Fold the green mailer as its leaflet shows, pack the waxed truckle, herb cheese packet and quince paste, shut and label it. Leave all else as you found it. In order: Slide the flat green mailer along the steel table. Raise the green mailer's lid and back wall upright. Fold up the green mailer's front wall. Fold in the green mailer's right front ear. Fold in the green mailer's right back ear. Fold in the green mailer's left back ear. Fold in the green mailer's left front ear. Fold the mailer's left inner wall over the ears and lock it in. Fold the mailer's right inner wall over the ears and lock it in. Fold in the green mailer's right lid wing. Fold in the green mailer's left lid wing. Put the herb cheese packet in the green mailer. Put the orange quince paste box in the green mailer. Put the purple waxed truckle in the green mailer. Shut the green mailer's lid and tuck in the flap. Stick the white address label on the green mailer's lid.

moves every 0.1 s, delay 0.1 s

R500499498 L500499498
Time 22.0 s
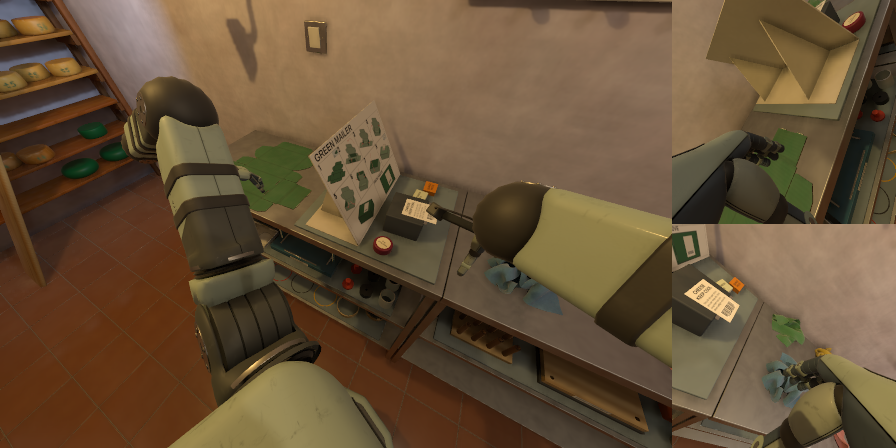C547 R569587314500600501577500564081t513490603i518589604m503590605r489590602e558514234 L433609382499600501423500436081t513510603i518411604m503410605r489410602e449530329 E552547

R506503488500499500500
R517509471499497500500
R526513459499496500500
R528515455498496500500 L501498498
R527515456498496500500
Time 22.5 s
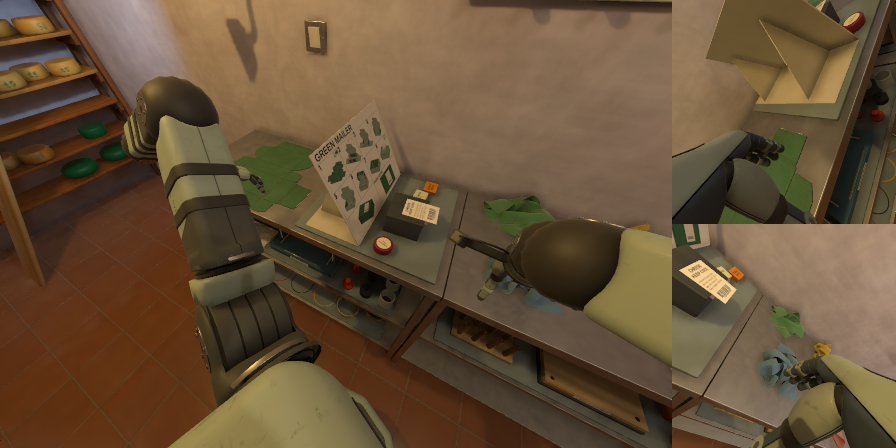C547 R576591305500600499575500566081t513490603i518589604m503590605r489590602e565512227 L434609381499600500423500436081t513510603i518411604m503410605r489410602e449530329 E552547

R526515457498496500500
R526515457498496500500
R526515456498496500500
R526515456498496500500e526508464
R527515456498496500500e526511462
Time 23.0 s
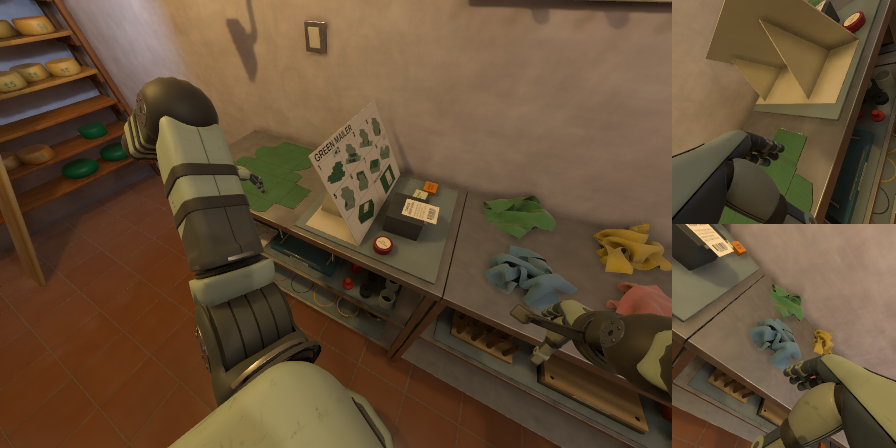C547 R591600281500600496569503572081t513490603i518589604m503590605r489590602e579512210 L433609382499600500423500436081t513510603i518411604m503410605r489410602e449531330 E552547

R527515456498496500500e524513460
R526514457498495500500
R526515457498495500500
R526515457498496499500
R519511467
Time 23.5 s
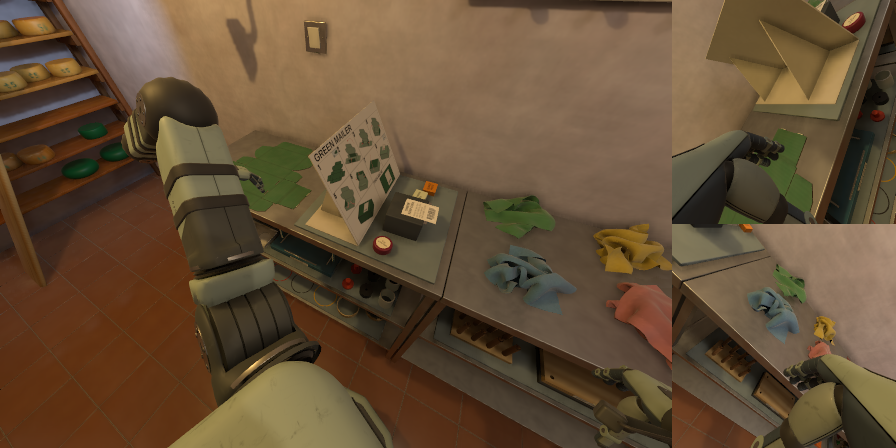C547 R606608259501600493563505577081t513490603i518589604m503590605r489590602e592520188 L433609382499600500423500436081t513510603i518411604m503410605r489410602e449531330 E552547

R509505483499499500500
hold
hold
hold
hold
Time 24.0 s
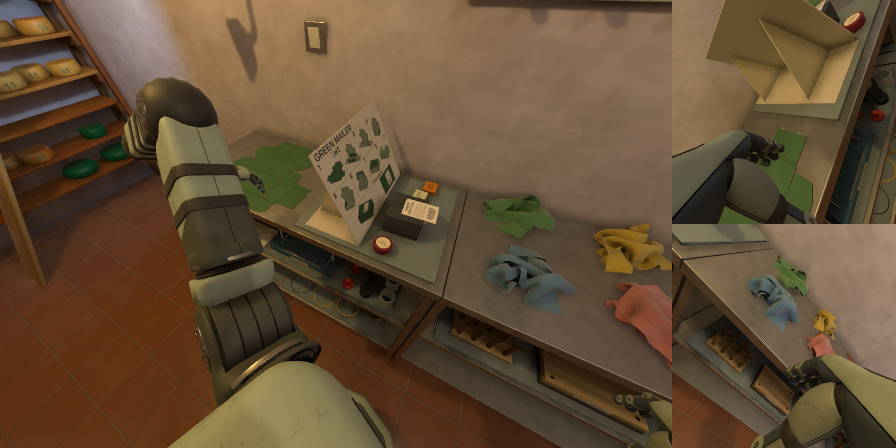C547 R609610253501600491562506578081t513490603i518589604m503590605r489590602e594524179 L433609382499600500423500436081t513510603i518411604m503410605r489410602e449531330 E552547

hold
R500499497
hold
R500499498
hold
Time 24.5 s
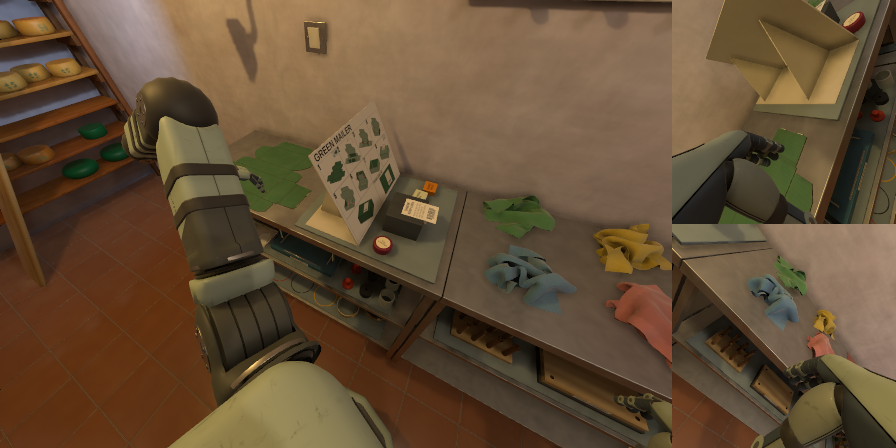C547 R609610253501600491562506578081t513490603i518589604m503590605r489590602e594524179 L433609382499600500423500436081t513510603i518411604m503410605r489410602e449531330 E552547

hold
R500499499
R500494499e502496500 L500494499e500495500
R500486499e502488500 L500485499e500486500
R500478498e501480499 L499477498e500479500
R500473498e498476499 L499472498e500476499
R499473498e498476499 L500473498e500477499
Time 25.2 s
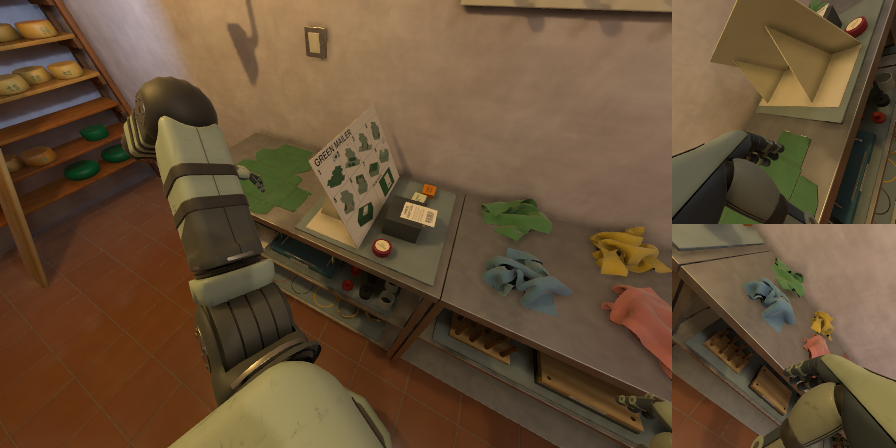C547 R610609253501600491562506578081t513490603i518589604m503590605r489590602e594524178 L433609382499600501423500436081t513510603i518411604m503410605r489410602e448530330 E552547

R499476499e499478500 L500475499e501478500
R500479499e501479501 L500478499e500479501
R501482499e502479502 L500481499e500480501
R500487498e503482503 L500486499e500483502
hold
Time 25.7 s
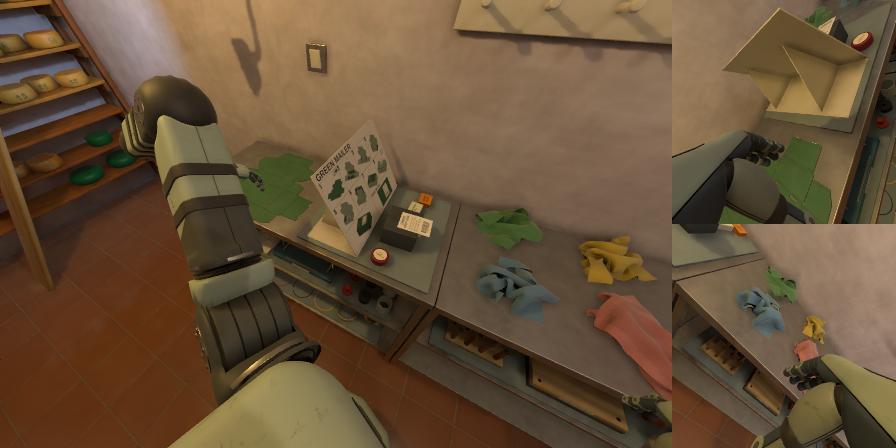C547 R610608253501600491562506578081t513490603i518589604m503590605r489590602e594523178 L433607382499600500423500436081t513510603i518411604m503410605r489410602e449529329 E552547

hold
R500500499 L500500498
hold
hold
hold
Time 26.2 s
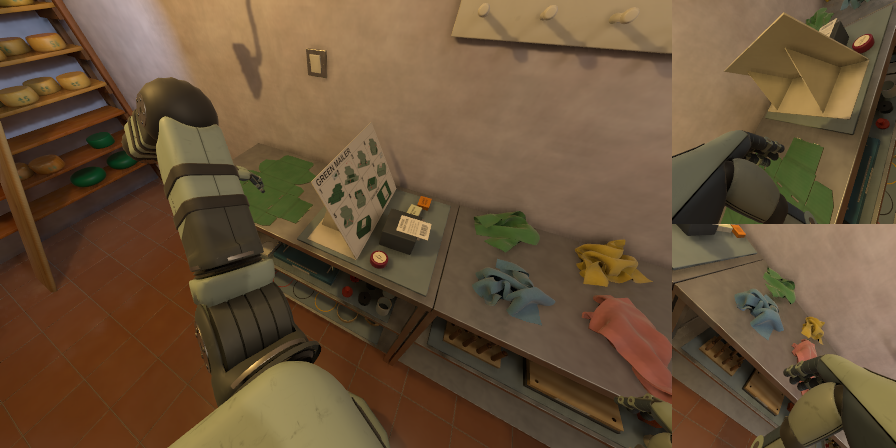C547 R610610253501600491562506578081t513490603i518589604m503590605r489590602e594524179 L433609382499600500423500436081t513510603i518411604m503410605r489410602e448531330 E552547

B499503501
B498508502
B497513503
B496518503
B495522504
B493527506
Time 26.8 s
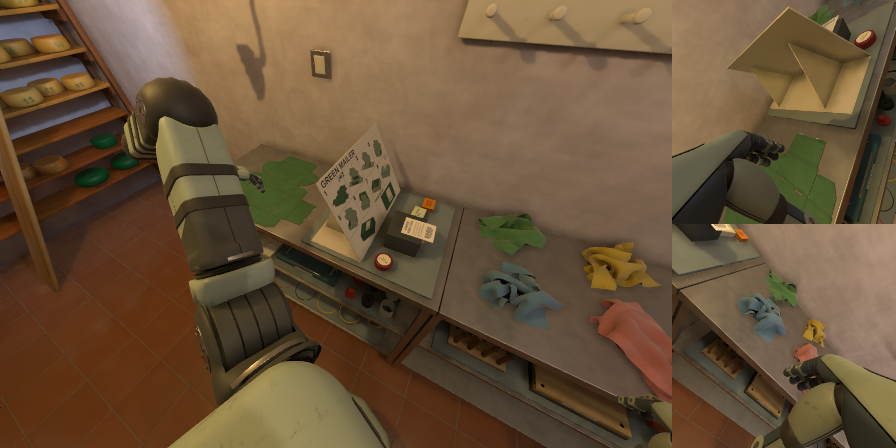C547 R609610253501600491562506578081t513490603i518589604m503590605r489590602e594524179 L433609382499600501423500436081t513510603i518411604m503410605r489410602e448531330 E552547

B492531507
R499499499 B491536508
B491540508
B489544510
B488548510
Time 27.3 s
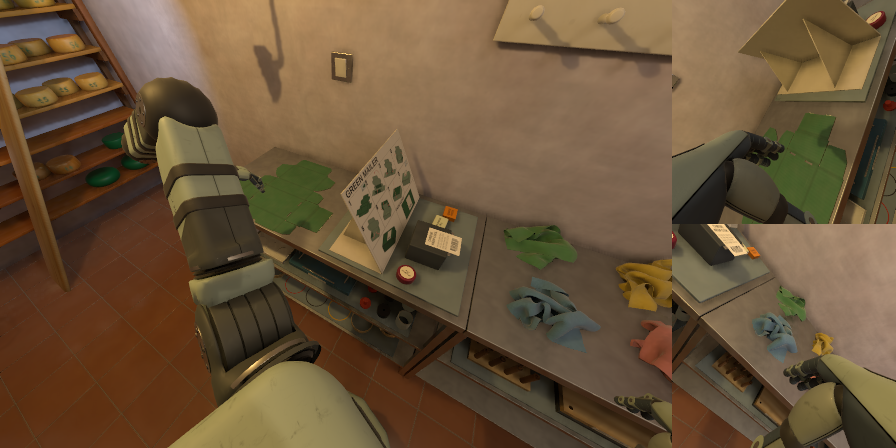C547 R609610253501600491562506578081t513490603i518589604m503590605r489590602e594524179 L433609382499600501423500436081t513510603i518411604m503410605r489410602e448531330 E552547

B487551511
B487554511
B486557512
B486560513
B485563514
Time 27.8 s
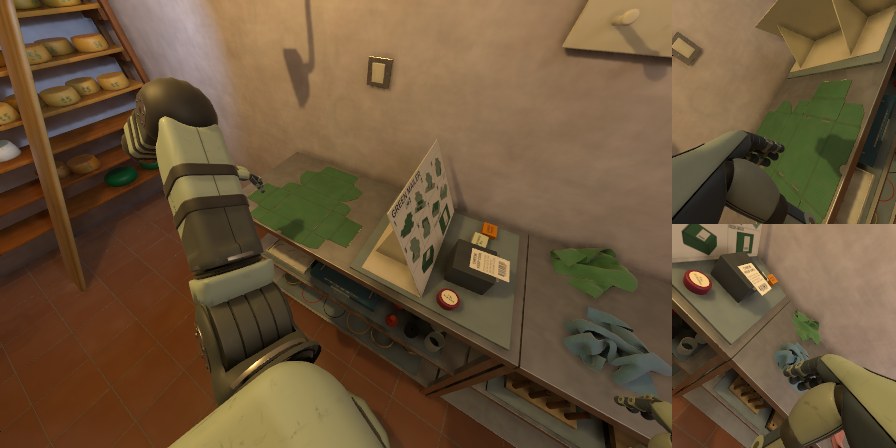C547 R609610253501600491562506578081t513490603i518589604m503590605r489590602e594524179 L433609382499600501423500436081t513510603i518411604m503410605r489410602e448531330 E552547

B484564514
B484566514
B484566514
B483568515
B482568515
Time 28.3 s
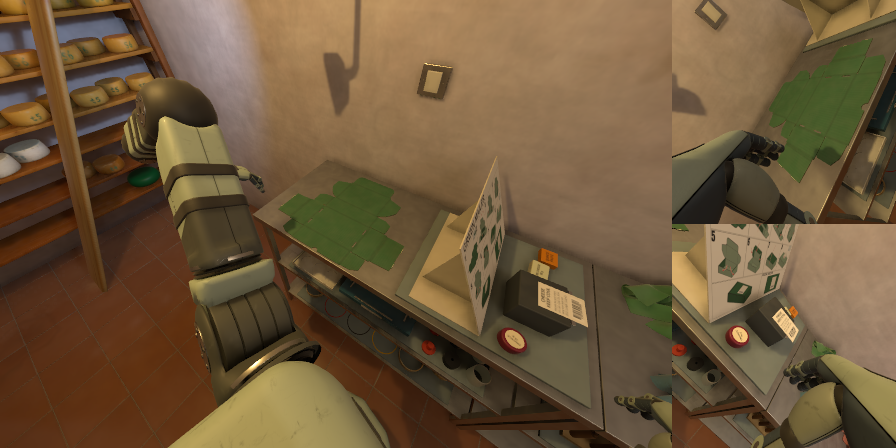C547 R609610253501600491562506578081t513490603i518589604m503590605r489590602e594524179 L433609382499600501423500436081t513510603i518411604m503410605r489410602e448531330 E552547

B483569515
B483568514
B483568514
B483567514
B484566514
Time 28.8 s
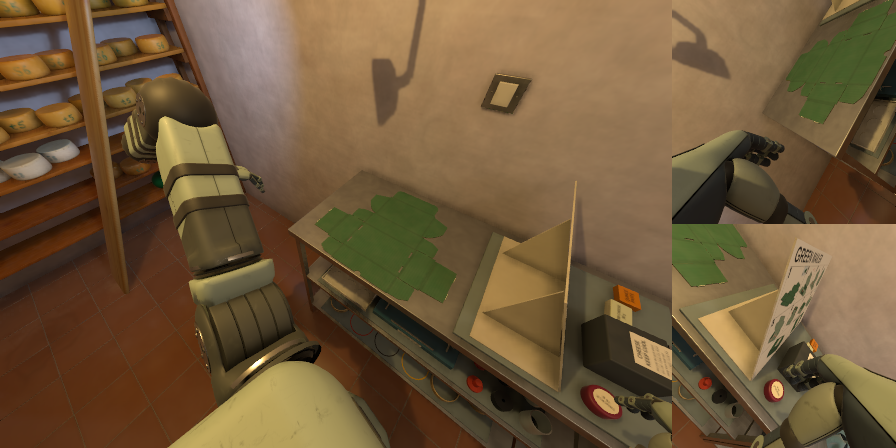C547 R609610253501600491562506578081t513490603i518589604m503590605r489590602e592524181 L433609382499600500423500436081t513510603i518411604m503410605r489410602e445531332 E552547

B484564514
B485562514
B485560513
B486557512
B487554511
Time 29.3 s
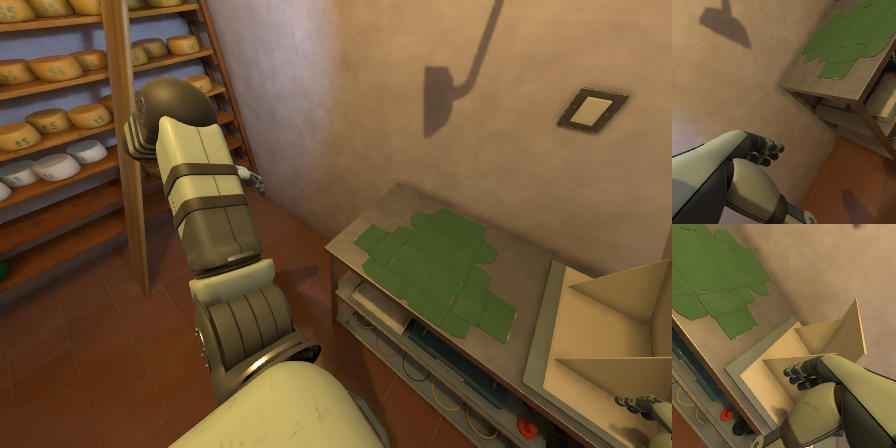C547 R610610253501600491562506578081t513490603i518589604m503590605r489590602e592524181 L433609382499600500423500436081t513510603i518411604m503410605r489410602e446531331 E552547

B488551511
B488548511
B489545510
B490541509
B491536507
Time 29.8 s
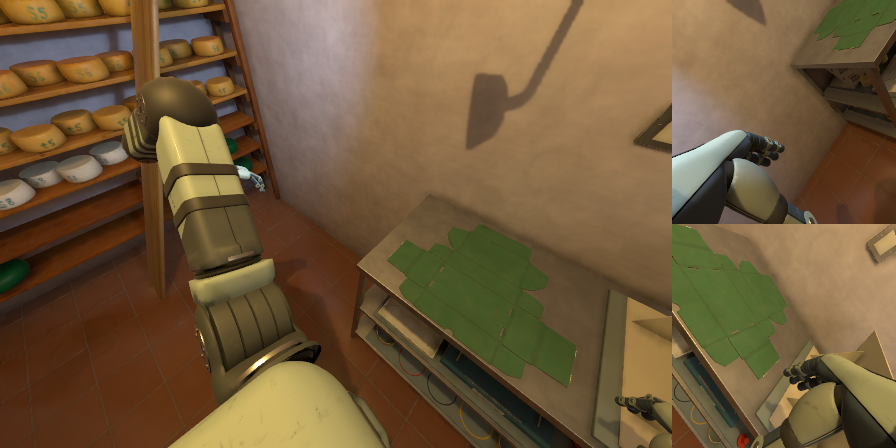C547 R610610253501600491562506578081t513490603i518589604m503590605r489590602e595524178 L433609382499600500423500436081t513510603i518411604m503410605r489410602e449531330 E552547

B492532507
B493527506
B495523505
B496518504
B497513503
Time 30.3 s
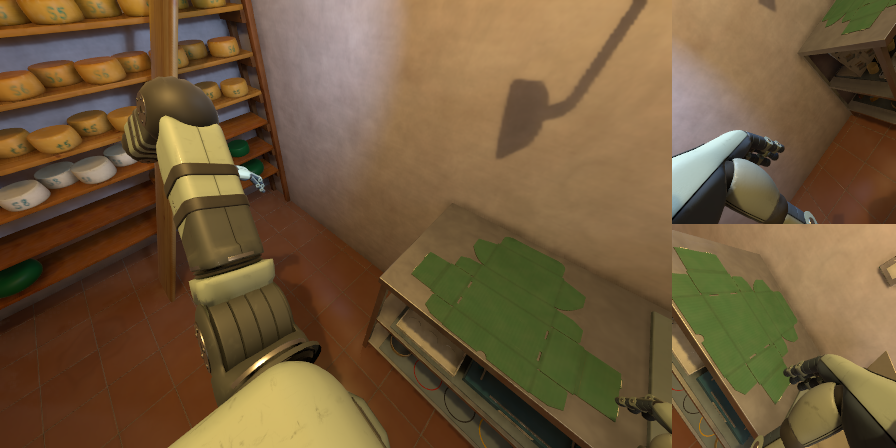C547 R610610253501600491562506578081t513490603i518589604m503590605r489590602e595524178 L434609382499600500423500436081t513510603i518411604m503410605r489410602e449530329 E552547

B498508502
hold
hold
hold
E492500
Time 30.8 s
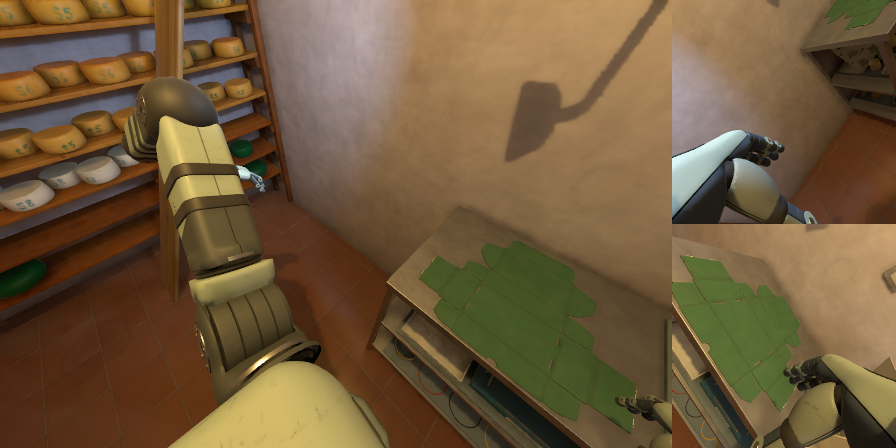C547 R610610253501600491562506578081t513490603i518589604m503590605r489590602e595524178 L434609382499600500423500436081t513510603i518411604m503410605r489410602e449530329 E552547

E470500
E437500
E402499
E376499
E364499
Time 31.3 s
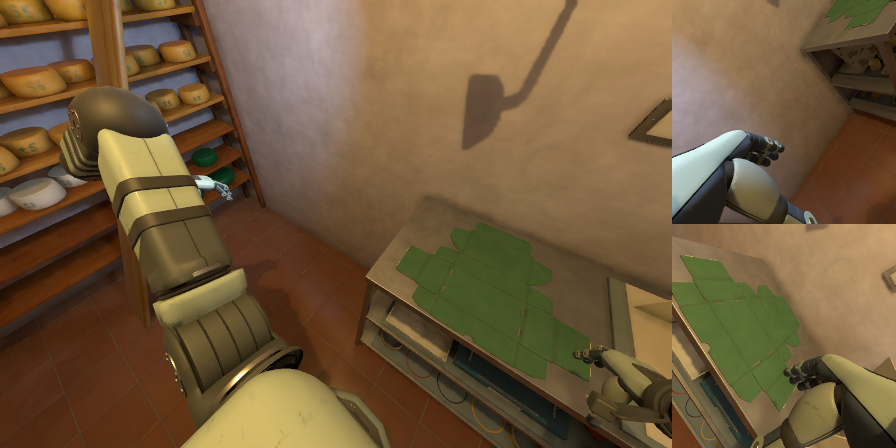C547 R603609274503600492545506589081t513490603i518589604m503590605r489590602e604524198 L405609365499600500437500422081t513510603i518411604m503410605r489410602e430531317 E540547

E368500
E388500
E421500
hold
hold
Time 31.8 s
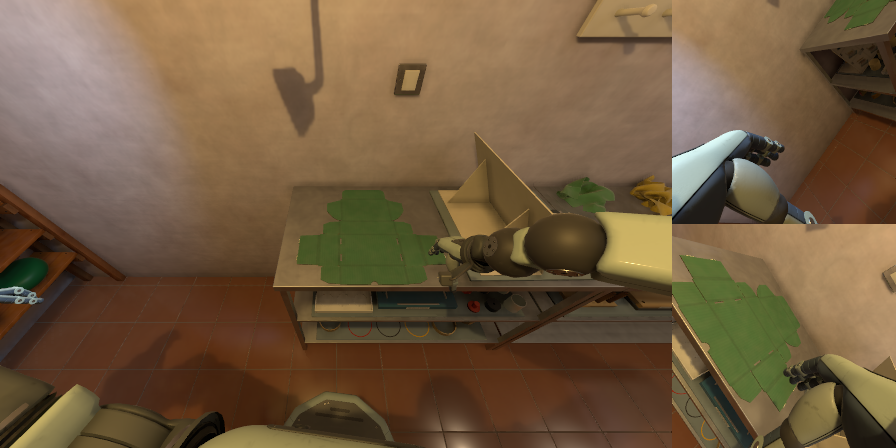C547 R560610324507600495484506598081t513490603i518589604m503590605r489590602e605524263 L346609280499600500496500400081t513510603i518411604m503410605r489410602e395531256 E504547

hold
hold
hold
hold
hold
R504507515500499500500
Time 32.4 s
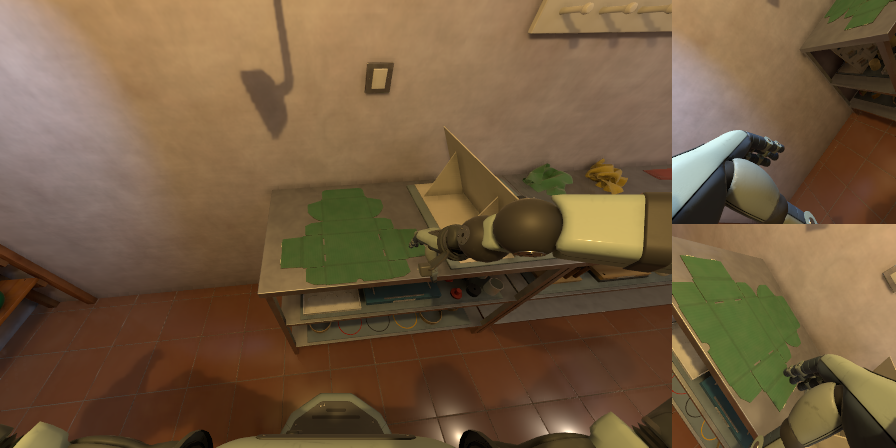C547 R553610328508600496477506597081t513490603i518589604m503590605r489590602e602524270 L343609269499600500503500400081t513510603i518411604m503410605r489410602e393531249 E500547

R508515531500497499500
R510520541499497499500
R510519541499497499500
R509518539500497499500
R509518538500496500500
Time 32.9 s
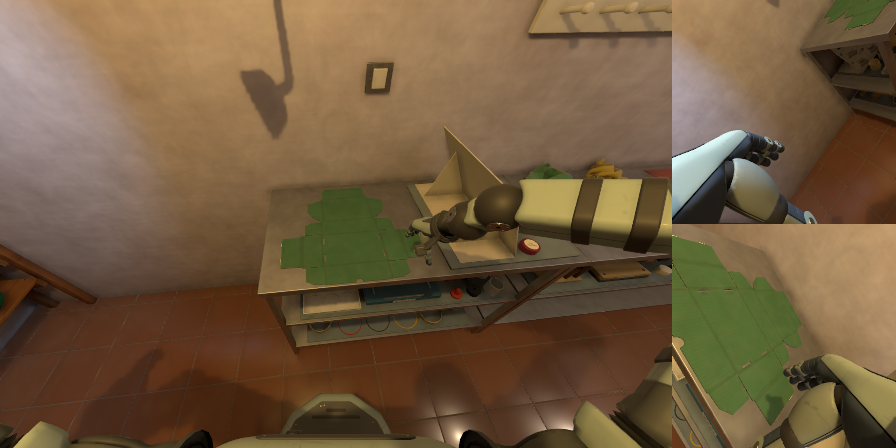C547 R557618345510599495473508596081t513490603i518589604m503590605r489590602e600529279 L343609269499600500503500400081t513510603i518411604m503410605r489410602e393531248 E500547

R509518538500496500500
R509518539500497499500
R509518539500497499500
R509519539500497499500
R509519539500497499500
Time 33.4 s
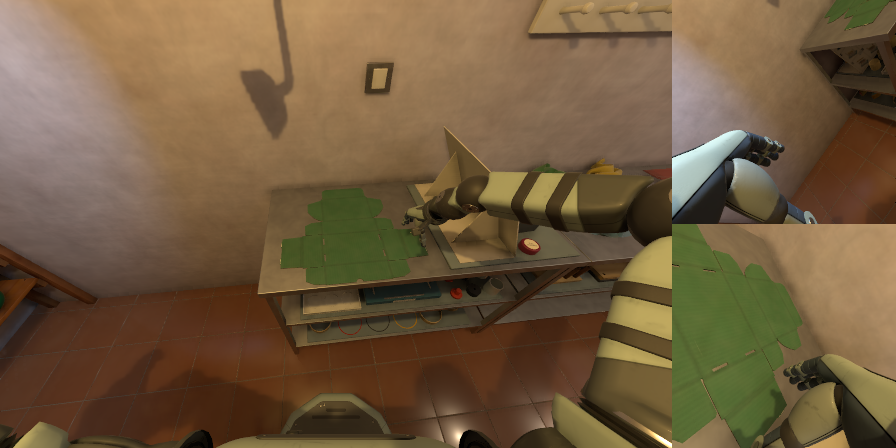C547 R561627365512599494467509594081t513490603i518589604m503590605r489590602e593538292 L343609269499600500503500400081t513510603i518411604m503410605r489410602e393531248 E500547

R509518539500497500500
R509518539500497500500
R509516536500497499500
R506510523
hold
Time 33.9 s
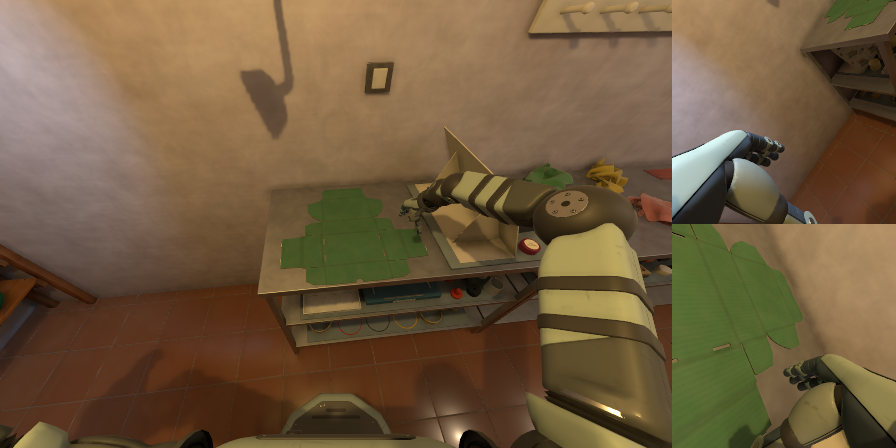C547 R564637385514599494462511592081t513490603i518589604m503590605r489590602e583552304 L343609269499600500503500400081t513510603i518411604m503410605r489410602e393531248 E500547

hold
R501498498
R501499499
L501500501
L501501503
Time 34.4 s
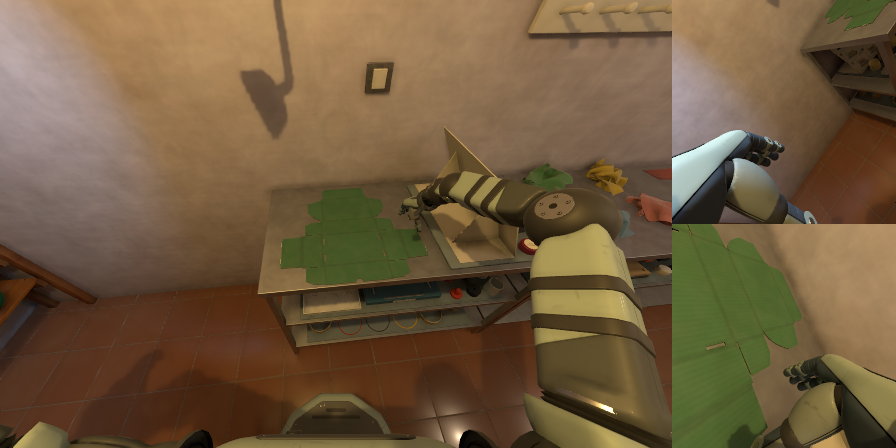C547 R564637386514599494462511592081t513490603i518589604m503590605r489590602e581554305 L343609269499600500503500400081t513510603i518411604m503410605r489410602e393531248 E500547

L501502506500501500500
L501503509500502501500
L501505512499502501500
L502507516499502501500
L502509521499503501500e500503509
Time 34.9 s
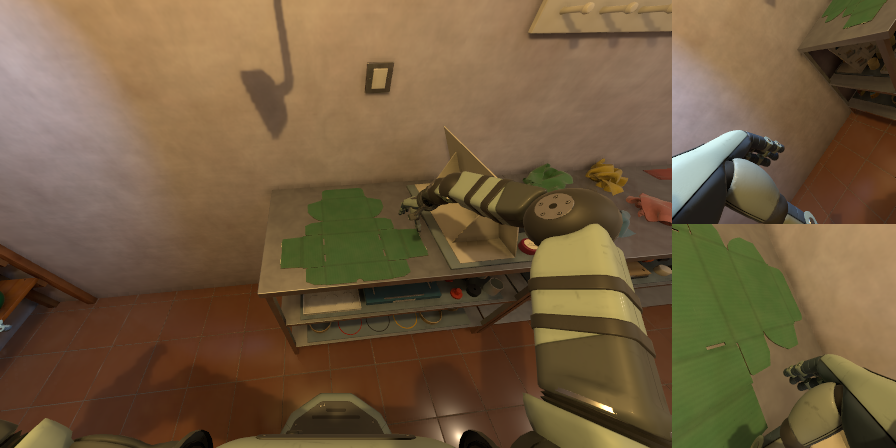C547 R564637386514599494462511592081t513490603i518589604m503590605r489590602e581554305 L343611274499600499500499400081t513510603i518411604m503410605r489410602e393532251 E500547

L503511524499503501500e500504509
L505512527499504501500e500505511
L507514530499504501500e501506514
L508516533499504501500e501508516
L511518535499504501500e500510518
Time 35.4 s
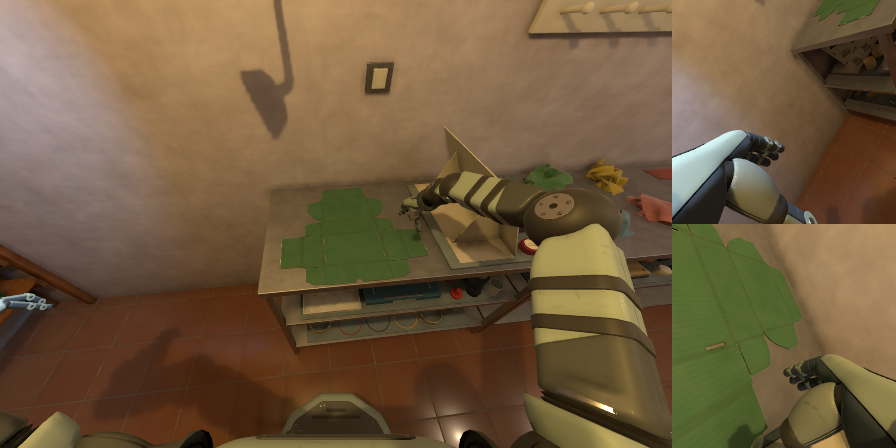C547 R564637386514599494462511592081t513490603i518589604m503590605r489590602e581554305 L345619288497600497494497400081t513510603i518411604m503410605r489410602e393534256 E500547

L514520537500505500500e501510517
L517521539500505500500e501511517
L520523540499505500500e502512518
L523524542499505500500e503513519
L527524543500504500500e503513519
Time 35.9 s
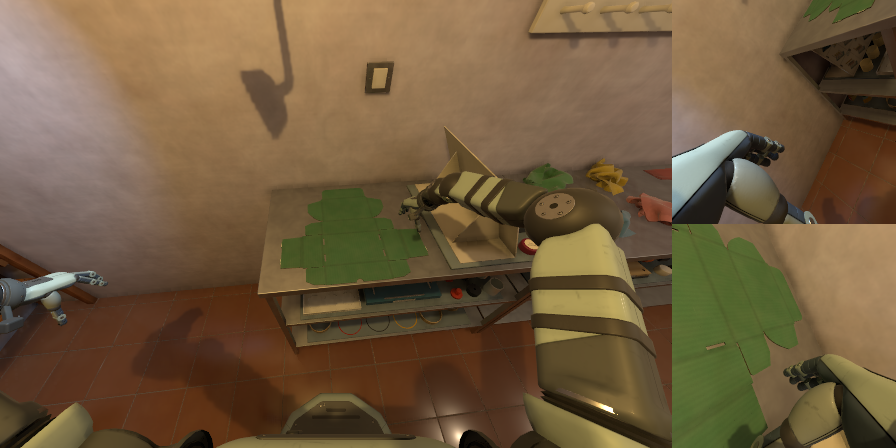C547 R564637386514599494462511592081t513490603i518589604m503590605r489590602e582554305 L352630309497600495485495401081t513510603i518411604m503410605r489410602e394539265 E500547

L529524544500504500500e504514519
L532522545501503501500e506513520
L534519547e507513520
L537516548502501502500e509512520
L539513549503501503500e510512520
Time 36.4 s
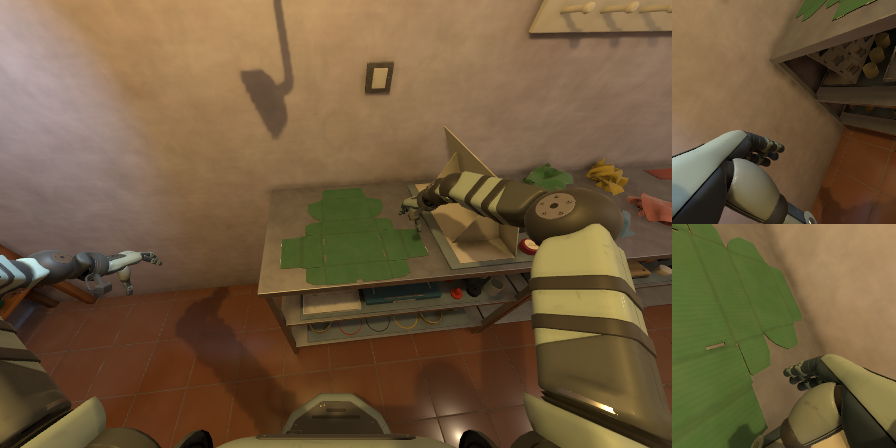C547 R564637386514599494462511592081t513490603i518589604m503590605r489590602e582554304 L367643333496600496480495402081t513510603i518411604m503410605r489410602e396546274 E500547

L542510549503500503500e511511519
L545506547503498503500e513509519
L547504544503498503500e514510520
L550503540503498503500e514511519
L552502536e515511518
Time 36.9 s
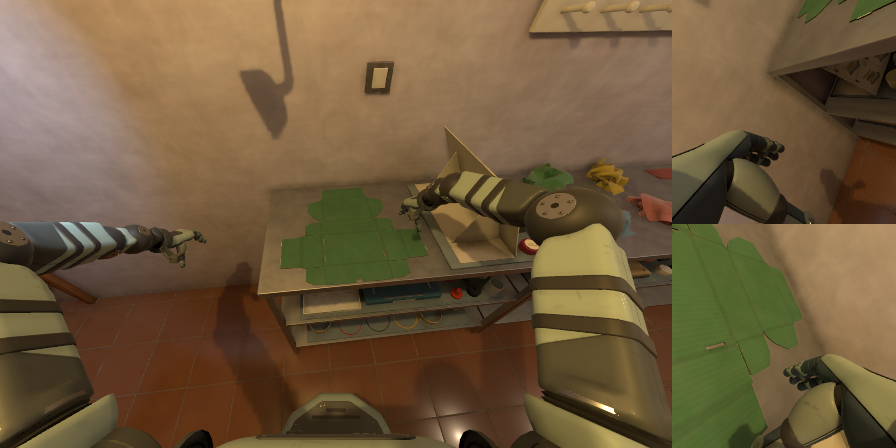C547 R564637386514599494462511592081t513490603i518589604m503590605r489590602e581554304 L386647356491600499481498402081t513510603i518411604m503410605r489410602e402550284 E500547

L554500530502499502500e515511517
L554498525501498502500e515511516
L553497520e514513515
L552495516500499501500e515512515
L550495512500499501500e516511514
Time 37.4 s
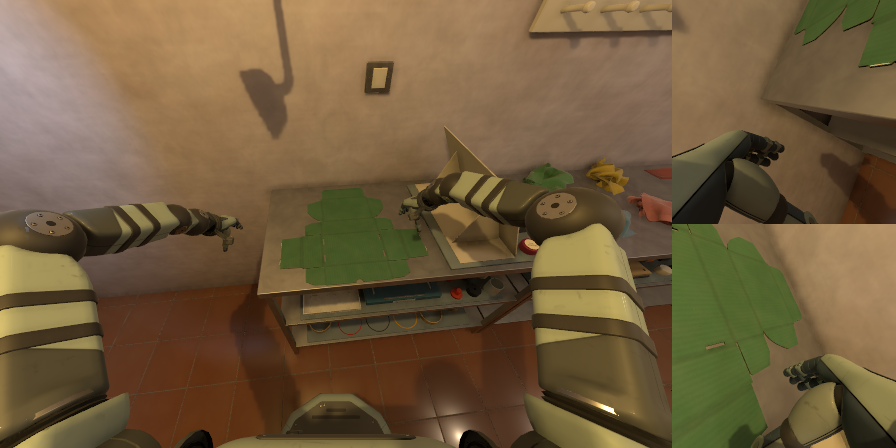C547 R564637386514599494462511592081t513490603i518589604m503590605r489590602e581554304 L415648373488599501484499401081t513510603i518411604m503410605r489410602e408555292 E500547

L549493508499499501500e516511513
L545493504499498500500e514513512
L542491501499499500500e513511510
L538491498498499500500e513510509
L536490497e513510509
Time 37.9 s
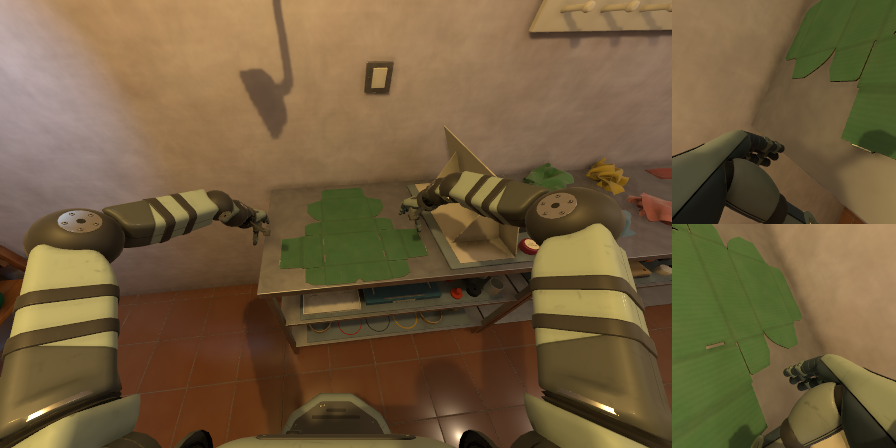C547 R564637386514599494462511592081t513490603i518589604m503590605r489590602e581553304 L439645377487599499487497401081t513510603i518411604m503410605r489410602e414560297 E500547

L532490496498500499500e511511508
L528490494497500499500e511509507
L524491493e510507506
L521491493498500500500e510507506
L518492493498500500500e509507505
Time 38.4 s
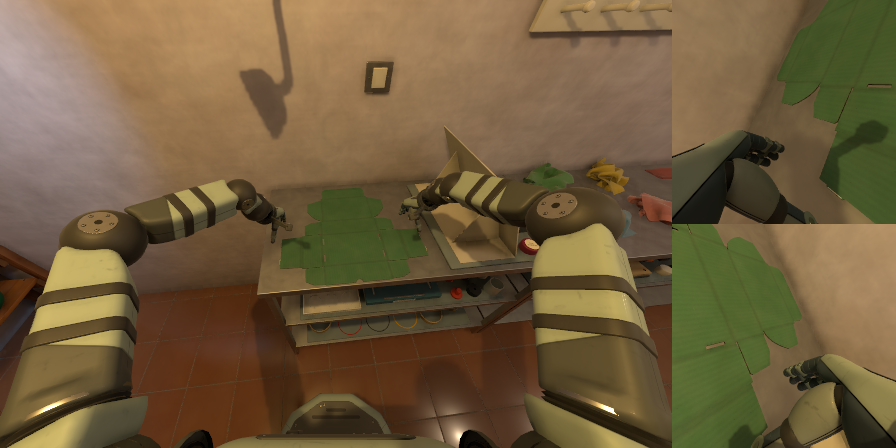C547 R564637386514599494462511592081t513490603i518589604m503590605r489590602e581554304 L454640375488599495487493401081t513510603i518411604m503410605r489410602e419564300 E500547

L515493494498500500500e509507505
L512493494e507507505
L509494495499500500500e506504503
L506496495499500500500e505505503
L504496496
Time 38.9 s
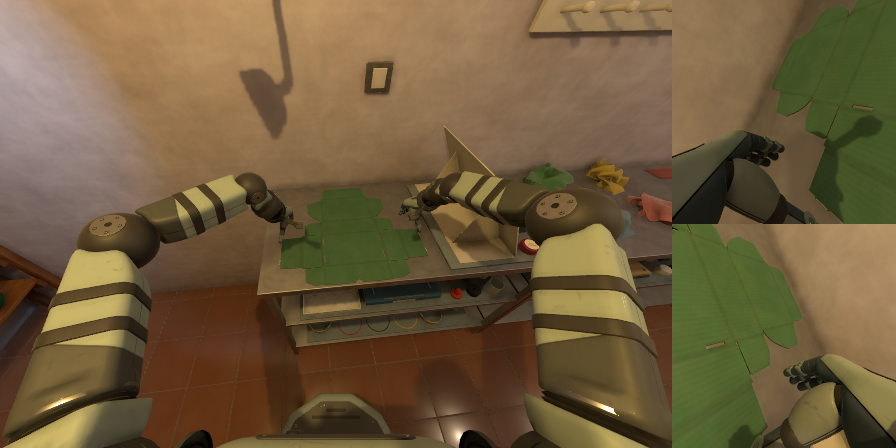C547 R564637386514599494462511592081t513490603i518589604m503590605r489590602e581553304 L461637373488599492487490401081t513510603i518411604m503410605r489410602e421566302 E500547

L503497498
hold
L500499499
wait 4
L499499497
hold
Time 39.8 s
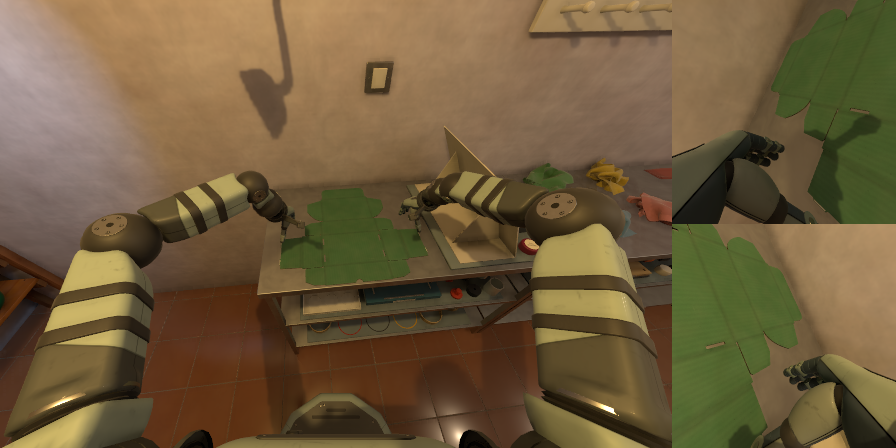C547 R564637386514599494462511592081t513490603i518589604m503590605r489590602e581554304 L462637372488599492487490401081t513510603i518411604m503410605r489410602e422567302 E500547

hold
hold
R500515499 L501516499499500500500
R500529499 L502532500
R500535499 L502538501
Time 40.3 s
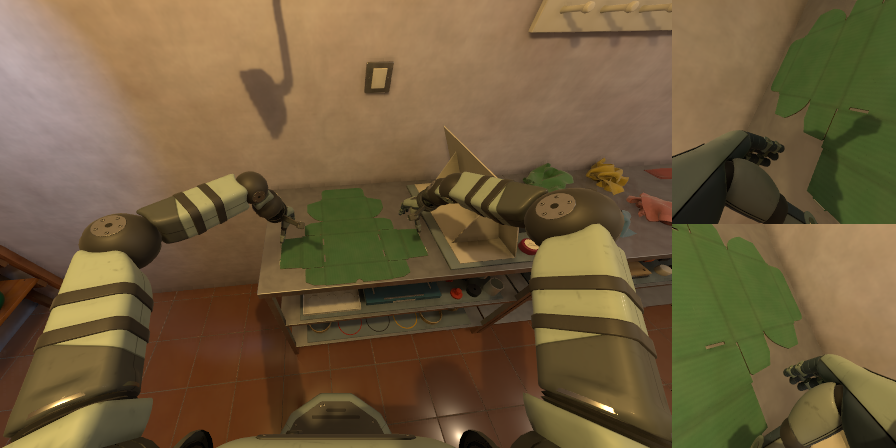C547 R564639386514599494462510592081t513490603i518589604m503590605r489590602e581555305 L462638372488599491487490401081t513510603i518411604m503410605r489410602e422568303 E500547

R500529501 L502532501500501499500
R500522499 L501525499
R499515498 L500518498
R499507498 L500509498
R500502498
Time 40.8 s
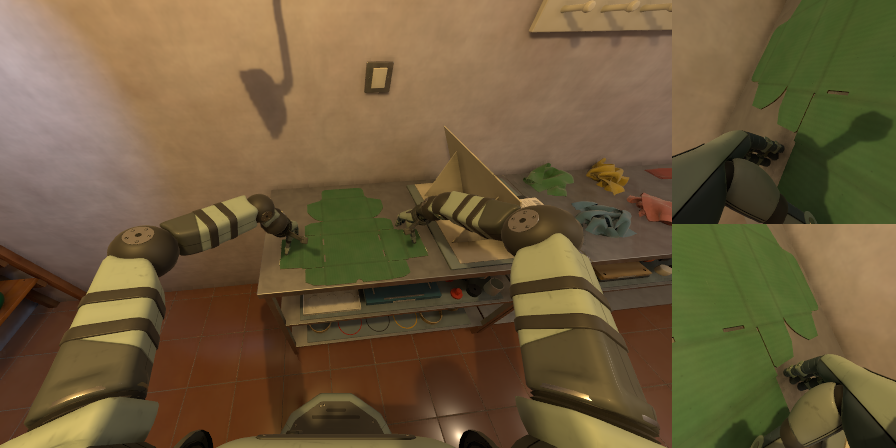C547 R564653386514599494462511592081t513490603i518589604m503590605r489590602e579564307 L463654372489599491486489402081t513510603i518411604m503411605r489410602e424576303 E500547

hold
R500502499
hold
hold
R495501493e503502499 L495502493m501499501e494505497
R491501487e506497497 L490502486
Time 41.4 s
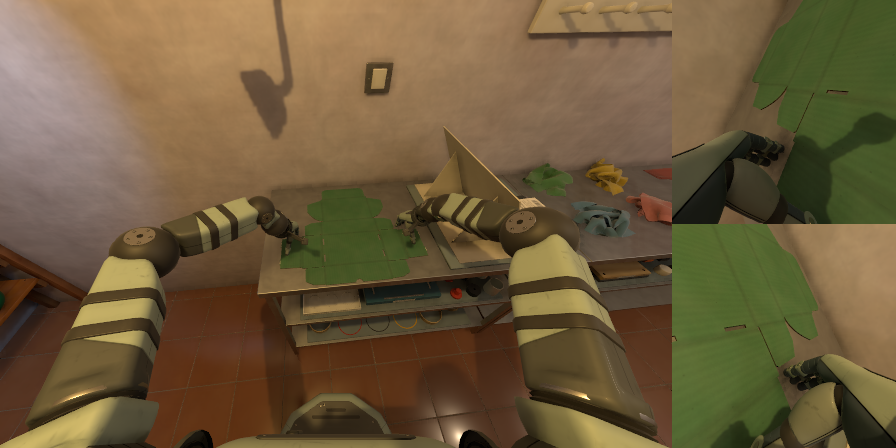C547 R564654387514599495462510592081t513490603i518589604m503590605r489590602e579565308 L463654373489599492486491401081t513510603i518411604m503410605r489410602e424576304 E500547

R485501478e506489495 L483501478
R479501471499499500500m502498501 L477501471m500504501
R473500462 L472501463m500505501
R469500457m502497501 L468502456m499506501
R467500454 L466502453
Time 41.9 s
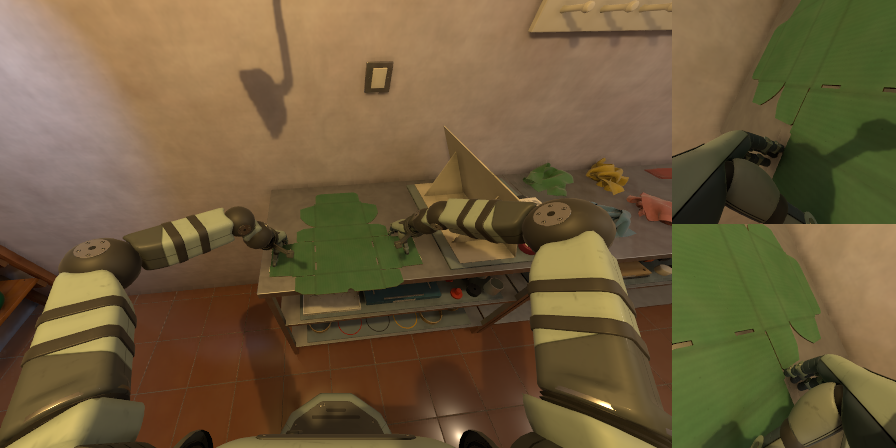C547 R556653375513599496462509592081t513490603i517589604m503592605r489590602e583559305 L454654362489599492486490401081t513510603i518411604m504407605r489410602e411576297 E500547

R467501455m501497501 L466501454m499506502
R471501460m501497501 L470501460
R477501467 L476502467m500505501
R487501480e497499501 L486502480498499501500
Re500502501 L495502491
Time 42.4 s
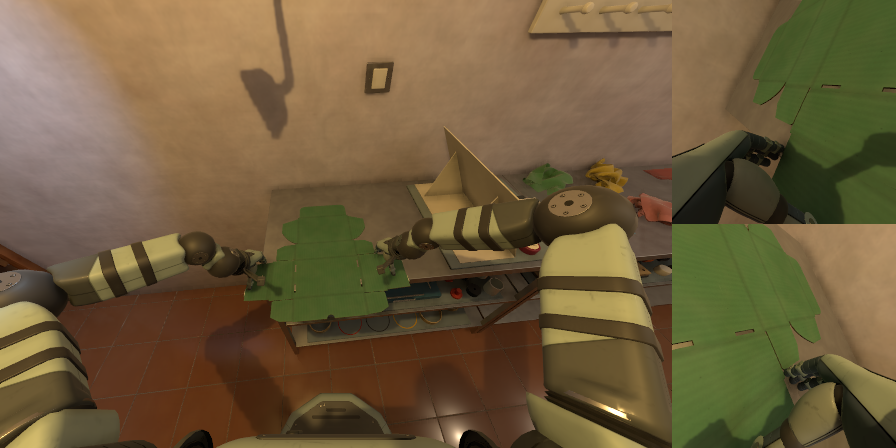C547 R541653354513599495462509592081t513490603i518589604m504590605r489590602e583552304 L439654341489599492486491401081t513510603i518411604m503411606r489410602e393574281 E500547

Lm500499500e502503501
Lm500497499
hold
Rt500501500i500498500m500498500r500498500 L500498500
Rt500505501i500495501m499495500r500495500 L500489505500500498500i500502501m500499500
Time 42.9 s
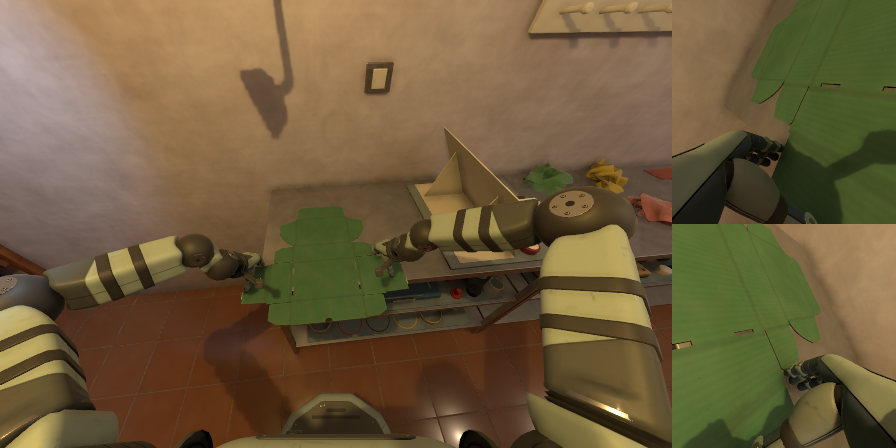C547 R540653354513599495462509592081t513490603i518589604m504589606r489590602e583552304 L439655339489599491487489401081t513511603i517410604m503411605r489410602e392575280 E500547

Rt500508501i500493501m499492500r500492500 L500479513499499495500
Rt500508501i500492501m500495500r500495500 L499475521499496490500i500501500
Rt500506500m500495500r500495500 L498478526498493486500
Rt500502500i500497500m500499500r500496500 L497481529498492483500i500499500
Rt500508501i500494501m500497500 L498482530498492483500
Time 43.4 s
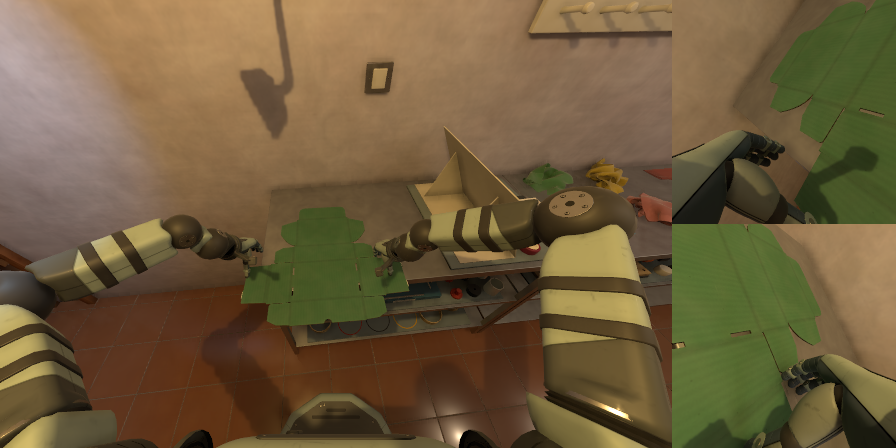C547 R540654354513599495462510592070t513499604i517582605m503582605r490582602e583552304 L438645349505599488492489401081t513511603i518412604m503410605r489410602e392572280 E500547

Rt500518500i500488501m500493500 L498482529498492483500
R501499498t501522499i500486501m500492500 L498482529498491483500
R497491496t500495499i500499500m500499500 L498483528498491483500
R490483494500499501500m500502500 L498483528498492483500e508505511
R475483486501497503500 L498482528498492483500e512507513
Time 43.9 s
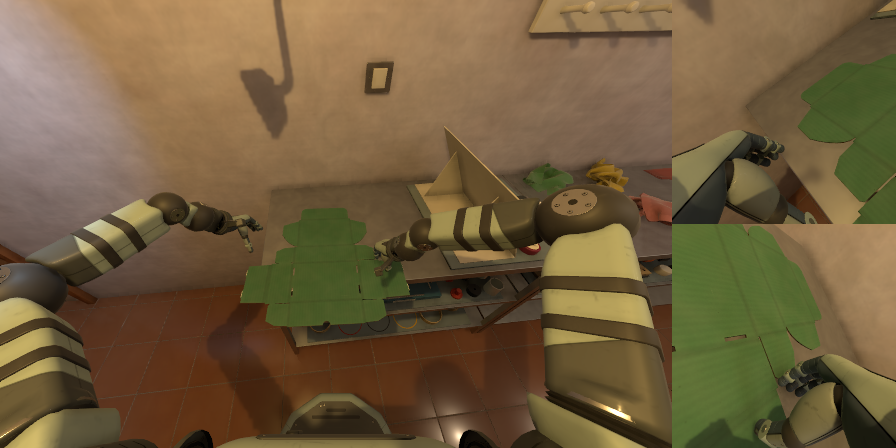C547 R540653353513599494462510592045t513516605i517572606m503576605r490579602e583551303 L438637363534593488502486401081t513511603i518411604m503410605r489410602e394572282 E500547

R462491477501494505500 L498483528498491483500
R455496473501493506500 L499485527499491483500
R454498472501493506500 L501488526498492483500
R454498472501493506500 L504491524498492483500
R457499474501493505500 L508494523498491483500
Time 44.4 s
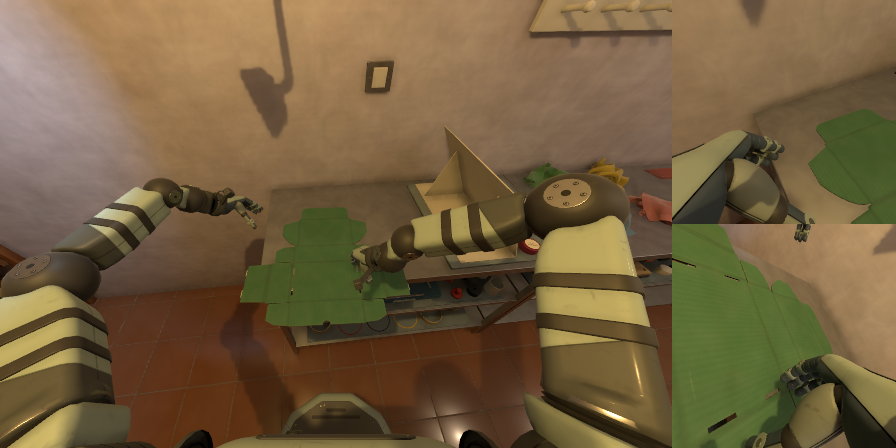C547 R519647341504600497451505587065t513501604i517579605m503579605r490579602e577548304 L438628379565575493513480403081t513511603i518411604m503410605r489410602e401574289 E500547

R467507480501495504500 L510499520498491483500
R480515486502497503500e490517509 L513501518498492483500
R492516491507498502500 L515504517498492483500
R499512494513499502500 L518505517498491483500
R501507495517499502500 L518507516498491483500
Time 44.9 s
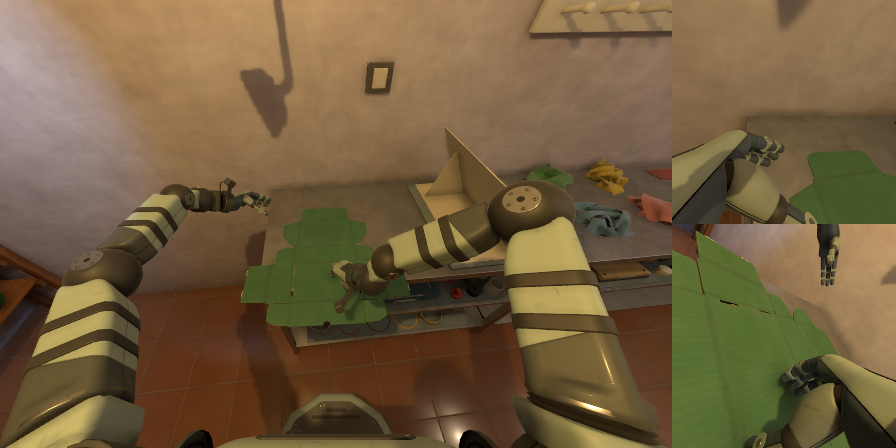C547 R506653333499600504445496584065t513501604i517579605m503579605r490579602e569553307 L444628390586552502520471406081t513511603i518411604m503410605r489410602e409581295 E500547

R501502495519500503500 L518506515498491483500
R501501495520500503500 L518507515498491483500
R501502495518500502500 L517507514498492484500
R502502497511500501500 L511505508499495490500
Rt501500501 L505501501500498496500
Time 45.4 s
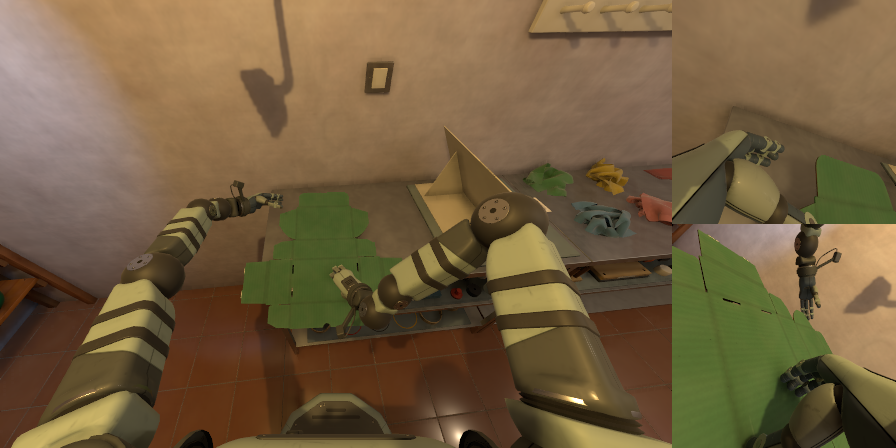C547 R506654332495593535446468578066t512500604i517579605m503579605r490579602e567560309 L453632400596525515523462411081t513511603i518411604m503410605r489410602e421590300 E500547

R500499499502500500500
R500499499
R501500499500500500500
R501500500
Rt500499500
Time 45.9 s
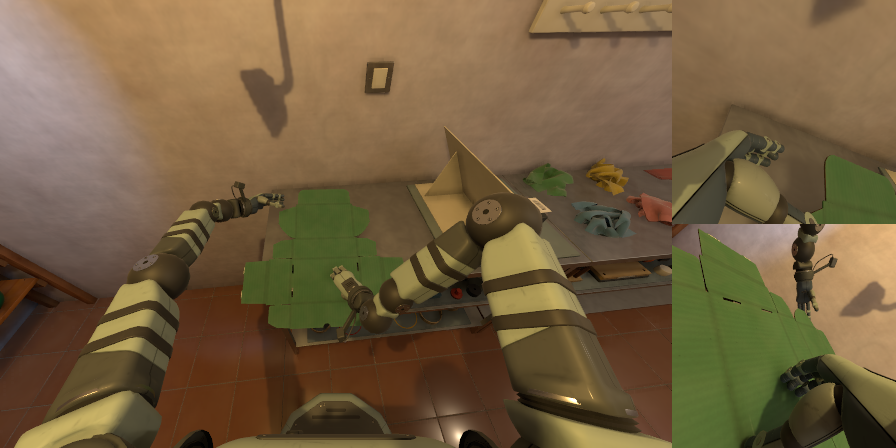C547 R506654332495593537446466577065t513500605i517579605m503579605r490579602e565560310 L453632400596523516524462411081t513511603i518411604m503410605r489410602e423591301 E500547

hold
Rt499500499
hold
L502498497
L502498496
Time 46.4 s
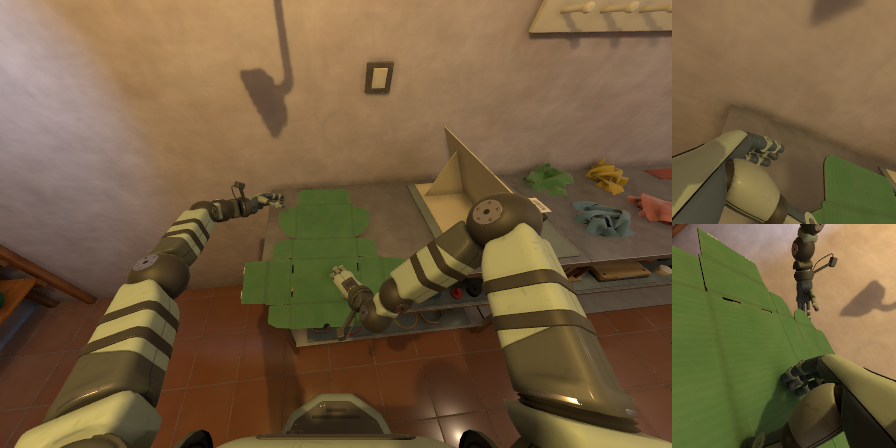C547 R506654332495593537446466577066t513500604i517579605m503579605r490579602e565560310 L453632400596523515524462411081t513511603i518411604m503410605r489410602e423591301 E500547

L502498496
Rt499500500
hold
hold
Rt499498500i500502500m500502500r500502500 L516501498500503500500
L530503499500505500500
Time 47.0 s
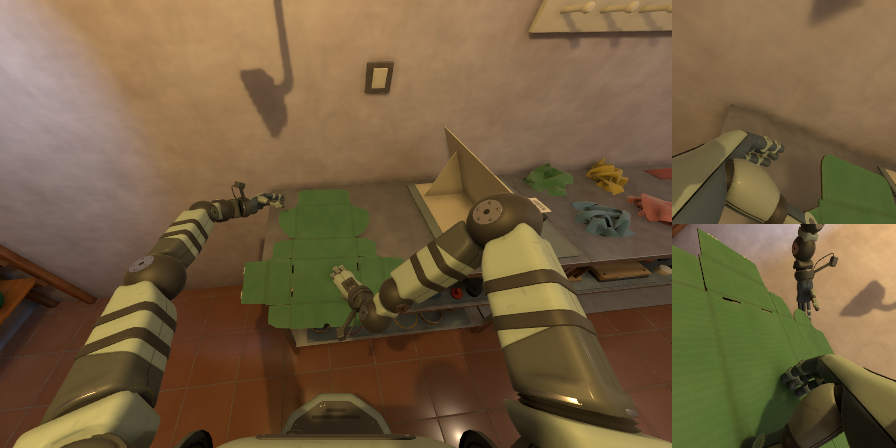C547 R506654332495593537446466577066t513500604i517579605m503579605r490579602e565560310 L453631400596523515524462411081t513511603i518411604m503410605r489410602e421592300 E500547

L539501500500504500500e528501510
R501500499499500500500t499498500 L538499500
R499499500493501500500 L533495497
R498499501487502499500e520507498 L524492494
R499499502483503499500 L513493495
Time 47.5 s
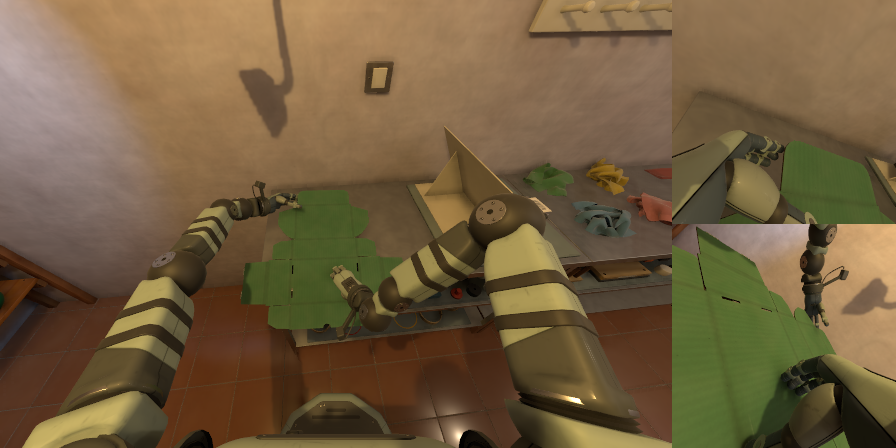C547 R506654332495594533446469579070t511498604i517581605m503580605r490581602e567561309 L470632400597523511519462410081t513511603i518411604m503410605r489410602e429592303 E500547

R500500502482503498500t501501500
R500503502482503498500e501496499 L502498498
R500507502482502498500
R501508500488501499500
Rm500500502 Li501501500
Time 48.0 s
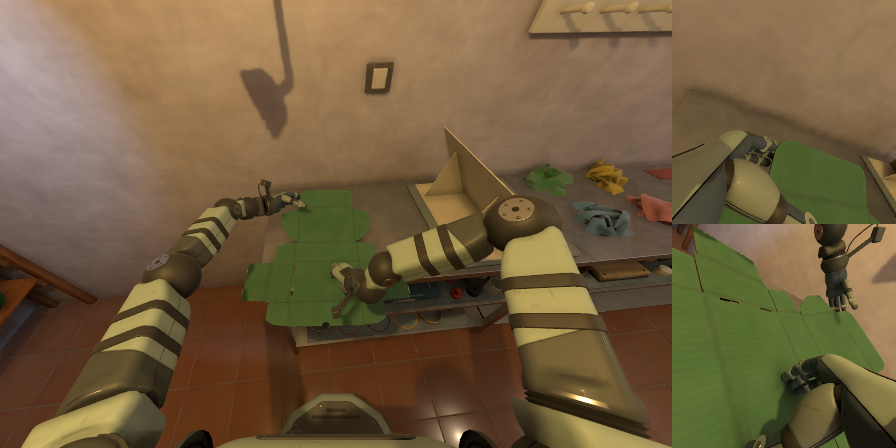C547 R506654333498600504450496586070t511497604i517580605m503581604r490581602e571560309 L473630400597523511519461410081t513511603i517410604m503410605r489410602e427593303 E500547

Rt502501501
hold
hold
Rm500500502
Rt502501500 L500499499i501501501
Rm500501502 L500499500i501502501
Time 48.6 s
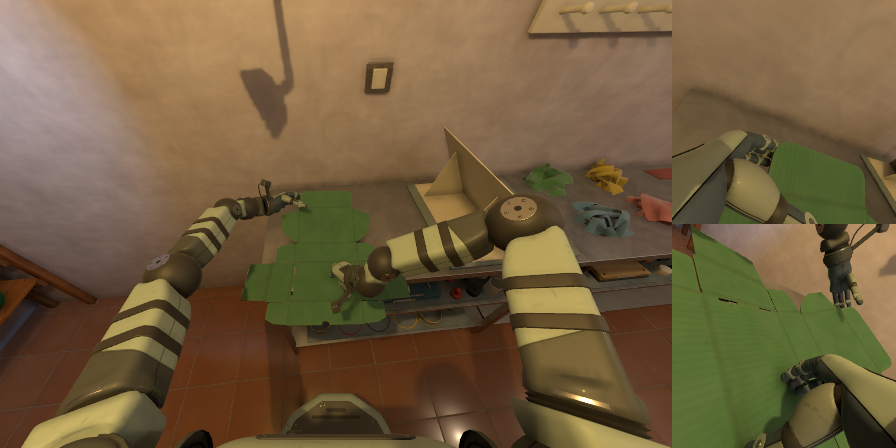C547 R505654334498600501450498587070t512497605i517581605m503580604r490581602e571560309 L473630400597523511519461410081t513511603i517411604m503410605r489410602e427593303 E500547

Li501502500
Rt503502500m500501502 Li501502500
hold
Rm500501502 Li501502500
L502492494500501500500i500504501
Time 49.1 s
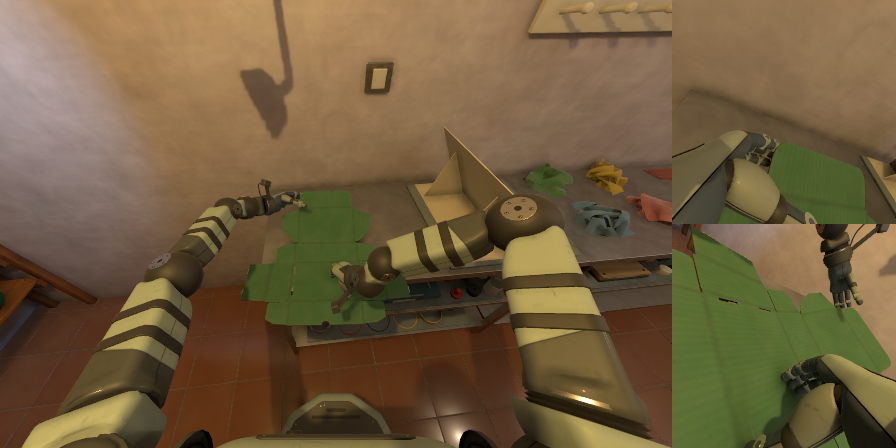C547 R505654334498600501450498587070t512498604i517581605m504581605r490581602e571560309 L473630401597523511519462410081t513511603i518411604m503410605r489410602e428593303 E500547

L506477486500502500500i500505502
L508466477502503502500i500506502
Rt502502501m500501502 L508464472503505506500i499508503
R501508497497499499500 L506466469505506509500i499509502
L504468468507507511500i499508502
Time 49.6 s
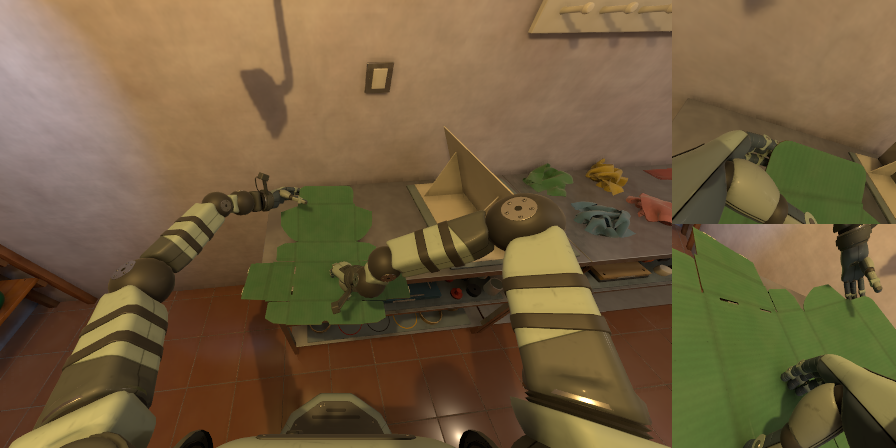C547 R506654334498600502450498587070t513498604i517581605m503580605r490581602e572560309 L475619393596527508517464408081t513511603i518415605m503410605r489410602e415591298 E500547

L502473469508508513500i500507501
R501509497 L502479471508508514500i500506501
Rt501501500 L502484473508508514500
L502487473508508514500i500502501e488489491
Rt500501500 L501493485504504508500
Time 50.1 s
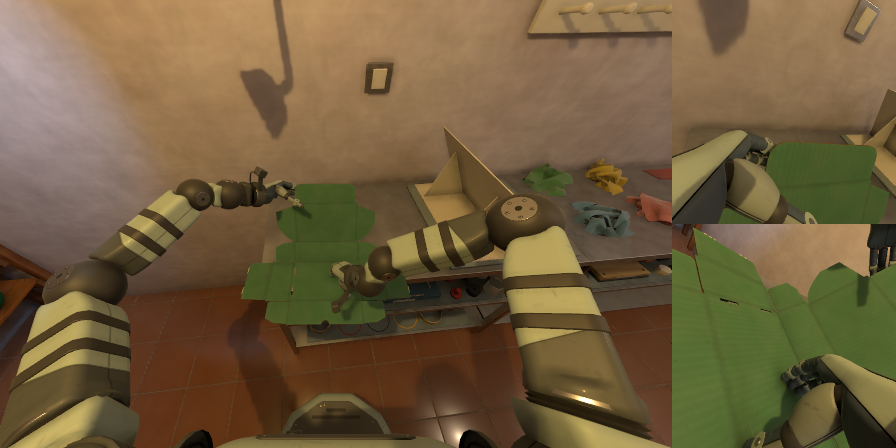C547 R506654334498600501450498587070t514498605i517581605m503580605r490581602e572560309 L476607378588547501512480403081t513511603i517424607m503410605r489410602e403582291 E500547

L500504507498498496500i501500500
Rm501501502 L500514525492494487500i500497499
Rm501501502 L500519532490492485500i500495499
L501523533491492484500i500495499
L501528534491492484500i500497499
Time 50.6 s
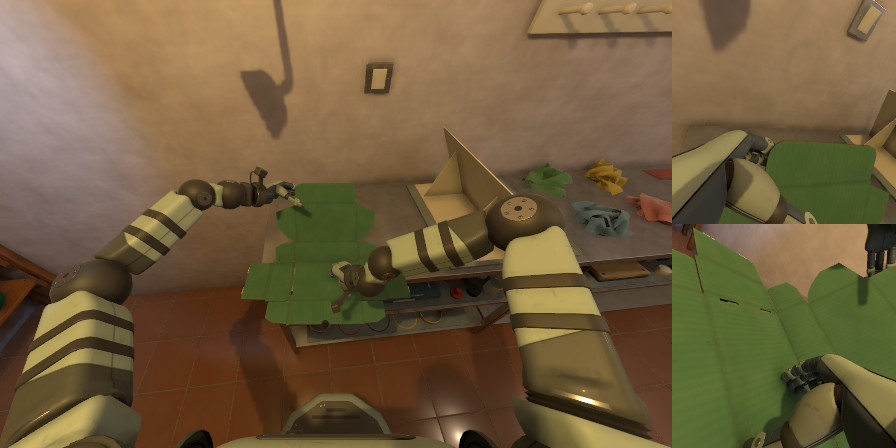C547 R505654334498600501450498587069t513498605i517581605m503580605r490581602e571560309 L476609382591541502513475404081t513511603i517421607m503410605r489410602e406584293 E500547

L501535533492493487500i500498499
Rt499500500m501502501 L503541531495495492500i500499500
L503536524i500499500
L502519512i500501500
Rm501503501 L500504503
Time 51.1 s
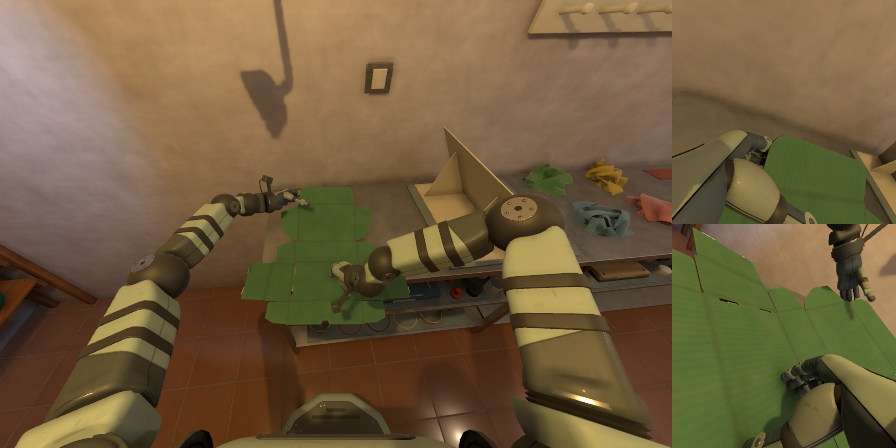C547 R505654334498600501450498587069t513498605i517581605m503580605r490581602e571560309 L476627398597523507516462409081t513511603i518416606m503410605r489410602e424592302 E500547

Li500502500
L500500499i500496500
R501502497497500499500 Li500495499
R502489498495501499500t499499500
R507480498497499500500 Li500496499
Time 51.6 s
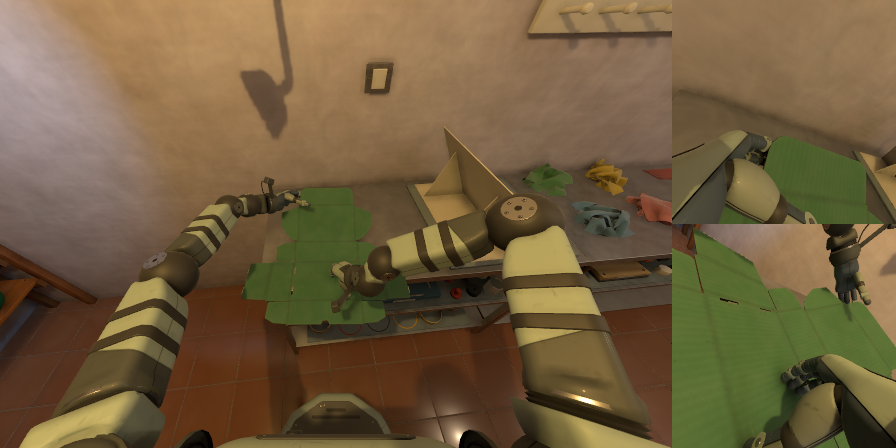C547 R506654334498600501450498587069t513499605i517581605m503581605r490581602e571559309 L476628399597524508516462409081t513511603i518415605m503410605r489410602e426592303 E500547

R517479495502493502500m500499500
R528486489506487504500m499498499e550500483
R532493488508484505500e559510478
R533498489509484505500e558516474 Li500501500
R532499490509484504500m500499500e553518470
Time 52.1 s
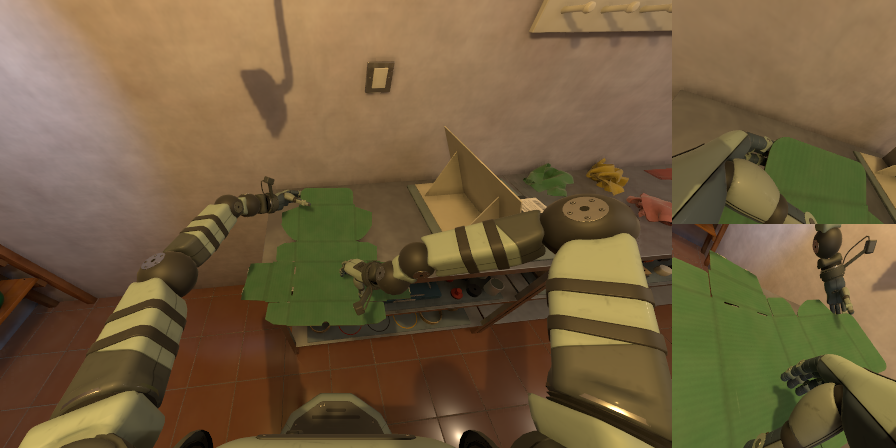C547 R515646330495600504439494579071t512498605i517581605m504581605r490581602e589556302 L476627399597524508517462409081t513511603i518410604m503410605r489410602e426592302 E500547

R531499489509483504500
R531499489509483504500
R532500489509483504500
R532503490509484504500
R526509492508487504500
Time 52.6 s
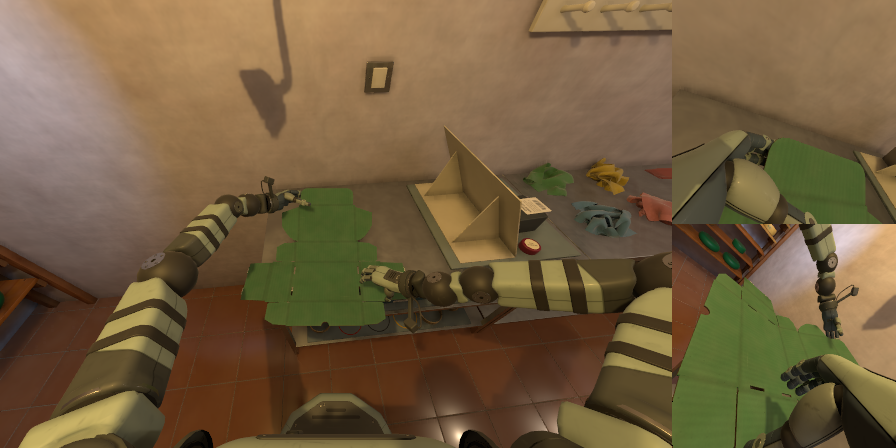C547 R532646326484597516420477555070t512498605i517581605m503580605r490581602e614564284 L476627399597524508517462409081t513511603i518411604m503410605r489410602e426592302 E500547

R515519496505492502500
R506521502502495500500
R502513509500496500500
R502504513500496500500 L497500498500499499500
R503500514500496500500 L495499497500497499500
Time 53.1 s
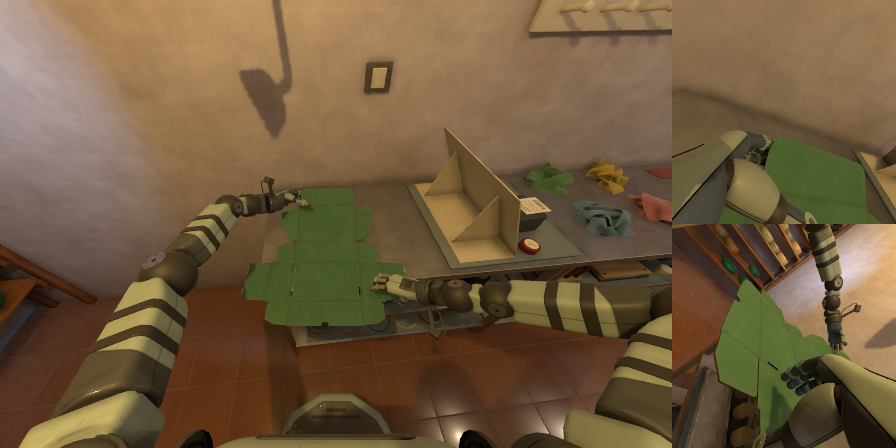C547 R539653326477595521414470541070t512498605i517581605m503580605r490581602e618570279 L476628399597524508517462409081t513511603i518411604m503410605r489410602e426592302 E500547

R503499514500496500500 L492499496500495500500
R503499514500495500500t500501500 L491498496500494500500
R502499512 L493499496500496500500
R501499506500498499500 L497499497500498500500
hold
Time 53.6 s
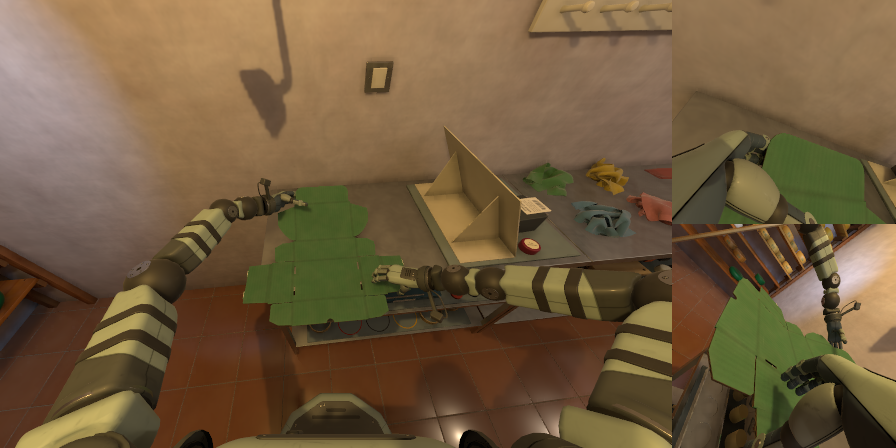C547 R541653333476595519411470534071t513497605i517581605m503580605r490581602e615569283 L473627398596523514523462411081t513511603i518411604m503410605r489410602e420594299 E500547

L500499498
Li500501500
hold
Li500502500
R498500499 Li500500501
R497500499 L499499498
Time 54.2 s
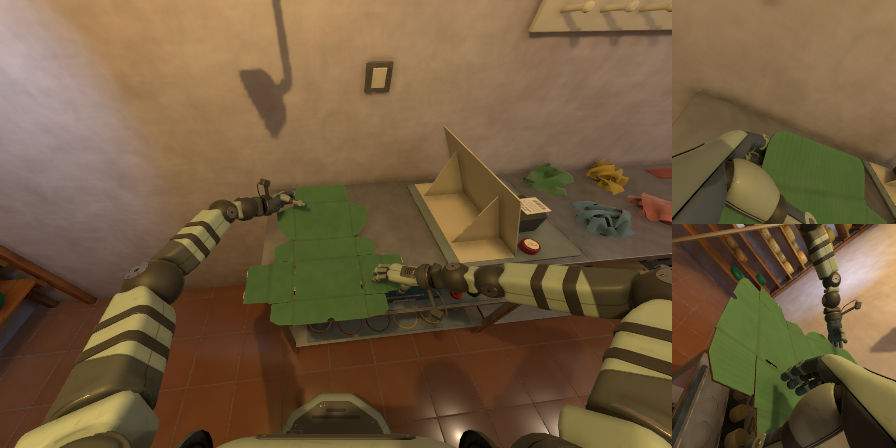C547 R541653334476595519410471534070t513498605i517581605m503580605r490581602e615568283 L473628398596524515524462411081t513511603i518412604m503410605r489410602e419594299 E500547

Li500501501
Li501500500
Li500499500
hold
R501493500500501500500t500498500i500502500m500502500r500502500 L500499501
R502482502498504499500 L499499505
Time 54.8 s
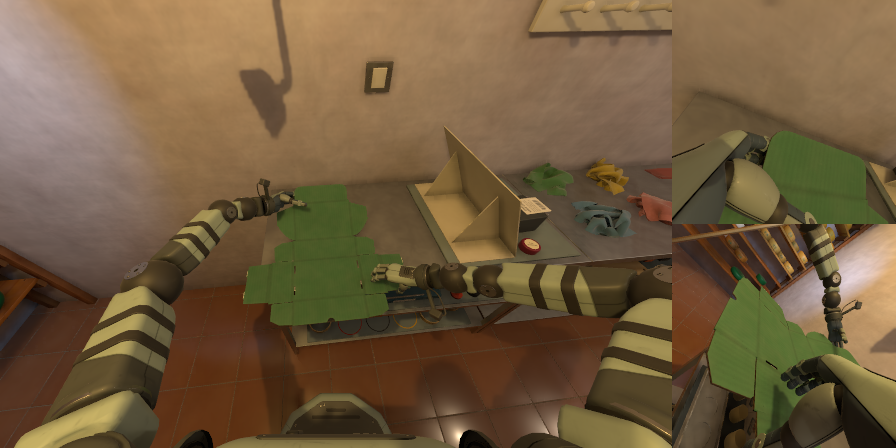C547 R540653334476595519410471534070t513498605i517581605m503580605r490581602e615568284 L472628398596523515524462411081t513511603i518410604m503410605r489410602e419594299 E500547

R504479508496508497500 L499498506i500501500
R506487516493512494500e494488505
R507496523492515493500
R508499525491516493500
R508499525491516493500
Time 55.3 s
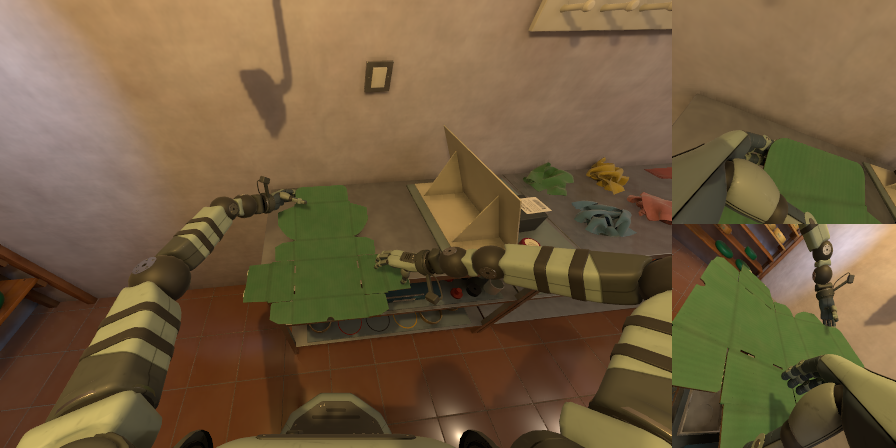C547 R543647342487598512417482553074t513496605i517583605m503582605r489583602e613563284 L472627400596524515524462411081t513511603i518411604m503410605r489410602e422593301 E500547

R508500525491516493500
R506505521493514494500 L500499498
R504515513495509495500
R502521506498505497500
R501521501
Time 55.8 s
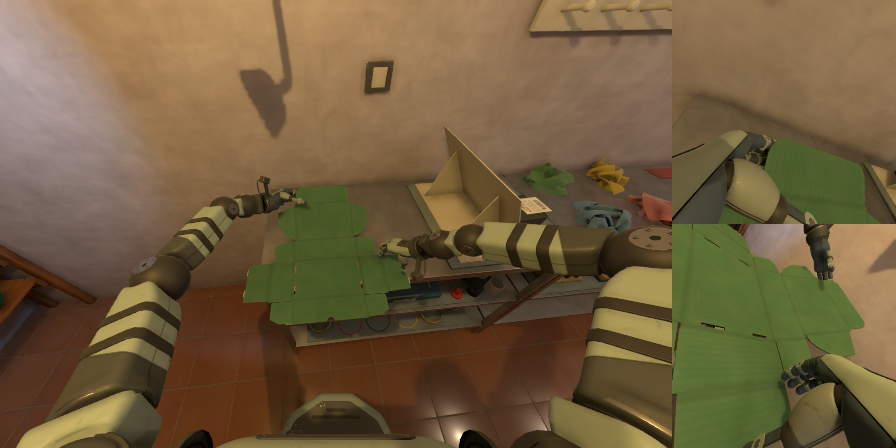C547 R547651352499600501430499571074t513496605i517583605m503582605r489583602e604559293 L472627400596523515524462411081t513511603i518411604m503410605r489410602e422593301 E500547

R501515499
R502510497
Rm500503500
Rt500502500
Rm500504501
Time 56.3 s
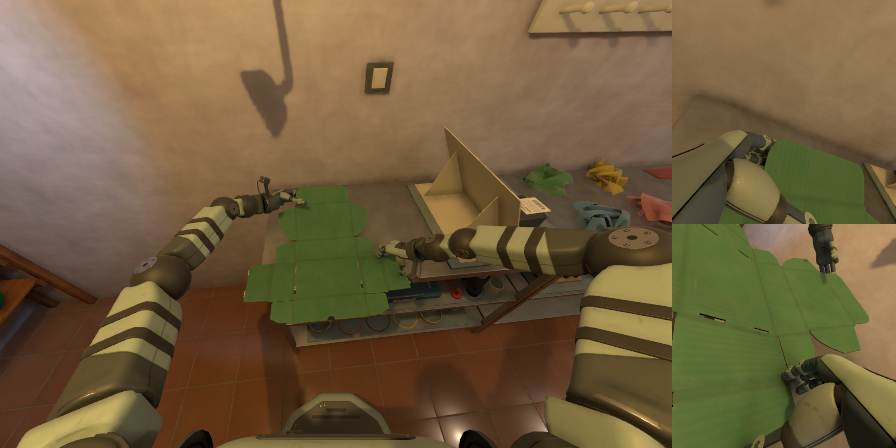C547 R546654353499600502431497572074t512494604i517583605m503580605r489583602e603562296 L472627401596523515524462411081t513511603i518411604m503410605r489410602e423593302 E500547

hold
Rt500503501m499505501 Li500501500
Rt500504501m499505501 L502500500
Rm499506501 L502500501
Li500503501
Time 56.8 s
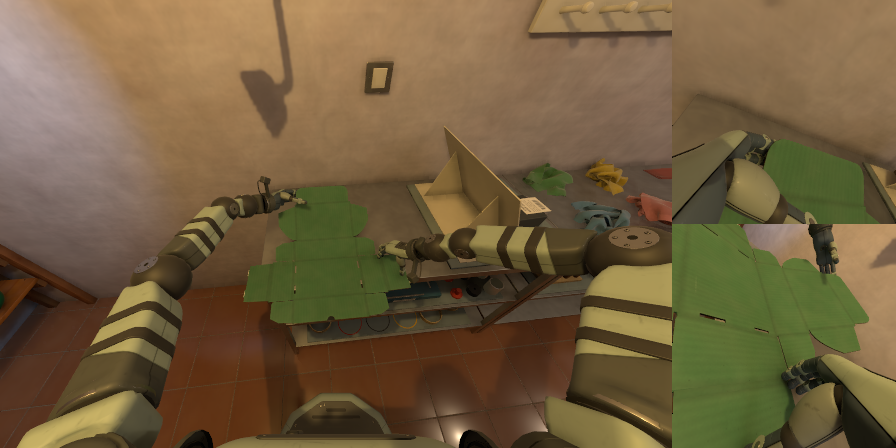C547 R546654353499600502431498572074t512495604i517583605m503581605r489583602e603562296 L473627401596523515524462411081t513511603i518412604m503410605r489410602e423593302 E500547

Rt500504501m499507501 Li500501501
Li500502501
Rt500504501 L501497497i500500501
Rm499508501 L501483488i500499500
L501468477501501502500i500498499
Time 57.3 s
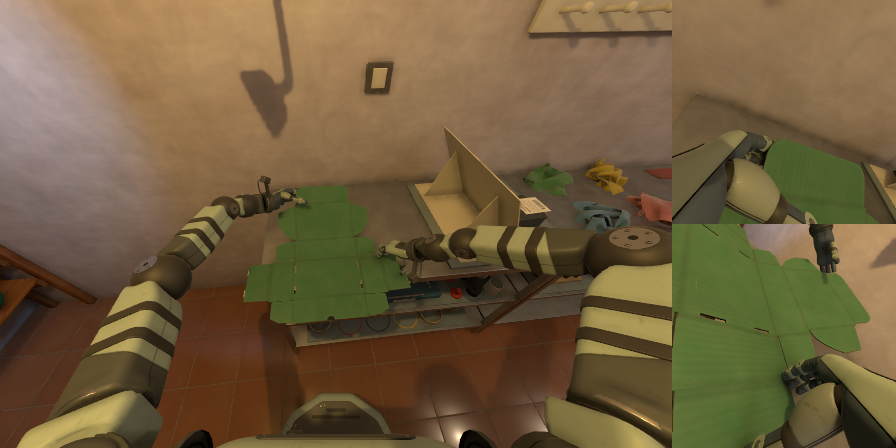C547 R546654353499600502431497572074t512495604i517583605m503581605r489583602e603562296 L473626400596523515524462411081t513511603i518412605m503410605r489410602e423593302 E500547

Rt500505501 L501461468504504508500
Rm499509501 L502464465507507513500
L503470466508508516500e475482486
Rm500509500 L503476468508509516500e481484488
Rt501504500 L504481469508509516500i501496498e485484491
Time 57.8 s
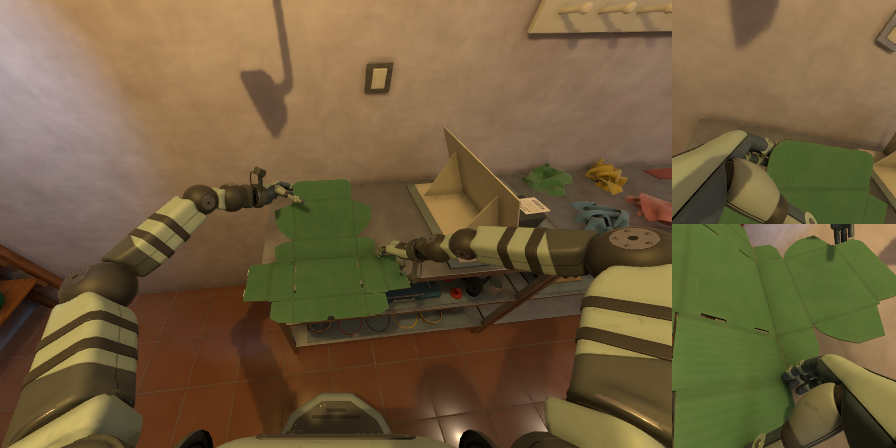C547 R546654354498600503431497572074t512496605i517583605m503582606r489583602e603562296 L473610384591540510522475406081t513511603i517413605m503410605r489410602e406586293 E500547

L504484471507509517500e488485491
L503489474507508517500e491484494
L502492478508508516500i500496498e493487495
L502495481508508516500
Rt501505501 L501496482508509516500
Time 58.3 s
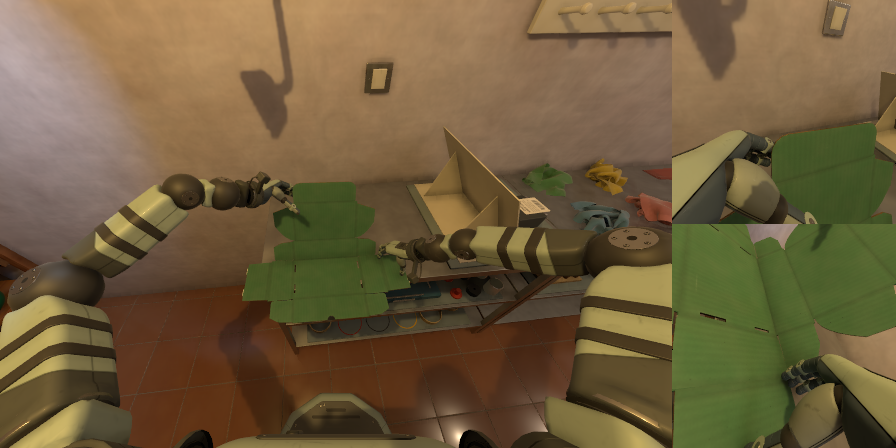C547 R546654354499600503431497572075t512496604i517583605m504584605r489583602e603562296 L474604371576564505512493401081t513511603i518412604m503410605r489410602e400578289 E500547

Rm499506500 L501497483508510516500
L500498485508510515500i501497499
L499499487508511514500
L497500490508513513500
Rt501505502 L496500491508514513500
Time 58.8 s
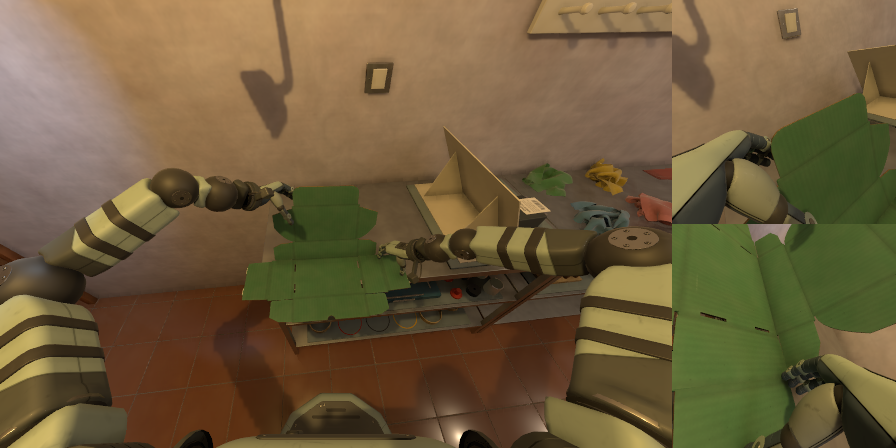C547 R546654354499600503431497572075t512496604i517583605m503583605r489583602e603562296 L473603363557582503494508401081t513511603i518408603m503410605r489410602e398573287 E500547

L497500491508513512500
L497500491508513512500i500502501
Rm499506500 L496501491507514513500
Rt501504501i500498501m500501500 L497501492506515512500i500503501
Rt501508501i500495501m500498500 L497500495505516510500i500503501
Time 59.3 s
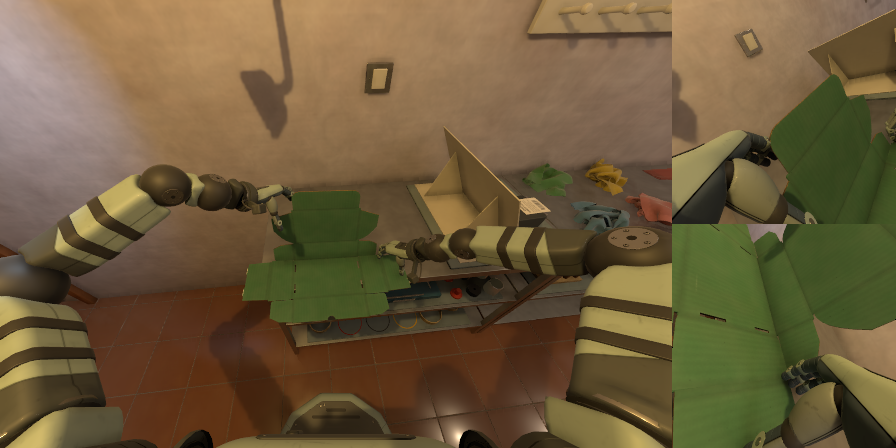C547 R546654354499600502431497572074t512496605i517583605m503583605r489583602e603562296 L470603358538593504467517407081t513511603i518408603m503410605r489410602e396570285 E500547

Rt501513501i500493501m500496500 L496500497504517509500
Rt501516502i500493501 L496500497503518509500e504496504
Rt501515502 L496500496503518510500i501501500e505495505
Rt501512501i500497500 L497500496504517510500e506493505
Rt500508501i500498500 L496499496504517509500e507491505
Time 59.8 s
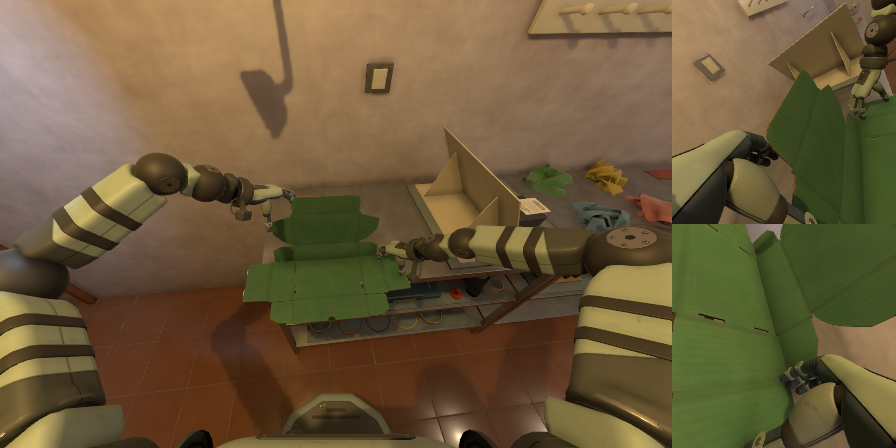C547 R546654354499600502431498572070t512497605i517579606m503581605r489583602e603562296 L467603356522597500438515423081t513511603i518411604m503410605r489410602e397567286 E500547

R503510496499500500500t500507501i500499500m500499501 L496501496503517509500i500501500e508492506
Rt500505501i500501500 L498502497500518509500i500502501e512491510
Rt500504501m500500501 L499505498498518509500i500503501
Rt501502500 L500505499497518509500i500504501
Ri500502499 L499506499497517509500
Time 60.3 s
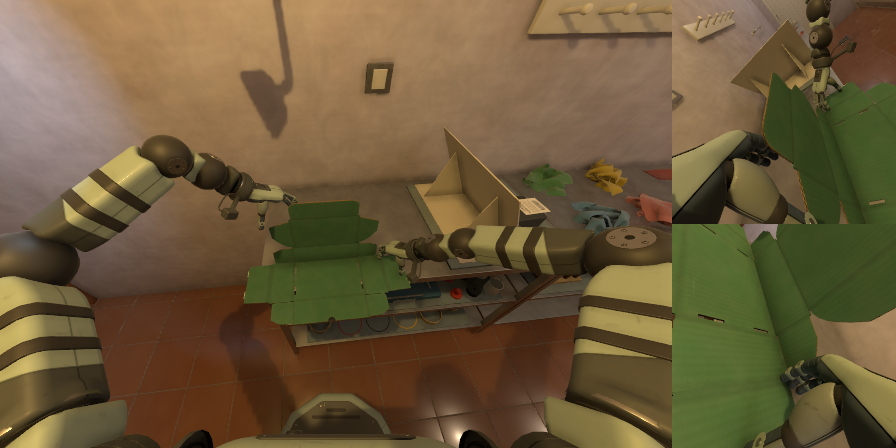C547 R546654354499600502431498572071t512497605i517579606m503581605r489583602e603562296 L465605354507600497415504447081t513511603i518414605m503410605r489410602e402562289 E500547

L499505498497517509500i500503501
Rt500502500m500501500 L500507497497517509500i500503501e524482511
R503510496t500501500i500501500 L501513495498516510500i500504501
L502521494499515510500
L504534491501512511500i501503501
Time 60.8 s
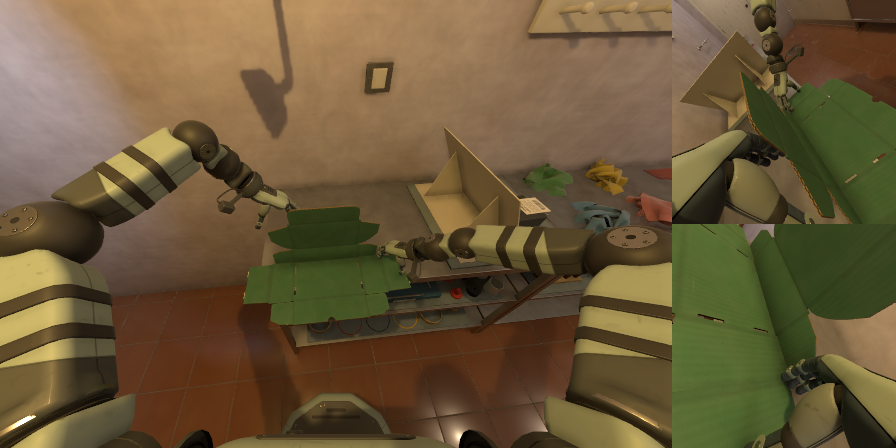C547 R546654353499600502431498572073t512496604i517582605m503581605r489583602e602562296 L464609352489599492404487475081t513511603i517418606m503410605r489410602e413554295 E500547

L506544488502509511500
L509546490501504509500i501502501
L511542494500500505500i501500500
L514539496500498503500i501498499
L516536495500498502500i501496499e508521508
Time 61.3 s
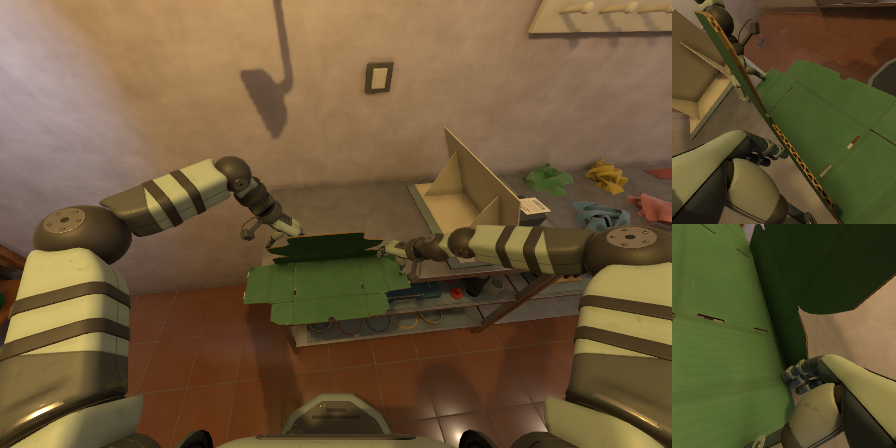C547 R546654353499600502431498572073t512496604i517582605m503581604r489583602e602562296 L467630348474596495405474484081t513511603i517421607m503410605r489410602e417560299 E500547

L516530492e505520506
L515524490
L509519493i500496499
L504514497i501497499
L501514497i503496499
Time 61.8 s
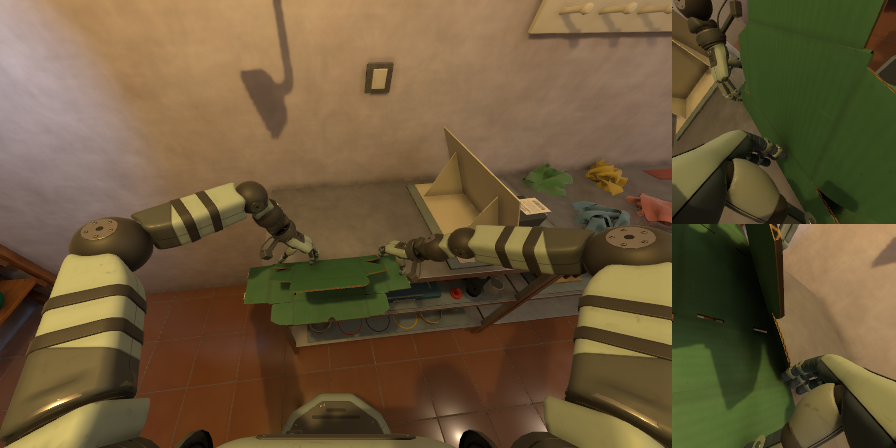C547 R546654354499600502431498572073t512496604i517582605m503581604r489583602e602562296 L474642346473596495405473482081t513511603i515420606m503410605r489410602e419568302 E500547

L500516497i503496499
L499517497i504496499
Li504498500
L495493499i504499500
L490475498499500501500i505500501
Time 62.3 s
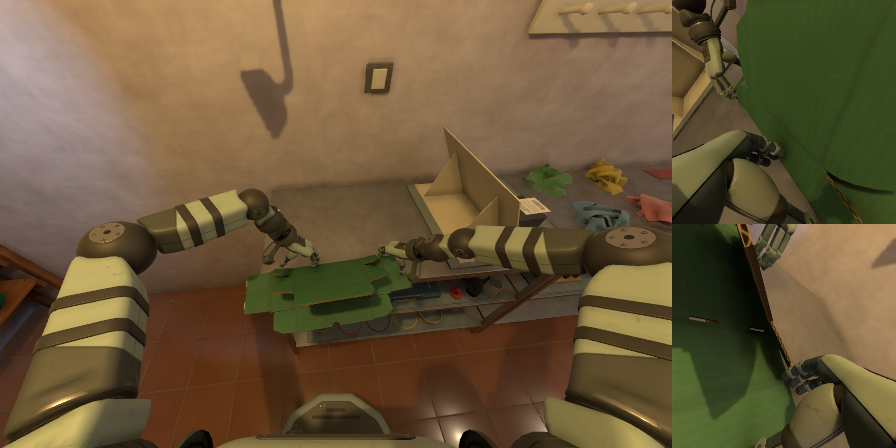C547 R546654353499600502431498572074t510495604i517582605m504582604r489583602e602562296 L474647346474596495405474482081t513511603i516417605m503410605r489410602e419570302 E500547

L486462495500498498500i504503501
L482460491501497494500e473489483
L480460495502497491500i501504501
L480462503502497489500i500500499
L480465512501497489500i500499500
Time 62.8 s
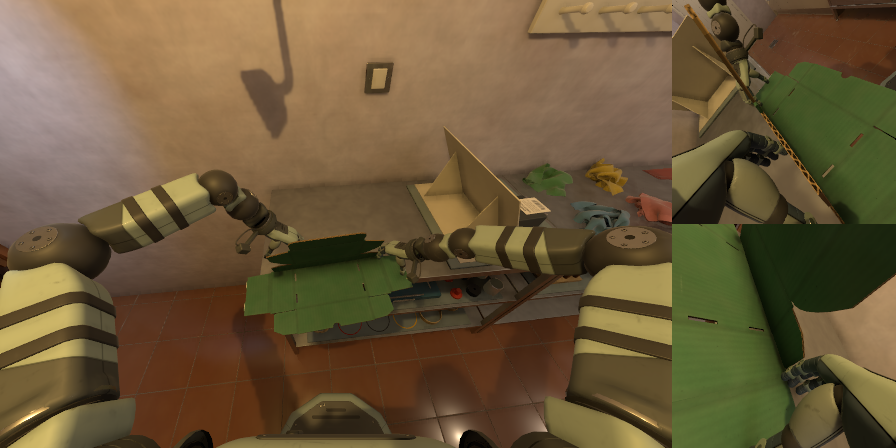C547 R546654353499600502430498572074t510495604i518582605m505582604r489583602e602562296 L466630343481598496404481478081t513511603i520418606m503410605r489410602e408564295 E500547

L478472518499497489500i499498499
L474481525497496489500i499497500
L470490529495496490500i498495499
L464498524498498494500i498495499
L460503515503499497500i499496499
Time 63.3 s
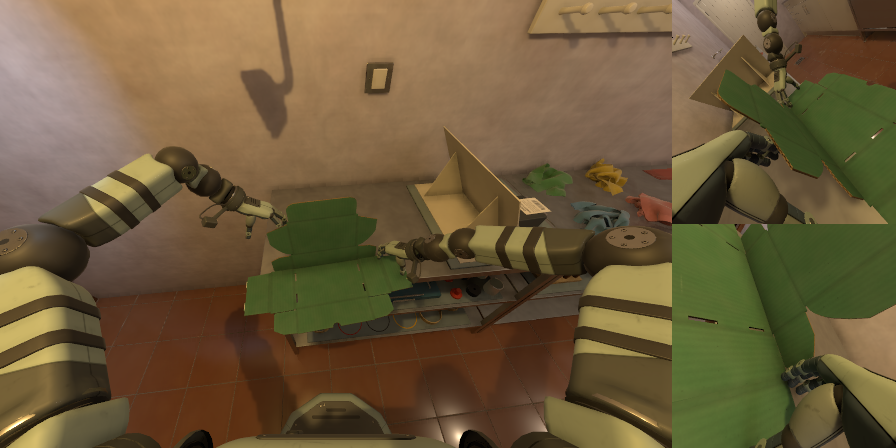C547 R546654354499600502431498572074t509495604i517582605m504582604r489583602e603562296 L454618353501600493404499472081t513511603i519415605m503410605r489410602e405561292 E500547

L455506508506499500500
L456507505507500501500
L473505503505500501500
L491502500
hold
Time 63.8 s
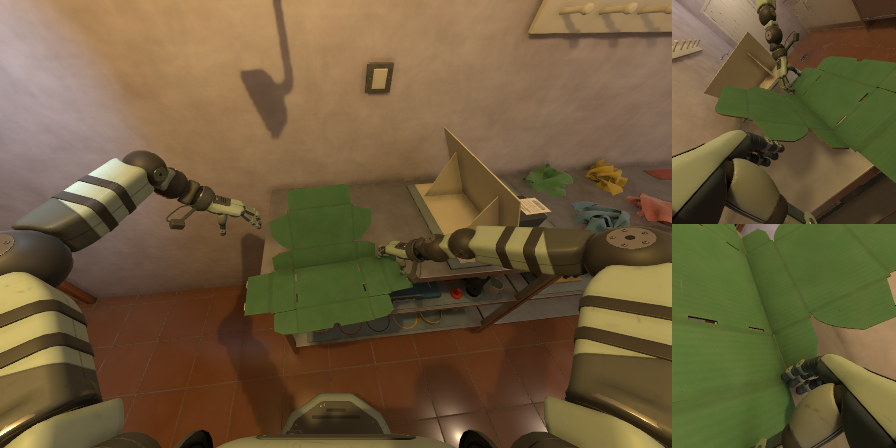C547 R546654353499600502431498572075t509494604i517581605m504582604r489583602e603562296 L433620358503600501404503471081t513511603i518411604m503410605r489410602e402561289 E500547

L502500500
hold
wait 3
L502500500
hold
L502500500
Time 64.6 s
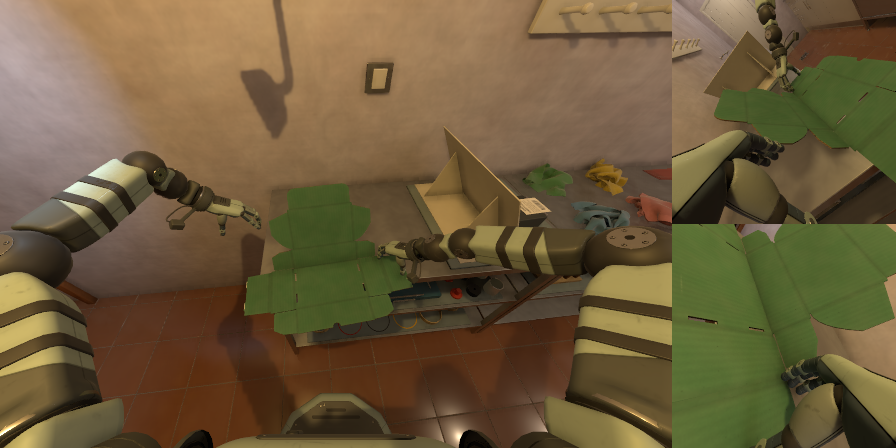C547 R546654353499600502431498572075t509494604i517582605m504582604r489583602e603562296 L433620358503600501404503471081t513511603i518411604m503410605r489410602e401561289 E500547

hold
hold
L514491485500498499500t500497501i500503501m500504500r500504500e487506489
L527483470500496499500t500495501i500505501m500505500r500505500
L532477463501495499500m500505500r500505500
L533478463501496499500t500495500i500505500m500505500r500505500
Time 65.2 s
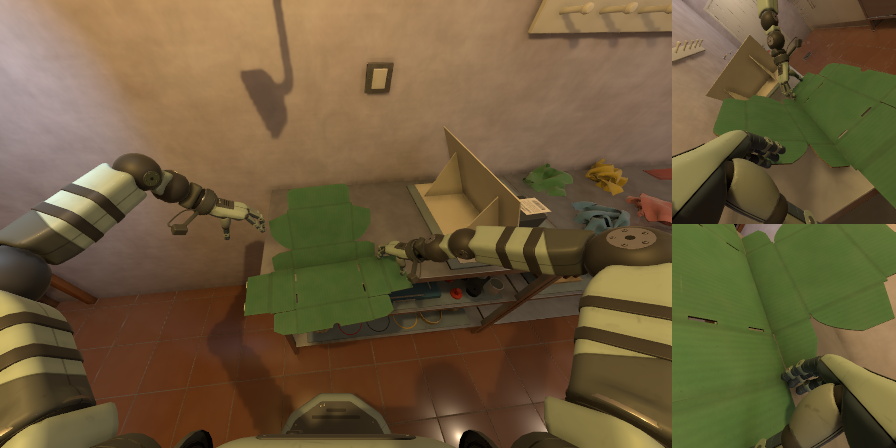C547 R546654353499600502431498572075t510494604i517581605m504582604r489583602e603562296 L439617352504600501405504469081t513508604i518414605m503413605r490413602e396563283 E500547

L535480464500496499500t500496501i500502500m500501500r500504500
L536486466500496499500t500484502i500508501m500504500
L538502475500499500500t500498500i500501500
L539520487501502502500t500492500i500505500
L537534498501504503500t500506498i500498499m500501500
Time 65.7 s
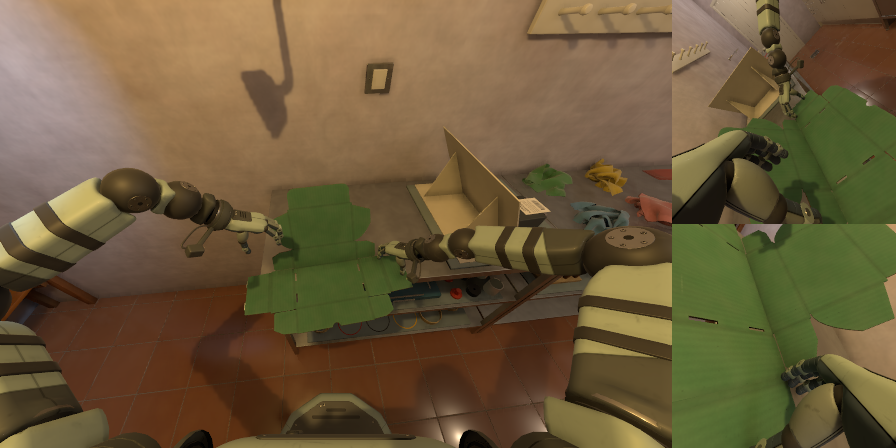C547 R546654354499600502431498572074t509495604i517582605m504582604r489583602e603562296 L459611336504600503407505463065t513497606i518421606m503419605r490418602e390563276 E500547

L533541504501504503500t500504499e516516524
L530544507501505503500i500497500
L529544508501505503500t500503500
R503507497 L528543508502504503500
R503504497 L525542508502503503500
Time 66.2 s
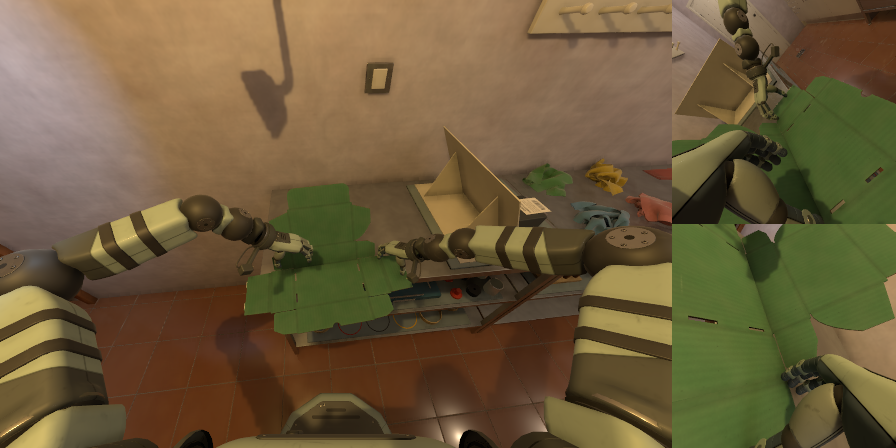C547 R546654354499600502431498572075t510494604i517582605m504582604r489583602e602562296 L475632338499600504404500470070t513502604i518419605m503419605r490418602e399570288 E500547

L519540509501502502500
R503504497t503502501 L513537509501502501500e517521512
L508532510
L505525511501502500500
L502514512500503500500
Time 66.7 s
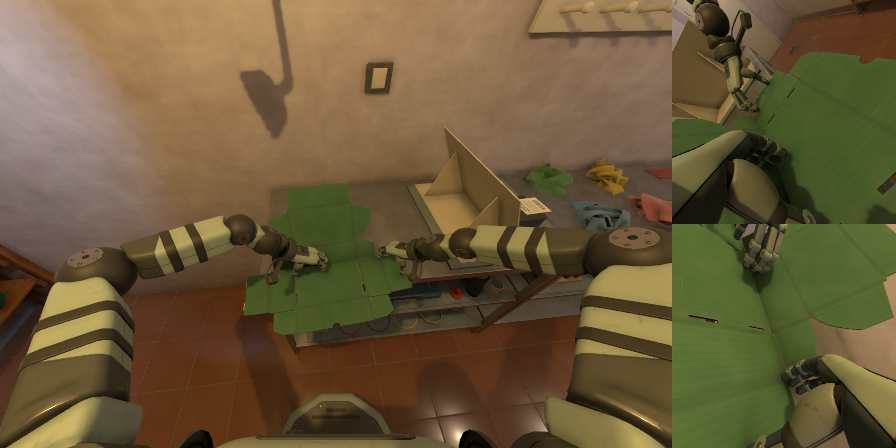C547 R546654353499600501431498572074t511496604i517582605m504583605r489583602e603562295 L482652343496600506403498474071t513502604i518419605m503419605r490418602e408579295 E500547

L500504512500503499500
L499500512500503499500
R501504497 L498499512501503500500
L499499508
L499499503500501500500
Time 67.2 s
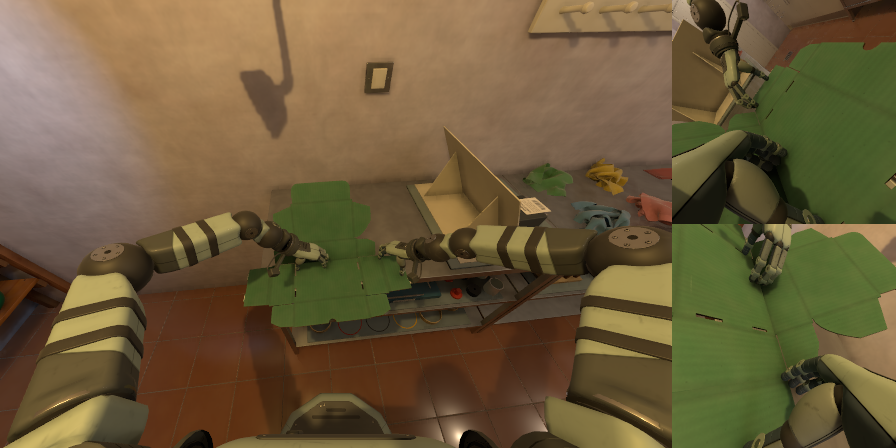C547 R546654353499600501431498572073t513496605i517582605m503583605r489583602e602562295 L482654349497600506402499480071t513502604i518419605m503419605r490419602e413580298 E500547

Lr498501500
hold
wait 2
R500500499500500500500
hold
hold
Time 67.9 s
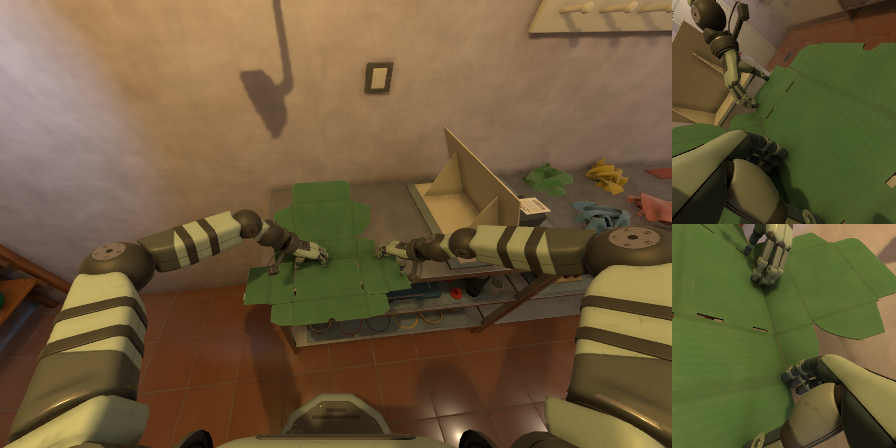C547 R546654353499600501431498573073t513497605i517582605m503583605r489583602e602561295 L482654349498600506402499481071t513502604i518419605m503419605r489419602e413580299 E500547

R500500499
R500499499
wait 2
Lr500500501
hold
Rt499499500i500501500m500501500r500501500 L501500495
Rt499497500i500504500m500503501r500504500 L503500487r500501500
Rt500494499i500506499m500506500r500506500 L505501483
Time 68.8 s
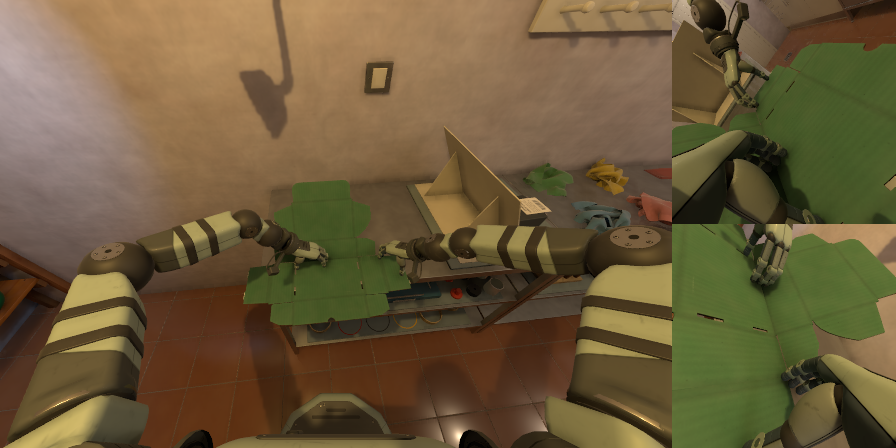C547 R546654353499600501431498572073t513497605i517582605m503582605r489583602e602561295 L482654349497600506402499480071t513502604i518419605m503419605r489419603e413580298 E500547

Rt500494498i500506499m500507500r500506500 L504504486500499500500r501500499
R500495495500499500500 L503508491
R501485488501497501500 L501513495
R501483477503495504500 L500515496
R498491465506492508500 Lt500499500
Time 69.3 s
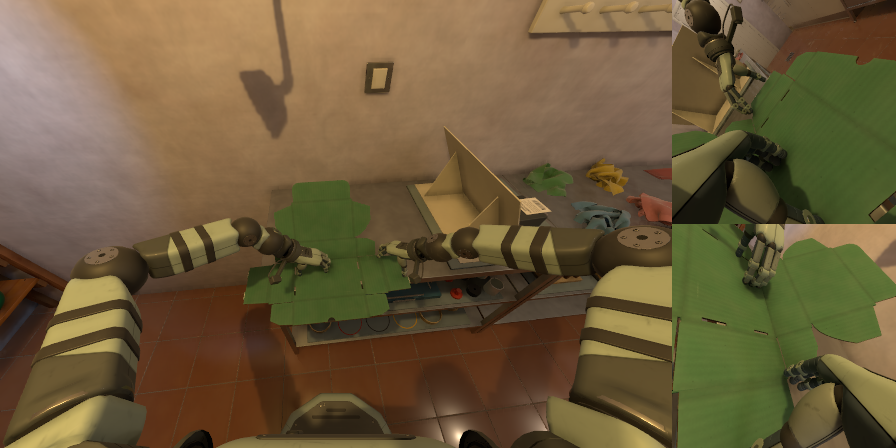C547 R547651351498600502430498571081t513490603i518589604m503590605r489590602e604560293 L484655345499600507402501479070t513503604i516421606m503420605r490419602e411581297 E500547

R495501457508490511500
R494504454509490512500 L498515497i503497499
R493504454509490513500
R493504454509490513500e525526464 Lt501497501i503496500
R491504455509491513500 Li503495500
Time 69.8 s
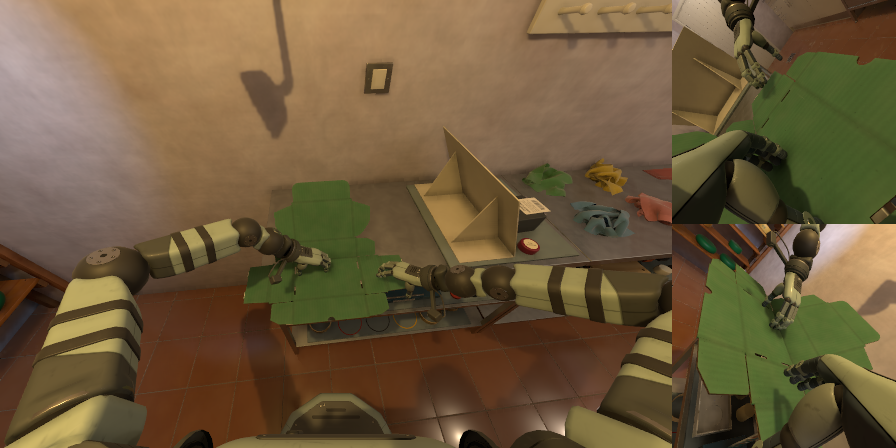C547 R544650331479597514422475557081t513490603i518589604m503590605r489590602e619566279 L484655345499600507402501479071t512504604i516422605m504420605r490419602e411581298 E500547

R488506456509492513500 Lt500496501
R485508459510494514500 Li503494500
R482510462510496515500
R479511465509498516500 Lt500496500i504494499
R477512468509500516500
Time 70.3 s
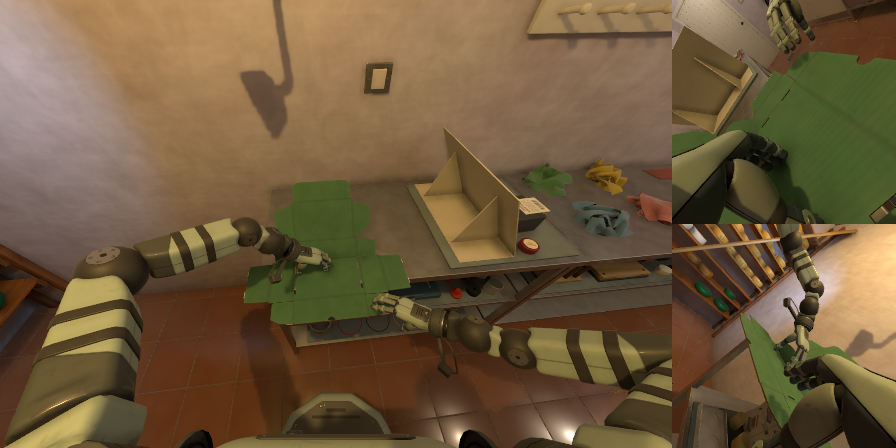C546 R537653309454585525425448541081t513490603i518589604m503590605r489590602e625579268 L484655346499600507402501479070t513503605i517421606m504420605r490419602e411581298 E500547

R478518474509501515500
R480527482508501515500 Lt500496501i503495499
R484535492508501514500
R488540500507501512500 Lt500495501m500499501
R492532502504501508500 Lt500494501i501499500
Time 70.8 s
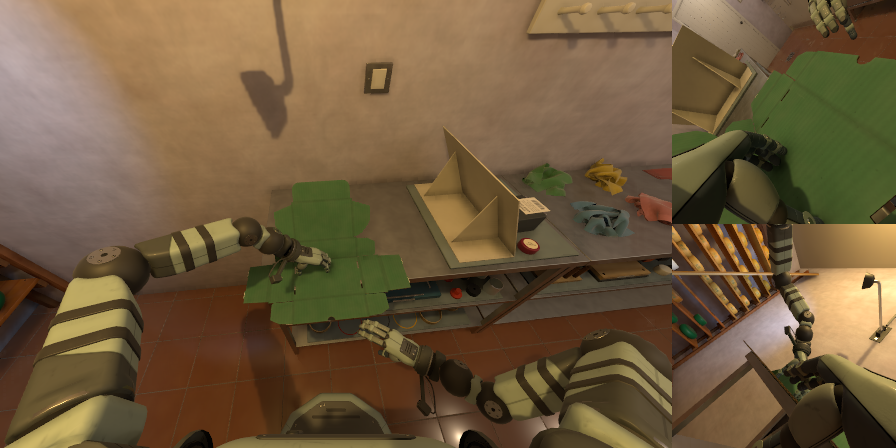C546 R526664297434565537443424531081t513490603i518589604m503590605r489590602e615603276 L484655346499600507402500479073t512504604i520416605m503420604r490419602e411581298 E500547

R495516501502500504500 Lt500493501i499500500
Li499501500
Lt500493501m501498501
Lt501492502i499502501m501497502
Li499503501
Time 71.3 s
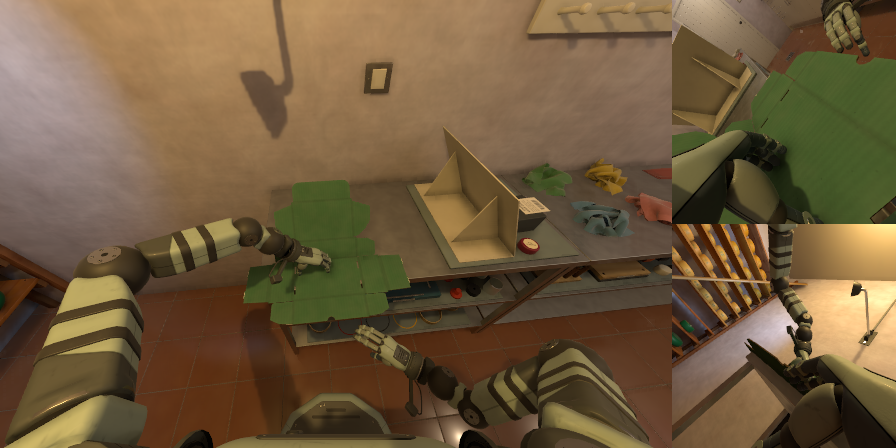C546 R524672298429558540449419528081t513490603i518589604m503590605r489590602e608615275 L484655346498600507402500479073t512504604i519416605m503421604r490419602e411581299 E500547

R500500501 Lt501491501i498504501
R501501502 Lm501496502
Lt500495501m501499501
Lt500491502i499506501m501501501
Lt500489501i500507501m501502500
Lt500490501i500506501
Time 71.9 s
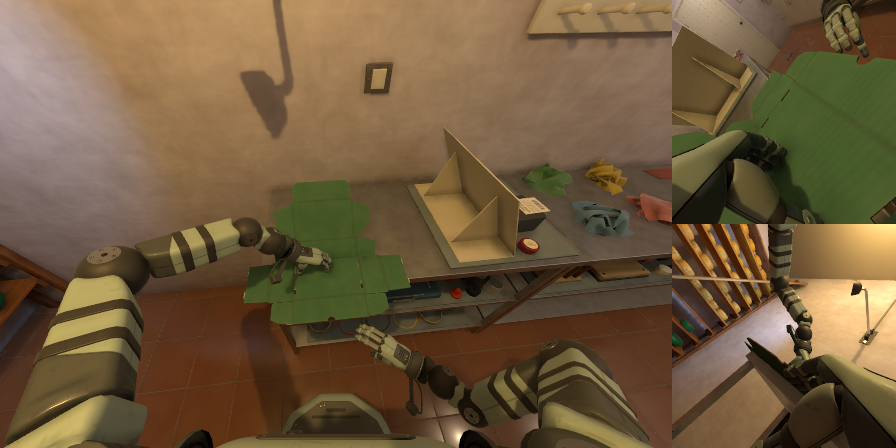C546 R524672298429559539449419528081t513490603i518589604m503590605r489590602e608615276 L484655346499600508402500479072t512504605i518418605m503421605r490419602e411581298 E500547

Lt501487501i500507501m501502500
hold
Lt501488502i500506501
R497500505 Lt501491501i500505501m500501501
R491501516 Lt501492501i500504501m500500501
R487497523500501500500
R488488519 Lt501493501
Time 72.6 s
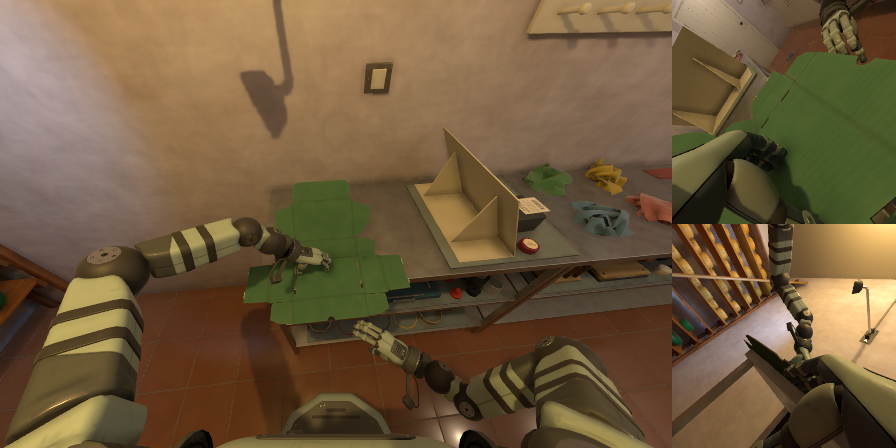C546 R522672302429558540449419528081t513490603i518589604m503590605r489590602e607615277 L484655346499600507402501479072t512504604i517418605m503421605r490419602e411581299 E500547

R492479510499500499500e507485506
R494472504499499498500e513477504
R496469505498497496500r499502499 Lt501494501
R498468510496496492500r499504498 Li500503500
R500470514494495489500r499505498
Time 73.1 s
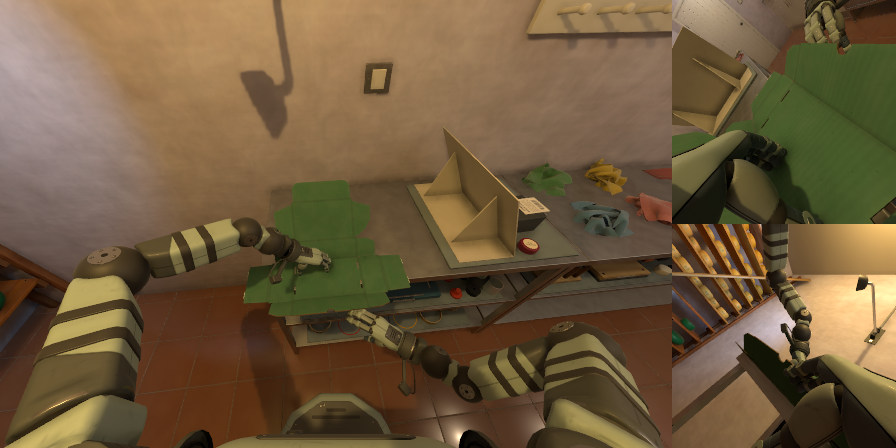C546 R519661307431563537445422530081t513490603i518589604m503590605r490586603e609607281 L484655346499600507402501479072t512504604i517418605m503421605r490419602e411581298 E500547

R501474516492495486500r499506498
R502479517491496483500r499507498 Lt501495501m500499501
R502482517492496482500r499508498 Li500502501
R501485517492497482500 Lt501496501
R501486518492497481500r498507497 Lm501498501
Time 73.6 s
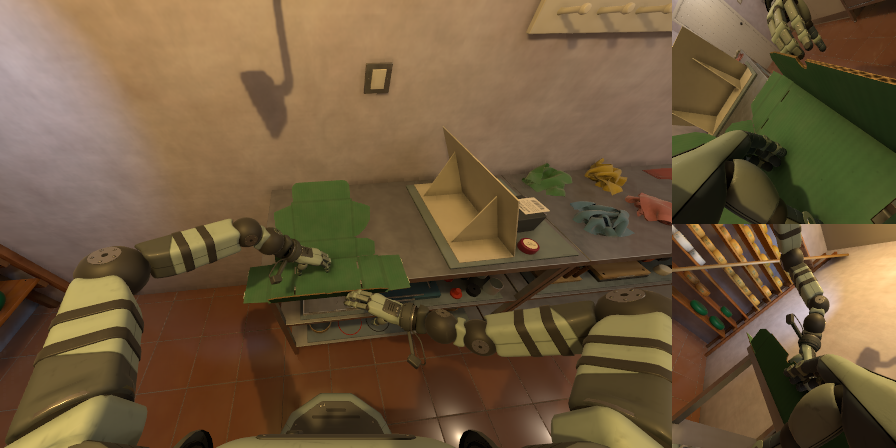C546 R520651314449583523424444534081t513490603i518589604m503590605r490589603e615583285 L484655346499600508402501479072t512504604i517418605m503422605r490419602e411581299 E500547

R501488518491497481500
R500490517492497481500 Lt501494501i500503500m501499500
R500492517492498481500e478466517 Lt501491501i500504500
R500494517493498481500r496506498e473467518 Lm500500501
R500495518493498481500r496506499 Lt501492501
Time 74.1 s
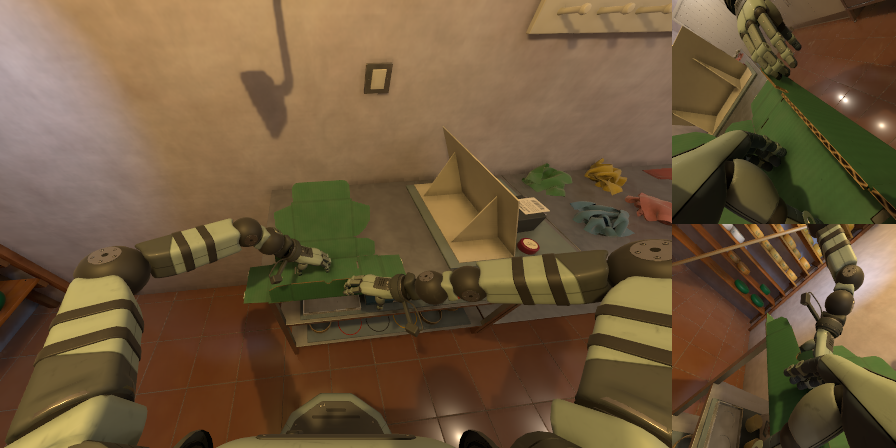C546 R521647321479597508409477535081t513490603i518589604m503590605r491591601e608563292 L484655346499600507402500479072t512504604i517418605m503421604r490419602e411581299 E500547

R499497519493498481500 Lt501494501i500504501m500499501
R498499516494498484500r495503500 Lt501495501i500503501
R499504510496499490500 Lt501496501
R500508504r496500500 Li500502501
R501511502
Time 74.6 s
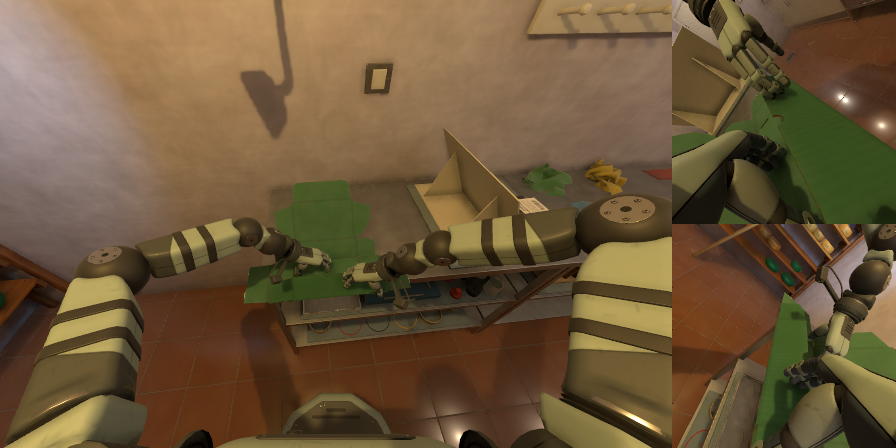C546 R521646327503600499405503531081t513490603i518589604m503590605r490593601e592551300 L484655346499600507402500479072t512504604i517418605m503421605r490419602e412581299 E500547

R501514501r496499500 Lt501495501i501503501
R501516501 Lt501493501i501504501m501500501
R503512501498501498500r496498501 Lt501491501i501505500
R507502501498501498500r494497502 Lt501490501i501506500m501501500
R509494500499501500500r494496502
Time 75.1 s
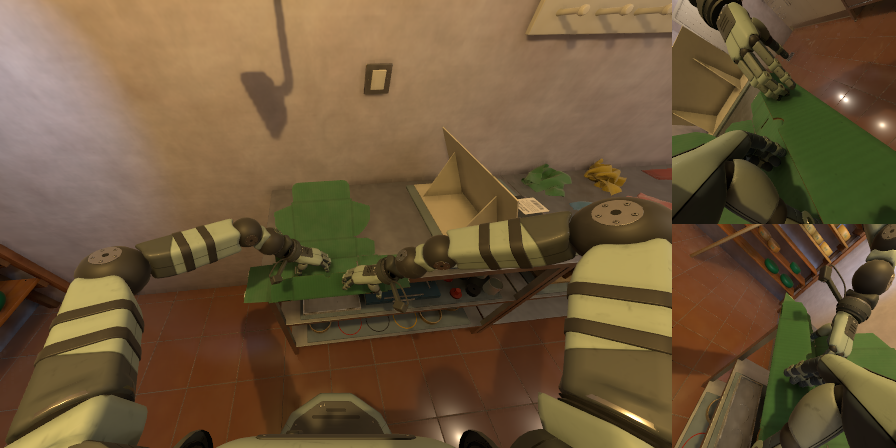C546 R521648327501600501405500531081t513490603i518589604m503590605r492594600e592553301 L484655346499600508402500479072t511504604i517418605m502421605r490419602e411581299 E500547

R509492496500499505500r494494503 Lt501491501i500505501
R508494489501497509500r495495502 Lt501493501i500504501m501500501
R508497483502494510500 Lt501494501
R506500479502493509500r498497501 Lt501495501i500503501m500499501
R505503478502494507500 Lt501496501
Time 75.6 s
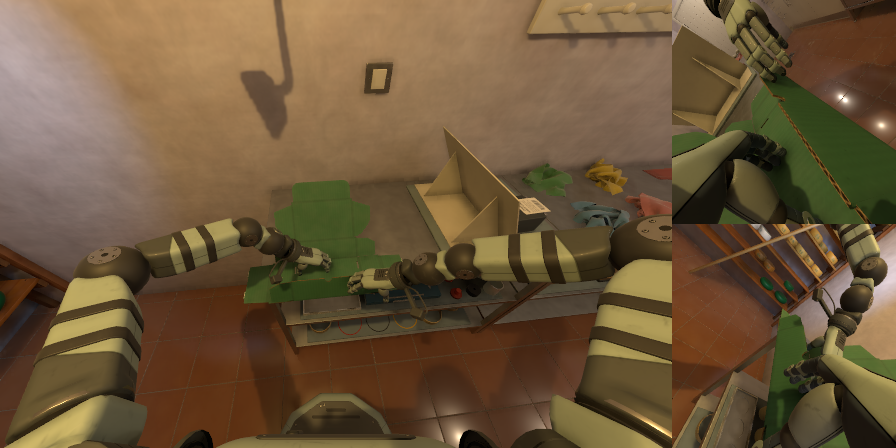C546 R525645321488599503404488524081t513490603i518589604m503590605r486589603e602554294 L484655345499600507402500479072t512504604i517418605m503421605r490419602e411581298 E500547

R503505479501496505500r501499500
R503508480501497504500 Lt501497501
R502509484500498504500r503502499e512514492
R501506491r503502499 Lt501495501
Lt501493501i500504501m501499501
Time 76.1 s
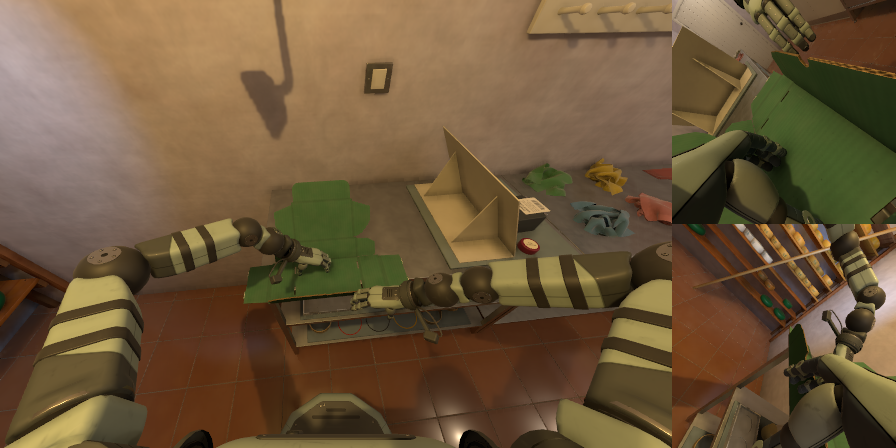C546 R526647312480598504404479518081t513490603i518589604m503590605r487588603e610560289 L484655345499600507402501479072t512504604i517419605m503421605r490419602e411581298 E500547

Lt501491501m501500501
Rr501501500 Li500505501
hold
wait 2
R515501502506503501500
R529502503513506502500
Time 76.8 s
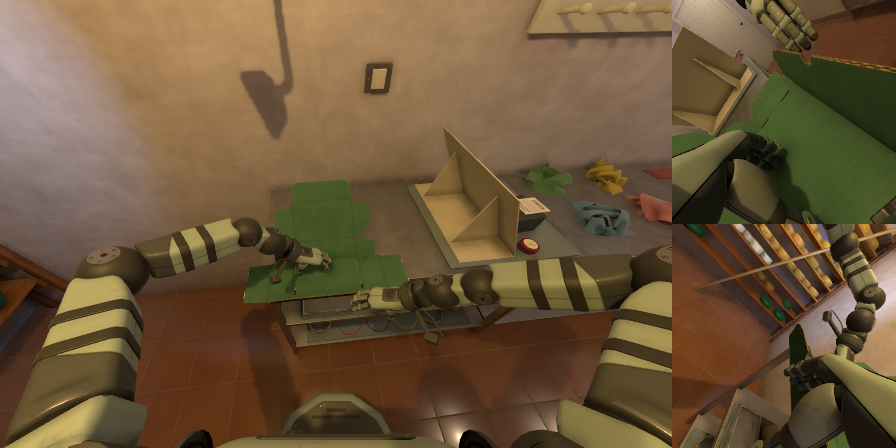C546 R526648311479598504404479518081t513490603i518589604m503590605r490590602e611561288 L484655345499600507402501479072t512504604i517418606m503421605r490419602e411581298 E500547

R537503503516508503500
R536503505515508503500 Lt500492501i500504500
R528503511512506502500 Lt501493501
R519502519508504501500
R507502526501504499500 Lt501494501i500503501m500499501
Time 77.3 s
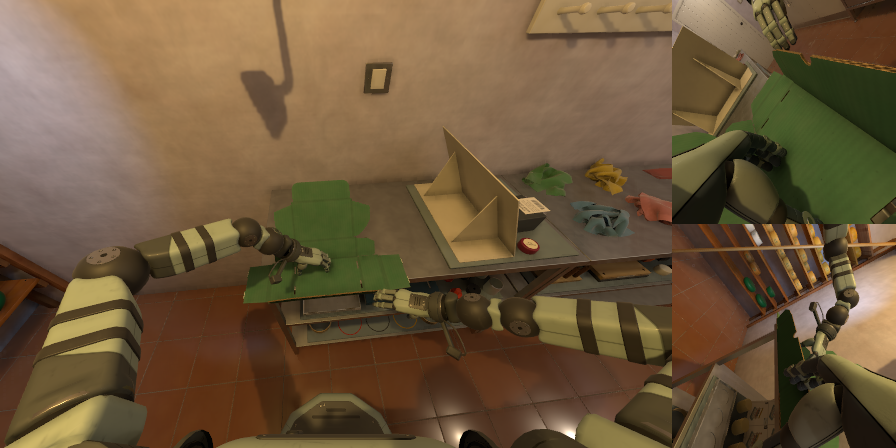C546 R542649315477593529408469523081t513490603i518589604m503590605r490590602e624568270 L484655346499600508402501479072t512504604i517419605m503422605r490419602e411581299 E500547

R497502530495504496500 Lt501495501
R489503529489502493500r499500500 Li500502501
R486503527486498492500
R485498524486492493500r498500499 Lt501496501
R486494522487487494500r498501499 Lt501495501
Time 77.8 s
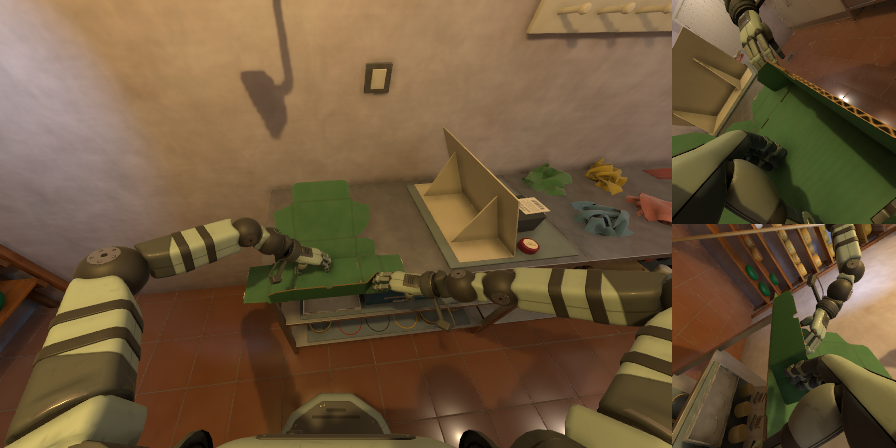C546 R541650329485597520406479528081t513490603i518589604m503590605r490589603e615562283 L484655346499600507402501479072t512504604i517419606m503422605r490419602e411581298 E500547

R486493519489486495500r500501500 Lt501494501i500503500
R485495516489485494500r501501500 Lt501493501
R484498513489485493500r501500500
R482499511489486493500
R480502506489486493500i500503499 Lt501494501
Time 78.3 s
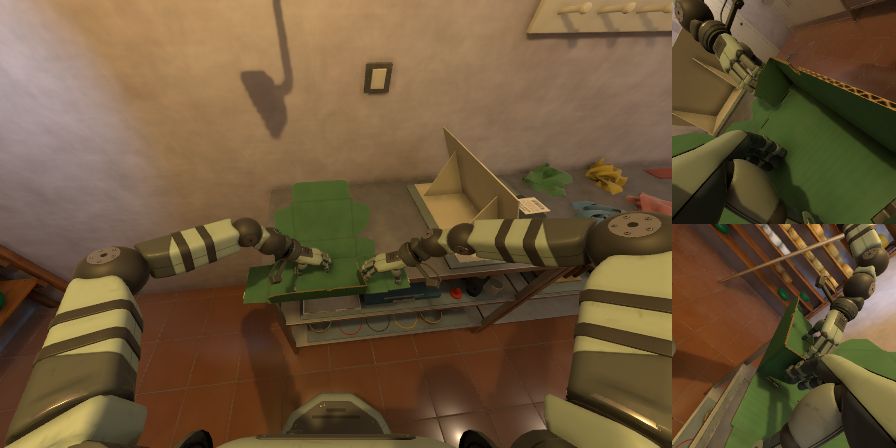C547 R534648337494600497400494507081t513490603i517587605m503590605r490590602e597556298 L484655345499600507402501479072t512505604i517419605m503422605r490419602e411581298 E500547

R479503501490486492500 Lt501495501i500502501
R479505492492487493500 Lt501496501
R481506487494490495500i501502499
R488505489i501502499
R497502497 Lt501493501i500504500
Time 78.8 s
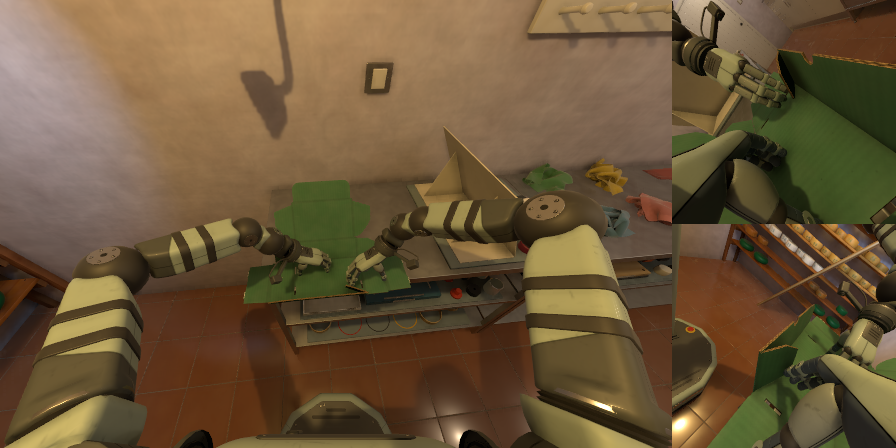C547 R525649334509598481402505484081t513490603i517589604m503590605r490590602e578556307 L485655345499600507402501479072t512504604i517418606m503421605r490419602e412581298 E500547

R508498504503504502500 Lt501491501i500505500m501500500
R517496509506509505500 Lt501490501
R521495509507511506500i501504498e534502487 Lt501491501
R521496508508511506500 Lt501493501i500504501
R518497502508512506500i501505498 Lt501494501i500503501m500500501
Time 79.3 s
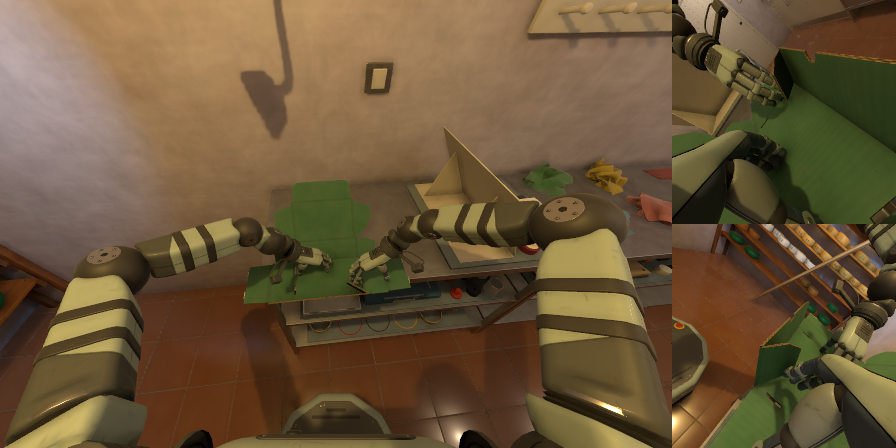C547 R528649336502599486400501493081t513490603i518587605m503590605r490590602e586556304 L484655345499600507402500479072t512504604i517418605m503421604r490419602e411581298 E500547

R516499496509512506500i500503499 Lt501495501m500499501
R514500491508511506500i500502499 Lt501496501
R514501489507510505500 Li500502501
R514501487505507503500 Lt501497501
R513502485
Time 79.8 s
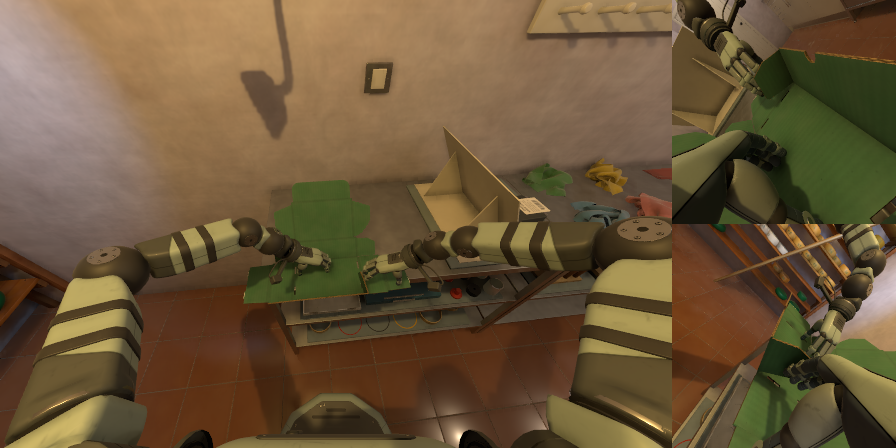C547 R536648335490600501401490512081t513490603i518589604m503590605r490590602e602557295 L484655345499600507402501479072t512504604i517419605m503421605r490419602e411581298 E500547

R507502490500500501500 Lt501494501i501503500
R502501496i500499500 Lt501490501i500505500m501501500
R500501500 Lt501487501i500507500
Lt501488501i500506501
Lt501490501i500505501
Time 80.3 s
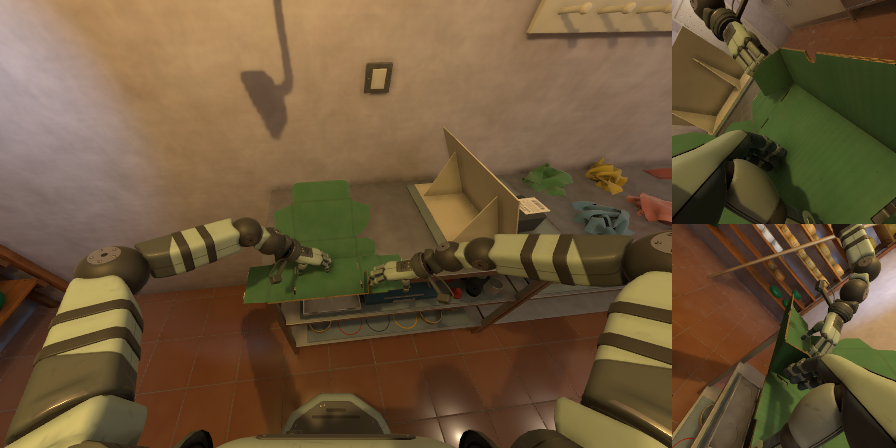C547 R540648331489599503402488515081t513490603i518589604m503590605r490590602e607557290 L484655345499600507402500479072t512504604i517419605m503421604r490419602e411581298 E500547

Lt501493501i500504501m500500501
hold
R501500504499500499500 Lt501495501i500503501m500499501
R510499520496501497500
R520499538493502495500 Lt501496501
R525498548491502495500 Li501502500
R525499550490502495500
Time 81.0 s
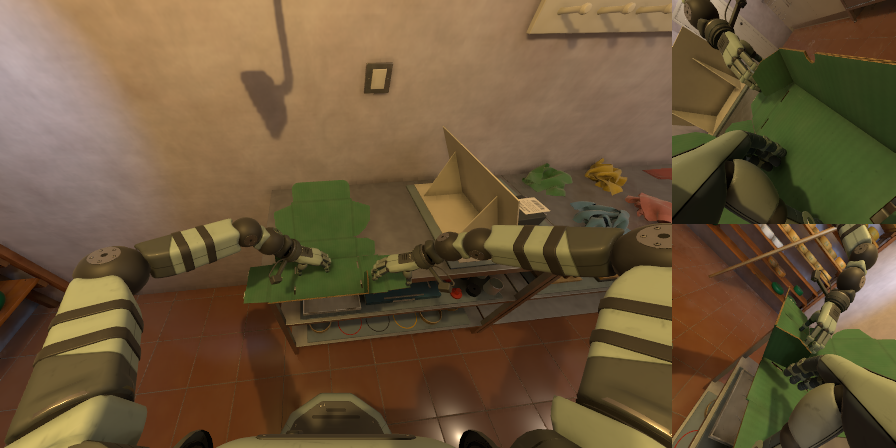C546 R544648339493600498402493516081t513490603i518589604m503590605r490590602e603557294 L484655345499600507402501479072t512504604i517418605m503421605r490419602e411581298 E500547

R519500551491503495500
R510501551492504495500
R501501545494503496500
R497502538495503497500 Lt501496501
R493503533496503498500
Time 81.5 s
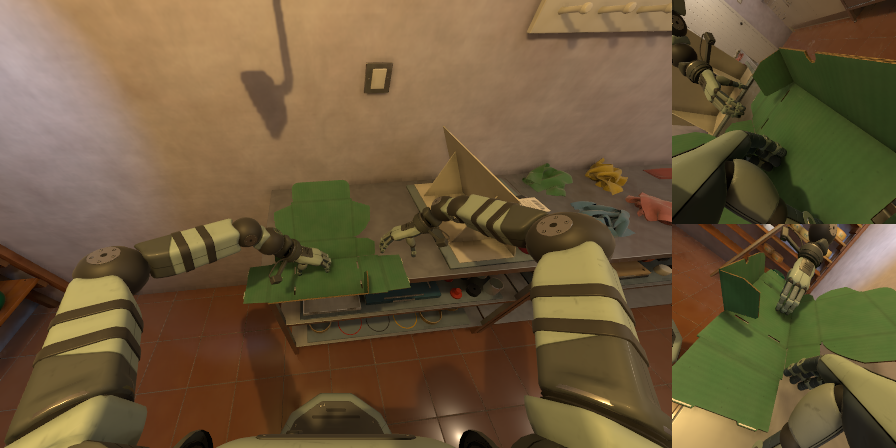C547 R552648361500599484402503521081t513490603i518589604m503590605r490590602e586566306 L484655345499600507402501479072t512505604i517419605m503422605r490419602e411581298 E500547

R484504526497503498500 Lt500497501
R476505517498502498500
R476505503
R481505489 Lt501495501
R495502478 Lt501493501i500503501m500499501
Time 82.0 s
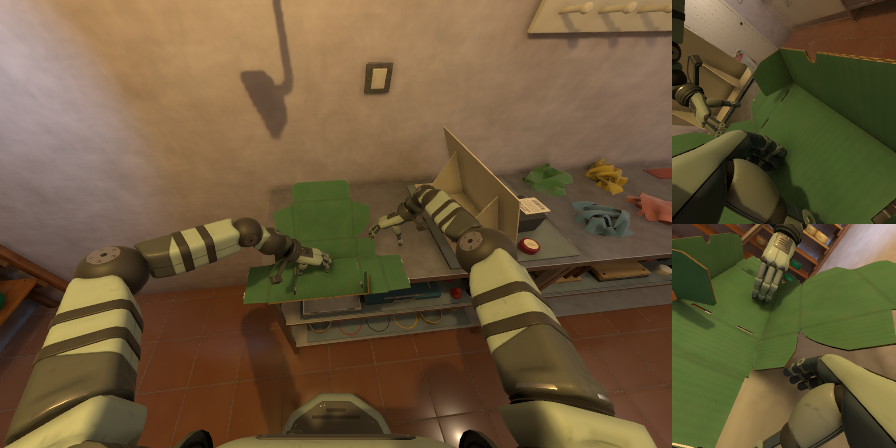C547 R543651373503597477403508524081t513490603i518589604m503590605r490590602e569580311 L485655345499600507402501479072t512504605i517419605m503422605r490419602e411581298 E500547

R505500473 Lt501492501i500504501
R504496471503497503500
R498493473506495505500 Lt501491501m500500501
R492492478511494508500
R489494482514494509500 Lt501492501
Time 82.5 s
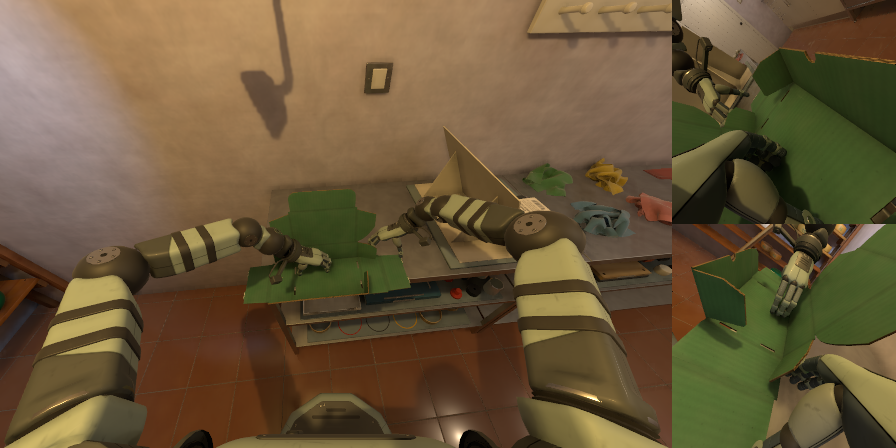C547 R542650361500598482402504521081t513490603i518589604m503590605r490590602e583565307 L484655345499600507402500479072t512504604i517419605m503421605r490419602e411581298 E500547

R485495485516494508500
R482496486516494506500i501500500 Lt501493501
R479498485516495500500i501499500 Lt501494501i500503501m501499501
R477501483515497493500i500499501 Lt501495501
R474504485513497488500i500501501
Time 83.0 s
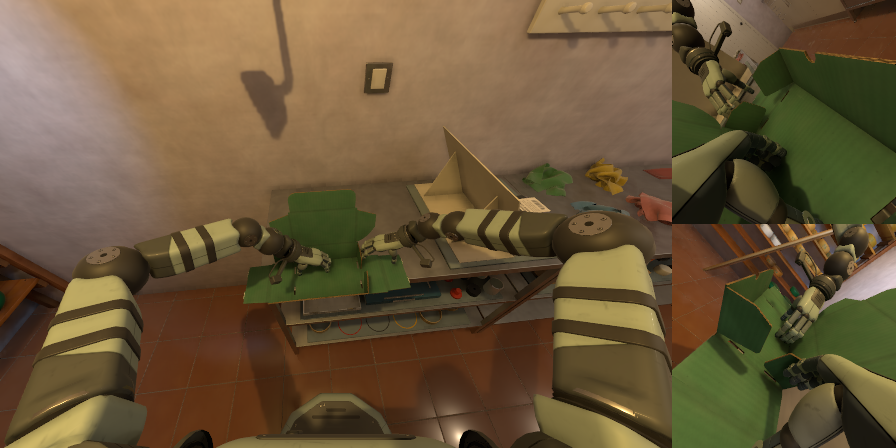C547 R534647353490599509401489511081t513490603i518588604m503589605r490590602e593560301 L484655345499600507402501479072t512504604i517419605m503422605r490419602e411581298 E500547

R472507491512497487500i500502500
R473509502509497489500r500501500 Lt501493501i500504500
R476510510506498492500 Lt501491501m501500500
R485507509503499496500
R496503503r500502500 Lt501492501
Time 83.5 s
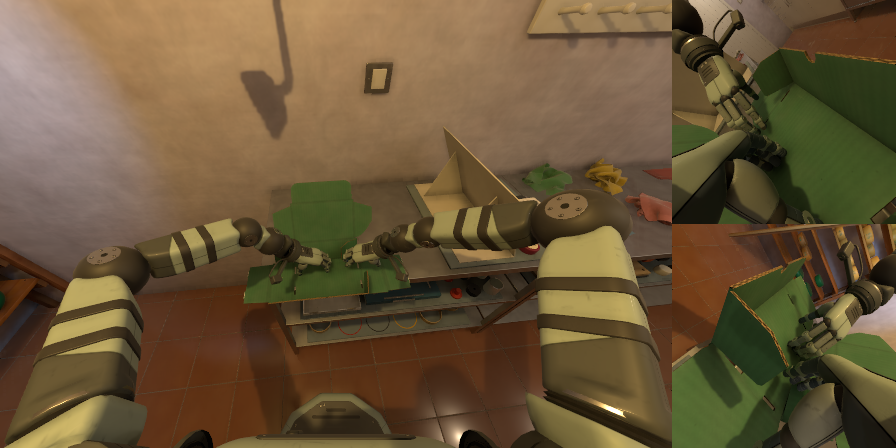C547 R522650351507596528400506506081t513490603i518588605m503590605r490589602e581554306 L484655345499600507402501479072t512504604i517419605m503421605r490419602e411581298 E500547

R510496498498501503500e514504496 Lt501494501i500504501m500500501
R519492495495502507500e526502490 Lt500495501i500503501m500499501
R524491495493502509500r499500500e528502488 Lt500496501
R524492498492502509500e525505489 Li500502501
R522494507490502511500 Lt501497501
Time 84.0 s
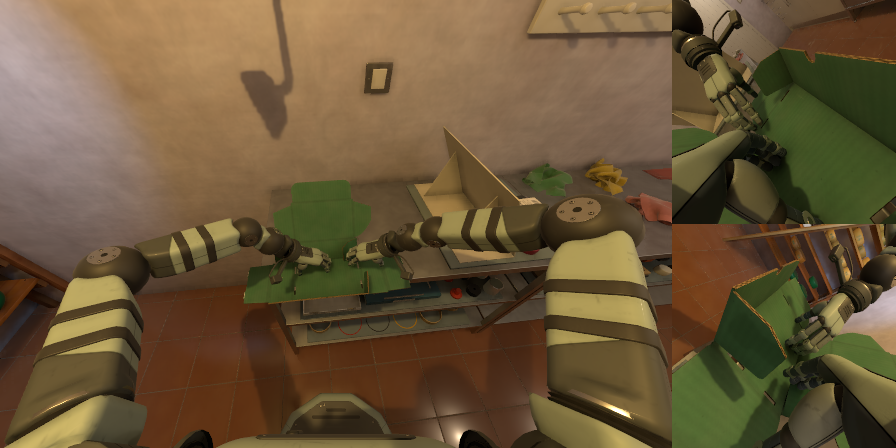C547 R525649351503597524400501507081t513490603i518588605m503590605r490591602e588555303 L484655345499600507402500479072t512504604i517418605m503421605r490419602e411581298 E500547

R521497514489502511500 Lt501496500
R522500517492501508500r500499500 Lt501493501i500504501m501500501
R520502516495500504500 Lt501489501i500506500m501501500
R512502510 Lt501490501
Lt501491501i500505500
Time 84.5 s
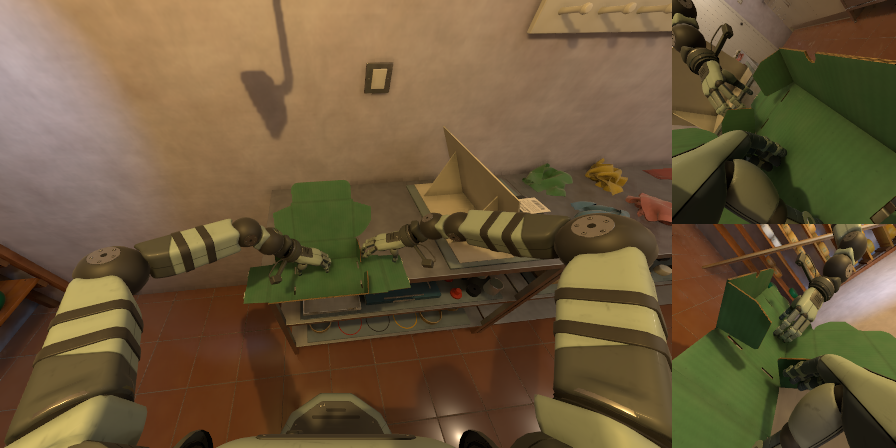C547 R537647356487599508401486510081t513490603i518588605m503590605r489590602e594562301 L484655345499600507402501479072t512504604i517419606m503421605r490419602e411581298 E500547

Lt501493501i500504501m500500501
Lt501494501i500503501m500499501
Lt501495501
hold
Lt501496501i500502501
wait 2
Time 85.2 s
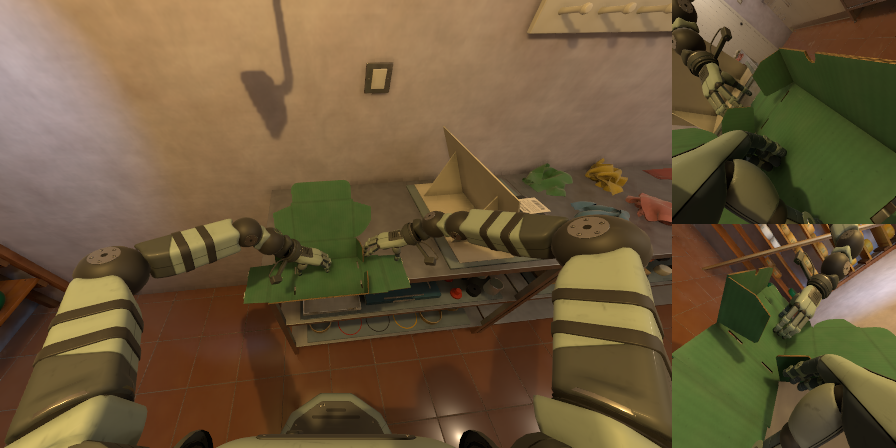C547 R538647357487599508401486510081t513490603i518588605m503590605r489590602e594562302 L484655345499600507402501479072t512504604i517419605m503421605r490419602e411581298 E500547

R499483491498498498500t500507501i500499500m500498500r500499500 L497501492501500501500t501497501
R497466480496496496500t500508502i500495501m500495500r500496500 L493490488502500500500t501499501i501500500m501497501r500498500
R488459474497494495500i500495500m500495500r500496500 L477486487500498498500t501504500i501496500m501494501r500495501
R477465472499494495500i500498500m500495500r500496500 L459487488497496497500t500508499i501492499m500491500r500492500e470496478
R463480477503494495500i500502499m500495500r500496500 L447493489495494498500t500507498i500493498r500493500e468500472
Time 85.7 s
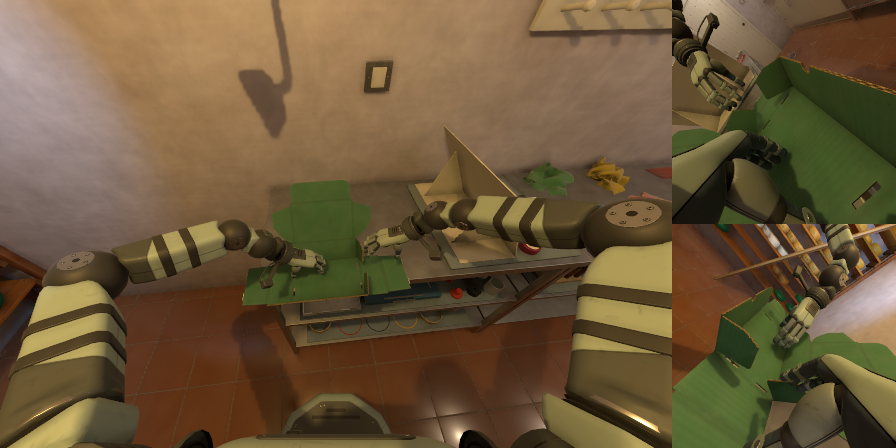C547 R535635348492600504400492504073t513497605i518580607m503585605r489586602e595552297 L478651340500600507403502477076t512505605i518416606m503417606r490415602e405579293 E500547

R451493483507495495500i500503498r500496500 L445497493494494498500m500495499
R446500486508495496500i500504498 L446498498493493498500
R447503488509496497500i500504498e469496514 L447498501492491499500
R458512492507497498500t500503500i500506498m500499500 L447497504491490500500
R472523498505498499500t500512501i500501500m500496500 L450497508490490501500
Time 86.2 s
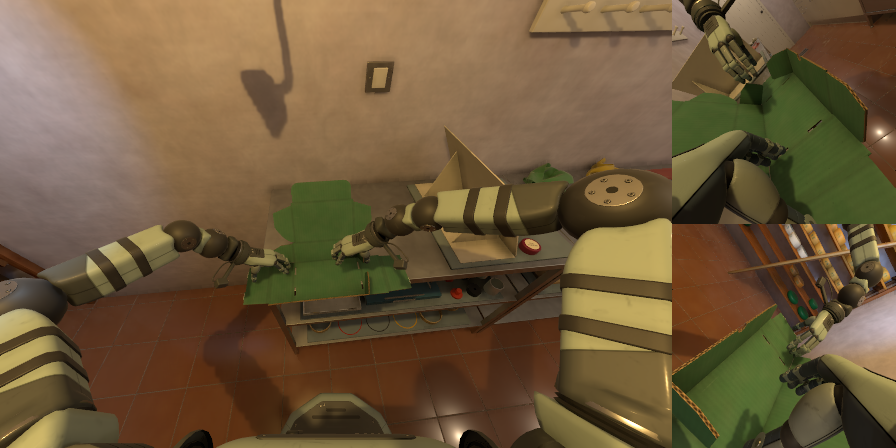C547 R513632341498599514400499496070t513498605i517579607m503581605r489582602e583543300 L453649338503600497406502466081t512510603i518414605m503410605r490410602e392577279 E500547

R486533505t500500499i500505498m500499500 L462499522490492502500
R496538509501499500500t500497499i500502498 L477501537491493502500
R501536509i500502498m500502500 L490503545492495502500
R501531506i500502499 L497504544493496502500
R501525502i500503498 L499501529496497502500
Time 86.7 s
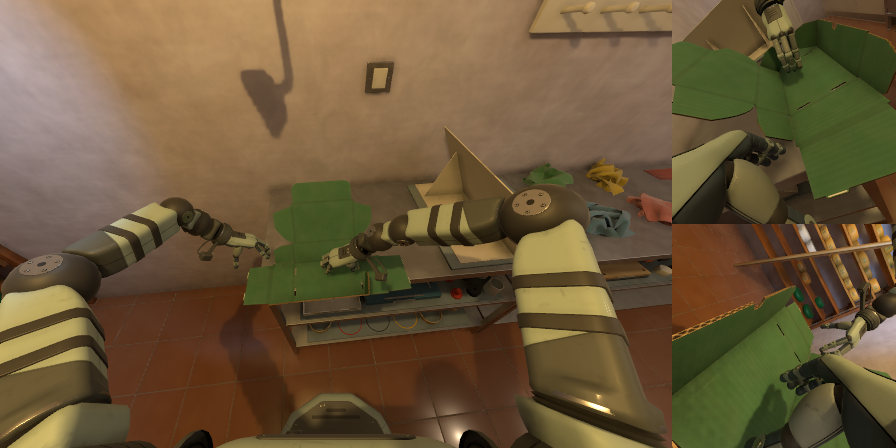C547 R505650343499598519400500494068t513499604i517579607m503580605r489582602e574554306 L435650352503598480412493453081t512510603i518414605m503410605r490410602e401575288 E500547

R500520499 L500498512
R501512498i501504498 L499498500
Ri502505497 L499500498500500500500
Ri503506496
Rt501500501i503507496
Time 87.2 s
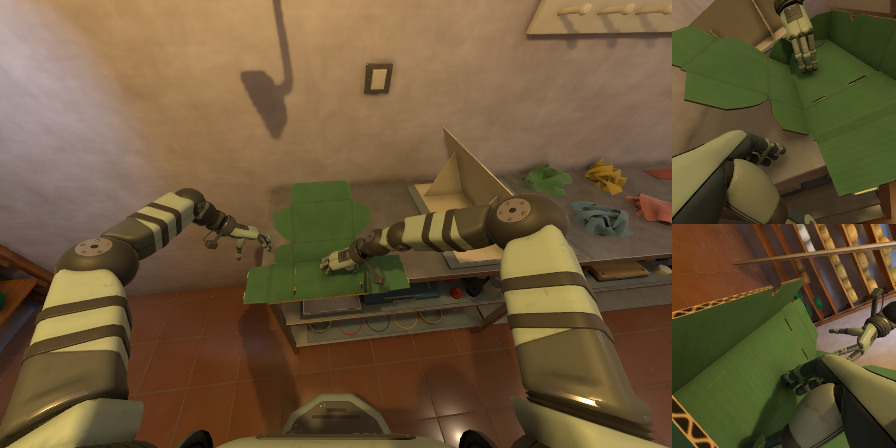C546 R504654346497598520400498494070t512498604i516580607m503581605r489582602e572560310 L435650359503597477413491452081t512510603i518414605m503410605r490410602e410575298 E500547

Ri503503497 L500501501
R503511498i502501498
Rt500502500i502501499
Rt501503500i502501500
Rt501504501i501500502
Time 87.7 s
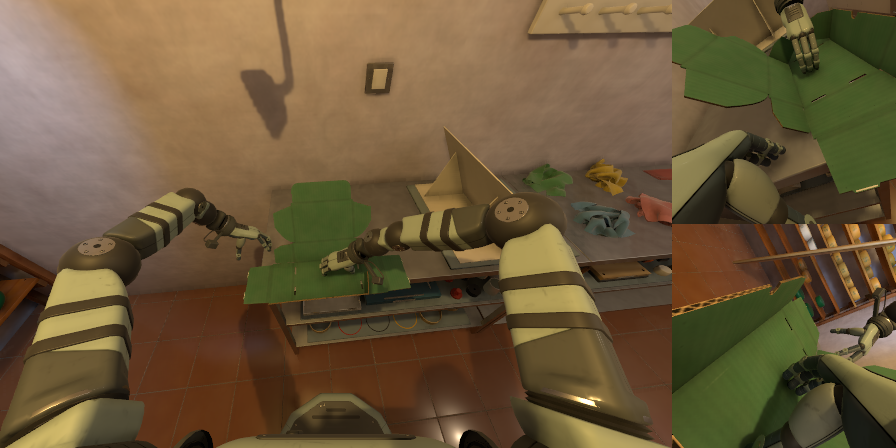C547 R504654345499598520400500494073t512495604i518582602m503580605r489582602e571559309 L435650359503597477413491452081t512510603i518414605m503410605r490410602e411575298 E500547

Rt501505501m500501501 L508501501
Ri501499502 L521504503
Rt501505501i501498502 L527505499
L522504491
L511502482
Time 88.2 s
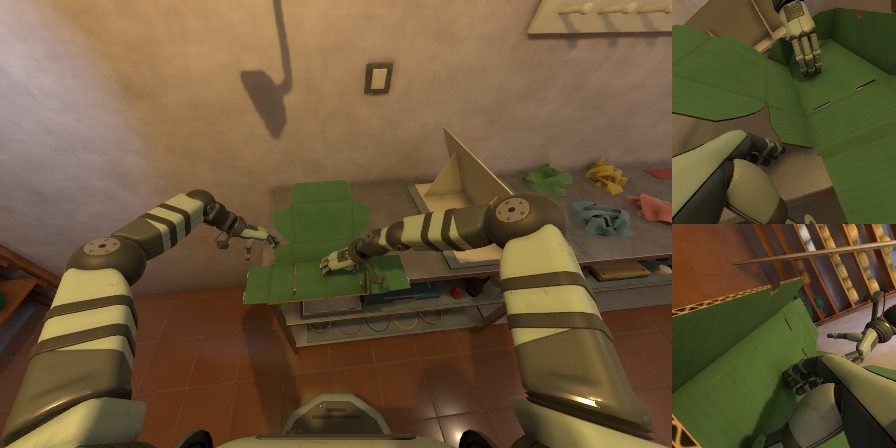C547 R504654345498598519400499494073t512497604i518583604m503581605r489582602e571559309 L442652359503597477413491452081t512510603i518414605m503410605r490410602e412576299 E500547

Rt501505501i501497502 L503500475501501499500
L503497472503502498500
Ri501496502 L507494475507504496500i501497499
Ri500496501m500499500 L512494481511505495500i501496499
Rt501511501i500493500m500497500 L514494485515505495500
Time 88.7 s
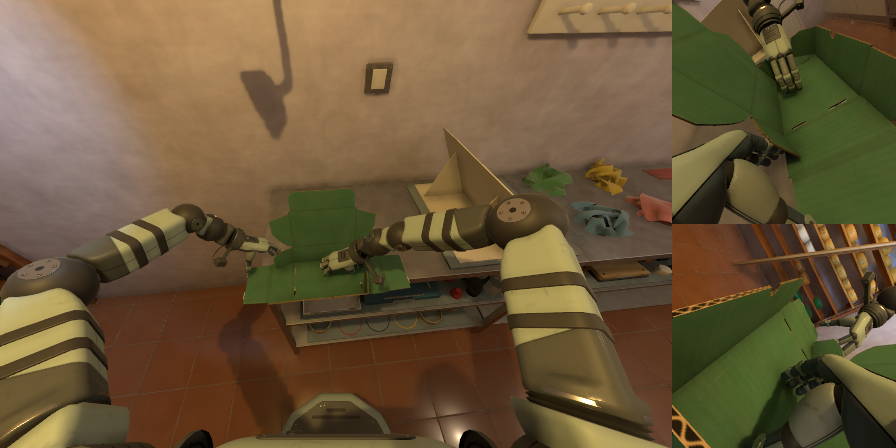C547 R504654345497598519400498493072t512497605i518582606m503581605r489582602e572559309 L446651347505599484411497455081t513510603i517413605m503410605r490410602e399576289 E500547

Rt501518501i500489501m500495500 L517495488517505496500i501496499
Rt501522501i500487501m500495500 L519496490517506497500
Rt501520501i500488501 L522498491515505501500
Rt502513501i500491501m500499500 L525500490513504508500e499505498
Rt503507501i500493501m500502500 L527503491510503513500i500498499e507503509
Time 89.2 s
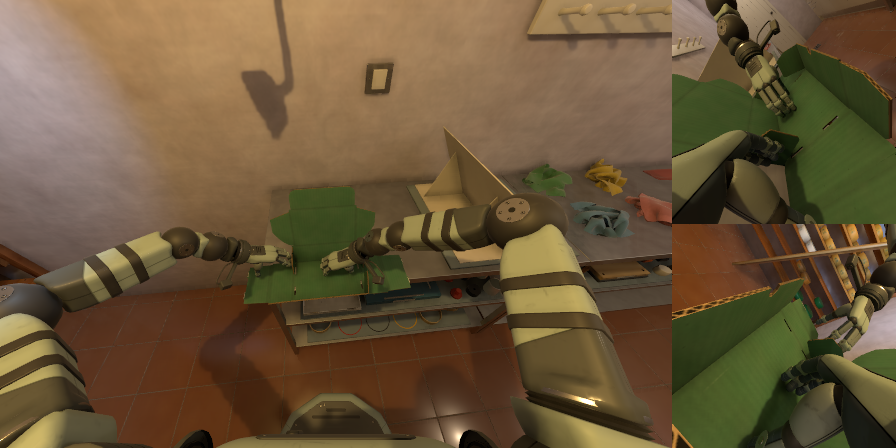C546 R504654345498598520400499493063t510503605i517581606m503576605r489582602e572559310 L456649343507599512407510464081t512510603i518410604m503411605r490410602e391578279 E500547

Rt503504500i500495501 L529506495508502515500i499500500e515498519
Rt503501500i500497500m500503500 L527507504507502514500e521496525
Rt503500500 L524508514506502511500e526499527
Rt503499500i501498500m500502500 L517508515503502507500e520500520
Rt503498500 Lr499498499e511501510
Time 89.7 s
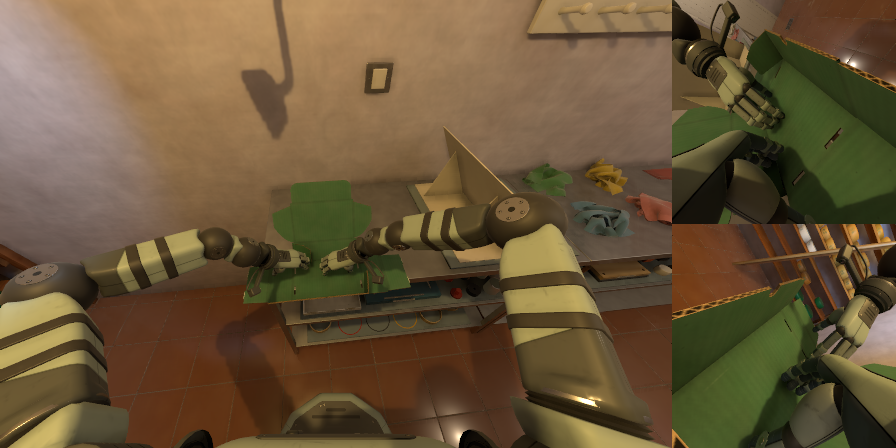C547 R504654345498598520400499493064t510503605i517581605m503579605r489582602e571560310 L468652345485596525406493468081t512510603i517411604m503410605r490411602e398578288 E500547

Rt502498500i500499501 L497499499499500498500r499498499
Rt502497500 L487493492498499494500
Rm500501500 L480492489496498491500r499499500
Ri500499500 L478492491495498490500
L477494497493498489500
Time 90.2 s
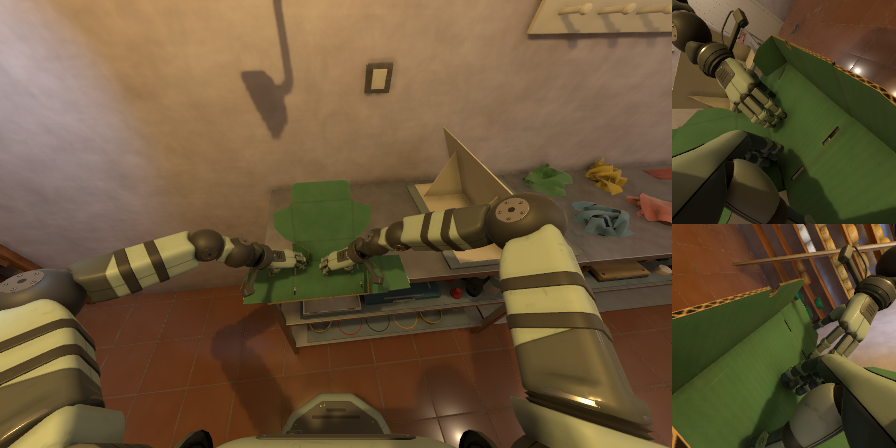C547 R504654345497598520400499493065t510503605i517581606m503580605r489582602e572559310 L465650343491597522405498467081t512510603i517410604m503410605r489409602e396578285 E500547

L477495506492498487500
Rt503497500 L476498511493499488500r501501500
L476501513495499492500
L482502509
L492501505
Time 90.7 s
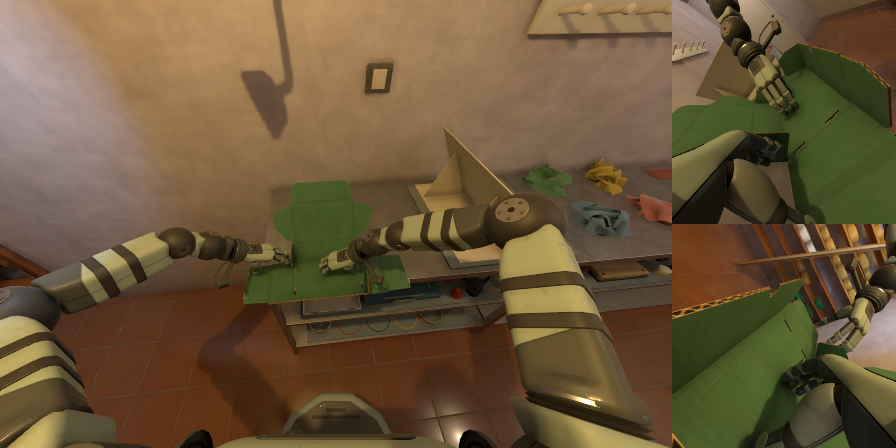C547 R504654345497598520400499493065t510502605i517580605m503580605r489582602e572559310 L452649345510599511408513464081t512511603i517410604m503410605r490410602e391579278 E500547

hold
hold
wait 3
L501500501
hold
L501500501
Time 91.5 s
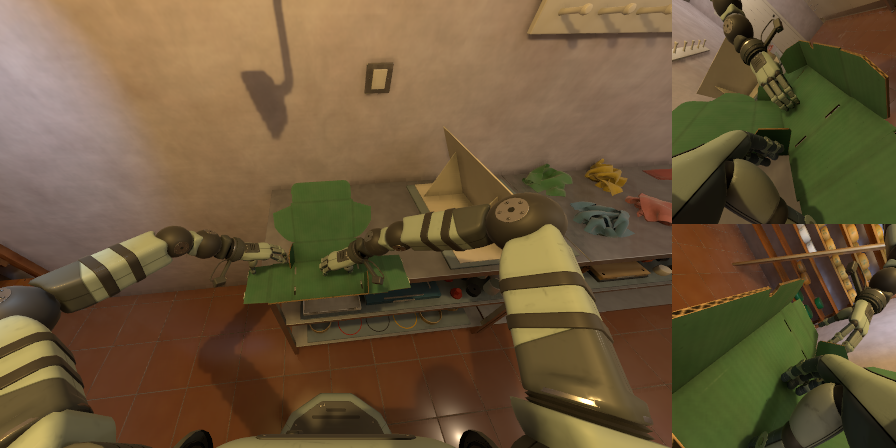C547 R504654345497598520400499493065t510502605i517580605m503580605r489582602e572559310 L451649346510599511408513464081t512511603i517410604m503410605r490410602e391579278 E500547

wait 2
L492498480503501499500
L483495458505502498500
L477494447506502498500
L479494447507502498500
L486496448508502498500
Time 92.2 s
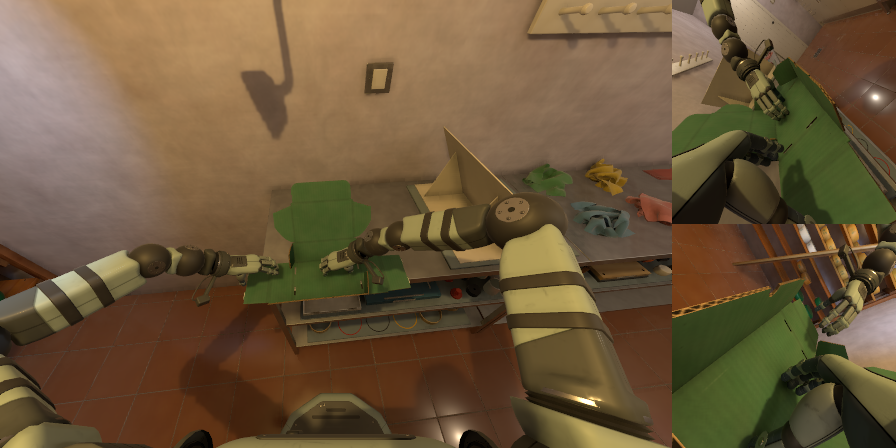C547 R504654345497598520400499493065t510502605i517580605m503580605r489582602e572559310 L445647332512598516407517467081t512511603i517410604m503410605r490410602e383578263 E500547

L494499448509502497500
L503503450509502496500
L512506455509502496500
L523509474507501497500
L529511496
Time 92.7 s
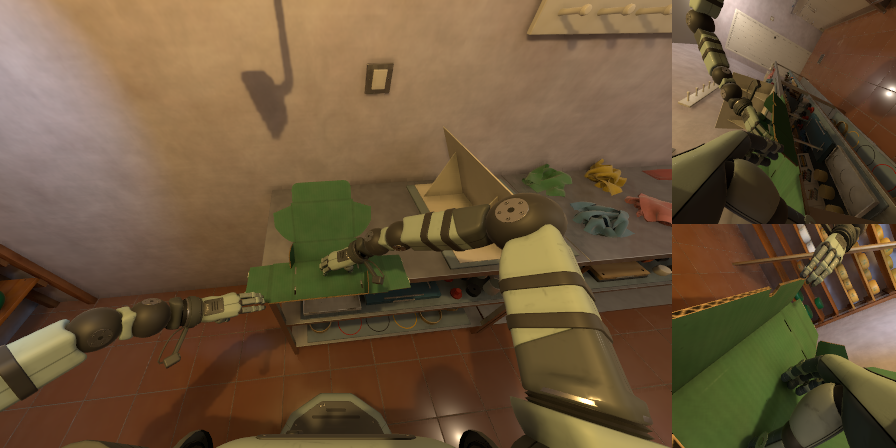C546 R504654346497598520400499493065t510502605i517580605m503580605r489582602e572560310 L444647307518593532407527473081t512511603i517410604m503410605r490410602e378577235 E500547

L521509514
L508506524499500501500
L505509528493496503500
L511511528486492505500e507505540
Rt503499500 L517509526481494507500r503499501e510505547
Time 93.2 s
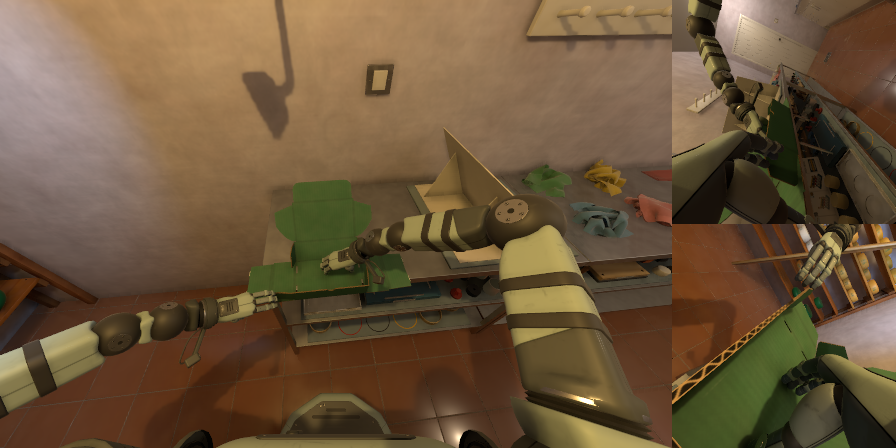C546 R505654347497598520400498494067t510500605i515579605m503580605r489582602e573560311 L451648313519591536409530472081t512511603i517410604m503410605r486410601e379579245 E500547

L516498527482498507500r501499501
L514492526483503506500r500498500
L514490525484507505500r500498500
L516492523484510506500r499500500
L519496518485512507500
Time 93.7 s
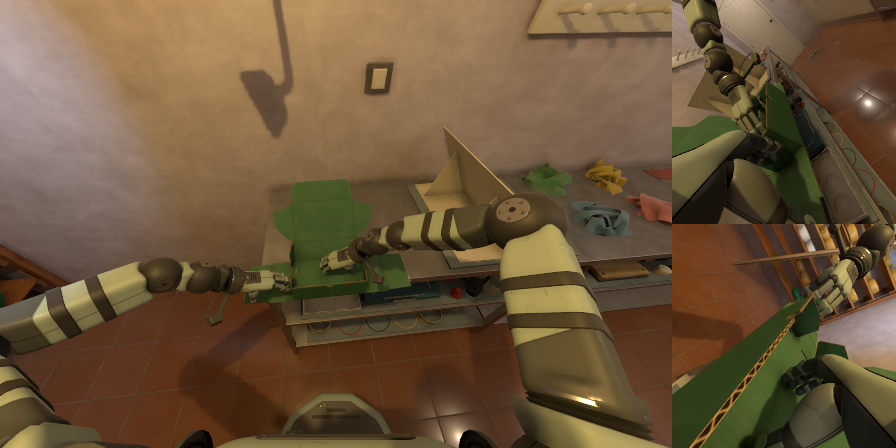C546 R504654346497598520400499493067t511500605i516579605m503580605r489582602e572559310 L458649324510599506407511465081t513510603i517411604m504412605r490409602e385578269 E500547

L521500513486513507500i501498499
L522503507487514506500
L523506499490512505500i501498499
L522508492493510503500i501496498
L514506493496506502500i501494498
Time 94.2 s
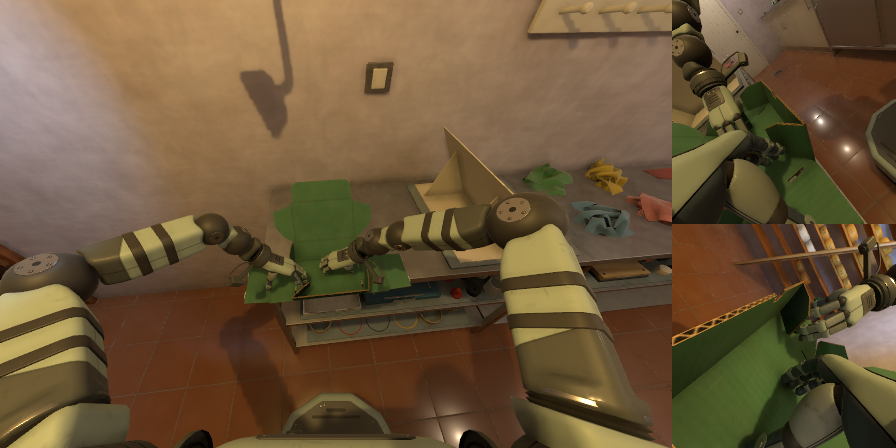C547 R504654345497598520400498493067t511500605i516579605m503580605r489582602e572559309 L466649329499599483401496484081t513510603i517414605m503410605r489409602e402574291 E500547

L504502497499502500500
L490497502504495498500i501494498
L479493504508489496500e471504475
L475493502511487495500e465506467
L476495498512487495500e466507464
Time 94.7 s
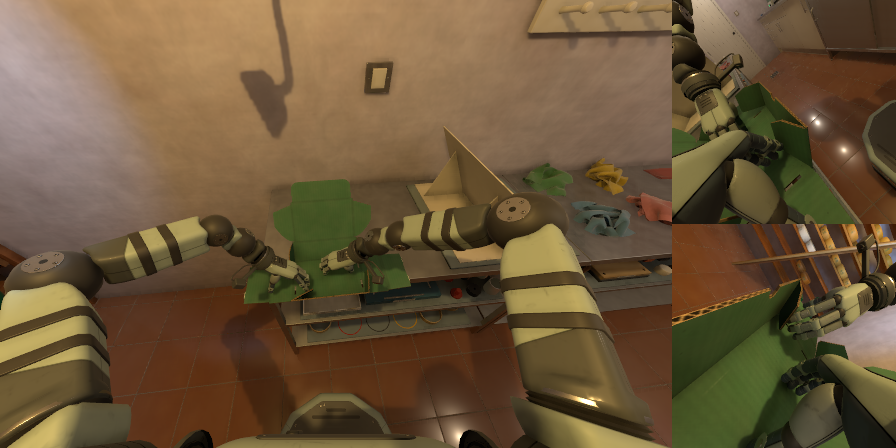C547 R504654345497598520400499493067t511500605i516580605m503580605r489582602e571559309 L468650327498598482401496487081t513510603i518408603m503410605r489409602e399574288 E500547

L480497492513487494500i500501500
L483499487512488494500i499502501
L486501481508493496500i499502501
L488503479
L493503486
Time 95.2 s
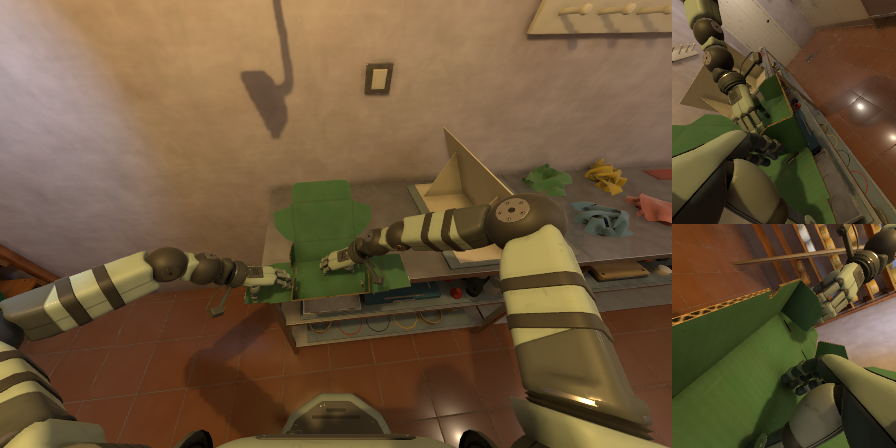C546 R504654346497598520400499493067t511500605i516579605m503580605r489582602e572560310 L457648323509599505407510465081t512511603i518409604m503410605r489409602e385578268 E500547

L498502495500500500500i500501500
hold
hold
hold
hold
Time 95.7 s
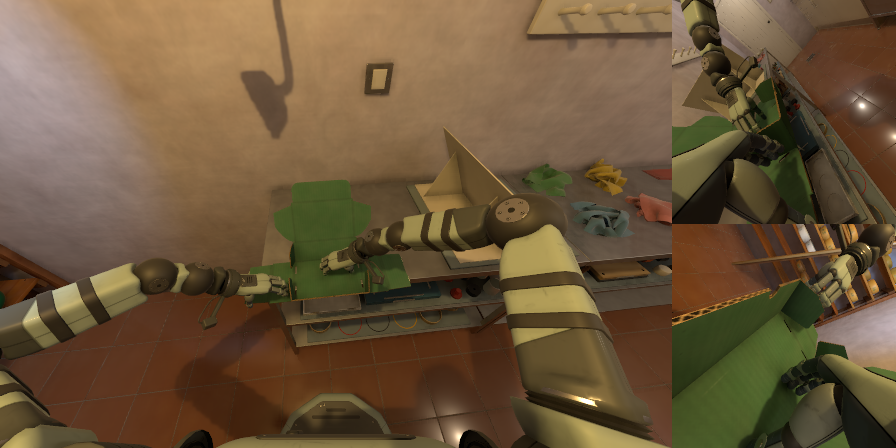C547 R504654346497598520400498493067t511500605i516579605m503580605r489582602e572560310 L455649319510599505407511465081t513510603i518411604m503410605r489409602e383578264 E500547

hold
L488494494501498497500t500496501i500503501m500501500r500501500
L477490488503497494500t500491501i500509501m500505500r500505500
L478493485505494490500t500488501i500512501m500508500r500508500
L487500486507493487500t500487501i500513501m500510501r500510500
L492505487507492486500t500494500i500506500m500511500r500510500
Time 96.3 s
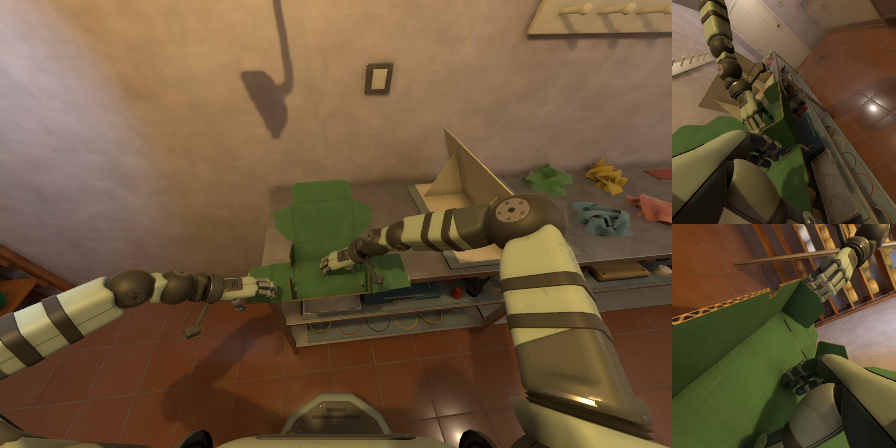C547 R504654345497598520400499493067t511500605i516579605m503580605r489582602e572560310 L450646316515598509409517463077t513505604i517417605m504413605r489413602e379578252 E500547

L493506487508491485500t500494500i500506500m500511500r500511500
L494506487508491485500i500502500m500500499
L493506487508492485500t501483499i500509500m500502500r500505500
L493507488508492485500t500498500i500502500m500502500r500500499
L493510488508491485500t500494500i500504500r500501500
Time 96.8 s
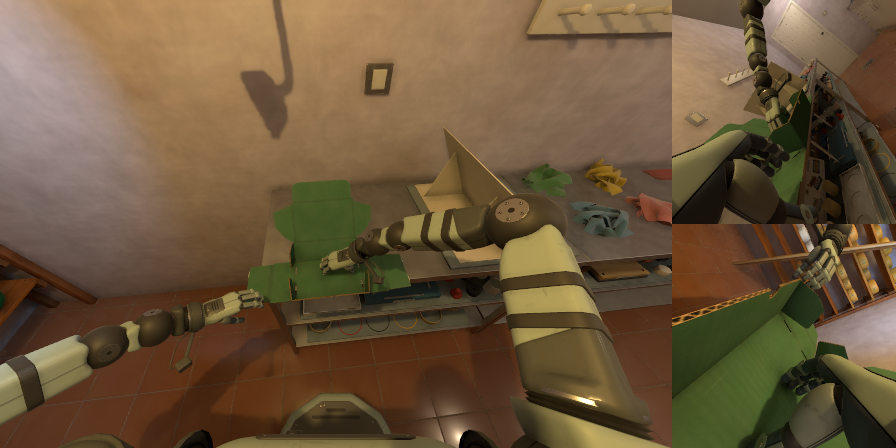C546 R504654346497598520400498493067t511500605i516579605m503580605r489582602e572560310 L446649309539588528425548454053t513491604i517429605m504424605r489428602e378578237 E500547

L493514490508490486500t499506500i500498500m500504500
L493519492509490487500
L492530496510490488500t500504500
L492540499510490489500e517554543
L493546501510490489500e526567533
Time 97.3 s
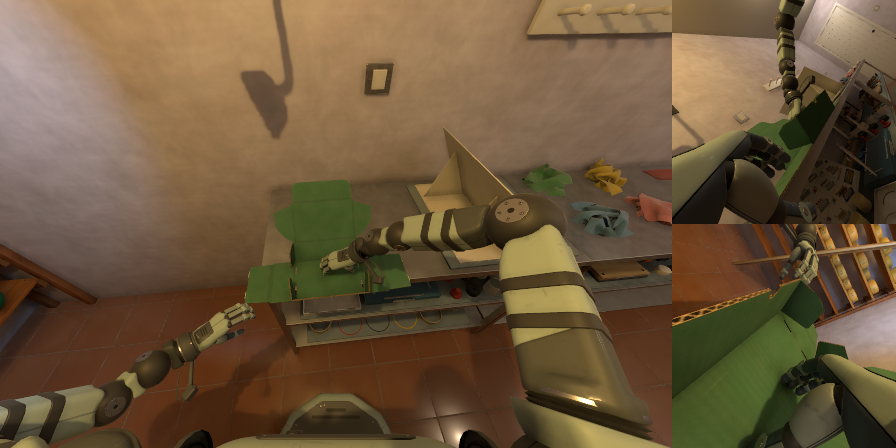C546 R504654346497598520400498493067t510500605i516579605m503580605r489582602e572560310 L442658305552571548447570452049t512491604i517430605m504429605r489429602e379586245 E500547

L494544501510490490500e533574515
L497528501507493493500e525551503
hold
L500501503
hold
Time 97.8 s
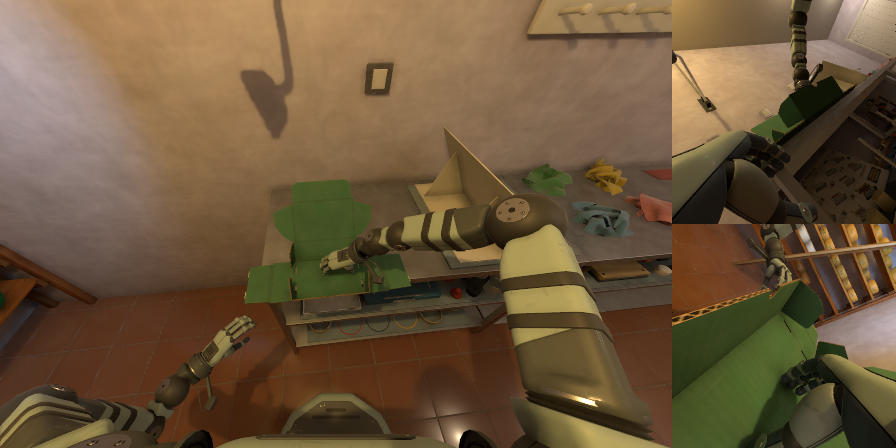C546 R504654346497598520400498493067t511500605i516579605m503580605r489582602e572560310 L439674304554556563464583457050t513492604i517430605m504429605r489429602e390612253 E500547

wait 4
L500499501
hold
hold
hold
R501500500500500500500 L500500500
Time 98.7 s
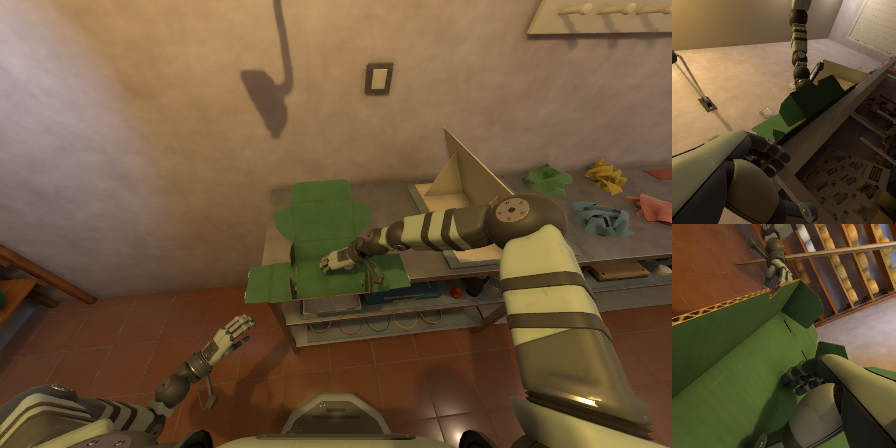C546 R504654346497598520400498493067t511500605i516579605m503580605r489582602e572560310 L439674305553556563464583457050t513492604i517430605m504429605r489429602e390612253 E500547

hold
hold
hold
hold
R501499499
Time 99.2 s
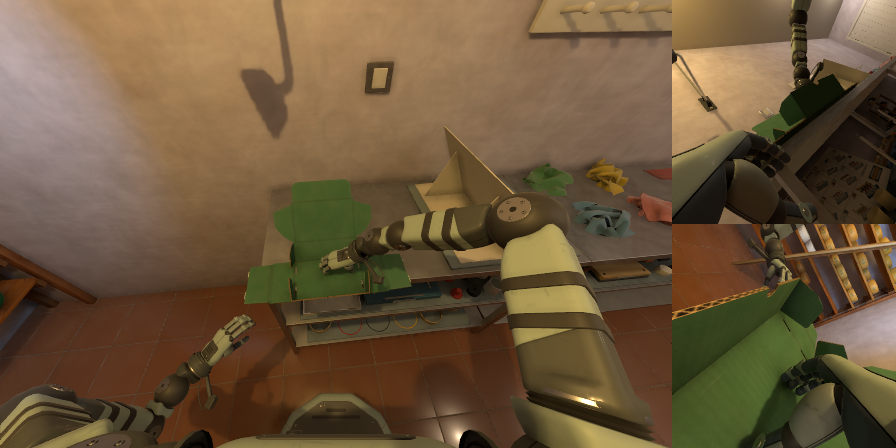C547 R504654345497598520400498493069t512499605i517580605m503580605r489582602e572559309 L439674304553557563464582457050t513492604i517430605m504429605r489429602e390612252 E500547

hold
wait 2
L504499513e501501502
Ri500501500 L506497526
Rt500498500m500502500r500501500 L506489526
Ri500502500 L504480518
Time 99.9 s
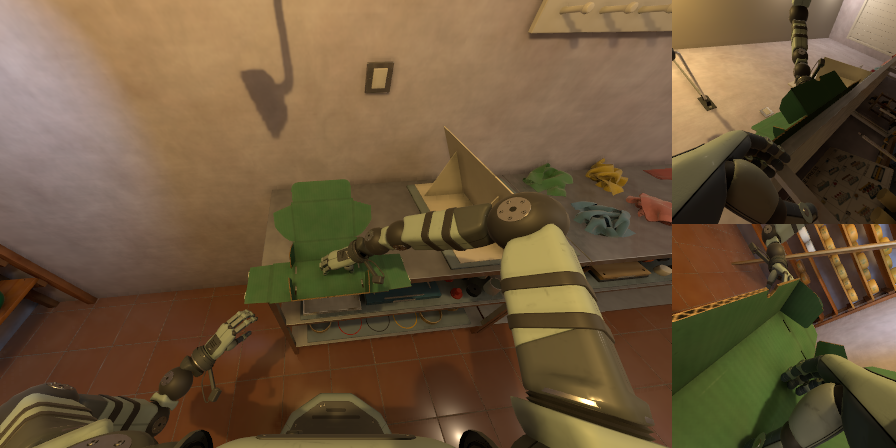C547 R504653345497598520400499493069t513499605i517580605m503580605r489582602e572559309 L440673310554556563464583457050t513492604i517430605m504429605r489429602e390612253 E500547

Rt500498500m500502500 L503472508
Rr500501500 L503468503501502500500
Rt500499500 L503466501501505500500
L504467502500507500500
L507467502499509501500
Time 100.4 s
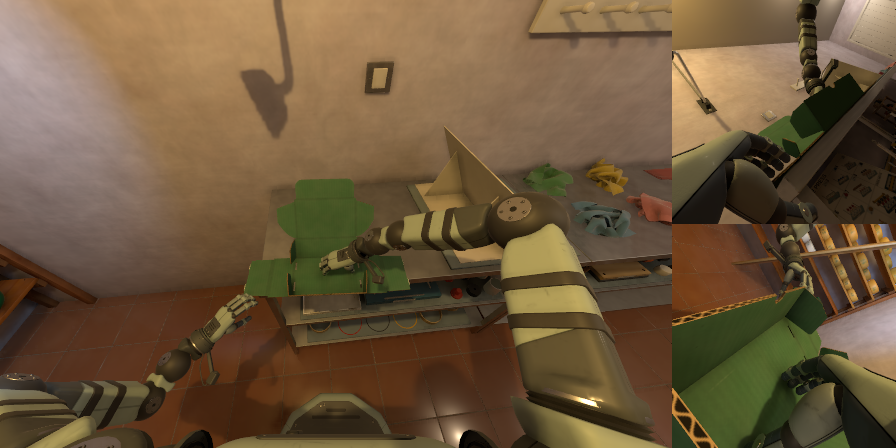C547 R504653345497598520400499493073t512496605i517582605m503582605r489583602e572559309 L441660315555556562462583458050t513492604i517430605m504429605r489429602e384600253 E500547

L510468503499511501500
L512472506499515502500
L513476508498518503500
L515478511498519503500
L516479512498518502500
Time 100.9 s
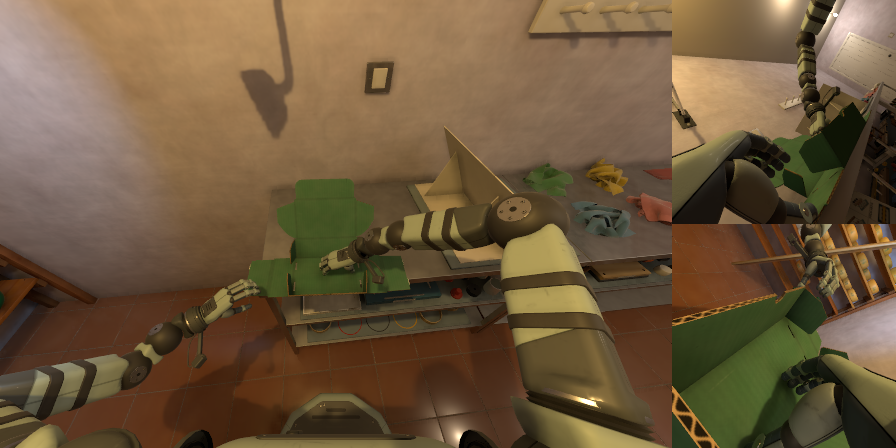C547 R504653345497598520400499493074t512496605i517582605m503582605r489583602e572559309 L446645318566559547451581466050t513492604i517430605m504429605r489429602e380587250 E500547

L519481514499518502500
L521483515499517502500
L525485515499515503500
L524486512499512505500e508496522
L510487507498507509500
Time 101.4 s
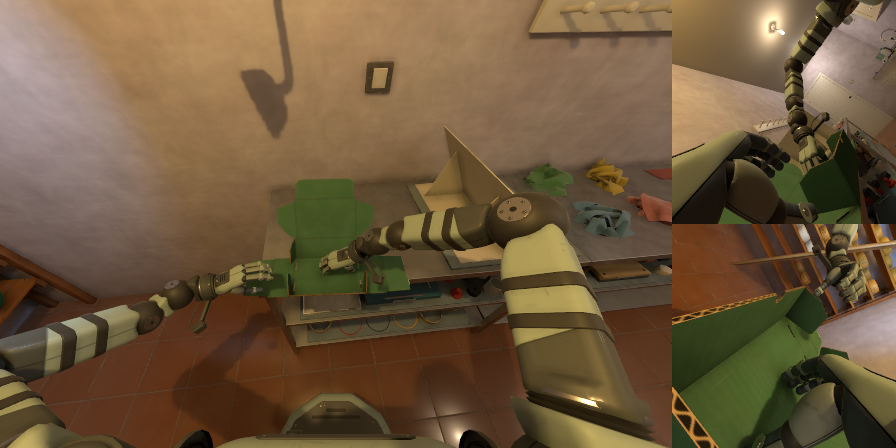C547 R504653345497598520400499493074t512496605i517582605m503582605r489583602e572559308 L456636325574563523440578481050t513492604i517430605m504429605r489429602e382584260 E500547

L492487501497503514500
L481486499497501517500
L482485499496501517500
L492484502496501517500
L503481505496501517500
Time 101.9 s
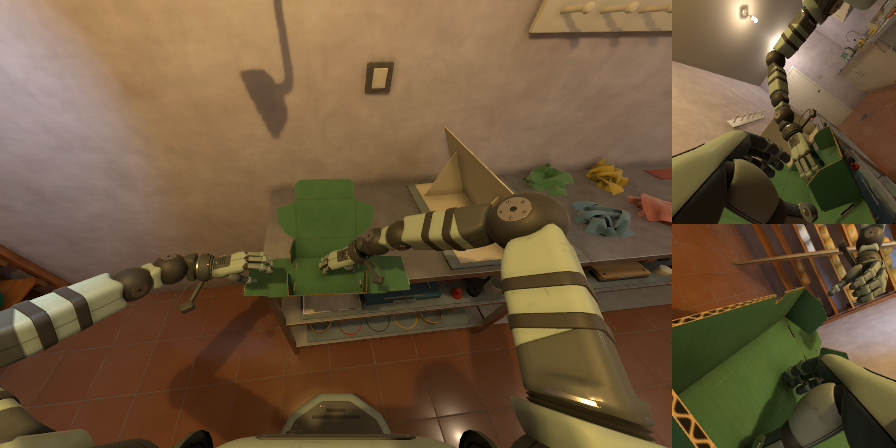C547 R504653345497598520400499493074t512496605i517582605m503582605r489583602e572559309 L453630326559579514423561482050t513492604i517430605m504429605r489429602e381575258 E500547

R504498499499500499500 L511480507496501518500
R506495499499500498500 L512479508496501518500
R505488499 L512478507497501518500
R502483500 L511480506497501516500
R501487500 L507487504498501510500
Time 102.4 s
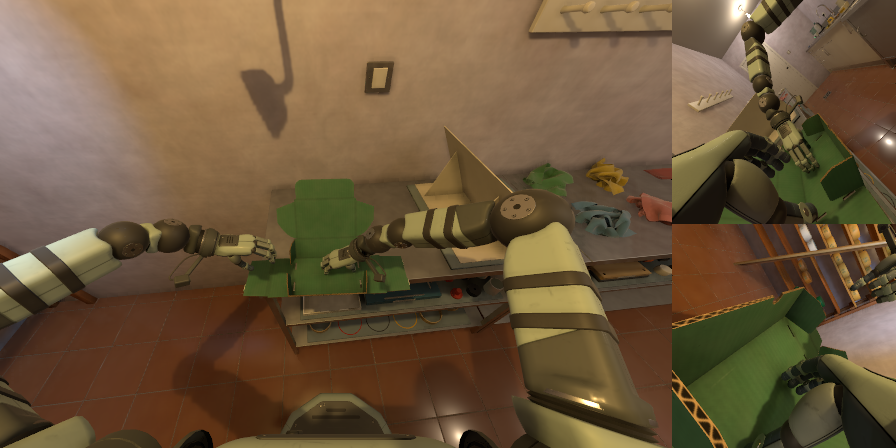C547 R505651345499598519400500493074t512496605i517582605m503582605r489583602e572556308 L455620330532595507408533480050t513492604i517430605m504429605r489429602e384564264 E500547

R501494500500499500500 L503495501499500504500
hold
hold
L501499499
hold
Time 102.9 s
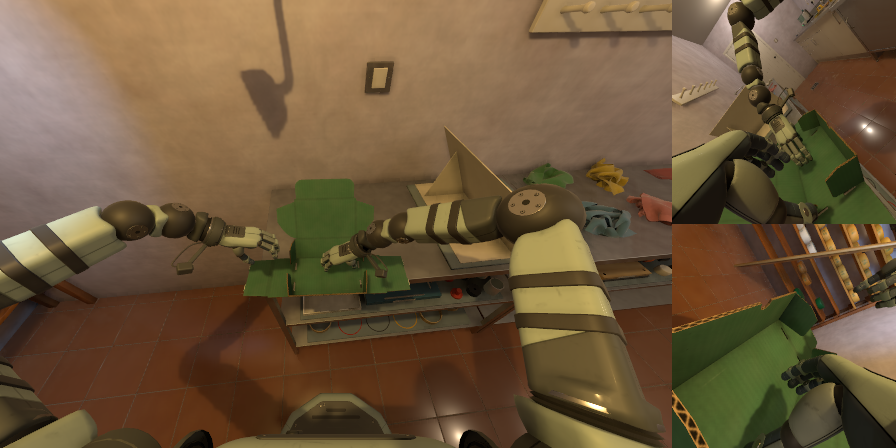C547 R505648345499598519400500492074t512496605i517582605m503582605r489583602e573554307 L456617331523597505405524479050t513492604i517430605m504429605r489429602e387560267 E500547

R502500498 L502499498
R502499498 L502499497
hold
R501499498
hold
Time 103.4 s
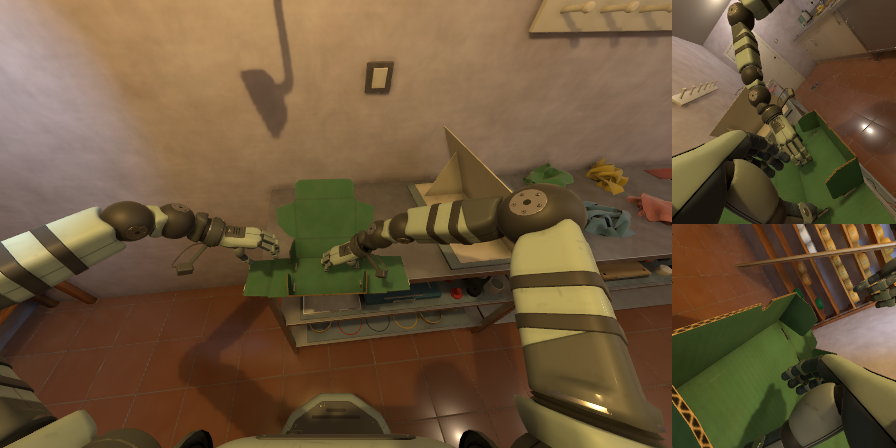C547 R506648345499598519400500492074t512496605i517582605m503582605r489583602e573554307 L457617331523597505405524479050t513492604i517430605m504429605r489429602e386560267 E500547

hold
Rt500502500i500498500m500498500r500498500 L484511496501500495500
Rt500506501i500497501 L468523493502499490500
Rt500501500i500499500m500499500r500499500 L458530491503499487500
R499500499500501500500t500503500i500498500m500499500 L457530490503499486500
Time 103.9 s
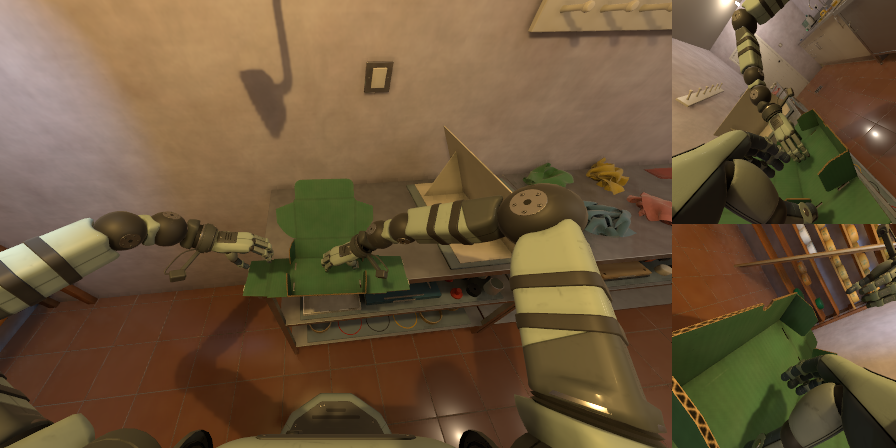C547 R505648345499598519400500492070t512498605i517581606m503581605r489582602e572554307 L450621330530595506407530479050t513492604i517430605m504429605r489429602e383564262 E500547

R498506501500505500500t500510501i500494501m500497500 L458531491503499486500
R497512503500508500500t500499500i500501500m500500499 L461531492503498487500
R498515502m500501500 L467534492504497487500
R500513500t500494499 L474538492504496487500
R501511499 L484538492504495488500
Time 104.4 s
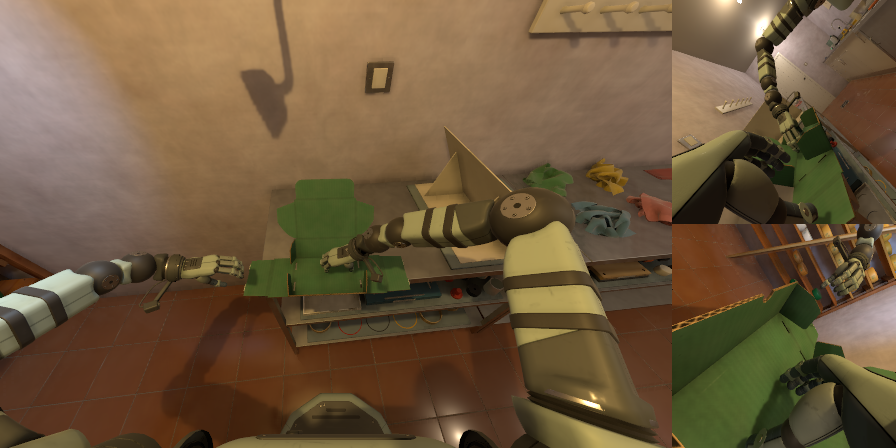C547 R504652346500598518400500500066t512501605i517579606m503580605r489582602e572557308 L431638326552585513418553479050t513492604i517430605m504429605r489429602e380575254 E500547

R502510499 L493535494504495489500
R502513499500501499500 L498533496504494490500
Ri501501499 L499534497503494490500
Ri502501499 L499535497503494490500
Ri502502499 L500537496503494490500
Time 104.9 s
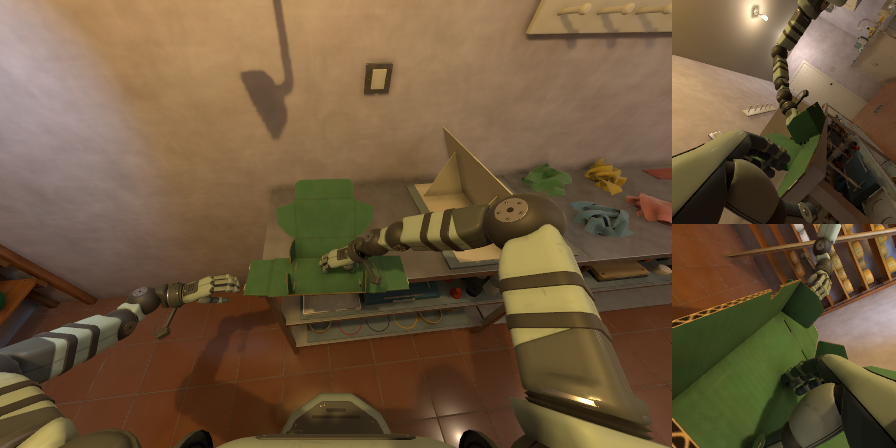C546 R503654347498598520400498500070t512497604i517579606m503581605r489582602e571560310 L426656324566572524432570477050t513492604i517430605m504429605r489429602e383592259 E500547

L500538496504494490500
Rt501502500i502503500 L499537495504493490500e533561487
Rt501503500 L499526495502495493500
Ri502504501 L499510498
R503512499
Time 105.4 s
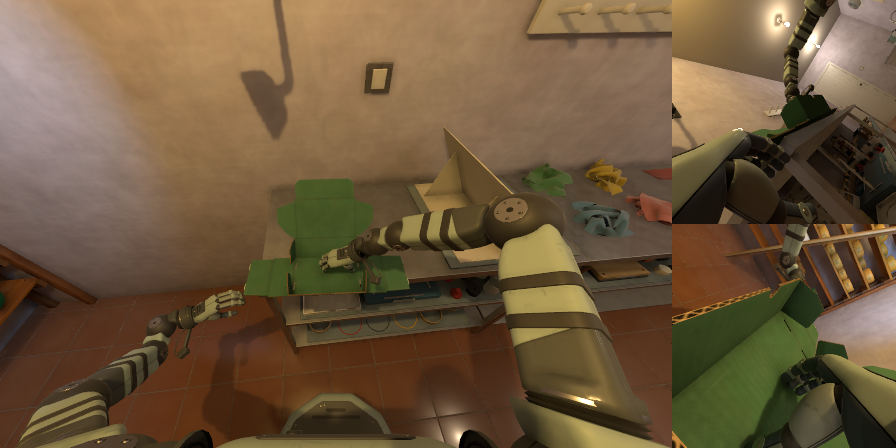C546 R504654347498598519400498500071t513497604i518579605m503581605r489582602e571559310 L426673322574558535448582475050t513492604i517430605m504429605r489429602e397621256 E500547

Rt500503501
hold
Ri501504499
L499500501
L498501502
Rt500503500i501505499 L498501502
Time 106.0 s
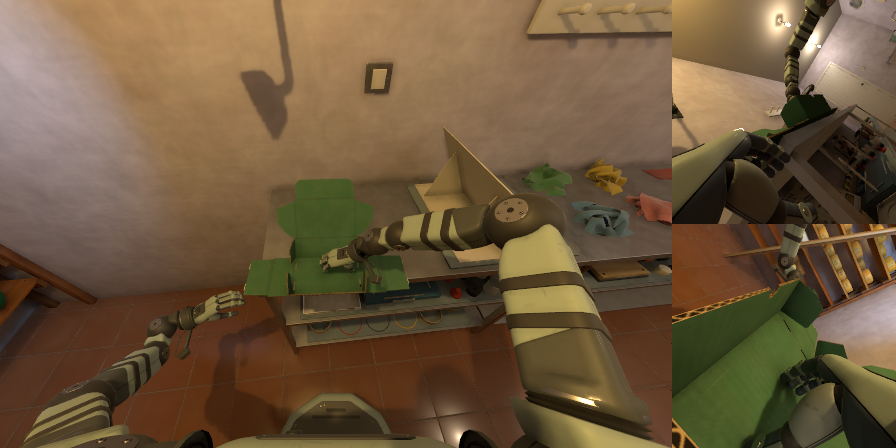C546 R504654347498598519400498500070t513497605i518579606m503581605r489582602e571560310 L426673322574558535448582475050t513492604i517430605m504429605r489429602e397621256 E500547

hold
hold
hold
R500500500500500500500i501505499
hold
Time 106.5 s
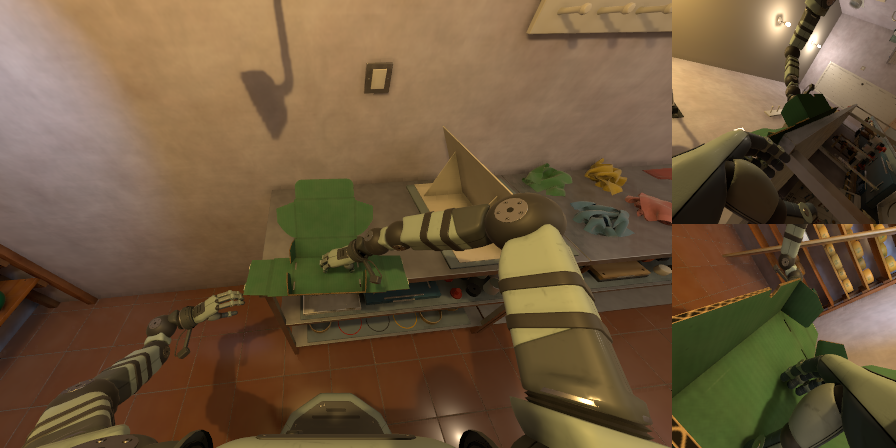C546 R504654347498598519400498500070t513498604i518580605m503581605r489582602e571560310 L425673323574558535448582475050t513492604i517430605m504429605r489429602e397622256 E500547

Rt500503501i500501500
Rt499502501i499497501
hold
hold
Ri500498500
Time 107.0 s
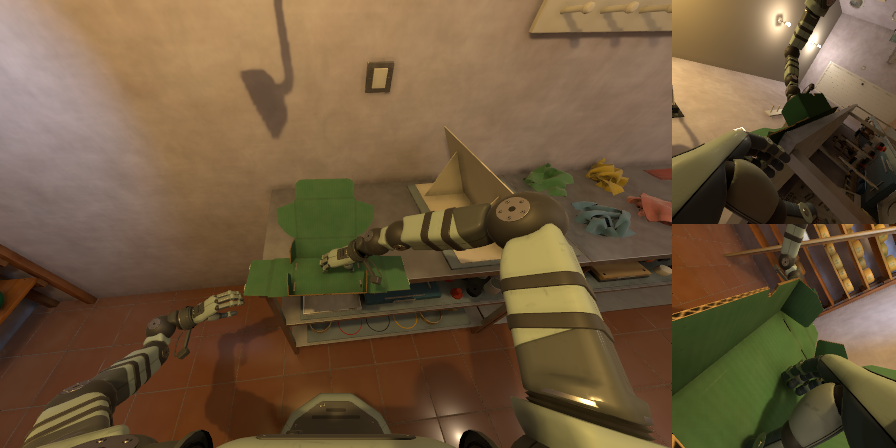C547 R504654347498598519400498500070t512499605i518582606m503581605r489582602e572559309 L425673322574558535448582475050t513492604i517430605m504429605r489429602e397621255 E500547

Ri500499500
R501499499t501500500
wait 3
Rt501497500i500502500m500502500r500502500 L511499507500499500500
L521498516
Rt500497500m500501500 L524494519
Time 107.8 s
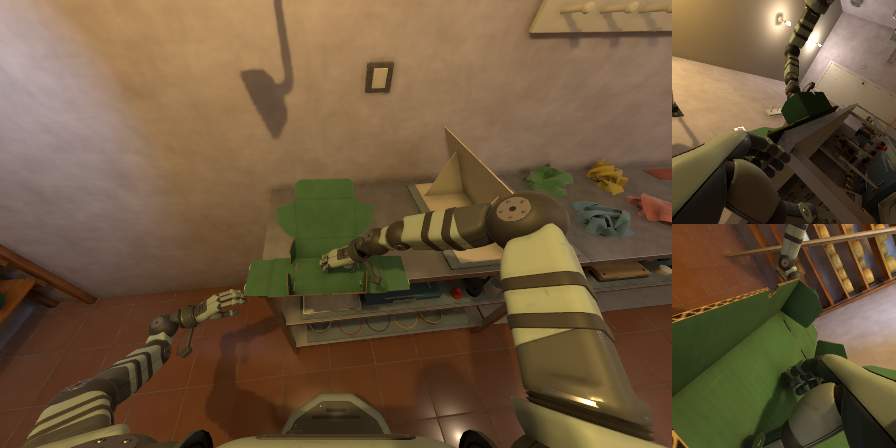C547 R504653346498598519400498500072t513498605i518582606m503582605r489582602e572559309 L428673324574558535448582475050t513492604i517430605m504429605r489429602e398621256 E500547

L520488515
L512478508
L504470501500501500500
Rt500503501i500498501m500499500 L501465499500503500500
Rt500509502i500495501m500497500 L503464499500504500500
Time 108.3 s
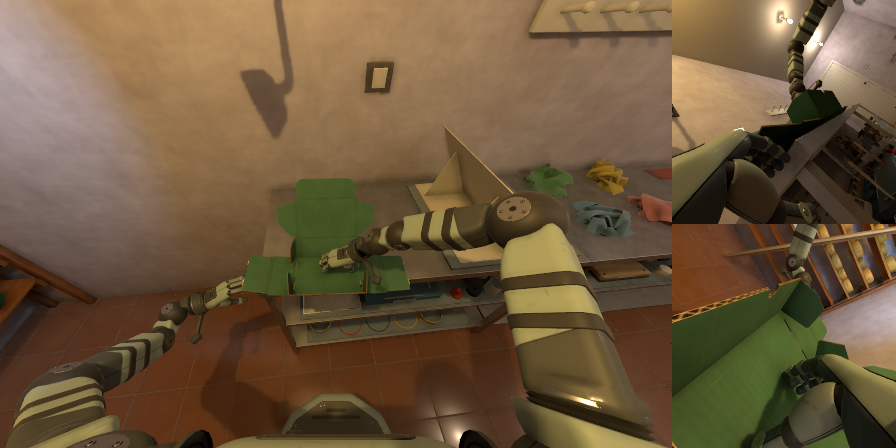C547 R504653346498598519400498500075t513495605i518583606m503583605r489583602e572559308 L434665329574558535448582475050t513492604i517430605m504430605r489429602e393613260 E500547

Rt500516502i500491501m500495500 L507465501500504501500
Rt500517501i500490501m500495500 L511466502500505502500
L516468502499506503500
Rt501506499i500498500m500499500 L519470503499507503500
Rt501499499i500502499m500502500 L522473504500507502500m499499500
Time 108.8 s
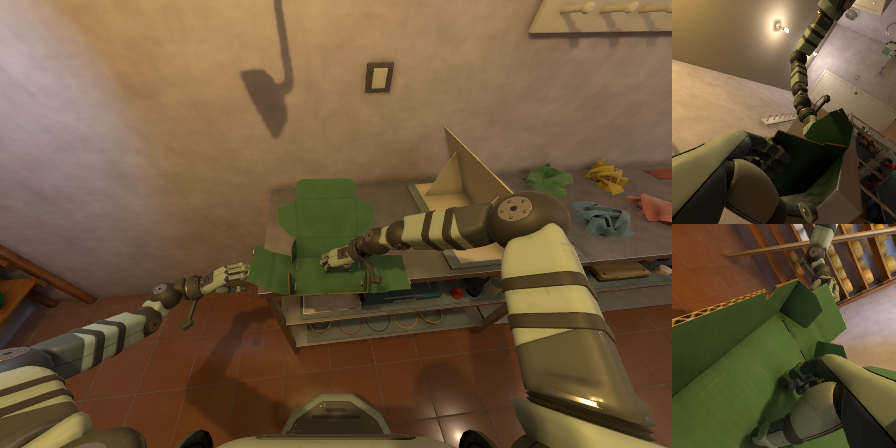C547 R504653346498598519400498500052t512510607i517573607m503577605r489583602e572558309 L439647330575560527443580479049t513492604i517430605m504430605r489429602e386596261 E500547

Rt501495499i500504499m500503500 L525476505500508500500
Rt501492499i500505499m500503500 L529480505500508501500m499498500e505494512
Rt501492500i500505500m500502500 L531483506499508502500
Rt501493500i500504500m500502500 L531485505499507503500m500498500
Rt501495500i500503500 L528487504499506505500
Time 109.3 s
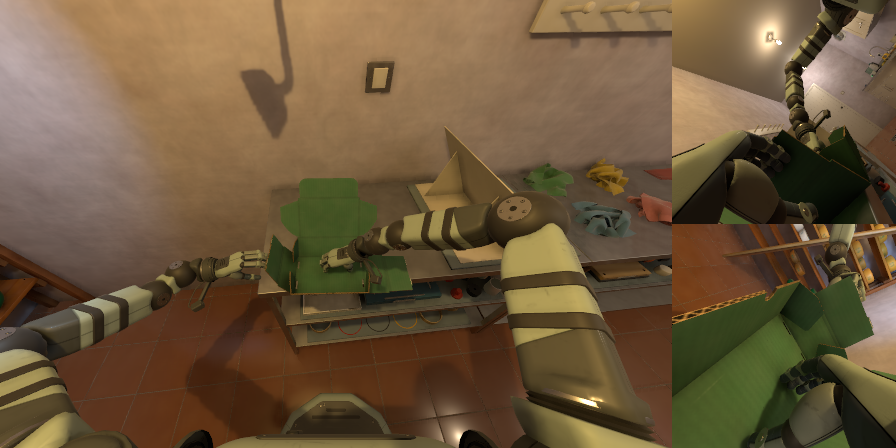C547 R504653346498598519400498500064t512503606i517579606m503580605r489583602e572558308 L453636333576562516439578486050t513492604i517430605m503430605r489429602e386589266 E500547

Rt501496500 L511487502499503509500
Rm500501500 L492486500498502514500m501500500
Rt501501500 L481486498498501517500
Rt500506500i500498500m500499500 L482486498498501517500m501501500
Rt500511501i500495501m500497500 L492484500497501517500
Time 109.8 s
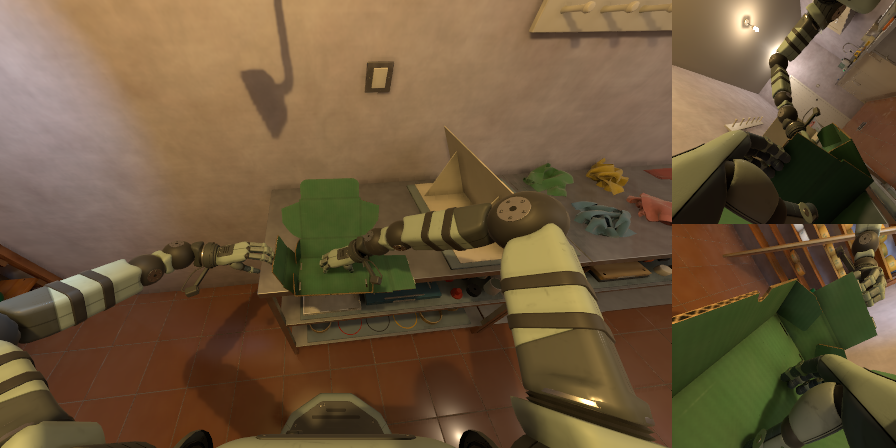C547 R504653346498598519400498500070t512499606i517581606m503582605r489583602e572559308 L452631334562578510423563487050t513492604i517430605m504429605r489429602e385578267 E500547

R501500500500500500500t500496499i500502500m500501500 L503480502497501518500
R503498500500500498500t501493498i500504499 L511478503498501518500
R504495499t501490498 L513478503498501518500
R503487498500499499500t500495499 L513479503497501518500
R502483499t500499500 L512480502498501516500
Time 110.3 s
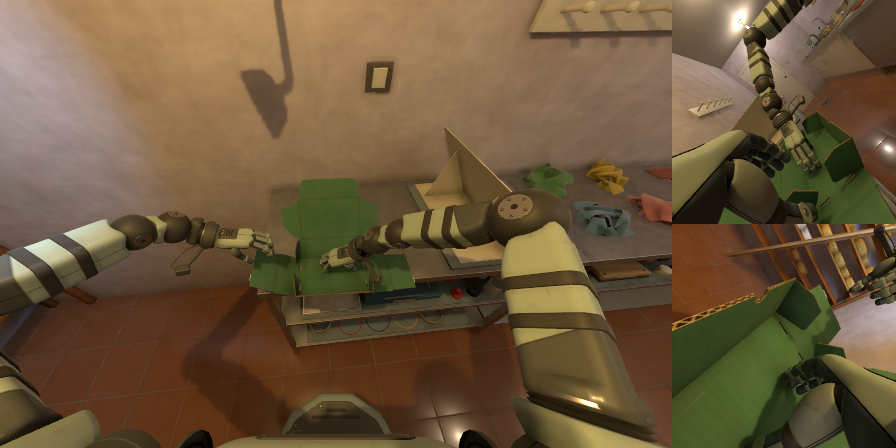C547 R505652346500598519400500500074t513495604i517582605m503582606r489583602e571557308 L453621335535593505408536486050t513492604i517430605m504430605r489429602e387563269 E500547

R501486499 L508487501499501510500
hold
Rt500501500 L500499499
R500500500 L500499499500500500500
hold
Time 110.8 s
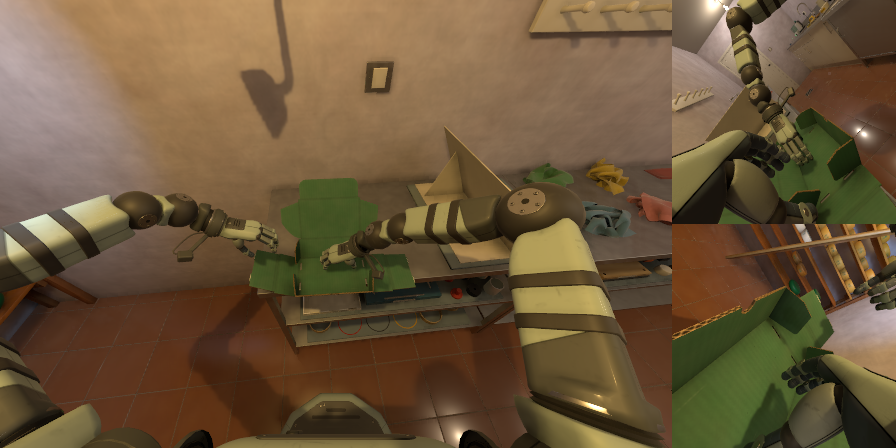C547 R505648346500598519400500499074t513496604i517583605m503583605r489583602e572554307 L455617336524597503404524487050t513492604i517430605m504430605r489429602e391556272 E500547

R503497499501500501500t500502500i500498500m500499500r500499500 Lt500498500i500502500m500502500r500502500
R510485499506499503500t500506500i500494500m500495500r500496500 Lt500495500m500501500
R518472500512498504500t500509500i500491500m500492500r500492500 L505499499501499501500t500498500i500501500r500501500
R522469502515497505500t500511500i500490500m500489500r500490500 L523501501503499505500m500501500r500501500e509498512
R523474505516496506500t500511500i500489500m500489500r500489500 L543502504506499510500t500501500e520493524
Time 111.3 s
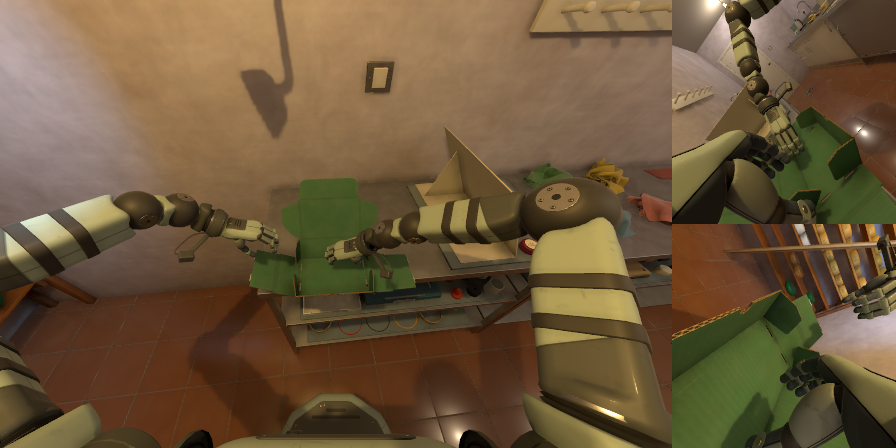C547 R509640347496595530400496498061t513502604i517576605m503577605r489578602e578550304 L456617336523597504404523486045t513489604i517431605m504431605r489430602e391556272 E500547

R523481509516495506500t500512500i500489500m500489500r500489500 L555504506507498513500
R522486512516495506500t500504500i500498500m500499500r500493500 L556505506508498513500
R520491512516496505500t501515498i500492499m500496499r500494500 L551510506507498512500
R518494510517497505500t500499500i500498500m500497500r500499500 L543517506506498510500
R515500506518498503500t500502500i500497500m500495500r500497500 L530526506504499506500
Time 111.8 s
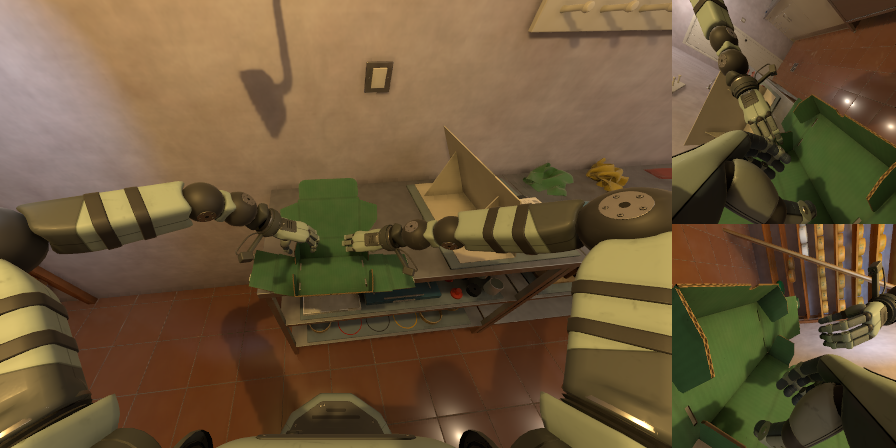C547 R519632353483582555402488487035t513518604i517564605m503567605r489565602e591548298 L481621341501599515401503485046t513490604i517431605m504432605r489431602e404549287 E500547

R512506504518498502500t500508499i500495500m500496500e516520497 L517533505502499503500
R509513502515499501500t499500500i501500500m500499500 L507538505
R507518501512500501500 L503539505501500500500
R504522500507500501500 L503539505
R501522500i500501500 L504538504e508528511
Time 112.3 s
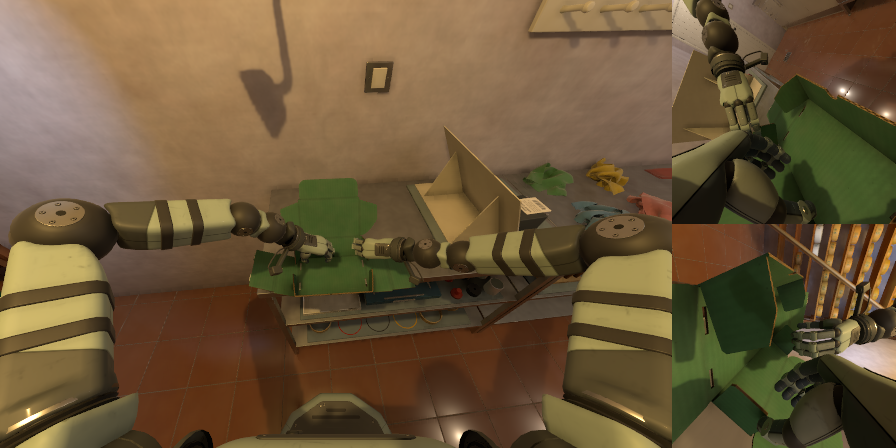C547 R525637356479564574402488483032t512518604i518562605m503563605r489563603e599558297 L488639344496598518401499484046t513490604i517431605m504432605r489431602e415555297 E500547

R499515499501500500500 L503535504
Rt500499500 L502531503
L501524501
L500518499
L498513498
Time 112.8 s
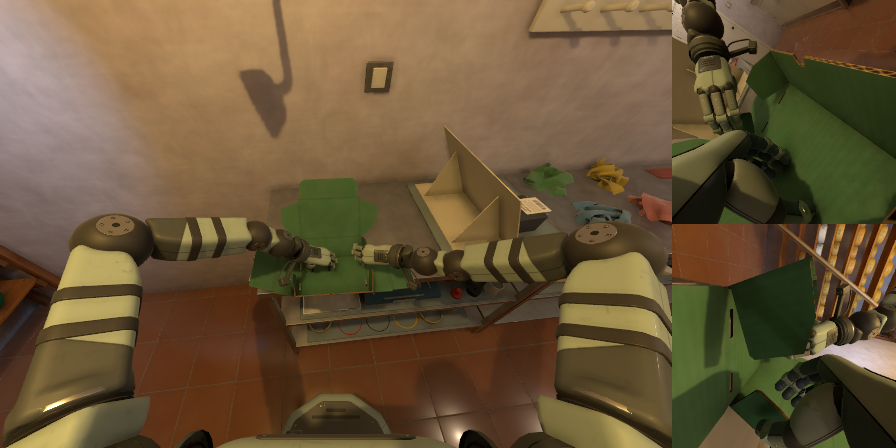C547 R525642356479563575402488482034t512516604i518563605m503563605r489563603e598563299 L490654347497598519401500484045t513490604i517434605m504432605r489431602e419566302 E500547

hold
Li501496501
hold
R500500501 Li502495501
Li502494501
R500500500t500503500i500497500m500496500r500496500 Li502493501
R499500500500499500500t500504500i500496500m500495500r500494500
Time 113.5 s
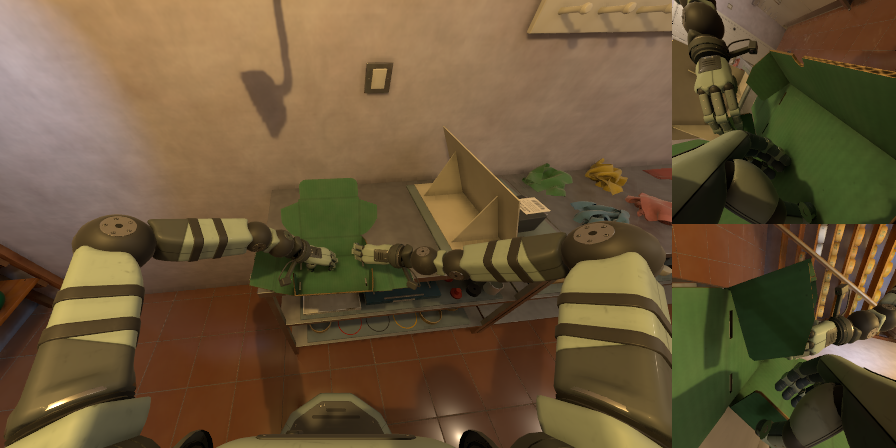C547 R525642357479563575402488482034t512516604i518563605m503563605r489563603e598563300 L490654348498598519401501484045t512491604i517435605m504432605r489431602e420567303 E500547

Rt500504500i500496500m500495500 Li502492501
R500501500t500504500i500496500m500495500r500494500 Li502491501
Rt500504500i500496500m500495500r500494500
R500500500i500496500m500495500r500494500 Lt501499501i501490501
Rt500504500i500496500m500495500r500494500 L497513498
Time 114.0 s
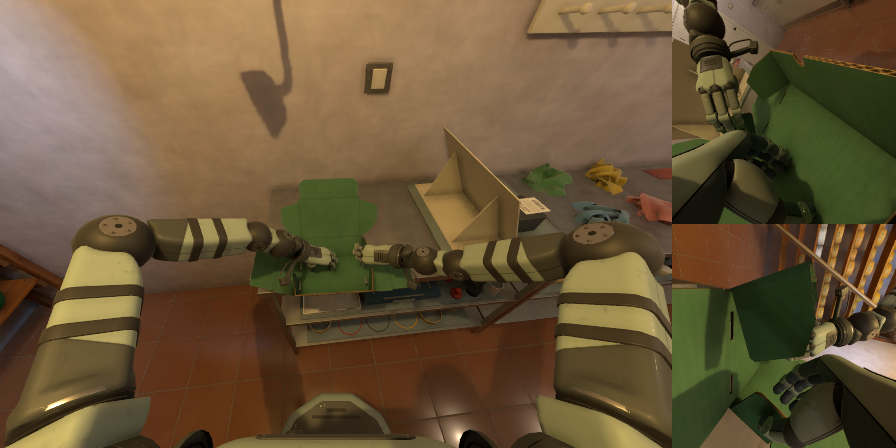C547 R525643357478563574402488481023t512521604i518557605m503556605r489555603e598564300 L490654348498598519401501484045t513490604i518434605m504432605r489431602e420567303 E500547

Rt500504500i500496500m500495500r500494500 Li501490501
Rt500504500i500496500m500495500r500494500 Li501489501
R499501502t500504500i500496500m500495500r500494499
Rt500504500i500495500m500494500r500494499
Rt500504500i500495500m500494500 Li501488500
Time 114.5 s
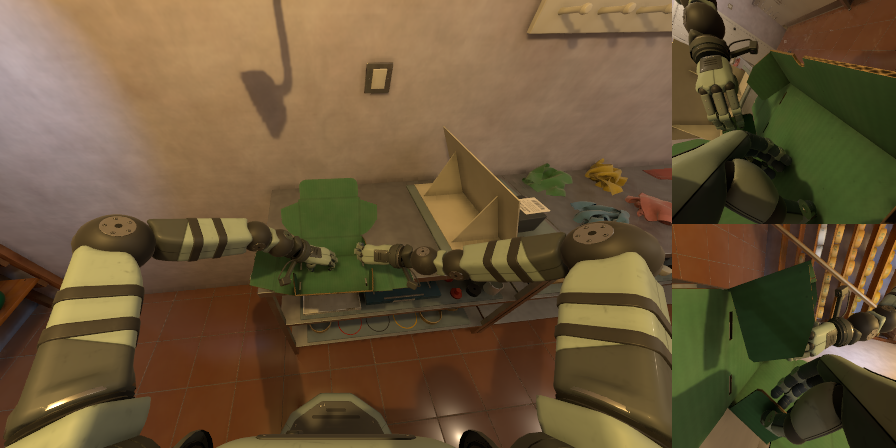C546 R524643357478563575402488482011t513526604i518551605m503549606r489546603e597564300 L490654348498598519401501484044t513489605i518434606m504432605r489431602e420567303 E500547

Rt500505500i500495500m500495500 Lt500501500i501487500
Rt500499500i500495500r501500500
R500501500t500499500i500495500
R501504495t500505499i500499499m500498499r500499500 Li502486499
R501507489t501510497i499498498m500497498 Lt500502499
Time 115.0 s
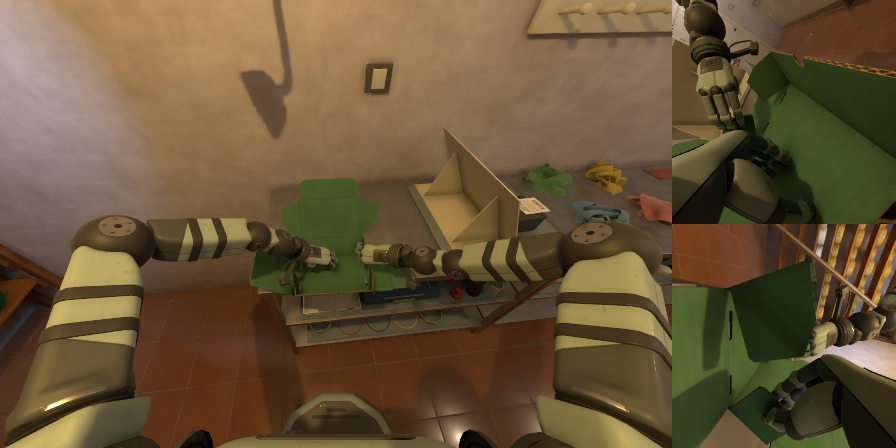C546 R524643357478563575402489481003t513527605i518544606m503542606r490543602e597564300 L490654348498598519401501484044t513489605i518434606m504432605r489431602e420567303 E500547

R502509487t501512497i499498498 Li502485499
R502509488r501497499
R501510490i500497499m501496498
R499511492 Li501486500
R498512496497500500500 Lt500503501i501486500
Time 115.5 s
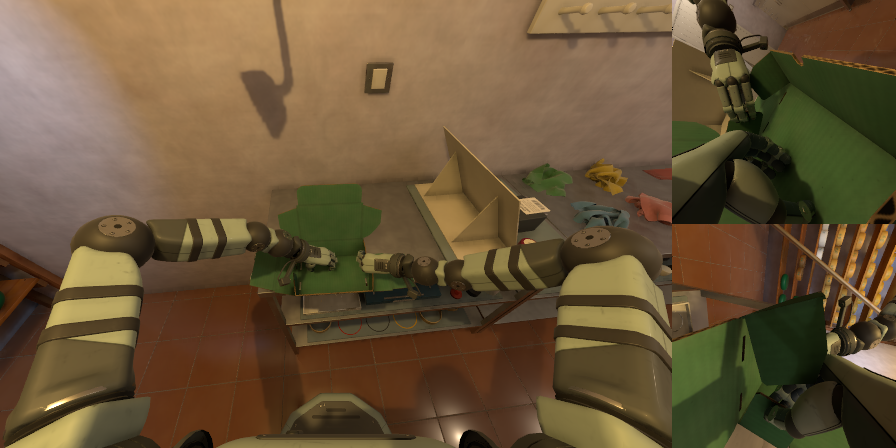C546 R525646352479563575402489482000t512530604i517543604m503542605r489543603e599566300 L490654348498598519401501484045t513489604i518432605m504432605r489431602e420567303 E500547

R497513501495500500500
R498515505492500499500
R499517508490500498500
R500518511491501499500 Lt501504500
R500519509494501499500t502508498i500494498
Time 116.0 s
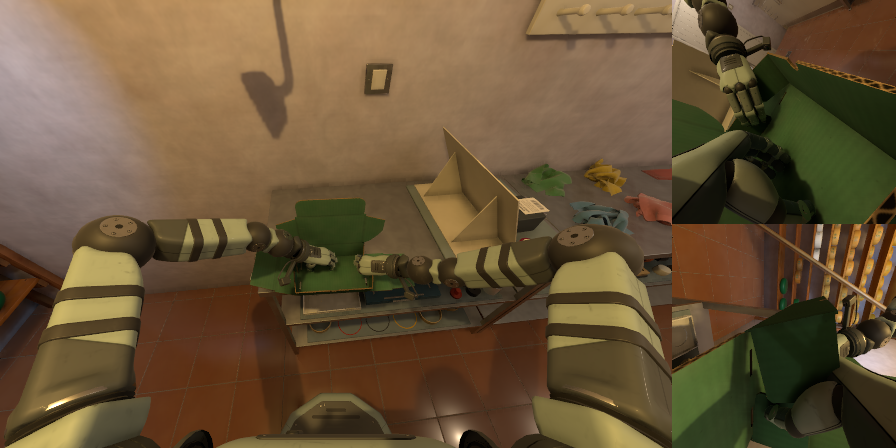C546 R523651352479571567402487482000t512532604i517544605m504542605r490542602e595567303 L490654349498598520401501484045t512489604i517430605m504432605r489431602e420568304 E500547

R501516506t501508497i500495498 Lt501504500
hold
Lt501504501i502491500
Li502493500
L498511499t502503501i502490499
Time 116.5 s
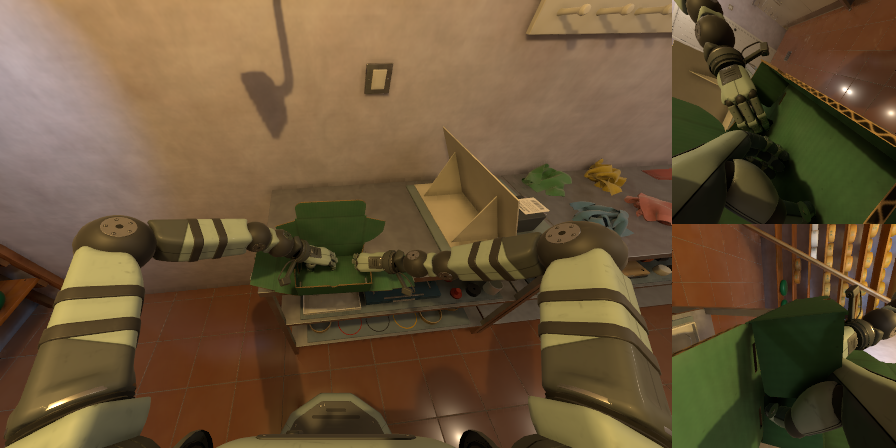C546 R522653354479575562402487484000t513533603i518546605m504542605r490541602e593567304 L490654348498598520401501484048t512489604i518426606m504432605r489431602e420568304 E500547

L498500498t501502500i501496499
L499485497498499502500i500501500m499499500r500499500
L499465496498499499500i499508500m499498500r500498500
L498451494498500496500t500501500e482477487
L496447493497500494500e480477484
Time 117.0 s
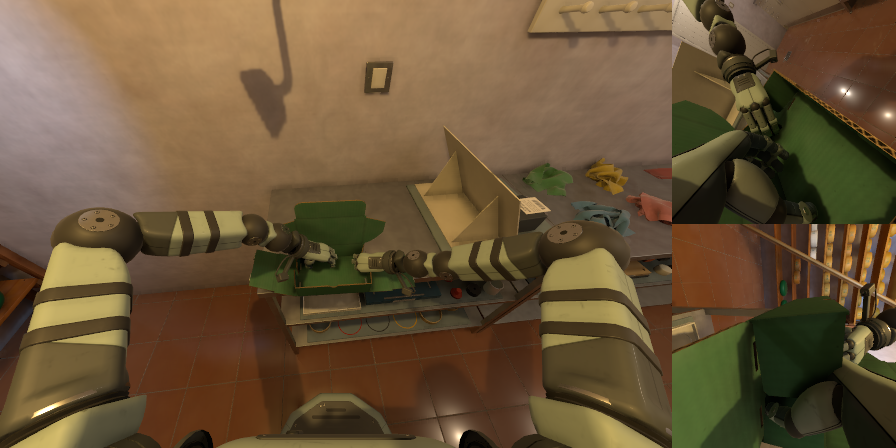C547 R522653353479575562402486483000t514534603i518546605m504543605r490541602e593567303 L490645346498599517401501483050t513491605i518427605m503430605r489430602e418562301 E500547

L494447493497500493500i500502500e481478483
L490451494498498491500e476485480
L486459495499495489500
L480474496501492487500
L478486498502490486500
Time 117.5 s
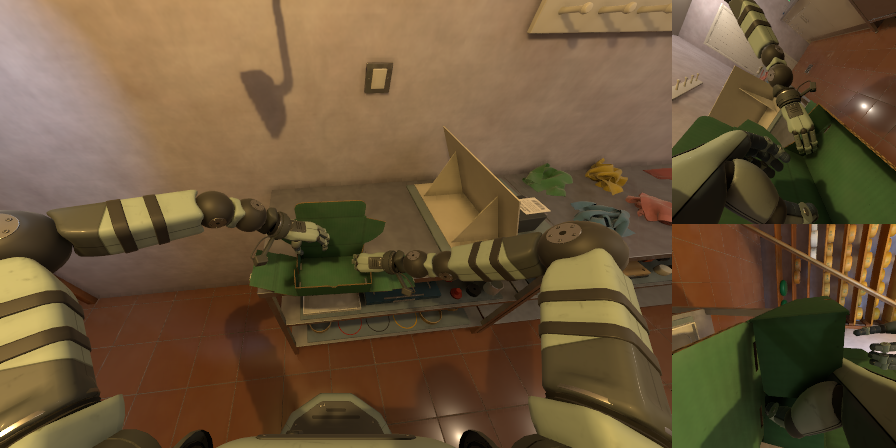C547 R522653353479575562402486484000t514534603i518546605m504543605r490541602e593567303 L486622343511598515403514480050t513492605i518429605m503430605r489429602e406554291 E500547

L476495499503488486500
L477499500503487487500
L477501500504487487500
L478501500504487486500
L478501500504487486500
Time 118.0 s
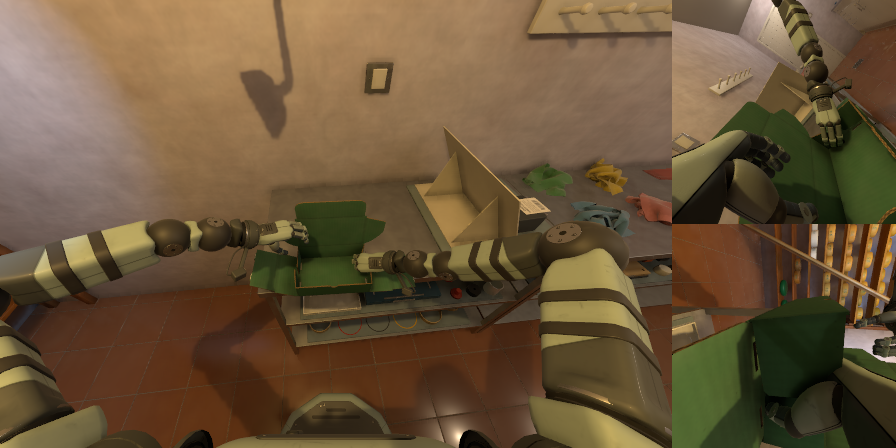C547 R522653353479575562402487484000t514534603i518546605m504543605r490541602e593567303 L473618342532591527418540460050t513492605i518429605m503430605r489429602e390562276 E500547

L477501500504487486500
L477501500504488487500
L478501502504488487500
L483501510503491490500
L489501519502494494500
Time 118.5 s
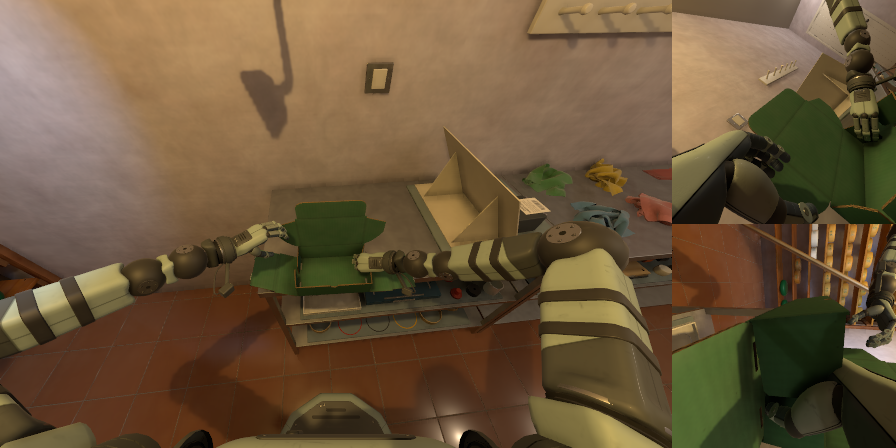C547 R522653354479575562402487484000t514534603i518546605m504543605r490541602e593567303 L462618343545579542440561448050t513492605i518429605m503430605r489429602e382572262 E500547

L495500526501497497500
L497500523500499499500
L493500500500501500500
L485500476499503501500
L476502471499508503500
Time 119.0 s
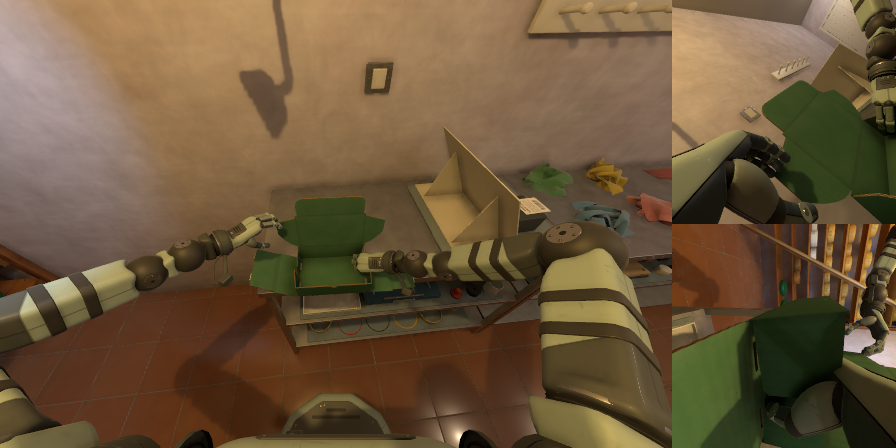C547 R522653353479575562402486484000t514534603i518546605m504543605r490541602e593567303 L457619349547577544444564447050t513492605i518429605m503430605r490429602e383573264 E500547

L470503480498514504500
L468504490498518504500
L469504494497519504500
L469505495497519505500
L470506495498518505500
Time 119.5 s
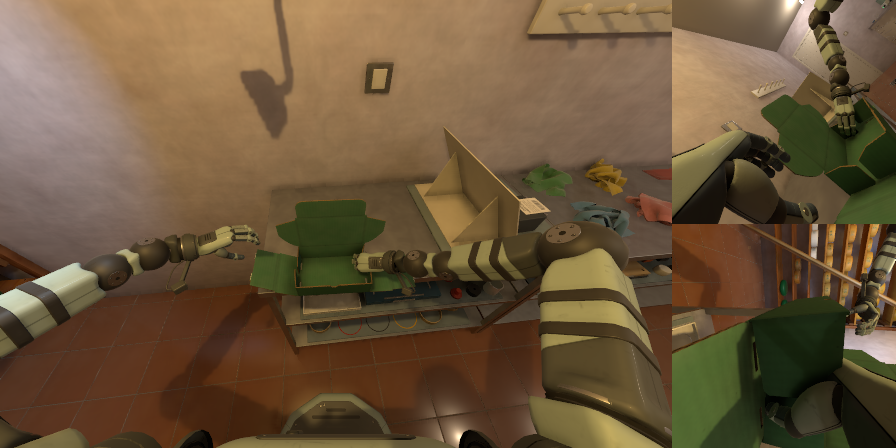C547 R522653354479575562402487484000t514534603i518546605m504543605r490541602e593567303 L444620340551581530430559461050t513492605i518429605m503430605r489429602e380573255 E500547

L471514496498518503500
L474525497498517501500
L482537501499513498500
L491545503501508496500
L496549504501506494500
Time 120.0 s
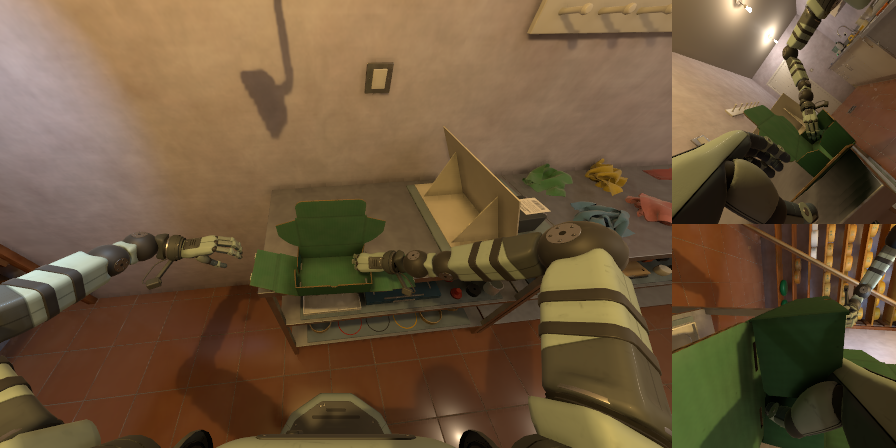C547 R522653353479575562402487484000t514534603i518546605m504543605r490541602e593567303 L429633338556582511419557483050t513492605i518429605m503430605r489429602e384573265 E500547

L497546504501505494500
L498530502
L500512500
hold
hold
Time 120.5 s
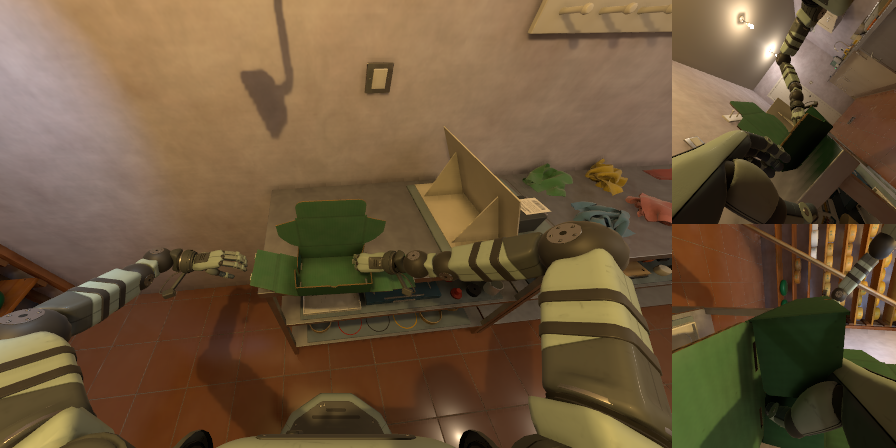C547 R522653353479575562402487484000t514534603i518546605m504543605r490541602e593567303 L428648339561578509423562488050t513492605i518429605m503430605r489429602e390589274 E500547

hold
hold
hold
L502500499
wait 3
L514499503
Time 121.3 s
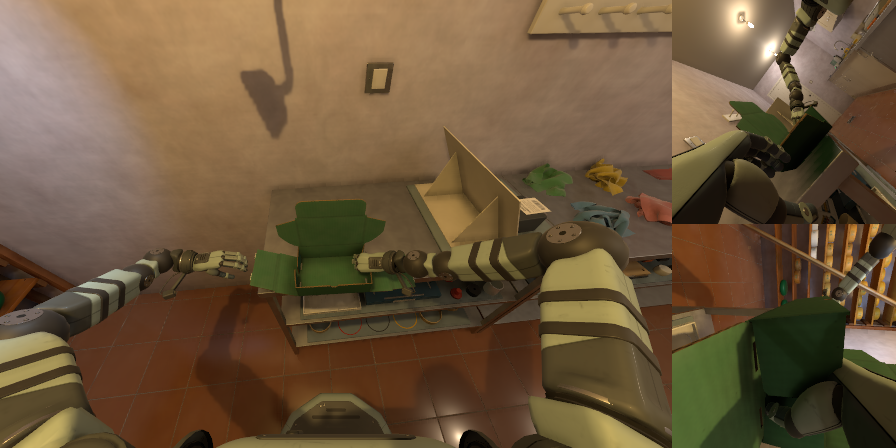C547 R522653353479575562402487484000t514534603i518546605m504543605r490541602e593567303 L428648339561578509422562488050t513492605i518429605m503430605r489429602e389588273 E500547

L527499505500501499500
L533494506501501494500
L532489505501500489500
L532485503501500488500
L532483502502500490500m501499500
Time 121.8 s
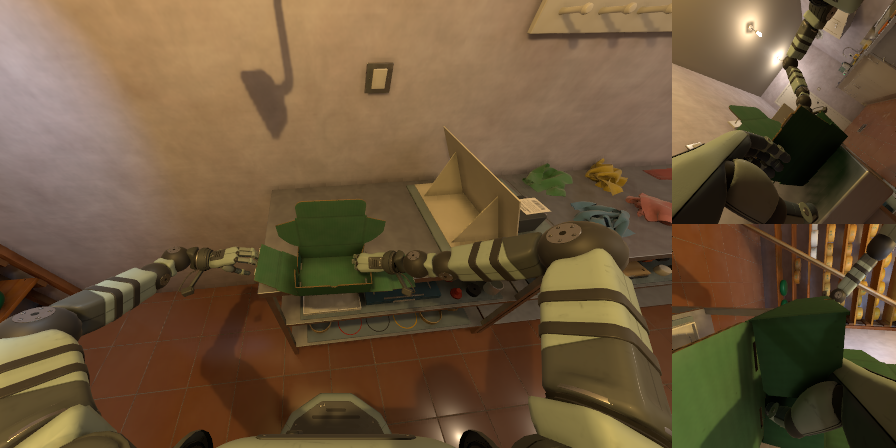C547 R522653353479575562402487484000t514534603i518546605m504543605r490541602e593567303 L441645341569572510429570489050t513492605i518429605m503430605r489429602e391591275 E500547

L532482502502500492500e501506499
L533483502501500495500e501503500
L534485502e502498504
L534487503
L533491503500501503500
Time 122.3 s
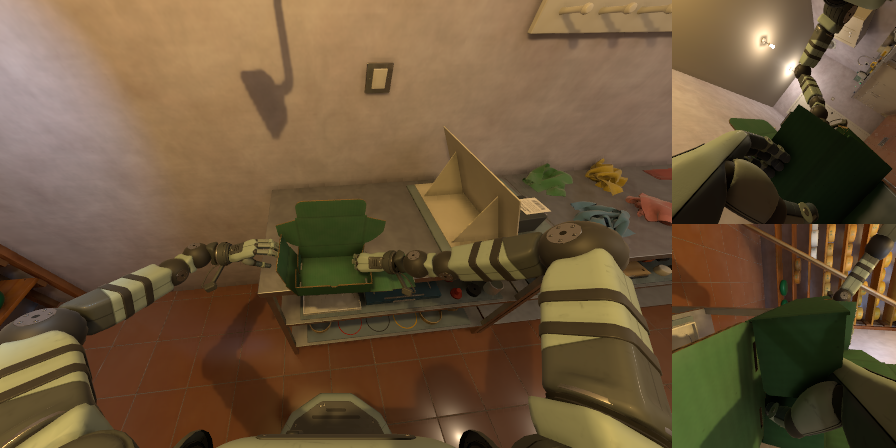C547 R522653353479575562402487484000t514534603i518546605m504543605r490541602e593567303 L458636343576564511436577491050t513492605i518430605m504430605r489429602e392592276 E500547

L531495503501503506500
L528498503502503509500i500498500
L525500502503503511500i500497500
L522502502504502514500i500495500m499500500
L519504503504500517500
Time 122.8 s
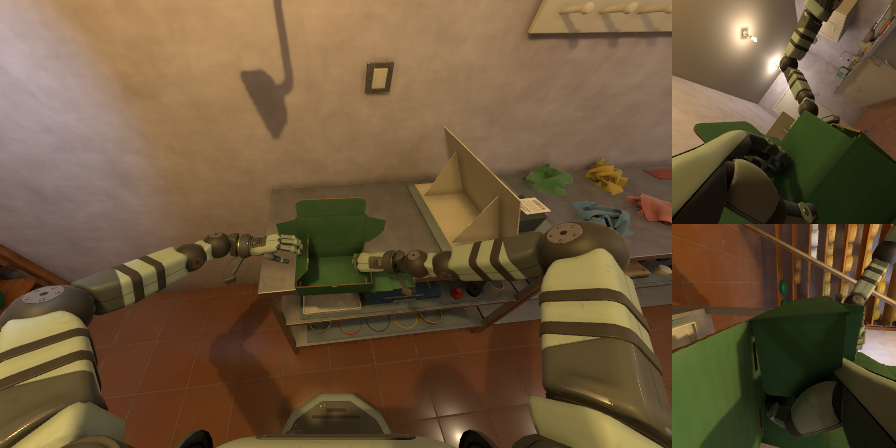C547 R522653353479575562402487484000t514534603i518546605m504542605r490541602e594567303 L472634345567574510426567496049t513492605i517432605m504429605r489429602e395586282 E500547

L517505503504498519500i500495500
L514506502505497520500i500496500
L512508502505497519500
L510510502505497519500
L509513502506497519500e511488510
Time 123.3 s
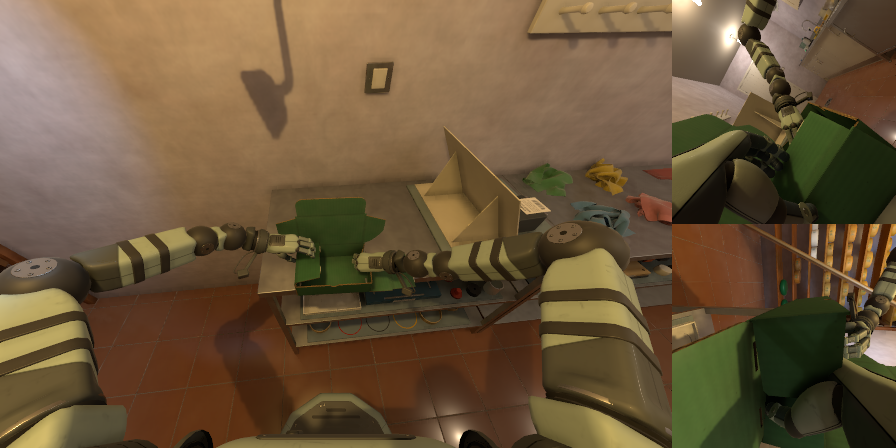C547 R522653354479575562402487484000t514534603i518546605m504543605r490541602e593567303 L478638346539590518409540497052t513492605i518427605m503429605r489429602e398574287 E500547

L508515502507497518500
L507517502508496517500t500496500i500503500m500501500r500503500
L505518502507496516500t501489499i500507500m500503500r500505500
L504512501505497511500t501482499i500510500m501504500
Lt501486499i500506500
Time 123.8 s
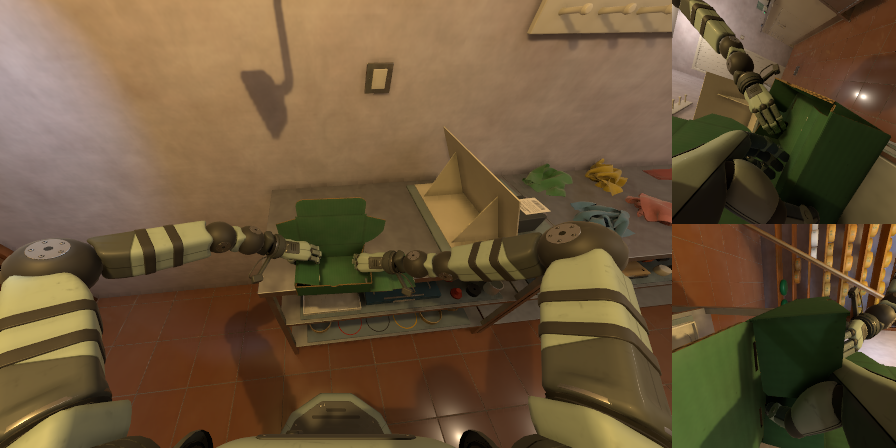C547 R522653354479575563402487484000t513534603i518546605m504543605r490541602e593567303 L479645348509595531401511494051t512493604i518430605m503431605r489432602e404569292 E500547

Lt501486499i500505500
Lt502490500i500502500m500499500
L503502501t502493500i500501500
Lt502494500i499500500m500498500
L501506503498500500500t502483499i500505500m500502500
L499512507497500500500t502480498i500508500
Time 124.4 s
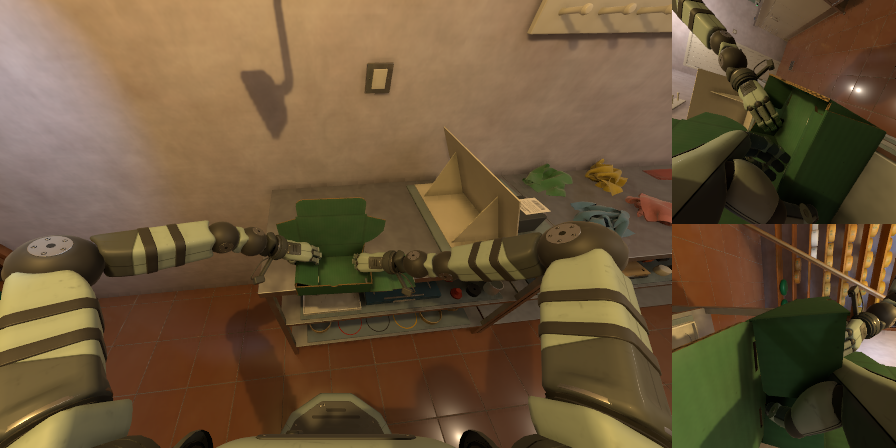C547 R522653354479575563402487484000t513534603i518546605m504542605r490541602e593567303 L479646348506595532401509494049t512493604i518431605m504432605r489434602e405568293 E500547

L498515507497500500500t502477497i500511499m500506499r500502500
L499515504497500500500t501477496i499512499m500506499r500504500
L500512502497500500500t501477495i499511498m500507499r500506500
L500508501496500500500t502477494i500510498m500507499r500506500
L501506501496500500500t503476493i500508498m500506499r500506500
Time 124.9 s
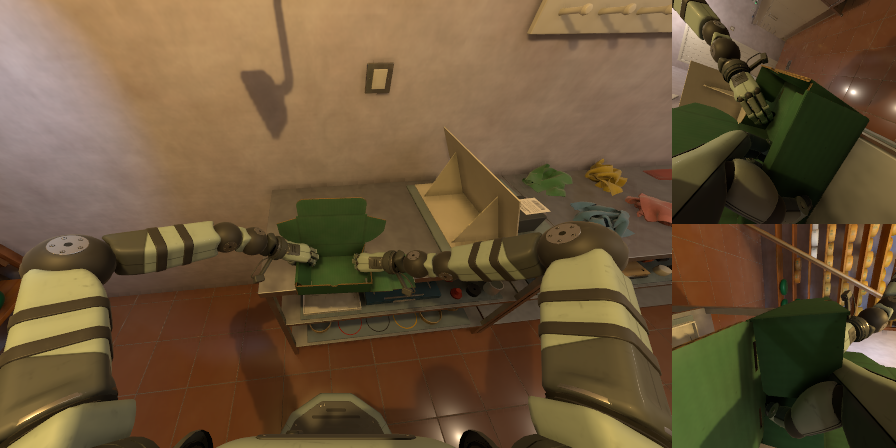C546 R522653354480575563402487484000t513534603i518546605m504542605r490541602e593567303 L477651350504596528400507493030t512482604i517442604m504439604r489437602e407570295 E500547

L502504501496500500500t503477493i500508498m500506499r500505500
L502501500497500500500t503478493i500508498m500505499r500504500
L502499500497500500500i500508498
L503498500t504478493i500509498m500504500r500503500
L503497500498500499500t504478492i499509497m500504499r500504500
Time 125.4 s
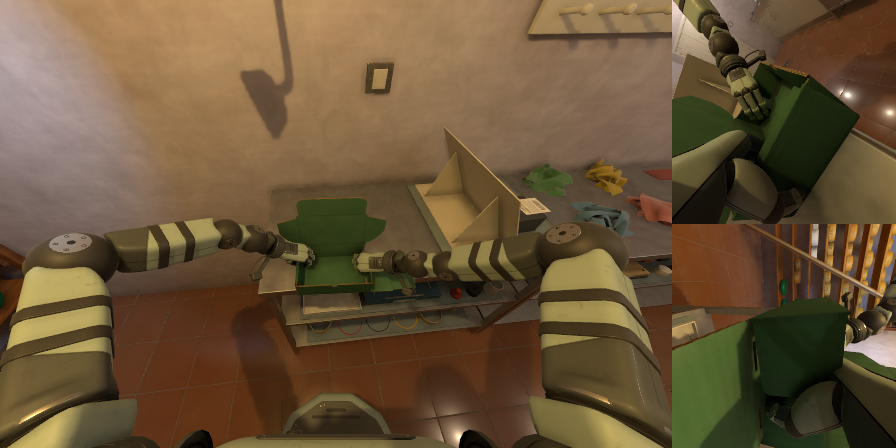C547 R522653354479575563402487484000t513534603i518546605m504542605r490541602e594567303 L474652350502597522400504492012t512473602i518449603m504447603r489444602e408569295 E500547

L503496499t504477491i499509497m500505499r500504500
L503496499t504477490i499509497m500505499r500504500
L503496499500501499500t504477489i500511496m500505499r500504500
Lt504476488i500513495m500506498
Lt505474487i500514494m500507497r500503499
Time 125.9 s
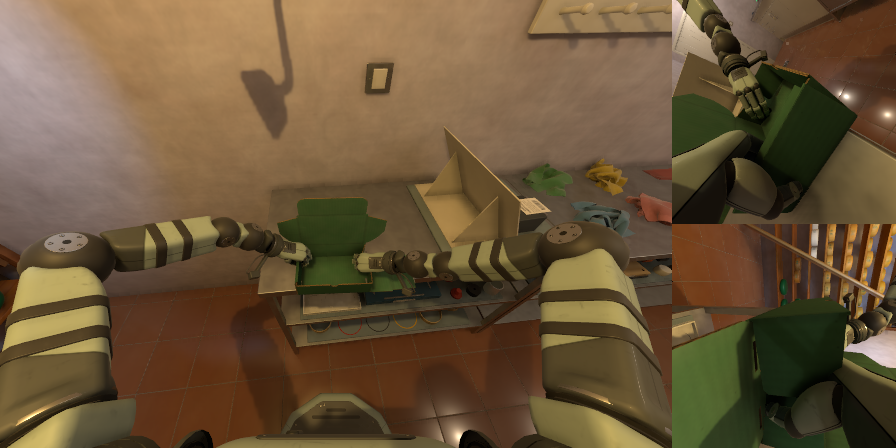C547 R522653353479575563402487484000t513534603i518546605m504542605r490540602e594567303 L473651349502598521400504492004t512468602i517452603m504451603r489450603e407568295 E500547

Lt505475488i500513495m500507498r501506498
hold
L503498500498501496500t505474487i499514494
L503498500497501492500t504473486m501507497r500505498
L502498500496502489500
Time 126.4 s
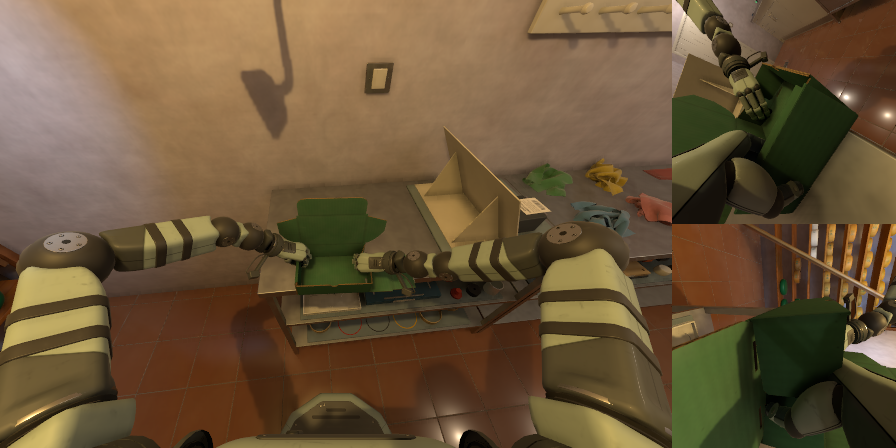C547 R522653353479575563402486484000t513534603i518547605m504542605r490540602e593567303 L473651349503598520400505492004t513469603i519453604m503452604r490452602e407569295 E500547

L502497501496502488500
L503497501497501490500m500507496
hold
hold
L504498499506500501500
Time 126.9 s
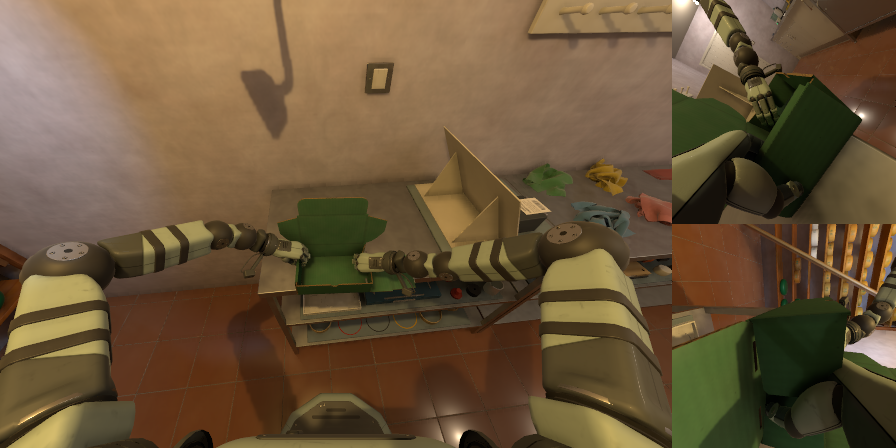C547 R522653353479575563402487484000t513534603i518546605m504542605r490540602e594567303 L474650349518597515402519494004t512469603i518453604m504452603r489452602e405573293 E500547

L504499498513499503500t504478491i499509496m500506497
L503499497517498504500t503483493i499507497m500505497r501504499
L503499498517498504500t503486495i499505498m500504498r501503499e489504491
L503500498517498504500t502488496i500504498m500503498
L502500498517498504500t502490497i500503499
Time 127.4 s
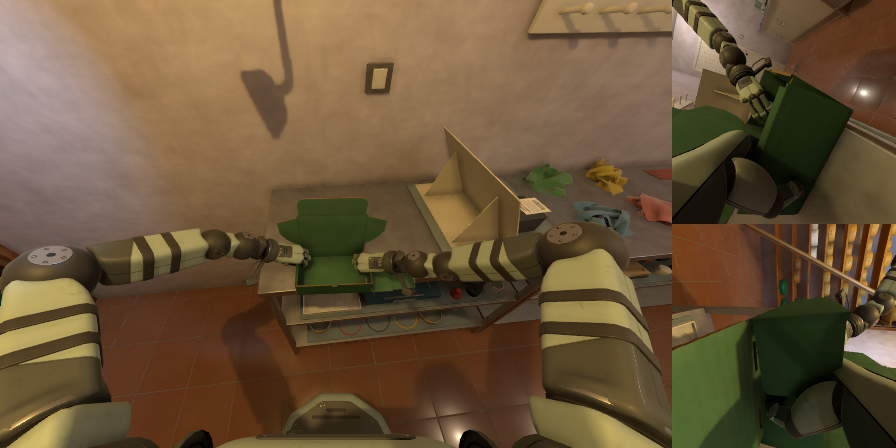C547 R522653353479575563402486484000t513534603i518546605m504542605r490540602e593567303 L473651349510593535401513495005t513469603i517453604m504452604r490451603e402572290 E500547

L502500498517498505500t501491497i500502499
L501501498517498505500t501492497r500503499
L501502499514498504500i500501500
L500504499511498503500t501492498
L500505500t500492498i500502500
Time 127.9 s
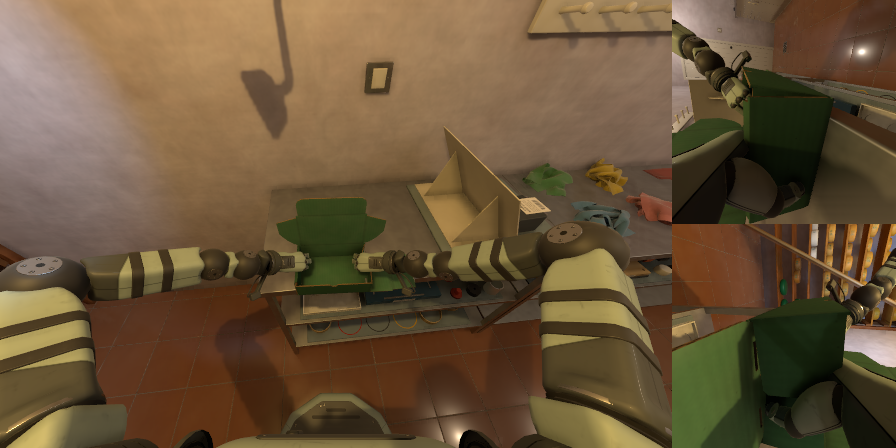C547 R522653353479575563402486484000t513534603i518546605m504542605r490540602e593567303 L473651349501581558400505495006t513470603i517452604m504452603r490452603e398574287 E500547

L500508499
L500512499
L500514499m500503499
L499514499t501490497i500502499m500500501r500503499
hold
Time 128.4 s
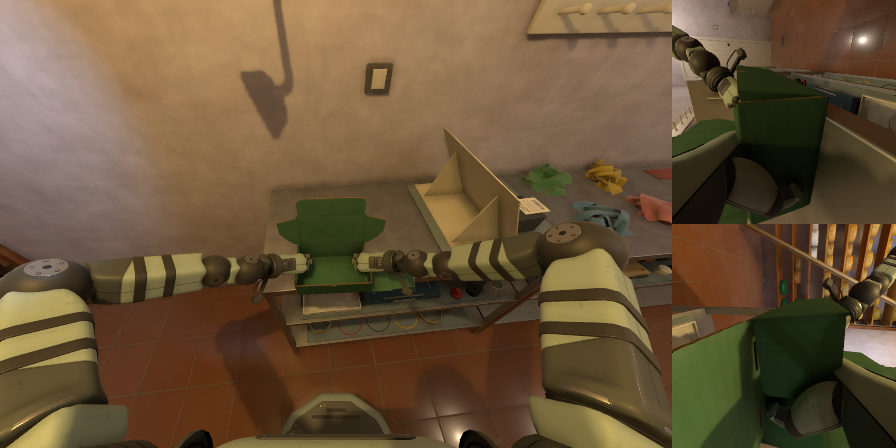C546 R522653354479575563402487484000t513534603i518546605m504542605r490541602e593567304 L473652350499577564400504493006t513471604i517453604m504452603r490452603e398576288 E500547

L499513500501501501500
hold
L498514499
L498516499
L497519499
L497520499
hold
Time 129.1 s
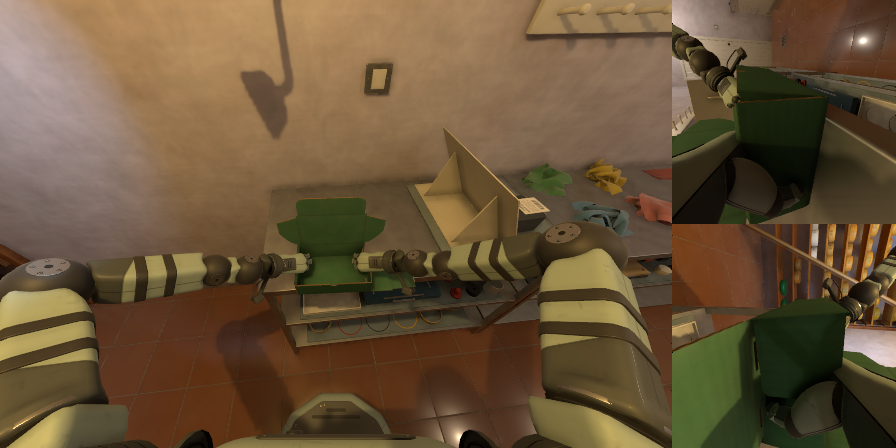C546 R522653354479575563402487484000t513534603i518546605m504542605r490541602e593567304 L473652350499577563400505493006t512471604i517453604m504452604r489453603e398576289 E500547

hold
L498514500497501501500t501495499i500501500r500501499
L499508501492501501500t501500500i500500501r500500501
L500502502490501500500t501501500i500499500m500499500r500499500
L501496502491501499500t501501500
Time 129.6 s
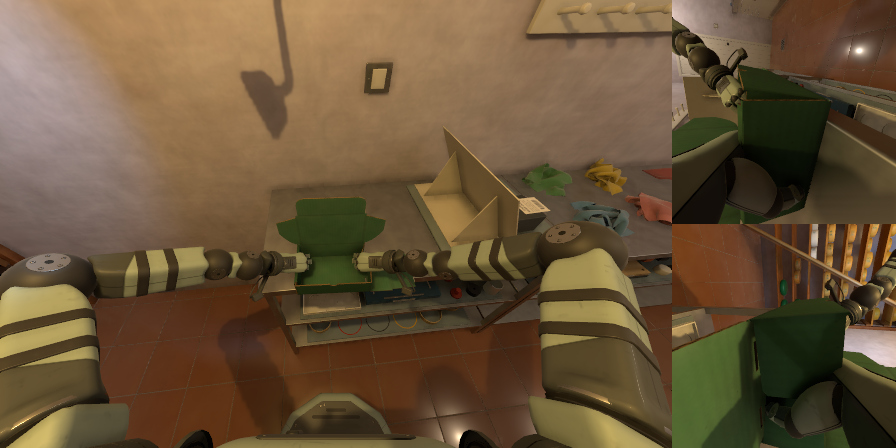C546 R522653354479575562402486484000t513534603i518546605m504542605r490541602e593567304 L473652349499583556400503493008t511472604i517452605m504452604r489452603e400574290 E500547

L501495501494500499500i500499499m500499500
Lm500499500
hold
hold
Li500502500
Lt500498499
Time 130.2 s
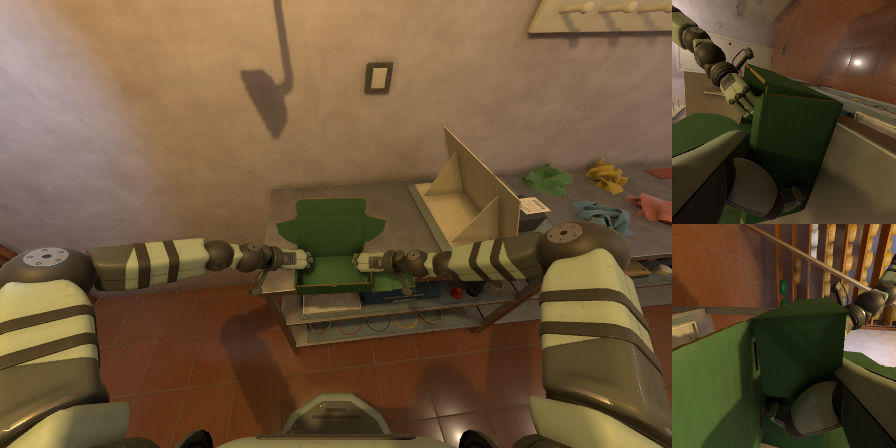C547 R522653353479575563402487484000t513534603i518546605m504542605r490541602e593567303 L474651349500587550400504493012t512474604i517450604m504450604r489451603e401572290 E500547

hold
Lt500497499i500502499
hold
Li500502499
Lt501500500i500498501m499499501r501503499
L501500500505501500500t501501500i500497501m499503501r500506499
L501499499512501501500i500497501r500502499
L501501499513500501500m500505500
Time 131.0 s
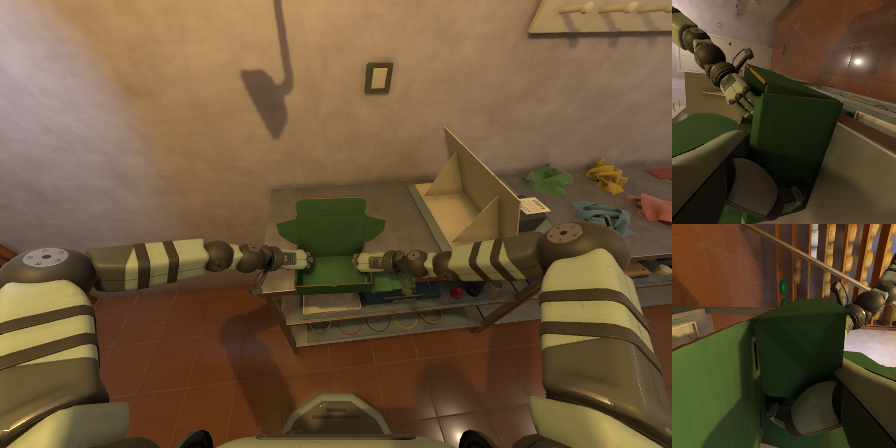C547 R522653353479575563402487484000t513534603i518546605m504542605r490541602e593567303 L474651349500586552400504493012t513474604i517449605m503450605r489452603e400572290 E500547

Re498509502 L500502499510499501500m500502499r501502499e495512495
L500505499506500500500t500495499i500502499r501501499
L500507500t500491498i500505499m501502499
L500510500t501488497i500506499m501503499r500502499
L499512499i500504499r500501500
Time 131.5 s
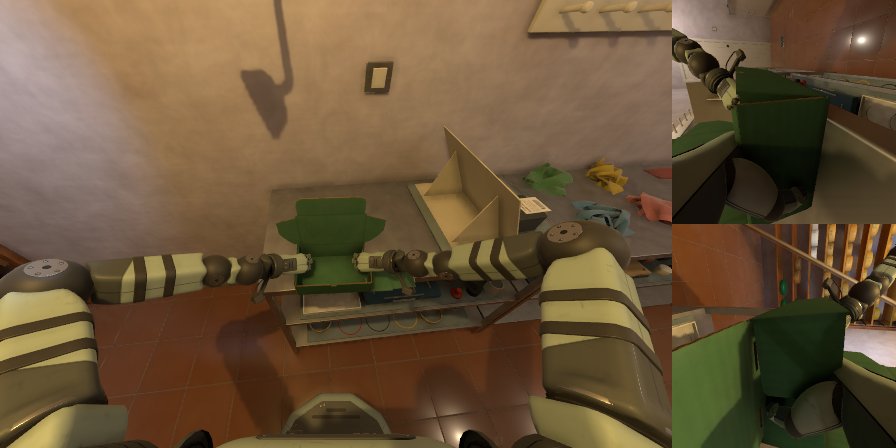C547 R522653354479575563402487484000t513534603i518546605m504542605r490541602e593566303 L474651349499577564400504494011t513475604i517450605m503452605r490453602e398576288 E500547

L499512499
Lm500502499
L499512500r500501500
hold
hold
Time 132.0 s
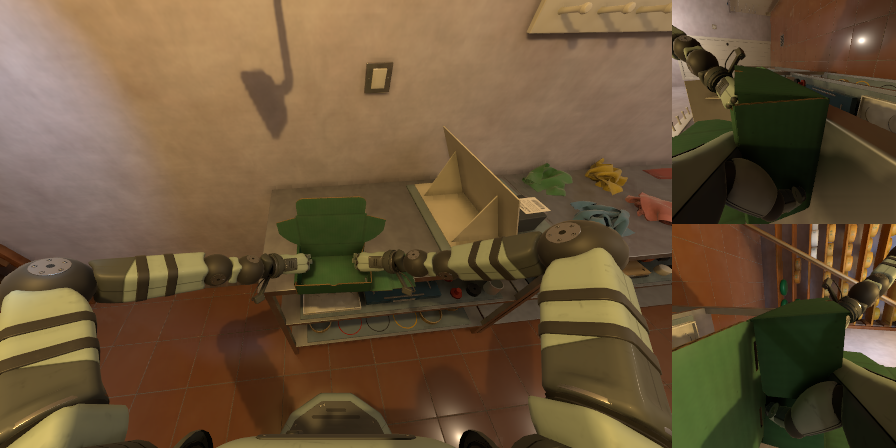C546 R522653354479575563402487484000t513534603i518546605m504542605r490541602e593567304 L474652350498577563400504493008t511474604i517453604m504454605r490454602e399576289 E500547

L499513500
L499515500r500501499
L498517499
L498519499
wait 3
L497520500
L496520500
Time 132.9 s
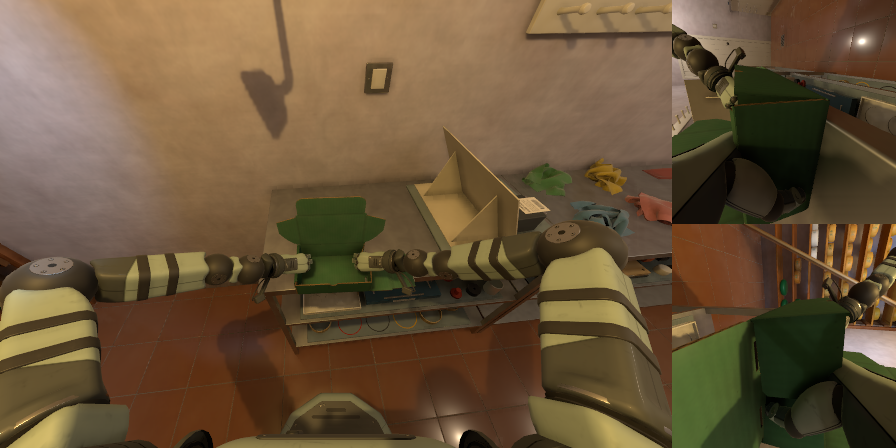C546 R522653355479575563402487484000t513534603i518546605m504542605r490541602e592567304 L474652350499578563400504493008t511475604i517453604m504454604r490454601e399576290 E500547

hold
hold
L496522500
L496523500
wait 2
L496517500501502501500t504482494i500504498m500503498
L496511500499502501500t505476491i500508497m500505498r500502500
L497505501498502500500t505476491
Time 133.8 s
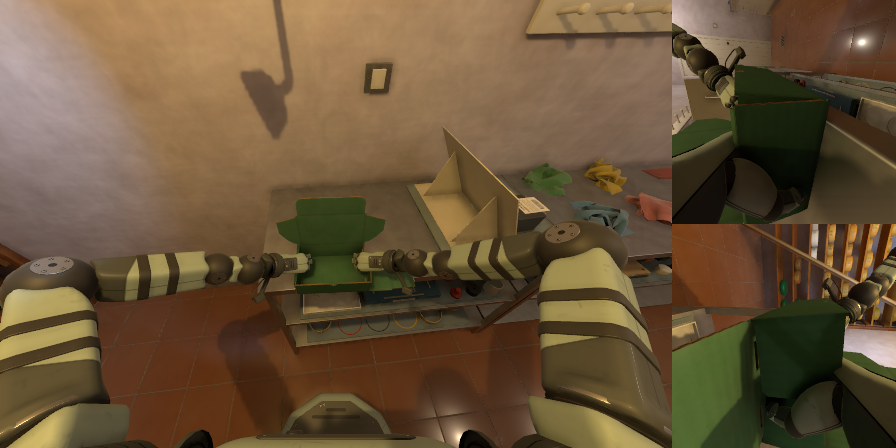C546 R522653355479575563402487484000t513534603i518546605m504542605r490541602e592567304 L474652350498579561400503493008t510474604i517454603m504454604r490454601e399576290 E500547

L497500501498502499500t505476490i499508497
L498499501m500505497r501503499
Lt505478491m500506497r501504498
L499500500500501499500t504479491
L499500500500501499500
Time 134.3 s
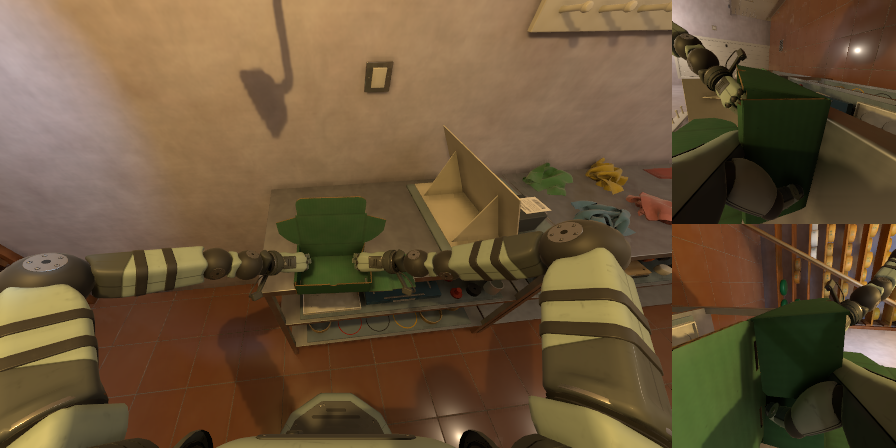C547 R522652353479575563402486484000t513534603i518546605m504542605r490541602e593566303 L473652349499581558400503494004t511471603i517454603m503454605r490454602e399574289 E500547

Lr500503499
hold
hold
L499503500502500499500t504480492
L498507500504500499500t503481493i500507497
L498510500505500500500t503482493
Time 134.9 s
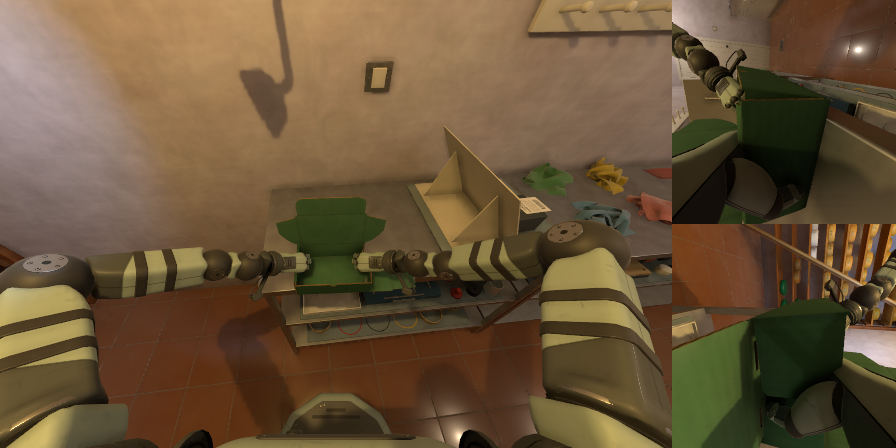C547 R522653353479575563402487484000t514534603i518546605m504542605r490541602e593566303 L473652349499580560400503494004t511471603i517454603m503454605r489454602e399574289 E500547

L497513500505501500500i500506497m501505497
L496513499504501500500t504481493i500505498m501504498
L496513499
hold
Lt503482493
L496514499
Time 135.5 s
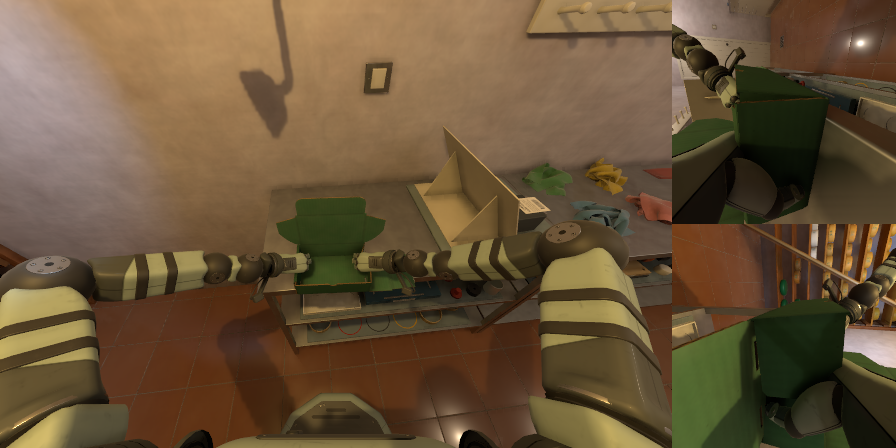C546 R522653354479575563402486484000t513534603i518546605m504542605r490541602e592567304 L473652350499578562400503493005t511472604i517455603m504454604r490454602e399575289 E500547

L496517499i500504498
L496519499503502500500
L496520499
hold
hold
L495522499
L495523499
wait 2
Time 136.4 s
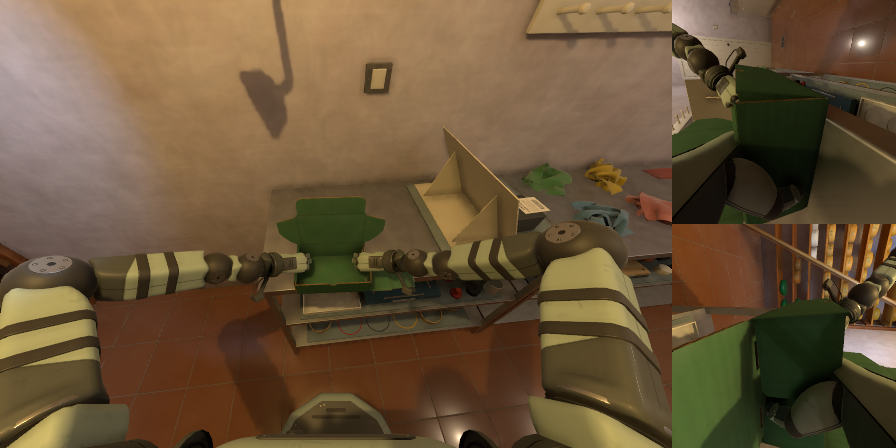C546 R522653355479575563402487484000t513534603i518546605m504542605r490541602e592567304 L473652351499579562400504493005t511472604i518455603m504455604r490454602e399575290 E500547

L499502502500500500500
hold
Lt504483494i499505498
L500502500
hold
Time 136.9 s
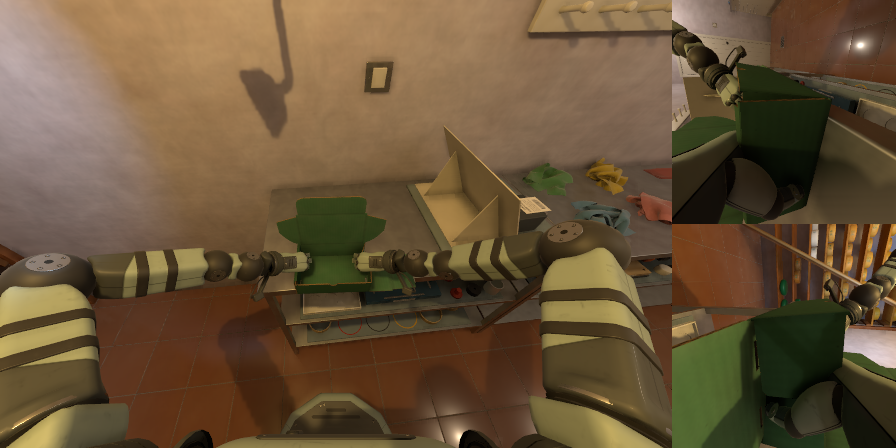C546 R522652354479575563402487484000t514534603i518546605m504542605r490541602e593566303 L474652350498580560400503493005t511472604i518454603m504454605r489454602e400574289 E500547

hold
L500500500500500500500
Lt502482493
hold
hold
L500500500500500500500
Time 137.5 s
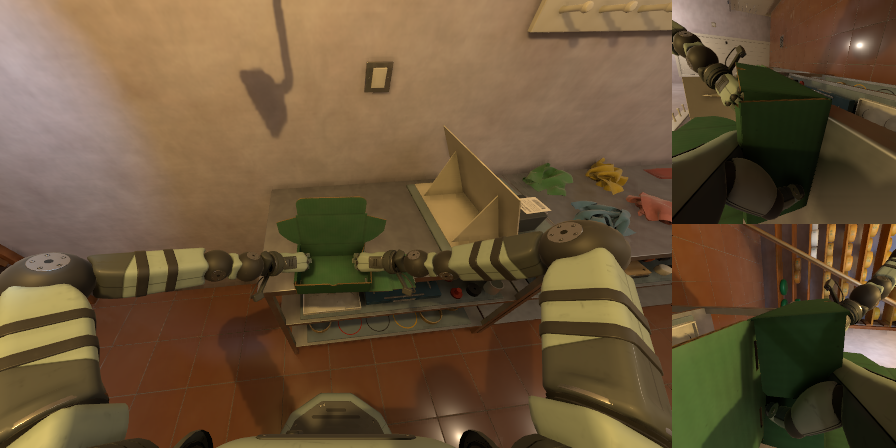C547 R522653354479575563402487484000t514534603i518546605m504542605r490541602e593566303 L473652350498580560400503492005t511471604i517454603m504454605r489454602e400574289 E500547

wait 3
Lt502488496i500504499m500503499r500502499
Lt500496499i500501500m500501500r500501500
Lt500501500i500499500m500499500r500499500
hold
Lt500501500i500499500m500499500r500499500
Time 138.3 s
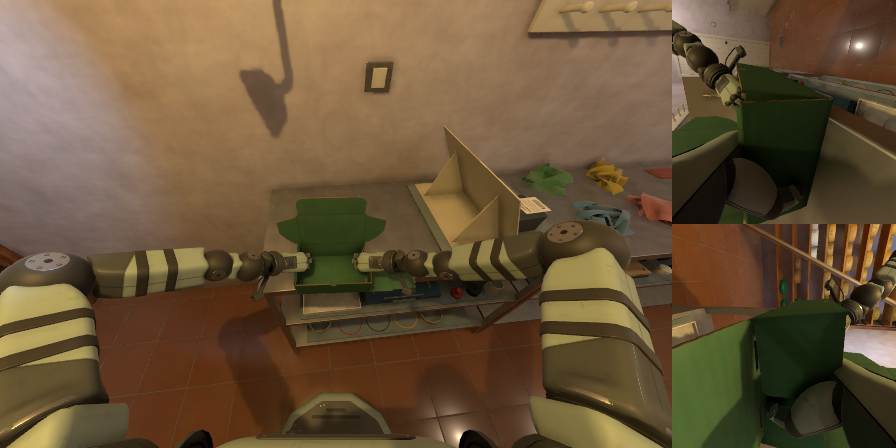C547 R522653353479575563402487484000t514534603i518546605m504542605r490541602e593566303 L473651350498580560400503492008t511473604i517453604m504453605r489453603e400573289 E500547

Li500499500m500499500r500499500
Lt500501500i500498500m500498500r500498500
hold
Lt500501499m500499499
Li500500499
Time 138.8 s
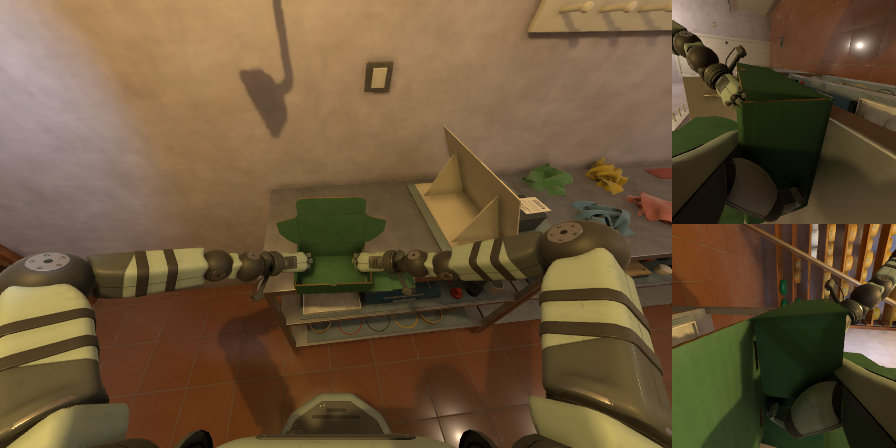C547 R522653353479575563402487484000t514534603i518546605m504542605r490541602e593566303 L473651350498580560400503492012t511475604i517450604m504450605r489450603e400573289 E500547

Lt500499500
L499504500t502499501i500495501m500501500r500503500
L496514499500502499500t502497501i500494502m500504501r500506500
L493523497500503499500t501497501m500499501r500502500
L491523497500502500500t501498500i500499501m500499500
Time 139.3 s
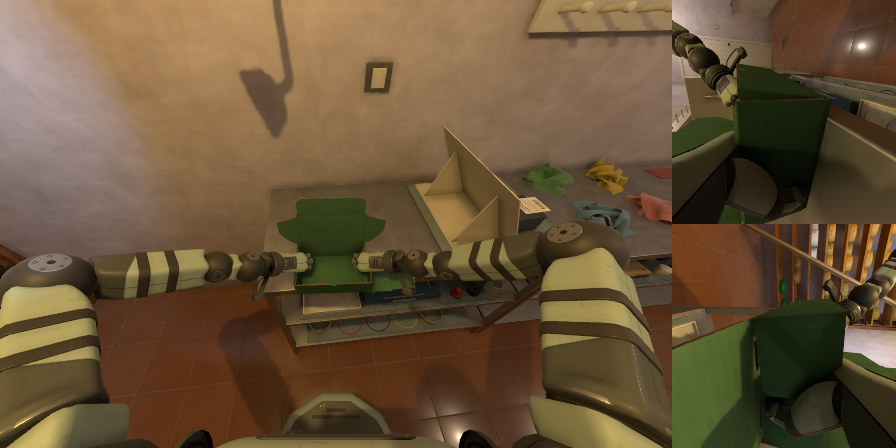C546 R522653354479575563402487484000t514534603i518546605m504542605r490541602e592566303 L474652350500580560400505494014t512475605i517445605m504451605r489452603e399574289 E500547

Lt501493498i500503499m500499499
Lt502491497i500504499m500501499
hold
L491522498t502490498i500503500m500503500r501503499
hold
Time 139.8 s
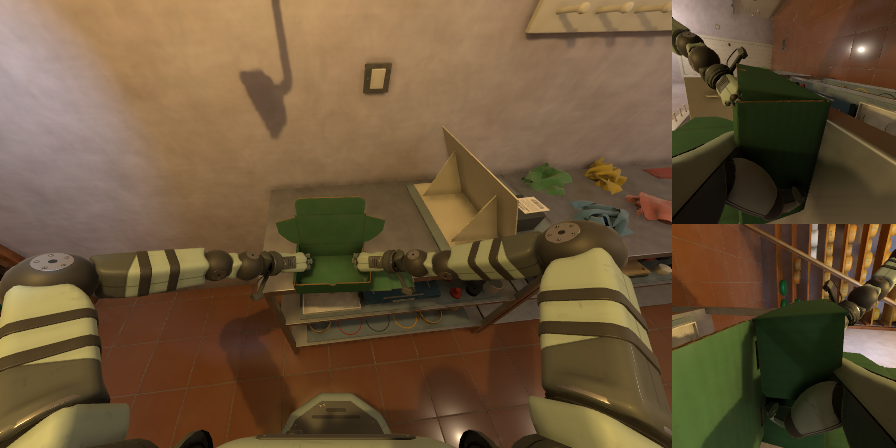C546 R522653354479575563402486484000t513534603i518546605m504543605r490541602e592567304 L473653350500581558400504493012t511474604i517448604m504450605r489451603e399574290 E500547

hold
Lm500502499
L491521498t503488496i500502499r500503499
L493517499504502500500t503482494i500505498m500504498r500504498
L494513499505502500500t504480493i500506498m500505498
L495513499t504479493i500507498m500506498
hold
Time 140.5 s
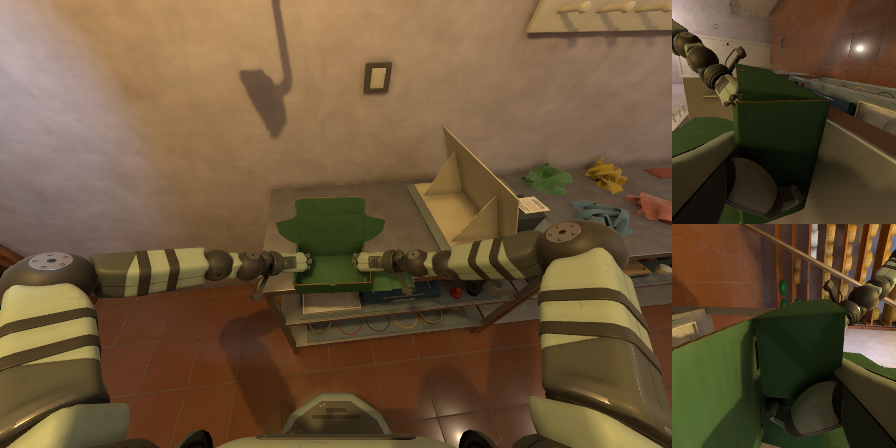C546 R521653354479575562402486484000t513534603i518546605m504542605r490541602e592567304 L473652350499581559400503493009t511473604i518451604m503451605r489452603e399574290 E500547

L495513498t503479492
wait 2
L495510498503500501500t503476490i499508497m501507497
L495508499503499503500t505468483i499513494m501509495r501505498
L496507499t505467483i499514494m501510495
Lt505467483i499514494m500511495r501506498
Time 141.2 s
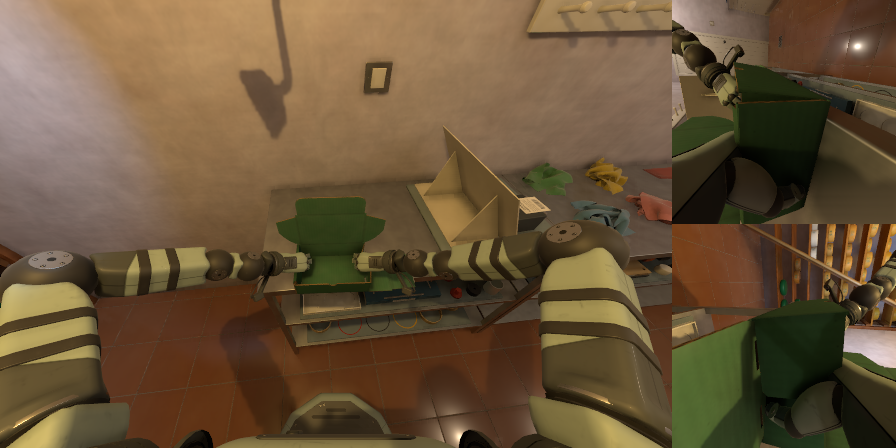C546 R522653354479575562402486484000t514534603i518546605m504542605r490541602e592566303 L473652350496581559400501492006t512471604i517452604m504452605r489452602e400573290 E500547

hold
Lm500509496
hold
Lt505468482
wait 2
L497510499503501500500t504473487i501509496m500507496
L497512499t503477490i502507497m500506497r500504498
L496514498503501500500t503479492i501505498r500503499
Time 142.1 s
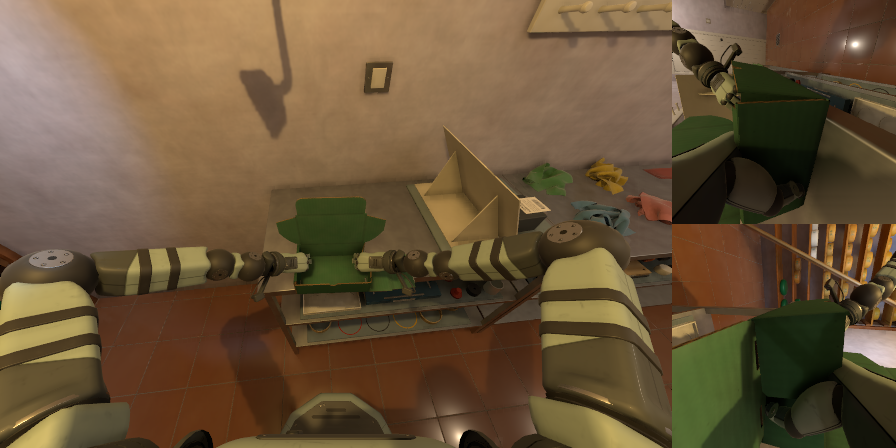C546 R522653354479575563402487484000t514534603i518546605m504542605r490541602e592566303 L473652350495580559400500491004t512470604i516454603m504453605r490453602e400573290 E500547

L496516498t503482493i501504498m500505498
L495519498502501501500t502483493i500503498m499504498
L495520498t502484494i500502499
L495521498
L495520498503501501500t502485495i500502500
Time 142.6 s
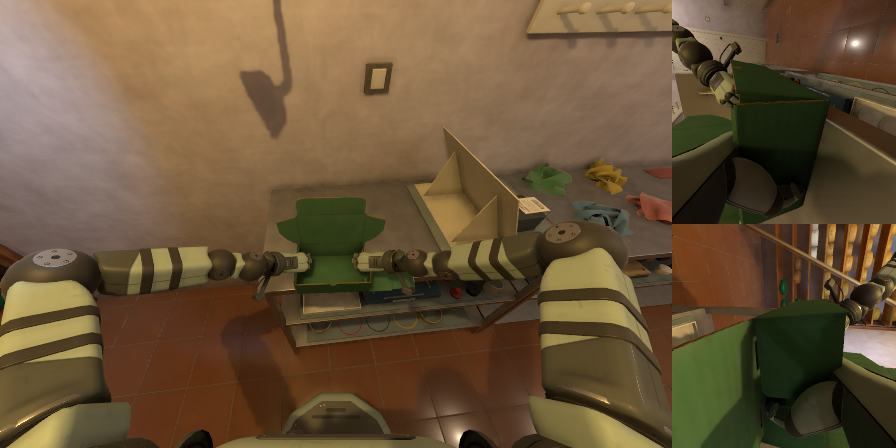C546 R522653354479575563402487484000t514534603i518546605m504542605r490541602e592567304 L473653351494580559400500490005t512471604i517454603m503454605r489453602e401573292 E500547

Lm501503499
Lt503486495
Li500501499
hold
L495521498t502487496i500501500r500502499
L495523498t502488496i499500500m500502499
L495525498t502489497
Lt502490497i500499500
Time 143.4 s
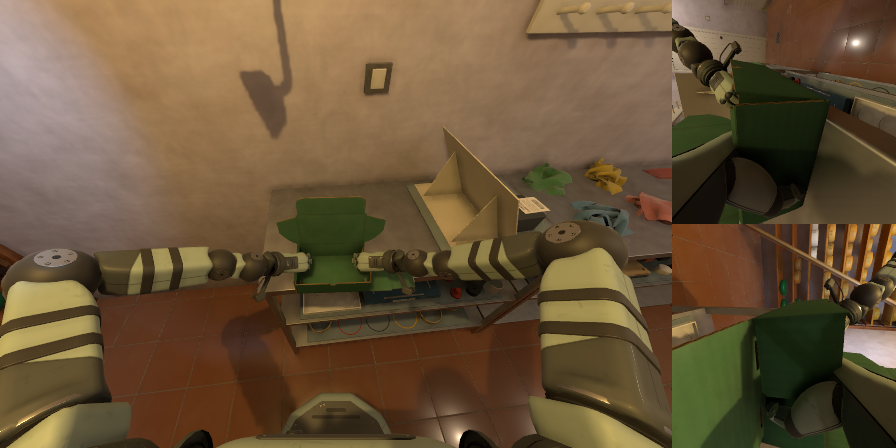C546 R522653355479575563402487484000t513534603i518546605m504542605r490541602e592567304 L473653351494580559401500490006t511472604i517453604m504454605r489453602e401573292 E500547

Lr500501500
Lt502490498
Lt502491498
hold
Lm500501500r501502499
L495524499t503490497m500502500
L495520499t503489496
L496516499i500501500m500502499
L497512499
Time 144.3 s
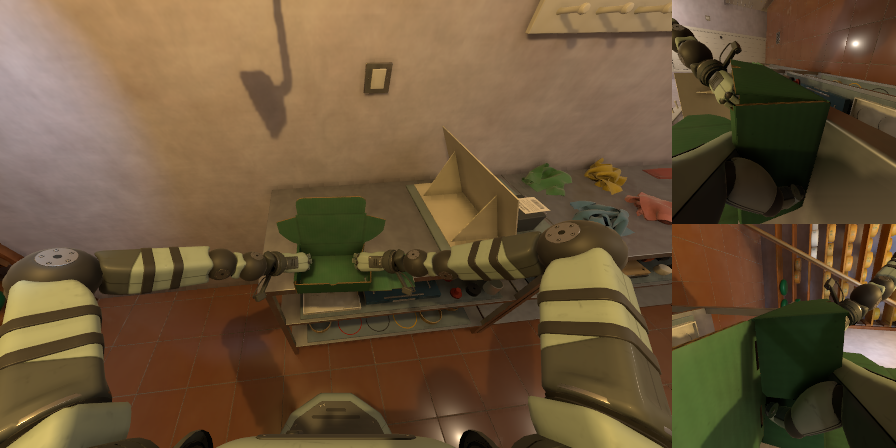C546 R522653355479575563402487484000t513534603i518546605m504542605r490541602e592567304 L473653351494581559401500490007t511472605i517452604m504453605r490453602e401573292 E500547

L497508499504501501500t502489497e497508497
L498504499e497507498
L499500499503500501500e497502497
Lm500503499
L500500499
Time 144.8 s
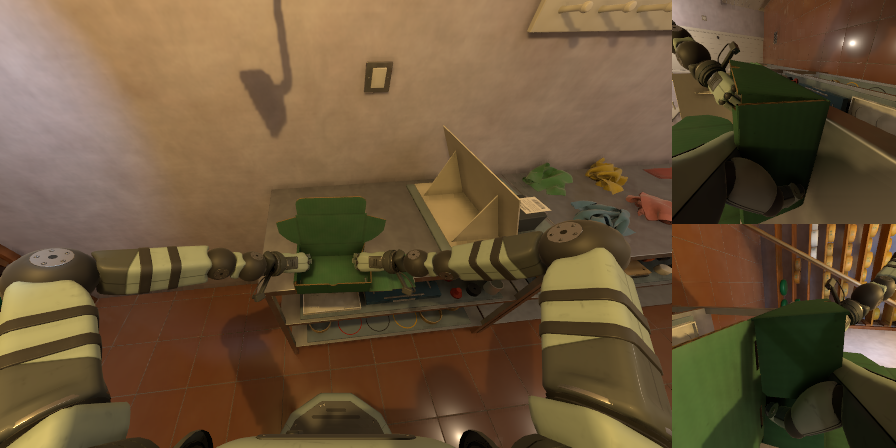C547 R522653354479575562402487484000t514534603i518546605m504542605r490541602e593566303 L473652350492580559401498490006t512471604i518452604m504452605r490452603e401572291 E500547

hold
Lm500504498
hold
hold
R500500500500500500500
hold
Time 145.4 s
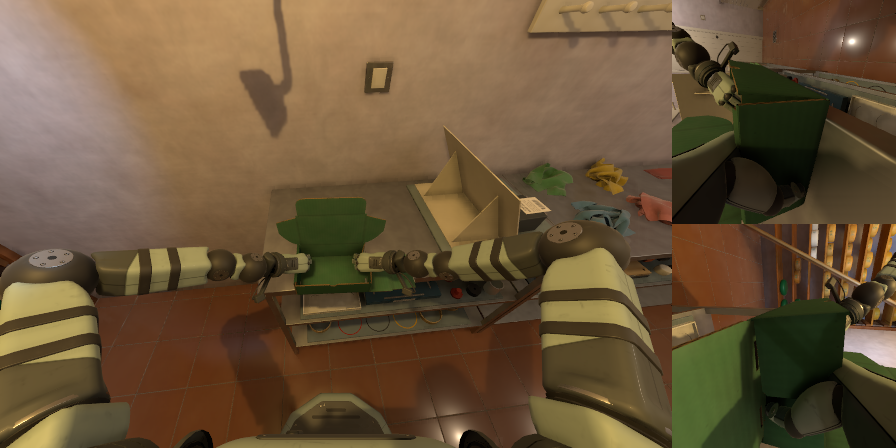C547 R522653353479575563402487484000t514534603i518546605m504542605r490541602e593566303 L473652349492580560401498490006t512471604i518452604m503452605r490452603e401573290 E500547

Lt500490497
hold
hold
R500499499500500500500
hold
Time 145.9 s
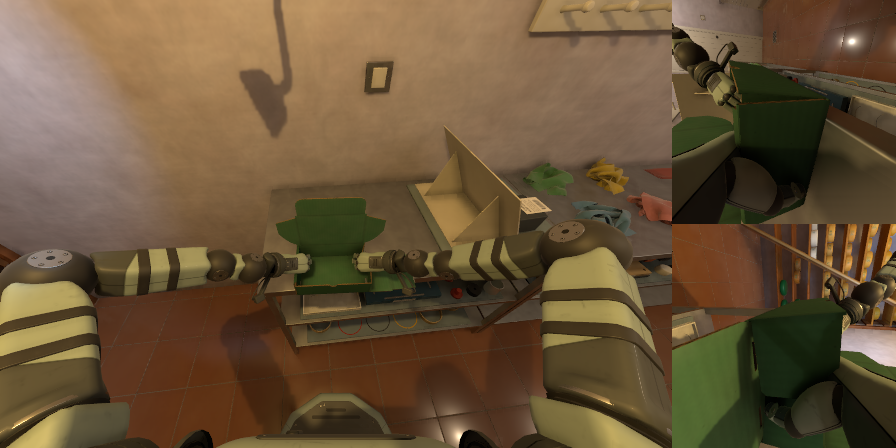C547 R522652353479576562402487484000t514533603i518546605m504542605r490541602e593566302 L473652349492580560401498490006t512471604i518452604m503453605r490453602e400573289 E500547

hold
Lt499490497
Rt500506499i499495499m500497499 Lt500488496i500502499
Rt500502499i500498499m500499499 Lt501481492i500506497m500506497r500503499
Rt500499500i500500499m500501500r500501500 Lt502477490i499508497m501507497r500504498
Ri500501500
Rt500499500i500501500m500501500r500501500 Lt501477490m501508497
Rt500499500i500501500m500501500r500502500 Li500508497
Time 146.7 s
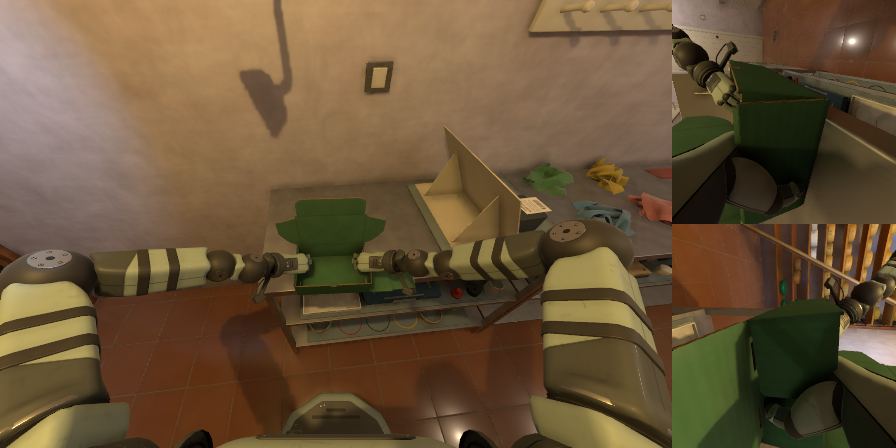C547 R522652353479576562402487484001t514532603i518548605m504544606r490542602e593565302 L473652348492580560401498490004t512470604i517453604m504453605r489453602e400573289 E500547

Rt500499500i500501500m500501500
Rt500499500
R500501500
R501506500503500500500
R502511501506501500500
R503511501507501500500
R503511500507501499500
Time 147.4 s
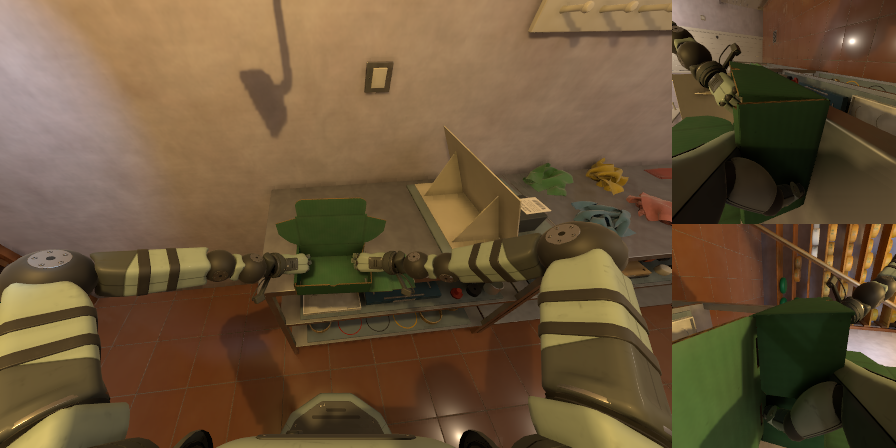C547 R522653354479572566402486484004t514530604i518548605m504545606r490543602e593567303 L473652349492580560401498490004t512470604i517454604m504453605r489453602e401573289 E500547

R503511500507501499500
R502511499507501500500
R502511498506501500500
Ri501501500
Rt499501499
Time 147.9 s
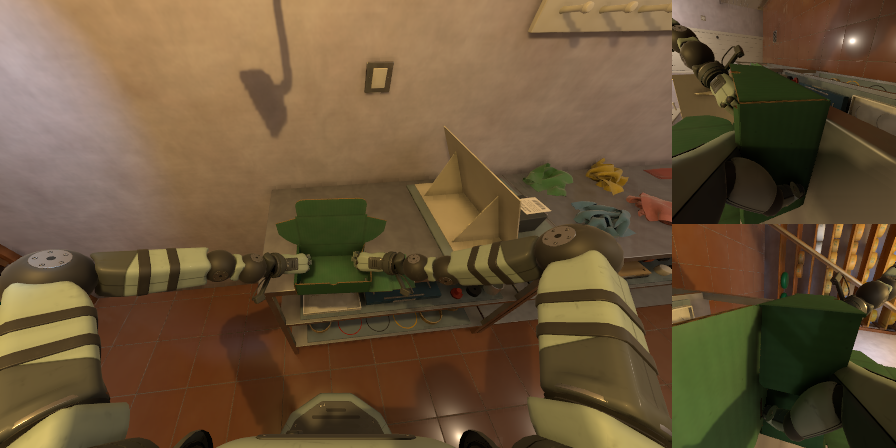C547 R522652356480568570402487485004t514530604i518549605m504545606r490543602e593569303 L473652349492579560401498490004t512470604i517454604m504453605r489453602e401573290 E500547

hold
hold
hold
Rt498497501i499499500m500498500r499500500 L499504500
Rt498496501i499495500m500497499r499499500 L499507500t501478490i500506497m500507496r501503499
L498509500501501500500t501479491i500505498
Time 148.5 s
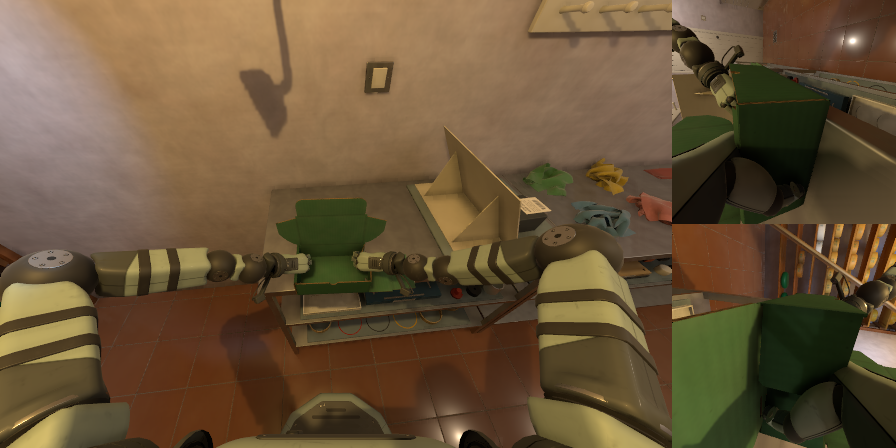C547 R522653356480568570402487485005t514529603i518549605m504544606r490543602e593569303 L473652349492579560401498490004t512470604i517454604m504453605r489453602e401573290 E500547

Rt499498501i500494500 L497511500t501480492
Rt500503500i500498499r500497500 L496513500m500506497
Rt501511497i500496497m500498499r500496500 L495516500t503480492r500503499
Rt501518494i499493496m500496498 Lt503481492
Rt501518494i499493497m500496498
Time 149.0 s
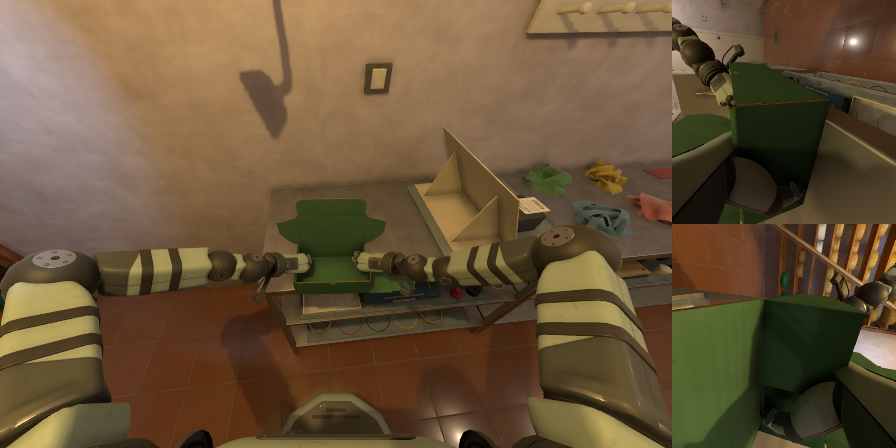C546 R522653356481568570402488485001t513528604i518543604m504541604r489540602e592569304 L473653350493580560401499490004t512470604i518454604m504453605r490453602e401573291 E500547

Rt501517494m500496498 L495516499502501500500
R500510497504499500500
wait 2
R499510497m501497499
Lt503483494i499503499m500504498r500502499
L495518500t502486496i500501500m500504499
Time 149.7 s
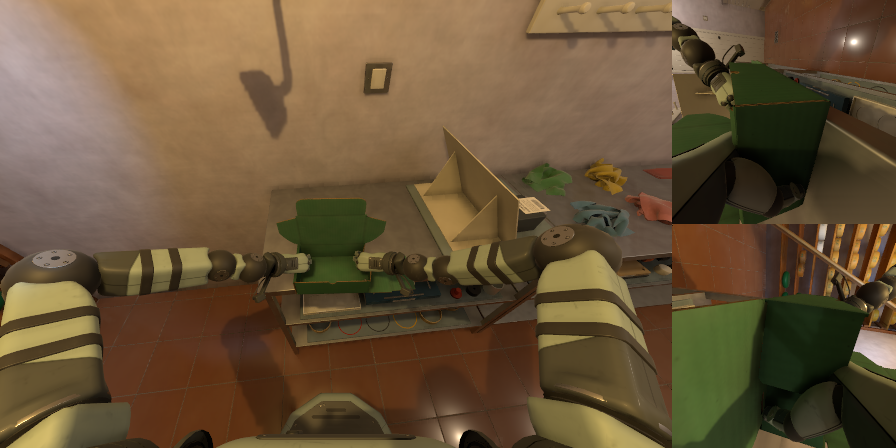C546 R522653357481568570402488485000t513529604i517542604m503540604r489539602e592569304 L473653350493580560401499490005t512471604i518454603m504454605r490453602e400573291 E500547

L495521500t502488496m500503499
L495521499t502489497i500499500r500501500
Lt502490497m500502499
Lt502491497i500499500
Lt502491498
Lt502492498i500499501
Lm500501500
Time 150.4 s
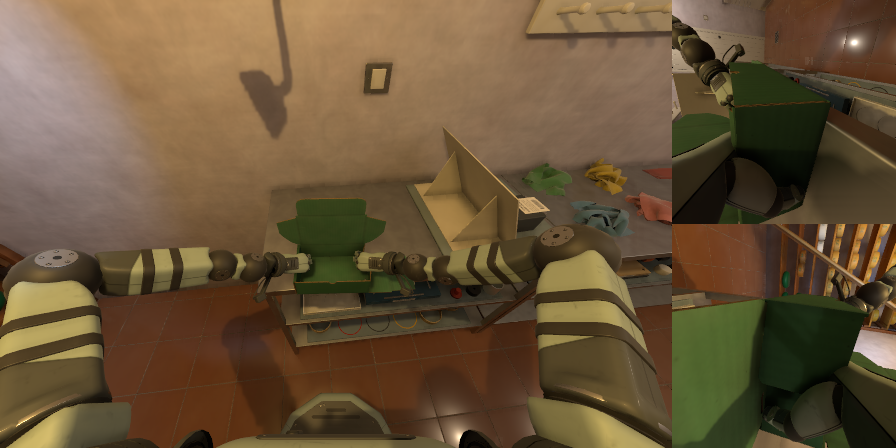C546 R522653357481568570402488485000t513529604i517542604m504540604r489539602e592569304 L473653350493580559401499490006t511472604i517453604m503454605r489453602e401574292 E500547

L495520500
L495515500
L496510500503502500500
L498504500t502492498
L499499500
L499498500503501499500
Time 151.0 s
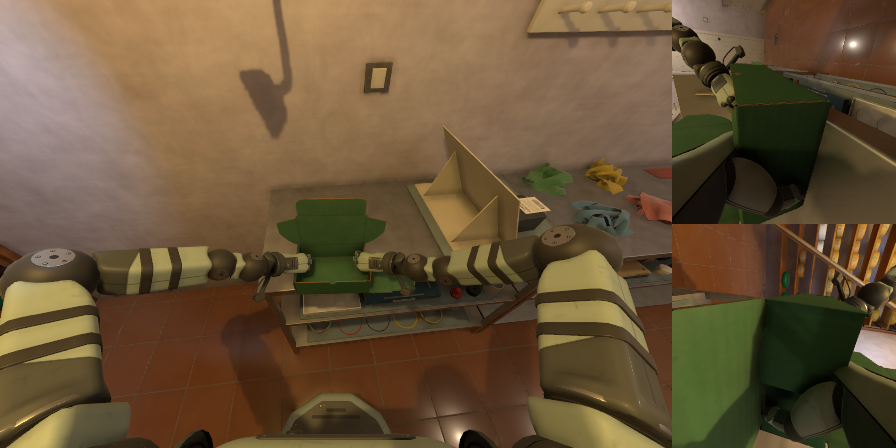C547 R522653356481569570402488485000t513529604i517542604m504539604r489539602e593569303 L473652349493580559400499491007t511472605i517452605m503453605r489453602e401573291 E500547

Lt501493498
hold
Li500499500
Lt500494499
Lt500498500i500499500m500501500r500501500
Lt499500500i500501500m500499500r500499500
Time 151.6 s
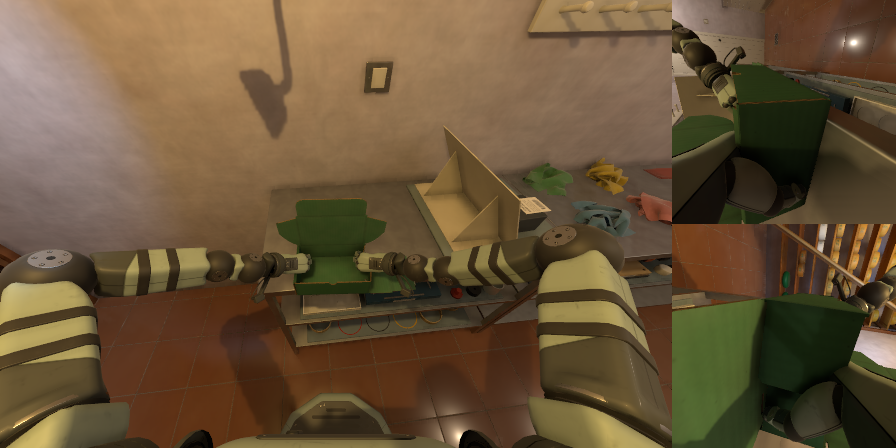C547 R522653356481568571402488485000t513529604i517542604m504539604r489539602e593569303 L473652349494579561400499491008t513472605i517451605m503453606r489453602e400573290 E500547

Lt500501500i500499500
Li500501500
hold
Lt500499499i500501500
hold
hold
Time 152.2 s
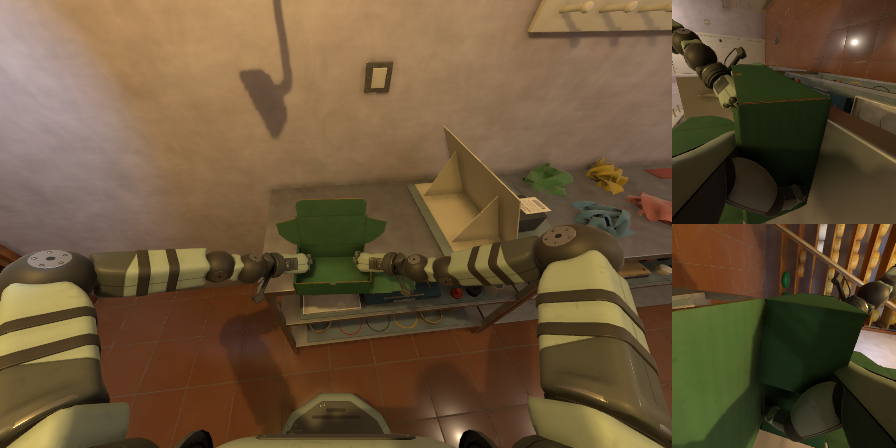C547 R522653356481568570402488485000t513529604i517542604m504539604r489539602e593569303 L473652349494579561400500491011t513474605i517451605m503451606r489451603e400573289 E500547

Lt499498499
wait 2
L499504500i500501499m500501499
L498507500t500498500
L497509500m500501499
L497512500i500498501r500499500
L496514500t501494498i500500501m500502499r500502500
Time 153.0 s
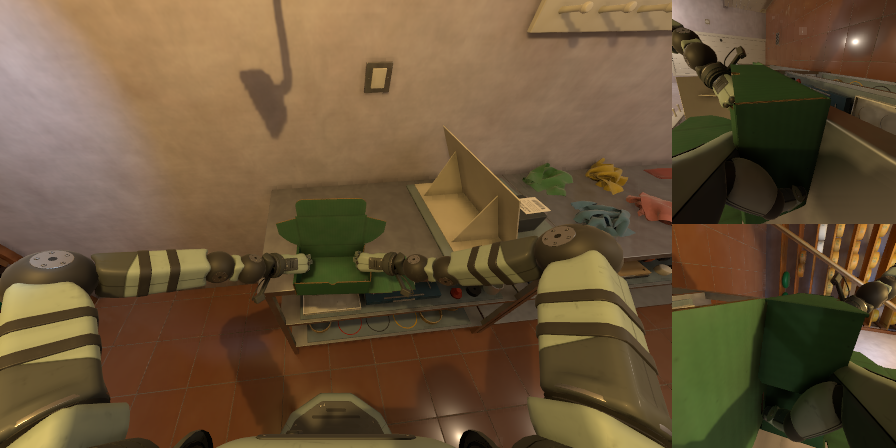C547 R522653356481568570402488485000t513530604i517542604m504539604r489539602e593569303 L473652349495579561400500491010t512474604i517451604m503451605r489451603e400573290 E500547

L495516499t501490497i500502499m500503499r500504500
L494517499t501489497i500504499
Lt501491498i500502499r500503499
Lr501503499
Lm500501500
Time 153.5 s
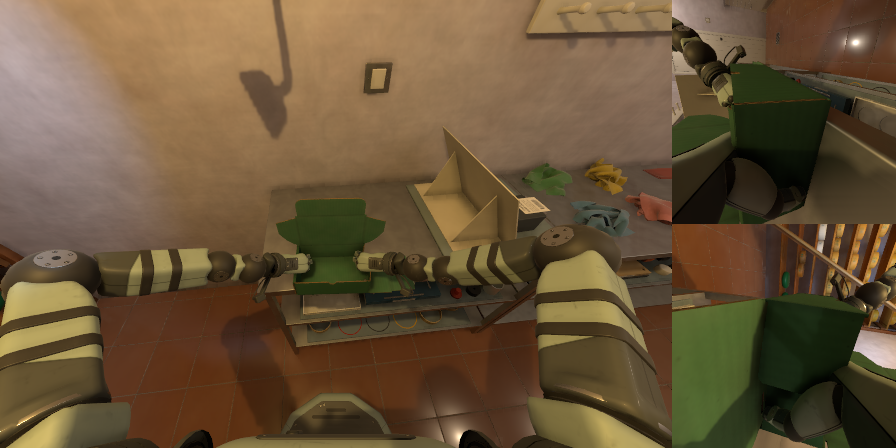C546 R522653357481568570402488485000t513530604i517542604m504540604r489539602e592569304 L473653350494580560400500491009t511473604i517452604m503453605r489453603e400573291 E500547

Lt502493498
Li500499500
L495515500t502495499
L496510500
L497504500t502494498e496506497
L497498500502503498500
L497494500502504495500i500501500
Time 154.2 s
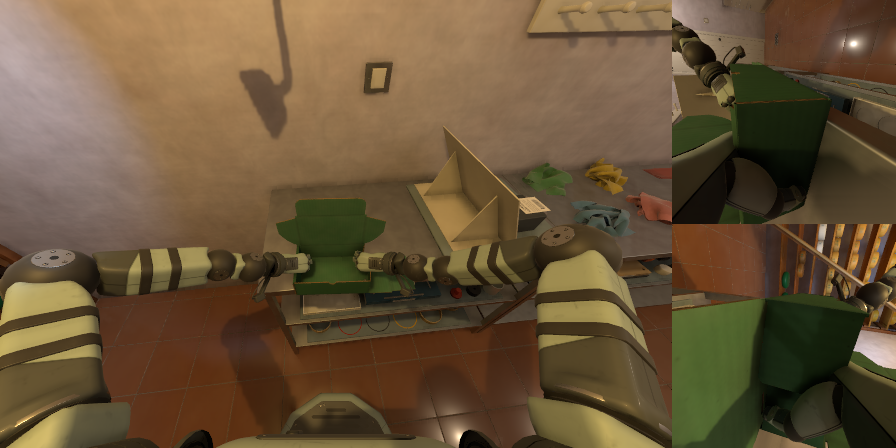C547 R522653356481568570402488485000t513530604i517542604m504540604r489539602e592569303 L473653349494580560400499491009t512473604i518451604m503452605r490453603e400573290 E500547

L497490500502505493500t501492498i500502500m500503499
L497489500501506491500t500491497i500503499r500504498
L498492500501505493500i500503499
Lt498493498
Li500501500
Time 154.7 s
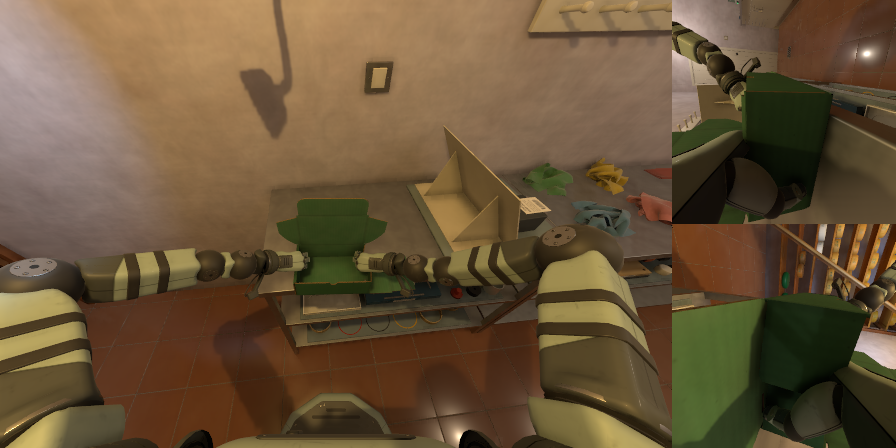C547 R522653356480568571402488484000t513530603i517542604m504540604r489538602e593569303 L473649349506580560400509499007t514472604i518453604m503453605r489453603e397573286 E500547

Lt497493499i500500501
Lt497494499
Lt497496499i500499500m501501499r500503499
hold
L499502501t498491497i500502499m501503499r501504498
L499506501t499487495i500505498m500504498r501505498
L499508500
L498508500t499487496m500505498
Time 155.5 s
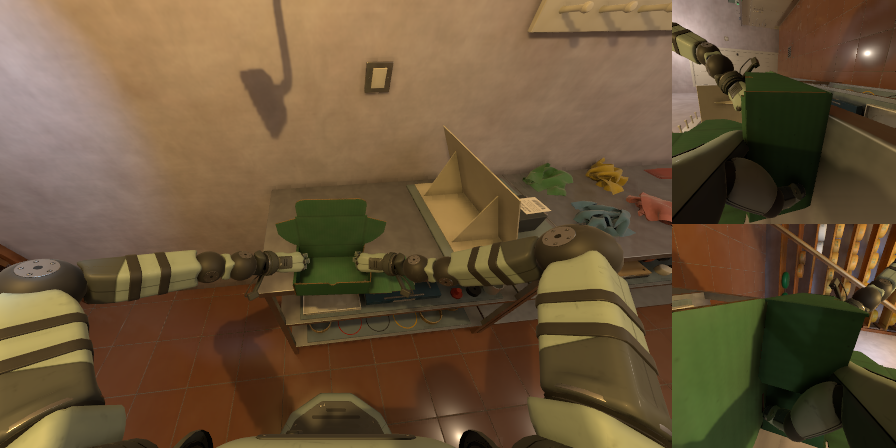C547 R522653356480568571402488485000t513530603i517542604m504540604r489539602e593569303 L473651349507579560400509499006t512471604i518453604m504453605r489453603e397574286 E500547

L498509500500500500500
L497511499
L496514499
L495517499500500501500m500504498
L495517499t502486496r500503499
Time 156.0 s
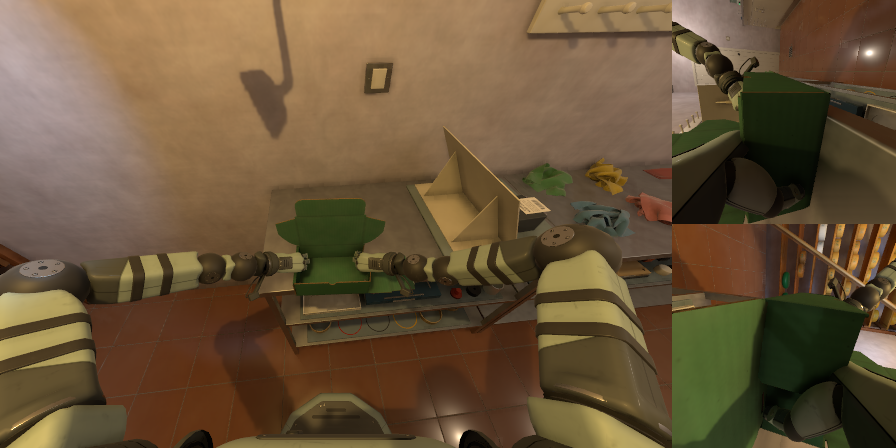C546 R522653356481568570402488485000t513530603i517542604m504540605r489539602e593569304 L473652350507579560401510499005t512472604i518454604m504454605r489454603e397575287 E500547

Ri500493497r501497499
hold
hold
L496512500t503483493i499506498r501504498
L497507499t504473487i499511495m501508496r501506498
L498506500t505468483i499515493m501509495r501507497
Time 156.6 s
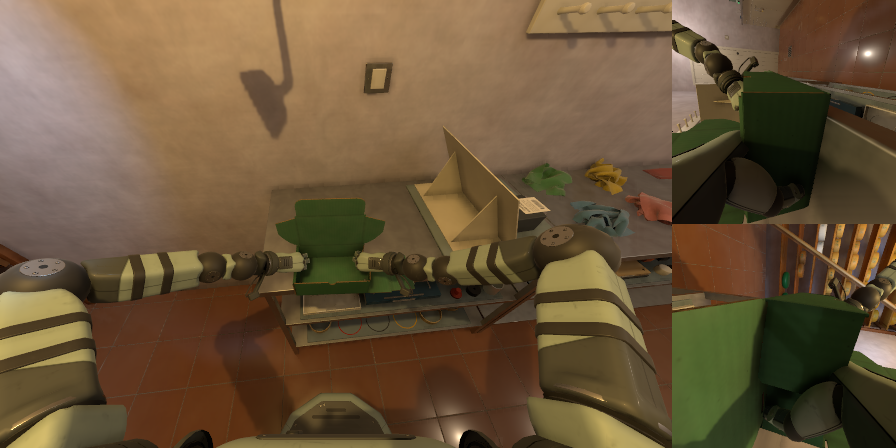C546 R522653357481568570402488485000t514530603i518542604m504540605r489538602e592569304 L472652350506580560400509498005t512471604i518454604m503453605r489453603e397575288 E500547

L498507500m501510495
L498509499501500501500
L498511500501499501500
L497514499501499502500
L496516499501498503500
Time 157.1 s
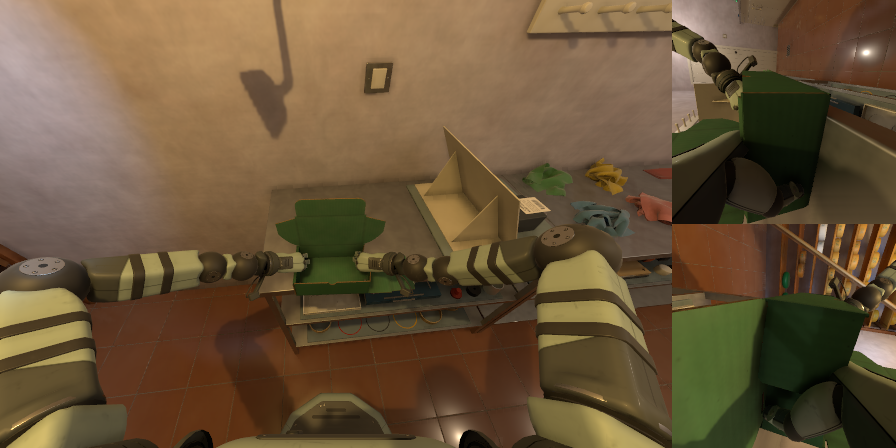C546 R522653356481568571402488485000t514530604i518542604m504540605r489538602e593569304 L472652350505580560400508497004t511470604i515454604m505454605r489453603e398574288 E500547

L496519500
L496521499500498503500
L495524499500498504500
L495526500
L494526500501499504500
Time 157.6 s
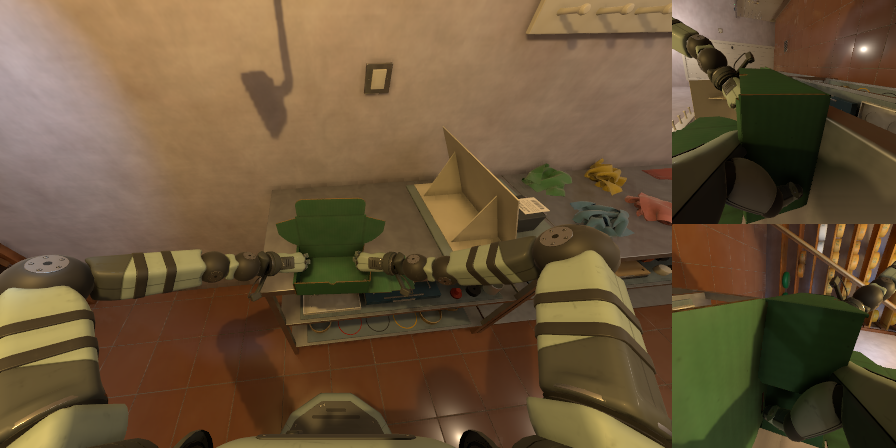C546 R522653357481568571402488485000t514530604i518542604m504540605r489538602e592569305 L472652350501580560400506495003t510470604i515454604m505454605r488453603e399574290 E500547

hold
hold
Lt506471485i502513494m499509496r502506498
Lt506474488i502511496m499508497
Lt505477490i502510496m499507497r501505498
Lt505478491i501509497
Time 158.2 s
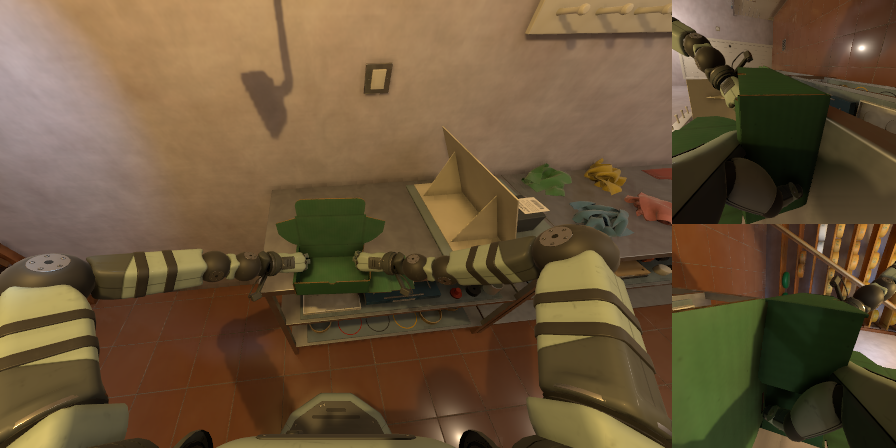C546 R522653357481568571402488485000t514530603i518542604m504540605r489538602e592569305 L472652351500580560400505494003t510470604i516454604m504454605r489453603e399574290 E500547

Lt505480492i500508497m501506498
Lt504481492
Lt504481493
Lt504482493i500507497r501504498
Lt504484495i500506498m500505498
Lt504487496i500504498m500504498r501503499
L494525499501500502500t503490497i500502499m500503499
Lt503492498i500501500r501502499
Lt503493498i500501500m500502499
Lt503494499i500501500
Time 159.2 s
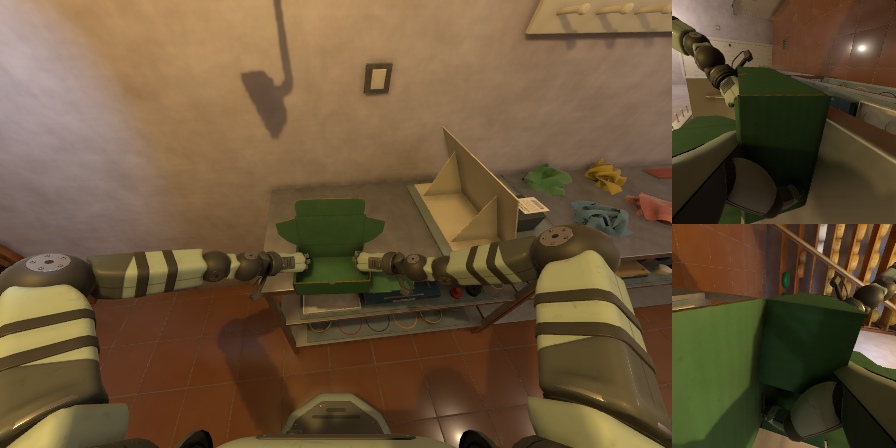C546 R522653357481568571402488485000t514530603i518542604m504540605r489538602e592569305 L472652350500581559400505493005t510471604i517453604m504453605r489453603e399574290 E500547

Lt503494499r500502499
Lt503495499i501500500r500501500
Lm500502500
L494523500
L495518500t503495499i499500500
R501509498 L496511500i499500500r500502499e499508499
R500507498 L498504500e497505498
R500504498 L499499500
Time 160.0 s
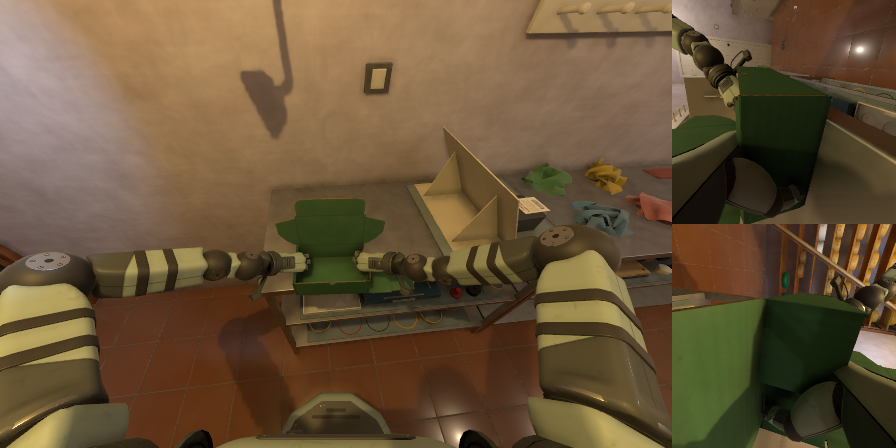C546 R522653356481568570402488485000t514530603i518542604m504540605r489538602e592569304 L472652350499581558400503493007t511472604i517452605m504453606r489452603e399573290 E500547

R500502498 L499498499
R500500498 Lt501496499
R500499498
hold
L500500499
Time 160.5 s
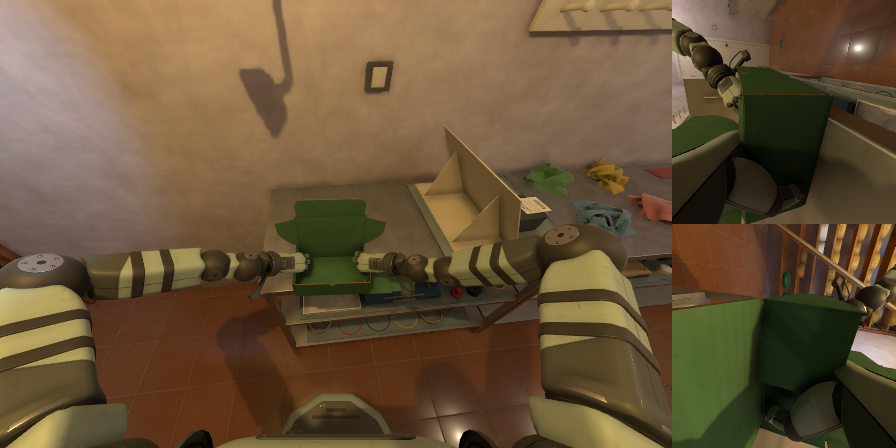C547 R522652355481567571402489484000t514530604i518542604m504540605r489538602e593568302 L472651348499580560400503494007t512472604i517452605m504453606r489452603e399573287 E500547

hold
hold
R500504499t500508498i500497499m500498499r500499500
R500507499t500501500i500499500m500499500r500499500
R501508498499500500500t500499500i500501500m500501500r500501500 L500501500
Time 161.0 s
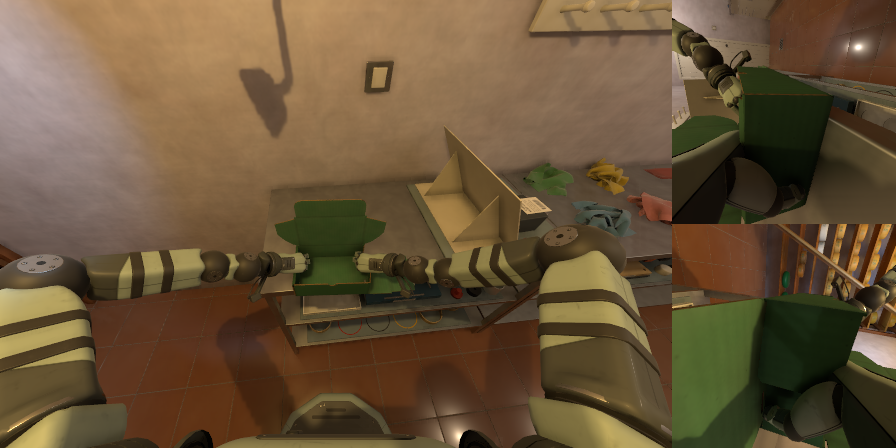C547 R522652355480566572402488484000t514530604i518542604m504540605r489538602e593569302 L472651348499580560400503494007t511472604i517452605m504453606r489453602e398573287 E500547

R501508497498500500500
R502509496498500500500t500500499i500502500m500502500r500502500
R502508495498499500500t500499500m500502500r500502500
R502508495t500499500i500503500m500502500r500502500 Lt499496499r500501500
Rt500499500i500503500
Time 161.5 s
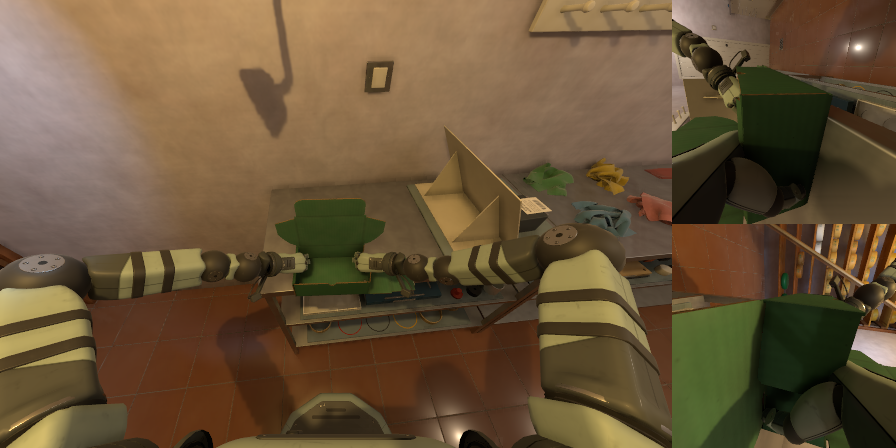C547 R522653355480570569402487485003t513527604i517544604m504542605r489540602e593568302 L473652348499580560400503494007t512472604i517452605m504453606r489453602e399573287 E500547

Rr500501500
Rt501499500i501503501
Ri501503501
hold
Rt501498500i501505501m500502500r500502500
R501503496499500499500t501493500i501513501m500510500r500509500 L499503499
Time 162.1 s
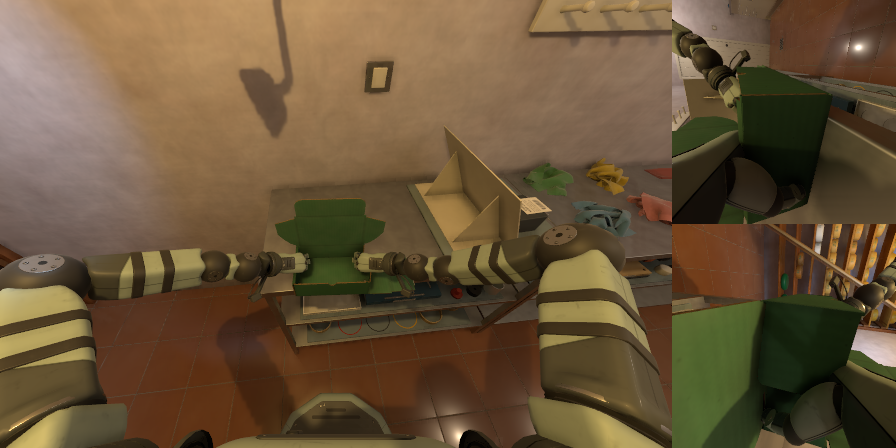C547 R522653355480570568402487485005t513526604i518545604m504543605r489541602e593568302 L473652349499580560400503494007t512472605i517452605m504453606r489452603e399573287 E500547

R501500495497501499500t500487500i501519501m500514500r500513500 L498506499
R501496496496501500500t500482501i501523501m500517501r500519500 L498506499
R500493497496501500500t501479500i499519500m500514501
R500492498492500500500t500484500i499510500m500514500r500514500 Lr501502499
R499494498488500499500t500494500i499503500m500510500r500511500
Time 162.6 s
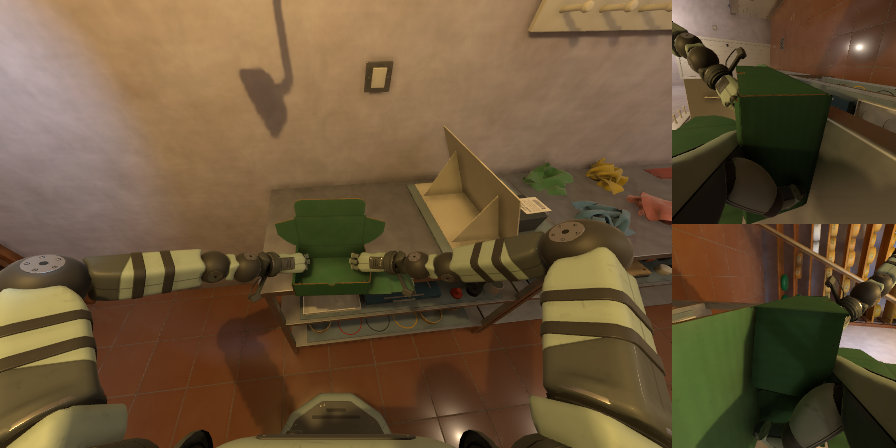C547 R523652353481574565402487486036t513513604i519565605m504559605r489557602e593565302 L472652349499580560400503494007t511472604i517452605m504453606r489452603e398573288 E500547

R500495498485500499500t499501501
R500496497485500499500t499505501r500505500
R500496497485500499500t500505500
R500495496485500499500t500503500e496495501
R500490494486500499500e499494499
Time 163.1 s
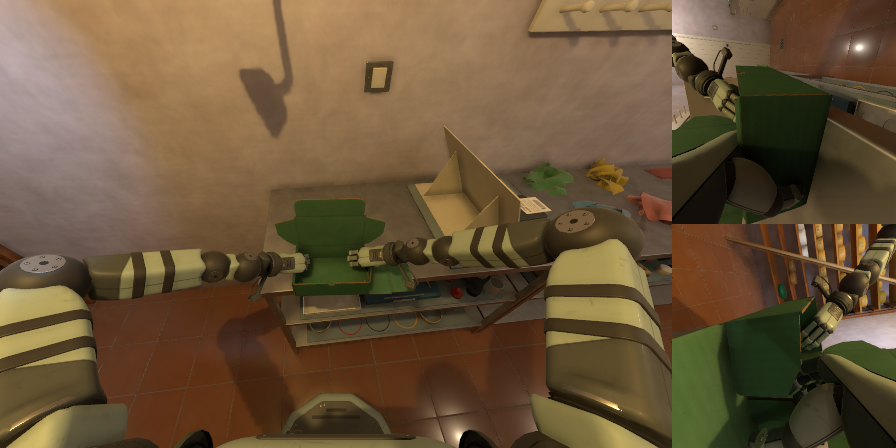C547 R523650351483588544402486490052t513506605i518571605m504570605r489571602e590559302 L472652349499580560400503494007t511472604i517452605m504453606r490453602e399573288 E500547

R501483493487500500500e500489497
R501473492489500500500e501482494
R499467492491500499500
R488470492493502496500
R475479494495503493500
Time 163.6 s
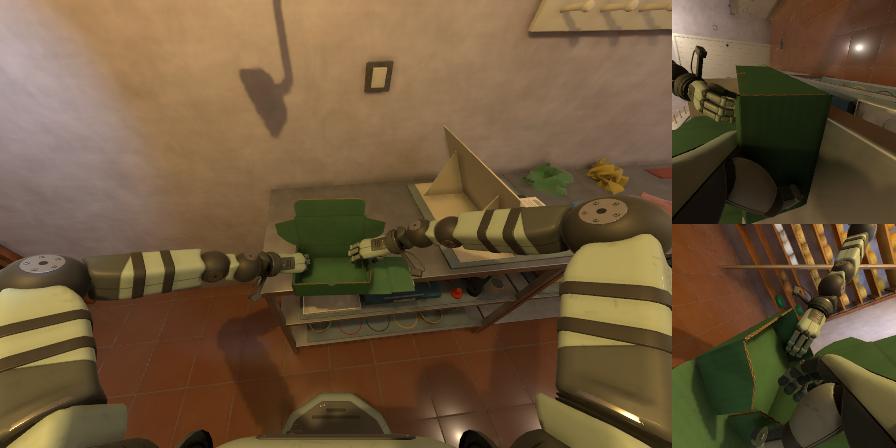C547 R523640347484596524401485493051t513508605i518571605m504570605r489571602e591552300 L472652349499580560400503494007t511472604i517452605m504453606r490453602e398573288 E500547

R465491496497504490500 Lr500501500
R463503497498504490500
R473518499499503493500
R488530501
R498537503500501499500
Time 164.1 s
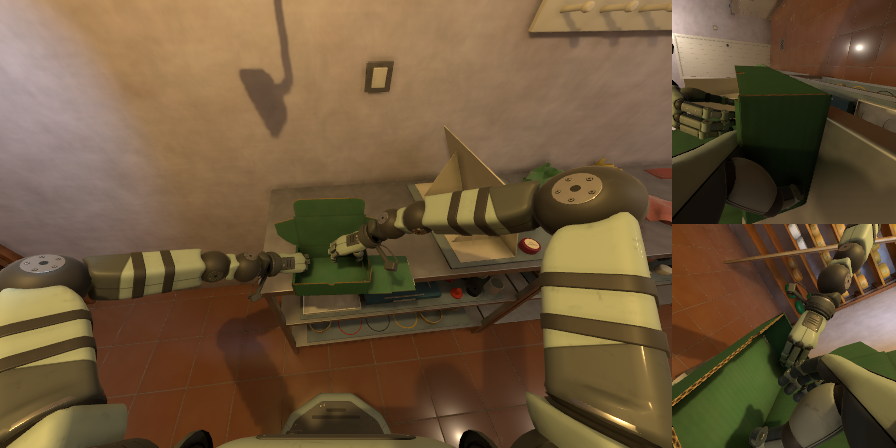C547 R509637345499598519400499499050t513508605i518571605m504570605r489571602e576545303 L473652349499580560400503494007t511472604i517452605m504453606r490452603e399573288 E500547

R501536503
R500529501
R500521500e498519506
R500511500e501512503
hold
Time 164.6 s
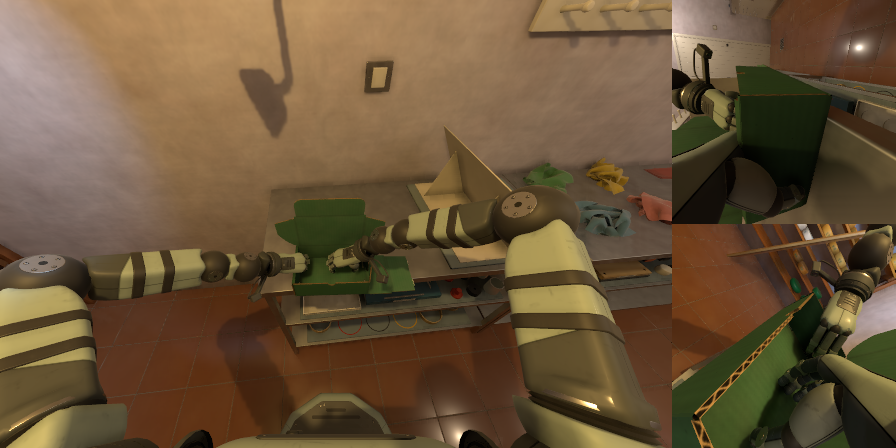C547 R508653346500598519400500500050t513508605i518570605m504570605r489571602e572556308 L472652349499580560400503494007t511472605i517452605m504453606r490453603e399573288 E500547

Ri500501501
hold
Lt500496499m500501499
L499502499t500499500r500501500
L500499499t500501500m500499500r500499500
Ri500502501 Li500499500
Lt500501500i500498500m500499500r500499500
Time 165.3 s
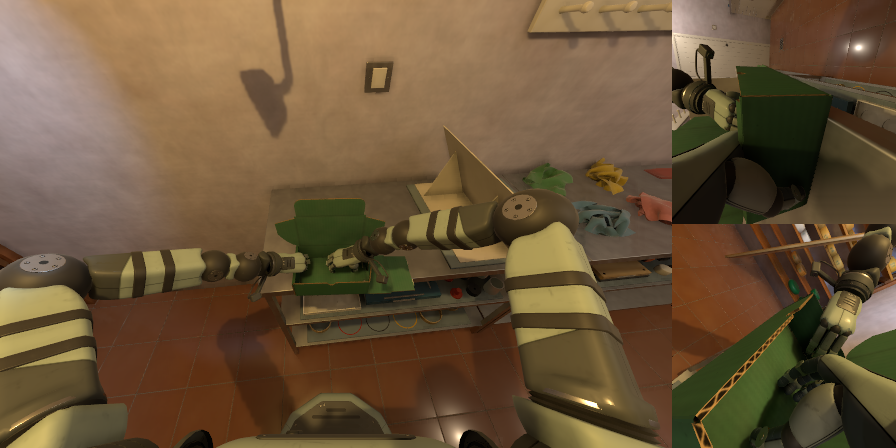C547 R508653347499598519400499500050t513508605i518569605m504570605r489571602e573557308 L472652349498580560400503494008t511473605i517452605m504452606r490452603e399573288 E500547

Ri500503501 Lt500501500i500498500m500499500r500499500
L500500500t500501500i500498500m500499500r500498500
hold
hold
Ri500504500
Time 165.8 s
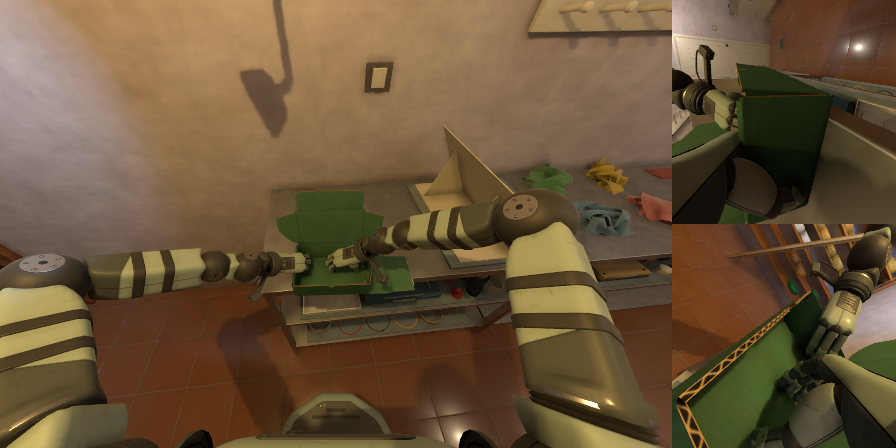C547 R508653347498598519400498500050t513508605i518569606m504570605r489571602e573557308 L472651349499580560400503494013t511474605i517449605m504450606r490450603e399573288 E500547

Lm500501499
Lt502496500i500501500m500502499r500504499
Lt502493500i500504500r500507499
Ri500504500
Lt501499499i500505500r500501499
Li500505500
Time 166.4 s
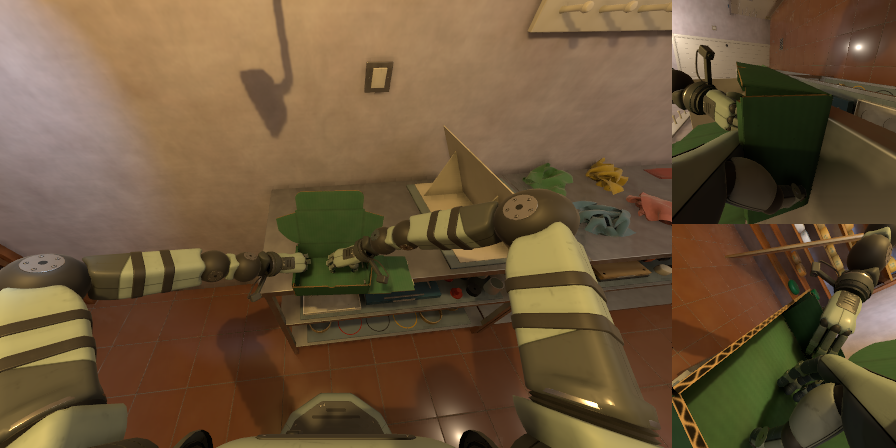C547 R508653347499598519400499500050t513508605i518570605m504570605r489571602e573557308 L472651349499580560400503494009t512472605i517452605m504451606r489453603e399573288 E500547

Lt501497499i500502500r500502499
Ri500505500 Lt501491498i500501499m500501499r500501499
Lr500501500
hold
Li500502499
Lr501502499
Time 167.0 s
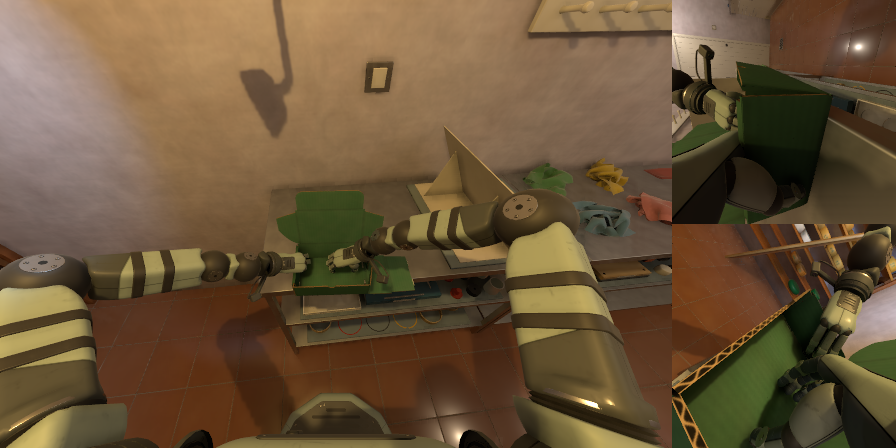C547 R508653347499598519400499500050t513508605i518570605m504570605r489571602e573557308 L472651349498580560400503494007t512471605i518453605m504452605r489452603e399573288 E500547

Lm500501500
Rt500501500
hold
Lr500501500
hold
Ri500505501 L500504499
L499507499
L498510499i500501500r500502499
Ri500506500 L497513500
L496516500
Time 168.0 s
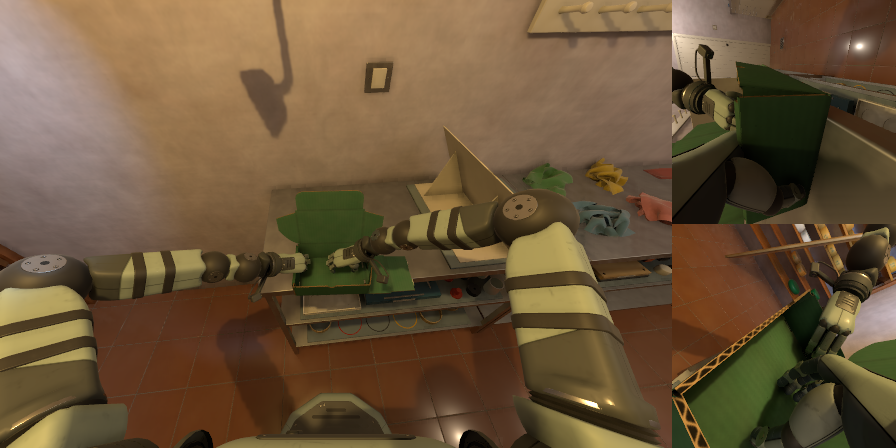C547 R508653347499598519400499500049t513508605i517570606m504570605r489571602e573557309 L472652349499580560400503494007t511472605i518453605m504452605r490452602e399574288 E500547

L495519500r500501500
L495519499
hold
Ri501504499
hold
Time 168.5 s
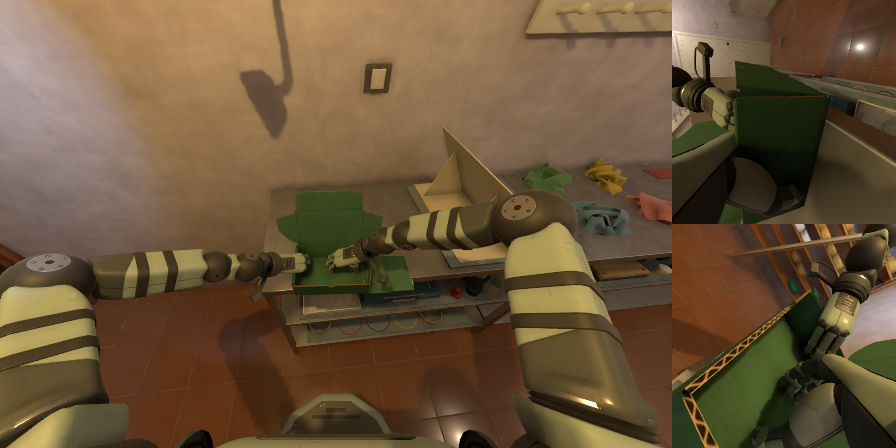C546 R508653348499598520400499500050t513508605i517571606m504570605r489571602e572558310 L472653350499581559400504493007t510472605i518453605m504452605r490453602e399574290 E500547

hold
Rt500499500
Ri501503500
L495517500
hold
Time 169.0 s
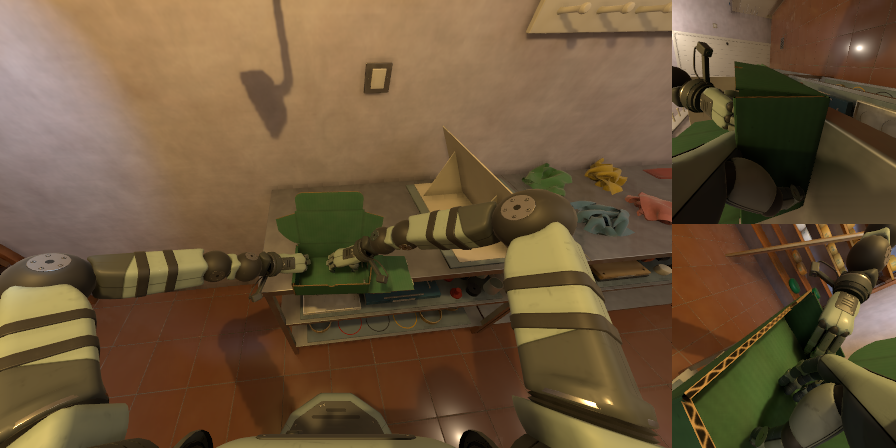C546 R508653348499598520400499500050t513508605i517572605m504570605r489571602e572557310 L472653350498581559400503493007t510472605i518453605m504452605r490453602e399574290 E500547

Ri502503501
hold
Rt499500500 L499501501500500500500
Ri501503501
Ri501503501
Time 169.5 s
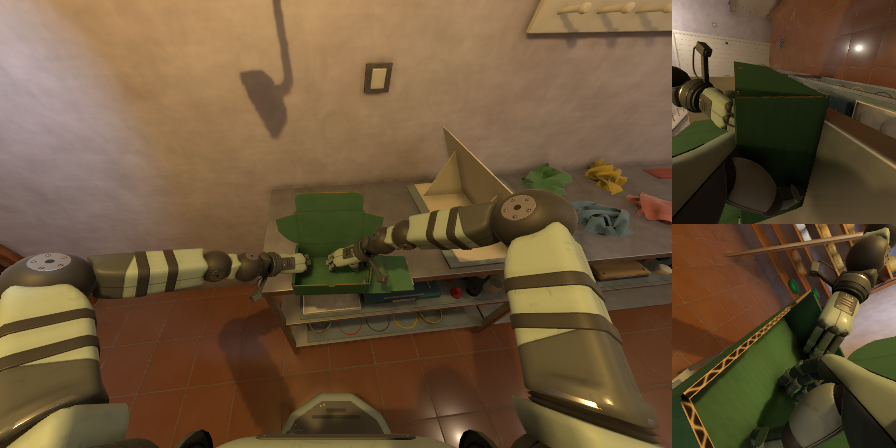C546 R508653348499598520400499500050t513508605i518571605m504570605r489571602e572557309 L472653349497582558400502492007t510472605i518453605m504452605r490452603e399573290 E500547

hold
Ri500504500
Lr500502499
Ri499504500 L500500500500500500500t501493499
hold
Lt501493498i500502499
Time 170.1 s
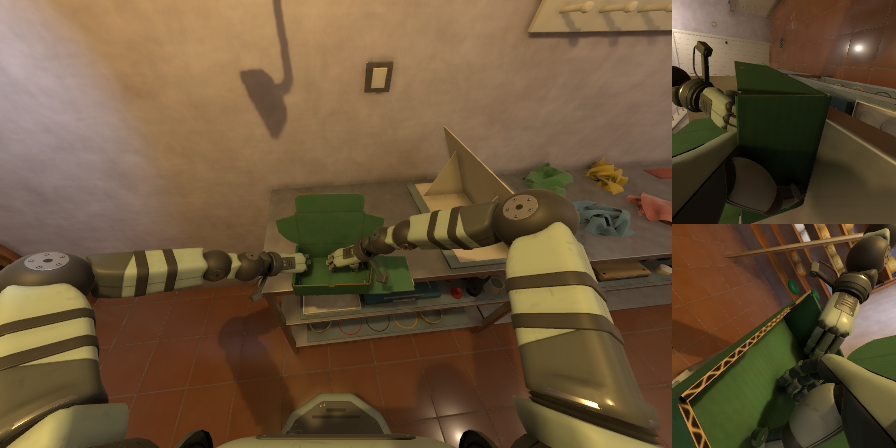C547 R508653347499598519400499500050t512508605i518570606m504570605r489571602e573557308 L472653349497581558400502492007t511472605i518453605m504452605r489452603e400573289 E500547

Ri500505500
L500500500500500500500
hold
hold
hold
R500491499500501498500 Lt500494499i500501500
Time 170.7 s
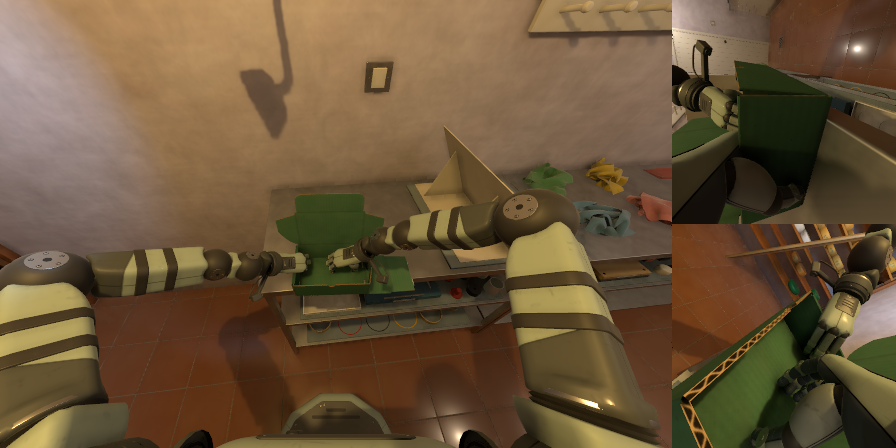C547 R508653347499598519400499500050t512508605i518570605m504570605r489571602e573557308 L472653349497582558400502492007t511472605i518453605m504452605r489452602e400573289 E500547

R500476499500502498500 Lt500497500r500501500
R499459500i500500499 Lt500501500i500499500m500499500r500499500
R503453498500501500500i500497500 L499500499501500500500
R517461496497502504500 L498503498503502500500i500499500m500499500r500499500
R533474494494504509500i500498500 L497504497506503499500t500501500i500499500m500498500r500499500
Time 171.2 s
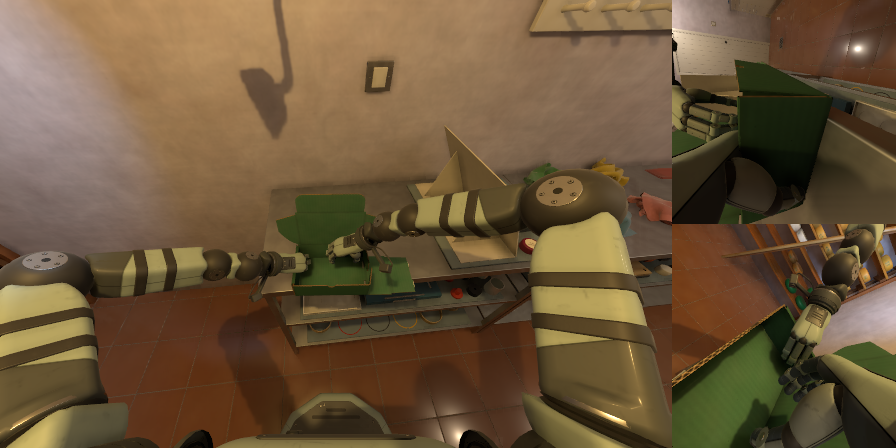C547 R509637346500598519400499502051t512508605i518572605m504570605r489571602e575546304 L472652349498581558400502492009t510473605i518452605m504451605r489451603e400572288 E500547

R548488494492505513500 L499500497506503499500t500503500i500497500m500497500r500497500
R554496492492506515500i500499500e556519478 L500494497504503500500t501506500i500494500m500494500r500493500
R554504487493507516500 L501486498499502500500t501508499i500490500m500491500r500490500
R549508481496509516500 L501478499494501499500t502509499i500488500m500489500r500489500
R541513473500510516500 L502472500490501499500t501510499i500488500m500488500r500488499
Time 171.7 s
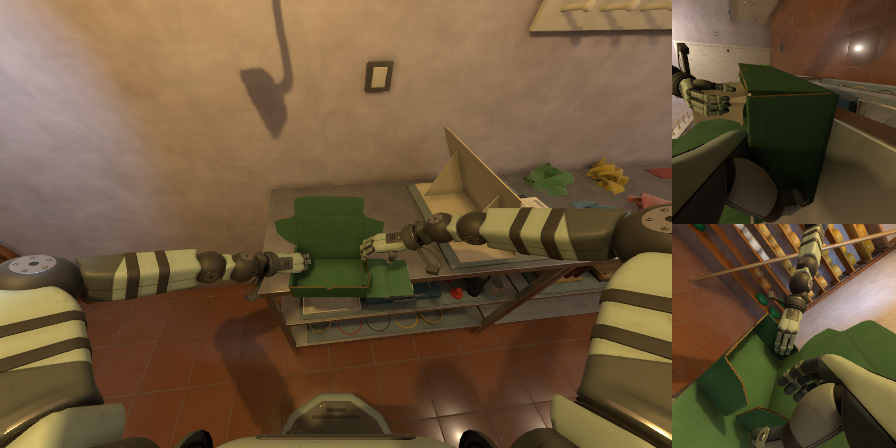C547 R533633341477597507404476514050t512508605i518571605m504570605r489571602e600550293 L472649348501579561400504497023t511479605i518444605m504444605r489443603e398572286 E500547

R533516469503510516500 L502471500486501499500t501511500i500488500m500488500r500490500
R528519467504511516500 L503472501484500499500t500511500i500488500m500488500r500488500
R526520466505511515500 L506475501483499500500t500512500i500488500m500489500r500488500
R525519466506511515500 L515481499483498501500t500512500i500488500m500489500r500488500
R525520467506511515500 L526488496484496502500m500492500e527489519
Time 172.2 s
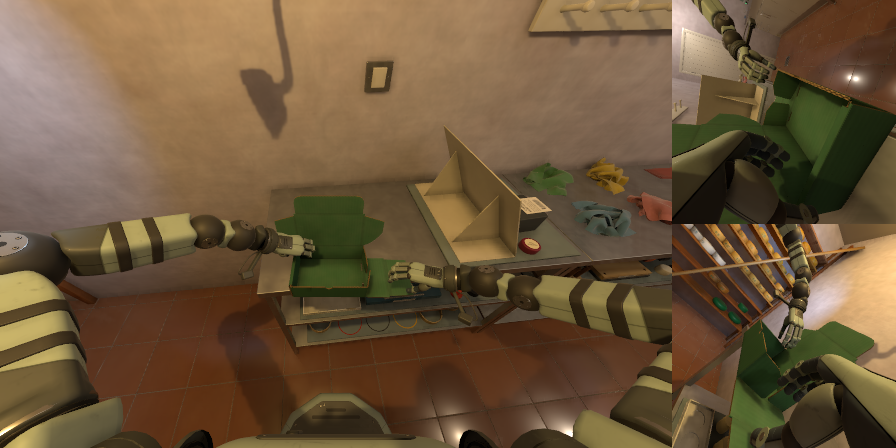C547 R549642326453586519419449529050t512508605i518571605m504570605r489571602e622565273 L474636348502592538400504496057t512495604i518426605m504426605r489425603e401561288 E500547

R524524470505511515500 L535495494486494503500e531496522
R522528475506511514500 L536499493488494503500e533497521
R515531486506510512500 L523501495493496502500
R509532495506508510500 L508500498
R504533499506507509500 L499502499
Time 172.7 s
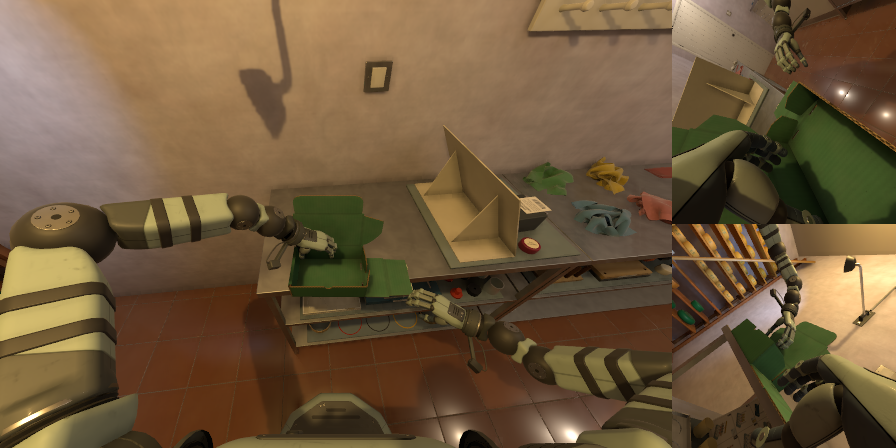C547 R559654316440572536438430536050t512508605i518571605m504570605r489571602e626582263 L488634346497598519401499487070t512502604i518420605m504420605r489420603e413557297 E500547

R503535499506508509500 L498511499500500499500
R504539500506509509500 L499521498
R504533499506507508500 L500527499
R502517498 L499531499
R501504498501502501500 L499532499
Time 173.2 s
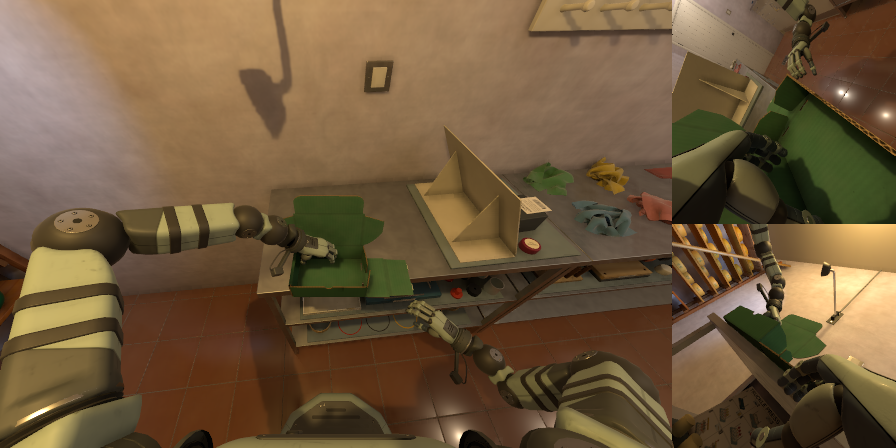C547 R561672317435556551456417535050t512508605i518571605m504570605r489571602e615610268 L489643346497598519401500487070t512502604i518420605m504420605r489420603e415561298 E500547

L499529499
R499500499 L499524499
L499519499
L499513499
L497512499
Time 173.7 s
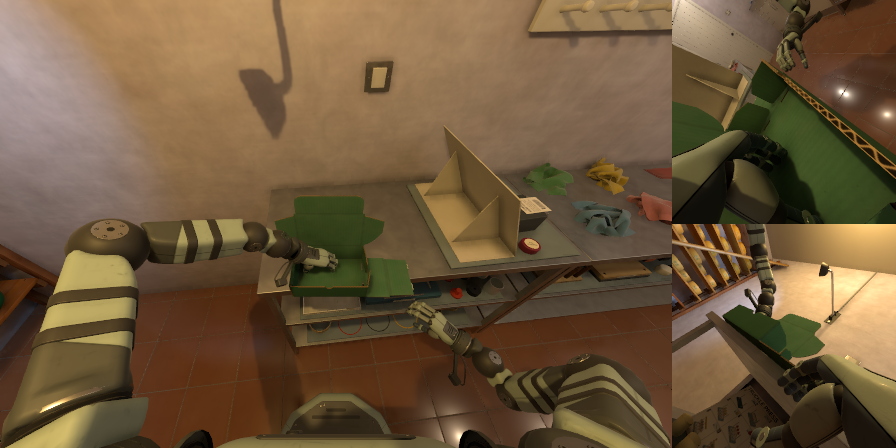C547 R562672317435556552456417535050t512508605i518571605m504570605r489571602e614612268 L489654346499598519401501487070t512502604i518421605m504420605r489420603e417568301 E500547

hold
Lt502500500
Li501498500
R497499507e501500499 L497512499
R491499519500501500500e499501500 Lt502499501i500497500e501508501
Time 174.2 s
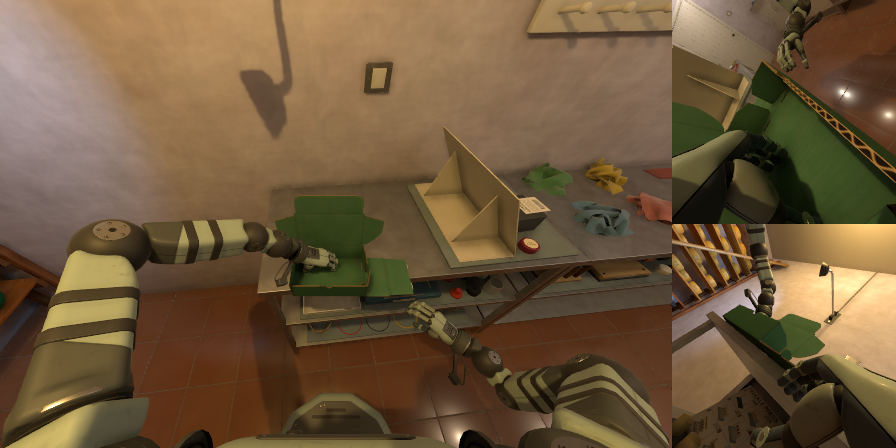C546 R562673318435556552456417535050t512508605i518571605m504570605r489571602e614612269 L489654347499598520401502487070t512503604i518421605m504420605r489420603e417569302 E500547

R488495526500502500500e500498502
R488487524500502500500e504491504 Lt502498501
R492479517 Li501496500
R495471509500500500500 Li501496500
R497467504500497500500 Lt503498500i501495500
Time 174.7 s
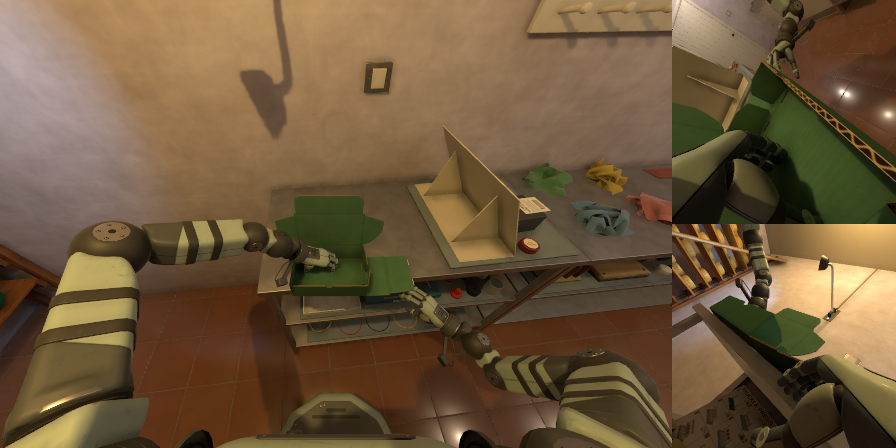C546 R557666328437556554457417536050t512508605i518571605m504570605r489571602e615609270 L489654347499598520401501487070t512502605i517421606m504420605r489420603e417570302 E500547

R497465502500494500500
R495466501499491499500m499501500 Li501495499
R491467502499489498500
R488469503499486498500
R486473505498483498500
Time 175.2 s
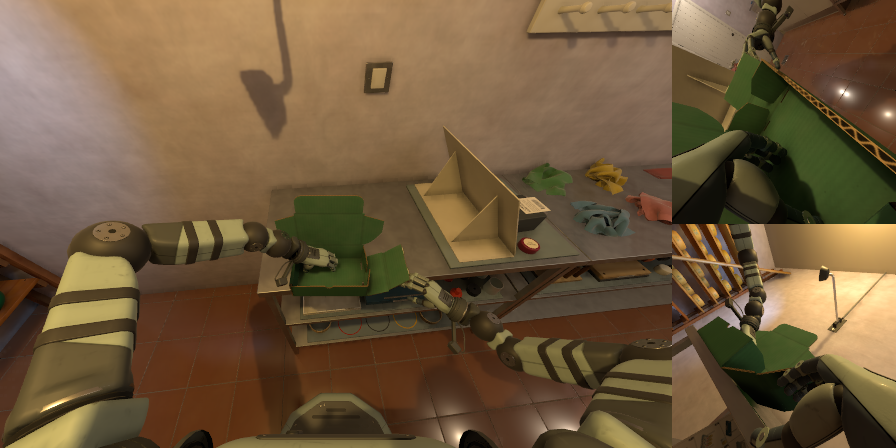C546 R553649329431557544452418530050t512508605i518570605m503570605r489571602e622593270 L489654347499598520401501487071t512503604i518418605m504420605r489420603e417569302 E500547

R485476508498481497500
R482478510499481497500
R480481512499481498500 Lt503497501i501498499
R477483514499481498500i500501500m501501500 Li501499499
R474485516499482497500m501500500
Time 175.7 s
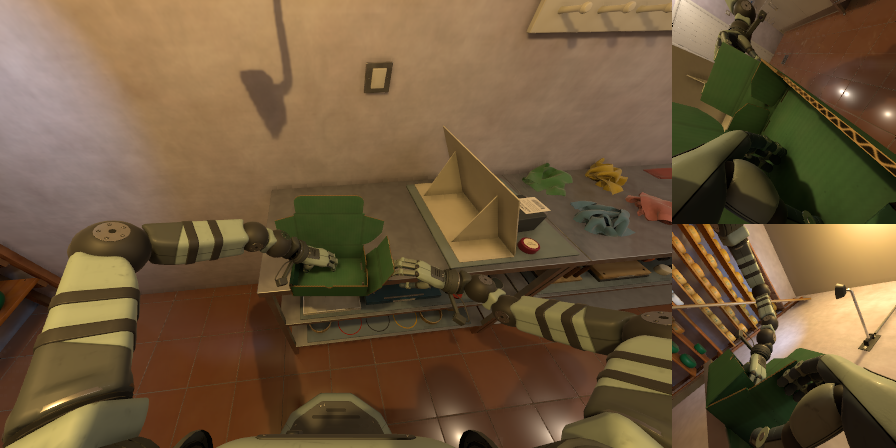C546 R544638332423561518441421514050t512508605i518570605m503571605r489571602e620585276 L489654347498598520401501487071t512503604i518418605m504420605r489420603e417569302 E500547

R471487518500484496500i500502500 Li501499500
R471491518500488495500
R473495516501492494500
R476499514502495493500i500502500 Lt503496501
R479501513503497492500 Li501500501
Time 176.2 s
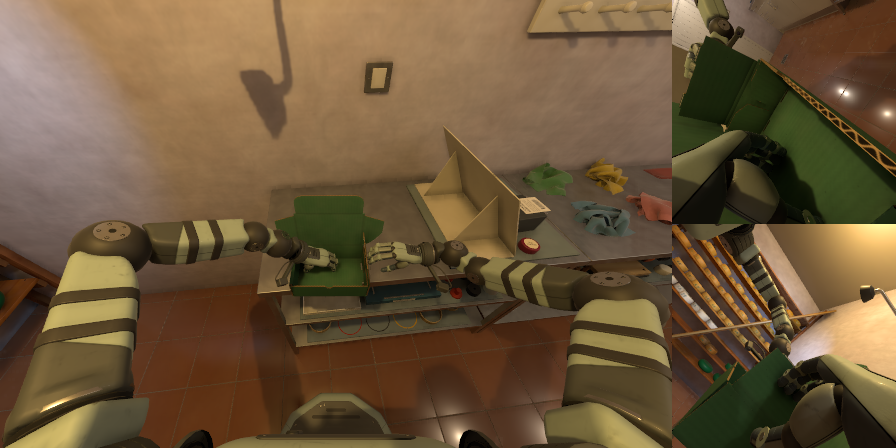C547 R532633339425566501434425500050t512508605i518570605m504571605r489571602e610582291 L489654347498598520401501487071t513503604i518418605m504420605r489420603e417569302 E500547

R480501511504499489500
R480503509505500485500i499502500
R482505506506501482500 Lt502496501
R486506505506502481500
R489507505506503481500 Li500501500
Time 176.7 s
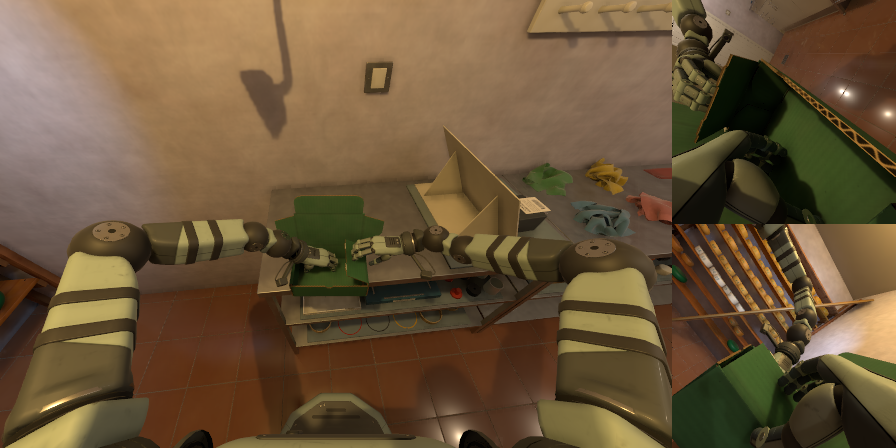C547 R522635344444582507417444492050t512508605i517571605m504571605r489571602e601571298 L489654347498598520401501487071t513502605i518419606m504420605r489420603e417569302 E500547

R490508505507503482500 Lt501496500m500501500
R491511504508503482500 Lt500493501i500504501m500502500
R492514504508503482500t501500500e482481506 Lt501488501i500506501m500504500
R493516504508504483500r500499500e480485507 Lm500503500
R495517504509504483500t501506500i500497500m500498500r500496500e479487507 Lt501490501m500501500
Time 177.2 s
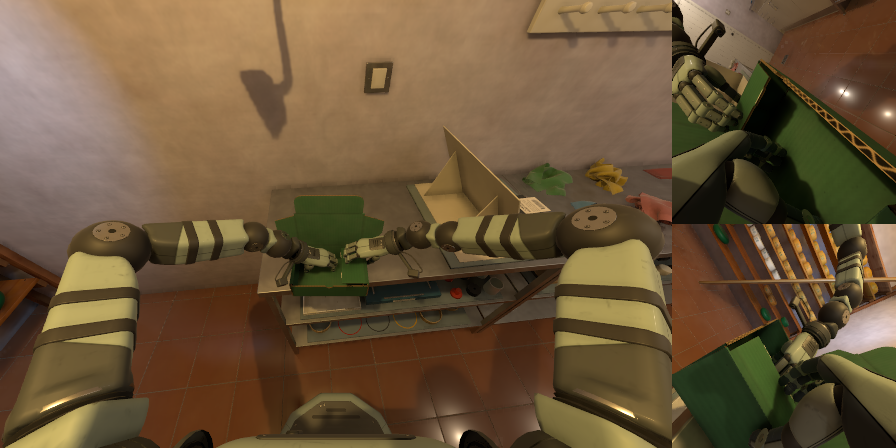C546 R518640347473594521404474491053t512506604i517573605m504571605r489571602e592557302 L489654347498598520401501487069t512502605i517418605m504422605r489420603e417569302 E500547

R496515502508504486500t500512500i500494500m500497500r500495500e481490506 Lt501492501i501505501m500499500
R498508501t501517499i500492500m500496499 Lt501494500i501504500m500498500
R499504501t501513499i500495500 Lt501496500i501503500
Rt501510500i500497500m500499500
Rt501506500i500499500m500501500 Lt501496501m500499500
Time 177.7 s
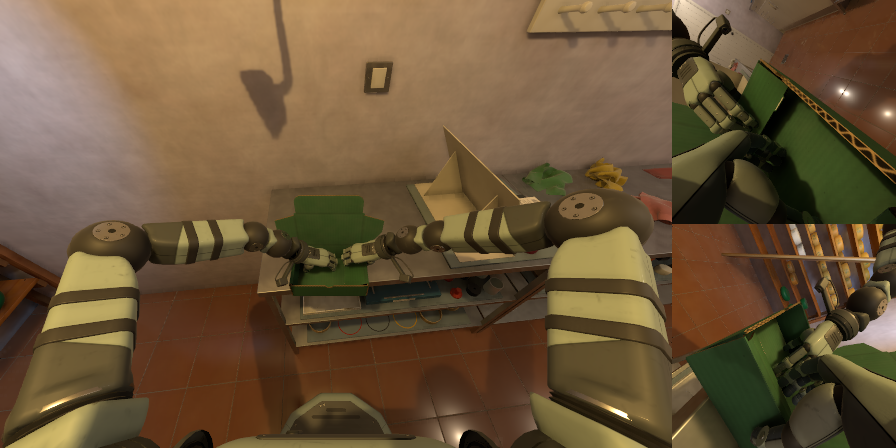C546 R518644348489594531401490494047t512509605i517569605m504567605r489566602e586552304 L489654347498598520401501487070t512503604i517418605m504421605r489420603e417569302 E500547

Rt501504500m500502500 Lt501497501i501502501
R499506503499500500500t501510499i500496500m499500500 Lm500499500
R501512506497500499500t501517498i500493500m500498500
R502515506496500499500m500497500
R502514504t501518497i500490499m500494499r500498500 Lt501498500i501501500
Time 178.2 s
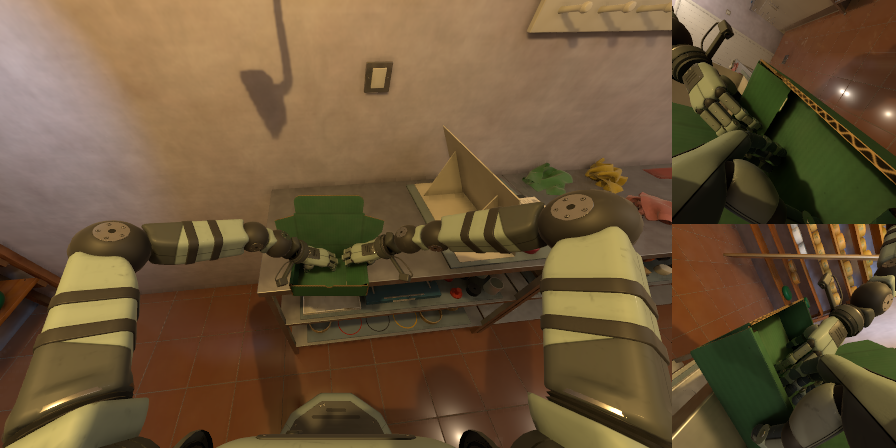C546 R519647349491595529400492495042t513512604i517567605m503567605r489566602e584553304 L489654347498598520401501487071t512503604i517419605m504420605r489420603e417569302 E500547

R501511502497500500500t501517497i500490498m500494499r500494500
R500509500496500499500t501516497i500491498m500494499r500494500
R500506500496500499500t502515497i500493499m500495500r500494500
R500503500496500500500t502515497r500496500
R500501500497500500500i500495499m500497500r500497500
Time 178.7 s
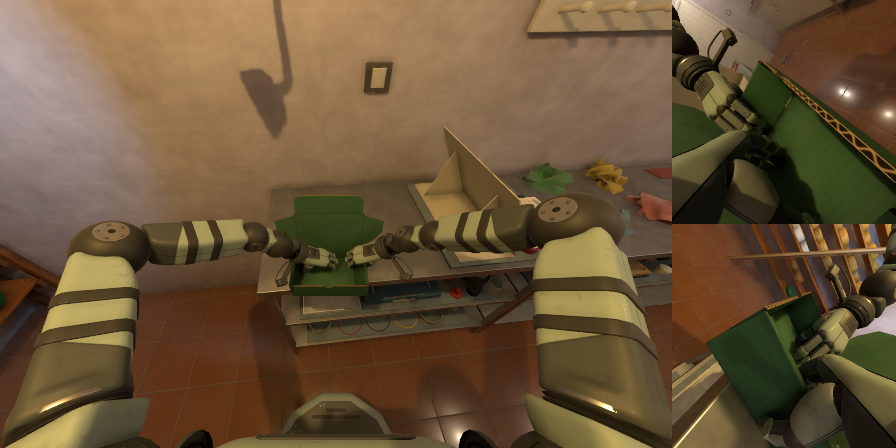C546 R521650349493597524400494495025t512521603i518558604m504559604r489560602e583556306 L489654347499598520401501487071t512503604i517419605m504420605r489420603e417569302 E500547

R500499501497500500500t502513498i499494499m500497500r500497500
R501498500497500500500i499493499m500497500r500497500
R502497500t503512497i499492498m500496499r500497500
R502497500t503513497i500490498m500494499r500497500
R502496500r500496500
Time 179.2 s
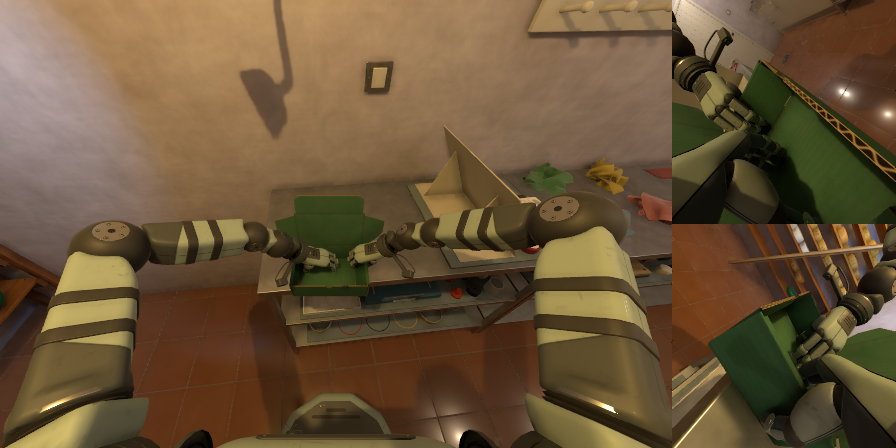C547 R522650349494598521400495496021t513524603i517558605m503557605r489556603e583555305 L489654346498598520401501487071t512503604i517418605m504420605r489420603e417569301 E500547

R502496500t502513497m500494499r501496499
R502497500i500489498m500493498r501495498
Rt502513496i500489497
hold
hold
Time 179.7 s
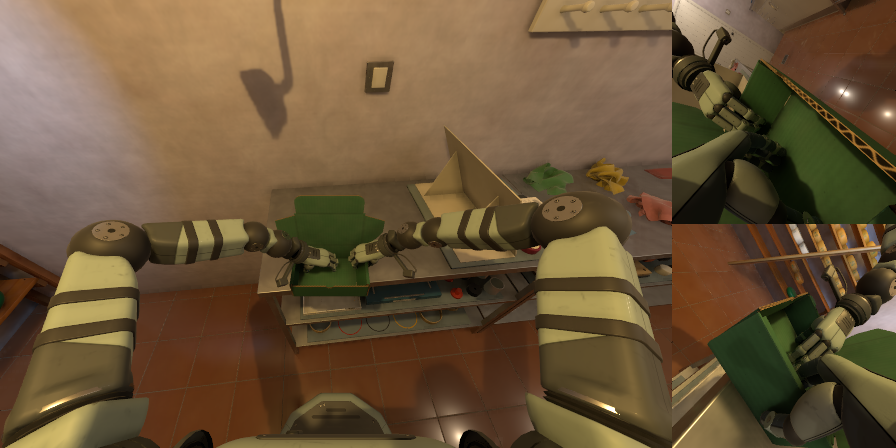C547 R523649349494598521400494495019t513525604i518557605m503556605r490554602e584555305 L490654346498598520401501487071t512503604i517418605m504420605r489420603e417569301 E500547

Rt501514496i499489497m500493497r500497499
hold
R501497500t502524491i499484495m501490496r500496499
R501496500500501501500t504530486i499480493m501488495r500495498
R501495500t504530486
R501494500500500500500t504530485i500481492m500488495
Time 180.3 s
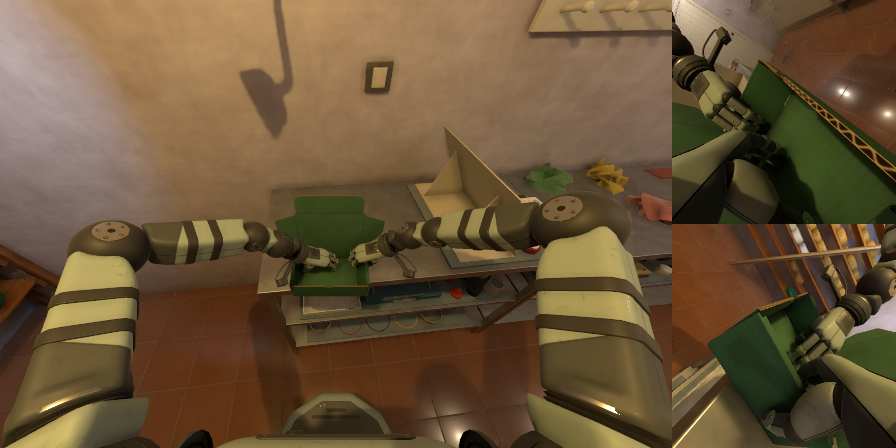C547 R523649349494598520400494496016t513526604i517555605m504555605r489554602e584555304 L489654346498598520401501487071t512503604i517418605m504420605r489420603e417569301 E500547

Rt504528486i501484493m500490496r500497499
R497494500i500487495
Rt503526487m500492498
Rt503527486i499487495m500492497
Rt503527487m500491497
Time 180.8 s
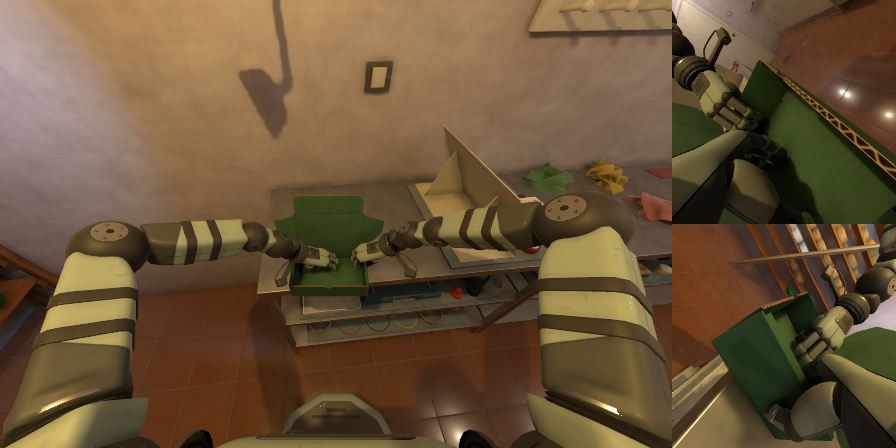C547 R524649349494598520400495496004t514531603i517548603m504548603r489549600e584554304 L489654346499598520401502487072t512503604i517419605m504420605r489420603e417569301 E500547

Rt503524489i501488496m501492497
Rt502520491i500491496m501493497
R498496500505500500500t501515494i500494498m501495498r500501501
R498497498513500500500t501511496i500496498m500496498
R498498497519500500500t500509497i500498499m500497498
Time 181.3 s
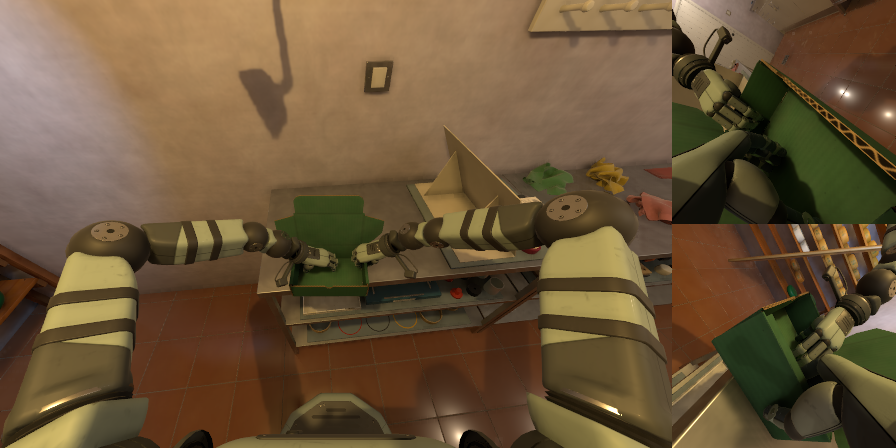C547 R523649349494597525400495496005t513531604i517548604m504548604r489550601e584554304 L489654346499598520401501487071t512503604i517419605m504420605r489420603e417569301 E500547

R498500497520501500500t500507498i500499500m500497499
R498501497520501500500t499506498m500498499
R498502497520500499500t499506498i500500501
R499504498515500499500t499505498
R499507499508500500500i500501500
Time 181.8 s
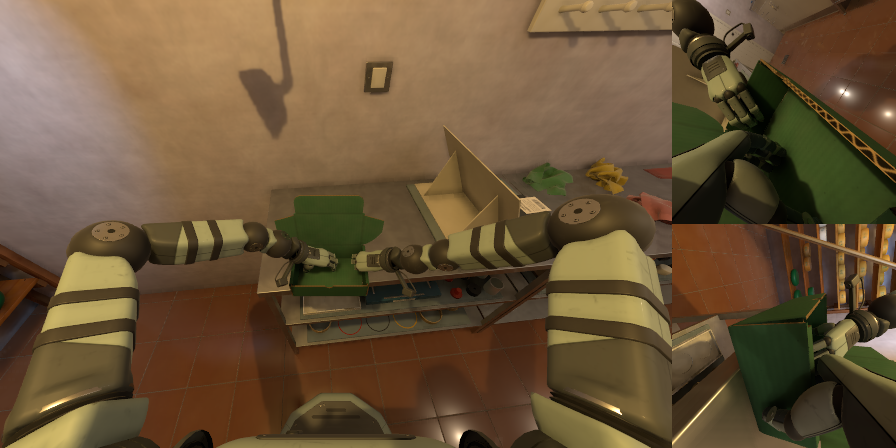C547 R523649349495582557400497495006t513529604i517548605m503548604r489550601e588554303 L489654347498598520401501487071t512503604i517419605m504420605r489420603e417569301 E500547

R500510500i500499499m500499499
R500512500t500505499i500500499r500501500
R500510500
Rt502504499
R501508500
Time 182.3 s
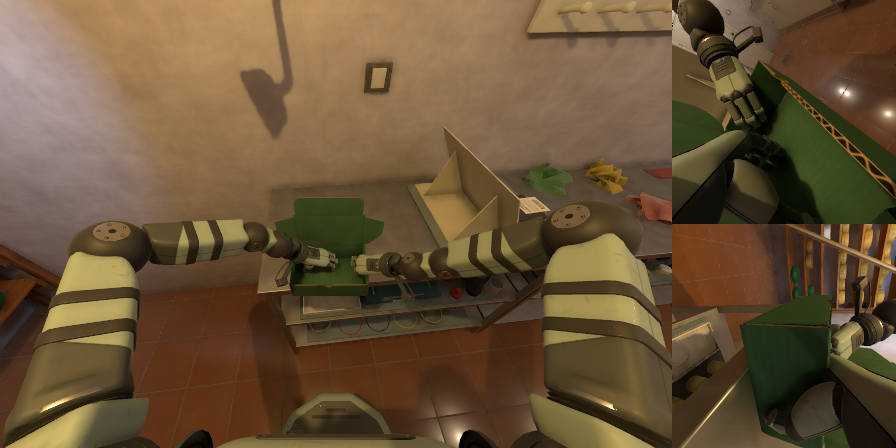C546 R523651350494580560400496495007t511528604i517548604m503548604r489551601e588557304 L489654347498598520401501487071t511503604i517418605m504420605r489420603e417569302 E500547

hold
hold
R501510500501500499500t501502500m500500501
R502513501502500499500t500500501m500501500e502513502
R502515501t500499500i500501500r500501500
hold
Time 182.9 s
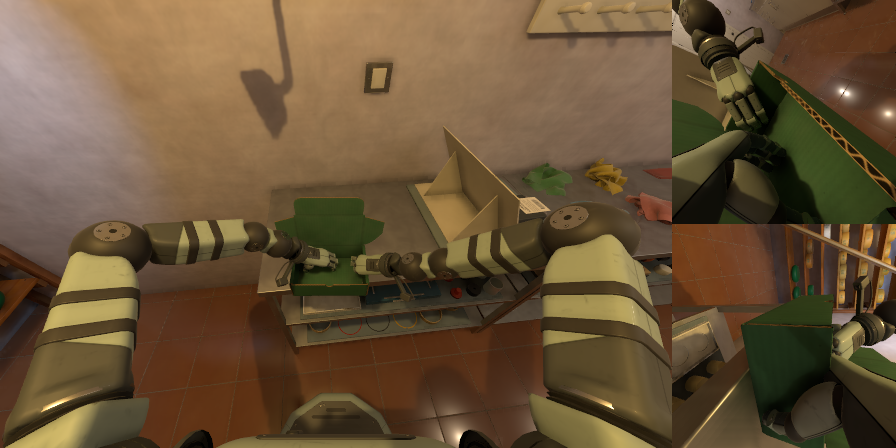C546 R523651350494579561400496496009t511527605i517548604m503548604r489551601e589558304 L489654347498598520401501487071t511503604i517418605m504420605r489420603e417570302 E500547

R502509500502500499500t500500499i500502500m500502500r500502500
R502503500503499499500t500499499i500503500m500502500r500502500
R501496501503499500500t500495499i500506500m500506500r500506500
R500489501502499501500t501491500i500510501m500510501r500509500
R499479501497499501500t501489500i500513501m500514501r500511501
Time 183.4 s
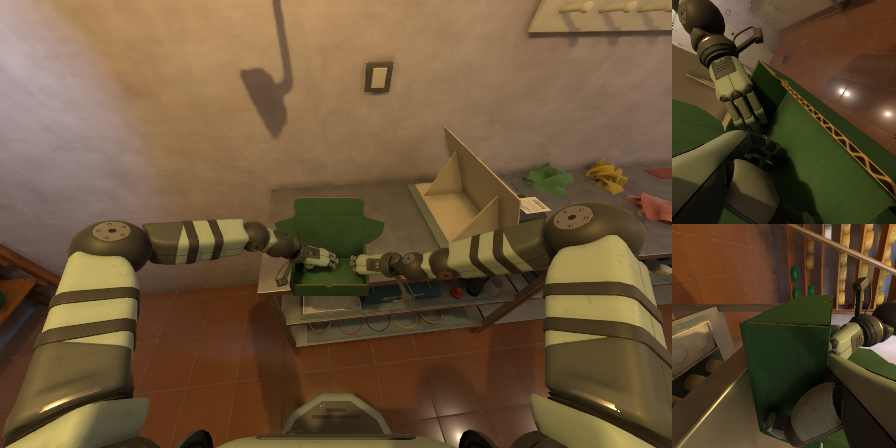C547 R523650350494578562400496495017t511523604i517553604m503552603r489556601e589558303 L489654347498598520401501487071t512503604i517418605m504420605r489420603e417569302 E500547

R499472501490500500500t501488501i500514501m500514502r500512501
R499469501484500499500t501488501i500513501m500513501r500512500
R498470502481500500500t501488500i500513500m500512500r500512500
R501475501481503501500t501488500i500512500m500512500r500512500
R507481499482507502500t500488500i500512500m500512500r500511500
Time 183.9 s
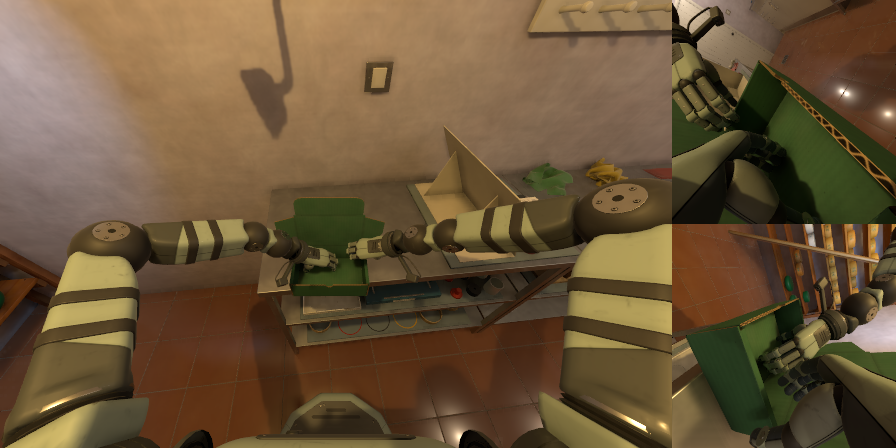C547 R522636349493590542400495496054t512506605i517573606m503572605r489574602e588546299 L489654347498598520401501487071t512503604i517418605m504420605r489420603e417569302 E500547

R514487496485510503500t500488500i500511500m500512500r500510500
R520493493487512504500t500489499m500512500r500510500
R523497491488514504500i500506499r500508500e521502488
R523498491488515504500e522503487
R523498492488515504500
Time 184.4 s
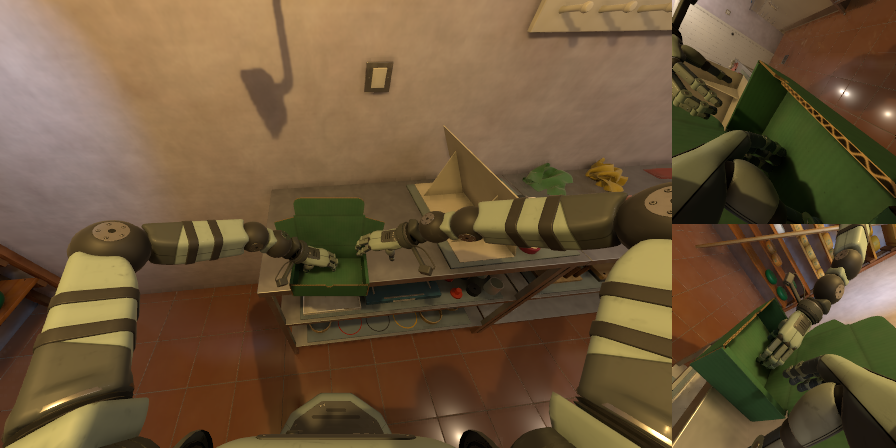C547 R531631346494598519402490518081t513491604i518588605m503589605r489589602e594542294 L489654347498598520401501487071t512503604i517418605m504420605r489420603e417569302 E500547

R523498492488515504500
R523497493489515504500
R522498495490516504500
R519499500491516504500
R517500504492517503500
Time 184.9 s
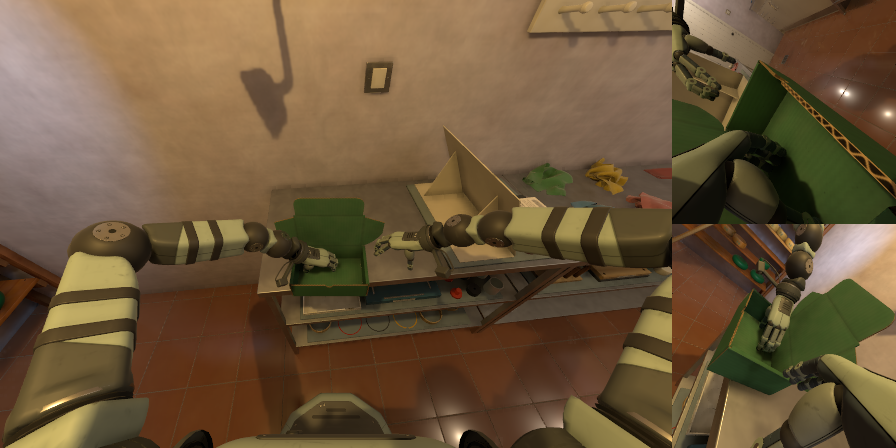C547 R543630342489599502412489546081t513490603i518587605m503590605r489590602e604543287 L489654347498598520401501487071t512503604i517418605m504420605r489420603e417569302 E500547

R514500508494518503500
R512500511496519503500
R510501514496519502500
R509501517497519502500
R506502520497519502500
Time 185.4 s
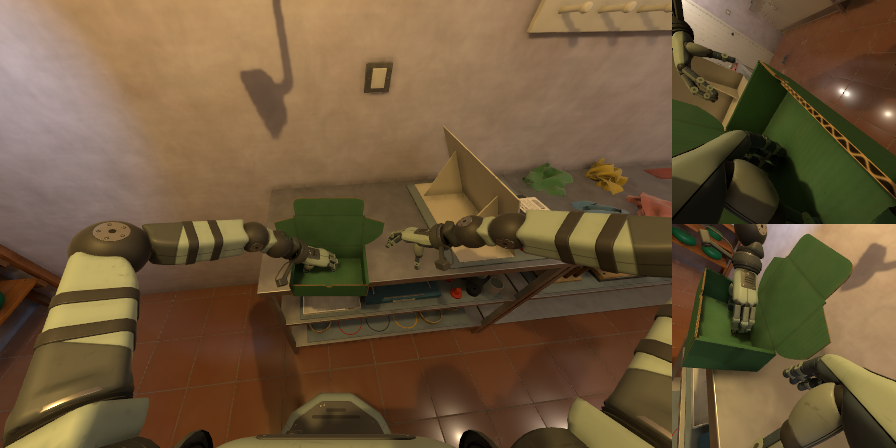C547 R550630347483599497432491573081t513490603i518587605m503590605r489590602e608545284 L489654347498598520401501487071t512503604i517418605m504420605r489420603e417569302 E500547

R505502522497519502500
R501502526497518502500
R498501531498519502500
R493501536497519502500
R487500540498518503500
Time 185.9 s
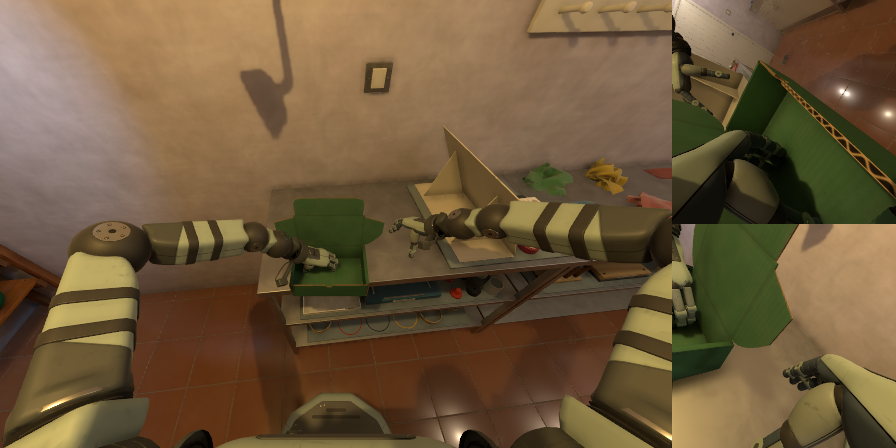C547 R550631360478598498461493592081t513490603i518587605m503590605r489590602e603546289 L489654347498598520401501487071t512503604i517418605m504420605r489420603e417569302 E500547

R478499541498515504500e471509526
R469497541500511504500e467512527
R472496531500506503500e473510520
R485498514
hold
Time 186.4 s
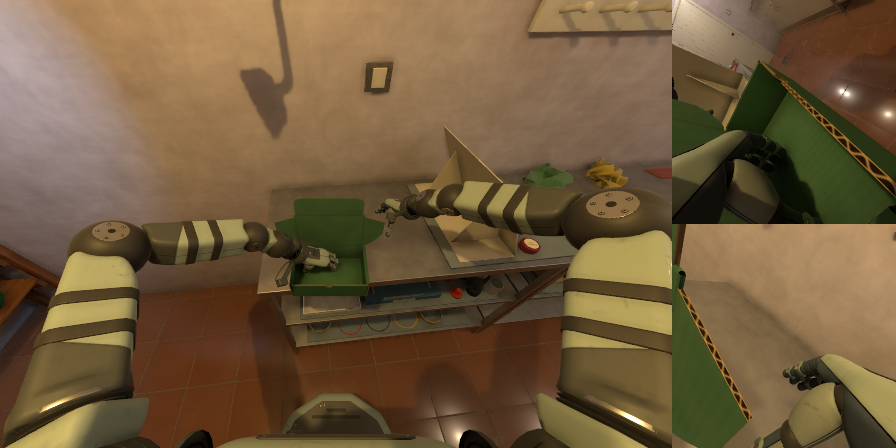C547 R539630378472596500481494598081t513490603i518587605m503590605r489590602e589550301 L490654346498598520401501487071t512503604i517418605m504420605r489420603e417569301 E500547

R500500500
R500500500
hold
R494501497
R484501493
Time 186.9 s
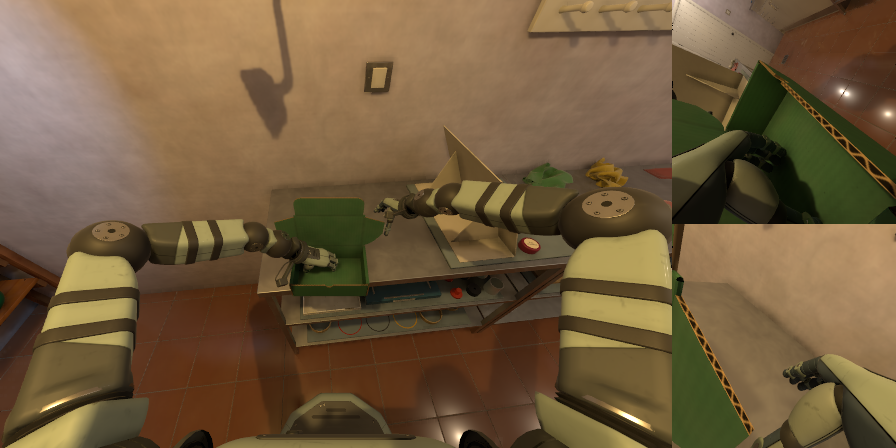C547 R538630378472596500481494598081t513490603i518587605m503590605r489590602e588550301 L489654346498598520401501487071t512503604i517418605m504420605r489420603e417569301 E500547

R479501488500500501500
R482500484500500503500
R488499481499500507500
R492498479499500510500
R491496480500500513500
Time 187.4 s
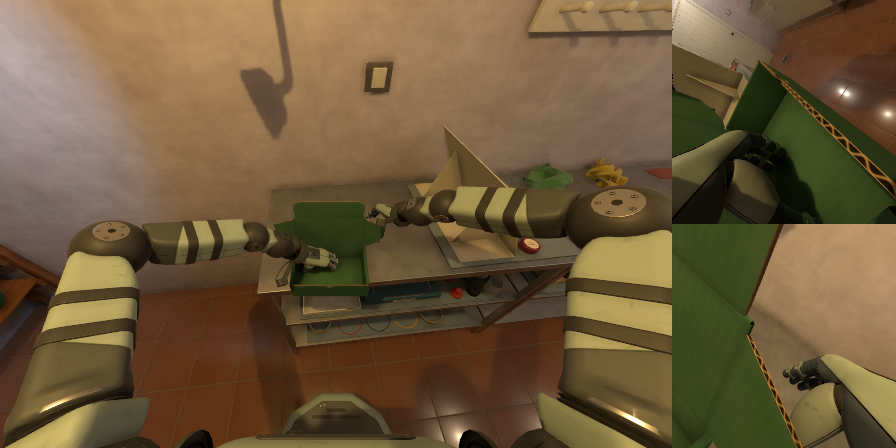C547 R530630371466594500481493598081t509491603i518587605m503590605r489590602e589549300 L489654346498598520401501487071t512503604i517418605m504420605r489420603e417569301 E500547

R489492481500500515500t505497500
R490493486499500512500t507496500
R494496494499500506500t508496499
R497499499500500502500
Rt508497500
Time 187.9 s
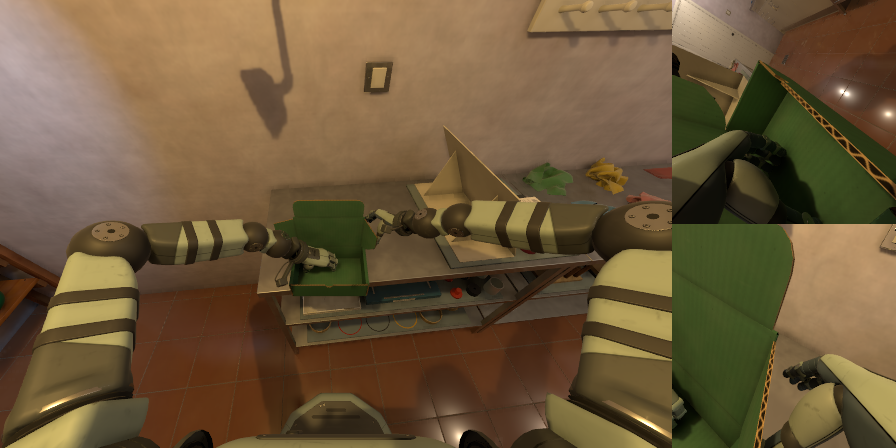C547 R526627364450587499482490598081t510490603i518587605m503590605r489590602e597552297 L489654346499598520401501487071t512503604i517419605m504420605r489420603e417569301 E500547

hold
hold
Rt506499500
R499499500t503501500i500499500m500499500r500499500
R496496497498500505500t500505502i500495501m500496500r500495500
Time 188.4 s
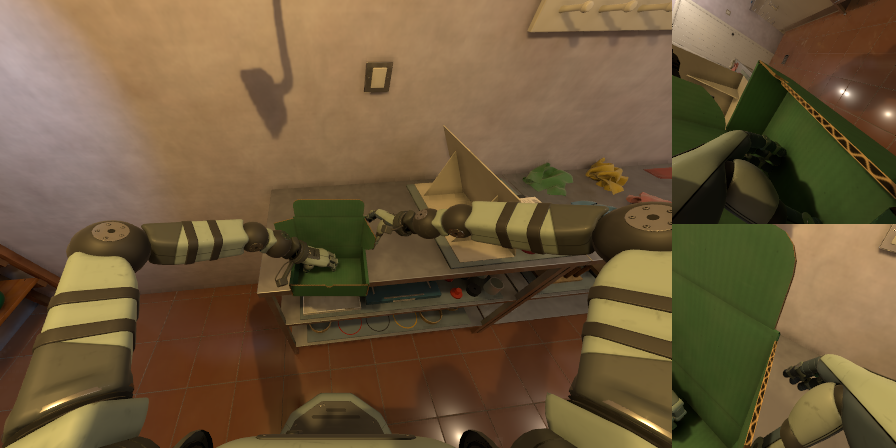C547 R526627364450586500482490598081t513488603i518588605m503590605r489590602e597552296 L489654346498598520401501487071t512503604i517419605m504420605r489420603e417569301 E500547

R492493494497500512500t500509502i500493501m500492500r500492500
R490491494497501516500t501511502i500492500m500490500r500490500
R490491495497501517500t503502501m500489500r500489500
R490491497497501517500m500489500r500489500
R491493499497501517500t504498500i500497499m500488500r500489500
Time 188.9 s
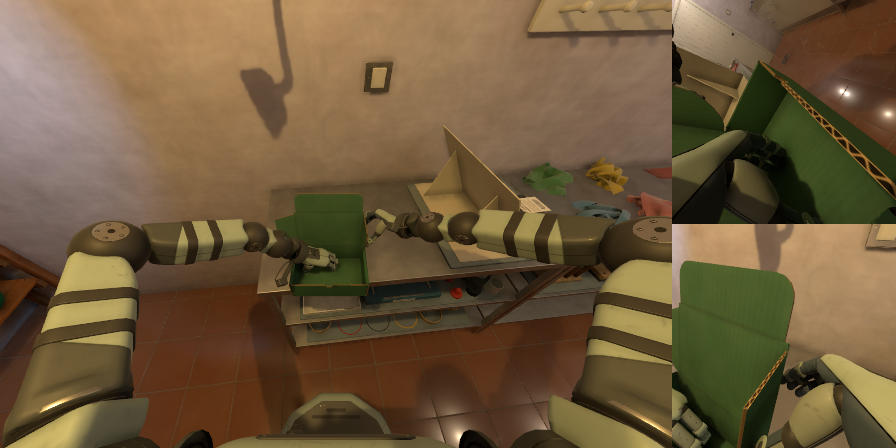C547 R522623361432573496484490598068t509495604i517575606m503577605r489577602e601556295 L489654347498598520401501487071t512503604i517418605m504420605r489420603e417569301 E500547

R492496500498501515500i500493499m500488500r500489500
R494500499499500512500i500491500m500488500r500489500
R495501499500500507500i500491500m500489500r500489500
R497501499i500490500m500489500r500488500
R497501498i500489500m500489500r500488500
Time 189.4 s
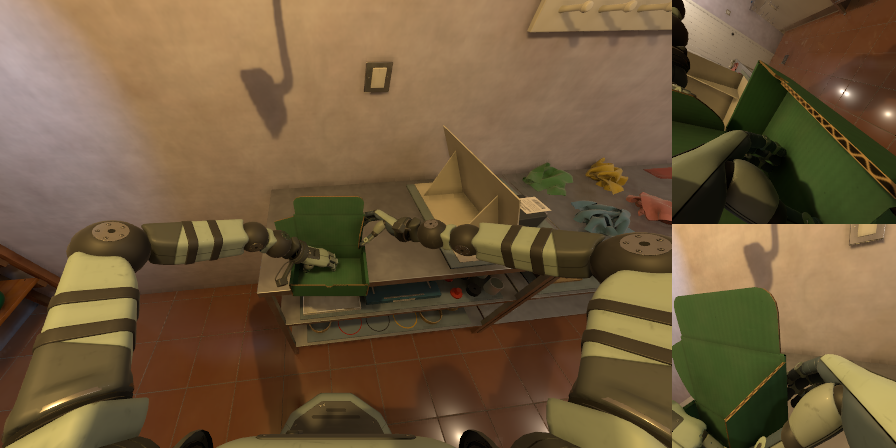C547 R519621361418557495487490599056t510494604i517566606m503560606r489561603e604563294 L489654347498598520401501487071t512503604i517419605m504420605r489420603e417569301 E500547

R498501497i500489500m500494500r500494500
R499501497i500489500m500494500r500494499
R500501497i500493500
R500501497499501500500t502504501i500497499m500498499r500497500
R499501497t502517502i500492497m500496498r500496500
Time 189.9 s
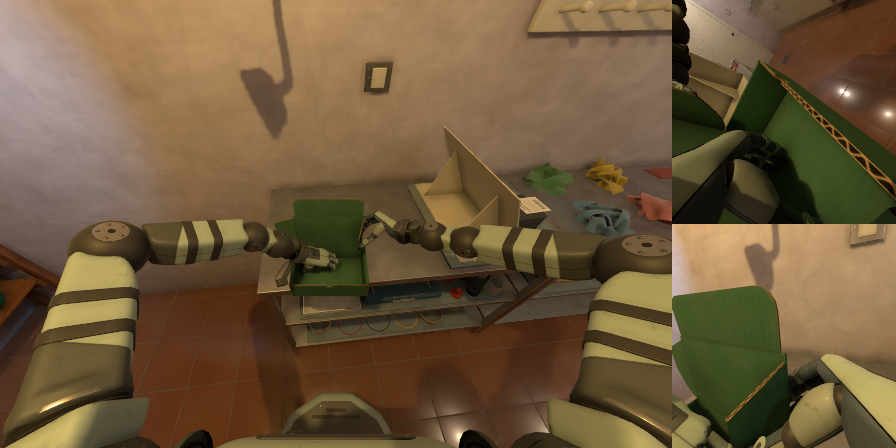C547 R519621359418557495487490599044t510494604i517552606m503550606r489550602e605564294 L489654347498598520401501487071t512503604i517418605m504420605r489420603e417569301 E500547

R496501498t503531501i500486494m501493496
R492501500t504540497i499481491m501490495
R490500501
R491500501t503525493i500484494m500489497r500497500
R492500502t502521490i499479492m501487498r500493500
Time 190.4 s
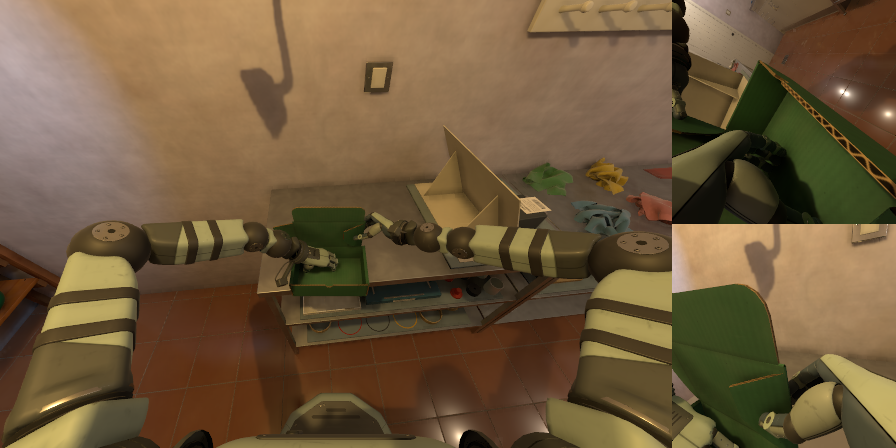C547 R517621359418557495488491599005t512523605i515540601m504542601r489546602e604563295 L489654347499598520401501487071t512503604i517419605m504420605r489420603e417569301 E500547

R492500502t501518491r500492500
R490501502t501519492i499488495m501492499
R488501503t501516495i499495498m500498501
R488501503t500511497i500501501m500502502
R490502502t500506498i500503501
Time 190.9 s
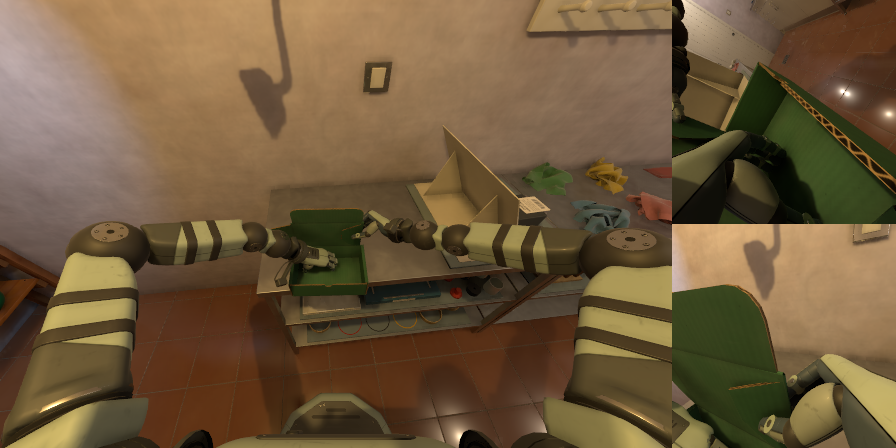C547 R514621361418557495488491599001t511520604i517534602m504534603r489538602e601563296 L489654347499598520401501487072t512505604i516420605m504420605r489420603e416569301 E500547

R491502502t501502500i500502501
R492503502t502499500
Rt502498501m499500500
Rt501498500m500501500
Rt501498501m500501501
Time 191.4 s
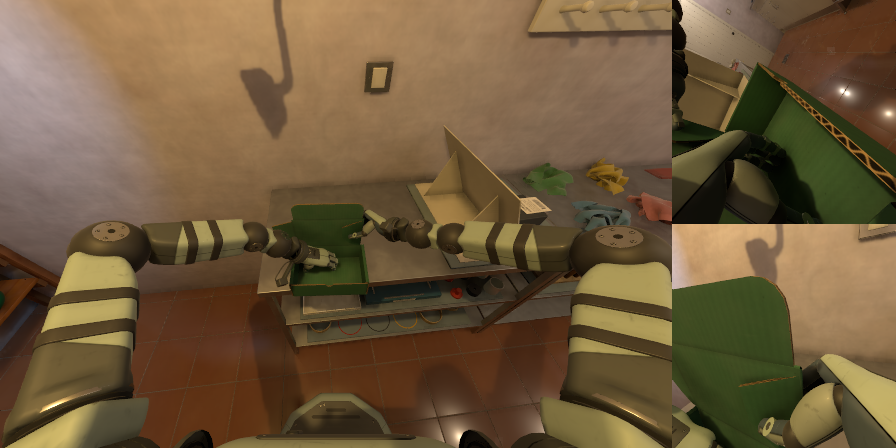C547 R512622362418557495487491599006t511517604i518537604m503536604r489538602e600564298 L489654347498598520401501487072t512504604i516419605m504420605r489420603e417569301 E500547

hold
Rt501499500
Ri499500500
R499500500t500501500i499500500
R499500499t500501500i500501500
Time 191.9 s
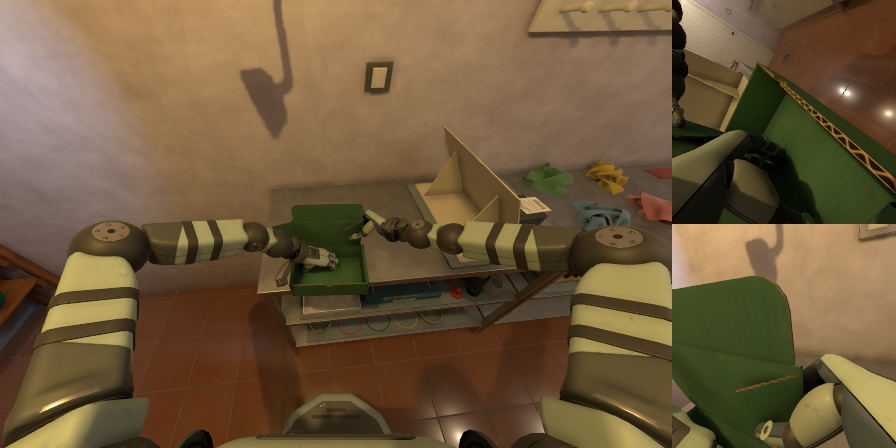C547 R512622362418557495487491599011t511514604i517537604m504537605r489538602e600564298 L489654347498598520401501487072t512504604i516419605m504420605r489420603e417569301 E500547

R500499498t500501500m500501499r500501500
R501500497t500500499r500502500
R503499495t500499500i501502501m500502500
R504499494t501497499i501504501m500504500r500504500
R505499496t501496500i501511502m500510500r500506499
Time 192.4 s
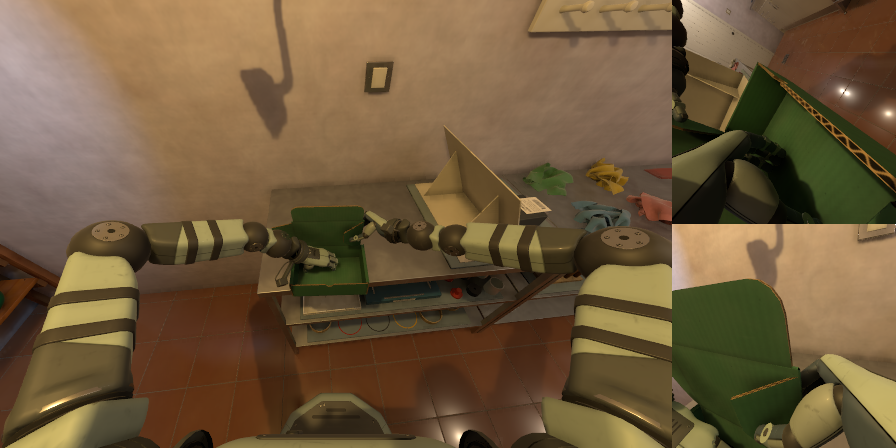C547 R513622360418557495488491599016t510512604i518540605m504540605r489540602e601564297 L489654347498598520401501487072t512504604i516419605m504420605r489420603e417569301 E500547

R506499497t502495500i500517500m500515500r499517501
R507499497t503494501i500526497m500521500r499521500
R507500498t503491500i499531494m500519500r500517500
R508500499t503489500i499521498m500515500r501514500
R510500500t502489499i499508501m500510500r501511500e507505495
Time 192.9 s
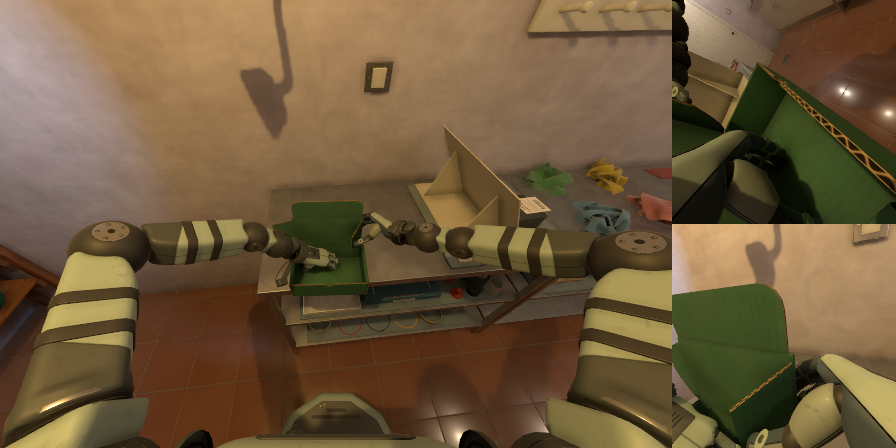C547 R516621359418557495488491599052t513502604i518570603m504563605r488562602e604563295 L489654347498598520401501487072t511504604i516419605m504420605r489420603e417569301 E500547

R514500501t500496500i500498503e509504493
R519502503t499501500
R521503506t499504501i500497501
R519505507t499504500
R512504505t499504500
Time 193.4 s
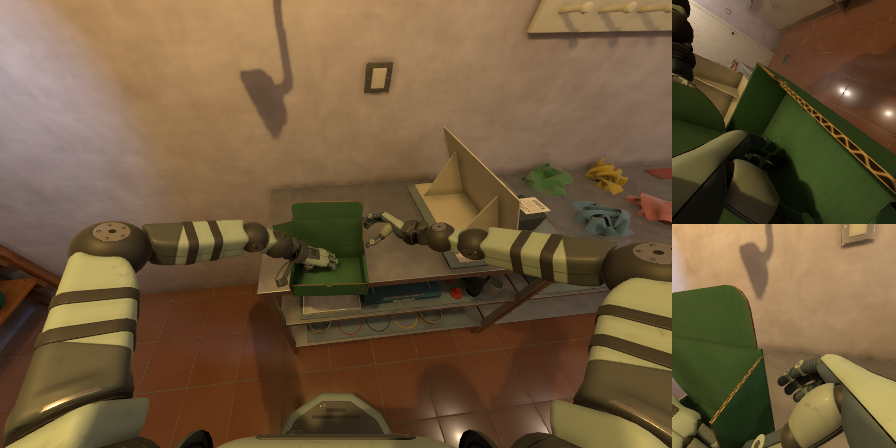C547 R525622360418557495488491599061t513497604i518571606m503571605r489571602e608565292 L489654347498598520401501487072t511504604i516419605m504420605r489420603e417570302 E500547

Rt499504500
Rt500503500
Rt500503500
Rt500503500
Rt500501500i500503500m500503500r500503500
R511501496502499497500t500496500i500506500m500506500r500507500 L497499497t501499501i502500501m500498500r500498500
R528503489504497493500t500492500i500510500m500509500r500510500 L496479497t501502500i502497500m500495500r500495500
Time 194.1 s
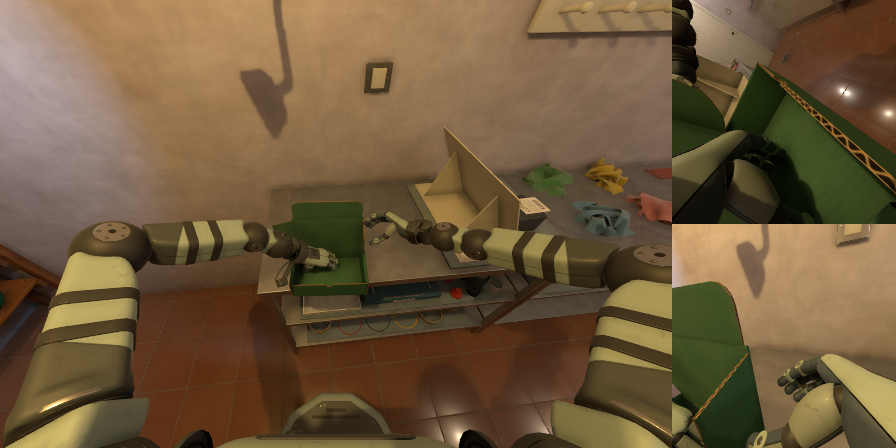C547 R527623361418558495487491599056t513503604i518572606m503572605r489572602e609565291 L489654347498598520401501487071t511503604i516419605m504420605r489420603e417569301 E500547

R536504478505495488500t500493500 L497459497t501507499i501494499m500492500r500493500
R531502467506494485500t500497500 L498448496500501500500t501507499i500493499m500492500r500493499
R515502459505495483500t500501500m500502500 L488456494499498499500r500495499e485480487
R499503454504495482500 L472470494496492497500
R486504453503495481500 L458484493493487495500t500501500
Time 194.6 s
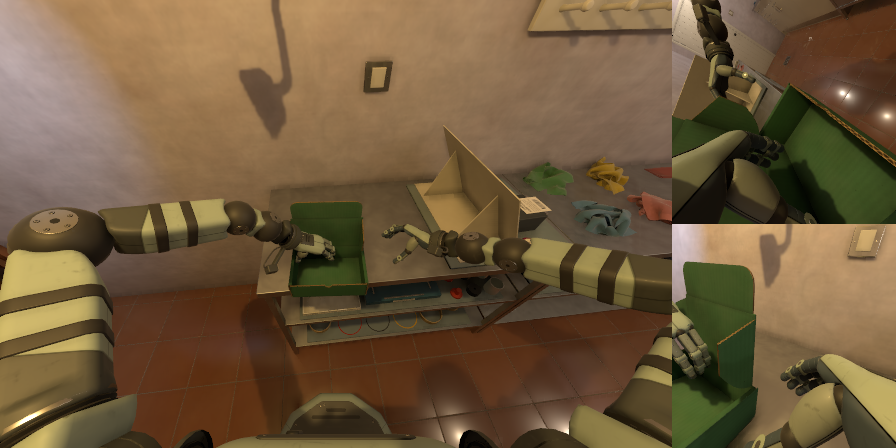C547 R540626347435576496477486596071t513497604i518581606m503580605r489581602e617560279 L485635344498598518401501485081t513510603i518411604m504411605r489411602e412558296 E500547

R480503456503495481500 L452492492492485494500
R473503465503496481500e485479513 L452496491492484494500
R464503478503496481500 L453497491492484494500
R454504489503495481500 L454497492492484494500
R448504495503495481500 L456498494492484494500
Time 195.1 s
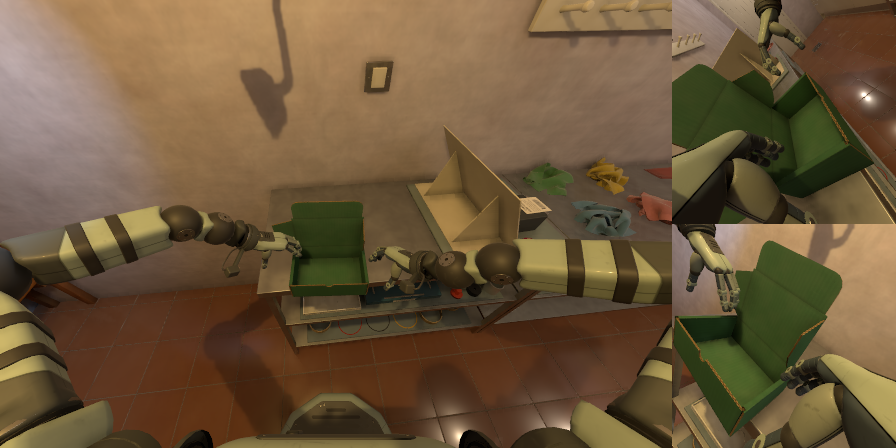C547 R529628329464593497465490593070t513498604i518581606m503581605r489581602e612549281 L462631340506600504410507458081t513511603i518411604m504411605r489410602e394559281 E500547

R448505502503496482500 L463499499493483495500
R451507508503496482500 L472499504495482496500
R463514518503496484500 L481499508496482497500
R478520529502497488500 L487499511497482497500
R492527530501498493500 L491500513497482498500e499506500
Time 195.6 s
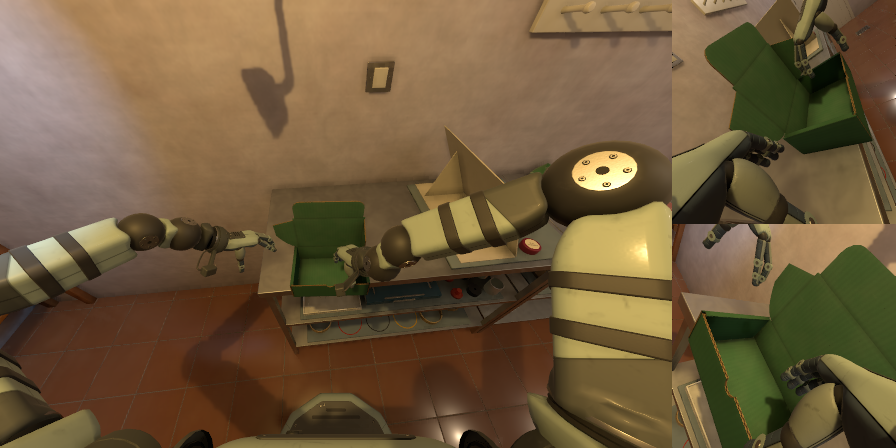C547 R507633334494600501456497590070t513498604i518581606m503581605r489581602e572535299 L447631341515599498428509431081t513511603i518411604m504411605r489410602e388562270 E500547

R500534520501499496500 L493500516497481498500
R502537510e493532516 L494501518497481498500
R501536504 L496500520498482498500
R502530502 L498501524497482498500
R501524500 L502500529497481497500
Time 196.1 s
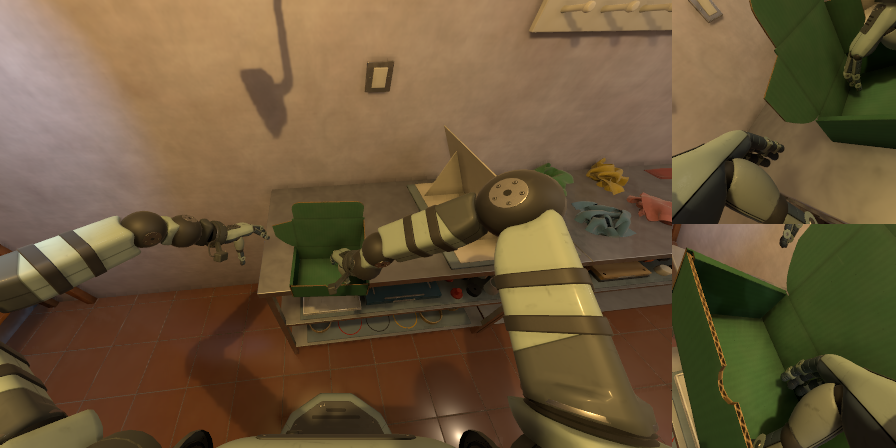C547 R506651342500600501455499589070t513498604i518581606m503581605r489581602e562549307 L443632350520598498455507411081t513511603i518411604m504411605r489410602e388564271 E500547

R501514499 L507499534498481497500
R502510497 L512499537499482497500
Rt501503501 L520497540501485497500
Rm500503501 L530494541504489496500
Rt501504501 L528493530505494497500
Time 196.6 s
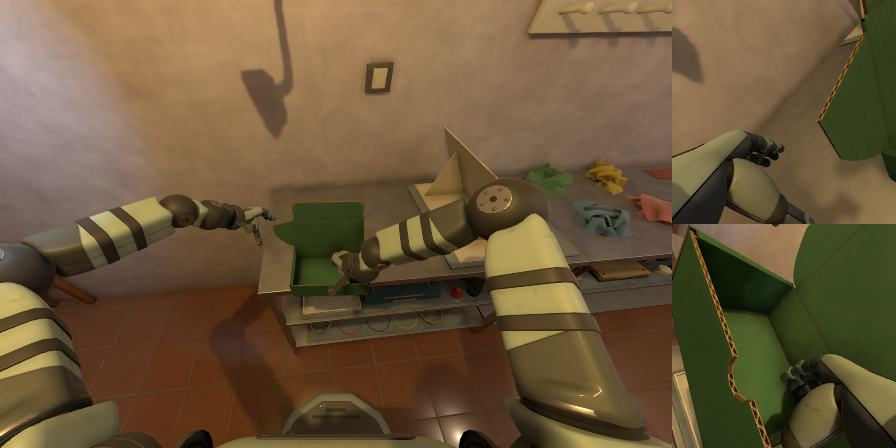C547 R505654344499600502455498589072t512495604i518581606m503578604r489581602e561553309 L448631370525597504485508402081t513511603i518411604m504411605r489410602e397563285 E500547

Rt501505501m501504501 L515497513
Rm500505501
Rt501506501
Rm500505501 L500500500
Rt502506501m500505501
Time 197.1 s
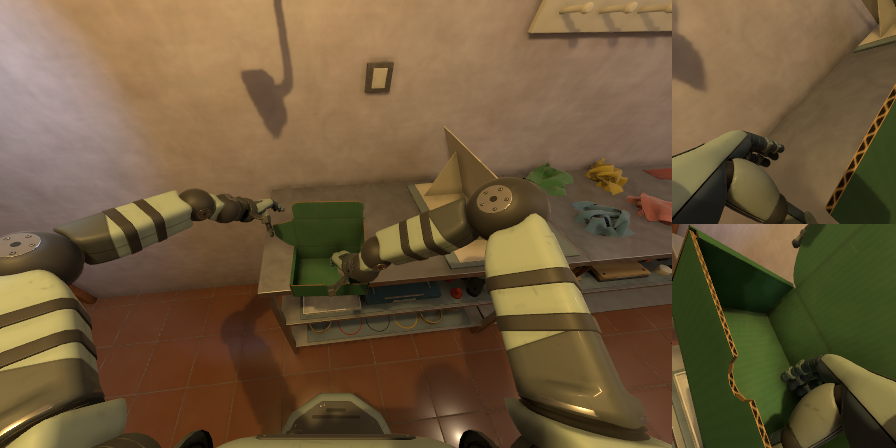C547 R505654344499600502455498589071t512496604i518581606m503579605r489581602e561553309 L454630376527596508488512401081t513511603i518411604m504411605r489410602e403563290 E500547

Rm501506501 L504500499e500505501
Rt502507501 L511501494e501505502
L518502489500499499500e501501501
Rm500506502 L519501484500499497500e499499499
Rt502507501m500506502 L515500481500500495500e493501494
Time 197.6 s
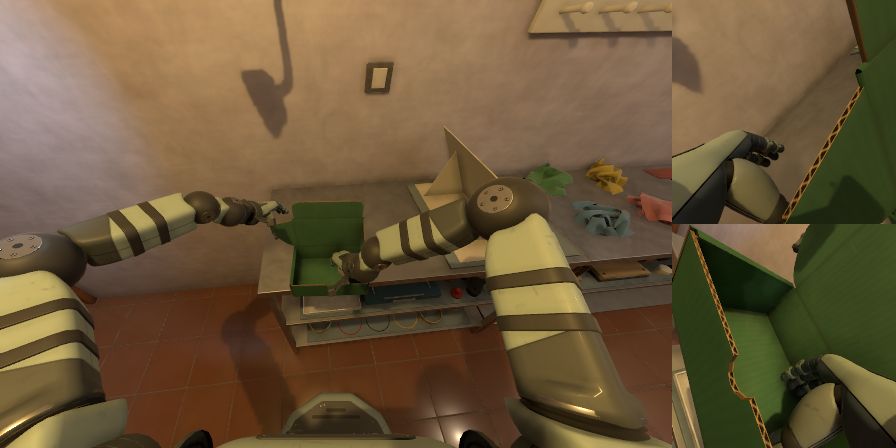C547 R505654343499600502455498589071t512497604i518581606m504580605r489581602e561552309 L458630373528596508489512401081t513511603i518411604m504411605r489410602e403564291 E500547

Rm500507501 L510499480500501492500e488505490
Rt502507501 L509498480500501489500e485508487
L511495481500501486500e484512486
Rt502508501 L512493484500501486500t505502500
Rm500507501 L508494491500501491500t507503500
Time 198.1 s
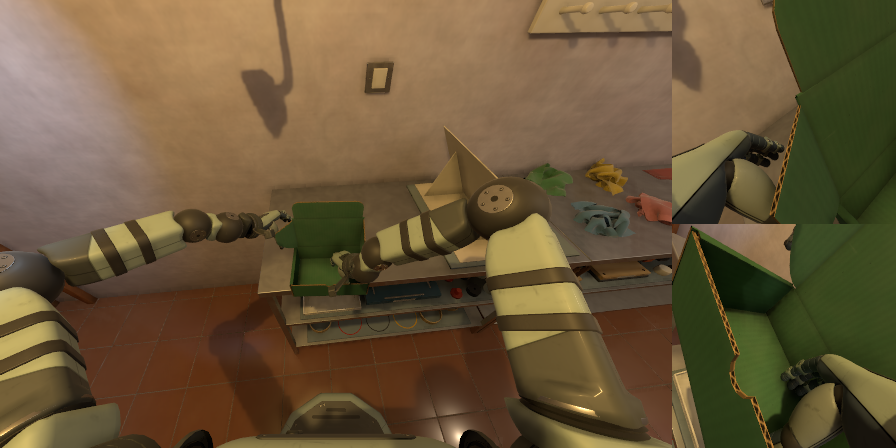C547 R505654343499600503455497589071t512497604i518581606m503580605r489581602e561552309 L464630364542590509490514402081t508509603i518411604m504411605r489410602e397567285 E500547

Lt508503500
Lt508502500
Rm500507501 Lt508502500
Rt502508502 Lt508501500
Rt502509502m500508501
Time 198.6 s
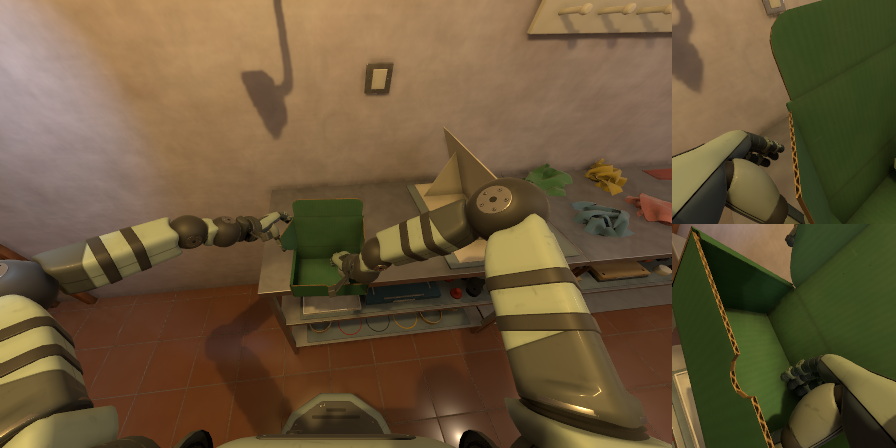C547 R505654343499600503455497589071t512497604i518581606m503580605r489581602e561553309 L466628361549586509490516402081t511511603i518411604m504411605r489410602e394569283 E500547

L502499500499499499500t504498501i500502501m500502500r501503500
Rm500508500 L505495497499500493500t500495501i500505501m500505500r501506500
Rt501505501i500499500m500502500 L509492494498500487500t500491501i500508501m500509500r500509500
Rt501509501i500495501m500498500 L510491494497500483500t501489501i500510500m500510500r500510500
Rt501515501i500492501m500496500 L511491495498501483500t502488501i500510500m500511500r500511500
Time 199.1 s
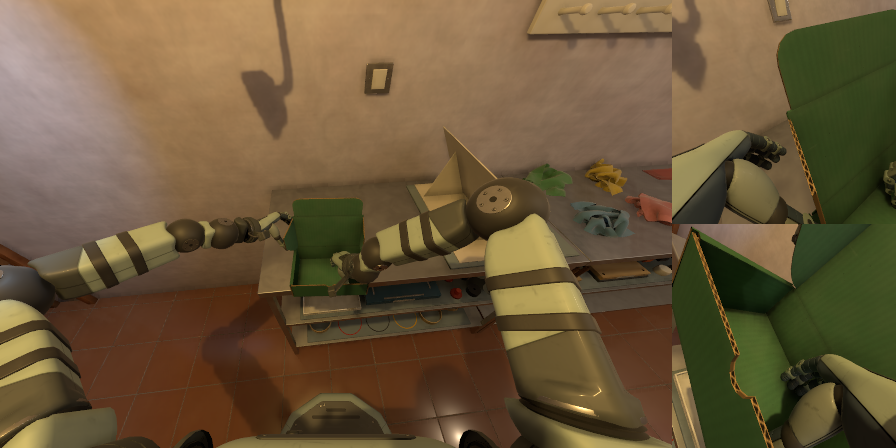C547 R505654344499600502455498589070t512497605i518580606m503580605r489581602e561553309 L468626360560580507492515402075t510505604i517418605m504417605r490418602e393571281 E500547

Rt501517501 L509492497498501483500t503500501i500510500m500511500r500511500
Rt501516501 L509493499498500483500i500510500m500512500r500512500
Rt501514501i500496500 L508496500499500486500i500511500m500512500r500512500
Rt501513501m501498500 L507500499499500489500i500512500m500512500r500512500
Rt501511501i500497500 Lt504500500i500512500m500511500r500511500
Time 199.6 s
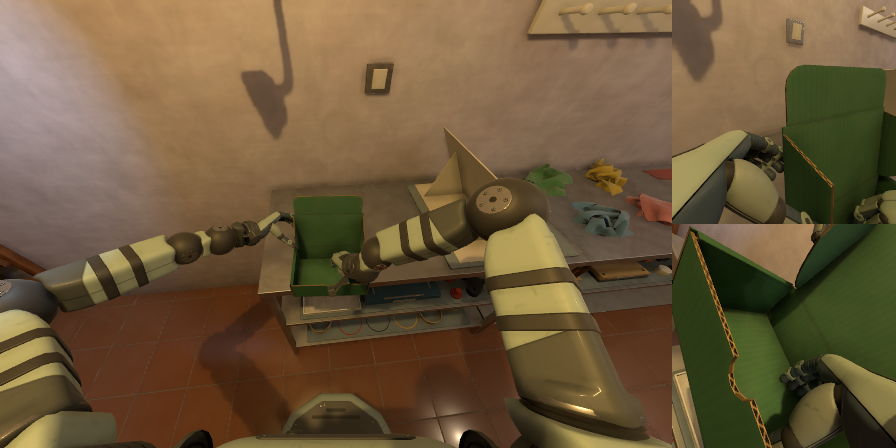C547 R505654344499600502455498589069t512496604i518578606m503579605r489581602e561553309 L473622359580560505495515401058t509504604i517434605m504434605r490435602e391576279 E500547

Rt501510501i500498500m500499500 L503501499499499498500i500512500m500511500r500511500
Rt501508501i500499500m500500501 Li500511500m500511500r500510500
Rt501507501i500501500 L502501498499500500500t503494501i500502499m500501499r500504500
Rt501506501m500501501 L501501497498500500500t503481501i500506497m500501498r500502500
Rt501505501 L501501497t504466499i500513494m500503497
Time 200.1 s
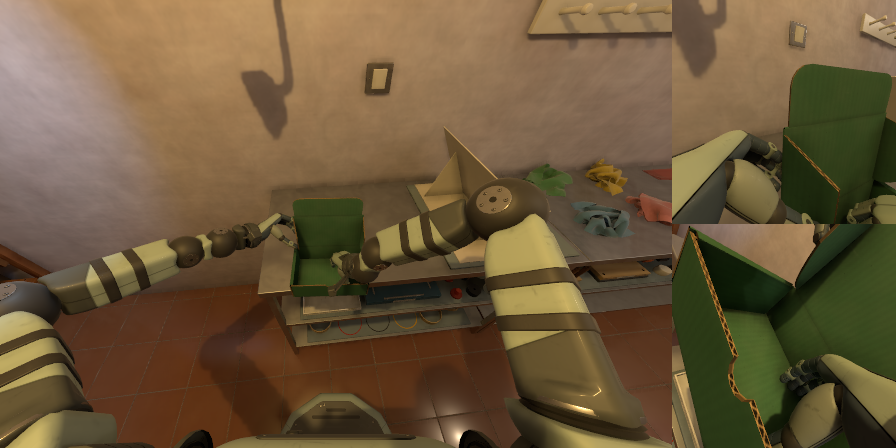C547 R505654344499600502455498589069t512496604i517578606m503579605r489581602e561553309 L474623358582557504495514401045t510504604i518446605m504447605r490448602e391577279 E500547

Rt501504501i500502500 L501501498t504461496i499517493m500507497
L501501498499500500500
L504500499t503480494i499520495m500513499r500503500
L507500501499500500500t501496497i499518496m500511500r500507500
L509501502498500500500t501497498i500518496m500510500r500510500
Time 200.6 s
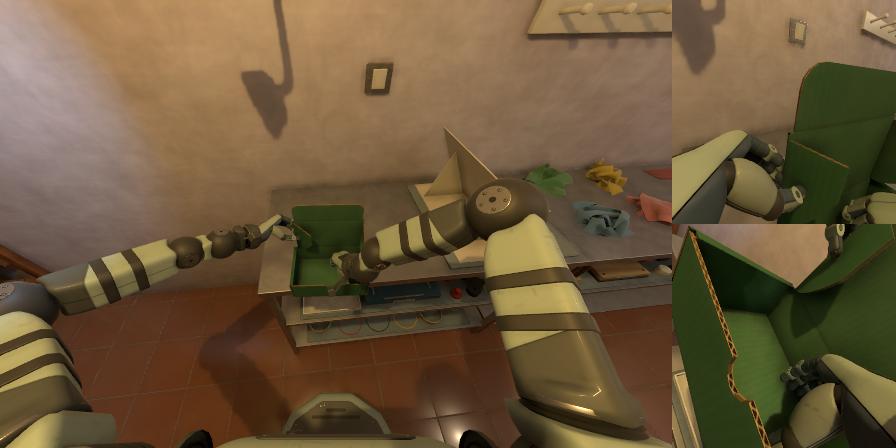C547 R505654344499600502455498589070t512496604i518579606m503578605r489581602e561553309 L475623357582557504496512401004t512473603i516457603m503456603r490450602e391577279 E500547

L511501502t501491497i499512496r500511500
L511501502t501487496i498504499
L511501502499501500500t502484496i499505498m501505500
L512502503t502488497i499504498m501504500
Rt502507501i500499500 L511502504498500500500t501493499i500505498m500504500
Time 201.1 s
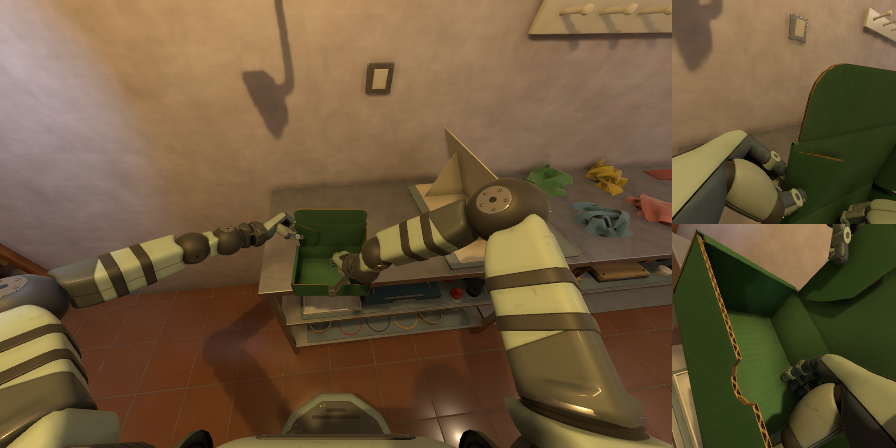C547 R506654344499600503455497589072t511494604i517580606m502579605r489581602e562553309 L478623359582557502496510401000t511476603i516463604m505463604r489462602e393577281 E500547

Rt502509501i500498500m501500501 L509503504t501497500i501503499m499503499
Rt502511502 L507503503t501498500i501500500m499502499
Rt502510502 L507503502t501499500i500499500m500501499
Rt502508501 L506503502t501500500i500498501
Rt502507501i501500500m501501501 Lt501500500
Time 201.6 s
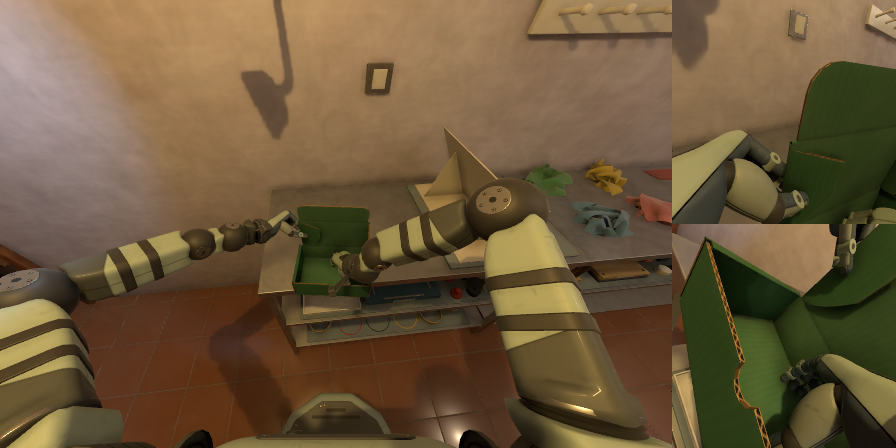C547 R505654344499600503455497589072t511494604i517579605m503579605r489581602e561553309 L480623361582557502496509400002t511479604i517465603m504464604r490462602e395577284 E500547

Rt502506501 Lt501500500m500500501
Ri500501500 Lt501500500m500499501
Rm500501501
Rt501505501 Lt501500500
hold
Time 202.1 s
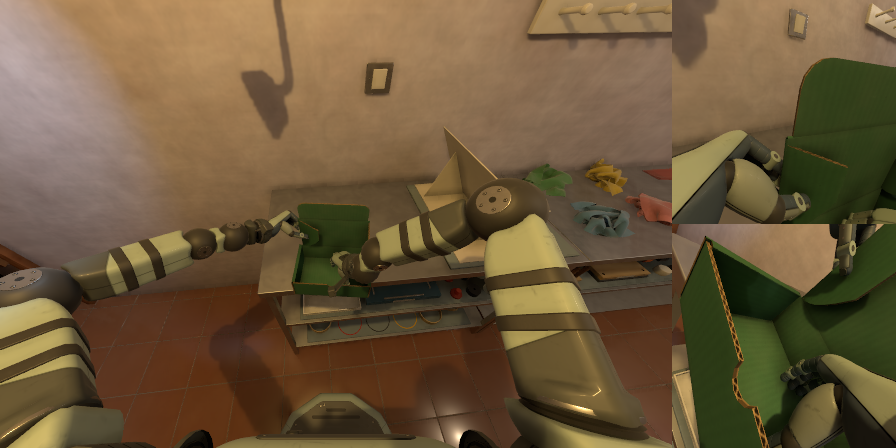C547 R505654344499600503455497589073t512494604i517580605m503580604r489581602e561553309 L480623361582557502496509400007t511482604i518462604m504462605r490462602e396577284 E500547

L502501499t500499500
L502501498t500499500i500499500m500500499r500499500
L501500497t500501500m500499500
Rt501506501 L500500496m500499500r500498500
L499500495i500498501m500499500r500498500
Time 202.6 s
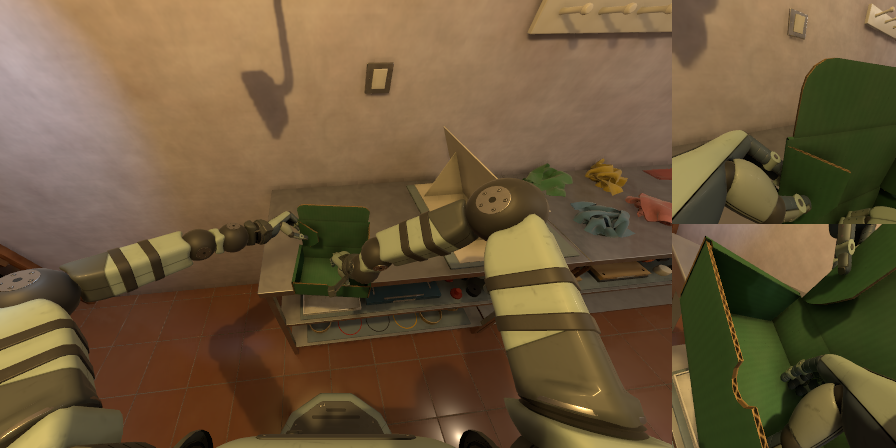C547 R505654344499600503455497589074t512493603i517580605m503581604r489581602e561553309 L480623360582557502496509400010t511484604i518462604m504461605r490461602e395577284 E500547

L497500495t501503500i500494502m500496500r500496500
L496499496t502505500i500487501m500487501r500490500
L495499497t503508500i500480499m500483499r500486499
L494499497t503511500i500477496m501476498r499475499
L494499498t502513499i499474496m500483499r501484499
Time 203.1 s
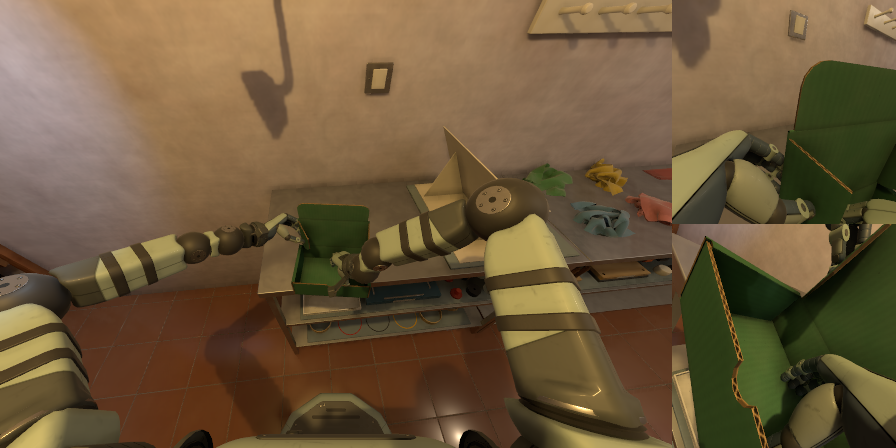C547 R505654343499600503455497589074t512494604i517580605m503581604r489581602e561553309 L478623358582557502496509400031t512490604i518447605m504447605r489449602e393576282 E500547

L493499499t500510500i500485500m500487500r501487500
L490500500i500493502m499493501r501492500
L485501501t499502500i500501502e494502492
L481501503t500499500i500502501e494503492
L479503506t500498500e495503492
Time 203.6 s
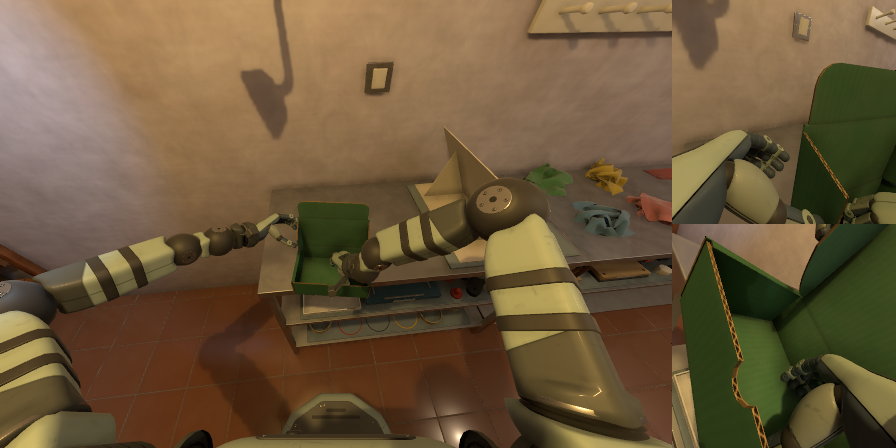C547 R505654344499600503455497589074t512494604i517580605m503581604r489581602e561553309 L473623358582557502496509400060t513502604i517428605m503430605r490430602e391576279 E500547

L482503506t500497501
L490503504t500497500
Lt500497500
Lt500497500
Lt500497500
R504505497499501500500 L497497497501501503500t500497500
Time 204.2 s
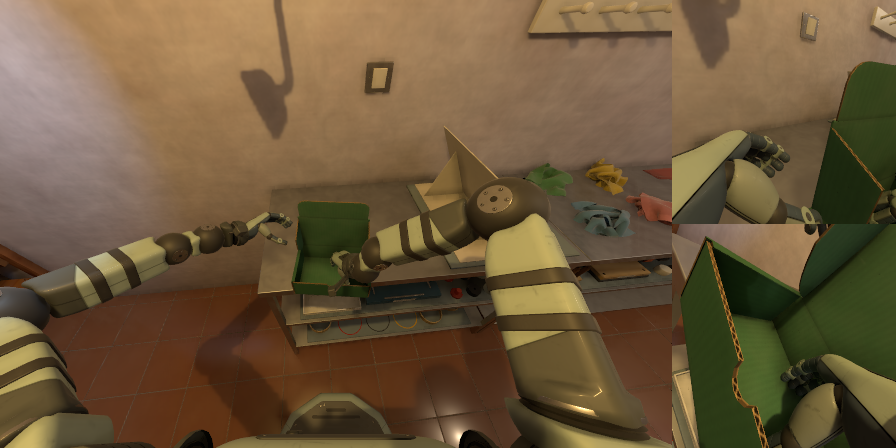C547 R505654344499600503455497589074t512494604i517580605m503581604r489581602e561553309 L465624359582557502496509400056t513497604i517429605m503429606r490429602e390577276 E500547

R508494496499506499500t501504501i500501500m500500501r500501500 L486490491502503510500t500497500
R513486496499510496500t500502501i500502500m500501501r500502500 L476483486503505516500t500497500
R517484497500511490500t500499500i500503500 L473478482504506519500t500497500
R520490498500510486500m500502500 L474477480504507519500
R521495499500509484500t500499500 L478475481505508518500
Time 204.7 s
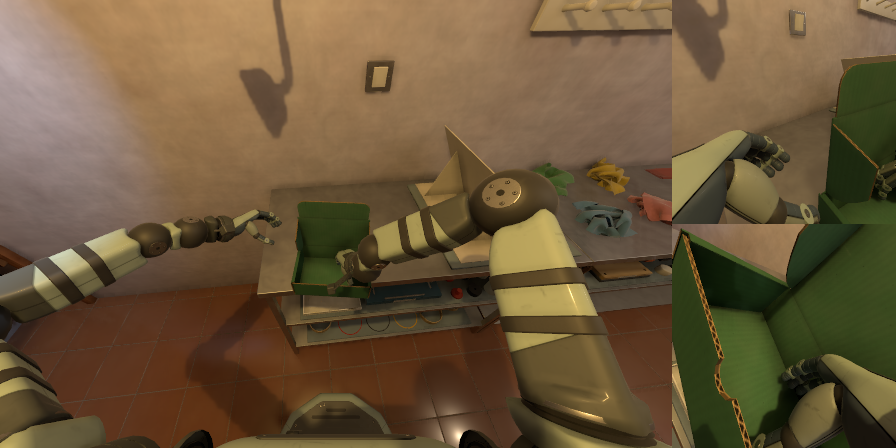C547 R509650342503600501463500593072t513497604i517582605m503582605r489582602e559547306 L458620355572569500490510401052t513494605i517429605m503429606r490429602e386570268 E500547

R522497503500508485500 L483472483506509516500
R524497506500505488500 L488470484507510515500
R528498510500502492500 L491468484507511515500
R535499517500499496500 L494466484507512514500
R542500522500497499500 L496464484508512513500
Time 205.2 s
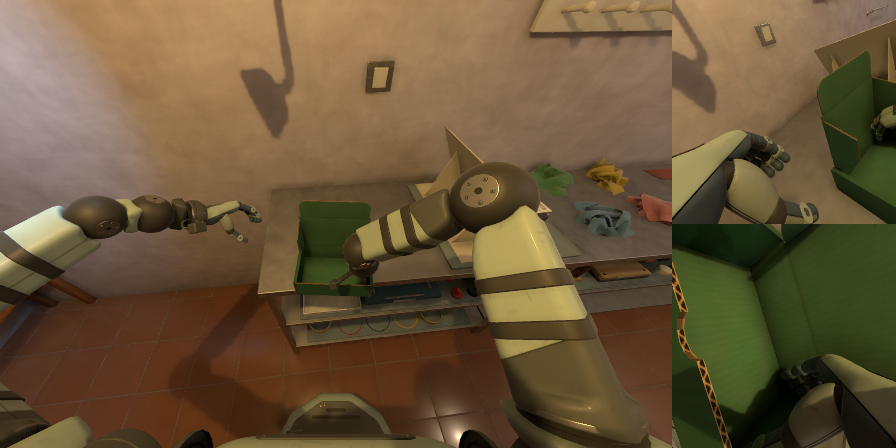C547 R523648345528596500477507597075t513496604i517583605m503583605r489583602e552545305 L447605345546589499469515406051t513492605i517429605m503429606r490429602e384562261 E500547

R546500525500495500500e542503499 L496465484508512513500
R546500525500495501500 L495465484508512514500
R546500525500495501500 L495465484508513514500
R545499525500495500500 L495465484508513513500
R545500525500495500500 L495466483508512513500
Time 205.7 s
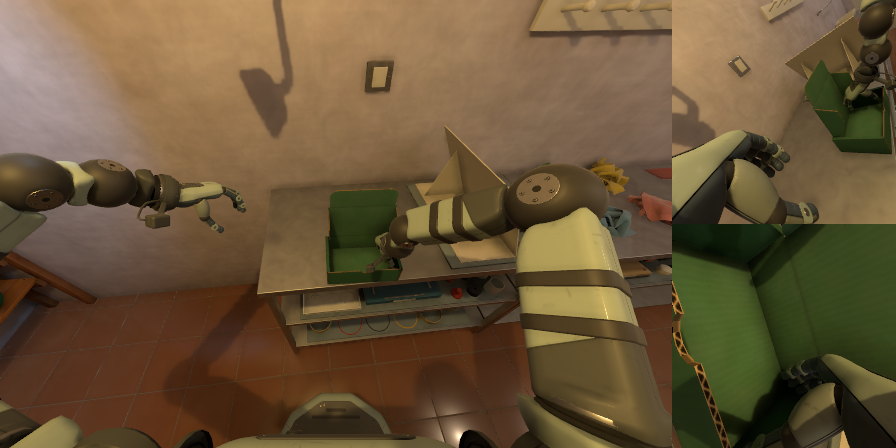C547 R544648358529596501470508595075t513496604i517583605m503583605r489583602e571545304 L443587337523597504445516418050t513492605i517429605m503429606r490429602e384555258 E500547

R541500523501495500500 L496471486507510511500e504487500
R535500519501496500500 L498483491503506506500
R519498512 L500495497
R495494503500499500500
R477484495 L500500499500500500500
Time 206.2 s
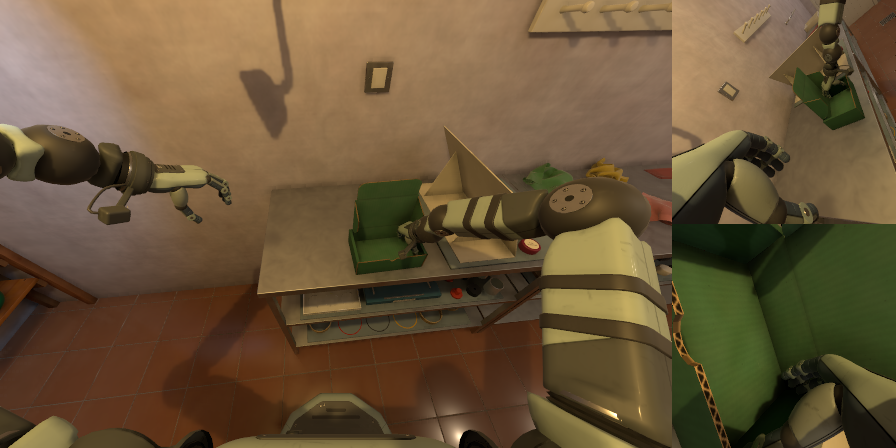C547 R562648370529596504463507593075t513496604i517583605m503583605r489583602e581548303 L440576332510599510432514428050t513492605i517429605m503429606r490429602e385550257 E500547

R474470489
R482460484
R492457475e506469479
R504462468501501500500
R516470463504501500500
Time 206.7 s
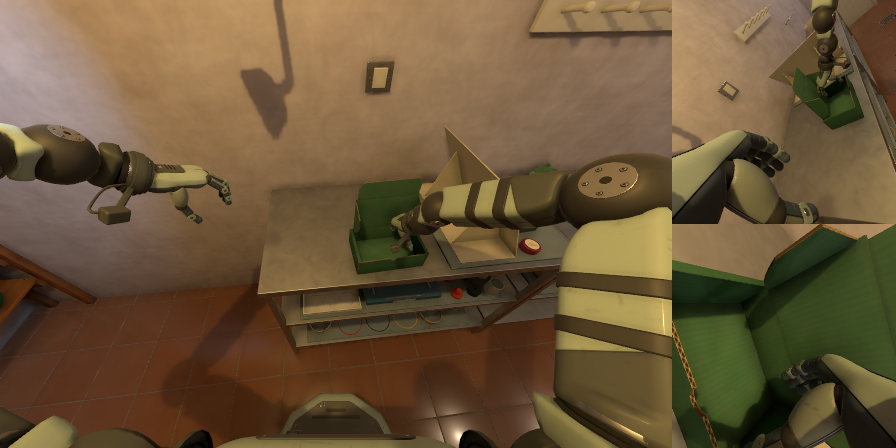C547 R553633363529596505462507592075t513496604i517583605m503583605r489583602e580536297 L441576332510599510432514428050t513492605i517429605m503429606r490429602e385550257 E500547

R526482466509501499500
R533497476514501499500
R536509487518502499500
R538514492519502499500
R538514490519502499500 L501500500
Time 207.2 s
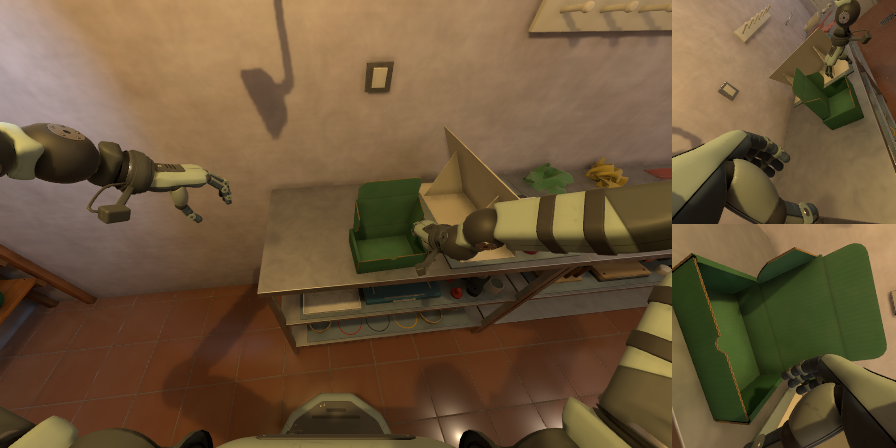C547 R566626351530593522464489593075t513496604i517583605m503583605r489583602e596531285 L441575333510599510432514428050t513492605i517429605m503429606r490429602e385550257 E500547

R536511485517503500500
R534509482515503501500
R534506477514504503500
R536503470513504505500
R535500465512504506500e527536452
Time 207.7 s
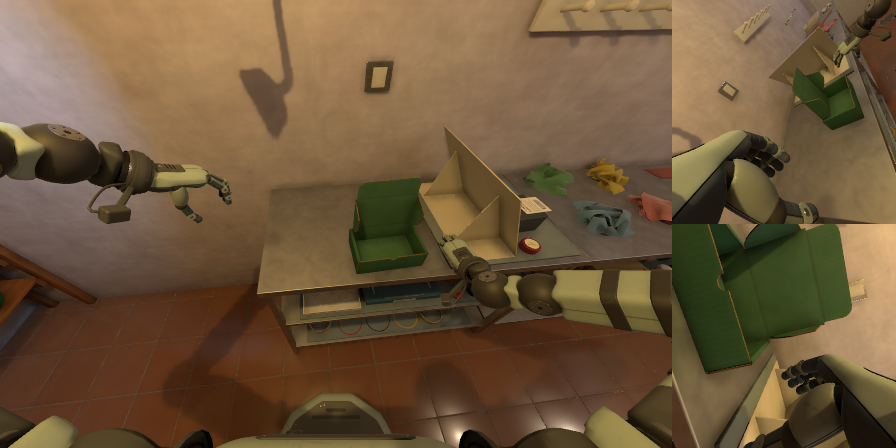C547 R583631345531584544469465588075t513496604i517583605m503583605r489583602e620550269 L441576333510599510432514428050t513492605i517429605m503429606r490429602e385550257 E500547

R531498462510504507500e510508475
R529495462508504508500e499488493
R530491460505505509500e493474501
R533486457501505510500e487463501
R535479456497505511500e479451502
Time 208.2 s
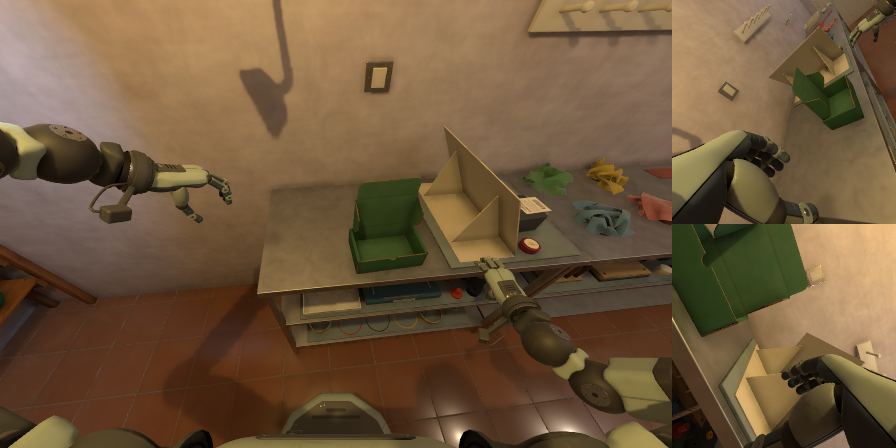C547 R602631325523580555484447583075t513496604i517583605m503583605r489583602e626553257 L441576333510599510432514428050t513492605i517429605m503429606r490429602e385550257 E500547

R535474458494505511500e470444504
R534470461489505511500e459441509
R533467464486505511500e451444512
R532464466484504511500
R531465467484504511500
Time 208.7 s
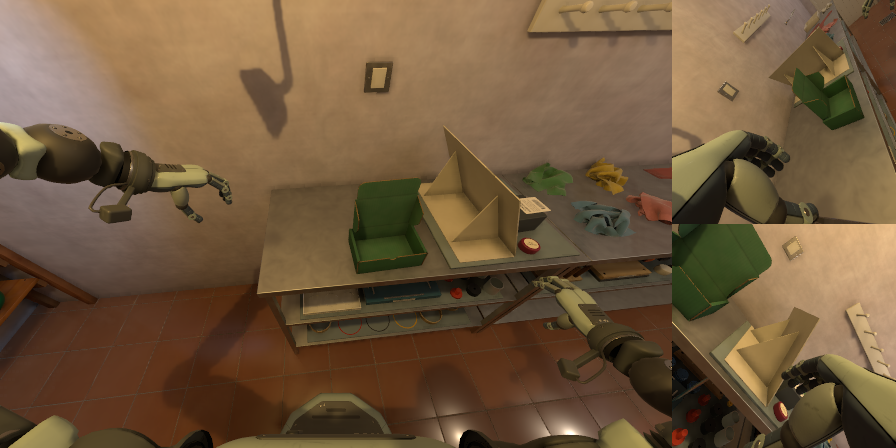C547 R619618305510590542500458591075t513496604i517583605m503583605r489583602e609526259 L441576333510599510432514428050t513492605i517429605m503429606r490429602e385550258 E500547

R522475476488503507500
R510490488
R502499497499501501500
hold
hold
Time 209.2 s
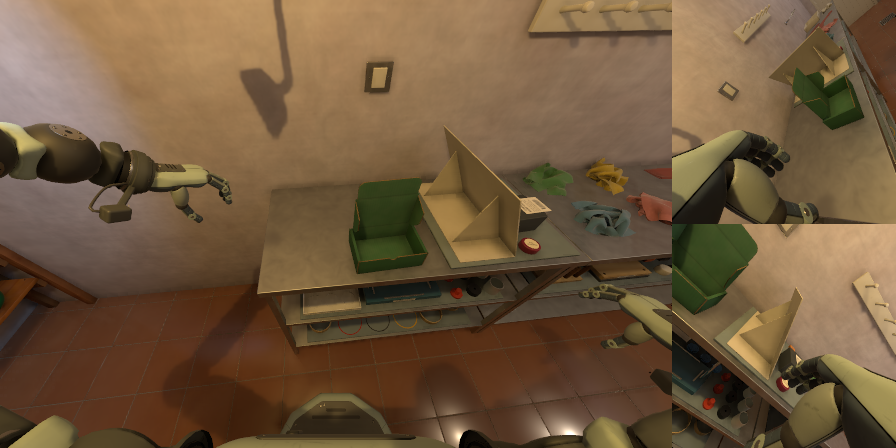C547 R628608295502597526508474596075t513496604i517583605m503583605r489583602e597516261 L441576333510599510432514428050t513492605i517429605m503429606r490429602e385550258 E500547

hold
hold
L499499498
R500500498 L499499498
L499499498
hold
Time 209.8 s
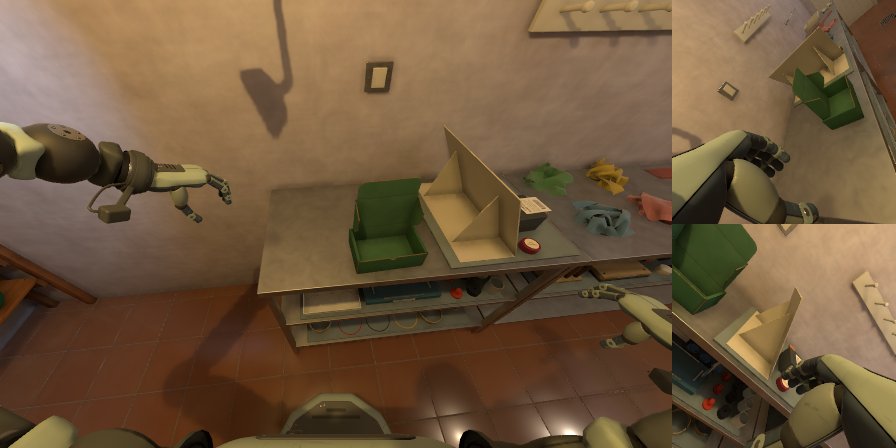C547 R628608295502597526508474596075t513496604i517583605m503583605r489583602e597516261 L440576333510599510432514428050t513492605i517429605m503429606r490429602e385550257 E500547

hold
hold
R500496499e500497501 L500497499e500497501
R500490499e500491501 L500490499e500490501
R500482499e500483501 L500482499e500482500
R500476499e499478501 L500475498e501477501
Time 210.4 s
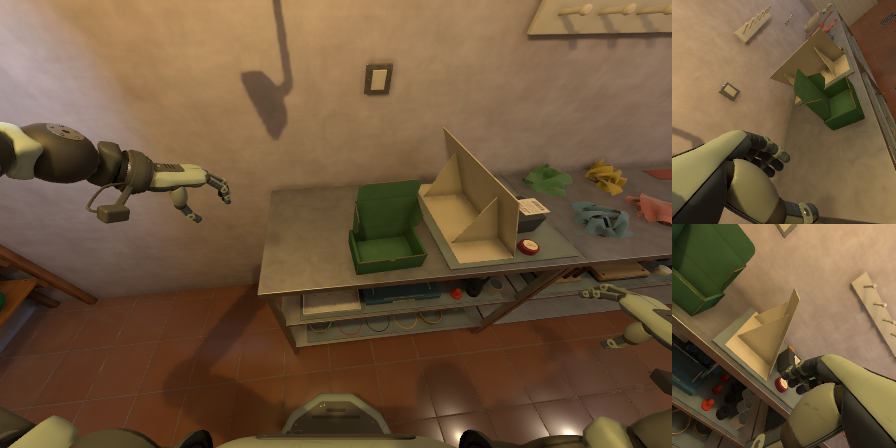C547 R628608295502597526508474596075t513496604i517583605m503583605r489583602e597517261 L440575333510599510432514428050t513492605i517429605m503429606r490429602e385551257 E500547

R500471499e496474500 L500471498e502474501
R500474499e497476500 L500474499e501476501
R500476499e499478500 L500477499e501477501
R500480499e501480501 L500479499e500479501
R500479499e501480501 L500479499e500479500
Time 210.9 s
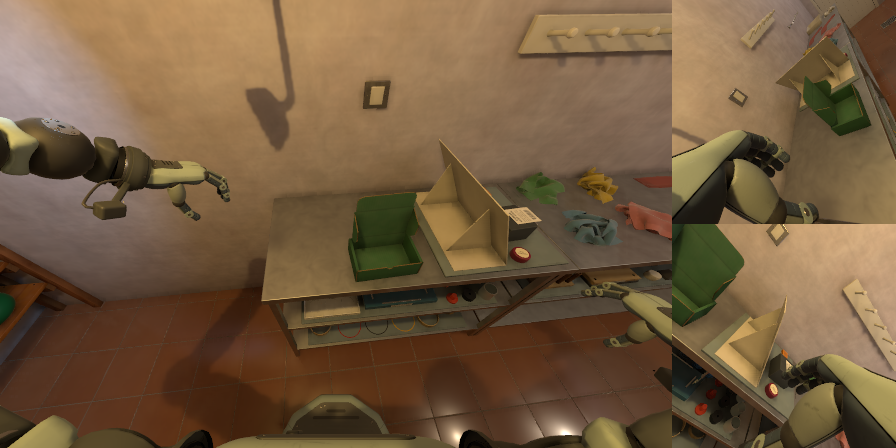C547 R628606295502597526508474596075t513496604i517583605m503583605r489583602e596516261 L440574333510599510432514428050t513492605i517429605m503429606r490429602e385550257 E500547

R499480498e501480501 L500479499e500479500
R499479498e501479500 L500479499e500479500
R500482498e504481501 L500482498e499481500
R500489499e505487501 L500489498e499487500
hold
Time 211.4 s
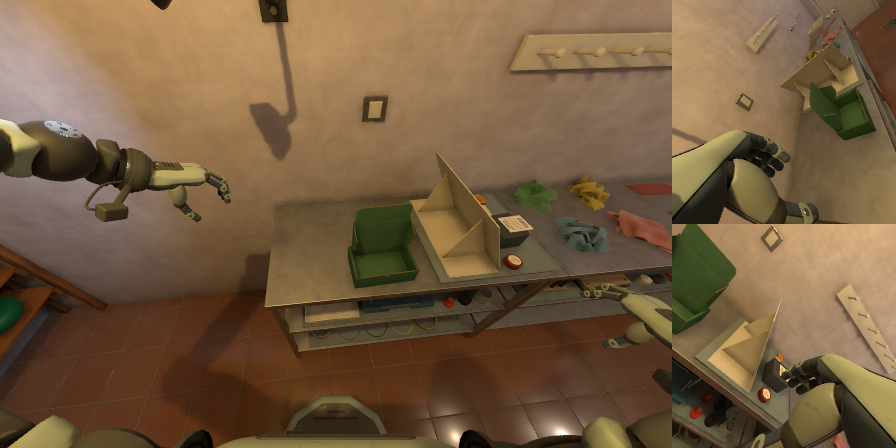C547 R628608295502597526508474596075t513496604i517583605m503583605r489583602e597517261 L440575333510599510432514428050t513492605i517429605m503429606r490429602e385550257 E500547

hold
hold
L499499499
hold
B500499501
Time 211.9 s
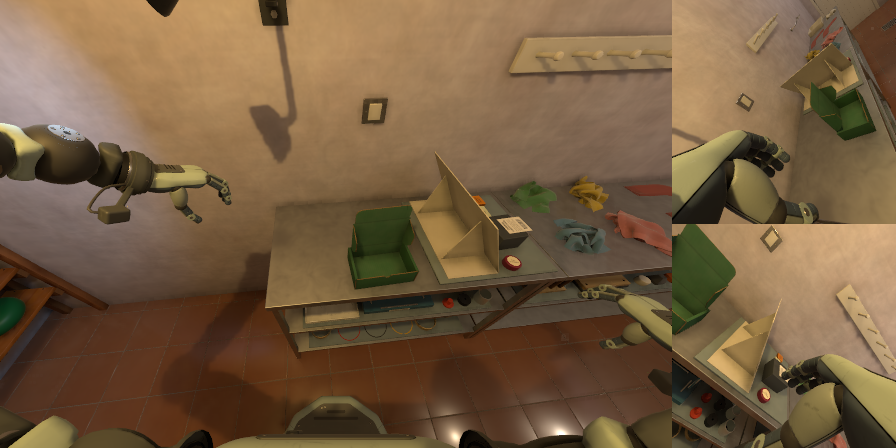C547 R628608295502597526508474596075t513496604i517583605m503583605r489583602e597516261 L440576333510599510432514428050t513492605i517429605m503429606r490429602e385550257 E500547

B499494506
B497487512
B496479519
B495472526
B494465532
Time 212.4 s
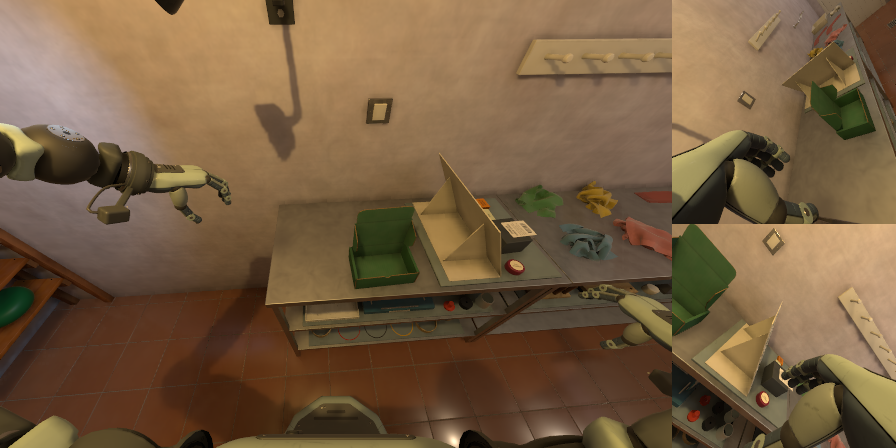C547 R629608295503597526508474596075t513496604i517583605m503583605r489583602e599516260 L441576332510599510432514428050t513492605i517429605m503429606r490429602e386550257 E500547

B492459538
B491454543
B491449548
B491444552
B491440556
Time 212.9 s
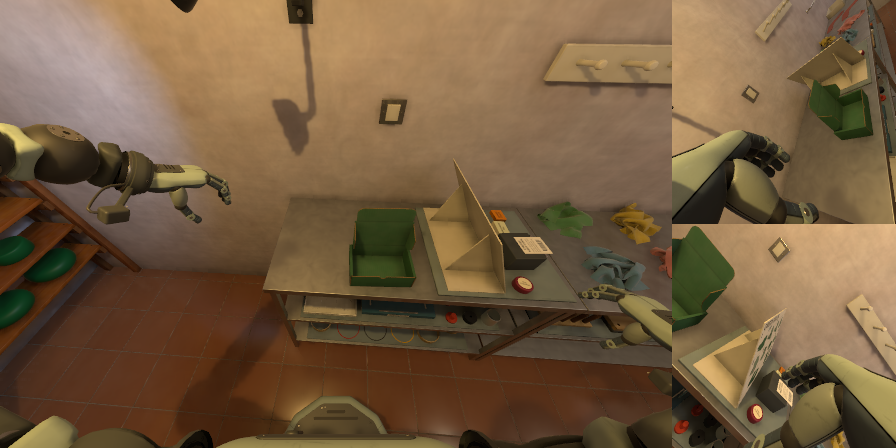C547 R628608295502597526508474596075t513496604i517583605m503583605r489583602e596516260 L440576333510599510432514428050t513492605i517429605m503429606r490429602e383550260 E500547

B490436559
B490433562
B489431564
B489431565
B489431564
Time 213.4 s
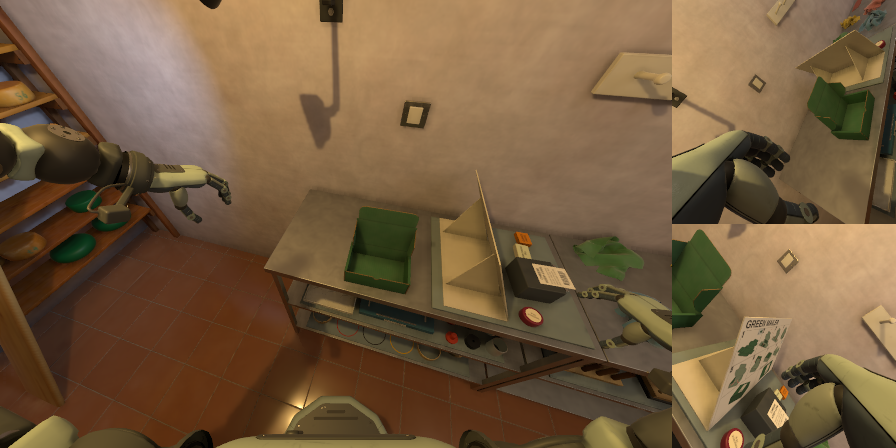C547 R628608295502597526508474596075t513496604i517583605m503583605r489583602e595516260 L440576333510599510432514428050t513492605i517429605m503429606r490429602e382550261 E500547

B490430564
B490431564
B490433562
B490436560
B490440556
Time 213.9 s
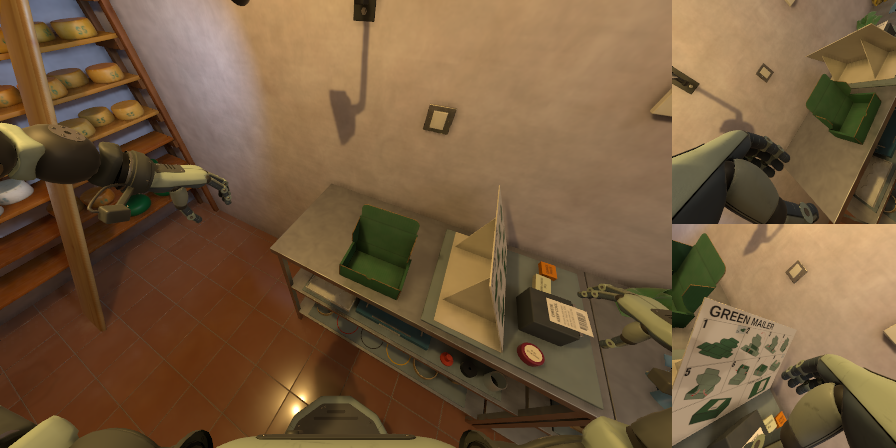C547 R628608295502597526508474596075t513496604i517583605m503583605r489583602e597516261 L440576333510599510432514428050t513492605i517429605m503429606r490429602e385550258 E500547

B490444553
B491448548
B492453544
B493459538
B494465532
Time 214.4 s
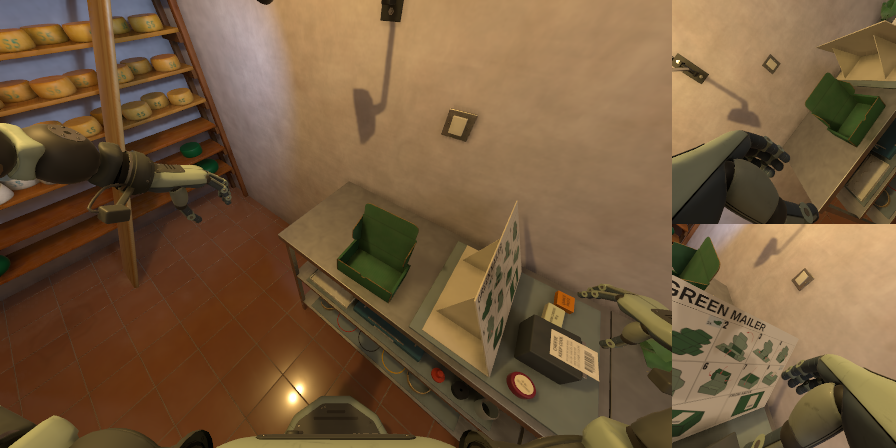C547 R628609295502597526508474596075t513496604i517583605m503583605r489583602e595516261 L440576333510599510432514428050t513492605i517429605m503429606r490429602e383550260 E500547

B495472526
B496479520
B497486514
B498493507
hold
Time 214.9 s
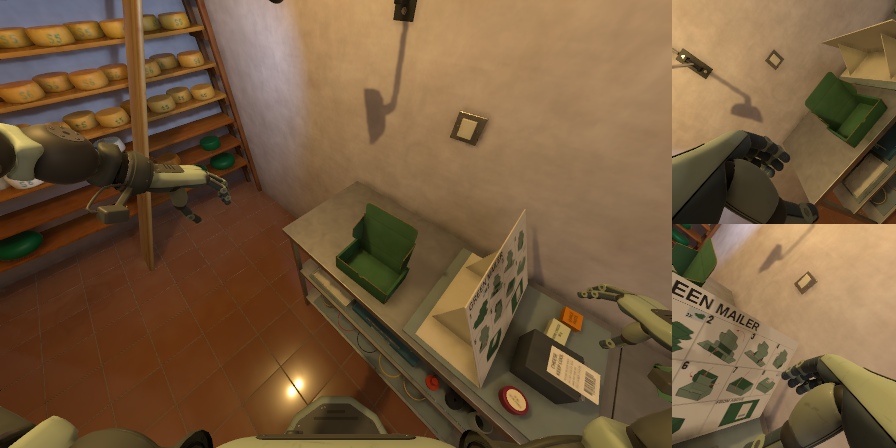C547 R628609295502597526508474596075t513496604i517583605m503583605r489583602e596516261 L440576333510599510432514428050t513492605i517429605m503429606r490429602e384550258 E500547

hold
hold
hold
hold
R514513503498493497500t500501500m500499500r500499500
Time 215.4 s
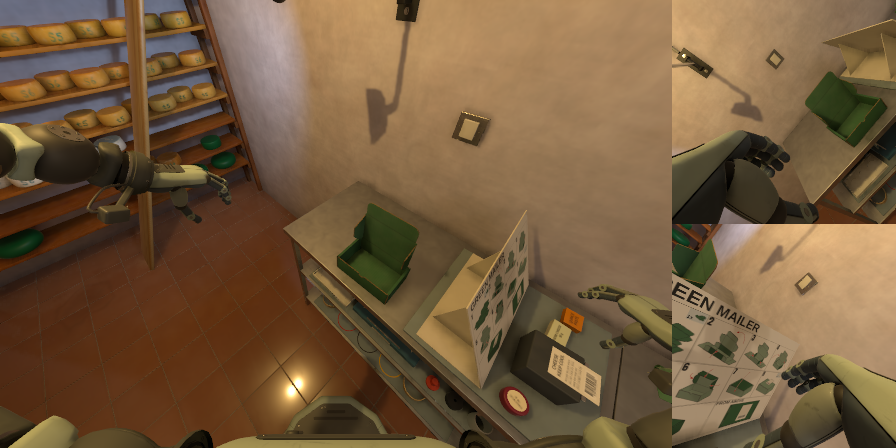C547 R628608295502597526508474596075t513496604i517583605m503583605r489583602e597516261 L440576333510599510432514428050t513492605i517429605m503429606r490429602e385550257 E500547

R526527508497487494500t500504500i500496500m500496500r500496500
R532535510496484493500t500505500i500495500m500495500r500495500
R533534510496483493500t500505500m500495500r500495500
R532533510496483493500t500501500i501500500m500499500
R531533510496484493500t500509501i500496501m500497500
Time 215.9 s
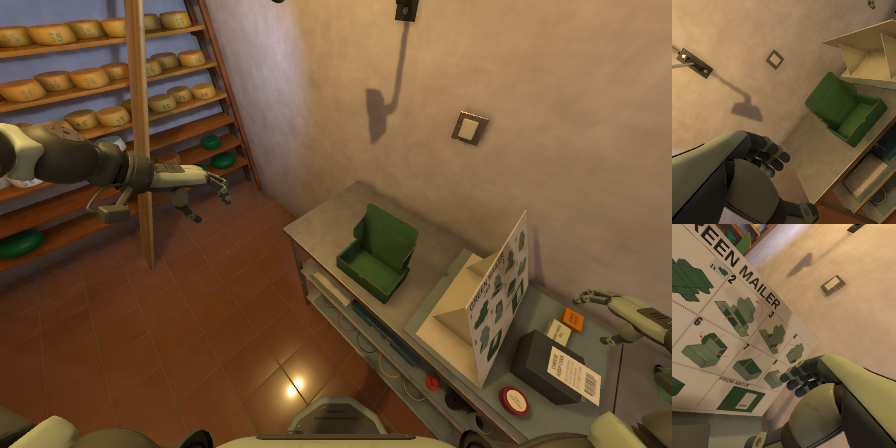C547 R641623300506598521482480596065t513501605i517578605m503578605r489578602e609528262 L440576333510599510432514428050t513492605i517429605m503429606r490429602e384550257 E500547

R530533509496484493500t500501500i500499500m500499500
R530532510496484492500t500504500i500498500
R531532510496484492500t500510500i500495500m500497500
R531533511496484492500t500498500i500500499m500499500
R528533509496485493500
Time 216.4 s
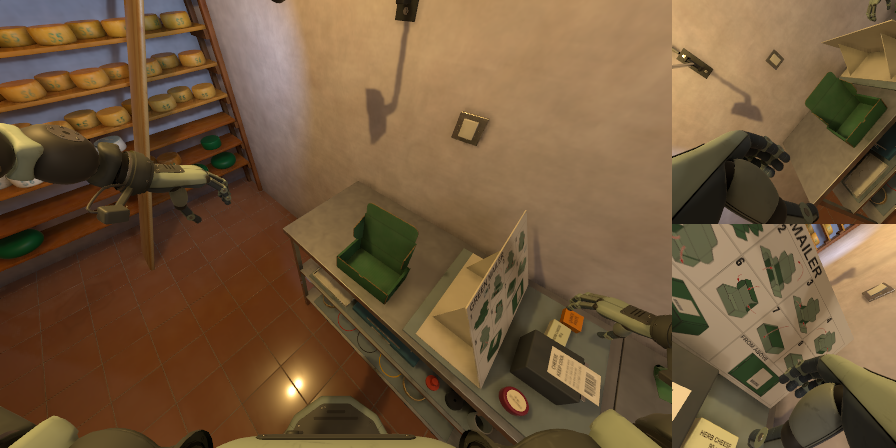C547 R657640306513598517453491588054t513508605i518574606m503576605r489577602e622548262 L440576333510599510432514428050t513492605i517429605m503429606r490429602e384550257 E500547

R524532508497487494500i500503500m500501500
R518531506498491495500
R510531503499495497500e507533486
R504528501e503523486
R500516501
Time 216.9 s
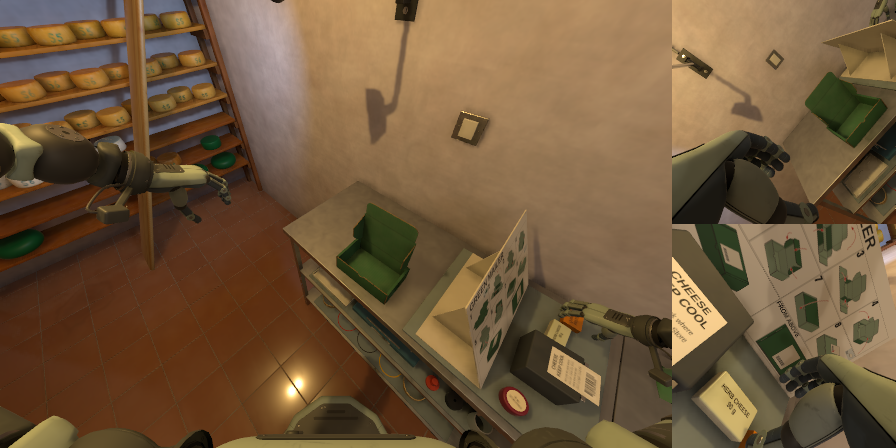C547 R667658309518597515438500578062t513502605i518577606m503576605r489577602e629571256 L440576332510599510432514428050t513492605i517429605m503429606r490429602e384550257 E500547

hold
hold
R498498501500499500500
hold
R499500499
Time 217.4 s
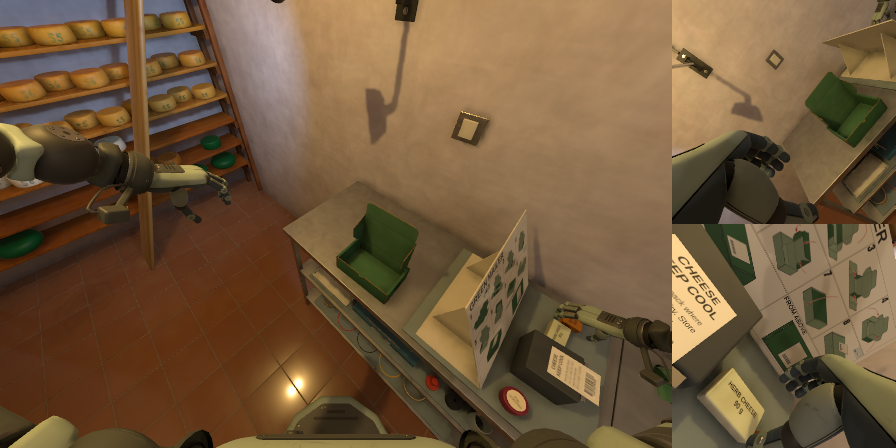C547 R668661309518597515437500578062t513502605i518577606m503576605r489577602e630575254 L440576333510599510432514428050t513492605i517429605m503429606r490429602e384550257 E500547

R499505499500498499500
R499509500500497500500
R499511501501496500500
R500511500501497500500
R501509500500497500500
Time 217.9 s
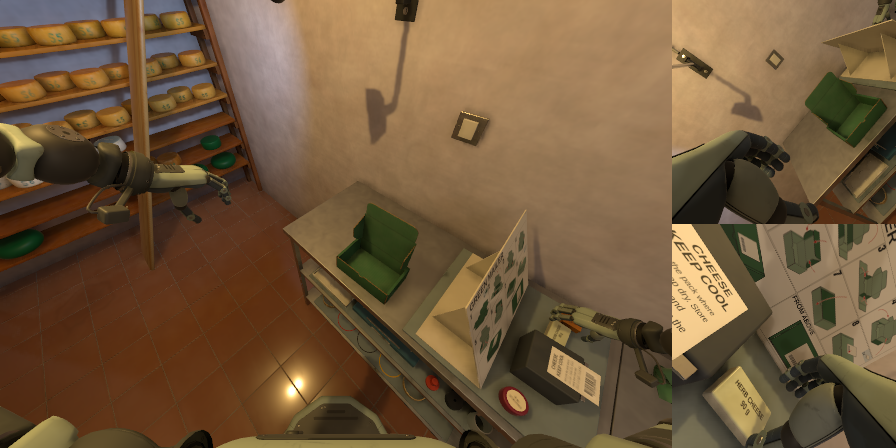C547 R668665310518597516434500575062t513502605i518577606m503576605r489577602e630579253 L440576333510599510432514428050t513492605i517429605m503429606r490429602e384550257 E500547

R500509501500496500500
R500511501
R499517500501498500500
R499519499
R499517497500500500500
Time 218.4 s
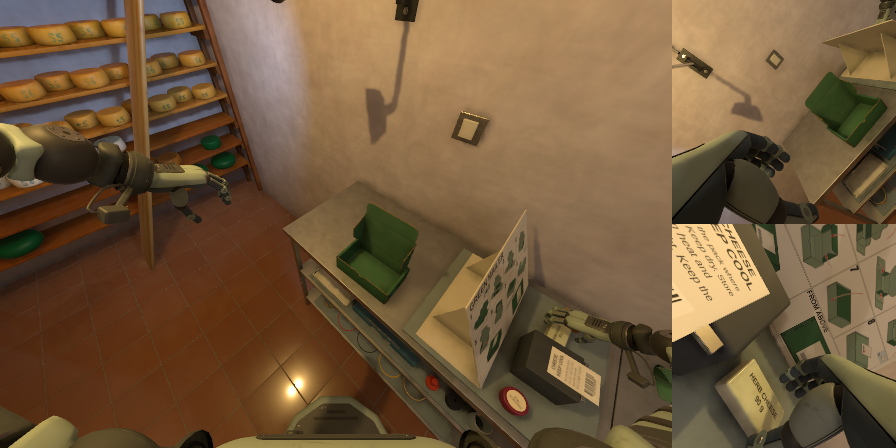C547 R668672310517597517430500572062t513502605i518577606m503576605r489577602e628588254 L440576333510599510432514428050t513492605i517429605m503429606r490429602e384550257 E500547

R499510498
R499506499
R499505500
R499504499
hold
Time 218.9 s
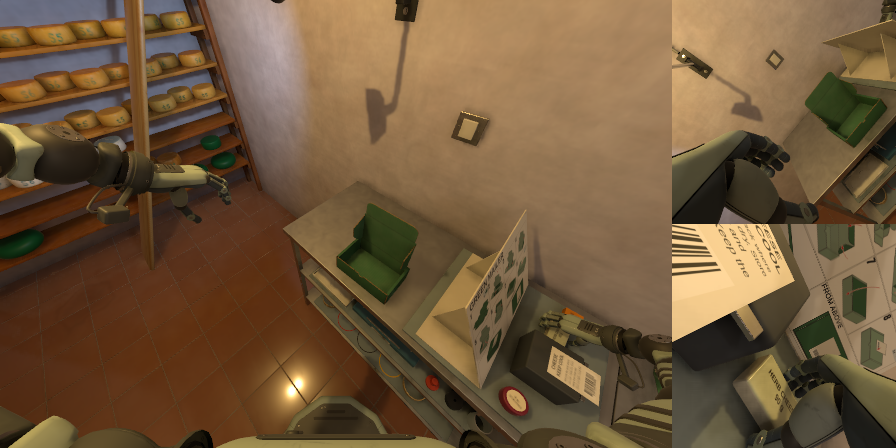C547 R669677310517597517430500572062t513502605i518577606m503576605r489577602e626596255 L440576333510599510432514428050t513492605i517429605m503429606r490429602e384550257 E500547

hold
hold
R499490500m500501500
R499479500
R500473499
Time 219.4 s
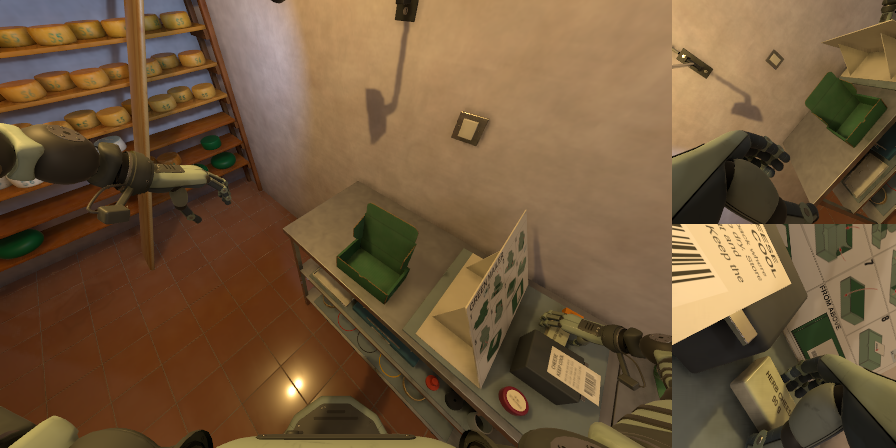C547 R668675310517597517430500572062t513502605i517577606m503577605r489577602e626595255 L440576333510599510432514428050t513492605i517429605m503429606r490429602e384550257 E500547

R499475498e505478499
R499476498e503483502
R499474499e501486505
R500473498e501486505
R499479498
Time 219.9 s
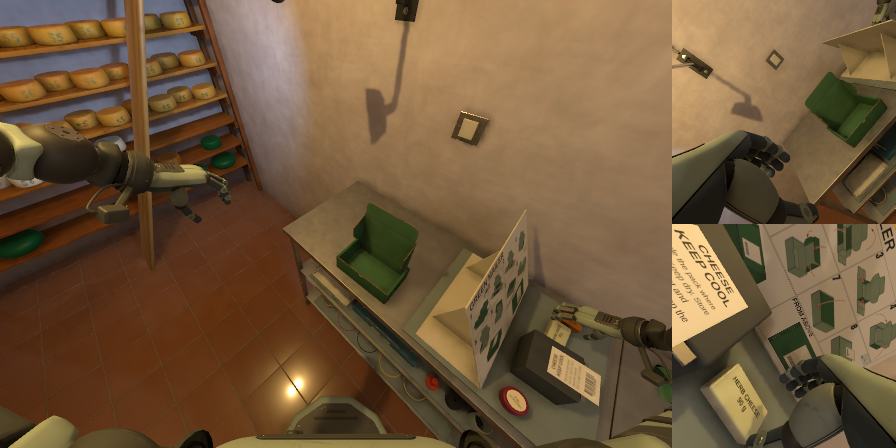C547 R668662310517597517430500572062t513502605i518577606m503577605r489577602e629584255 L440576333510599510432514428050t513492605i517429605m503429606r490429602e384550257 E500547

R499489498
hold
hold
R499500498
hold
hold
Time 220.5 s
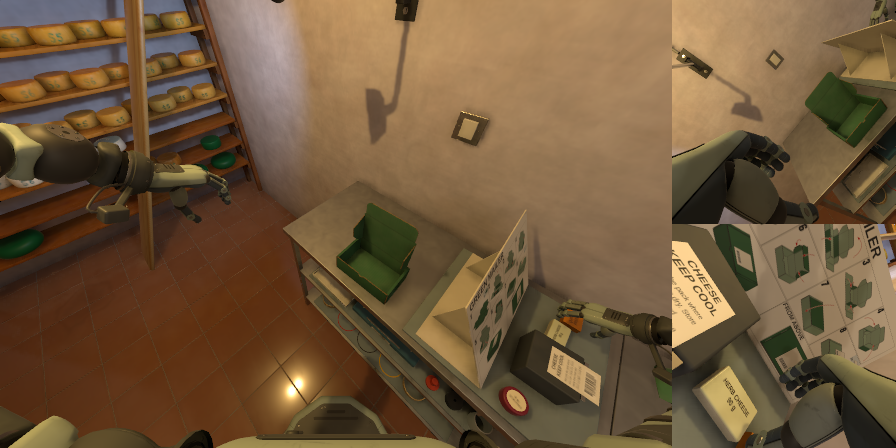C547 R668658310517597517430500572062t513502605i518577606m503577605r489577602e629581256 L440576333510599510432514428050t513492605i517429605m503429606r490429602e384550257 E500547

R498498498
hold
hold
R498501499t500498500i500501500
R497511498t500499500m500499500
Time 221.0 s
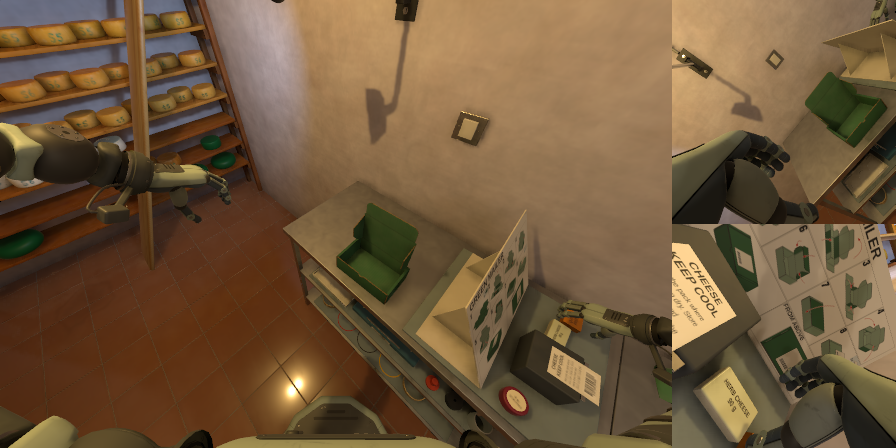C547 R668658310517597517430500572062t513502605i518577606m503577605r489577602e629581256 L440576333510599510432514428050t513492605i517429605m503429606r490429602e384550257 E500547

R496521498t500506500i500497500m500498500
R496527497500501500500t500499500i500501500m500499500
R496527497t500507500i500496500m500498500
R497524498t500498500i500501500m500501500
R498521499
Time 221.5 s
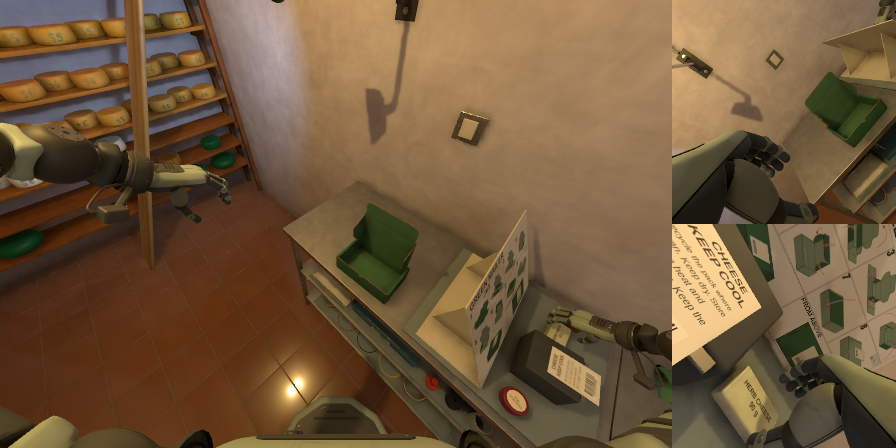C547 R667669309517597517431500572060t513503605i518577606m503576605r489577602e629585254 L440576333510599510432514428050t513492605i517429605m503429606r490429602e384550257 E500547

R499517499
R499512499
R500507500
R499505500
R499504499
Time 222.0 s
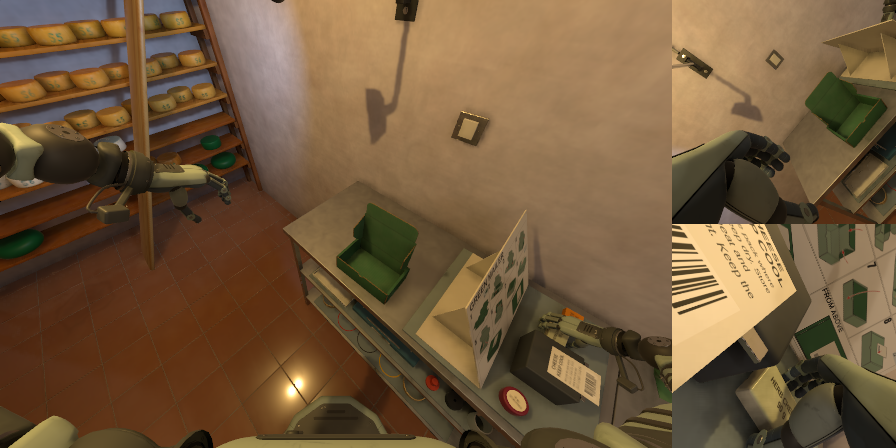C547 R667677309517597517431500572061t513503605i518577606m503577605r489577602e627594254 L440576333510599510432514428050t513492605i517429605m503429606r490429602e384550257 E500547

hold
Ri501499500
Rt500501500i501499500m500499500
Rt500508500i501495500m500497500
R499496500t501515500i500492501m500496500
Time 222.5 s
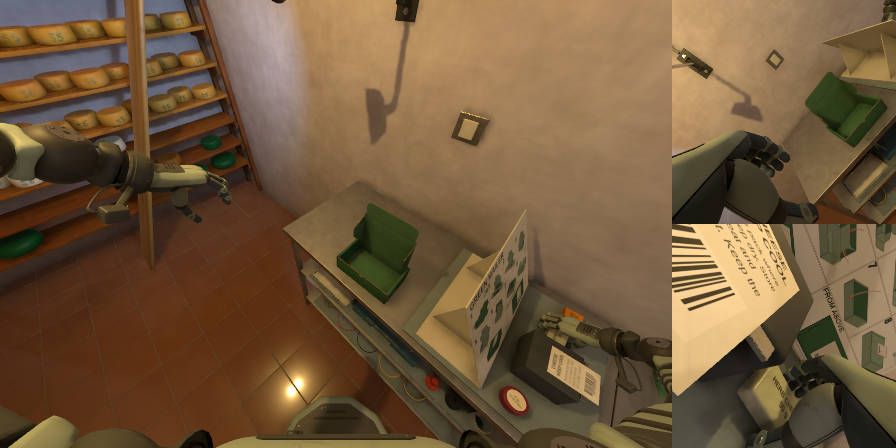C547 R667677309517597517431499572062t513502605i517577605m503577605r489577602e627595255 L440576333510599510432514428050t513492605i517429605m503429606r490429602e385550258 E500547

R499487500t501513500e506478498
R500479500t500505500i500497500m500499500e507472498
R500476498t499488499i500506499m500504500e505476499
R499477498t499486499e503481502
R499485498t500489499
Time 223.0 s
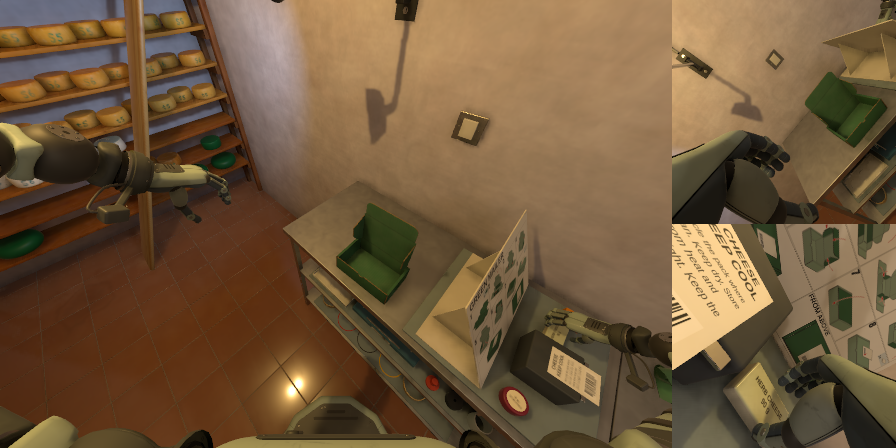C547 R667670309517597517431500572053t513508605i517574606m503575605r489577602e629586254 L440576333510599510432514428050t513492605i517429605m503429606r490429602e384550257 E500547

Rt500496500
hold
hold
R499505500 L498500499
R498512500 L497500499
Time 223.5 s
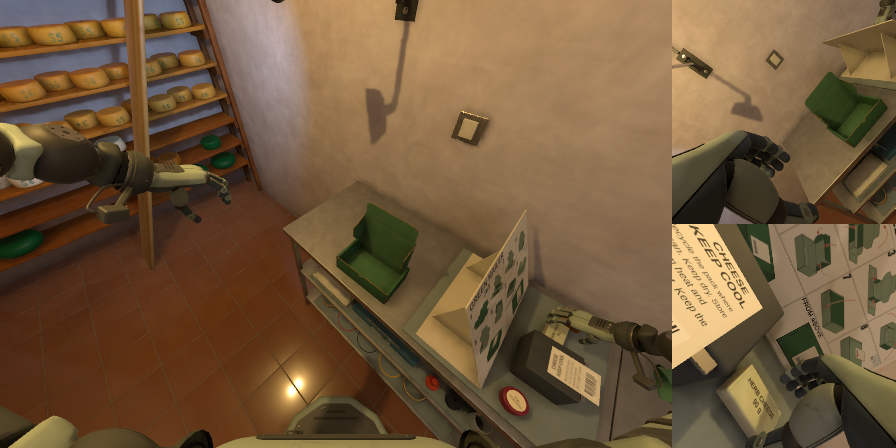C547 R667668309517597517431500572063t512501605i517577605m503577605r489577602e629583254 L440576333510599510432514428050t513492605i517429605m503429606r490429602e384550257 E500547

R498506499 L497500499
R499491500
R499479500
R499475499
R499473498
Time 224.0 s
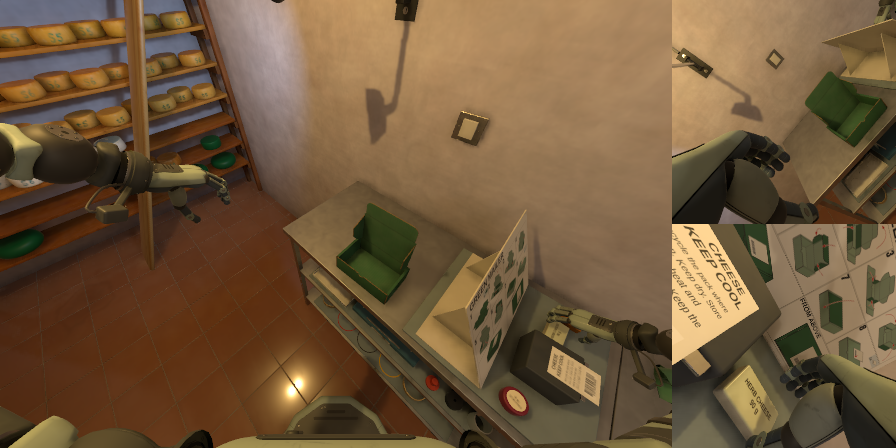C547 R667665309517597517431500572063t512501605i517577605m503577605r489577602e629582254 L440576333510599510432514428050t513492605i517429605m503429606r490429602e384550257 E500547

R500478498
R500488498
hold
hold
hold
R497510500
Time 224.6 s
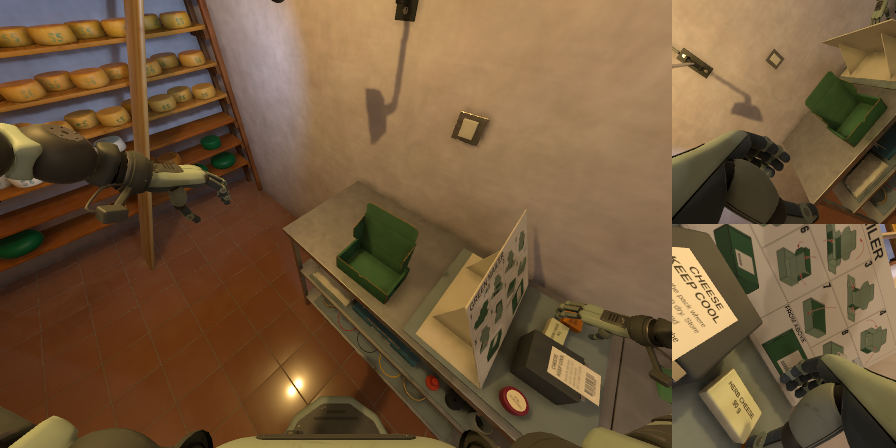C547 R667659309517597517431499572063t512501605i517577605m503577605r489577602e629577256 L440576333510599510432514428050t513492605i517429605m503429606r490429602e384550257 E500547

R496520501
R496525501
R497524500
R498522500
R499521500
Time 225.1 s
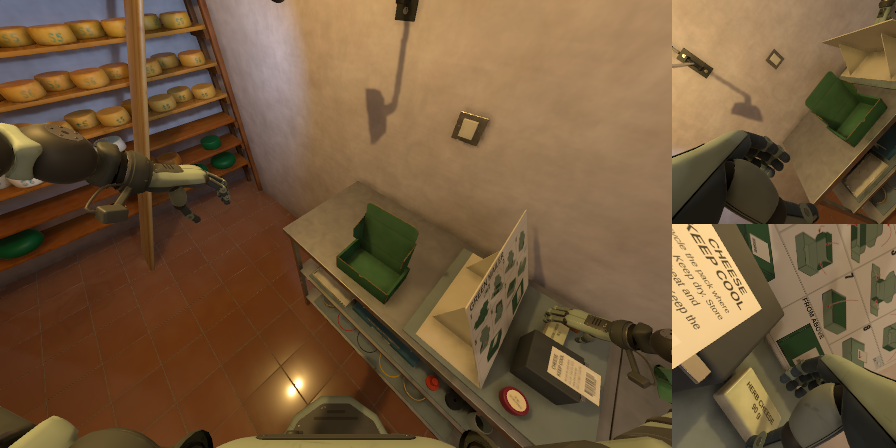C547 R666669310517597517431500572063t512501605i517577605m503577605r489577602e629583254 L440576333510599510432514428050t513492605i517429605m503429606r490429602e384550257 E500547

R499519500
R499516500
R499510499
R499505499
hold
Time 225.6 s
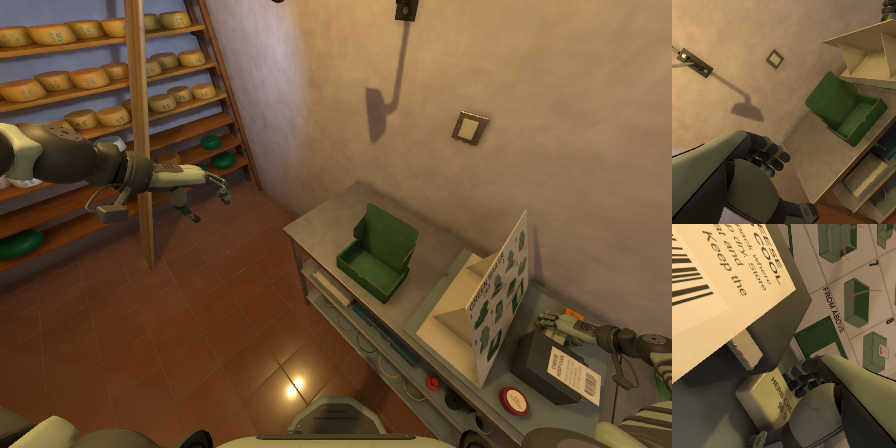C547 R666677310517597517431500572063t512501605i517577605m503577605r489577602e627593255 L440576333510599510432514428050t513492605i517429605m503429606r490429602e384550257 E500547

hold
Ri501499501
R499499499t500502500i501495501m500497500r500496500
R499496499t500504500i501494500m500495500r500495500
R499494498i501496500r500495500
Rt500504500i500497500m500495500r500495500
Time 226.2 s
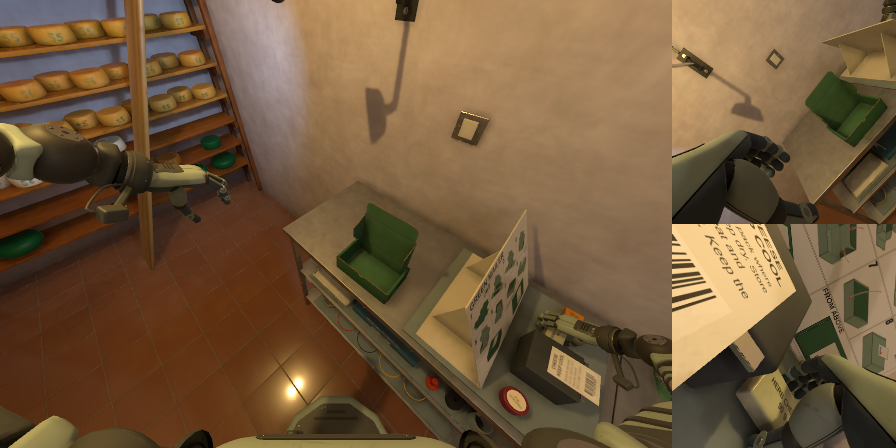C547 R666677310517597517431500572059t513503605i518575606m503575605r489574602e627593255 L440576333510599510432514428050t513492605i517429605m503429606r490429602e384550257 E500547

Rt500503500i500495500m500495500r500495500
Rt500503500i500496500m500495500r500495500
Rt500503500i500496500m500495500r500495500
Rt500504500i500495500m500495500r500495500
Ri500495500m500495500r500495500
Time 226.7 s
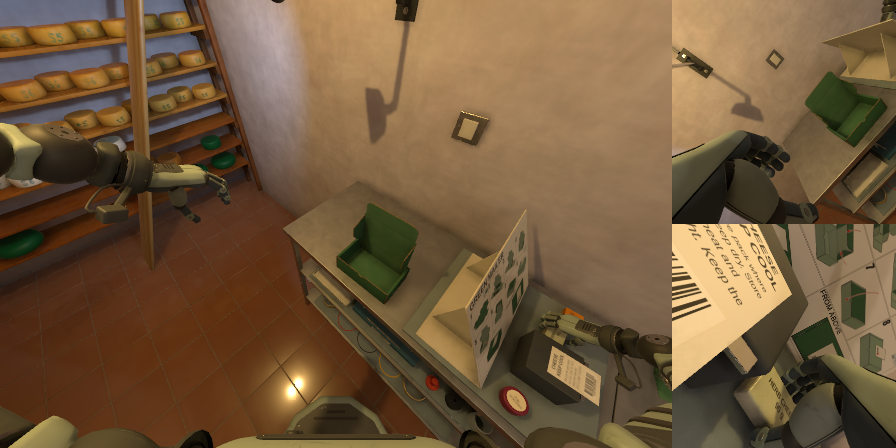C547 R666676310517597517431500572048t513507605i518569606m504567605r489567602e628591255 L440576333510599510432514428050t513492605i517429605m503429606r490429602e384550257 E500547

R500499500t500504500i500495500m500495500r500495500
Rt500499500i500494500m500499500r500495500
Ri500499500m500499500r500499500
Rt500505499i500498499m500499499r500499500
Rt500512499i500497499m500497499
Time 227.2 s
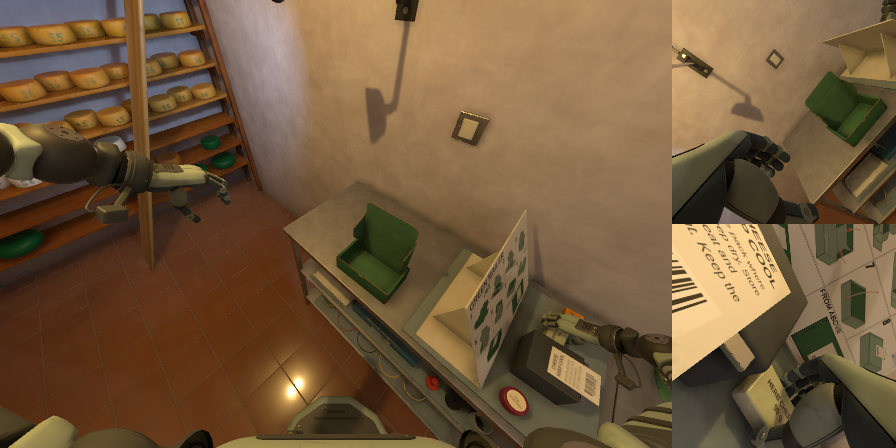C547 R666676310517597517431500572043t513507605i518563606m504563606r489562602e627592255 L440576333510599510432514428050t513492605i517429605m503429606r490429602e384550257 E500547

Rt500511499
Rt500510499i500495499m500496499
Rr500498499
R499498499
hold
hold
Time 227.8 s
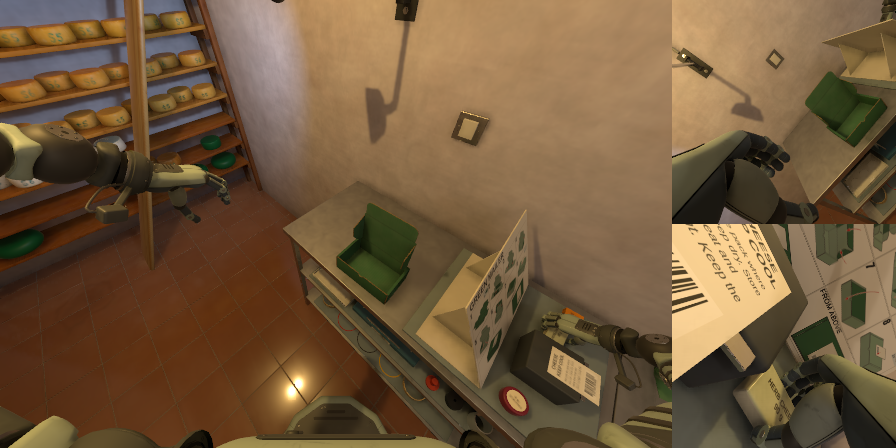C547 R666676310517597517431500572040t513510604i518563605m503562605r489562602e627591255 L440576333510599510432514428050t513492605i517429605m503429606r490429602e384550257 E500547

hold
R499489500
R499480500e503482503
R499475500e503479504
R498476499e503478503
R497478498
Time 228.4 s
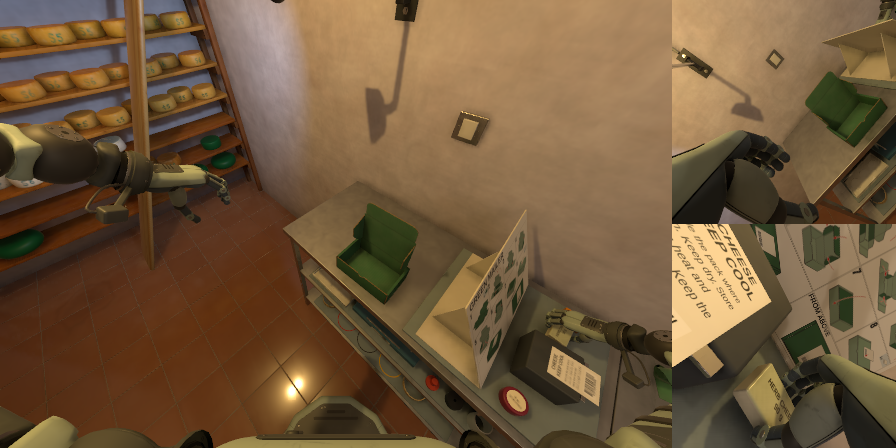C547 R666670310517597517431500572040t513510604i518563605m503562605r489562602e628586255 L440576333510599510432514428050t513492605i517429605m503429606r490429602e384550257 E500547

R497479498
R497479499
R496478500500499500500
R490476501
R484474502501499500500
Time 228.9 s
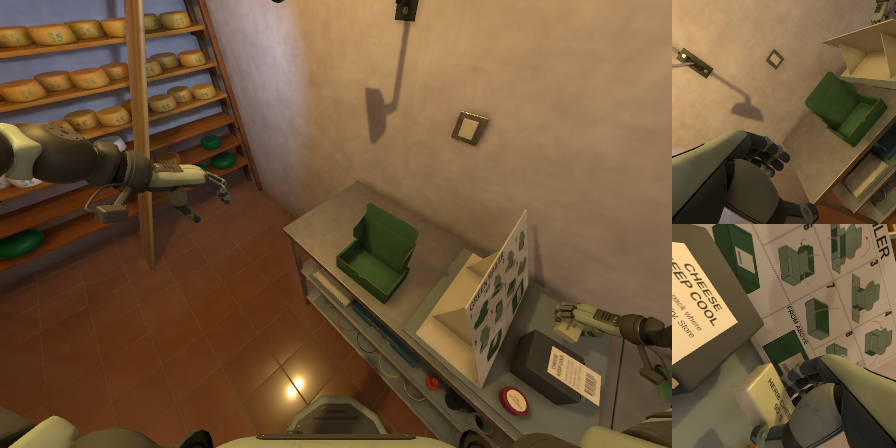C547 R665660310517597517431499572040t513510604i518563605m503562605r489562602e629576258 L440576333510599510432514428050t513492605i517429605m503429606r490429602e384550257 E500547

R482472502502500500500
R477469503502500500500
R470462505502499501500
R465456507503499501500e478451520
R464454507503499501500e475450513
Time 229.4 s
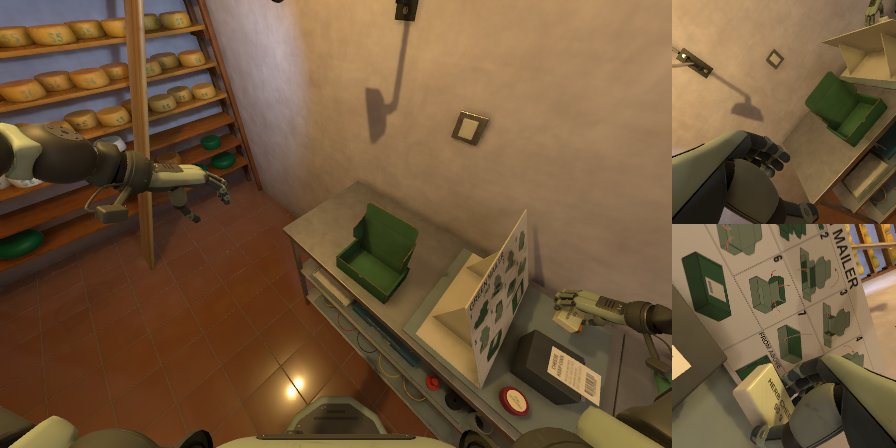C547 R654644313516597521430496571040t513510604i518563605m503562605r489562602e622558268 L440576333510599510432514428050t513492605i517429605m503429606r490429602e384550257 E500547

R463455507503499501500t498509500m500497500r501499500e474450504
R462455507503499501500e473454501
R462456507503499501500
R462456508503498501500
R461457509504498502500t500510499r500499500
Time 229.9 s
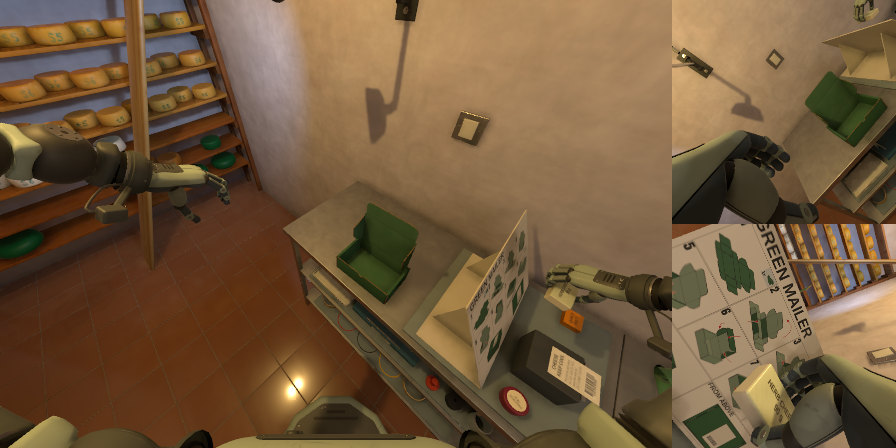C547 R635621317514595527429491570040t512509605i518562605m503562605r490562602e608532271 L440576333510599510432514428050t513492605i517429605m503429606r490429602e384550257 E500547

R459459510504499502500
R457462509503499502500
R454465510503499501500
R452471510503499501500
R448477511503499501500
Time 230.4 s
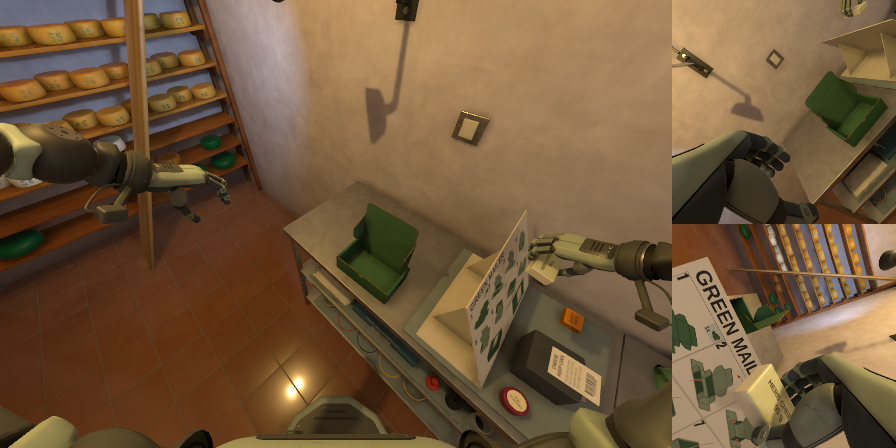C547 R613600323511594533428485568040t512510605i518562605m503562605r490563602e589516270 L440576333510599510432514428050t513492605i517429605m503429606r490429602e385550257 E500547

R446485511503499501500
R445494511503499501500
R445504512502499501500t501510499
R447513512
R449520514500501501500
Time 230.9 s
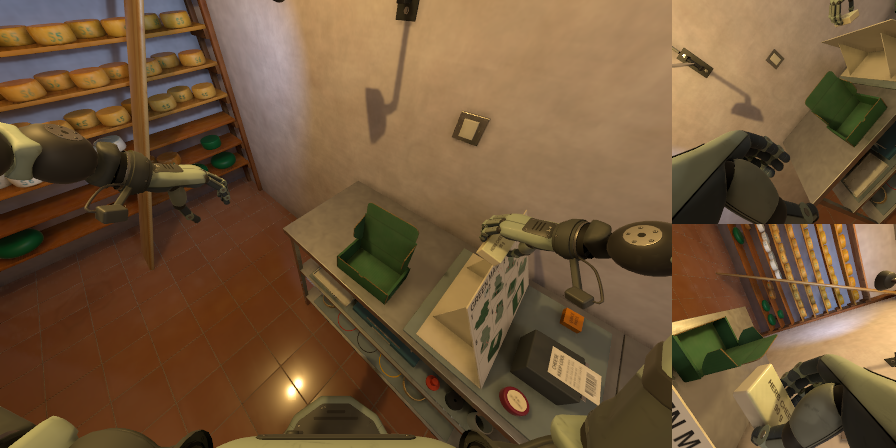C547 R585594329509592537427481566040t512510605i518562605m503562605r490563602e568509271 L440576333510599510432514428050t513492605i517429605m503429606r490429602e385550257 E500547

R452525516e464513525
R455530517498502500500
R460534519497503499500
R464537521496504499500e473520521
R467540522496504499500e487517517
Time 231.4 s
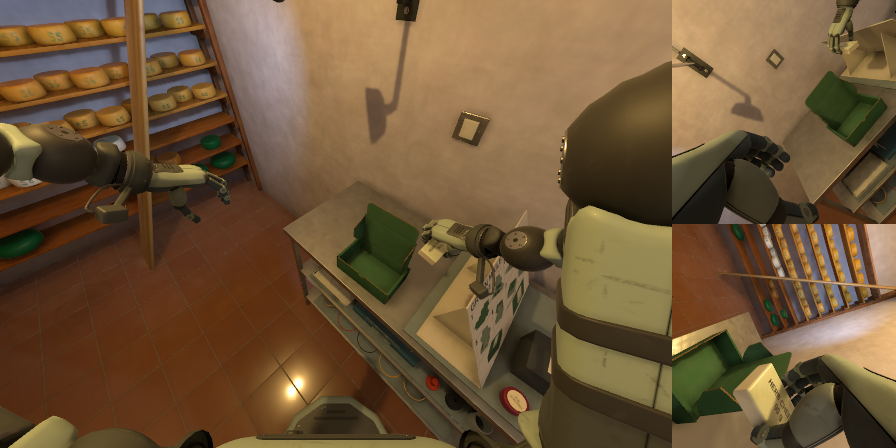C547 R560609337511593534429483569040t513510605i518563605m503562605r490562602e548516282 L440576333510599510432514428050t513492605i517429605m503429606r490429602e385550257 E500547

R471542522495504499500e495517517
R474544522495505499500e499520520
R475544524494505498500e503523523
R476545524494505498500e504527525
R477545524494505498500e499533525
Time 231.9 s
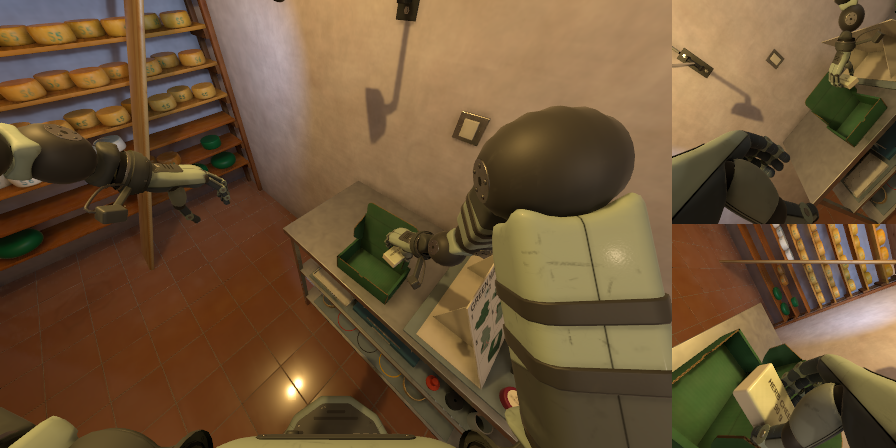C547 R544631349515596524435491575040t513510605i518563605m503562605r490562602e545526292 L440576332510599510432514428050t513492605i517429605m503429606r490429602e385550257 E500547

R479545523495505498500e499538525
R486542521496504498500e500539523
R498540517498503499500
R505530511499501500500
R505515505
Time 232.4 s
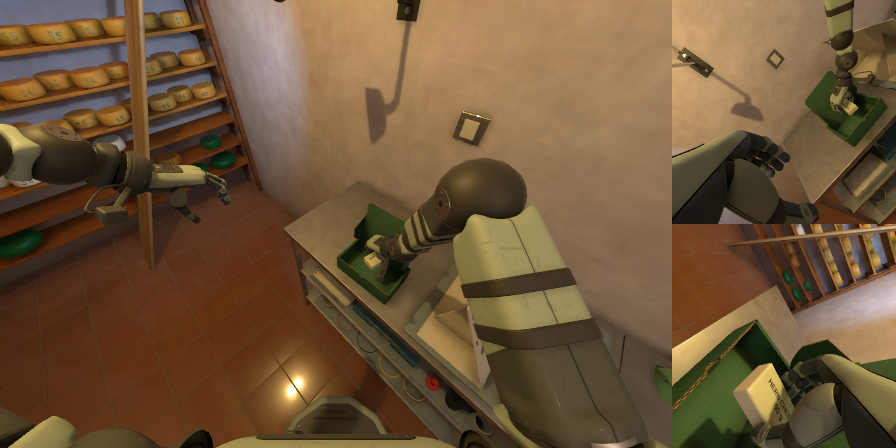C547 R535653359519597515440500580040t513510605i518563605m503562606r490562602e545544304 L440576332510599510432514428050t513492605i517429605m503429606r490429602e385550256 E500547

hold
hold
R500498498
hold
hold
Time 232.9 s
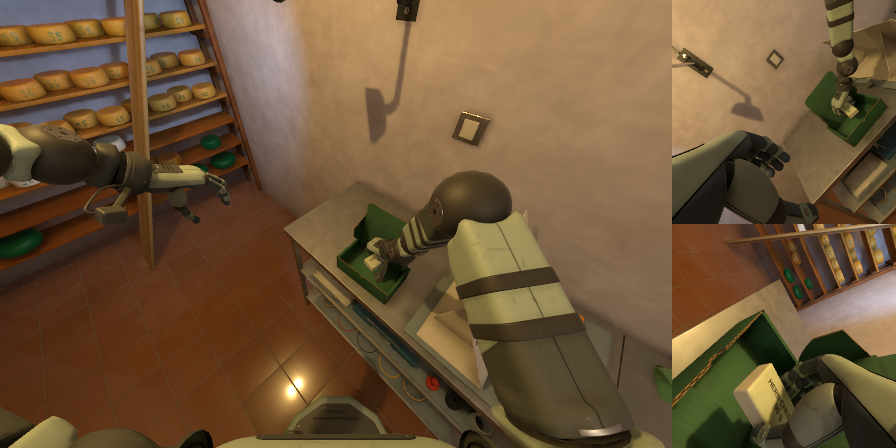C547 R536659362519597514441500580040t513510605i518563605m503562606r490562602e546548306 L440576332510599510432514428050t513492605i517429605m503429606r490429602e385550256 E500547

R503499499
hold
hold
hold
R496507500
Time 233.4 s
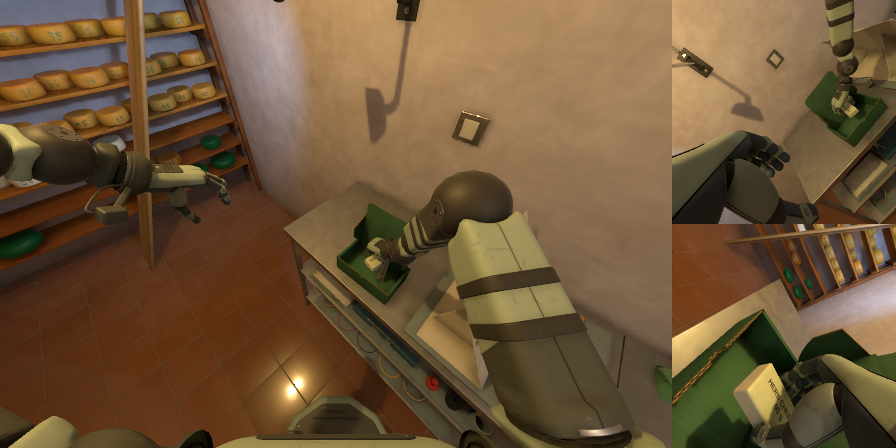C547 R537659361519597514441500580040t513510605i518563605m503562606r490562602e546548306 L440576332510599510432514428050t513492605i517429605m503429606r490429602e385550256 E500547

R492516502
R490521503
R491522503
R494527501
R498531499
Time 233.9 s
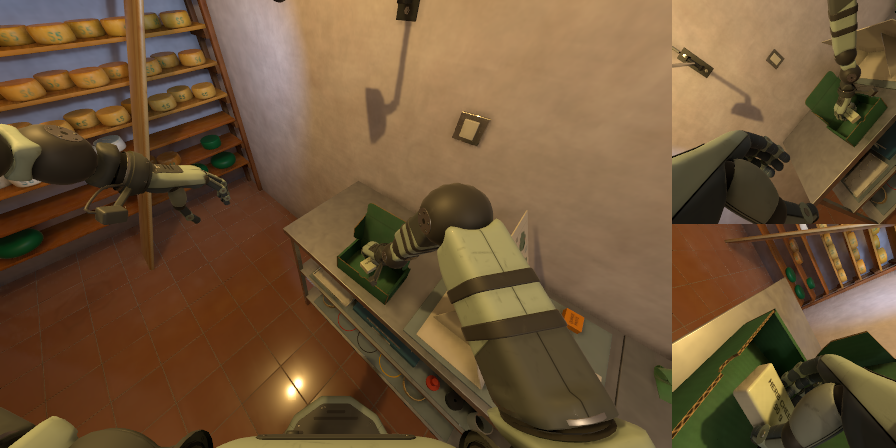C547 R533667363519597514441500580040t513510605i518563605m503562606r490562602e544556308 L440576332510599510432514428050t513492605i517429605m503429606r490429602e385550256 E500547

R501525498
R502515499
R501506499
R501501499
hold
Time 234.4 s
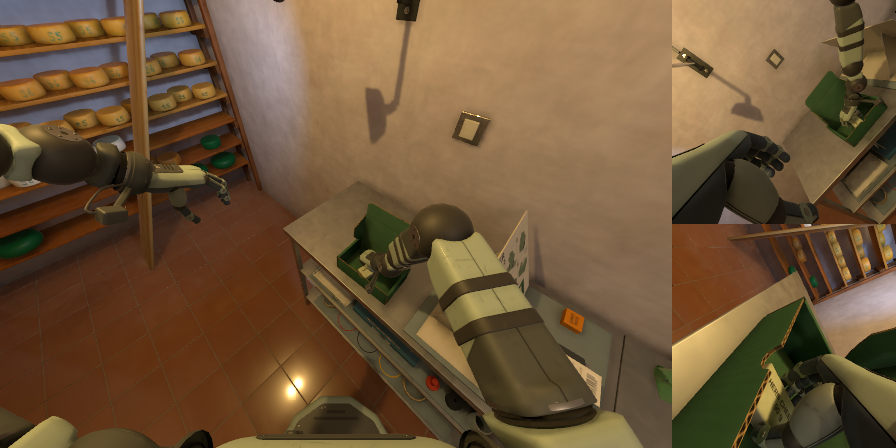C547 R532678363519597514441500580040t513510605i518563605m503562606r490562602e544566309 L440576332510599510432514428050t513492605i517429605m503429606r490429602e385550256 E500547

hold
Rt501507499i500497500r499499500
Rt500502500i500499500m500499500r500499500
Rt500499500i500501500m500501500r500501500
hold
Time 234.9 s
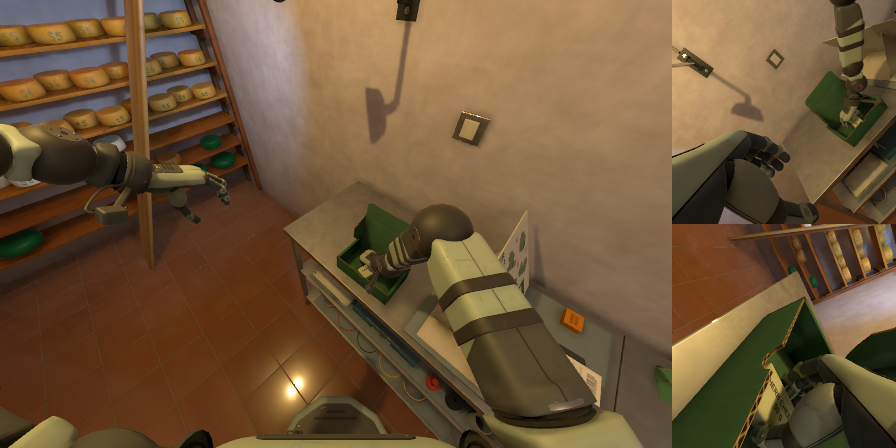C547 R532678363519597514441500580041t513509605i518563605m503563606r489562602e544566309 L440576332510599510432514428050t513492605i517429605m503429606r490429602e385550256 E500547

Ri500501500m500501500r500502500
Rt500499500i500501500m500501500r500502500
Rt500497500i500503500m500503500r500504500
Rt499493500i500508500m500508500r500509500
R501500499t499495500i500508500m500509500r500509500
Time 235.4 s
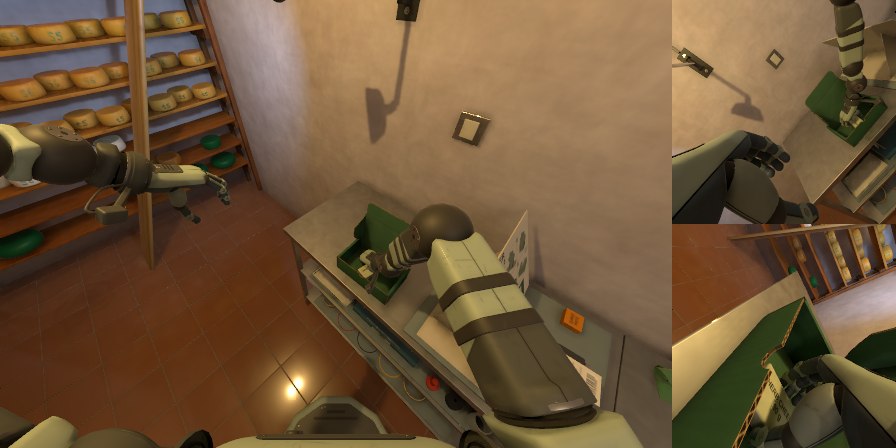C547 R532677363519597514441500580047t513506605i518566605m503566606r490566602e544566310 L440576332510599510432514428050t513492605i517429605m503429606r490429602e385550256 E500547

Rt500498500
Rt500502500
hold
hold
R501485499t500497499i500505500m500505499r500505500
R501470499t500493499i500508500m500508499r500508500
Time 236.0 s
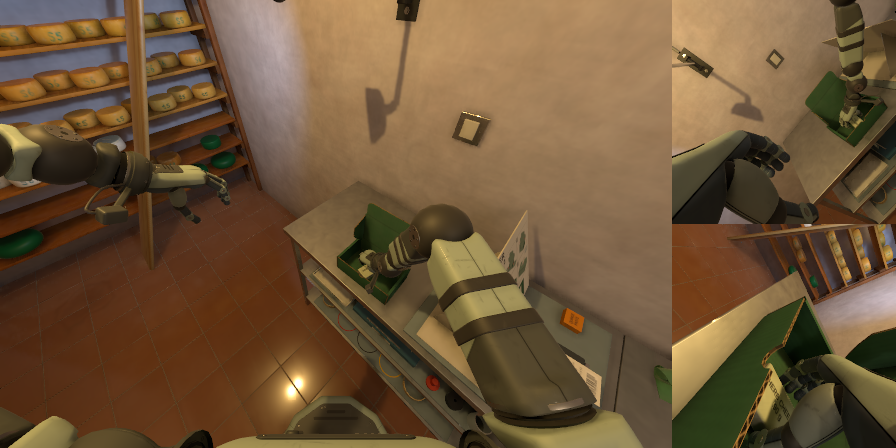C547 R532678363519597514441500580056t513504605i518573605m503574606r490574602e544566310 L440576332510599510432514428050t513492605i517429605m503429606r490429602e385550256 E500547

R499456498t500490500i500510500m500510500r500510500
R499449495500501500500
R504445492501503500500
R511446490501505500500
R519448487501508500500
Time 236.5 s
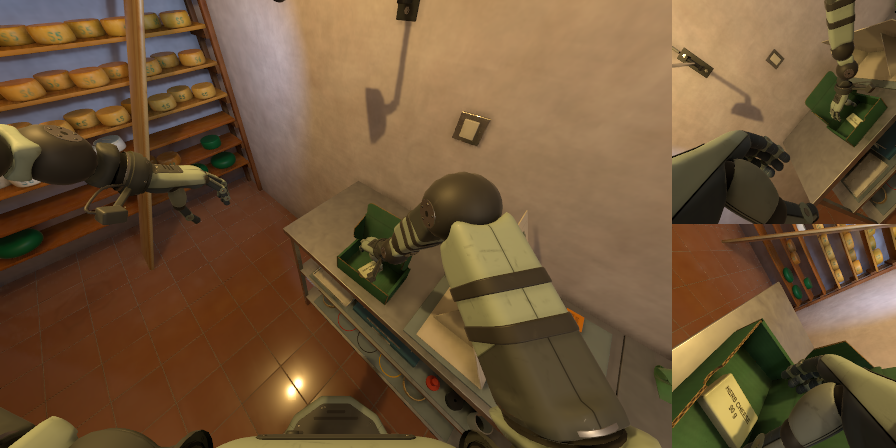C547 R532656362520597515442499582077t513494605i518584605m503584606r489584602e543546304 L440576332510599510432514428050t513492605i517429605m503429606r490429602e385550256 E500547

R524450486502510500500
R527451484502511500500
R528450484502511500500
R529451484503511500500
R530453484503511501500
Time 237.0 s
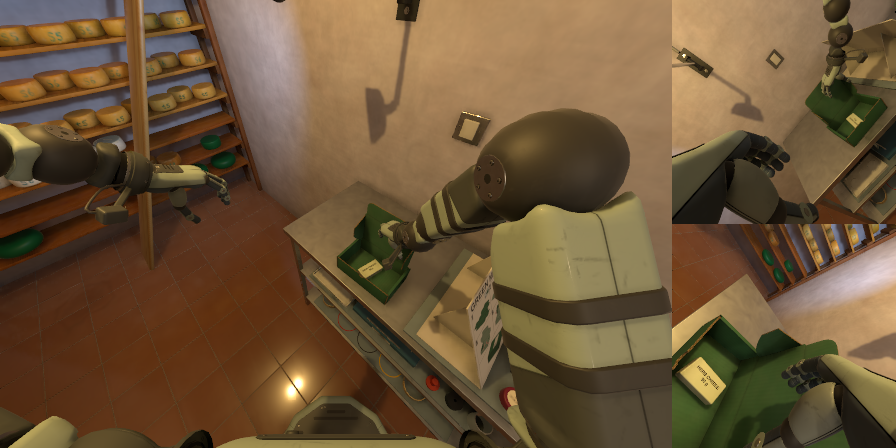C547 R544630355522596514457496590077t513494605i518584605m503584606r489584602e546524290 L440576332510599510432514428050t513492605i517429605m503429606r490429602e385550256 E500547

R534457484502512501500
R540461484502513501500
R545467483502514501500
R549473483503514501500
R552481484503514501500
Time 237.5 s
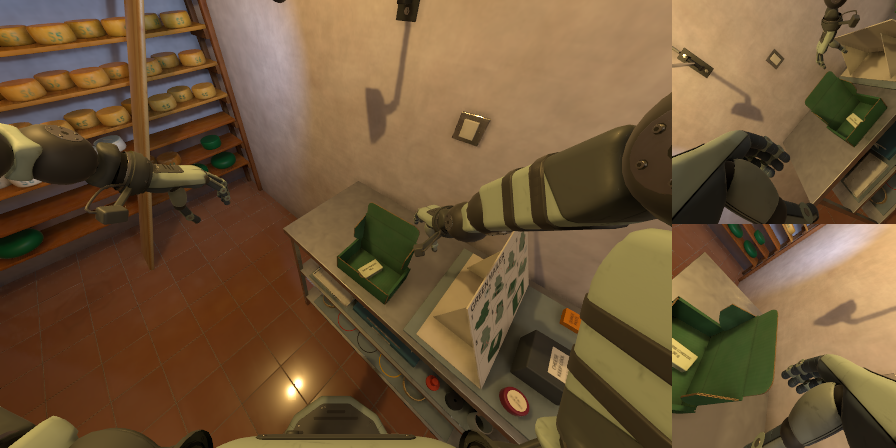C547 R563608347523596514478492597077t513494605i518584605m503584606r490584602e553509273 L440576332510599510432514428050t513492605i517429605m503429606r490429602e385550257 E500547

R554488485502513502500
R556495486502513502500
R557500486502513502500
R557505486502513502500
R557509487502513502500
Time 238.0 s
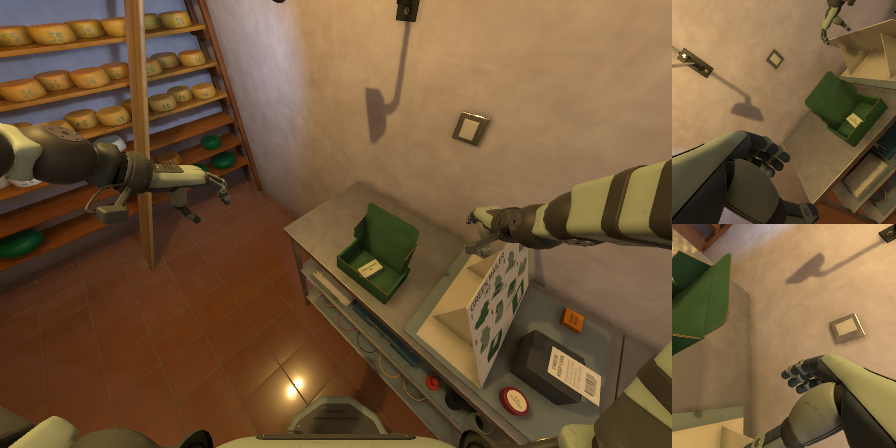C547 R591603341523596512502487599077t513494605i518584605m503584606r490584602e567506266 L440576333510599510432514428050t513492605i517429605m503429606r490429602e385550257 E500547

R556512488502512502500
R555514488501512502500
R554517487501512503500e527515510
R554519487501512503500e524517514
R552521488501511503500e527520512
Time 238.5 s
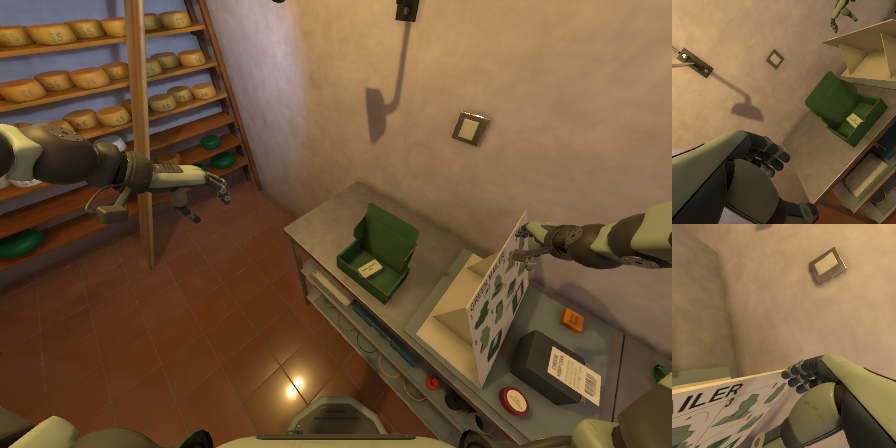C547 R619610335521597510524485596077t513494605i518584605m503584606r490584602e583512268 L440576333510599510432514428050t513492605i517429605m503429606r490429602e385550257 E500547

R551523488501511503500e532523508
R550526487501511503500
R550527487501510504500
R548529488501510504500
R548530488501510504500
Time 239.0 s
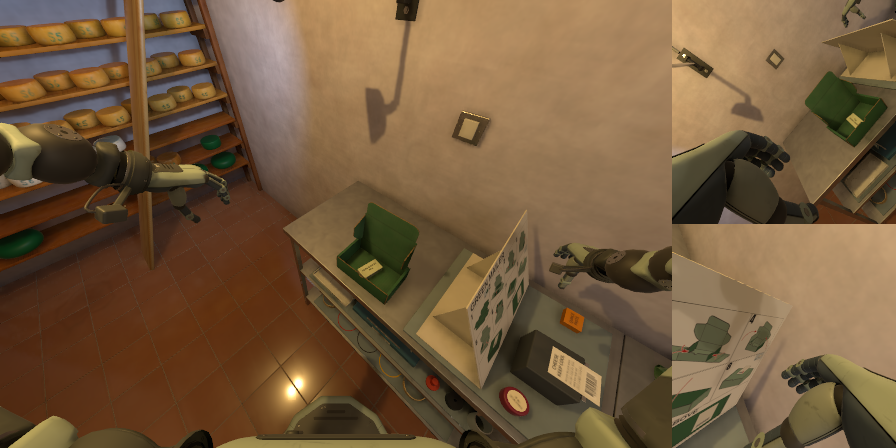C547 R646622330516598507543487589077t513494605i518584605m503584606r490584602e599523272 L440576332510599510432514428050t513492605i517429605m503429606r490429602e385550257 E500547

R546531488501510504500
R546531488501510504500
R545532489501510504500
R545532489501510504500
R543534489500509504500e525548492
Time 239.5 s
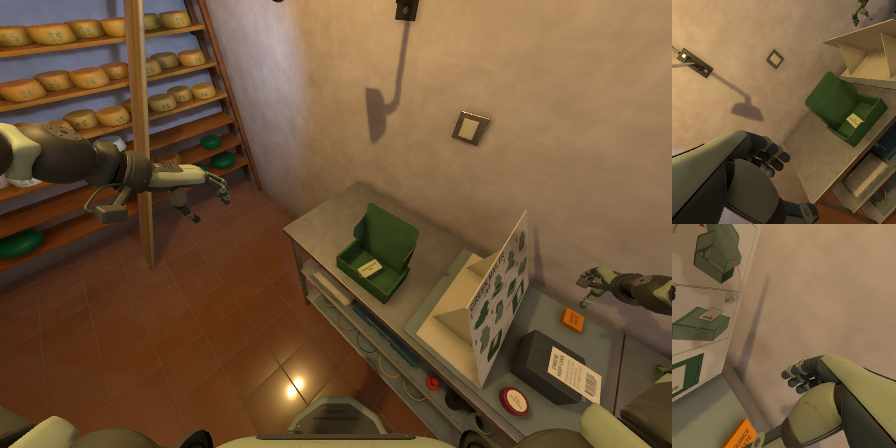C547 R668637325510599506558490581077t513494605i518584605m503584606r490584602e615542272 L440576333510599510432514428050t513492605i517429605m503429606r490429602e384550257 E500547

R538535490500508503500e521550492
R526538492501506502500
R514538496
R504524498
R500508499
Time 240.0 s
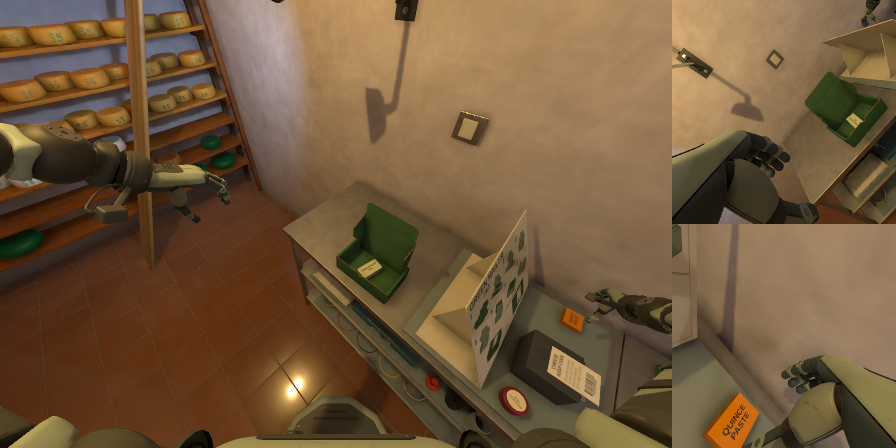C547 R687659321504600505569494572077t513494605i518584605m503584606r490584602e624567270 L440576333510599510432514428050t513492605i517429605m503429606r490429602e384550257 E500547

hold
hold
hold
hold
R498499499
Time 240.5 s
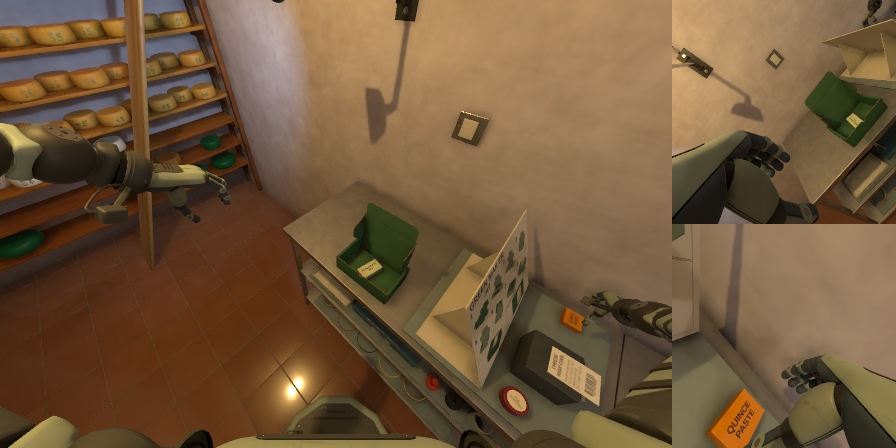C547 R687661321505600505569493572077t513494605i518584605m503584606r490584602e624569270 L440576333510599510432514428050t513492605i517429605m503429606r490429602e384550257 E500547

R497499499
hold
hold
hold
R499515500500499500500i499501500
R499530500500498500500
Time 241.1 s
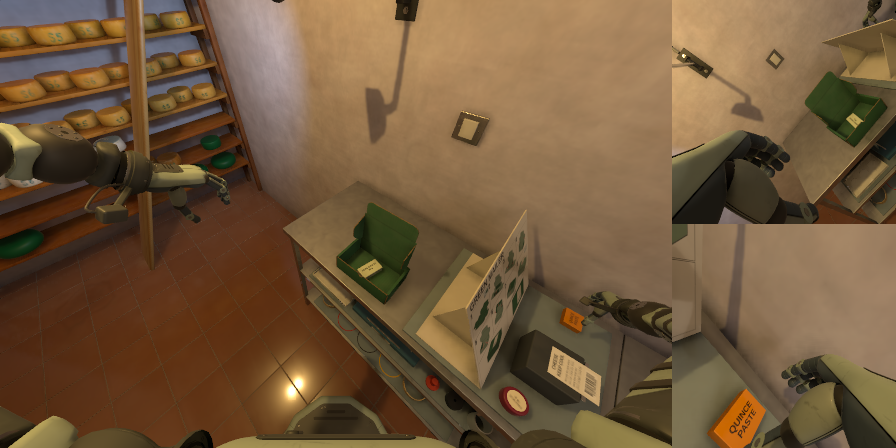C547 R687661321505600505569493572077t513494605i518584605m503584606r490584602e624569270 L440576333510599510432514428050t513492605i517429605m503429606r490429602e384550257 E500547

R499535498500498500500
R499527499
R498517499
R498508498
R499502499
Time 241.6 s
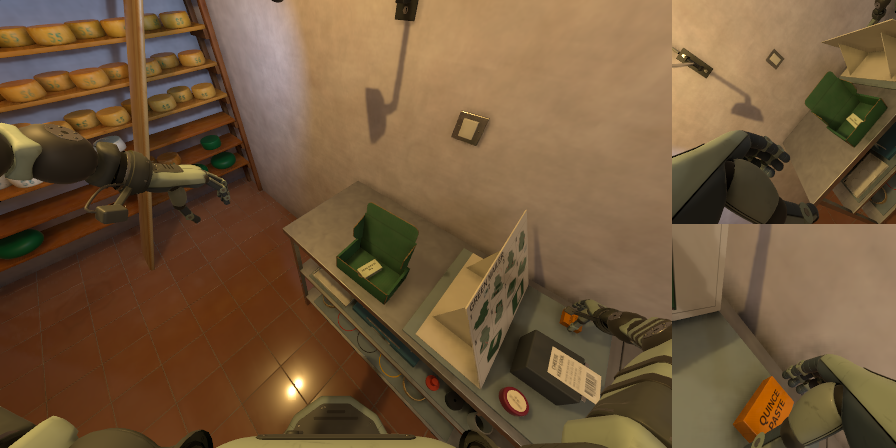C547 R686675321505600505567493574078t513494605i517585605m503584606r490584602e622584271 L440576333510599510432514428050t513492605i517429605m503429606r490429602e384550257 E500547

hold
hold
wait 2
Rt500501500i500498500m500499500r500499500
Rt500505500i500494500m500496500r500496500
hold
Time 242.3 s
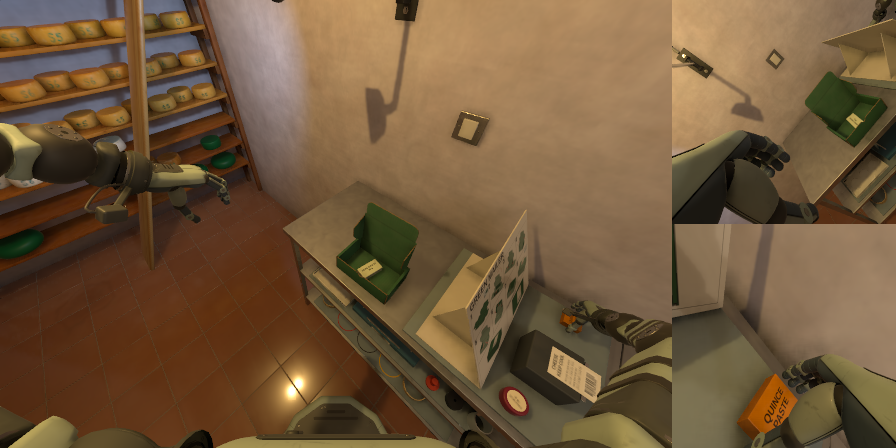C547 R687676321505600505567493574077t513494605i517585605m503584606r490584602e622585271 L440576333510599510432514428050t513492605i517429605m503429606r490429602e384550257 E500547

Rt500504500i500495500m500496500r500496500
Rt500503500i500495500m500496500r500496500
Rt500504500i500495500m500496500r500495500
Ri501495500m500496500r500495500
Rt500504500i501495500m500495500r500495500
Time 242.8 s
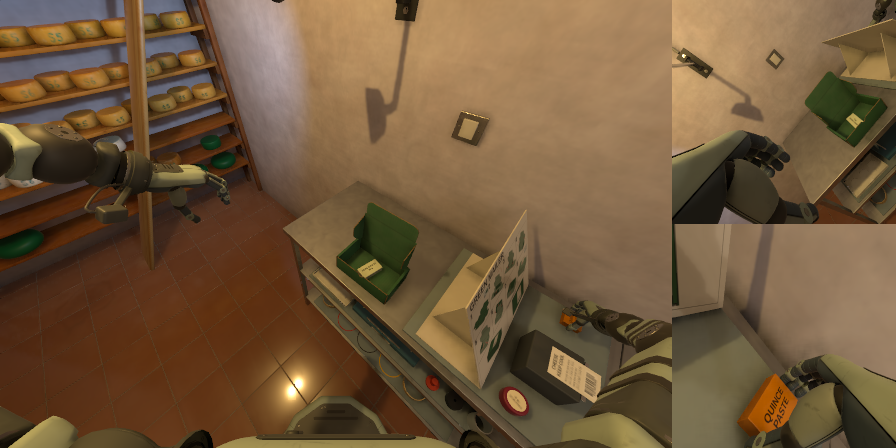C547 R687676321505600505567493574062t513501605i517575605m503577606r490577602e622585271 L440576333510599510432514428050t513492605i517429605m503429606r490429602e384550257 E500547

Rt500504500i500495500m500495500r500495500
Rt500499500i500499500m500495500r500495500
Rm500495500r500495500
Ri500501500m500495500r500501500
Rt500503500i500498500m500500499r500500499
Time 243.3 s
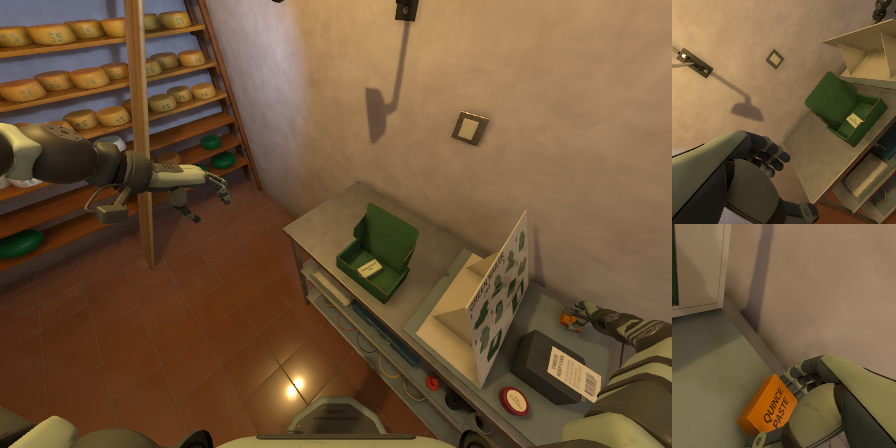C547 R687676321505600505567493574058t513501605i518572605m503571606r490571602e622585271 L440576333510599510432514428050t513492605i517429605m503429606r490429602e384550257 E500547

Rt500509500i500496500
Rt500512500i500494500m500500499r500499500
Rt500509500m500498500r500498500
Rt500509500i500494500m500496500
Rr500498500
hold
R499496499r500498500
R498485498
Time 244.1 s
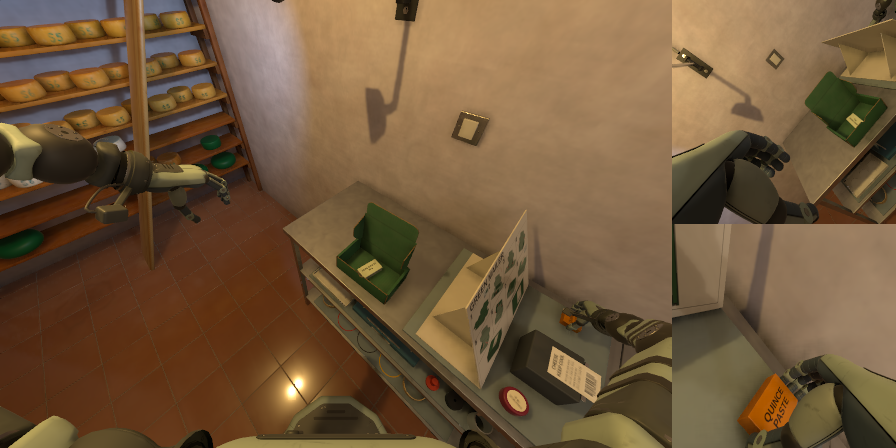C547 R687676321505600505567493574055t513503605i518571605m503571605r489572602e622585271 L440576333510599510432514428050t513492605i517429605m503429606r490429602e384550257 E500547

R496473497
R492464497e502458499 Le500500501
R490460496e497455504
R484456499500499500500e490450508
R475454503e485447510
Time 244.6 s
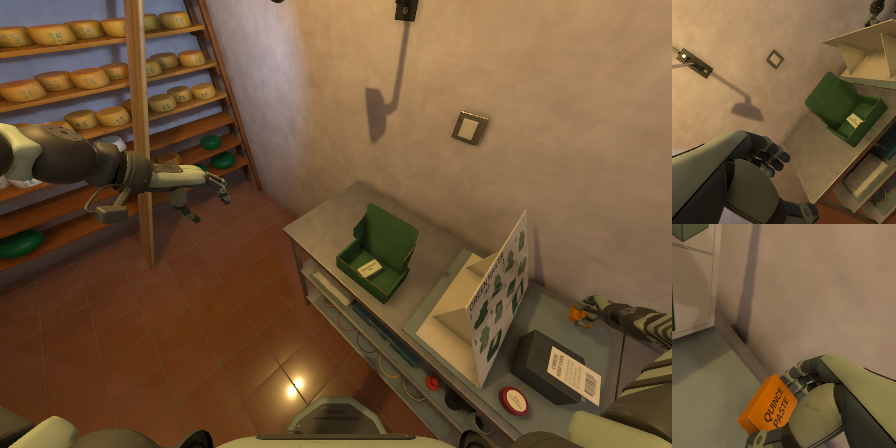C547 R684664320505600506567493574055t513503604i518571605m503571605r489571602e623569271 L440576333510599510432514428050t513492605i517429605m503429606r490429602e384550257 E500547

R467453508500499499500
R462453510
R460454510500499500500
R460455510500498500500
R460456511
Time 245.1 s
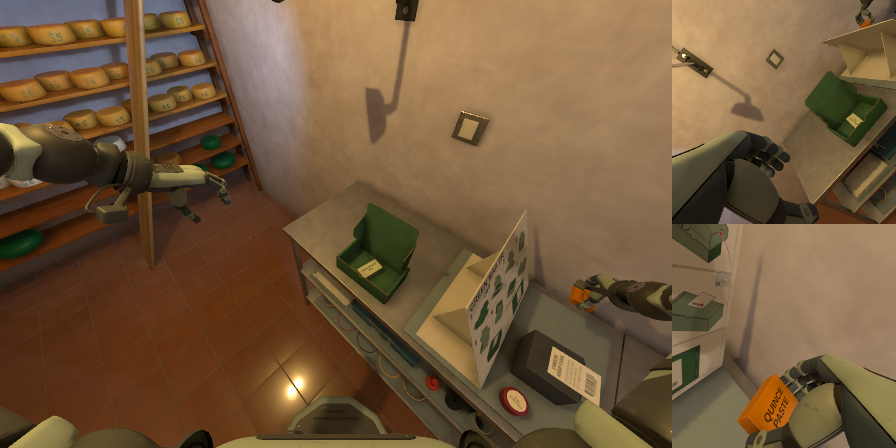C547 R668640324505600506566492575055t513503604i518571605m503571605r489571602e612541275 L440576333510599510432514428050t513492605i517429605m503429606r490429602e384550257 E500547

R460457511500499500500
R458458512500499500500
R457459512500498500500t499509500
R456460512500498500500
R454463512500498500500
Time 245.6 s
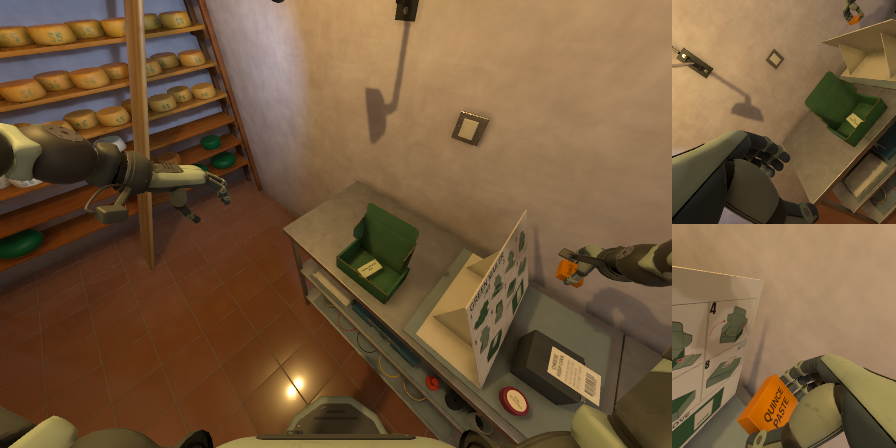C547 R647618330506600506564491576055t513503604i518571605m503571605r489571602e594521274 L440576333510599510432514428050t513492605i517429605m503429606r490429602e384550257 E500547

R452467513500498499500
R450471513500498499500
R448476513501498499500
R446482513501497499500
R444488513500497499500
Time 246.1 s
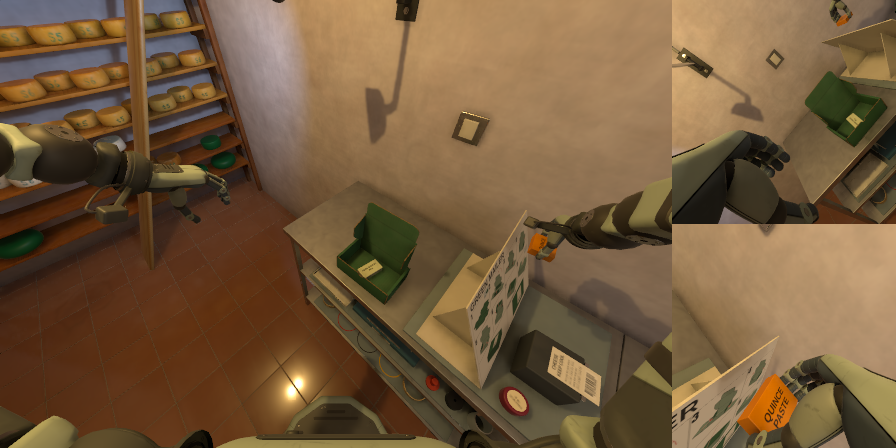C547 R621602336507599507561490578055t513503604i518571605m503571605r489571602e572510270 L440576333510599510432514428050t513492605i517429605m503429606r490429602e385550257 E500547

R443492512500497500500
R442494510500496500500
R442496507500496500500
R442498504499495501500e471500493
R442499502499495502500e475500491
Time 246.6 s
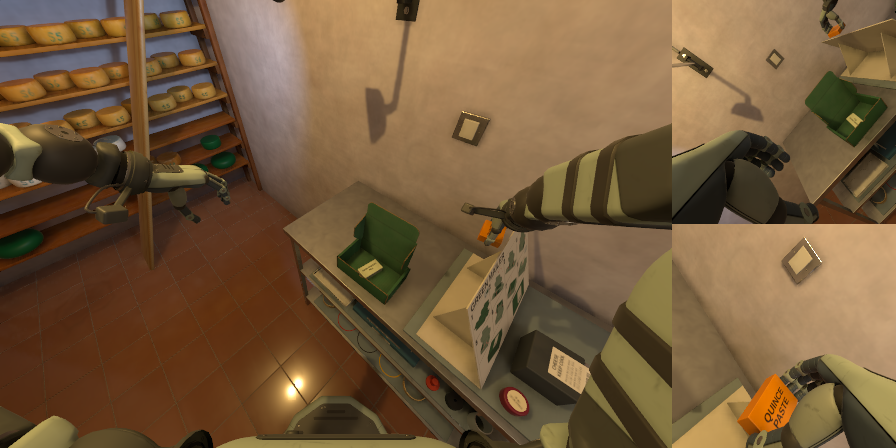C547 R591598342508599508556489582055t513503604i518571605m503571605r489571602e551507268 L440576332510599510432514428050t513492605i517429605m503429606r490429602e385550257 E500547

R443501500499494502500e480500490
R443502498499494503500e491498491
R453501497499495503500e501497494
R476500498e504498498
hold
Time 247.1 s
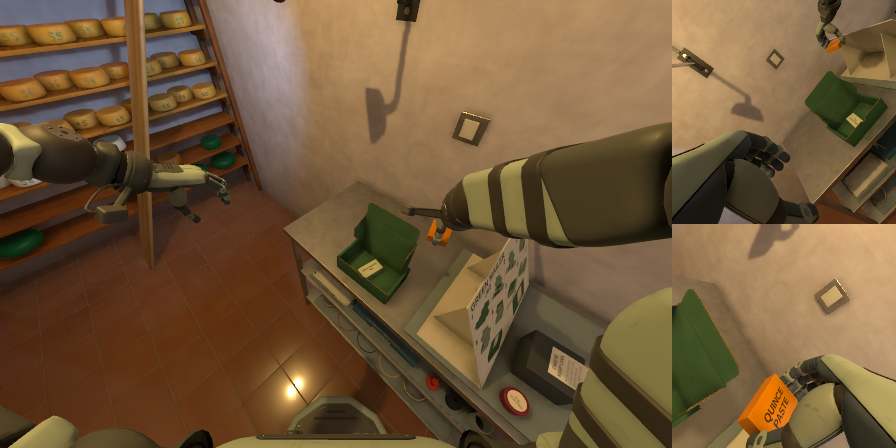C547 R562599341504600506548493587055t513503604i518571605m503571605r489571602e543506262 L440576333510599510432514428050t513492605i517429605m503429606r490429602e385550257 E500547

R502500499500499500500
hold
R501499499
B501502497
B504507488
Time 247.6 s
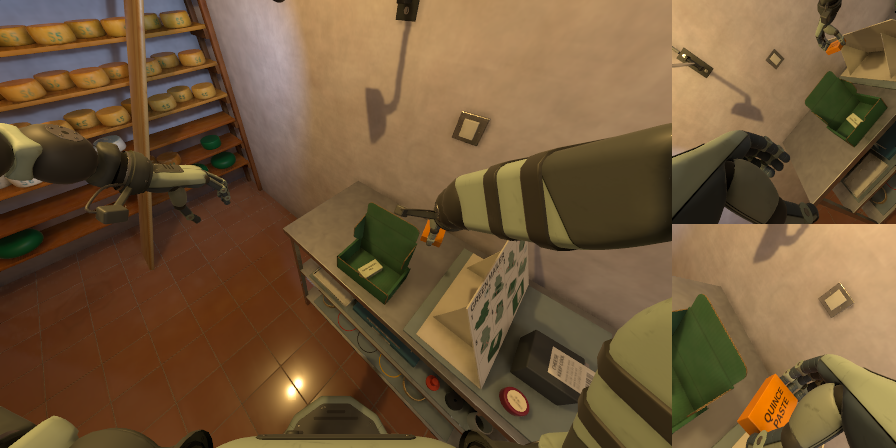C547 R560599341504600506547493588055t513503604i518571605m503571605r489571602e543506262 L440576333510599510432514428050t513492605i517429605m503429606r490429602e385550257 E500547

B509515474
B515524459
B520531446
B523536436
B526540429
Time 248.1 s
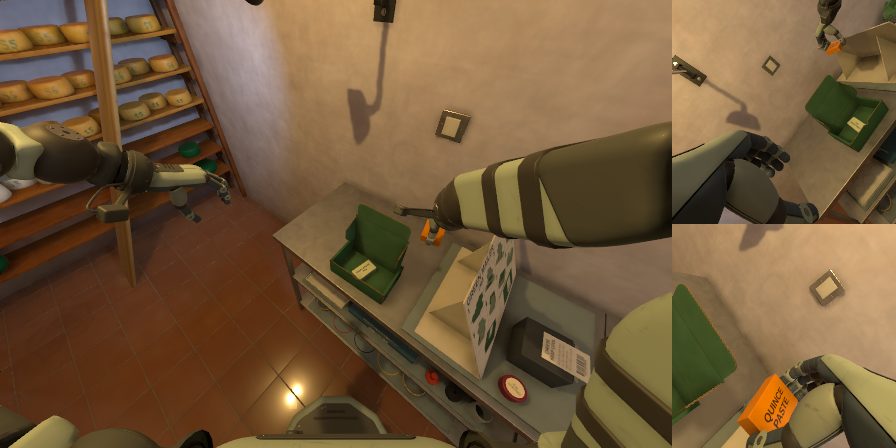C546 R560599342503600506547493588055t513503604i518571605m503571605r489571602e543506264 L440576333510599510432514428050t513492605i517429605m503429606r490429602e384550258 E500547

B528543424
B529543423
B527541426
B525538431
B522534440
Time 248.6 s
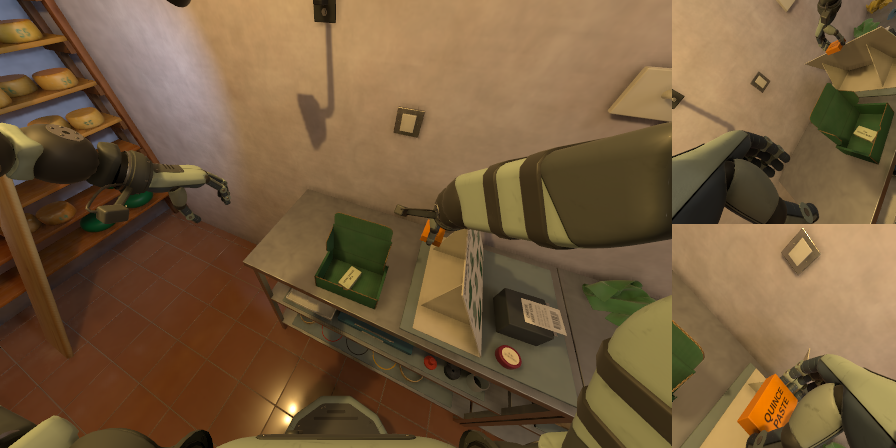C547 R560599342504600506547493588055t513503604i518571605m503571605r489571602e543506263 L440576333510599510432514428050t513492605i517429605m503429606r490429602e385550262 E500547

B518528451
B512520464
B507512479
hold
hold
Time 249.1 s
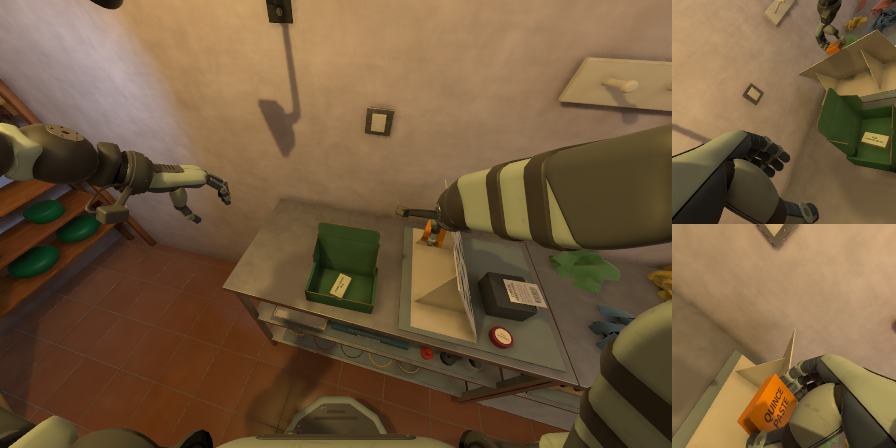C547 R561599341504600506547493588055t513503604i518571605m503571605r489571602e545506261 L441576332510599509432514428050t513492605i517429605m503429606r490429602e386550256 E500547

hold
hold
hold
hold
Re514499503
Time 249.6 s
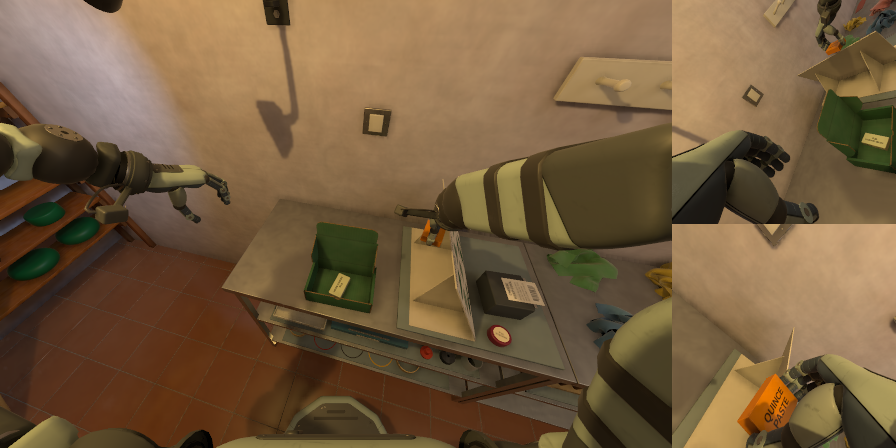C547 R560599341503600506547493588055t513503604i518571605m503571605r489571602e543506263 L440576333510599510432514428050t513492605i517429605m503429606r490429602e385550257 E500547

Re531497505
Re540499508
Re541502510
Re540506512
Re539509513
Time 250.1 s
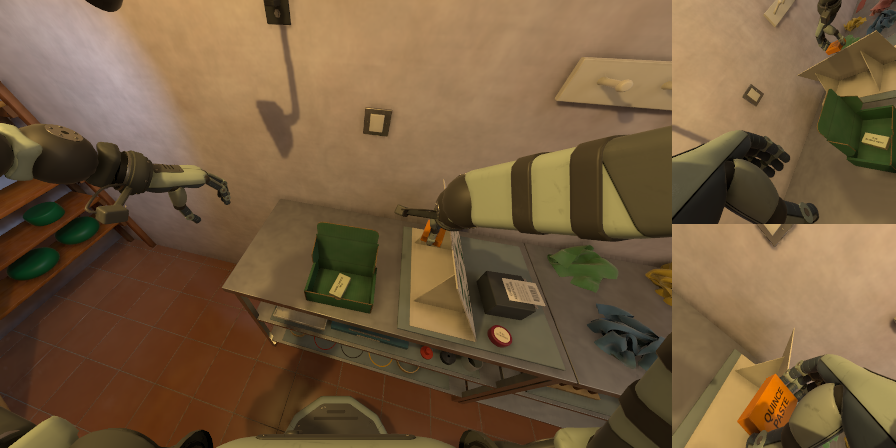C547 R560599341503600506547493588055t513503604i518571605m503571605r489571602e558506265 L440576332510599510432514428050t513492605i517429605m503429606r490429602e385550257 E500547

Re538512514
Re536514515 L501499498
Re534517516
Re532520517
R495509499500499503500e524521519
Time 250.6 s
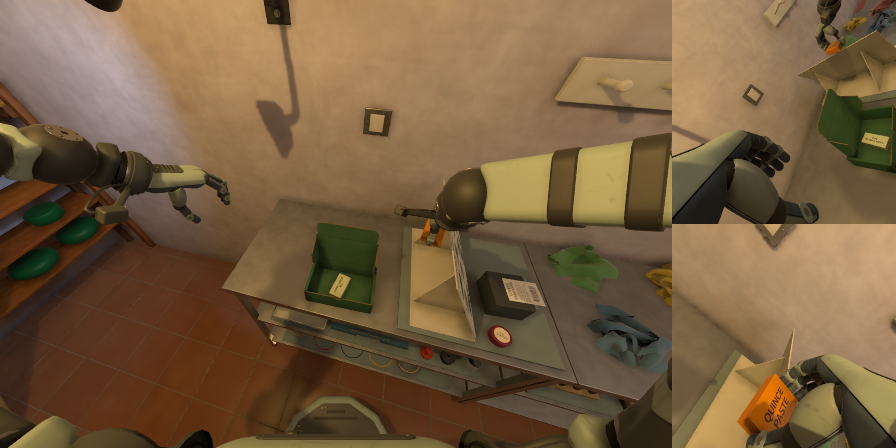C547 R560599341503600506547493588055t513503604i518571605m503571605r489571602e578512272 L440576332510599510432514428050t513492605i517429605m503429606r490429602e385550257 E500547

R483526499501497507500e511520523
R471538498501496510500e500519526
R464540495500496512500
R460532490499496511500
R457522483497497510500
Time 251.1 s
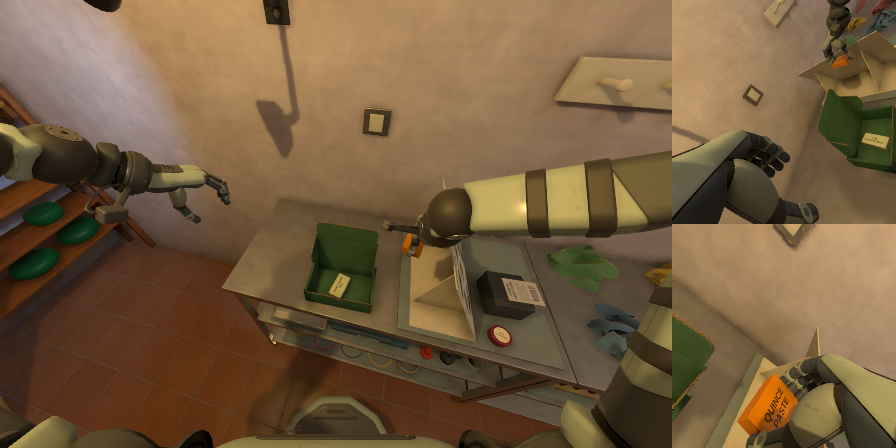C547 R551610341493600507544497590055t513503604i518571605m503571605r489571602e582522283 L440576332510599510432514428050t513492605i517429605m503429606r490429602e385550257 E500547

R454517481497497507500
R453516484497497504500
R452520491498496500500
R454525500499497497500
R456530506501497495500
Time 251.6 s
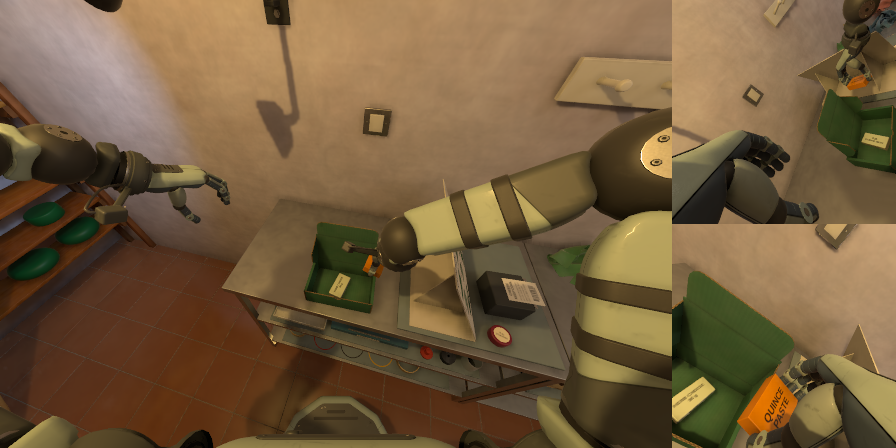C547 R525623333481598500538507592055t513503604i518571605m503571605r489571602e566525292 L440576332510599510432514428050t513492605i517429605m503429606r490429602e385550257 E500547

R459532511502497493500e441531518
R461534513503497492500e443536514
R461534514504497492500e448543512
R463534514504497492500e459552513
R466534515503498492500e468557511
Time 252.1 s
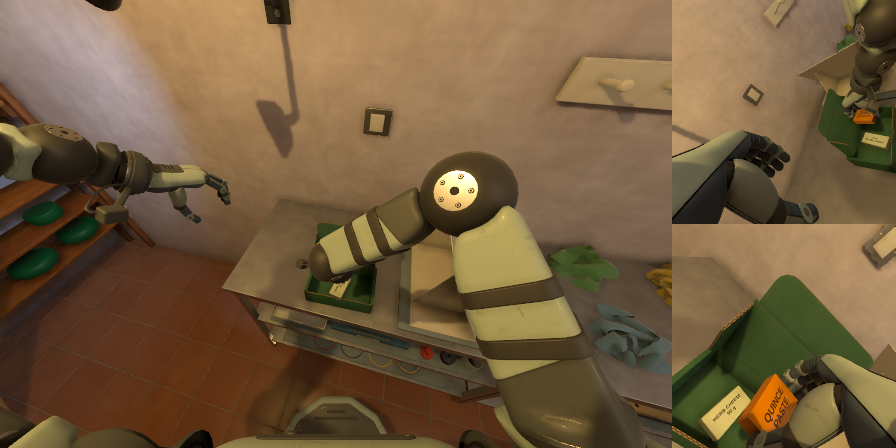C547 R504640338493600503534499594055t513503604i518571605m503571605r489571602e536541300 L440576332510599510432514428050t513492605i517429605m503429606r490429602e385550257 E500547

R475535515502499494500e475555507
R485535515502499497500e485549505
R494527512e494536504
R499513506e499518502
Re500506501
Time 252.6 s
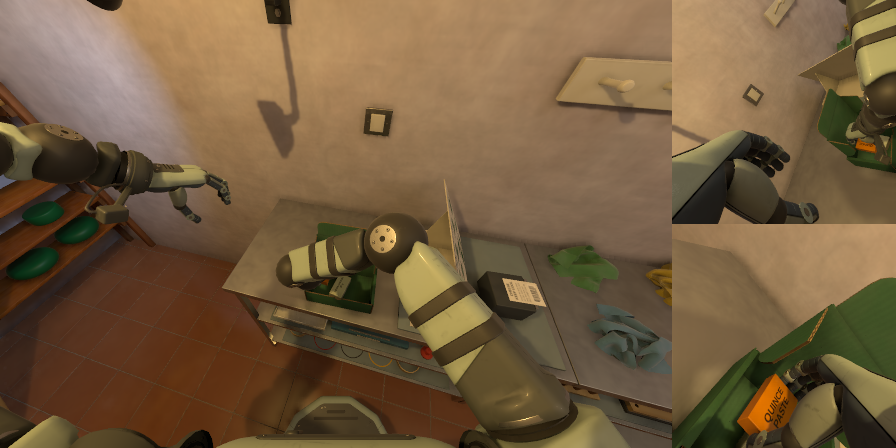C547 R492657345503600506531493595055t513503604i518571605m503571605r489571602e526566303 L440576332510599510432514428050t513492605i517429605m503429606r490429602e386550257 E500547

hold
hold
R500508500t501509500i499495499e498512501
R499517502e498522502
R499523503e498525501
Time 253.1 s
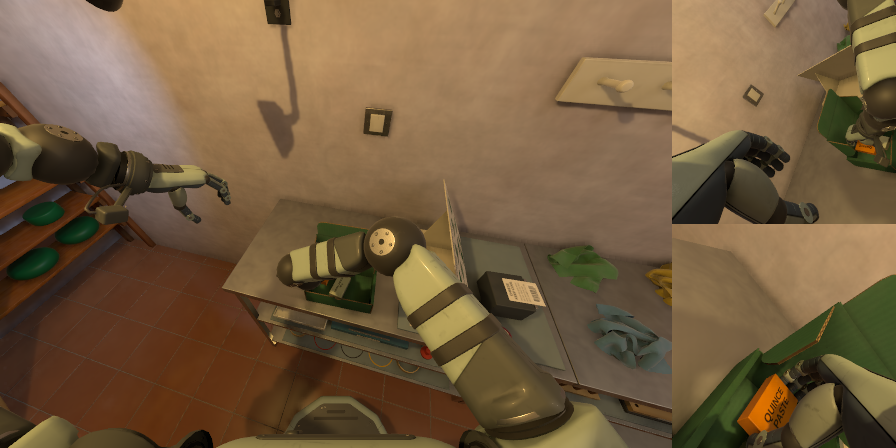C547 R492660347502600507531493595055t513503604i518570605m503571605r489571602e526569304 L440576332510599510432514428050t513492605i517429605m503429606r490429602e385550257 E500547

R499523504e499528499
R499528501e499533498
R500532499e502536497
R501525498e502529497
R502515499e500518497
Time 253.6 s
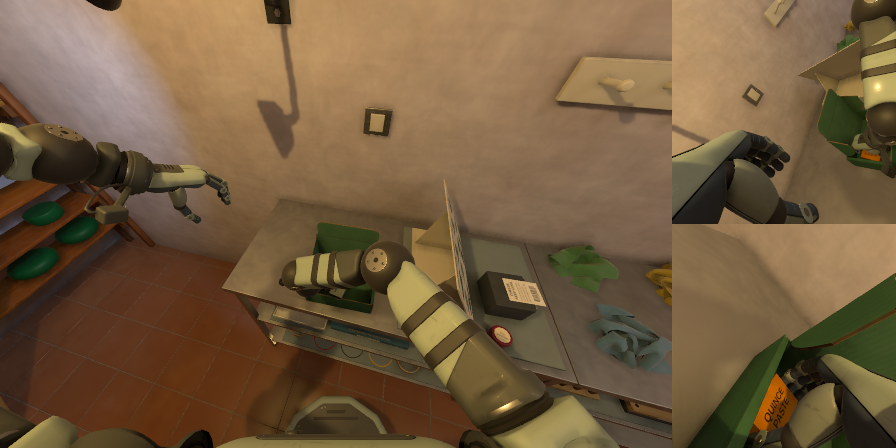C547 R490674348502600507531493595055t514503604i517571605m503571605r489571602e526584303 L440576332510599510432514428050t513492605i517429605m503429606r490429602e385550257 E500547

Rt499509500i500495500e498507498
R501501499
hold
hold
hold
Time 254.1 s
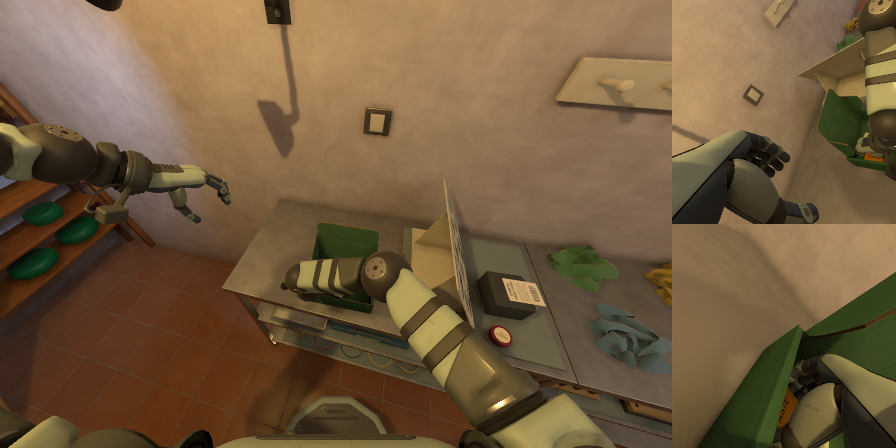C547 R491678349502600507531493595055t513503604i517571605m503571605r489571602e526588303 L440576332510599510432514428050t513492605i517429605m503429606r490429602e385550257 E500547

hold
hold
R503499498
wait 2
Rt498509500
hold
Rt499506500i500497500m500499500
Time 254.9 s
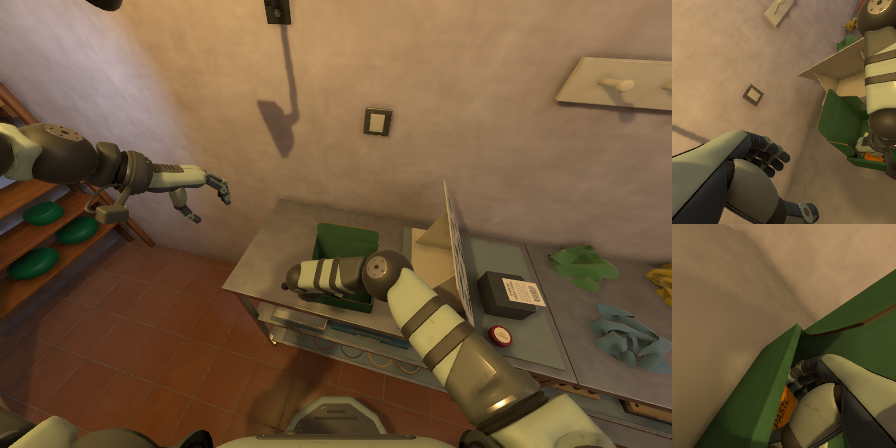C547 R491678348502600507531493595055t513503604i517571605m503571605r489571602e527588303 L440576332510599510432514428050t513492605i517429605m503429606r490429602e385550257 E500547

Rt500501500i500499500r500499500
Rt501500500i500501500m500501500r500501500
Rt501499500
Ri500501500m500502500r500502500
Rt500499500i500501500
Rt500496500i500504500m500504500r500504500
Rt500493500i500510500m500508500r500509500
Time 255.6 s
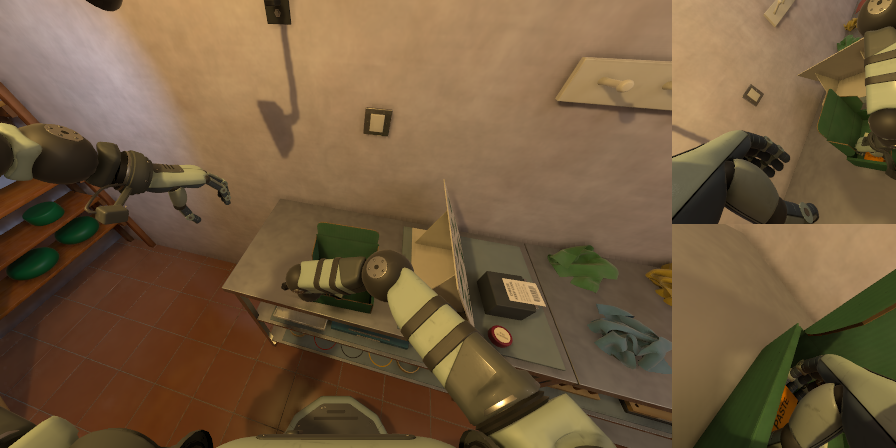C547 R491678348502600507531493595059t513501604i517572605m503573605r489573602e527588303 L440576332510599510432514428050t513492605i517429605m503429606r490429602e385550257 E500547

Rt500495500i500508500
Rt500499500
Rt500502500i500501500
hold
Rt499501500
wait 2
R501485499t500499500i500501500m500502500r500502500
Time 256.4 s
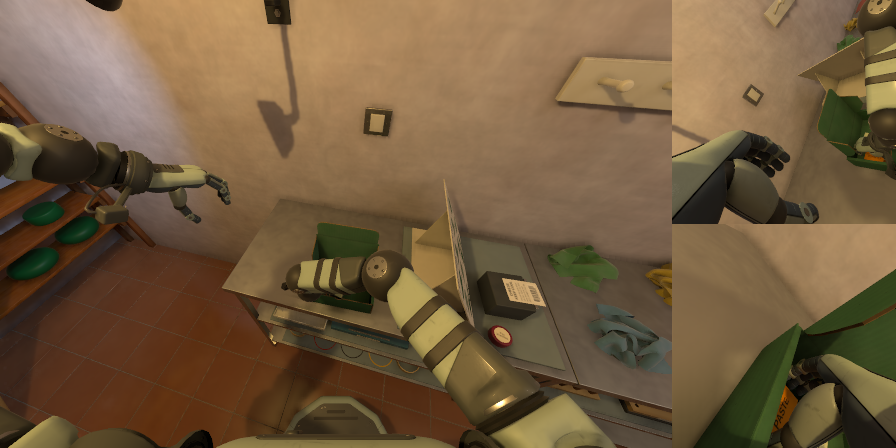C547 R491678348502600507531493595071t513497604i517581605m503581605r489582602e527588303 L440576332510599510432514428050t513492605i517429605m503429606r490429602e385550257 E500547

R501469499t500498500i500502500m500503500r500503500
R501454497
R503447494
R510445492502499501500e514454505
R520447489504498501500e518446502
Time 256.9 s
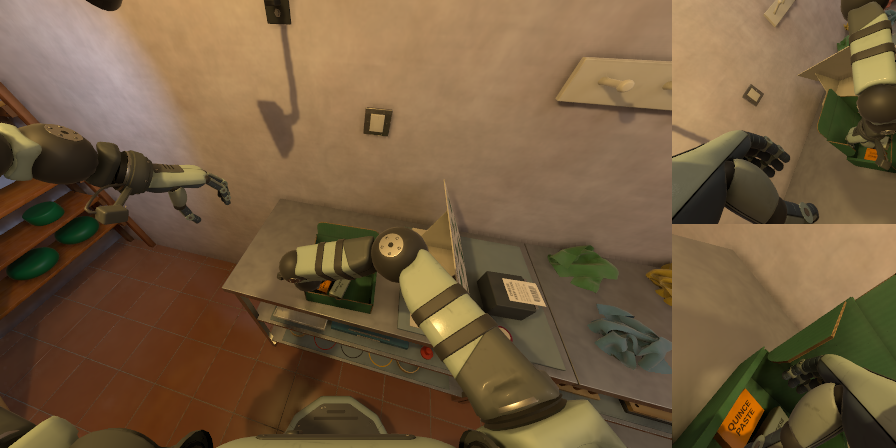C547 R492659347502600507531493595076t512495604i517583605m503583605r489584602e530576306 L440576332510599510432514428050t513492605i517429605m503429606r490429602e386550257 E500547

R530451486505497502500e521439497
R536453484506497503500e522436490
R539455483506496503500e523438484
R539456483506496503500
R541456485505497502500e544462487
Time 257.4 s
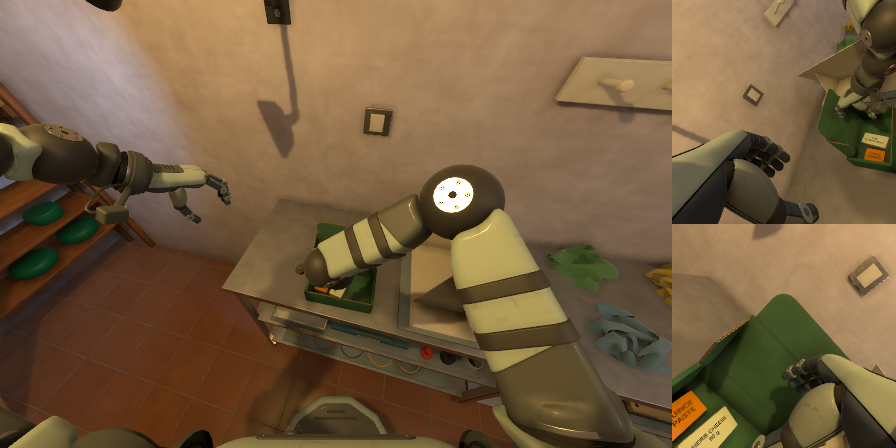C547 R507634341496598518526484595076t512495604i517583605m503583605r489584602e541545303 L440576332510599510432514428050t513492605i517429605m503429606r490429602e385550257 E500547

R543458487504497502500
R545461490503498503500
R548464493501499502500
R551468496498500502500
R554473500495501502500e578500468
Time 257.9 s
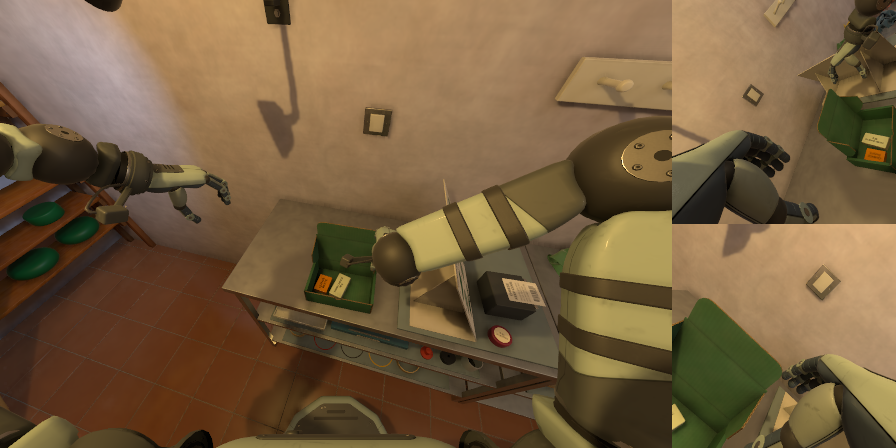C547 R530613337491597523523480595076t512495604i517583605m503583605r489584602e568527294 L440576332510599510432514428050t513492605i517429605m503429606r490429602e385550257 E500547

R555479504493502502500e574511467
R557484508491503501500e563517467
R559489511489504500500e549519471
R559494511489505500500
R558502506490505499500
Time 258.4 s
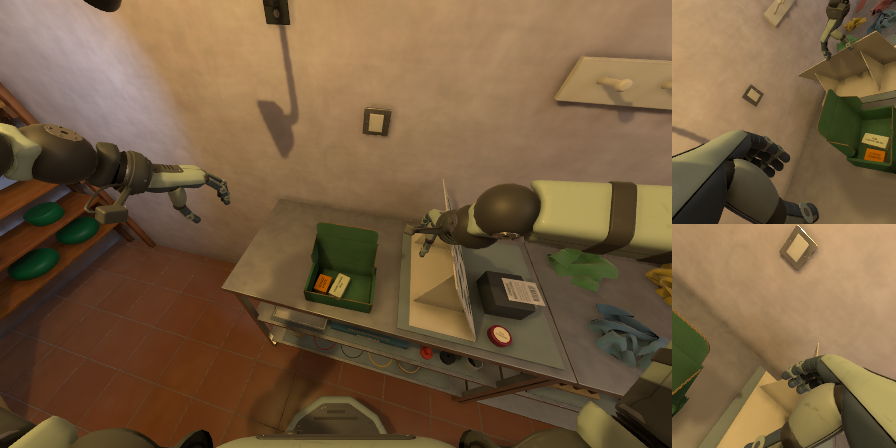C547 R559605341489599508529495596076t512495604i517583605m503583605r489584602e603532278 L440576332510599510432514428050t513492605i517429605m503429606r490429602e385550257 E500547

R557509500491505498500
R555516492492505497500
R552522486494505496500
R548527480497504495500
R543531476499504495500e523532479
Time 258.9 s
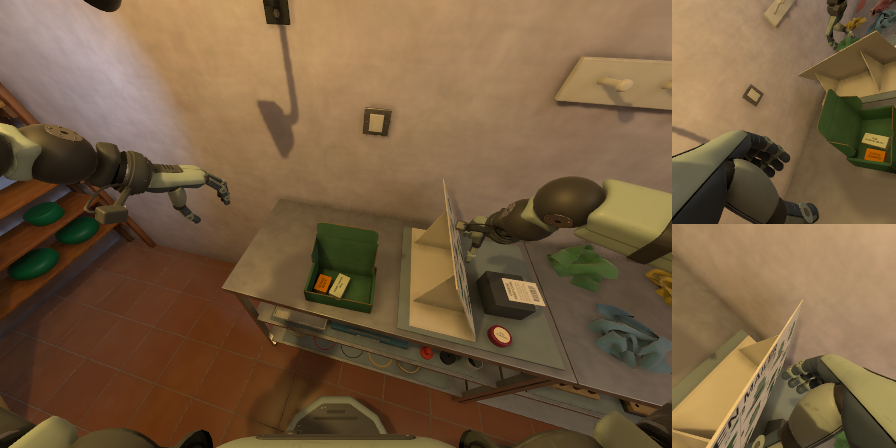C547 R587612339494600495537507593076t512495604i517583605m503583605r489584602e617542268 L440576332510599510432514428050t513492605i517429605m503429606r490429602e385550257 E500547

R539535472500504494500
R535537469501503494500
R532537468502503494500
R530539467502503494500
R529539467502502494500e508573456
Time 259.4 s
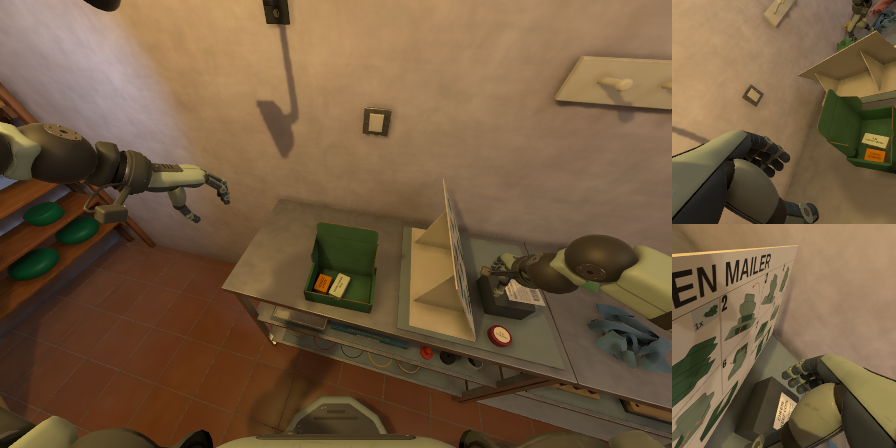C547 R605629326502600496543502590076t512495604i517583605m503583605r489584602e629562253 L440575332510599510432514428050t513492605i517429605m503429606r490429602e385550257 E500547

R528540467503502495500e498571447
R528540468503503495500e488563443
R527540470502503494500
R517542480
R509542489
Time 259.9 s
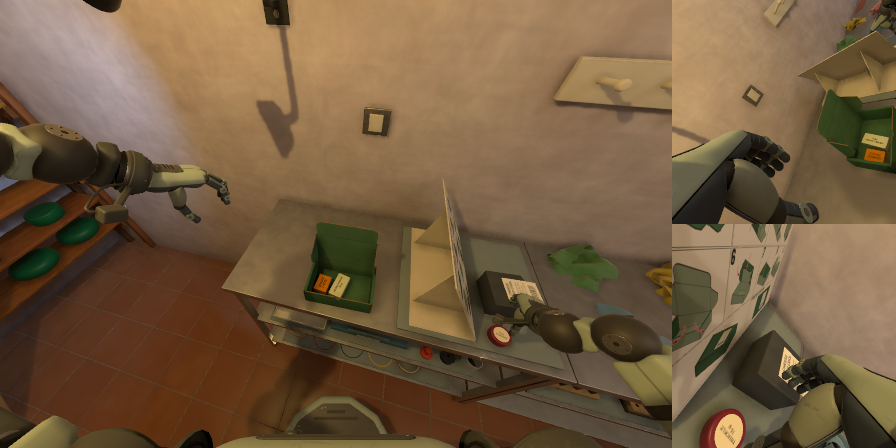C547 R622652310513599500547494588076t512495604i517583605m503583605r489584602e627597227 L440575333510599510432514428050t513492605i517429605m503429606r490429602e384550257 E500547

R503528496500500499500
R501511499e495508494
hold
hold
R500512498
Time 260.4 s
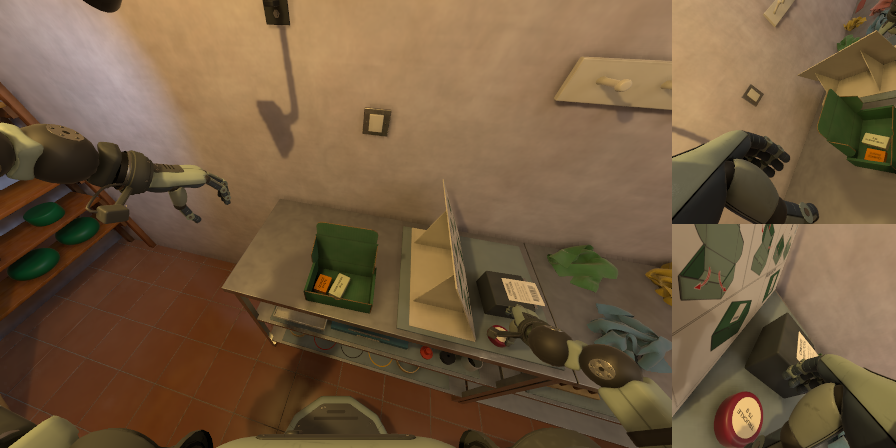C547 R624662308514599500547494588076t512495604i517583605m503583605r489584602e622605218 L440576333510599510432514428050t513492605i517429605m503429606r490429602e385550257 E500547

R500526497
R501530497e495508495
R501526498e495508498
R500517499
R499509500
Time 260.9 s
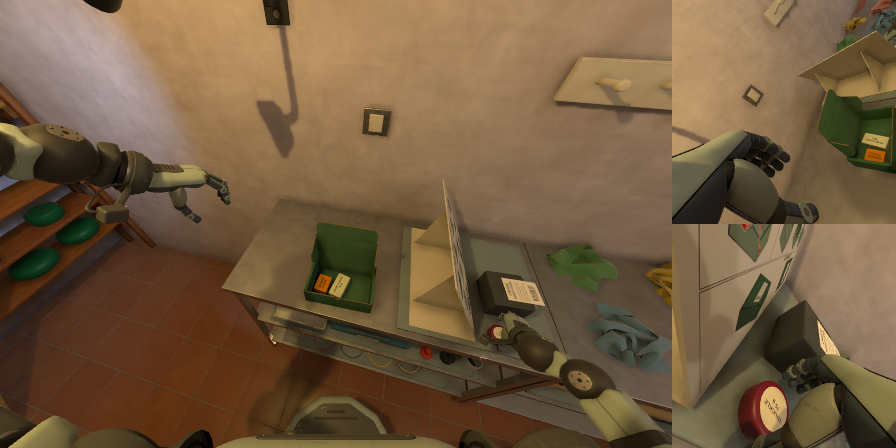C547 R624675308514599499547494588076t512495604i517583605m503583605r489584602e621607217 L440576333510599510432514428050t513492605i517429605m503429606r490429602e384550257 E500547

hold
hold
R500499499
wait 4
R499499499
hold
R499500499
hold
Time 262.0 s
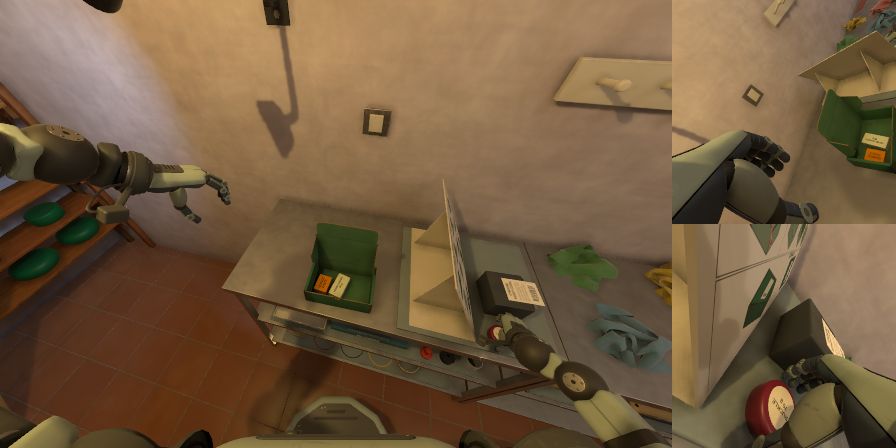C547 R624676308514599500547494588076t512495604i517583605m503583605r489584602e620608217 L440576333510599510432514428050t513492605i517429605m503429606r490429602e385550257 E500547

hold
Rt500505500i500495500m500497500r500496500
Rt500506500i500493500m500495500r500494500
Rt500506500r500494500
Rt500505500i500494500m500495500r500494500
Rt500506500i500493500m500495500r500494500
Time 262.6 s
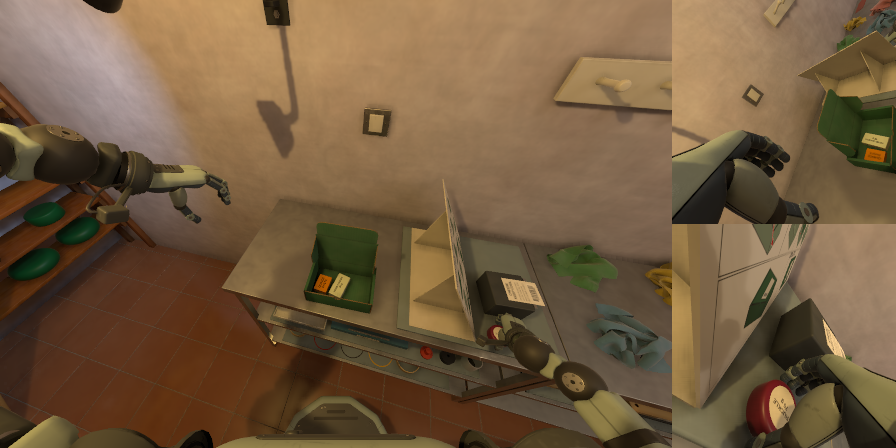C547 R624676308514599500547494588067t513500604i517578605m503580605r489580602e620608217 L440576333510599510432514428050t513492605i517429605m503429606r490429602e385550257 E500547

Rt500506500i500493500m500495500r500494500
Rt500506500i500494500m500495500r500494500
Rt500505500i500494500m500495500r500495500
Rt500499500i500499500m500495500r500495500
Rt500499500m500495500r500495500
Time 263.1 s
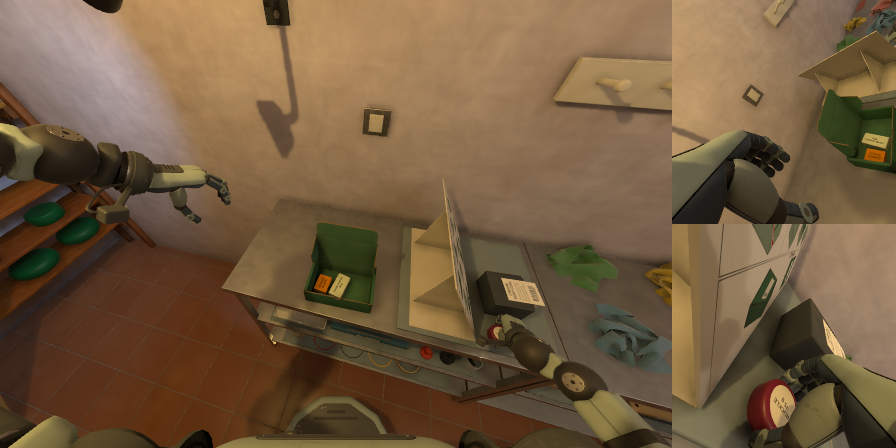C547 R624676308514599500547494588053t513506604i517570605m503572605r489571602e620608217 L440576333510599510432514428050t513492605i517429605m503429606r490429602e385550257 E500547

Rm500495500r500495500
Rt500506500i500498500m500501500
Rt501511500i500495500m500500499
Rt501512500i500495500
Ri500494500m500497500
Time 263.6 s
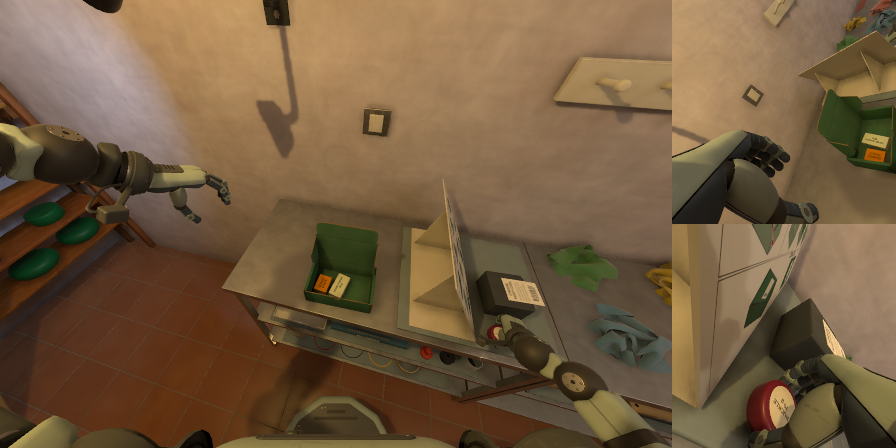C547 R624676308514599500547494588052t513506604i517569605m503570605r489565602e620608217 L440576333510599510432514428050t513492605i517429605m503429606r490429602e385550257 E500547

Rt500509500r500499500
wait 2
R500487499
R500474500e503495499
R499460502501499500500e505492503
R497453505500497500500e510488511
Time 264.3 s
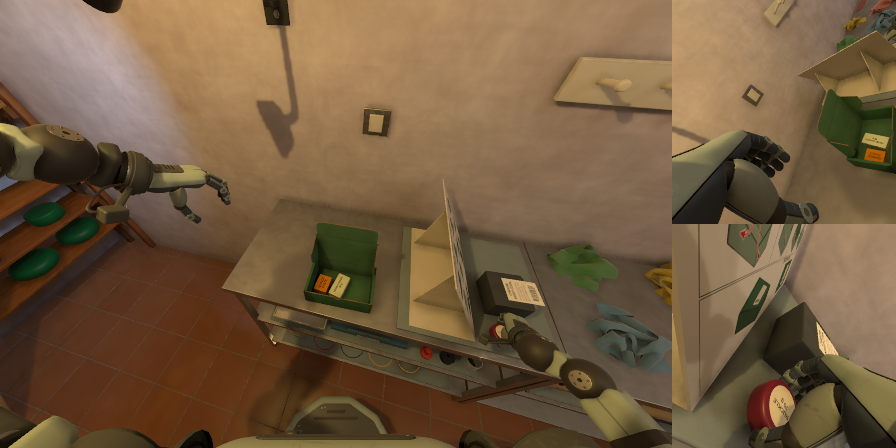C547 R624673308514599500547494588050t513507605i518569605m503570606r489565602e621607217 L440576333510599510432514428050t513492605i517429605m503429606r490429602e384550257 E500547

R495448513500493500500e515480523
R494448520499491500500e519473533
R492449524499489500500
R491450525499488500500
R490450525500488500500
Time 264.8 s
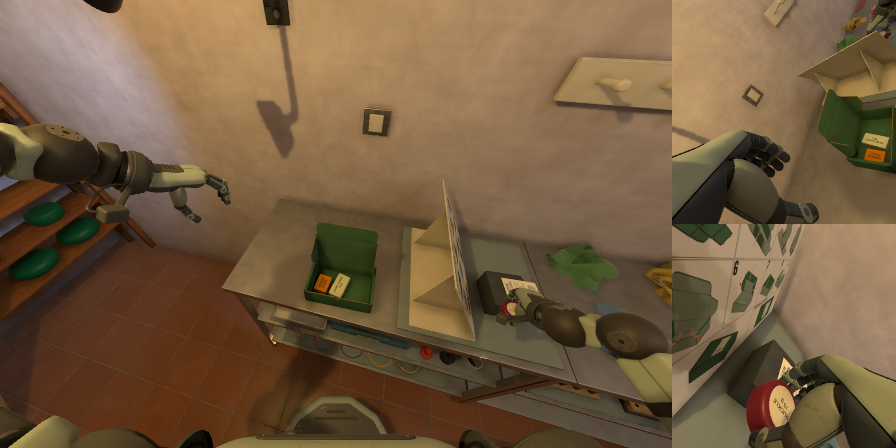C547 R621646316513599502536493593050t513507605i518569605m503570606r489564602e628596229 L440576333510599510432514428050t513492605i517429605m503429606r490429602e384550257 E500547

R489450524500488500500
R484451522499489500500 L499499498
R479452521499491501500
R471455519498493501500
R464460515498495502500
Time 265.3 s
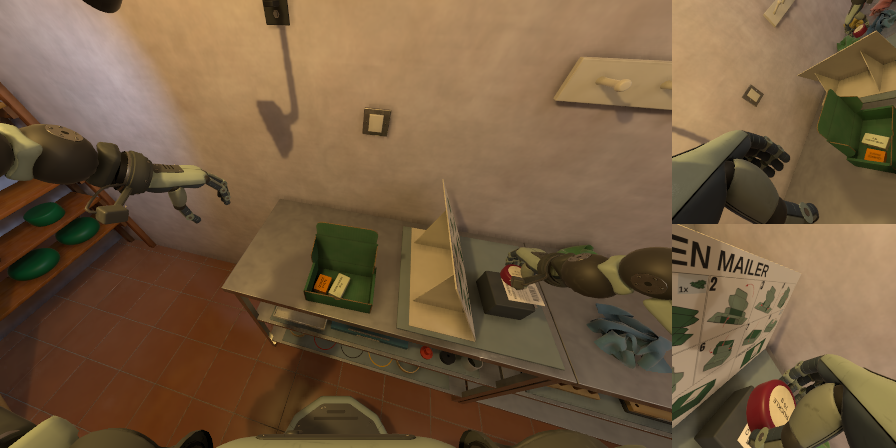C547 R613621328512599503516495598050t513507605i518569605m503570606r489564602e631576244 L440576333510599510432514428050t513492605i517429605m503429606r490429602e384550257 E500547

R457465510498497502500
R452470506498500502500
R448476502497502502500
R447482498497503503500e471448527
R446487496497504503500e464446524
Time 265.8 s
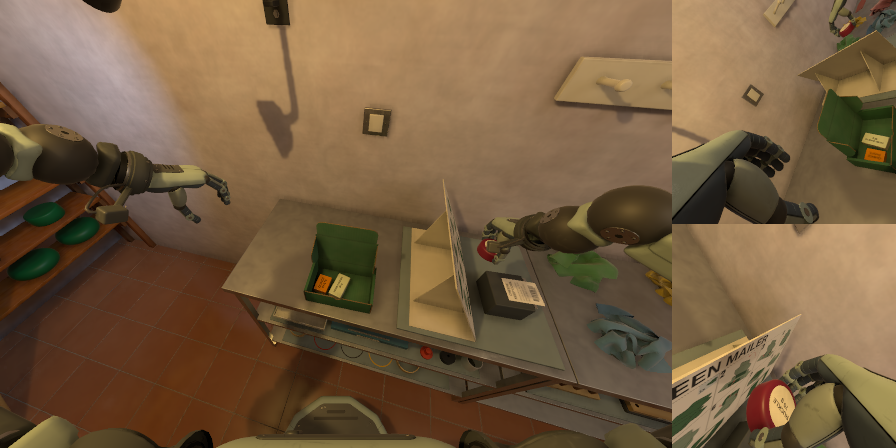C547 R591604333509600499513499599050t513507605i518569605m503570606r489564602e624550260 L440576332510599510432514428050t513492605i517429605m503429606r490429602e384550257 E500547

R446490495497506503500e458450525
R445494495498506502500
R444499496498506502500e449463526
R445506498499505502500e446470527
R446512499499504501500e446481530
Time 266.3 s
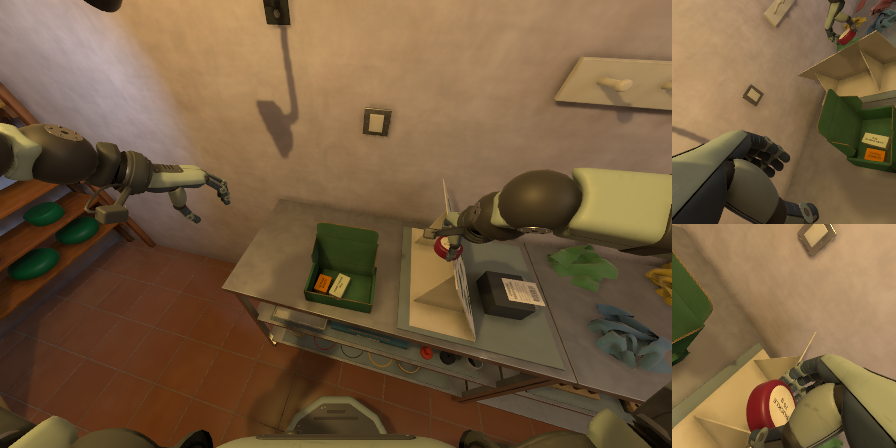C547 R562600331505600494522505598050t513507605i518569605m503570606r489564602e602526272 L440576332510599510432514428050t513492605i517429605m503429606r490429602e385550257 E500547

R449521500
R454528503501501500500
R460536505502500499500
R466541507503499498500
R471546508504498498500
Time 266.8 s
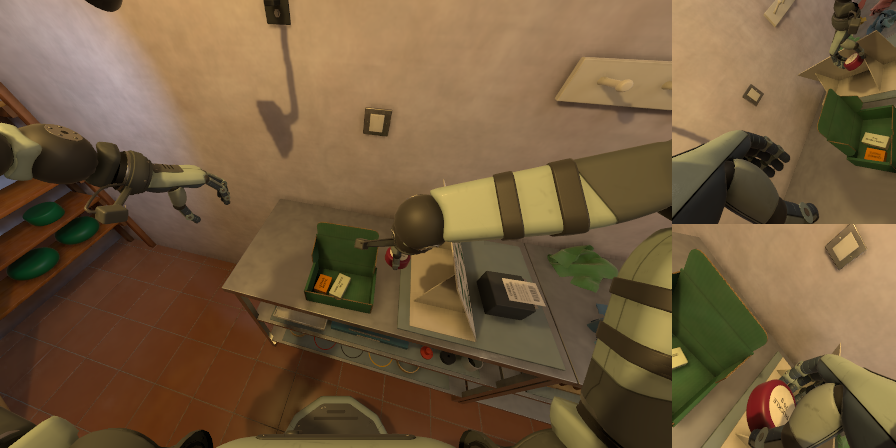C547 R537612331505600494525505597050t513507605i518569605m503570606r489564602e574523288 L440576332510599510432514428050t513492605i517429605m503429606r490429602e385550257 E500547

R475548509504497498500
R477549509504497497500e458538528
R478549509504497497500e460542524
R480549509504496497500e463543519
R484547510504497497500e470544515
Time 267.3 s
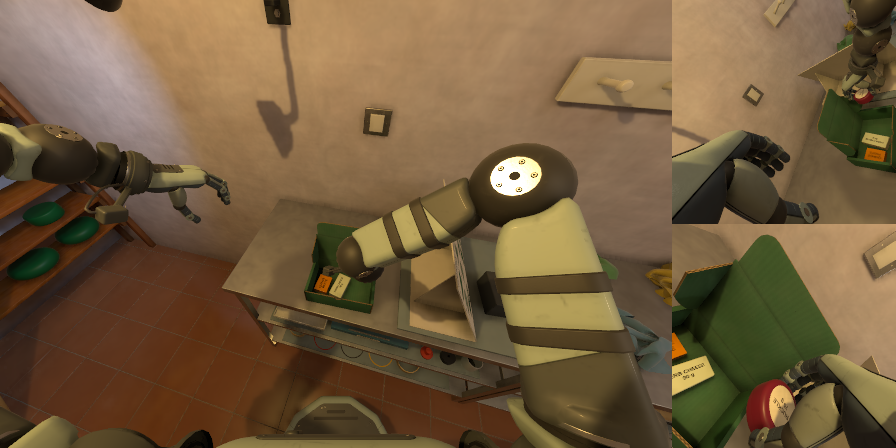C547 R523638336510599500521498598050t513507605i518569605m503570606r489564602e551539302 L440576332510599510432514428050t513492605i517429605m503429606r490429602e385550257 E500547

R493543512503498498500e484542513
R501537513e495535510
R504521509t499509499m501497499e500522506
R503507502e500508502
hold
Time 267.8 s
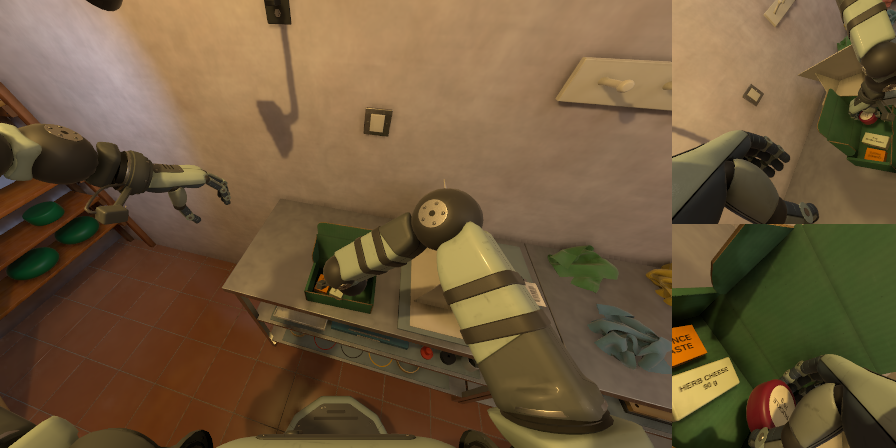C547 R519658342514599504518494598050t513507605i518569605m503570605r489564602e543558308 L440576332510599510432514428050t513492605i517429605m503429606r490429602e385550256 E500547

hold
hold
hold
hold
hold
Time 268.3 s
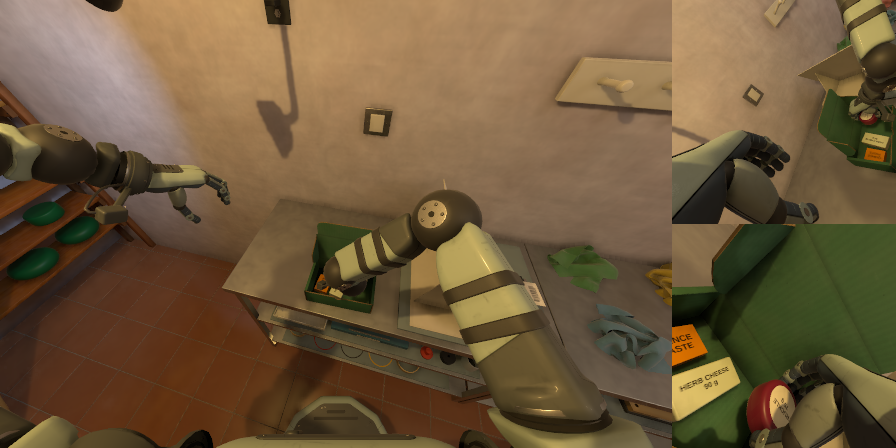C547 R519658343513599504518493598050t512506604i518569605m504570605r489564602e543558308 L440576332510599510432514428050t513492605i517429605m503429606r490429602e385550257 E500547

hold
Rt501510500
hold
R501499499
R502504500
R502513500
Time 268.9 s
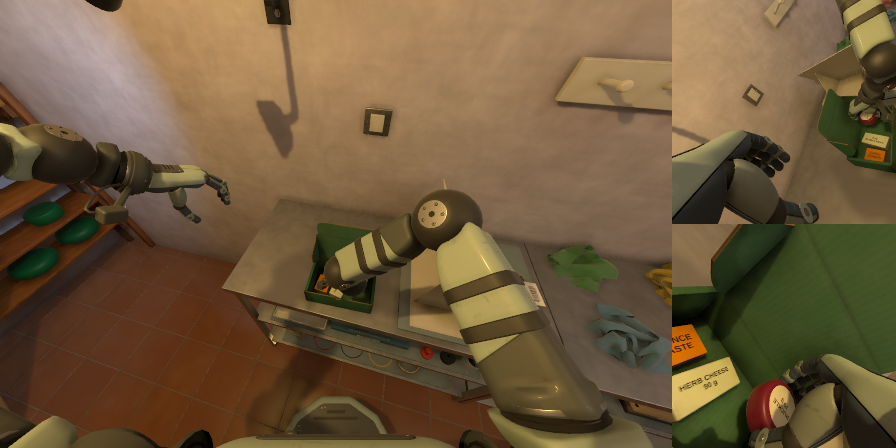C547 R519658343513599504518493598050t512507604i518569605m504570605r489564602e543558308 L440576332510599510432514428050t513492605i517429605m503429606r490429602e385550257 E500547

R501520499
R501522499
R501525500
R501531500
R501530499
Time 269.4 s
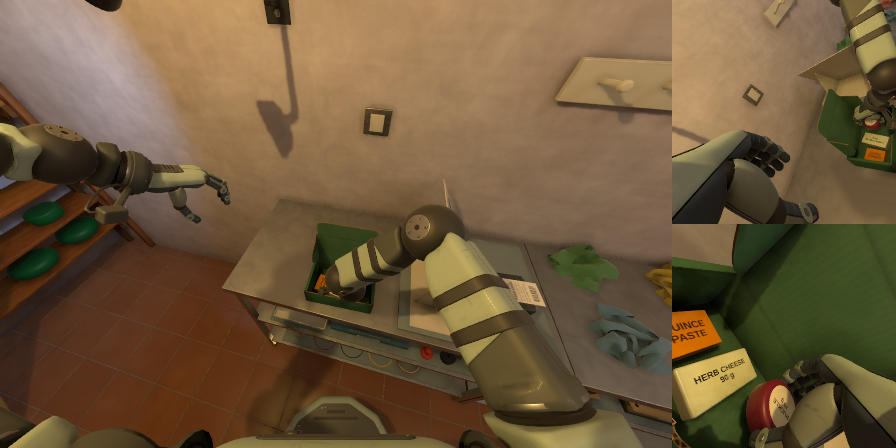C547 R519670343513599504518493598050t512507604i518569605m504570605r489564602e541566309 L440576332510599510432514428050t513492605i517429605m503429606r490429602e385550257 E500547

R501520499
R501510499
hold
R501500498
hold
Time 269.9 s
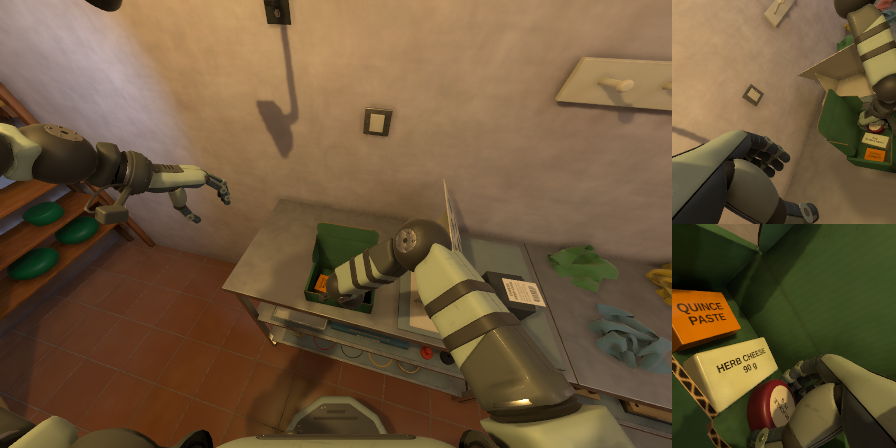C547 R519677343513599504518493598050t512507604i518569605m504570605r489564602e539574309 L440576332510599510432514428050t513492605i517429605m503429606r490429602e385550257 E500547

Rt502510500m499497500r501499500
hold
Rt501507500i499496500m500498500
Rt500502500i500499500m501499500r499500500
Rt499500500i500501500m501500500
Rt499499500m500501500r499501500
Ri500501500m500501500r500502500
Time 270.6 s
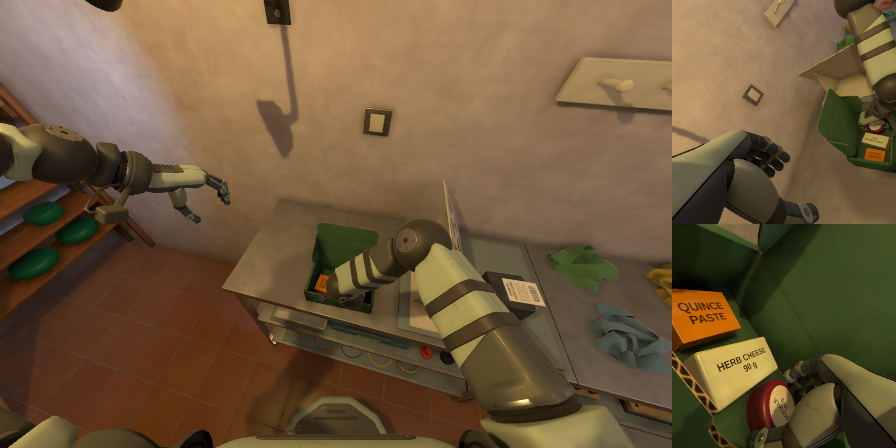C547 R519677343513599504518493598053t513505605i518570605m504571605r489565602e539574309 L440576332510599510432514428050t513492605i517429605m503429606r490429602e385550257 E500547

Rt500499500i500501500m500502500
Rt500497500i500503500m500503500r500504500
Rt500493500i500507500m500507500r500509500
Rt500493500i500509500m500508500r500513500
Rt500496500r500511500
Ri500503500
hold
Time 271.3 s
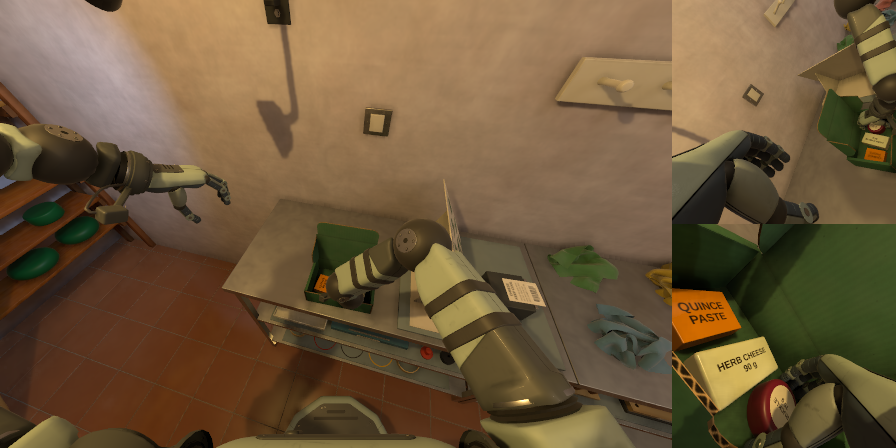C547 R519678343513599504518493598067t512498605i518578605m504578606r489576602e539574309 L440576332510599510432514428050t513492605i517429605m503429606r490429602e385550257 E500547

hold
hold
R501486499t500502500i500499500 L520509504503495499500t500497500i500504501m500504500r500504500
R501472499500499501500t500507501i500497501m500498500 L540518508505489498500t500495500i500506501m500505500r500505500
R501464496501495506500t500501500i500499500m500499500 L550522510506487497500m500505500
R500465492502491511500t500499500 L551522510507486496500t499496500i500505500m500506500r500505500
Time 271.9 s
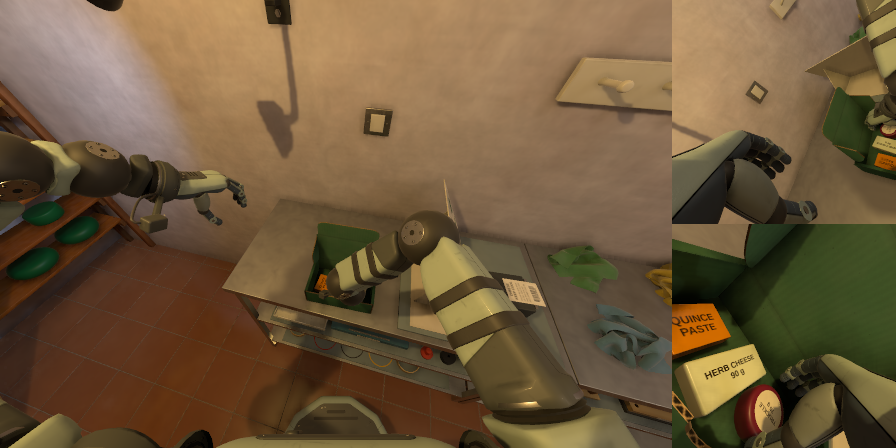C547 R519670343512599505517493598065t513501605i518579606m504579605r489580602e541569309 L450581335510598515439518423044t513489605i517433606m503433606r490432602e386550259 E500547

R499466490503489513500m500501500e538468499 L551522510507486496500t499496500
R498469489503487513500i500501500e540473497 L550522510507486496500i500504499m500502499
R498478488503485510500i500501500 L548522511507487496500t501488498i500508498m500503499
R499488487504483506500 L547522511507487496500t500499500i501500500m500500499e543489544
R500496486505482502500 L547522511507486497500i500498500m500500501e553489546
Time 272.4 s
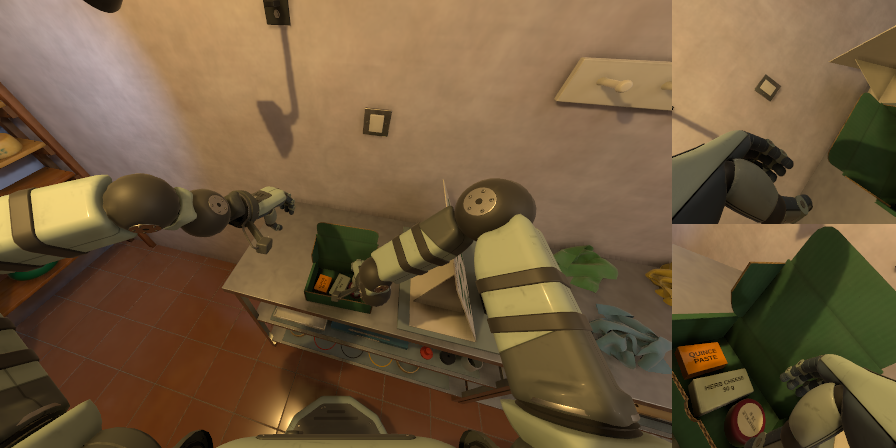C547 R517656338491599510495490599068t512499605i518579606m504580605r489580602e557553308 L475593342511595529461531413029t513481604i517441604m503438605r490436602e397544275 E500547

R500500486505482500500 L547522511507487497500t500504501i500496501m500499501
R501503486505481499500 L546522513506487497500
R501504485506481499500 L542523516506489497500
R500505485506481499500 L531525523504492498500
R499505486506482499500 L519525528502496499500
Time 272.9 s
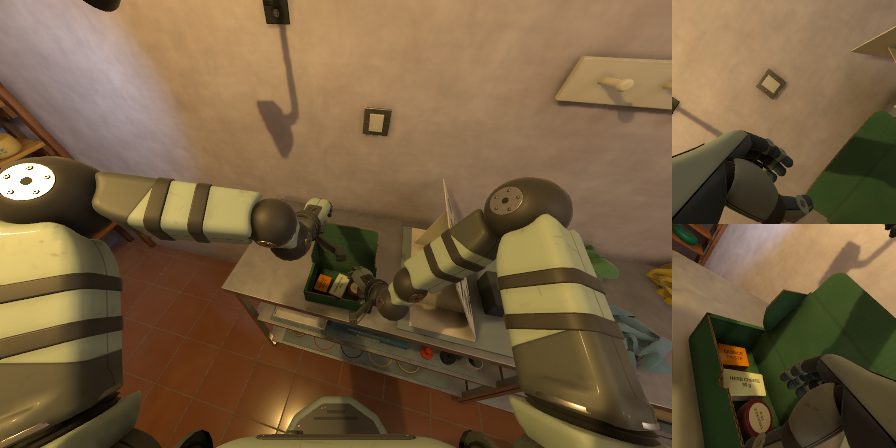C547 R517657331487598516463480591068t512499605i518579606m504580605r489580602e566552307 L497604351508591542481543411034t513484605i517437605m503437606r490436602e428540296 E500547

R498504487506482499500 L507516520501498499500
R497503487505482499500
R498501491504488499500
hold
hold
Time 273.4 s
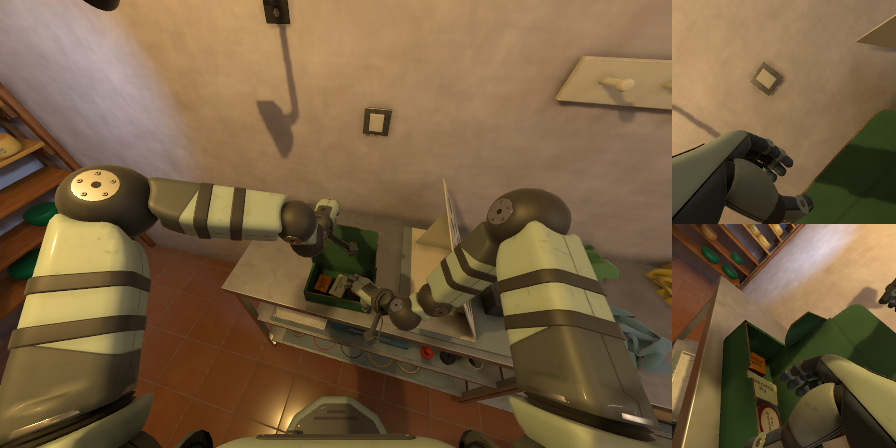C547 R517658326485597520441475577068t512499605i518579606m504580605r489580602e571557308 L500610358508590543484544411034t513484605i517437605m503437606r490436602e435545301 E500547

hold
hold
hold
R498499499
R498499498
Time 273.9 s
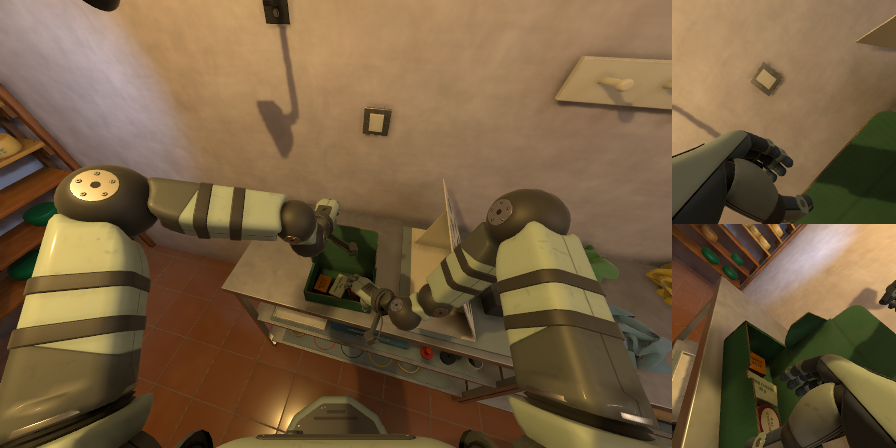C547 R517659326485597520441474576068t512499605i518579606m504580605r489580602e571557308 L500610358508590543484544411034t513484605i517437605m503437606r490436602e435545301 E500547

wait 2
R500500499
hold
R500505500t500502500i500498500m500497500r501496500 L501505502t500495500i500504500m500504500r500503500
R500514500t500505500i500496500m500495500r501495500 L502514508t500494500i500505500m500506500r500505500
R500520500r500495500 L503521511501501500500t500494500i500506500e500520508
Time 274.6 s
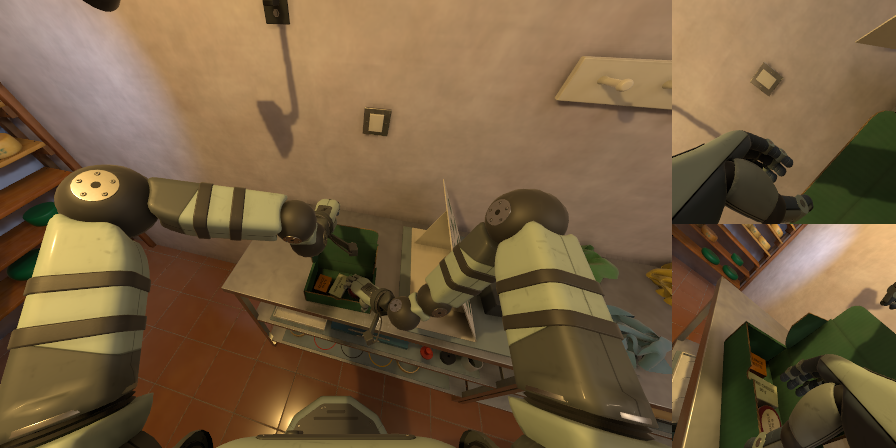C547 R517659326484597520441474576068t512499605i518579606m504580605r489580602e570558308 L500610358508590543484544411034t513484605i517437605m503437606r490436602e435545301 E500547

R500522500i500496500m500495500r500495500 L502522511t500495500i500506500m500506500r499505500e499519507
R499519498t500503500i500496500m500495500r500495500 L501519507t500495500i500506500m500506500r499504500
R499515494t500503500i500496500 L501515501t500496500i500506500m500506500r500505500
R499509493t500503500i500496500 L501510498t500495500i500506500m500506500r500505500
R500504495t500499500i500501500 Lt500495500i500506500m500506500r500505500
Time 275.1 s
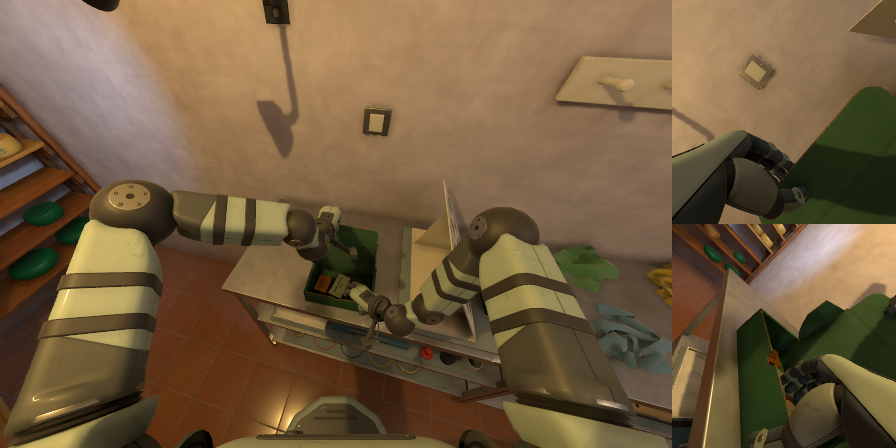C547 R516669326484597520441475576056t513505605i518573606m504572605r490572602e569569310 L501620363508590544484544412017t513476605i517446606m503446606r489444602e436553304 E500547

Rt500507500i500496500m500497500 Lt500495500i500506500m500506500r500505500
Rt500499500i500499500m500499500 Lt500494500i500506500m500506500r500505500
Rt500501500i500499500 Lt500494499i500506499m500506499r500505500
Rm500501500 Lt500493497i500505498m500502498r500506500
Lt502480492i499512495m501504497r500508500
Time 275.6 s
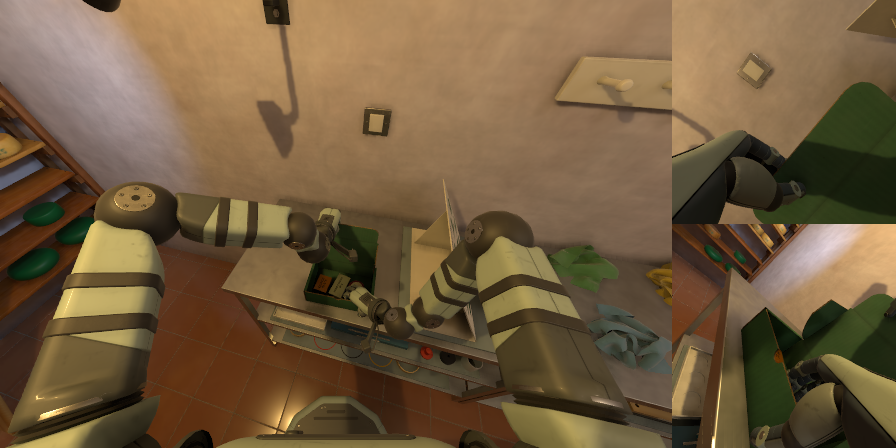C547 R516671325485597520441474576049t513508605i518570606m504570605r490571602e568570310 L501622363508590544484544412003t513470605i518454606m503455606r489451602e436554304 E500547

Lt504469483i499516491m501507495r500507500
Lt504467481i499517491m501509495r501506498
Li499517491m500509495r502508496
Lt505469482r502509496
L500497499r502508496
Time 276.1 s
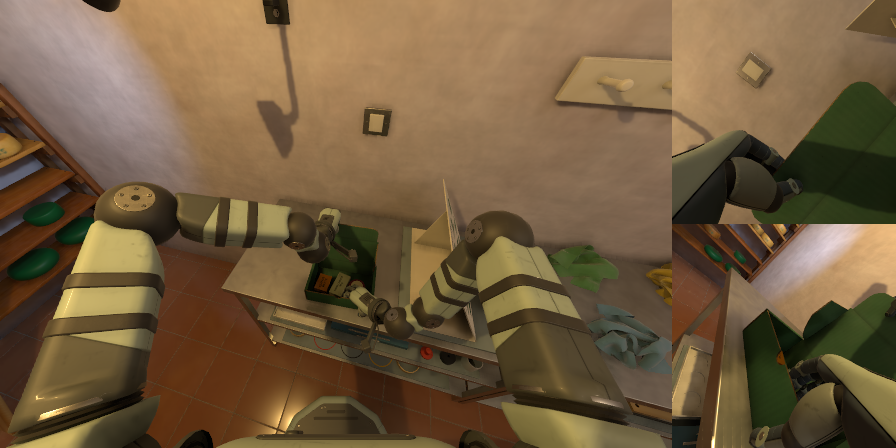C547 R516671325485597520441474576050t512508605i518571606m504570605r490571602e568570310 L501623363508590543483544412000t513467604i517457605m504456605r489456603e436554304 E500547

hold
hold
hold
hold
L500499498501500499500
L499500494507500498500
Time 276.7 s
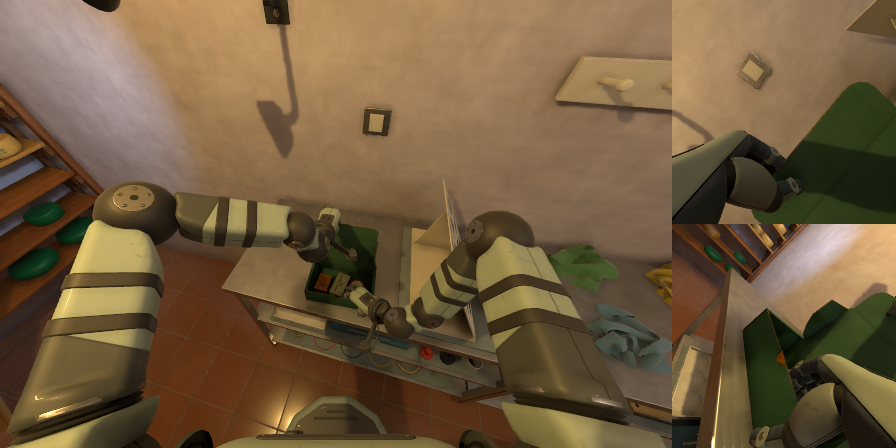C547 R516670325484597520441474577050t512508605i518571606m504570605r490571602e568570310 L501622363508590543483544412000t513467604i517457605m502457604r490456603e436553304 E500547

L498501489514500497500
L498502487517499497500
Ri500499499 L499503487517499496500
L499504489517499496500
L498504491518499496500
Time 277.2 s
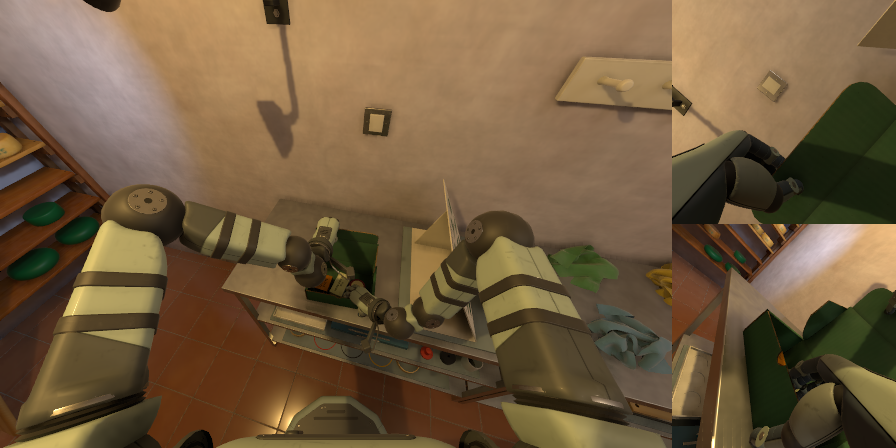C547 R516671325485597520441475577050t512508605i517571605m504570605r490571602e569570310 L501623359512578561485562423000t513467604i517457605m502457604r490456603e437555305 E500547

L498505492518500496500
Ri501500500 L498508491517500497500
L497512490515499497500
L497517490513499497500t504470483m502509496r501508495
Ri501499501 L497522491509500498500
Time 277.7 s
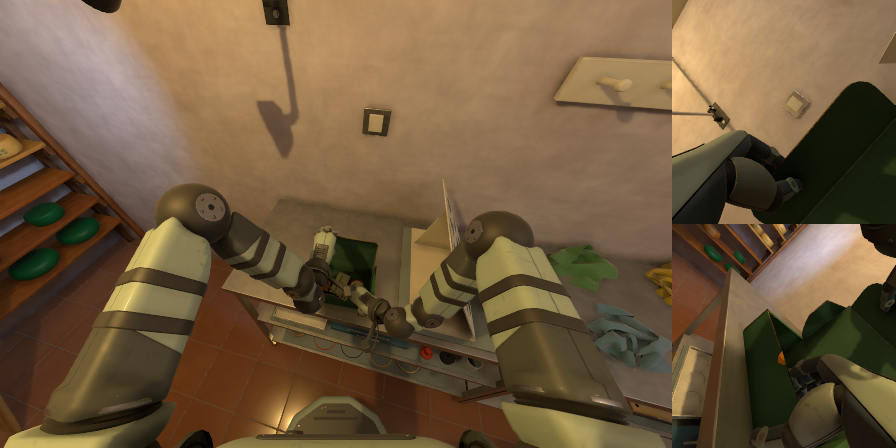C547 R516671326485597520441474577051t512508605i518571605m504570605r490571602e568570311 L500625355515554583490584447000t513466603i517456605m502456605r490456603e452556307 E500547

L498524494
Ri500498501 L499519497
R499500500500500500500 Lt504471484m502510495r501506497
hold
Ri500498500 L499506500498500500500
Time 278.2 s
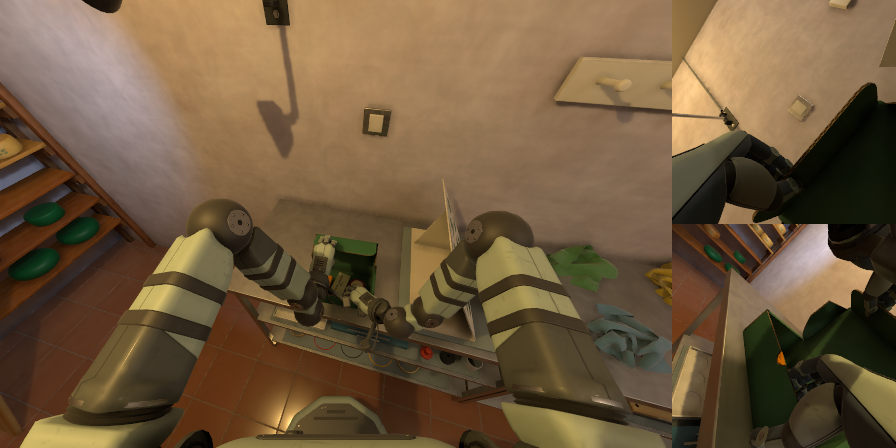C547 R516671326484597520441474577050t512508605i518571606m504570605r490571602e568570311 L499630353516547587491588454000t513467604i517457605m502456605r490457601e458563308 E500547

L499506501t503476489i499513494m502508496r500504498
L501507504495499501500t501491497i500504498m501503499r500501499
L502508506491498501500t500501500i500499500m500499500r500499500
L502509504487499502500
L501510501483500503500i499500500r501500500
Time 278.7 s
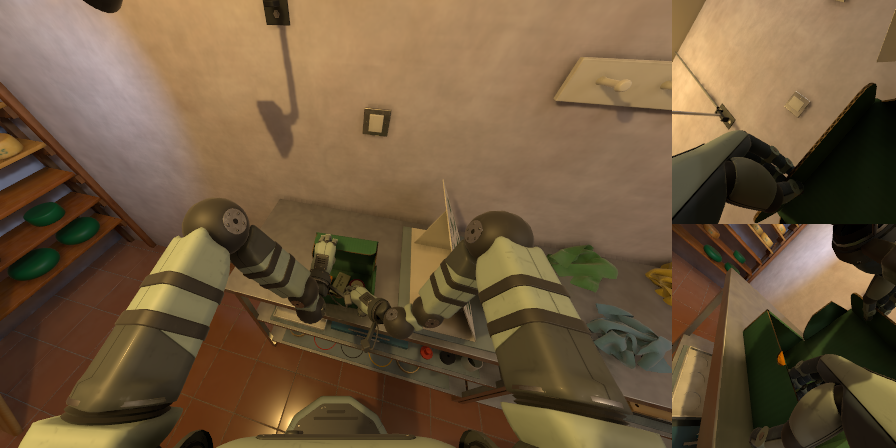C547 R516671326484597520441474577050t512508605i518571606m504570605r490571602e568570311 L500631355514552584491585449002t513469604i518455605m501453606r490455602e457563308 E500547

L500510498480500504500t500499499i500501499m500501499r500500499
L500510497479500504500t500500499i500500499m500501498r500499499
L500509497478501504500t501502499i500496499m501497498r500494499
L501509498478501504500t501504499i500492499m502495498r500492500
L501506498478501504500t501505498i500490498m503494497r500489500
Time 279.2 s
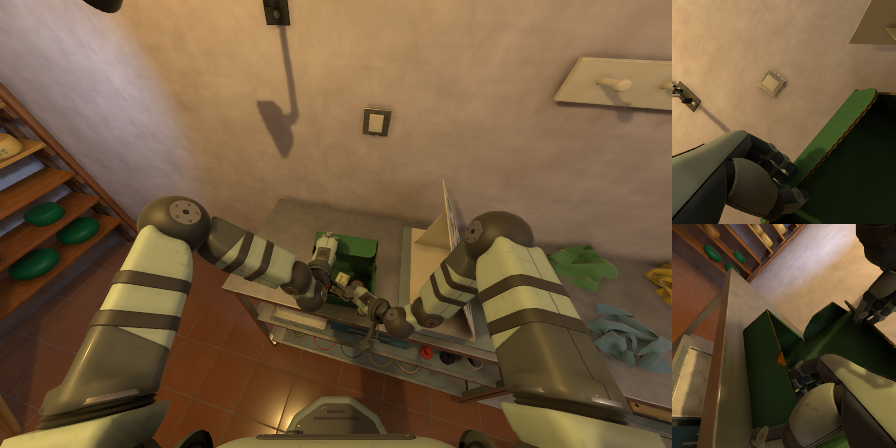C547 R516671326484597520441474577050t512508605i517570606m504570605r490571602e568570311 L500634354511576564487565425020t513478605i517447606m500444606r490450601e442562308 E500547

Ri501499500 L501503498478501504500t500505499i501492499m502496498r500491501
Ri501499499 L500500500479501504500i501494499m503497499r500495500
L499498500480500504500t500500501m503499500e498514500
L500498500480500505500i501499501m503501501
L500498500480500504500i500500501
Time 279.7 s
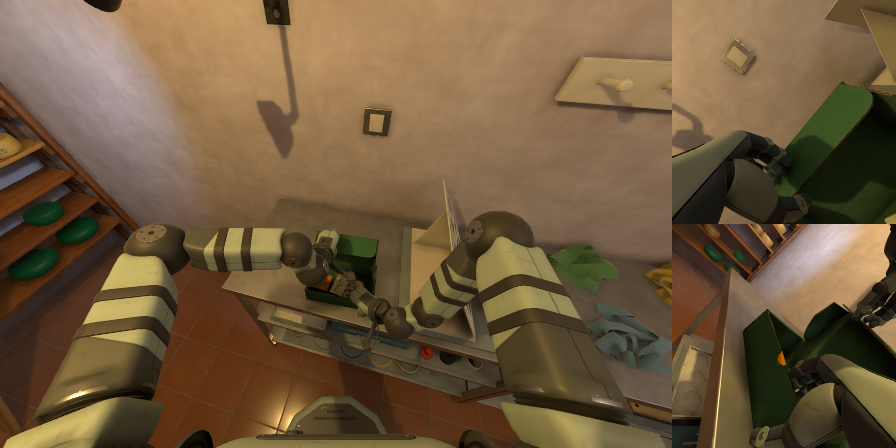C547 R516671325485597520441474577050t512508605i518570605m504570605r490571602e569570311 L500635353506594534484534407032t513482604i518437604m504438603r490440602e429576306 E500547

L500499500486500503500t500499500i500501501m501502501
Li500501501m498502501
Ri500500501 Li500501501
Li500501501
Lt500499500i500499501m499501500r500501500
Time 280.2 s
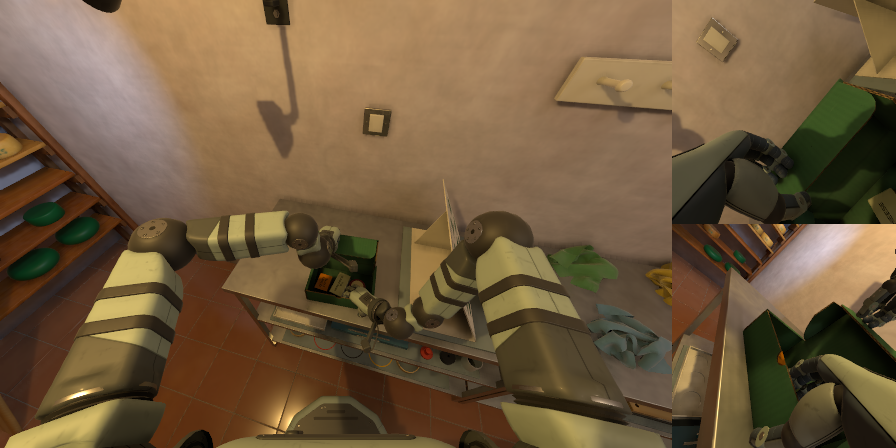C547 R516671325484597520441474577050t512508605i518571605m504570605r490571602e568570311 L500634353504598520483520403028t513481604i518439605m504441605r490440602e432573307 E500547

Ri500499500 L499502500497500501500t500495500i500503500m500504500r500504500
L499501503495500501500t500492500i500506500m500508500r500508500
L500501504t499490500i500509500m500510500r500510500
Ri500499500 L499501503t499496500i500509500m500505500r500504500
L499501501501499500500t500496500i500503501m500504500r500504500
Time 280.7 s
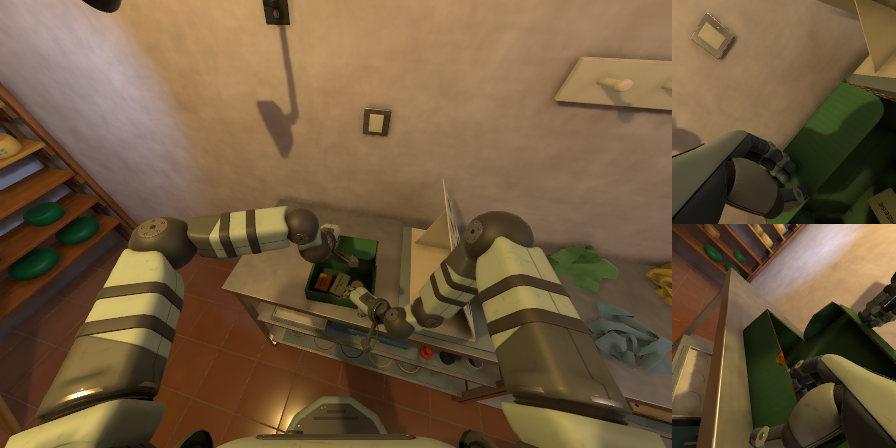C547 R516671325484597520441474577050t512508605i518571605m504570605r490571602e568570311 L500634354503599517483517403015t513474604i518447605m503448605r490447602e432573307 E500547

L499501501503499500500t500500499i500499501m500501500
L499502500508500499500t501492497i500501499m500502499e494510500
L499503499512500498500t502483494i500506497m500505498
L498503498509500498500t503477490i499510495m500507497
Lt503479490i499511496m500506498
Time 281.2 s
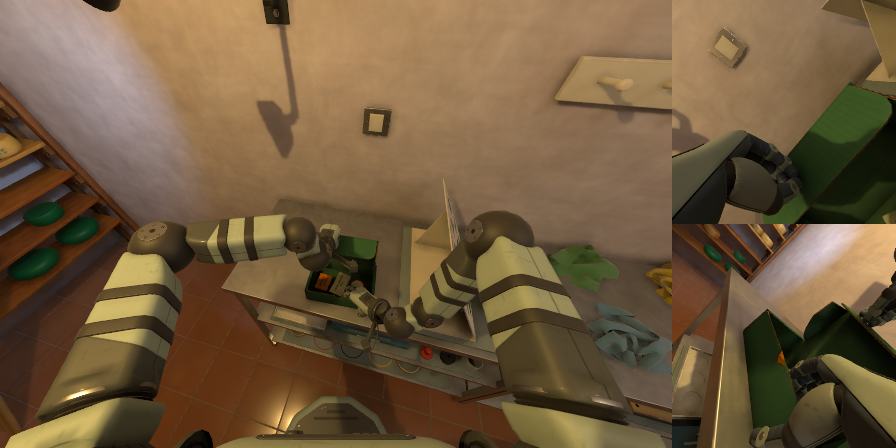C547 R516670325484597520441474577050t512508605i518570605m504570605r490571602e568570310 L501633355505595530484530406000t514463601i518454603m504455603r490451602e431575306 E500547

Lt502487494i499508497m500503499
Lt501496498i500504499m500500501
Lt500511504i501496502m500495502
L499503500502500500500t500515503i501493502m500492502r500497500
L500502501508500499500t500516503i501489502m500491501r500493500
L500501502512500498500t500516501i500485501m500489500r500491500
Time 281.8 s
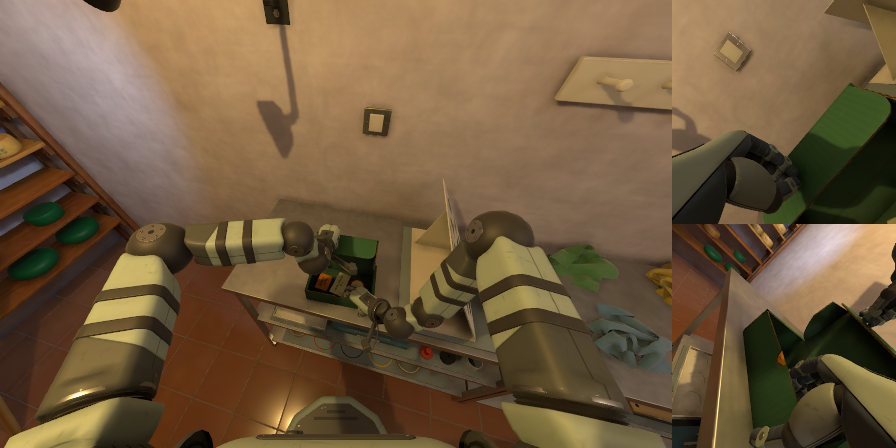C547 R516670325484597520441474577050t512508605i518570605m504570605r490571602e568570311 L501633356506594532484533407000t513466603i518452605m503453604r490451602e430576306 E500547

L500500503511500498500t500518501i500483500m500486500r500491500
L499499503507500499500t500520500m500487500r500490500
L500499503t501522500i500491500m500488501r500489500
L500499504t501521499i500494500m500490500r500488500
L501498504500500500500t501516499
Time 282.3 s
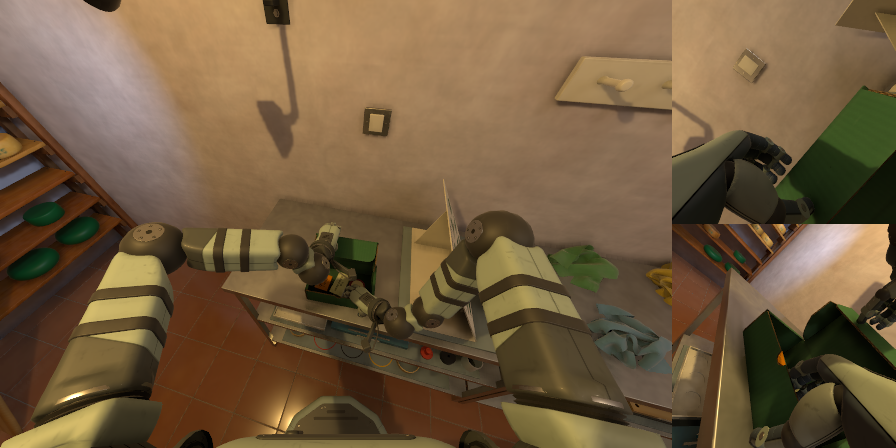C547 R516670325484597520441474577050t512508605i518570605m504570605r490571602e569570311 L501633358508588546485547413044t513490604i518432605m503435605r490437602e428575305 E500547

L501498504
L501499503t502503500m500499500
L500499502t501499500
L500499501t501495501
L500499502t500493501
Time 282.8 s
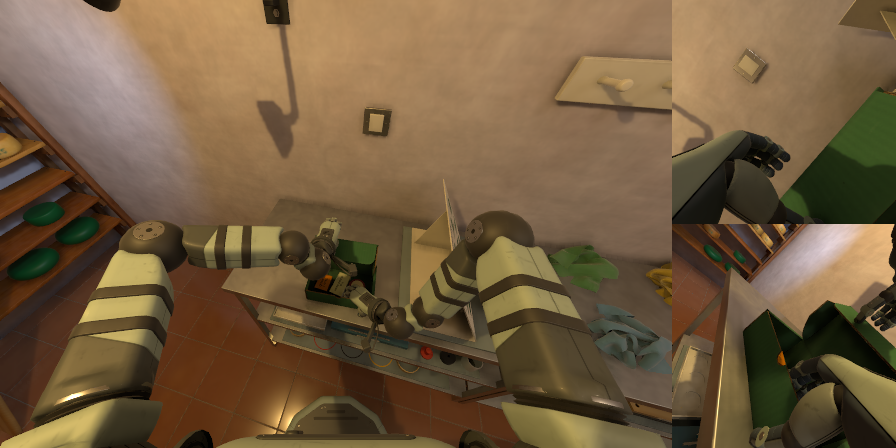C547 R516670325484597520441474577050t512508605i518570605m504570605r490571602e569570310 L501632360508588546485547413063t513504603i518429605m503428605r490428602e428574305 E500547

Ri501500500 L500499502t500493501
Ri501500500 L501499502t500493500
Ri500501500 L501499502t500494500
Ri499500500 L500499502t499494500
L500499501
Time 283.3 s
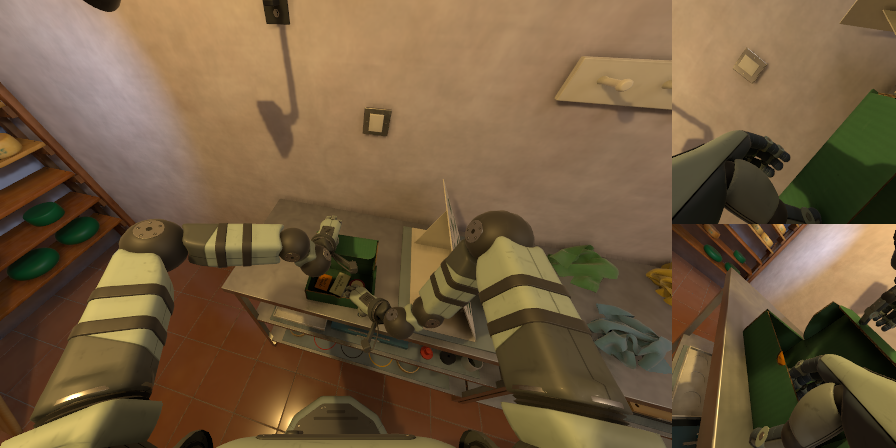C547 R516670325484597520441474577050t512508605i518571605m504570605r490571602e568570310 L501631362508588546485547413055t513496604i518429605m503428605r490428602e429573306 E500547

Ri500499500 L501499501498500501500t499496500
L501501503491500502500
L501503504484500503500t499498501e509505502
L500504504481500503500e511502503
L500505504481500504500e515499504
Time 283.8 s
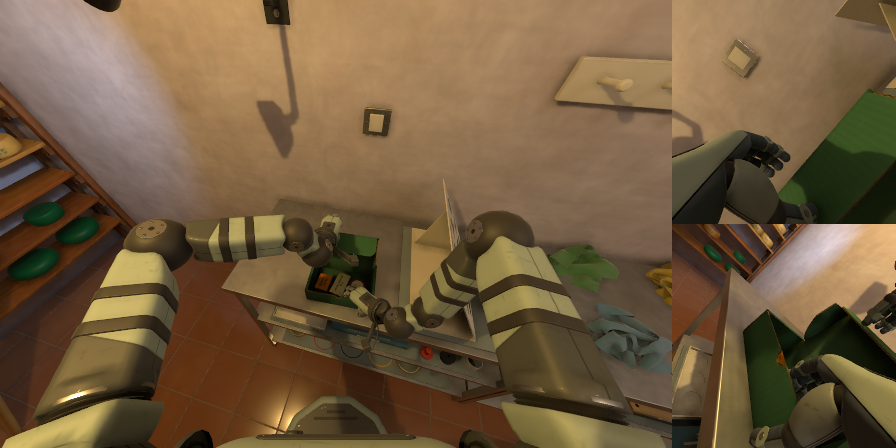C547 R516670325484597520441474577050t512508605i517571605m504570605r490571602e568570311 L502631363506593535484536408051t513492604i518429605m503428605r490428602e431574306 E500547

L500504504482500504500
L500504502484500503500
L500502500491500502500t499499500
hold
hold
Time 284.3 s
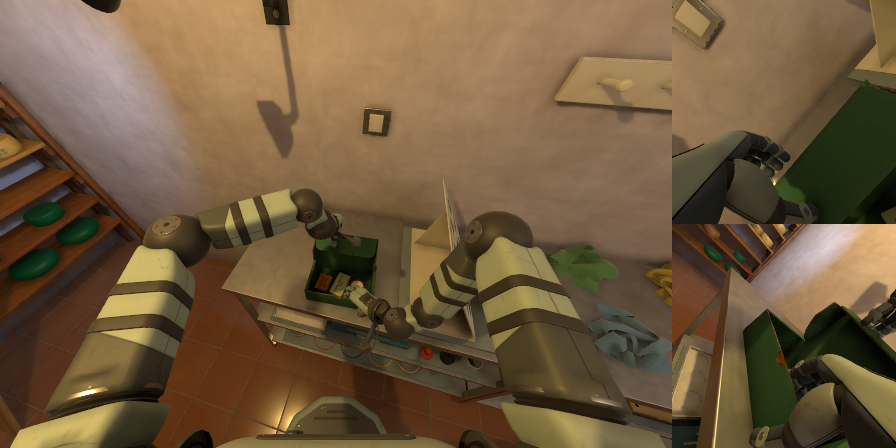C547 R516671325484597520441474577050t512508605i518571605m504570605r490571602e568570310 L502634364501600506483507402051t513492605i518429605m503428605r490428602e438572308 E500547

hold
hold
L499502496500500500500i500502500m500502500r500502500
R500498500 L498504493498500500500t500496500i500505500m500505500r500505500
R502492505 L498505493
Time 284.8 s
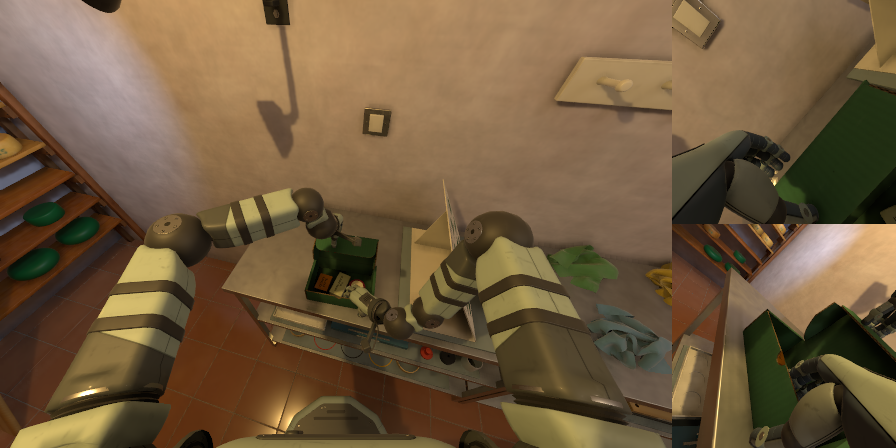C547 R516671325484597520441474577050t512508605i518571605m504570605r490571602e568570310 L502634363501600506483506402051t512493605i518429605m503429605r490428602e438572308 E500547

R504485508500499500500 L499505496498501500500i500505500m500505500r500505500
R504478502501499501500 L500506498498501501500t500496500m500504500
R502476491501499502500 L500505499498500501500t500496500
R500485479502498504500 L500504498t500496500i500501500r500501500
R500498472502497506500 Li500503500
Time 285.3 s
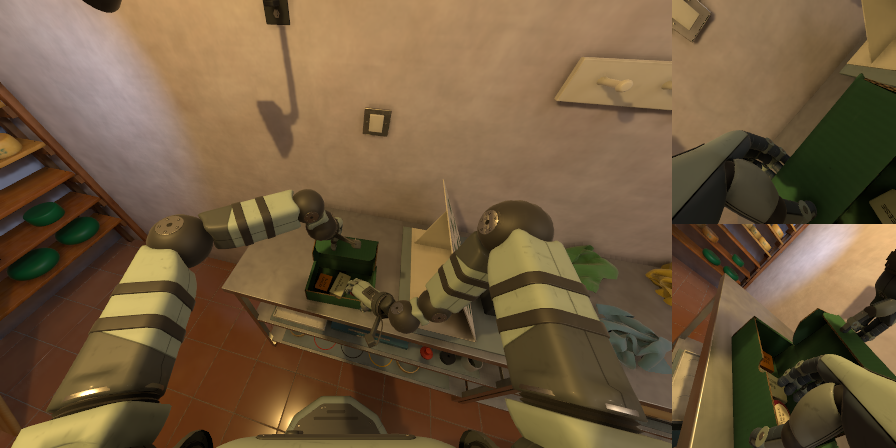C547 R518663326483596521440473576050t512508605i518570605m504570605r490571602e571563309 L502636362500600502483502402042t513489605i518435605m503436605r490435602e439573308 E500547

R502509471503497506500 Lt501488498i500507499m500503499
R503513476503497506500 Lt501480496i500511498m500506499
R503520488 Lt500499500i500498500m500499500
R502524500
R500517503501500500500 Lt500506501i500495501m500496501
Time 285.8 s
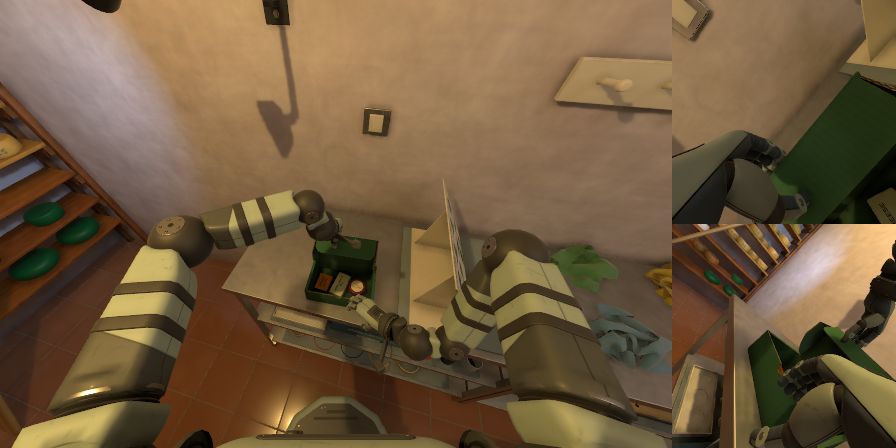C547 R518665315474594523440465572050t512508605i518570605m504570605r490571602e579580308 L501637361500600502483502401028t513480604i518440605m503439604r490435602e438573308 E500547

Lt501505501
R500501500 L499500499i500499500
Rr499501500 Lm500501500
Li500501500
hold
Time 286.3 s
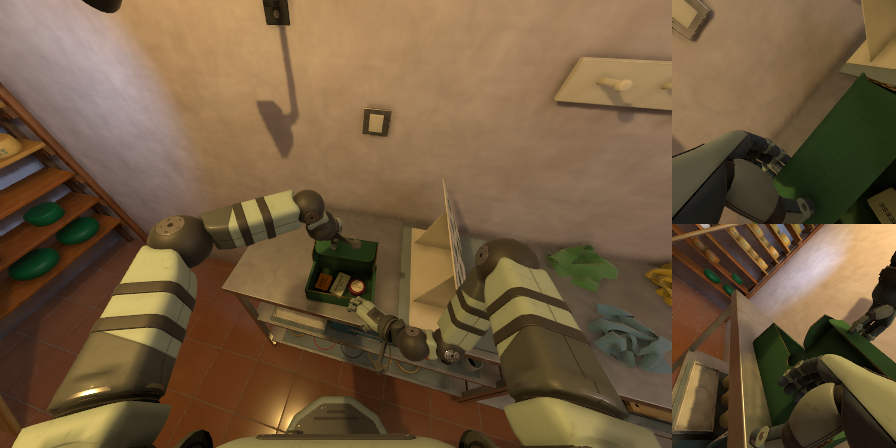C547 R519671316473593524440464572050t512508605i518570605m504570605r490570602e578584308 L501637362500600502483502401040t513488605i518435605m503435605r490435602e438573308 E500547

L497505490506500499500t500499500
L495511476513500497500
L493515468518501496500t500498500
L493515469520501496500e477521494
Rr500501500 L495516474520500496500t500498500e483521494
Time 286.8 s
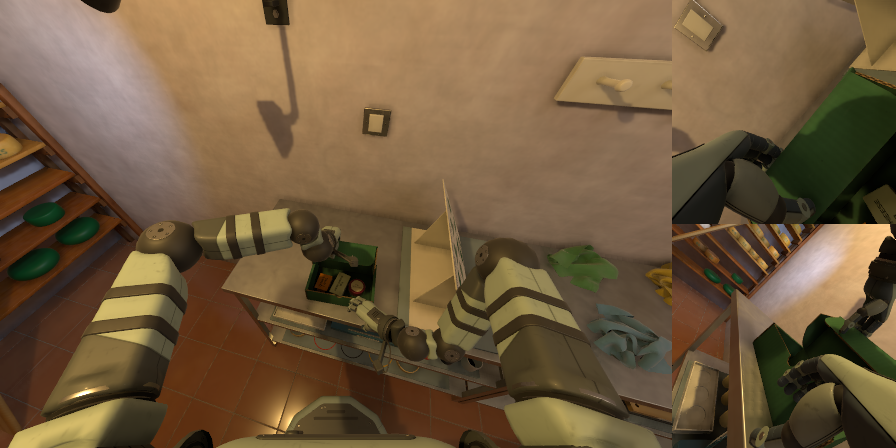C547 R519671316473593524440464572050t512508605i518570605m504570605r489571602e578584308 L500640355503599517483517403038t513487605i518436606m503436605r490435602e432576307 E500547

L497517477520500495500e489506497
L498517479519500495500e506483503
L496517481518499496500e533467509
L496518484517499497500t500499499i500501499
L495520487518499497500
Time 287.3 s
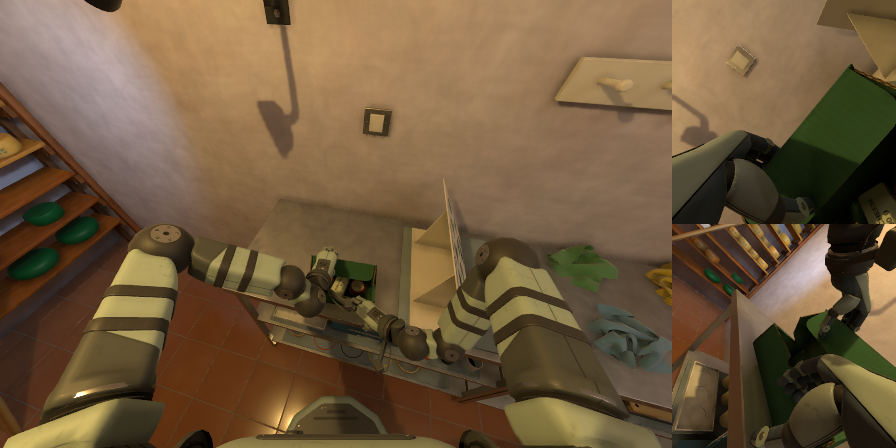C547 R519671316474593524440465572050t512508605i518570605m504570605r489571602e579584308 L499647345509587549485550415038t512486605i518435606m503435605r490435602e433574307 E500547

L495522488520500496500t500498499
L495525489520500496500t500499500i499500500m500501500
L497522491517500496500t500495500i500502500m500502500r500504500
L498513495510500498500t500493500i500504500r500506500
L499504498504500499500m500503499r500501500
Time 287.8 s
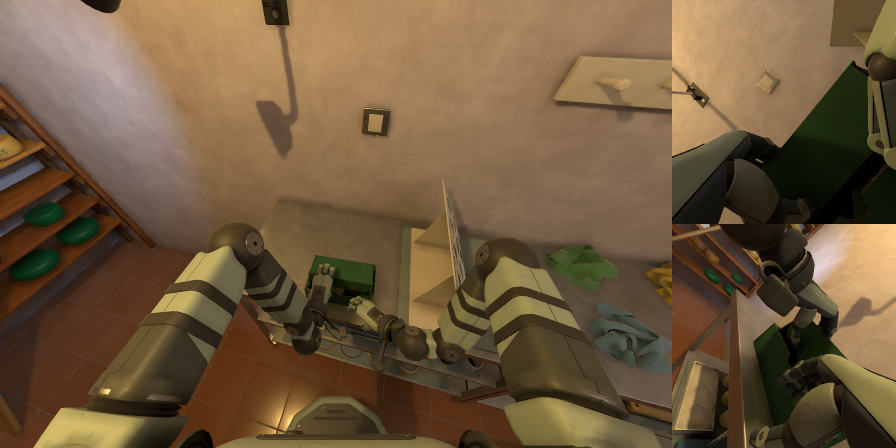C547 R519671316473593524440464572050t512508605i518570605m504570605r489571602e578584308 L497657340513566574488575435040t513487604i518435605m503435605r490435602e460579309 E500547

L499501499t500492499
Li500504500m500503499r500501500
L499501500497500500500t500496500i500502500m500502500r500501500
L498501501491500502500t500500501i500501500m500501500
L497501501486500503500t500501500i500499500m500499500r500499500
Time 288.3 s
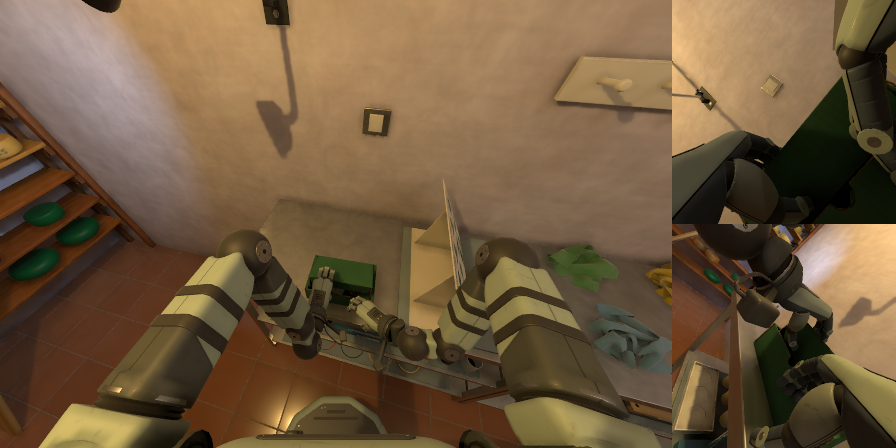C547 R519671316473593524440464572050t512508605i518570605m504570605r489571602e578584308 L497658339514564576489577437037t513485604i518436605m503436605r490436602e462581308 E500547

L497501500482500503500t500501500
L498500499481500503500t500500499i500499500m500499500r500499500
L499499498481500504500i500499500m500499500r500499500
L500499497481500504500t500503500i500496500m500496500r500496500
L501498496481501503500t500506500i500492500m500492500r500490500
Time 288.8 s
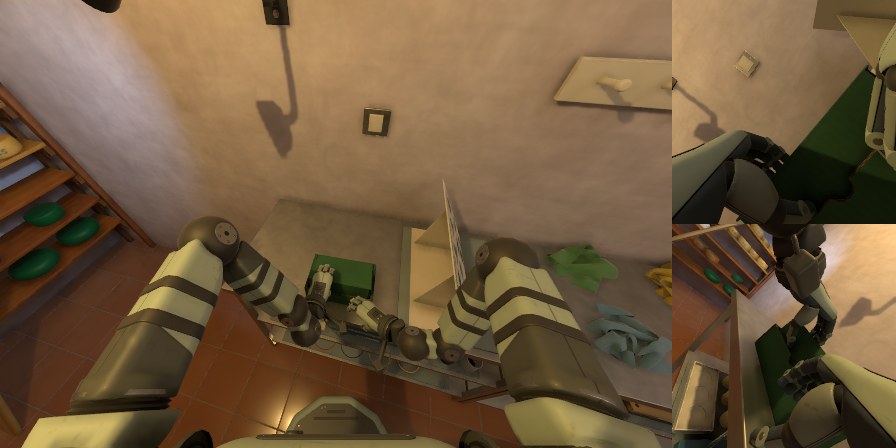C547 R519671316473593524440464572050t512508605i518570605m504570605r489571602e578584308 L497659339509584554485554417044t512490604i518433605m503433605r490435602e446574309 E500547

L500498496481501503500t500510500i500488500m500488500r500488500e447541484
L499500495481501503500t500510500i499485499m500486500r500489500e465545482
L497502495482500504500i499488499m500488500e485540486
L498505495482500504500m500493499e501525493
L499508495481500504500i500499500e510512499
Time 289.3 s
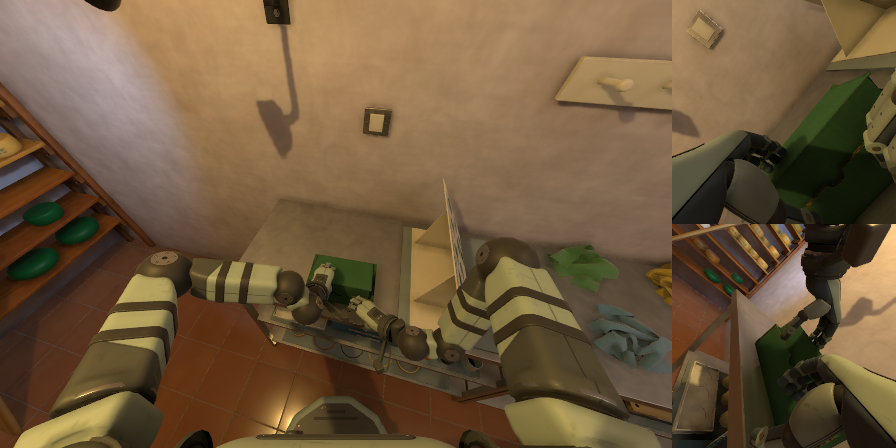C547 R519671316473593524440465572050t512508605i518570605m504570605r489571602e579584308 L497659336505597523483523404072t512500605i517416605m503416605r490421602e425593302 E500547

L499511497482500504500i500505501m500501500e511505502
L500511498486500503500m501504501
L500507498492500502500i500505501m501506501
Lm500507501
Li501502500m501508502
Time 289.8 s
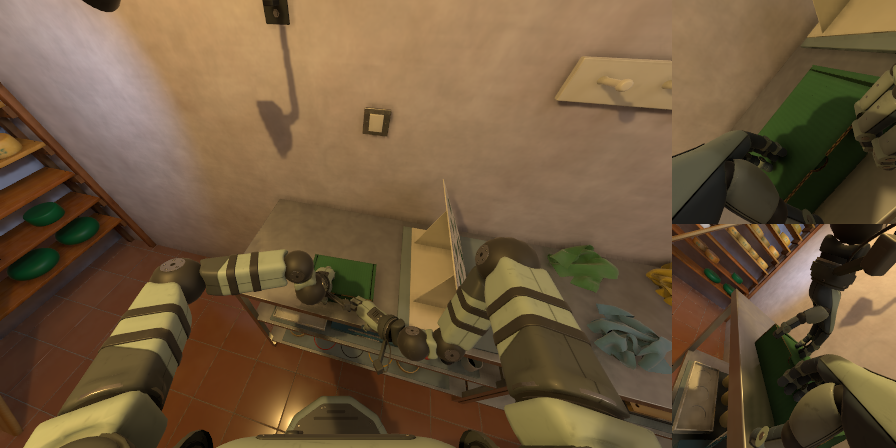C547 R519671316473593524440465572050t512508605i518570605m504570605r489571602e578584308 L496663334500600497483497402074t512501605i517418605m503413604r490420602e428596302 E500547

Lm500510502
R500498496 L499500498i501502500m500511502
R500495486 L498492498i500501500m500512502
R503490476e514509494 L494481499m500511501e497482504
R511482474e531507487 L489468502501502499500m500503500e488466504
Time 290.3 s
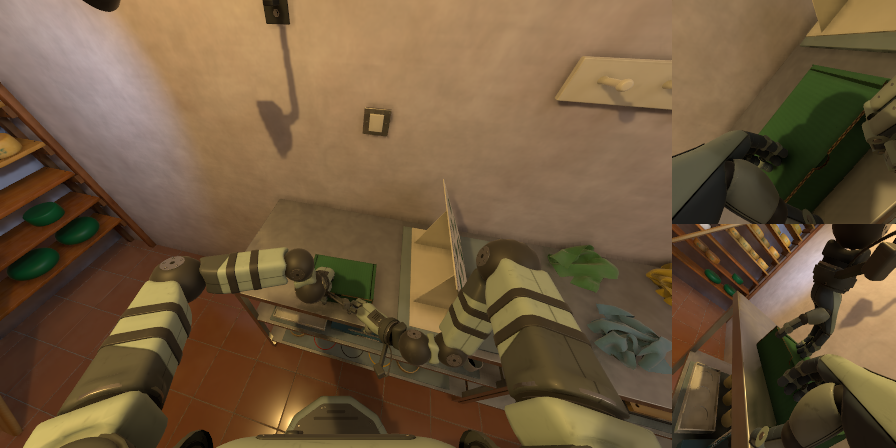C547 R519670314473593524440465572050t512508605i518570605m504570605r489571602e579585307 L496662334499600496482496402068t512501605i518421605m504421606r490420602e429595302 E500547

R518477475e546501479 L484465504502506499500m500497499e477462500
R522474477e552495472 L483476506503512498500
R520476480e546492471 L484490508503516496500m500496500
R511486488500499501500e527493481 L484499510504518495500m500498500
Re508496494 L484502510505519495500
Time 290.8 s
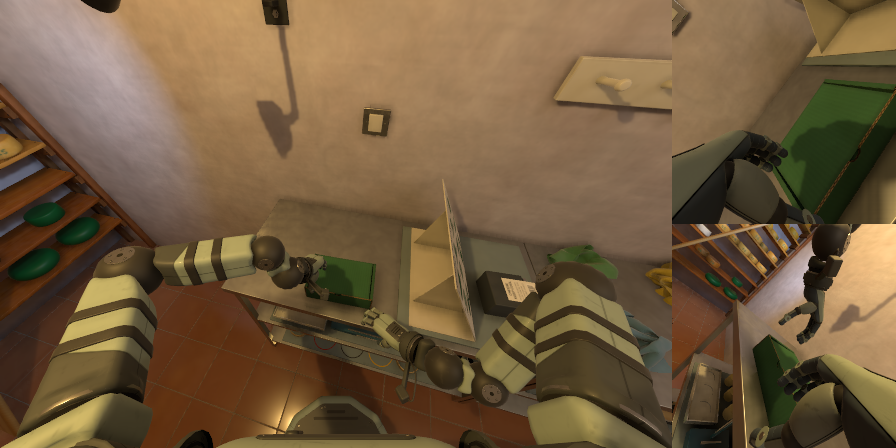C547 R528660303474593524440465572050t512508605i518570605m504570605r489571602e600585297 L488651337502600499468500405068t512501605i518421605m504421605r490420602e415584299 E500547

L485503510505519495500
L486503510505519495500
L487503509506519496500
L487503508506519496500
L487503508505519496500
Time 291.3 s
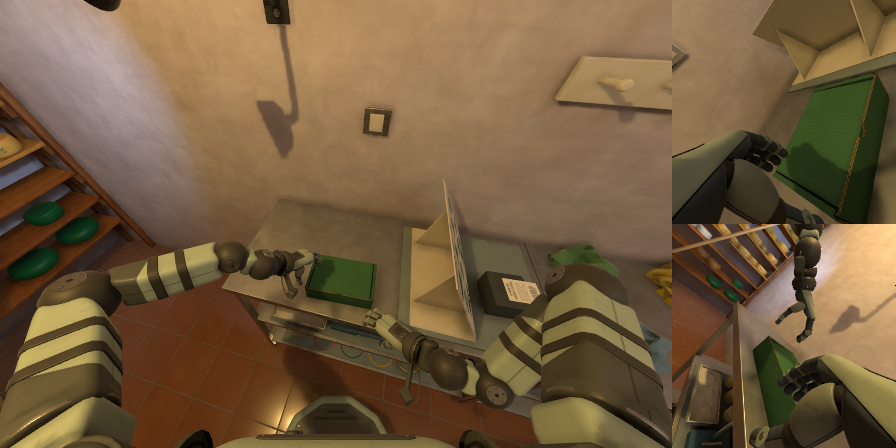C547 R529658302473593524440464571050t512508605i518570605m504570605r489571602e603584295 L481652343512599506436513424069t512501605i518421605m504420605r490420602e401586288 E500547

L486503509505518495500
L486504509505518495500
L486504509504519496500
L487503509504519496500
L488503509505519496500
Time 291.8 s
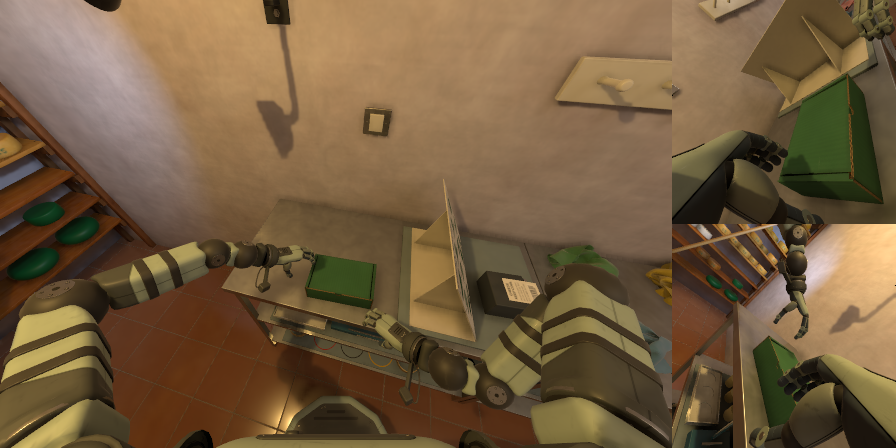C547 R529658302473593524440464571050t512508605i518570605m504570605r489571602e603584295 L474654348522597509416523450069t512501605i518421605m504420605r490420602e398587285 E500547

L488504508505518496500
L489502508504516496500
L493501504502510497500
hold
hold
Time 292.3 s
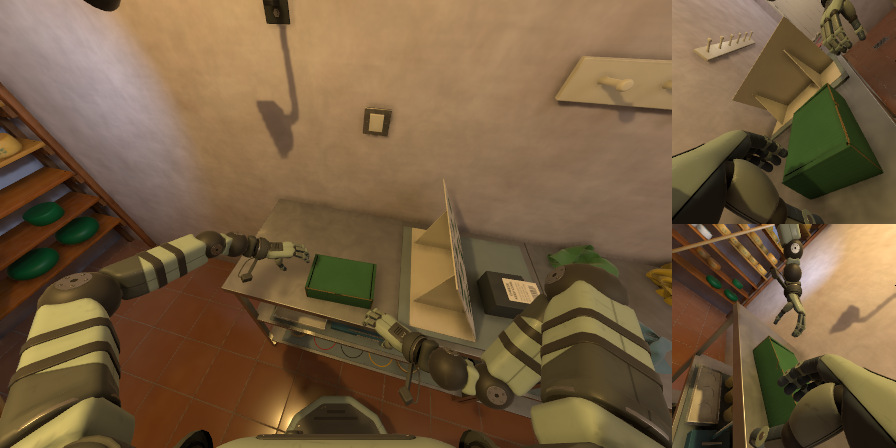C547 R529658301473593524440464571050t512508605i518570605m504570605r489571602e603584295 L469656352530595508408531475069t512501605i518421605m504420605r490420602e401587288 E500547

hold
hold
hold
R501499498 L501500499
L501501499
hold
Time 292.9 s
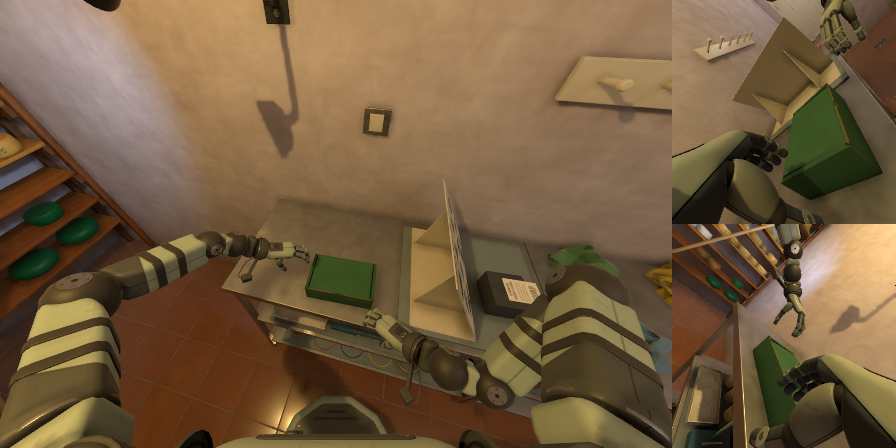C547 R529658301473593523440464571050t512508605i518570605m504570605r489571602e603584295 L469656351530595508408531475069t512501605i518421605m504420605r490420602e401587288 E500547

R500500499
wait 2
Rt500499500i500502500m500501500r500499500
Rt500495500i501507501m500504500r500491498
Rt500488500i501511501m501511501r501476489
Rt500484499i502515499m501516500r502465469
Rt500486498i501510499m502515499r502471460
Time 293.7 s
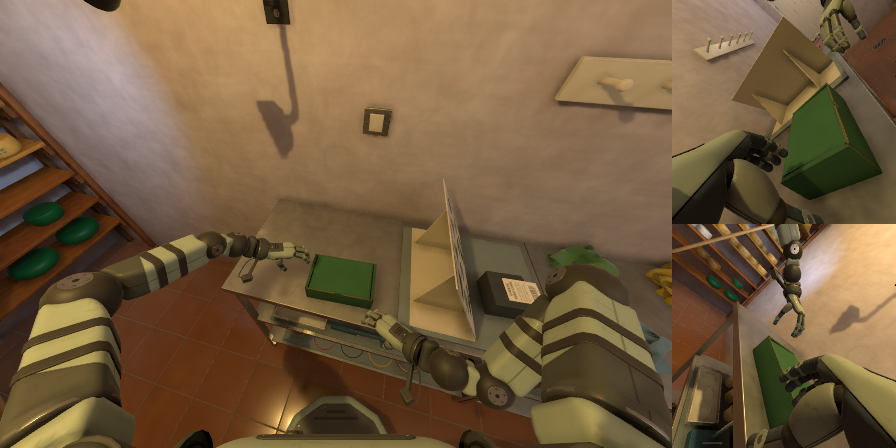C547 R529658301473593524440464571066t512500605i518579606m504577606r490555596e603584295 L469656351530595508408531475069t512501605i518421605m504420605r490420602e401587288 E500547

Ri501508498r502486468
Rr501497484
Rr500499494
R500499499t500501500i500499500m500498500r500500496
R502490512500504501500t500504501i500496501m500495500
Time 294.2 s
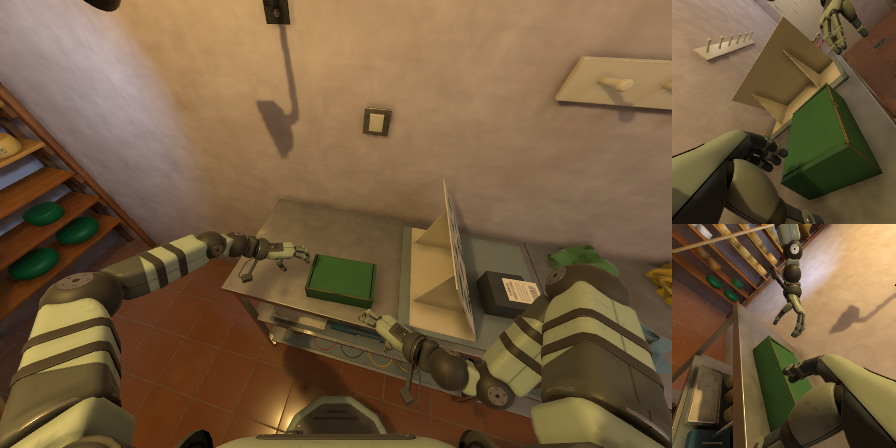C547 R529658301473593524440464571081t512489603i520589604m506589605r492533558e604584295 L469656351530595508408531475069t512501605i518421605m504420605r490420602e401587288 E500547

R504477530498509502500t500507501i500493501m500491500
R505468543497512504500t500509501i500491500m500490500
R506466546497513504500t500511500i500489500m500489500
R506466546497513504500t500511500i500489500m500489500
R506466545497513504500t500512500i501489500m500489500
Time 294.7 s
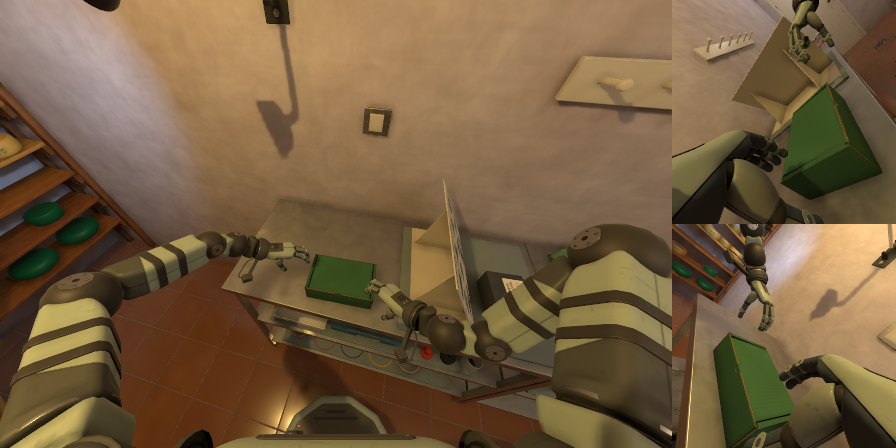C547 R531646319472593525455464582063t513501604i519577605m506576605r492533556e599563297 L469656351530595508408531475069t512501605i518421605m504420605r490420602e401587288 E500547

R506465546498514504500t500507500i500495500m500495500
R507465546498514504500t500506500i500495500m500495500
R508465546497514504500t500501500i500499500m499500500
R510465545496515504500t501510499i500494499m500495499r500500499
R514465544496516504500t500501500i500498500m500499500
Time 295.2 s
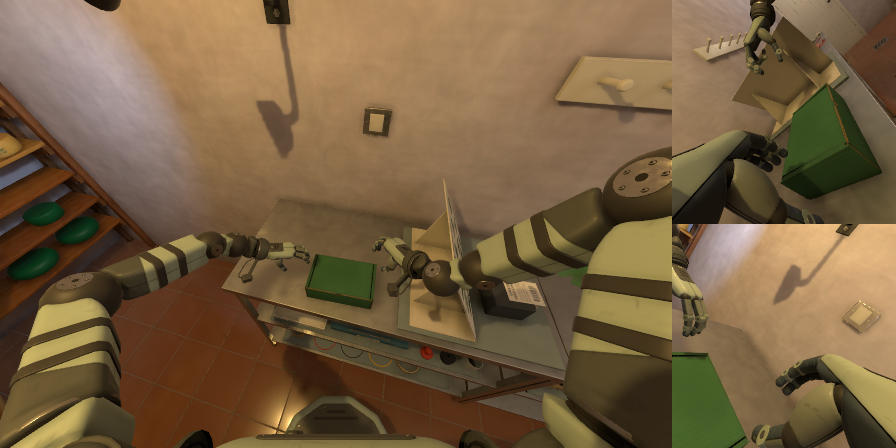C547 R534628344471592527477466591045t513510604i520568605m505568605r492533556e583533293 L469656351530595508408531475069t512501605i518421605m504420605r490420602e401587288 E500547

R519466541496517505500t500504500i500498500m500498500
R526468537495518505500t500498501m500500501
R532470533495518505500t500499500r500500501
R537473527494519504500
R542477521494519504500
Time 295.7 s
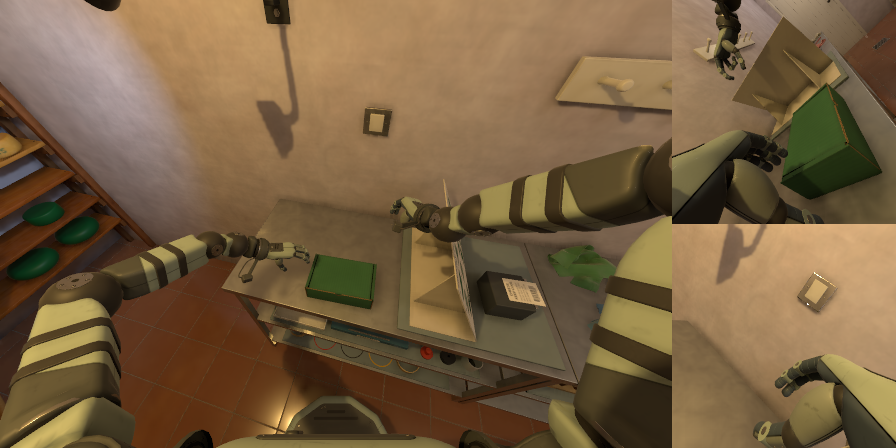C547 R545611365472592528508474596040t513513605i520565605m505566605r492533555e575521285 L469656351530595508408531475069t512501605i518421605m504420605r490420602e401587288 E500547

R546480514494519504500
R549483509493518503500
R552486505493518503500
R554489501493518503500
R554492497493518503500
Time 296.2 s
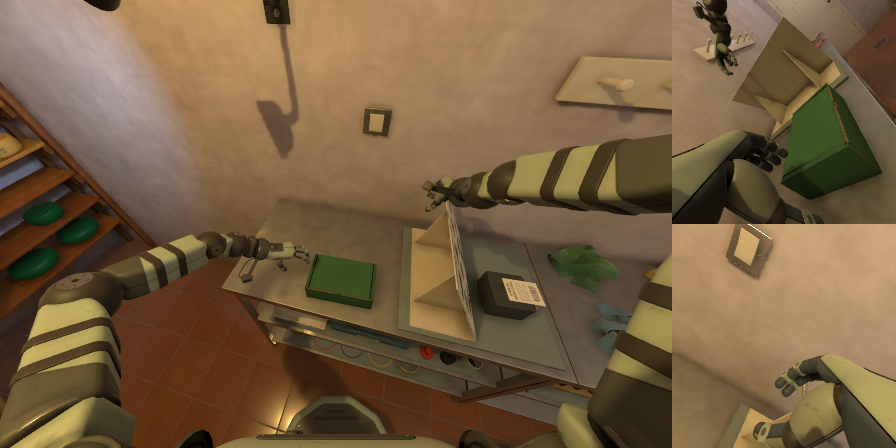C547 R570602371475594525541487590040t513513604i520565605m505566605r492533556e579518280 L469656351530595508408531475069t512501605i518421605m504420605r490420602e401587288 E500547

R552495494492518503500
R550499491492518504500
R548502490492518504500
R546506487492517504500
R545509485492517504500
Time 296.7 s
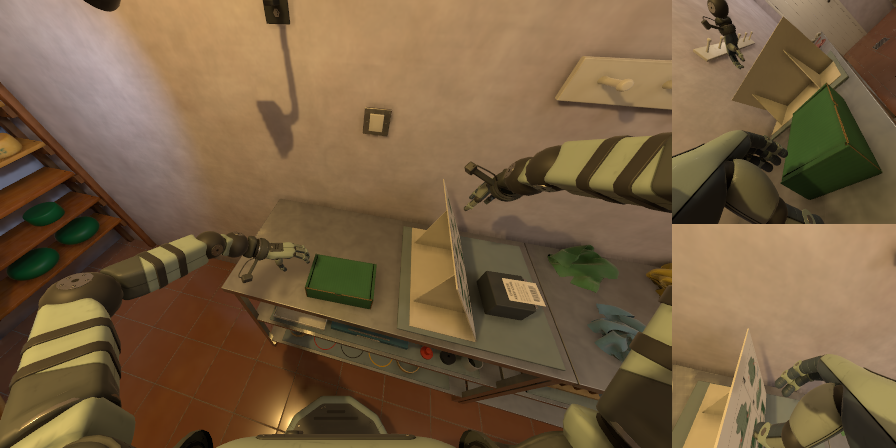C547 R594601369476595519566501575040t513513604i520565605m505566605r492533556e584519279 L469656351530595508408531475069t512501605i518421605m504420605r490420602e401587288 E500547

R543512483492517504500
R540515482493518504500
R538518479492518504500
R536520477492517504500
R535523476492517504500
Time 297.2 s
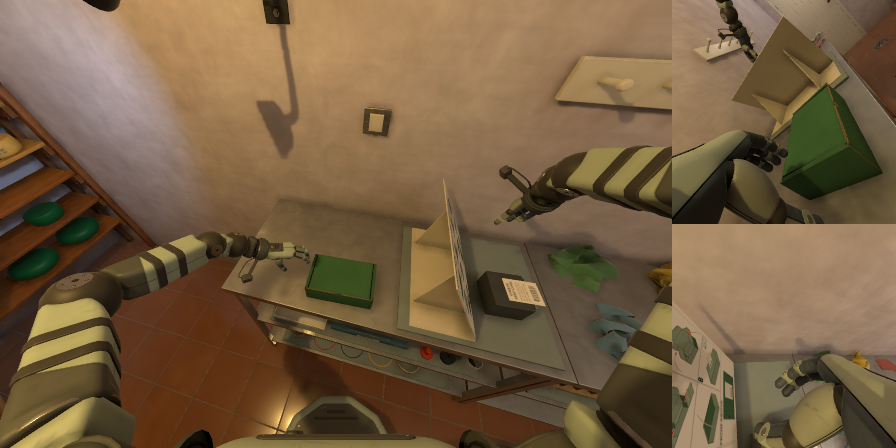C547 R616608361474596513585516550040t513513604i520565605m505566605r492533556e590524280 L469656351530595508408531475069t512501605i518421605m504420605r490420602e401587288 E500547

R533525475492517505500
R532527473492517505500
R531528473493517505500
R531528472493518505500
R531528472492517505500
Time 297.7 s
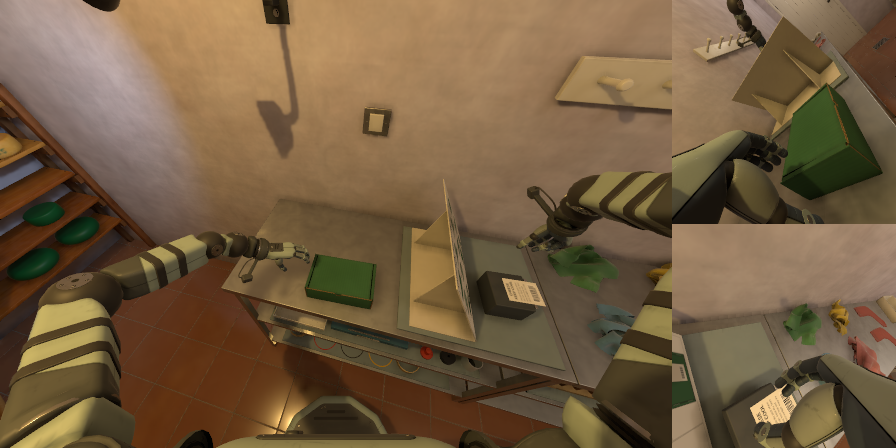C547 R635623347468594508594531515040t513513604i520565605m505566605r492533556e597532283 L469656351530595508408531475069t512501605i518421605m504420605r490420602e401587288 E500547

R531529472492517505500
R530528473492517504500
R522520480494513503500
hold
hold
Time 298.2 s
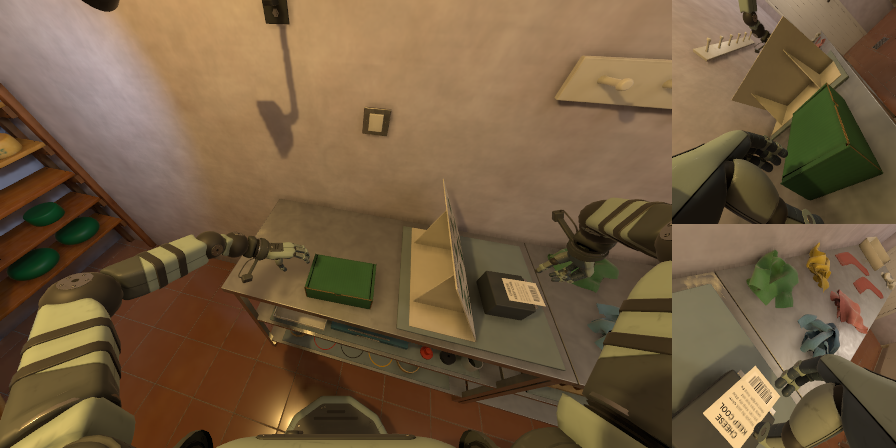C547 R649637335463593505592538486040t513513604i520565605m505566605r492533556e604545287 L469656351530595508408531475069t512501605i518421605m504420605r490420602e400587288 E500547

R498498499
hold
R504509498
R512524497
R517534495500501500500
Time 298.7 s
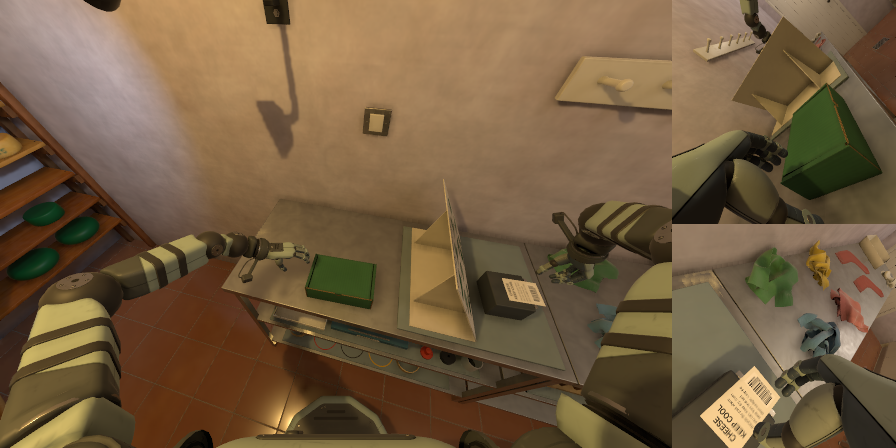C547 R650638336463593506592537486040t513513604i520565605m505566605r492533556e605547287 L469656351530595508408531475069t512501605i518421605m504420605r490420602e401587288 E500547

R518536495
R512533496501501500500
R505530497
R497523499
R492516500
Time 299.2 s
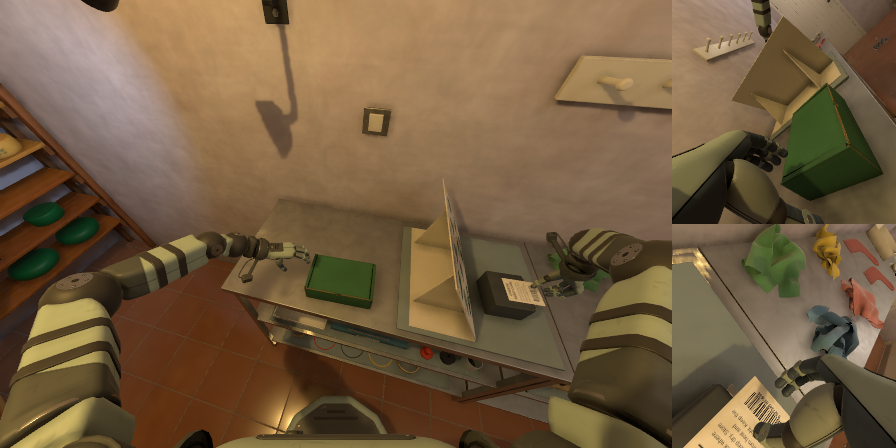C547 R657657334463593506591538485040t513513604i520565605m505566605r492533556e608563290 L469656351530595508408531475069t512501605i518421605m504420605r490420602e400587288 E500547

R487508501
R485502501
R488499501
hold
hold
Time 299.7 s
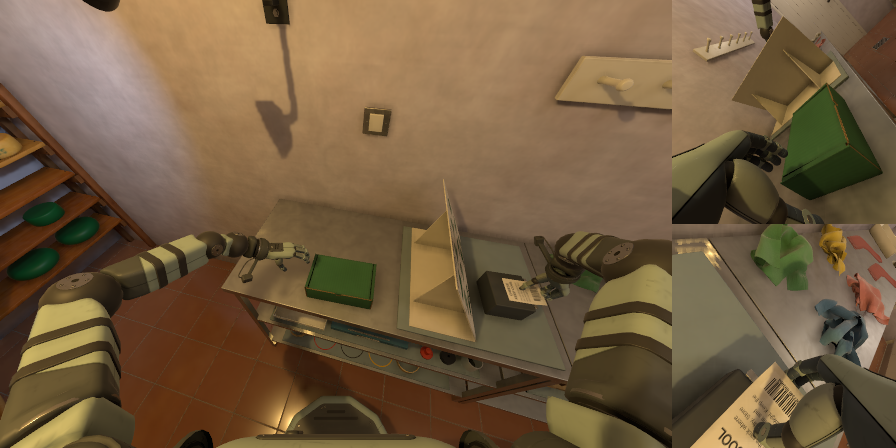C547 R652660335463593506591538485040t513513604i520565605m505566605r492533556e607564291 L469656351530595508408531475069t512501605i518421605m504420605r490420602e401587288 E500547

hold
hold
hold
R498498499
hold
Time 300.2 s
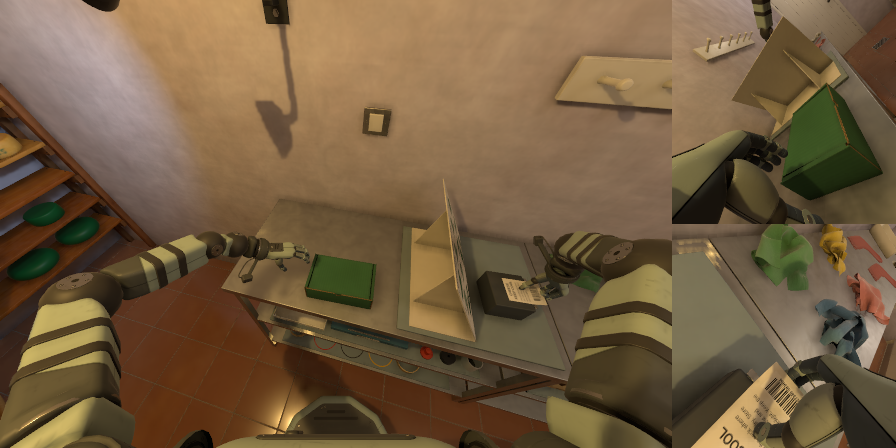C547 R652660335463593506591538485040t513513604i520565605m505566605r492533556e607564291 L469656351530595508408531475069t512501605i518421605m504420605r490420602e401587288 E500547

R498498498
hold
hold
R500498499t500501500m500499500
R501498499t500504500i500496500m500496500
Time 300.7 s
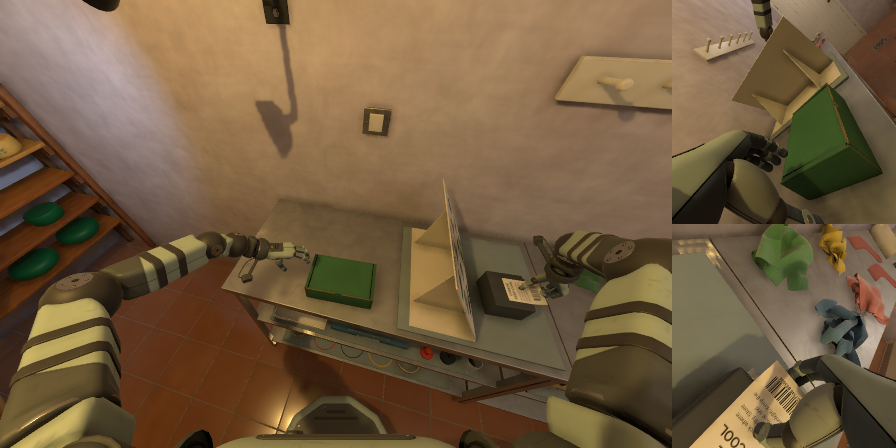C547 R651660335463593507591538485040t513513604i520565605m505566605r492533556e607563291 L469656351530595508408531475069t512501605i518421605m504420605r490420602e401587288 E500547

R501497498t500505500i500495500m500495500
R502497498m500495500
R502497498t500504500i500496500m500495500
R502497498t500504500i500496500m500495500
R502497499i500496500m500495500
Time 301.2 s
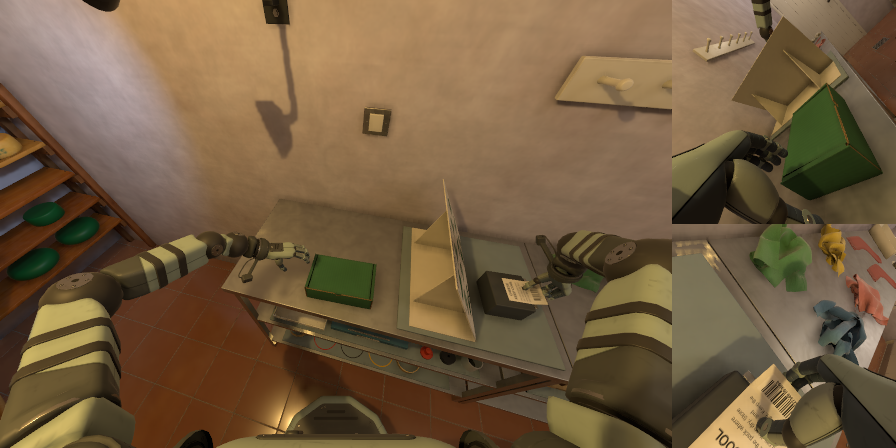C547 R653659335463593506591538485028t513518604i520560605m505559605r492533556e607563291 L469656351530595508408531475069t512501605i518421605m504420605r490420602e401587288 E500547

R501497499t500504500i500496500m500495500
R501497498t500504500i500496500m500495500
R501497498t500504500i500496500m500495500
R501497498t500504500i500496500m500495500
Rt500504500i500496500m500495500
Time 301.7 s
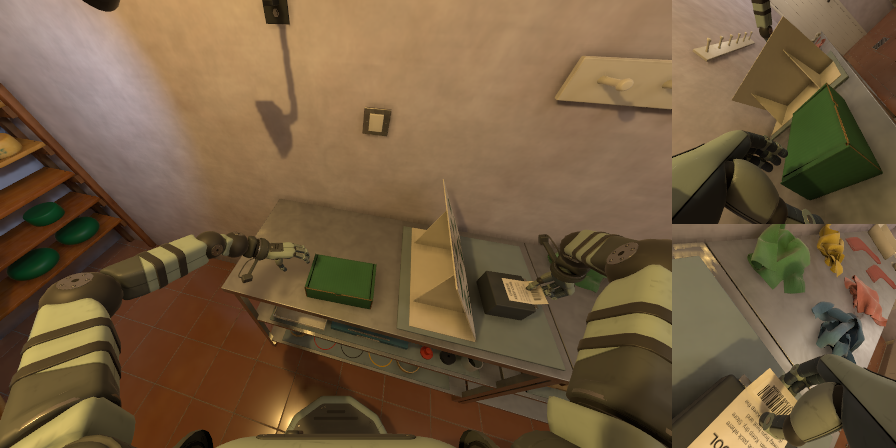C547 R654658335463593506591538485016t513524604i520554605m505552605r492533556e608563290 L469656351530595508408531475069t512501605i518421605m504420605r490420602e401587288 E500547

Rt500504500i500496500m500494500
Rt500504500i500496500m500494500
Rt499504500i500495500m500494500
Rt499504500i500495500
Rt500504500i500495500
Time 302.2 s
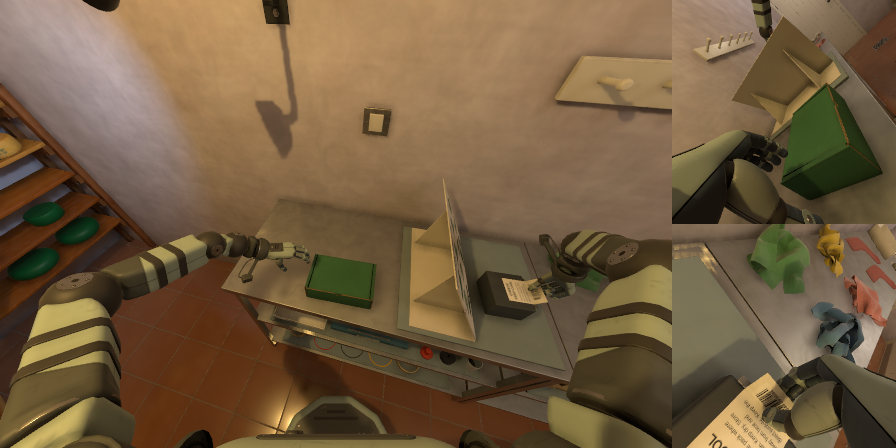C547 R654658335463593506591538485004t513529604i520547605m505543606r492533556e608563290 L469656351530595508408531475069t512501605i518421605m504420605r490420602e401587288 E500547

Rt500505500i500495500
Rt500501500i500498500m500498499
Rt501508497i499497498m499494497r500500499
Rt502516493i498494497m499490495r500500497
Rt503522489i498492495m499488493
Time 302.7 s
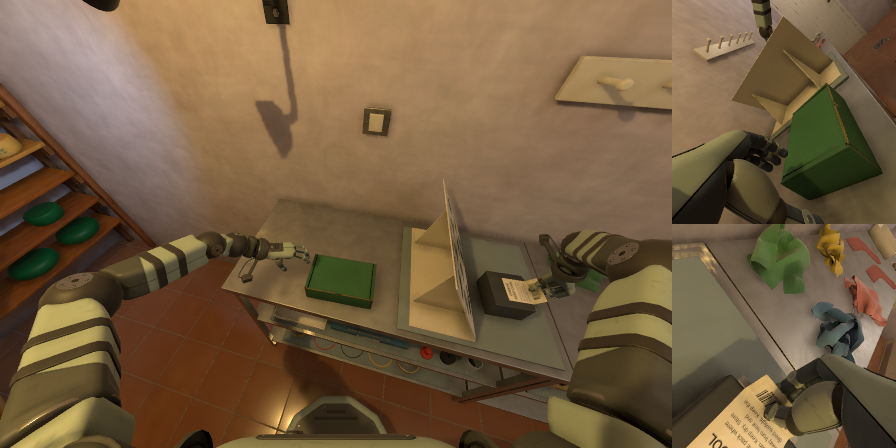C547 R654658335463593506591538485000t513532604i520542605m505542606r492533555e608563290 L469656351530595508408531475069t512501605i518421605m504420605r490420602e401587288 E500547

Rt503521491i498492496m499490494
R500498499i498492496m499489493r500500498
Rr500500498
Rr500500498
Rr500500498
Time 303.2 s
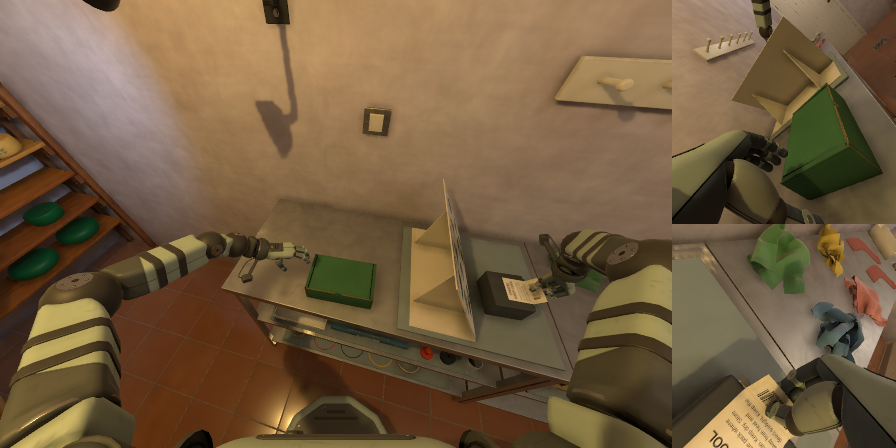C547 R654658335463593506591538485000t513534604i520542604m504541605r492534552e608563290 L469656351530595508408531475069t512501605i518421605m504420605r490420602e401587288 E500547

R499498499
R497492499t502520491r500500498
R495485499
R492478500
R489474500r500501498
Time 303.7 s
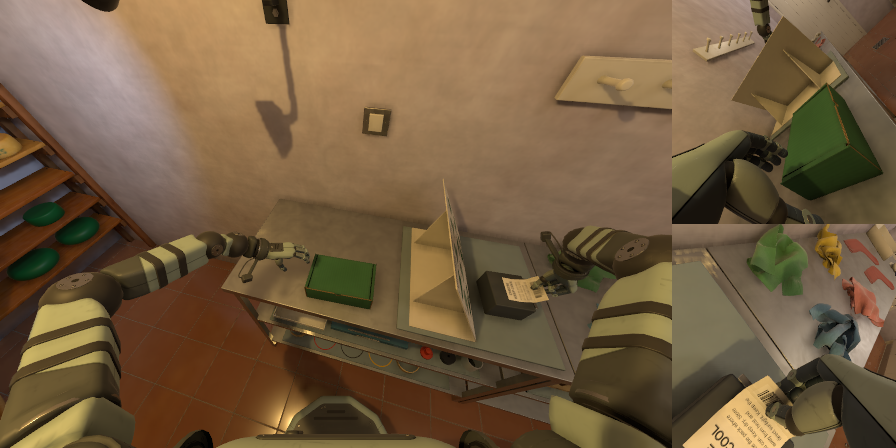C547 R653654335463593507591538485000t512534604i520542604m503541605r492534549e607560290 L469656351530595508408531475069t512501605i518421605m504420605r490420602e400587288 E500547

R488472501
R488471501
R489465501
R491457501r500501499
R495451499
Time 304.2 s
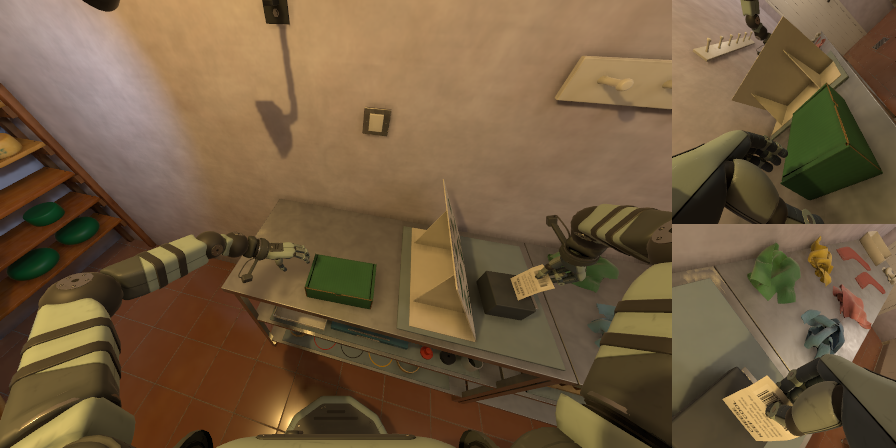C547 R647639336463593507591538485000t512534604i520542604m503541605r492535547e605548288 L469656351530595508408531475069t512501605i518421605m504420605r490420602e401587288 E500547

R497451499
R498468498
R499487499
R500499499
hold
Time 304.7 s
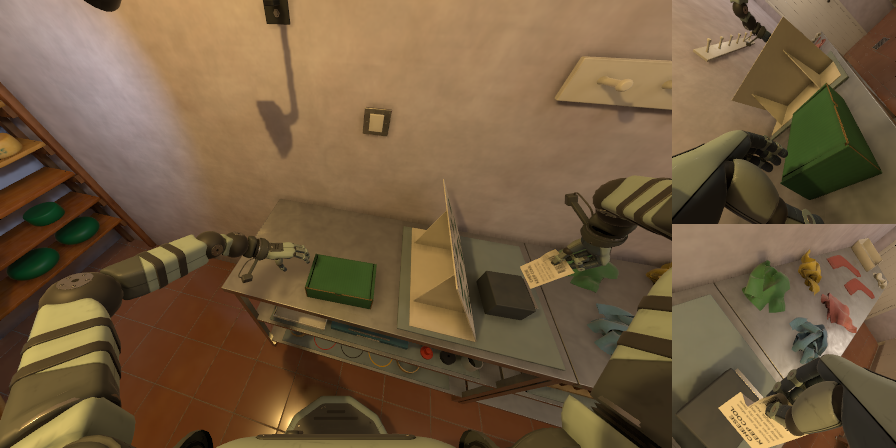C547 R647623336463593507591538485000t512534604i520542604m503541605r492535547e601537284 L469656351530595508408531475069t512501605i518421605m504420605r490420602e401587288 E500547

hold
hold
hold
R496498500500498500500t501519491i497490496r500501500
R493496503500494500500
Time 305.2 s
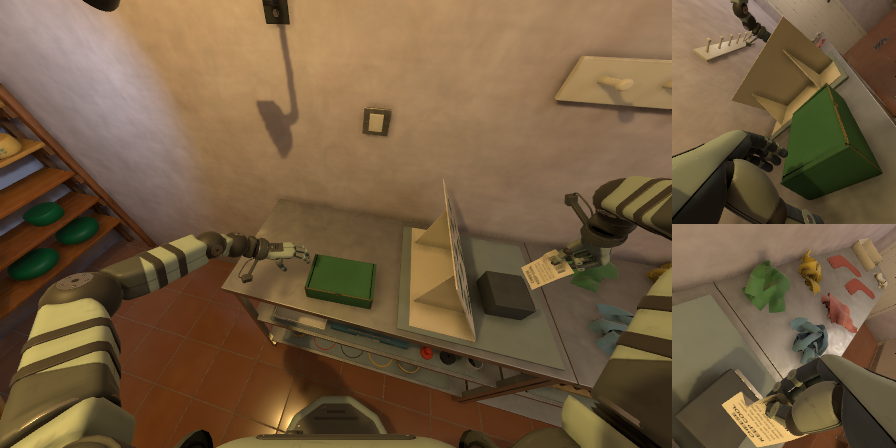C547 R647623336463593506591538485000t512534604i520542604m503541605r492535547e601538284 L469656351530595508408531475069t512501605i518421605m504420605r490420602e401587288 E500547

R489493505501490501500
R485491507501486501500e499495497
R480488508502482502500e499493496
R476487510502478502500e497492496
R473484511501475502500e495491496
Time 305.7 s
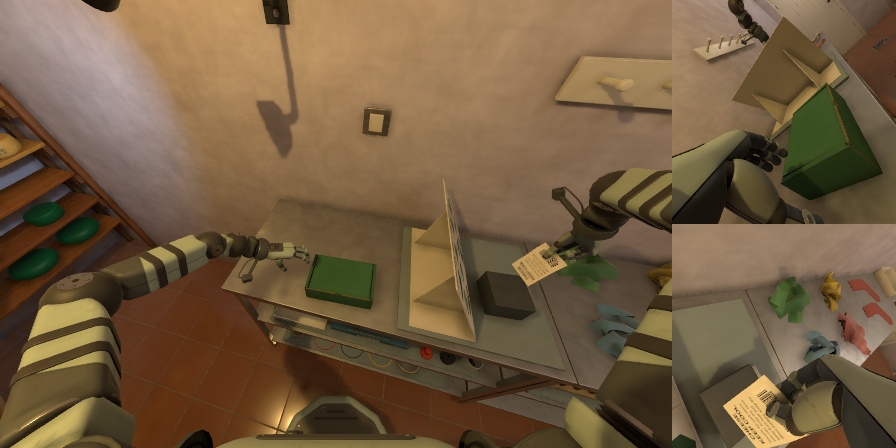C547 R639619340460592499591540508000t512534604i518542605m503541605r492536547e600535282 L469656351530595508408531475069t512501605i518421605m504420605r490420602e401587288 E500547

R470483511501471503500e496491496
R467481511501468504500e495491496
R465480511501465504500e495492497
R463478510500462505500e494493498
R462478508500460505500e492494501
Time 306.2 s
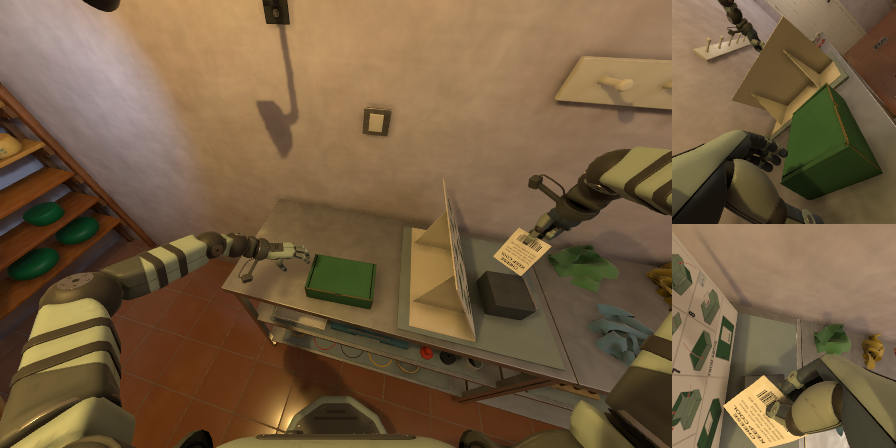C547 R623610345462590477571544555000t512534604i518542605m503541605r492536547e598529279 L469656351530595508408531475069t512501605i518421605m504420605r490420602e401587288 E500547

R461477507499457505500t500519491i498489494e490495504
R460477505498455505500e487496508
R460476504497454504500e484497511
R460477502496452504500e480499514
R460477501496451504500e476499517
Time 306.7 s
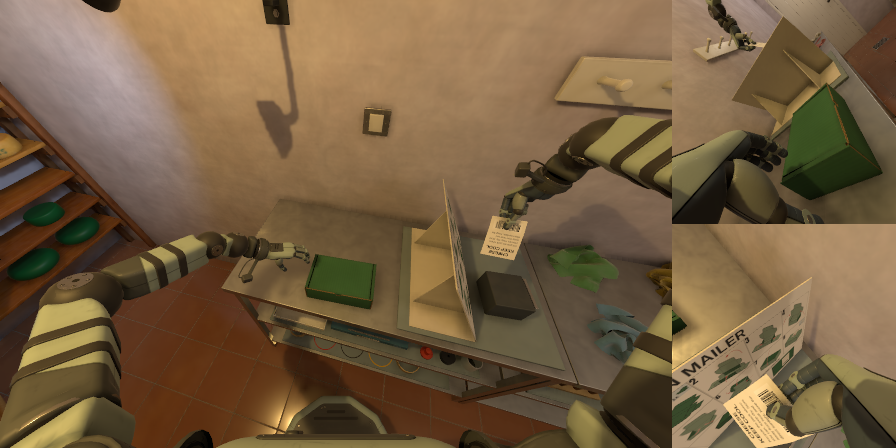C547 R605599347481586453515549586000t512534604i517542604m503541605r492536547e593525280 L469656351530595508408531475069t512501605i518421605m504420605r490420602e401587288 E500547

R461478500495451503500e472500518
R463479499495452502500e468500519
R464481498495452501500e464500518
R465483498495453500500t500518492i500490495e461500516
R467484497495454499500e459500513
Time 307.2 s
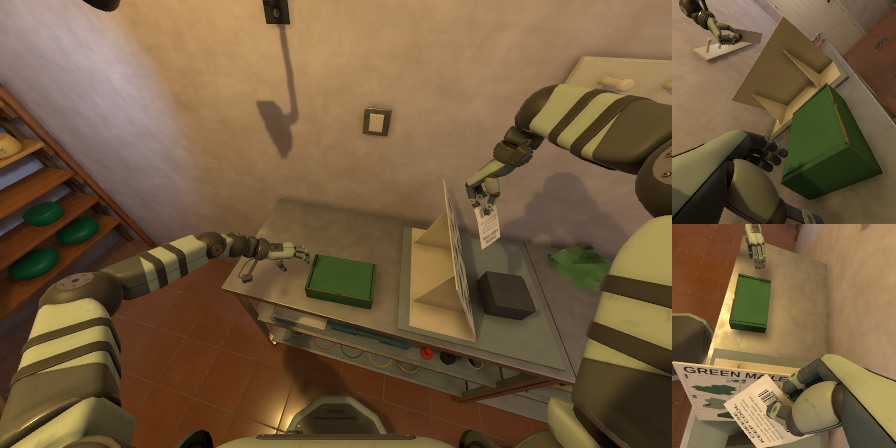C547 R585587347529581449439556556000t511534604i517542604m503541605r492536547e578524287 L469656351530595508408531475069t512501605i518421605m504420605r490420602e401587288 E500547

R468485496495455498500e459499509
R469487496496456498500e459498504
R469488496496457497500e461497500
R470490495497458497500e462496496
R471491494498459496500e465494492
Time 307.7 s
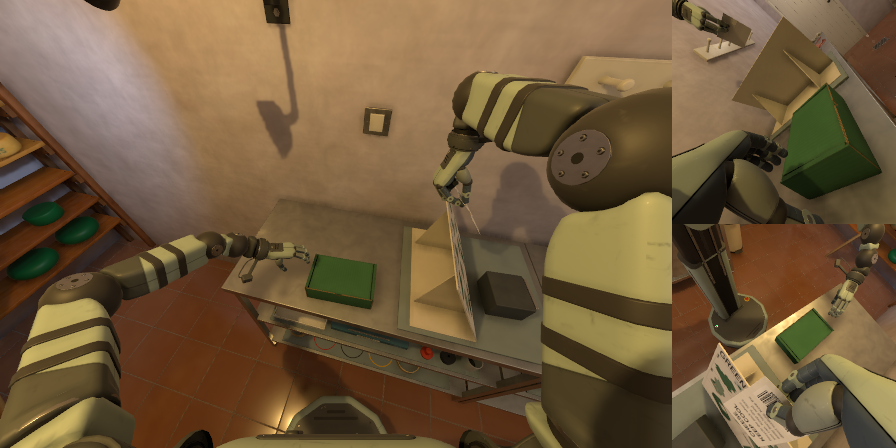C547 R570580347562576481422562492000t511534604i518542604m503541605r492536547e558521289 L469656351530595508408531475069t512501605i518421605m504420605r490420602e401587287 E500547

R472493494498461496500e468493489
R474494494498463496500e472493486
R475496494499465496500e477493485
R476497493500467497500e481492484
R478497493501470497500e486492484
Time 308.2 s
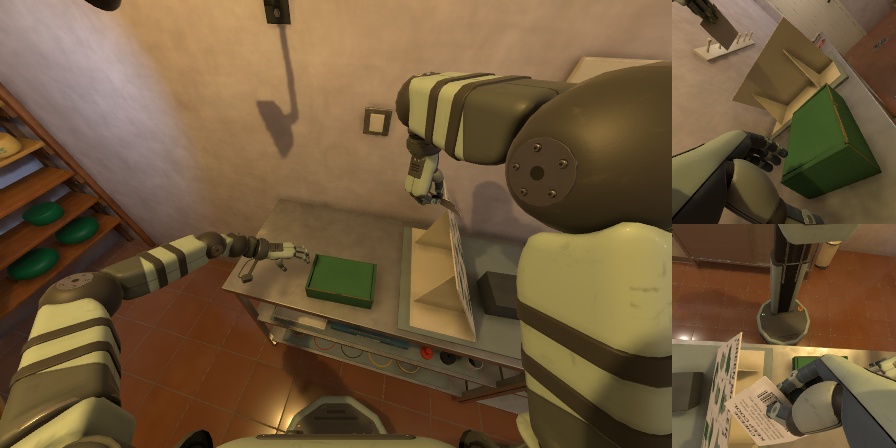C547 R555577346567570524449567445000t511534604i518542604m503541605r492536547e543517281 L469656351530595508409531475069t512501605i518421605m504420605r490420602e401587288 E500547

R481498493501474497500e489494485
R484499494501479498500t499518491e492495488
R488500494500483498500e495496491
R492500496500488499500
R496500497500493500500
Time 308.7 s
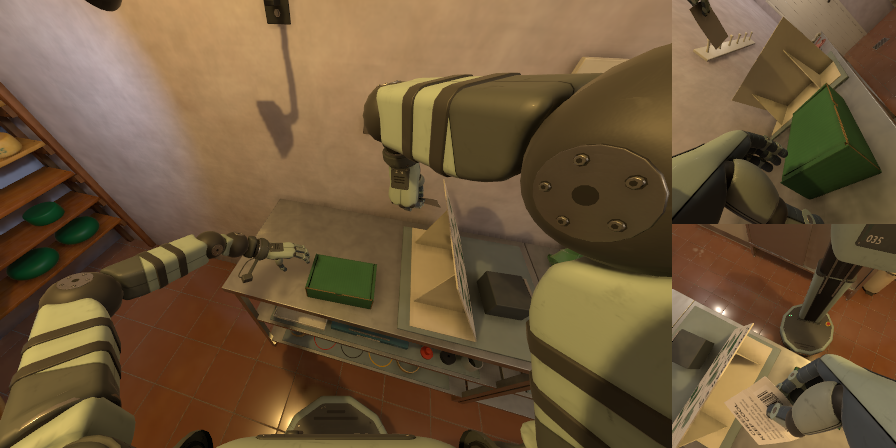C547 R546576344556567549476569432000t511534603i518542604m503541605r492536547e538512272 L469656351530595508409531475069t512501605i518421605m504420605r490420602e402587288 E500547

hold
hold
hold
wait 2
R503501498
R504501498
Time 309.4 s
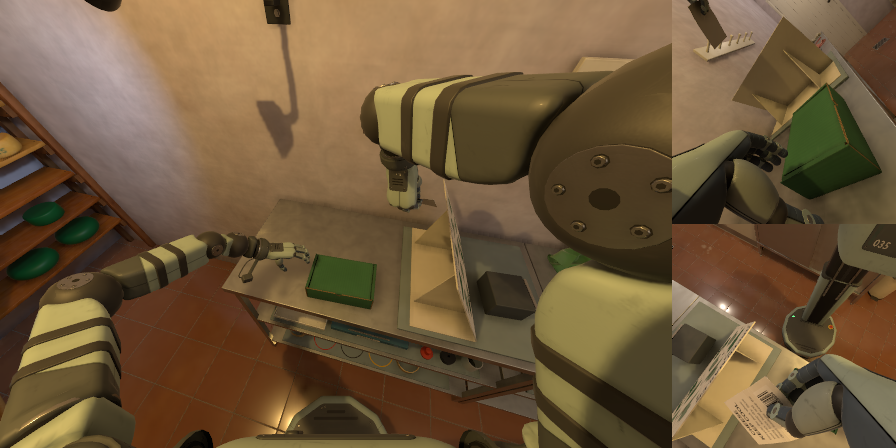C547 R545577343553567552480569430000t511534603i518542604m503541605r492536547e538511271 L469656351530595508409531475069t512501605i518421605m504420605r490420602e401587288 E500547

hold
hold
hold
R485516499503495502500
R469534498506490505500
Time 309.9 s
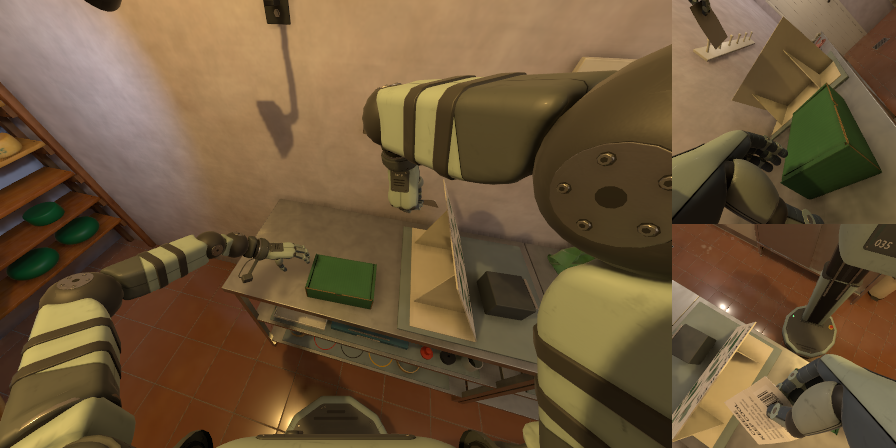C547 R545577343552567552480569431000t511534603i518542604m503541605r492536547e539511271 L469656351530595508409531475069t512501605i518421605m504420605r490420602e401587288 E500547

R463545498506488507500t498518492
R466546498505489508500
R469549498505489507500
R471550498505490506500
R473552498504491506500e496520526
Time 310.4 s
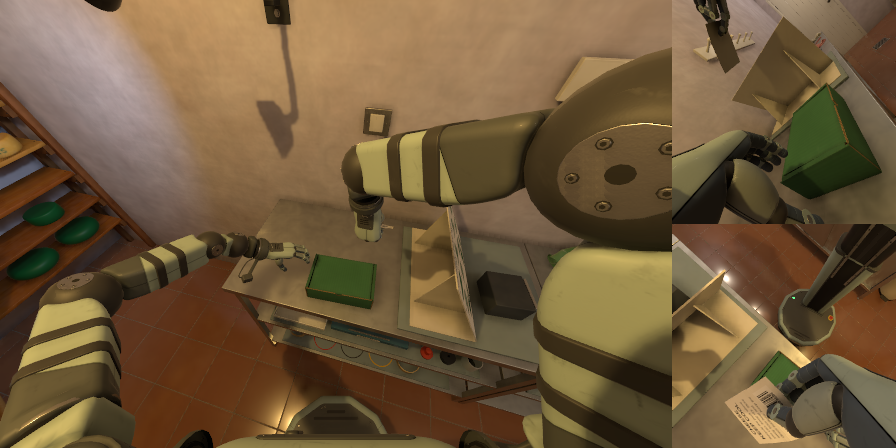C547 R526601343533566567486574434000t511534603i518542604m503541605r492536547e542514276 L469656351530595508408531475069t512501605i518421605m504420605r490420602e401587288 E500547

R475552499503491506500e494523527
R478553499503492505500e491526526
R481552499504493504500e488528524
R485549497504494503500
R491544497505496502500
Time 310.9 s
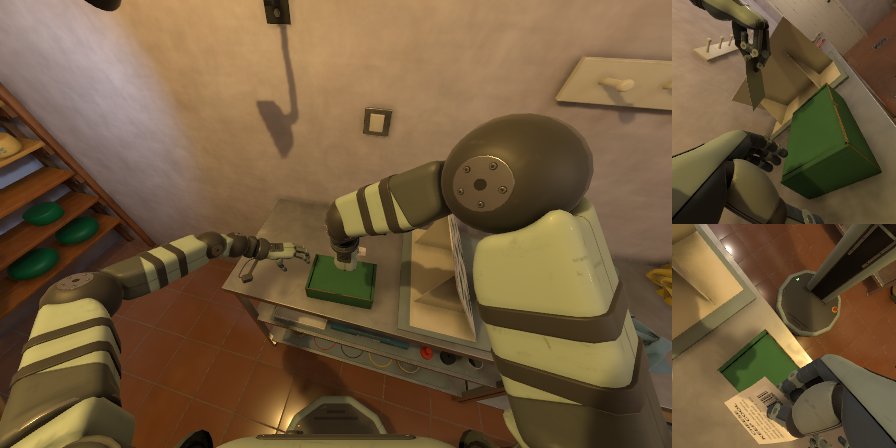C547 R514626343518565574488576436000t511534603i518542604m503541605r492536547e537525289 L469656351530595508408531475069t512501605i518421605m504420605r490420602e402587288 E500547

R495539496505498501500e489527516
R498534495505499500500e495527517
R501520497504500499500e499519512
R502507498
R501500499
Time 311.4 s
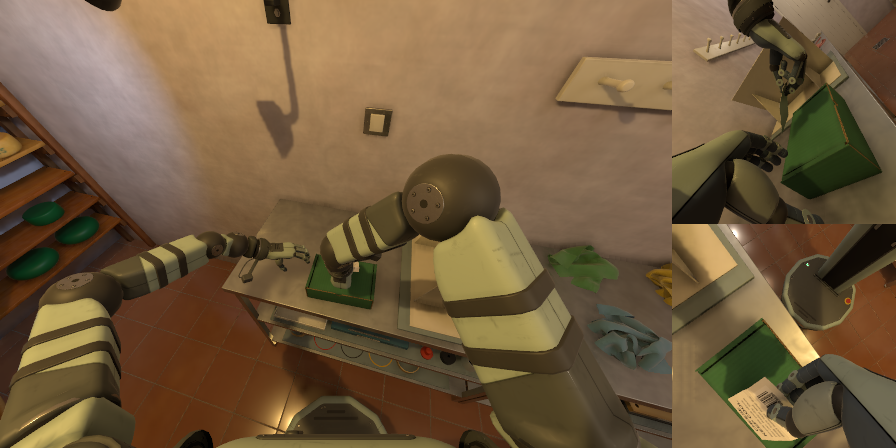C547 R511645342515558580489581443000t511534603i518542604m503541605r492536547e533538296 L469656351530595508409531475069t512501605i518421605m504420605r490420602e402587288 E500547

hold
Li500499500
Lt514493501i500493498m500497500
Lt538471496i502479492m500488499r499492499
Lt548448482i503469485m500470495r498483496
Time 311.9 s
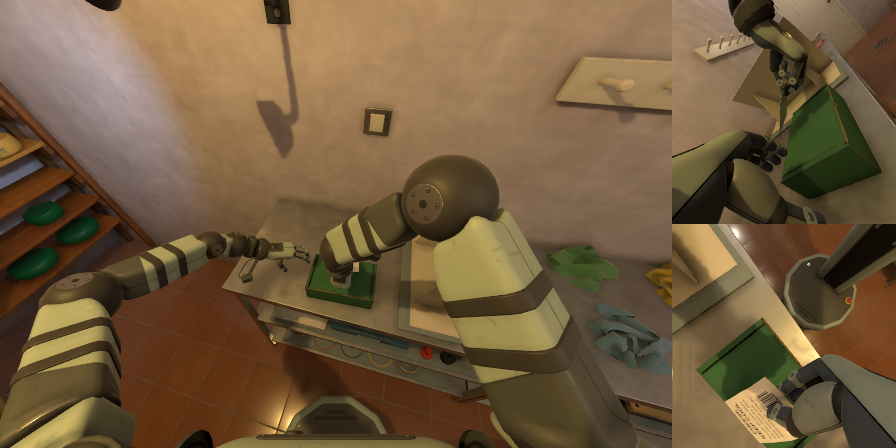C547 R511645342515558580490581443000t511534603i518542604m503541605r492536547e533538297 L469656351530595508409531475068t519499605i518417604m503419605r490420602e402587288 E500547

Lt534432466i504471483m500462488r497468487
Lt502435461i503479484m500468485r497470485
Li502489489r498480488
Li501494493m500491492r499492493
Lt492493495m500494494r499494493
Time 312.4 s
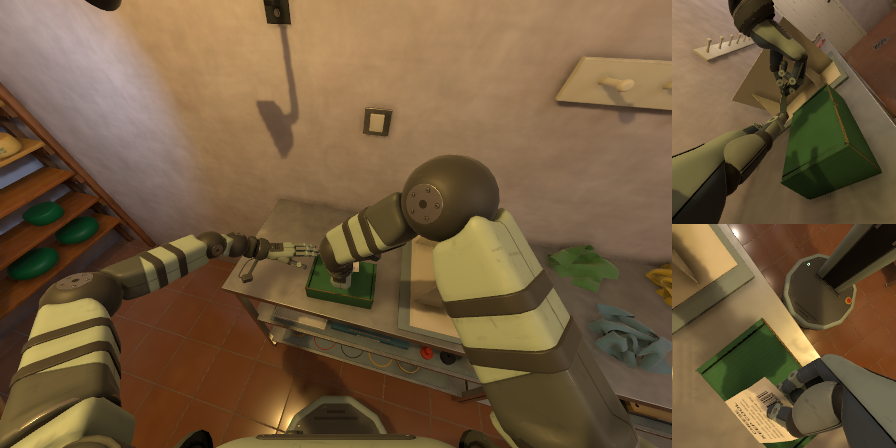C547 R511645342515558580490581443000t511534603i518542604m503541605r492536547e533538297 L469656351530595508409531475026t554418565i522382583m503377591r486384588e402587288 E500547

R501501499 L504497498500499500500t495496498r499495495
R503508498501502500500 L521488493496495500500i500499500e502500502
R505516496501504500500e501516510 L539481488494492500500e504501505
R506519495502504500500e504520512 L545493490496496500500e514506510
R505519495502503500500e502520510 L540512496501502500500e522512515
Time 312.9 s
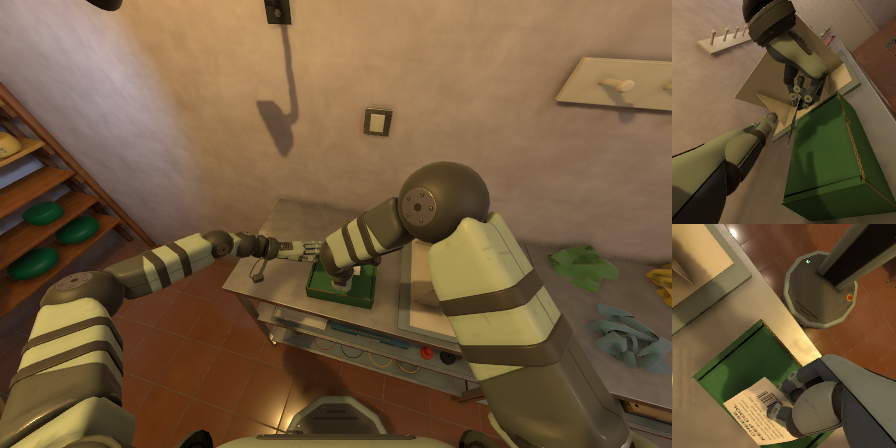C547 R512649342518558580488582444000t511534603i518542604m503541605r492536547e533541298 L480652349530595505411530467025t547413562i523379581m503372586r485378582e402587288 E500547

R502517496502502500500e497517507 L529528501504505501500e524517514
R499516495502501500500e498517507 L519535502505505501500
R499514494502500499500e502518508 L517533498504503501500
R499513493e504519508 L520526494
R500508495501500500500e503512505 L516514495
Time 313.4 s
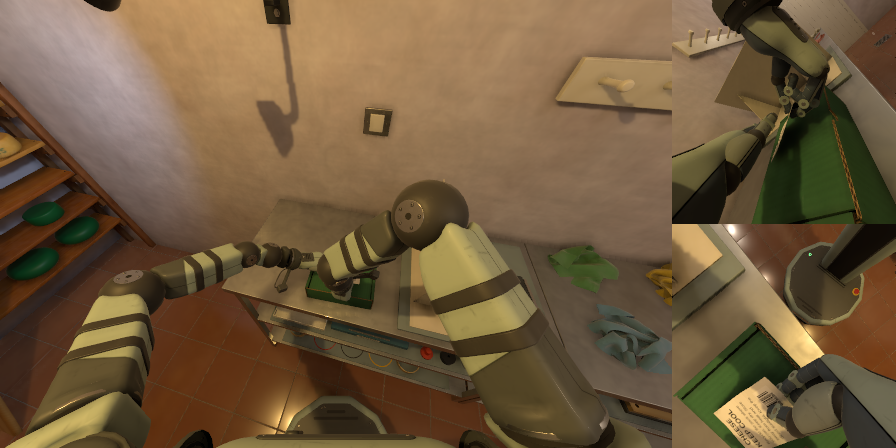C547 R512658340521555581487584447000t511534603i518542604m503541605r492536547e533550302 L491665349529595508408530474025t547413562i522379582m503372586r485378582e412595294 E500547

Re502506503
L501500499
hold
hold
hold
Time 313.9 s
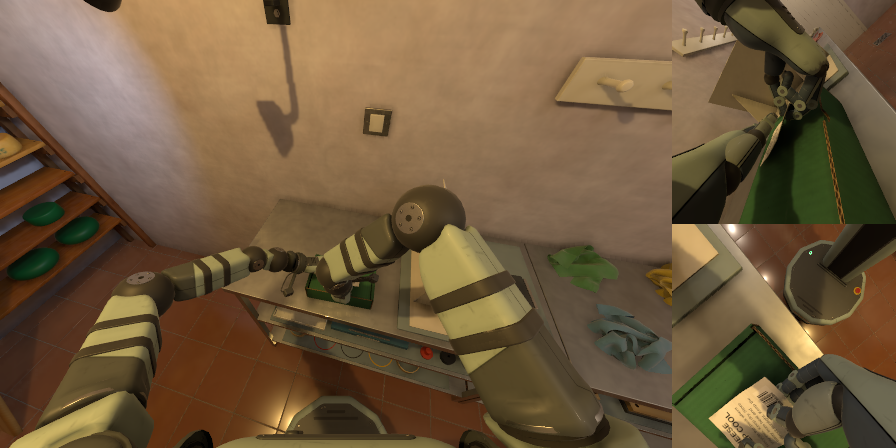C547 R512660339521554581487584447000t511534603i518542604m503541605r492536547e534553304 L495669348529595509408530474025t547413562i522379582m503372586r485378582e415598295 E500547

hold
R501499500 L502498499
hold
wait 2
L500507499
L500514499
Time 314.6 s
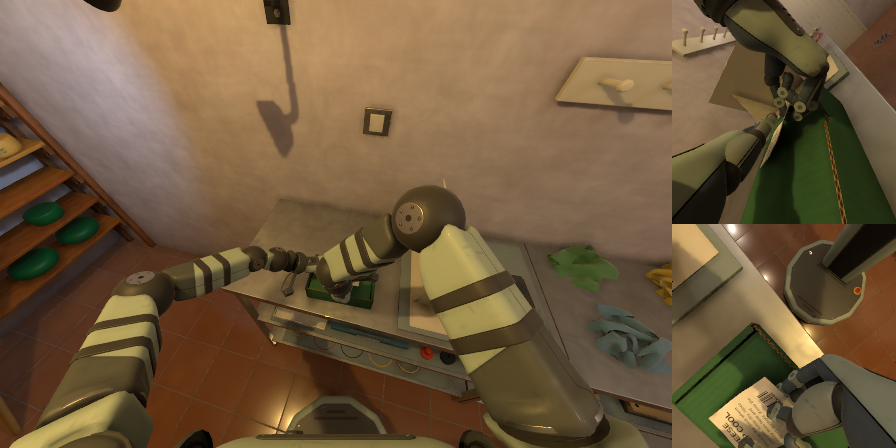C547 R512660339521554581487584447000t511534603i518542604m503541605r492536547e534553304 L495669348529595509408530474025t547413562i522379582m503372586r485378582e415598295 E500547

L501518499
L501517499
L501511498
L501504498500500500500r500499499
Lr500499499
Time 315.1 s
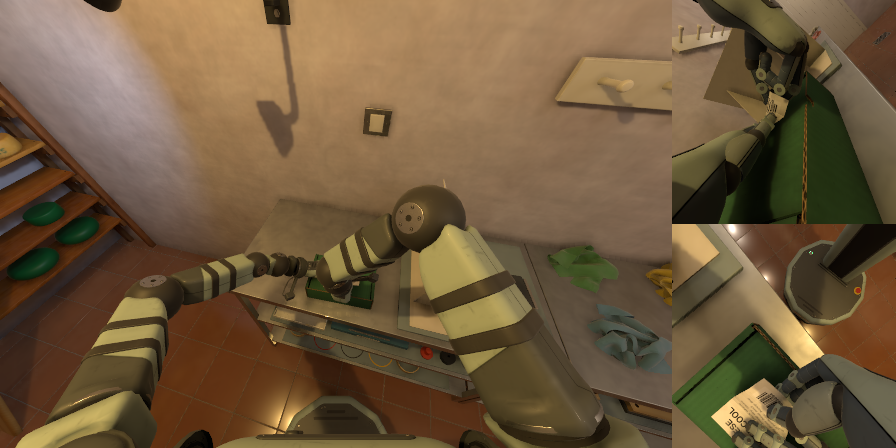C547 R512660339521554582487584448000t511533603i518542604m503541605r492536547e534553304 L495676349530595509409531474025t546412562i523379581m504370584r485378581e418601295 E500547

hold
Rt499514495i499493497m501491495 L501502498m500502503r500501501
Rt499505499i500498499m500497499 L501505498t500501501m500503503
Rt500499500i500501500m500501500 L501508498i500501500m500503504
L501508498m500503503r500501501
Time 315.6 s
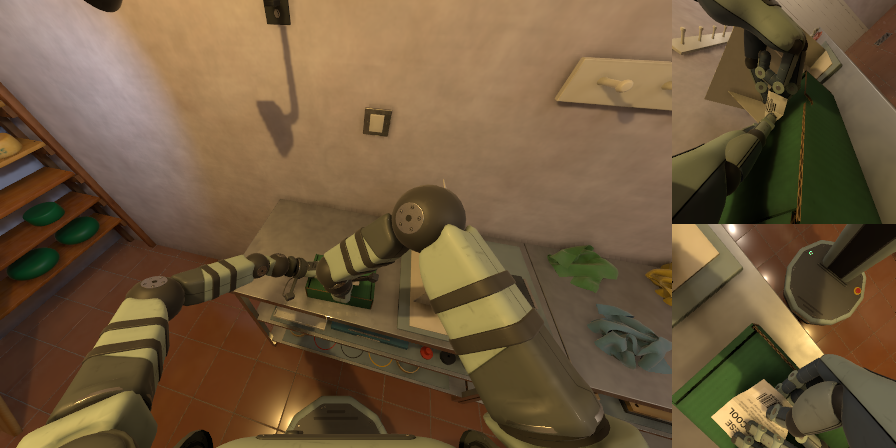C547 R512660339521554582487584448000t511532604i518542604m502541605r492536547e534553304 L495677349531595509409532474026t546412562i523378580m504369583r485377581e418602295 E500547

Rt500500499i500501500m500502500 Lm499504505r500502502
Rt500500499i500502500m500502500 Lt502501501m499505506
R501500498t500498499i500504500m500504500 Lm499506507
R500497496t500494500i500508501m500511500r500499502 Lr500503504
R499494493t501491500i501509501m501516500r500498505 Lr500504504
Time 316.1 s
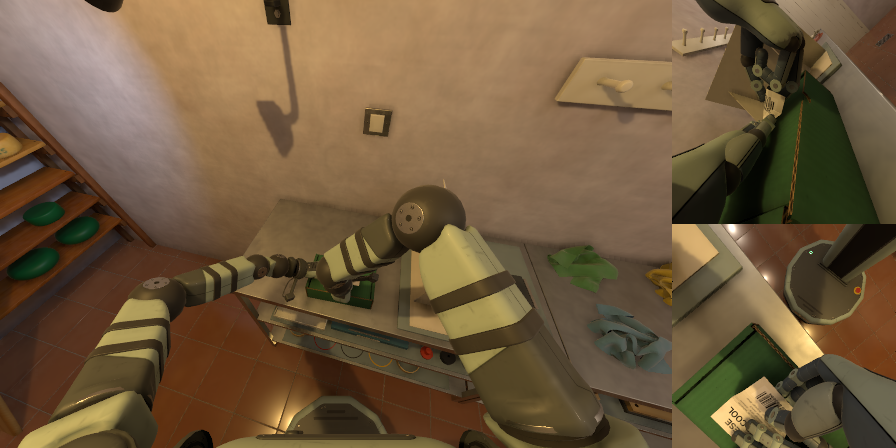C547 R512660340521554582487584448000t511530604i518544604m503542605r492536547e534553304 L496677349532594509409533475027t545412563i523378579m504369583r485376579e418603295 E500547

R498493488t501493501i501508501m502511501r500498506e503497500 Li499502502m498507507
R497495482t501498501i501505501m502504501r500498505e505501502 Li499502503m499507508r501504505
R496497479r500499504e501502501 Lt500499499i499502503m499508508r501503504
R497499478t501502500i501501500r500500503e497500499 Li500503503m499507508r501504504
R502502477e500504501 Li500503504m499508509r501505505
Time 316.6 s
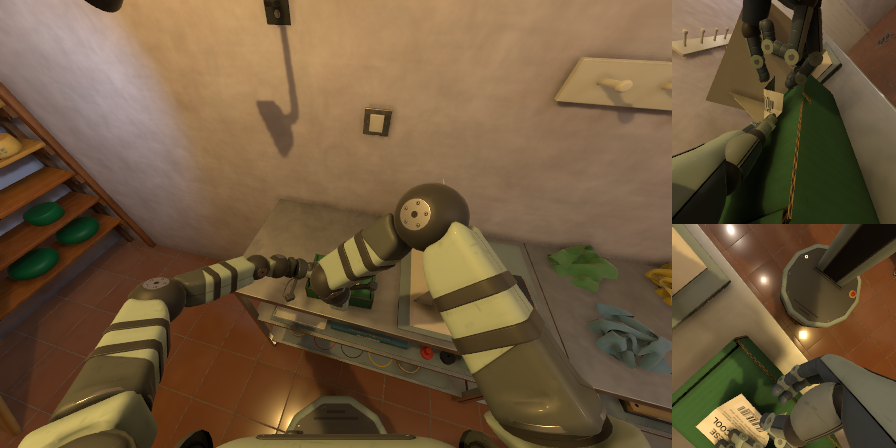C547 R510657333521554581487584447019t512523605i519554605m505555606r492533553e534552304 L496677349532594510409534475027t547413563i522378580m504369583r485377580e418603295 E500547

R509507477e506510505 Lt499500500
R515511478e507513506 Lt500501500i500503504m499508509
R518513480e506511505 Lt500500501r501505505
R513509487 Lm499509509r501505505
Lm499508508r501505506
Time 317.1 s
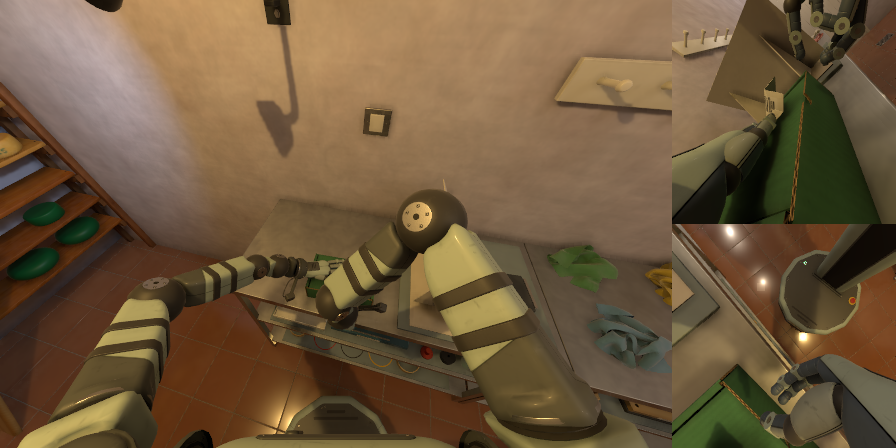C547 R516662321521554581487584447018t513524604i520554605m505555606r492534555e536556306 L496677349533594510409534475026t547413562i523379581m504370585r485379581e418603295 E500547

R501500499 Lm499508508
Lm499508508
L499506498r501504504
L496501498498500504500
L493494499
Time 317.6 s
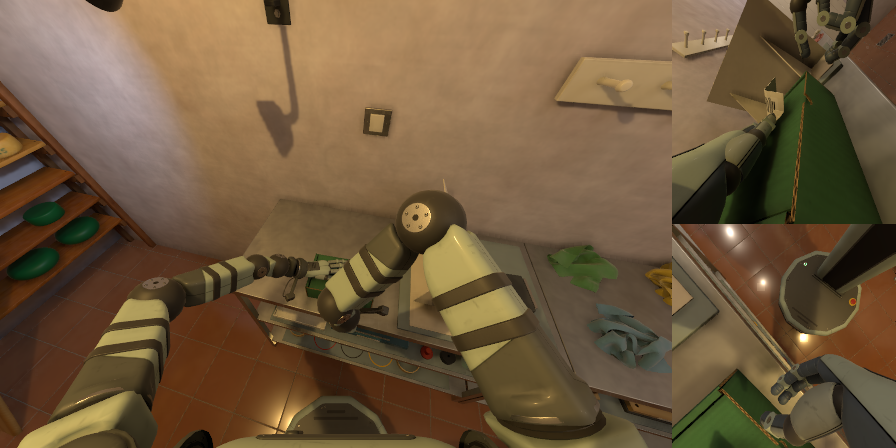C547 R516662320521554581487584447018t513524604i520554605m505555606r492534555e536556306 L496676349533594510409534475025t547413563i523380582m504371585r485379582e418603295 E500547

L489489501498501504500m499508508r501503503
L486485502i500499500m499506506r501502503
L482482504i500498498m499505504r500497498
L480481504m500497497r499497496
L487487502i500499498m501493493
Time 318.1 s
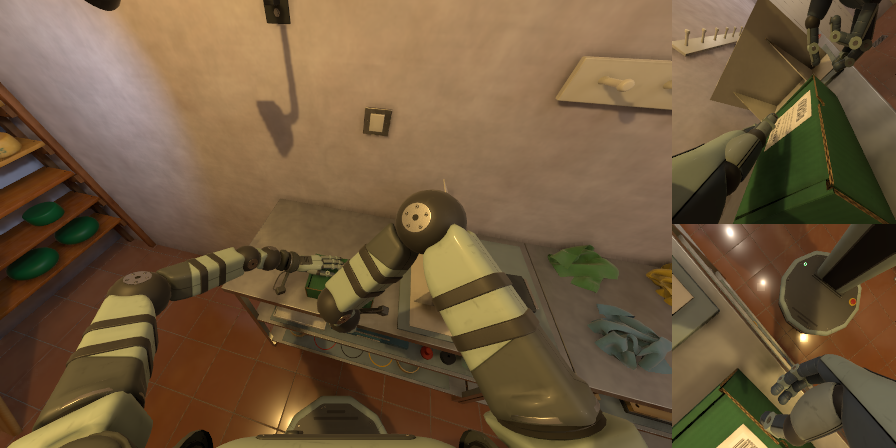C547 R516662320521554581487584447018t513524604i520554605m505555606r492534555e536556305 L489670350530595508408531475021t547413563i522380583m503379593r486380585e414597294 E500547

Lr499498498
L501499499
Lm500498498
R501502499 L503500499m500499499
R500511501 L511504496r500498498
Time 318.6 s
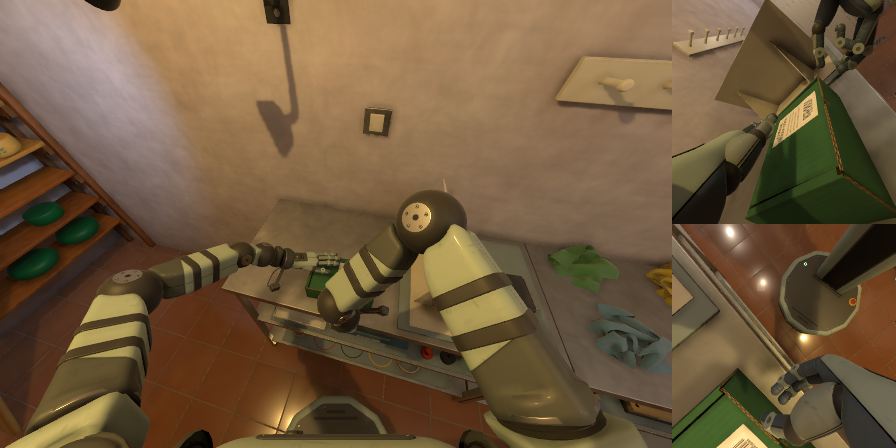C547 R516662320521554581487584447018t513524604i520554605m505555606r492534555e536556306 L486668351529595508408530475025t547413563i523380581m503371586r485378583e412595294 E500547

R499520503 L519509494501501500500e512512503
R500522506 L523513493500502500500
R501517508 L520515495
R502509506 L513516496
L505515496
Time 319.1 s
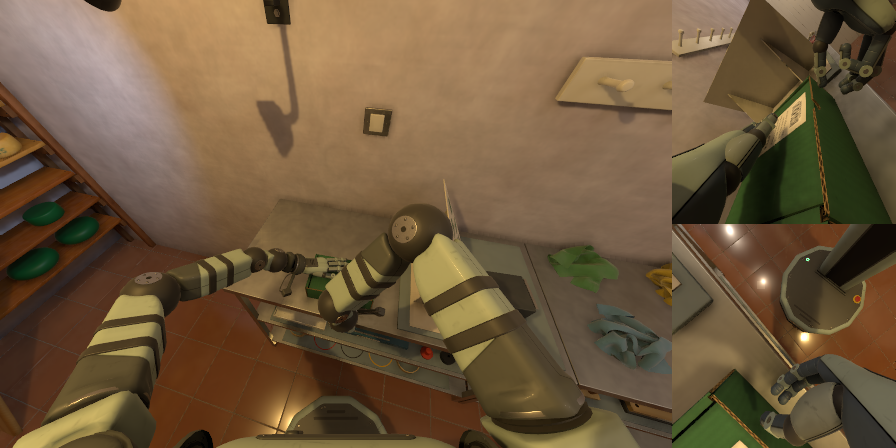C547 R516671323521554581487584447018t513524604i520554605m505555606r492534555e535563306 L495674349529595507408530477025t547413563i523380581m503371586r485377581e417599295 E500547

L499510490
L497505482i500501501
L497503477i500501501m501503503
L497503476m502503504
L497503476500501501500i501501502m502504504
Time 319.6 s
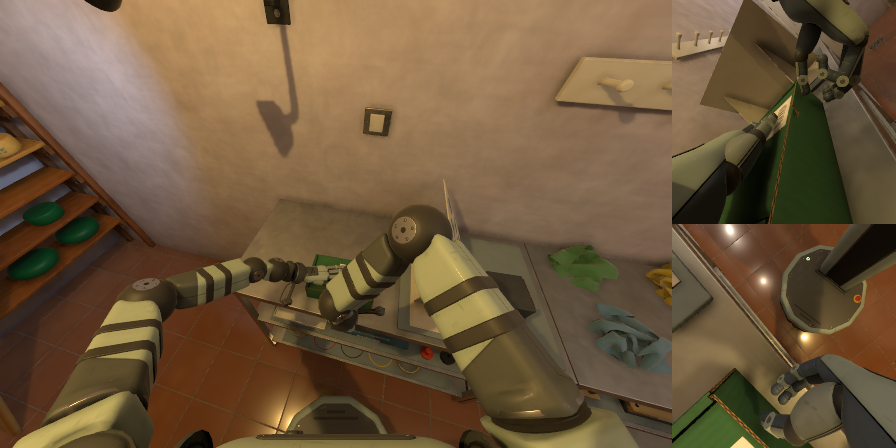C547 R516671323521554581487584447018t513524604i520554605m505555606r492534555e535564307 L495677343531595508408532477027t547413563i522379580m502369583r485376579e415602293 E500547

L497503476m502503504r501501501
L497502476m502505505
L496500480m502504505r501502501e490502492
L496492496r501503502
L497485516i500502502m502504505r500502502
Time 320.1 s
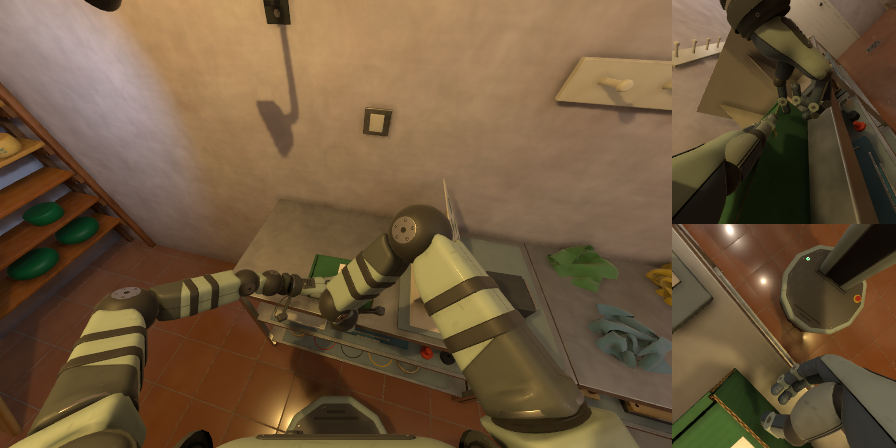C547 R516671323521554581487584447018t513524604i520554605m505555606r492534555e535564307 L493676333531595508408532477026t547413563i523379581m504370584r485378580e408602289 E500547

L499486536i500501501
L500495544i500500499m499499499r500500501
L499507536
L498515519m499498497
L496512499
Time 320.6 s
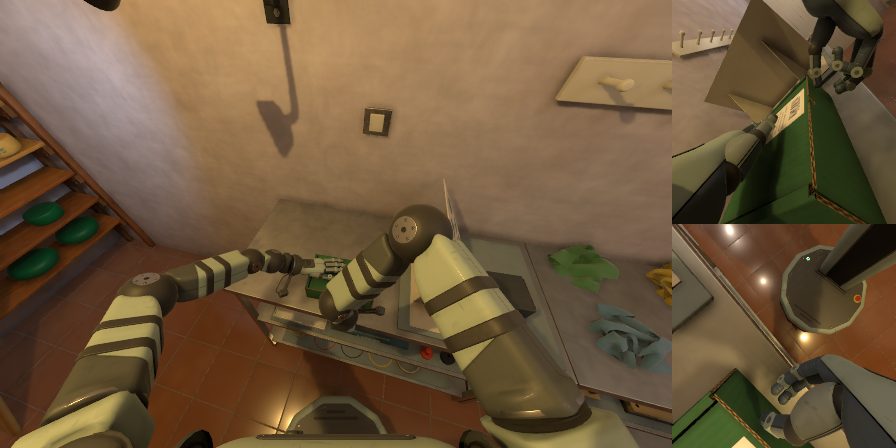C547 R516671323521554581487584447018t513524604i520554605m505555606r492534555e535564306 L491675349530595507408531478025t547413563i523380581m504372586r485379582e416599295 E500547

L495506484i499501501r499500500
L494504476i499501501m499501502
L494503474m500501502e484503489
L494503475e484503488
L495502474i501502503m501503504r501502503
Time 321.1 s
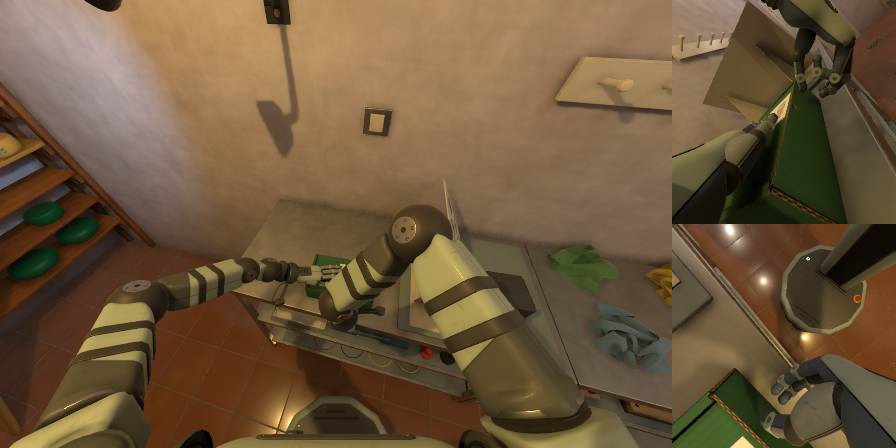C547 R516671323521554581487584447018t513524604i520554605m505555606r492534555e535564307 L489677344531595508408532477027t547413563i521379580m503369583r484377580e412601292 E500547

L495502474
L495502476i502501502r502503504
L497502483r502501502
hold
Lr501502502
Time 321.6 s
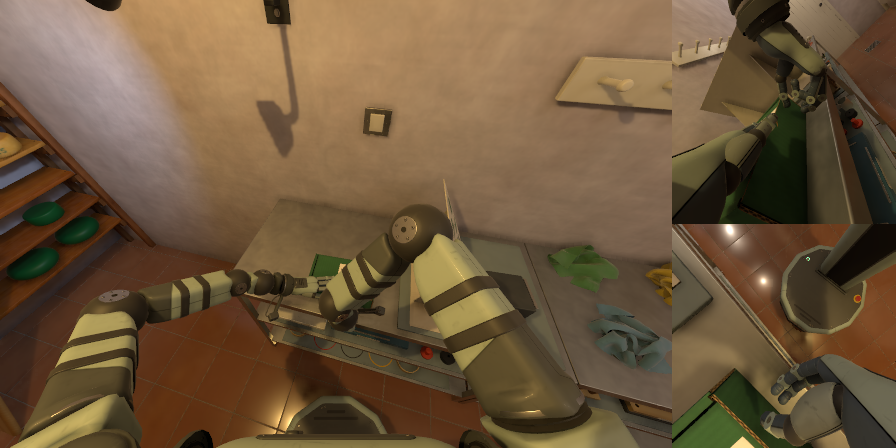C547 R516671323521554581487584447018t513524604i520554605m505555606r492534555e535564307 L487677333531595508408532477026t547413563i523379581m503369584r485377581e405600287 E500547

Li500501502m502503503r501503503
R501499497t500498500i500502500m500502499 L500500497r501502502
R499495487t500494500i500506500m500506499e499502500 L497489498i500501501r501503502
R497489476t500491500i500509500m500509500e502502501 L492475500m501504504r501501501
R502480472t500489500i500511500m500511500e506494501 L481464503i500500499m500502502r500499498
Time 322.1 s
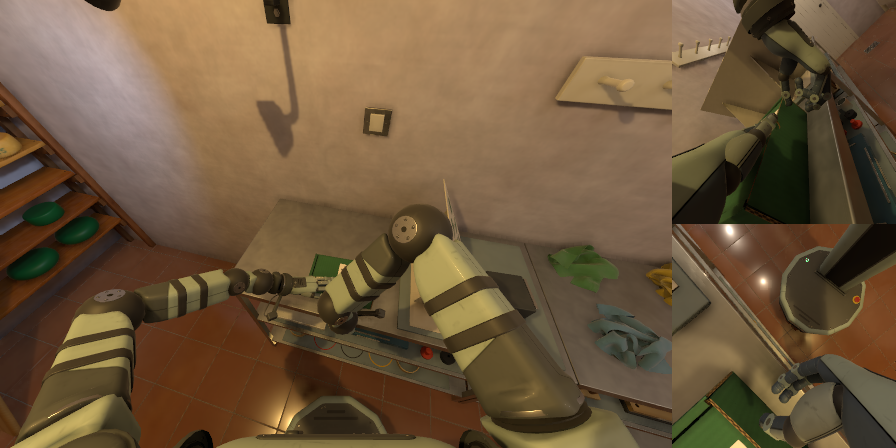C547 R515670320521554581487584447024t512521604i520558605m505558605r492534555e535564307 L486674333530595507408531477024t547413563i523380583m505372586r486381586e404599286 E500547

R509473473t500488500i500511500m500511500 L471461504m499499499r499497497
R514468476 L464462506
R516467478t500495500m500504500 L461462506r499497497
R518466479 L461463506r499498497e482480483
R517469480 L464465506r500498497e485485484
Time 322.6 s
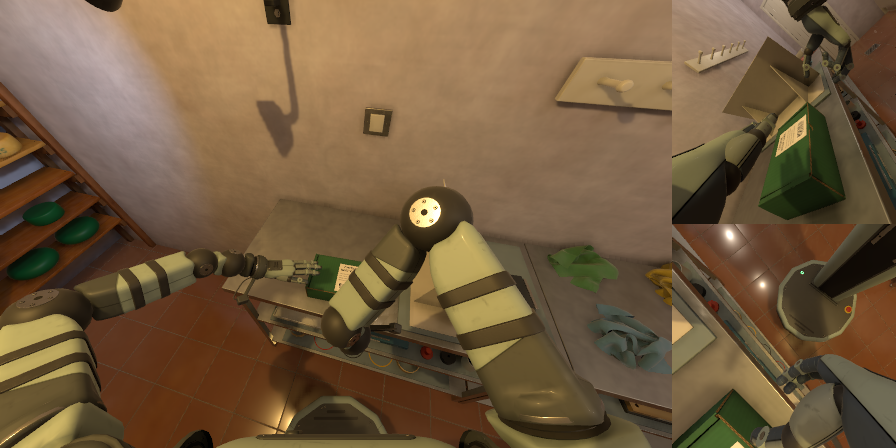C547 R521655308520554581487584447049t512508604i520570605m505570605r492534555e538555306 L469655336530595508408531477025t547413563i523380581m504372586r485379583e394587280 E500547

R511480487501500500500 L477477504e492490491
R505493494 L492491501
hold
hold
hold
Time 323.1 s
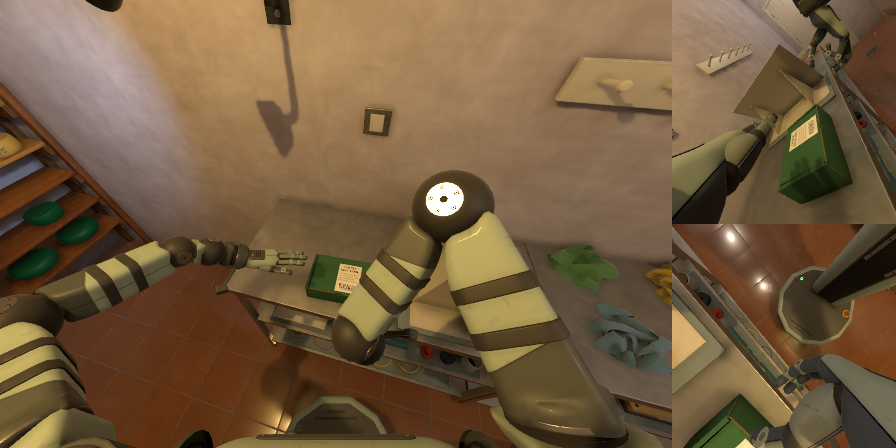C547 R525649304520554582487584448050t512508604i520570605m505570605r492534555e539547304 L461647338530595507408531477025t547413563i523380581m504372586r486380584e390582276 E500547

Lr499497497
hold
R500499498 L502499498
hold
hold
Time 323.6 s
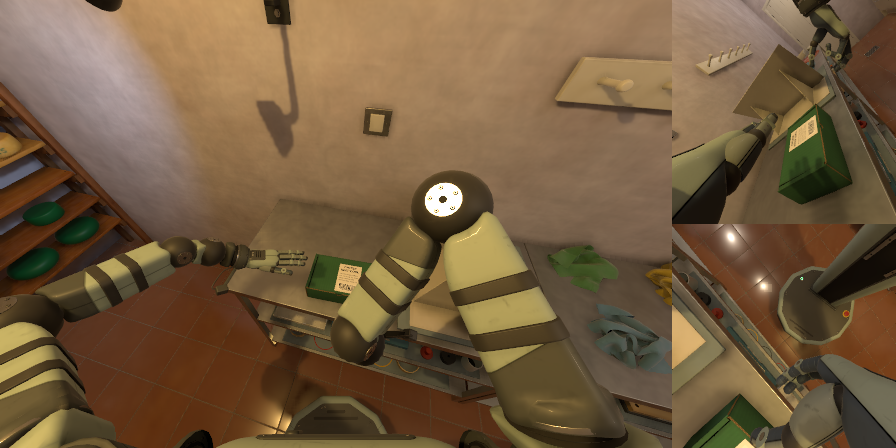C547 R524648303520554582487584448050t512508604i520570605m505570605r492534555e539547304 L461647338530595507408531477025t547413563i523380581m504372586r485377581e390582276 E500547

R501500499 L501500499r500501500
hold
Lr500501501
hold
hold
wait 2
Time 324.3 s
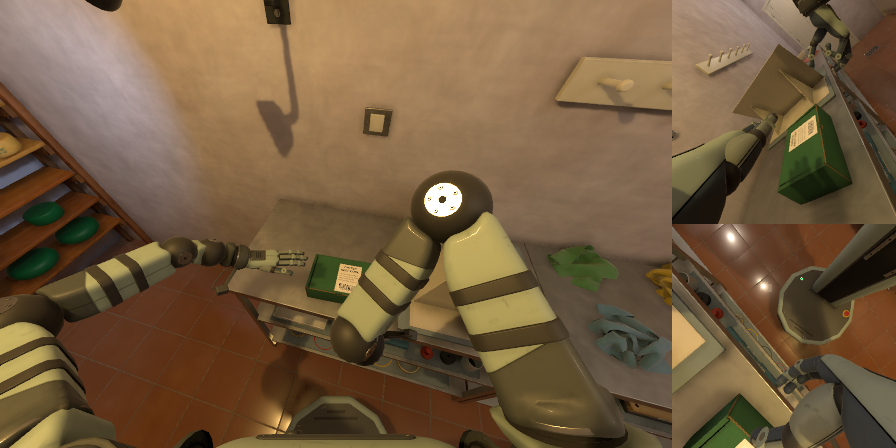C547 R524649303521554582487584448050t512508604i520570605m505570605r492534555e539547304 L461647338530595507408531477025t547413563i523380581m504372586r485378582e390582275 E500547

hold
hold
hold
hold
hold
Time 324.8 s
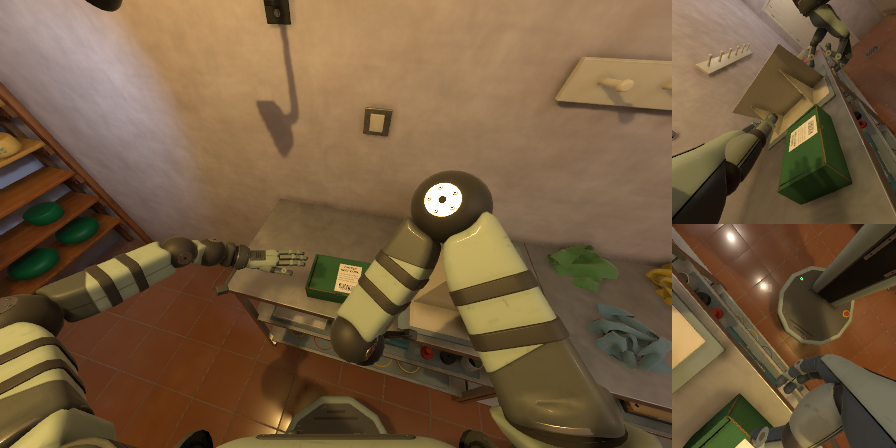C547 R524649303521554582487584448050t512508604i520570605m505570605r492534555e539547304 L461647338530595507408531477025t547413563i523380581m504372586r485378582e390582275 E500547

hold
hold
hold
hold
hold
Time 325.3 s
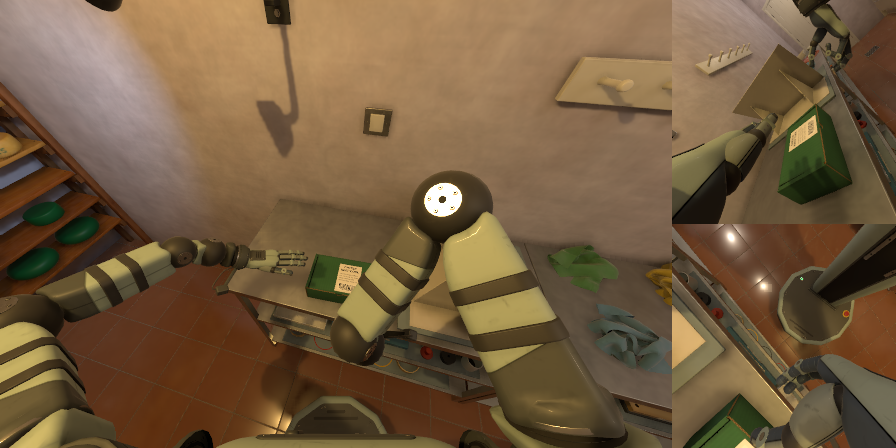C547 R524649303521554582487584448050t512508604i520570605m505570605r492534555e539547304 L461647338530595507408531477025t547413563i523380581m504372586r485378582e390582275 E500547

done
